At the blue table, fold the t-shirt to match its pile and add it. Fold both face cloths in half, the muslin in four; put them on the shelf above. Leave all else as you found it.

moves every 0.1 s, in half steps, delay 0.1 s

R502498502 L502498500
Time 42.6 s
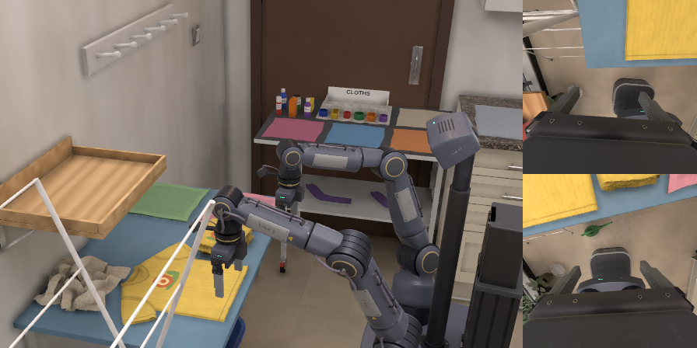C528 R521744637500600500536500593110e597700652 L481742559500600500536500593110e553704538

R514500522
R532500553
R544500577
R547500583
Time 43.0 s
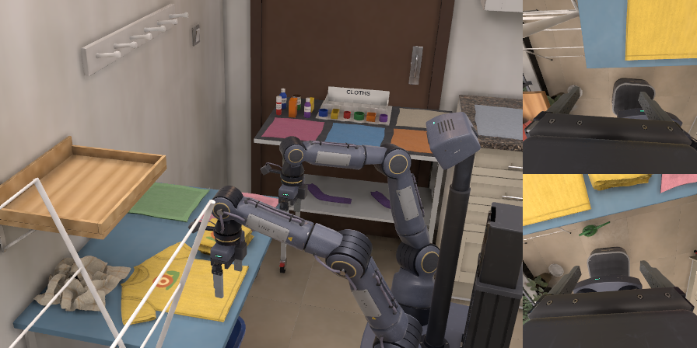C528 R525744643500600500536500593110e600699655 L481742559500600500536500593110e553704538

R547502583
R549500583
R549500583
R549500583
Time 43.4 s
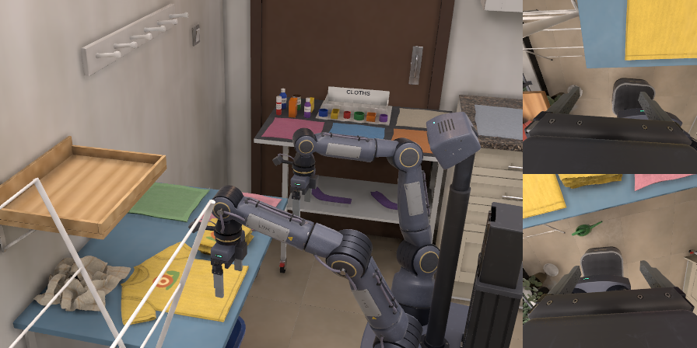C528 R533744658500600500536500593110e611698662 L481742559500600500536500593110e553704538

R547502581
R547502581
R547502583
R547500583
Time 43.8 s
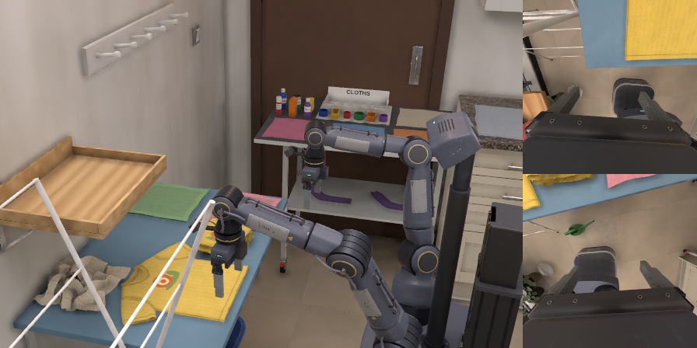C528 R544745677500600500536500593110e620698667 L481742559500600500536500593110e553704538

R547500583
R547500581
R549500583
R549502583
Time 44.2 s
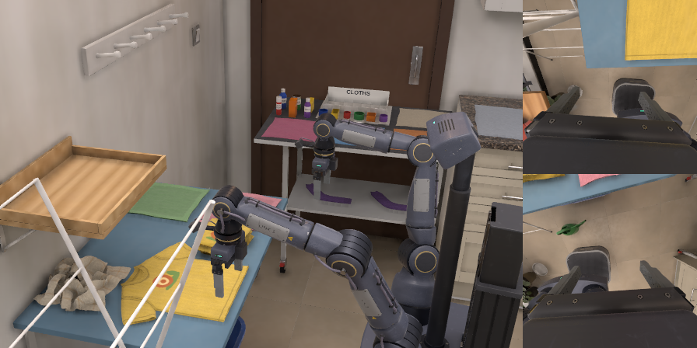C528 R553745694500600500536500593110e626698670 L481742559500600500536500593110e553704538

R535500561
R517500529
hold
hold
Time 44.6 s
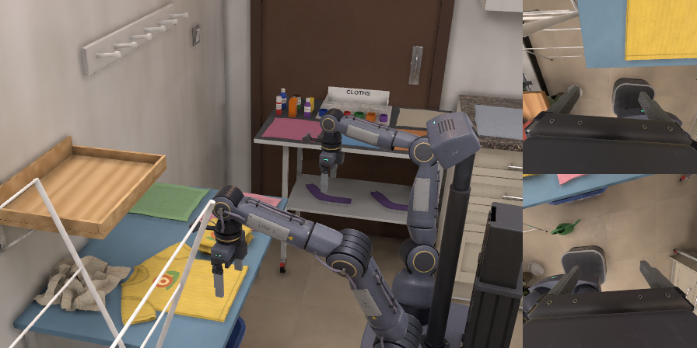C528 R559746704500600500536500593110e629699671 L481742559500600500536500593110e553704538

hold
R502498500
hold
R502500500 L502500500
hold
Re500488498 Le502488498
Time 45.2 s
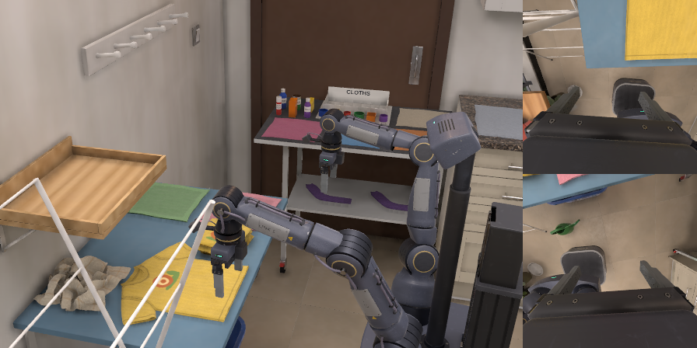C528 R559746704500600500536500593110e629699671 L481742559500600500536500593110e553704538

Re502482500 Le503480495
Re502478500 Le505476495
Re502478500 Le505478495
Re502474500 L502500500e505472495
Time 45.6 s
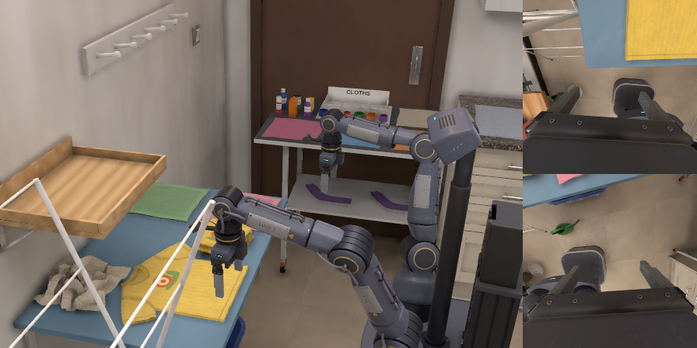C528 R559746704500600500536500593110e629696671 L481742559500600500536500593110e553701537

Re502470502 Le505470495
Re502468500 Le503466495
Re500464500 Le503464495
Re500462500 Le503462495
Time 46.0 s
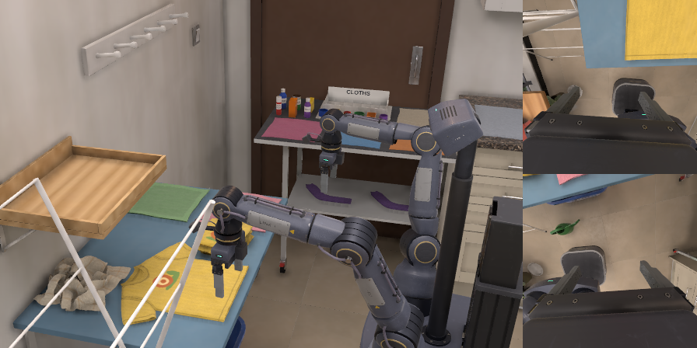C528 R559746704500600500536500593110e630690671 L481742559500600500536500593110e554695536

Re498460500 Le501460496
R502500500e498458500 Le501458496
Re496456501 Le499456496
Re494456501 Le499456496
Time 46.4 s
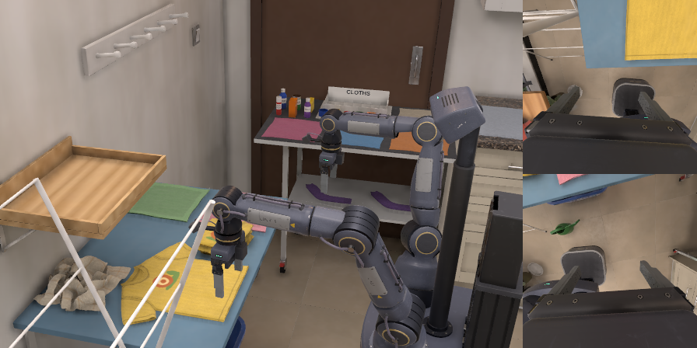C528 R559746704500600500536500593110e630682671 L481742559500600500536500593110e555687535

Re494456501 Le498458498
Re492458501 Le496458499
Re490456502 Le496458499
Re488456502 Le494458499
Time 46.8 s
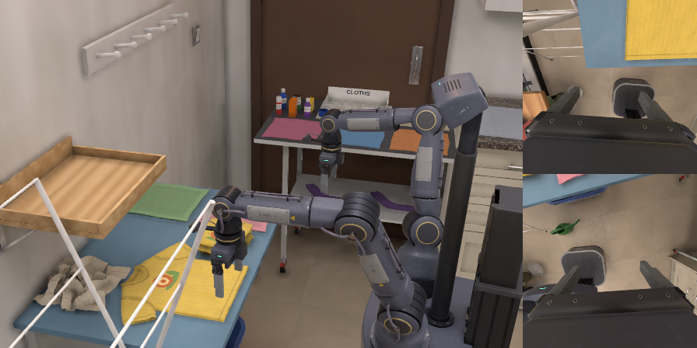C528 R559746704500600500536500593110e629673671 L481742559500600500536500593110e555678534

Re488456502 Le494460501
Re486456502 Le492460501
Re484456501 Le492460501
Re484458501 Le490462502
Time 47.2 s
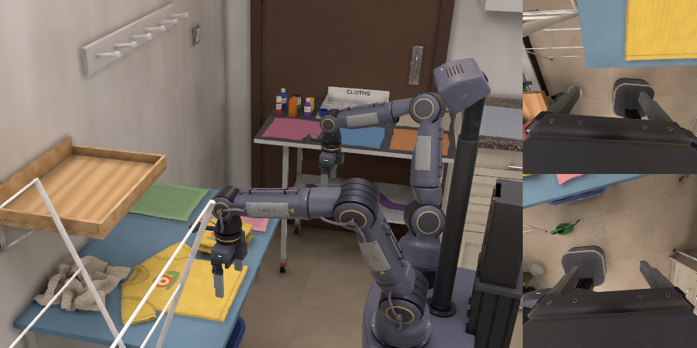C528 R559746704500600500536500593110e626664672 L481742559500600500536500593110e554669534

Re484460503 Le490462502
Re482460503 Le488464502
Re480458504 Le488462502
R502498498e478458504 Le486462502
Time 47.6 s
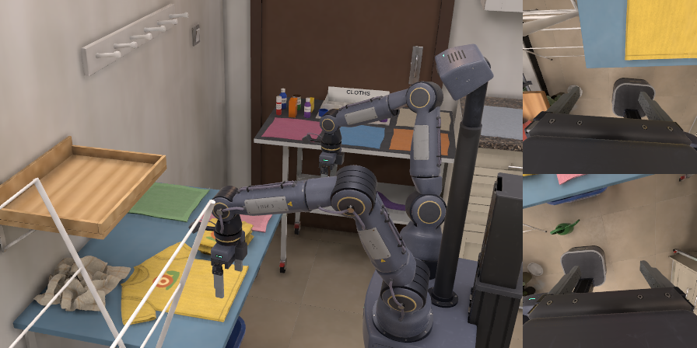C528 R559746704500600500536500593110e623655672 L481742559501600500535500593110e552662535

R502498498e478460504 L502498500e486464502
Re480466504 Le488470502
R502498500e484474503 L502498500e490478502
Re488480502 Le492482501
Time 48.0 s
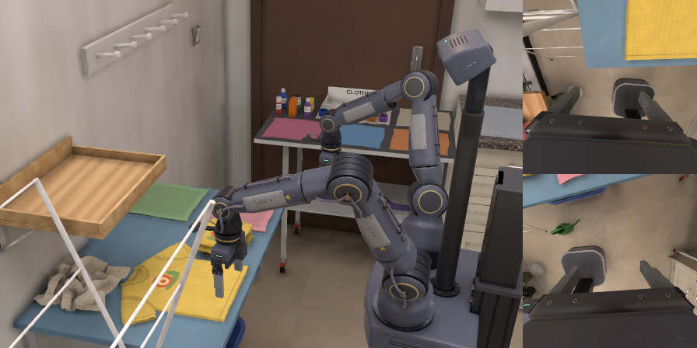C528 R559746704500600500536500593110e619647673 L481742559500600500536500593110e549654535

R502496500e490484502 Le494484501
Re490488502
hold
L502496500
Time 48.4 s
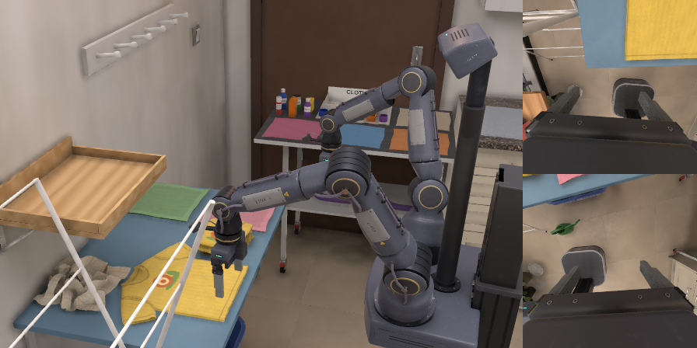C528 R559746704500600500536500593110e617644673 L481742559500600500536500593110e548651535

hold
hold
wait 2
E493507
E479521
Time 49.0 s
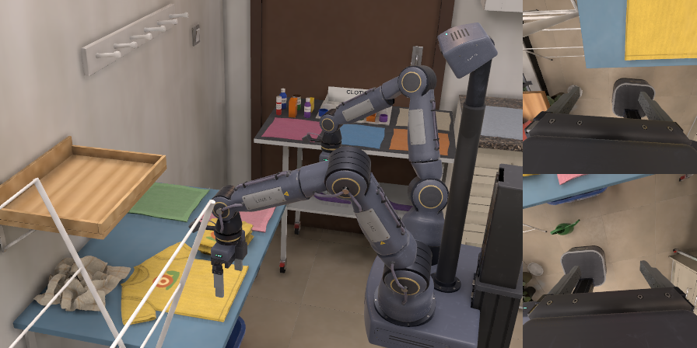C528 R559746704500600500536500593110e616643673 L481742559500600500536500593110e548651535

E467533
E469531
hold
hold
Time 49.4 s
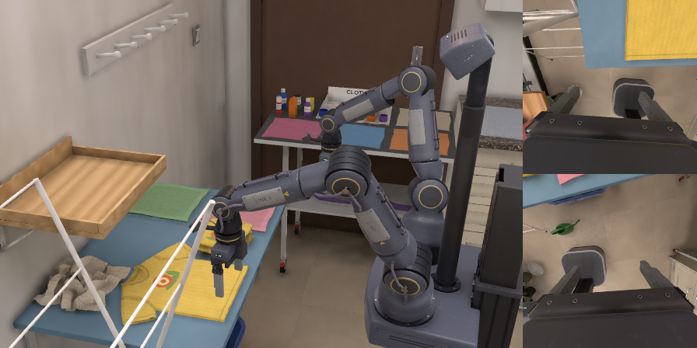C528 R559746704500600500536500593110e617643673 L481742559500600500536500593110e548651535

hold
hold
hold
hold
L523508533500500500493
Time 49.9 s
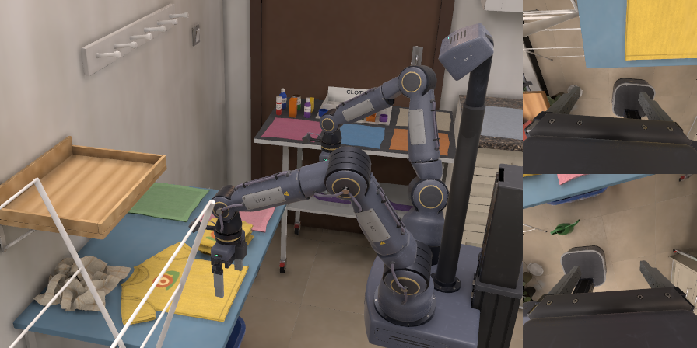C528 R559746704500600500536500593110e617643673 L481742559500600500536500593110e548651535

L546518565500500500486
L559520586
L560520584501500502479
L560522582
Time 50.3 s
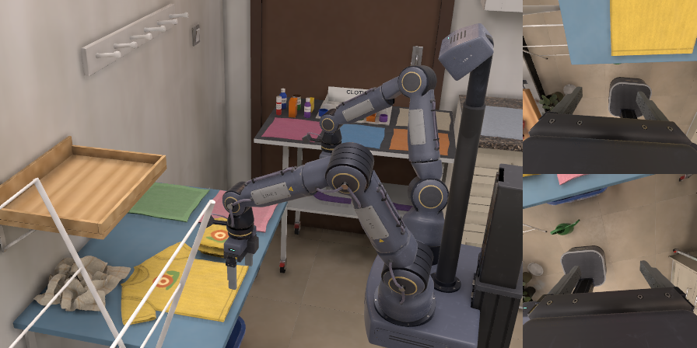C528 R559746704500600500536500593110e617643673 L488745570500600500536500593101e549649538

L560522584500500500492
L558520582
L556520583500500500493
L557520580
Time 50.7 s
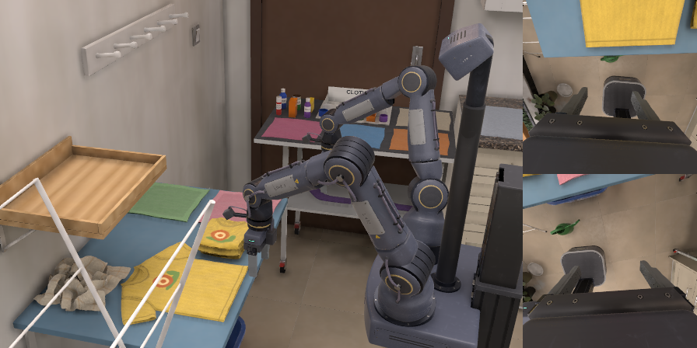C528 R559746704500600500536500593110e617643673 L501750589500600499535501593075e550648544

L558522584502500499493
L560522584
L557522580502500499493
L558522584
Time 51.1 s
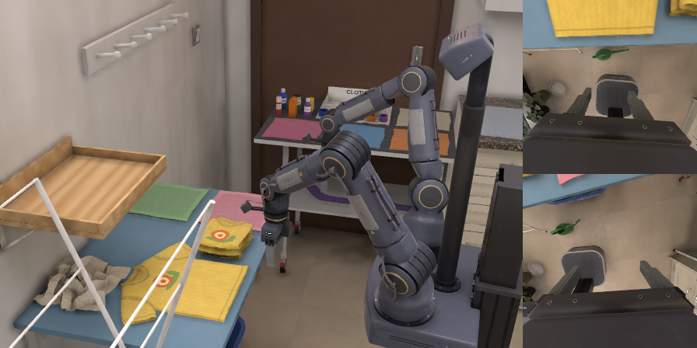C528 R559746704500600500536500593110e617643673 L513755607500600500535500594061e549649554

L552518576
L537512549
hold
L502500499
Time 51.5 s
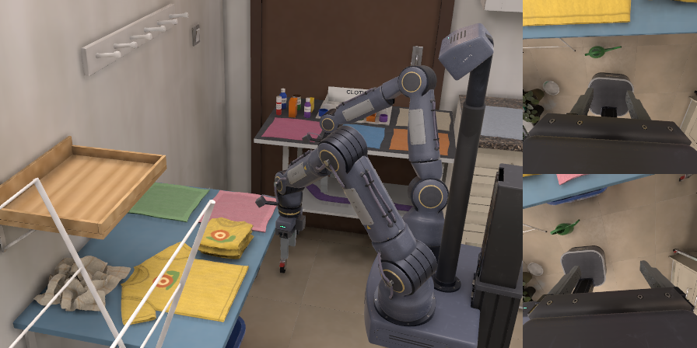C528 R559746705500600500536500593110e617643673 L521758620500600500535500594060e548650564

hold
B501500500
L501498497 B509500504
B523500512
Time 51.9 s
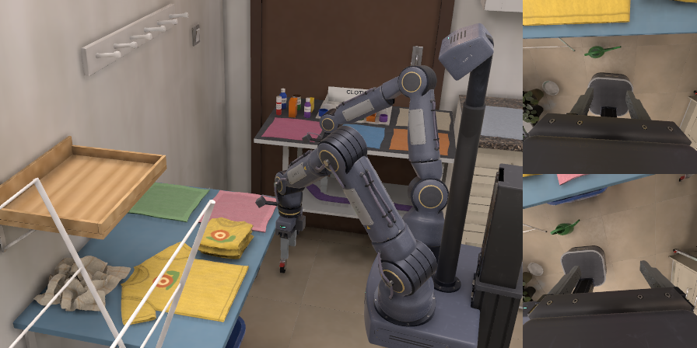C528 R559746704500600500536500593110e616643673 L521758620500600500535500594060e548651565

B540500520
B552501526
B558501529
B555501528
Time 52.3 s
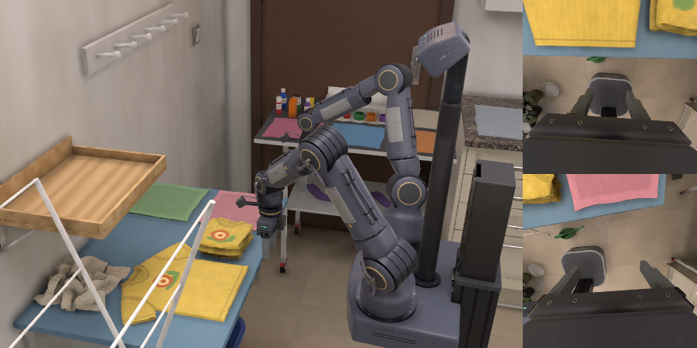C528 R536746706500600500530500595110e599643678 L504758619500600500530500595060e536651566

B548501524
B534501517
B518500509
hold
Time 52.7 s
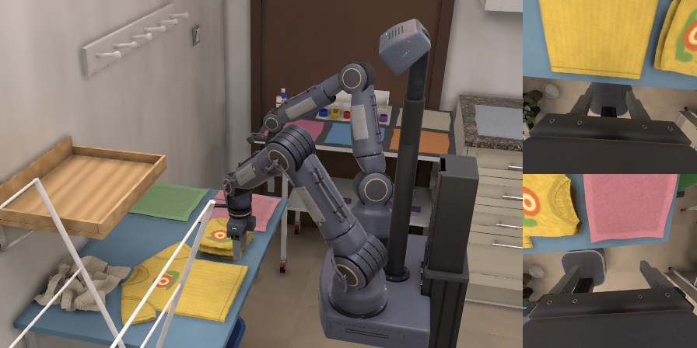C528 R511746706501600500524500597110e575643682 L485758618500600500524500597060e520650566

hold
hold
hold
hold
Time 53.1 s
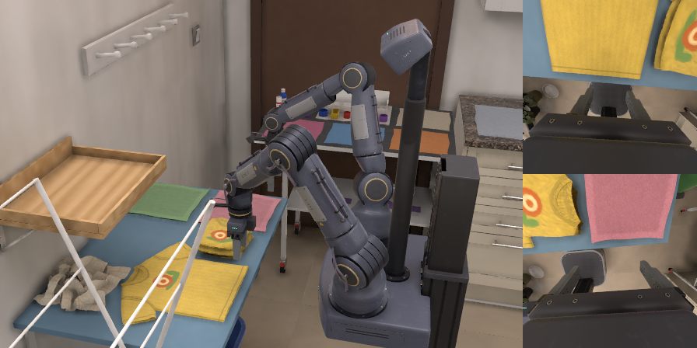C528 R512745706500600500524500597110e573643683 L486758618500600500524500597060e519650566

hold
hold
E499503
E494516
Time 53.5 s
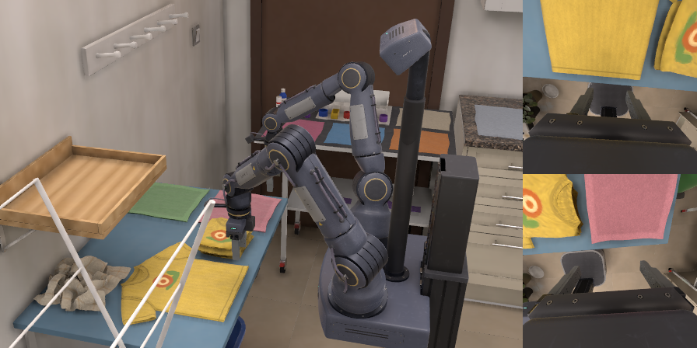C528 R512746706500600500524500597110e573643683 L485758618500600500524500597060e519651566

E488531
E486536
hold
hold
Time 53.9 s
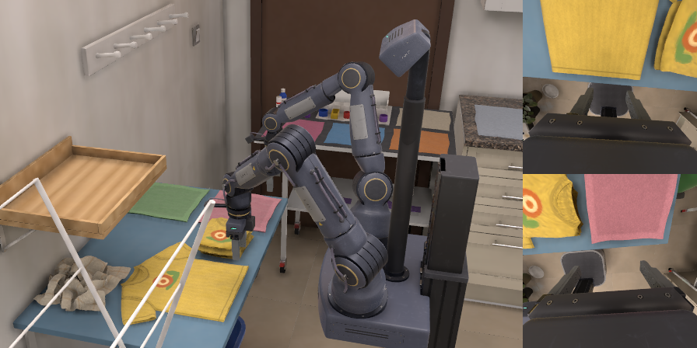C528 R512746706500600500524500597110e573643683 L485758618500600500524500597060e519650566

hold
hold
hold
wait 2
R460506481501500506494 L500502500
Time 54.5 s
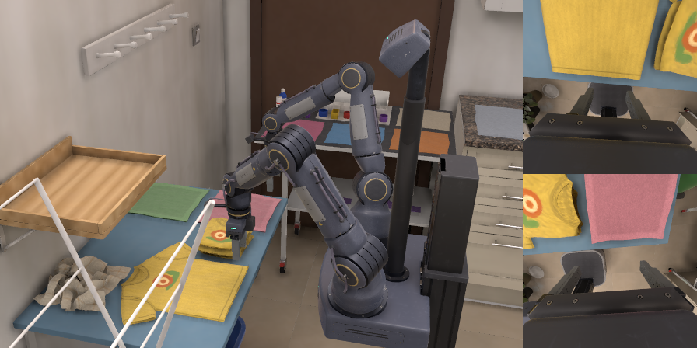C528 R512746706500600500524500597110e573643683 L485758618500600500524500597060e519650566

R419512462503500512489 L500506502500500500497
R397518451504500516500 L499510504
R402516454504500516491 L501510504
R407516455504500516500 L503508503
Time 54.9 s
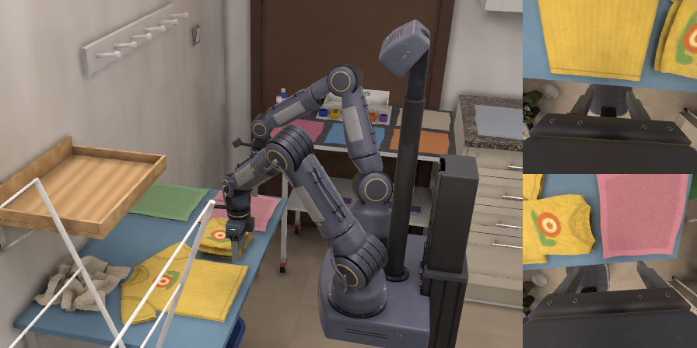C528 R498748701494600502524500597099e564645681 L485759618500600500524500597060e518651567

R406518453504500516495 L503510503
R408518453504500516500 L501512504
R409518454504500516494 L501512504
R413518455504500517500 L501512504
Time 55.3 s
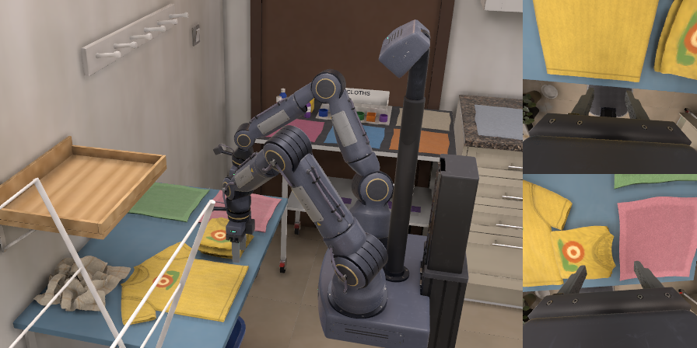C528 R476752690482598505524500597082e552648677 L485762619500600500524500597057e517652569

R415520457504500517495 L501512506500500500496
R419520456504500516500 L501512506
R419520456504500516494 L501512506
R421520455504500516500 L499514504
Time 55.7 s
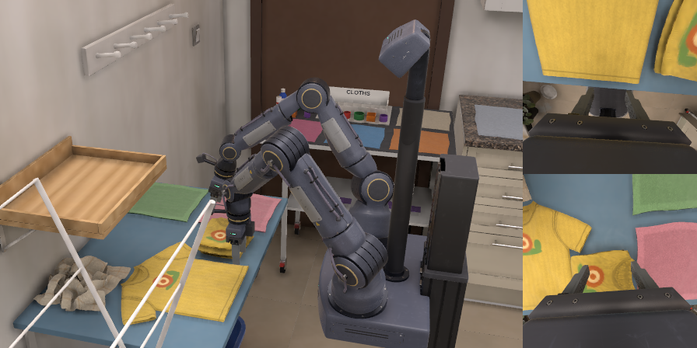C528 R459757682472596507524500597071e540653671 L485765621500600500524500597055e515653571

R426520456504498516495 L499514504
R428520458504498516500 L501514506
R430520457502500516494 L501514506500500500497
R432520459502500516500 L501514506
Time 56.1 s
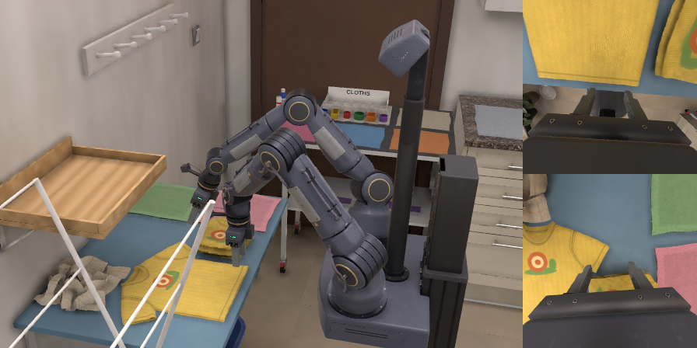C528 R445761674463593509523499597066e530660664 L484768622500600500524500597053e514655573

R434522457504500516497 L501516506
R438522456503500512500 L501516506
R442524457502500508500 L501516506
R442524458501500506500 L499518506
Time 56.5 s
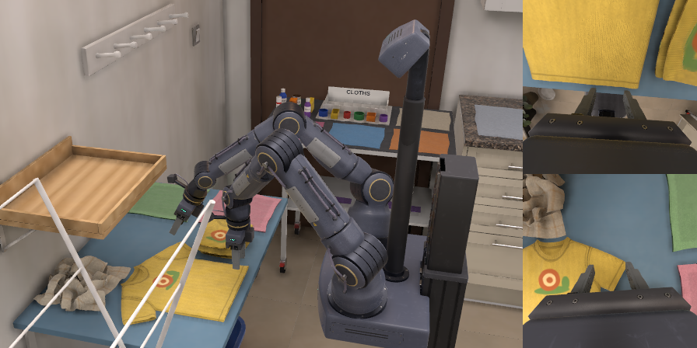C528 R429767664454588511524500597057e522668656 L484771623500600500524500597050e512657576

R444526458501500506495 L499520506500500502497
R447526459 L499520506
R451528460501500504497 L501518506500500500500
R451528460501500506500 L501520506
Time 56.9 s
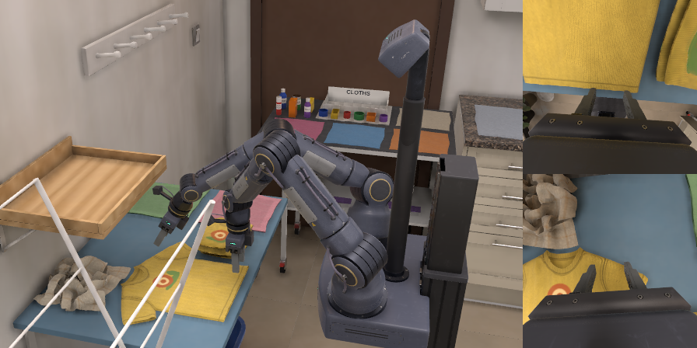C528 R418772655452587512524500597049e514679650 L484776625500600500524500597050e511659578

R453528460501500506497 L501520506
R457528459 L501522506
R462526464501500504500 L499520506
R476518477 L499514504
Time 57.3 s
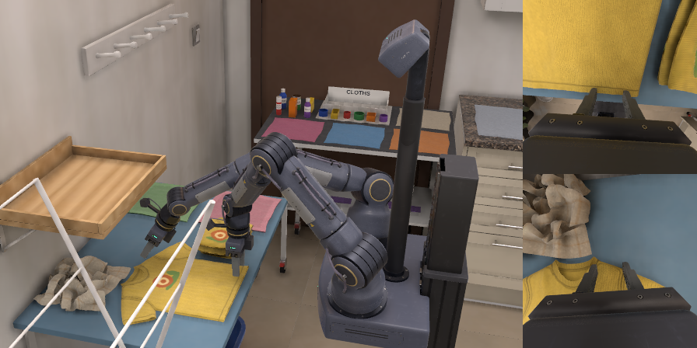C528 R408779647450586513524500597046e509691644 L484780626500600500524500597047e509661581

R492504492
hold
L504498501
R502498500
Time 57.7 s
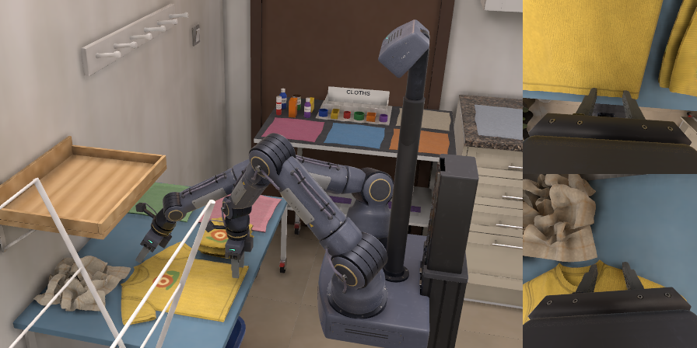C528 R406780645449585513524500597046e507697642 L483782626500600500524500597047e508663582

hold
hold
R504496499 L504496499
hold
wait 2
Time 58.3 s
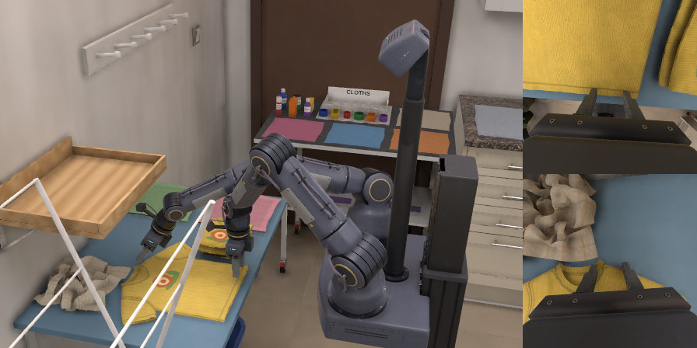C528 R406780645449585513524500597046e507696642 L484781626500600500524500597047e509662582

R505512503 L502512501
R507524504 L503524503
R510528506 L505528503
R507522504 L504524501
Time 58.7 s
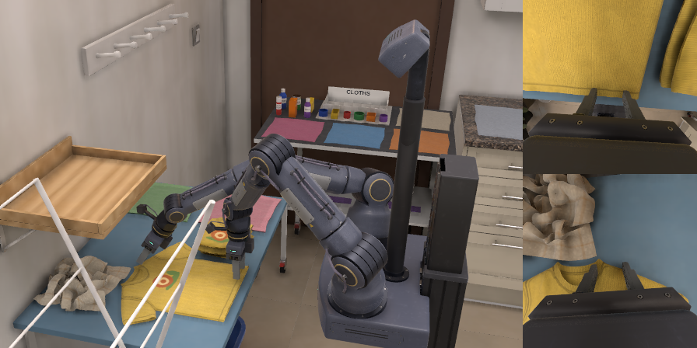C528 R406782645449585513524500597046e507697642 L484783626500600500524500597047e508664584

R504516501 L502518500
R504514499 L502514500
R502510500 L502510500500500500497
R502510500 L502512500
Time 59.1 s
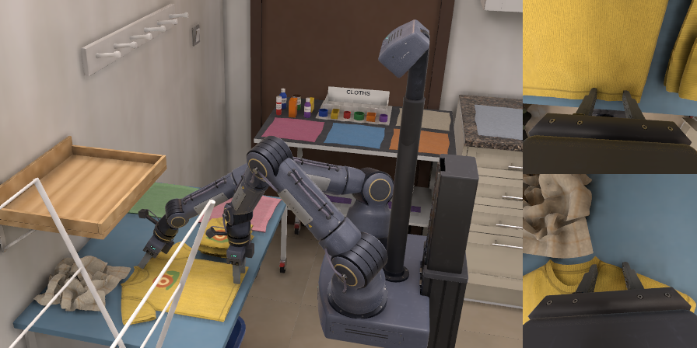C528 R407786646449585513524500597046e506699642 L484787627500600500524500597047e507666586

hold
L502512500500500500509
hold
hold
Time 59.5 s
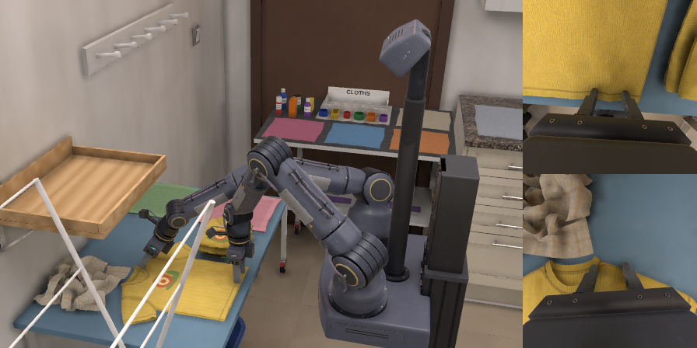C528 R407786646448584513524500597046e506699642 L484788627500600500524500597044e506666586

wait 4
R504508501500500498493 L501510498500500500493
R504506501500500498490 L501508498500500500490
L501506498
hold
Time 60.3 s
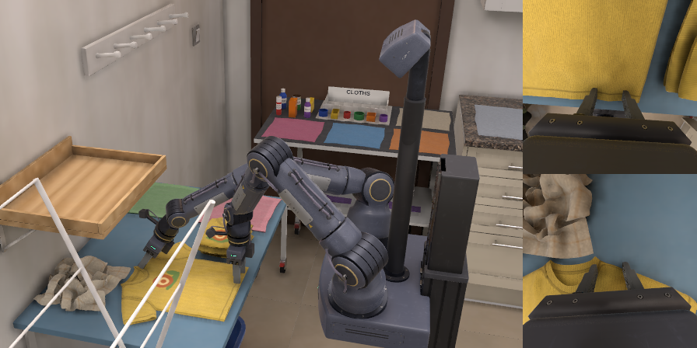C528 R407786646448585512524501597044e506699643 L484787627500600500524500597046e506666586

R504506501502500500497
L501506498500500500497
hold
hold
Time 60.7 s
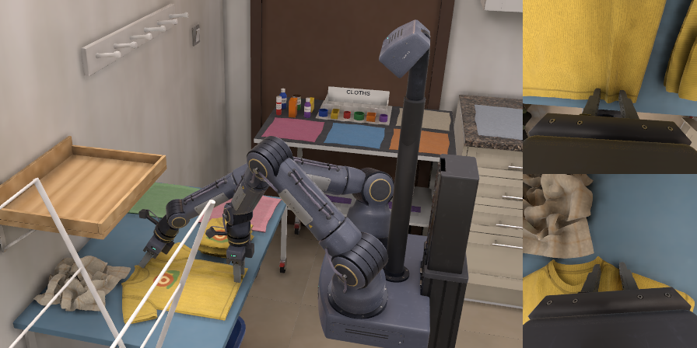C528 R407786646448584512524501597034e506699642 L484787627500600500524500597033e506666586

R504506501501500498495 L502506500500500500496
hold
hold
hold
R503506503500500498495 L502506500500500500494
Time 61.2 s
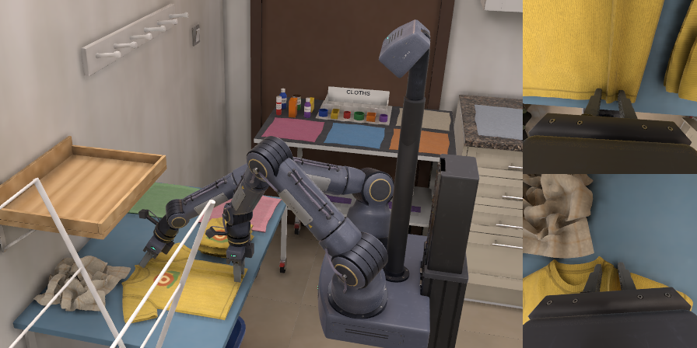C528 R407786646448584512524500597029e506699642 L484787627500600500524500597030e506666586

hold
hold
hold
R505506503502500500495 L503506497500500500495
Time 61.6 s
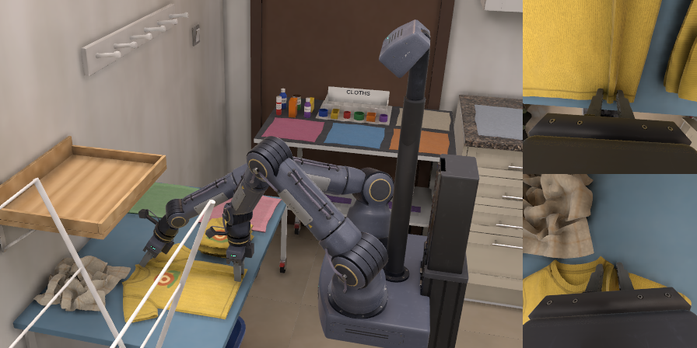C528 R407786646448585512523501597024e506699643 L484787627500600500524500597024e506666586

hold
hold
R504506501
R504506501501502498494 L502506500500500500494
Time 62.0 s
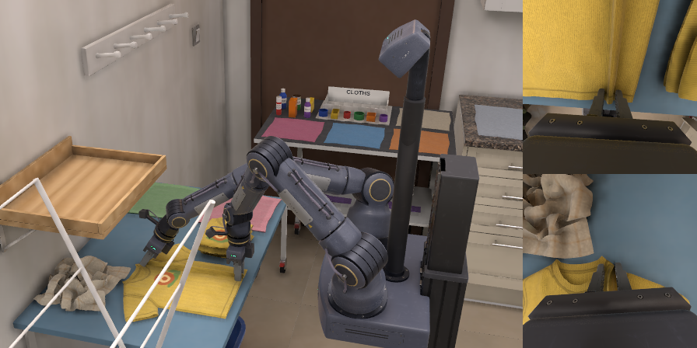C528 R407786646448584512523501597020e506699642 L484787627500600500524500597019e506666586

hold
hold
hold
R505506503500500498496 L501508498500500500496
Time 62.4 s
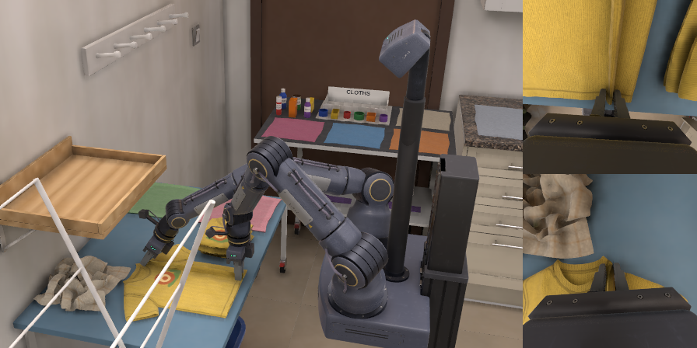C528 R407786646448584513524500597014e506699642 L484787627500600500524500597014e506666586

hold
hold
hold
R502506501502500500497 L503506497500500500497
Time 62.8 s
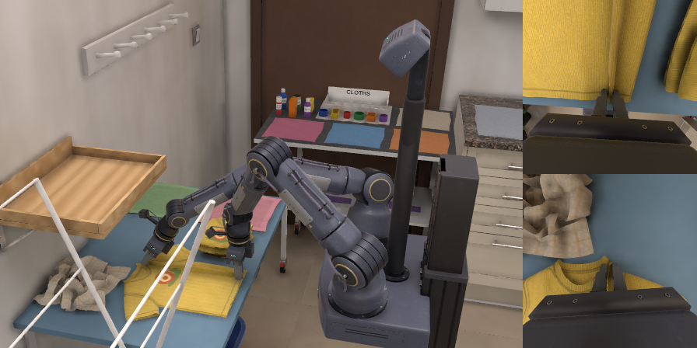C528 R407786646448585512524501597010e506699642 L484787627500600500524500597010e506666586

L503506497500500500497
hold
R504506501500500498500
hold
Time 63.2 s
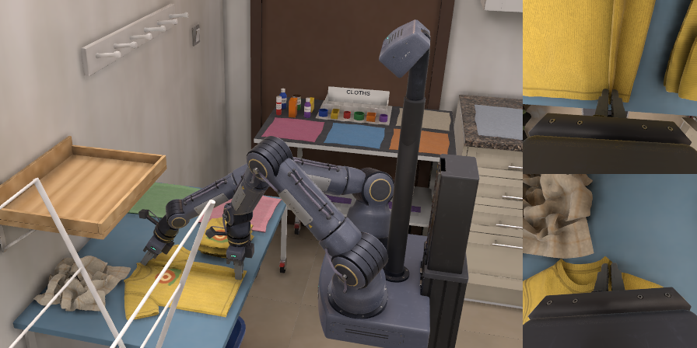C528 R407786646448584513524500597005e506699642 L484787627500600501524499597006e506666586

hold
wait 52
R504496499 L506496499
R507486496 L507484496
R509476496 L510474498
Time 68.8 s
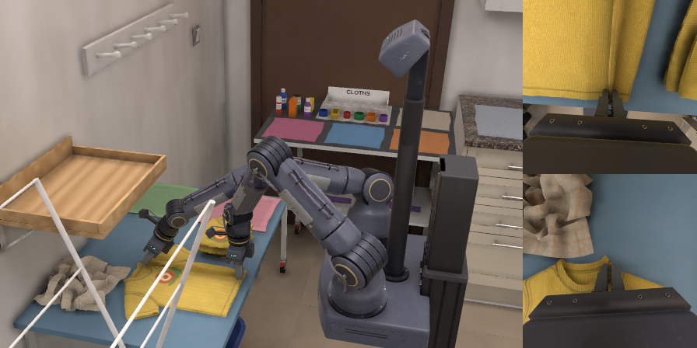C528 R407786646448585512524500597005e506699642 L484787627500600500524500597005e507666585

R511472495 L511466495
R514470497500504500495 L511468493500504500500
R516472500500508500500 L512472491500508498500
R518470500500512500500 L513472485500510498500
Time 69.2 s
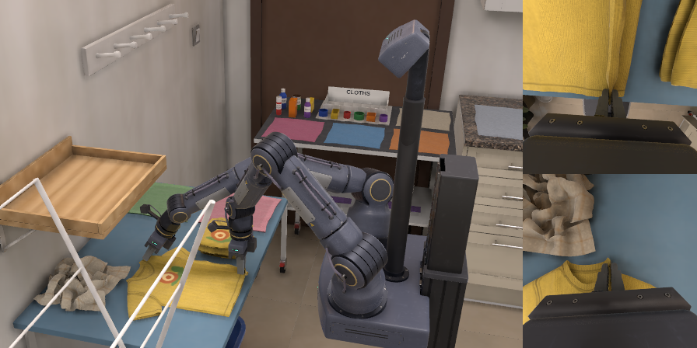C528 R409781645449585513524500597005e508694641 L486782626500600500525500597005e509662582

R521472501500512500500 L513468478498510499500
R523470503500512500500 L516468471498512499500
R526470504500510500500 L515470470500512498500
R530468505500512500500 L516472465499512496500
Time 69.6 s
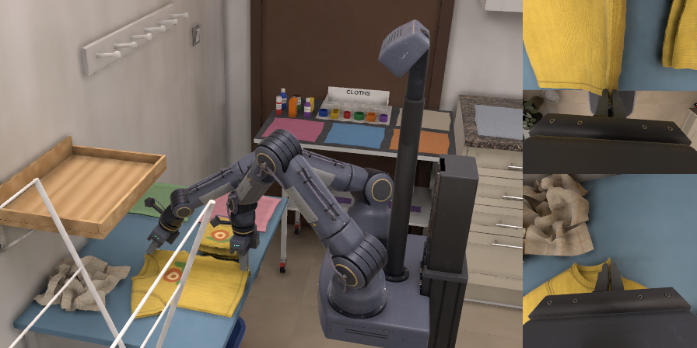C528 R413775645450585517533500594003e511688638 L489775621502600499533500594005e512658577

R530470505500510500500 L516474465499510496500
R521480503502506500500 L513484476
hold
R502500500500502500500
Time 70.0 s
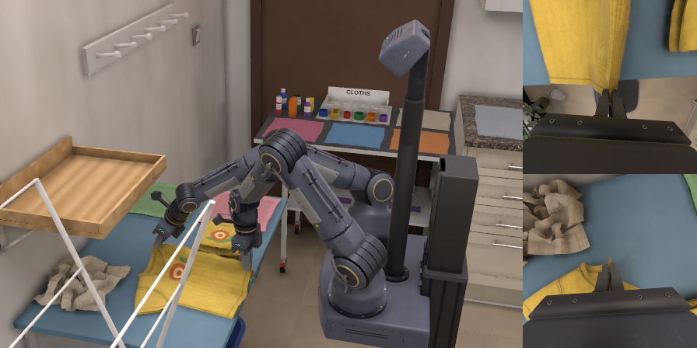C528 R418770646451585520538500592003e515681636 L491771615504600499538500592005e514654570

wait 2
L502498500
hold
R509490502500504500500 L502490493500504500500
R523472503499512496500 L504472472498514499500
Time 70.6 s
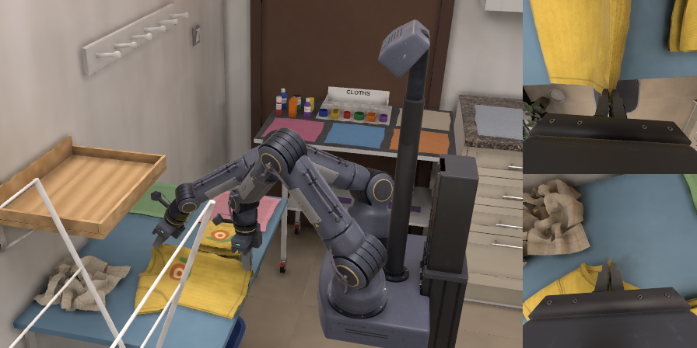C528 R418770646451585521539500592003e515682635 L491771615504600499538500592005e514654570

R535454502497520495500 L505454453497520497500
R542446502497524495500 L505448445497524495500
R542450502497526495500 L504450448497524495500
R540452503497526495500 L498454451497524495500
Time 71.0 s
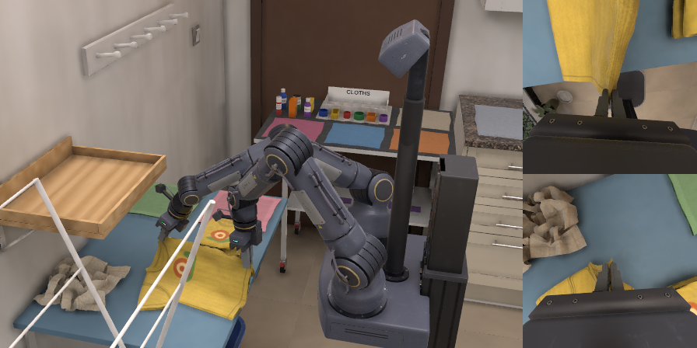C528 R423763646456586524549501587003e519676633 L492763607506600497549500587005e518650561

R540454503497524495500 L495456454497524495500
R538458503497524495500 L493458454495524495500
R537460501495524495500 L491460457495524495500
R535462502494524493500 L490460457495522495500
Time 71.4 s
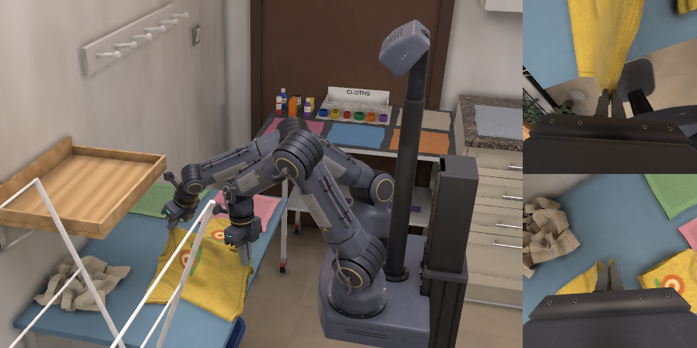C528 R430755647463588529562501579003e525670631 L491755599508599494562500578005e523648552

R535462502494522493500 L490462457495522497500
R533464502495522495500 L488464458495522497500
R535462502495522497500 L488464458495522497500
R535466500495524495500 L486464460493522498500
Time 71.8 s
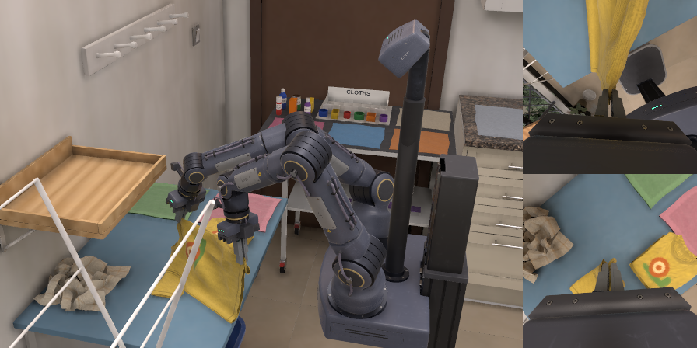C528 R437747647471591530574501567003e528666630 L488747590510599489574500567005e527646546

R535466500495524495500 L487466462493524498500
R533468498495522495500 L486468466495524497500
R534468498495522495500 L486468466495522497500
R534468498493524496500 L486468468495522497500
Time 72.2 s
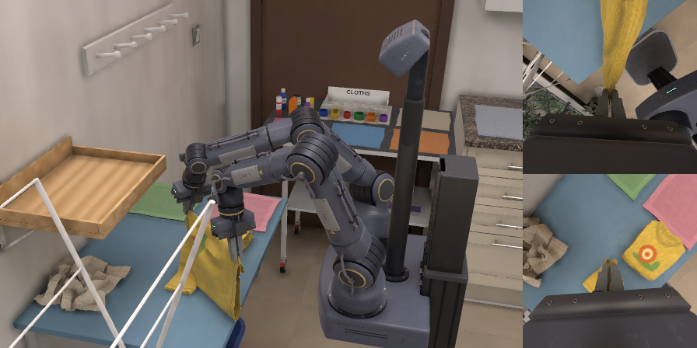C528 R445739646480593531585501553003e532662630 L485739581510598484585500552005e530646542

R536468495493524496500 L487468470495522497500
R535468493493522498500 L485468473493524498500
R535468493493522498500 L486470475494522499500
R537470493493524498500 L484470475494522499500
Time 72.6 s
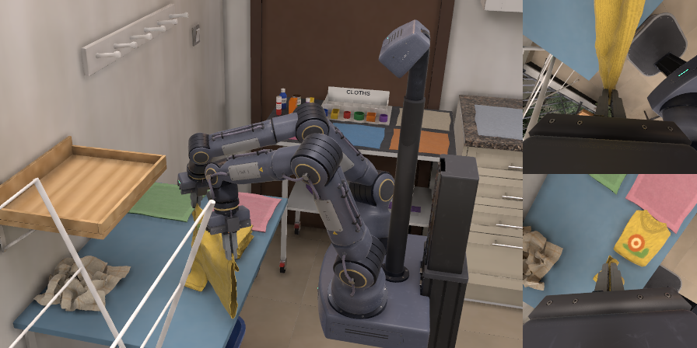C528 R450734645487595529592500540003e536659630 L482734575509598480592500540005e532645540

R537470491494524499500 L482470476494522499500
R537470491494524499500 L480470478494524499500
R537470491494522499500e521488495 L479470480494524499500
R539470490494524499500e521488495 L479470480494524499500
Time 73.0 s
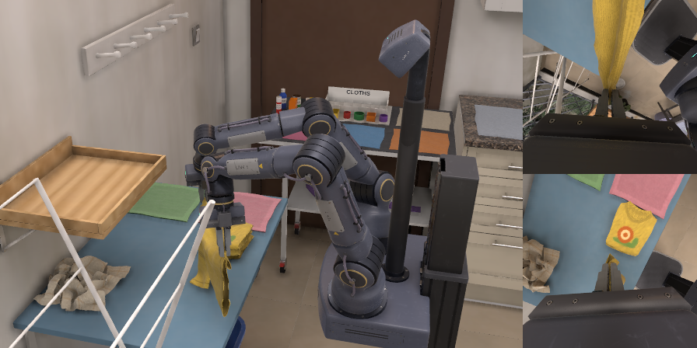C528 R458727643493596526597501522003e540656630 L477727569506596474597501523005e533645539

R539472490494524499500e522486497 L477470481494524499500
R537472491494524499500 L475472481494522501500
R538472489491524498500 L473472484494522501500
R538474489491524498500 L474472486494524499500
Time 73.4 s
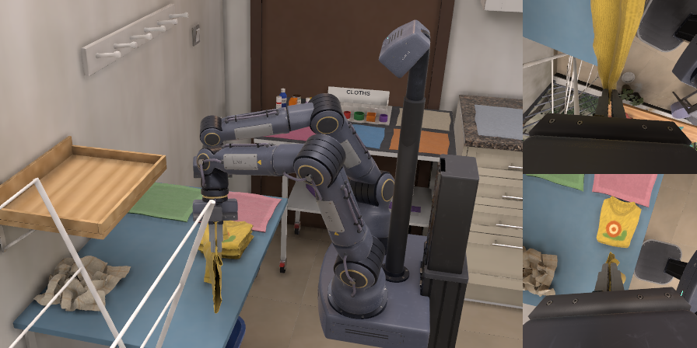C528 R465721641497597523600502506003e545653630 L472721565501595470600501506005e533645539

R538474489494522499500 L474472488494524499500
R540474486494522499500 L472474488494524499500
R539474484494524499500 L473474490494522501500
R540476486493524498500 L471476493494524501500
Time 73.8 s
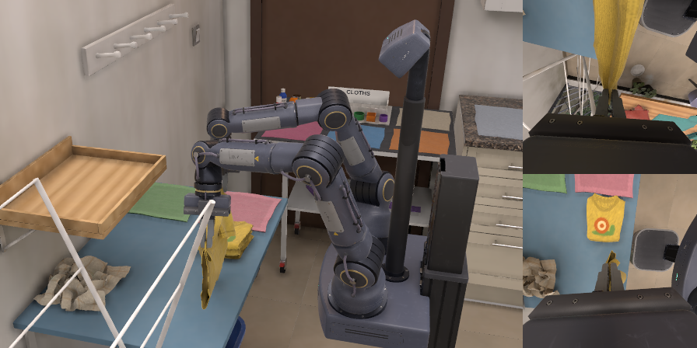C528 R473716638501598518599501490003e551649631 L466716562496594466599500489005e532645539

R534480488494520499500 L476480496494520501500
R521488493 L487488497
L498494500
L502498501500500500500
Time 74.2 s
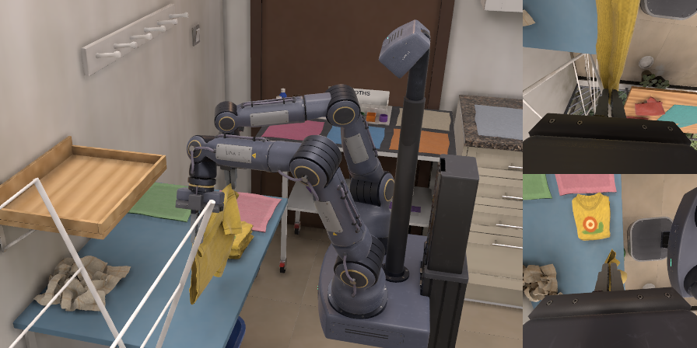C528 R479712636503599514597500476003e556647631 L461712561491593464597500477005e531646540

hold
hold
hold
R503498503
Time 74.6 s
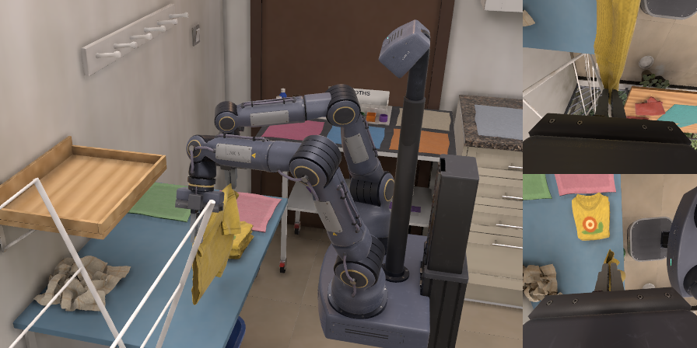C528 R479712636503599514597500476003e556647631 L461712561491593464597500477005e531646540

hold
hold
hold
hold
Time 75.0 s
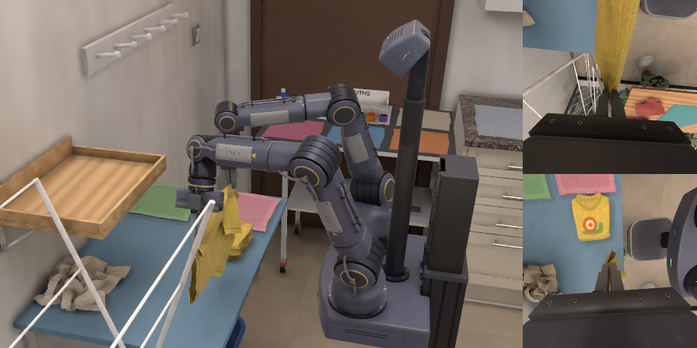C528 R479712636503599514597500477003e556647631 L461712561491593464597500477005e531646540

hold
hold
hold
hold
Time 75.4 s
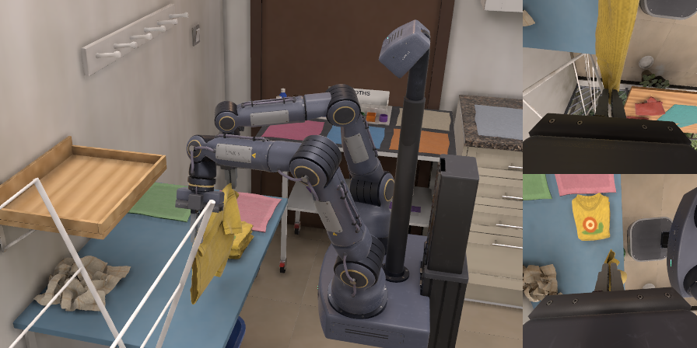C528 R479712636503599514597500477003e556647631 L461712561491593464597500477005e531646540

hold
R502502501 L502500501
R499514502500500502500 L499514502500502502500
R495528503501500506500 L495528503501504506500
R493536504502500508500 L492536502502504508500
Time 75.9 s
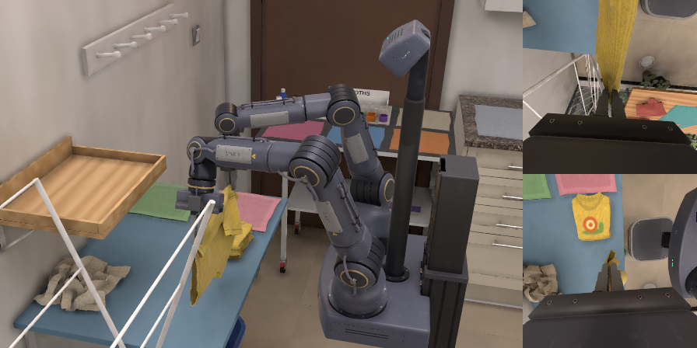C528 R479714636502599514597501477003e555647631 L460714561490593464597501476005e531646540

R491536504502500508500 L490534502502502508500
R487534505502500508500 L486534503502502508500
R484534504500498510500 L485536506502504508500
R483534504500498510500 L483532506502504508500
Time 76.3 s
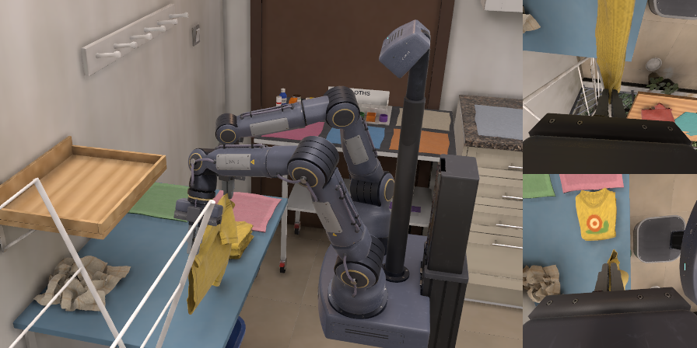C528 R476722637497599516597507477003e555648630 L457722561485593466596506474005e529646540

R481532507502498510500 L481530507502504508500
R477530508502500508500 L477530508502502508500
R473530509502500508500 L473530509502502510500
R471528509502498510500 L469528510502504510500
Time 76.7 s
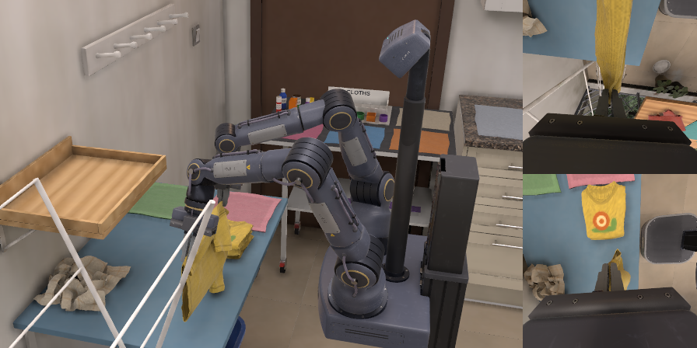C528 R472728638491598517597512478003e553649628 L453728562480592467595511472005e526647540

R469528508502498510500 L469528510502504508500
R467528510502500510500 L467528508502504508500
R466528511502500510500 L466528511502504508500
R466528511500498510500 L466526511500504510500
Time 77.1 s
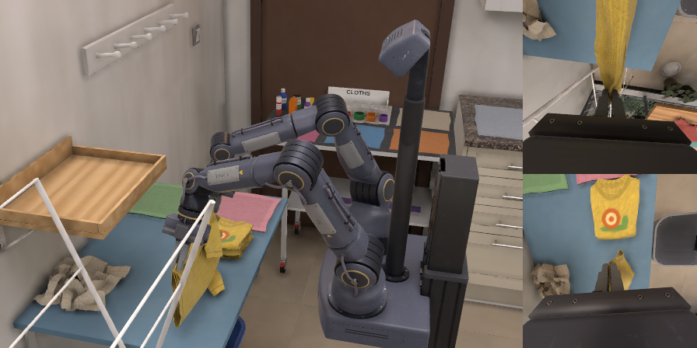C528 R465734639486597518596518479003e548652627 L447734564474591469594517470005e522650542

R466528511500498510500 L466528511502502510500
R466528511502500508500 L467528510502502508500
R465530509502500508500 L467530510502504508500
R465532509502498508500 L466532511502504508500e467522506
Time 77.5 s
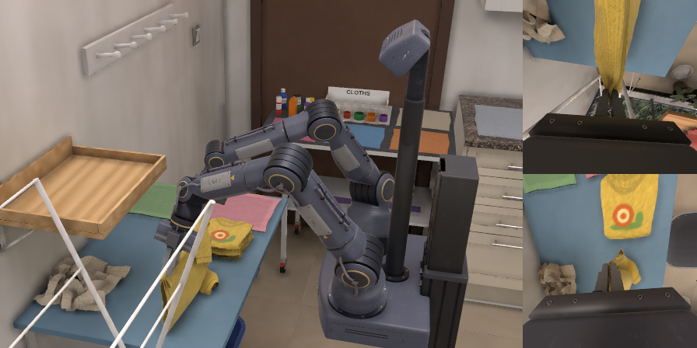C528 R456741642479596519595525480003e543656626 L438741566467590471592523468005e516652544

R466532511502498508500 L463532509502502508500
R464532511502498508500 L463532509501502506500
R464532511500500508500 L464532511502504508500
R462534511500500508500 L464532511502504508500
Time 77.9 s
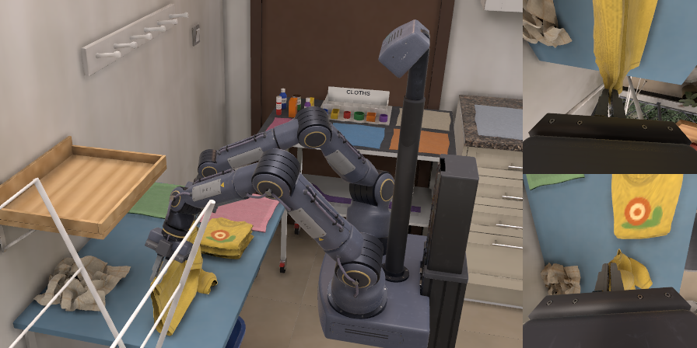C528 R449748643474594520594529482003e537661625 L430748568463589473590528467005e510657546

R466530511502500508500 L466530511500502508500
R477520508 L477518508
L493506504500502502500
hold
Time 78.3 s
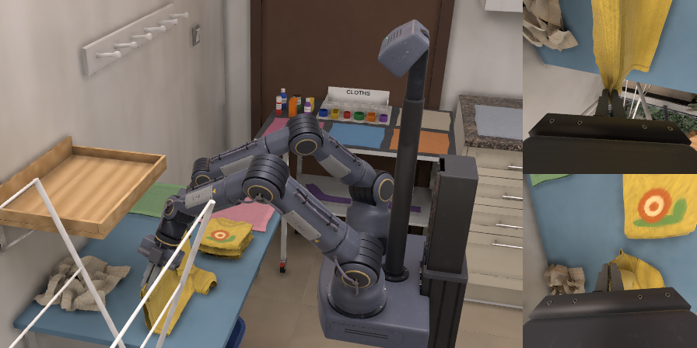C528 R442754645471593521593533482003e531666625 L424754570459587473588531466005e505661549

hold
hold
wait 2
R502498501500498502500
hold
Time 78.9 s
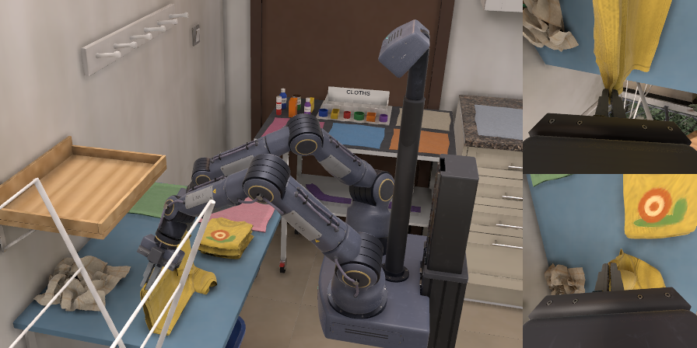C528 R442754645471593521593533482003e531666625 L424754570459587474588532465005e505661549

R506498501 L506498501
R516502498501500504500 L516502498501500504500
R526508496501500506500 L526506496501502506500
R531510492502500508500 L532510494501502506500
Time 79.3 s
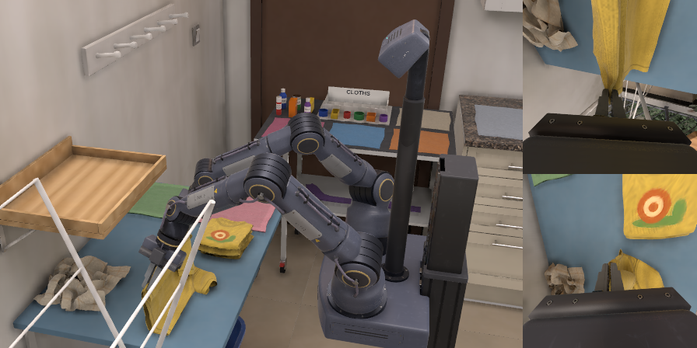C528 R444754645468592521592535483003e532665625 L426754569457587475588533465005e505660549

R530512495501500506500 L530512495501502506500
R532516494501500506500 L530516495501502506500
R532518494499498506500 L532516494501502506500
R533518492500498508500 L533520494502504508500
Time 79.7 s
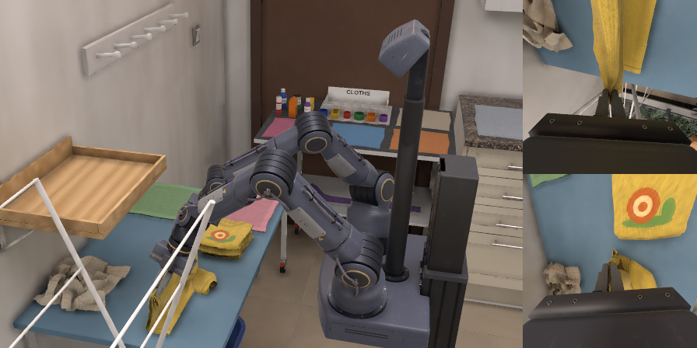C528 R450758643465591522590539484003e536663621 L432758568453585476586537464005e509658548

R533520492500500510500 L533520494502504510500
R535526493500500510500 L535524491504504507500
R535530493500498510500 L535528493504504507500
R535530493500498510500 L535530493504502507500
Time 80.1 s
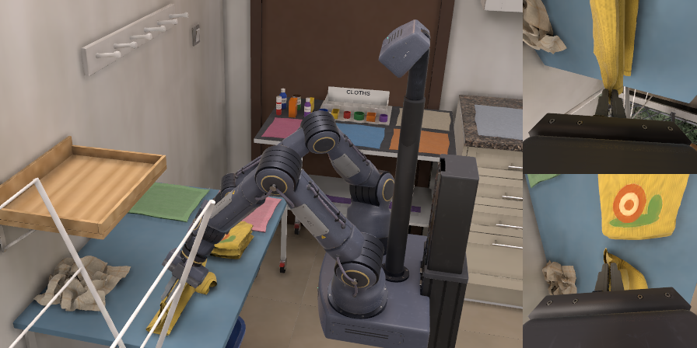C528 R456762642459589522588545484003e541661618 L437762566449583479583542463005e511655548

R535530493500500510500 L535532493504502509500
R535532493498500511500 L535532493504504509500
R535532491498498511500 L535532493504504507500
R533532492500498510500 L533532492506502507500
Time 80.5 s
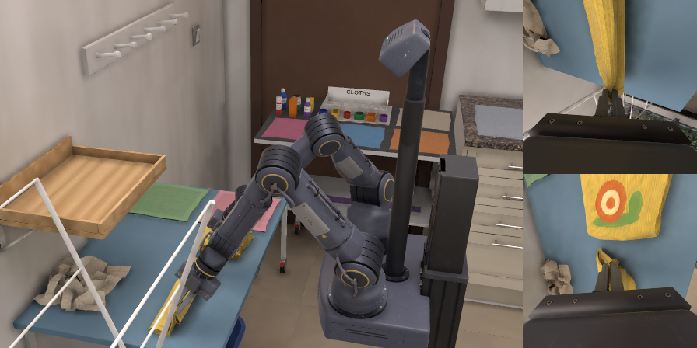C528 R463769640452585521584552485003e543662614 L445769565443580483579548462005e511655549

R532530494500498510500 L531530492506502509500
R532532494500500510500 L532532494504504509500
R532532494500500510500 L532530494504504509500
R532532494500500510500 L532532494504504509500
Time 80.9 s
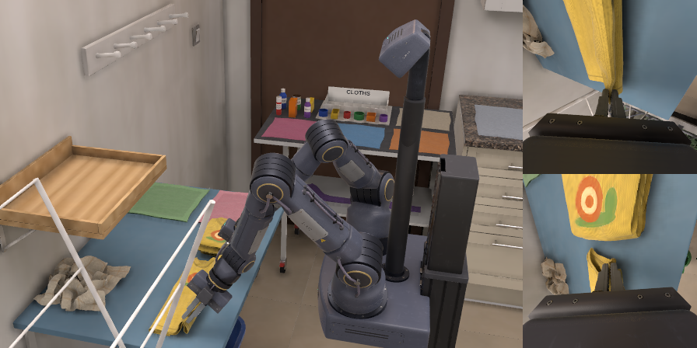C528 R470776638446581521581557486003e544664610 L451776563438577487575554462005e508659545

R532532494498498511500 L532532494504504509500
R530532495498498511500 L530532495504504509500
R526530496500500508500 L526528496504502507500
R518518498 L516518498
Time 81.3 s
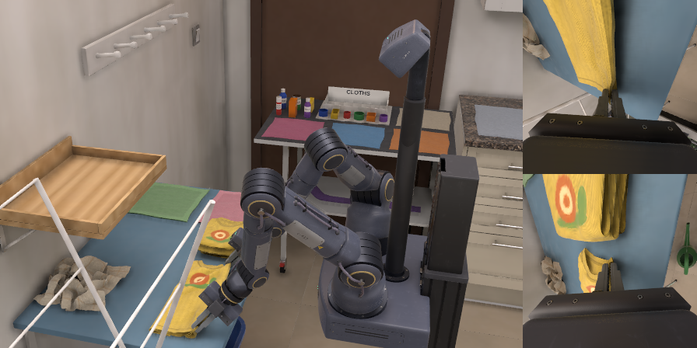C528 R475783637440577520576563486003e544668606 L457783562433574492571560462005e502666540

L506506501500500502500
hold
hold
hold
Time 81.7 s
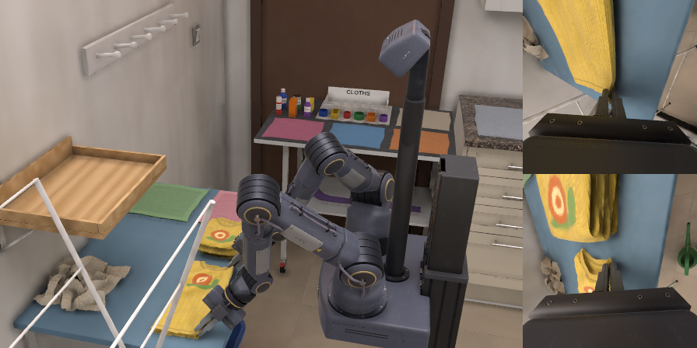C528 R477784637439577521576564486003e544670603 L458785562432573492570561463005e500669538

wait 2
R502502500499500502523 L504500501500500500521
R504506499 L506504501
R504506501500500500500
R506500501 L504500501500500500522
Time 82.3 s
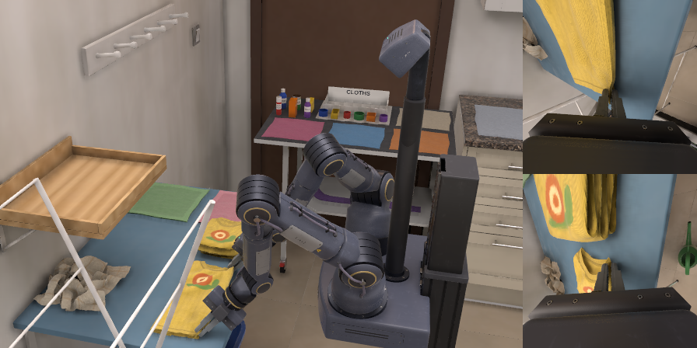C528 R477785636439576520575564486011e543671603 L459785562432573492570561463011e499669538

R518496498499500496500 L519498495
R535490493501500494504 L536492489498498492504
R541476492500500492500 L543480490
R533466494499498494500 L535468493500498492500
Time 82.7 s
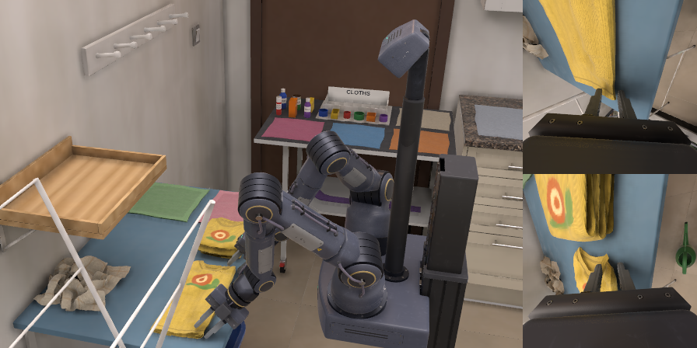C528 R480783635440577521576563486028e545669603 L462783561433574492571560463028e501667538

R522466499500490490500 L526468496503488489500
R511468502500482484504 L518470500509478485503
R506470507502480481500 L514474505512474483500
R506470509502478481500 L513474509514474482500
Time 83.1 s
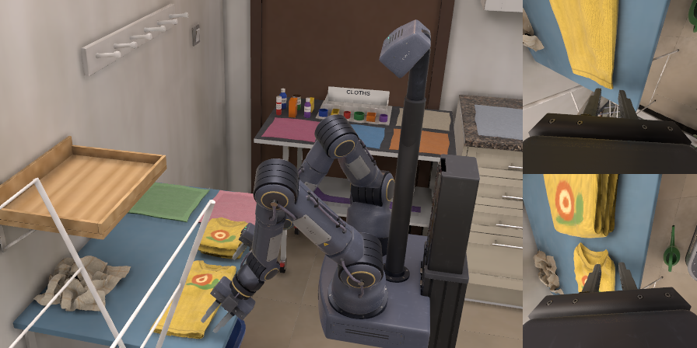C528 R484776635445582516582556492032e550660609 L466777560440579488579556473031e509659538

R509470510502478483500 L514474513514474482500
R508470515502478481503 L516474517514474482504
R509470518502476481500 L515474519514472482500
R508468523502476483500 L516476523514472482500
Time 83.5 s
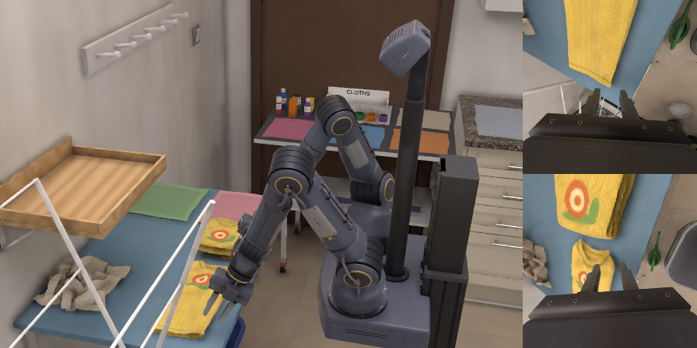C528 R485771637455589509589545507035e551652624 L469772562453587487588547493035e518652541

R509468527502478483500 L515476527514472482500
R509468527502478481503 L517476529514474482503
R507468529502478481500 L518476531514474482500
R508468533502478483500 L518478533514472482500
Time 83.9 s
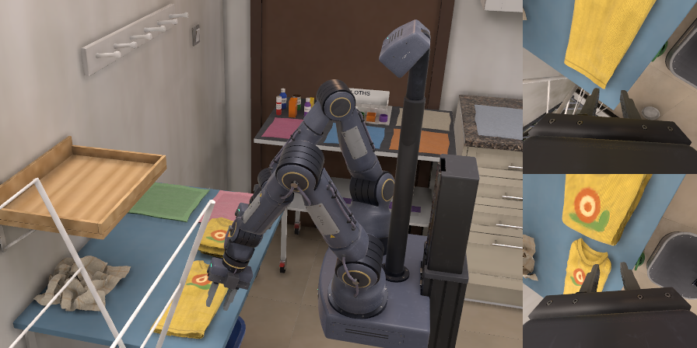C528 R486764643466594504592533522038e553646640 L472767568467594488593535515038e522649541

R507468537502478483500 L517478537514472482500
R505468538502480483500 L517480537512474483500
R504478526501486487500 L512486524507484488500
R502490510501494496503
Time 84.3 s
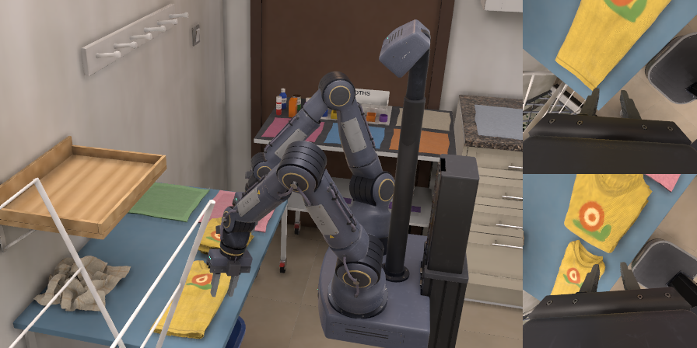C528 R487758650477597501591521536038e555644653 L475763575480598492591522534038e523649540

hold
hold
R502500500
hold
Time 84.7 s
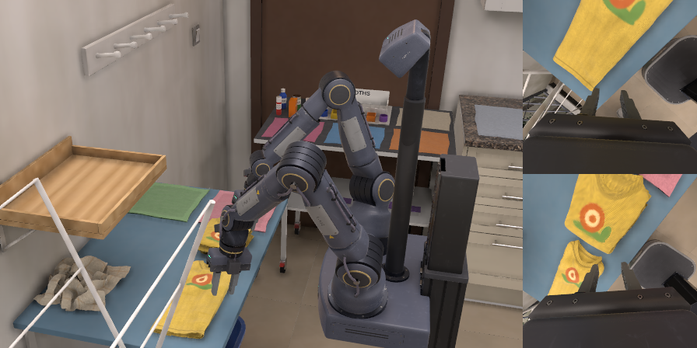C528 R487758650477597501590521537041e555644654 L475763575481598492591520535038e523649539

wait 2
R468500487499488496500 L503500512509488504504
R434502473501476494504 L505502521516478508507
R415506465500470492500 L502506526521472509500
R422508466500470492507 L502508524521472509510
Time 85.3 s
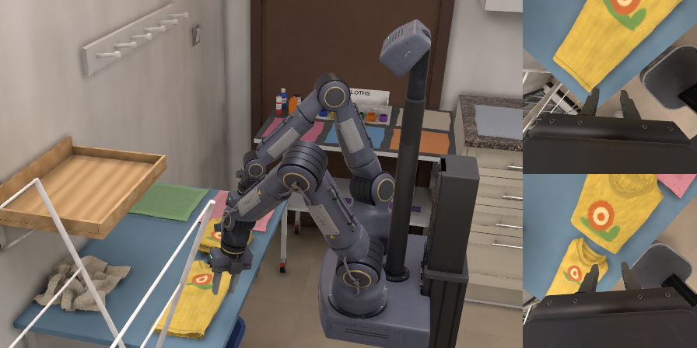C528 R481758648480598499588518544041e549646654 L475763577479598496588521543038e524649540

R428510466501470494500 L502508524521472509500
R431512463501470494503 L502508526521472509500
R437514462501472494500 L502510524520472507500
R439516459501470494500 L499512523521472509505
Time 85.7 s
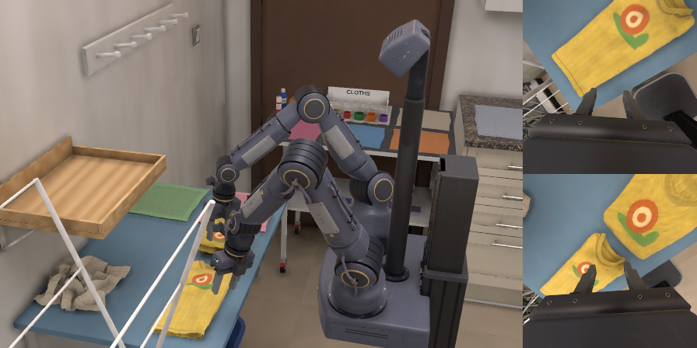C528 R465760640486599496577513562051e535655652 L475765582472596506576518563048e524648542

R447516459501470494500 L497512523521472509500
R455518458501470494505 L497512523521472509503
R469516464501476494500 L498510519518476508500
R478514468501480496500 L500508516516480506500e502496549
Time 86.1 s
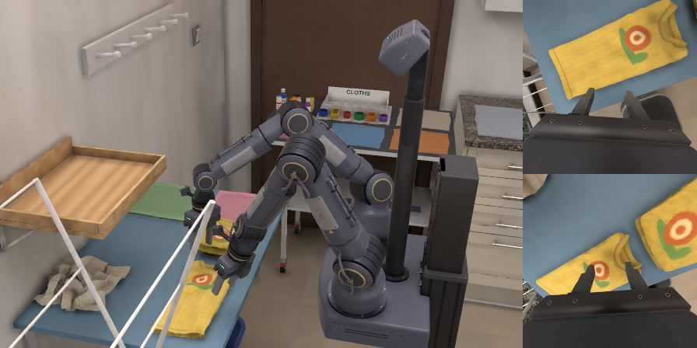C528 R453764632492600495563509577056e524665649 L474768587465593513561512578056e524647548

R480510470501482496500 L501508514514482505500e496502534
R480516460501480498500 L498512515512482507500e474514504
R477524450502478500500 L493518520511480512500e453528483
R477532438504478499503 L484522527512480516500e439540478
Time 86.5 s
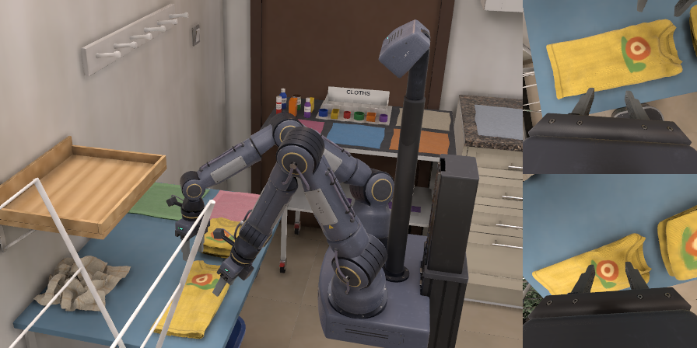C528 R449767625497600495552506585056e518673645 L474770590459590517550506587056e522648554

R478536433504478499500 L479522530512480516503e436546489
R478538437504478499500 L478524528512480516500
R480538443504478499503 L478524526512480516500
R487536456504478499500 L484524518510480514500
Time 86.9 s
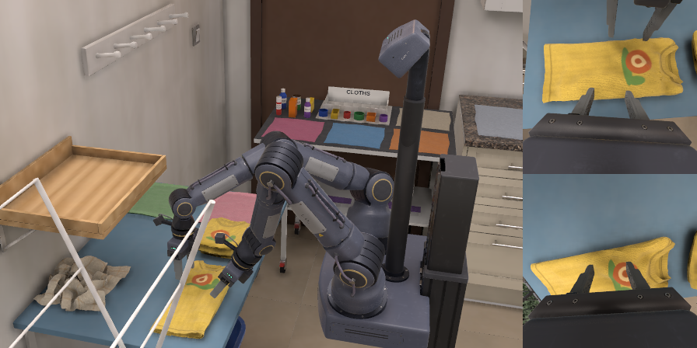C528 R443774612499600497537503593059e513685637 L469775595447583517536504593059e510656552

R492534467504480499500 L487522514510480514500
R496528484504486499500 L494520508507488511500
R499524496 L499520502
R502520501 L502520501
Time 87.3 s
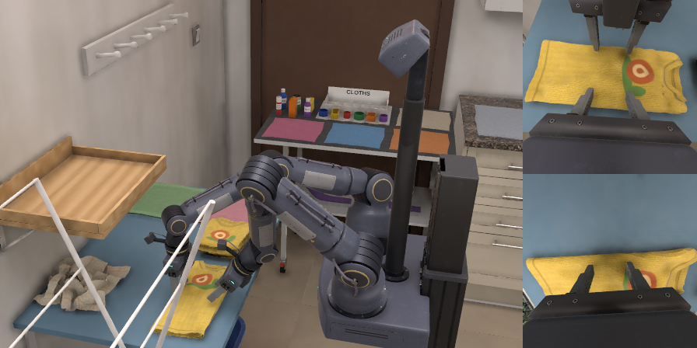C528 R441782604500600500524500597060e510696631 L466780598438577515524500597059e500665554

R503518503 L504520501500500500500
R502516501 L502516501
R502514501 L502516500
R502510501 L502510500
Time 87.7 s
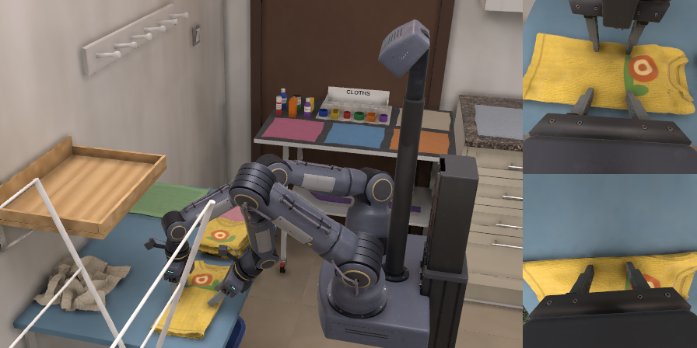C528 R441786605500600500524499597060e509698631 L466784598438577515524500597059e496670555

R502504501
hold
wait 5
R502504501 L502504500
R502506501500500500490 L502504500500500500490
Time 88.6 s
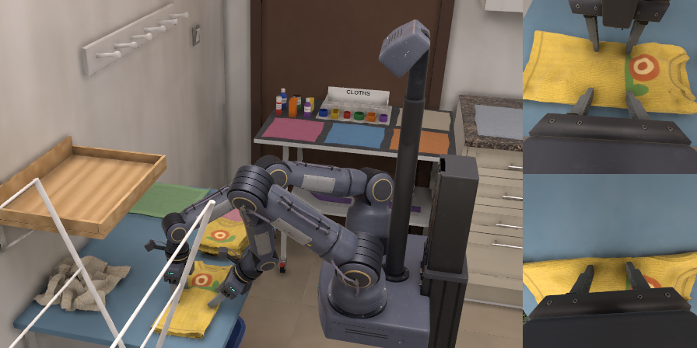C528 R441787605500600500524500597060e509699631 L466785598437576516524500597059e495671555

R502504501500500500490 L502504500500500500490
R502504501500500500490 L502504500500500498490
hold
R502504501500500500494 L502504501500500498493
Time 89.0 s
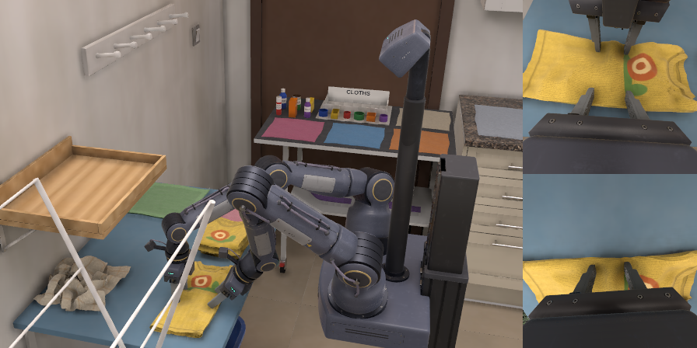C528 R441787605500600500524500597052e509699631 L466786598437576516524500597057e495671555

hold
hold
hold
hold
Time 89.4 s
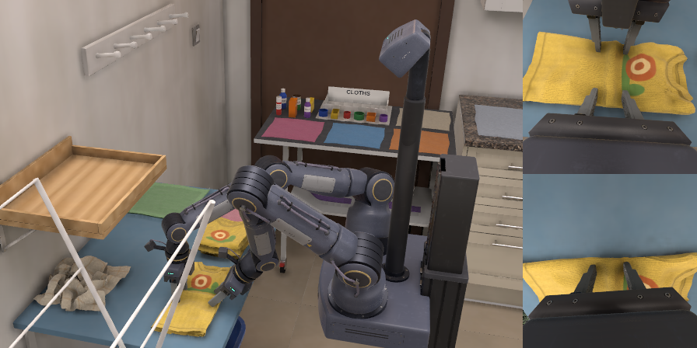C528 R441787605500600500524500597049e509699631 L466786598437576516524500597044e495671555

hold
R502504501500500500490 L502504500500500498490
R502504501500500500490 L502504500500500498490
R504504501500500500494 L502504500500498498495
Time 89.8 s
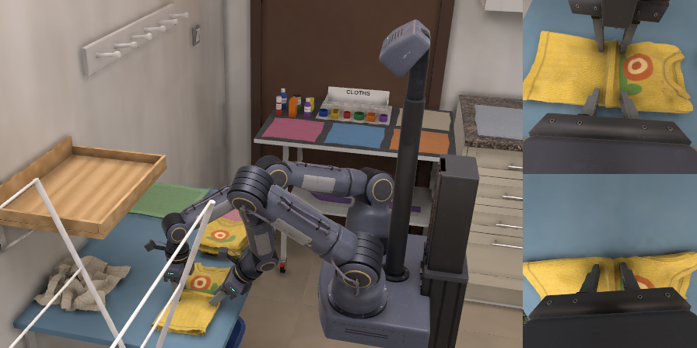C528 R441787605500600500524500597034e509699631 L466786599437576516524500597034e495671555

hold
hold
hold
R502504501500500500490 L502504500500500500490
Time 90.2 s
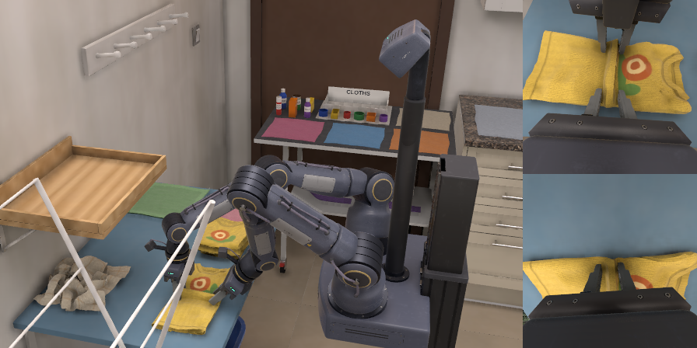C528 R441787605500600500524500597029e509699631 L466786598437576515523500597030e495671555

R502504501500500500490 L504504499500500500490
R502504501500500500494 L504504499500500498494
hold
hold
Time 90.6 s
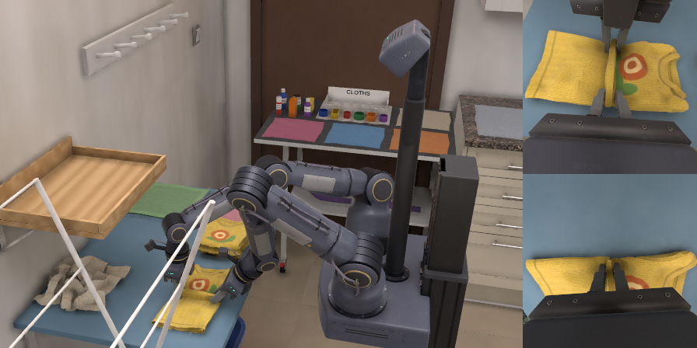C528 R441787605500600500524500597014e509699631 L466786598437576515524500597020e495671555

hold
R504504501500500498493 L504504499500500498493
R504504501500500498493 L504504499500500498493
hold
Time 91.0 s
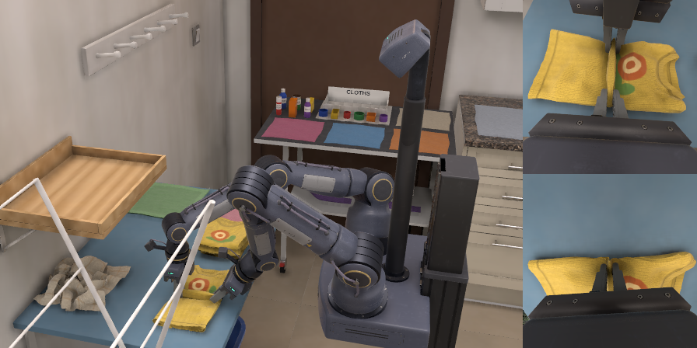C528 R441787605500600500524500597009e509699631 L466785598437576515524500597009e495671555

hold
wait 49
R504482501 L504482501
R504458501 L504460501e534458498
R504438501 L505444503e546446495
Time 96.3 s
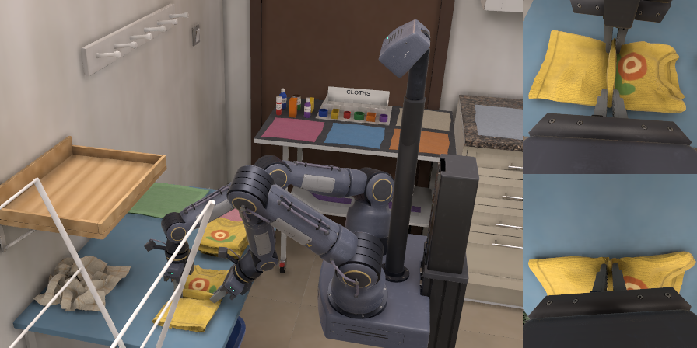C528 R441786605501600500524500597008e509698631 L466785598437577515523500597009e496670554

R506436501 L507442502e550448492
R507438502 L507442502e551452490
R507440502 L505442503e553454489
R507438504 L505442505500500502500e553458489
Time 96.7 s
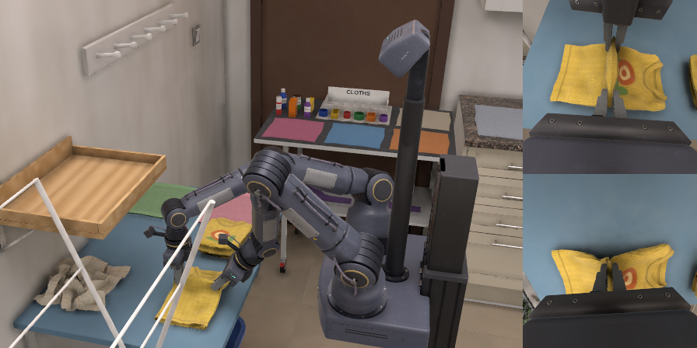C528 R442774605500600500524500597008e511691632 L467773598438577515523500597008e506659553

R507436504 L507440504501500504500e555460489
R510438508 L510438506
R511438510 L511438510501500504500
R513438511 L511438512501500504500
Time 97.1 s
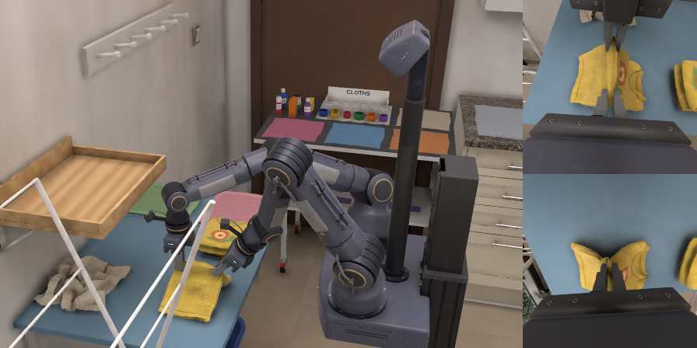C528 R443761605500600500524500597008e514685633 L468761599436576516524500597008e518651550

R512442514 L512442514501500504500
R512444516 L510444514501500504500
R509446518 L511446518501500504500
R510450522502500500500 L510450522501500504500
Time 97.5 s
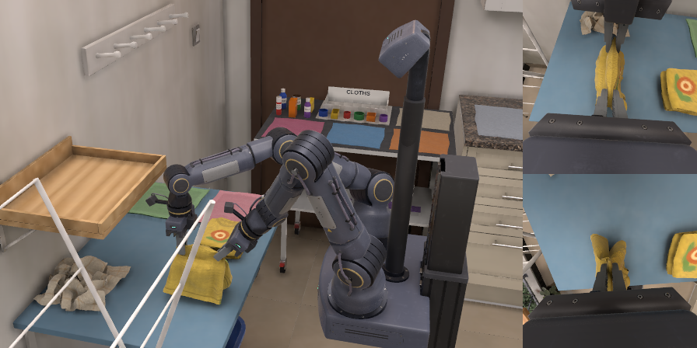C528 R445750608500600500524500597008e517678635 L470749602435574516524499597008e528646547

R509454529504500499500 L509452529503500505500
R511458536504500499500 L511456534505500505500
R512460542504500499500 L512460542507500504500
R514462550504500501500 L514462550507500504500
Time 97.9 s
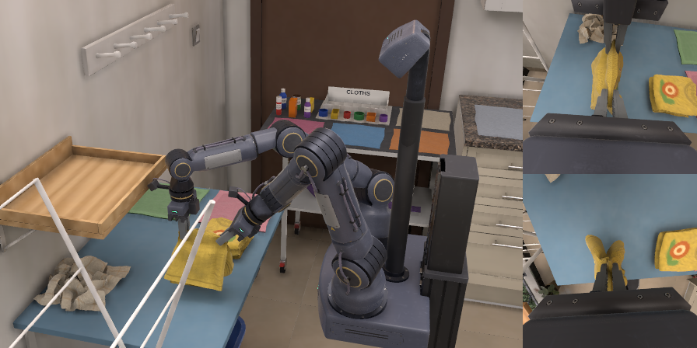C528 R446740613501600502524498597008e520673638 L471740607432571518524498597008e534643545

R515462554506500499500 L516462556508500506500
R516466558506500499500 L516466558506500507500
R516472556506500499500 L514470556505500505500
R512482540 L511482538
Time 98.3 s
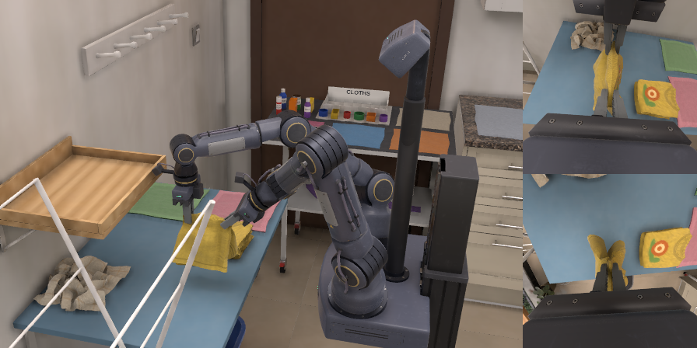C528 R448733622501600505524495597008e523668643 L474733616430568521524494597008e535643548

L506492515
R502498501 L502498501
hold
hold
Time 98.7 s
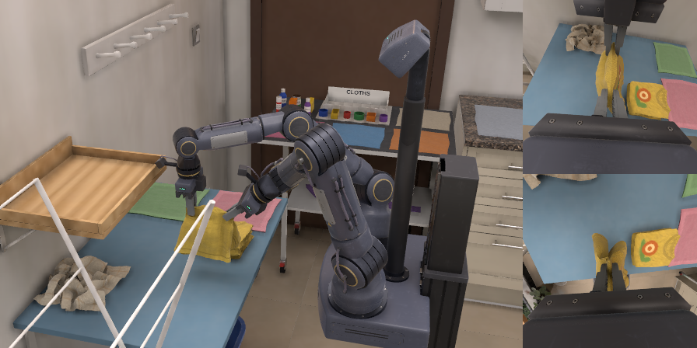C528 R450731629502600507524493597008e525665645 L475730623429567522524493597008e534643550

hold
hold
hold
hold
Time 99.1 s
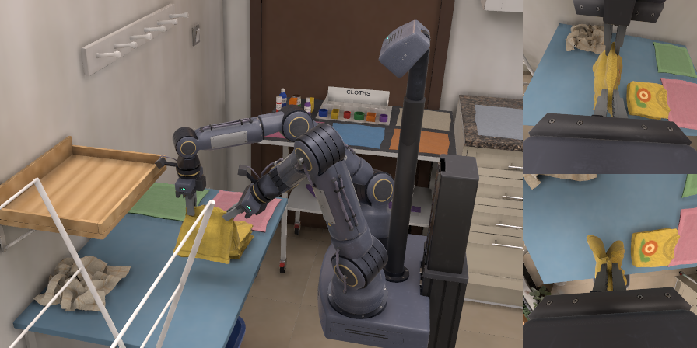C528 R450731629502600507524493597008e525665645 L475730623429567522524493597008e534643550

hold
hold
hold
hold
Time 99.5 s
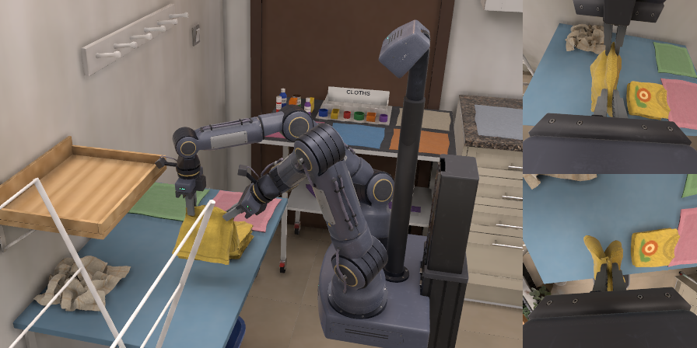C528 R450731629502600507524493597008e525665645 L475730623429567522524493597008e534643550

hold
hold
hold
hold
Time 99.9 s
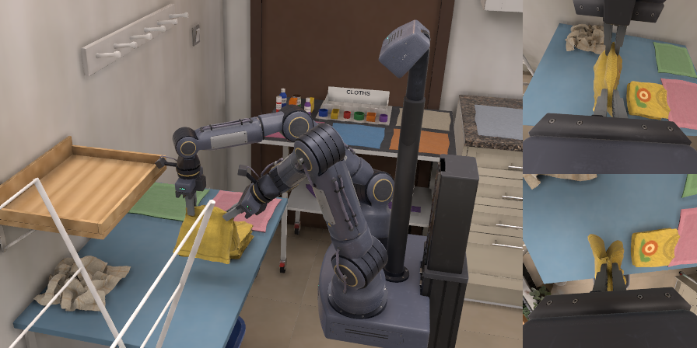C528 R450731629502600507524493597008e525665645 L475730623429567522524493597008e534643550

hold
hold
hold
hold
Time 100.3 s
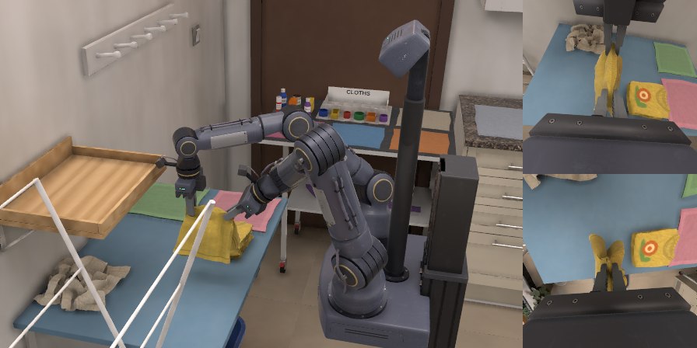C528 R450731629502600507524493597008e525665645 L475730623429567522524493597008e534643550

hold
hold
hold
hold
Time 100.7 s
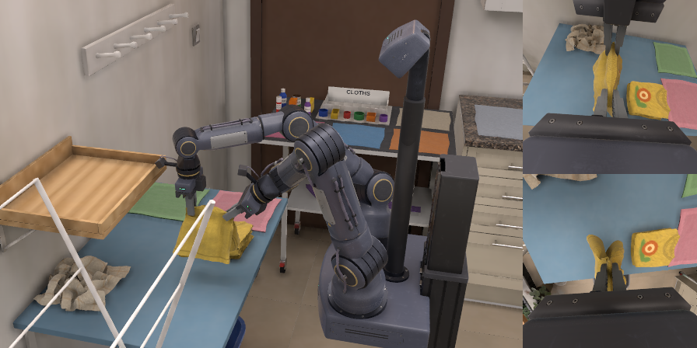C528 R450731629502600507524493597008e525665645 L475730623429567522524493597008e534643550

hold
hold
hold
hold
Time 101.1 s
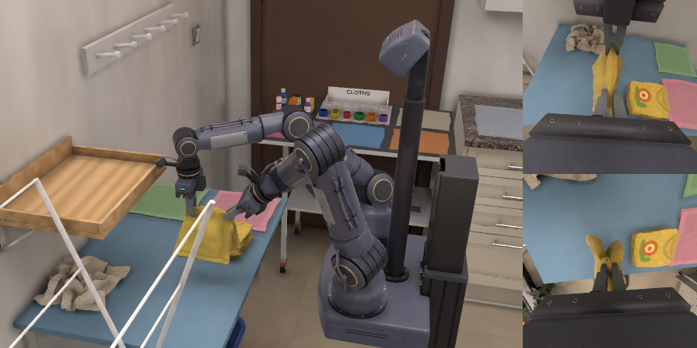C528 R450731629502600507524493597008e525665645 L475730623429567522524493597008e534643550

hold
hold
hold
hold
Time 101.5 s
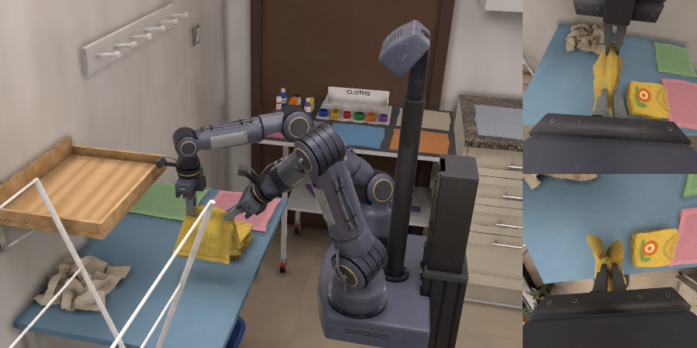C528 R450731629502600507524493597008e525665645 L475730623429567522524493597008e534643550

hold
hold
hold
R509498543502500500500 L509498543502500501500
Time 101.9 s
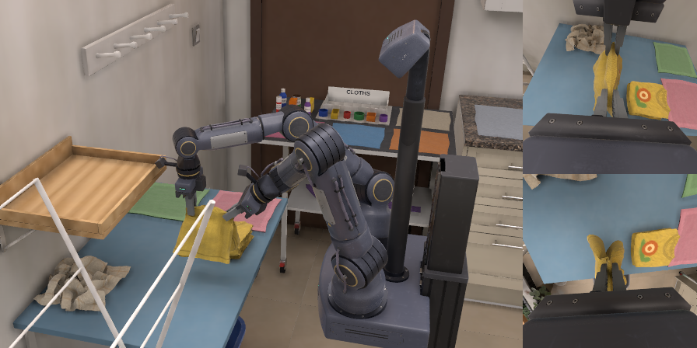C528 R450731629502600507524493597008e525665645 L475730623429567522524493597008e534643550

R515498587504500499500 L515498587505500503500
R519498613504500499500 L519498613505500503500
R520500606504500499500 L520498606505500503500
R518498600504500499500 L520498600507500502500
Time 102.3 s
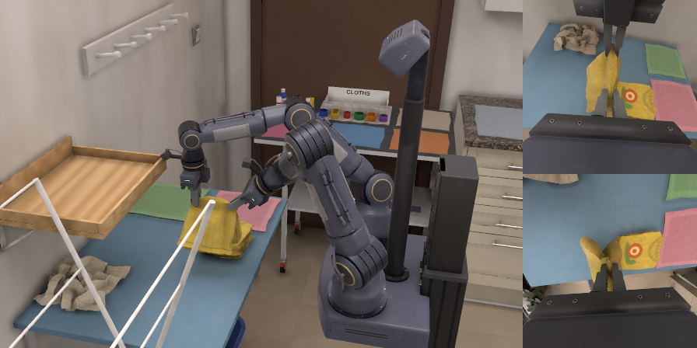C528 R452731643502600509524491597008e527662652 L477730637428566524524491597008e529645561

R517498595506500499500 L519498596507500502500
R517498593 L518498592507500502500
R518498590506500499500 L518498590507500502500
R519498586506500499500 L519498584507500502500
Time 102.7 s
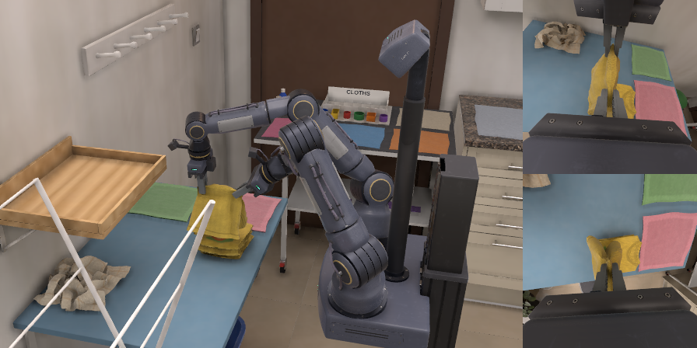C528 R456731665503599512524488596008e531659660 L481730659427563526523487596008e526649577

R518498580506500499500 L520498580507500502500
R517498578506500501500 L519498578
R518498574506500501500 L519500576505500503500
R520500573 L518502574504500501500
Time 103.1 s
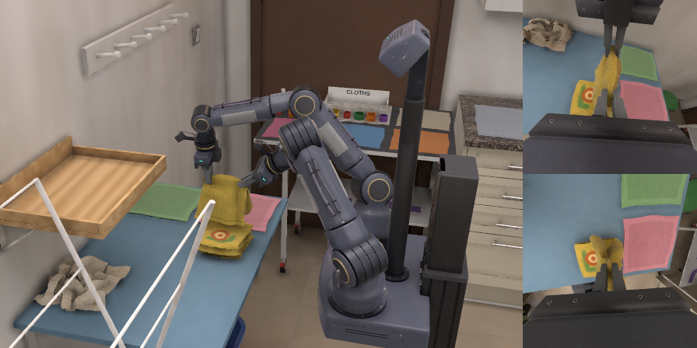C528 R459731682504599516523484596008e534657667 L484730676426562528523484596008e526654590

R521504577504500499500 L520506573506500501500
R520510573504500499500 L520510573
R518516566504500499500 L518514566504500499500
R515518552504500499500 L517516551504502499500
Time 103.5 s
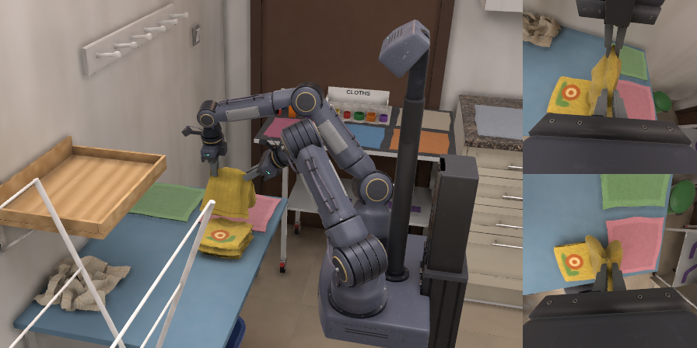C528 R463732698504598518523481595008e536657673 L488732692426561529523481596008e527660603

R511520534506500499500 L511520534504502499500
R506524515508500498500 L508526515506502499500
R502530500508500498500 L502530500509500496500
R500534490510500498500 L499534488511502493500
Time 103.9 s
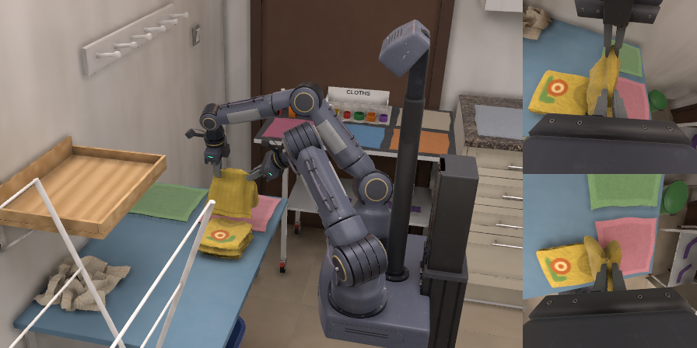C528 R464737705506597522523477595008e535658675 L490737698427561532523478595008e529665610

R498532484510500500500 L498532484510502491500
R497522478512500499500 L497522478509502494500e479498482
R495514472512500497500 L496514474509500494500
R493508465512500497500 L496510466511500493500
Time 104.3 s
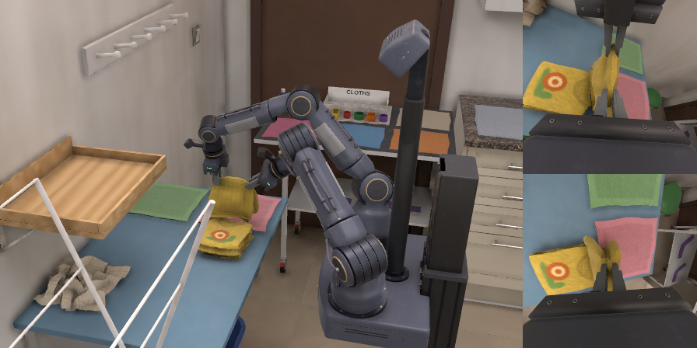C528 R464743702506596528523471593008e533659672 L489743696430562536523471593008e526665608

R492506461512500497500 L494506460511502495500
R491506457512500497500 L491506457511502495500
R492506459512500497500 L491506457511502493500
R492510461510500498500 L492510461509500494500
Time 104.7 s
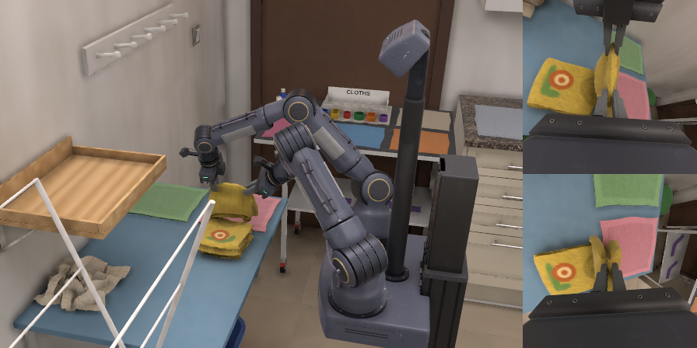C528 R462745695509593535522463590008e530661665 L487745688433561541523464590008e523662601

R494510467508500498500 L493512465507500496500
R494514468508500498500 L494514468507500496500
R495514470510500498500 L494514468509502496500
R494518468510500498500 L495516470509502496500
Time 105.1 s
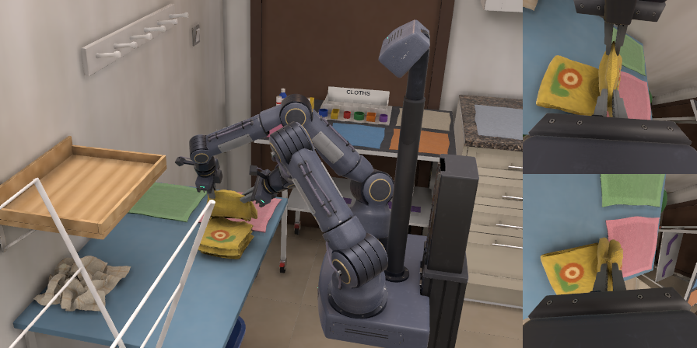C528 R460748687511590542521457588008e527663659 L485748680436561546521457588008e520660595

R494516468508500500500 L495518470507502496500
R495518470508500500500 L495520470507500494500
R495518472508500498500 L495520470507502494500
R495520472510500498500 L495520472509502496500
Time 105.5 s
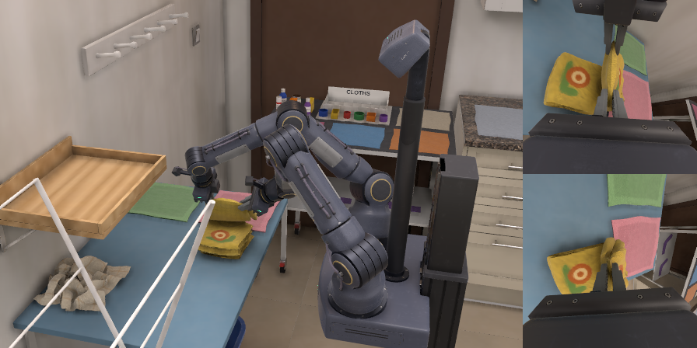C528 R459752681511587547521451585008e523666653 L484752674438561550520451585008e517660591

R495520470510500498500 L495520470509502496500e463516474
R495518470508500498500 L495520470507500496500e453524468
R495520472508500498500 L495520470507500496500e445532462
R495522472508500498500 L495522472507502496500e447536461
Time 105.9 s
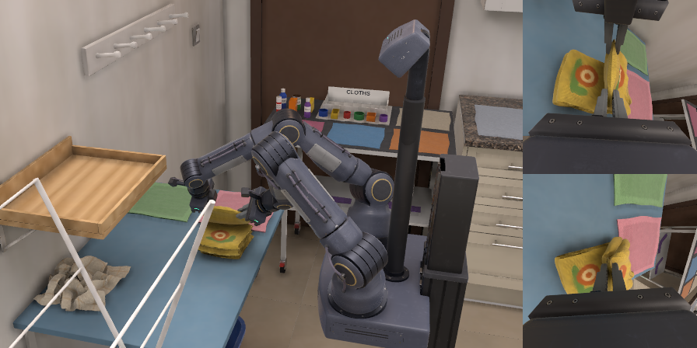C528 R457756676513584552520446582008e520670648 L483756669440560554520446582008e510663586

R495520472508500498500 L495520472507502496500e449536459
R495520472508500498500 L495520472507502496500e448540457
R495522472508500498500 L497522472507502496500e450546455
R495522472508500498500 L495524472507502496500e454550454
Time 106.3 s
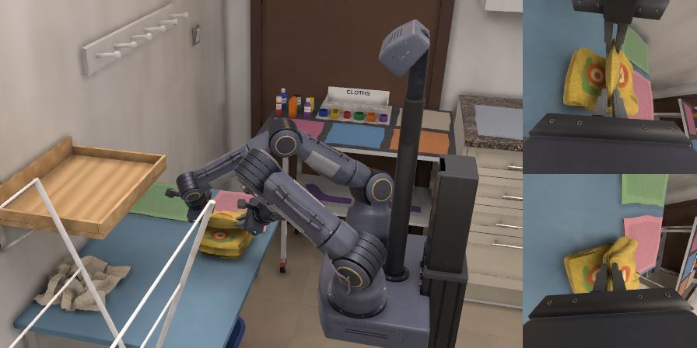C528 R456761670514581557519442579008e517675642 L482760664443559557519442579008e499670577

R495522472508500498500 L495524472507502496500e456552453
R495522472508500500500 L493524473507502496500e457556449
R496522476506500499500 L496522474507502496500e461556452
R499514486504500499500 L498514484e478538468
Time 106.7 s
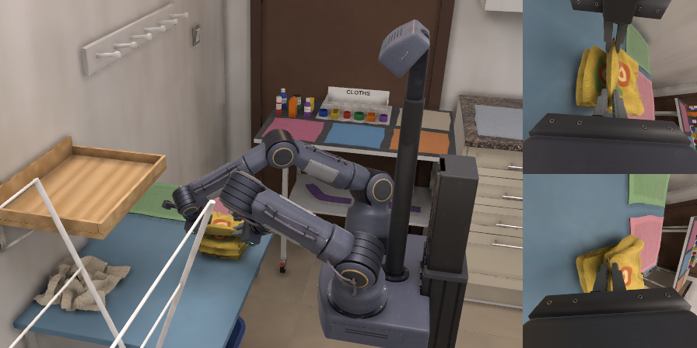C528 R455766664515577562519437575008e515682637 L480766657446557561518437575008e490681567

hold
hold
hold
hold
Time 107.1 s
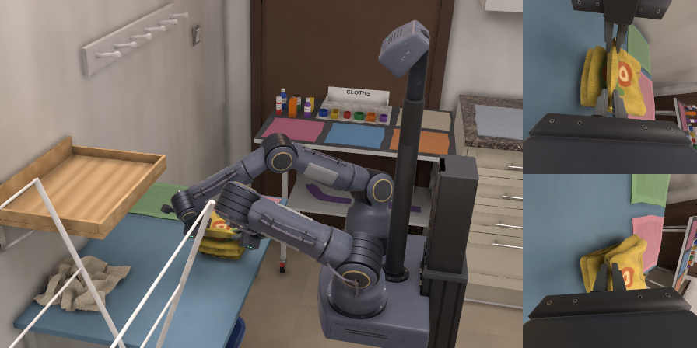C528 R454767663515577562518436574008e514684635 L480767656446557562518436574008e487685563

R501502496 L501502496
R500504492500500500518 L500504492500500500518e490516486
R500504492 L500504492
hold
hold
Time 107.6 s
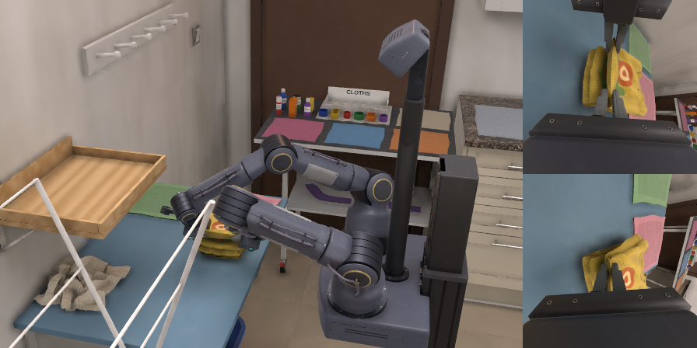C528 R454768661516577562518436574011e513685635 L479768655446557562518436574014e486687562

hold
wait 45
R501496498 L502498500
R499488488498500500500 L501494494498500500500e500500490
R497476478 L499486486e501498477
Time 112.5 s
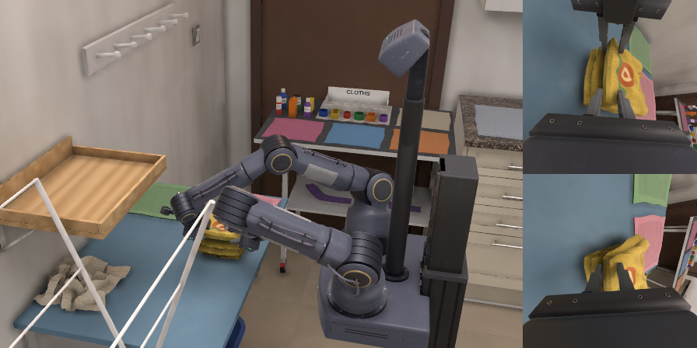C528 R454768661516577562518436574026e513685634 L479768655446557562518436574026e486687562

R495470472496500501500 L496476474498500500500e503496460
R495470470496500501503 L494470468496500501500e504492450
R495470470 L493464465e507490445
R496470474496500501505 L494462467494500501505e512484448
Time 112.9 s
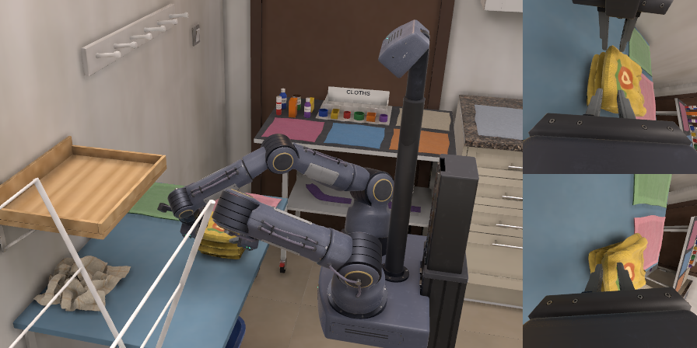C528 R453763656515578561519438576026e514684633 L478764650446558561518437576026e486686554

R502468493486500503500 L498462466486500503500
R508462515477500508503 L504458466476502504508
R511456528471500509500 L514450464472502505500
R511458528471500507503 L522450462472500505508
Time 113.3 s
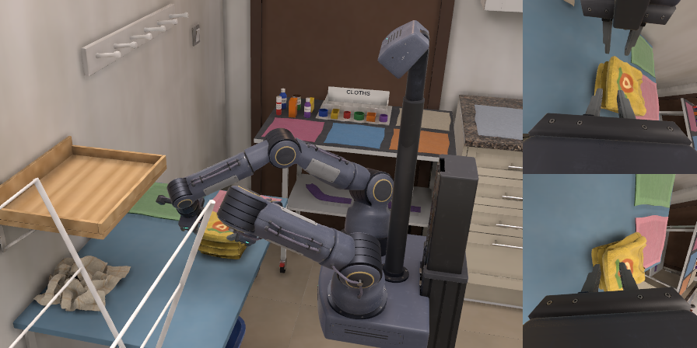C528 R452758653514582556519443579034e517678636 L477757644445561557519443580026e492677547

R509458527471500507500 L525452461470500505500
R509458527471500507503 L526456465470502505504
R510458524471500507500 L526466471470502505500
R511460530473500507500 L525478477472500503500
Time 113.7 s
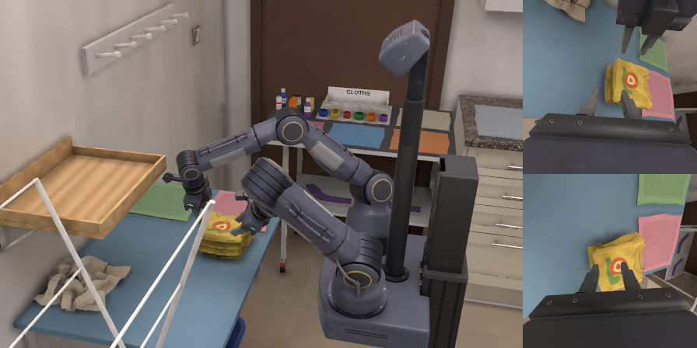C528 R454748660508593535522464590040e523667649 L482746635443570543522463590041e506661546

R525474545481500505500 L525490484476500496500
R540492562489500505500 L524498490483502490500
R549500573491500504500 L525502492486502485500
R549502574493500506500 L525502494488502484500
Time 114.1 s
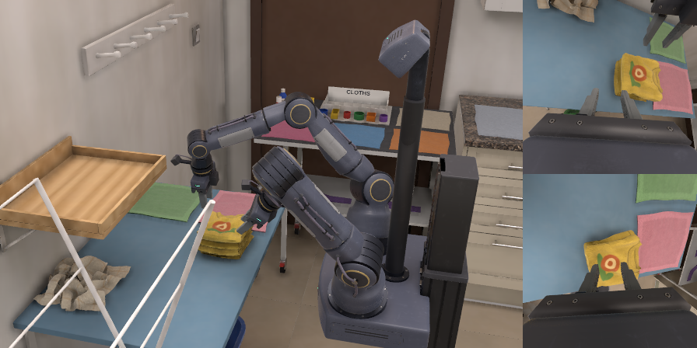C528 R458743668505598522523478595040e530660660 L486744631445578531523478595041e511656548

R549502574493500506500 L524502496488502484500
R549502574493498506500 L522502497488502484500
R549502574493500504500 L524502496488502484500
R549502573493500504500 L522502499488502484500
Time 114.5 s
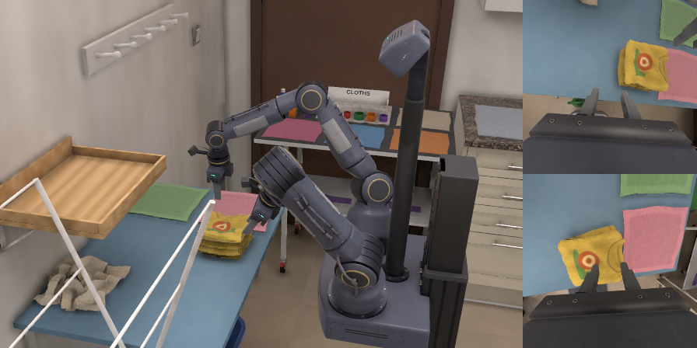C528 R468744684500599516524484596040e540654670 L491744630455586525522484596041e511656548

R548502571493500504500 L522502499488502484500
R549500573493500506500 L521500501488502484500
R549500573493500506500 L521500503488502484500
R549502574493500504500 L522500505488502484500
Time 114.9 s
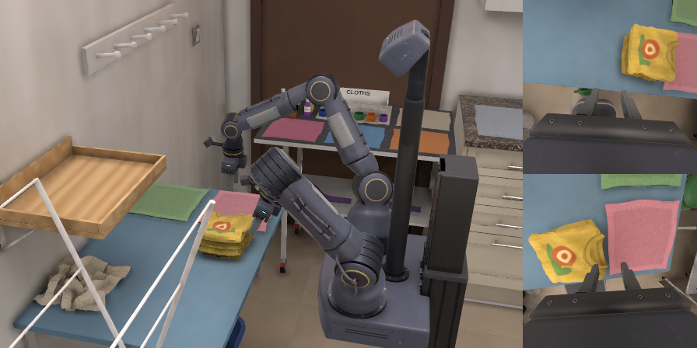C528 R477744697498599512524489596040e549651679 L495745630464591518522489597041e509657550

R547502573493500504500 L522502507488502484500
R549502573493500504500 L521502509488502484500
R549500573493500506500 L522502513486502483500
R545500567493498506500 L520500514488502484500
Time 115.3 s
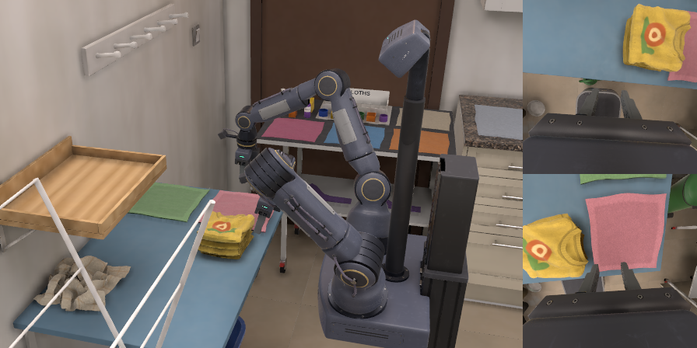C528 R487745714494600506524496597040e556650686 L500745632476597510523496597041e506660554

R529500542 L513500509494502491500
R512500514498500500500
L501498498500500500500
R501498498
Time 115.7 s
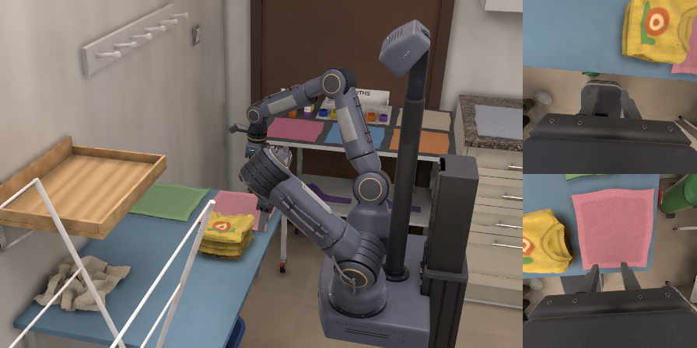C528 R493745724491600502523500597040e560650690 L502745634483598505524500597041e503662558

hold
hold
R501498496 L499500496
hold
R501498496
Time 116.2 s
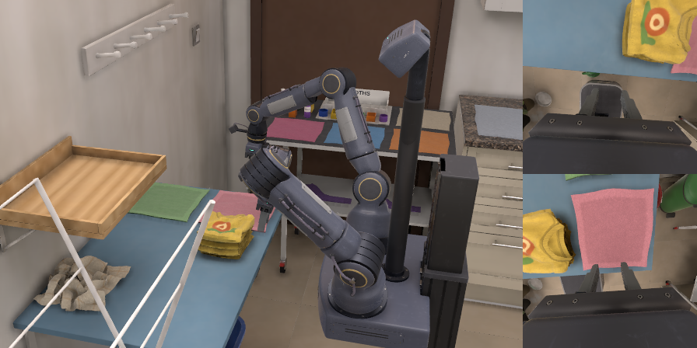C528 R493745724492600502524500597040e560650690 L502745634483598504524500597041e503662558

L501498498
hold
hold
B500498500
B502490500
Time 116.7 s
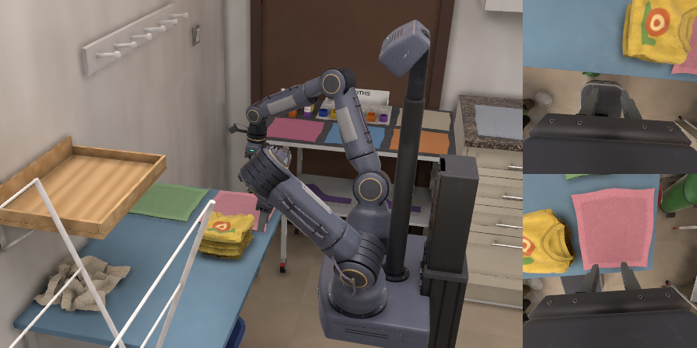C528 R493745724492600502524500597040e560650690 L502745634483598504524500597041e503662558

B504479500
B506467500
B508457500
B510448500
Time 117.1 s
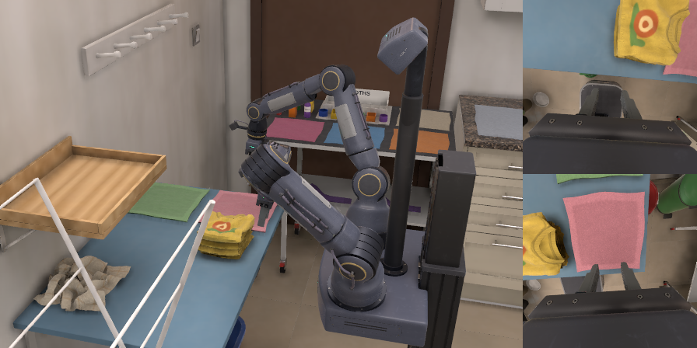C528 R494745733492600502524500597040e560650698 L502745643483598505524499597041e504662565

B511441500
B511436500
B512432500
B513431500
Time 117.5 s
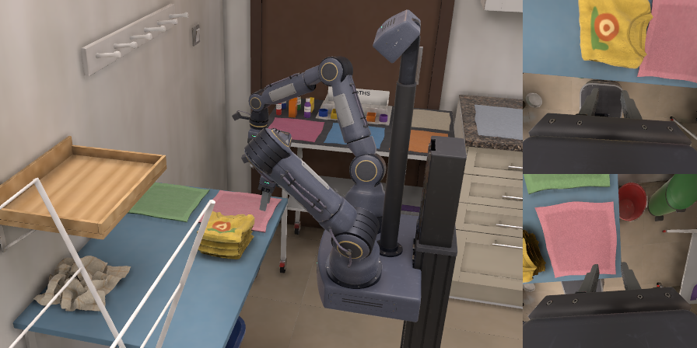C528 R495745758492600502524500597040e562650721 L504745669483598505524500597041e505662589

B513432500
B512435500
B510440500
L503498495500500500500 B509446499
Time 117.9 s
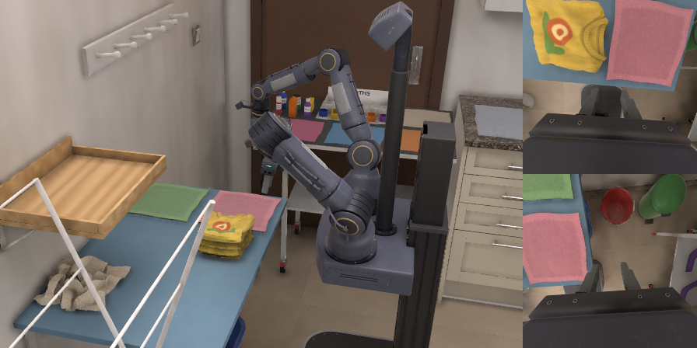C528 R497746787492600502524500597040e563650750 L505745697483598504524500597041e507662618

B508454499
B507464500
R501496494 B505474500
B503486500
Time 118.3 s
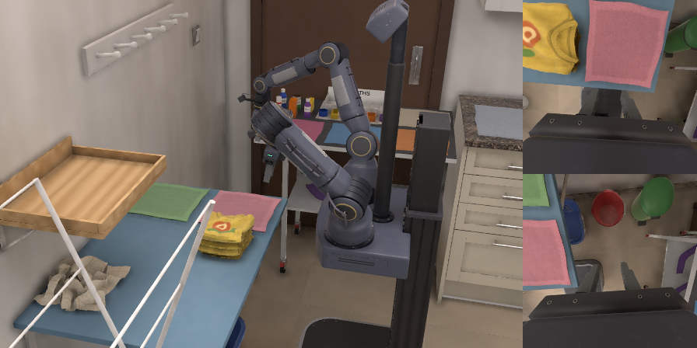C528 R498745805492600502524500597040e565650770 L507745715483598504524500597041e508662637

B504493500
L501498496 B513491500
B526483500
B539475500
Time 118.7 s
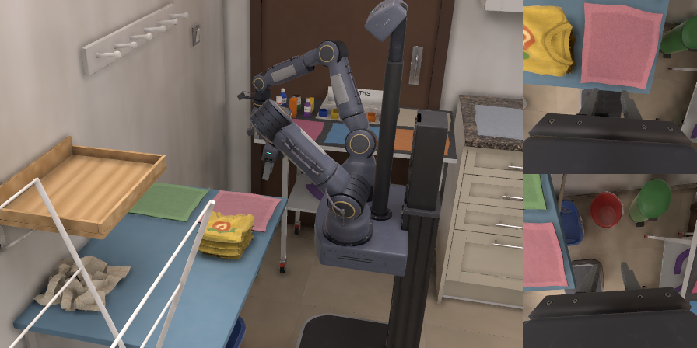C528 R498745808491600502524500597040e564650775 L506745718483598505524500597041e507662643

B545470500
B546469500
B541472500
B531479500
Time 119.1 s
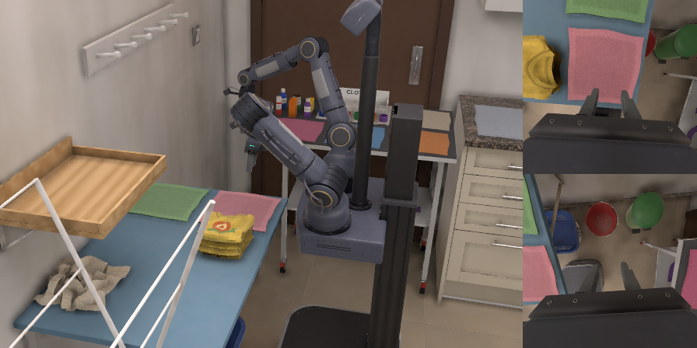C528 R481746826492600502524500597040e549650790 L489745737483599504524500597041e493662658

B518488499
hold
hold
hold
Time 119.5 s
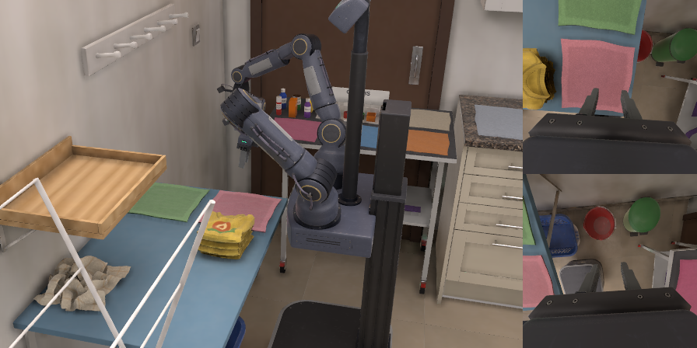C528 R476746832492600502524500597040e543650798 L484745743483599504524500597041e486662666

hold
hold
hold
hold
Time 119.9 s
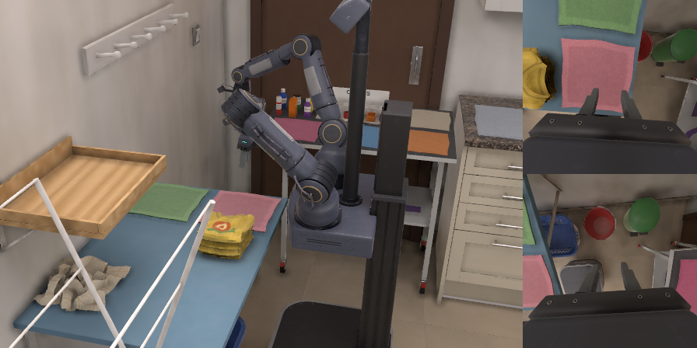C528 R476745832492600502524500597040e543650798 L484745742483598504524500597041e486662666

R507498469500486500500 L496500484498514499500
R513500443501472498500 L491502471495528497500
R515502426501464498500 L488504462495536495500
R513506427501464498500 L489506464495538495500
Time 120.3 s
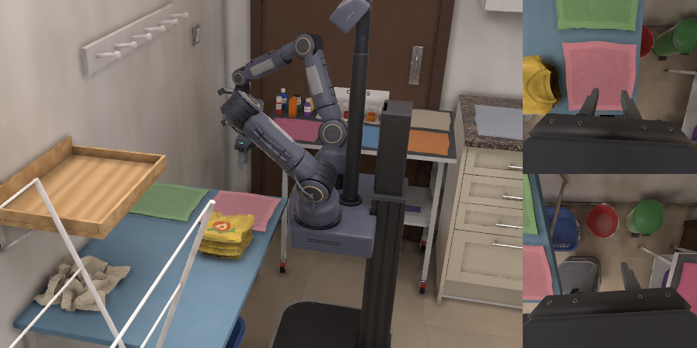C528 R477746827492600501515500599040e545649797 L483746740485599504533501594041e485663663

R514510431501464498500 L490510467495538495500
R514512433501464498500 L490512467493536496500e485520471
R515512435500464498500 L492514467493536496500
R513514437500464498500 L492516467495536495500
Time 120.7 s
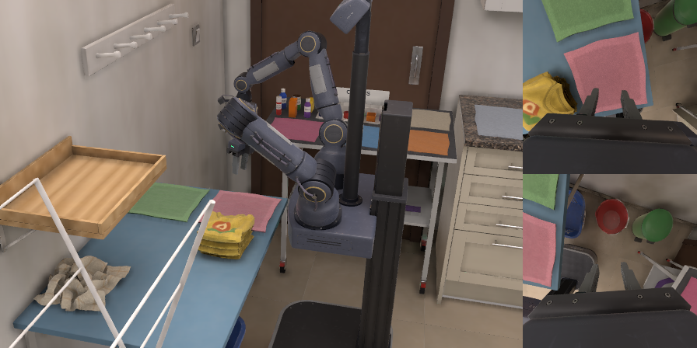C528 R480748811494600501486498599040e548647795 L481748732490599503559504581041e483665656

R513516437501464498500 L494518468495536495500
R513520437501464498503 L494520468493536496503
R512522439501464498500 L492522469493536496500
R510522442500466498500 L493524471495536495500
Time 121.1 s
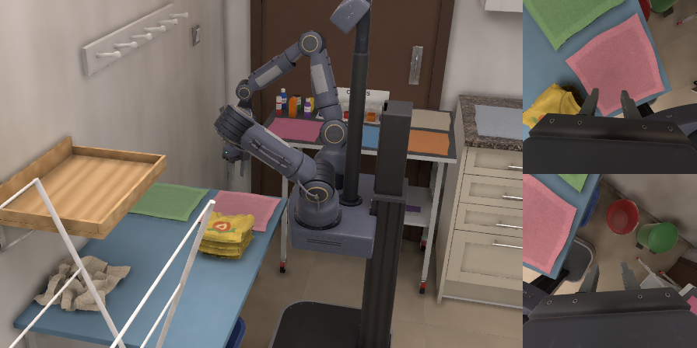C528 R482751799495600500464498593040e548646793 L479751726493600501576504565041e481669651

R512524441500464498500 L495526470495536495500e485526481
R512526441501464498500 L497526470493536496500e484528483
R511526444501466498500 L495526472493534496500e484526485
R511528444501464498500 L495528472493536496500e486524487
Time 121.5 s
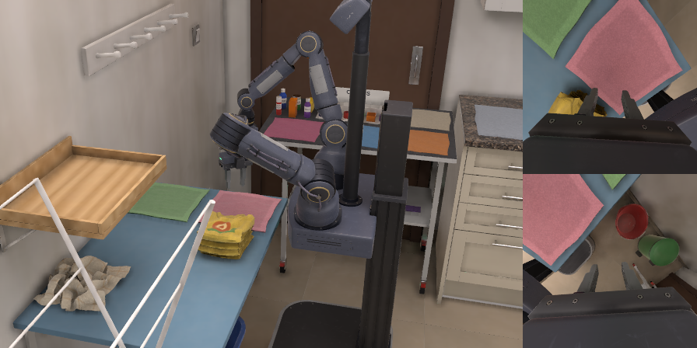C528 R484757788497600500442499581043e546647792 L478757721497600498590504543044e478674647

R512528448500464498500 L495528472495536495500e488524486
R510528448500466498500 L495528472495536495500e488524486
R509530446501464498500 L497530472493536496500e487524489
R509532446501464498500 L497532472493536498500
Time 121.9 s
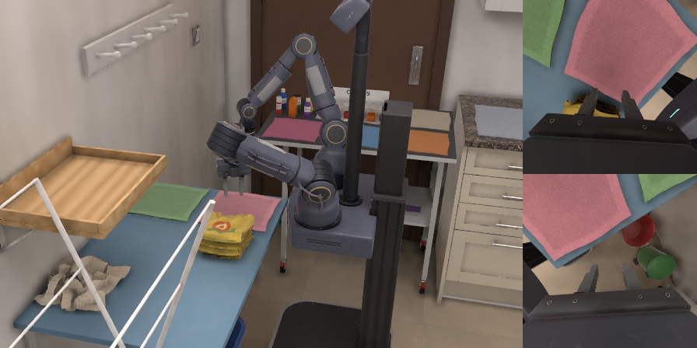C528 R486763775499600500421499562043e540648790 L476763714500600494599501515044e476678644

R511536446500468498500 L498538474497532497500
R509542444500474500500 L496542474500528498500
R509552444500476500500 L498550474500526500500
R509554446500476500500 L500554473500526502500e488532486
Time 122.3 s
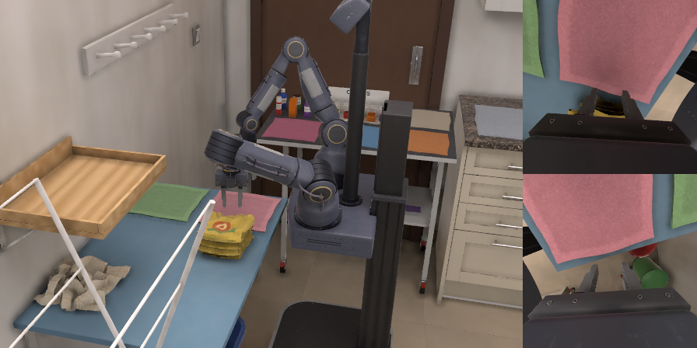C528 R488770765500600500411500545043e532650786 L475771710500600492600499495044e474683642

R506552457498476500500 L501552479500528502500e487534489
R505546470499476502500 L501544485500526500500e488532495
R505536486 L500534494500516500500e490526502
R503528497500494500500 L501528498
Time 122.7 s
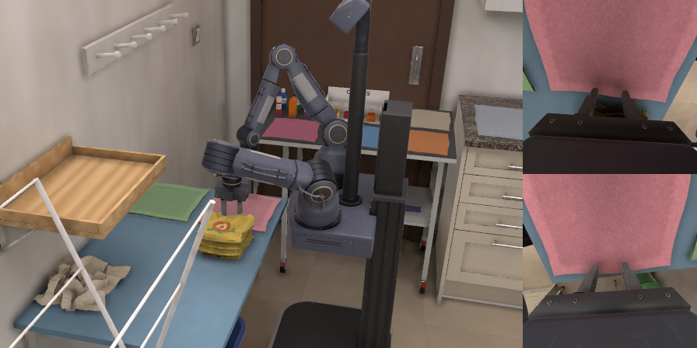C528 R489782756500600500404500527043e521655780 L475782705499600492597499475044e471690640

R502522500 L502522501
R500518500 L502520501
R502514500 L502514501
R502510501 L502510500
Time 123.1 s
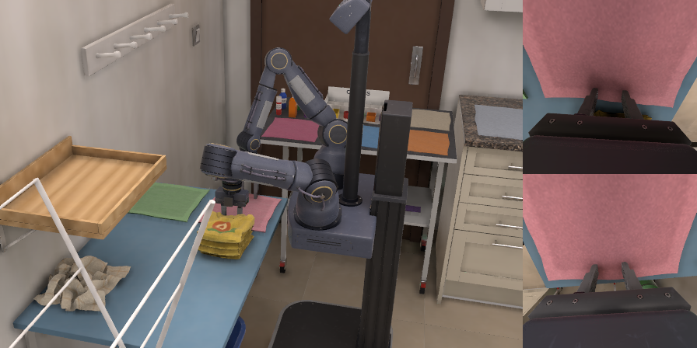C528 R489787756500600500403500526043e517658778 L475787705498600492596500474044e470693640

R502506501
L502506500
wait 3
R502504501500500500490 L502506500500500500490
R502504501500500500490 L502506500500500500490
R502506501500500500490 L502506500500500500490
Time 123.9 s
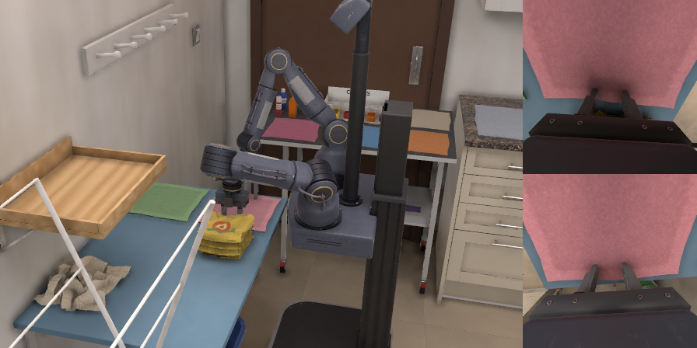C528 R489787756500600500403500526043e516658778 L475787705498600492596500473044e470693641

hold
R502504501500500500494 L502506500498498500494
hold
hold
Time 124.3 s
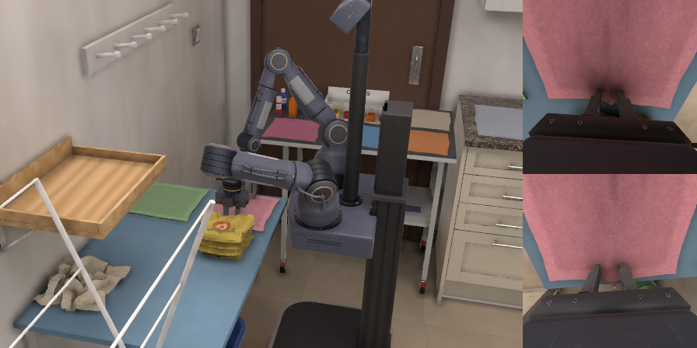C528 R489787756500600500403500526033e516658778 L475787705497600492596500474029e470693641

hold
R502506501500502500490 L504506499500500498490
R502506501500502500490 L504506499500500498490
R502504501500500500494 L501506498500500500494
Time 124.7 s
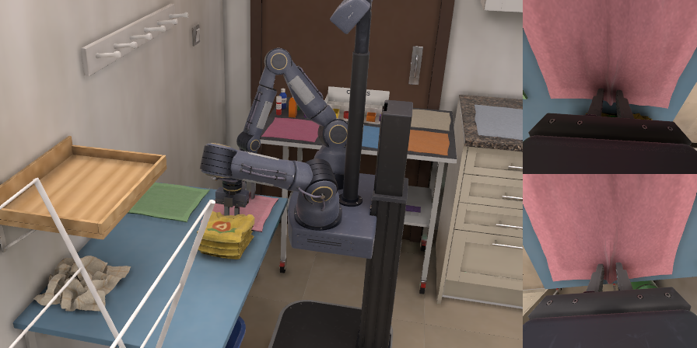C528 R489787756500600500403500526019e516658778 L475787705498600492597500474019e469693641

hold
hold
hold
hold
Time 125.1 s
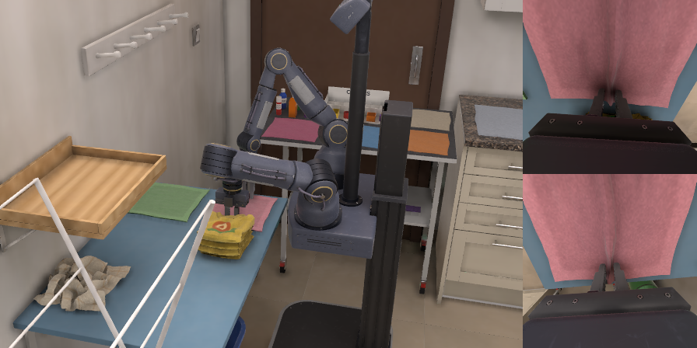C528 R489787756500600500403500526014e516658778 L475787705498600492596500474019e470693641

hold
R504506501500500500493 L501506498500500500493
R504506501500500500493 L501506498500500500493
R502504501502500500493
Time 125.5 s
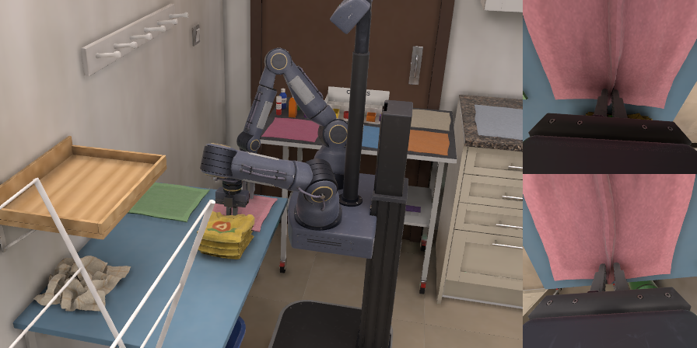C528 R489787756500600499403500526014e516658778 L475787705498600492596500473006e470693641

hold
R502506501500502500494
hold
hold
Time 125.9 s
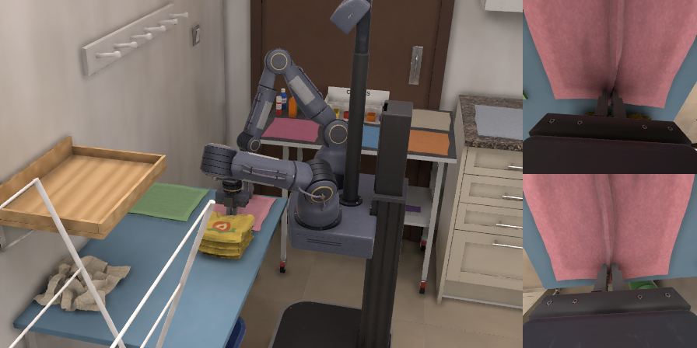C528 R489787756500600500403500526006e516658778 L475787705497600492596500473006e470693641

hold
R504504501500500500490
hold
hold
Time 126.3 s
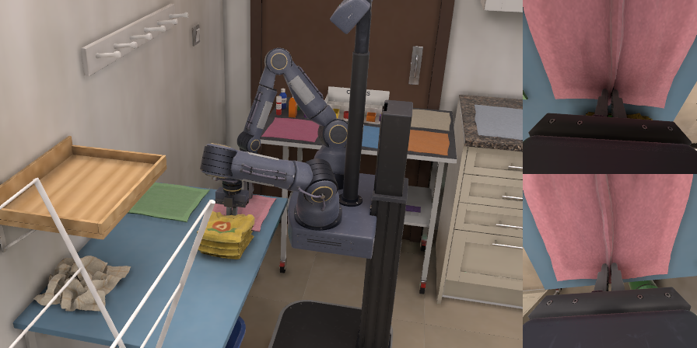C528 R489787756499600500404499526005e516658778 L475787705498600492596500473006e470693641

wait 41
R502484501 L502484500
R500464500 L502464500
R498452500 L500452502498498500500e512474491
R496450501500498500500 L498450500
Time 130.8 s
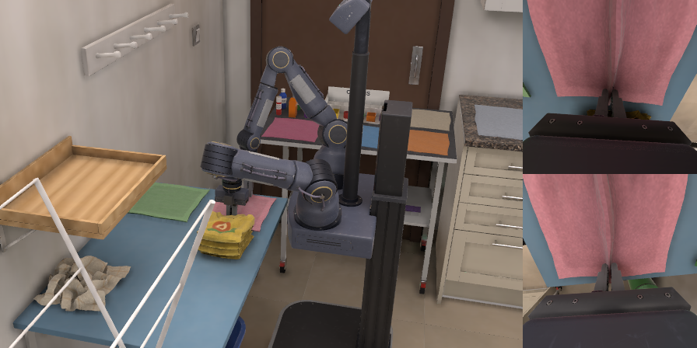C528 R488784756499600500404500526005e519657779 L475784705498600492596500474006e471691640

R494452501 L494452501
R492454502 L494454501
R490456502 L493456504500498500500
R486456503500498500500 L488456503
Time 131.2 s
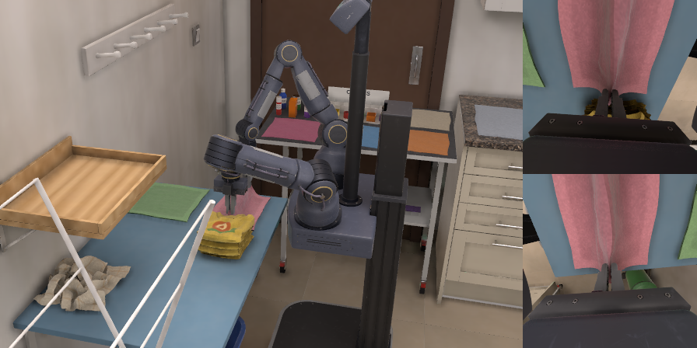C528 R487774756499600500403500526005e526652783 L474774705498600491597500474006e474685639

R481456505 L483456504e509488494
R475456506 L479456505
R473460507 L475460506500498500500
R471462507500498500500 L473462509
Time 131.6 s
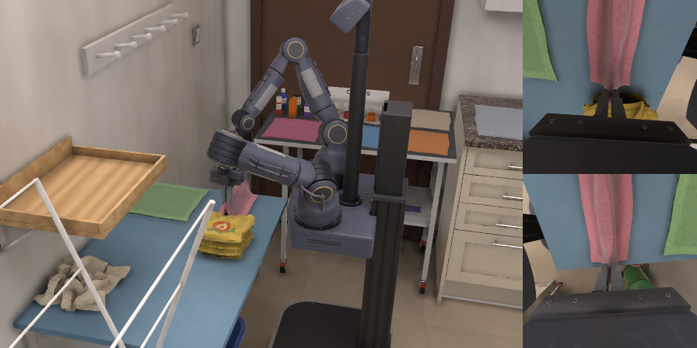C528 R483765757500600500403500525005e531650785 L470765706498600491597500475006e476682637

R469470508 L471470507
R467476508 L469476508
R465482509501498504500 L467482508501498504500
R463486509501500506500 L465486509501498506500
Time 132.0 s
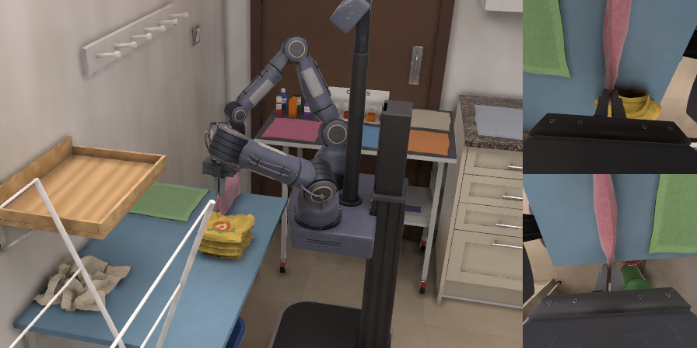C528 R476759759500600500403500524005e531650786 L464759708498600492597500476006e477680638

R463488509502500508500 L463488509502500508500e493506506
R460490512502500508500 L459490510502500508500e491510506
R456492513502500510500 L455492511502500510500
R457496511502500510500 L457496511502500508500
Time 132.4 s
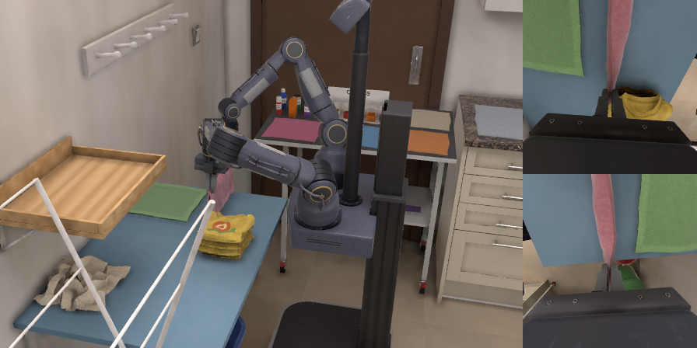C528 R468756761495600501403495524005e529651786 L456756710494600493597505477006e476681640

R473496507 L473496507501500506500
R490498502 L490498502
hold
hold
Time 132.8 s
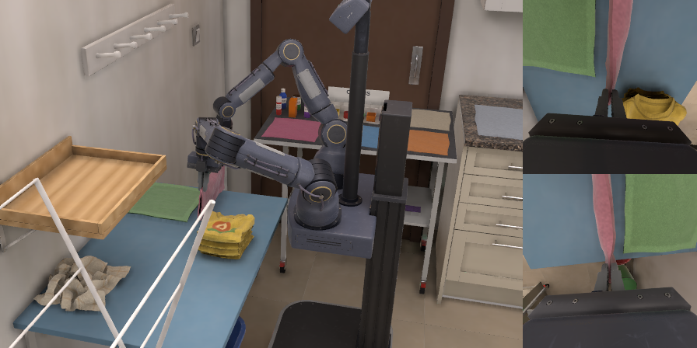C528 R462756762491600502403491524005e527653786 L449756711490599494597508477006e475681641

hold
hold
L502500501
hold
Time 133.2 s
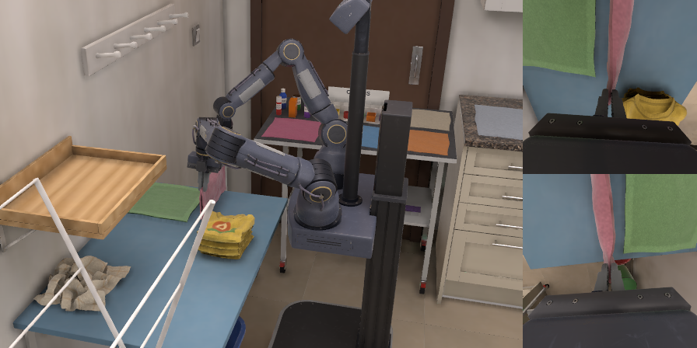C528 R462756762491600502403491524005e527653786 L449756711490599494597509477006e475681641

hold
hold
hold
hold
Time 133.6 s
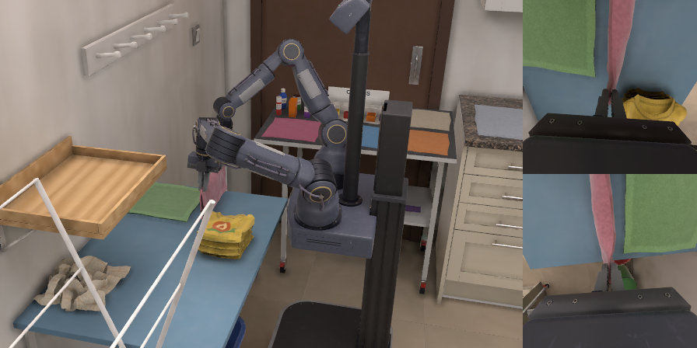C528 R462756762491600502403491524005e527653786 L450756712490599494597509477006e475681641

hold
hold
hold
hold
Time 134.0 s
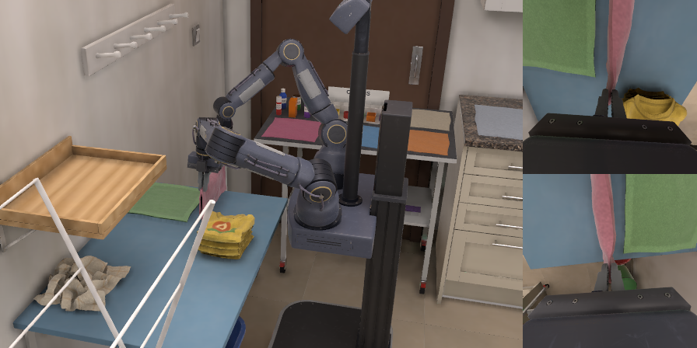C528 R462756762491600502403491524005e527653786 L450756712490599494597509477006e475681641

hold
hold
hold
hold
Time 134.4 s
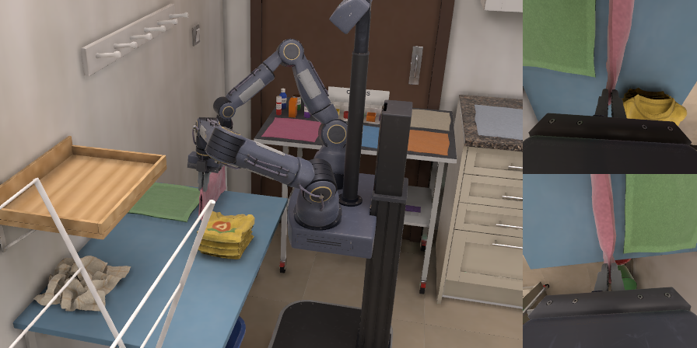C528 R462756762491600502403491524005e527653786 L450756712490599494597509477006e475681641

hold
hold
hold
hold
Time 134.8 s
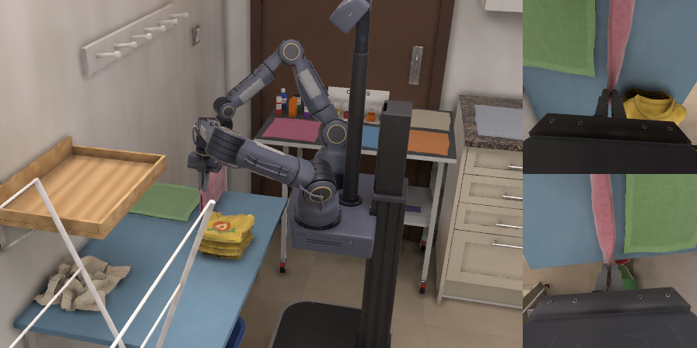C528 R462756762491600502403491524005e527653786 L450756712490599494597509477006e475681641

hold
hold
hold
hold
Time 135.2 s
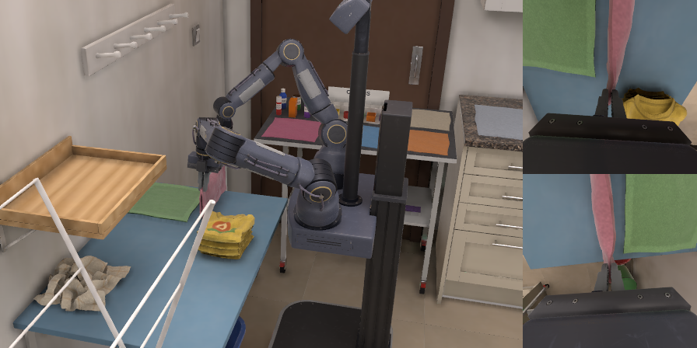C528 R462756762491600502403491524005e527653786 L450756712490599494597509477006e475681641

hold
hold
hold
hold
hold
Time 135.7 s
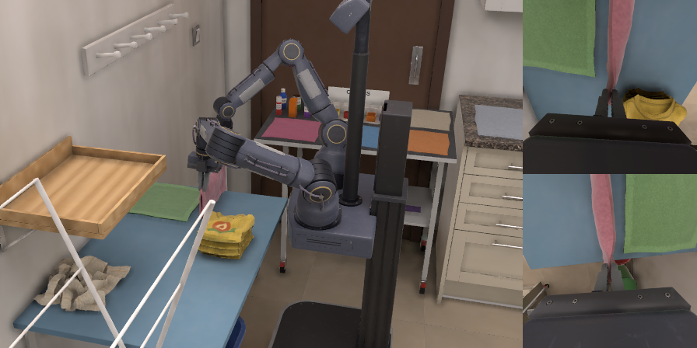C528 R462756762491600502403491524005e527653786 L450756712490599494597509477006e475681641

R510508498502500508500 L510508500501500506500
R517520496503500514500 L518518498503500514500
R523524494504500517500 L523524494504500517500
R523522494504500517500 L523522492504500517500
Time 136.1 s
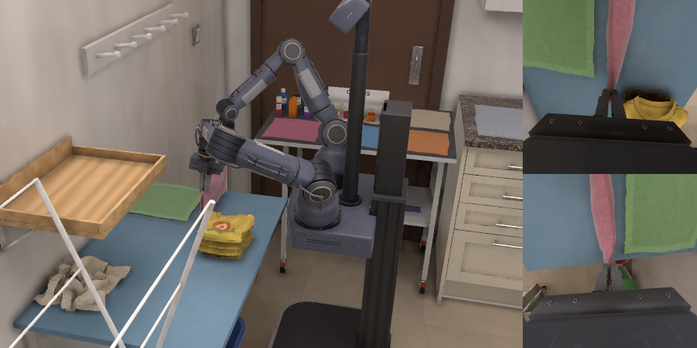C528 R463757762488599503404488524004e528652785 L450757712487599494597511477006e476680640

R526522496504500516500 L525522494503500514500
R528522495503500514500 L528522495503500512500e503500495
R530520495503500512500 L530520495503500512500e501502496
R530518495503500512500 L532518494503500512500
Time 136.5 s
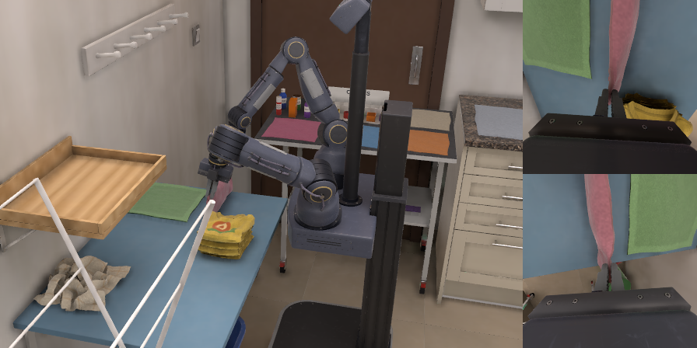C528 R468762761478597505406477523004e531649782 L455762710476597497595522477006e478679639

R530516495503500512500 L532518494503500512500
R532518494503500512500 L532518494503500512500
R532518494503500512500 L532518494503500512500
R532520494503500512500 L532518494503500512500
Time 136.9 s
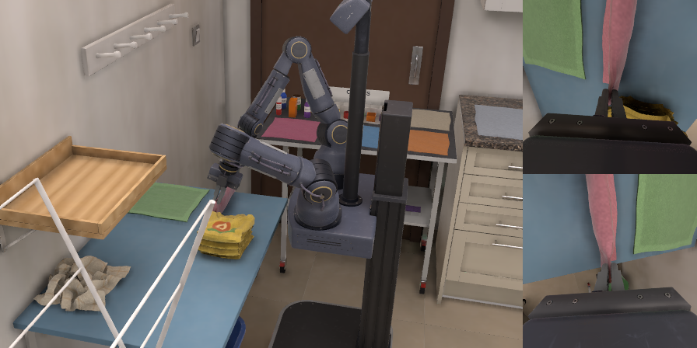C528 R474767760469595507408468523004e533647776 L462767709467594499592532478006e478678639

R528518495503500512500 L530518495502500510500
R526518496503500512500 L526516496502500510500
R528516497504500507500e505502404 L524516496502500508500
R524512498503500505500e496504476 L521514495501500506500
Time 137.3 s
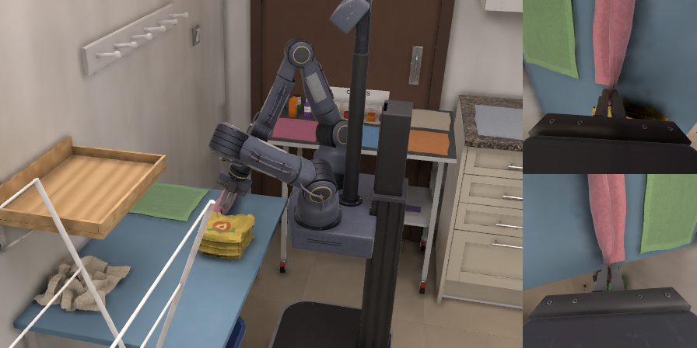C528 R480771759461592509411460522004e534645758 L468771708460592501589539478006e477678641

R516512500501502506500 L518512500501500506500
R514512499500500506500 L518512500
R519514495500500508500 L522516497500500506500
R525520494502500510500 L527522493500500508500
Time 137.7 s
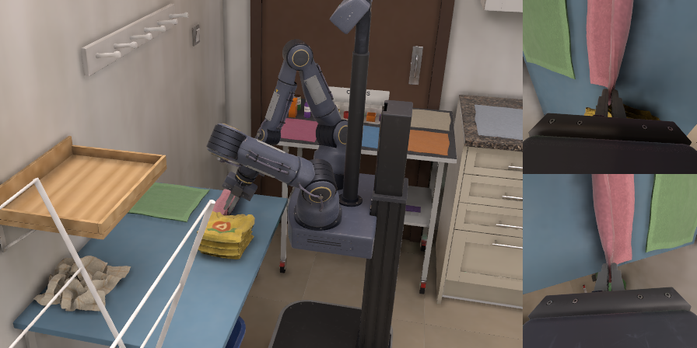C528 R483774758459591511412458521004e532646759 L471773707457590502588543479006e475680643

R527524493502500510500 L530526495502500510500e476532527
R527524493502500510500 L530526495502500510500e472538528
R530526495500500510500 L530528495502500508500
R530528495500500510500 L532528494502500508500
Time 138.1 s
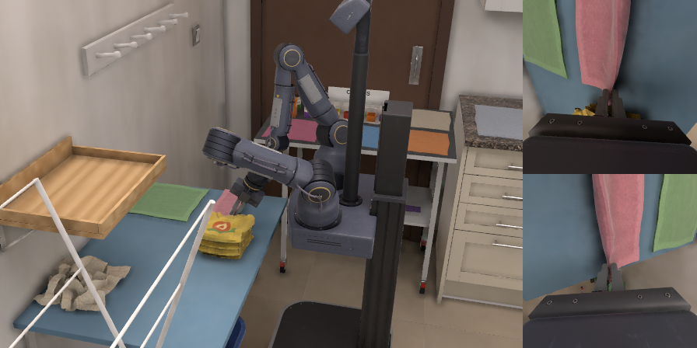C528 R488778757454588512414453521004e524651765 L476778706452588503586548479006e471685649

R530528495502500510500 L532528494502500510500
R530528495502500508500 L529528493502500510500
R519518495501500506500 L519518495
hold
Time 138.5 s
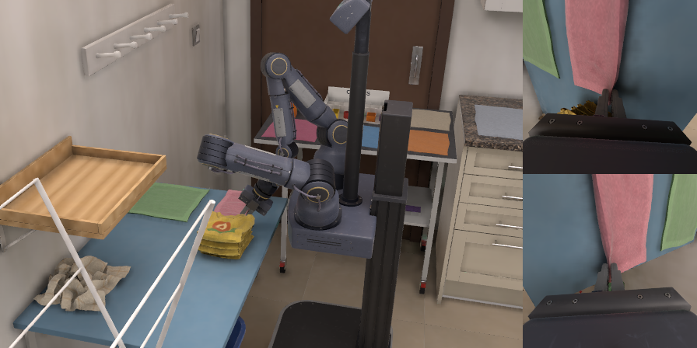C528 R494784756448585513418447520004e512660764 L482784705447584505582553480006e466694657

hold
hold
hold
hold
R500500502
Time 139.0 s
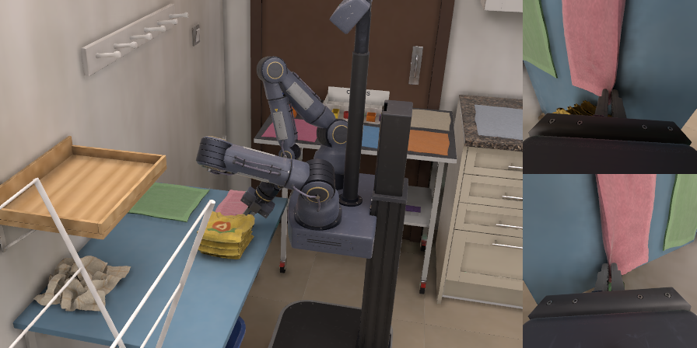C528 R496786755447584513419445520004e510662763 L483786705446584505582554480006e465696659

hold
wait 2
R502498501500500500518 L502498500500500500516
R502496501 L502496500500500500517
R506488500499500494500 L506490499499500494500
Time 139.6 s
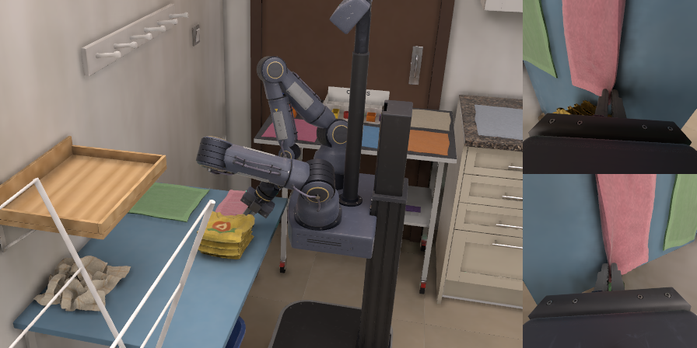C528 R495786755447584513419446520004e510662763 L483786705446584505582554480006e465695659

R514478499497500488520 L514478497497500488518
R521462495497500486500 L521462495497500486500
R527454493497500488500e589436501 L528454495497500488500
R519468495498500492500 L520468497498500492500
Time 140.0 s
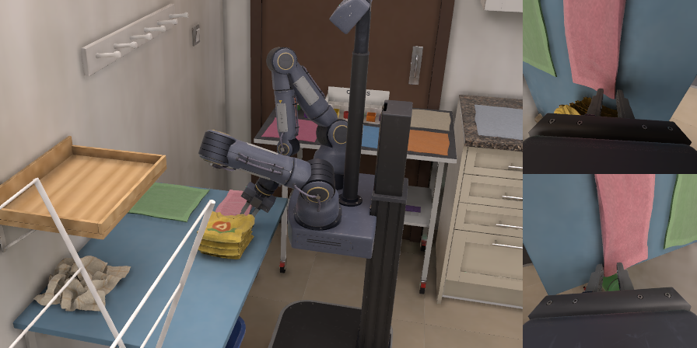C528 R498781755453587512415451521024e519654765 L486781704451587503585548479024e468689655

R510486498 L510486500
hold
hold
R491486504500500494505 L488486501497500495505
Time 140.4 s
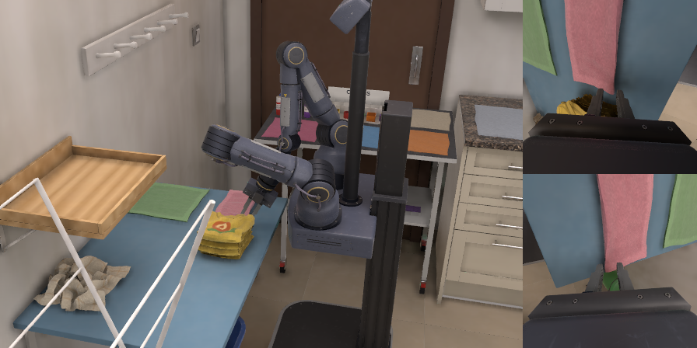C528 R500777754456589511413454521024e528649765 L488777704454589503587545479024e471684653

R480474509499500486500 L476470504495500487500
R473466507496500484510 L471464507496498484510e531468443
R474472504495500487500e546480478 L475472508499500486500
R472476503496500491500e525490508 L477478508499500488500
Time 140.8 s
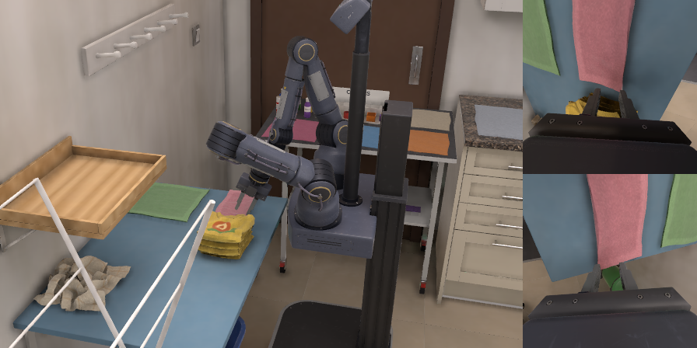C528 R497773756463592510410461522034e537644763 L484773704461592500590538478034e475679646

R476480504498500490500e507498544 L479480507498500490500
R481482505498500490505 L479480507498500490505
R473480509497498486500 L469478508497500488500
R460476512495498481505 L457476509496500483505
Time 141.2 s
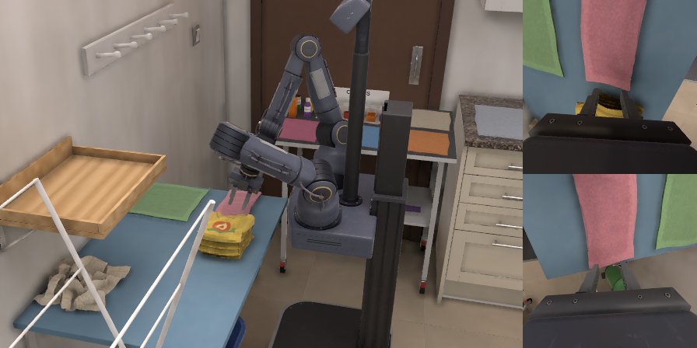C528 R490769757470595507408469523039e540643769 L479768706469595499593530477039e478677640

R448476513494500477500 L448478513495500479500
R445484512494500477500 L444484514495500479500
R439494513496498483500 L438494515496500484500e479532505
R430500517498500490500 L428500516500500490500e476536510
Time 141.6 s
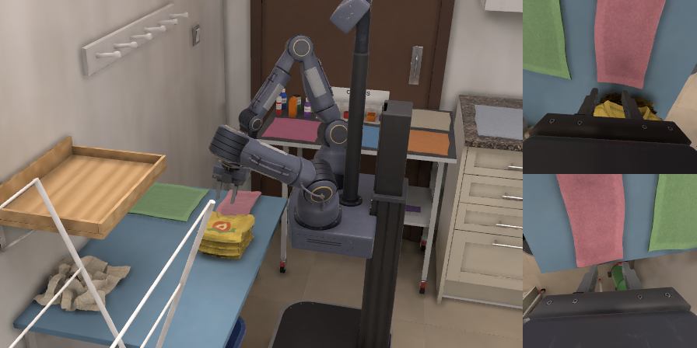C528 R479765759485599504404485524044e535647782 L467765709483599495596515477044e478679638

R418506520499500494500 L417508521500500494500e473538515
R409510523499500496500 L409510523501500496500e471540524
R399516525499500496500 L399516525501502496500e467548533
R397518526499500496500 L397516524501502496500e468546539
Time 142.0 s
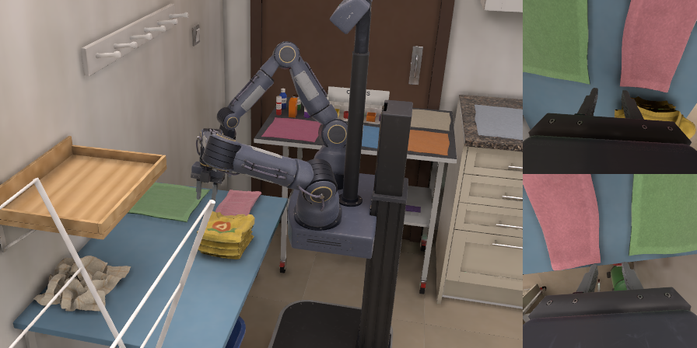C528 R464766763490599502403490524044e524654784 L452766712489599495597510477044e472687641

R393520525499500494500 L393520525501500496500e468550547
R393522527499500496500 L393522527501500496500e470552555
R399524525499502496500 L397524526501500496500e472552563
R405524524499502496500 L404524522499500496500e477552565
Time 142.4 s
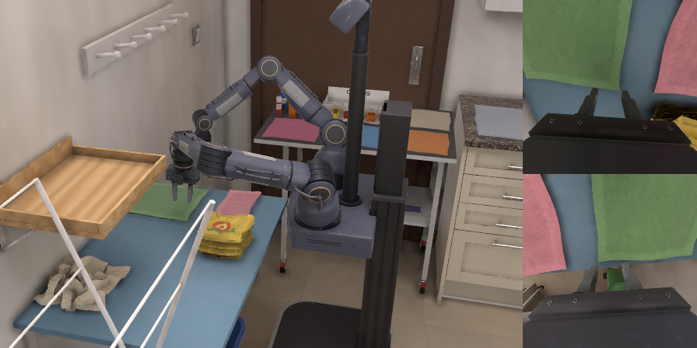C528 R442770768494600501403494524044e509668785 L430770718493600496597506476044e466697650

R414524519499500496500 L415524521501502496500
R426524516500500498500 L428526518501502496500
R442524514500500498500 L442524514
R458524513499502496500 L458524513500500498500
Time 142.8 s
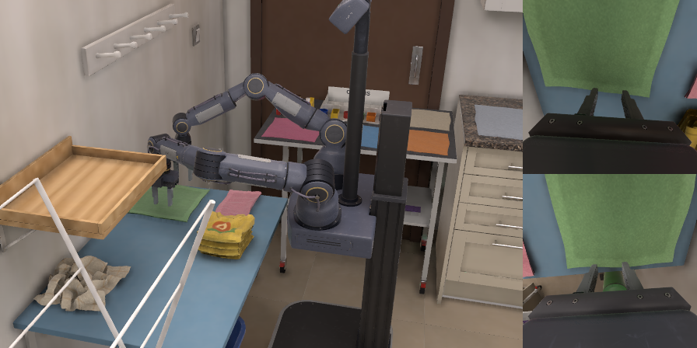C528 R423776773498600500403498524044e497684783 L410777722498600496597501475044e462707663

R475524506 L475524508501500498500
R484526502500500500500 L486526503
R492526502 L492526500
R497524503 L496524501
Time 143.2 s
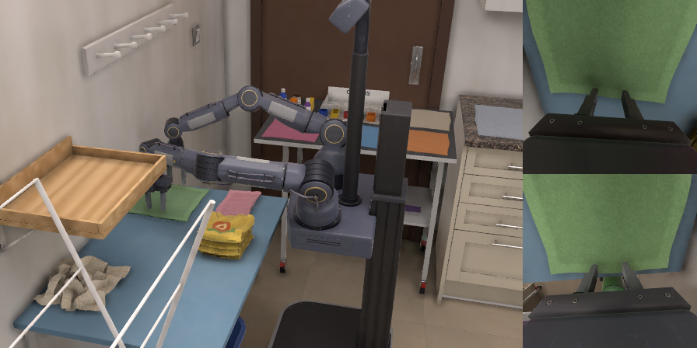C528 R417782774500600500403500525044e491695781 L405782723500600497597499475044e461713671

R498522500 L499522502
R500518500 L500518502
R502514500 L502514500
R502512500 L502512500
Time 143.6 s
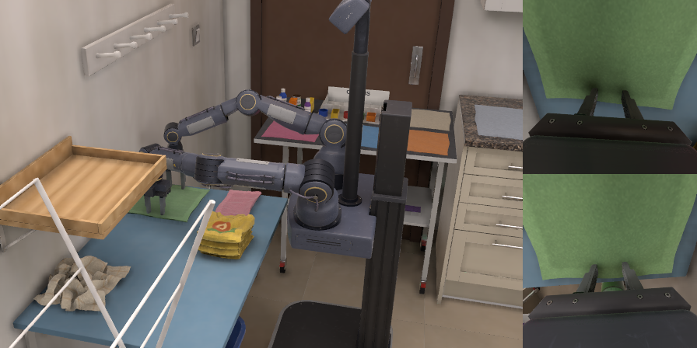C528 R417787774500600500403500525044e490699781 L404787724500600497597500475044e461715673

R502508500
hold
hold
R504498499 L504498499
R506490499 L504492499
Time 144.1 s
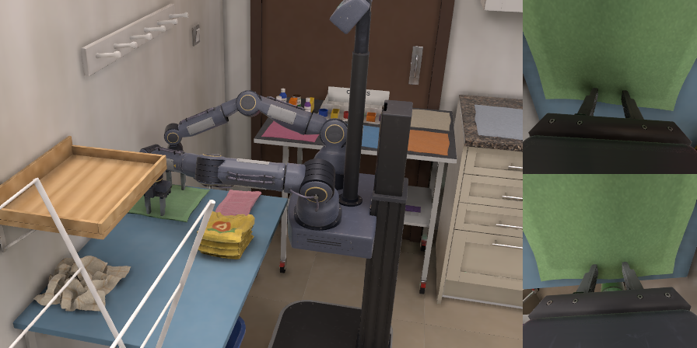C528 R417787774500600500403500525044e490700781 L404787724499600497597500475044e461716673

R510490498 L506492499
R514494497
R512500497 L506500499
R506504499 L503504497
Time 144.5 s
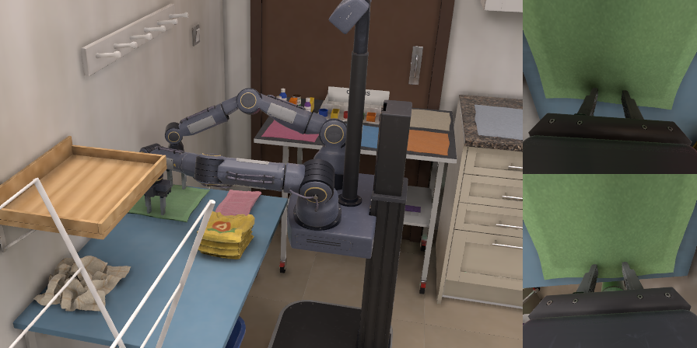C528 R418786774500600500403500525044e491697781 L405786724500600497597500475044e461715672

R500506502 L501508498
R502508501 L502508500
R502508500 L502508500
hold
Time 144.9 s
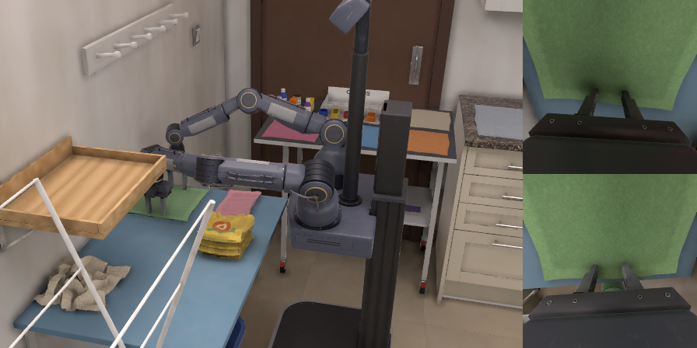C528 R418787774500600500403500525044e491697781 L405787724499600497597500475044e461715672

hold
hold
L502506500
R502506500500500500490 L502506500498500500490
R502506500500500500490 L502506500498500500490
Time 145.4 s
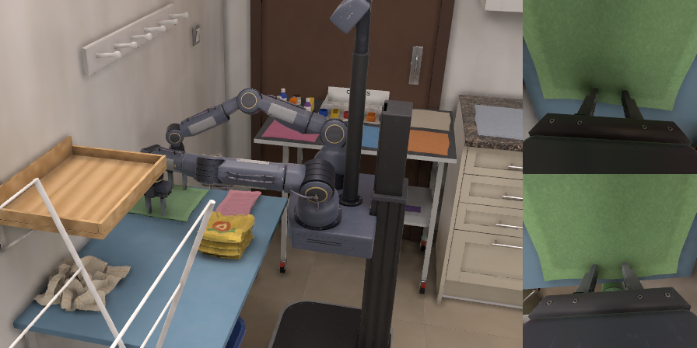C528 R418787774500600500403500525044e491698781 L405787724499600497597500475044e461716672

R502506500500500500490 L502506500500500500490
hold
R504506501500500500490
L502506500500500500493
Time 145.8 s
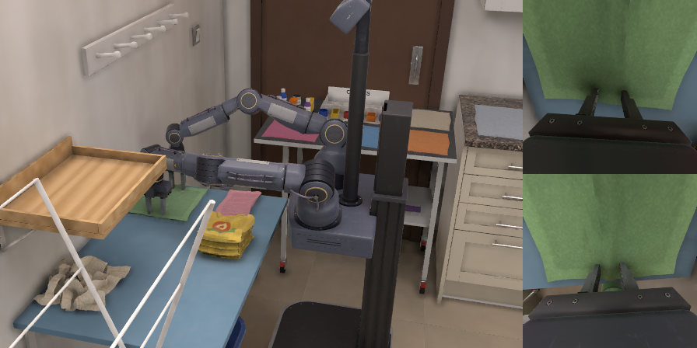C528 R418787774499600500403499525035e491698781 L405787724499600497597500475042e461716672

hold
hold
hold
hold
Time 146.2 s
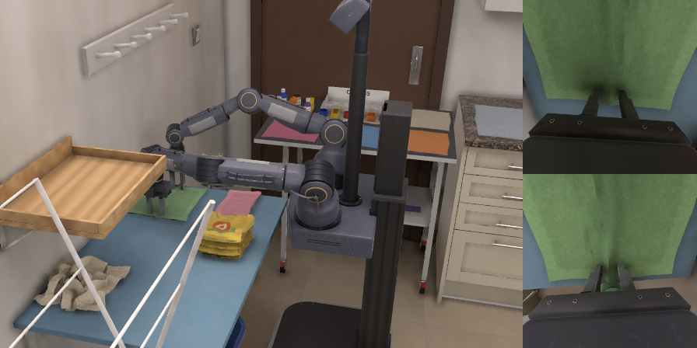C528 R418787774499600500403499525028e491698781 L405787724499600497597500475034e461716672

hold
hold
R504506501500500498490 L504506499500500500490
R504506501500500498490 L504506499500500500490
R504506501500500500490 L503506497500500500495
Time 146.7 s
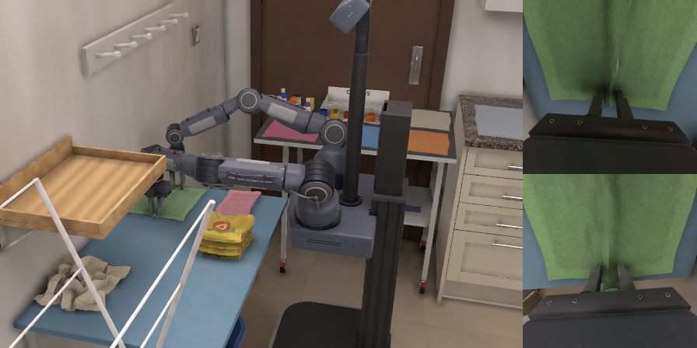C528 R418787774499600500403499525028e491698781 L405787724499600497597500475021e461715672

hold
hold
R504506499500500498495
L502506500
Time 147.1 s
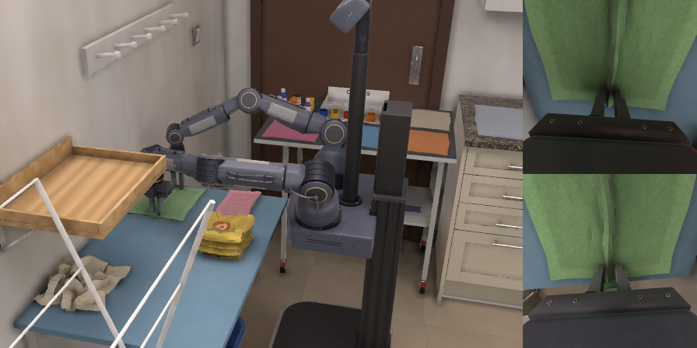C528 R418787774499600500403499525019e491697781 L405787724499600497597500475014e461715672

hold
hold
R504506499500500500493 L502506500498500500493
R504506499500500500493 L502506500498500500493
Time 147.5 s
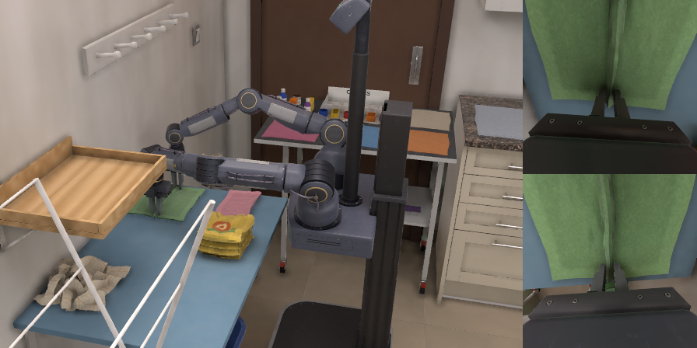C528 R418787774500600500403500525014e491698781 L405787724499600497597500475014e461715672

hold
hold
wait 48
R502486500 L502488500e501502496
R502468500500500502500 L502470500500500502500e502490491
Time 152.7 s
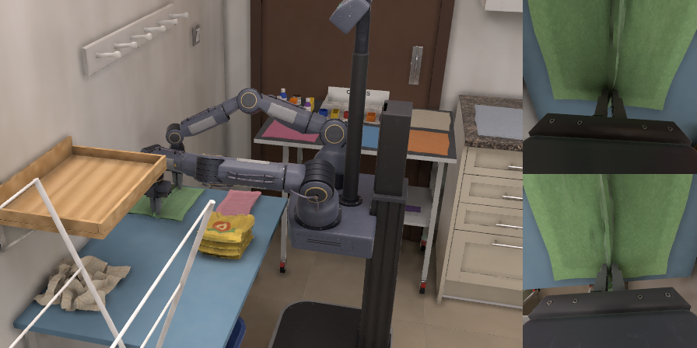C528 R418787774499600500403500525007e491698781 L405787724499600496597500475007e461715673

R500454500501500504500 L502456500501500504500e502480491
R504450499501500504500 L504450499501500504500
R501446498501500504500 L504444499501500504500
R501452498 L504450501501500504500
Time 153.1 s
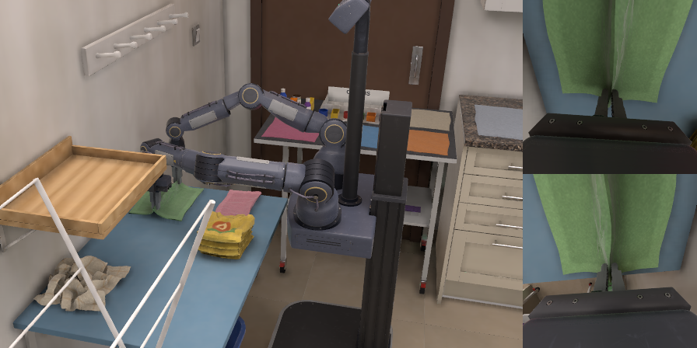C528 R418779774498600500403498525006e493692782 L405780724497600497597502475006e461712670

R500450500501500504500 L504450501501500506500
R502448501502498508500 L504450501501500506500
R502448501502498510500 L505448497502500508500
R504446499502498508500 L506446499502498508500
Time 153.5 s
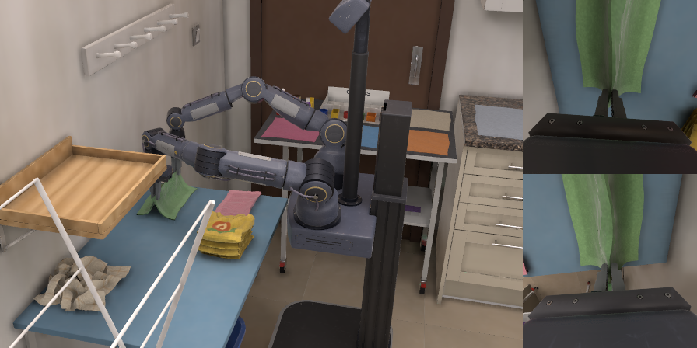C528 R418770774495600501403494524006e496685782 L405770724494600498597505476006e462705668

R504448499502500508500 L508448498502498508490
R504452499502500508500 L508450500502500508500e505480488
R504468501 L506466499e504490491
hold
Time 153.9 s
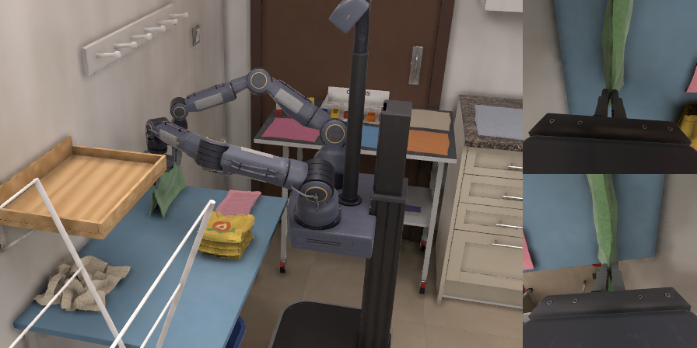C528 R418759774489599502404488524006e500678782 L406759724488599499596511476006e464698664

hold
hold
R502498500
hold
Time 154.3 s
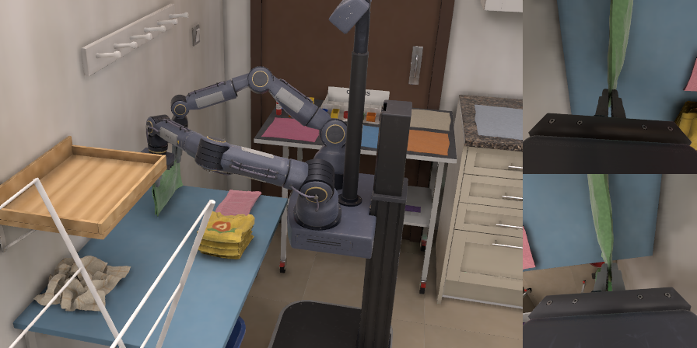C528 R418758774488599502404488524006e500677782 L406758724488599499596512476005e464698664

hold
hold
hold
hold
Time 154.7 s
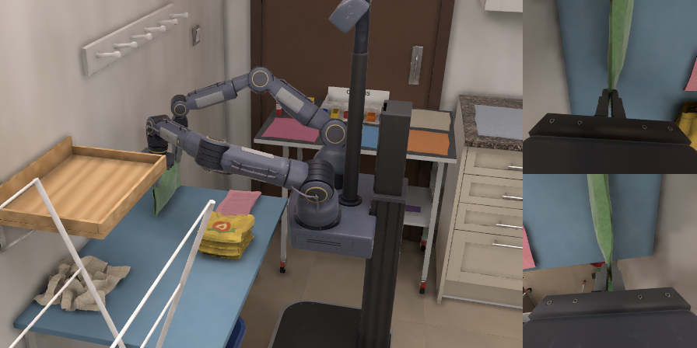C528 R418758774488599502404488524006e500677782 L406758724488599499596512476005e464698664

R504498499
hold
hold
hold
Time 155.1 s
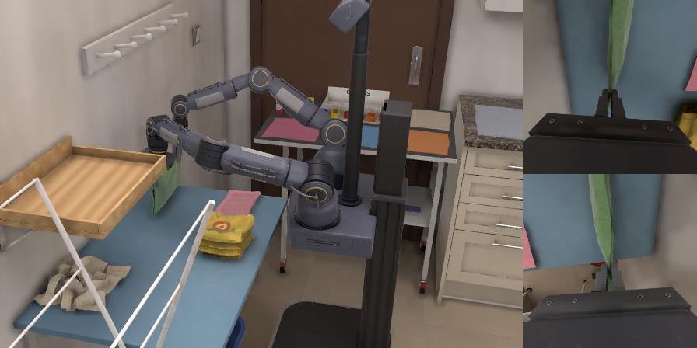C528 R418758774488599502404488524006e501677782 L406758724488599499596512476005e464698664

hold
hold
hold
hold
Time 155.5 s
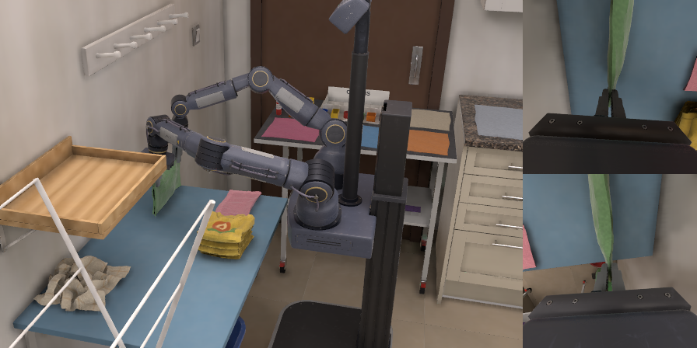C528 R418757774488599502404488524006e501677782 L406758724488599499596512476005e464698664

hold
hold
hold
hold
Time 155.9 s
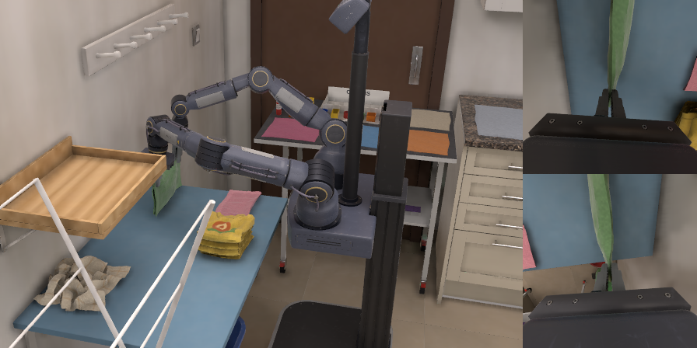C528 R418757774488599502404488524006e501677782 L406758724488599499596512476005e464698664

hold
hold
R537492491 L537490491500498502500
R572484482500500502500 L572484482
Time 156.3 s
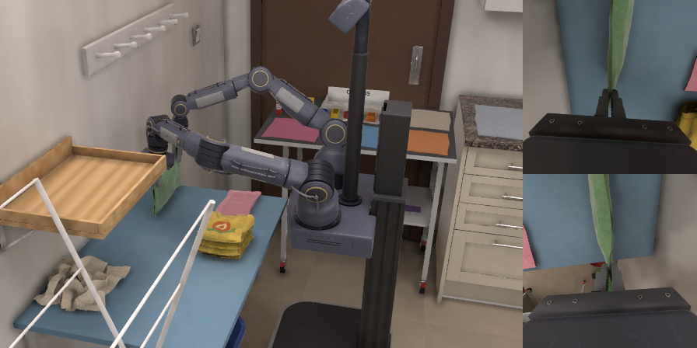C528 R418757774488599502404488524006e501677782 L406758724488599499596512476005e464698664

R589480478 L589480476499500502500
R588486480 L587486478498500500500e519468450
R580492482500500500500 L578492483498500500500e517476459
R576494481 L574494484498500500500e516478465
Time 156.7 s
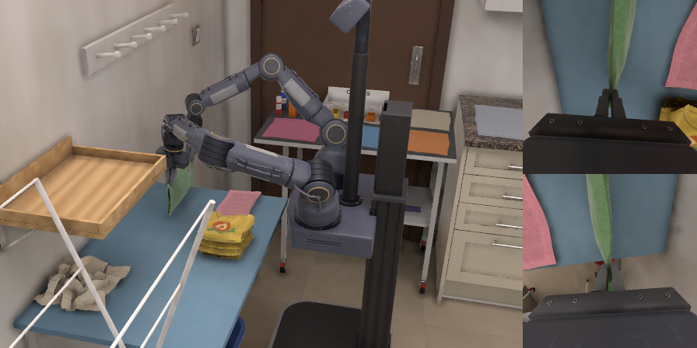C528 R432755770487599503404487524006e512664784 L420755720486599499596513476005e468690652

R574494482 L572494482496500501500e517476469
R568498485500500502500 L568496483499498502500
R565502486501500504500 L564500484499498504500
R558506486501500506500 L560506485499500504500
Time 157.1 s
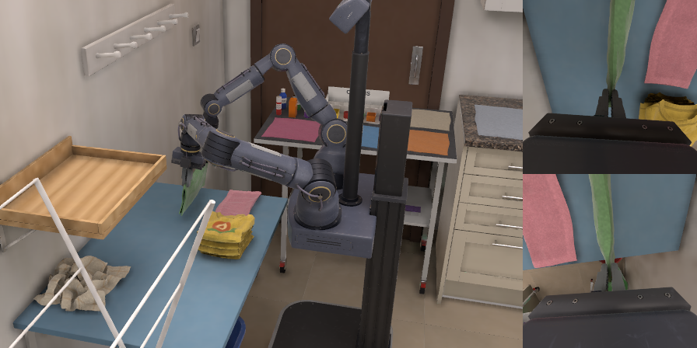C528 R447754767487599503404486524006e521656785 L434754717485599497596514476005e472685645

R556510486501500506500 L557512488500500506500
R553516489501500506500 L552516487500500506500
R549518488501500506500 L549518488500500506500e509494485
R545518489501500506500 L545518489500500506500
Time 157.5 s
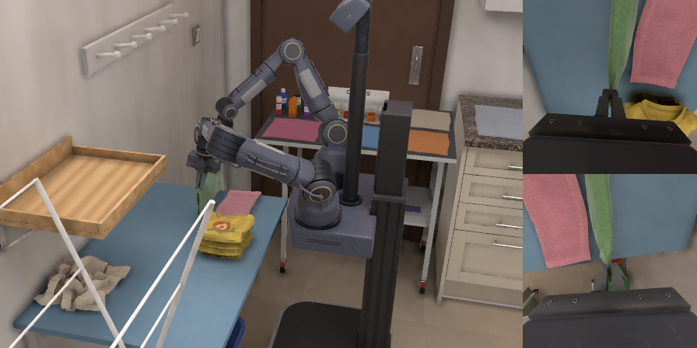C528 R460756764482598504405481523006e529651784 L448756713481598496596518477005e476680641

R543518489501500506500 L541518490502500508500
R539518492502500508500 L537518493502500510500
R535518493502500510500 L535518493503500512500
R533518492503500512500 L533518494503500512500
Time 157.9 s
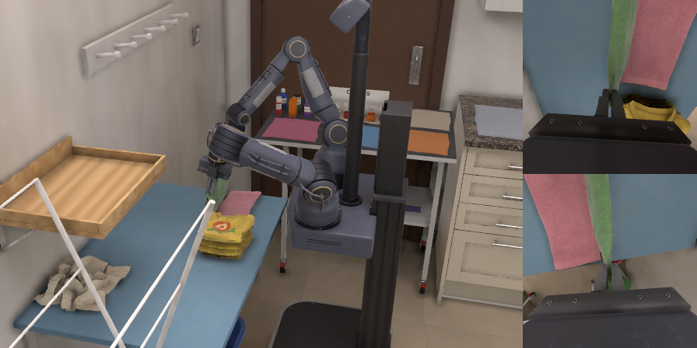C528 R468760762477597505406477523006e533648782 L456761711476597497595523477005e477678639

R531520492503500512500 L531518492502500510500
R532520494503500512500 L531520492502500510500
R528520495504500509500 L530520495503500512500e497504503
R530522495502500510500 L530522495503500512500
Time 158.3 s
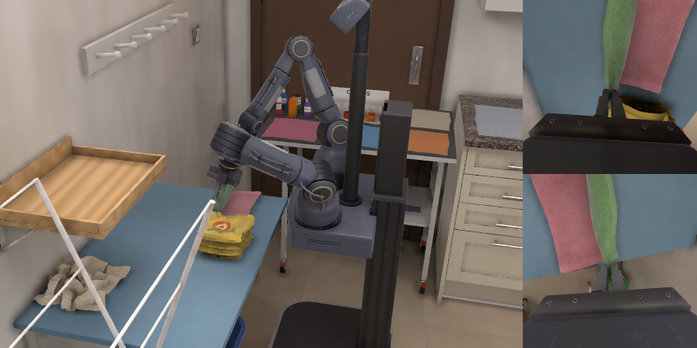C528 R474765760470595507408469523006e535646777 L462765710469595499593530477005e479677639

R529524493503500512500 L530522495503500512500
R529522493503500512500 L527520493502500510500
R525518494502500508500 L525518494502500508500
R530522495500500502500e504510373 L521514495501500506500
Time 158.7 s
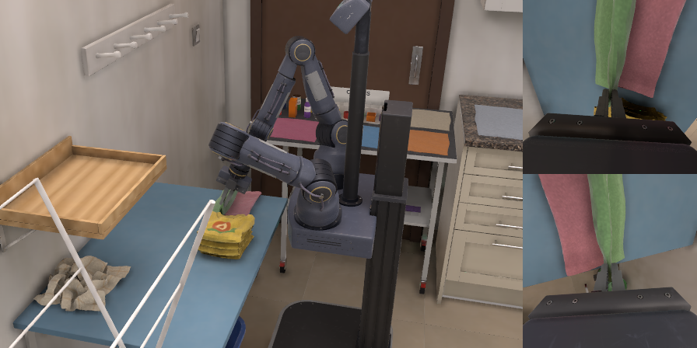C528 R480769759462592509410461522006e535645763 L468769709461592501590538478005e477678641

R528522497e511534314 L520514497501500506500
R524514496503500505500e522558290 L521516495501500506500
R515510494503502512500e522568332 L525520494502500508500
R522518497503502512500e514572375 L530524495502500508500
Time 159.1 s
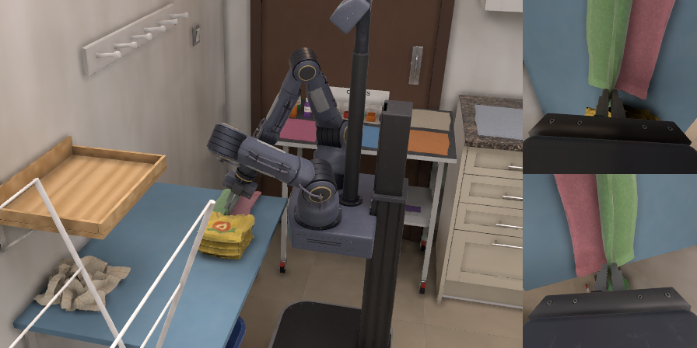C528 R485773758461592510411460521006e538651730 L472773708458591502588542479005e476679643

R528524497502500510500 L530526497500500508500
R530526495502500510500 L530526495500500508500
R530526495502500508500 L530526495502500508500
R530528495500500508500 L530526495502500508500
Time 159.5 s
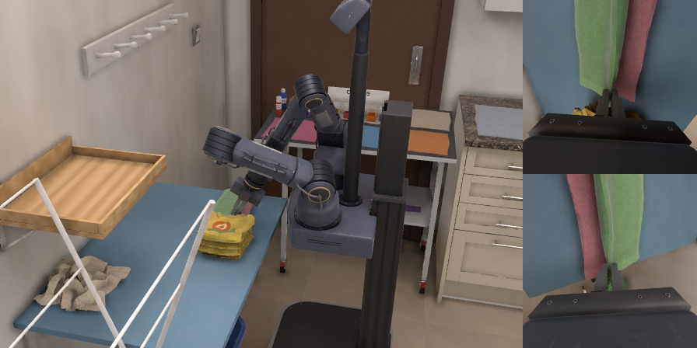C528 R490778757454588512414453521006e541666707 L477778706453588503586547479004e471684649

R528528495500498508500 L528526495502500508500
R522522499 L522520497502500508500
R512510499500500502500 L514510497
L504502501
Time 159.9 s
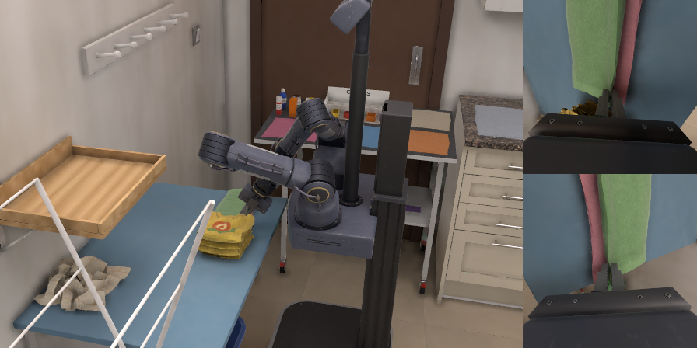C528 R494783756450586512417449520006e543680695 L482783705449586504584551480005e467691656

hold
hold
hold
R504500501500500500516 L504500499500500500517
R506498500500500498517 L506498499500500498518
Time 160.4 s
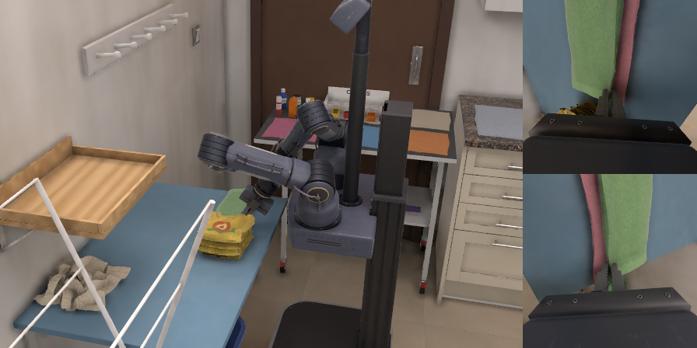C528 R495784755450586512417448520006e543680694 L483784705448585504583552480005e467692657

R514488499499500494500 L512488497499500494500
R518478498498500490518 L518478498498500490515e512476481
R519466495497500486500 L520466497495500487500e520462472
R517460496496502484510 L516460498496498484503
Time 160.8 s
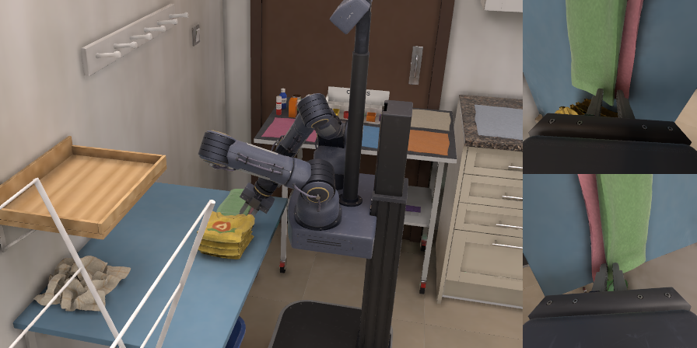C528 R497782755453588511415452521017e544673698 L485782705451587504585548479024e468689655

R510464500494506485500e515398610 L508462498499494486500
R503476503495512487500e497416620 L500472498501488487500
R503488505496514484500e471418674 L494478500503486487500
R491480506495514489503e465426725 L492478500503486489503
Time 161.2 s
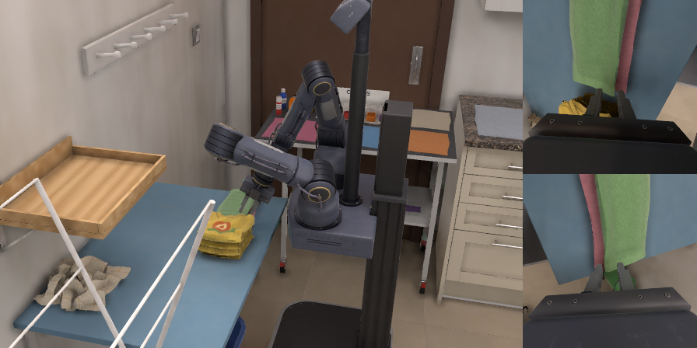C528 R499775755463592510411462526027e547652720 L487775704460592500590539483027e474681648

R480470509494514493500e473452733 L488476501503486489500
R475468515497514497500e489484678 L486478501501488489500
R483474513498514492500 L484478500501488489500
R484478510496512491500 L483478498501488489500
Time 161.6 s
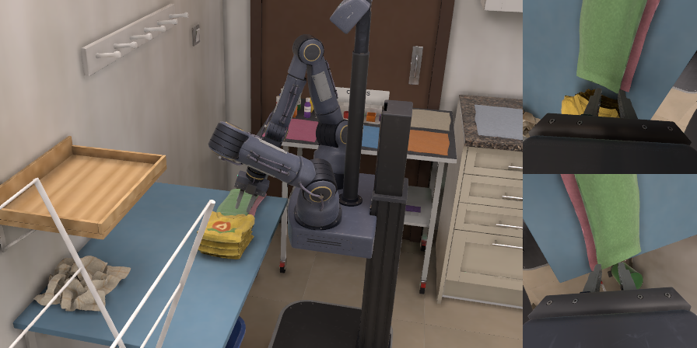C528 R496770757470595510412468536030e541642763 L484770704468595499595531492030e478677641

R478474512493516487503 L479472497503484487503
R466466519492522483500 L467466498504478483500
R460462520491528480503 L460460496505474478503
R463464517488530478500 L461464493506472476500
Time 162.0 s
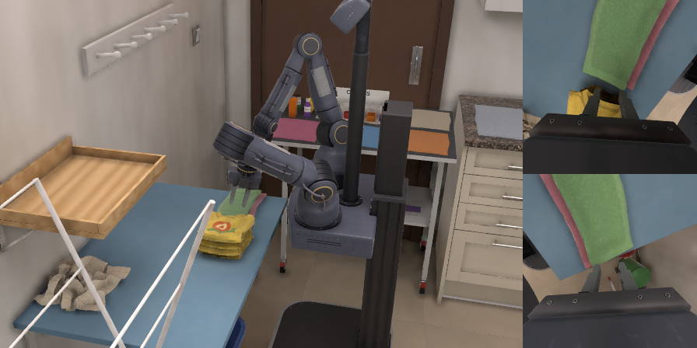C528 R491765760480597509415478548033e542643776 L479765704478598498597522504033e482675635

R469470510490530484500 L469470491508472482500
R475474506490530494500 L475476490508470492500e513500476
R478478503493532504500 L479478489508468500500e517494479
R479480505494534508500 L479480489509466504500e522488480
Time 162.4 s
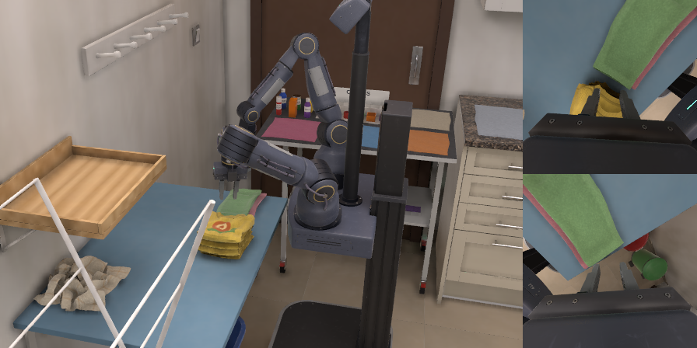C528 R484759762492600505424490564036e540645781 L472759703491600499597509522036e485675629

R479482505494534508500 L478480487509466504500e524486482
R479482505494534508500 L480482484509466504500e524486482
R480482503494532508500 L480484484509468504500
R483484504494532508500 L482484484509468504500
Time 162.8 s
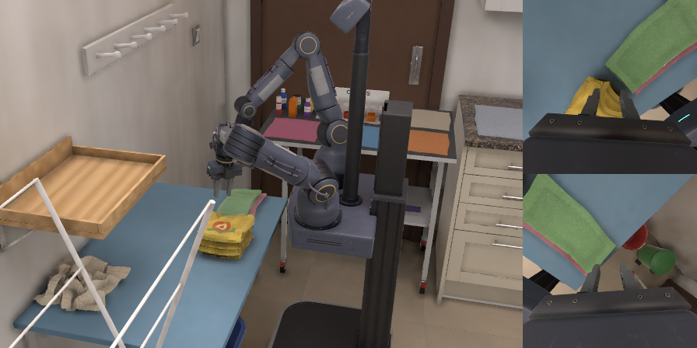C528 R479754763488599502444491582036e542644781 L467754699489599504588508548036e490672625

R483484504492532508500 L481484482509466504500
R483486504494532508500 L483484482509468504500
R484488504494532508500 L483486480509468504500
R488488503494534508500 L484488477509466504500
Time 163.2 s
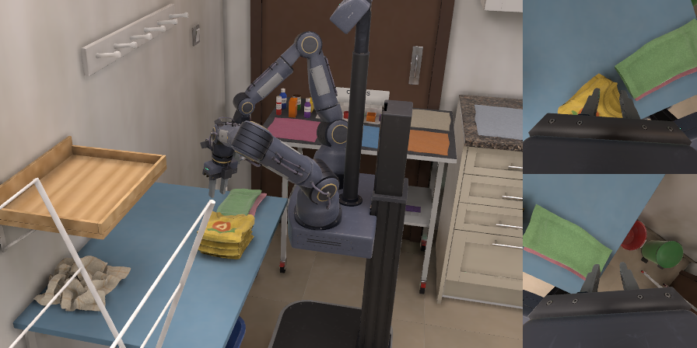C528 R475751764483599501465493593036e543644781 L463752696485599507574506567036e496669621

R490490502494534508500 L486490477509468504500e527490485
R492492502494532508500 L487492474509468504500e529490485
R492494502494532508500 L487494472509468504500e530488488
R497494503494532508500 L489494472509466504500e533484492
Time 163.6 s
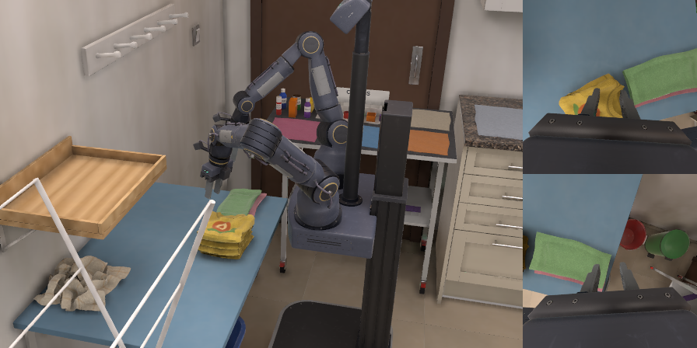C528 R472750764478598501488496599036e544643779 L459750691480598510556503583036e502666619

R498496500494528508500 L492496477507474502500
L497498488502486501500
hold
L502498501500500502500
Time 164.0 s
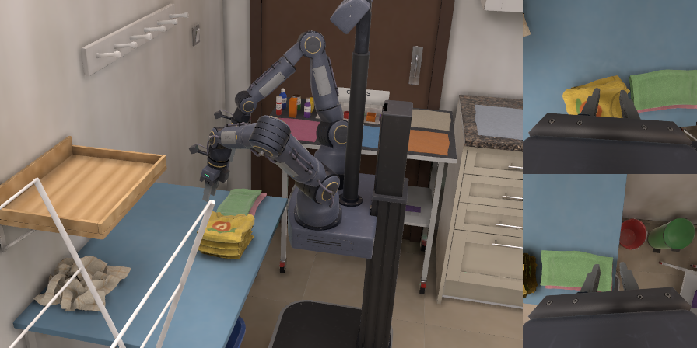C528 R471749764474597502506500600036e545643778 L457749686477597511541500591036e507664617

hold
hold
B500500504
B500500515
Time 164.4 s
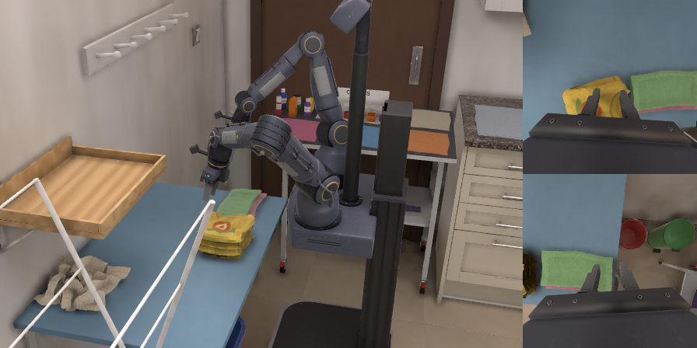C528 R471749765474597502506500600036e545643778 L457749686476596511540500592036e508663617

B500500533
B500500551
R502498500 B500500562
B500500568
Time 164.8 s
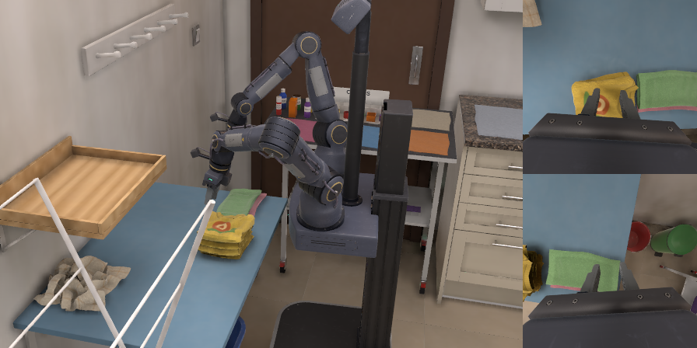C528 R467749756474597499498500600036e540643776 L459749677475597509533500595036e515663612

B500500566
B500500558
B500500545
B500500527
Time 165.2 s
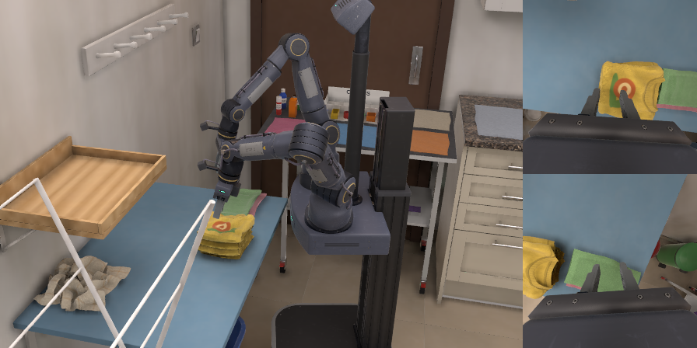C528 R461749738474597495482500598036e528643769 L466749659474597505517500599036e534663604

hold
hold
hold
hold
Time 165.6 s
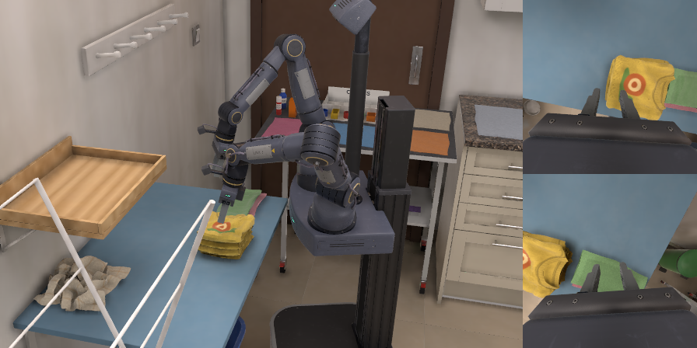C528 R459749731475597494475500597036e526643767 L470749652474596503510500599036e539663602

L502498500
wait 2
R482502467498496504500 L490500477500498504500
R465508433497492510500 L477500454499496508500
R456510413497490512500 L468502440501494508500
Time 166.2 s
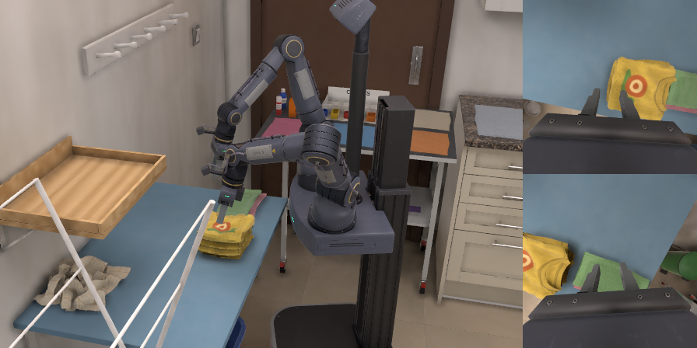C528 R457749727473596492473501596036e525643765 L469749649472596502509500600036e540663602

R456510415495490512500 L466504441501496508500
R454510417495490512500 L464504443499496510500e505520480
R455512421495490512500 L462506445499494510500
R457510423495490512500 L459506449499494510500
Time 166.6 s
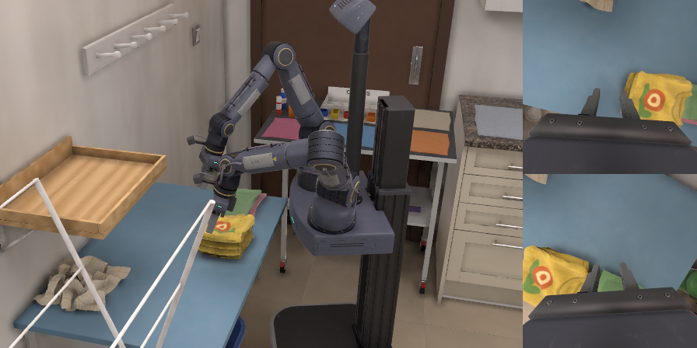C528 R447752709466593488467500594036e516646754 L461750637466594502506500600036e543666599

R457512425495490512500 L459506449499494508500
R455512427495490514500 L457506451499496508500
R455514429495490514503 L455508451499496510500
R457512431493490512500 L453508453499494510500
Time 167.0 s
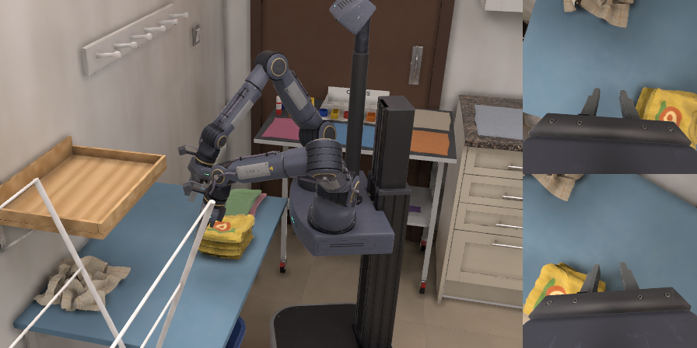C528 R439755695461590483461500592036e510652743 L453752628462592501503500600036e541670595

R459512433493492512500 L453508455499494510500e483532481
R456514435495492510500 L451508454499496508500
R457516433495494510500 L451510454499498508503
R456516437495496508500 L447512456499498508500
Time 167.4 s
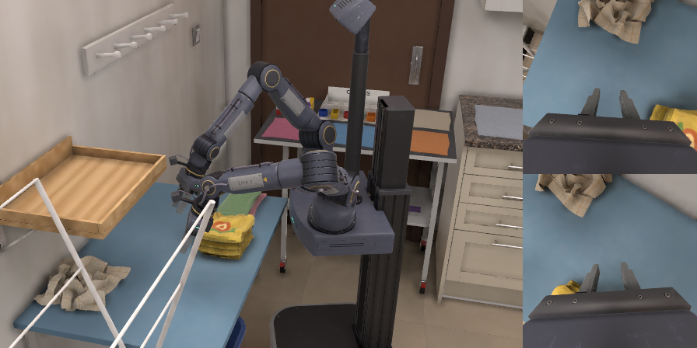C528 R430758681455587478455500589039e504659734 L443754618456590499499500600036e538676592

R458516439495496508500 L443514458499496508500
R458516441496494506500 L439516460499496508500e463546487
R458518441496494506500 L438516464499496508500e461550489
R458518441495494508500 L434520463499498508500
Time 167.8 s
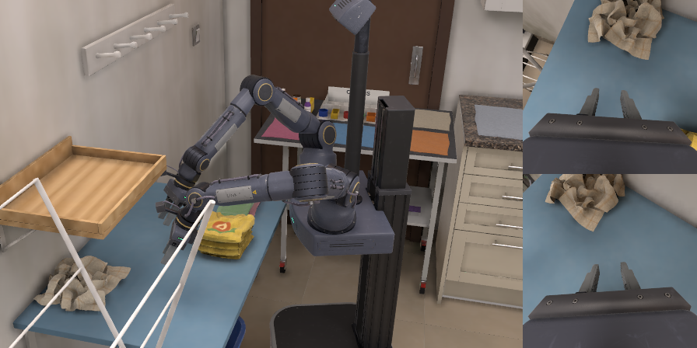C528 R419762666452584473452501588039e498668726 L429758608451587499497500600039e532684589

R460520445497496508500 L432520463499498508500
R458518447495496508500 L428520465499496508500
R458520447496496506500 L426522465497496508500
R457520449496494506500 L424524469497498508500
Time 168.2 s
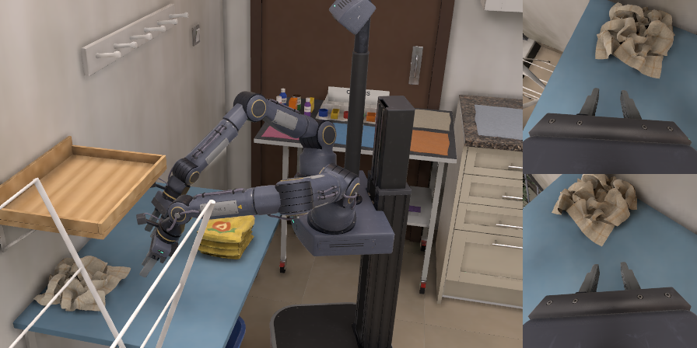C528 R411766655449581470449500586039e492680719 L417762601447585498495500600039e523694589

R459522451495494508500 L424524469499498508500e443564516
R459522451495494508500 L422524470499496508500e440568524
R461520455496496506500 L426524473499496508500
R476512474498498504500 L453516485
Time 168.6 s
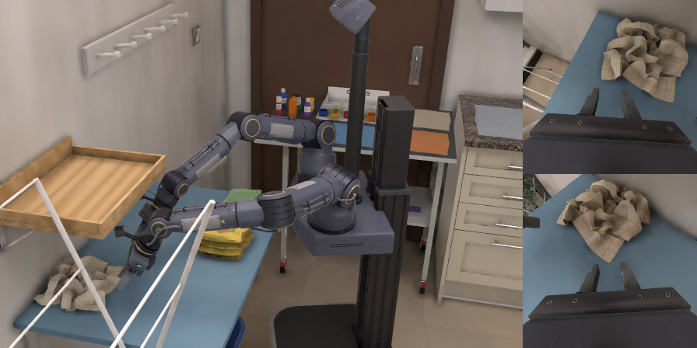C528 R402771644447578466446500584039e487695714 L400768594443582496493500600039e511706592

R493502491
L502494502
hold
hold
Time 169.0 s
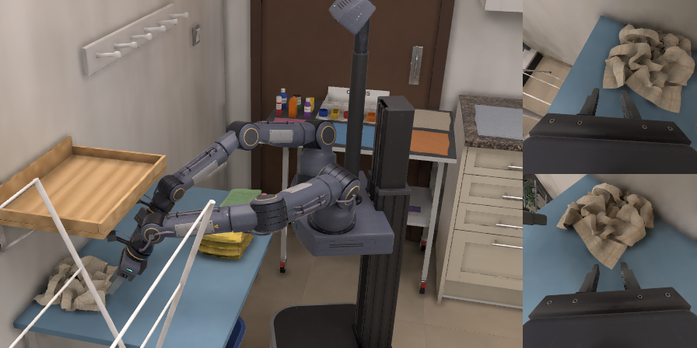C528 R399773641447577465445500584039e486703712 L394770591442581496493500600039e506711595

hold
L500496502
R502496504 L500494504
hold
hold
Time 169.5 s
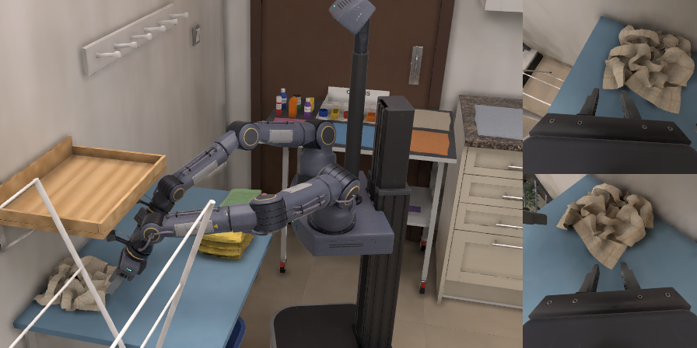C528 R399772641446577465445500584039e486703712 L394770592442581496492500600039e506711595

hold
R486510493500498500497 L484514503500508504497
R473522486500496500494 L466530504500516506494
R469530486500496500500 L462538503500516506500
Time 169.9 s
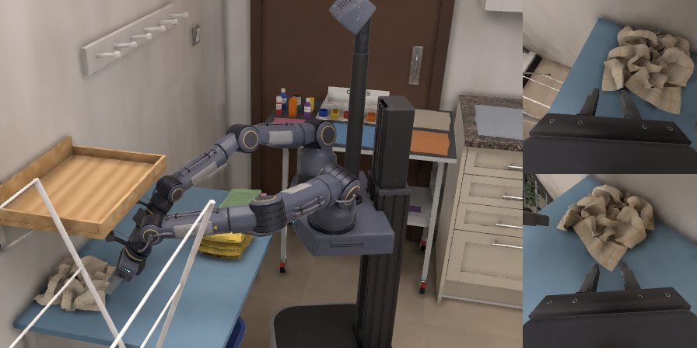C528 R398773640446577465445500583039e486705711 L393770592441581497494500600039e505712596

R482516495 L470530502500514506500
R498504504498498502500 L482520503500512506500
L492510503
hold
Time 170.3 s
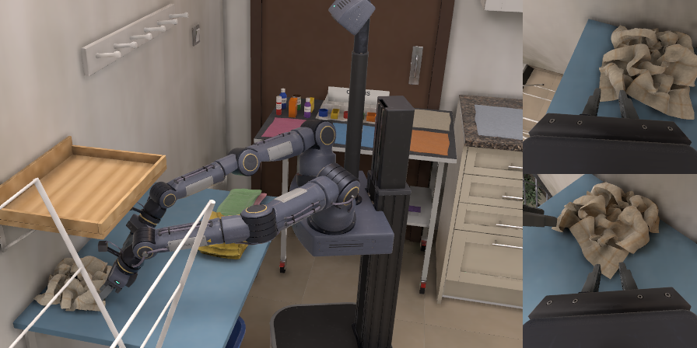C528 R393777638448577463443500582033e486725708 L386778592438578504506500600033e500721600

hold
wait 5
L504498502
hold
hold
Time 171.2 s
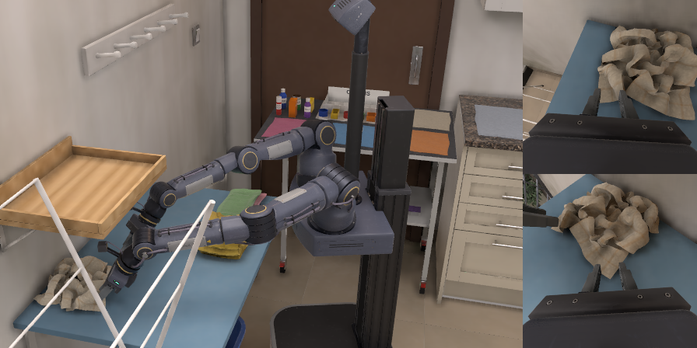C528 R393777638447577463443500582033e486724709 L385778592437578504506500600033e500722600

hold
R506498504 L504496502
R510498505 L508496503 B502500500
R516496505 L514496503 B505501500
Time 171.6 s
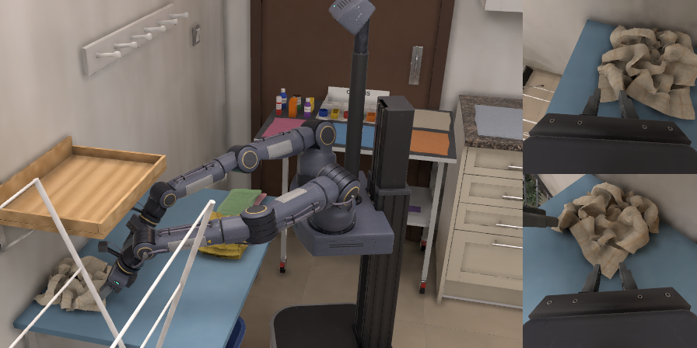C528 R393777638447576463443500582033e486723709 L385778592437578504506500600033e500722600

R520496507 L518498505 B508501500
R524498508 L522500506 B510501500
R528498508 L526496508 B512501500
R528496508 L526496508 B513502500
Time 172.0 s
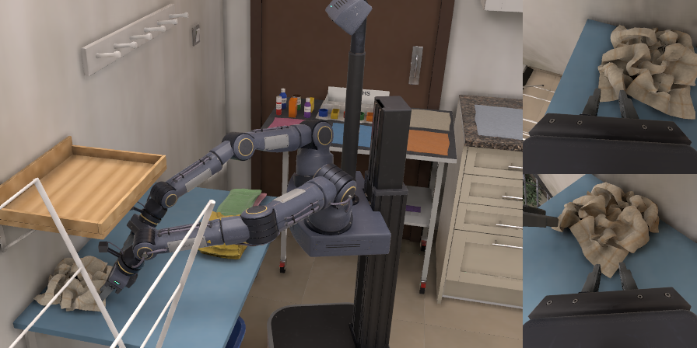C528 R393777638447576463443500582033e482712710 L386778592437578504506500600033e500720597

R528498508 L526498506 B512502500
R524500506 L522498506 B511502500
R522496508 L522496508e517502487 B509501500
R514496505 L514496507e509506493 B507501500
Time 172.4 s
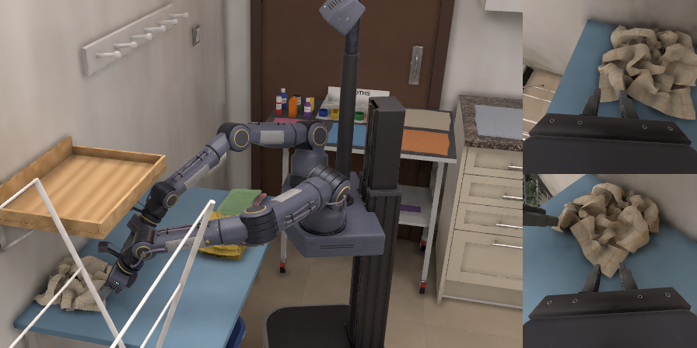C528 R393777638447576463443500582033e478703710 L386778592437578504506500600033e500717592

R510498505 L510498503e500502498
Le496500502
hold
L502496504
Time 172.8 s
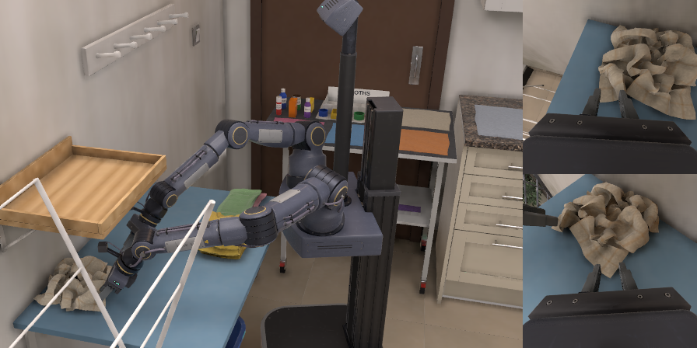C528 R393777638447576463443500582033e477701710 L386778592437578504506500600033e500717590

hold
hold
hold
R496510498 L498508502500504502500
R490522493500498502497 L494518504500508502497
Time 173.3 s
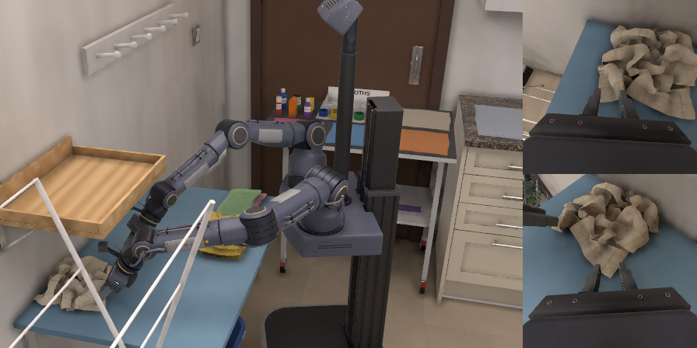C528 R393777639447576463443500582033e477701710 L386778592437578504506500600033e500717590

R487530491498496502500 L490526501500510502500
R487526491 L492524503500510504500
R492516497498498502500 L496514504
hold
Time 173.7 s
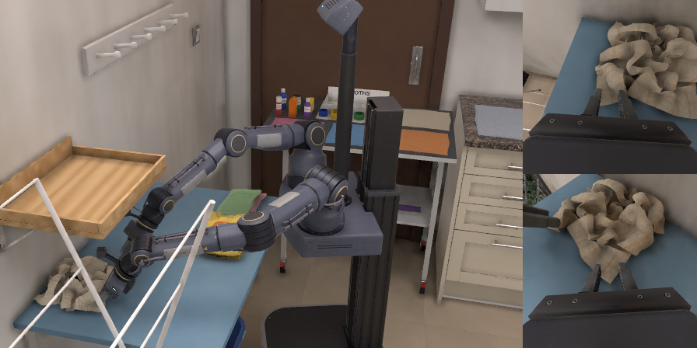C528 R391782637447576461441500581033e476709709 L384783592437577508512500599030e498723591

R502496502
hold
hold
hold
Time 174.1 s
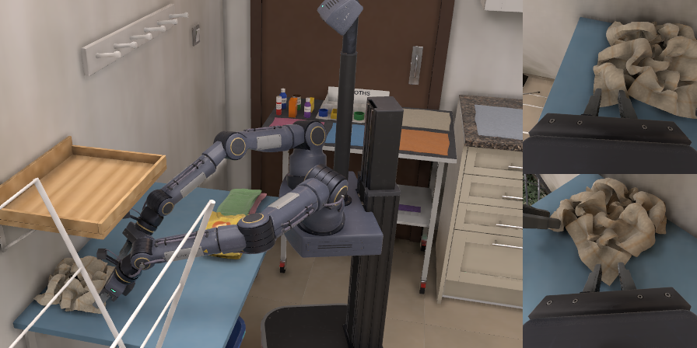C528 R390783636447575461441500581030e476711709 L383783592436576508513500599030e498723591

R502504502 L502504500
R502512500 L502512500
R502516500 L500516502
R500514500 L500514502
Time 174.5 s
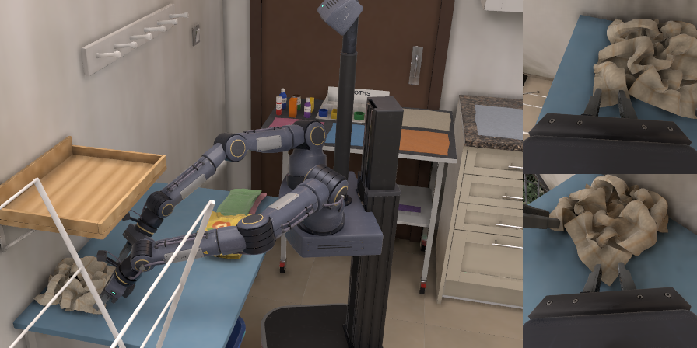C528 R390785636447575461441500581030e475712709 L383785592436576508513500599030e498724591

L502506502
hold
hold
R504504504502500500490 L502506502500500498490
R504504504502500500490 L502506502500500498490
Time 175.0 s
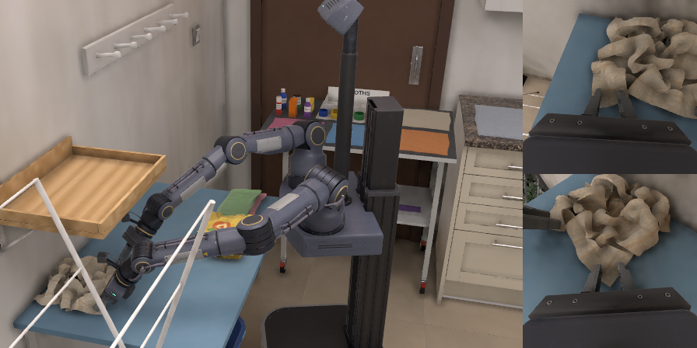C528 R390786636447575461441500581030e476714708 L383786592436576508513500599030e498725592

R504504502500500498490 L502504502500500498490
R504504502500500498500
R502504504500500500492
L504504502500500500493
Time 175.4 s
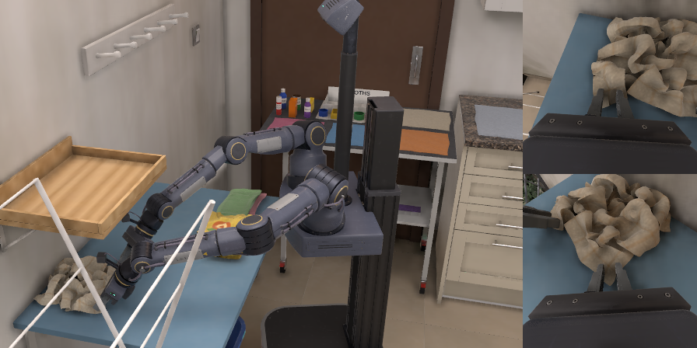C528 R390786635447575461441500581020e476715708 L383786592436576508513500599020e497725592

hold
R504504504502500498504
L504506502500500498504
hold
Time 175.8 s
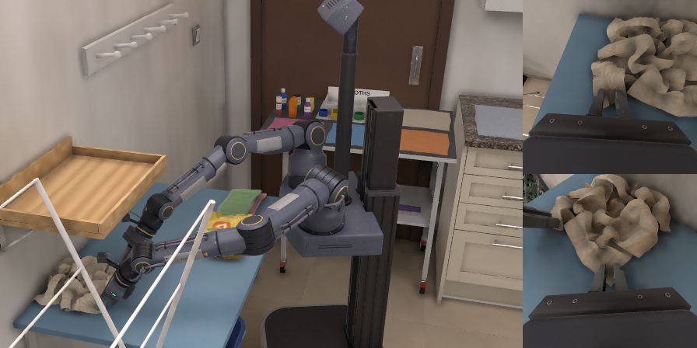C528 R390786636447575461441500581013e476714708 L383786592435576508513500599020e498725592

hold
R504504504500500500493 L502506502500500498493
R504504504500500500493 L502506502500500498493
R504504504500500498493 L504506502500500498493
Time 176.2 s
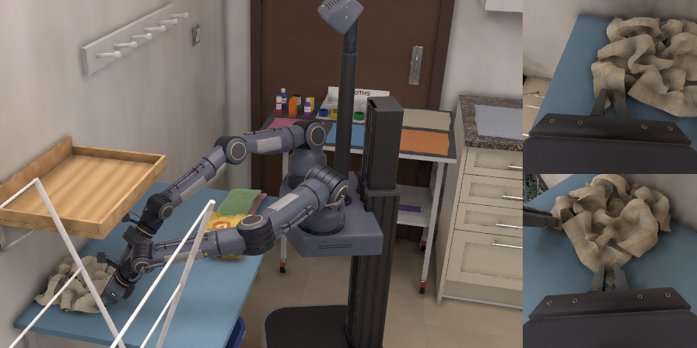C528 R390786636447575461441500581014e476715708 L383786592436576508513500599014e497726592

hold
L504506502500500498495
R504504502502500500495
hold
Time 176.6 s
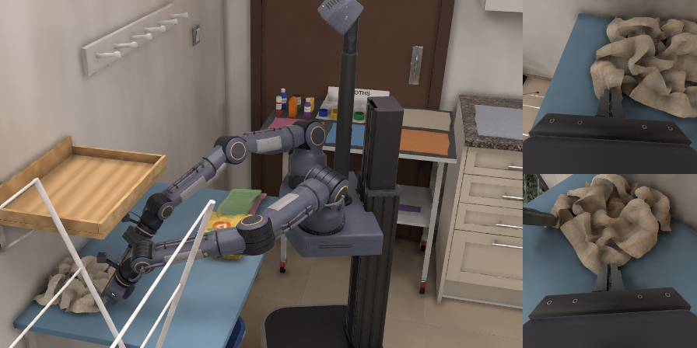C528 R390786636447575461441501581000e475715708 L383786592436576508513500599002e497725592

hold
hold
hold
R509488511 L508488501
R515472517 L514472501
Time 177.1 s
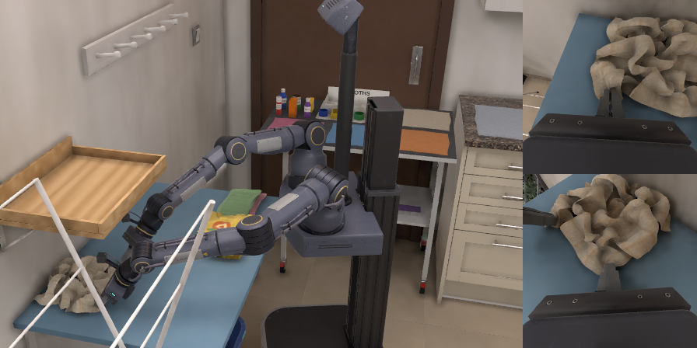C528 R390786636447575461441500581000e476715708 L383786592436576509513500599002e497726592

R521458521 L516458499
R522458524 L518460501
R522462526500504500500 L518462499e515484489
R522468526500506500500 L518468501500500502500
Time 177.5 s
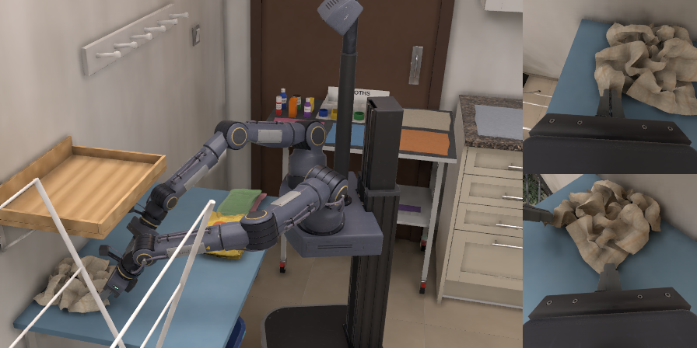C528 R393779640447575461441500581000e476702711 L386779591437577508513500599002e500720589

R524470528500508500500 L518468501
R524468528500508500500 L518468501
R526472530500508500500 L518470503500502502500
R524472530500510502500 L518470503
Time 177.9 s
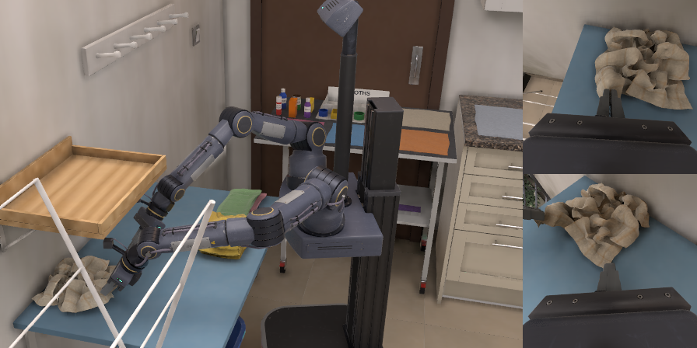C528 R398773645445575464445500584000e481691712 L389773591436576508513500599002e504716587

R526474532500510502500 L520472501500500502500
R528474532500508500500 L520472503
R528476534498508500500 L520476503500500502500
R530476536498508500500 L520476503
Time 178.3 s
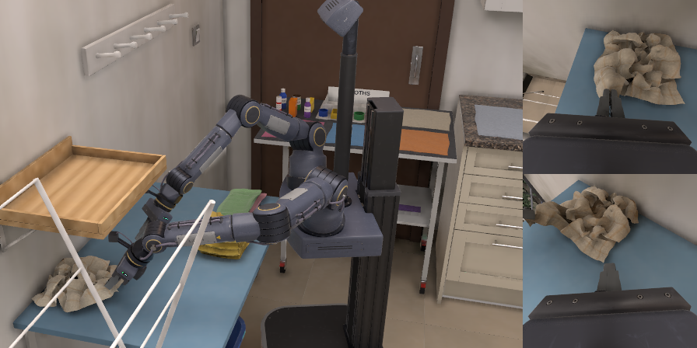C528 R403768651442575467451500587000e487681711 L393768592435575509513500599002e508712585

R532480534500508500500 L522480504
R532482536500508500500 L522480506500500502500
R532484536500510502500 L522484506e519494489
R532486536500508502500 L520484505
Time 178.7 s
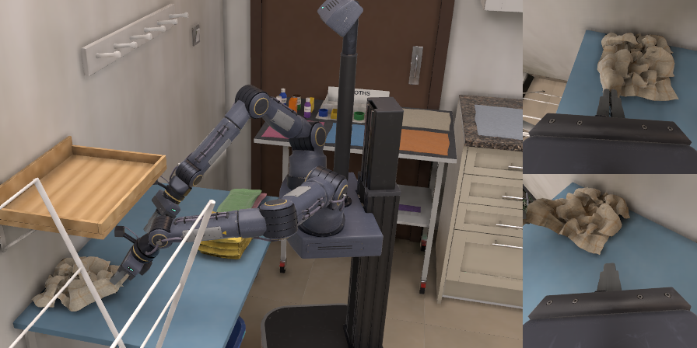C528 R409764658440574470456500590000e494673711 L397764592434575508513500599002e513708583

R522490524500506500500 L514490503
L506496502
hold
hold
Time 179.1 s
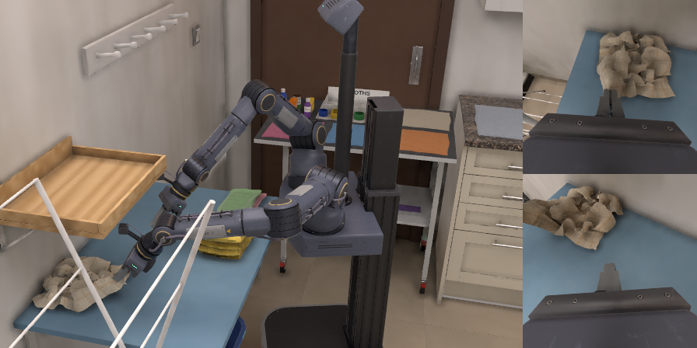C528 R412763662439574472459500591000e499668710 L399763592434575509513500599002e515707582

R502498502
R502498502500500500510
R487502485500496500508
R469508460500492500513
R458516447502488500500
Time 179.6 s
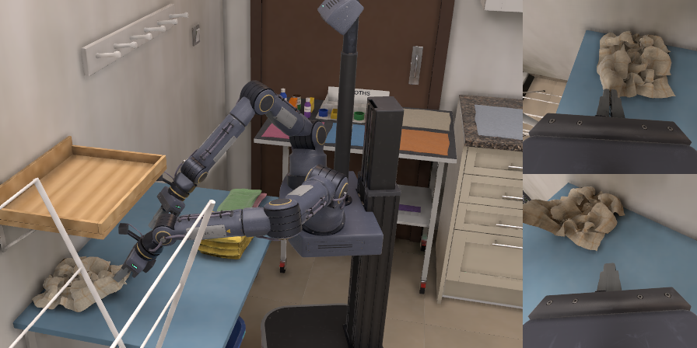C528 R412763661439574472458500591000e498669710 L399763592434575509513500599002e515707582

R458518445502488500519
R459518449500488498500
R463516453500488498506
R467518458500488500500
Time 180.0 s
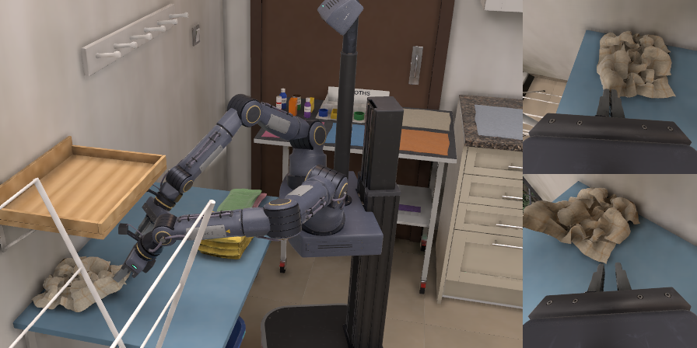C528 R401767648443576468451500587024e488680710 L399763592434575509513500599002e515707582

R471522460500488500507
R474524464500488500500
R478524472500490498506
R482524477500488498500
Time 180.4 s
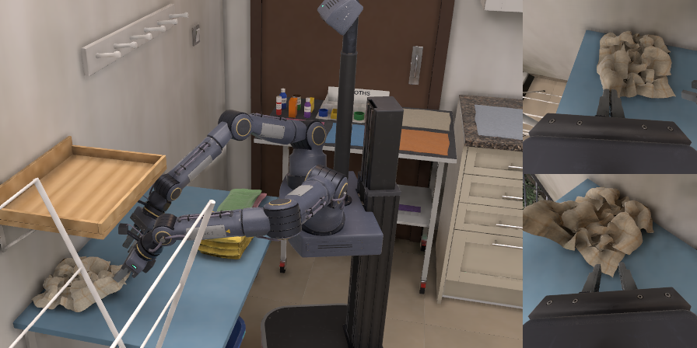C528 R395772640446576464443499582037e480693710 L399763592434575509513500599002e515707582

R483524479500488500500
R485528485498492500500
R489530487
R490532493
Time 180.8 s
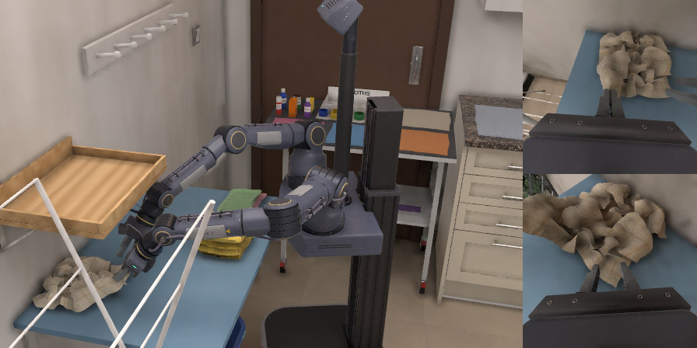C528 R391778636450577460438500579038e476706710 L399763592434575509513500599002e515706582

R494530494
R498528498
R500522500
R502514502
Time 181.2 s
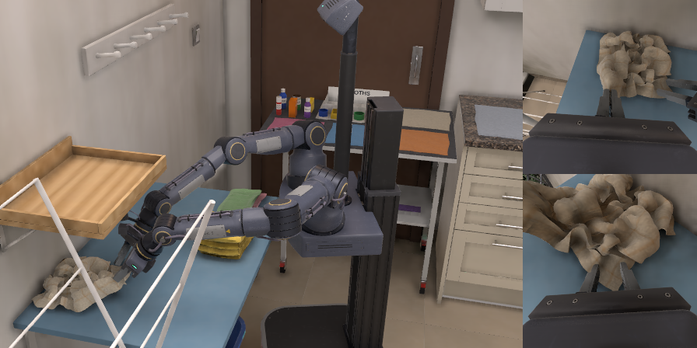C528 R390784634450577460438500579038e475715708 L399763592434575509513500599002e515706582

R504512502
hold
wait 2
R504506504502500500490
hold
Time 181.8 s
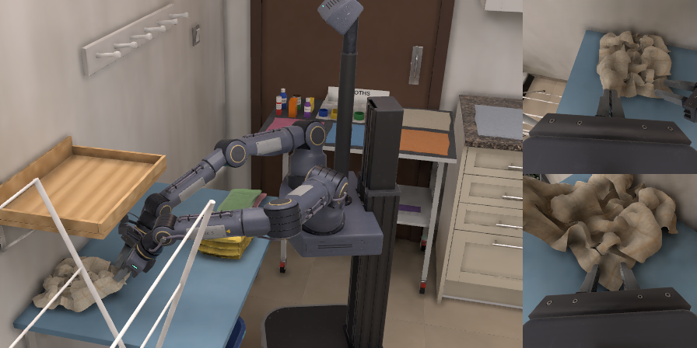C528 R390786634449576460438500579038e475717708 L399763592434575509513500599002e515707582

hold
hold
hold
hold
R506506504500500498490
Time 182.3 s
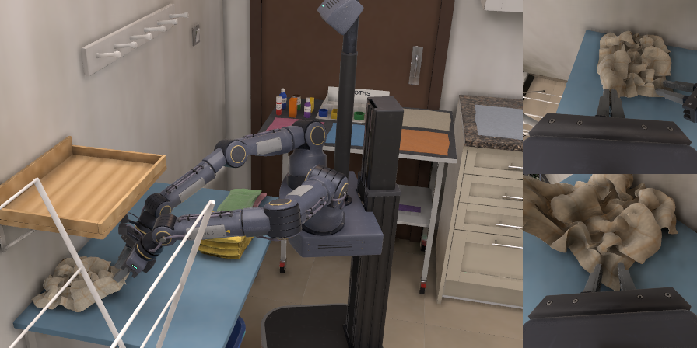C528 R390786634449576460438500579028e476718708 L399763592434575509513500599002e515707582

hold
hold
hold
R504506504502500500491
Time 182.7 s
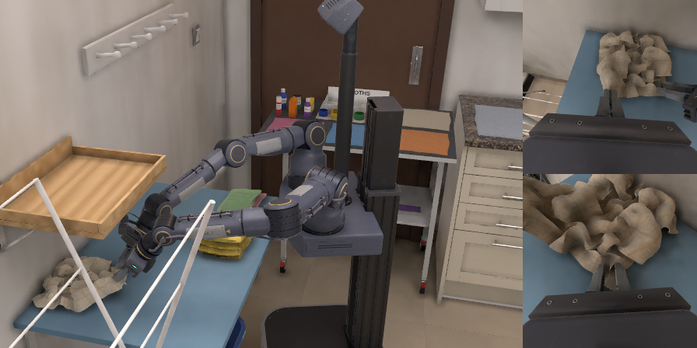C528 R390786634449576460438500579018e475717708 L399763592434575509513500599002e515707582

hold
hold
hold
R506506504500500498495
hold
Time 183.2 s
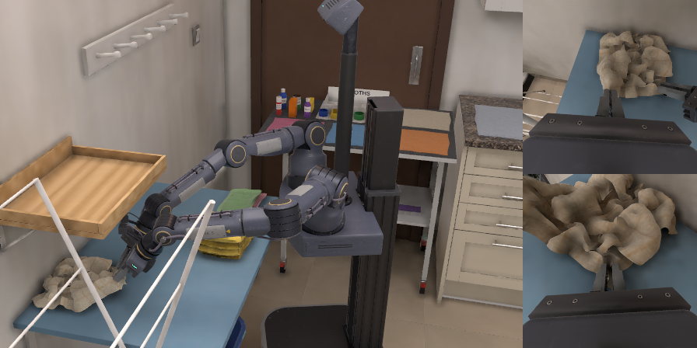C528 R390786634449576460438500579009e476718708 L399763592434575509513500599002e515707582

hold
hold
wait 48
R509488509
R513472515
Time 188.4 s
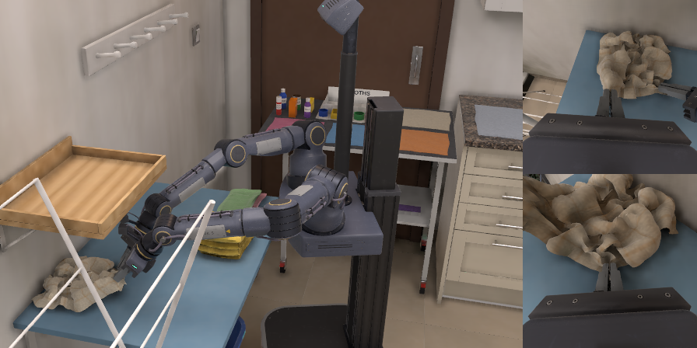C528 R390786634449576460438500579002e475717708 L399763592434575509513500599002e515707582

R515458517
R517460519
R517464519500502500500
R519468521500506500500
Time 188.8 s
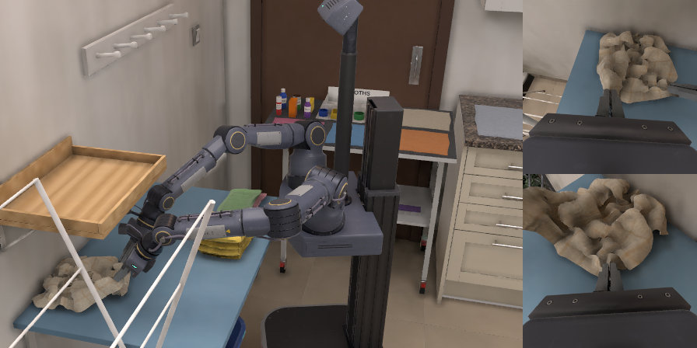C528 R392779638449576460439500579002e475706710 L399763592434575509513500599002e515707582

R519470521500508502500
R518470525500508502500
R520472527500508500500
R522472530500510500500
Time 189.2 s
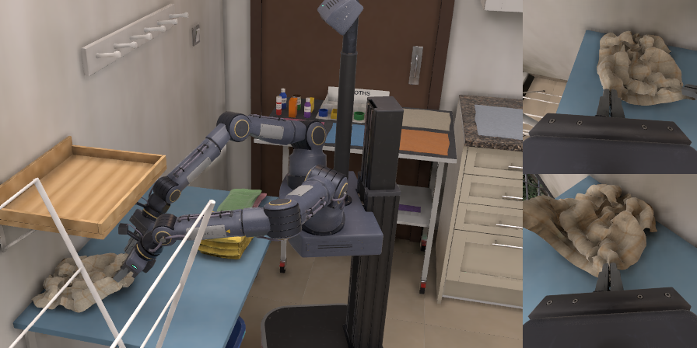C528 R396773642446576463443500582002e478695711 L399763592434575509513500599002e515707582

R524474530500510500500
R524474530500508502500
R526476532498508502500
R526478532498508500500
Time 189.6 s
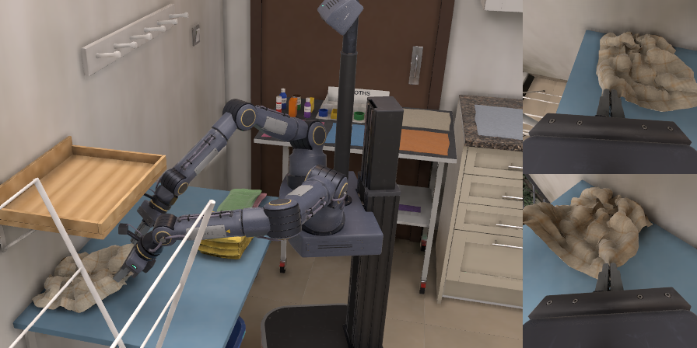C528 R400768648444575466448500585002e484684712 L399763592434575509513500599002e515707582

R528480534500510500500
R530482534500510502500
R532484536500508502500
R532486536500508500500
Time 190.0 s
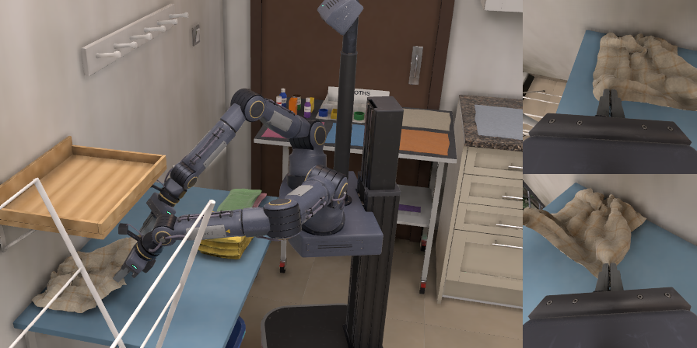C528 R406765654441575469454500589002e491675711 L399763592434575509513500599002e515707582

R533490540500508500500
R533490538500508502500
R522494528500506500500
hold
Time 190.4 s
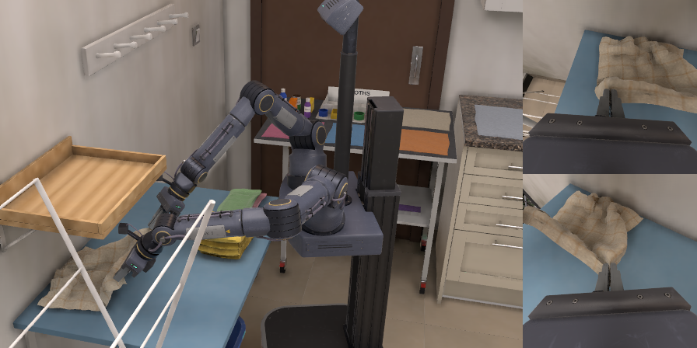C528 R412762661439574471458500591003e498669710 L399763593434575510514499599002e515707582

hold
hold
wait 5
R503502508 L504496496
L506496502
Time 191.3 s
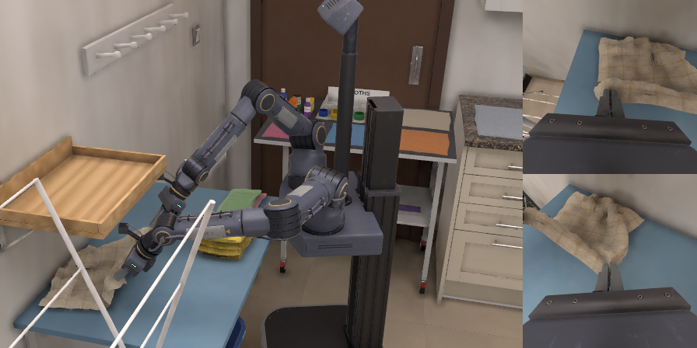C528 R412762661439574471459501591003e499668710 L399763594434575510514499599002e515707582

R503500508 L507496509498498502500
R503498510 L509496517
R507496517502502500500 L512494529
R512494527502504500500 L513492541498502500500
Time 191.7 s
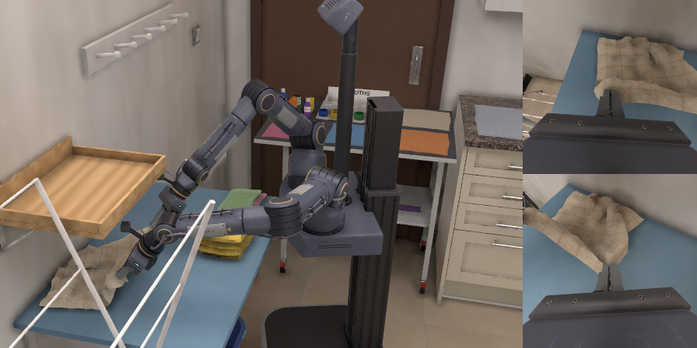C528 R413762661439574472459501591002e500668710 L400763596434574509514500599002e516705582

R517492543 L516490555500504500500
R522490562500504500500 L519488570500504500500e499474508
R524488580500504500500 L522486582500504500500
R530486590500504500500 L524484588500504500500
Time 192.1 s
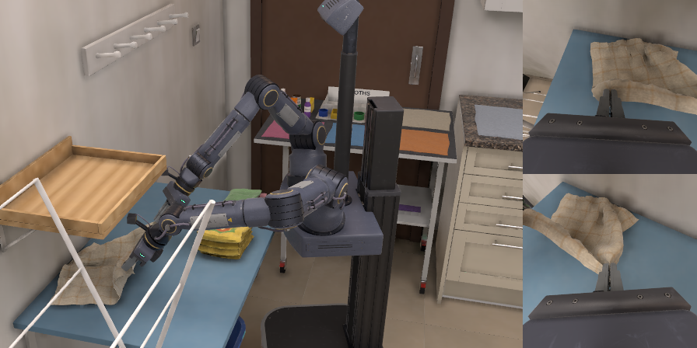C528 R415761670438574474461500592002e503664712 L403762606434574510515500599002e516699583

R529484596500504500500 L526484590500504500500
R529484596500504500500 L526484592500506500500e488464521
R528484594500504500500 L526484588e488468521
R526484592500504500500 L524482586500504500500e486474521
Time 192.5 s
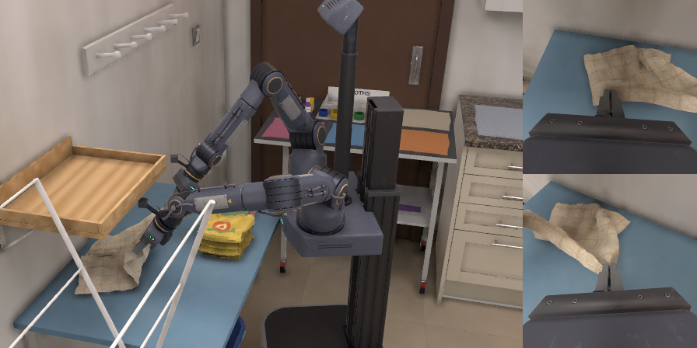C528 R421758688438574476464500593002e507656721 L408759624434574512518500598002e515690588

R522482586500504502500 L520480584500504502500
R520482586500504502500 L520480586502504502500
R520480588 L520478588502504502500
R520478592500504502500 L520478592500504502500e474484526
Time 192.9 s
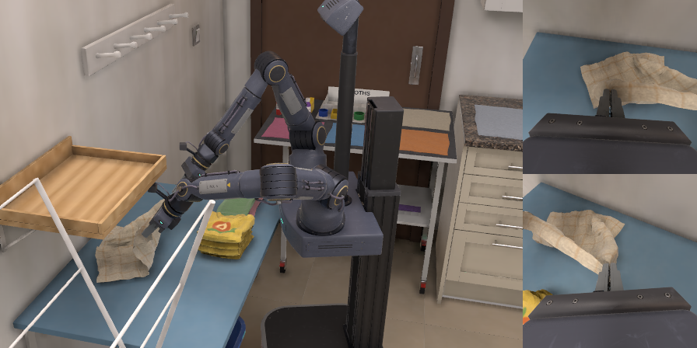C528 R426755706436574477466500594002e510649731 L412755641434574514521500598002e512684592

R520476594500504504500 L518476593500504502500e470490526
R520476592 L516474593500504502500e468490530
R518474591498502502500e520480584 L516472593502504502500e466490534
R518472591498504502500e526482588 L514470593502504504500e465490536
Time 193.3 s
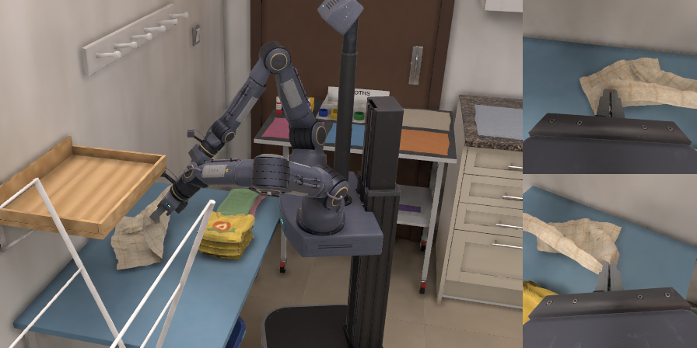C528 R429751722435572478468500595002e513644746 L415751657433573516523500597002e506681598

R516470585500504504500 L512468587500504504500e465492536
R514468581 L510468581500504504500
R511466571500502502500 L507466573502504502500
R510466561498504502500 L506466565502504502500
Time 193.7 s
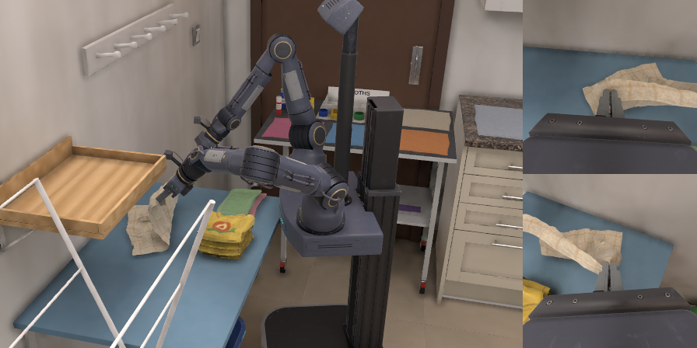C528 R432745742433571479470500595002e520641765 L417744677432571518526500597002e500679605

R507468549 L502466550
R504472534500502502500 L502472534500502502500
R500468528500502504500 L498470528500504504500
R496464524500502504500e529508542 L494466524502502506500
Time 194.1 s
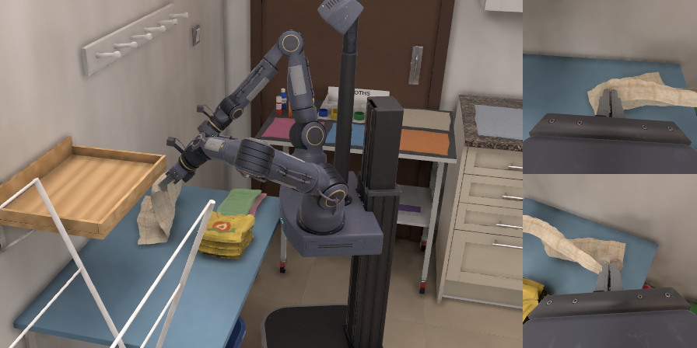C528 R433738753432570480472500596002e528642781 L418738688432570520528500596002e496676611

R494458524500502506500e530508536 L492458524502502506500
R490452525497502508500 L488452525502502506500
R486446523497502508500 L484444525501502508500e493496514
R480442523498500506500 L480442523503502508500
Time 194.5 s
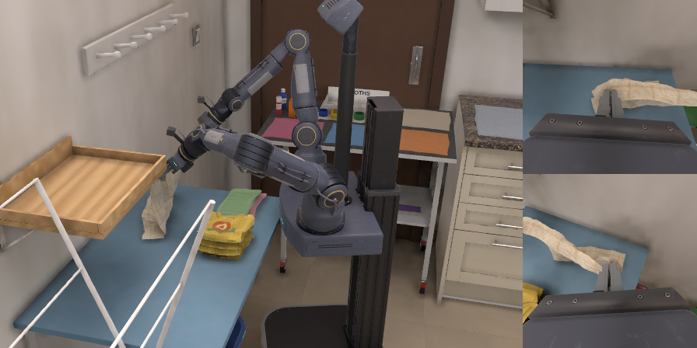C528 R432730758428567480473500596002e534644788 L416730693429567522530500596002e496674614

R476436522497500508500 L476438522503502508500
R474432522497500508500 L474434522504502506500
R472430522497502508500 L474428522501502508500
R471428520497502508500 L471426518501500508500
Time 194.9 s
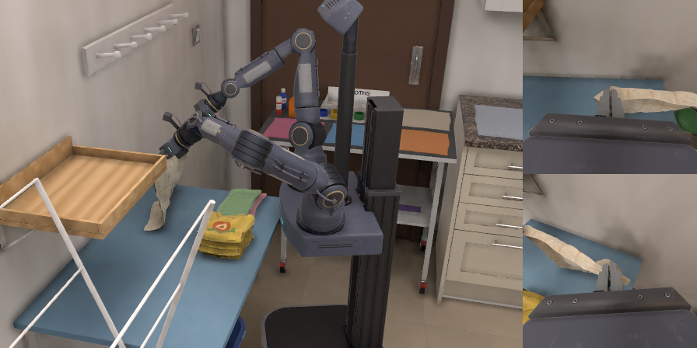C528 R427718763425563480474500597002e539643788 L411718698426563524531500595002e494673618

R467426518499502508500 L469426516503500508500e488498521
R465420516499502508500 L467422516503502508500e486502521
R465424512497502508500 L467426512e486502521
R479450507 L479448507502502504500
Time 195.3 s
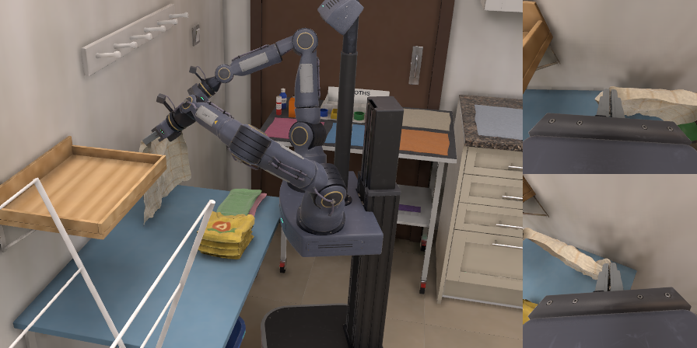C528 R420703767422559480475500597002e540643787 L404703702423559525531500595002e493672622

R494480504
hold
hold
hold
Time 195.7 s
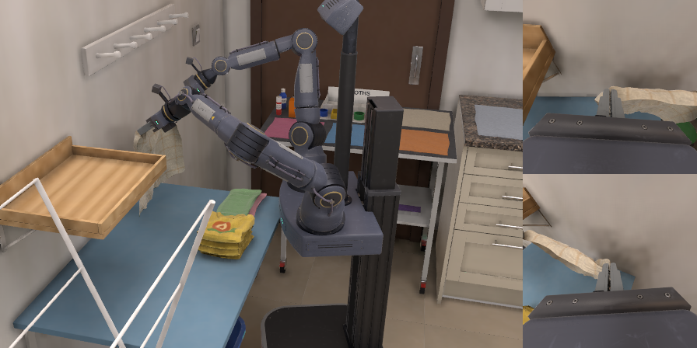C528 R417697768420557480476500597002e540643788 L401697703423557526532500595002e492672624

hold
R502498498
L502500498
hold
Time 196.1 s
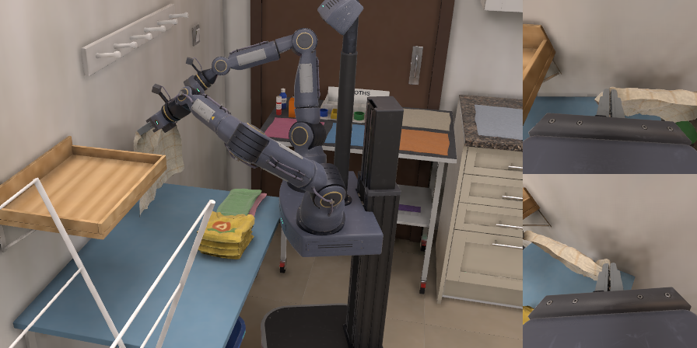C528 R417697768420557480476500597002e540643788 L401697703422557526532500595002e492672624

R502500498
hold
hold
hold
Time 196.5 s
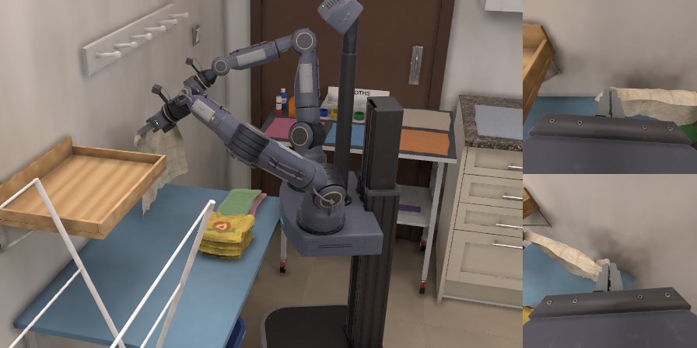C528 R417697767420557480476500597002e539643788 L401697703422557526532500595002e492672624

hold
hold
hold
hold
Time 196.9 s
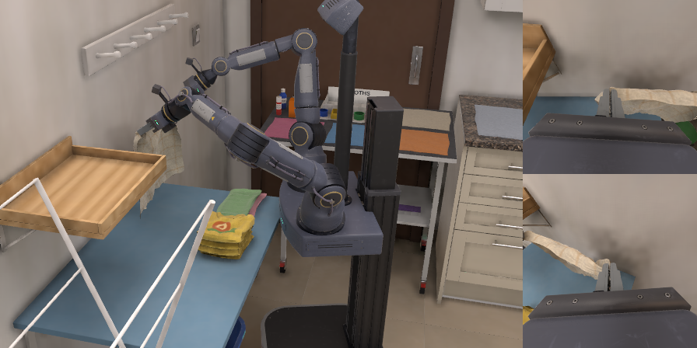C528 R417697767420557480476500597002e539643788 L401697703423557526532500595002e492672624

hold
hold
hold
hold
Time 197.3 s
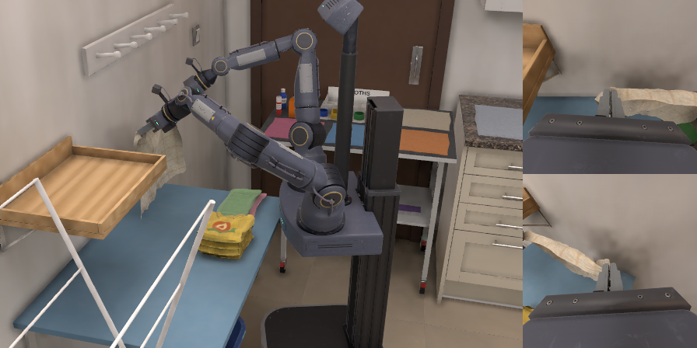C528 R417697767420557480476500597002e539643788 L401697703423557526532500595002e492672624

hold
hold
R537502483500500498500 L535504482
R569508465 L567508465498500498500
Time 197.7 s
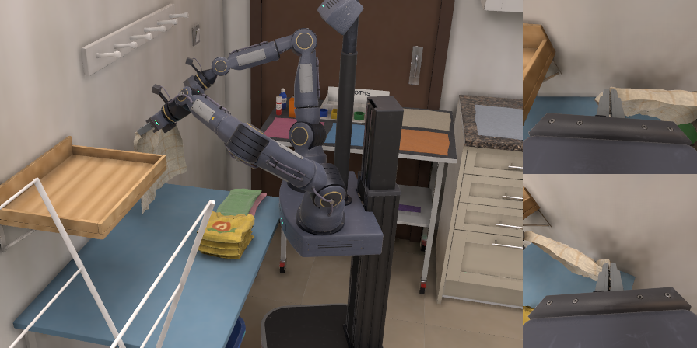C528 R417697767420557480476500597002e539643788 L401697703423557526532500595002e492672624

R583510458502500498500 L581510456498500496500
R573514463502500496500 L573514459e553480458
R558518468 L558518468498500496500e547486465
R548518473500500496500 L548518475498500496500e538490475
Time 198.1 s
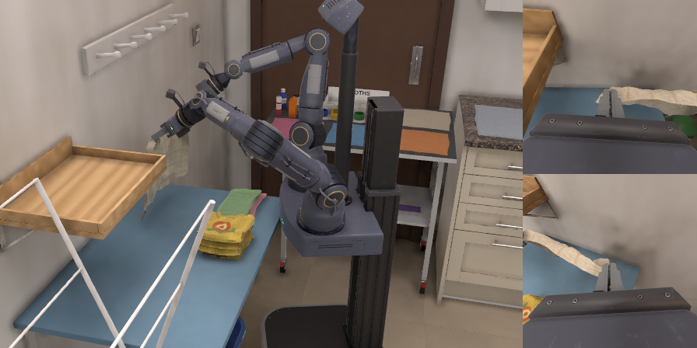C528 R431699760421559480476500597002e551641780 L415699695423559526532500595002e503666615

R535520482500500496500 L535518482498500496500
R523518490500500496500 L523518488498500496500
R510522495500498496500 L510522495
R500522498500498496500 L502524500498500496500
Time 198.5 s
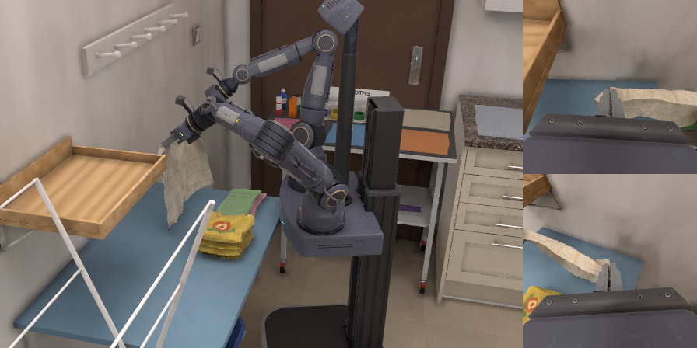C528 R438703756423561481476500597002e557641777 L422703691425561525532500595002e509665611

R494526502502500496500 L494526502
R490528503 L490526503500500496500
R490528503500500496500 L488528503
R488528505500500496500 L486528505498500498500
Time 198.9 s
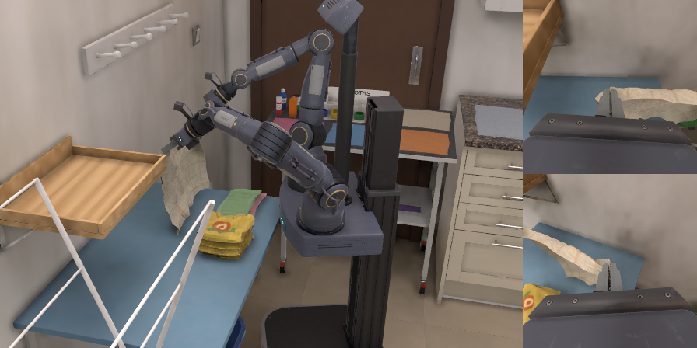C528 R437709756425563481475500597002e553641779 L421709691427563525532500595002e507666611

R484528505 L484528505498500498500
R482528505500500498500 L482528505
R479528507500500496500 L479528507500500496500e470524506
R475528508 L476530506498500496500e465528508
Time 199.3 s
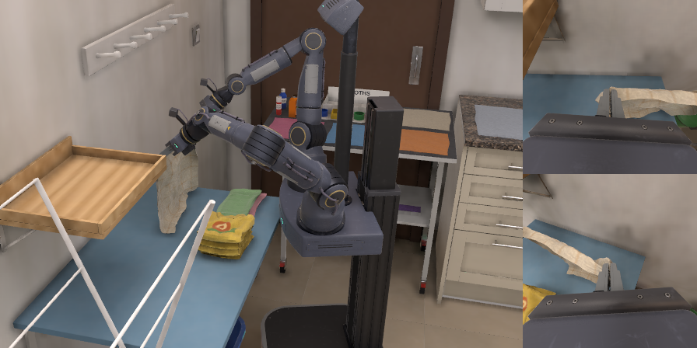C528 R433715757426565481475500597002e545642783 L417715692428565524532500595002e502669613

R471528508502500498500 L471530508
R469528508502500498500 L469530508498500498500
R467528508502500498500 L467528508
R467528510500500496500 L467528508498500498500
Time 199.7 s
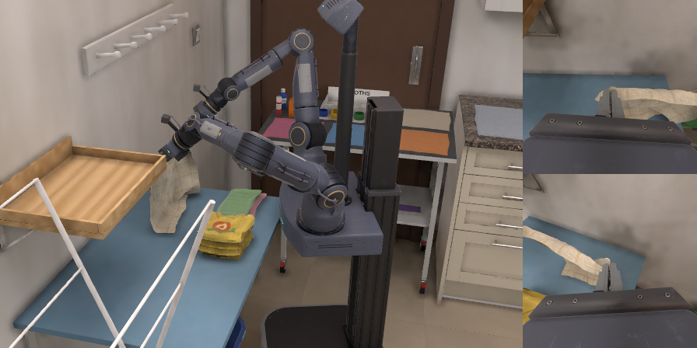C528 R428721758428566481475500597002e535645791 L412721694429566524532500595002e495674615

R467528510 L467528508500500498500
R467528510500500498500 L467528508500500498500
R467528508502500498500 L467528508498500498500
R471528508 L470528506498500496500
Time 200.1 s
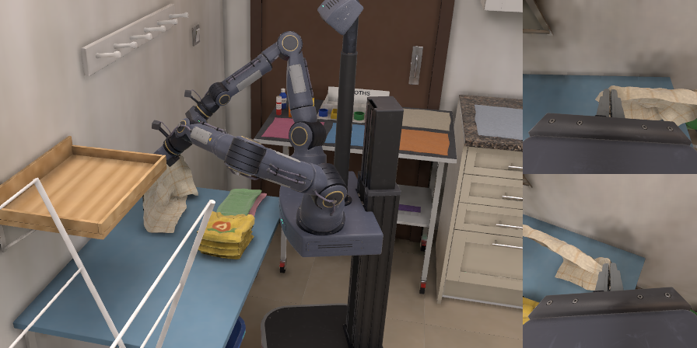C528 R420728760429568481475500597002e525649796 L404728696431568523532500595002e490679618

R471528508502500496500 L471530508
R471526508 L474530506500500498500e473532514
R472528506500500496500e459526515 L473528508498500498500
R473530508e459526513 L472528506
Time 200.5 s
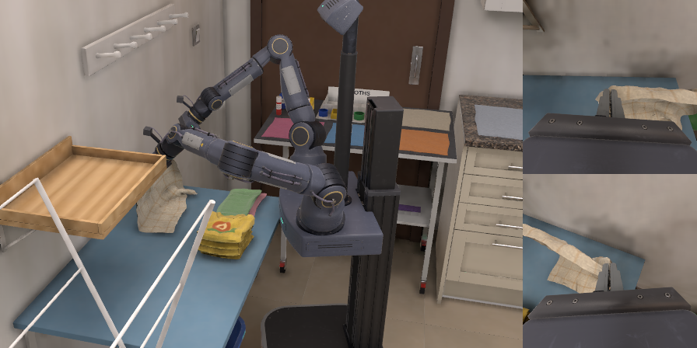C528 R413734762431570482475500597002e517653798 L398734697432570523532500595002e484684622

R473528508500502498500e461524511 L472528506498500498500
R474526506502502498500e461524507 L474528506
R474528506502500496500e461526507 L474530506500500496500
R474528506 L474528504500500496500
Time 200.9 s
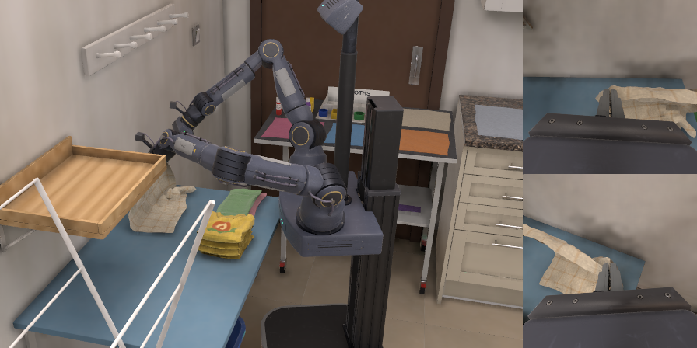C528 R407740763432572483476500597002e509658800 L391740699434572522532501595002e480690625

R474528506500500498500 L474528504
R474528506500500498500 L474528506498500498500
R474528506500500498500 L474528506498500498500
R476526506500500496500 L476526506498500498500
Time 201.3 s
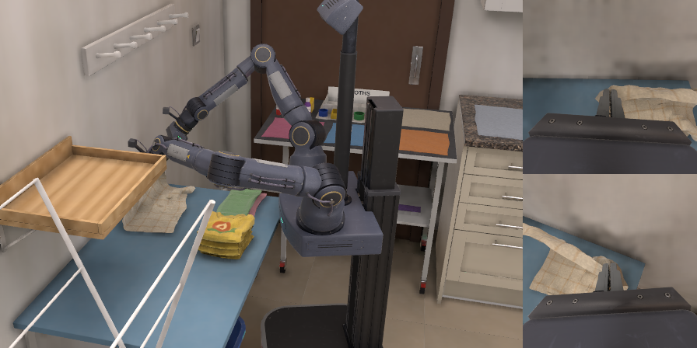C528 R401747765434573483475500597002e502663802 L385747700435573522532500595002e476695630

R486516503 L486516503
hold
L502498498
hold
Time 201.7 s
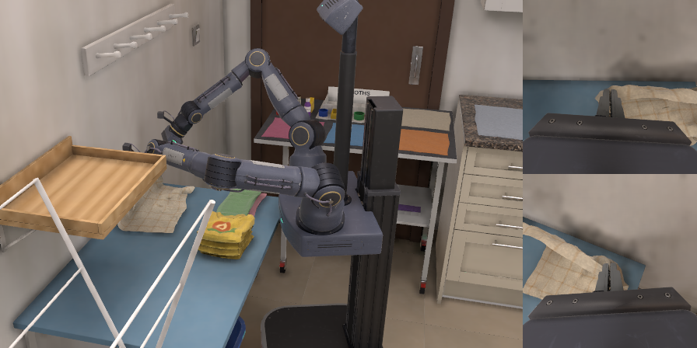C528 R398751766435574483475501597002e498667803 L382751701436574521532500595002e474698633

hold
hold
L502496498
R500496498
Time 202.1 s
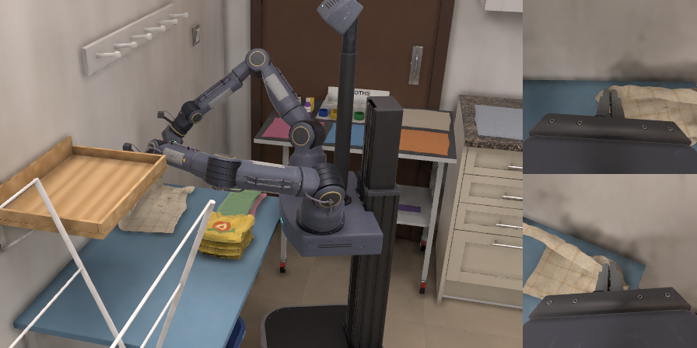C528 R398751766435574483475501597002e498667803 L382751701436574521532500595002e474698633

hold
hold
hold
hold
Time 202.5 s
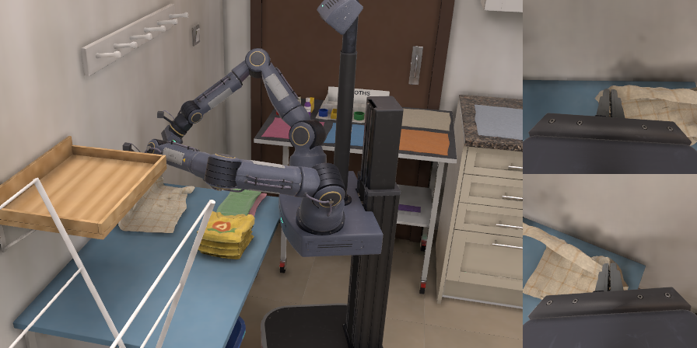C528 R397750766435574483475501597002e498667803 L382750701436574521532500595002e474698633

hold
R484504505502496500500 L506500500500496498500
R465512512502490500500 L510502503500490496500
R465518514500488500500 L512504505498488494500
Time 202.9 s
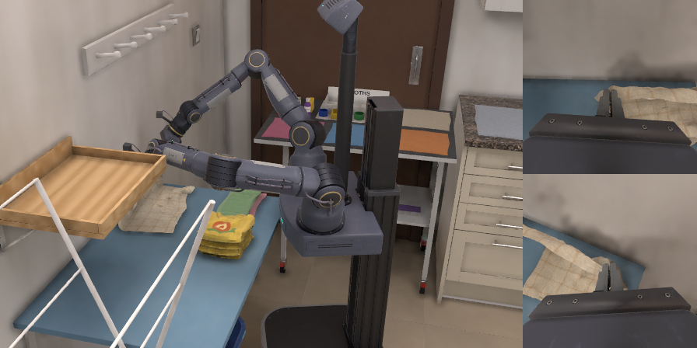C528 R395751766436574482473500596002e497668803 L382751701436575520530500595002e474698633

R477518512500488500500 L516506505498488494500
R496516506500492500500 L520508501498492494500
R510520501500494498500 L524514498498496494500
R520522495502496496500 L528520498498498494500e498508496
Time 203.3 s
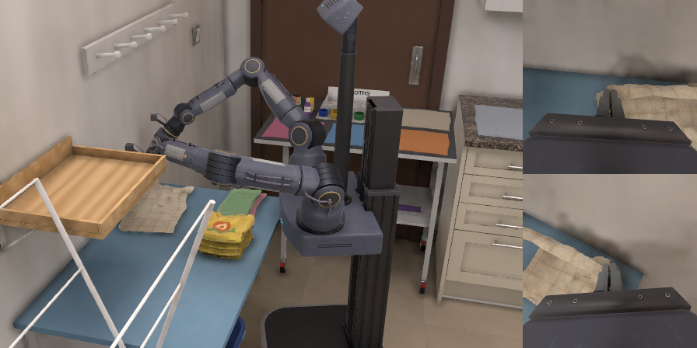C528 R391755769437575478467500594002e494677809 L384752702438577515523500597002e473696636

R528524496502496496500 L532526496498498494500
R532524494502496496500 L536528495499498492500
R536526495502496496500 L539528493499498492500
R534526494502498496500 L536530495499498492500
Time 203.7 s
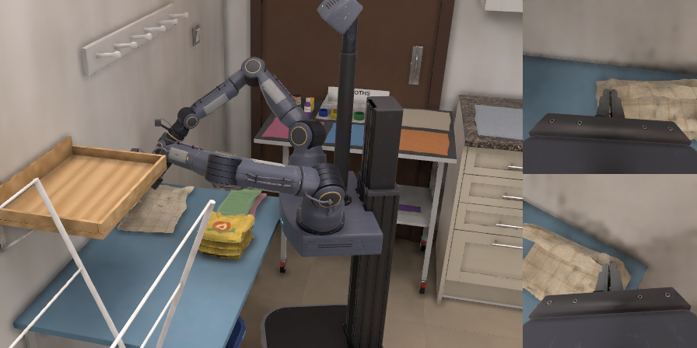C528 R397761768440577477464500593002e495678810 L391758701442581513522500598002e474697634

R534526494502498494500 L534530494498498494500
R532524494502496494500 L532528494498498494500
R530524496 L530526494498498494500
R526524498502498496500e500506504 L528526496498498494500
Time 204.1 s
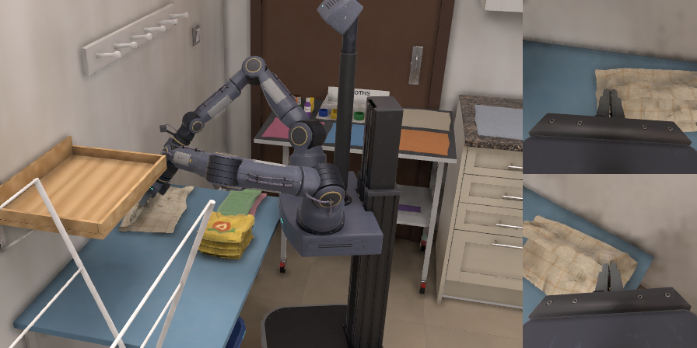C528 R403766767444579477462500592002e495676809 L398764700446583511520500598002e474696632

R526524496502498494500e498506502 L528526496498498494500
R526524496502498494500e496504500 L528526496498500494500
R526522494502498496500 L528526496498500494500
R526524496502498496500 L526526496500498494500e499514492
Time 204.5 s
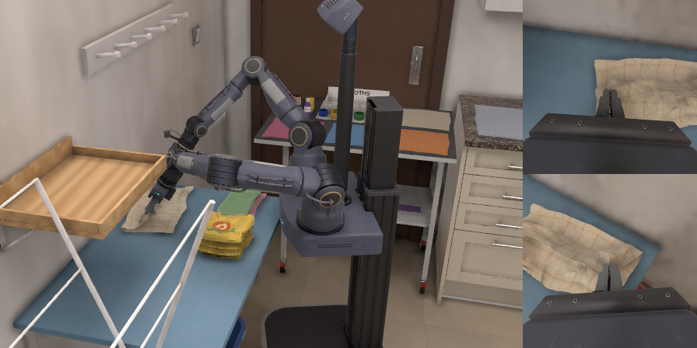C528 R408771766447581477460500592002e495676809 L403770700449586510520500598002e474697631

R526524496502498496500 L528526498500498494500
R524522494500498496500 L526524498498500494500
R524522494502498494500 L526526496498500494500
R526522494502500494500 L526526496498500494500
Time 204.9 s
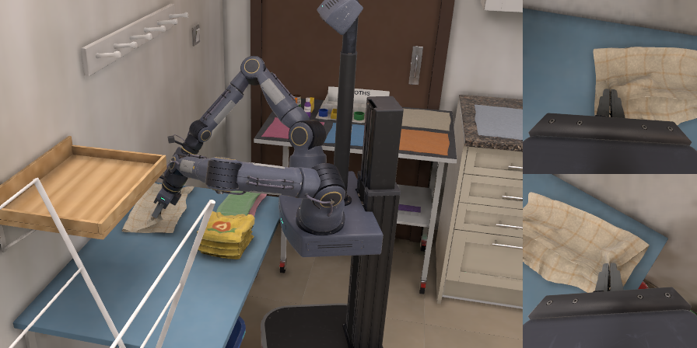C528 R412776766449583477459500591002e495676808 L408775700453588509519500598002e474699630

R524522494502500494500 L526526496499500492500
R524520494503500492500 L526524496499500492500
R524522496505500492500 L526524496499500492500
R525520494505500492500 L526526496499500492500
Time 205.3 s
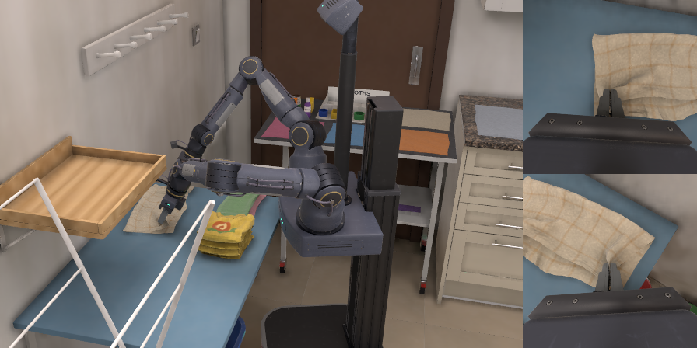C528 R418781765454586479459501591002e493675806 L414781699458590508519500598002e474700630

R521516493504500494500 L524524496499500492500
R514510497502500496500 L516514497e498512496
Le498510498
R504500500
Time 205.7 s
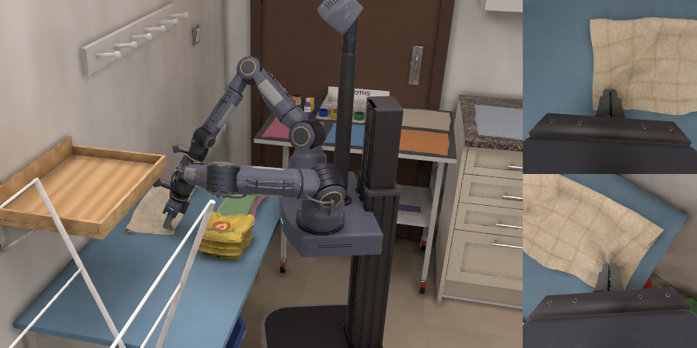C528 R421785764457588481459500591002e491675803 L417785698462592507519500598002e474702630

hold
hold
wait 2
R496486498 L494486500
R490474499 L488476501
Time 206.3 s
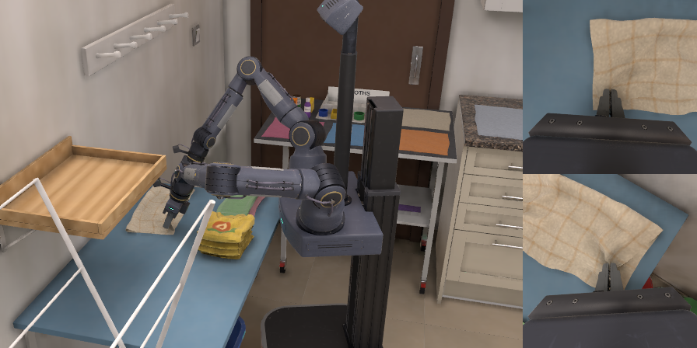C528 R421785764457588481459500591002e491675804 L417785698462592507519500598002e474703629

R486468501 L486468501
R486468501 L488468501
R486468501 L486466501
R486468499 L488468501
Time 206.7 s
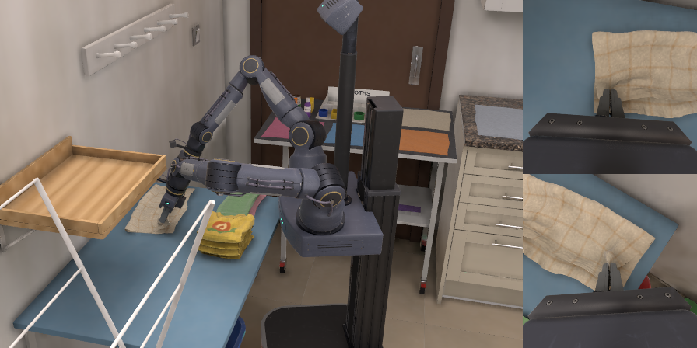C528 R418778764457588481459500591002e493675806 L414779699462592507519500598002e474700630

R488468499 L488468499
R486466499 L488468499
R486466501 L488466501e500496504
R486462501 L486464501e500496504
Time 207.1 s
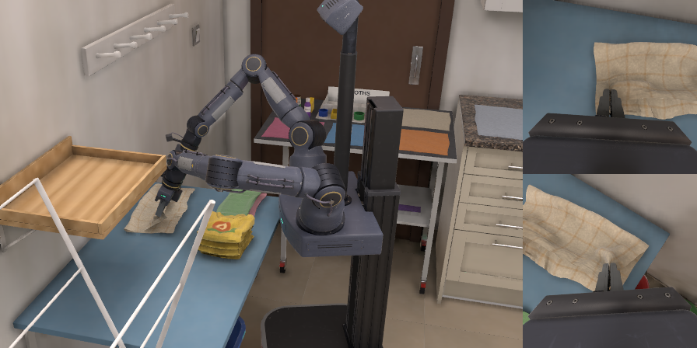C528 R415772764457588481459500591002e495674807 L411772699462592507519500598002e474698631

R486460501 L486460501e502492504
R484458501 L486458499e502490506
R484460501 L488460501
R486464499 L488464499
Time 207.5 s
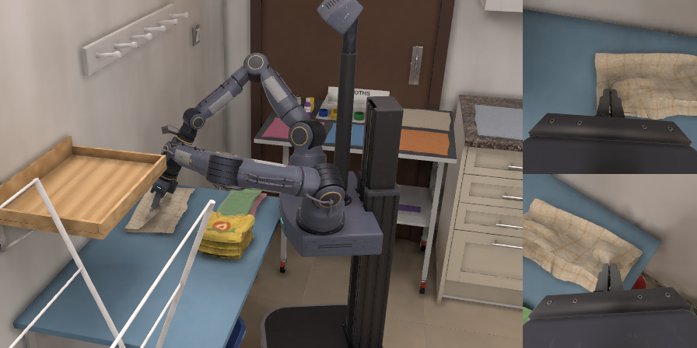C528 R411764765457588481459500591002e497673807 L408765699462592507519500598002e475696632

R492472499 L492472499
R496480500 L498482500
R504492500 L506494498
R514504499 L514502497
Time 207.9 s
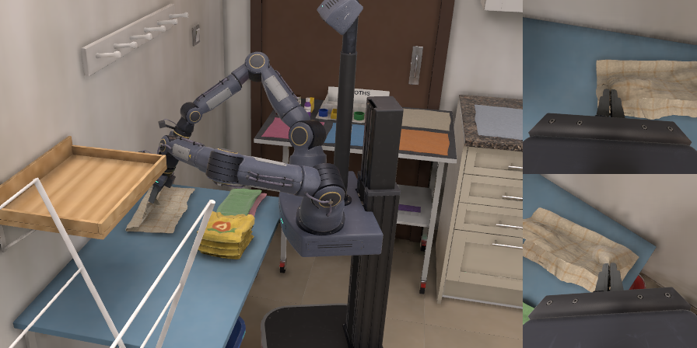C528 R409759765457588481459500591002e498672807 L406760700462592507519500598002e475694633

R526512496 L526512496
R532516496e508498505 L534516496
R534520494 L536520495
R534522494 L534522494
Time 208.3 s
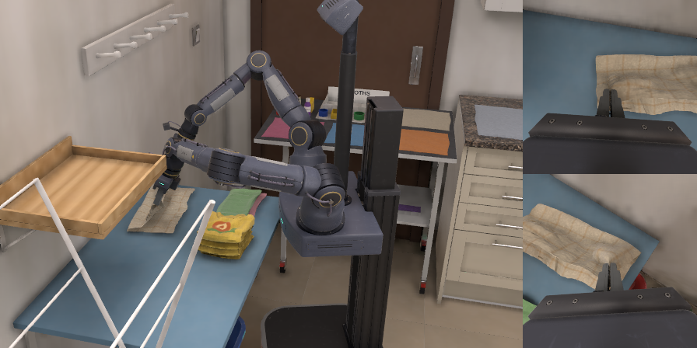C528 R414762765457588481459500591002e499671807 L411762699462592507519500598002e476693631

R530524496 L530524496
R526524496 L526526496e501508490
R524528498 L524528498e499514490
R522530498 L522530498
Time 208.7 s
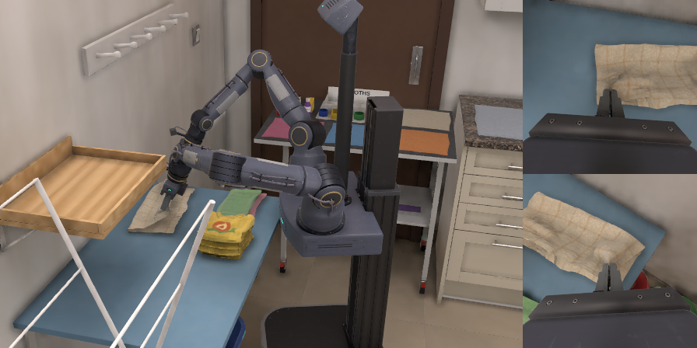C528 R420767764457588481459500591002e500669807 L417768698462592507519500598002e477693629

R520530495 L520530497
R518530495 L518532497
R516532497 L516532497
R514532499 L514532497
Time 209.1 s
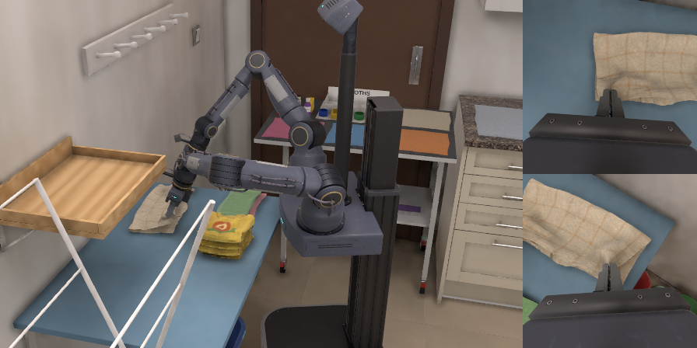C528 R423773763457588481459500591002e499670806 L420774698462592507519500598002e477695628

R512532499 L510532497
R510532499 L510532499
R508532499 L510532499e492524499
R508530499 L508530499
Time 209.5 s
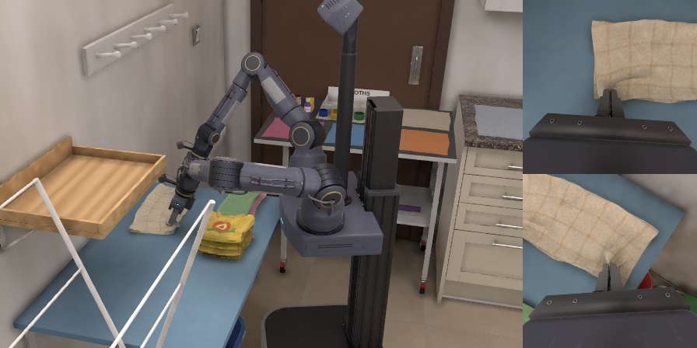C528 R425781763457588481459500591002e495670803 L423782698462592507519500598002e476698628

R506518498e486512497 L504520498
Re496512506
hold
hold
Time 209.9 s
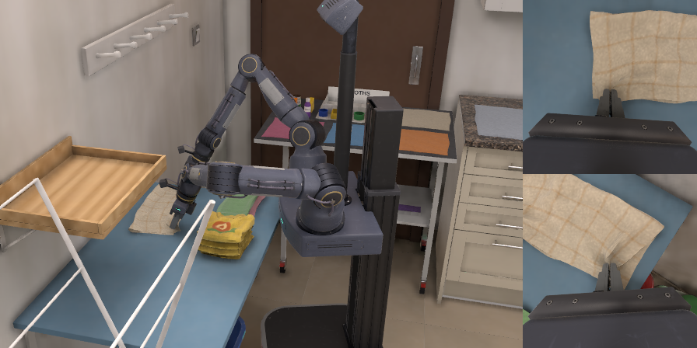C528 R426785763457588481459500591002e493672802 L423785698462592507519500598002e475701627

hold
R502500500500500500509 L502498498500500500510
R504500502500500500520 L500500496500500500520
R504500504 L501500492
R504500506500500500524 L501500492500500500529
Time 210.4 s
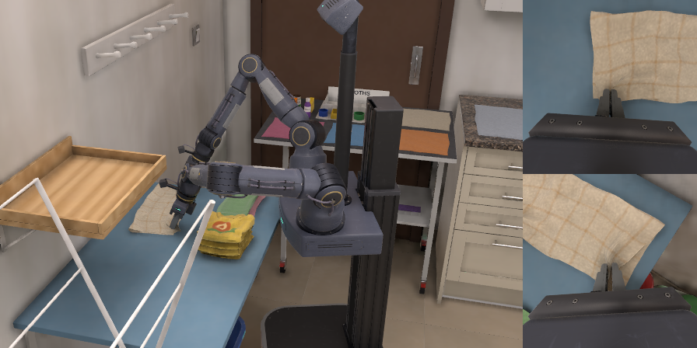C528 R426785764457588481459500591014e493672802 L423785697462592507519500598002e475701627

R505500508 L501498490
R507498509500500500509 L499498490500500500527
R507498509 L499498488
R507498509 L499498488
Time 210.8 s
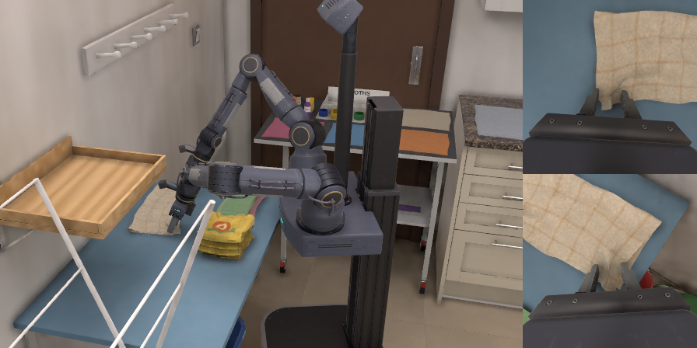C528 R427785766457588481459500591040e494672804 L423785696462592507519500598040e475700626

R507492509 L501492488
R507482509500500500504 L503482488500500502504
R506468506 L505468490
R504458504 L504458494
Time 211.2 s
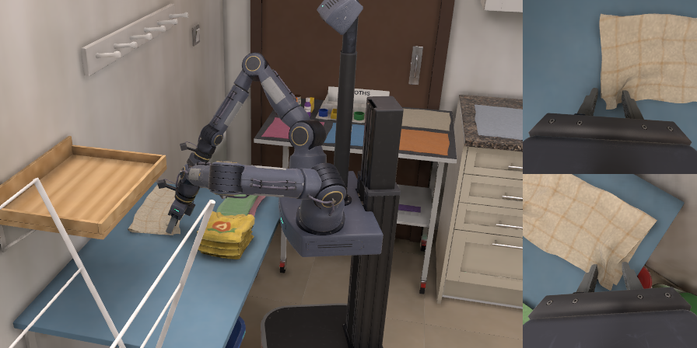C528 R428783767457588481459500591044e496672806 L422784693462592507519500598044e476699624

R502446502 L506446498
R500436500 L508434503e514470495
R498418500 L513416509e516464497
R496410500 L515412511
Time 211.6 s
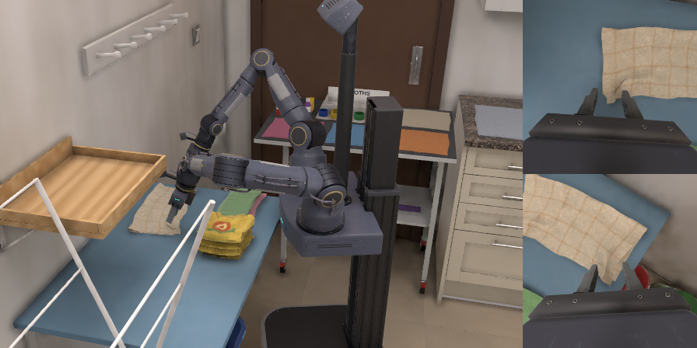C528 R428773768457588481459500591044e504668809 L423773693461592507519500598044e479693623

R498436500 L511438509
R500478498 L504478502
hold
hold
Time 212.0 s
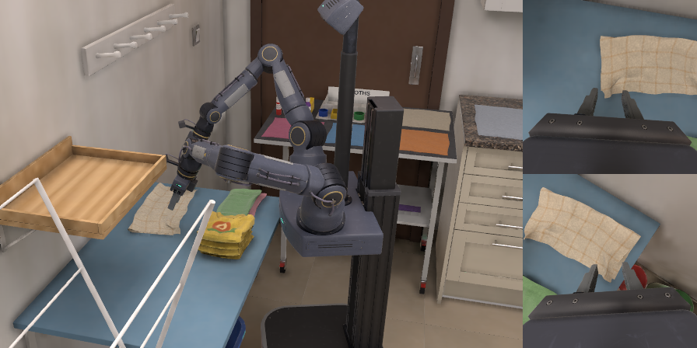C528 R427761768457588481459500591044e510664809 L425761695461592507519501598044e482687623

R502498500
hold
R484500493502504496500 L501502508
R456506477503514488500 L502508528502498504500
R434512463503520482500 L501514546501498508500
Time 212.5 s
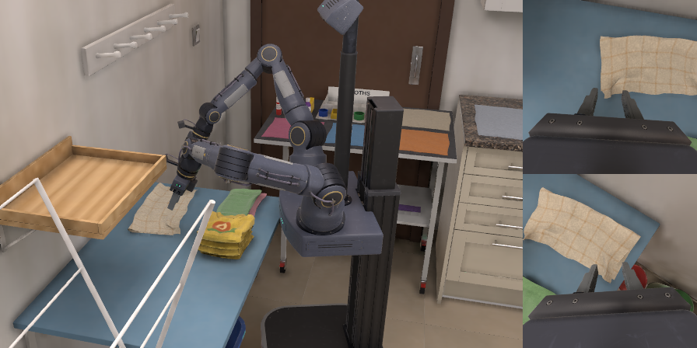C528 R426761768458589481460500592044e509665809 L425761695461592507519501598044e482687624

R429516461505524480500 L502518552501500510500
R436516463505524480500 L503516548501500508500e480516535
R443516462505524480500 L503518546503500508500
R447520462505524480500 L501520548503498508500
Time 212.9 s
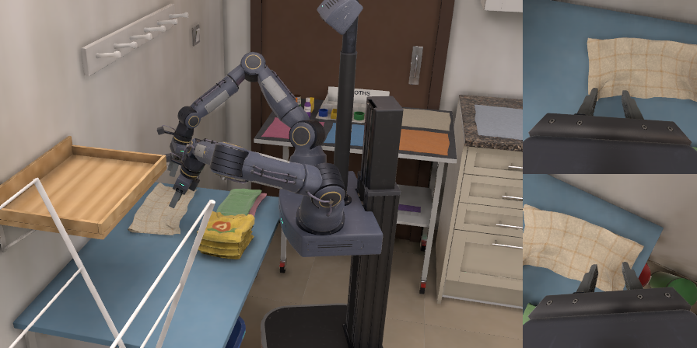C528 R412764761468594490475502597044e492671800 L425765705456590507518501598044e478688631

R452520463505522480500 L501522548501498510500
R459522461505522480500 L501520548501498510500
R465524461505524480500 L501522546501500510500
R471526458503522484500e448556444 L499524544501500508500
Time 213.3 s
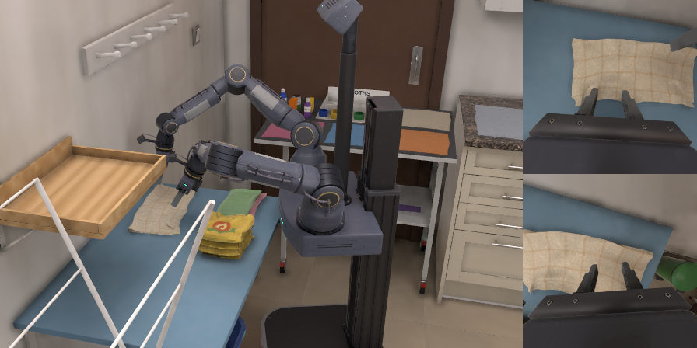C528 R403768754479598496489501599044e477681789 L425769714451587508517501599044e474691640

R475530456501518486500 L499528548502500506500
R477534454499516488500 L496530552502498506500e483534547
R479536454499516490500 L496530552501498508500
R483538457499516490500 L497530546501500508500
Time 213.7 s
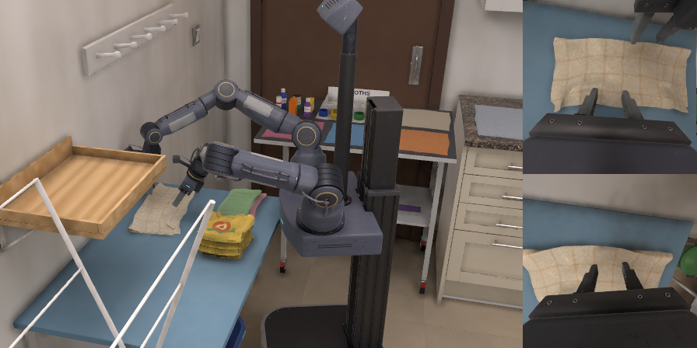C528 R397774745491600500503500600044e468692777 L424774724447584509517500599044e471696649

R490534467501514490500 L498528534501500508500
R495530480501512492500 L499526518
R499524490 L501522508
R502520498 L502518500
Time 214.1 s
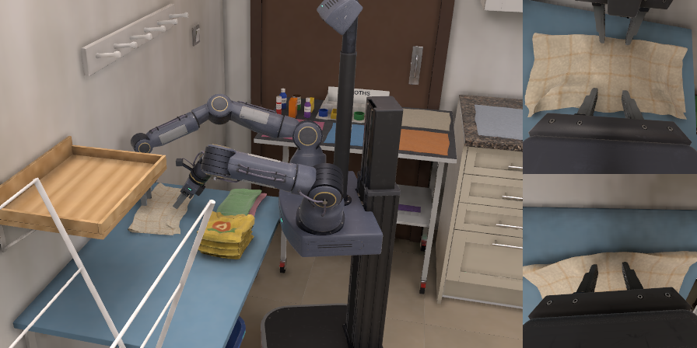C528 R393783737500600500515500599044e463702768 L423782732442581509516500599044e469701657

R502516500 L502518498
R502516500 L502516498
R502514500 L502514498
R502508500 L502510500
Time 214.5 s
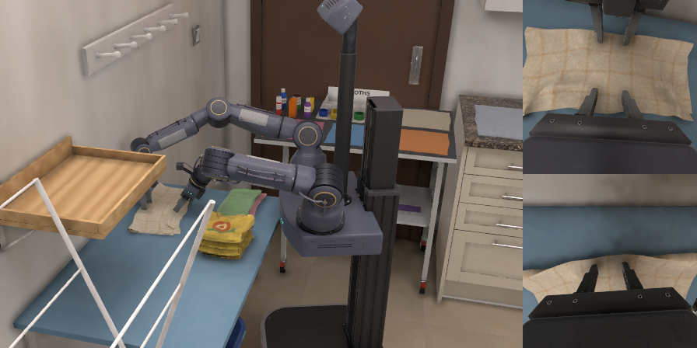C528 R393787737500600500516500599044e462704767 L423786733442581509516500599044e469704658

hold
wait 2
R502502500
R502502500500500500490 L502506498500500500490
R502502500500500500490 L502506498500500500490
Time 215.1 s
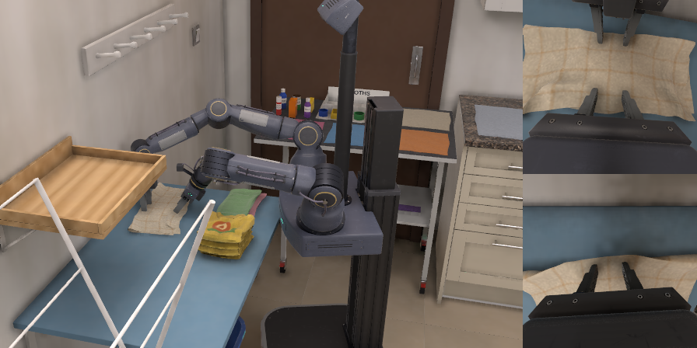C528 R393788737500600500516500599044e462705767 L423786733442581509516500599044e468704658

R502502500500500500490 L502506498500500500490
hold
hold
R502502498500500500495 L502506498500500498495
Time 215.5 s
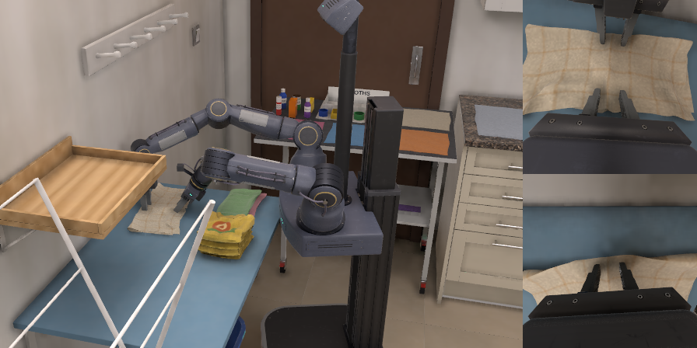C528 R393788737500600500516500599035e462705767 L423786733441580509516500599034e468704658

hold
hold
hold
hold
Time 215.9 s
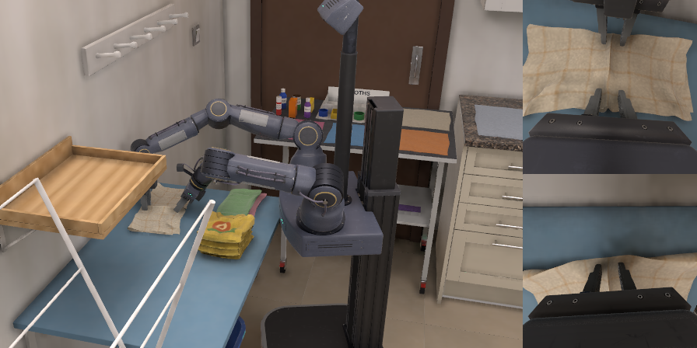C528 R393788737500600500516500599030e462705767 L423786733441580509516500599030e468704658

R504502500500500500490 L502506500500500498490
R504502500500500500490 L502506500500500498490
R502502500500500500494 L504506500500500498494
hold
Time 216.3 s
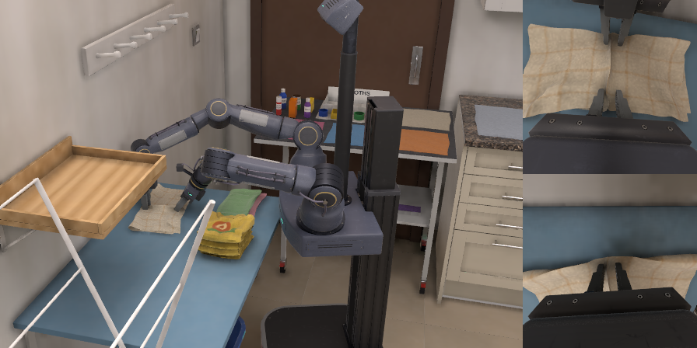C528 R393788737500600500516500599020e462705767 L423786733442581509515500599020e468704658

hold
hold
R502502498500500500493 L504506498500500500493
R502502498500500500493 L504506498500500500493
R504502500500500500495
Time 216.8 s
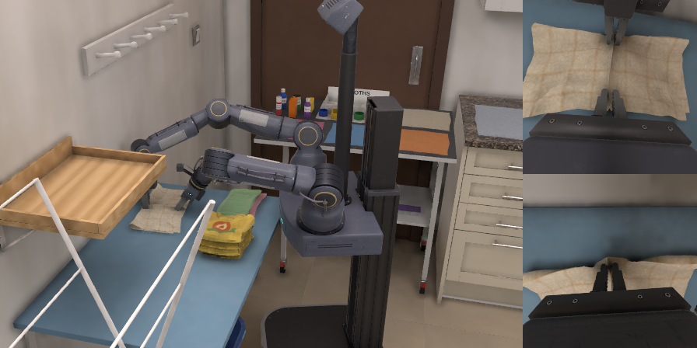C528 R393788737500600500516500599008e462705767 L423786733442581509515500599009e468704658

hold
hold
hold
hold
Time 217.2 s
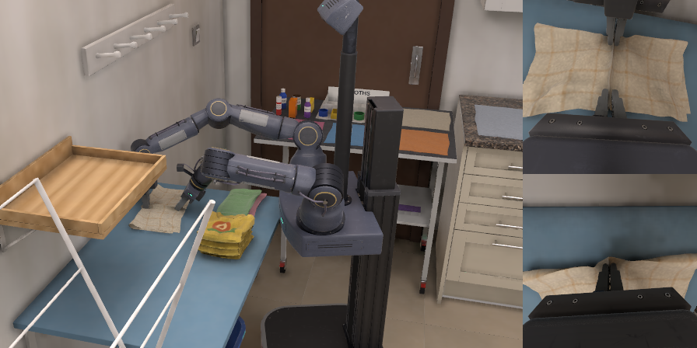C528 R393788737500600500516500599002e462705767 L423786732441580509515500599006e468704658

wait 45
R504488500 L504492500
R504472500 L504478500e500496494
R504460498 L502466500500500498495
R504458498 L502462498
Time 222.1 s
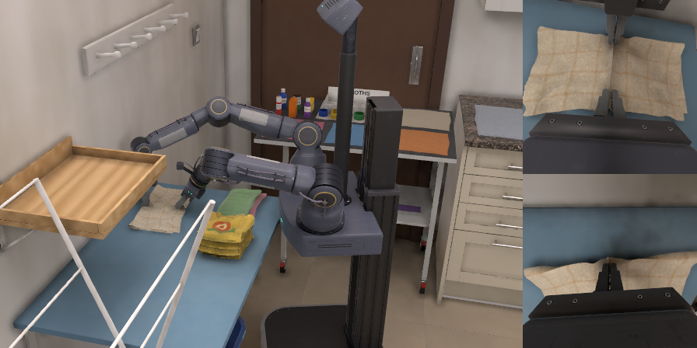C528 R393786738500600500516500599002e462703768 L423785733442581509515500599005e469703658

R504456498 L502458498
R504456498 L504458500
R504458498 L502460498
R506458498 L502460498
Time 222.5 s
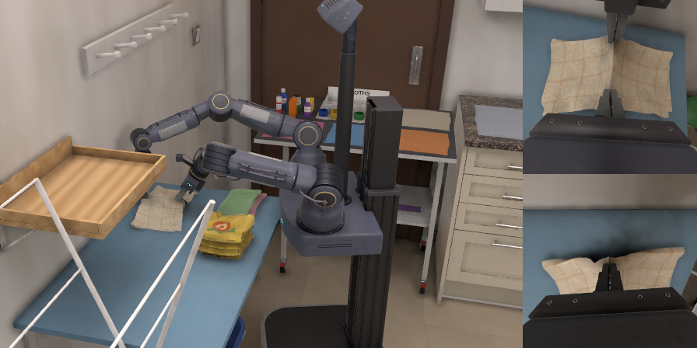C528 R394776737500600500516500599002e464698768 L423776733442581509515500599003e470699656

R506456498 L502458498498502502500
R506454498498500500500e506488504 L504456500
R506454498e506490506 L504456498498502502500
R504454500498502500500 L504456496498500502500
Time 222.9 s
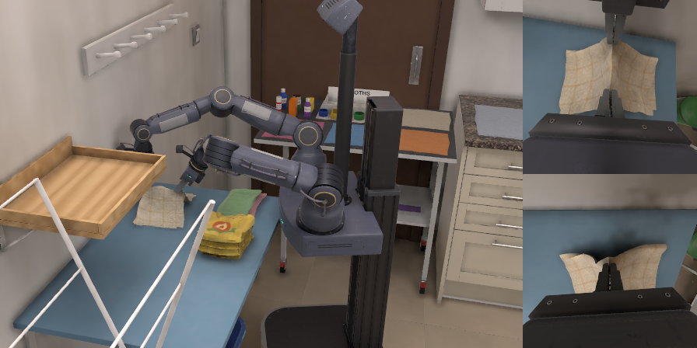C528 R394767737500600499516501599002e465694768 L423767733442581509516501599003e471694655

R506452498498502500500 L506454496498500504500
R508454499 L508456499498502502500e508482495
R508454497498500502500 L508452499498502502500e509482493
R508452499496502502500 L506452496498500502500e509482493
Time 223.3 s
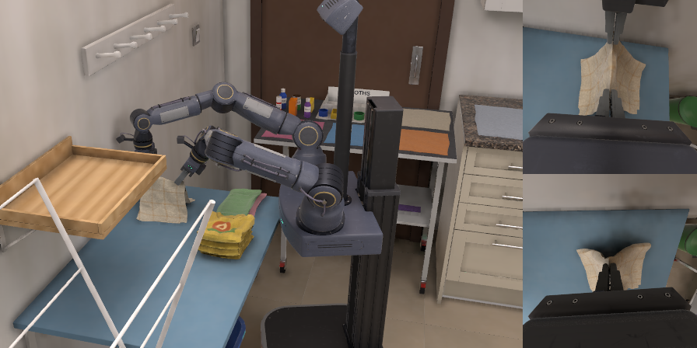C528 R395759737500600498517502598002e467690769 L424759732440580508517503598003e473689654

R508450499 L508450497498502504500
R508452499 L508450497
R508450497498500500500 L508448497498502502500
R510452499 L508452497498500502500
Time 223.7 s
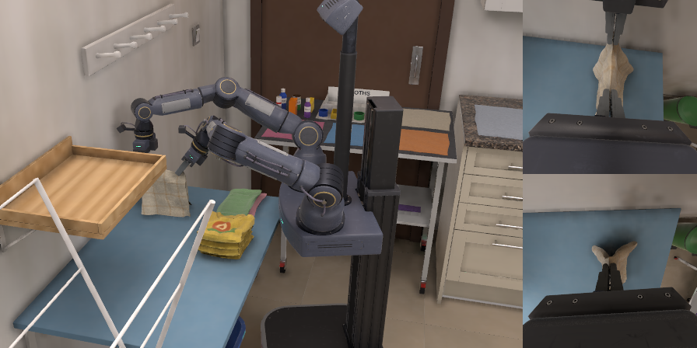C528 R396749737499600496518504598002e469685770 L425749732439579508518504598003e476684653

R508468501498502500500 L506470496
L504486498
hold
hold
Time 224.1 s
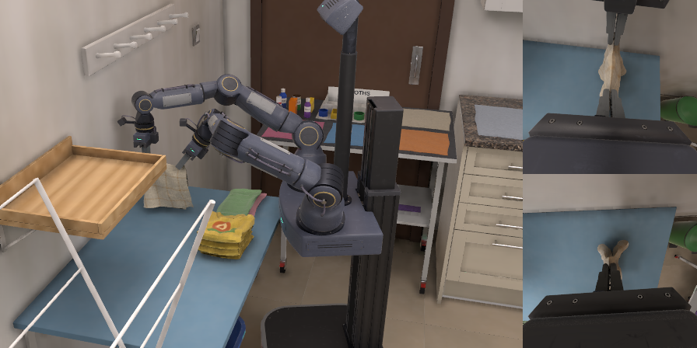C528 R397743737499600495519505598002e470683770 L426743731439579507518505598003e478680652

hold
hold
hold
hold
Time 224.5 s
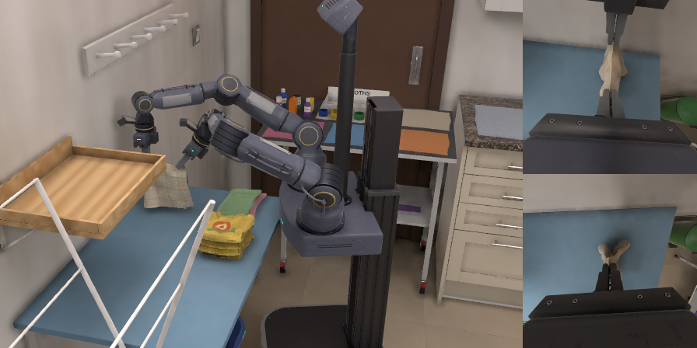C528 R397743737499600495519505598002e470683770 L426743731439579507518505598003e478680652

hold
hold
hold
hold
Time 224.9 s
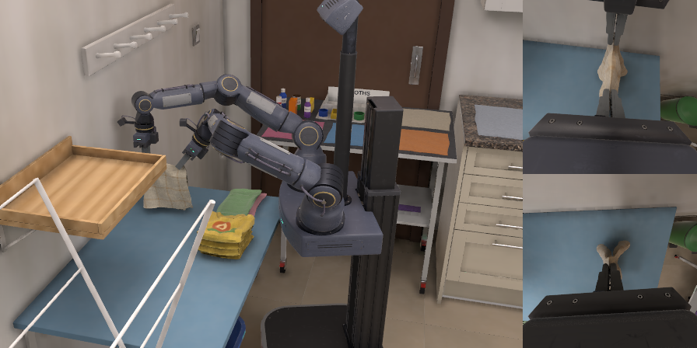C528 R397743737499600495519505598002e470683770 L426743731439579507518505598003e478680652

hold
hold
hold
hold
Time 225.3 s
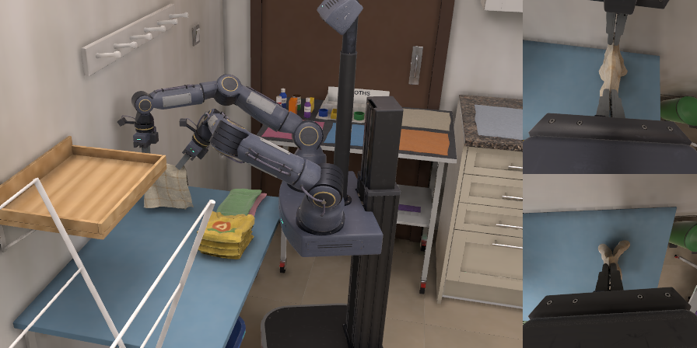C528 R397743737499600495519505598002e470683770 L426743731439579507518505598003e478680652

hold
hold
hold
hold
hold
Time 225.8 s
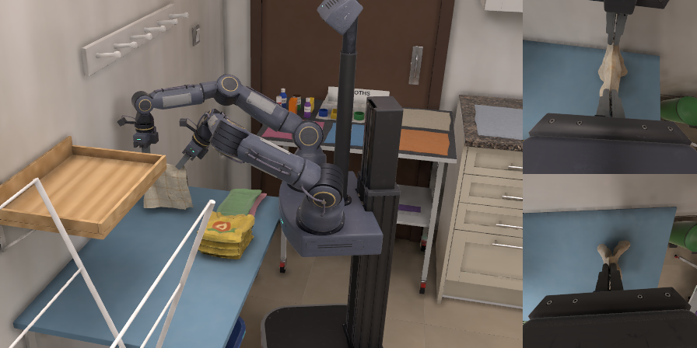C528 R397743737499600495519505598002e470683770 L426743731439579507518505598003e478680652

hold
R502496498
R502486498e498492500 L502488500e496494500
R502470500e498476500 L502470500e496476500
R502454500e498460498 L502452498e498460498
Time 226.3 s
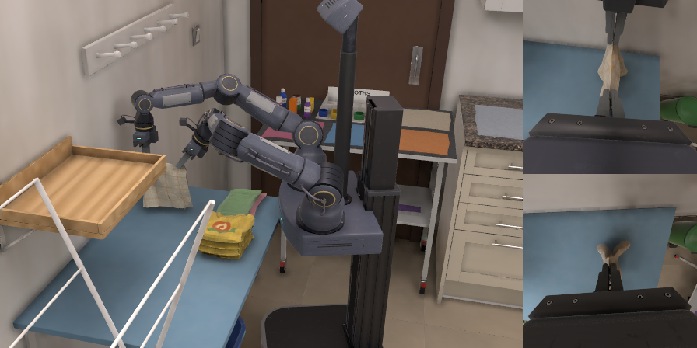C528 R397741737499600495519505598002e470682770 L426741732439579507518505598003e478680652

R504444500e498454496 L504444498e502452498
R504442498e500454494 L502444498e502452498
R502448498e498458496 L502448498e502454500
R502454498e496460498 L502454498e500458500
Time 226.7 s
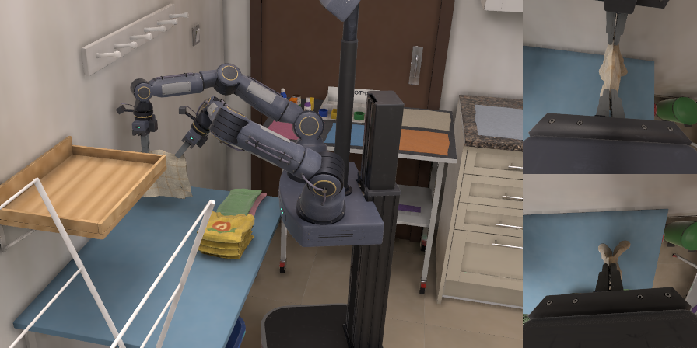C528 R397730737499600495519505598002e470673770 L426730731439579507518505598003e478670652

R502460498e496460500 L502460498e498460500
R502470498e496466502 L502472498e496468502
Re498484498 L502488498
hold
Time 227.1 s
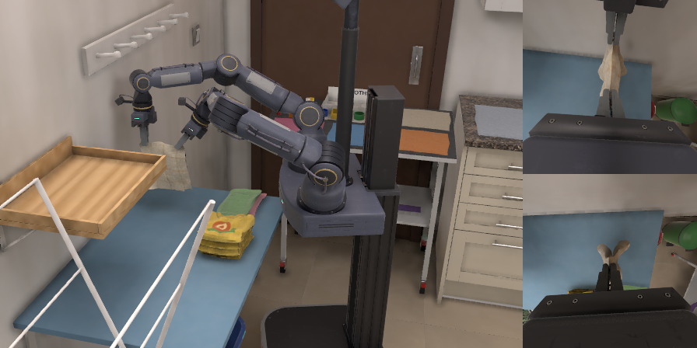C528 R397723737499600495519505598002e470664770 L426724731439579507518505598003e478661652

hold
hold
hold
hold
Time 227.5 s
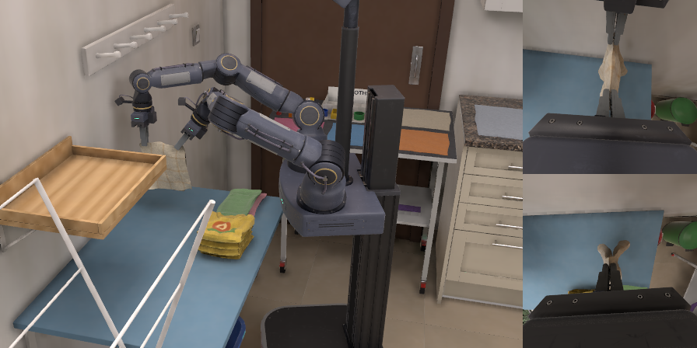C528 R397724737499600495519505598002e470663770 L426724731439579507518505598003e477661652

R510474503494504506500 L506472498494506504500
R516448505487508509500 L510448497487510509500
R520432507485512511500 L514432497483512511500
R518436503483512511500 L514434495483512511500
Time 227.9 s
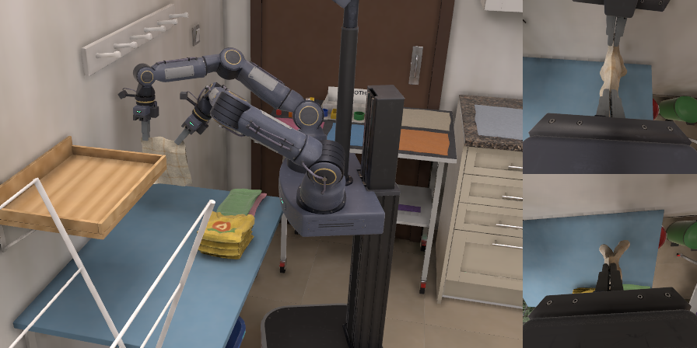C528 R399717738495599489522511597002e473659774 L427717731436577506522511597003e479658652

R516436505483512511500 L511432493483512511500e520472499
R516436505483512509500 L510436495485512511500e518476499
R516436505483512509500 L510436497485512511500e518476499
R518434505483512511500 L512434495483512511500e522472500
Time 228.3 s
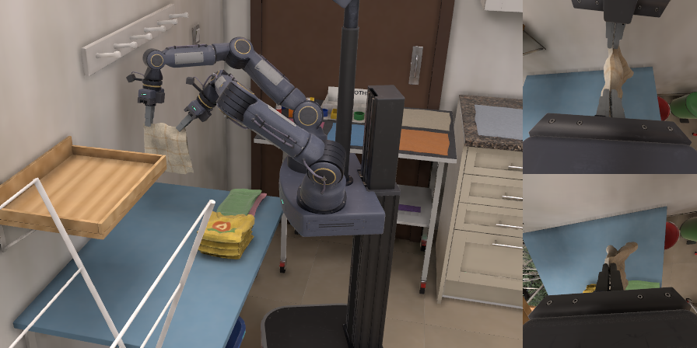C528 R401704739486597479529524593002e481651781 L429704730431572503529524593003e484652652

R518434505485512511500 L512432495483512511500e522474500
R518434505485512511500 L512434495483512511500e522476500
R516434503483512511500 L510434495483512511500e522476500
R516436505483512511500 L512436495485512511500e520476499
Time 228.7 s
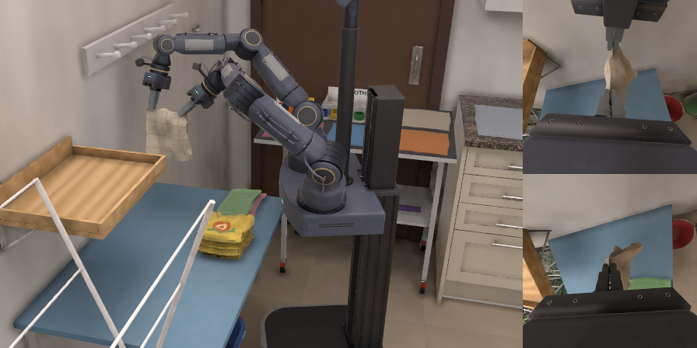C528 R404691740477592470535537586002e490645787 L431691729426567501535537586003e489646652

R516434505483512511500 L512434497485512511500e522478498
R518434507483512511500 L512432495485512511500e522478498
R518436505485512509500 L512434495483512511500e520482499
R516434505485512511500 L512432495483512511500
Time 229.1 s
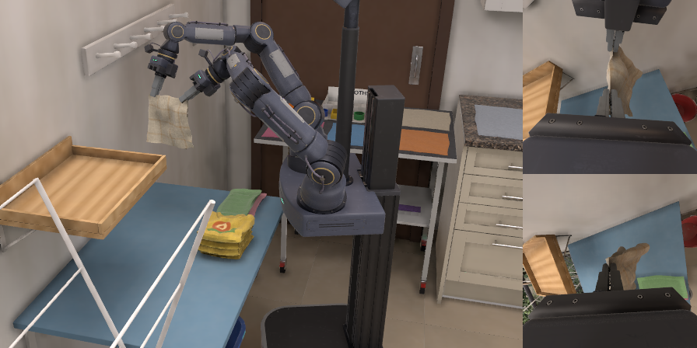C528 R407680741468587463538548579002e499640791 L433679729422562501538547579003e493641652

R516436505485510511500 L512436497485512511500
R516434505483510511500e535486514 L512436495485512511500
R518432507483512511500e535486512 L512434495483512511500
R518434507483512511500 L512434497483512511500
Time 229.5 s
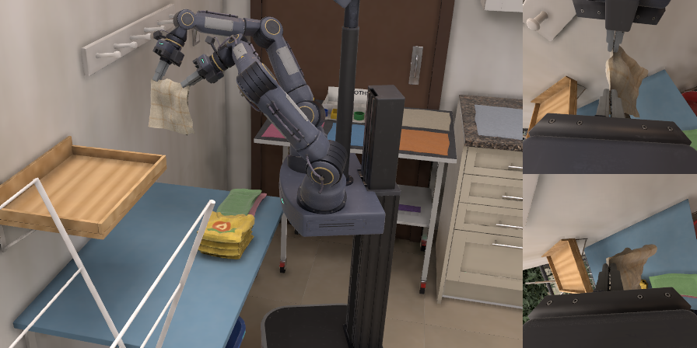C528 R410665743457579456540560569002e507636793 L435664728417556501541560568003e498637651

R518434505483512511500 L512434497485512511500
R516438505485512509500 L512438495485510511500
R510458503492508505500 L508458497491508507500
hold
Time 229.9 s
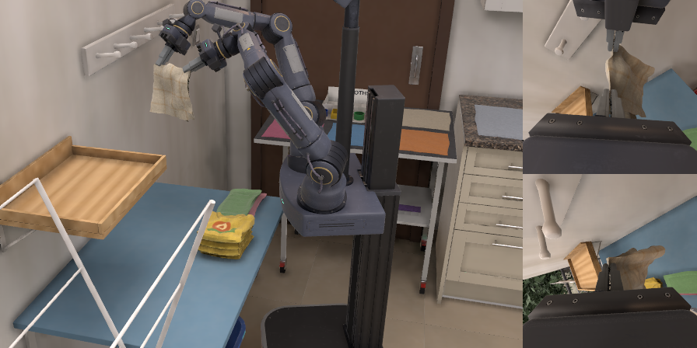C528 R413653745449571452541569559002e515632794 L437653728414550502542569559003e502634651

L500498498500500502500
R502500496
hold
R504496498500500502500
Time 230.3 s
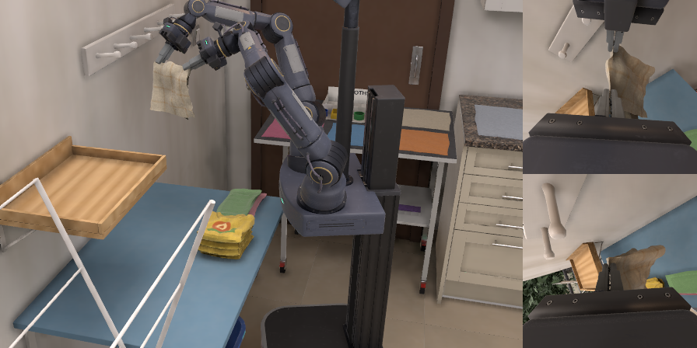C528 R413652745448570452542570558002e516632794 L437651728413549502541571557003e503633651

hold
L502498496
hold
hold
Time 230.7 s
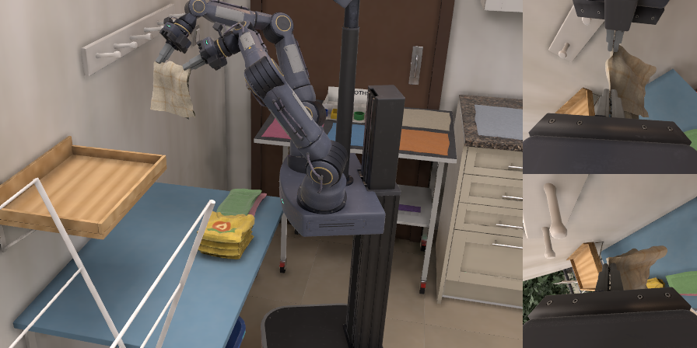C528 R413651745448570451541571558002e516632794 L437651728413549502541571557003e503633651

hold
hold
B501500508
B502501524
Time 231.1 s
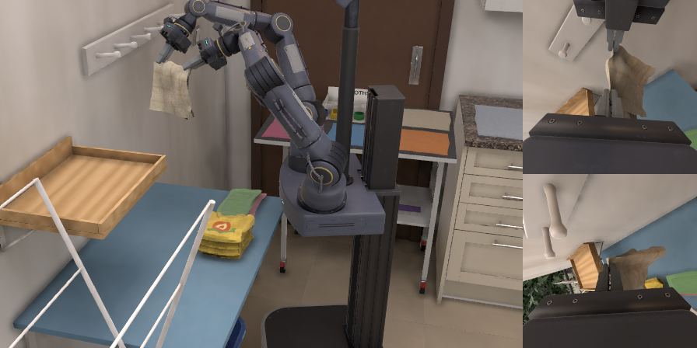C528 R413651745448570451541571558002e516632794 L437651728413549502541571557003e503633651

B503501542
B505502556
B506502566
B506502569
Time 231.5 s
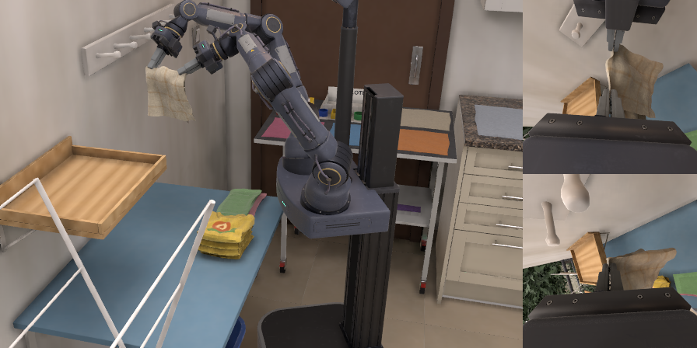C528 R408651725454570445533571562002e506632789 L434651711413549491533571562003e508633644

R505498497 B505502563
B504502554
L506498500500500500500 B503501540
B502501523
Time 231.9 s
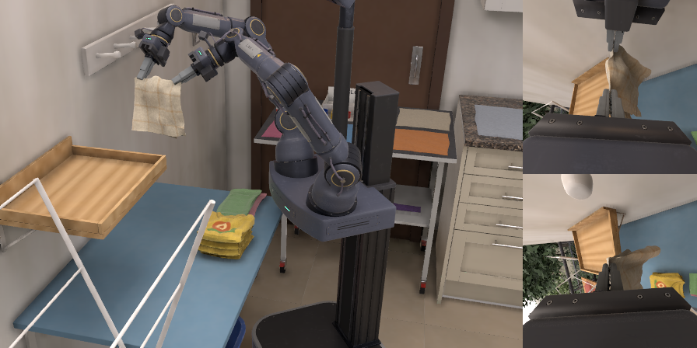C528 R406651697464570438522571567002e491632776 L434651688416549476522571567003e519633634

hold
B500500501
B500500502
B500500505
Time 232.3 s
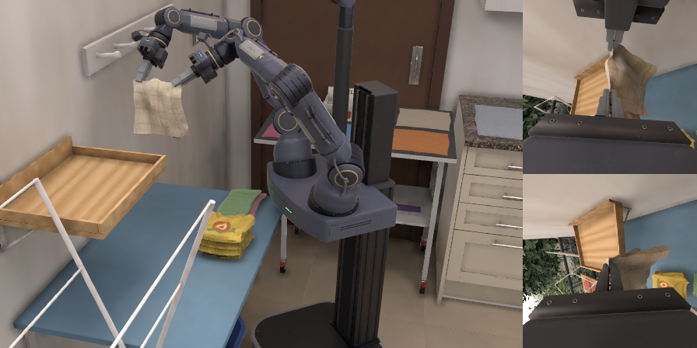C528 R406651693466570437520571568002e488632773 L434651684417549474521571568003e521633632

B501500507
B501500508
B501500509
B501500510
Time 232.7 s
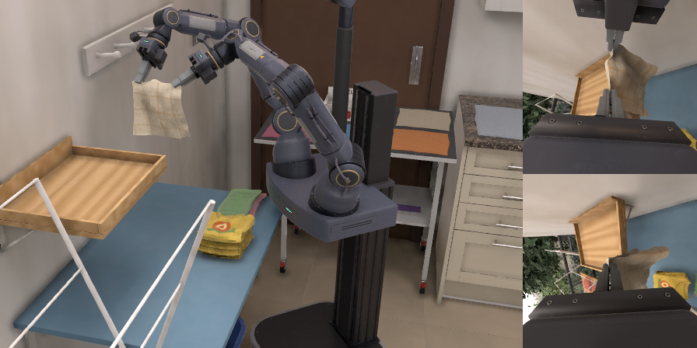C528 R406651690467570437519571568002e486632771 L434651682417549472519571568003e522633632

B501500512
B501501513
B501501515
B501501516
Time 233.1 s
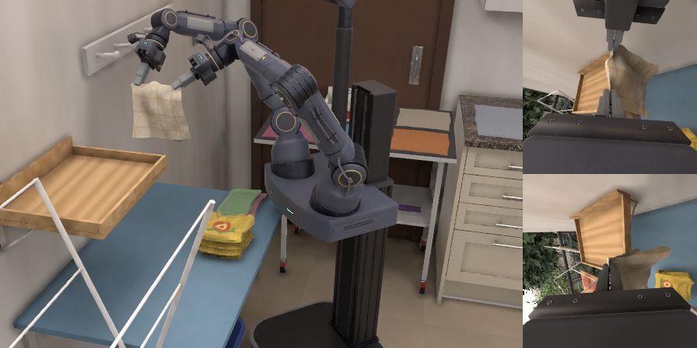C528 R406651685469570436517571569002e484632769 L435651678418549470517571569003e525633630

B501500516
B502500517
B502500517
B502501518
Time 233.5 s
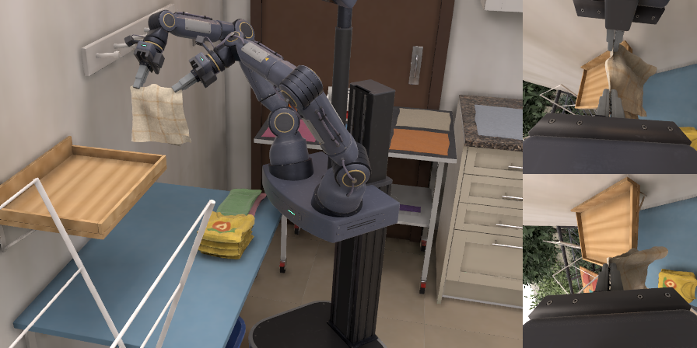C528 R407651676472570434513571569002e481632765 L436651671420549466514571569003e528633628

B501501519
B501501519
B501500518
B502500518
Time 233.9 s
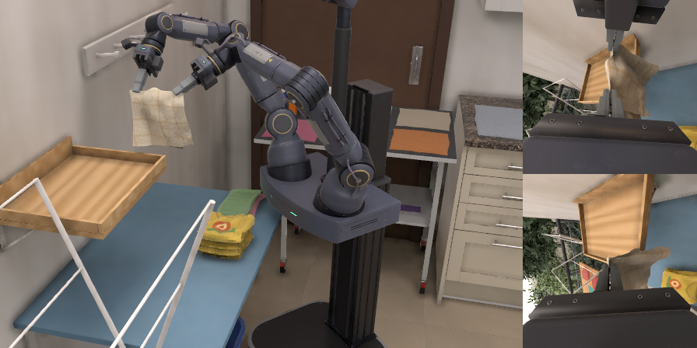C528 R408651668476570433510571570002e477632760 L438651664422549461510571570003e532633626

B502500518
B502501518
B501501518
B501501517
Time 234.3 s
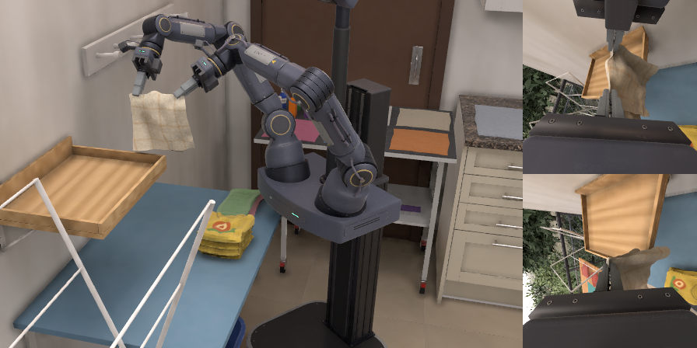C528 R410651659480570432506571570002e474632755 L439651657424549457506571570003e535633624

B501500516
B502500515
B502500514
B501500513
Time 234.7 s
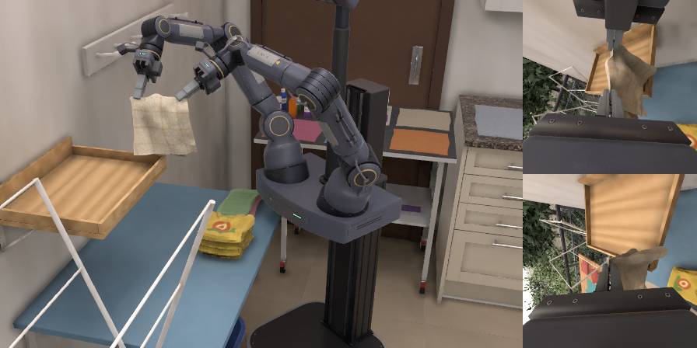C528 R412651652483570431503571571002e471632751 L441651651426549454503571571003e539633623

B501500512
R504498501 B501501511
B501501509
B500500507
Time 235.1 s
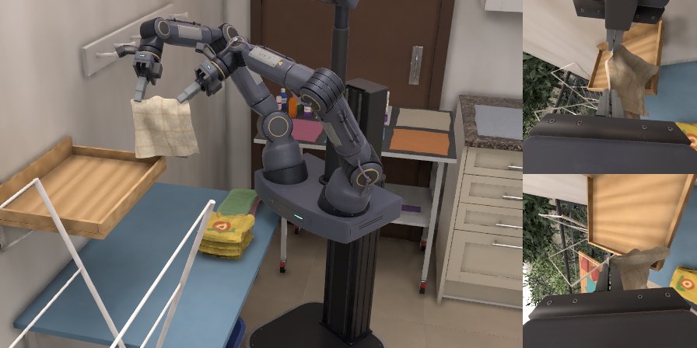C528 R413651647485570430500571571002e469632747 L443651647428549452501571571003e541633622

B500500506
B500500504
hold
B500500501
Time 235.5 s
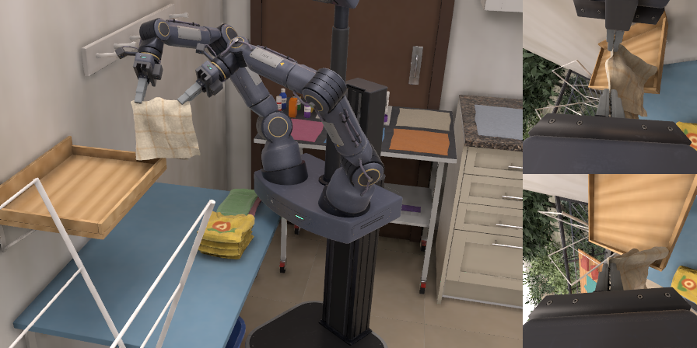C528 R414651645486570430499571571002e469632746 L444651645428549451500571571003e543633622

hold
hold
hold
hold
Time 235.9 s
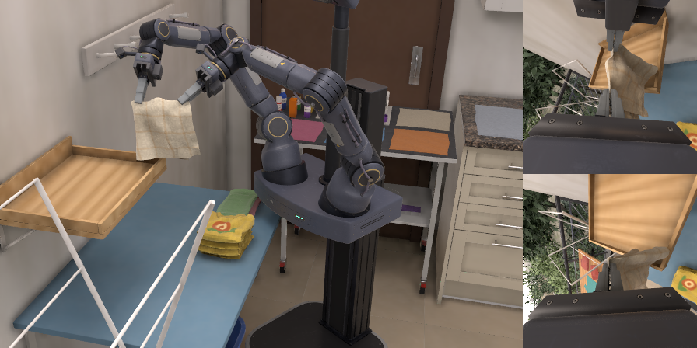C528 R414651645486570430499571571002e468632746 L444651645428549450500571571003e543633622

hold
hold
hold
hold
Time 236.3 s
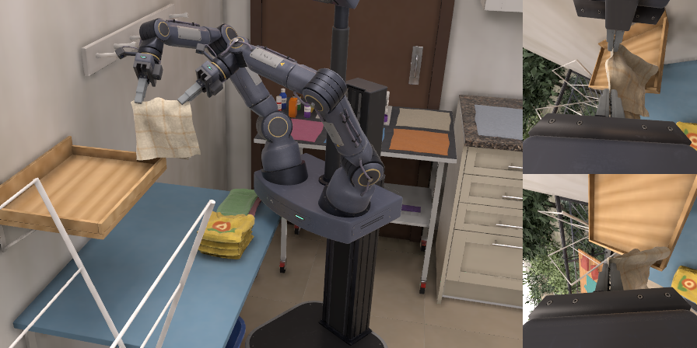C528 R414651645486570430499571571002e468632746 L444651645428549450500571571003e543633622

hold
hold
hold
hold
hold
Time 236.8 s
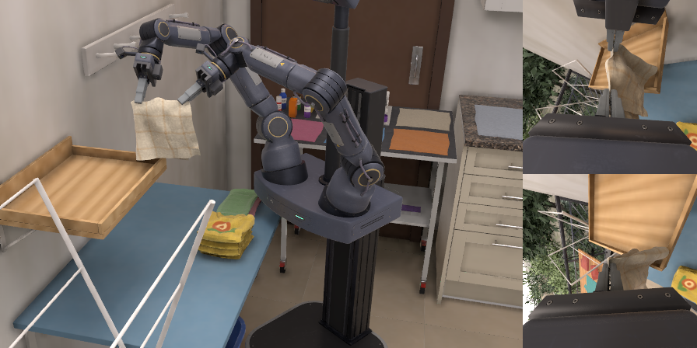C528 R414651645486570430499571571002e468632746 L444651645428549450500571571003e543633622

hold
hold
hold
hold
hold
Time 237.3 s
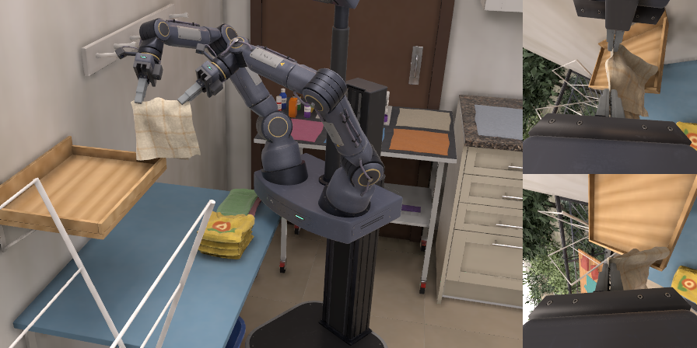C528 R414651645486570430499571571002e468632746 L444651645428549450500571571003e543633622

R483496486493504502500 L483498483493504502500
R464496472486508504500 L463496466489508504500
R452498464482510503500 L451498456486510504500
R454496464482510503500 L452496457486510504500
R456492465483510504500 L457494458483510504500
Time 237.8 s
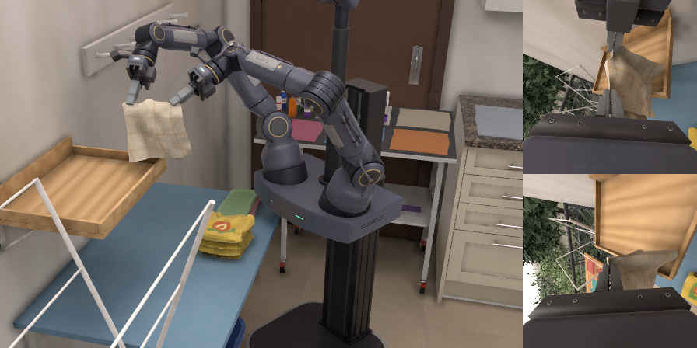C528 R409651641483566426501575566002e465634744 L438651641426546451501574567003e541635620

R456494465482510506500 L457494458485510506500e484518481
R457494464481510504500 L458496457486510504500e484520481
R459496465482510503500 L460496458486510504500e486518483
R462494465482510503500 L461496459483510504500e489516485
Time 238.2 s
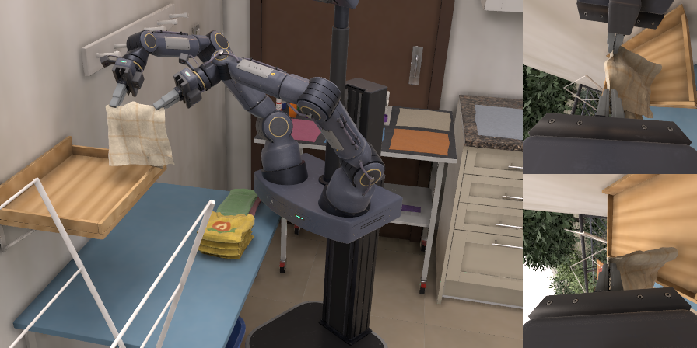C528 R398651633475554420503583555002e460637740 L427650631421538452504581558003e539638617

R463494466483510504500 L465496460485510506500e489516485
R464496465482510506500 L465496458486510504500
R468496463483510504500 L467496459486508504500
R468494463482510503500 L468496457485510506500
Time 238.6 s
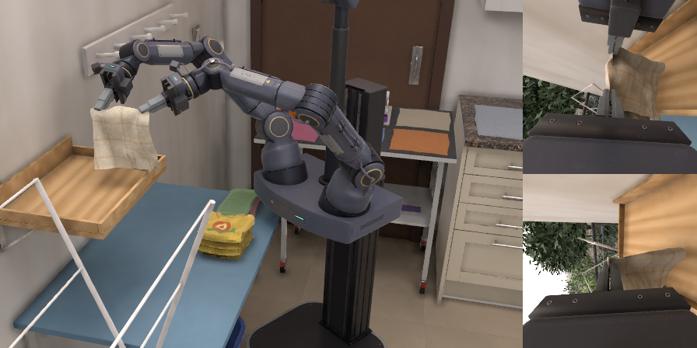C528 R389650626469544416505589544002e455640736 L419650623417531454506587549003e537641614

R470494464482510503500 L471496460486510504500
R473496464485508506500 L471496457489508504500
R474496462488508505500 L471496457490506502500
R474498462490506502500 L474498457493506502500e484524484
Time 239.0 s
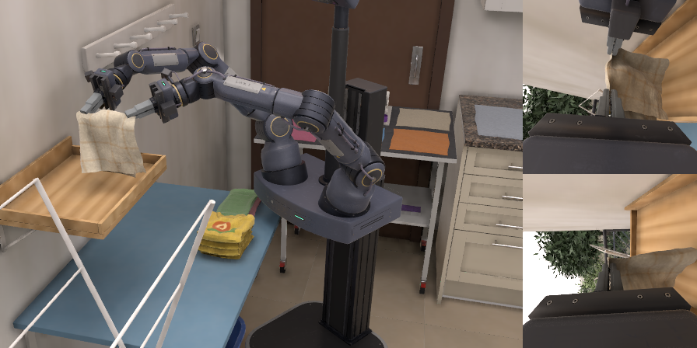C528 R383650619463534414505594534002e452644730 L412650615414526456506591541003e535644611

R473498461490506502500 L474500457493506502500e483526483
R473498461490508502500 L472500456495506503500
R474498460489508504500 L473500454493506502500
R477500462490506502500 L478498455493506502500
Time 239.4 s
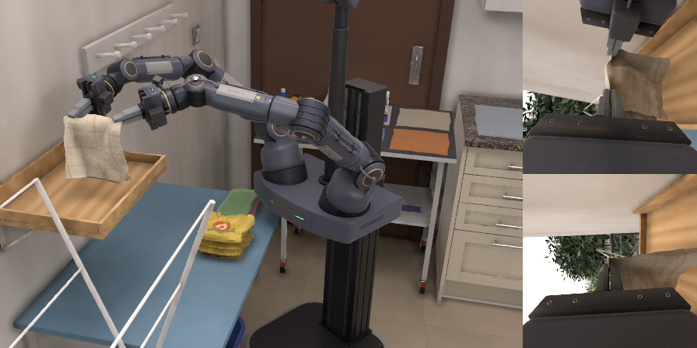C528 R376650610457526413505596527002e449648722 L405650605411522459507593535003e532648608

R477500462490506502500 L476500457493506502500
R480500462489508504500 L478500461495504503500
R483500465490508505500 L483502462495504503500
R487502468490506502500 L488500464492506504500
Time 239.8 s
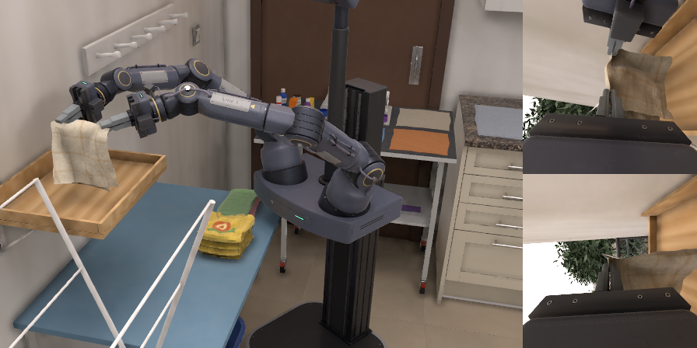C528 R370650602453519414504598519002e447653713 L399650596410519462507595531003e529653607

R490502468490506502500 L490502465493506502500
R493506471493504502500 L493504471496504502500
R496508471496502502500 L495508472496502502500
R495512475496500502500 L496514473496500502500
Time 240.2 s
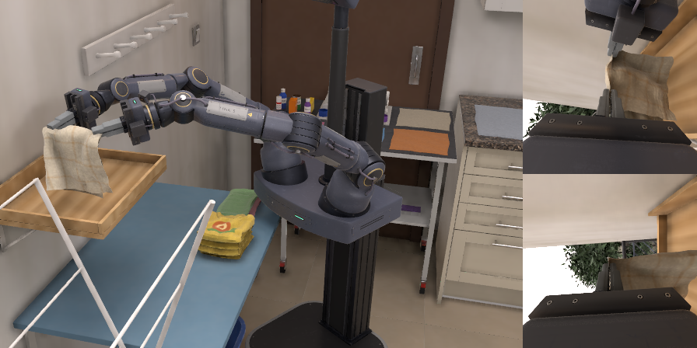C528 R368651596450514415503599514002e446657705 L397651589408517464507596527003e528656605

R497514476496500502500 L498516475496500502500e491522489
R497518479496500502500 L498518477e493522489
R500518482 L498520480497500500500e492520491
R502512488497500500500 L501510490
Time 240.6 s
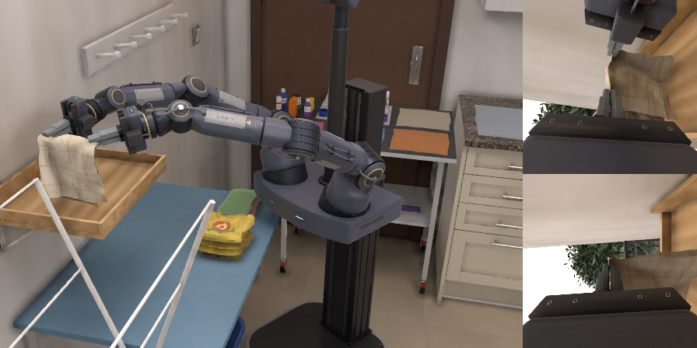C528 R366654590449511415502599511002e446663699 L395655583408515464506597524003e527659603

L504504498
hold
hold
hold
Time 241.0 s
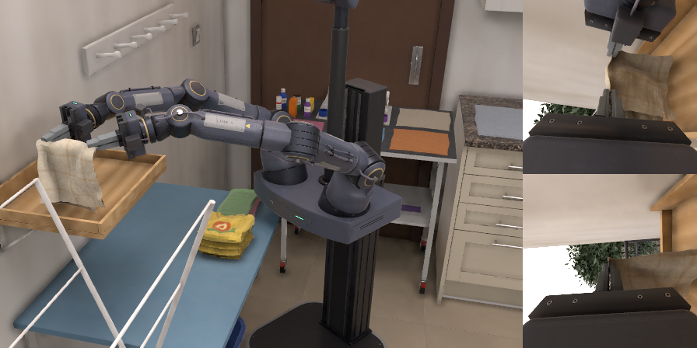C528 R366656588449510414502599510002e445664698 L395656582408515464506597524003e527660602

hold
hold
R505498504
hold
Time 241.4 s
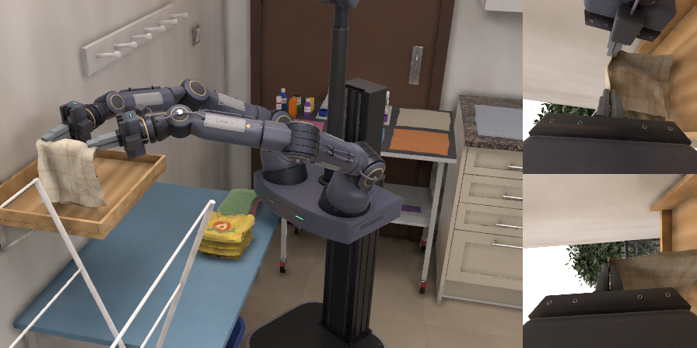C528 R366656588449510414502599510002e445664698 L395656581408515464506597524003e527660602

hold
hold
hold
hold
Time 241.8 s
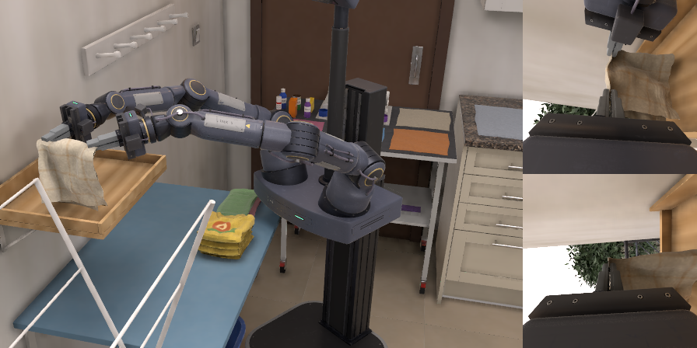C528 R366656588449510414502599510002e445664698 L395656582408515464506597524003e527660602

hold
hold
hold
R503500500500502500500 L503498500499500502500
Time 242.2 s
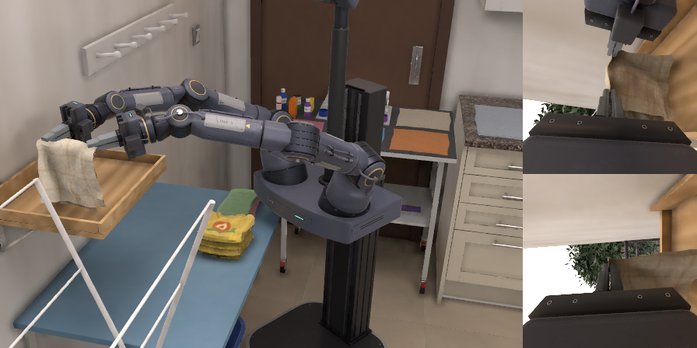C528 R366656588449510414502599510002e445664698 L395656582408515464506597524003e527660602

R502506488499506502500 L500506487496504502500
R499514476496510502500 L498514475493506505500
R499518473496512502500 L496518473490508505500
R499518483496512502500 L497518485492510504500
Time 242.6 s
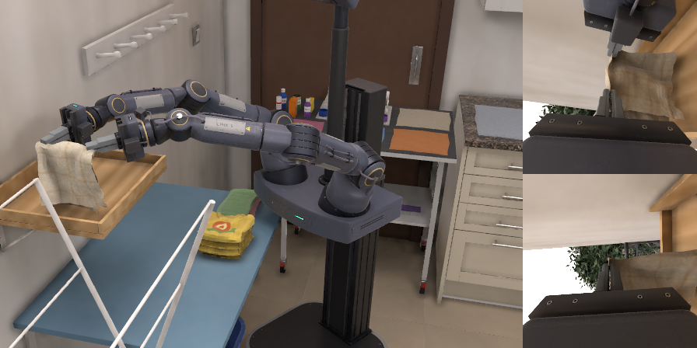C528 R365657587447509416502600509002e446665695 L394657580407513465506597522003e527662601

R501516496 L504516495496506502500
R505516504 L506518502502500501500
R505516510503498500500 L504518508503498500500
R504518511 L504518508504498498500
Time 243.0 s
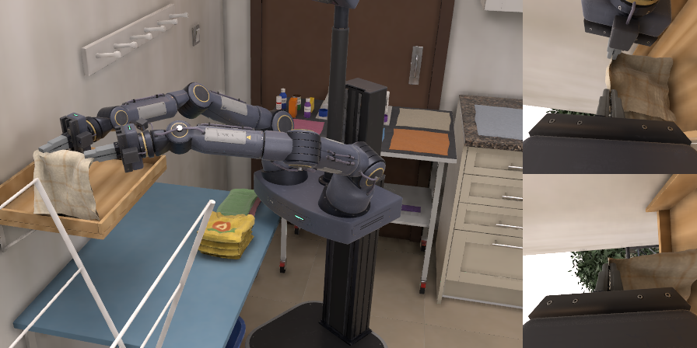C528 R365662583442507419502600507002e448665692 L394662577405510469504598518003e527664599

R507518514507494498500 L507518514511496496500
R507514519511492496500 L509516521515494494500
R511510527514492496500 L510512529518492491500
R513512534514492496500 L510512535518492491500
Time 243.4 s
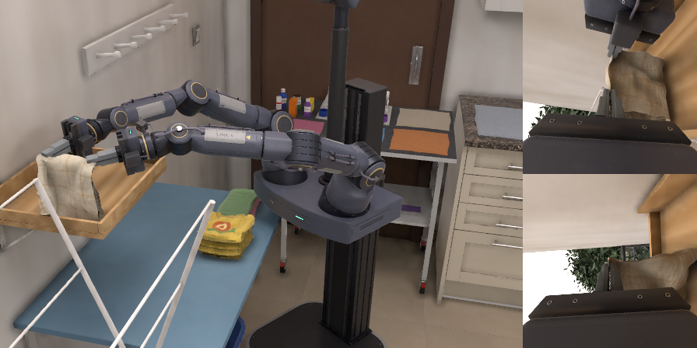C528 R365666586445512417503599512002e446664697 L394666579407514467506597525003e527664599

R513514537514492496500 L513514537519492493500
R512516539515492494500 L513516537519492493500
R513520534516492493500e488500529 L512520536519492493500e491502508
R511524533518492491500e489504525 L510524535519492490500e488504508
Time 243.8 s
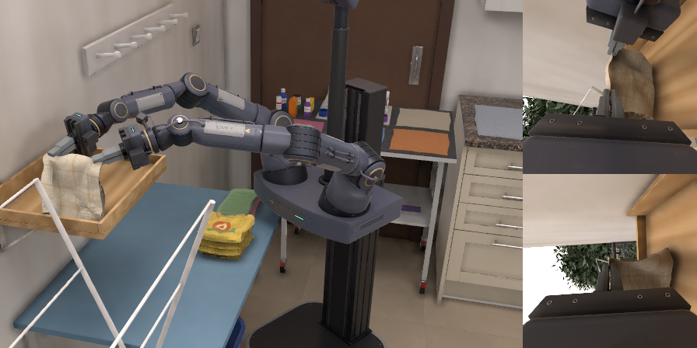C528 R367669593450522416505597522002e445660704 L396669586410524464510592538003e527661601

R510528535519492493500e490502521 L510528535519492490500e487504510
R511528533518490494500e495498519 L510528535519492490500
R513532534518492491500e494500516 L513532534522492490500
R513532534518492491500 L513534534522492490500
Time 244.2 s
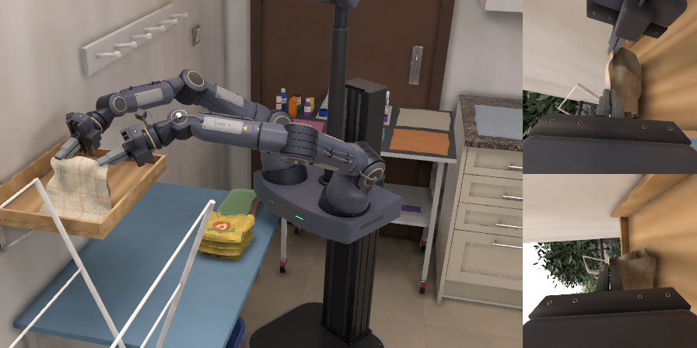C528 R369674599456535417508593535002e443660710 L397674593414535463513585551003e525661603

R511532533519492493500 L511532533519492490500
R511532533519492493500 L510532532519492490500
R510532532518494491500 L510530529519492487500
R511530530518494491500 L510530529519492487500
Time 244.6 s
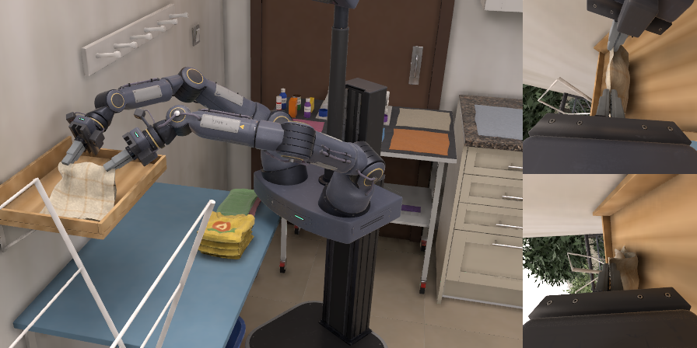C528 R370681605463546420511588546002e442659714 L399681599418545464515577562003e523661605

R510528529518494491500 L511530530519494487500
R510528529518494491500 L511530527519494487500
R510530529518494491500 L511528527519494487500
R511530527518496491500 L510528529517494486500
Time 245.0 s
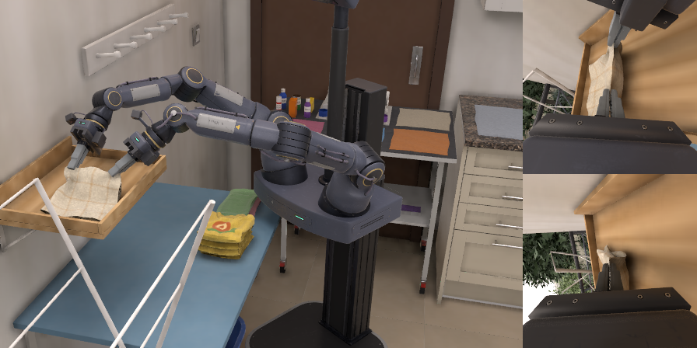C528 R372688612470559425514580558002e442659715 L401688605426558467519565574003e521662607

R508528528518496491500 L508530528517494486500
R509528526518494491500 L509530526519492487500
R508530525516494493500 L509528526517492489500e480520512
R509528523515496492500 L509526523516494487500
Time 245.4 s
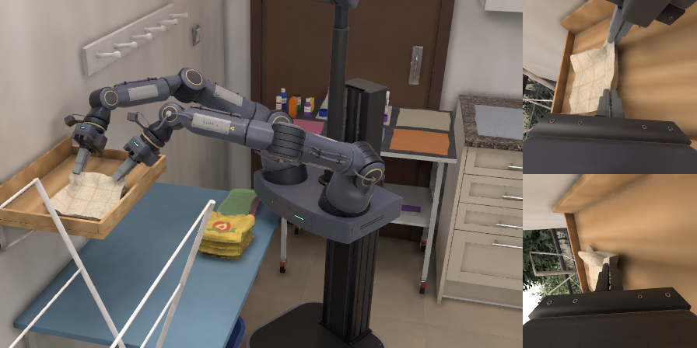C528 R373694618477570432517571568002e442660714 L402694611433569472521553582003e517664610

R507516514510498495500 L507516514
R505504507 L505506507505498497500
hold
hold
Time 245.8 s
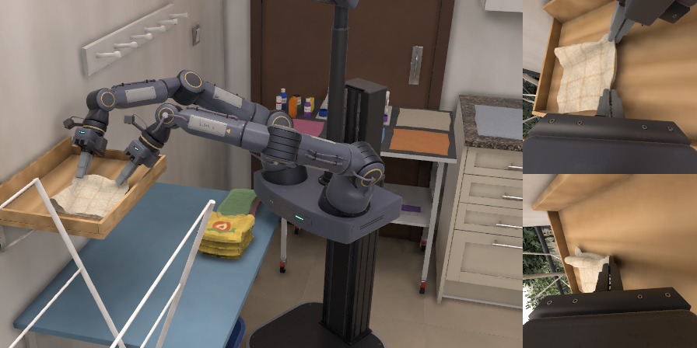C528 R374698621481575437518566573002e441661713 L403698614438575476521546586003e515666611

hold
hold
R504496501500500500516 L503496500500500500516
R506492502500500500518 L503494503500500500518
R506484508 L506486508
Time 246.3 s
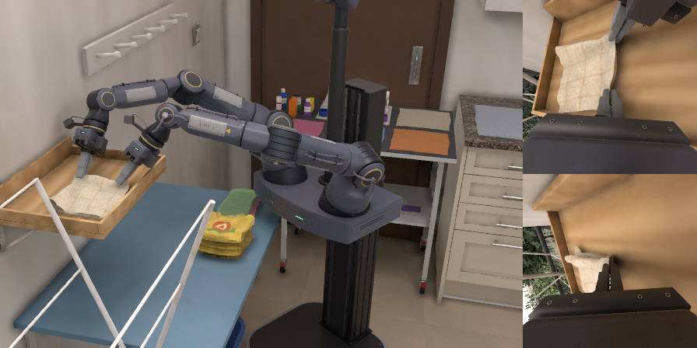C528 R374698621481575437518566573002e441661713 L403698614438575476521545587003e515667612

R508476515500500500519 L508476515500500500518
R510468522 L512466523
R515462529 L514462527
R517454538 L515454531
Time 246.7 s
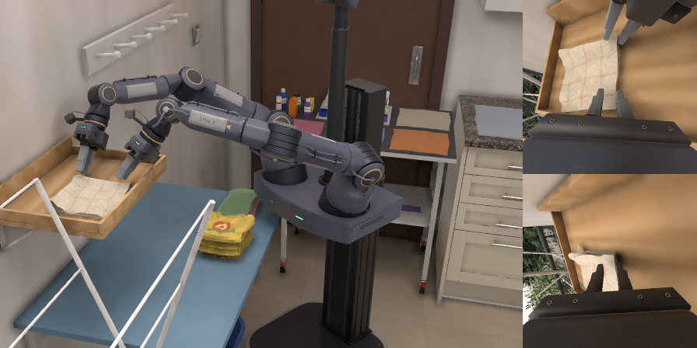C528 R374694624481575437518566573022e442659715 L403694617438575476521545587022e515664613

R518448547502500501505 L520448532499500502505
R519442555 L523442535
R520442564500500500503 L526440538500500500503
R521450568 L527450536e505482512
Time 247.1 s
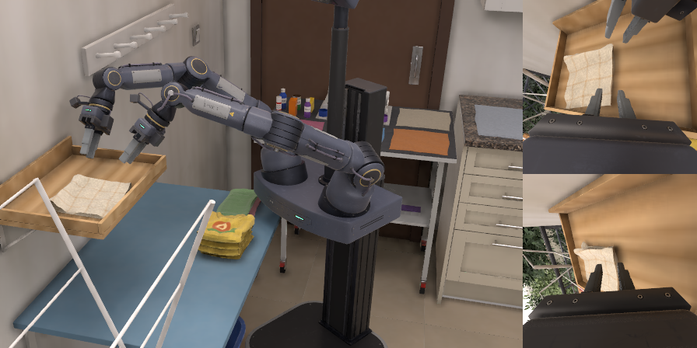C528 R377686631480575437518566573027e446652723 L406686623438575475521546586027e516659617

R523466566502498501500 L530466533
R525482563507492504500 L532484527506492500500
R525494563515486507504 L533492526513484498504
R528500560519482511500e517486533 L536500525514480496500
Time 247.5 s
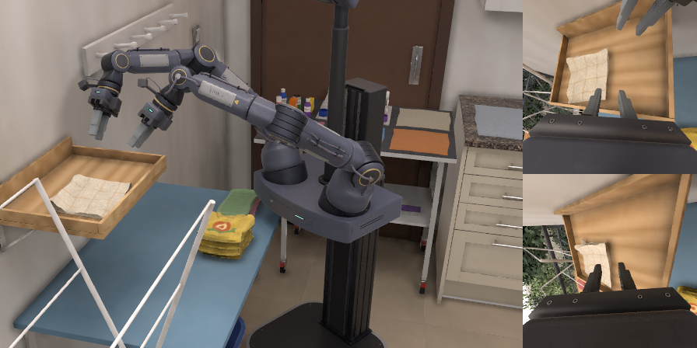C528 R381677645480576438517565574030e451644734 L411677630438575475521545587030e518654618

R529502561519482511500 L539502525514480496500
R532502561519482511500 L543500523514480496500
R536502559519482511504 L544500522514480496504
R539502556519482511500 L547502522514480496500
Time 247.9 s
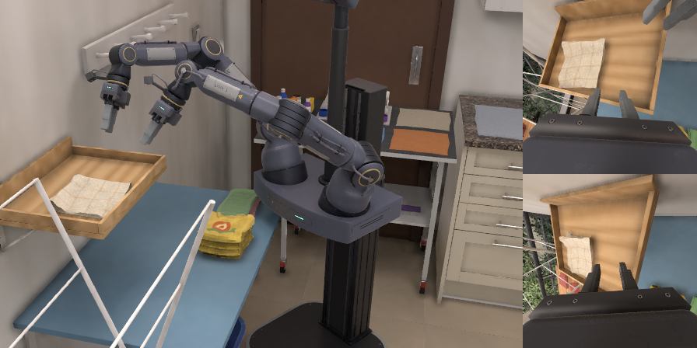C528 R387677659482582446501555584034e456640742 L419677636445579475507535593034e521651619

R540502558519482511500 L550504518514480496500e513492490
R543504557519482511500 L554504517514480496500
R544506556519482511504 L555504515514480496504
R547506556519482511500 L558506515514480496500
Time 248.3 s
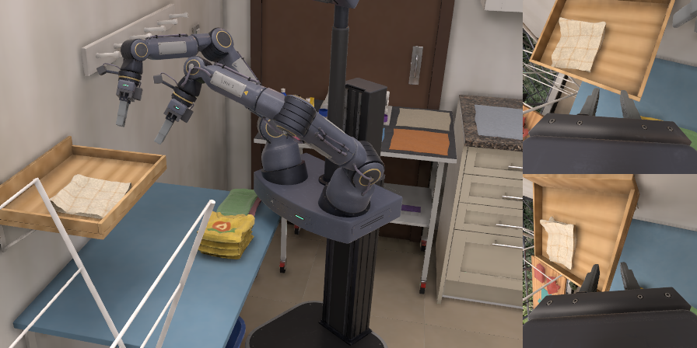C528 R394678671481587455486542589038e465634748 L429678640450583475494526596038e524649617

R547508556519484511500 L560508516514480496500
R551510554518484510500 L564510514514480496500
R553512555519482511504 L566512511517480496504e531492479
R554510554519482511500 L568512510517480496500e532494477
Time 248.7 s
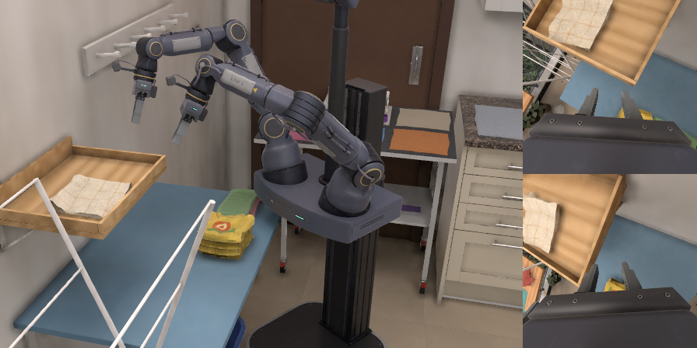C528 R404681683479591465472529592042e477629753 L440680643456587476481517597042e530645614

R557514553519482511500 L570516510515480494500e535490477
R558516552519482511500 L572516508514480496500e539486478
R561518552519482511504 L573518507514480496504e544488479
R563520553519482511500 L578522503514480496500e549488479
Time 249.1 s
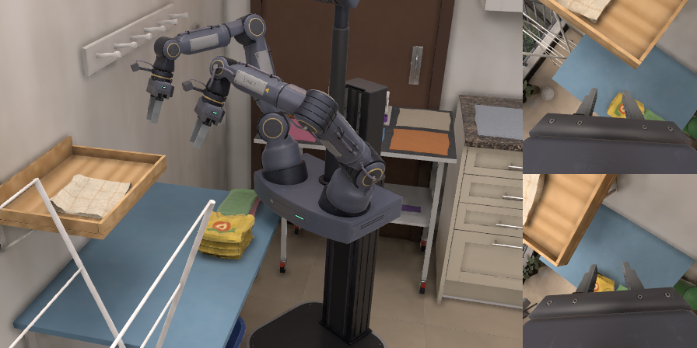C528 R413683692476593473460516590046e493623754 L452683645461590480469508595046e538643610

R559520547517484511500 L576522503512482495500e548488480
R540514531510490506500 L550514503508488496500
hold
L502500501
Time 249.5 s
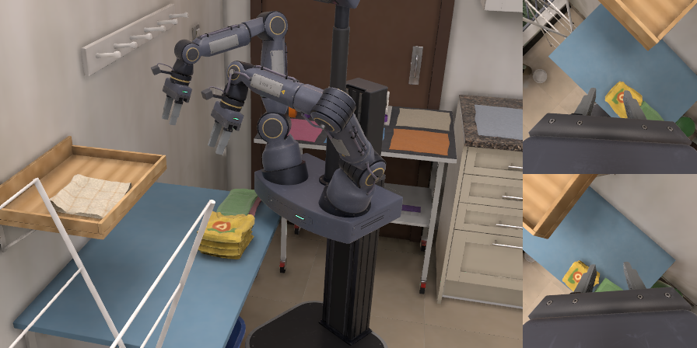C528 R425687702470594481449501586050e509621752 L467687646466592483457501590050e547641606

hold
hold
hold
B499500497
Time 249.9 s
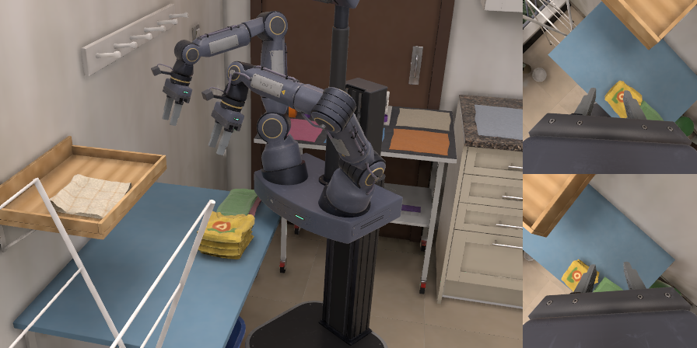C528 R425688702471594482448500585050e509621753 L468688646467593483456500590050e547641606

B498500489
B496501477
B493502464
B490502453
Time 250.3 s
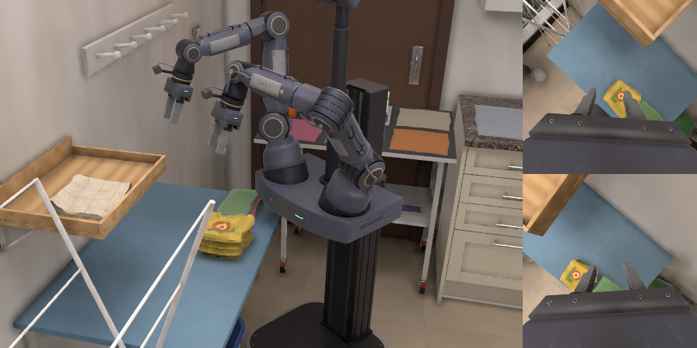C528 R426688707471594483451500587050e511621754 L466687649466593484459500591050e545641607

B488503442
B487503435
B485504425
B485504420
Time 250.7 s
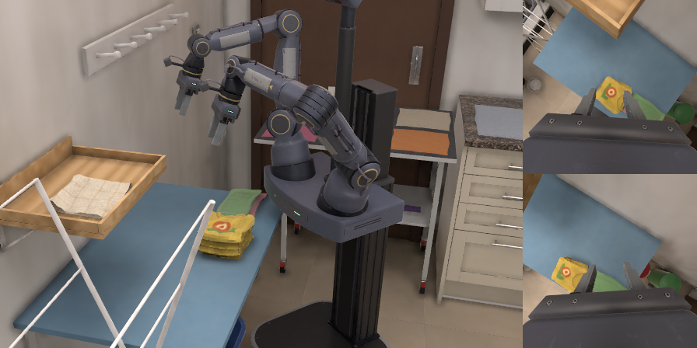C528 R432688729468594488465500594050e524621763 L464687665464593490473500596050e534641612

B484504418
B484504420
R503498499 B484504419
B485504422
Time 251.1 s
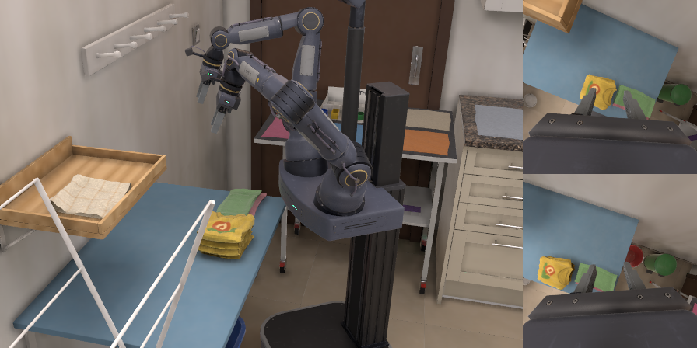C528 R447688759466594495487500599050e545621771 L463687690463593498496500600050e520641622

B486503429
B487503435
B489503444
B491502456
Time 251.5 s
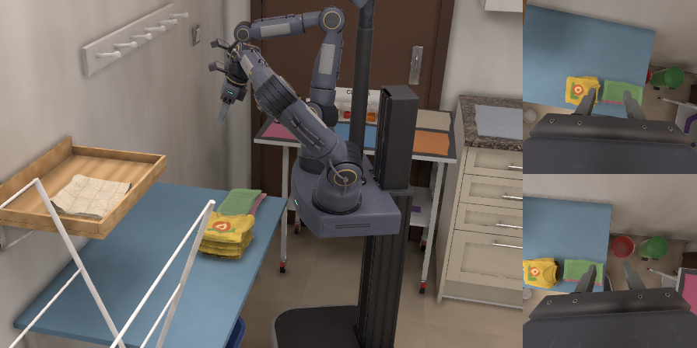C528 R467688783466594502508500600050e565621775 L468687713463593506517501599050e509641634

B493501467
B496501480
hold
hold
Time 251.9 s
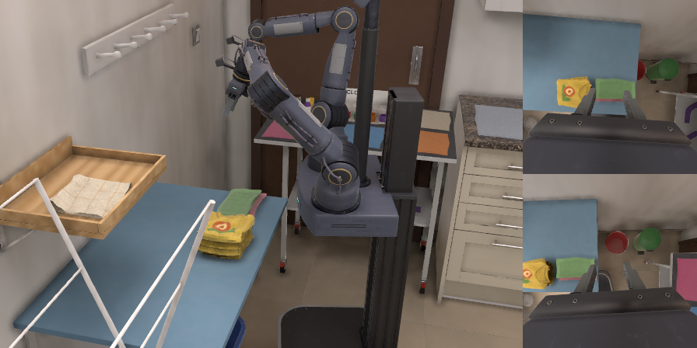C528 R479688793466594506518500598050e575621775 L473687723464593510527501596050e505641640

hold
hold
hold
R507536482 L504544492500498498500
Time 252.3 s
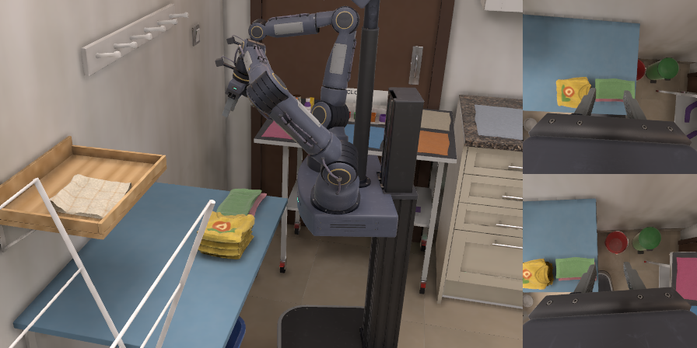C528 R479688793466594506518500598050e575621775 L472687723464593510527500596050e505641640

R509574464500498498500 L504590484500496496500
R511596452500498496500 L503614478500494496500e476528485
R511592454500498496503 L503604482500494496503e474530489
R515592454500498496500 L506602484500494494500e472530495
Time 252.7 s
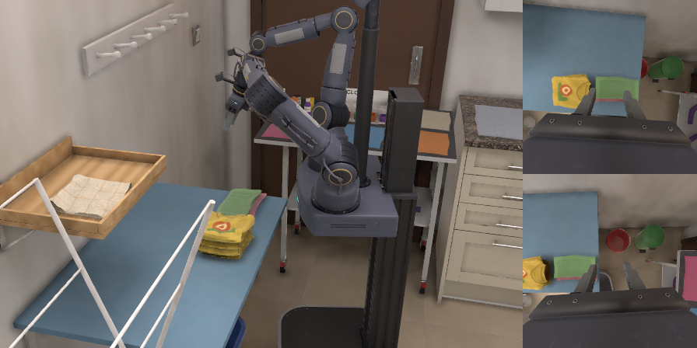C528 R480700788468594506517500598050e573621776 L473702720465593509524500597050e503644638

R515590456 L506598484500494496500e474530499
R513590456498498498500 L506596484500496496500e474532501
R513592454498498496500 L506596484500496496500e472534503
R511592454500496496500 L504592484500494494500e472534505
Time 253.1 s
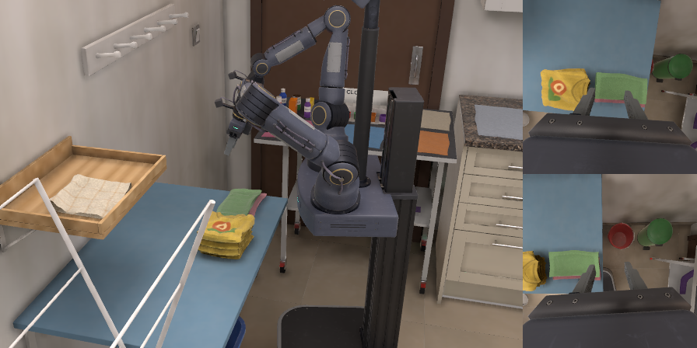C528 R482719779470595505516500599053e566622784 L473723717468595507521500598053e497650637

R511590454 L504586486500494494500e472536509
R511592454500498498503 L504582488498494496500e472538509
R511590456 L504578488498494496503e472538511
R511592456498498496500 L504578490500496496500e472540511
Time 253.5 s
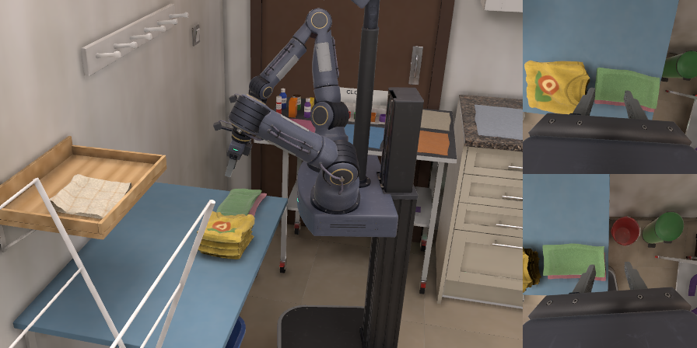C528 R484738769472596504514500599053e550629797 L473741714472596505517500599053e492657639

R511590458 L504576490500496496500e474540509
R507578468500502498500 L504572490500500496500e476542509
R503564478500506500500 L504570492500504498500e478542507
R500556486500508500500 L502566492500506500500e480542505
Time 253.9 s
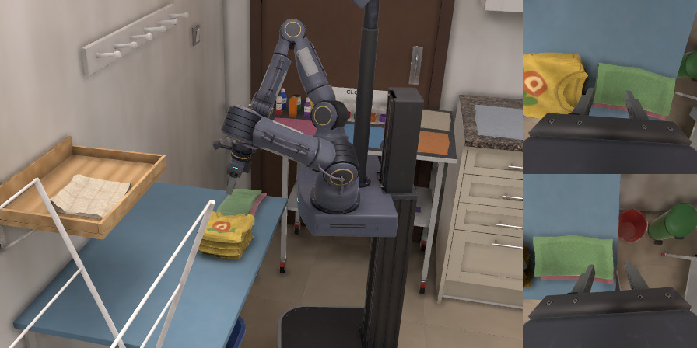C528 R486757761475597503514500599056e528640802 L474757713474597504514500599056e486665641

R500556488500508500500 L502566492500508500500
R500554486500508500500 L502560492500508498500
R500556486500508500500 L502556494500508498500
R500556486500508498500 L502548496500506500500
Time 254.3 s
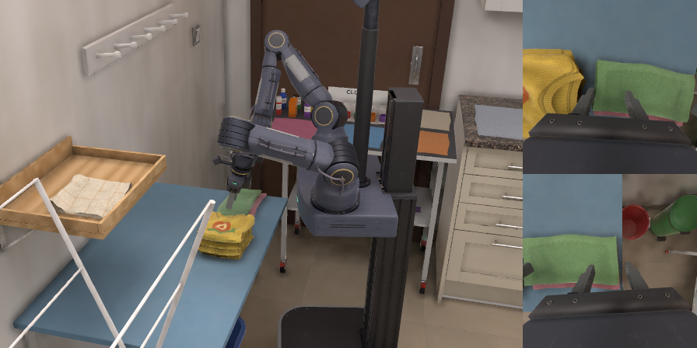C528 R485769758475597505519500598056e514651803 L474771711475597505520500598056e483674642

R500554488500506498500 L502540498500506500500
R500540492500504500500 L502532498
R502526496 L502528498
R502518500 L502524498
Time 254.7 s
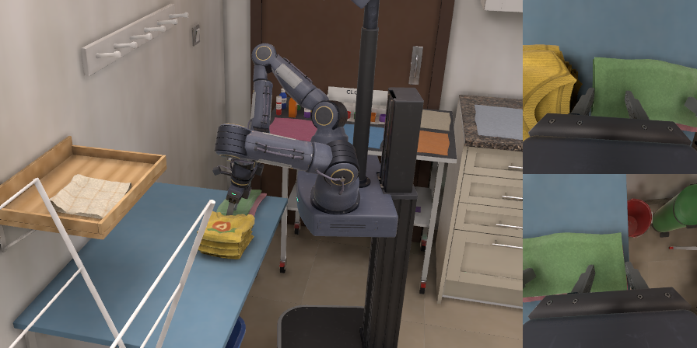C528 R485780756477597505523500597056e504663803 L474780711476597506524500597056e480679643

R502518500 L502520500
R502518500 L502514500e496516500
R502516500 L502510500e496516498
R502510500
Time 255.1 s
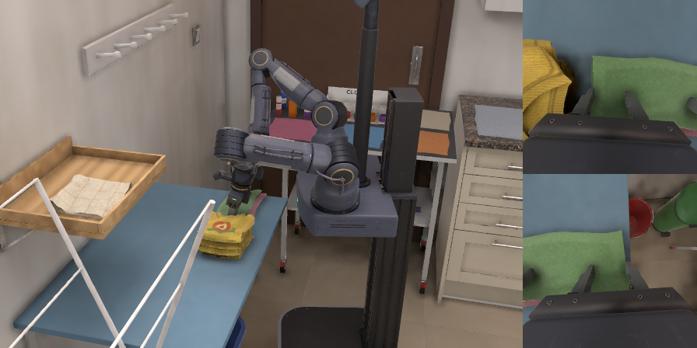C528 R485783756476597506524500597056e502668804 L474784711476597506523500597056e479683644

L502506498
hold
hold
R500504498502500500495 L502506500498500500495
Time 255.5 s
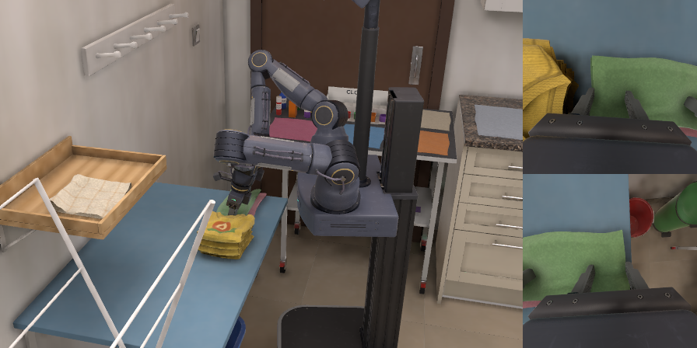C528 R485785756476597505524501597056e502669804 L474785711476597506524500597056e479684643

R500506496502500500490 L502506502498500500490
R500506496500500500490 L502506504500500500490
R502504494 L502506504
R502504494 L502506502
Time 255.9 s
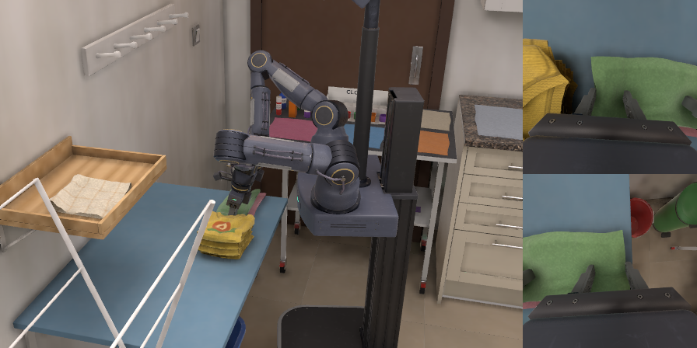C528 R485785756476597505524500597055e501669804 L474785712476597507524499597047e479684644

R502504498502500498495 L502506502498500500495
R502504496 L502506504
R502504498502500498496 L502506502498500500496
R502504496 L504506504
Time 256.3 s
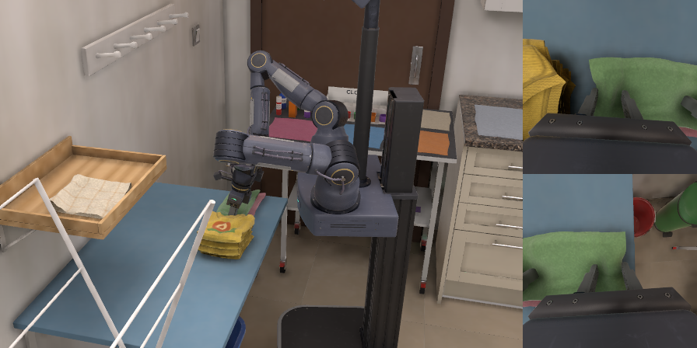C528 R484785754476597505524501597043e501670803 L474785712476597506524499597043e479684645

R502504496502500500495 L504506502498500500496
R502504496 L504506504
R502504496502500500496 L502506502500498498496
L504506504
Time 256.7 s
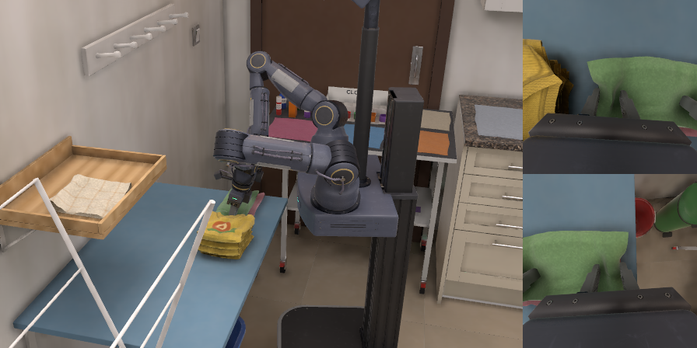C528 R484785754476597505524500597036e500670802 L474785713476597506524500597036e479684646

R502504496500500498496 L504506502500500500496
R500504496 L504506504
R502504496500500500495 L502506502498500500495
R502504496 L502506504
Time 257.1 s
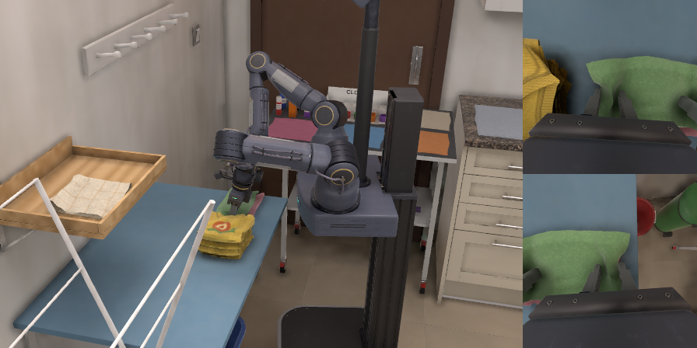C528 R484785753476597505524500597031e500670802 L475785714476597507524499597031e479684646

R502506496502500500496 L504506502498500500495
R500506496 L504506502500500500500
R502504496500500498495 L504506502500500500494
R502504496
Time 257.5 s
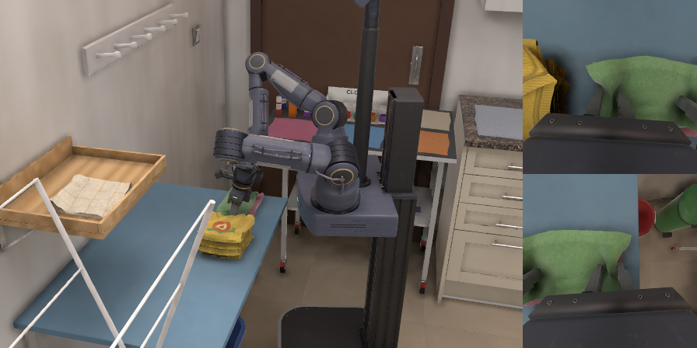C528 R484785752476597506523500597025e499670801 L475785715476597506524500597026e479684647

R502506496500500500495 L502506502500500498493
hold
R502504498500500500491 L502508500500500500490
L502508500498500500490
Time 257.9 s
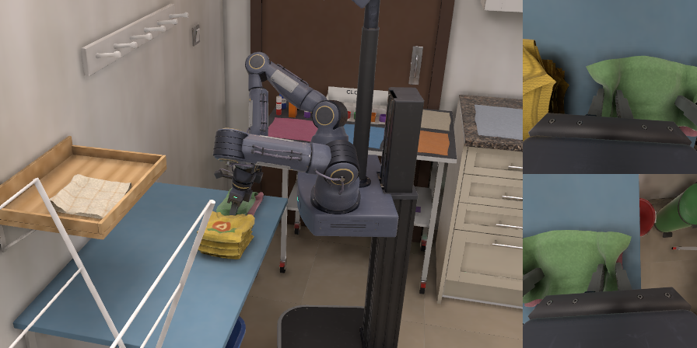C528 R484785752476597506524500597020e499670801 L475785715476597506524499597021e478684647

R502506500500500498492 L502508500498500500491
hold
R502506500 L502508498500500500491
hold
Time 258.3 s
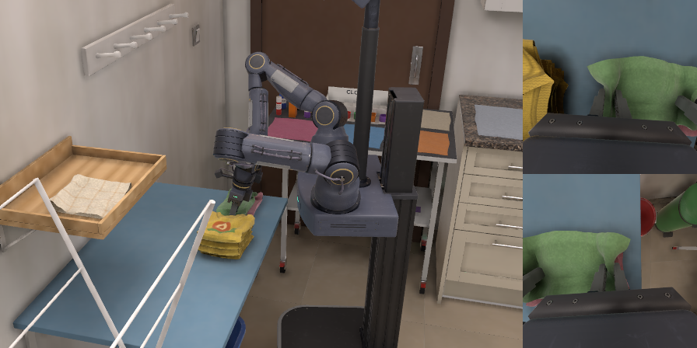C528 R484785751476597505523500597014e499670801 L475785716476597506524500597018e478684648

R502504500500500500493 L502508498
hold
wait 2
R502500500 L502504498
R502496500 L502500496
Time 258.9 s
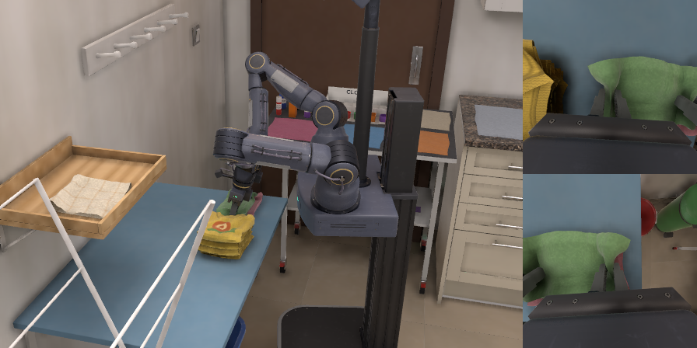C528 R484785751476597505523500597013e499670801 L475784716476597506524500597017e478684648

R502492500 L502496496
R504488500 L502490496
R504484502 L502486496
R504482502 L502484496
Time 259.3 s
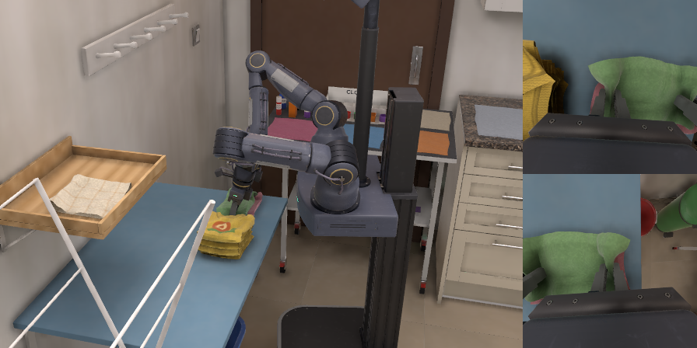C528 R484783751476597505523501597012e499669801 L475783716476597507524499597015e479683648

R502480502 L502480496
R502476502 L500476496
R504474502 L500474496
R504474502 L502474496
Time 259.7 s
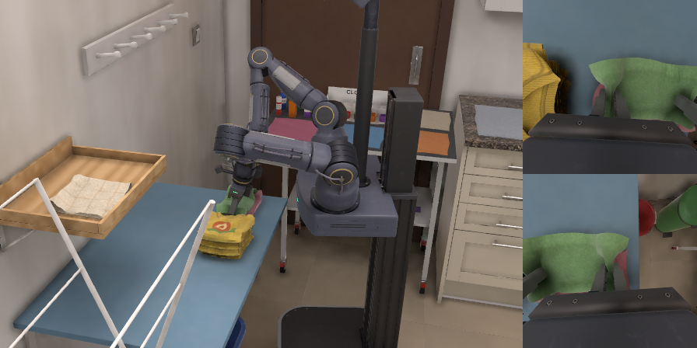C528 R484779751476597505523501597012e501665800 L475780716476597506524499597015e480680647

R504482502 L502480496
R502492502
hold
hold
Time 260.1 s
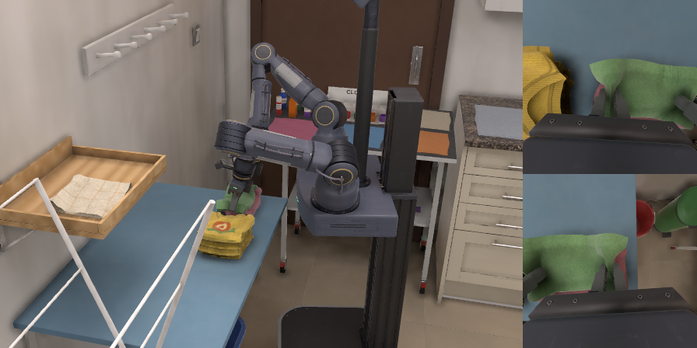C528 R484776751476597505523501597012e503661800 L475776716476597506524499597015e480678647

R502510498 L500510494
R502520496 L500520490e496518496
R500524494 L498526488e494524494
R500522496 L498524490
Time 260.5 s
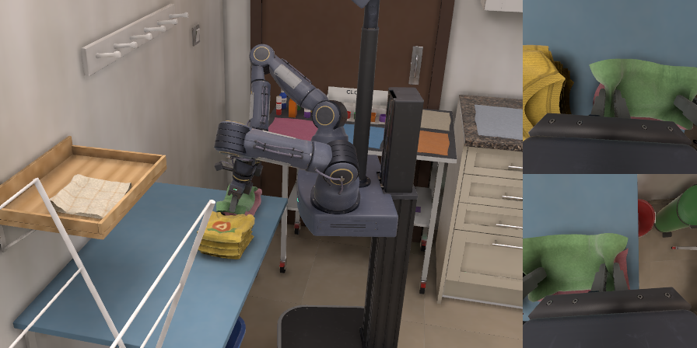C528 R484778750476597505523501597012e502663800 L475778715476597506524500597015e480679647

R502518496 L500518492
R502518498 L500516492
R502514498 L500514492
R502512498 L500514492
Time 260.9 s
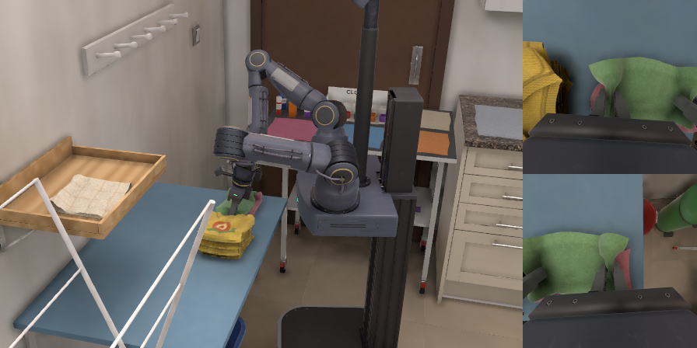C528 R483782749476597505523501597012e499668799 L475782714476597506524500597015e479682646

R500510498 L500510492
R500508500502502500505 L500508492
hold
R502502502502500500510
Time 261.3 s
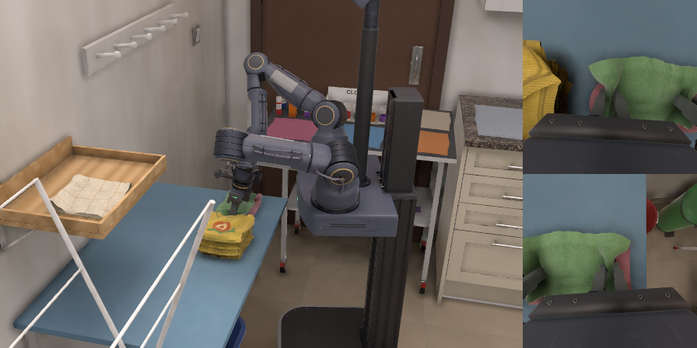C528 R483784749476597505523501597012e497670799 L475784714476597507524499597015e479683646

R502502504500500500504 L502506494
R504502504500500500510
R504502506
R504502506502500498516
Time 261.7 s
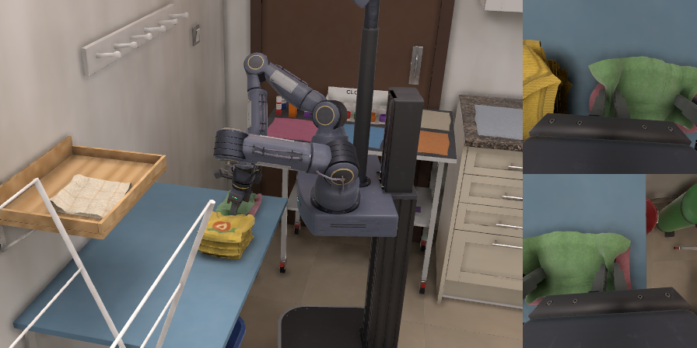C528 R483784749476597505523501597012e497670799 L475784714476597507524499597015e479683646

R502502506
R502502504502500500506
R504502506
R504500504500500500505
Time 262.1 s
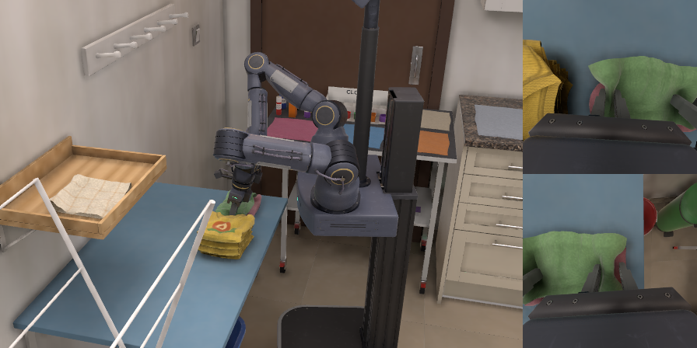C528 R483785750476597506523500597034e498670800 L475784714476597507524499597015e479683646

R504500506
R504502506500500500506
R504502506
R504500506502500500506
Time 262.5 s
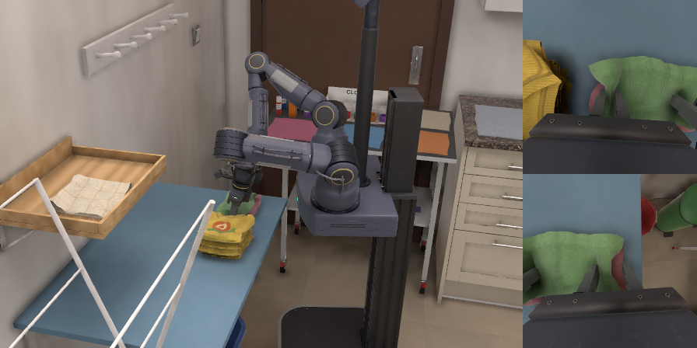C528 R484785751476597505524501597045e499670801 L475784714476597507524499597015e479683646

R504500508
R504502508502500498506
R504502510
R504500508500500500505
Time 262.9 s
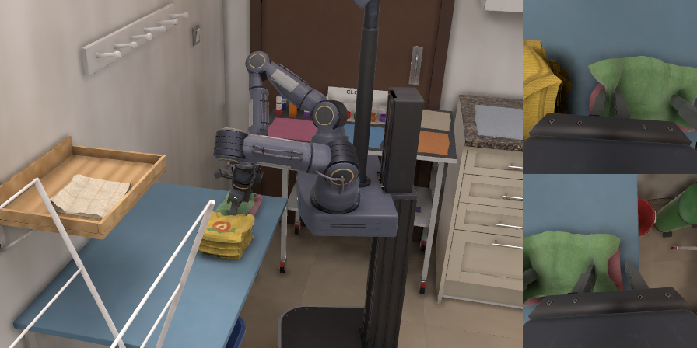C528 R484785752476597506524500597056e499670801 L475784714476597507524499597015e479683646

R504500510
R504502510500500500506
R504502512
R504500510
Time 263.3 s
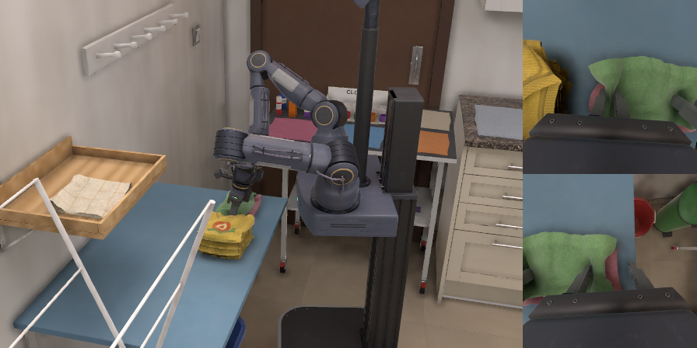C528 R484785754476597505524501597068e501669803 L475784714476597507524499597015e479683646

hold
hold
hold
R502502496504500500489
R500500490504500500478
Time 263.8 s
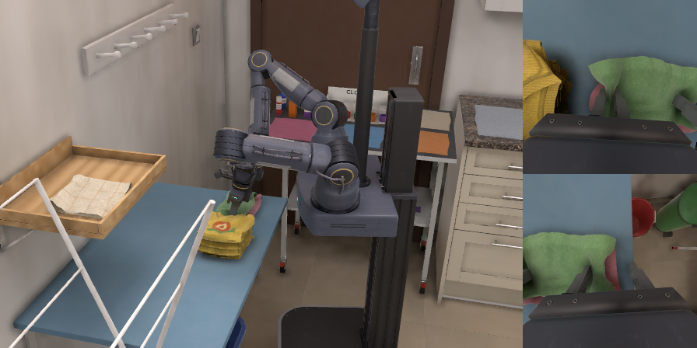C528 R485785755476597504524501597069e501669804 L475784714476597507524499597015e479683646

R498500484
R497500482500500498471
R500500486
R500500490502500500488
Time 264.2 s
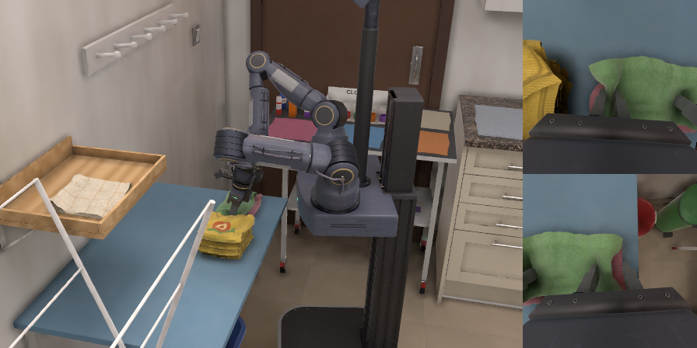C528 R484784752476597505523501597045e499669801 L475784714476597507524499597015e479683646

R500500492
R500502494502500500490
R500500494
R502500496502502498491
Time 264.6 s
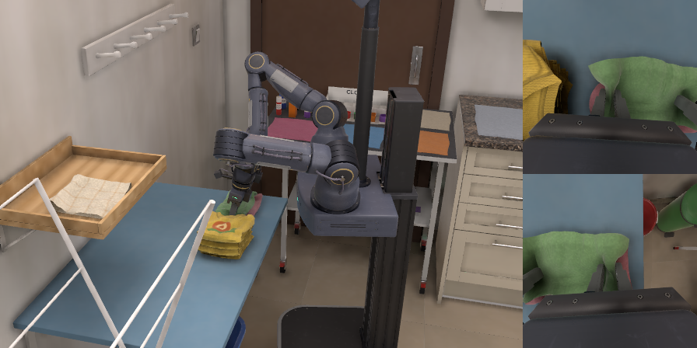C528 R483784750476597505523501597019e498670800 L475784714476597507524499597015e479683646

R502500498
R502502500502500500494
hold
hold
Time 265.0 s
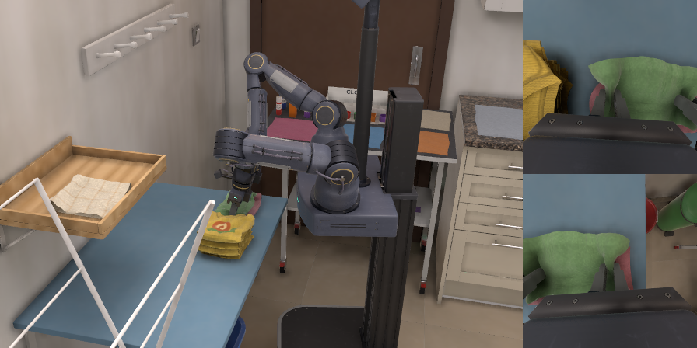C528 R483784749477597505524501597013e497670799 L475784714476597507524499597015e479683646

hold
R502500502502500500494
R502500500
R502498500
R502492500
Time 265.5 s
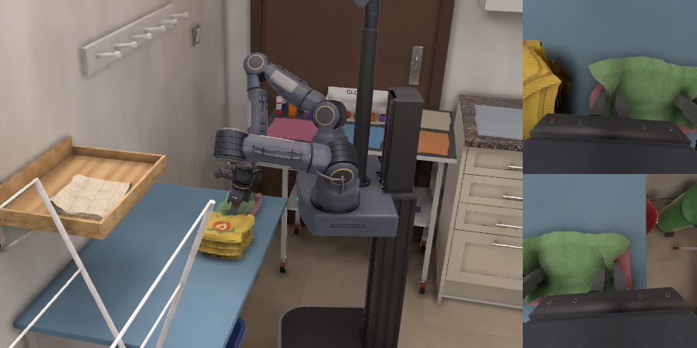C528 R483784749476597505524500597012e497670799 L475784714476597507524499597015e479683646

R502482498
R502474498
R502472498
R502474500
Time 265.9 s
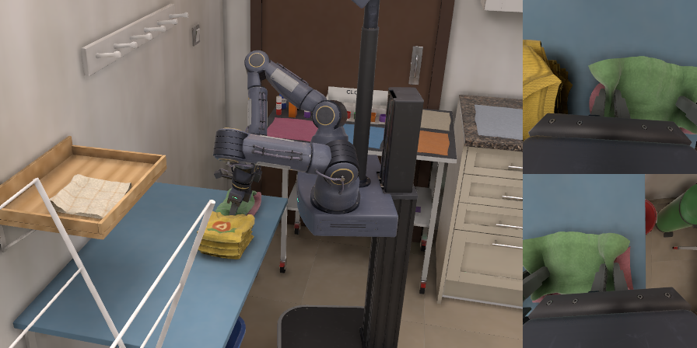C528 R483782748476597506524500597012e498667798 L475784714476597507524499597015e479683646

R502482502500500500510
R504492506
R504498512500500500532
R507498518
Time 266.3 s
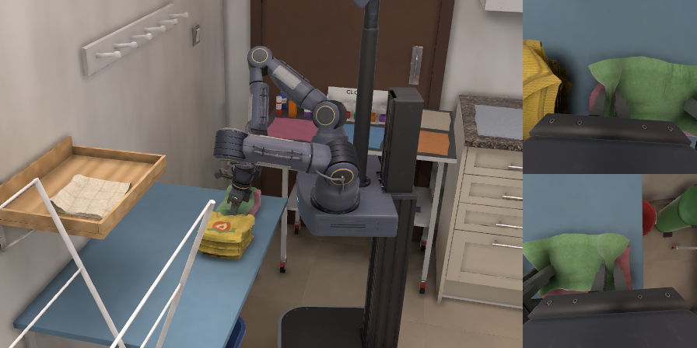C528 R483778748476597505524500597012e500664798 L475784714476597507524499597015e479683646

R509498526502500500540
R511498528502500500539
R507500520
R504500510
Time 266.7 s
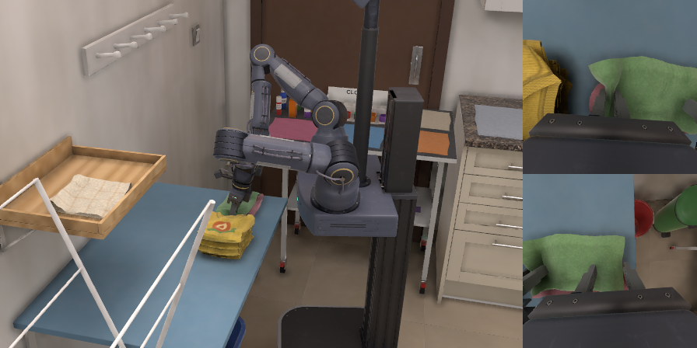C528 R484778753476597506524500597056e503662801 L475784714476597507524499597015e479683646

hold
R502498498
hold
R502500498498500500500
R500510500494500500497
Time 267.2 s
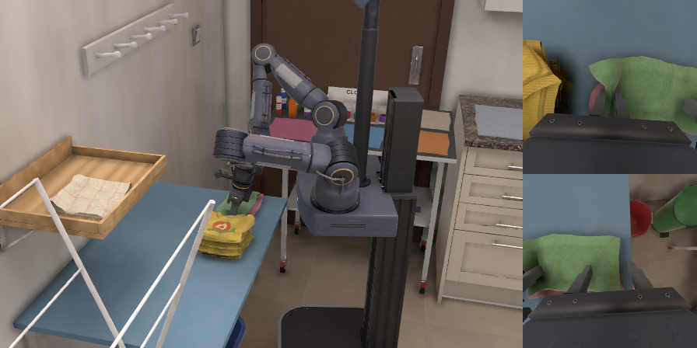C528 R485778754476597506524500597066e504662802 L475784714476597507524499597015e479683646

R500520502490500502500
R502524502488500502500
R502520500486500504500
R502516498486500504500
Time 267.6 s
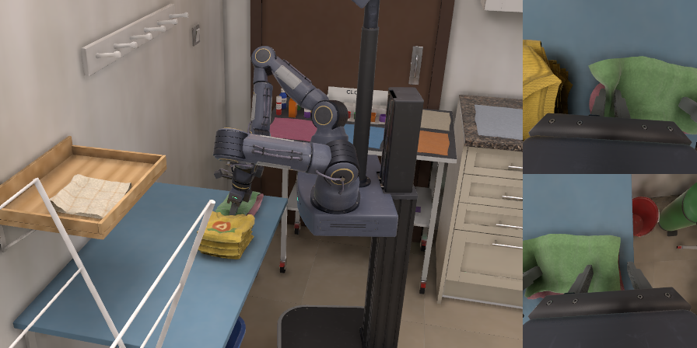C528 R485782754475597499523507597063e505666806 L475784714476597507524499597015e479683646

R502514498488500502500
R502512498492500502500
R502510498
R502508498500500500497
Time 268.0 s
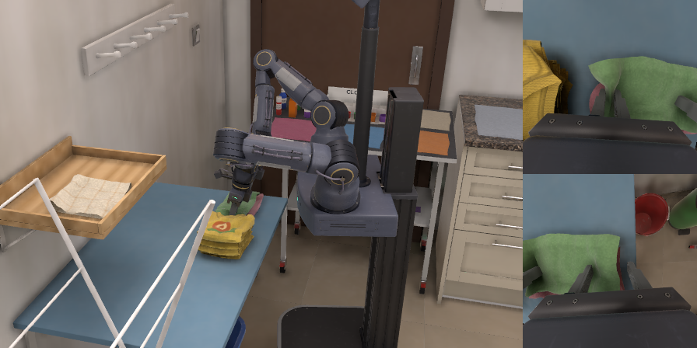C528 R485785754473596492524515596063e507670811 L475784714476597507524499597015e479683646

R500506498
R500504498
R502504498
hold
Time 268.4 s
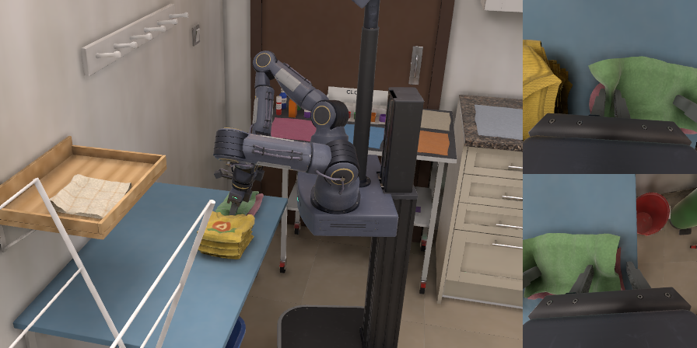C528 R484786754473596492523515596060e506672811 L475784714476597507524499597015e479683646

hold
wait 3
R500502496500500500496
R500504494500500500493
R500504494500500500500
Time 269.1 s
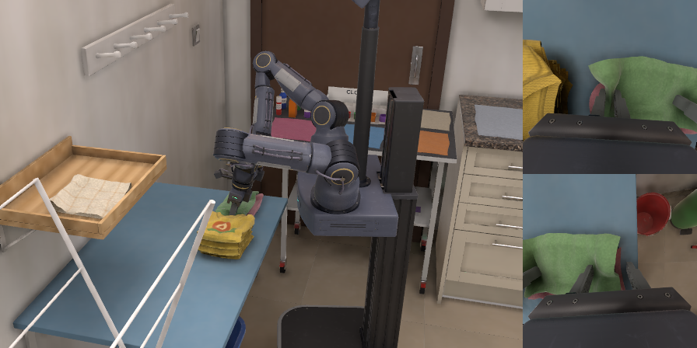C528 R484786754473596491523515596060e506672812 L475784714476597507524499597015e479683646

R500502494498500500500
R502502496498500500495
R502502496500500500494
R502502498500500500500
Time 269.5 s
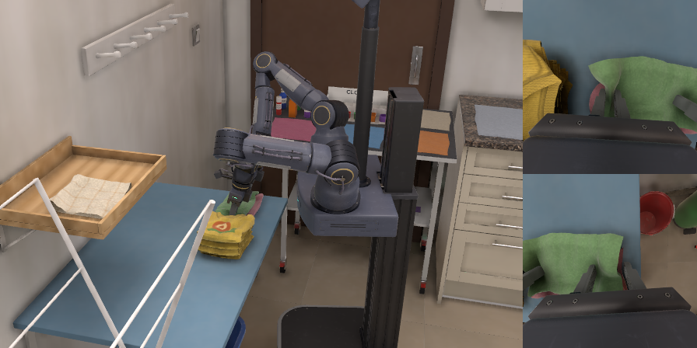C528 R484786753473596489523518596048e507673812 L475784714476597507524499597015e479683646

R500502498500500500497
hold
R502504498500500500496
R502504496498500500500
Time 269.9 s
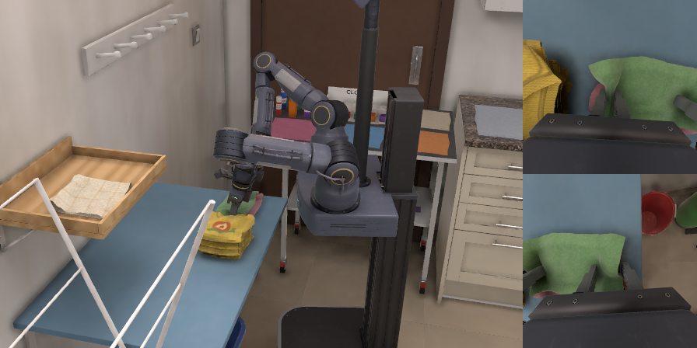C528 R484786752472595488523518596042e507673813 L475784714476597507524499597015e479683646

R502502496498500500496
R500502496498500502500
R500504496498500502496
R500504496496500500500
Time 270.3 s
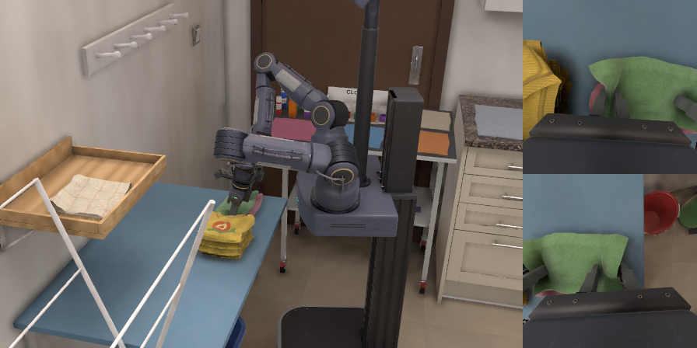C528 R484786752472595486523521595038e507674814 L475784714476597507524499597015e479683646

R502502496496502500496
R502502496
R500502498498500500497
R500502496498500500500
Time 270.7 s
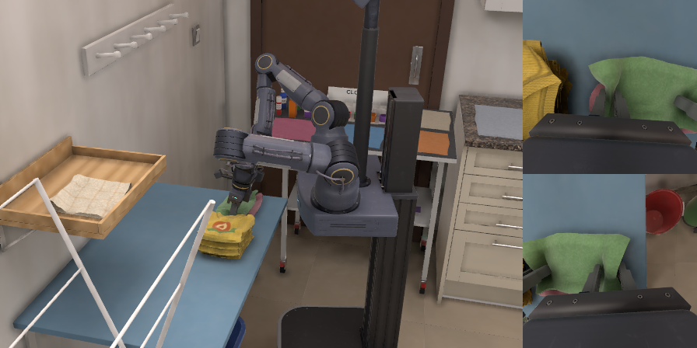C528 R484786751471594484523524594032e508675815 L475784714476597507524499597015e479683646

R500504496498500500495
R500502496498500500500
R500502496498500500496
R500502496496500502500
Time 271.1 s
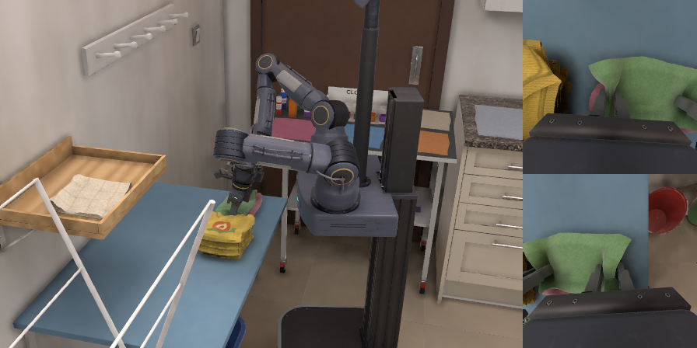C528 R483786750471594481523526594024e509676816 L475784714476597507524499597015e479683646

R502504496496500502495
R502502496
R502502496498500500500
R502502496498500500492
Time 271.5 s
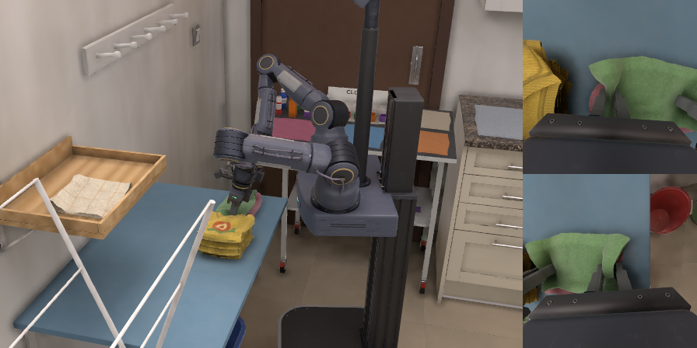C528 R483786750470593479522529593021e510677817 L475784714476597507524499597015e479683646

R502504496
R502504496500500500492
hold
R500504496
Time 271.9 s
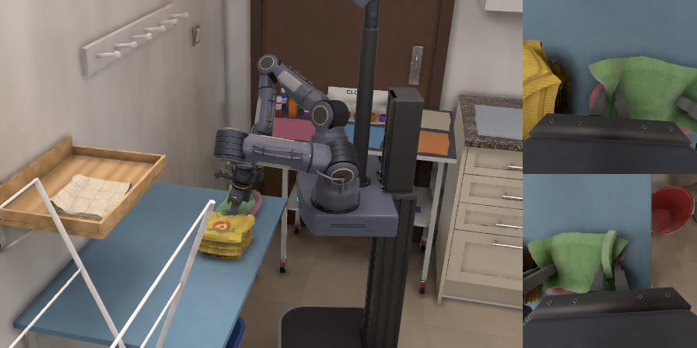C528 R483785749469593478522530593014e510677818 L475784714476597507524499597015e479683646

hold
R500504496502500500493
hold
hold
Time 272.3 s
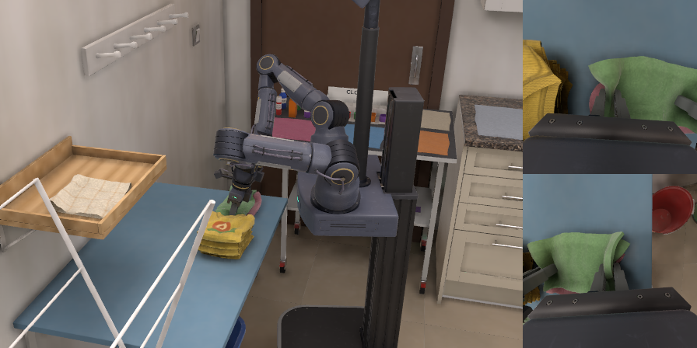C528 R483785749469593478522529593013e510677818 L475784714476597507524499597015e479683646

R502502498
hold
hold
hold
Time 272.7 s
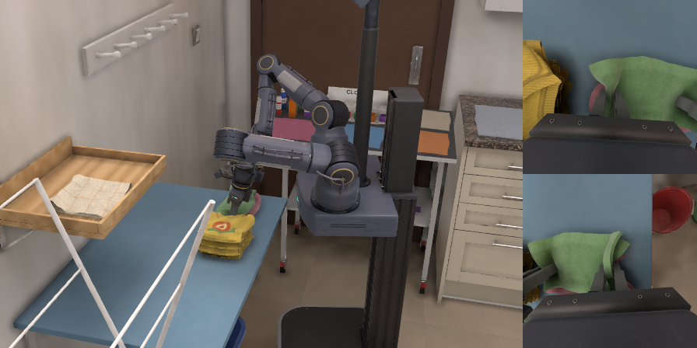C528 R483785749469593478522529593013e510677817 L475784714476597507524499597015e479683646

R502498498 L502502496
R502494498 L502496496
R500488498 L502492496
R500486498e498474486 L502488498
R502482500508500498500e489464472 L502486500
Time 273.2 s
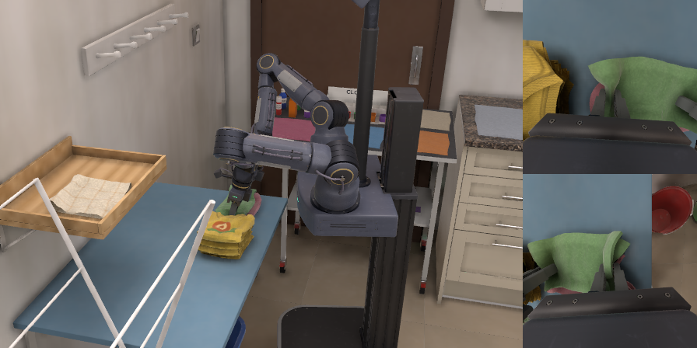C528 R483784749469593478522529593013e510675817 L475783714476597506524500597014e479683646

R504482502516500496500 L502482500
R504480502520500495500 L502480500
R502480502520500495500 L502478502
R502476502522500495500 L502478502
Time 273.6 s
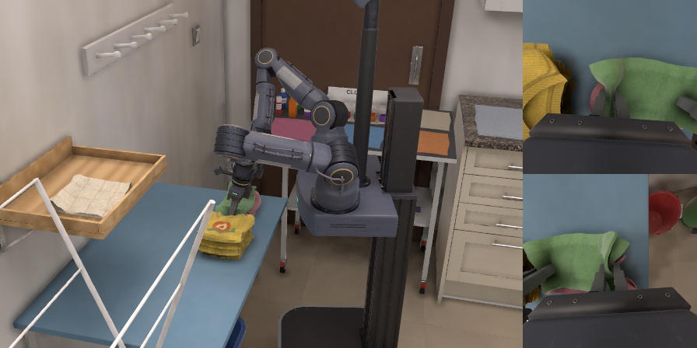C528 R483781749472595486523521595012e508668810 L475780714476597506524500597014e480680646

R502474502522500493500 L502478500
R502474500522500493500 L502476500
R502474500520500495500 L502476500
R502482500514500498500 L502482500
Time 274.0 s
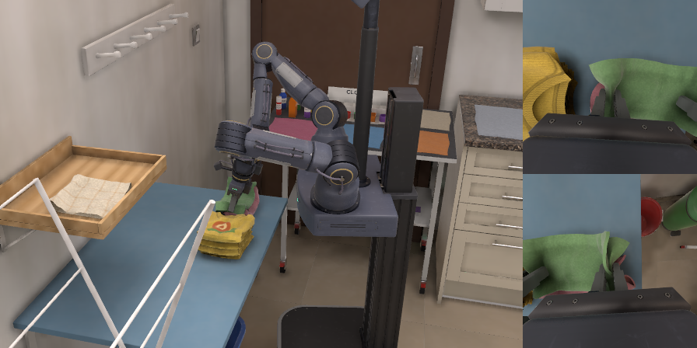C528 R483776750475597500523506597012e505660801 L475776714476597506524500597014e481677645

hold
hold
hold
R502500500
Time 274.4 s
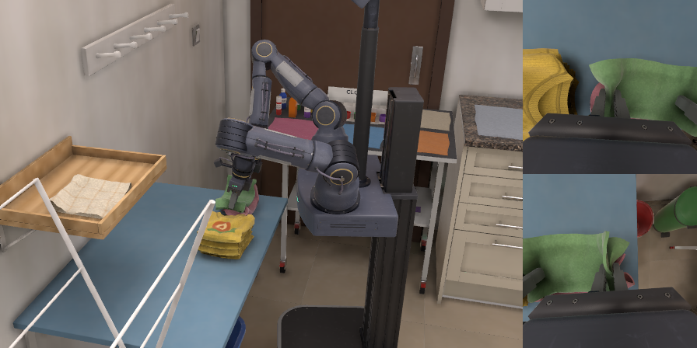C528 R483773750477597506523500597012e504658797 L475773714476597506524500597014e481675645

hold
R500502502 L500500500
hold
hold
L502500500
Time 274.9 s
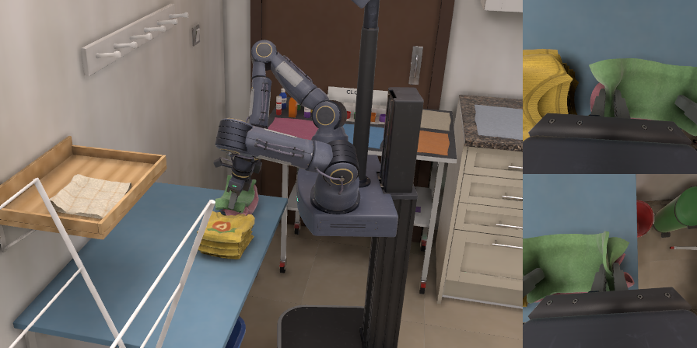C528 R483774750477597506523500597012e504658798 L475774715476597506524500597014e481676645

hold
R502496500 L502496498
R502482500 L502482498
R502466500 L502466498e508486488
R502456500 L502456500
R504454498 L502454500
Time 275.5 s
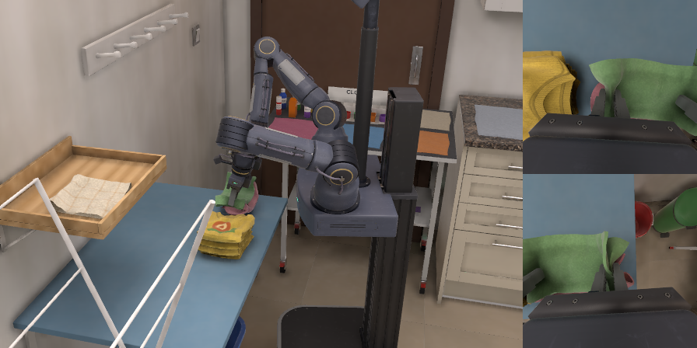C528 R483769750476597506524500597012e506655798 L475769714476597506524500597014e482674644

R504456498 L502454500
R502454500 L502454498
R502456500 L502456498
R502456500 L500456498
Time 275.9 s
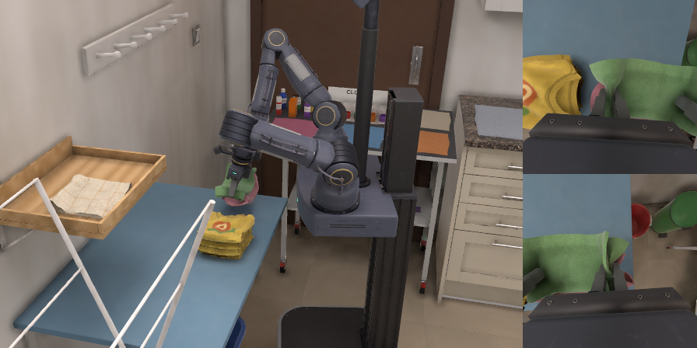C528 R483760750476597506523500597012e514647797 L475760714476597506524500597014e485668642

R502456500 L500456500e512482488
R502458500 L500458500
R502474500 L502474500
hold
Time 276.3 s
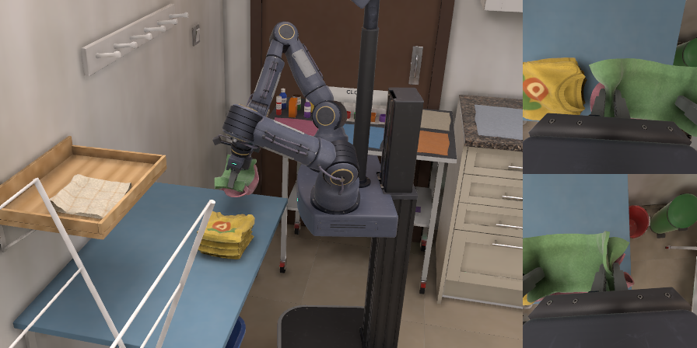C528 R483752750476597506523500597012e522641797 L475752714476597506524500597014e488663640

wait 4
L502498498
hold
hold
R500476498500498500500 L502476496502496500500
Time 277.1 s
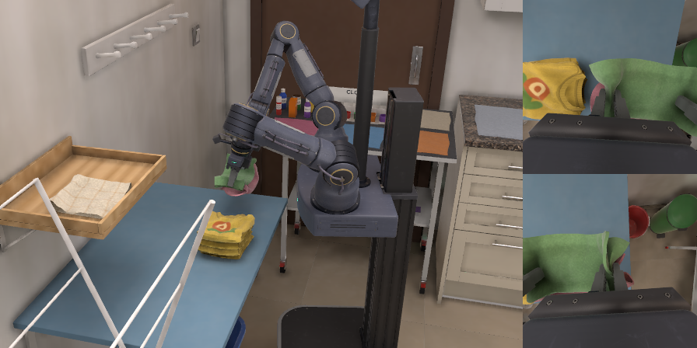C528 R483751750477597506523500597012e523640797 L475751714476597506524500597014e488663640

R496452496502494502500 L502454494502494500500
R494438492502492502500 L502440490502492500500
R492442490500492500500 L502442488502492500500e521474477
R490442490500494500500 L500442486504492502500e523476475
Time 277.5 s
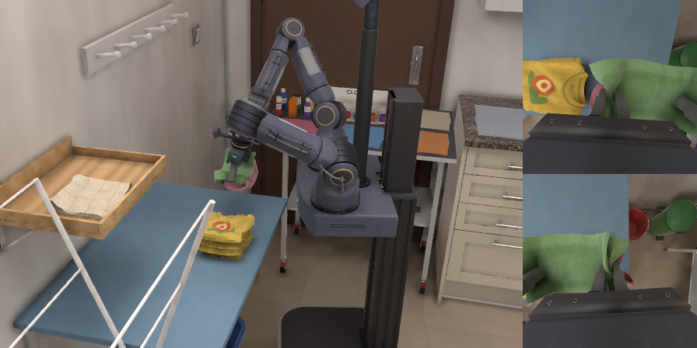C528 R482744749475597505520500598012e529636796 L475744714476597506521499598014e491658637

R490442488500494502500 L500442486504492502500e525476475
R490442486502492502500 L500440484502492502500
R488440484502490502500 L500438484502492500500
R485440482502488502500e518494499 L497440480504490502500
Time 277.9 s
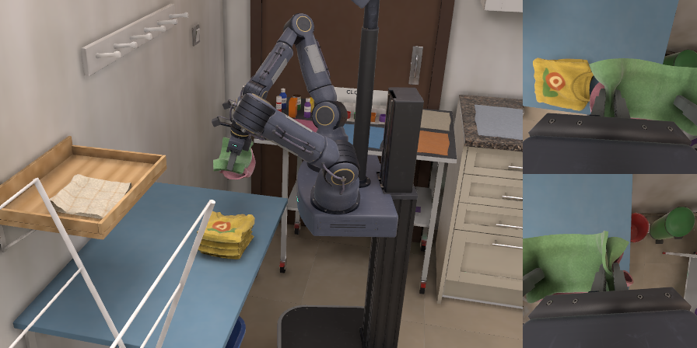C528 R480734747475597504516500599012e536632796 L474734711475597507516497599014e497653632

R483438480504486502500e512496500 L495438478508486502500
R481436479506486504500e506496496 L497436476508484504500
R479436475506486504500e498496494 L497436474508484504500
R477436473504486504500 L497438470506484504500
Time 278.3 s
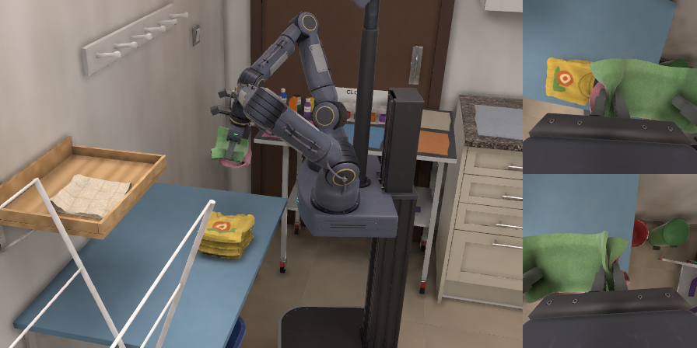C528 R476719743473596504507498600011e539631795 L473719707473596509507493599014e505647627

R475438471504484504500 L497438470506484504500
R477440471506484504500 L497440470508484504500e543478475
R477442473506486504500 L497440472508484504500e541482475
R479446473506486504500 L497446472508484502500
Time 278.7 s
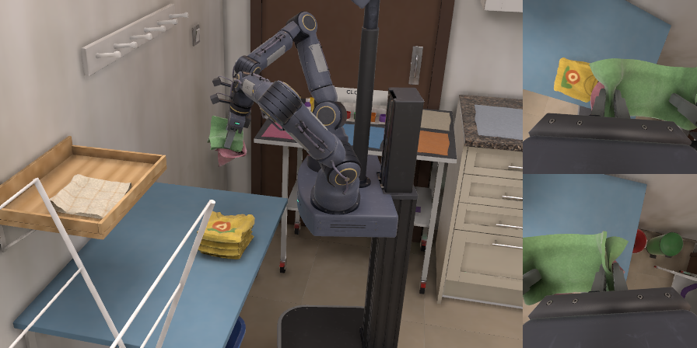C528 R471707737470595504496494600011e537631793 L472707701469594510497488599014e514641621

R479448475506484504500 L497448476506484504500
R481448475506484504500 L499448476506484504500
R481452477506486504500 L501450478506484504500
R481454475506484504500 L499452478508482504500
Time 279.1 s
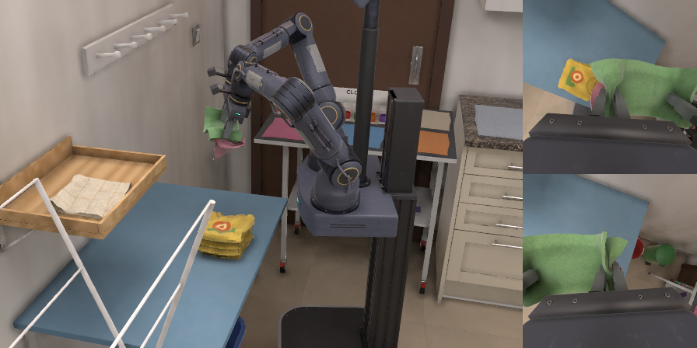C528 R466696732467594505486490599011e533631791 L471696696466593512487483598014e523637617

R481454475506484506500 L499454478508482504500e536488491
R483456474504484506500 L501458480506484504500
R485462476504486504500 L501462480506486504500
R492476486 L502476488504490502500
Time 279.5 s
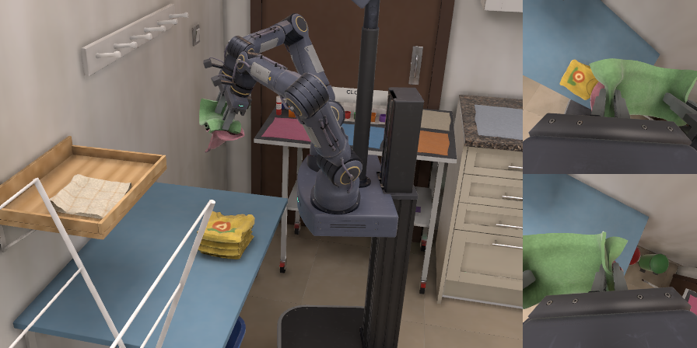C528 R463688727464593505477486596011e529632788 L471688692462592512478478595014e532634616

hold
R500498502 L502498500
hold
hold
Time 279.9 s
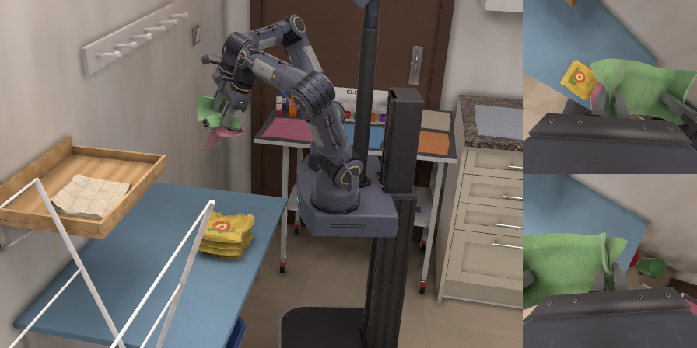C528 R461684725463593505473485595011e527632786 L471684690461591512473476593014e535633616

hold
R504498500
L504498500
R504496500500498500500
hold
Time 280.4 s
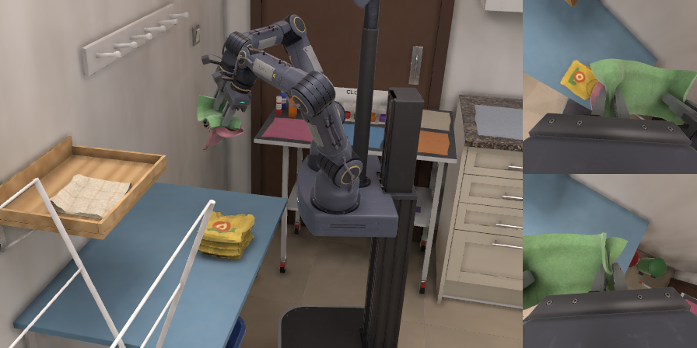C528 R461684725463593504473485595011e527632786 L471684690461591512473476593014e535633616

R502498502
Re494506502
hold
hold
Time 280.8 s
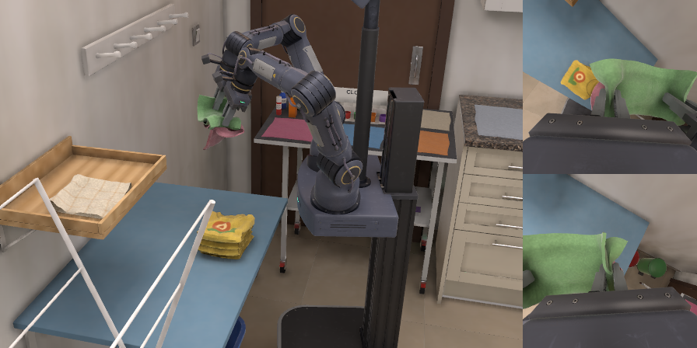C528 R461683725463593504472485595011e527632787 L471684690461591512473476593014e535633616

R502498500
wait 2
B501500502
B501500505
B501500508
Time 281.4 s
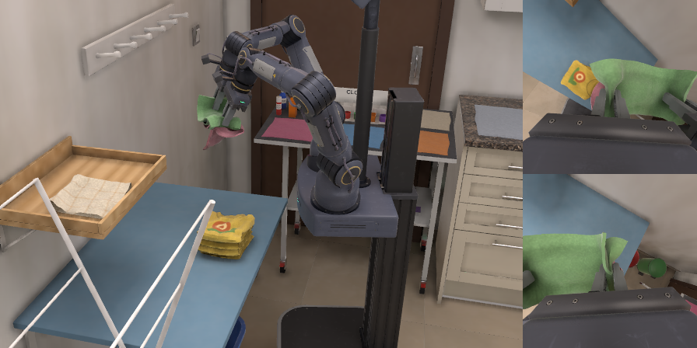C528 R461683724463593504472485595011e526633787 L471684689461591512473476593014e535633616

L502498500 B502500510
B503500512
B503499513
B503499514
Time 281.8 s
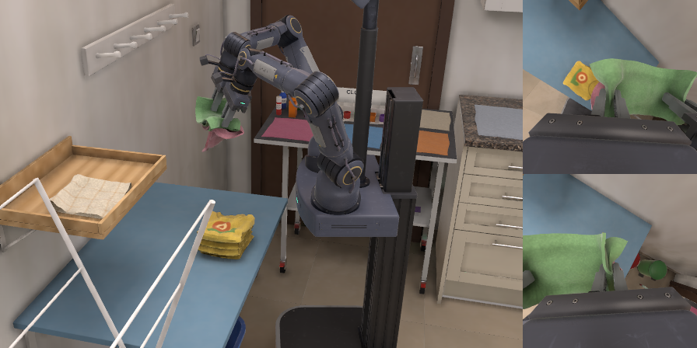C528 R459683721463593503469485594011e523633785 L471683687460591511470476592014e536633615

B503499515
B503500517
B503500518
B504500518
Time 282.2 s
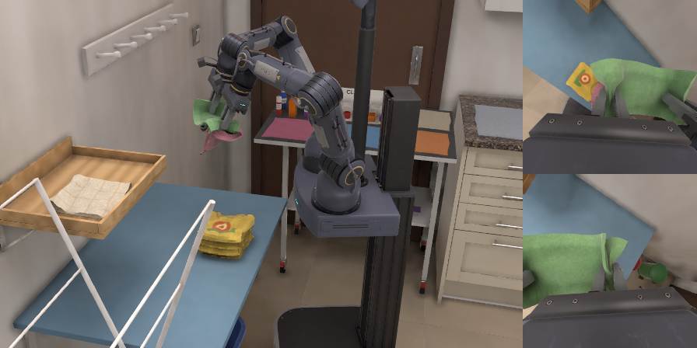C528 R457683716463593501465485592011e519633783 L470684682460591509466476591014e539633613

B504499518
B504499518
B503500518
B503500517
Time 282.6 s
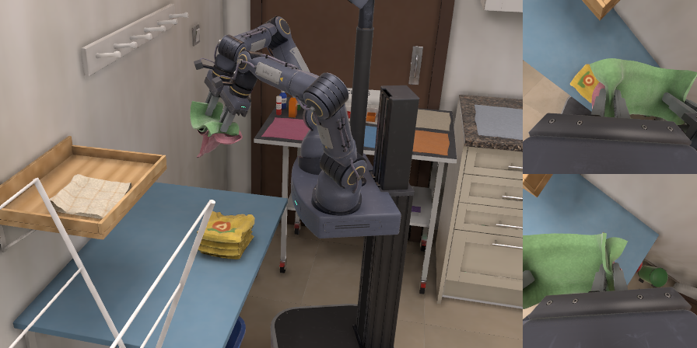C528 R455683710463593499460485590011e513633780 L470684677460591507461476589014e543633612

B503500515
B503499514
B503500512
B502500510
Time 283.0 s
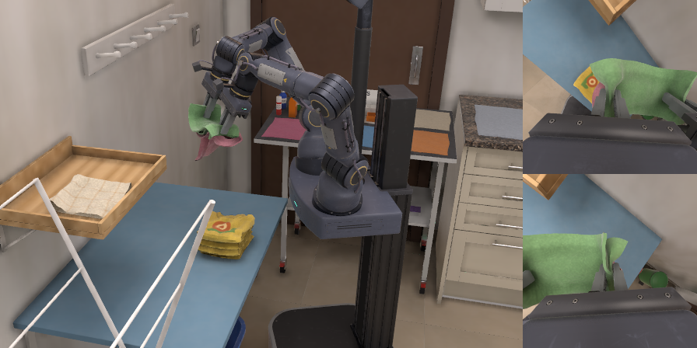C528 R454683705463593498456485589011e509633778 L470684672459591505457476587014e546633610

B502500509
B501499507
B501500504
B501500502
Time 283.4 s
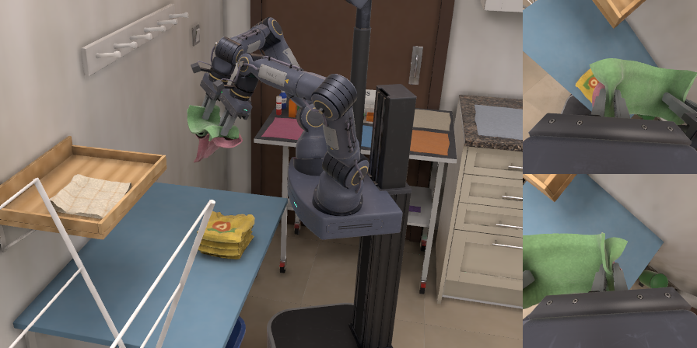C528 R454683702463593497454485588011e506633776 L471684670459591504455476586014e548633610

B502500508
B504499522
B508499538
B511499552
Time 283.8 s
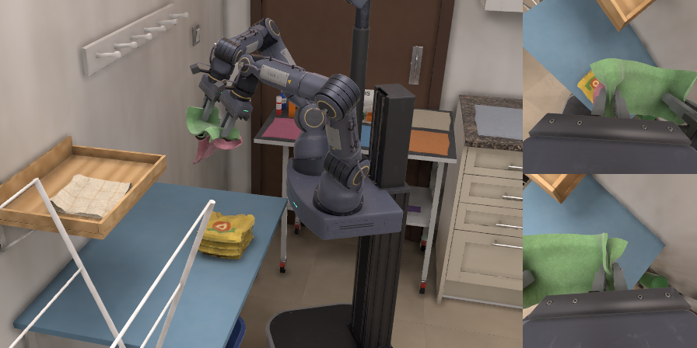C528 R453683699463593496452485586011e503633774 L471683667459591503453476585014e549633609

B513499562
B514499572
B515499575
B516499575
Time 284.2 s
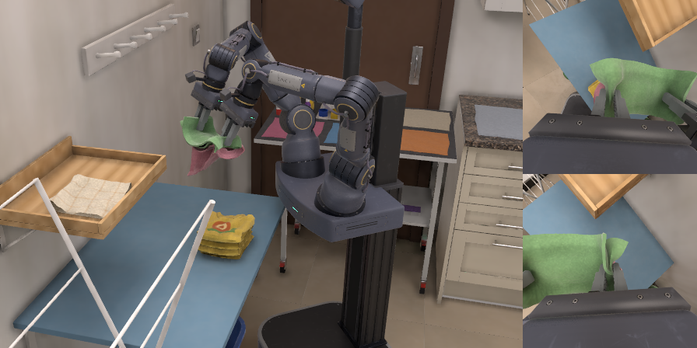C528 R451684675465593489436485575011e488633761 L475684647459591495437476574014e561633606

B515499569
B513499562
B510499550
B507499536
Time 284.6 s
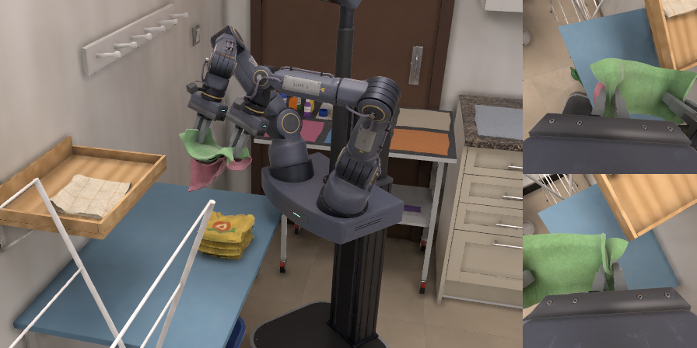C528 R453684652468593483423485562011e473633743 L482684629461591488424476561014e575633605

B503500519
hold
hold
hold
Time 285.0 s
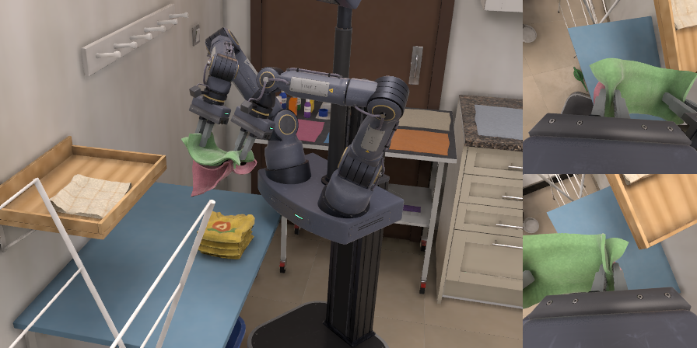C528 R455683646468593481420485558011e469633736 L485683625461591486421476557014e581633606

hold
hold
hold
hold
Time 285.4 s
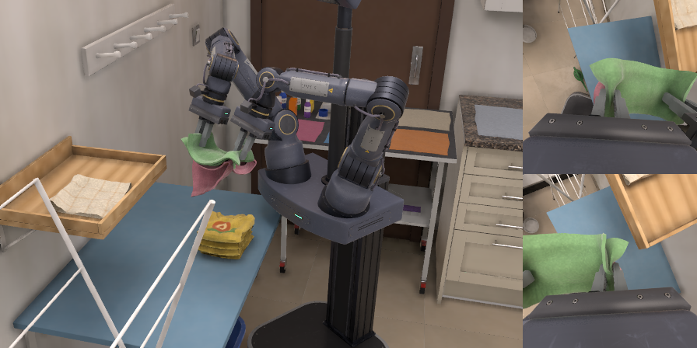C528 R455683646468593481420485558011e469633736 L485684625462591486421476557014e581633606

hold
hold
hold
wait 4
R483494513500496500500 L487494518500494500500
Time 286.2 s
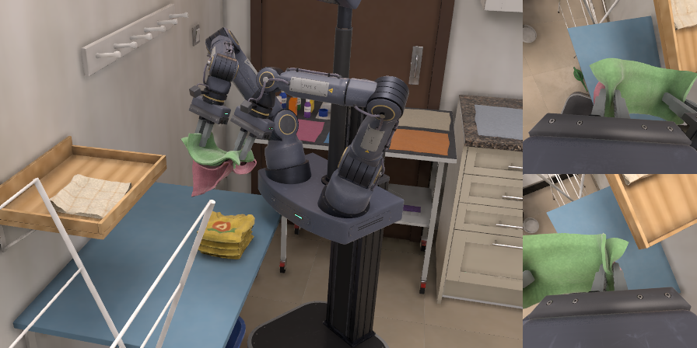C528 R455683646468593481420485558011e469633736 L485684625461591486421476557014e580633606

R465488521499490502500 L471488533500490503500
R453484530499488502500 L461484543500488503500
R454486529499488502500 L463484540500488503500
R456486527500490503500 L463486537502488504500
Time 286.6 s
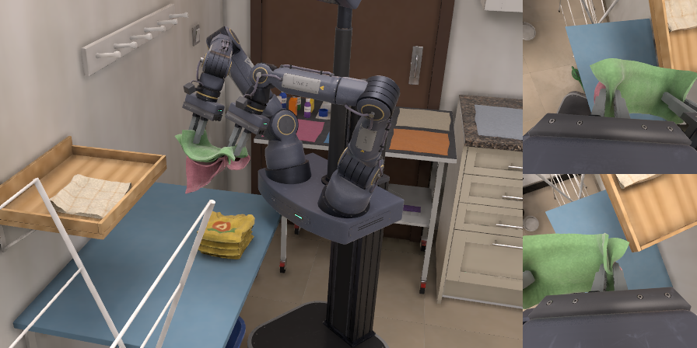C528 R449682650469593479417484554011e470632740 L480682630461591484419475553014e573633606

R455486524500490503500 L461488536501488506500e439506502
R455486521500488503500 L461488533499486504500e436508506
R453490523499488502500 L460490535500488503500
R453492520499488502500 L461492533500488503500
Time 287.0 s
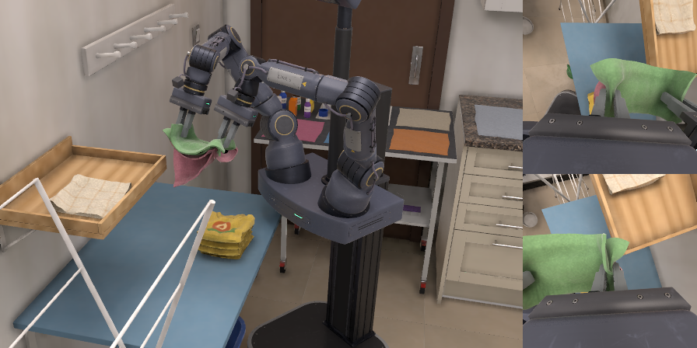C528 R439679654469592477413483547011e470632745 L471679637461590481416473546014e560634607

R454492519499490502500 L460494530502488504500
R454494516500490503500e481514509 L460494528501488506500
R454496516500492503500 L459496525501490506500
R451496516500492503500 L458496526501492506500
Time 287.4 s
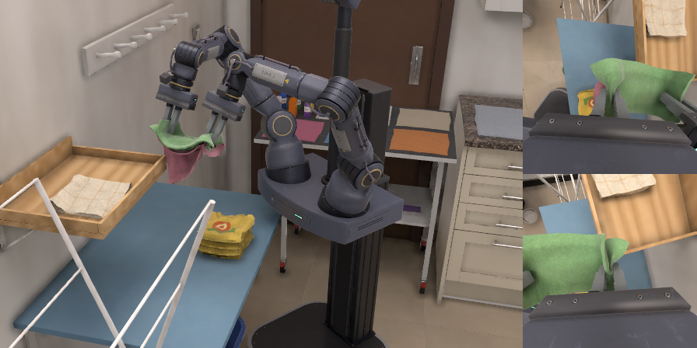C528 R429678658470592474410483541011e469634748 L463678643460589478413471539014e549635611

R451496516500492503500 L456496527501492506500
R452496515500492503500 L456496527501492506500e450514521
R451496516499492502500 L456496527501492506500e449516522
R452498515499492502500 L455496524502492507500
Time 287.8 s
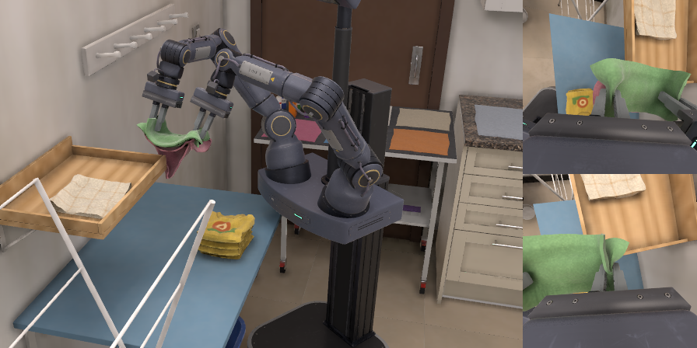C528 R420678661470591472409481536011e465637749 L454678648459588477412468535014e539637615

R452498515500494503500 L455496524502492507500
R453496513500494503500 L456498523501492506500
R453496513500492503500 L456498520501492506500
R453496513500492503500 L457498515501492506500
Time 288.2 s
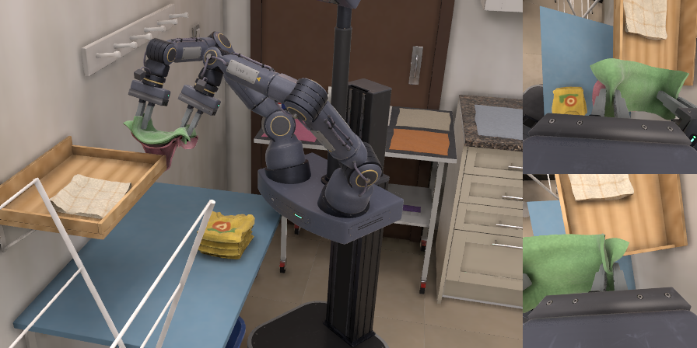C528 R409677664471591471407480532011e462640749 L444677653457587476411465530014e530640621

R453498510500492503500 L455496514502492507500
R454498509 L455498511501492506500
R455498507500496503500 L456498510501496506500
R455498507 L455500507501496506500
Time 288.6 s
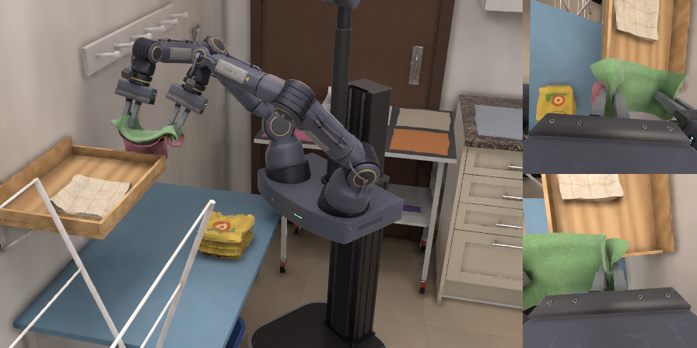C528 R399677667471591469406479527011e457643748 L434677657455586474411461525014e522642628

R455502504500498503500 L458500506502498507500
R454502501 L456502505502498507500e470526520
R454504499500498503500 L456504503502498507500
R455504497500498503500 L454506501501496506500
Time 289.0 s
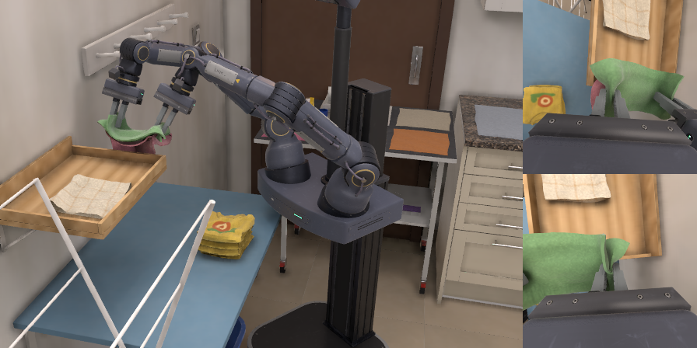C528 R388678668471590469406478525011e453647744 L423678659453584474412458523014e516646633

R457504498500498503500 L456504500500496507500
R456502495500498503500 L457504498500498507500
R458504494500498503500 L461504496502498507500
R476502495500498503500 L476502495
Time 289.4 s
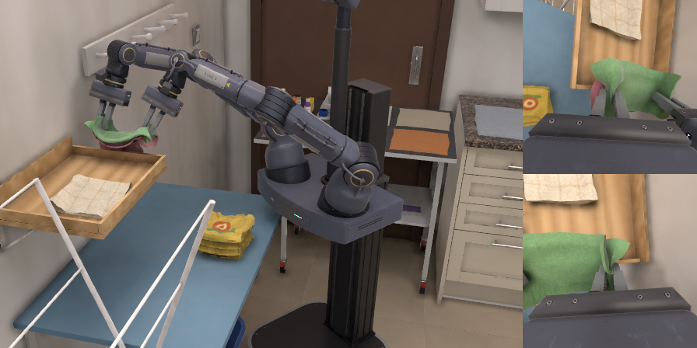C528 R378679667470590469406477524011e449652737 L413679659450582473413455522014e510651640

R493500500
hold
hold
hold
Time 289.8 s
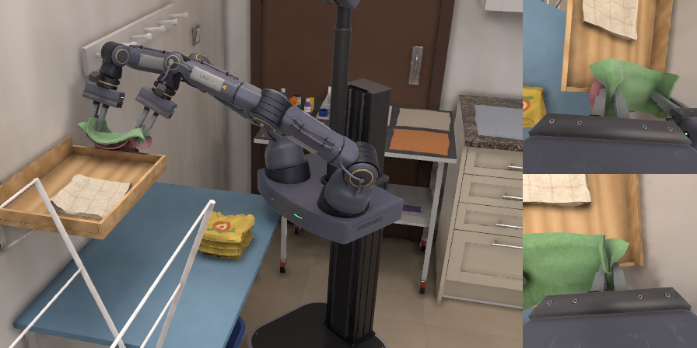C528 R374680667470590469406476523011e448653734 L410680658449582474414453521014e508653642

hold
R504498498
R505498496 L504498498
hold
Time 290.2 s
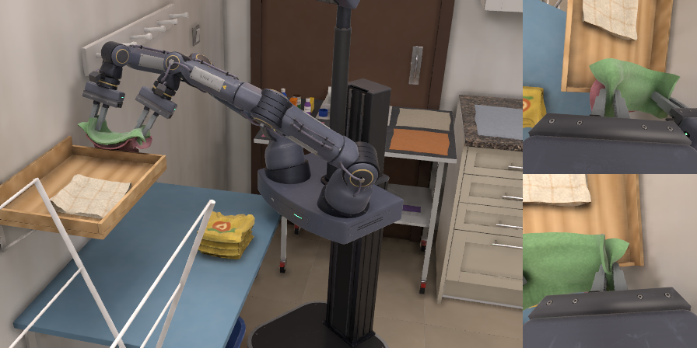C528 R374680667469590469406476523011e447653734 L410680658449582474414453521014e508653642

hold
hold
R503500490 L503500490
R501504481 L500504480
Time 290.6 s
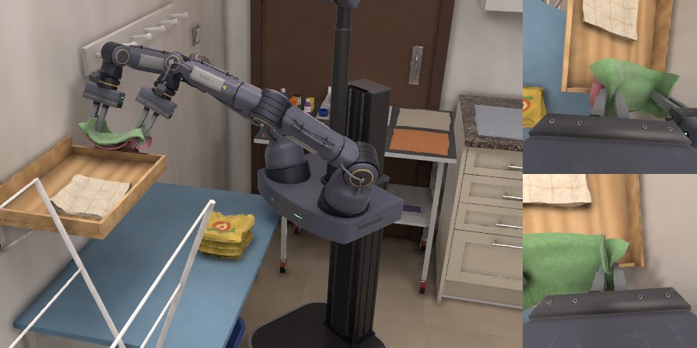C528 R374680666469590469406476523011e447653734 L410680658449582474414453521014e508653642

R499506474 L499506474
R498506476500500503500 L498508476500500500500
R499506477 L498506479
R500506480500500503500e491516479 L499506477
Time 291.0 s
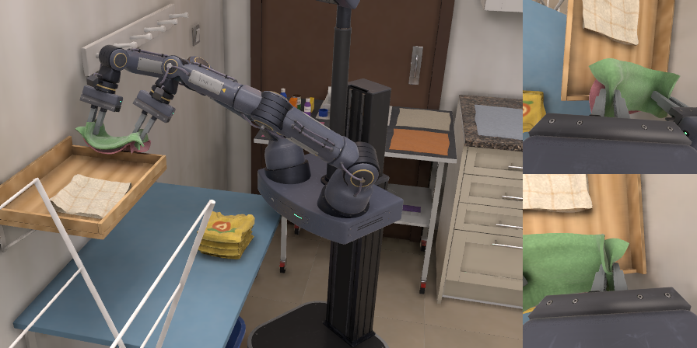C528 R373681662469590469406475523011e447655730 L409682653449582474414454521014e508654639

R500506480 L501506478500498500500
R501506478 L501506478
R501506478500500503500 L500506480501500498500
R501508481 L500506480501500498500
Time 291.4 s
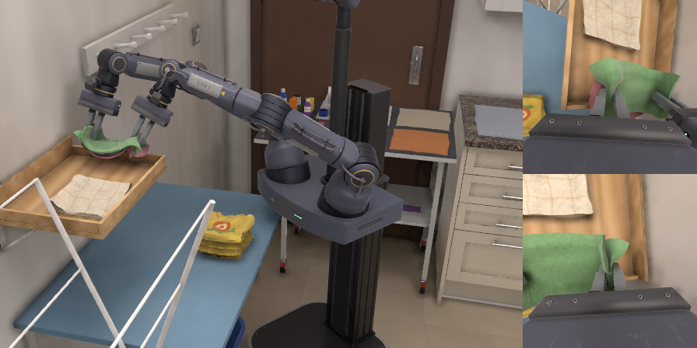C528 R372683657468590469406475523011e446657726 L408683649450582473413454521014e508655637

R501506481502500501500 L501508481500500497500
R503506482502500501500 L504508481
R504506481 L504506481501500498500
R504506481502500501500 L504506481501500498500
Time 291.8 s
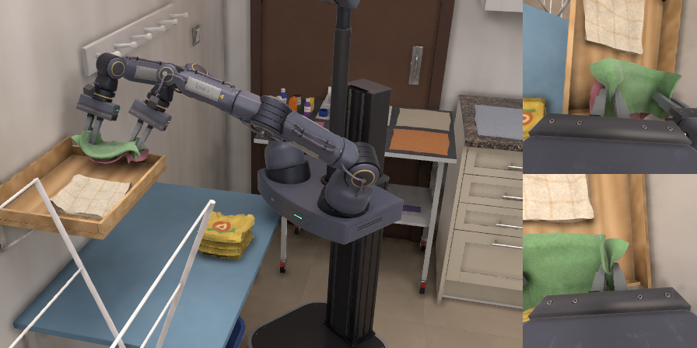C528 R372685654467590470406474523011e445658722 L408685645452583474413456522014e508656636

R504506481502500501500 L504506481
R506508482503500502500 L506506482501500498500
R506506482 L506506482501500496500
R506506482500500503500 L507506480
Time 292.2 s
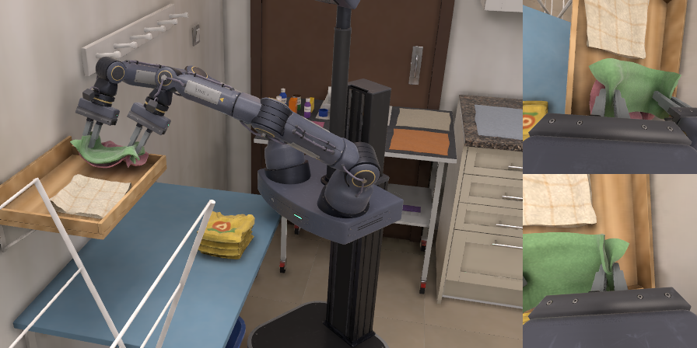C528 R372687650467590472407473523011e446659718 L408687641453584475412457522014e508656633

R504506481 L505508479500498497500
R505506479 L505506479500498497500
R507504480500500503500 L505506479
R507506483 L507506480500500497500
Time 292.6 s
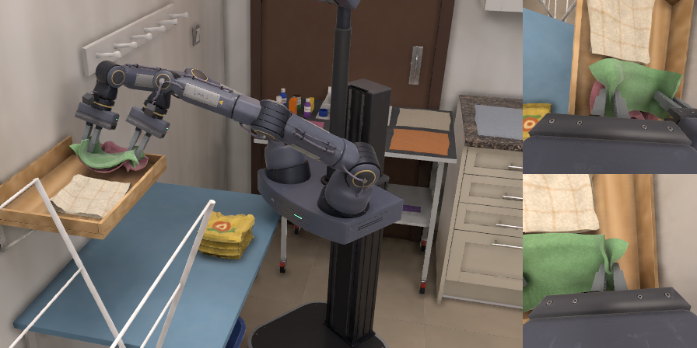C528 R373688646466590471407472523011e446661715 L408688637455585474411460522014e508657632

R505502489
L505500496
L504498498498498499500
R504498501
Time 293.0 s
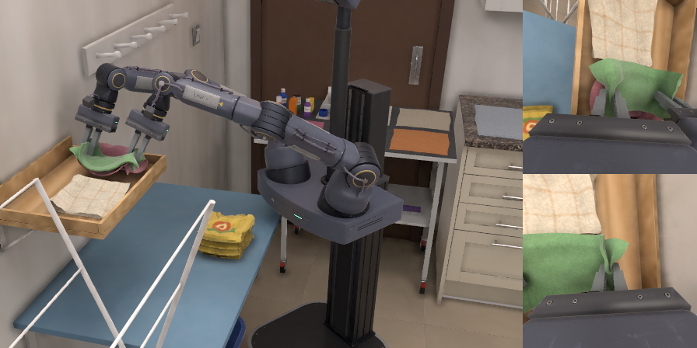C528 R373689644465589472407471523011e446661714 L408689635456586474411461522014e508658631

L504498501
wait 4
L507498500
hold
hold
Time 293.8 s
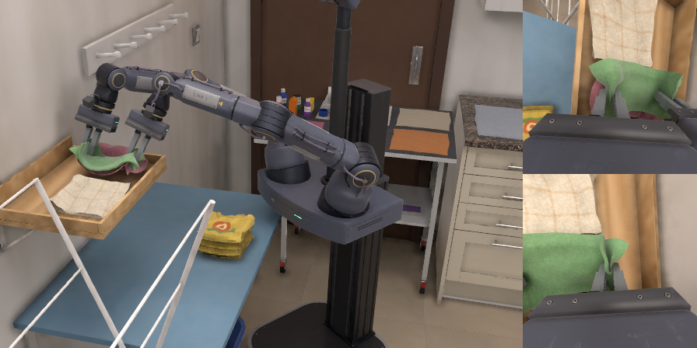C528 R373689644465589472407471523011e446661714 L408689635456586473411461522014e508658631

L503498500
R504494505 L502494504
R501486513 L503486512500500503500e495504504
R502478521499498502500 L503480520501500506500
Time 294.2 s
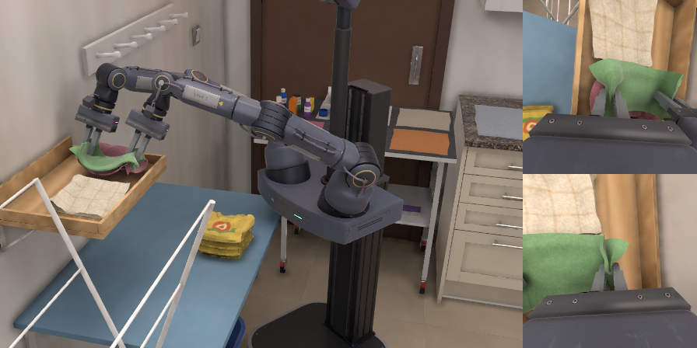C528 R373689644465589472407471523011e446661714 L408689635456586473411461522014e508658632

R502478524 L502478524501498506500
R503478527 L503478527499498504500
R504480528497500500500 L506480529499498504500
R508480530 L509480529501498506500
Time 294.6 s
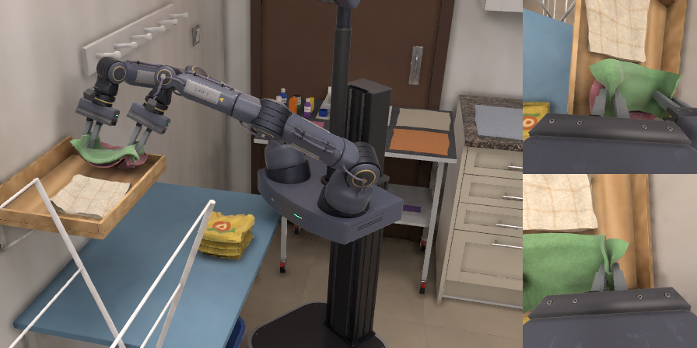C528 R372685648465589471407471522011e446659718 L408685640453584473412458522014e508657634

R511482533498500499500 L512480531
R512480534500500497500 L512480534
R512480538501500496500 L513482537
R515482541 L512482541500500503500
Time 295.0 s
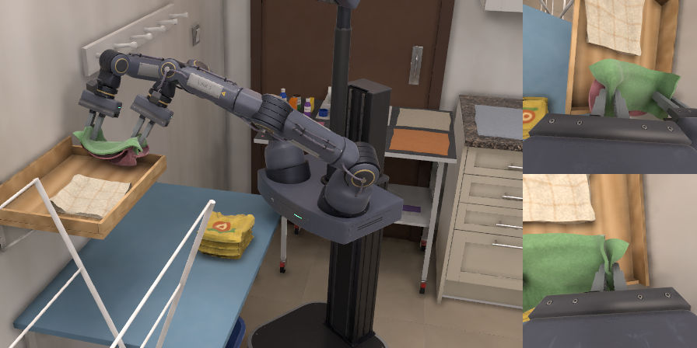C528 R374681655466589469407472523011e447656725 L409681647452583473413456521014e509654636

R515484543500500497500 L515484541
R515486543500500497500 L515486543
R515488543498500496500e502498538 L516490546
R517494547501500496500e503498544 L517494547
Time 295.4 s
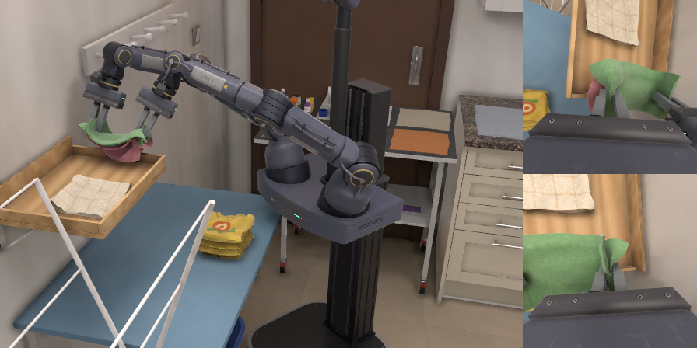C528 R375679663468590469406474523011e448653733 L411679654451583473413455521014e509652640

R521502553501500496500 L521500550502500497500
R526506556501500496500 L525506553502500494500
R529512558501500496500 L531512560500500493500
R532516558501500496500 L533518559500500493500
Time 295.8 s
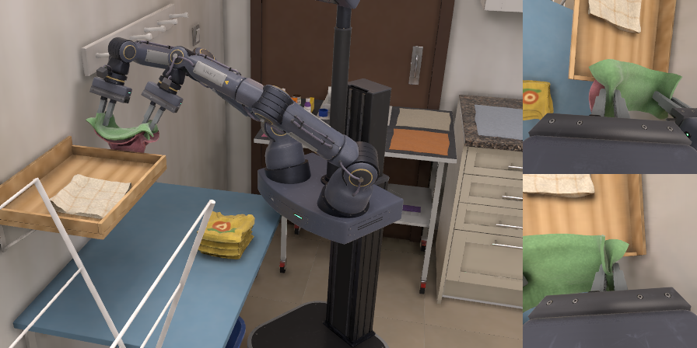C528 R379679674470590469406477523011e450651744 L415679666453584474412457521014e509651645

R533520556501500496500 L533522556500500493500e494506518
R533524549504500495500 L532524548501500491500e492510514
R526526539504500495500 L526526539501500491500e493510512
R521530525501500496500 L521530525502500491500e493510510
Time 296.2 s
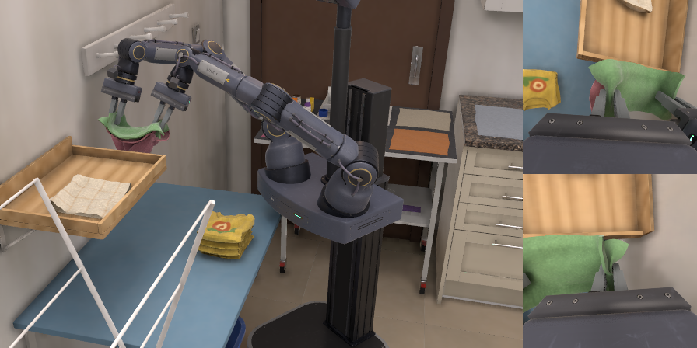C528 R385683686473592470405479523011e456647756 L421683678457586474410462522014e508652649

R516538519501500496500 L516538519502500491500
R515548513502500494500 L513548512500502490500
R512556511 L511556508500502490500
R511564508501500496500 L511564508500500490500
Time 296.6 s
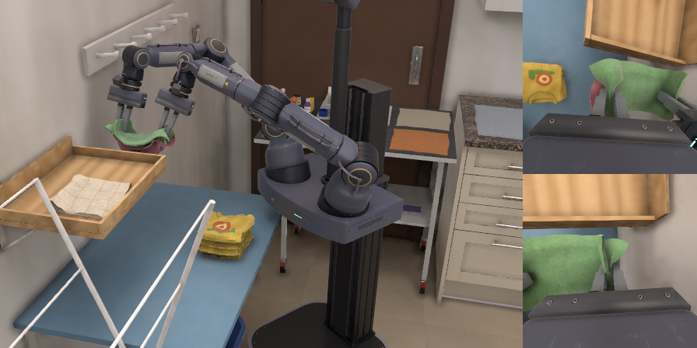C528 R388691690476593472404482523011e458647761 L424691682462589475408467522014e507654650

R510570507501500496500e488522516 L511570508501500491500
R509570504501500496500e483526513 L510570507501500491500
R508568503504500495500 L509570501500500490500
R508566503 L507568500500500490500
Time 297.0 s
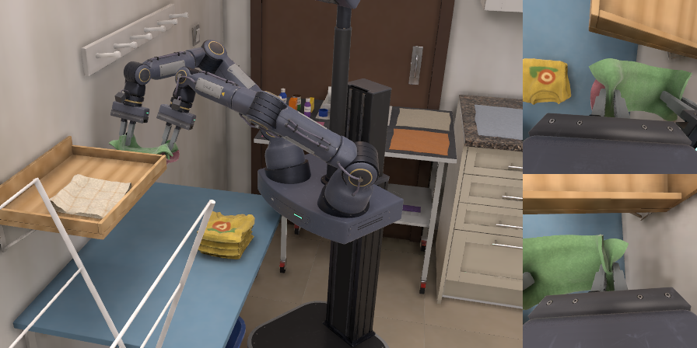C528 R389704692478594472404485523011e457650765 L425703684467591475407472522014e504658648

R504562501502500497500 L506562499e485530489
R504560501501502496500 L507560500502502497490
R506558499 L504558501502502497500
R504558501501500498500 L506560499
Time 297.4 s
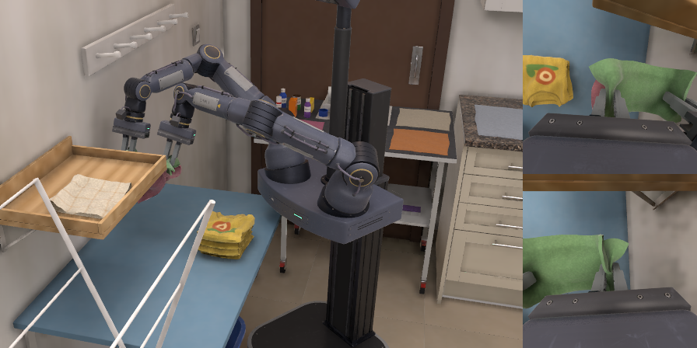C528 R390717692481595474404487523011e454654765 L425717684471593475405477523013e502663646

R504558501502500497500 L506558499502500497494
R504558498502500497500e478530499 L506558499502500497494
R504556498502500497500e478532499 L504558498501500496494
R504544501 L503544500
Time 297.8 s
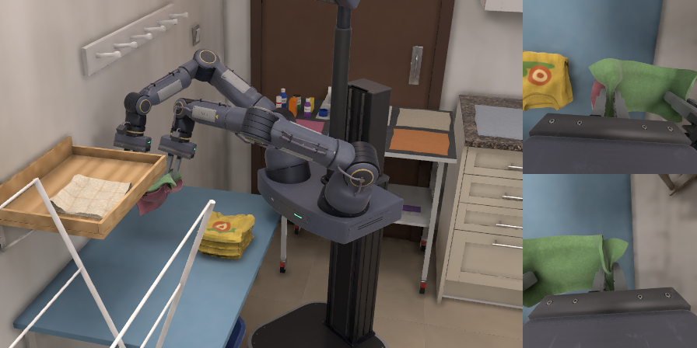C528 R390731692483595475403489523011e450659765 L426731684473594477405478523012e499667645

R503520500 L504522498501500498500
hold
L506498499
hold
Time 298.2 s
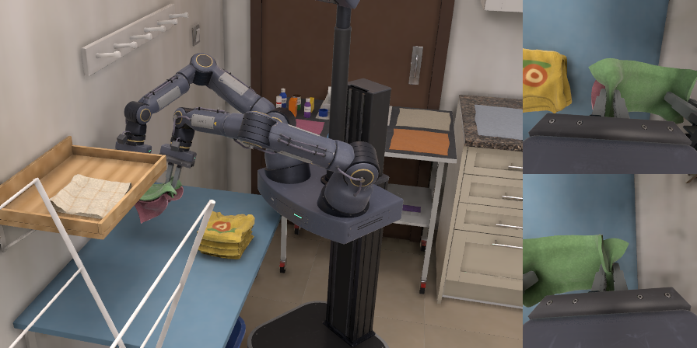C528 R390738692484596476403490523011e449662765 L426738684474594478405479523012e498670644

hold
hold
hold
hold
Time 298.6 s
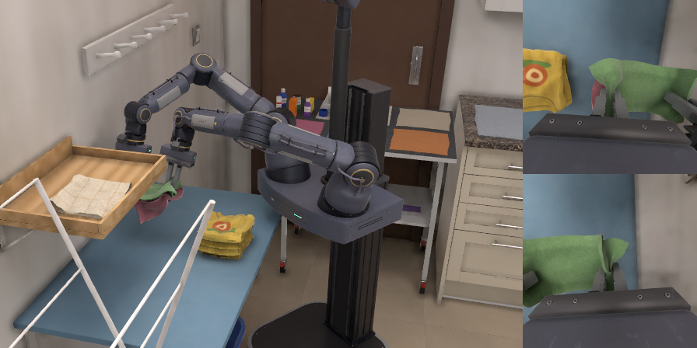C528 R390737692484596476403490523011e449662765 L426737684474594478405479523012e498670644

hold
L501496498
hold
hold
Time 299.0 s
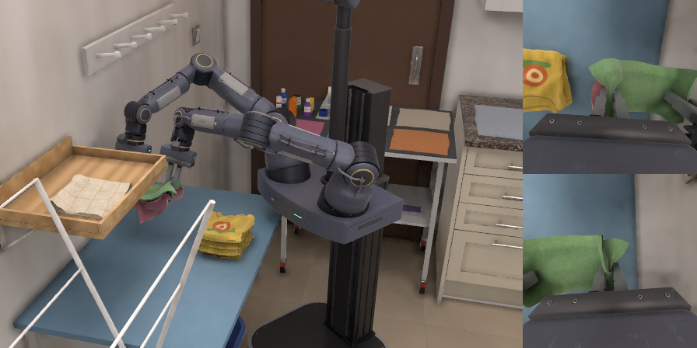C528 R390737692484596476403490523011e449662765 L426737684474594478405479523012e498670644

hold
hold
hold
R484504505500500503500 L485504504500500500500
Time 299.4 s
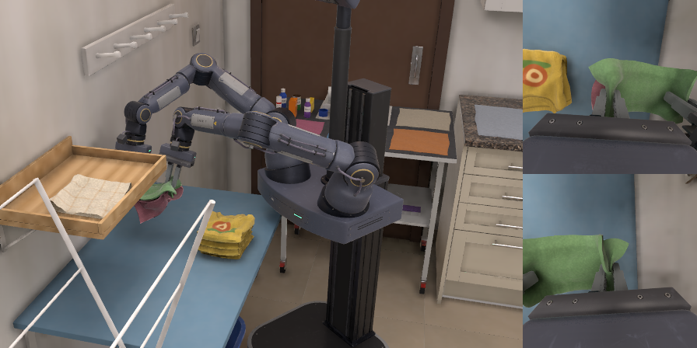C528 R390737692484596476403490523011e449662765 L426737684474594478405479523012e498670644

R466510510501500506500 L467510508500500503500
R459514512501500506500 L462516512501500506500e486534527
R466514510501500506500 L467514511501500508500
R477514508502500507500 L477514508502500507500
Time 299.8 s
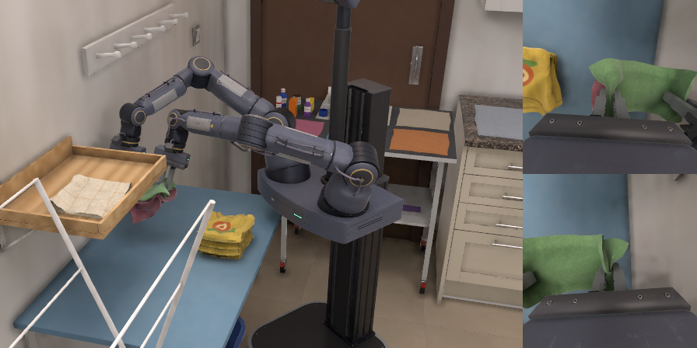C528 R383740694481595476404487523011e447664764 L419740686471593478406476523012e496674648

R486514505502500507500 L485514507501500506500
R496516505 L498518506
R506520505500500500500 L508520506500500497500
R516522509500500497500 L515522506501500496500
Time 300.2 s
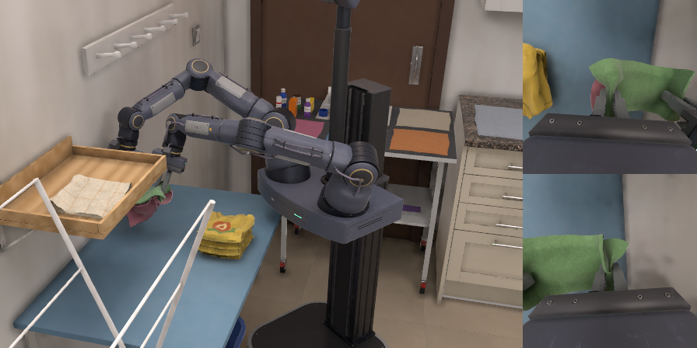C528 R381744695478595477404484523011e446666764 L416744687469593479406474523012e495677651

R522524511 L520524510499500494500
R525524513501500496500 L526526512499500494500
R527524514501500496500 L529526514500502493500
R528524516501500496500e503512517 L529526514500500493500
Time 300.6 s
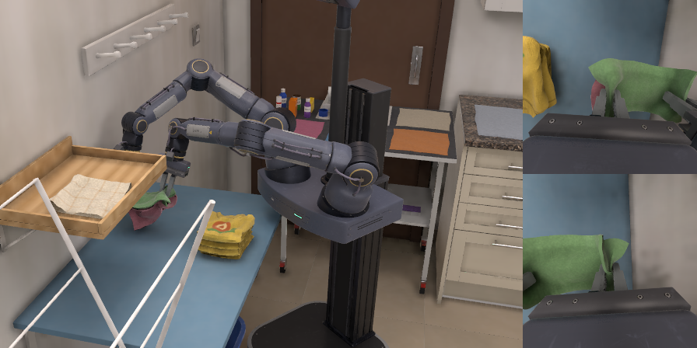C528 R384749698481595477404486523011e446667766 L420749689472594479405477523012e495679651

R528526516501500496500 L530526517500500493500
R527524517499500494500 L529522518500500493500
R525520516 L525520516500500493500
R523518517500500497500 L523518517499500494500
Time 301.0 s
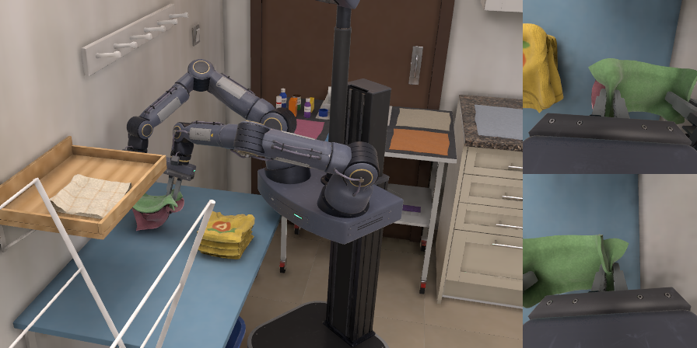C528 R389754701483596477403489523011e447668769 L424754692476595479405481523012e494680652

R520516517501500496500 L521518518499500494500
R520516520 L521518518499500494500
R520516520500500497500 L520518517499500494500e496518512
R520516520500502497500 L520516520499500494500e497520510
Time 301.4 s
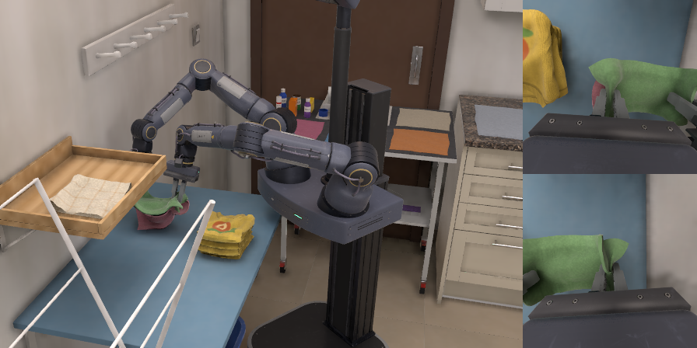C528 R393758705486596477403491523011e448669772 L429758696480596478404485523012e494682654

R520516520501500496500 L522514521499500494500e498516513
R519514521501500496500 L519514521499500494500
R519514524 L521514523501500496500
R519512524500500497500 L518514523501500496500
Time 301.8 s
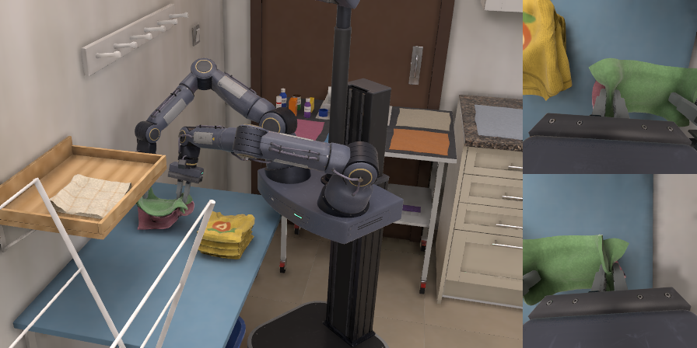C528 R396762708488597477403493523011e449669774 L432761700482596478404488523012e493685657

R518510523501500496500 L518512523499500494500
R516508522 L518510523499500494500
R517508525500500497500 L519508524499500494500
R517506525500500497500 L518506523
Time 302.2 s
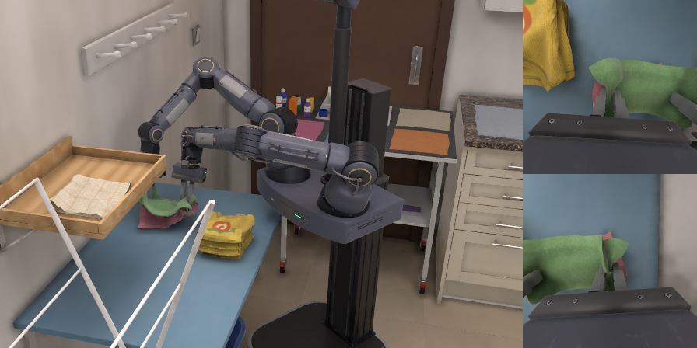C528 R400765714490597478403496524011e451669777 L435765706485596478403491523012e493687661

R517506525500500497500e512508521 L517506525500500497500
R516506526500500497500 L516504526500500497500
R516506526 L516504526
R514502525 L516504526500500497500
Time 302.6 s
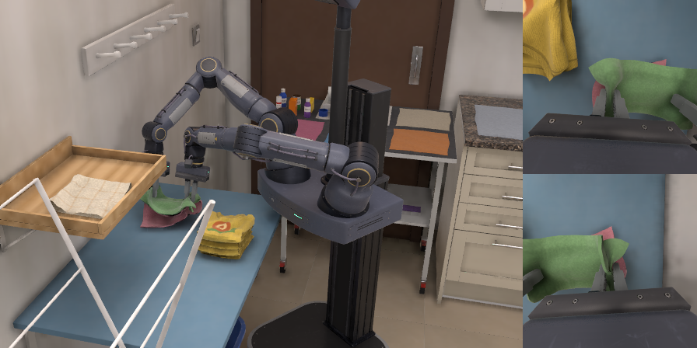C528 R403766720492597477403498523011e454670781 L438766711487597478403493523012e493688665

R516504526500500497500 L517506527501500496500
R514504528 L517504527
R514502528 L514502528500500497500
R514500528 L514502528498500496500
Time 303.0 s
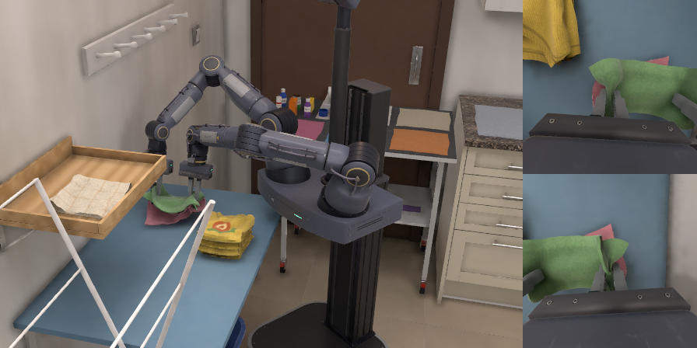C528 R405768725493597477403499523011e457669785 L440767717489597478403494523012e494689670

R513500529 L516502529
R513500529500500497500 L516500529500502497500
R513500527 L513498527500500497500
R509500519 L510498517500500497500
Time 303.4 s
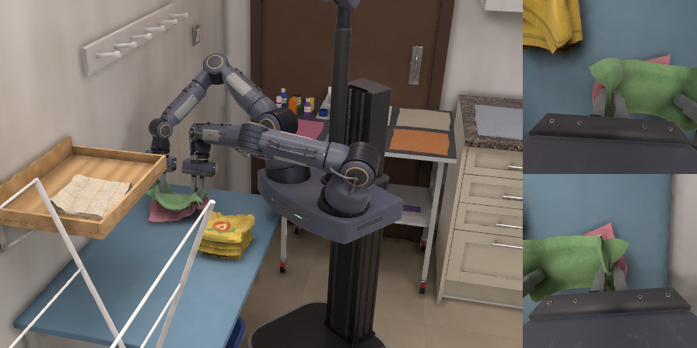C528 R407768731494597477403500523011e460668788 L443768723490597477403496524012e495691675

hold
hold
R503498500
hold
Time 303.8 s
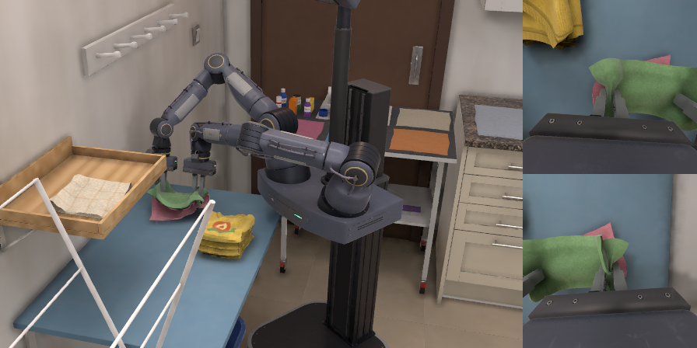C528 R408768733494597477403500523011e461668789 L443768724491597477403497524012e496691678

R503500500 L503502500
R502506497 L504506498
R501510496 L504510495
R502512494 L502512494
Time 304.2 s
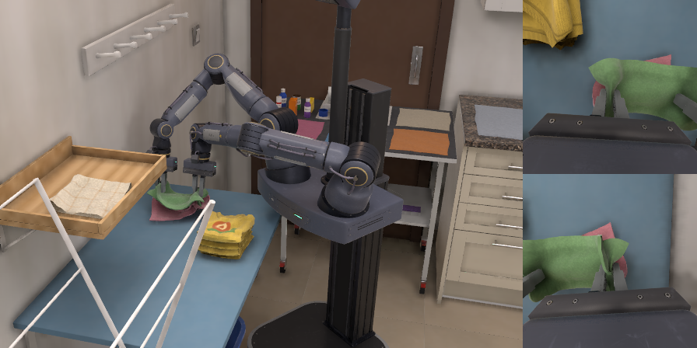C528 R408769733495597477403500523011e461669789 L443769724491597477403497524012e496692678

R500510493 L501512491
R501510491 L501512491
R500510490e490516500 L500512490
R500512490e490518500 L501512488e496514492
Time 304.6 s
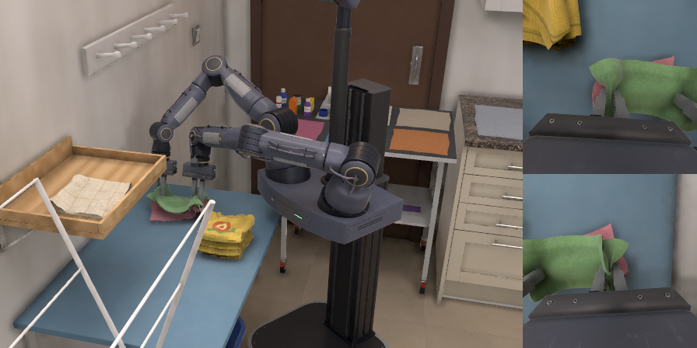C528 R408772731494597477403500523011e459670788 L443772723491597477403497524012e495693677

R499512487 L501512486
R499512484 L501512486
R499510484 L500510483
R499510484 L500510483
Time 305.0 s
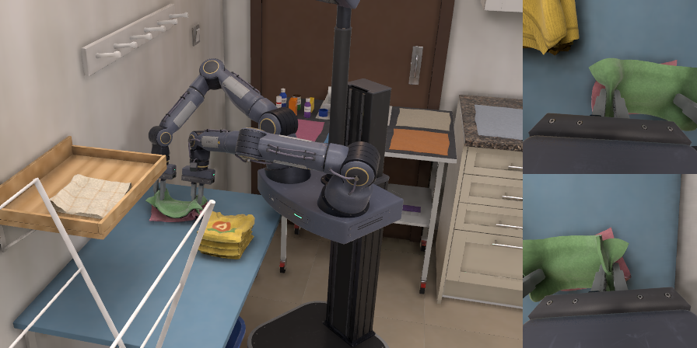C528 R407775728495597477403500523011e457673787 L442775720491597477403497524012e494695675

R497508483 L500510483
R499508482 L500510483
R499508482 L499508482
R499508482 L499506482
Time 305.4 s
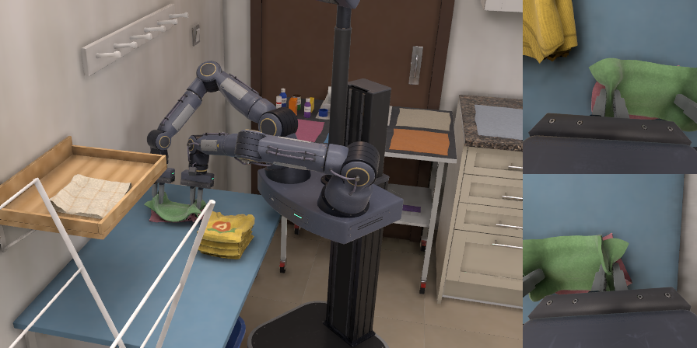C528 R406777725495597477403500523011e454675785 L441777717491597477403497524012e494695672

R499506482 L499506482
R497506483 L500506480
R499504484 L500504483
L501502491
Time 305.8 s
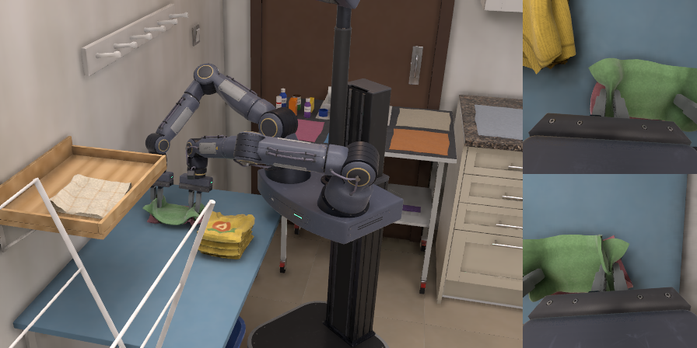C528 R405779721494597477403500523011e452676783 L441779713491597477403497524012e493696669

R502498497
hold
hold
R503494500 L503494500
R501490498500500500510 L503492500500500500510
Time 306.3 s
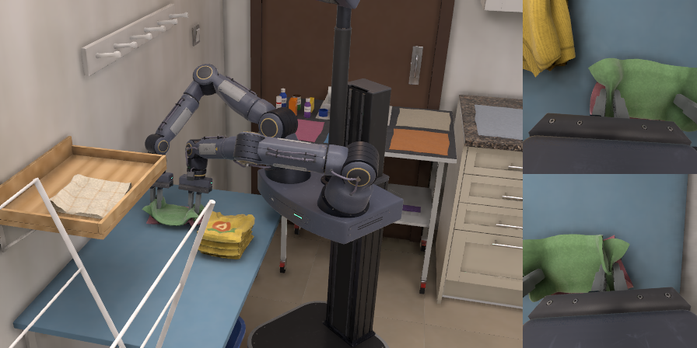C528 R405779721494597477403500523011e451677782 L440779712491597477403497524012e493696669

R497492500500500500509 L507492498500500500509
R490494503500500500530 L515496496500500500529
R485498504 L522496494
R479498505500500500540 L526498495500500500540
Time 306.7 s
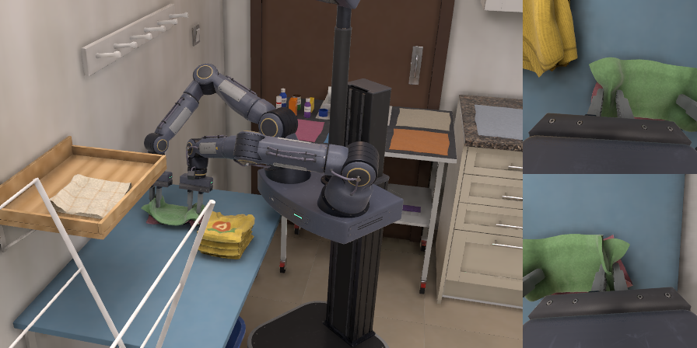C528 R404778721495597477403500523018e451676782 L441778712491597477403496524022e493694668

R482498504500500500540 L525498493
R485494504499502502540 L521498495
R495490504 L511492498e499502492
R499486504500500500500 L506488502
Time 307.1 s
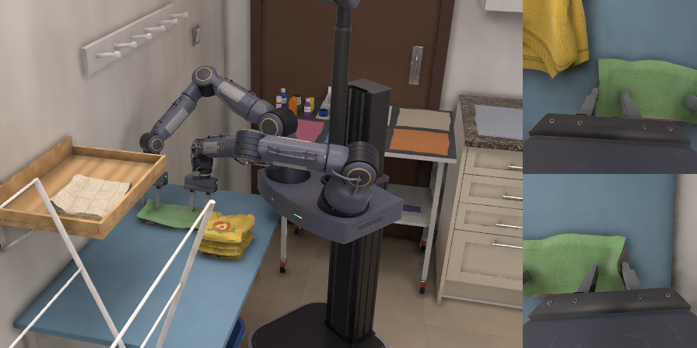C528 R400778722495597477403500523043e450678782 L445778711491597477403496524041e493692664

R502478504 L503478502
R504470505e510490507 L504468505
R505462506e513486509 L502460507
R505462506 L502460507
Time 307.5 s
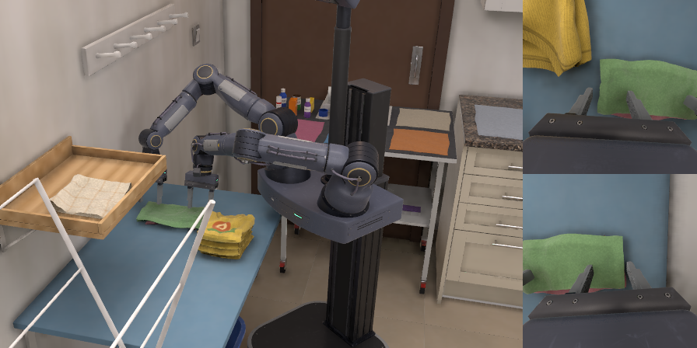C528 R399774723495597476403500524062e452676783 L446774712491597477403496524062e493690664

R505472504 L502472504
hold
hold
hold
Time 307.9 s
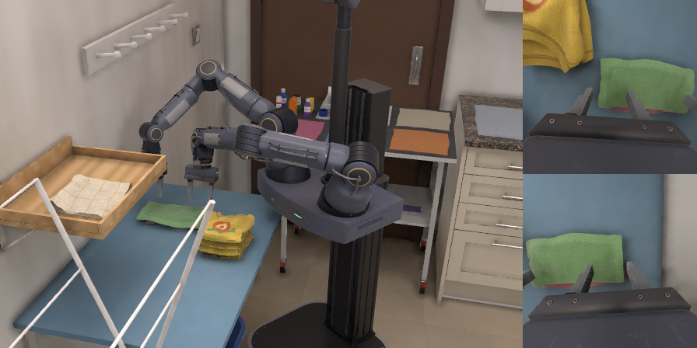C528 R400769724495597476403500524062e454673784 L446769713491597477403496524062e493687664

R498500503500514500500 L504500501498514499500
R492502507498528499497 L508502503496530495497
R491502508500536497500 L509502504495536494500
R493502510498538496500 L509502504496538495500
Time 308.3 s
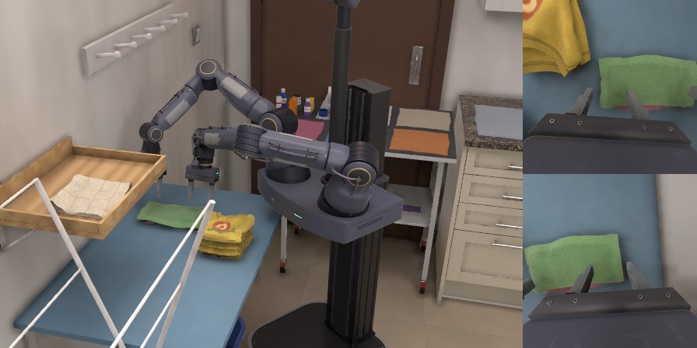C528 R399769725493597477406501535062e454673783 L447769713490597477407499536062e493687664

R492500507498538496500 L509502504496538495500
R496502509500536497500 L508502503496536495500
R494502508498536499500e501494496 L508504506495536496500e499506502
R497502508497536498500e501496498 L508502506496536499500e498506499
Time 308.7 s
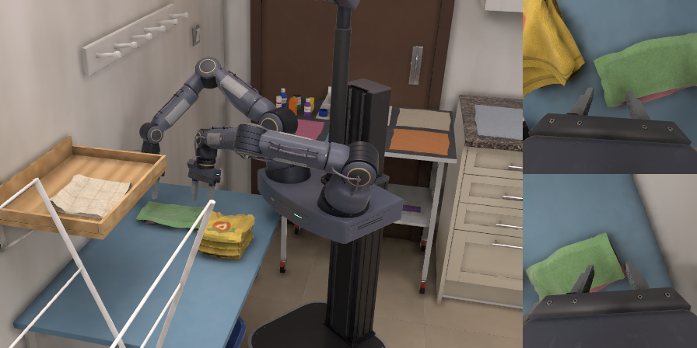C528 R397770726490597478417504556059e454670782 L448770714488597477418503557059e493687664

R499502509497538498500e501494496 L507502508496536499500
R499500509498538499500 L507502508496536499500
R500502507498536499500 L505502506496538499500
R500502507497536498500 L505502506496538499500
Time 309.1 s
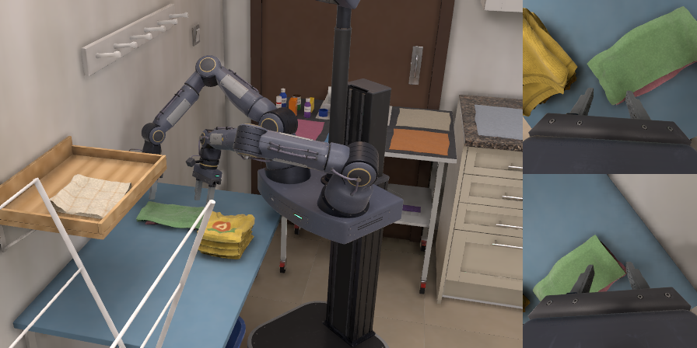C528 R396771728485597480438506578059e454668781 L449771716483596478437507578059e493687664

R501502508497536498500 L502502507497536500500
R504500508497536498500 L501502508497536500500
R507500508497536498500 L501502508496536499500
R507502508497538500500 L501502508496536499500e498508496
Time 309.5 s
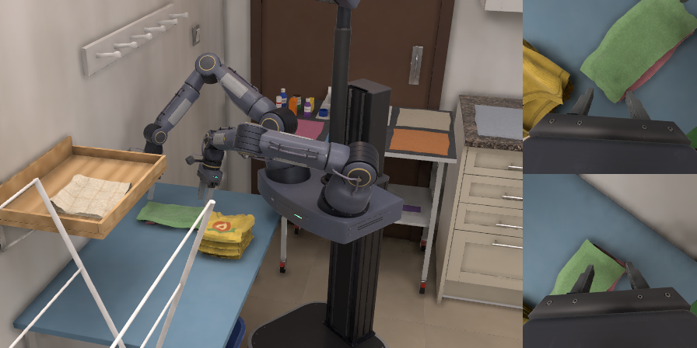C528 R396772730482597482456509590059e454665778 L449771717478596480457508590059e494686663

R507502508497536500500 L501502508497536500500
R507502508496536499500e500490490 L501504508497536500500
R508506506496536499500e498492489 L501506508496538502500
R510510507497536498500e495492484 L500510510496536502500
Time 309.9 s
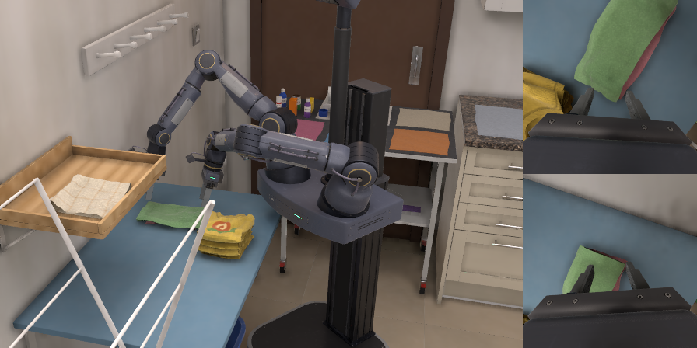C528 R397773732478596485485512598059e455661775 L448772719473595484485512598059e493687662

R510514507497536498500e493492480 L500514510496536502500
R512516507497536498500e489494477 L500518510496536502500
R514522508496536499500e489494475 L499522509496538502500
R512520507497534500500e487496473 L499522509498534503500
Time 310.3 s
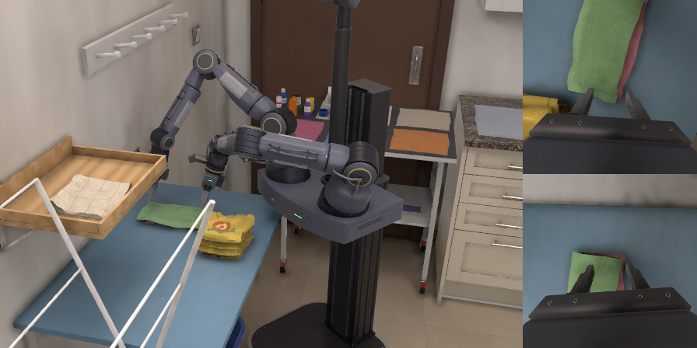C528 R399776733476596488510515598059e453659771 L448776721468594489511515598059e493688661

R509514504498524499500 L498514506499522502500
R506504499500510500500
L503498500
hold
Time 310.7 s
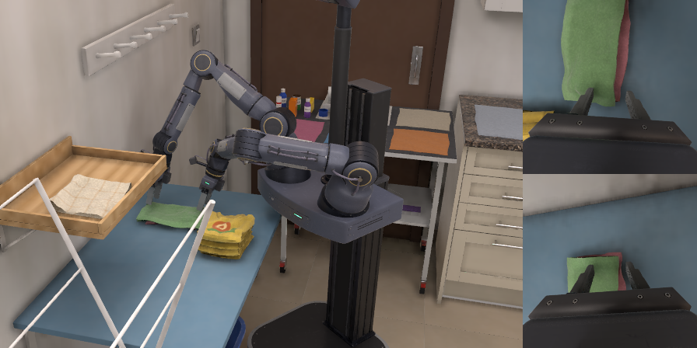C528 R400779734475596491524516596059e452659767 L447778722466594493524516596059e493689661

R503498500 L503500500
R503510500 L501510498
R503522500 L501522498
R501526498 L501526498
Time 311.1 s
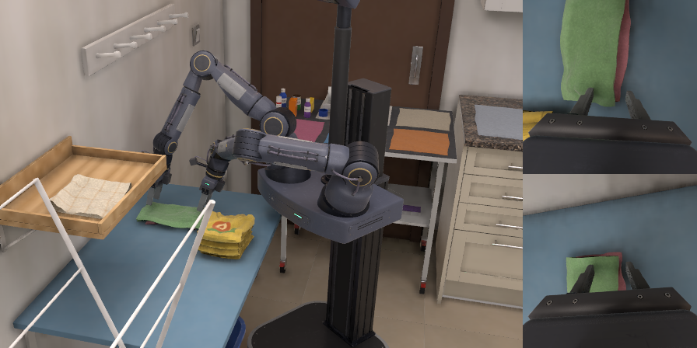C528 R400780734474596491524515596059e451659767 L447779722466594493523516596059e493690661

R501522498 L503522500
R504516498 L503516500
R503510500 L504512498
R503508500 L503508500
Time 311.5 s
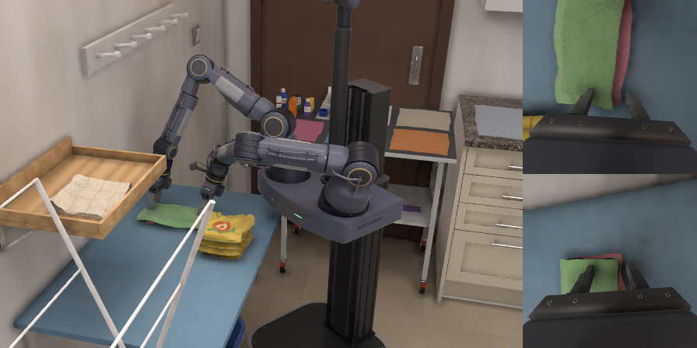C528 R400785734475596491523516596059e448662765 L447784722466594493523516596059e492693662

R503508500 L503508500
L503506500
R503504500 L503504500
hold
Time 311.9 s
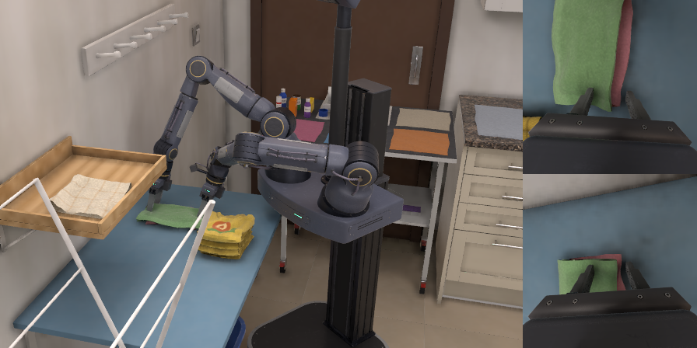C528 R400786734474596490523516596058e448663764 L447786722466594493523516596060e492693662

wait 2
R502502497500500500494 L502504497500500500493
R501504496498500499492 L502504494500500500491
R502504494497500500500 L502502494498500499500
R500504493 L502504494497500500500
R502502497499500502496 L500504493497500500500
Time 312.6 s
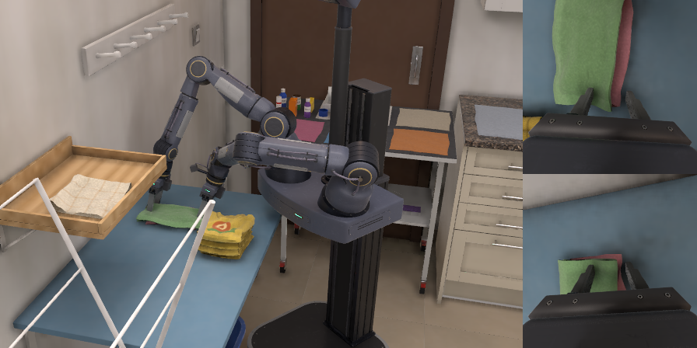C528 R399786733474596489524517596051e448663765 L447786722466594492523517596059e492693662

R502502494497500500493 L502502497497500500493
L502502494
R502504497498500499497 L502504497500500500497
R502502497497500500500 L502504497497500500500
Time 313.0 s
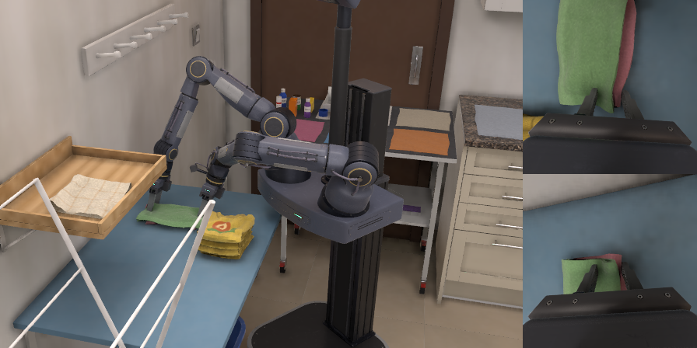C528 R399786732474596487523519595044e448663765 L447786721465593489523519595044e492693663

R502504497497500500497 L502504497497500500496
R502502497497500500500 L502504497497500500500
R502502497497500500496 L502502497497500500497
R501504496497500500500 L502504494497500500500
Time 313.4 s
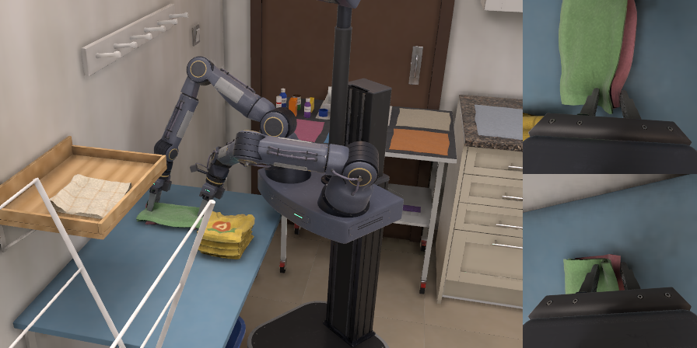C528 R399786731473595485523521595038e448664767 L447786720465593488523521595038e492693664

R502504497497500500497 L502504494497500500496
R502502494497500500500 L502504494497500500500
R502502497497500500497 L501504496497500500496
R501502496496500502500 L502504494496500499500
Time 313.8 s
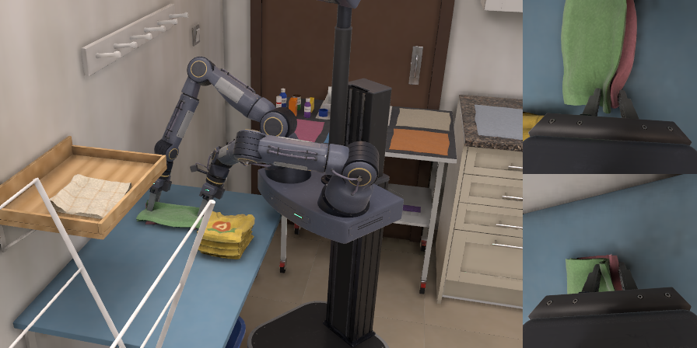C528 R399786731473595482523524594032e448665768 L447786719464592485523524594033e493693665

R502502497496500502496 L504502495496500499496e499510504
R502502494 L502502494496500502500
R501502496497500500496 L502504494496500502496
R501502496497498500500
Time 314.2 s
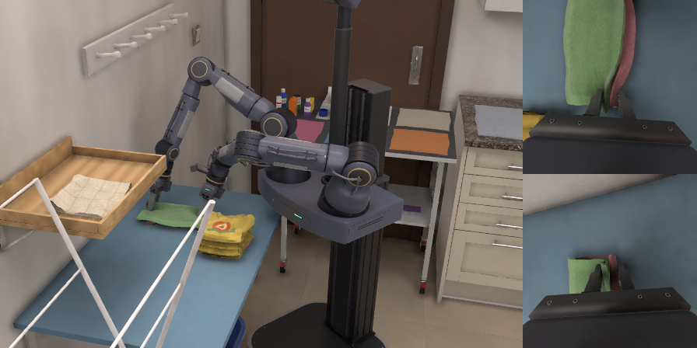C528 R399786730472594480523527593027e449665769 L446786719464591482523527594027e493693665

R502504497496498499496 L502504497496500499496
R502502497496500502500 L502502494
R502502497496500502500 L502504497497500500500
hold
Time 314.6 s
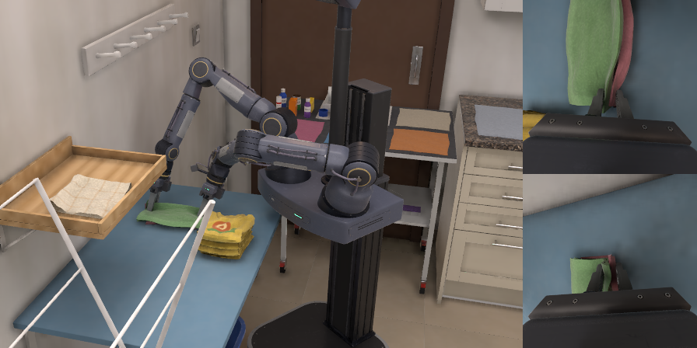C528 R399786729472593477522530593022e449667772 L446785718463591480523530593022e493693667

L502504497
hold
R503502500501500498493 L502504497500500500494
R501502498
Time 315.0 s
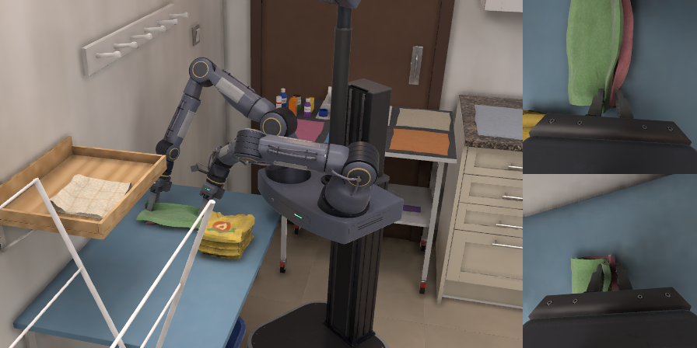C528 R399786729471592476522531592022e450667772 L446785718463590479523530593021e493693667

L502502497
hold
L502504497
R503504500502500501492 L502504497498500499492
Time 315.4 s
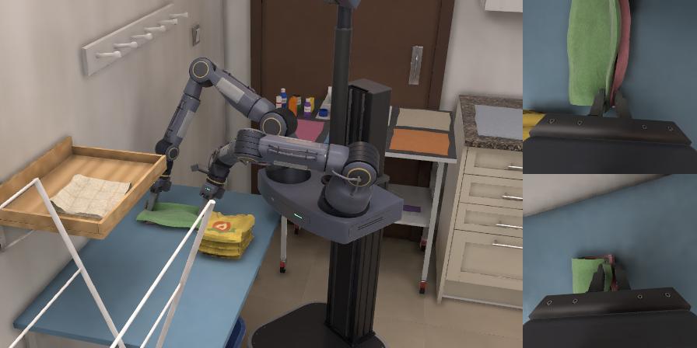C528 R398786729471593476522531592018e450667773 L446785718462590479523531592018e493693667

hold
hold
hold
R502504501501500498493 L502506497500498500494
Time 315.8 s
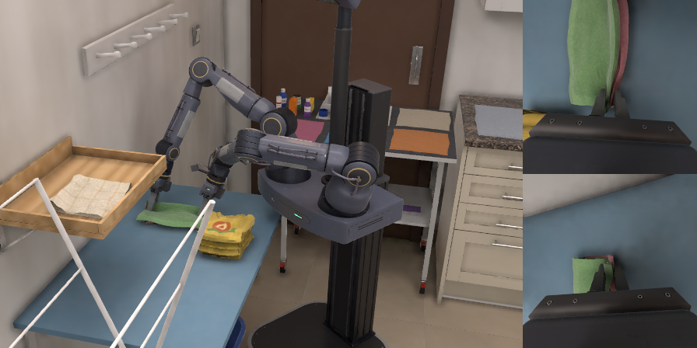C528 R398786728471592476522531592014e449667772 L446785718463590479523531592014e493693667

L501504496
hold
L502504497501500498500
hold
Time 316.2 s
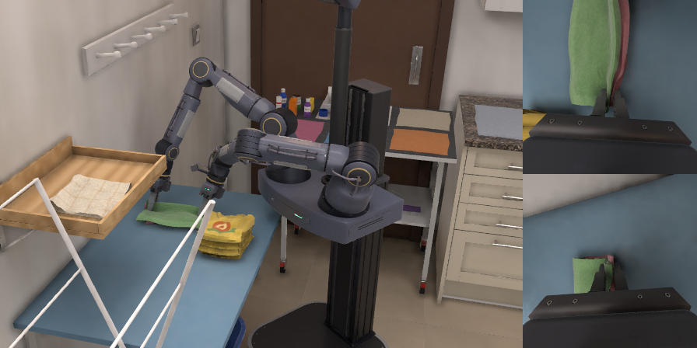C528 R398785728471593476522531592013e450667773 L446785717463590478522532592012e493693667

hold
L502506497
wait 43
L502506497500500500488
hold
R502504501 L502504497
hold
hold
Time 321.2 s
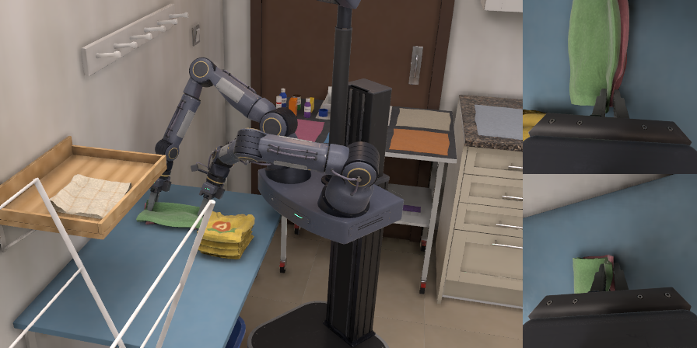C528 R398785728471593476522531592013e449667773 L446785717462590479523531592011e493692667

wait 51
R503498500 L502500497
R502492497503500500500 L502492494503500500500
R501486496 L502488491504500498500
R502480494503500500500 L501484491
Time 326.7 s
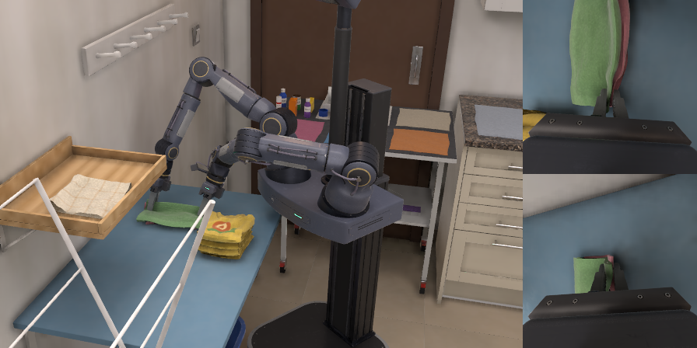C528 R398785728471593476522531592013e450666772 L446784717463590479523531592010e493692666

R502478494503500500500 L503482492503500500500
R500478493504500501500 L502478494503498500500
R500476493 L500476493506498499500
R501476491503500500500 L500476493
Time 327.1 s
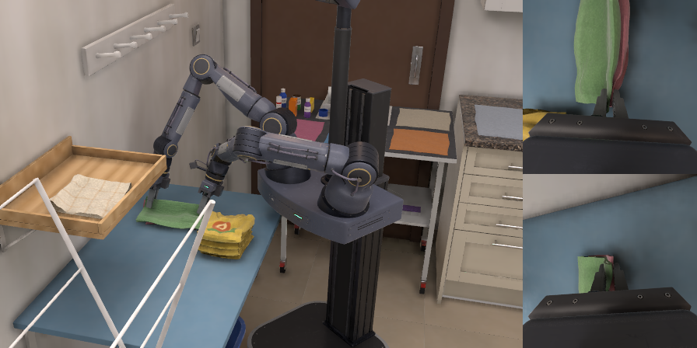C528 R398781727472593478523528593013e450663770 L446781715463591481523529593010e493689663

R502474491504500498500 L502476491503500500500
R500474490 L500476493503500500500e500494480
R501474491503500500500 L500474490504500498500
R501476491503500500500 L500474490503500500500
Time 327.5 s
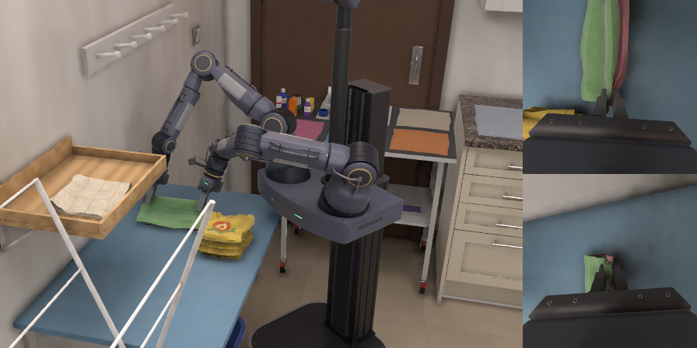C528 R398777726472594481523526594013e452660768 L445777714464592483523526594010e493686659

R502482494503500500500 L502482494503500500500
R501492498
hold
hold
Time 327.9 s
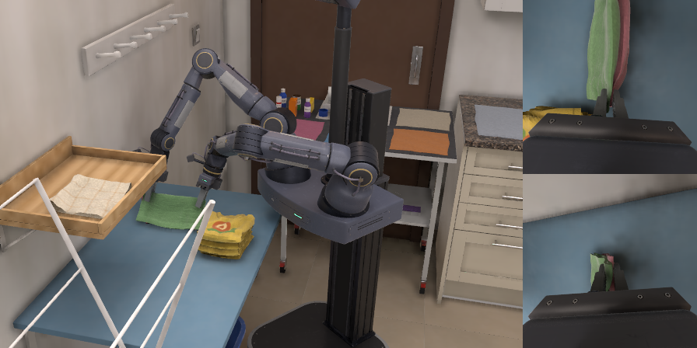C528 R398773724473595482523524594013e453657767 L445773713465592485523524594010e493684656

hold
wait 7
R500486490503500500500 L500486493502500501500
R499474482504500501500e503490490 L497474483504500501500
R497464478506500502500 L497466478506500499500
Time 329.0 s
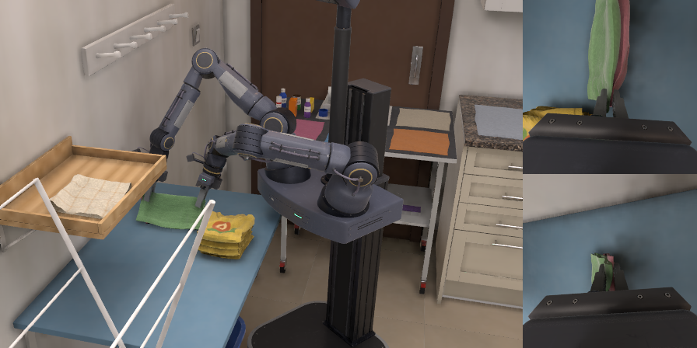C528 R397772723473595483523524595013e453657767 L445771712464592485523524594010e493684656

R499466482507502500500 L498466479507500498500
R499464482 L499464482
R497464483504500501500 L499464484506500499500
R498462486504500501500 L499464484506500499500
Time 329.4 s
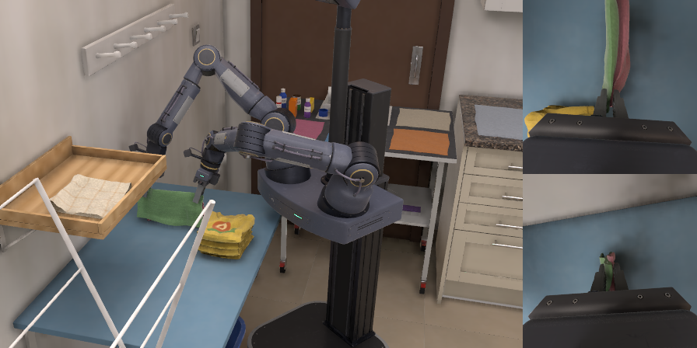C528 R396766719473595486523520595013e454653764 L444765708465593488523520595010e495680649

R501460486506500499500 L499462484506500499500
R501458486 L499460487
R498458486502500501500 L499458487504500501500e507484480
R498458489 L500456490e508486479
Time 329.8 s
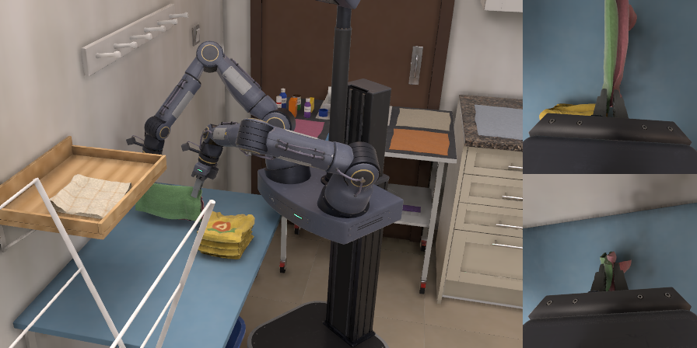C528 R396757716473596489523518596012e456650762 L443757705466594491523517596010e496675645

R498454489 L498454489503500502500e508484479
R500454490502500501500 L500454490
R500452490 L500454490503500502500
R500450490 L500450490
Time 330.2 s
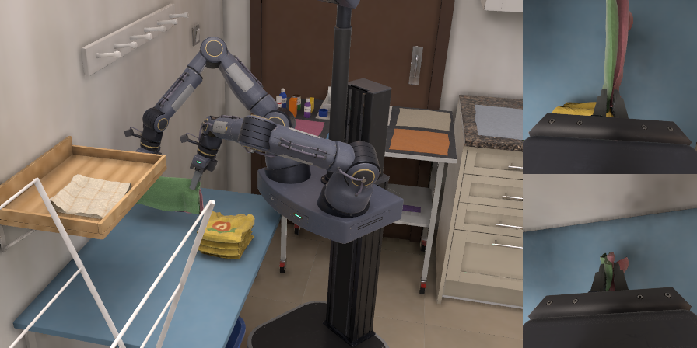C528 R395749714472595489523517596012e459646761 L442749703465593493523516596010e498671641

R499450492e516490505 L499450492504500501500
R499448494e516490505 L500448493
R501452496502502501500e516488502 L499450494503500502500
R501466496 L501466496
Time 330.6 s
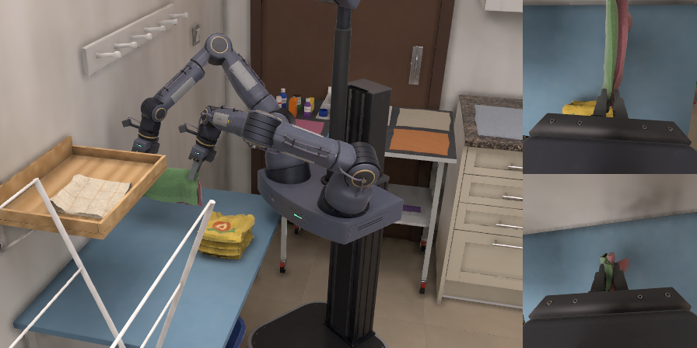C528 R394739713472595490523517596012e463643762 L442739701464593495524515596010e501667638

hold
hold
R503498500
L504498501
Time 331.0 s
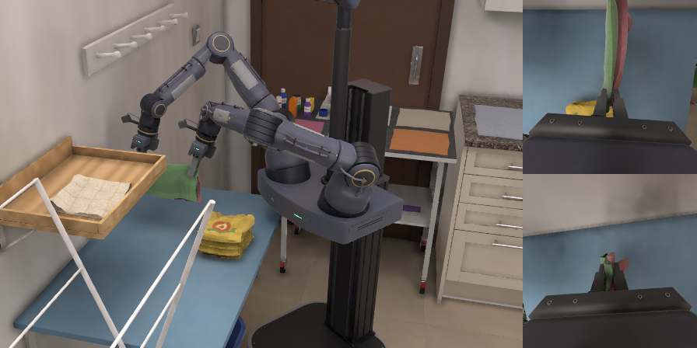C528 R394735712471595490524517596012e464642761 L441735700463593495523514596010e502665637

hold
hold
hold
hold
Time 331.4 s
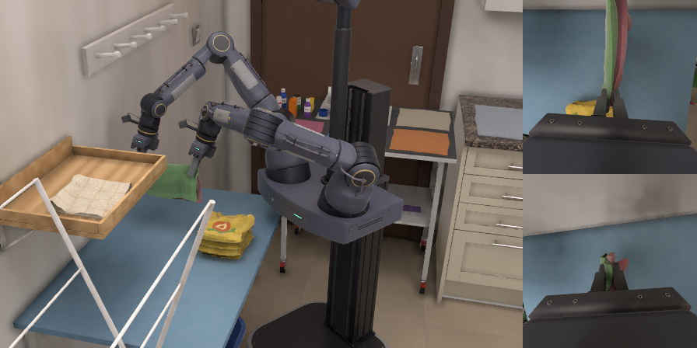C528 R394735712471595490524517596012e464641761 L442735701463593495523514596010e502665637

R503496500
hold
hold
hold
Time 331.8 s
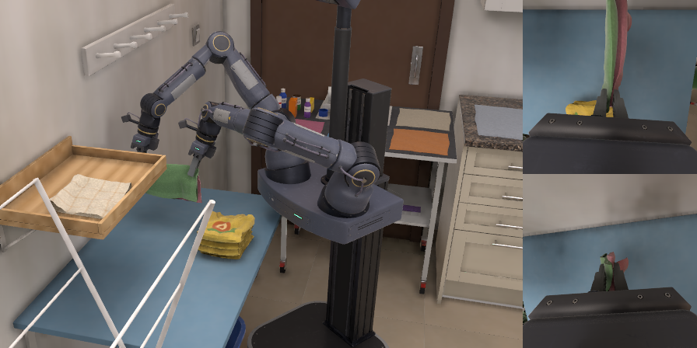C528 R394735712471595490524517596012e465641761 L442735701463593495523514596010e502665637

hold
hold
hold
hold
R498470496498500503500 L498470493
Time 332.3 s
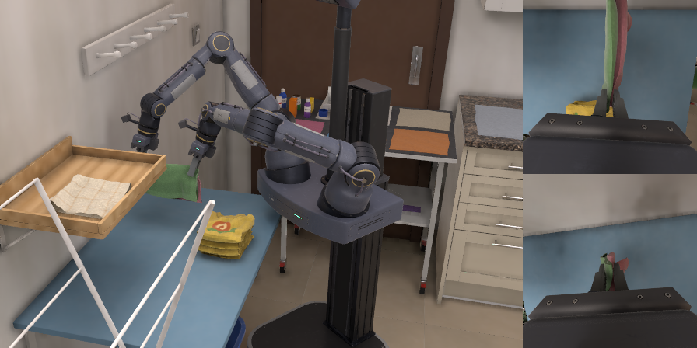C528 R394735712471595490524517596012e465641761 L442735701463593495523514596010e502665637

R493442490496500505500 L491442489500500503500
R489426485496500505500 L489426485499500504500e513478492
R489428482496502505500 L489428482499500504500
R487432481496502505500 L487432481499500504500
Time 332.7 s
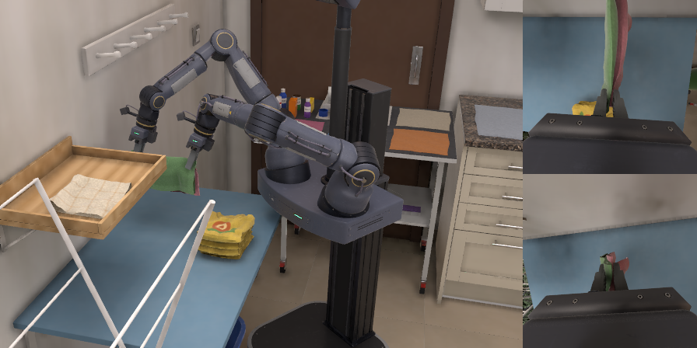C528 R392726710469594488523519595012e468639761 L440726699462592495523515596010e504662636

R485432479496500505500 L487432481499500504500
R485432479496500505500 L487432481499500504500
R485434479496502505500 L485434479499500504500
R485432477496502505500 L485432477501502506500e509488494
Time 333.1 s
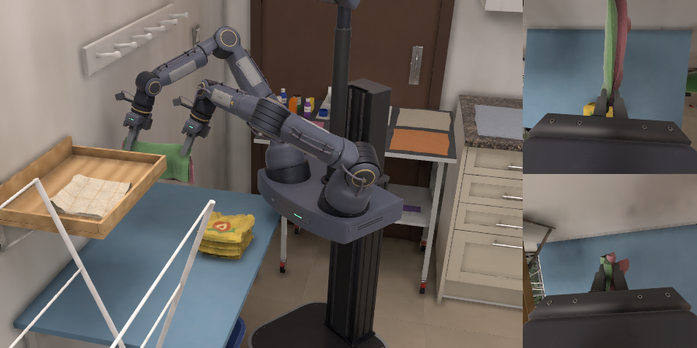C528 R389712706466593486523523595012e470637760 L436712695459591494523517596010e507657635

R483430475495502506500 L483430475501502506500
R480428473497502508500 L480428473501500506500
R480428473497502508500e489504492 L479430475502500507500
R478432472497502508500 L478432472502500507500
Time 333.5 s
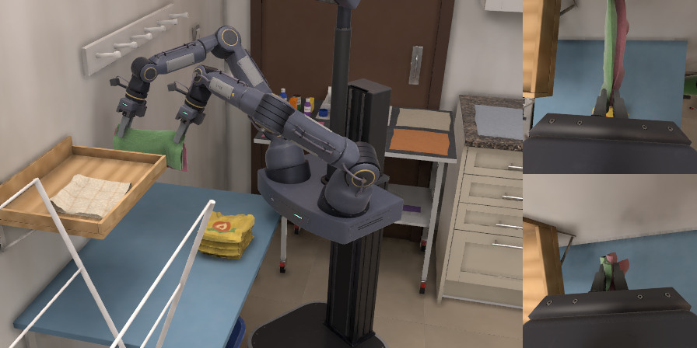C528 R385699701462591484523526594012e470636757 L432698690456590494524518596010e510654635

R478440472497502508500 L481440469502502507500
R479450467496502509500 L481450469502502507500
R482460467496502509500 L482460464502500507500
R484474464495502506500 L483472463501500506500e501506488
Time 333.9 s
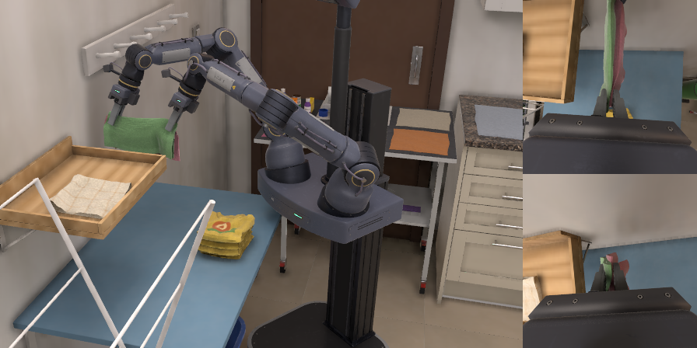C528 R380687696458589483523528593012e467637754 L428687685453588496524517596010e512651634

R484482461494500505500 L484482461e501508486
R485486457491500506500 L485486457500500503500e501508481
R485488457491502506500 L486488458502500504500
R487490456491502506500 L487490456502500504500
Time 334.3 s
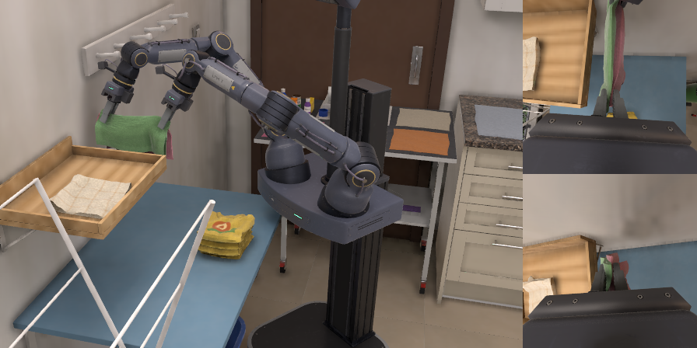C528 R376682688454586479522534592012e463639750 L423682676450586496524518596010e512651631

R491492459492502507500 L490494460
R493496462494500505500 L493496462
R493500465495500504500 L495500466
R494502468496500502500 L496502468
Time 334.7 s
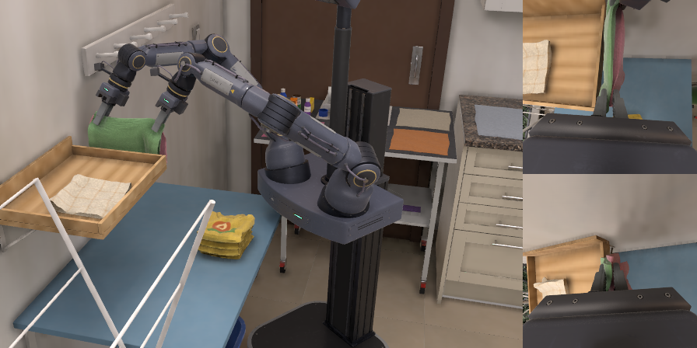C528 R373681679451584476522539589012e460641746 L420681667449586497523517596010e513652627

R495504469 L496506468
R497506470497500500500 L497506470
R498506472496500502500 L497506470
R498506472 L496508472
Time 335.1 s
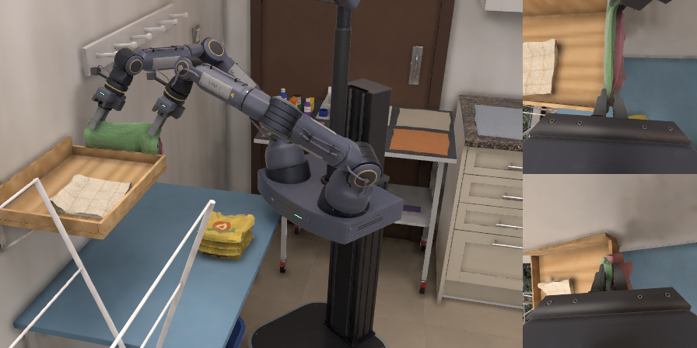C528 R371682673450583474522541589012e457643742 L419682661449586497523517596010e514653624

R498506472496500502500 L497508473501500498500
R496508472 L497508473500500497500
R496508475 L499508474
R496506475 L498508476
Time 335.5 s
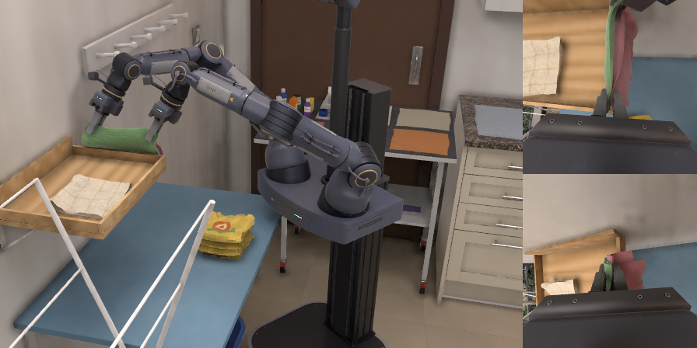C528 R370684667450582473521543588012e455644739 L417684655449586497524517596010e514654622

R498508476 L498508476e495514489
R498508476497500500500 L498508476e494516488
R498510476 L498510476501498498500
R497508478 L499508477
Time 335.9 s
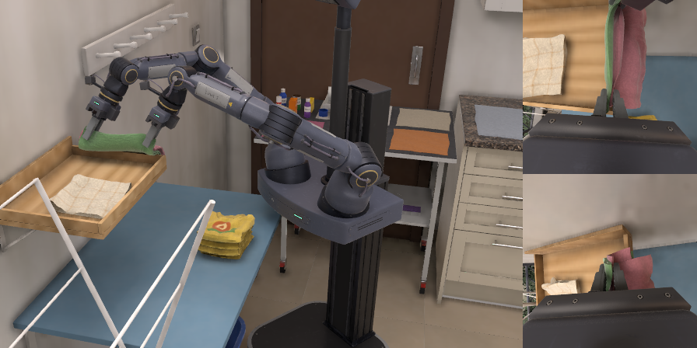C528 R369687662450582472521543588012e453647735 L416686650450586497524517596010e514657620

R499508477499500502500 L499508477
R499508477 L499508477498500499500
R498506479 L498508479
R497506480 L499508482
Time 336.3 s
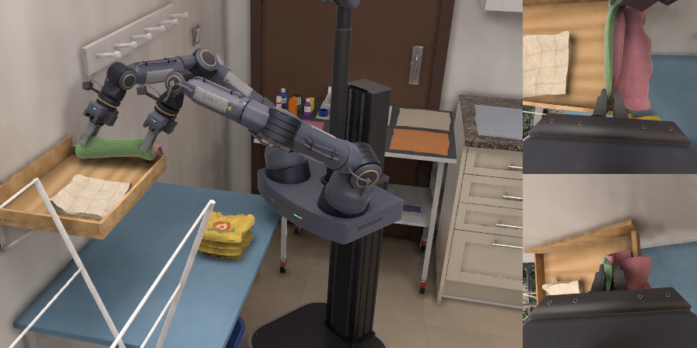C528 R368689658450582472521543588012e451649731 L415688646451587496523517596010e514658618

R500506480 L500508480
R499506482 L500506480501500498500
R499506482 L499506482
hold
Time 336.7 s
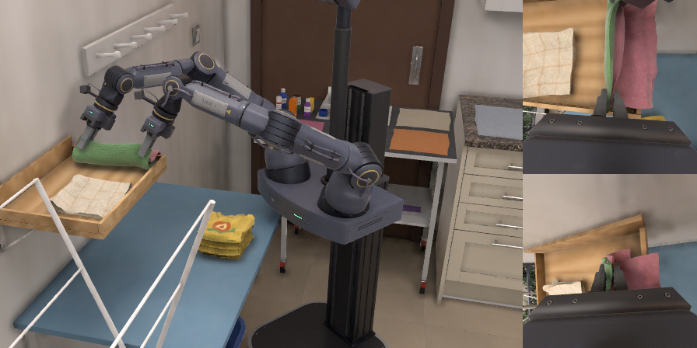C528 R367690654450582472521543588012e450651727 L414690642451587496524517596010e514659617

L504500495
R504496501
hold
L503498500500500500500
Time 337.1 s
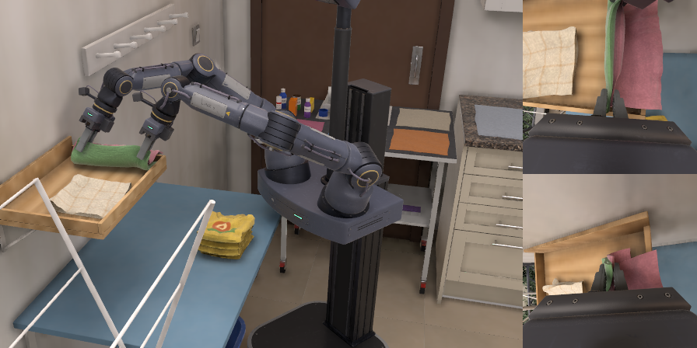C528 R366691652450582472521543588012e450651726 L414691640452588496524517596010e514659617

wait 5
R503498500
hold
R503498500500500500510 L503498500500500500510
R502496497500500500503 L504498495500500500505
R501494491499500502518 L501496491500500500520
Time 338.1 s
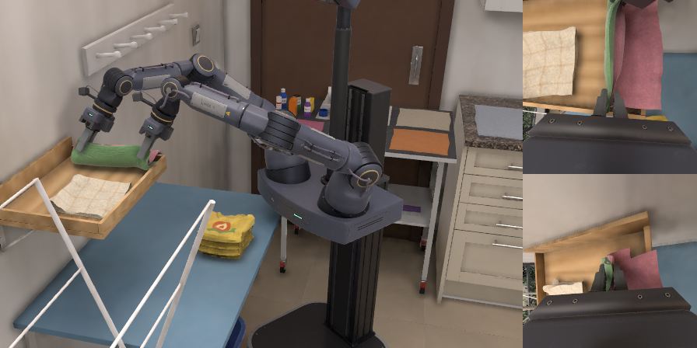C528 R366691652450582472521543588012e450651726 L414691640452588496524518596010e513659617

R501492488 L501494486
R501490486499500502526 L499494484500500500522
R499488482500500500500 L498494479
R498486476500500500518 L498492476500500500523
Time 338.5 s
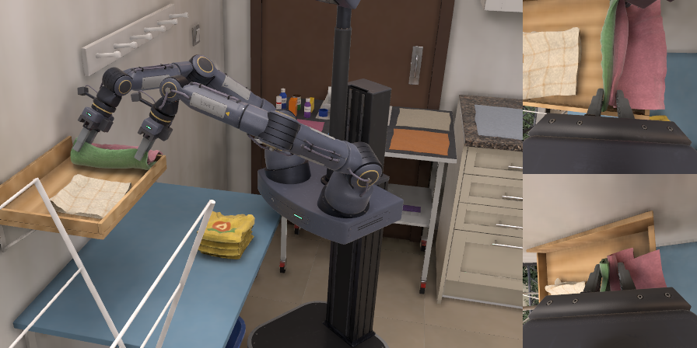C528 R366690651449581472521544587029e449652724 L413690638452588496524518596024e513660617

R496484475 L497488473
R498480476 L498484476
R501476481499500502500 L500478480502500501500
R502472487496502502500 L501474486
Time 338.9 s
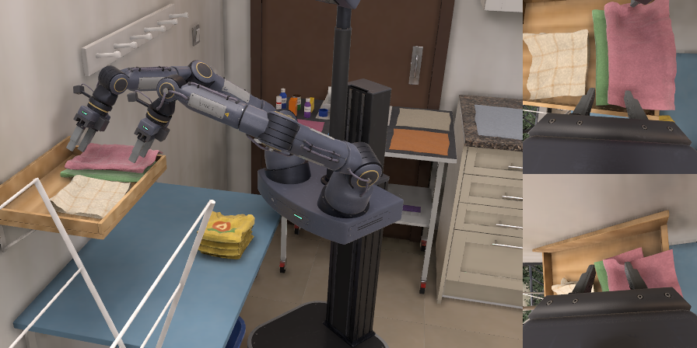C528 R364688646450582471521544587054e449655716 L412688633452588496524518596054e513660617

R503468490495502504500 L501470488500500503500
R502468494495502504500 L502468494499500504500
R503468500496500505500 L504470498499500504500
R504468505498500503497 L505470504498500503497
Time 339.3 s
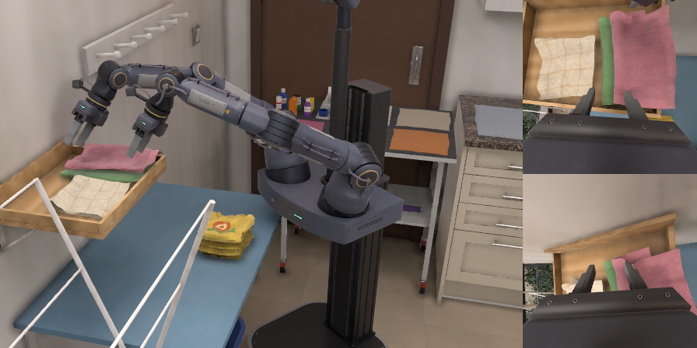C528 R364682643448580470521547586054e450655713 L411683630451587496524517596054e513659619

R506468512498500503500 L505470511498500503500
R508472516496502502496 L507468518496500505500
R509472524e500490527 L511470523496500505497
R511472525496500502500e500490527 L511472525e500494507
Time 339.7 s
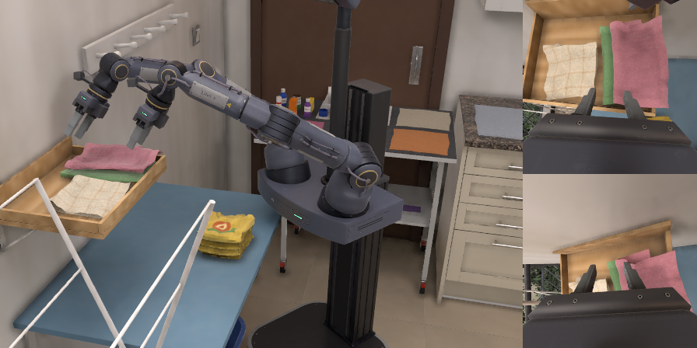C528 R364676645446578468521549585050e451653715 L412677632449586495523519595051e513656621

R507482518499500502500 L507482518
hold
hold
hold
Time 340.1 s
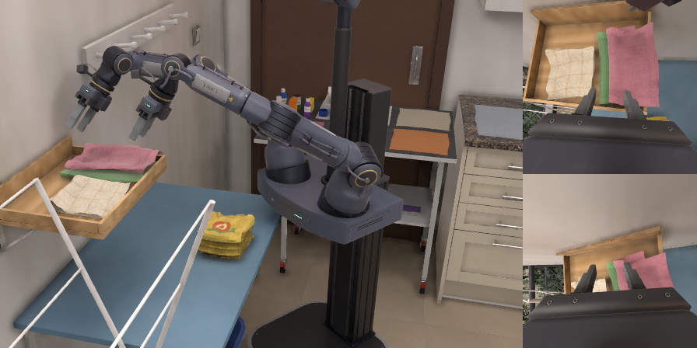C528 R365672648445577468521550584050e452651719 L413673636448585494523521595050e513655623

R514498518494498498500 L511498518492500501500
R526498536490494497497 L516500536483500503500
R529500548486494495500 L519500549480500503500
R529504546486494495500 L519504546479498502497
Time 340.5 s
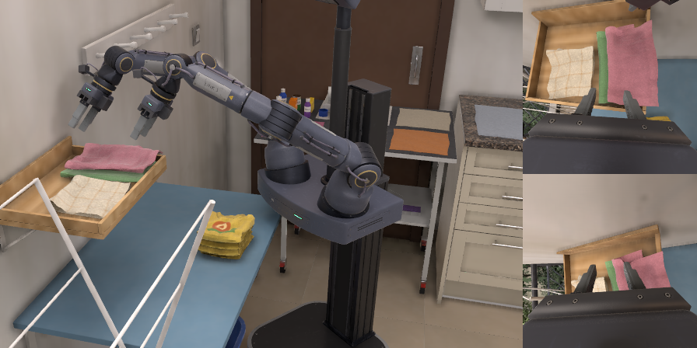C528 R366672650446577465520552583050e452648726 L413673637447585491523524594050e514653623

R523508539486494495500 L516504542479498502500
R524506535486494495500 L516508536479498502500
R524508535488494493500 L516508536479498502500
R522508534488494493497 L516508536479498502500
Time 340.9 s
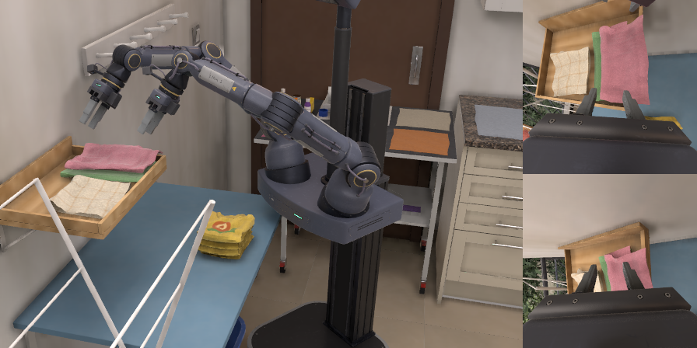C528 R372674660451574455518560578047e455644741 L417674648446581476521540589047e515650627

R520510530486494495500 L514508535480500500500
R517510527486494495500 L512510534480500500500
R517512527488494496500e504508542 L514512532482498501500
R515514526491494496500 L512514531482496501497
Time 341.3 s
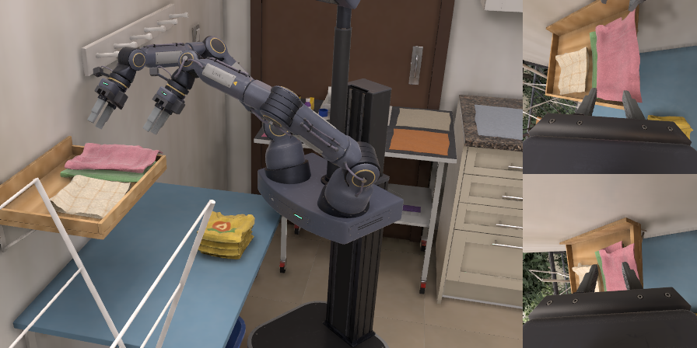C528 R375676666455572447518566573044e459643752 L419676654446577466521551583047e515648633

R515518526491494496500 L512518534482496501497
R515520523491494496497 L512522534482496501500
R513524522491494496500 L510524530482498501500e483510530
R513526517490494497500 L509528524480498500500
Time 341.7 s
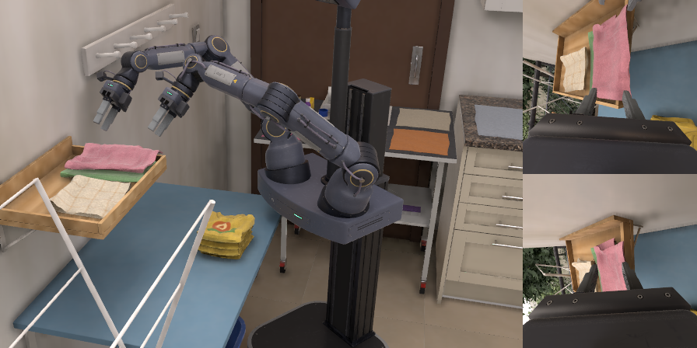C528 R377679671460569440517570569044e460645760 L420680661446571454518562576047e513648640

R511528513490492497500 L507530518481496499500
R508530509491494496500 L506530512482496501500
R506530499494494495500 L505530504484496501500
R504532491495496496497 L504534495484496501500
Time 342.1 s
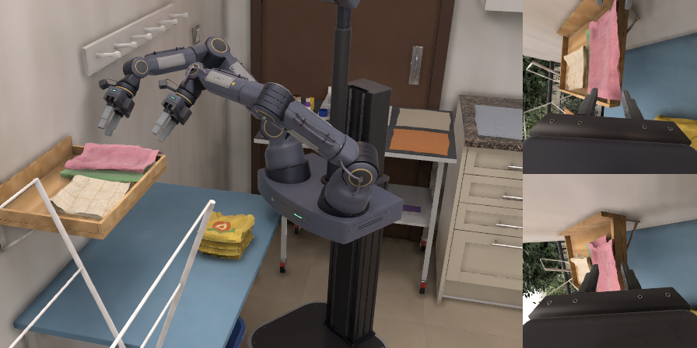C528 R379686675465565433516575564041e460648765 L421687666447563443516573566044e510650646

R502534484497496498500 L501538488484496501500
R500534483498496499500 L501538486487498501500
R499522487 L501522488493498500500
R502506494
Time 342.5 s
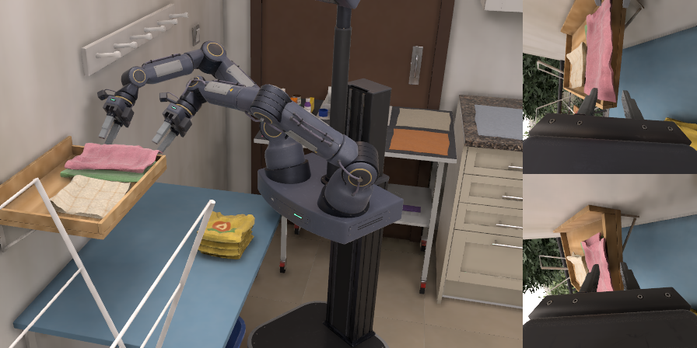C528 R379693672468564430515577563038e456652766 L421694664448556435514580558044e508653648

hold
hold
R505498496493500502497 L504502498499502502500
R506496492486500502496 L504508495500504503497
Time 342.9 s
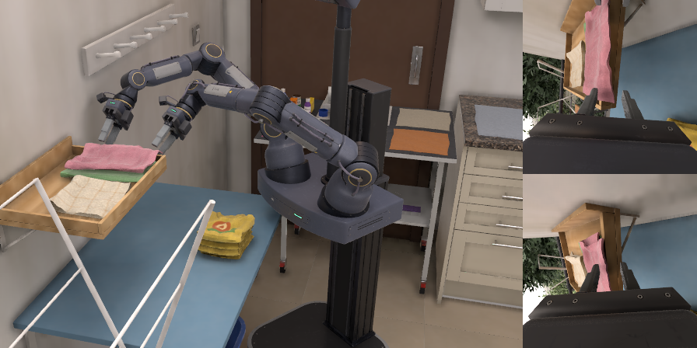C528 R379694672469564430515576563038e456652766 L421695664449556434514581557044e507653648

R507496490483500503500 L505508494500504503500
R507494490482500504500 L504504491500504503500
R507496490486500505500 L503502490e499504484
R505496489490500503496 L501500486
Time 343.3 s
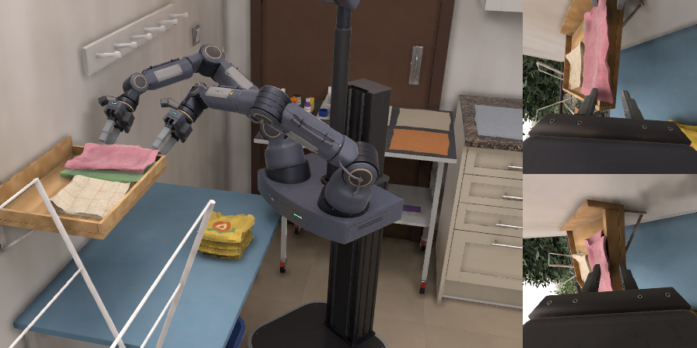C528 R379694670467555423513583554034e455655769 L421697663446555436514581557041e508653646

R504496488492500501500 L499500484
R503498490492500501500 L500498483500500500497
R503496492492500504500 L501498486
R505496494493500502495 L500498490500500500495
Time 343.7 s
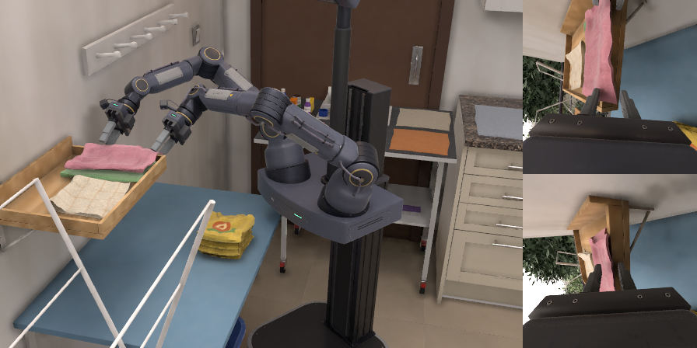C528 R380694668466550420512587548030e454658771 L421697660446555436514581557038e508653643

R505494496 L500496493
R504494498 L502494494502500501494
R503490500 L504492495
R503486500500500500495e499506502 L504492498500500500496
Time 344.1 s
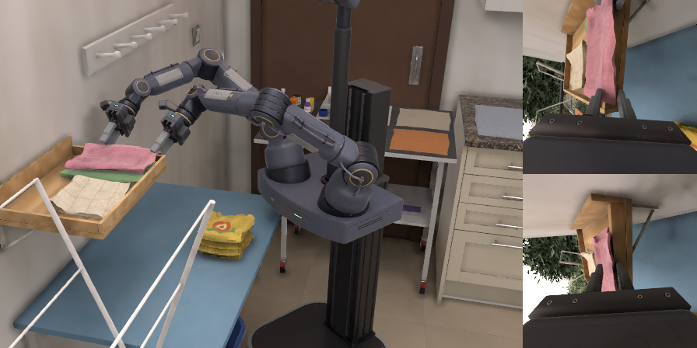C528 R380693667466547418511588546025e454659772 L420697658446555436514581557028e508653642

R504486501e499506502 L504490498
R503490502e499502502 L503490500500500500497
R504492498 L502490497
R504496495499500502497 L504492498500500500497
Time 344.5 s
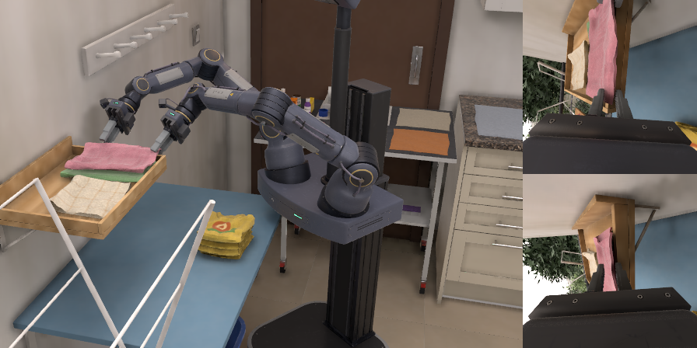C528 R380691667466547418511588546020e454659772 L420695658446555436514581557020e509652642

R501498491 L504492498
R500498490 L503490500499500502497
R501498488 L503492500
R501498488 L503494500
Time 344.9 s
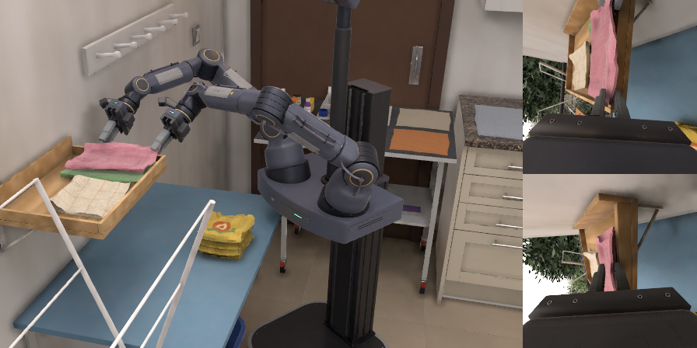C528 R379691666466546418511588545017e453659771 L420694657446555436514581557014e509652642

hold
R502498497500500500497 L503496500
R503498500500500500497
hold
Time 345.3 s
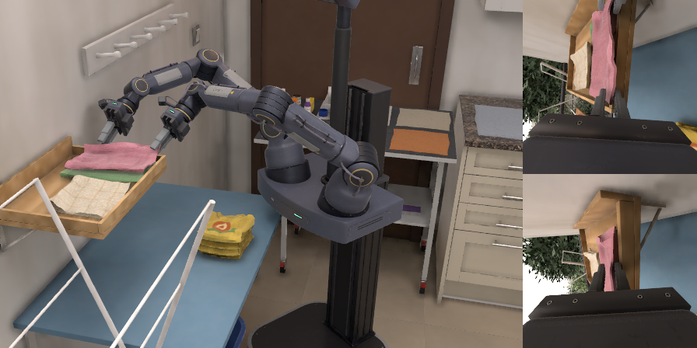C528 R379691664466546418511588545017e453659770 L420693657446554436514581557014e509651642

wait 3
R503498500 L504498501500500500497
R502500497500500500495
L504500501500500500495
hold
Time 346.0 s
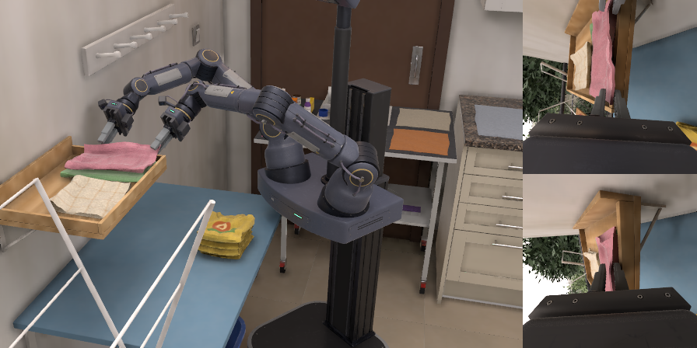C528 R379691664466546418511588545014e452659770 L420693658446554436514581557014e509651643

R504498498
L504498501500500500497
hold
L503498500500500500505
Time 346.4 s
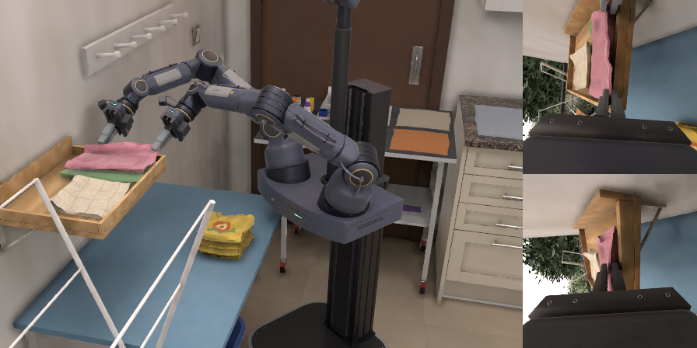C528 R379691664466546418511588545008e452659769 L420693658446554436514581557004e509651643

hold
hold
hold
R503498500500500500497 L504498501502500501497
hold
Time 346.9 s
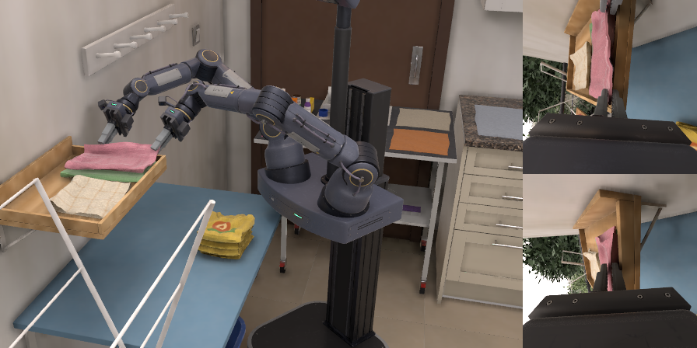C528 R379691664466546418511588545008e452659769 L420693658446554436514581557008e509652643

hold
R503498500502500501507
hold
L503498500500500500504
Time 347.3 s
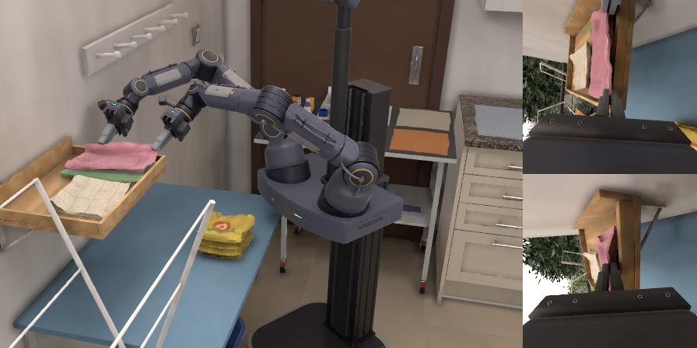C528 R379692664466546418511588546003e452659769 L420693658446555436514581557003e509651643

hold
R504496501500500500497 L503498500500500500497
hold
hold
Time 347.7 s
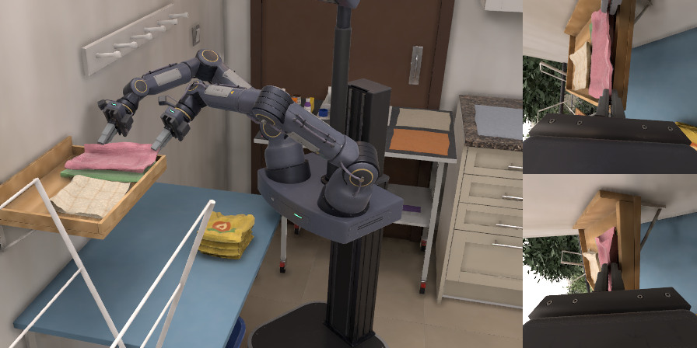C528 R379691664466547418511588546005e452659769 L420693658446555436514581557003e509651643

R504498498500500500507 L504498501500500500509
L504498501500500500490
hold
R503498500500500500490 L504498498
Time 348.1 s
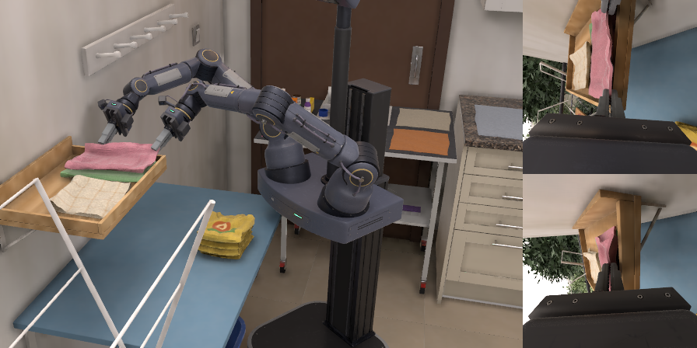C528 R379691664466547418511588546003e452659769 L420693658446555436514581557003e509651643

hold
hold
R504496501
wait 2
R503498500
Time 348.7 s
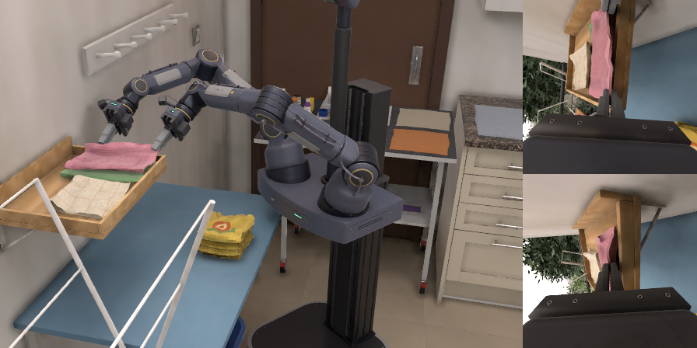C528 R379691664466547418511588546003e452659769 L420693658446555436514581557003e509651643

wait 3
R502490494502500501500 L502488497503500500500
R503482490504502501500 L501478491506502499500
R501478486507502500500 L499472487507502500500
R499478487508502499500 L501472486507502500500
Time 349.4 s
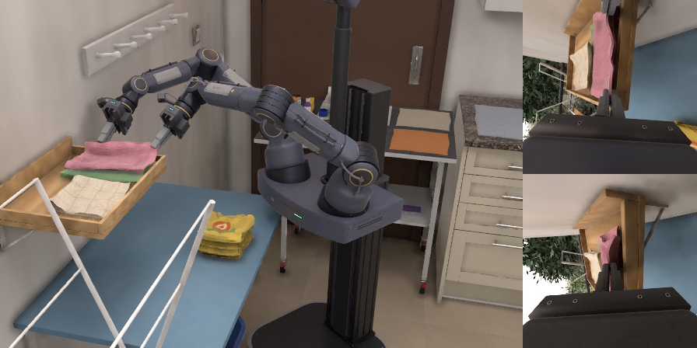C528 R379690663466547419511588547003e453658768 L420692657446556437515580559003e510651642

R499478487 L499476487507500500500
R499478487506502499500 L501478486508500499500
R499482484507500500500 L501478486
R500482483507500500500 L500478483507502500500
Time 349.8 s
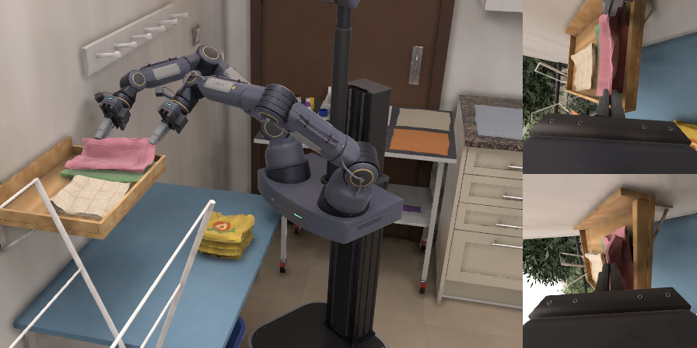C528 R378686660465551421513586550003e453654763 L419687655446559441515576563003e512649640

R500482483506502499500 L499482484508502499500
R500482480 L499482482e501506486
R498480479503502500500 L499482482506500499500
R498482479503502502500 L498482479507500500500
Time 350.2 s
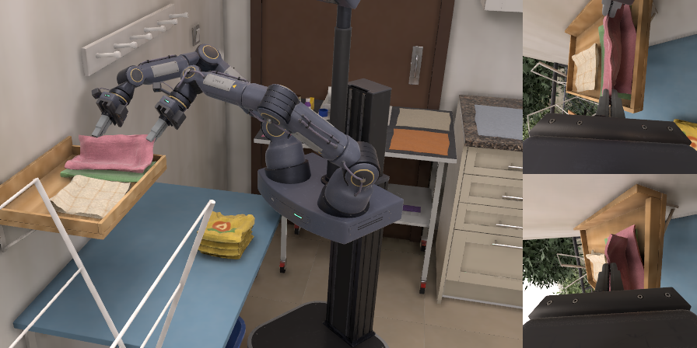C528 R377682657465554424513583553003e453652758 L418683651446563444516573566003e513649637

R498480479503502502500 L499480477507500500500
R499482477504502501500 L499482477506500499500
R498484476 L498484479506502499500
R498488476504502501500 L498488479506502499500
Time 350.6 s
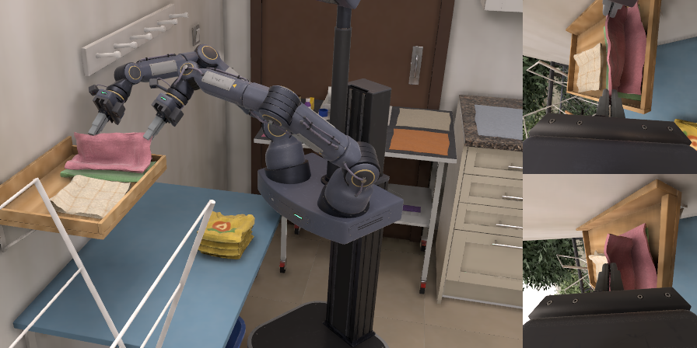C528 R376679652464556425513582555003e452651752 L417679647446565447517570569003e514648634

R498490476 L499490477507500500500
R499492474502502501500 L499494477507500500500
R497496478502502501500 L498496479506500499500
R498496479 L498498479506502499500
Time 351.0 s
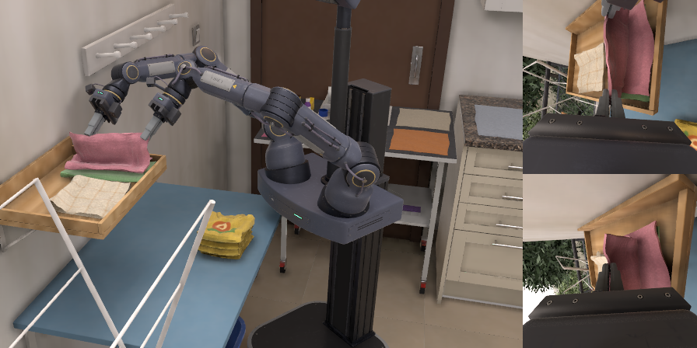C528 R375677647463557427514581557003e451651747 L416678642446568450517567572003e515648632

R498496479502502501500 L498498479
R499498477 L498498476504500501500
R499498477 L498498476506500502500
R499496477503500500500 L498498476507500500500
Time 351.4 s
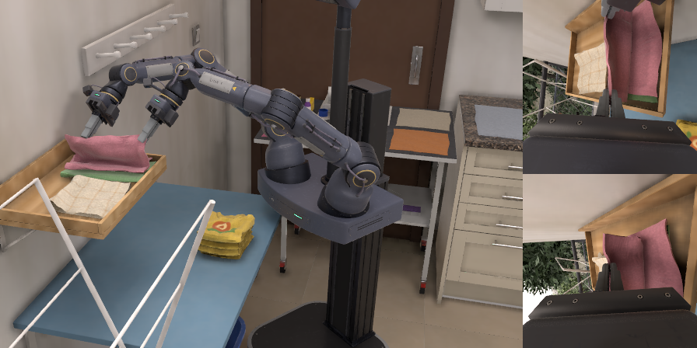C528 R374677643462558428514581557003e450651742 L415678638446569452518565574003e515649629

R497496478 L499498477506502499500
R498498479 L500498480506502499500
R501498486502502501500 L501498486
hold
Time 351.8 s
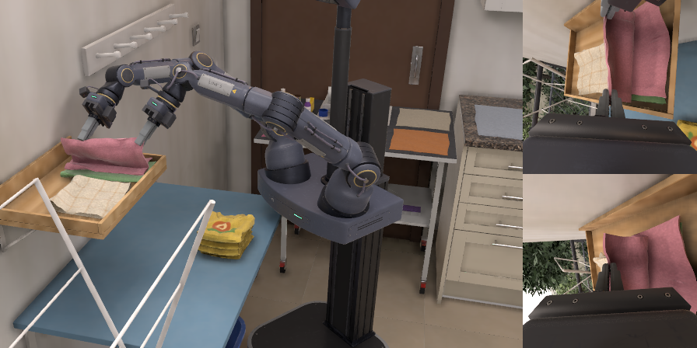C528 R372677638462559429514580558003e448653737 L414678633446572456519561577003e516650626

hold
hold
hold
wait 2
R502490494499500502500 L502492494
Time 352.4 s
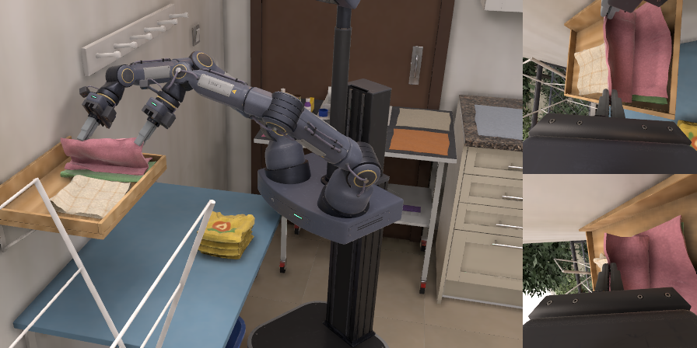C528 R372677637461559429515580559003e448652736 L414678633446572456519561577003e516650626

R500482490498502503500 L500484490500502503500
R498480486496504505500 L498480486
R498482486496504505500 L499482484502502504500
R499484484498504503500 L499486484502502504500
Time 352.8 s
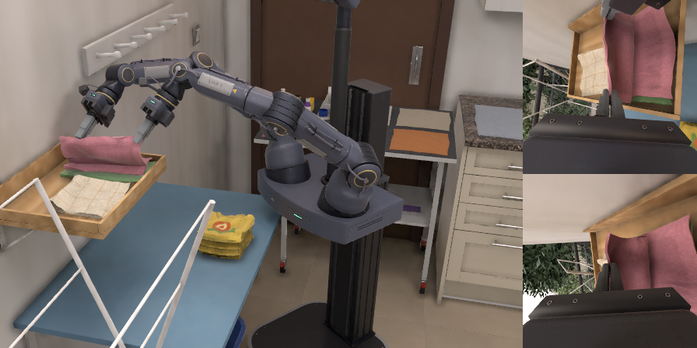C528 R372674635459557429514581557003e449652735 L413675630444571457519562577003e516649626

R497486483498504503500 L497488483
R499490482498504503500 L497490483500502503500
R497492480496504505500 L497494483500502503500
R497494480496504505500 L497496480500502503500
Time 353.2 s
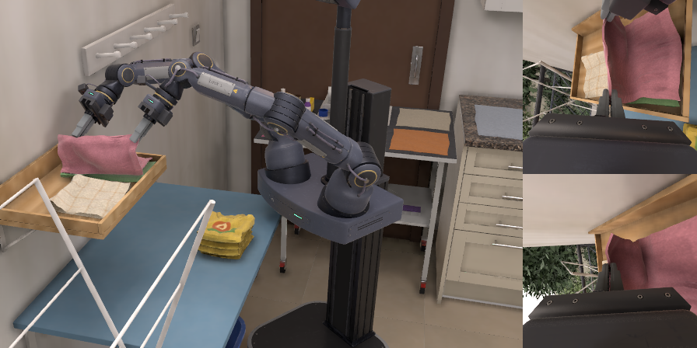C528 R371672632456555429514582555003e449652732 L412673628443570458519561577003e517649625

R497496480496504505500 L498498479500502503500
R497498478 L497500478e498512486
R498500476496502502500 L497500478502502501500
R496500475495504504500 L496502475
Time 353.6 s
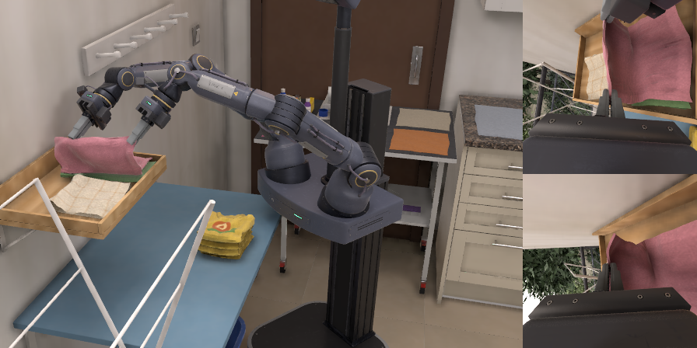C528 R369672627453552429513584553003e449652728 L411673623441569459519562576003e518650622

R497502478495504504500 L497502478
R499500487 L501500486500500503500
R502498494
hold
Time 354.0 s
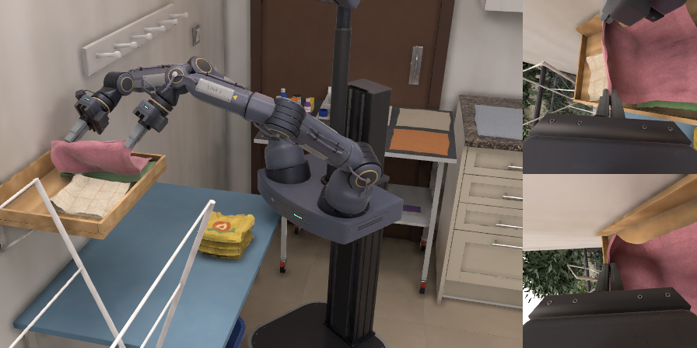C528 R368672624451549428512586550003e448654725 L409674619440569459518561577003e517652620

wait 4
R502498501
hold
hold
hold
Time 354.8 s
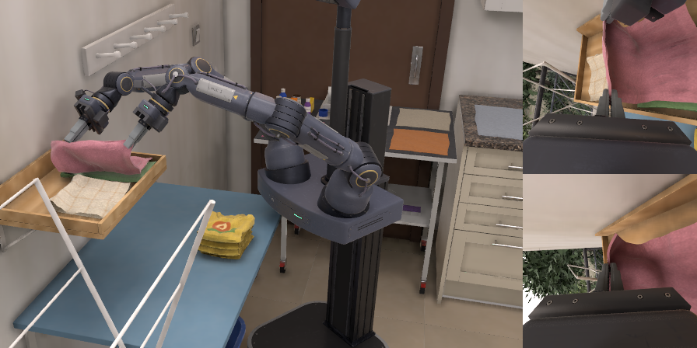C528 R368672624451549428512586550003e448654725 L409674619440569459518561577003e518651620

R505508504 L505508504501500498500
R504516508503498500500 L505516506
R505516511504498498500 L505516511502498497500
R505512514505498496500 L505512511502498497500
R507506518507498498500 L505506516504498498500
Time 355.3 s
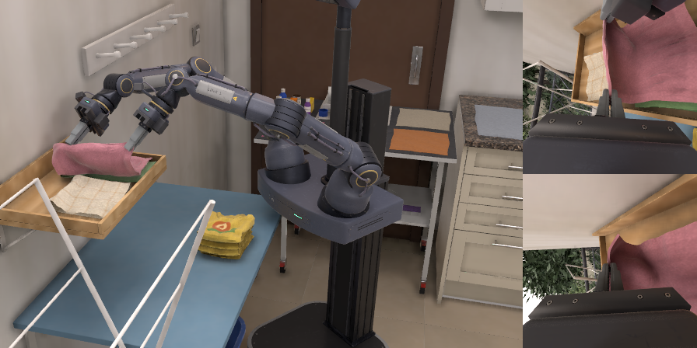C528 R368675625452550428512585551003e448654726 L410676620441570459519561577003e517652620

R506502522507498498500e495506511 L507502520504500498500
R508498526505498496500 L508500526505500496500
R508500530505498496500 L508498530505500496500
R508500530507496498500 L508498533504498498500
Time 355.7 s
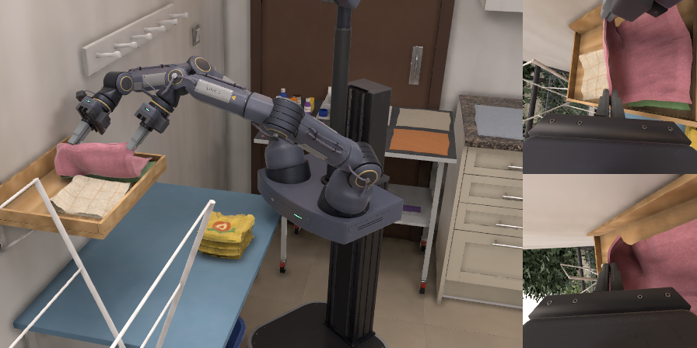C528 R368676629454554430514582555003e447654729 L410677624443572461519558579003e516652622

R509500529507496498500 L508500530504498498500
R507502528508498496500 L508502526506500499500
R507502528507498498500 L507504525507500498500
R508506526505498496500 L508504523
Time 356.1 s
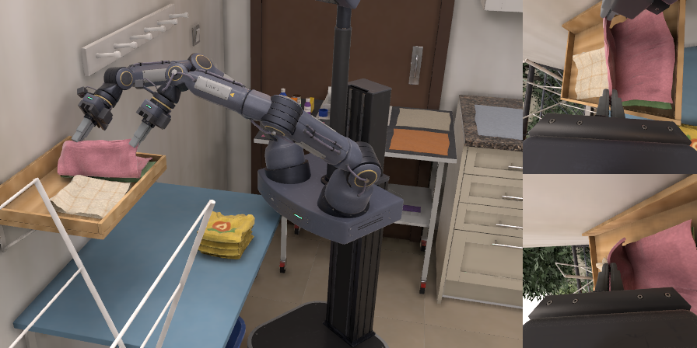C528 R369677635457558431514580559003e448653733 L411678631444574463520556581003e515652625

R508508526505498496500 L508508526504498498500
R508512523507498498500 L507510525504500498500
R507512525507498498500 L508514523507500498500
R506514522507498498500 L507514520507500498500e490512500
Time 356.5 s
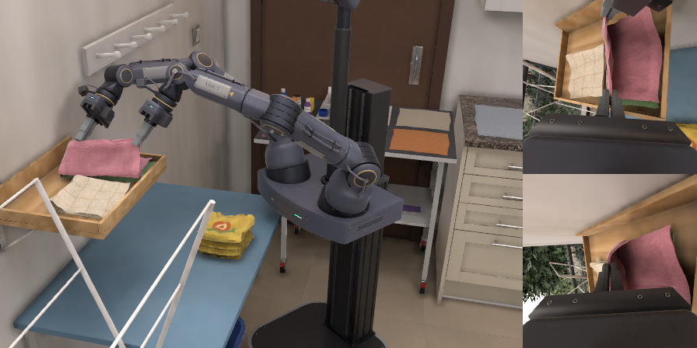C528 R370679641459562433515577562003e448652736 L412679636446576464520553582003e514652626

R507514520505498496500 L507512520
R507514520505498496500 L506514519504500498500
R506512519505498496500 L506514519504498498500
R506514519507498498500 L505514516507498498500
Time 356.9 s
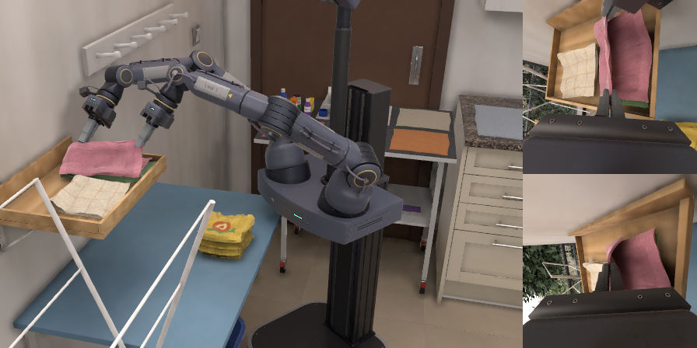C528 R371682645461565435516574565003e449652739 L412682640447578467521550584003e513653626

R505518516507498498500 L505514516
R505518516507498498500 L507516515506500499500
R507518515507498498500 L507516515505500496500
R505516516505498496500 L505516514505500496500
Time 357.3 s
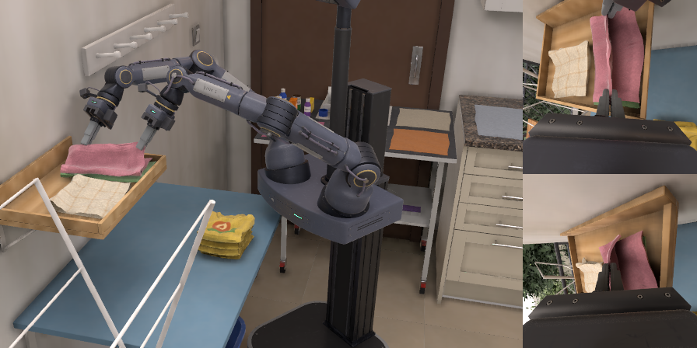C528 R371686649464569437516571568003e449652740 L413686644448580469521547586003e512654627

R507516515505500496500 L505516514504500498500
R505516514507500498500 L505516514506500499500
R506516512506500499500 L506516509
R505516511506500499500 L504516508504500501500
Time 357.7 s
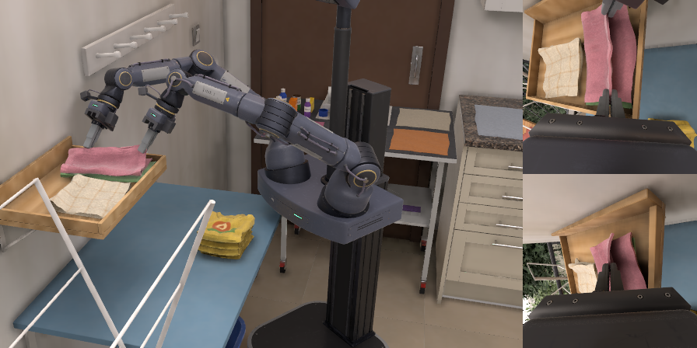C528 R372689651465572439518568571003e449652742 L413689646450581471522544587003e511655627

R503516512506500499500 L505516511503500500500
R505516511506500499500 L505514511504500498500
R504516508506500499500 L504514508
R504508505 L505508504503500500500
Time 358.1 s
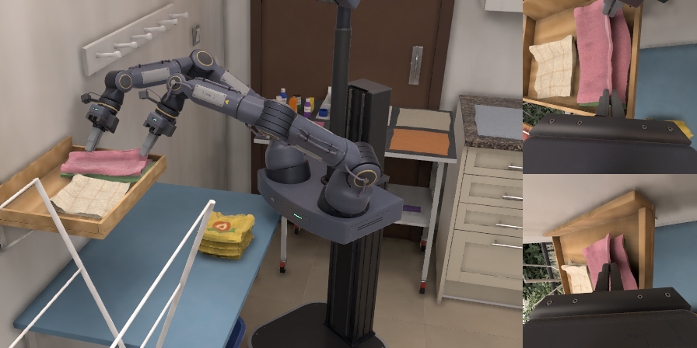C528 R372693654466574442518565574003e449652742 L413693648450583474522541588003e511656627

L504502501
hold
hold
hold
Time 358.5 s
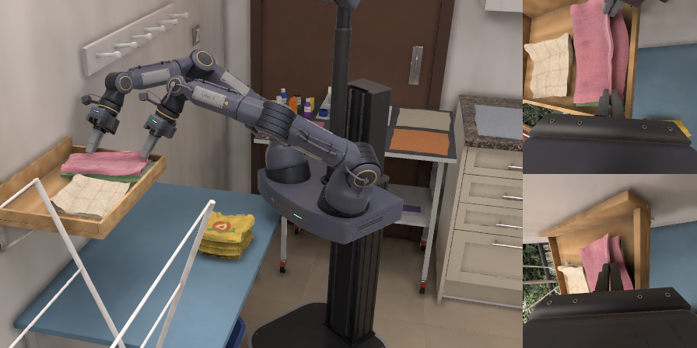C528 R372694655466575443518564575003e449653742 L413694649450583474522540589003e511656627

hold
R504498498
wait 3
R504496498500500500510 L504498498500500500510
R504494498500500500513 L502498497500500500513
R504494498 L502496497
R504494498500500500515 L502494497502500501515
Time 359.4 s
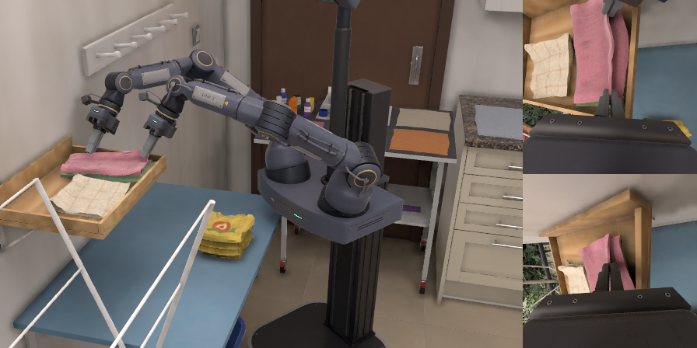C528 R372694654466575443518564574003e449653742 L413694649450583474522541589003e511656627

R505492504 L504492501
R507488508500500500503 L508490503
R509484511 L510486507
R512482514 L511482505500500500504
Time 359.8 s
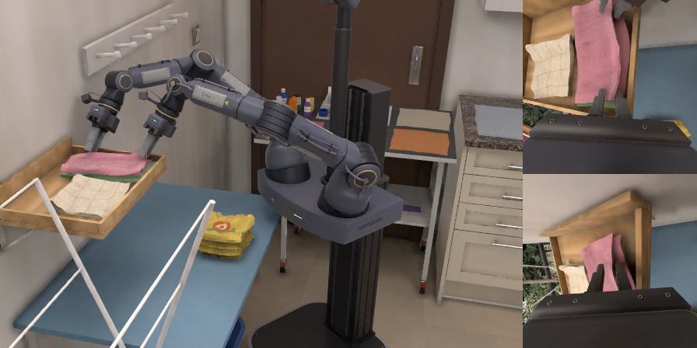C528 R372693655467575443518564574020e449652743 L413693649450583475522540589018e511655627

R512480514 L512480504
R509478511502500501506 L512476504500500500504e502498501
R507470508507500500500 L513470502502500501500e503498500
R508462506513502499504 L514464498504500501504
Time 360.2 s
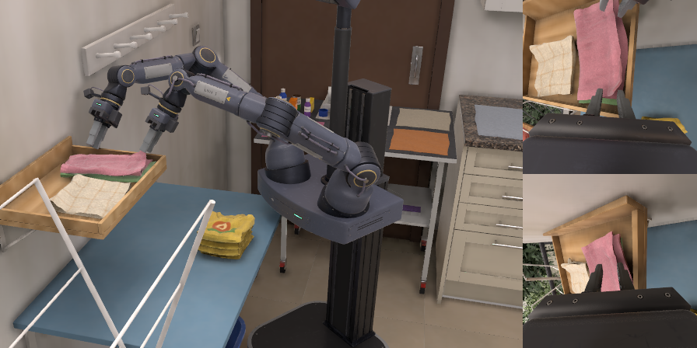C528 R374690657467575443518564574026e451650744 L415690650450583475522540589026e512654627

R510454503517504500500 L518454493507500500500
R510446503516504502504 L519448491507500500504
R510436503517502500500 L521440491507500500500
R510436503516502499500 L520438490506502499500
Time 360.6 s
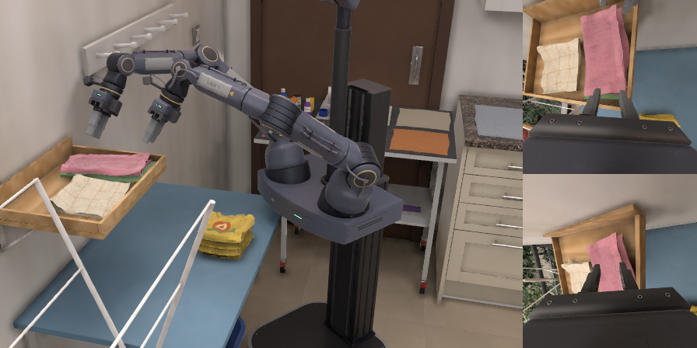C528 R375681658465581452519556580034e453647739 L418681649450584478522537590034e514652627

R508458499510502500500 L515458493
R504482501
hold
hold
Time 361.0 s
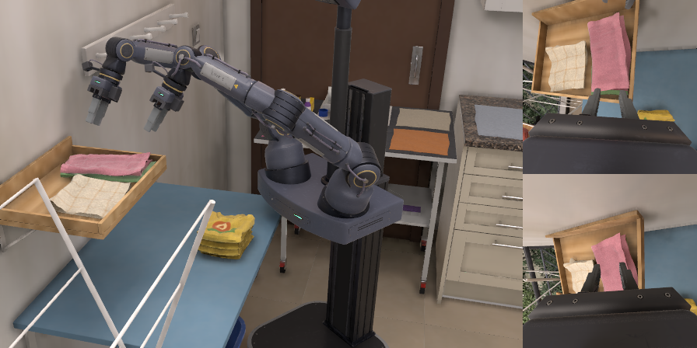C528 R376672659465584458521550584034e454646732 L420673648450585481523534591034e516649628

R531500518506500499509e510486527 L528500486503498500509
R560500539511500498518e530468554 L553500475506498499518
R577500551511500498500 L569498466507500498500e548488438
R577504551511500498521 L568502471508500496527e546492444
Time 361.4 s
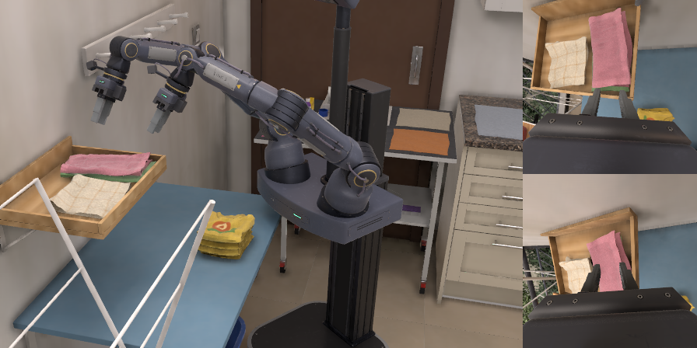C528 R381672663466586462521547586040e457643738 L424673645451585482522533592034e520647622

R571508552512500497500 L561504470506500495500e545492451
R569506551512500497509 L559506474506498495525e546490457
R570508554512500497500 L561504475506500495500e548492461
R569508555512500497505 L559504477508498496505e548492465
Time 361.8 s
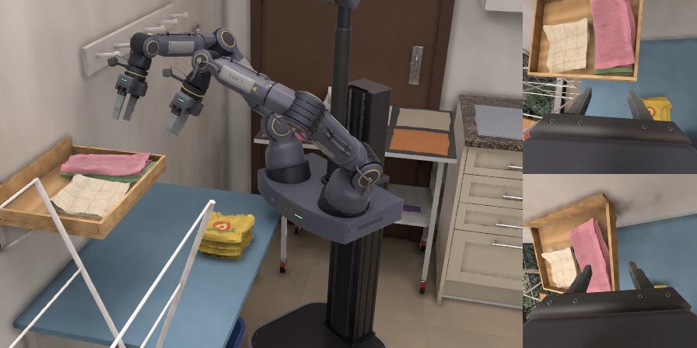C528 R395674673467589469522540589070e468635749 L437674640453587486523528593070e530645612

R566510556512498497500 L557506480508494496500e546492471
R563510556512494497505 L556508481508488496505e545492476
R563514556514494498500 L555512483510484497500
R563518556514494498505 L552514483510484497505
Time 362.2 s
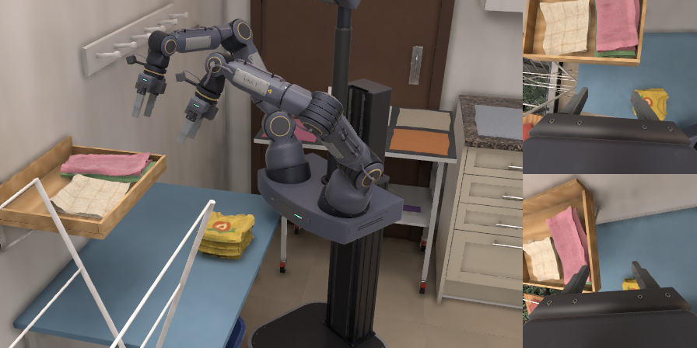C528 R407676683468592475521533592080e481629756 L447675636456589488521523595080e541643606

R563520556513494499500 L550516482508484496500
R561524559511494498505 L550518482508484496505
R559526558511494498500 L549522484510486497500
R557530557513494499505 L548524485508486499505
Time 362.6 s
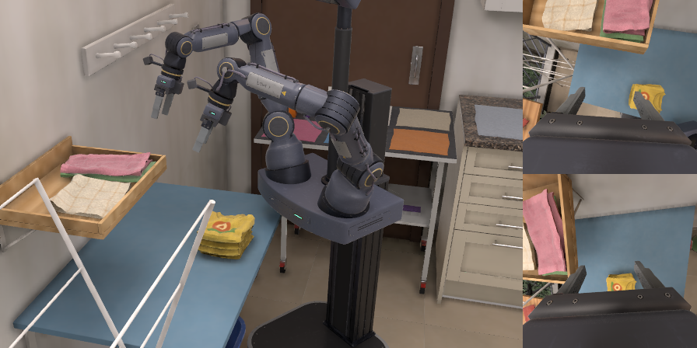C528 R421681696470594483517523596090e498624758 L459679632459591489508516598090e550641602

R559532558514494498500 L548526485508484499500e542496486
R559534561514494498505 L547528487508484496505
R555536560513494499500 L544530487510486497500
R554540562513496499505 L543534489510486497505
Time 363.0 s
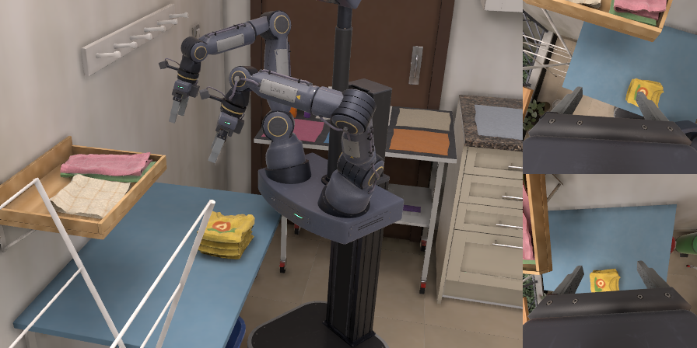C528 R431686707471595489513515598100e514621758 L467684629461592490499510599100e560640600

R556542563513496499500 L543536489510484497500
R554544562511494498505 L541536491508484496505
R551546562511494498500 L539538491508484496500
R546544559511494498500 L535536493507486498500
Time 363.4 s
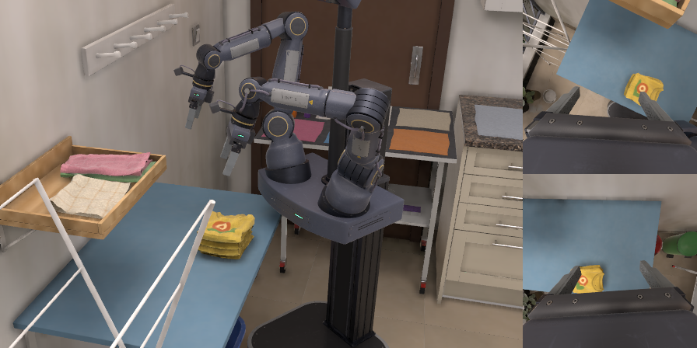C528 R443696721472596497509506599110e528622757 L476692626465593492487503599110e568638599

R530528540508496499500 L522522497506492499500
L510508500
L502500501500500500500
hold
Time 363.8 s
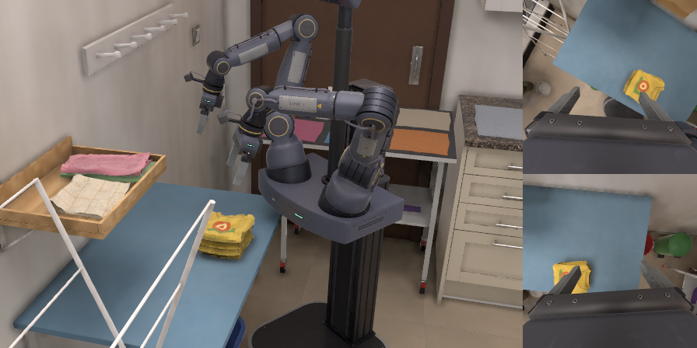C528 R449702729473596501506500600110e535623756 L481697625466594494481500598110e573638599

L502498501
hold
L500498503
R500500503
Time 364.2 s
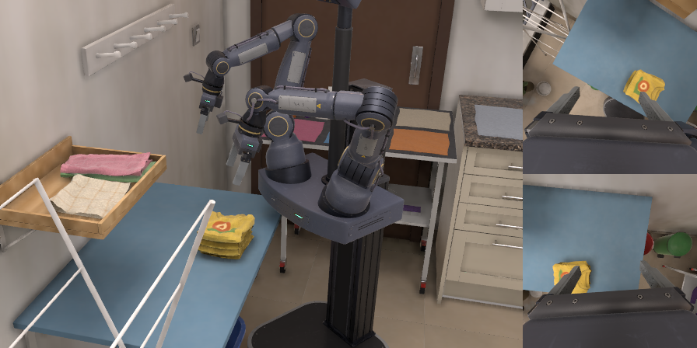C528 R449702729473596502506500600110e535623756 L481697625466594493481500598110e573638600

L500498503
hold
R502498501 L502498501
hold
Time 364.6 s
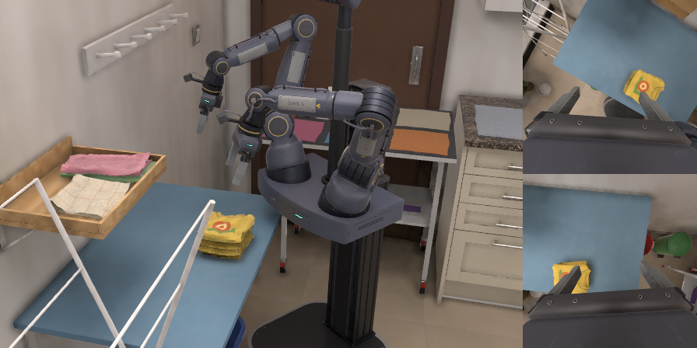C528 R449702729473596502506500600110e534623756 L481697626466594493481500598110e572638600

hold
hold
hold
hold
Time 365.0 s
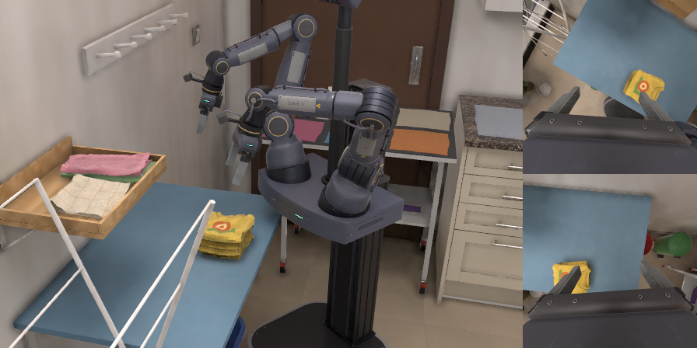C528 R449702729473596502506500600110e534623756 L480697625466594493481500598110e572638600

hold
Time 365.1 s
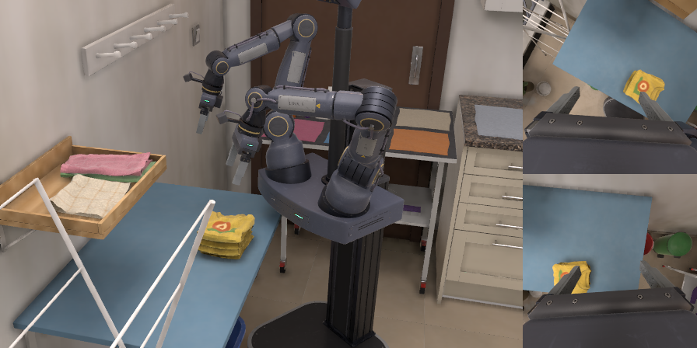C528 R449702729473596502506500600110e534623756 L480697625466594493481500598110e572638600

hold
hold
hold
hold
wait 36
done
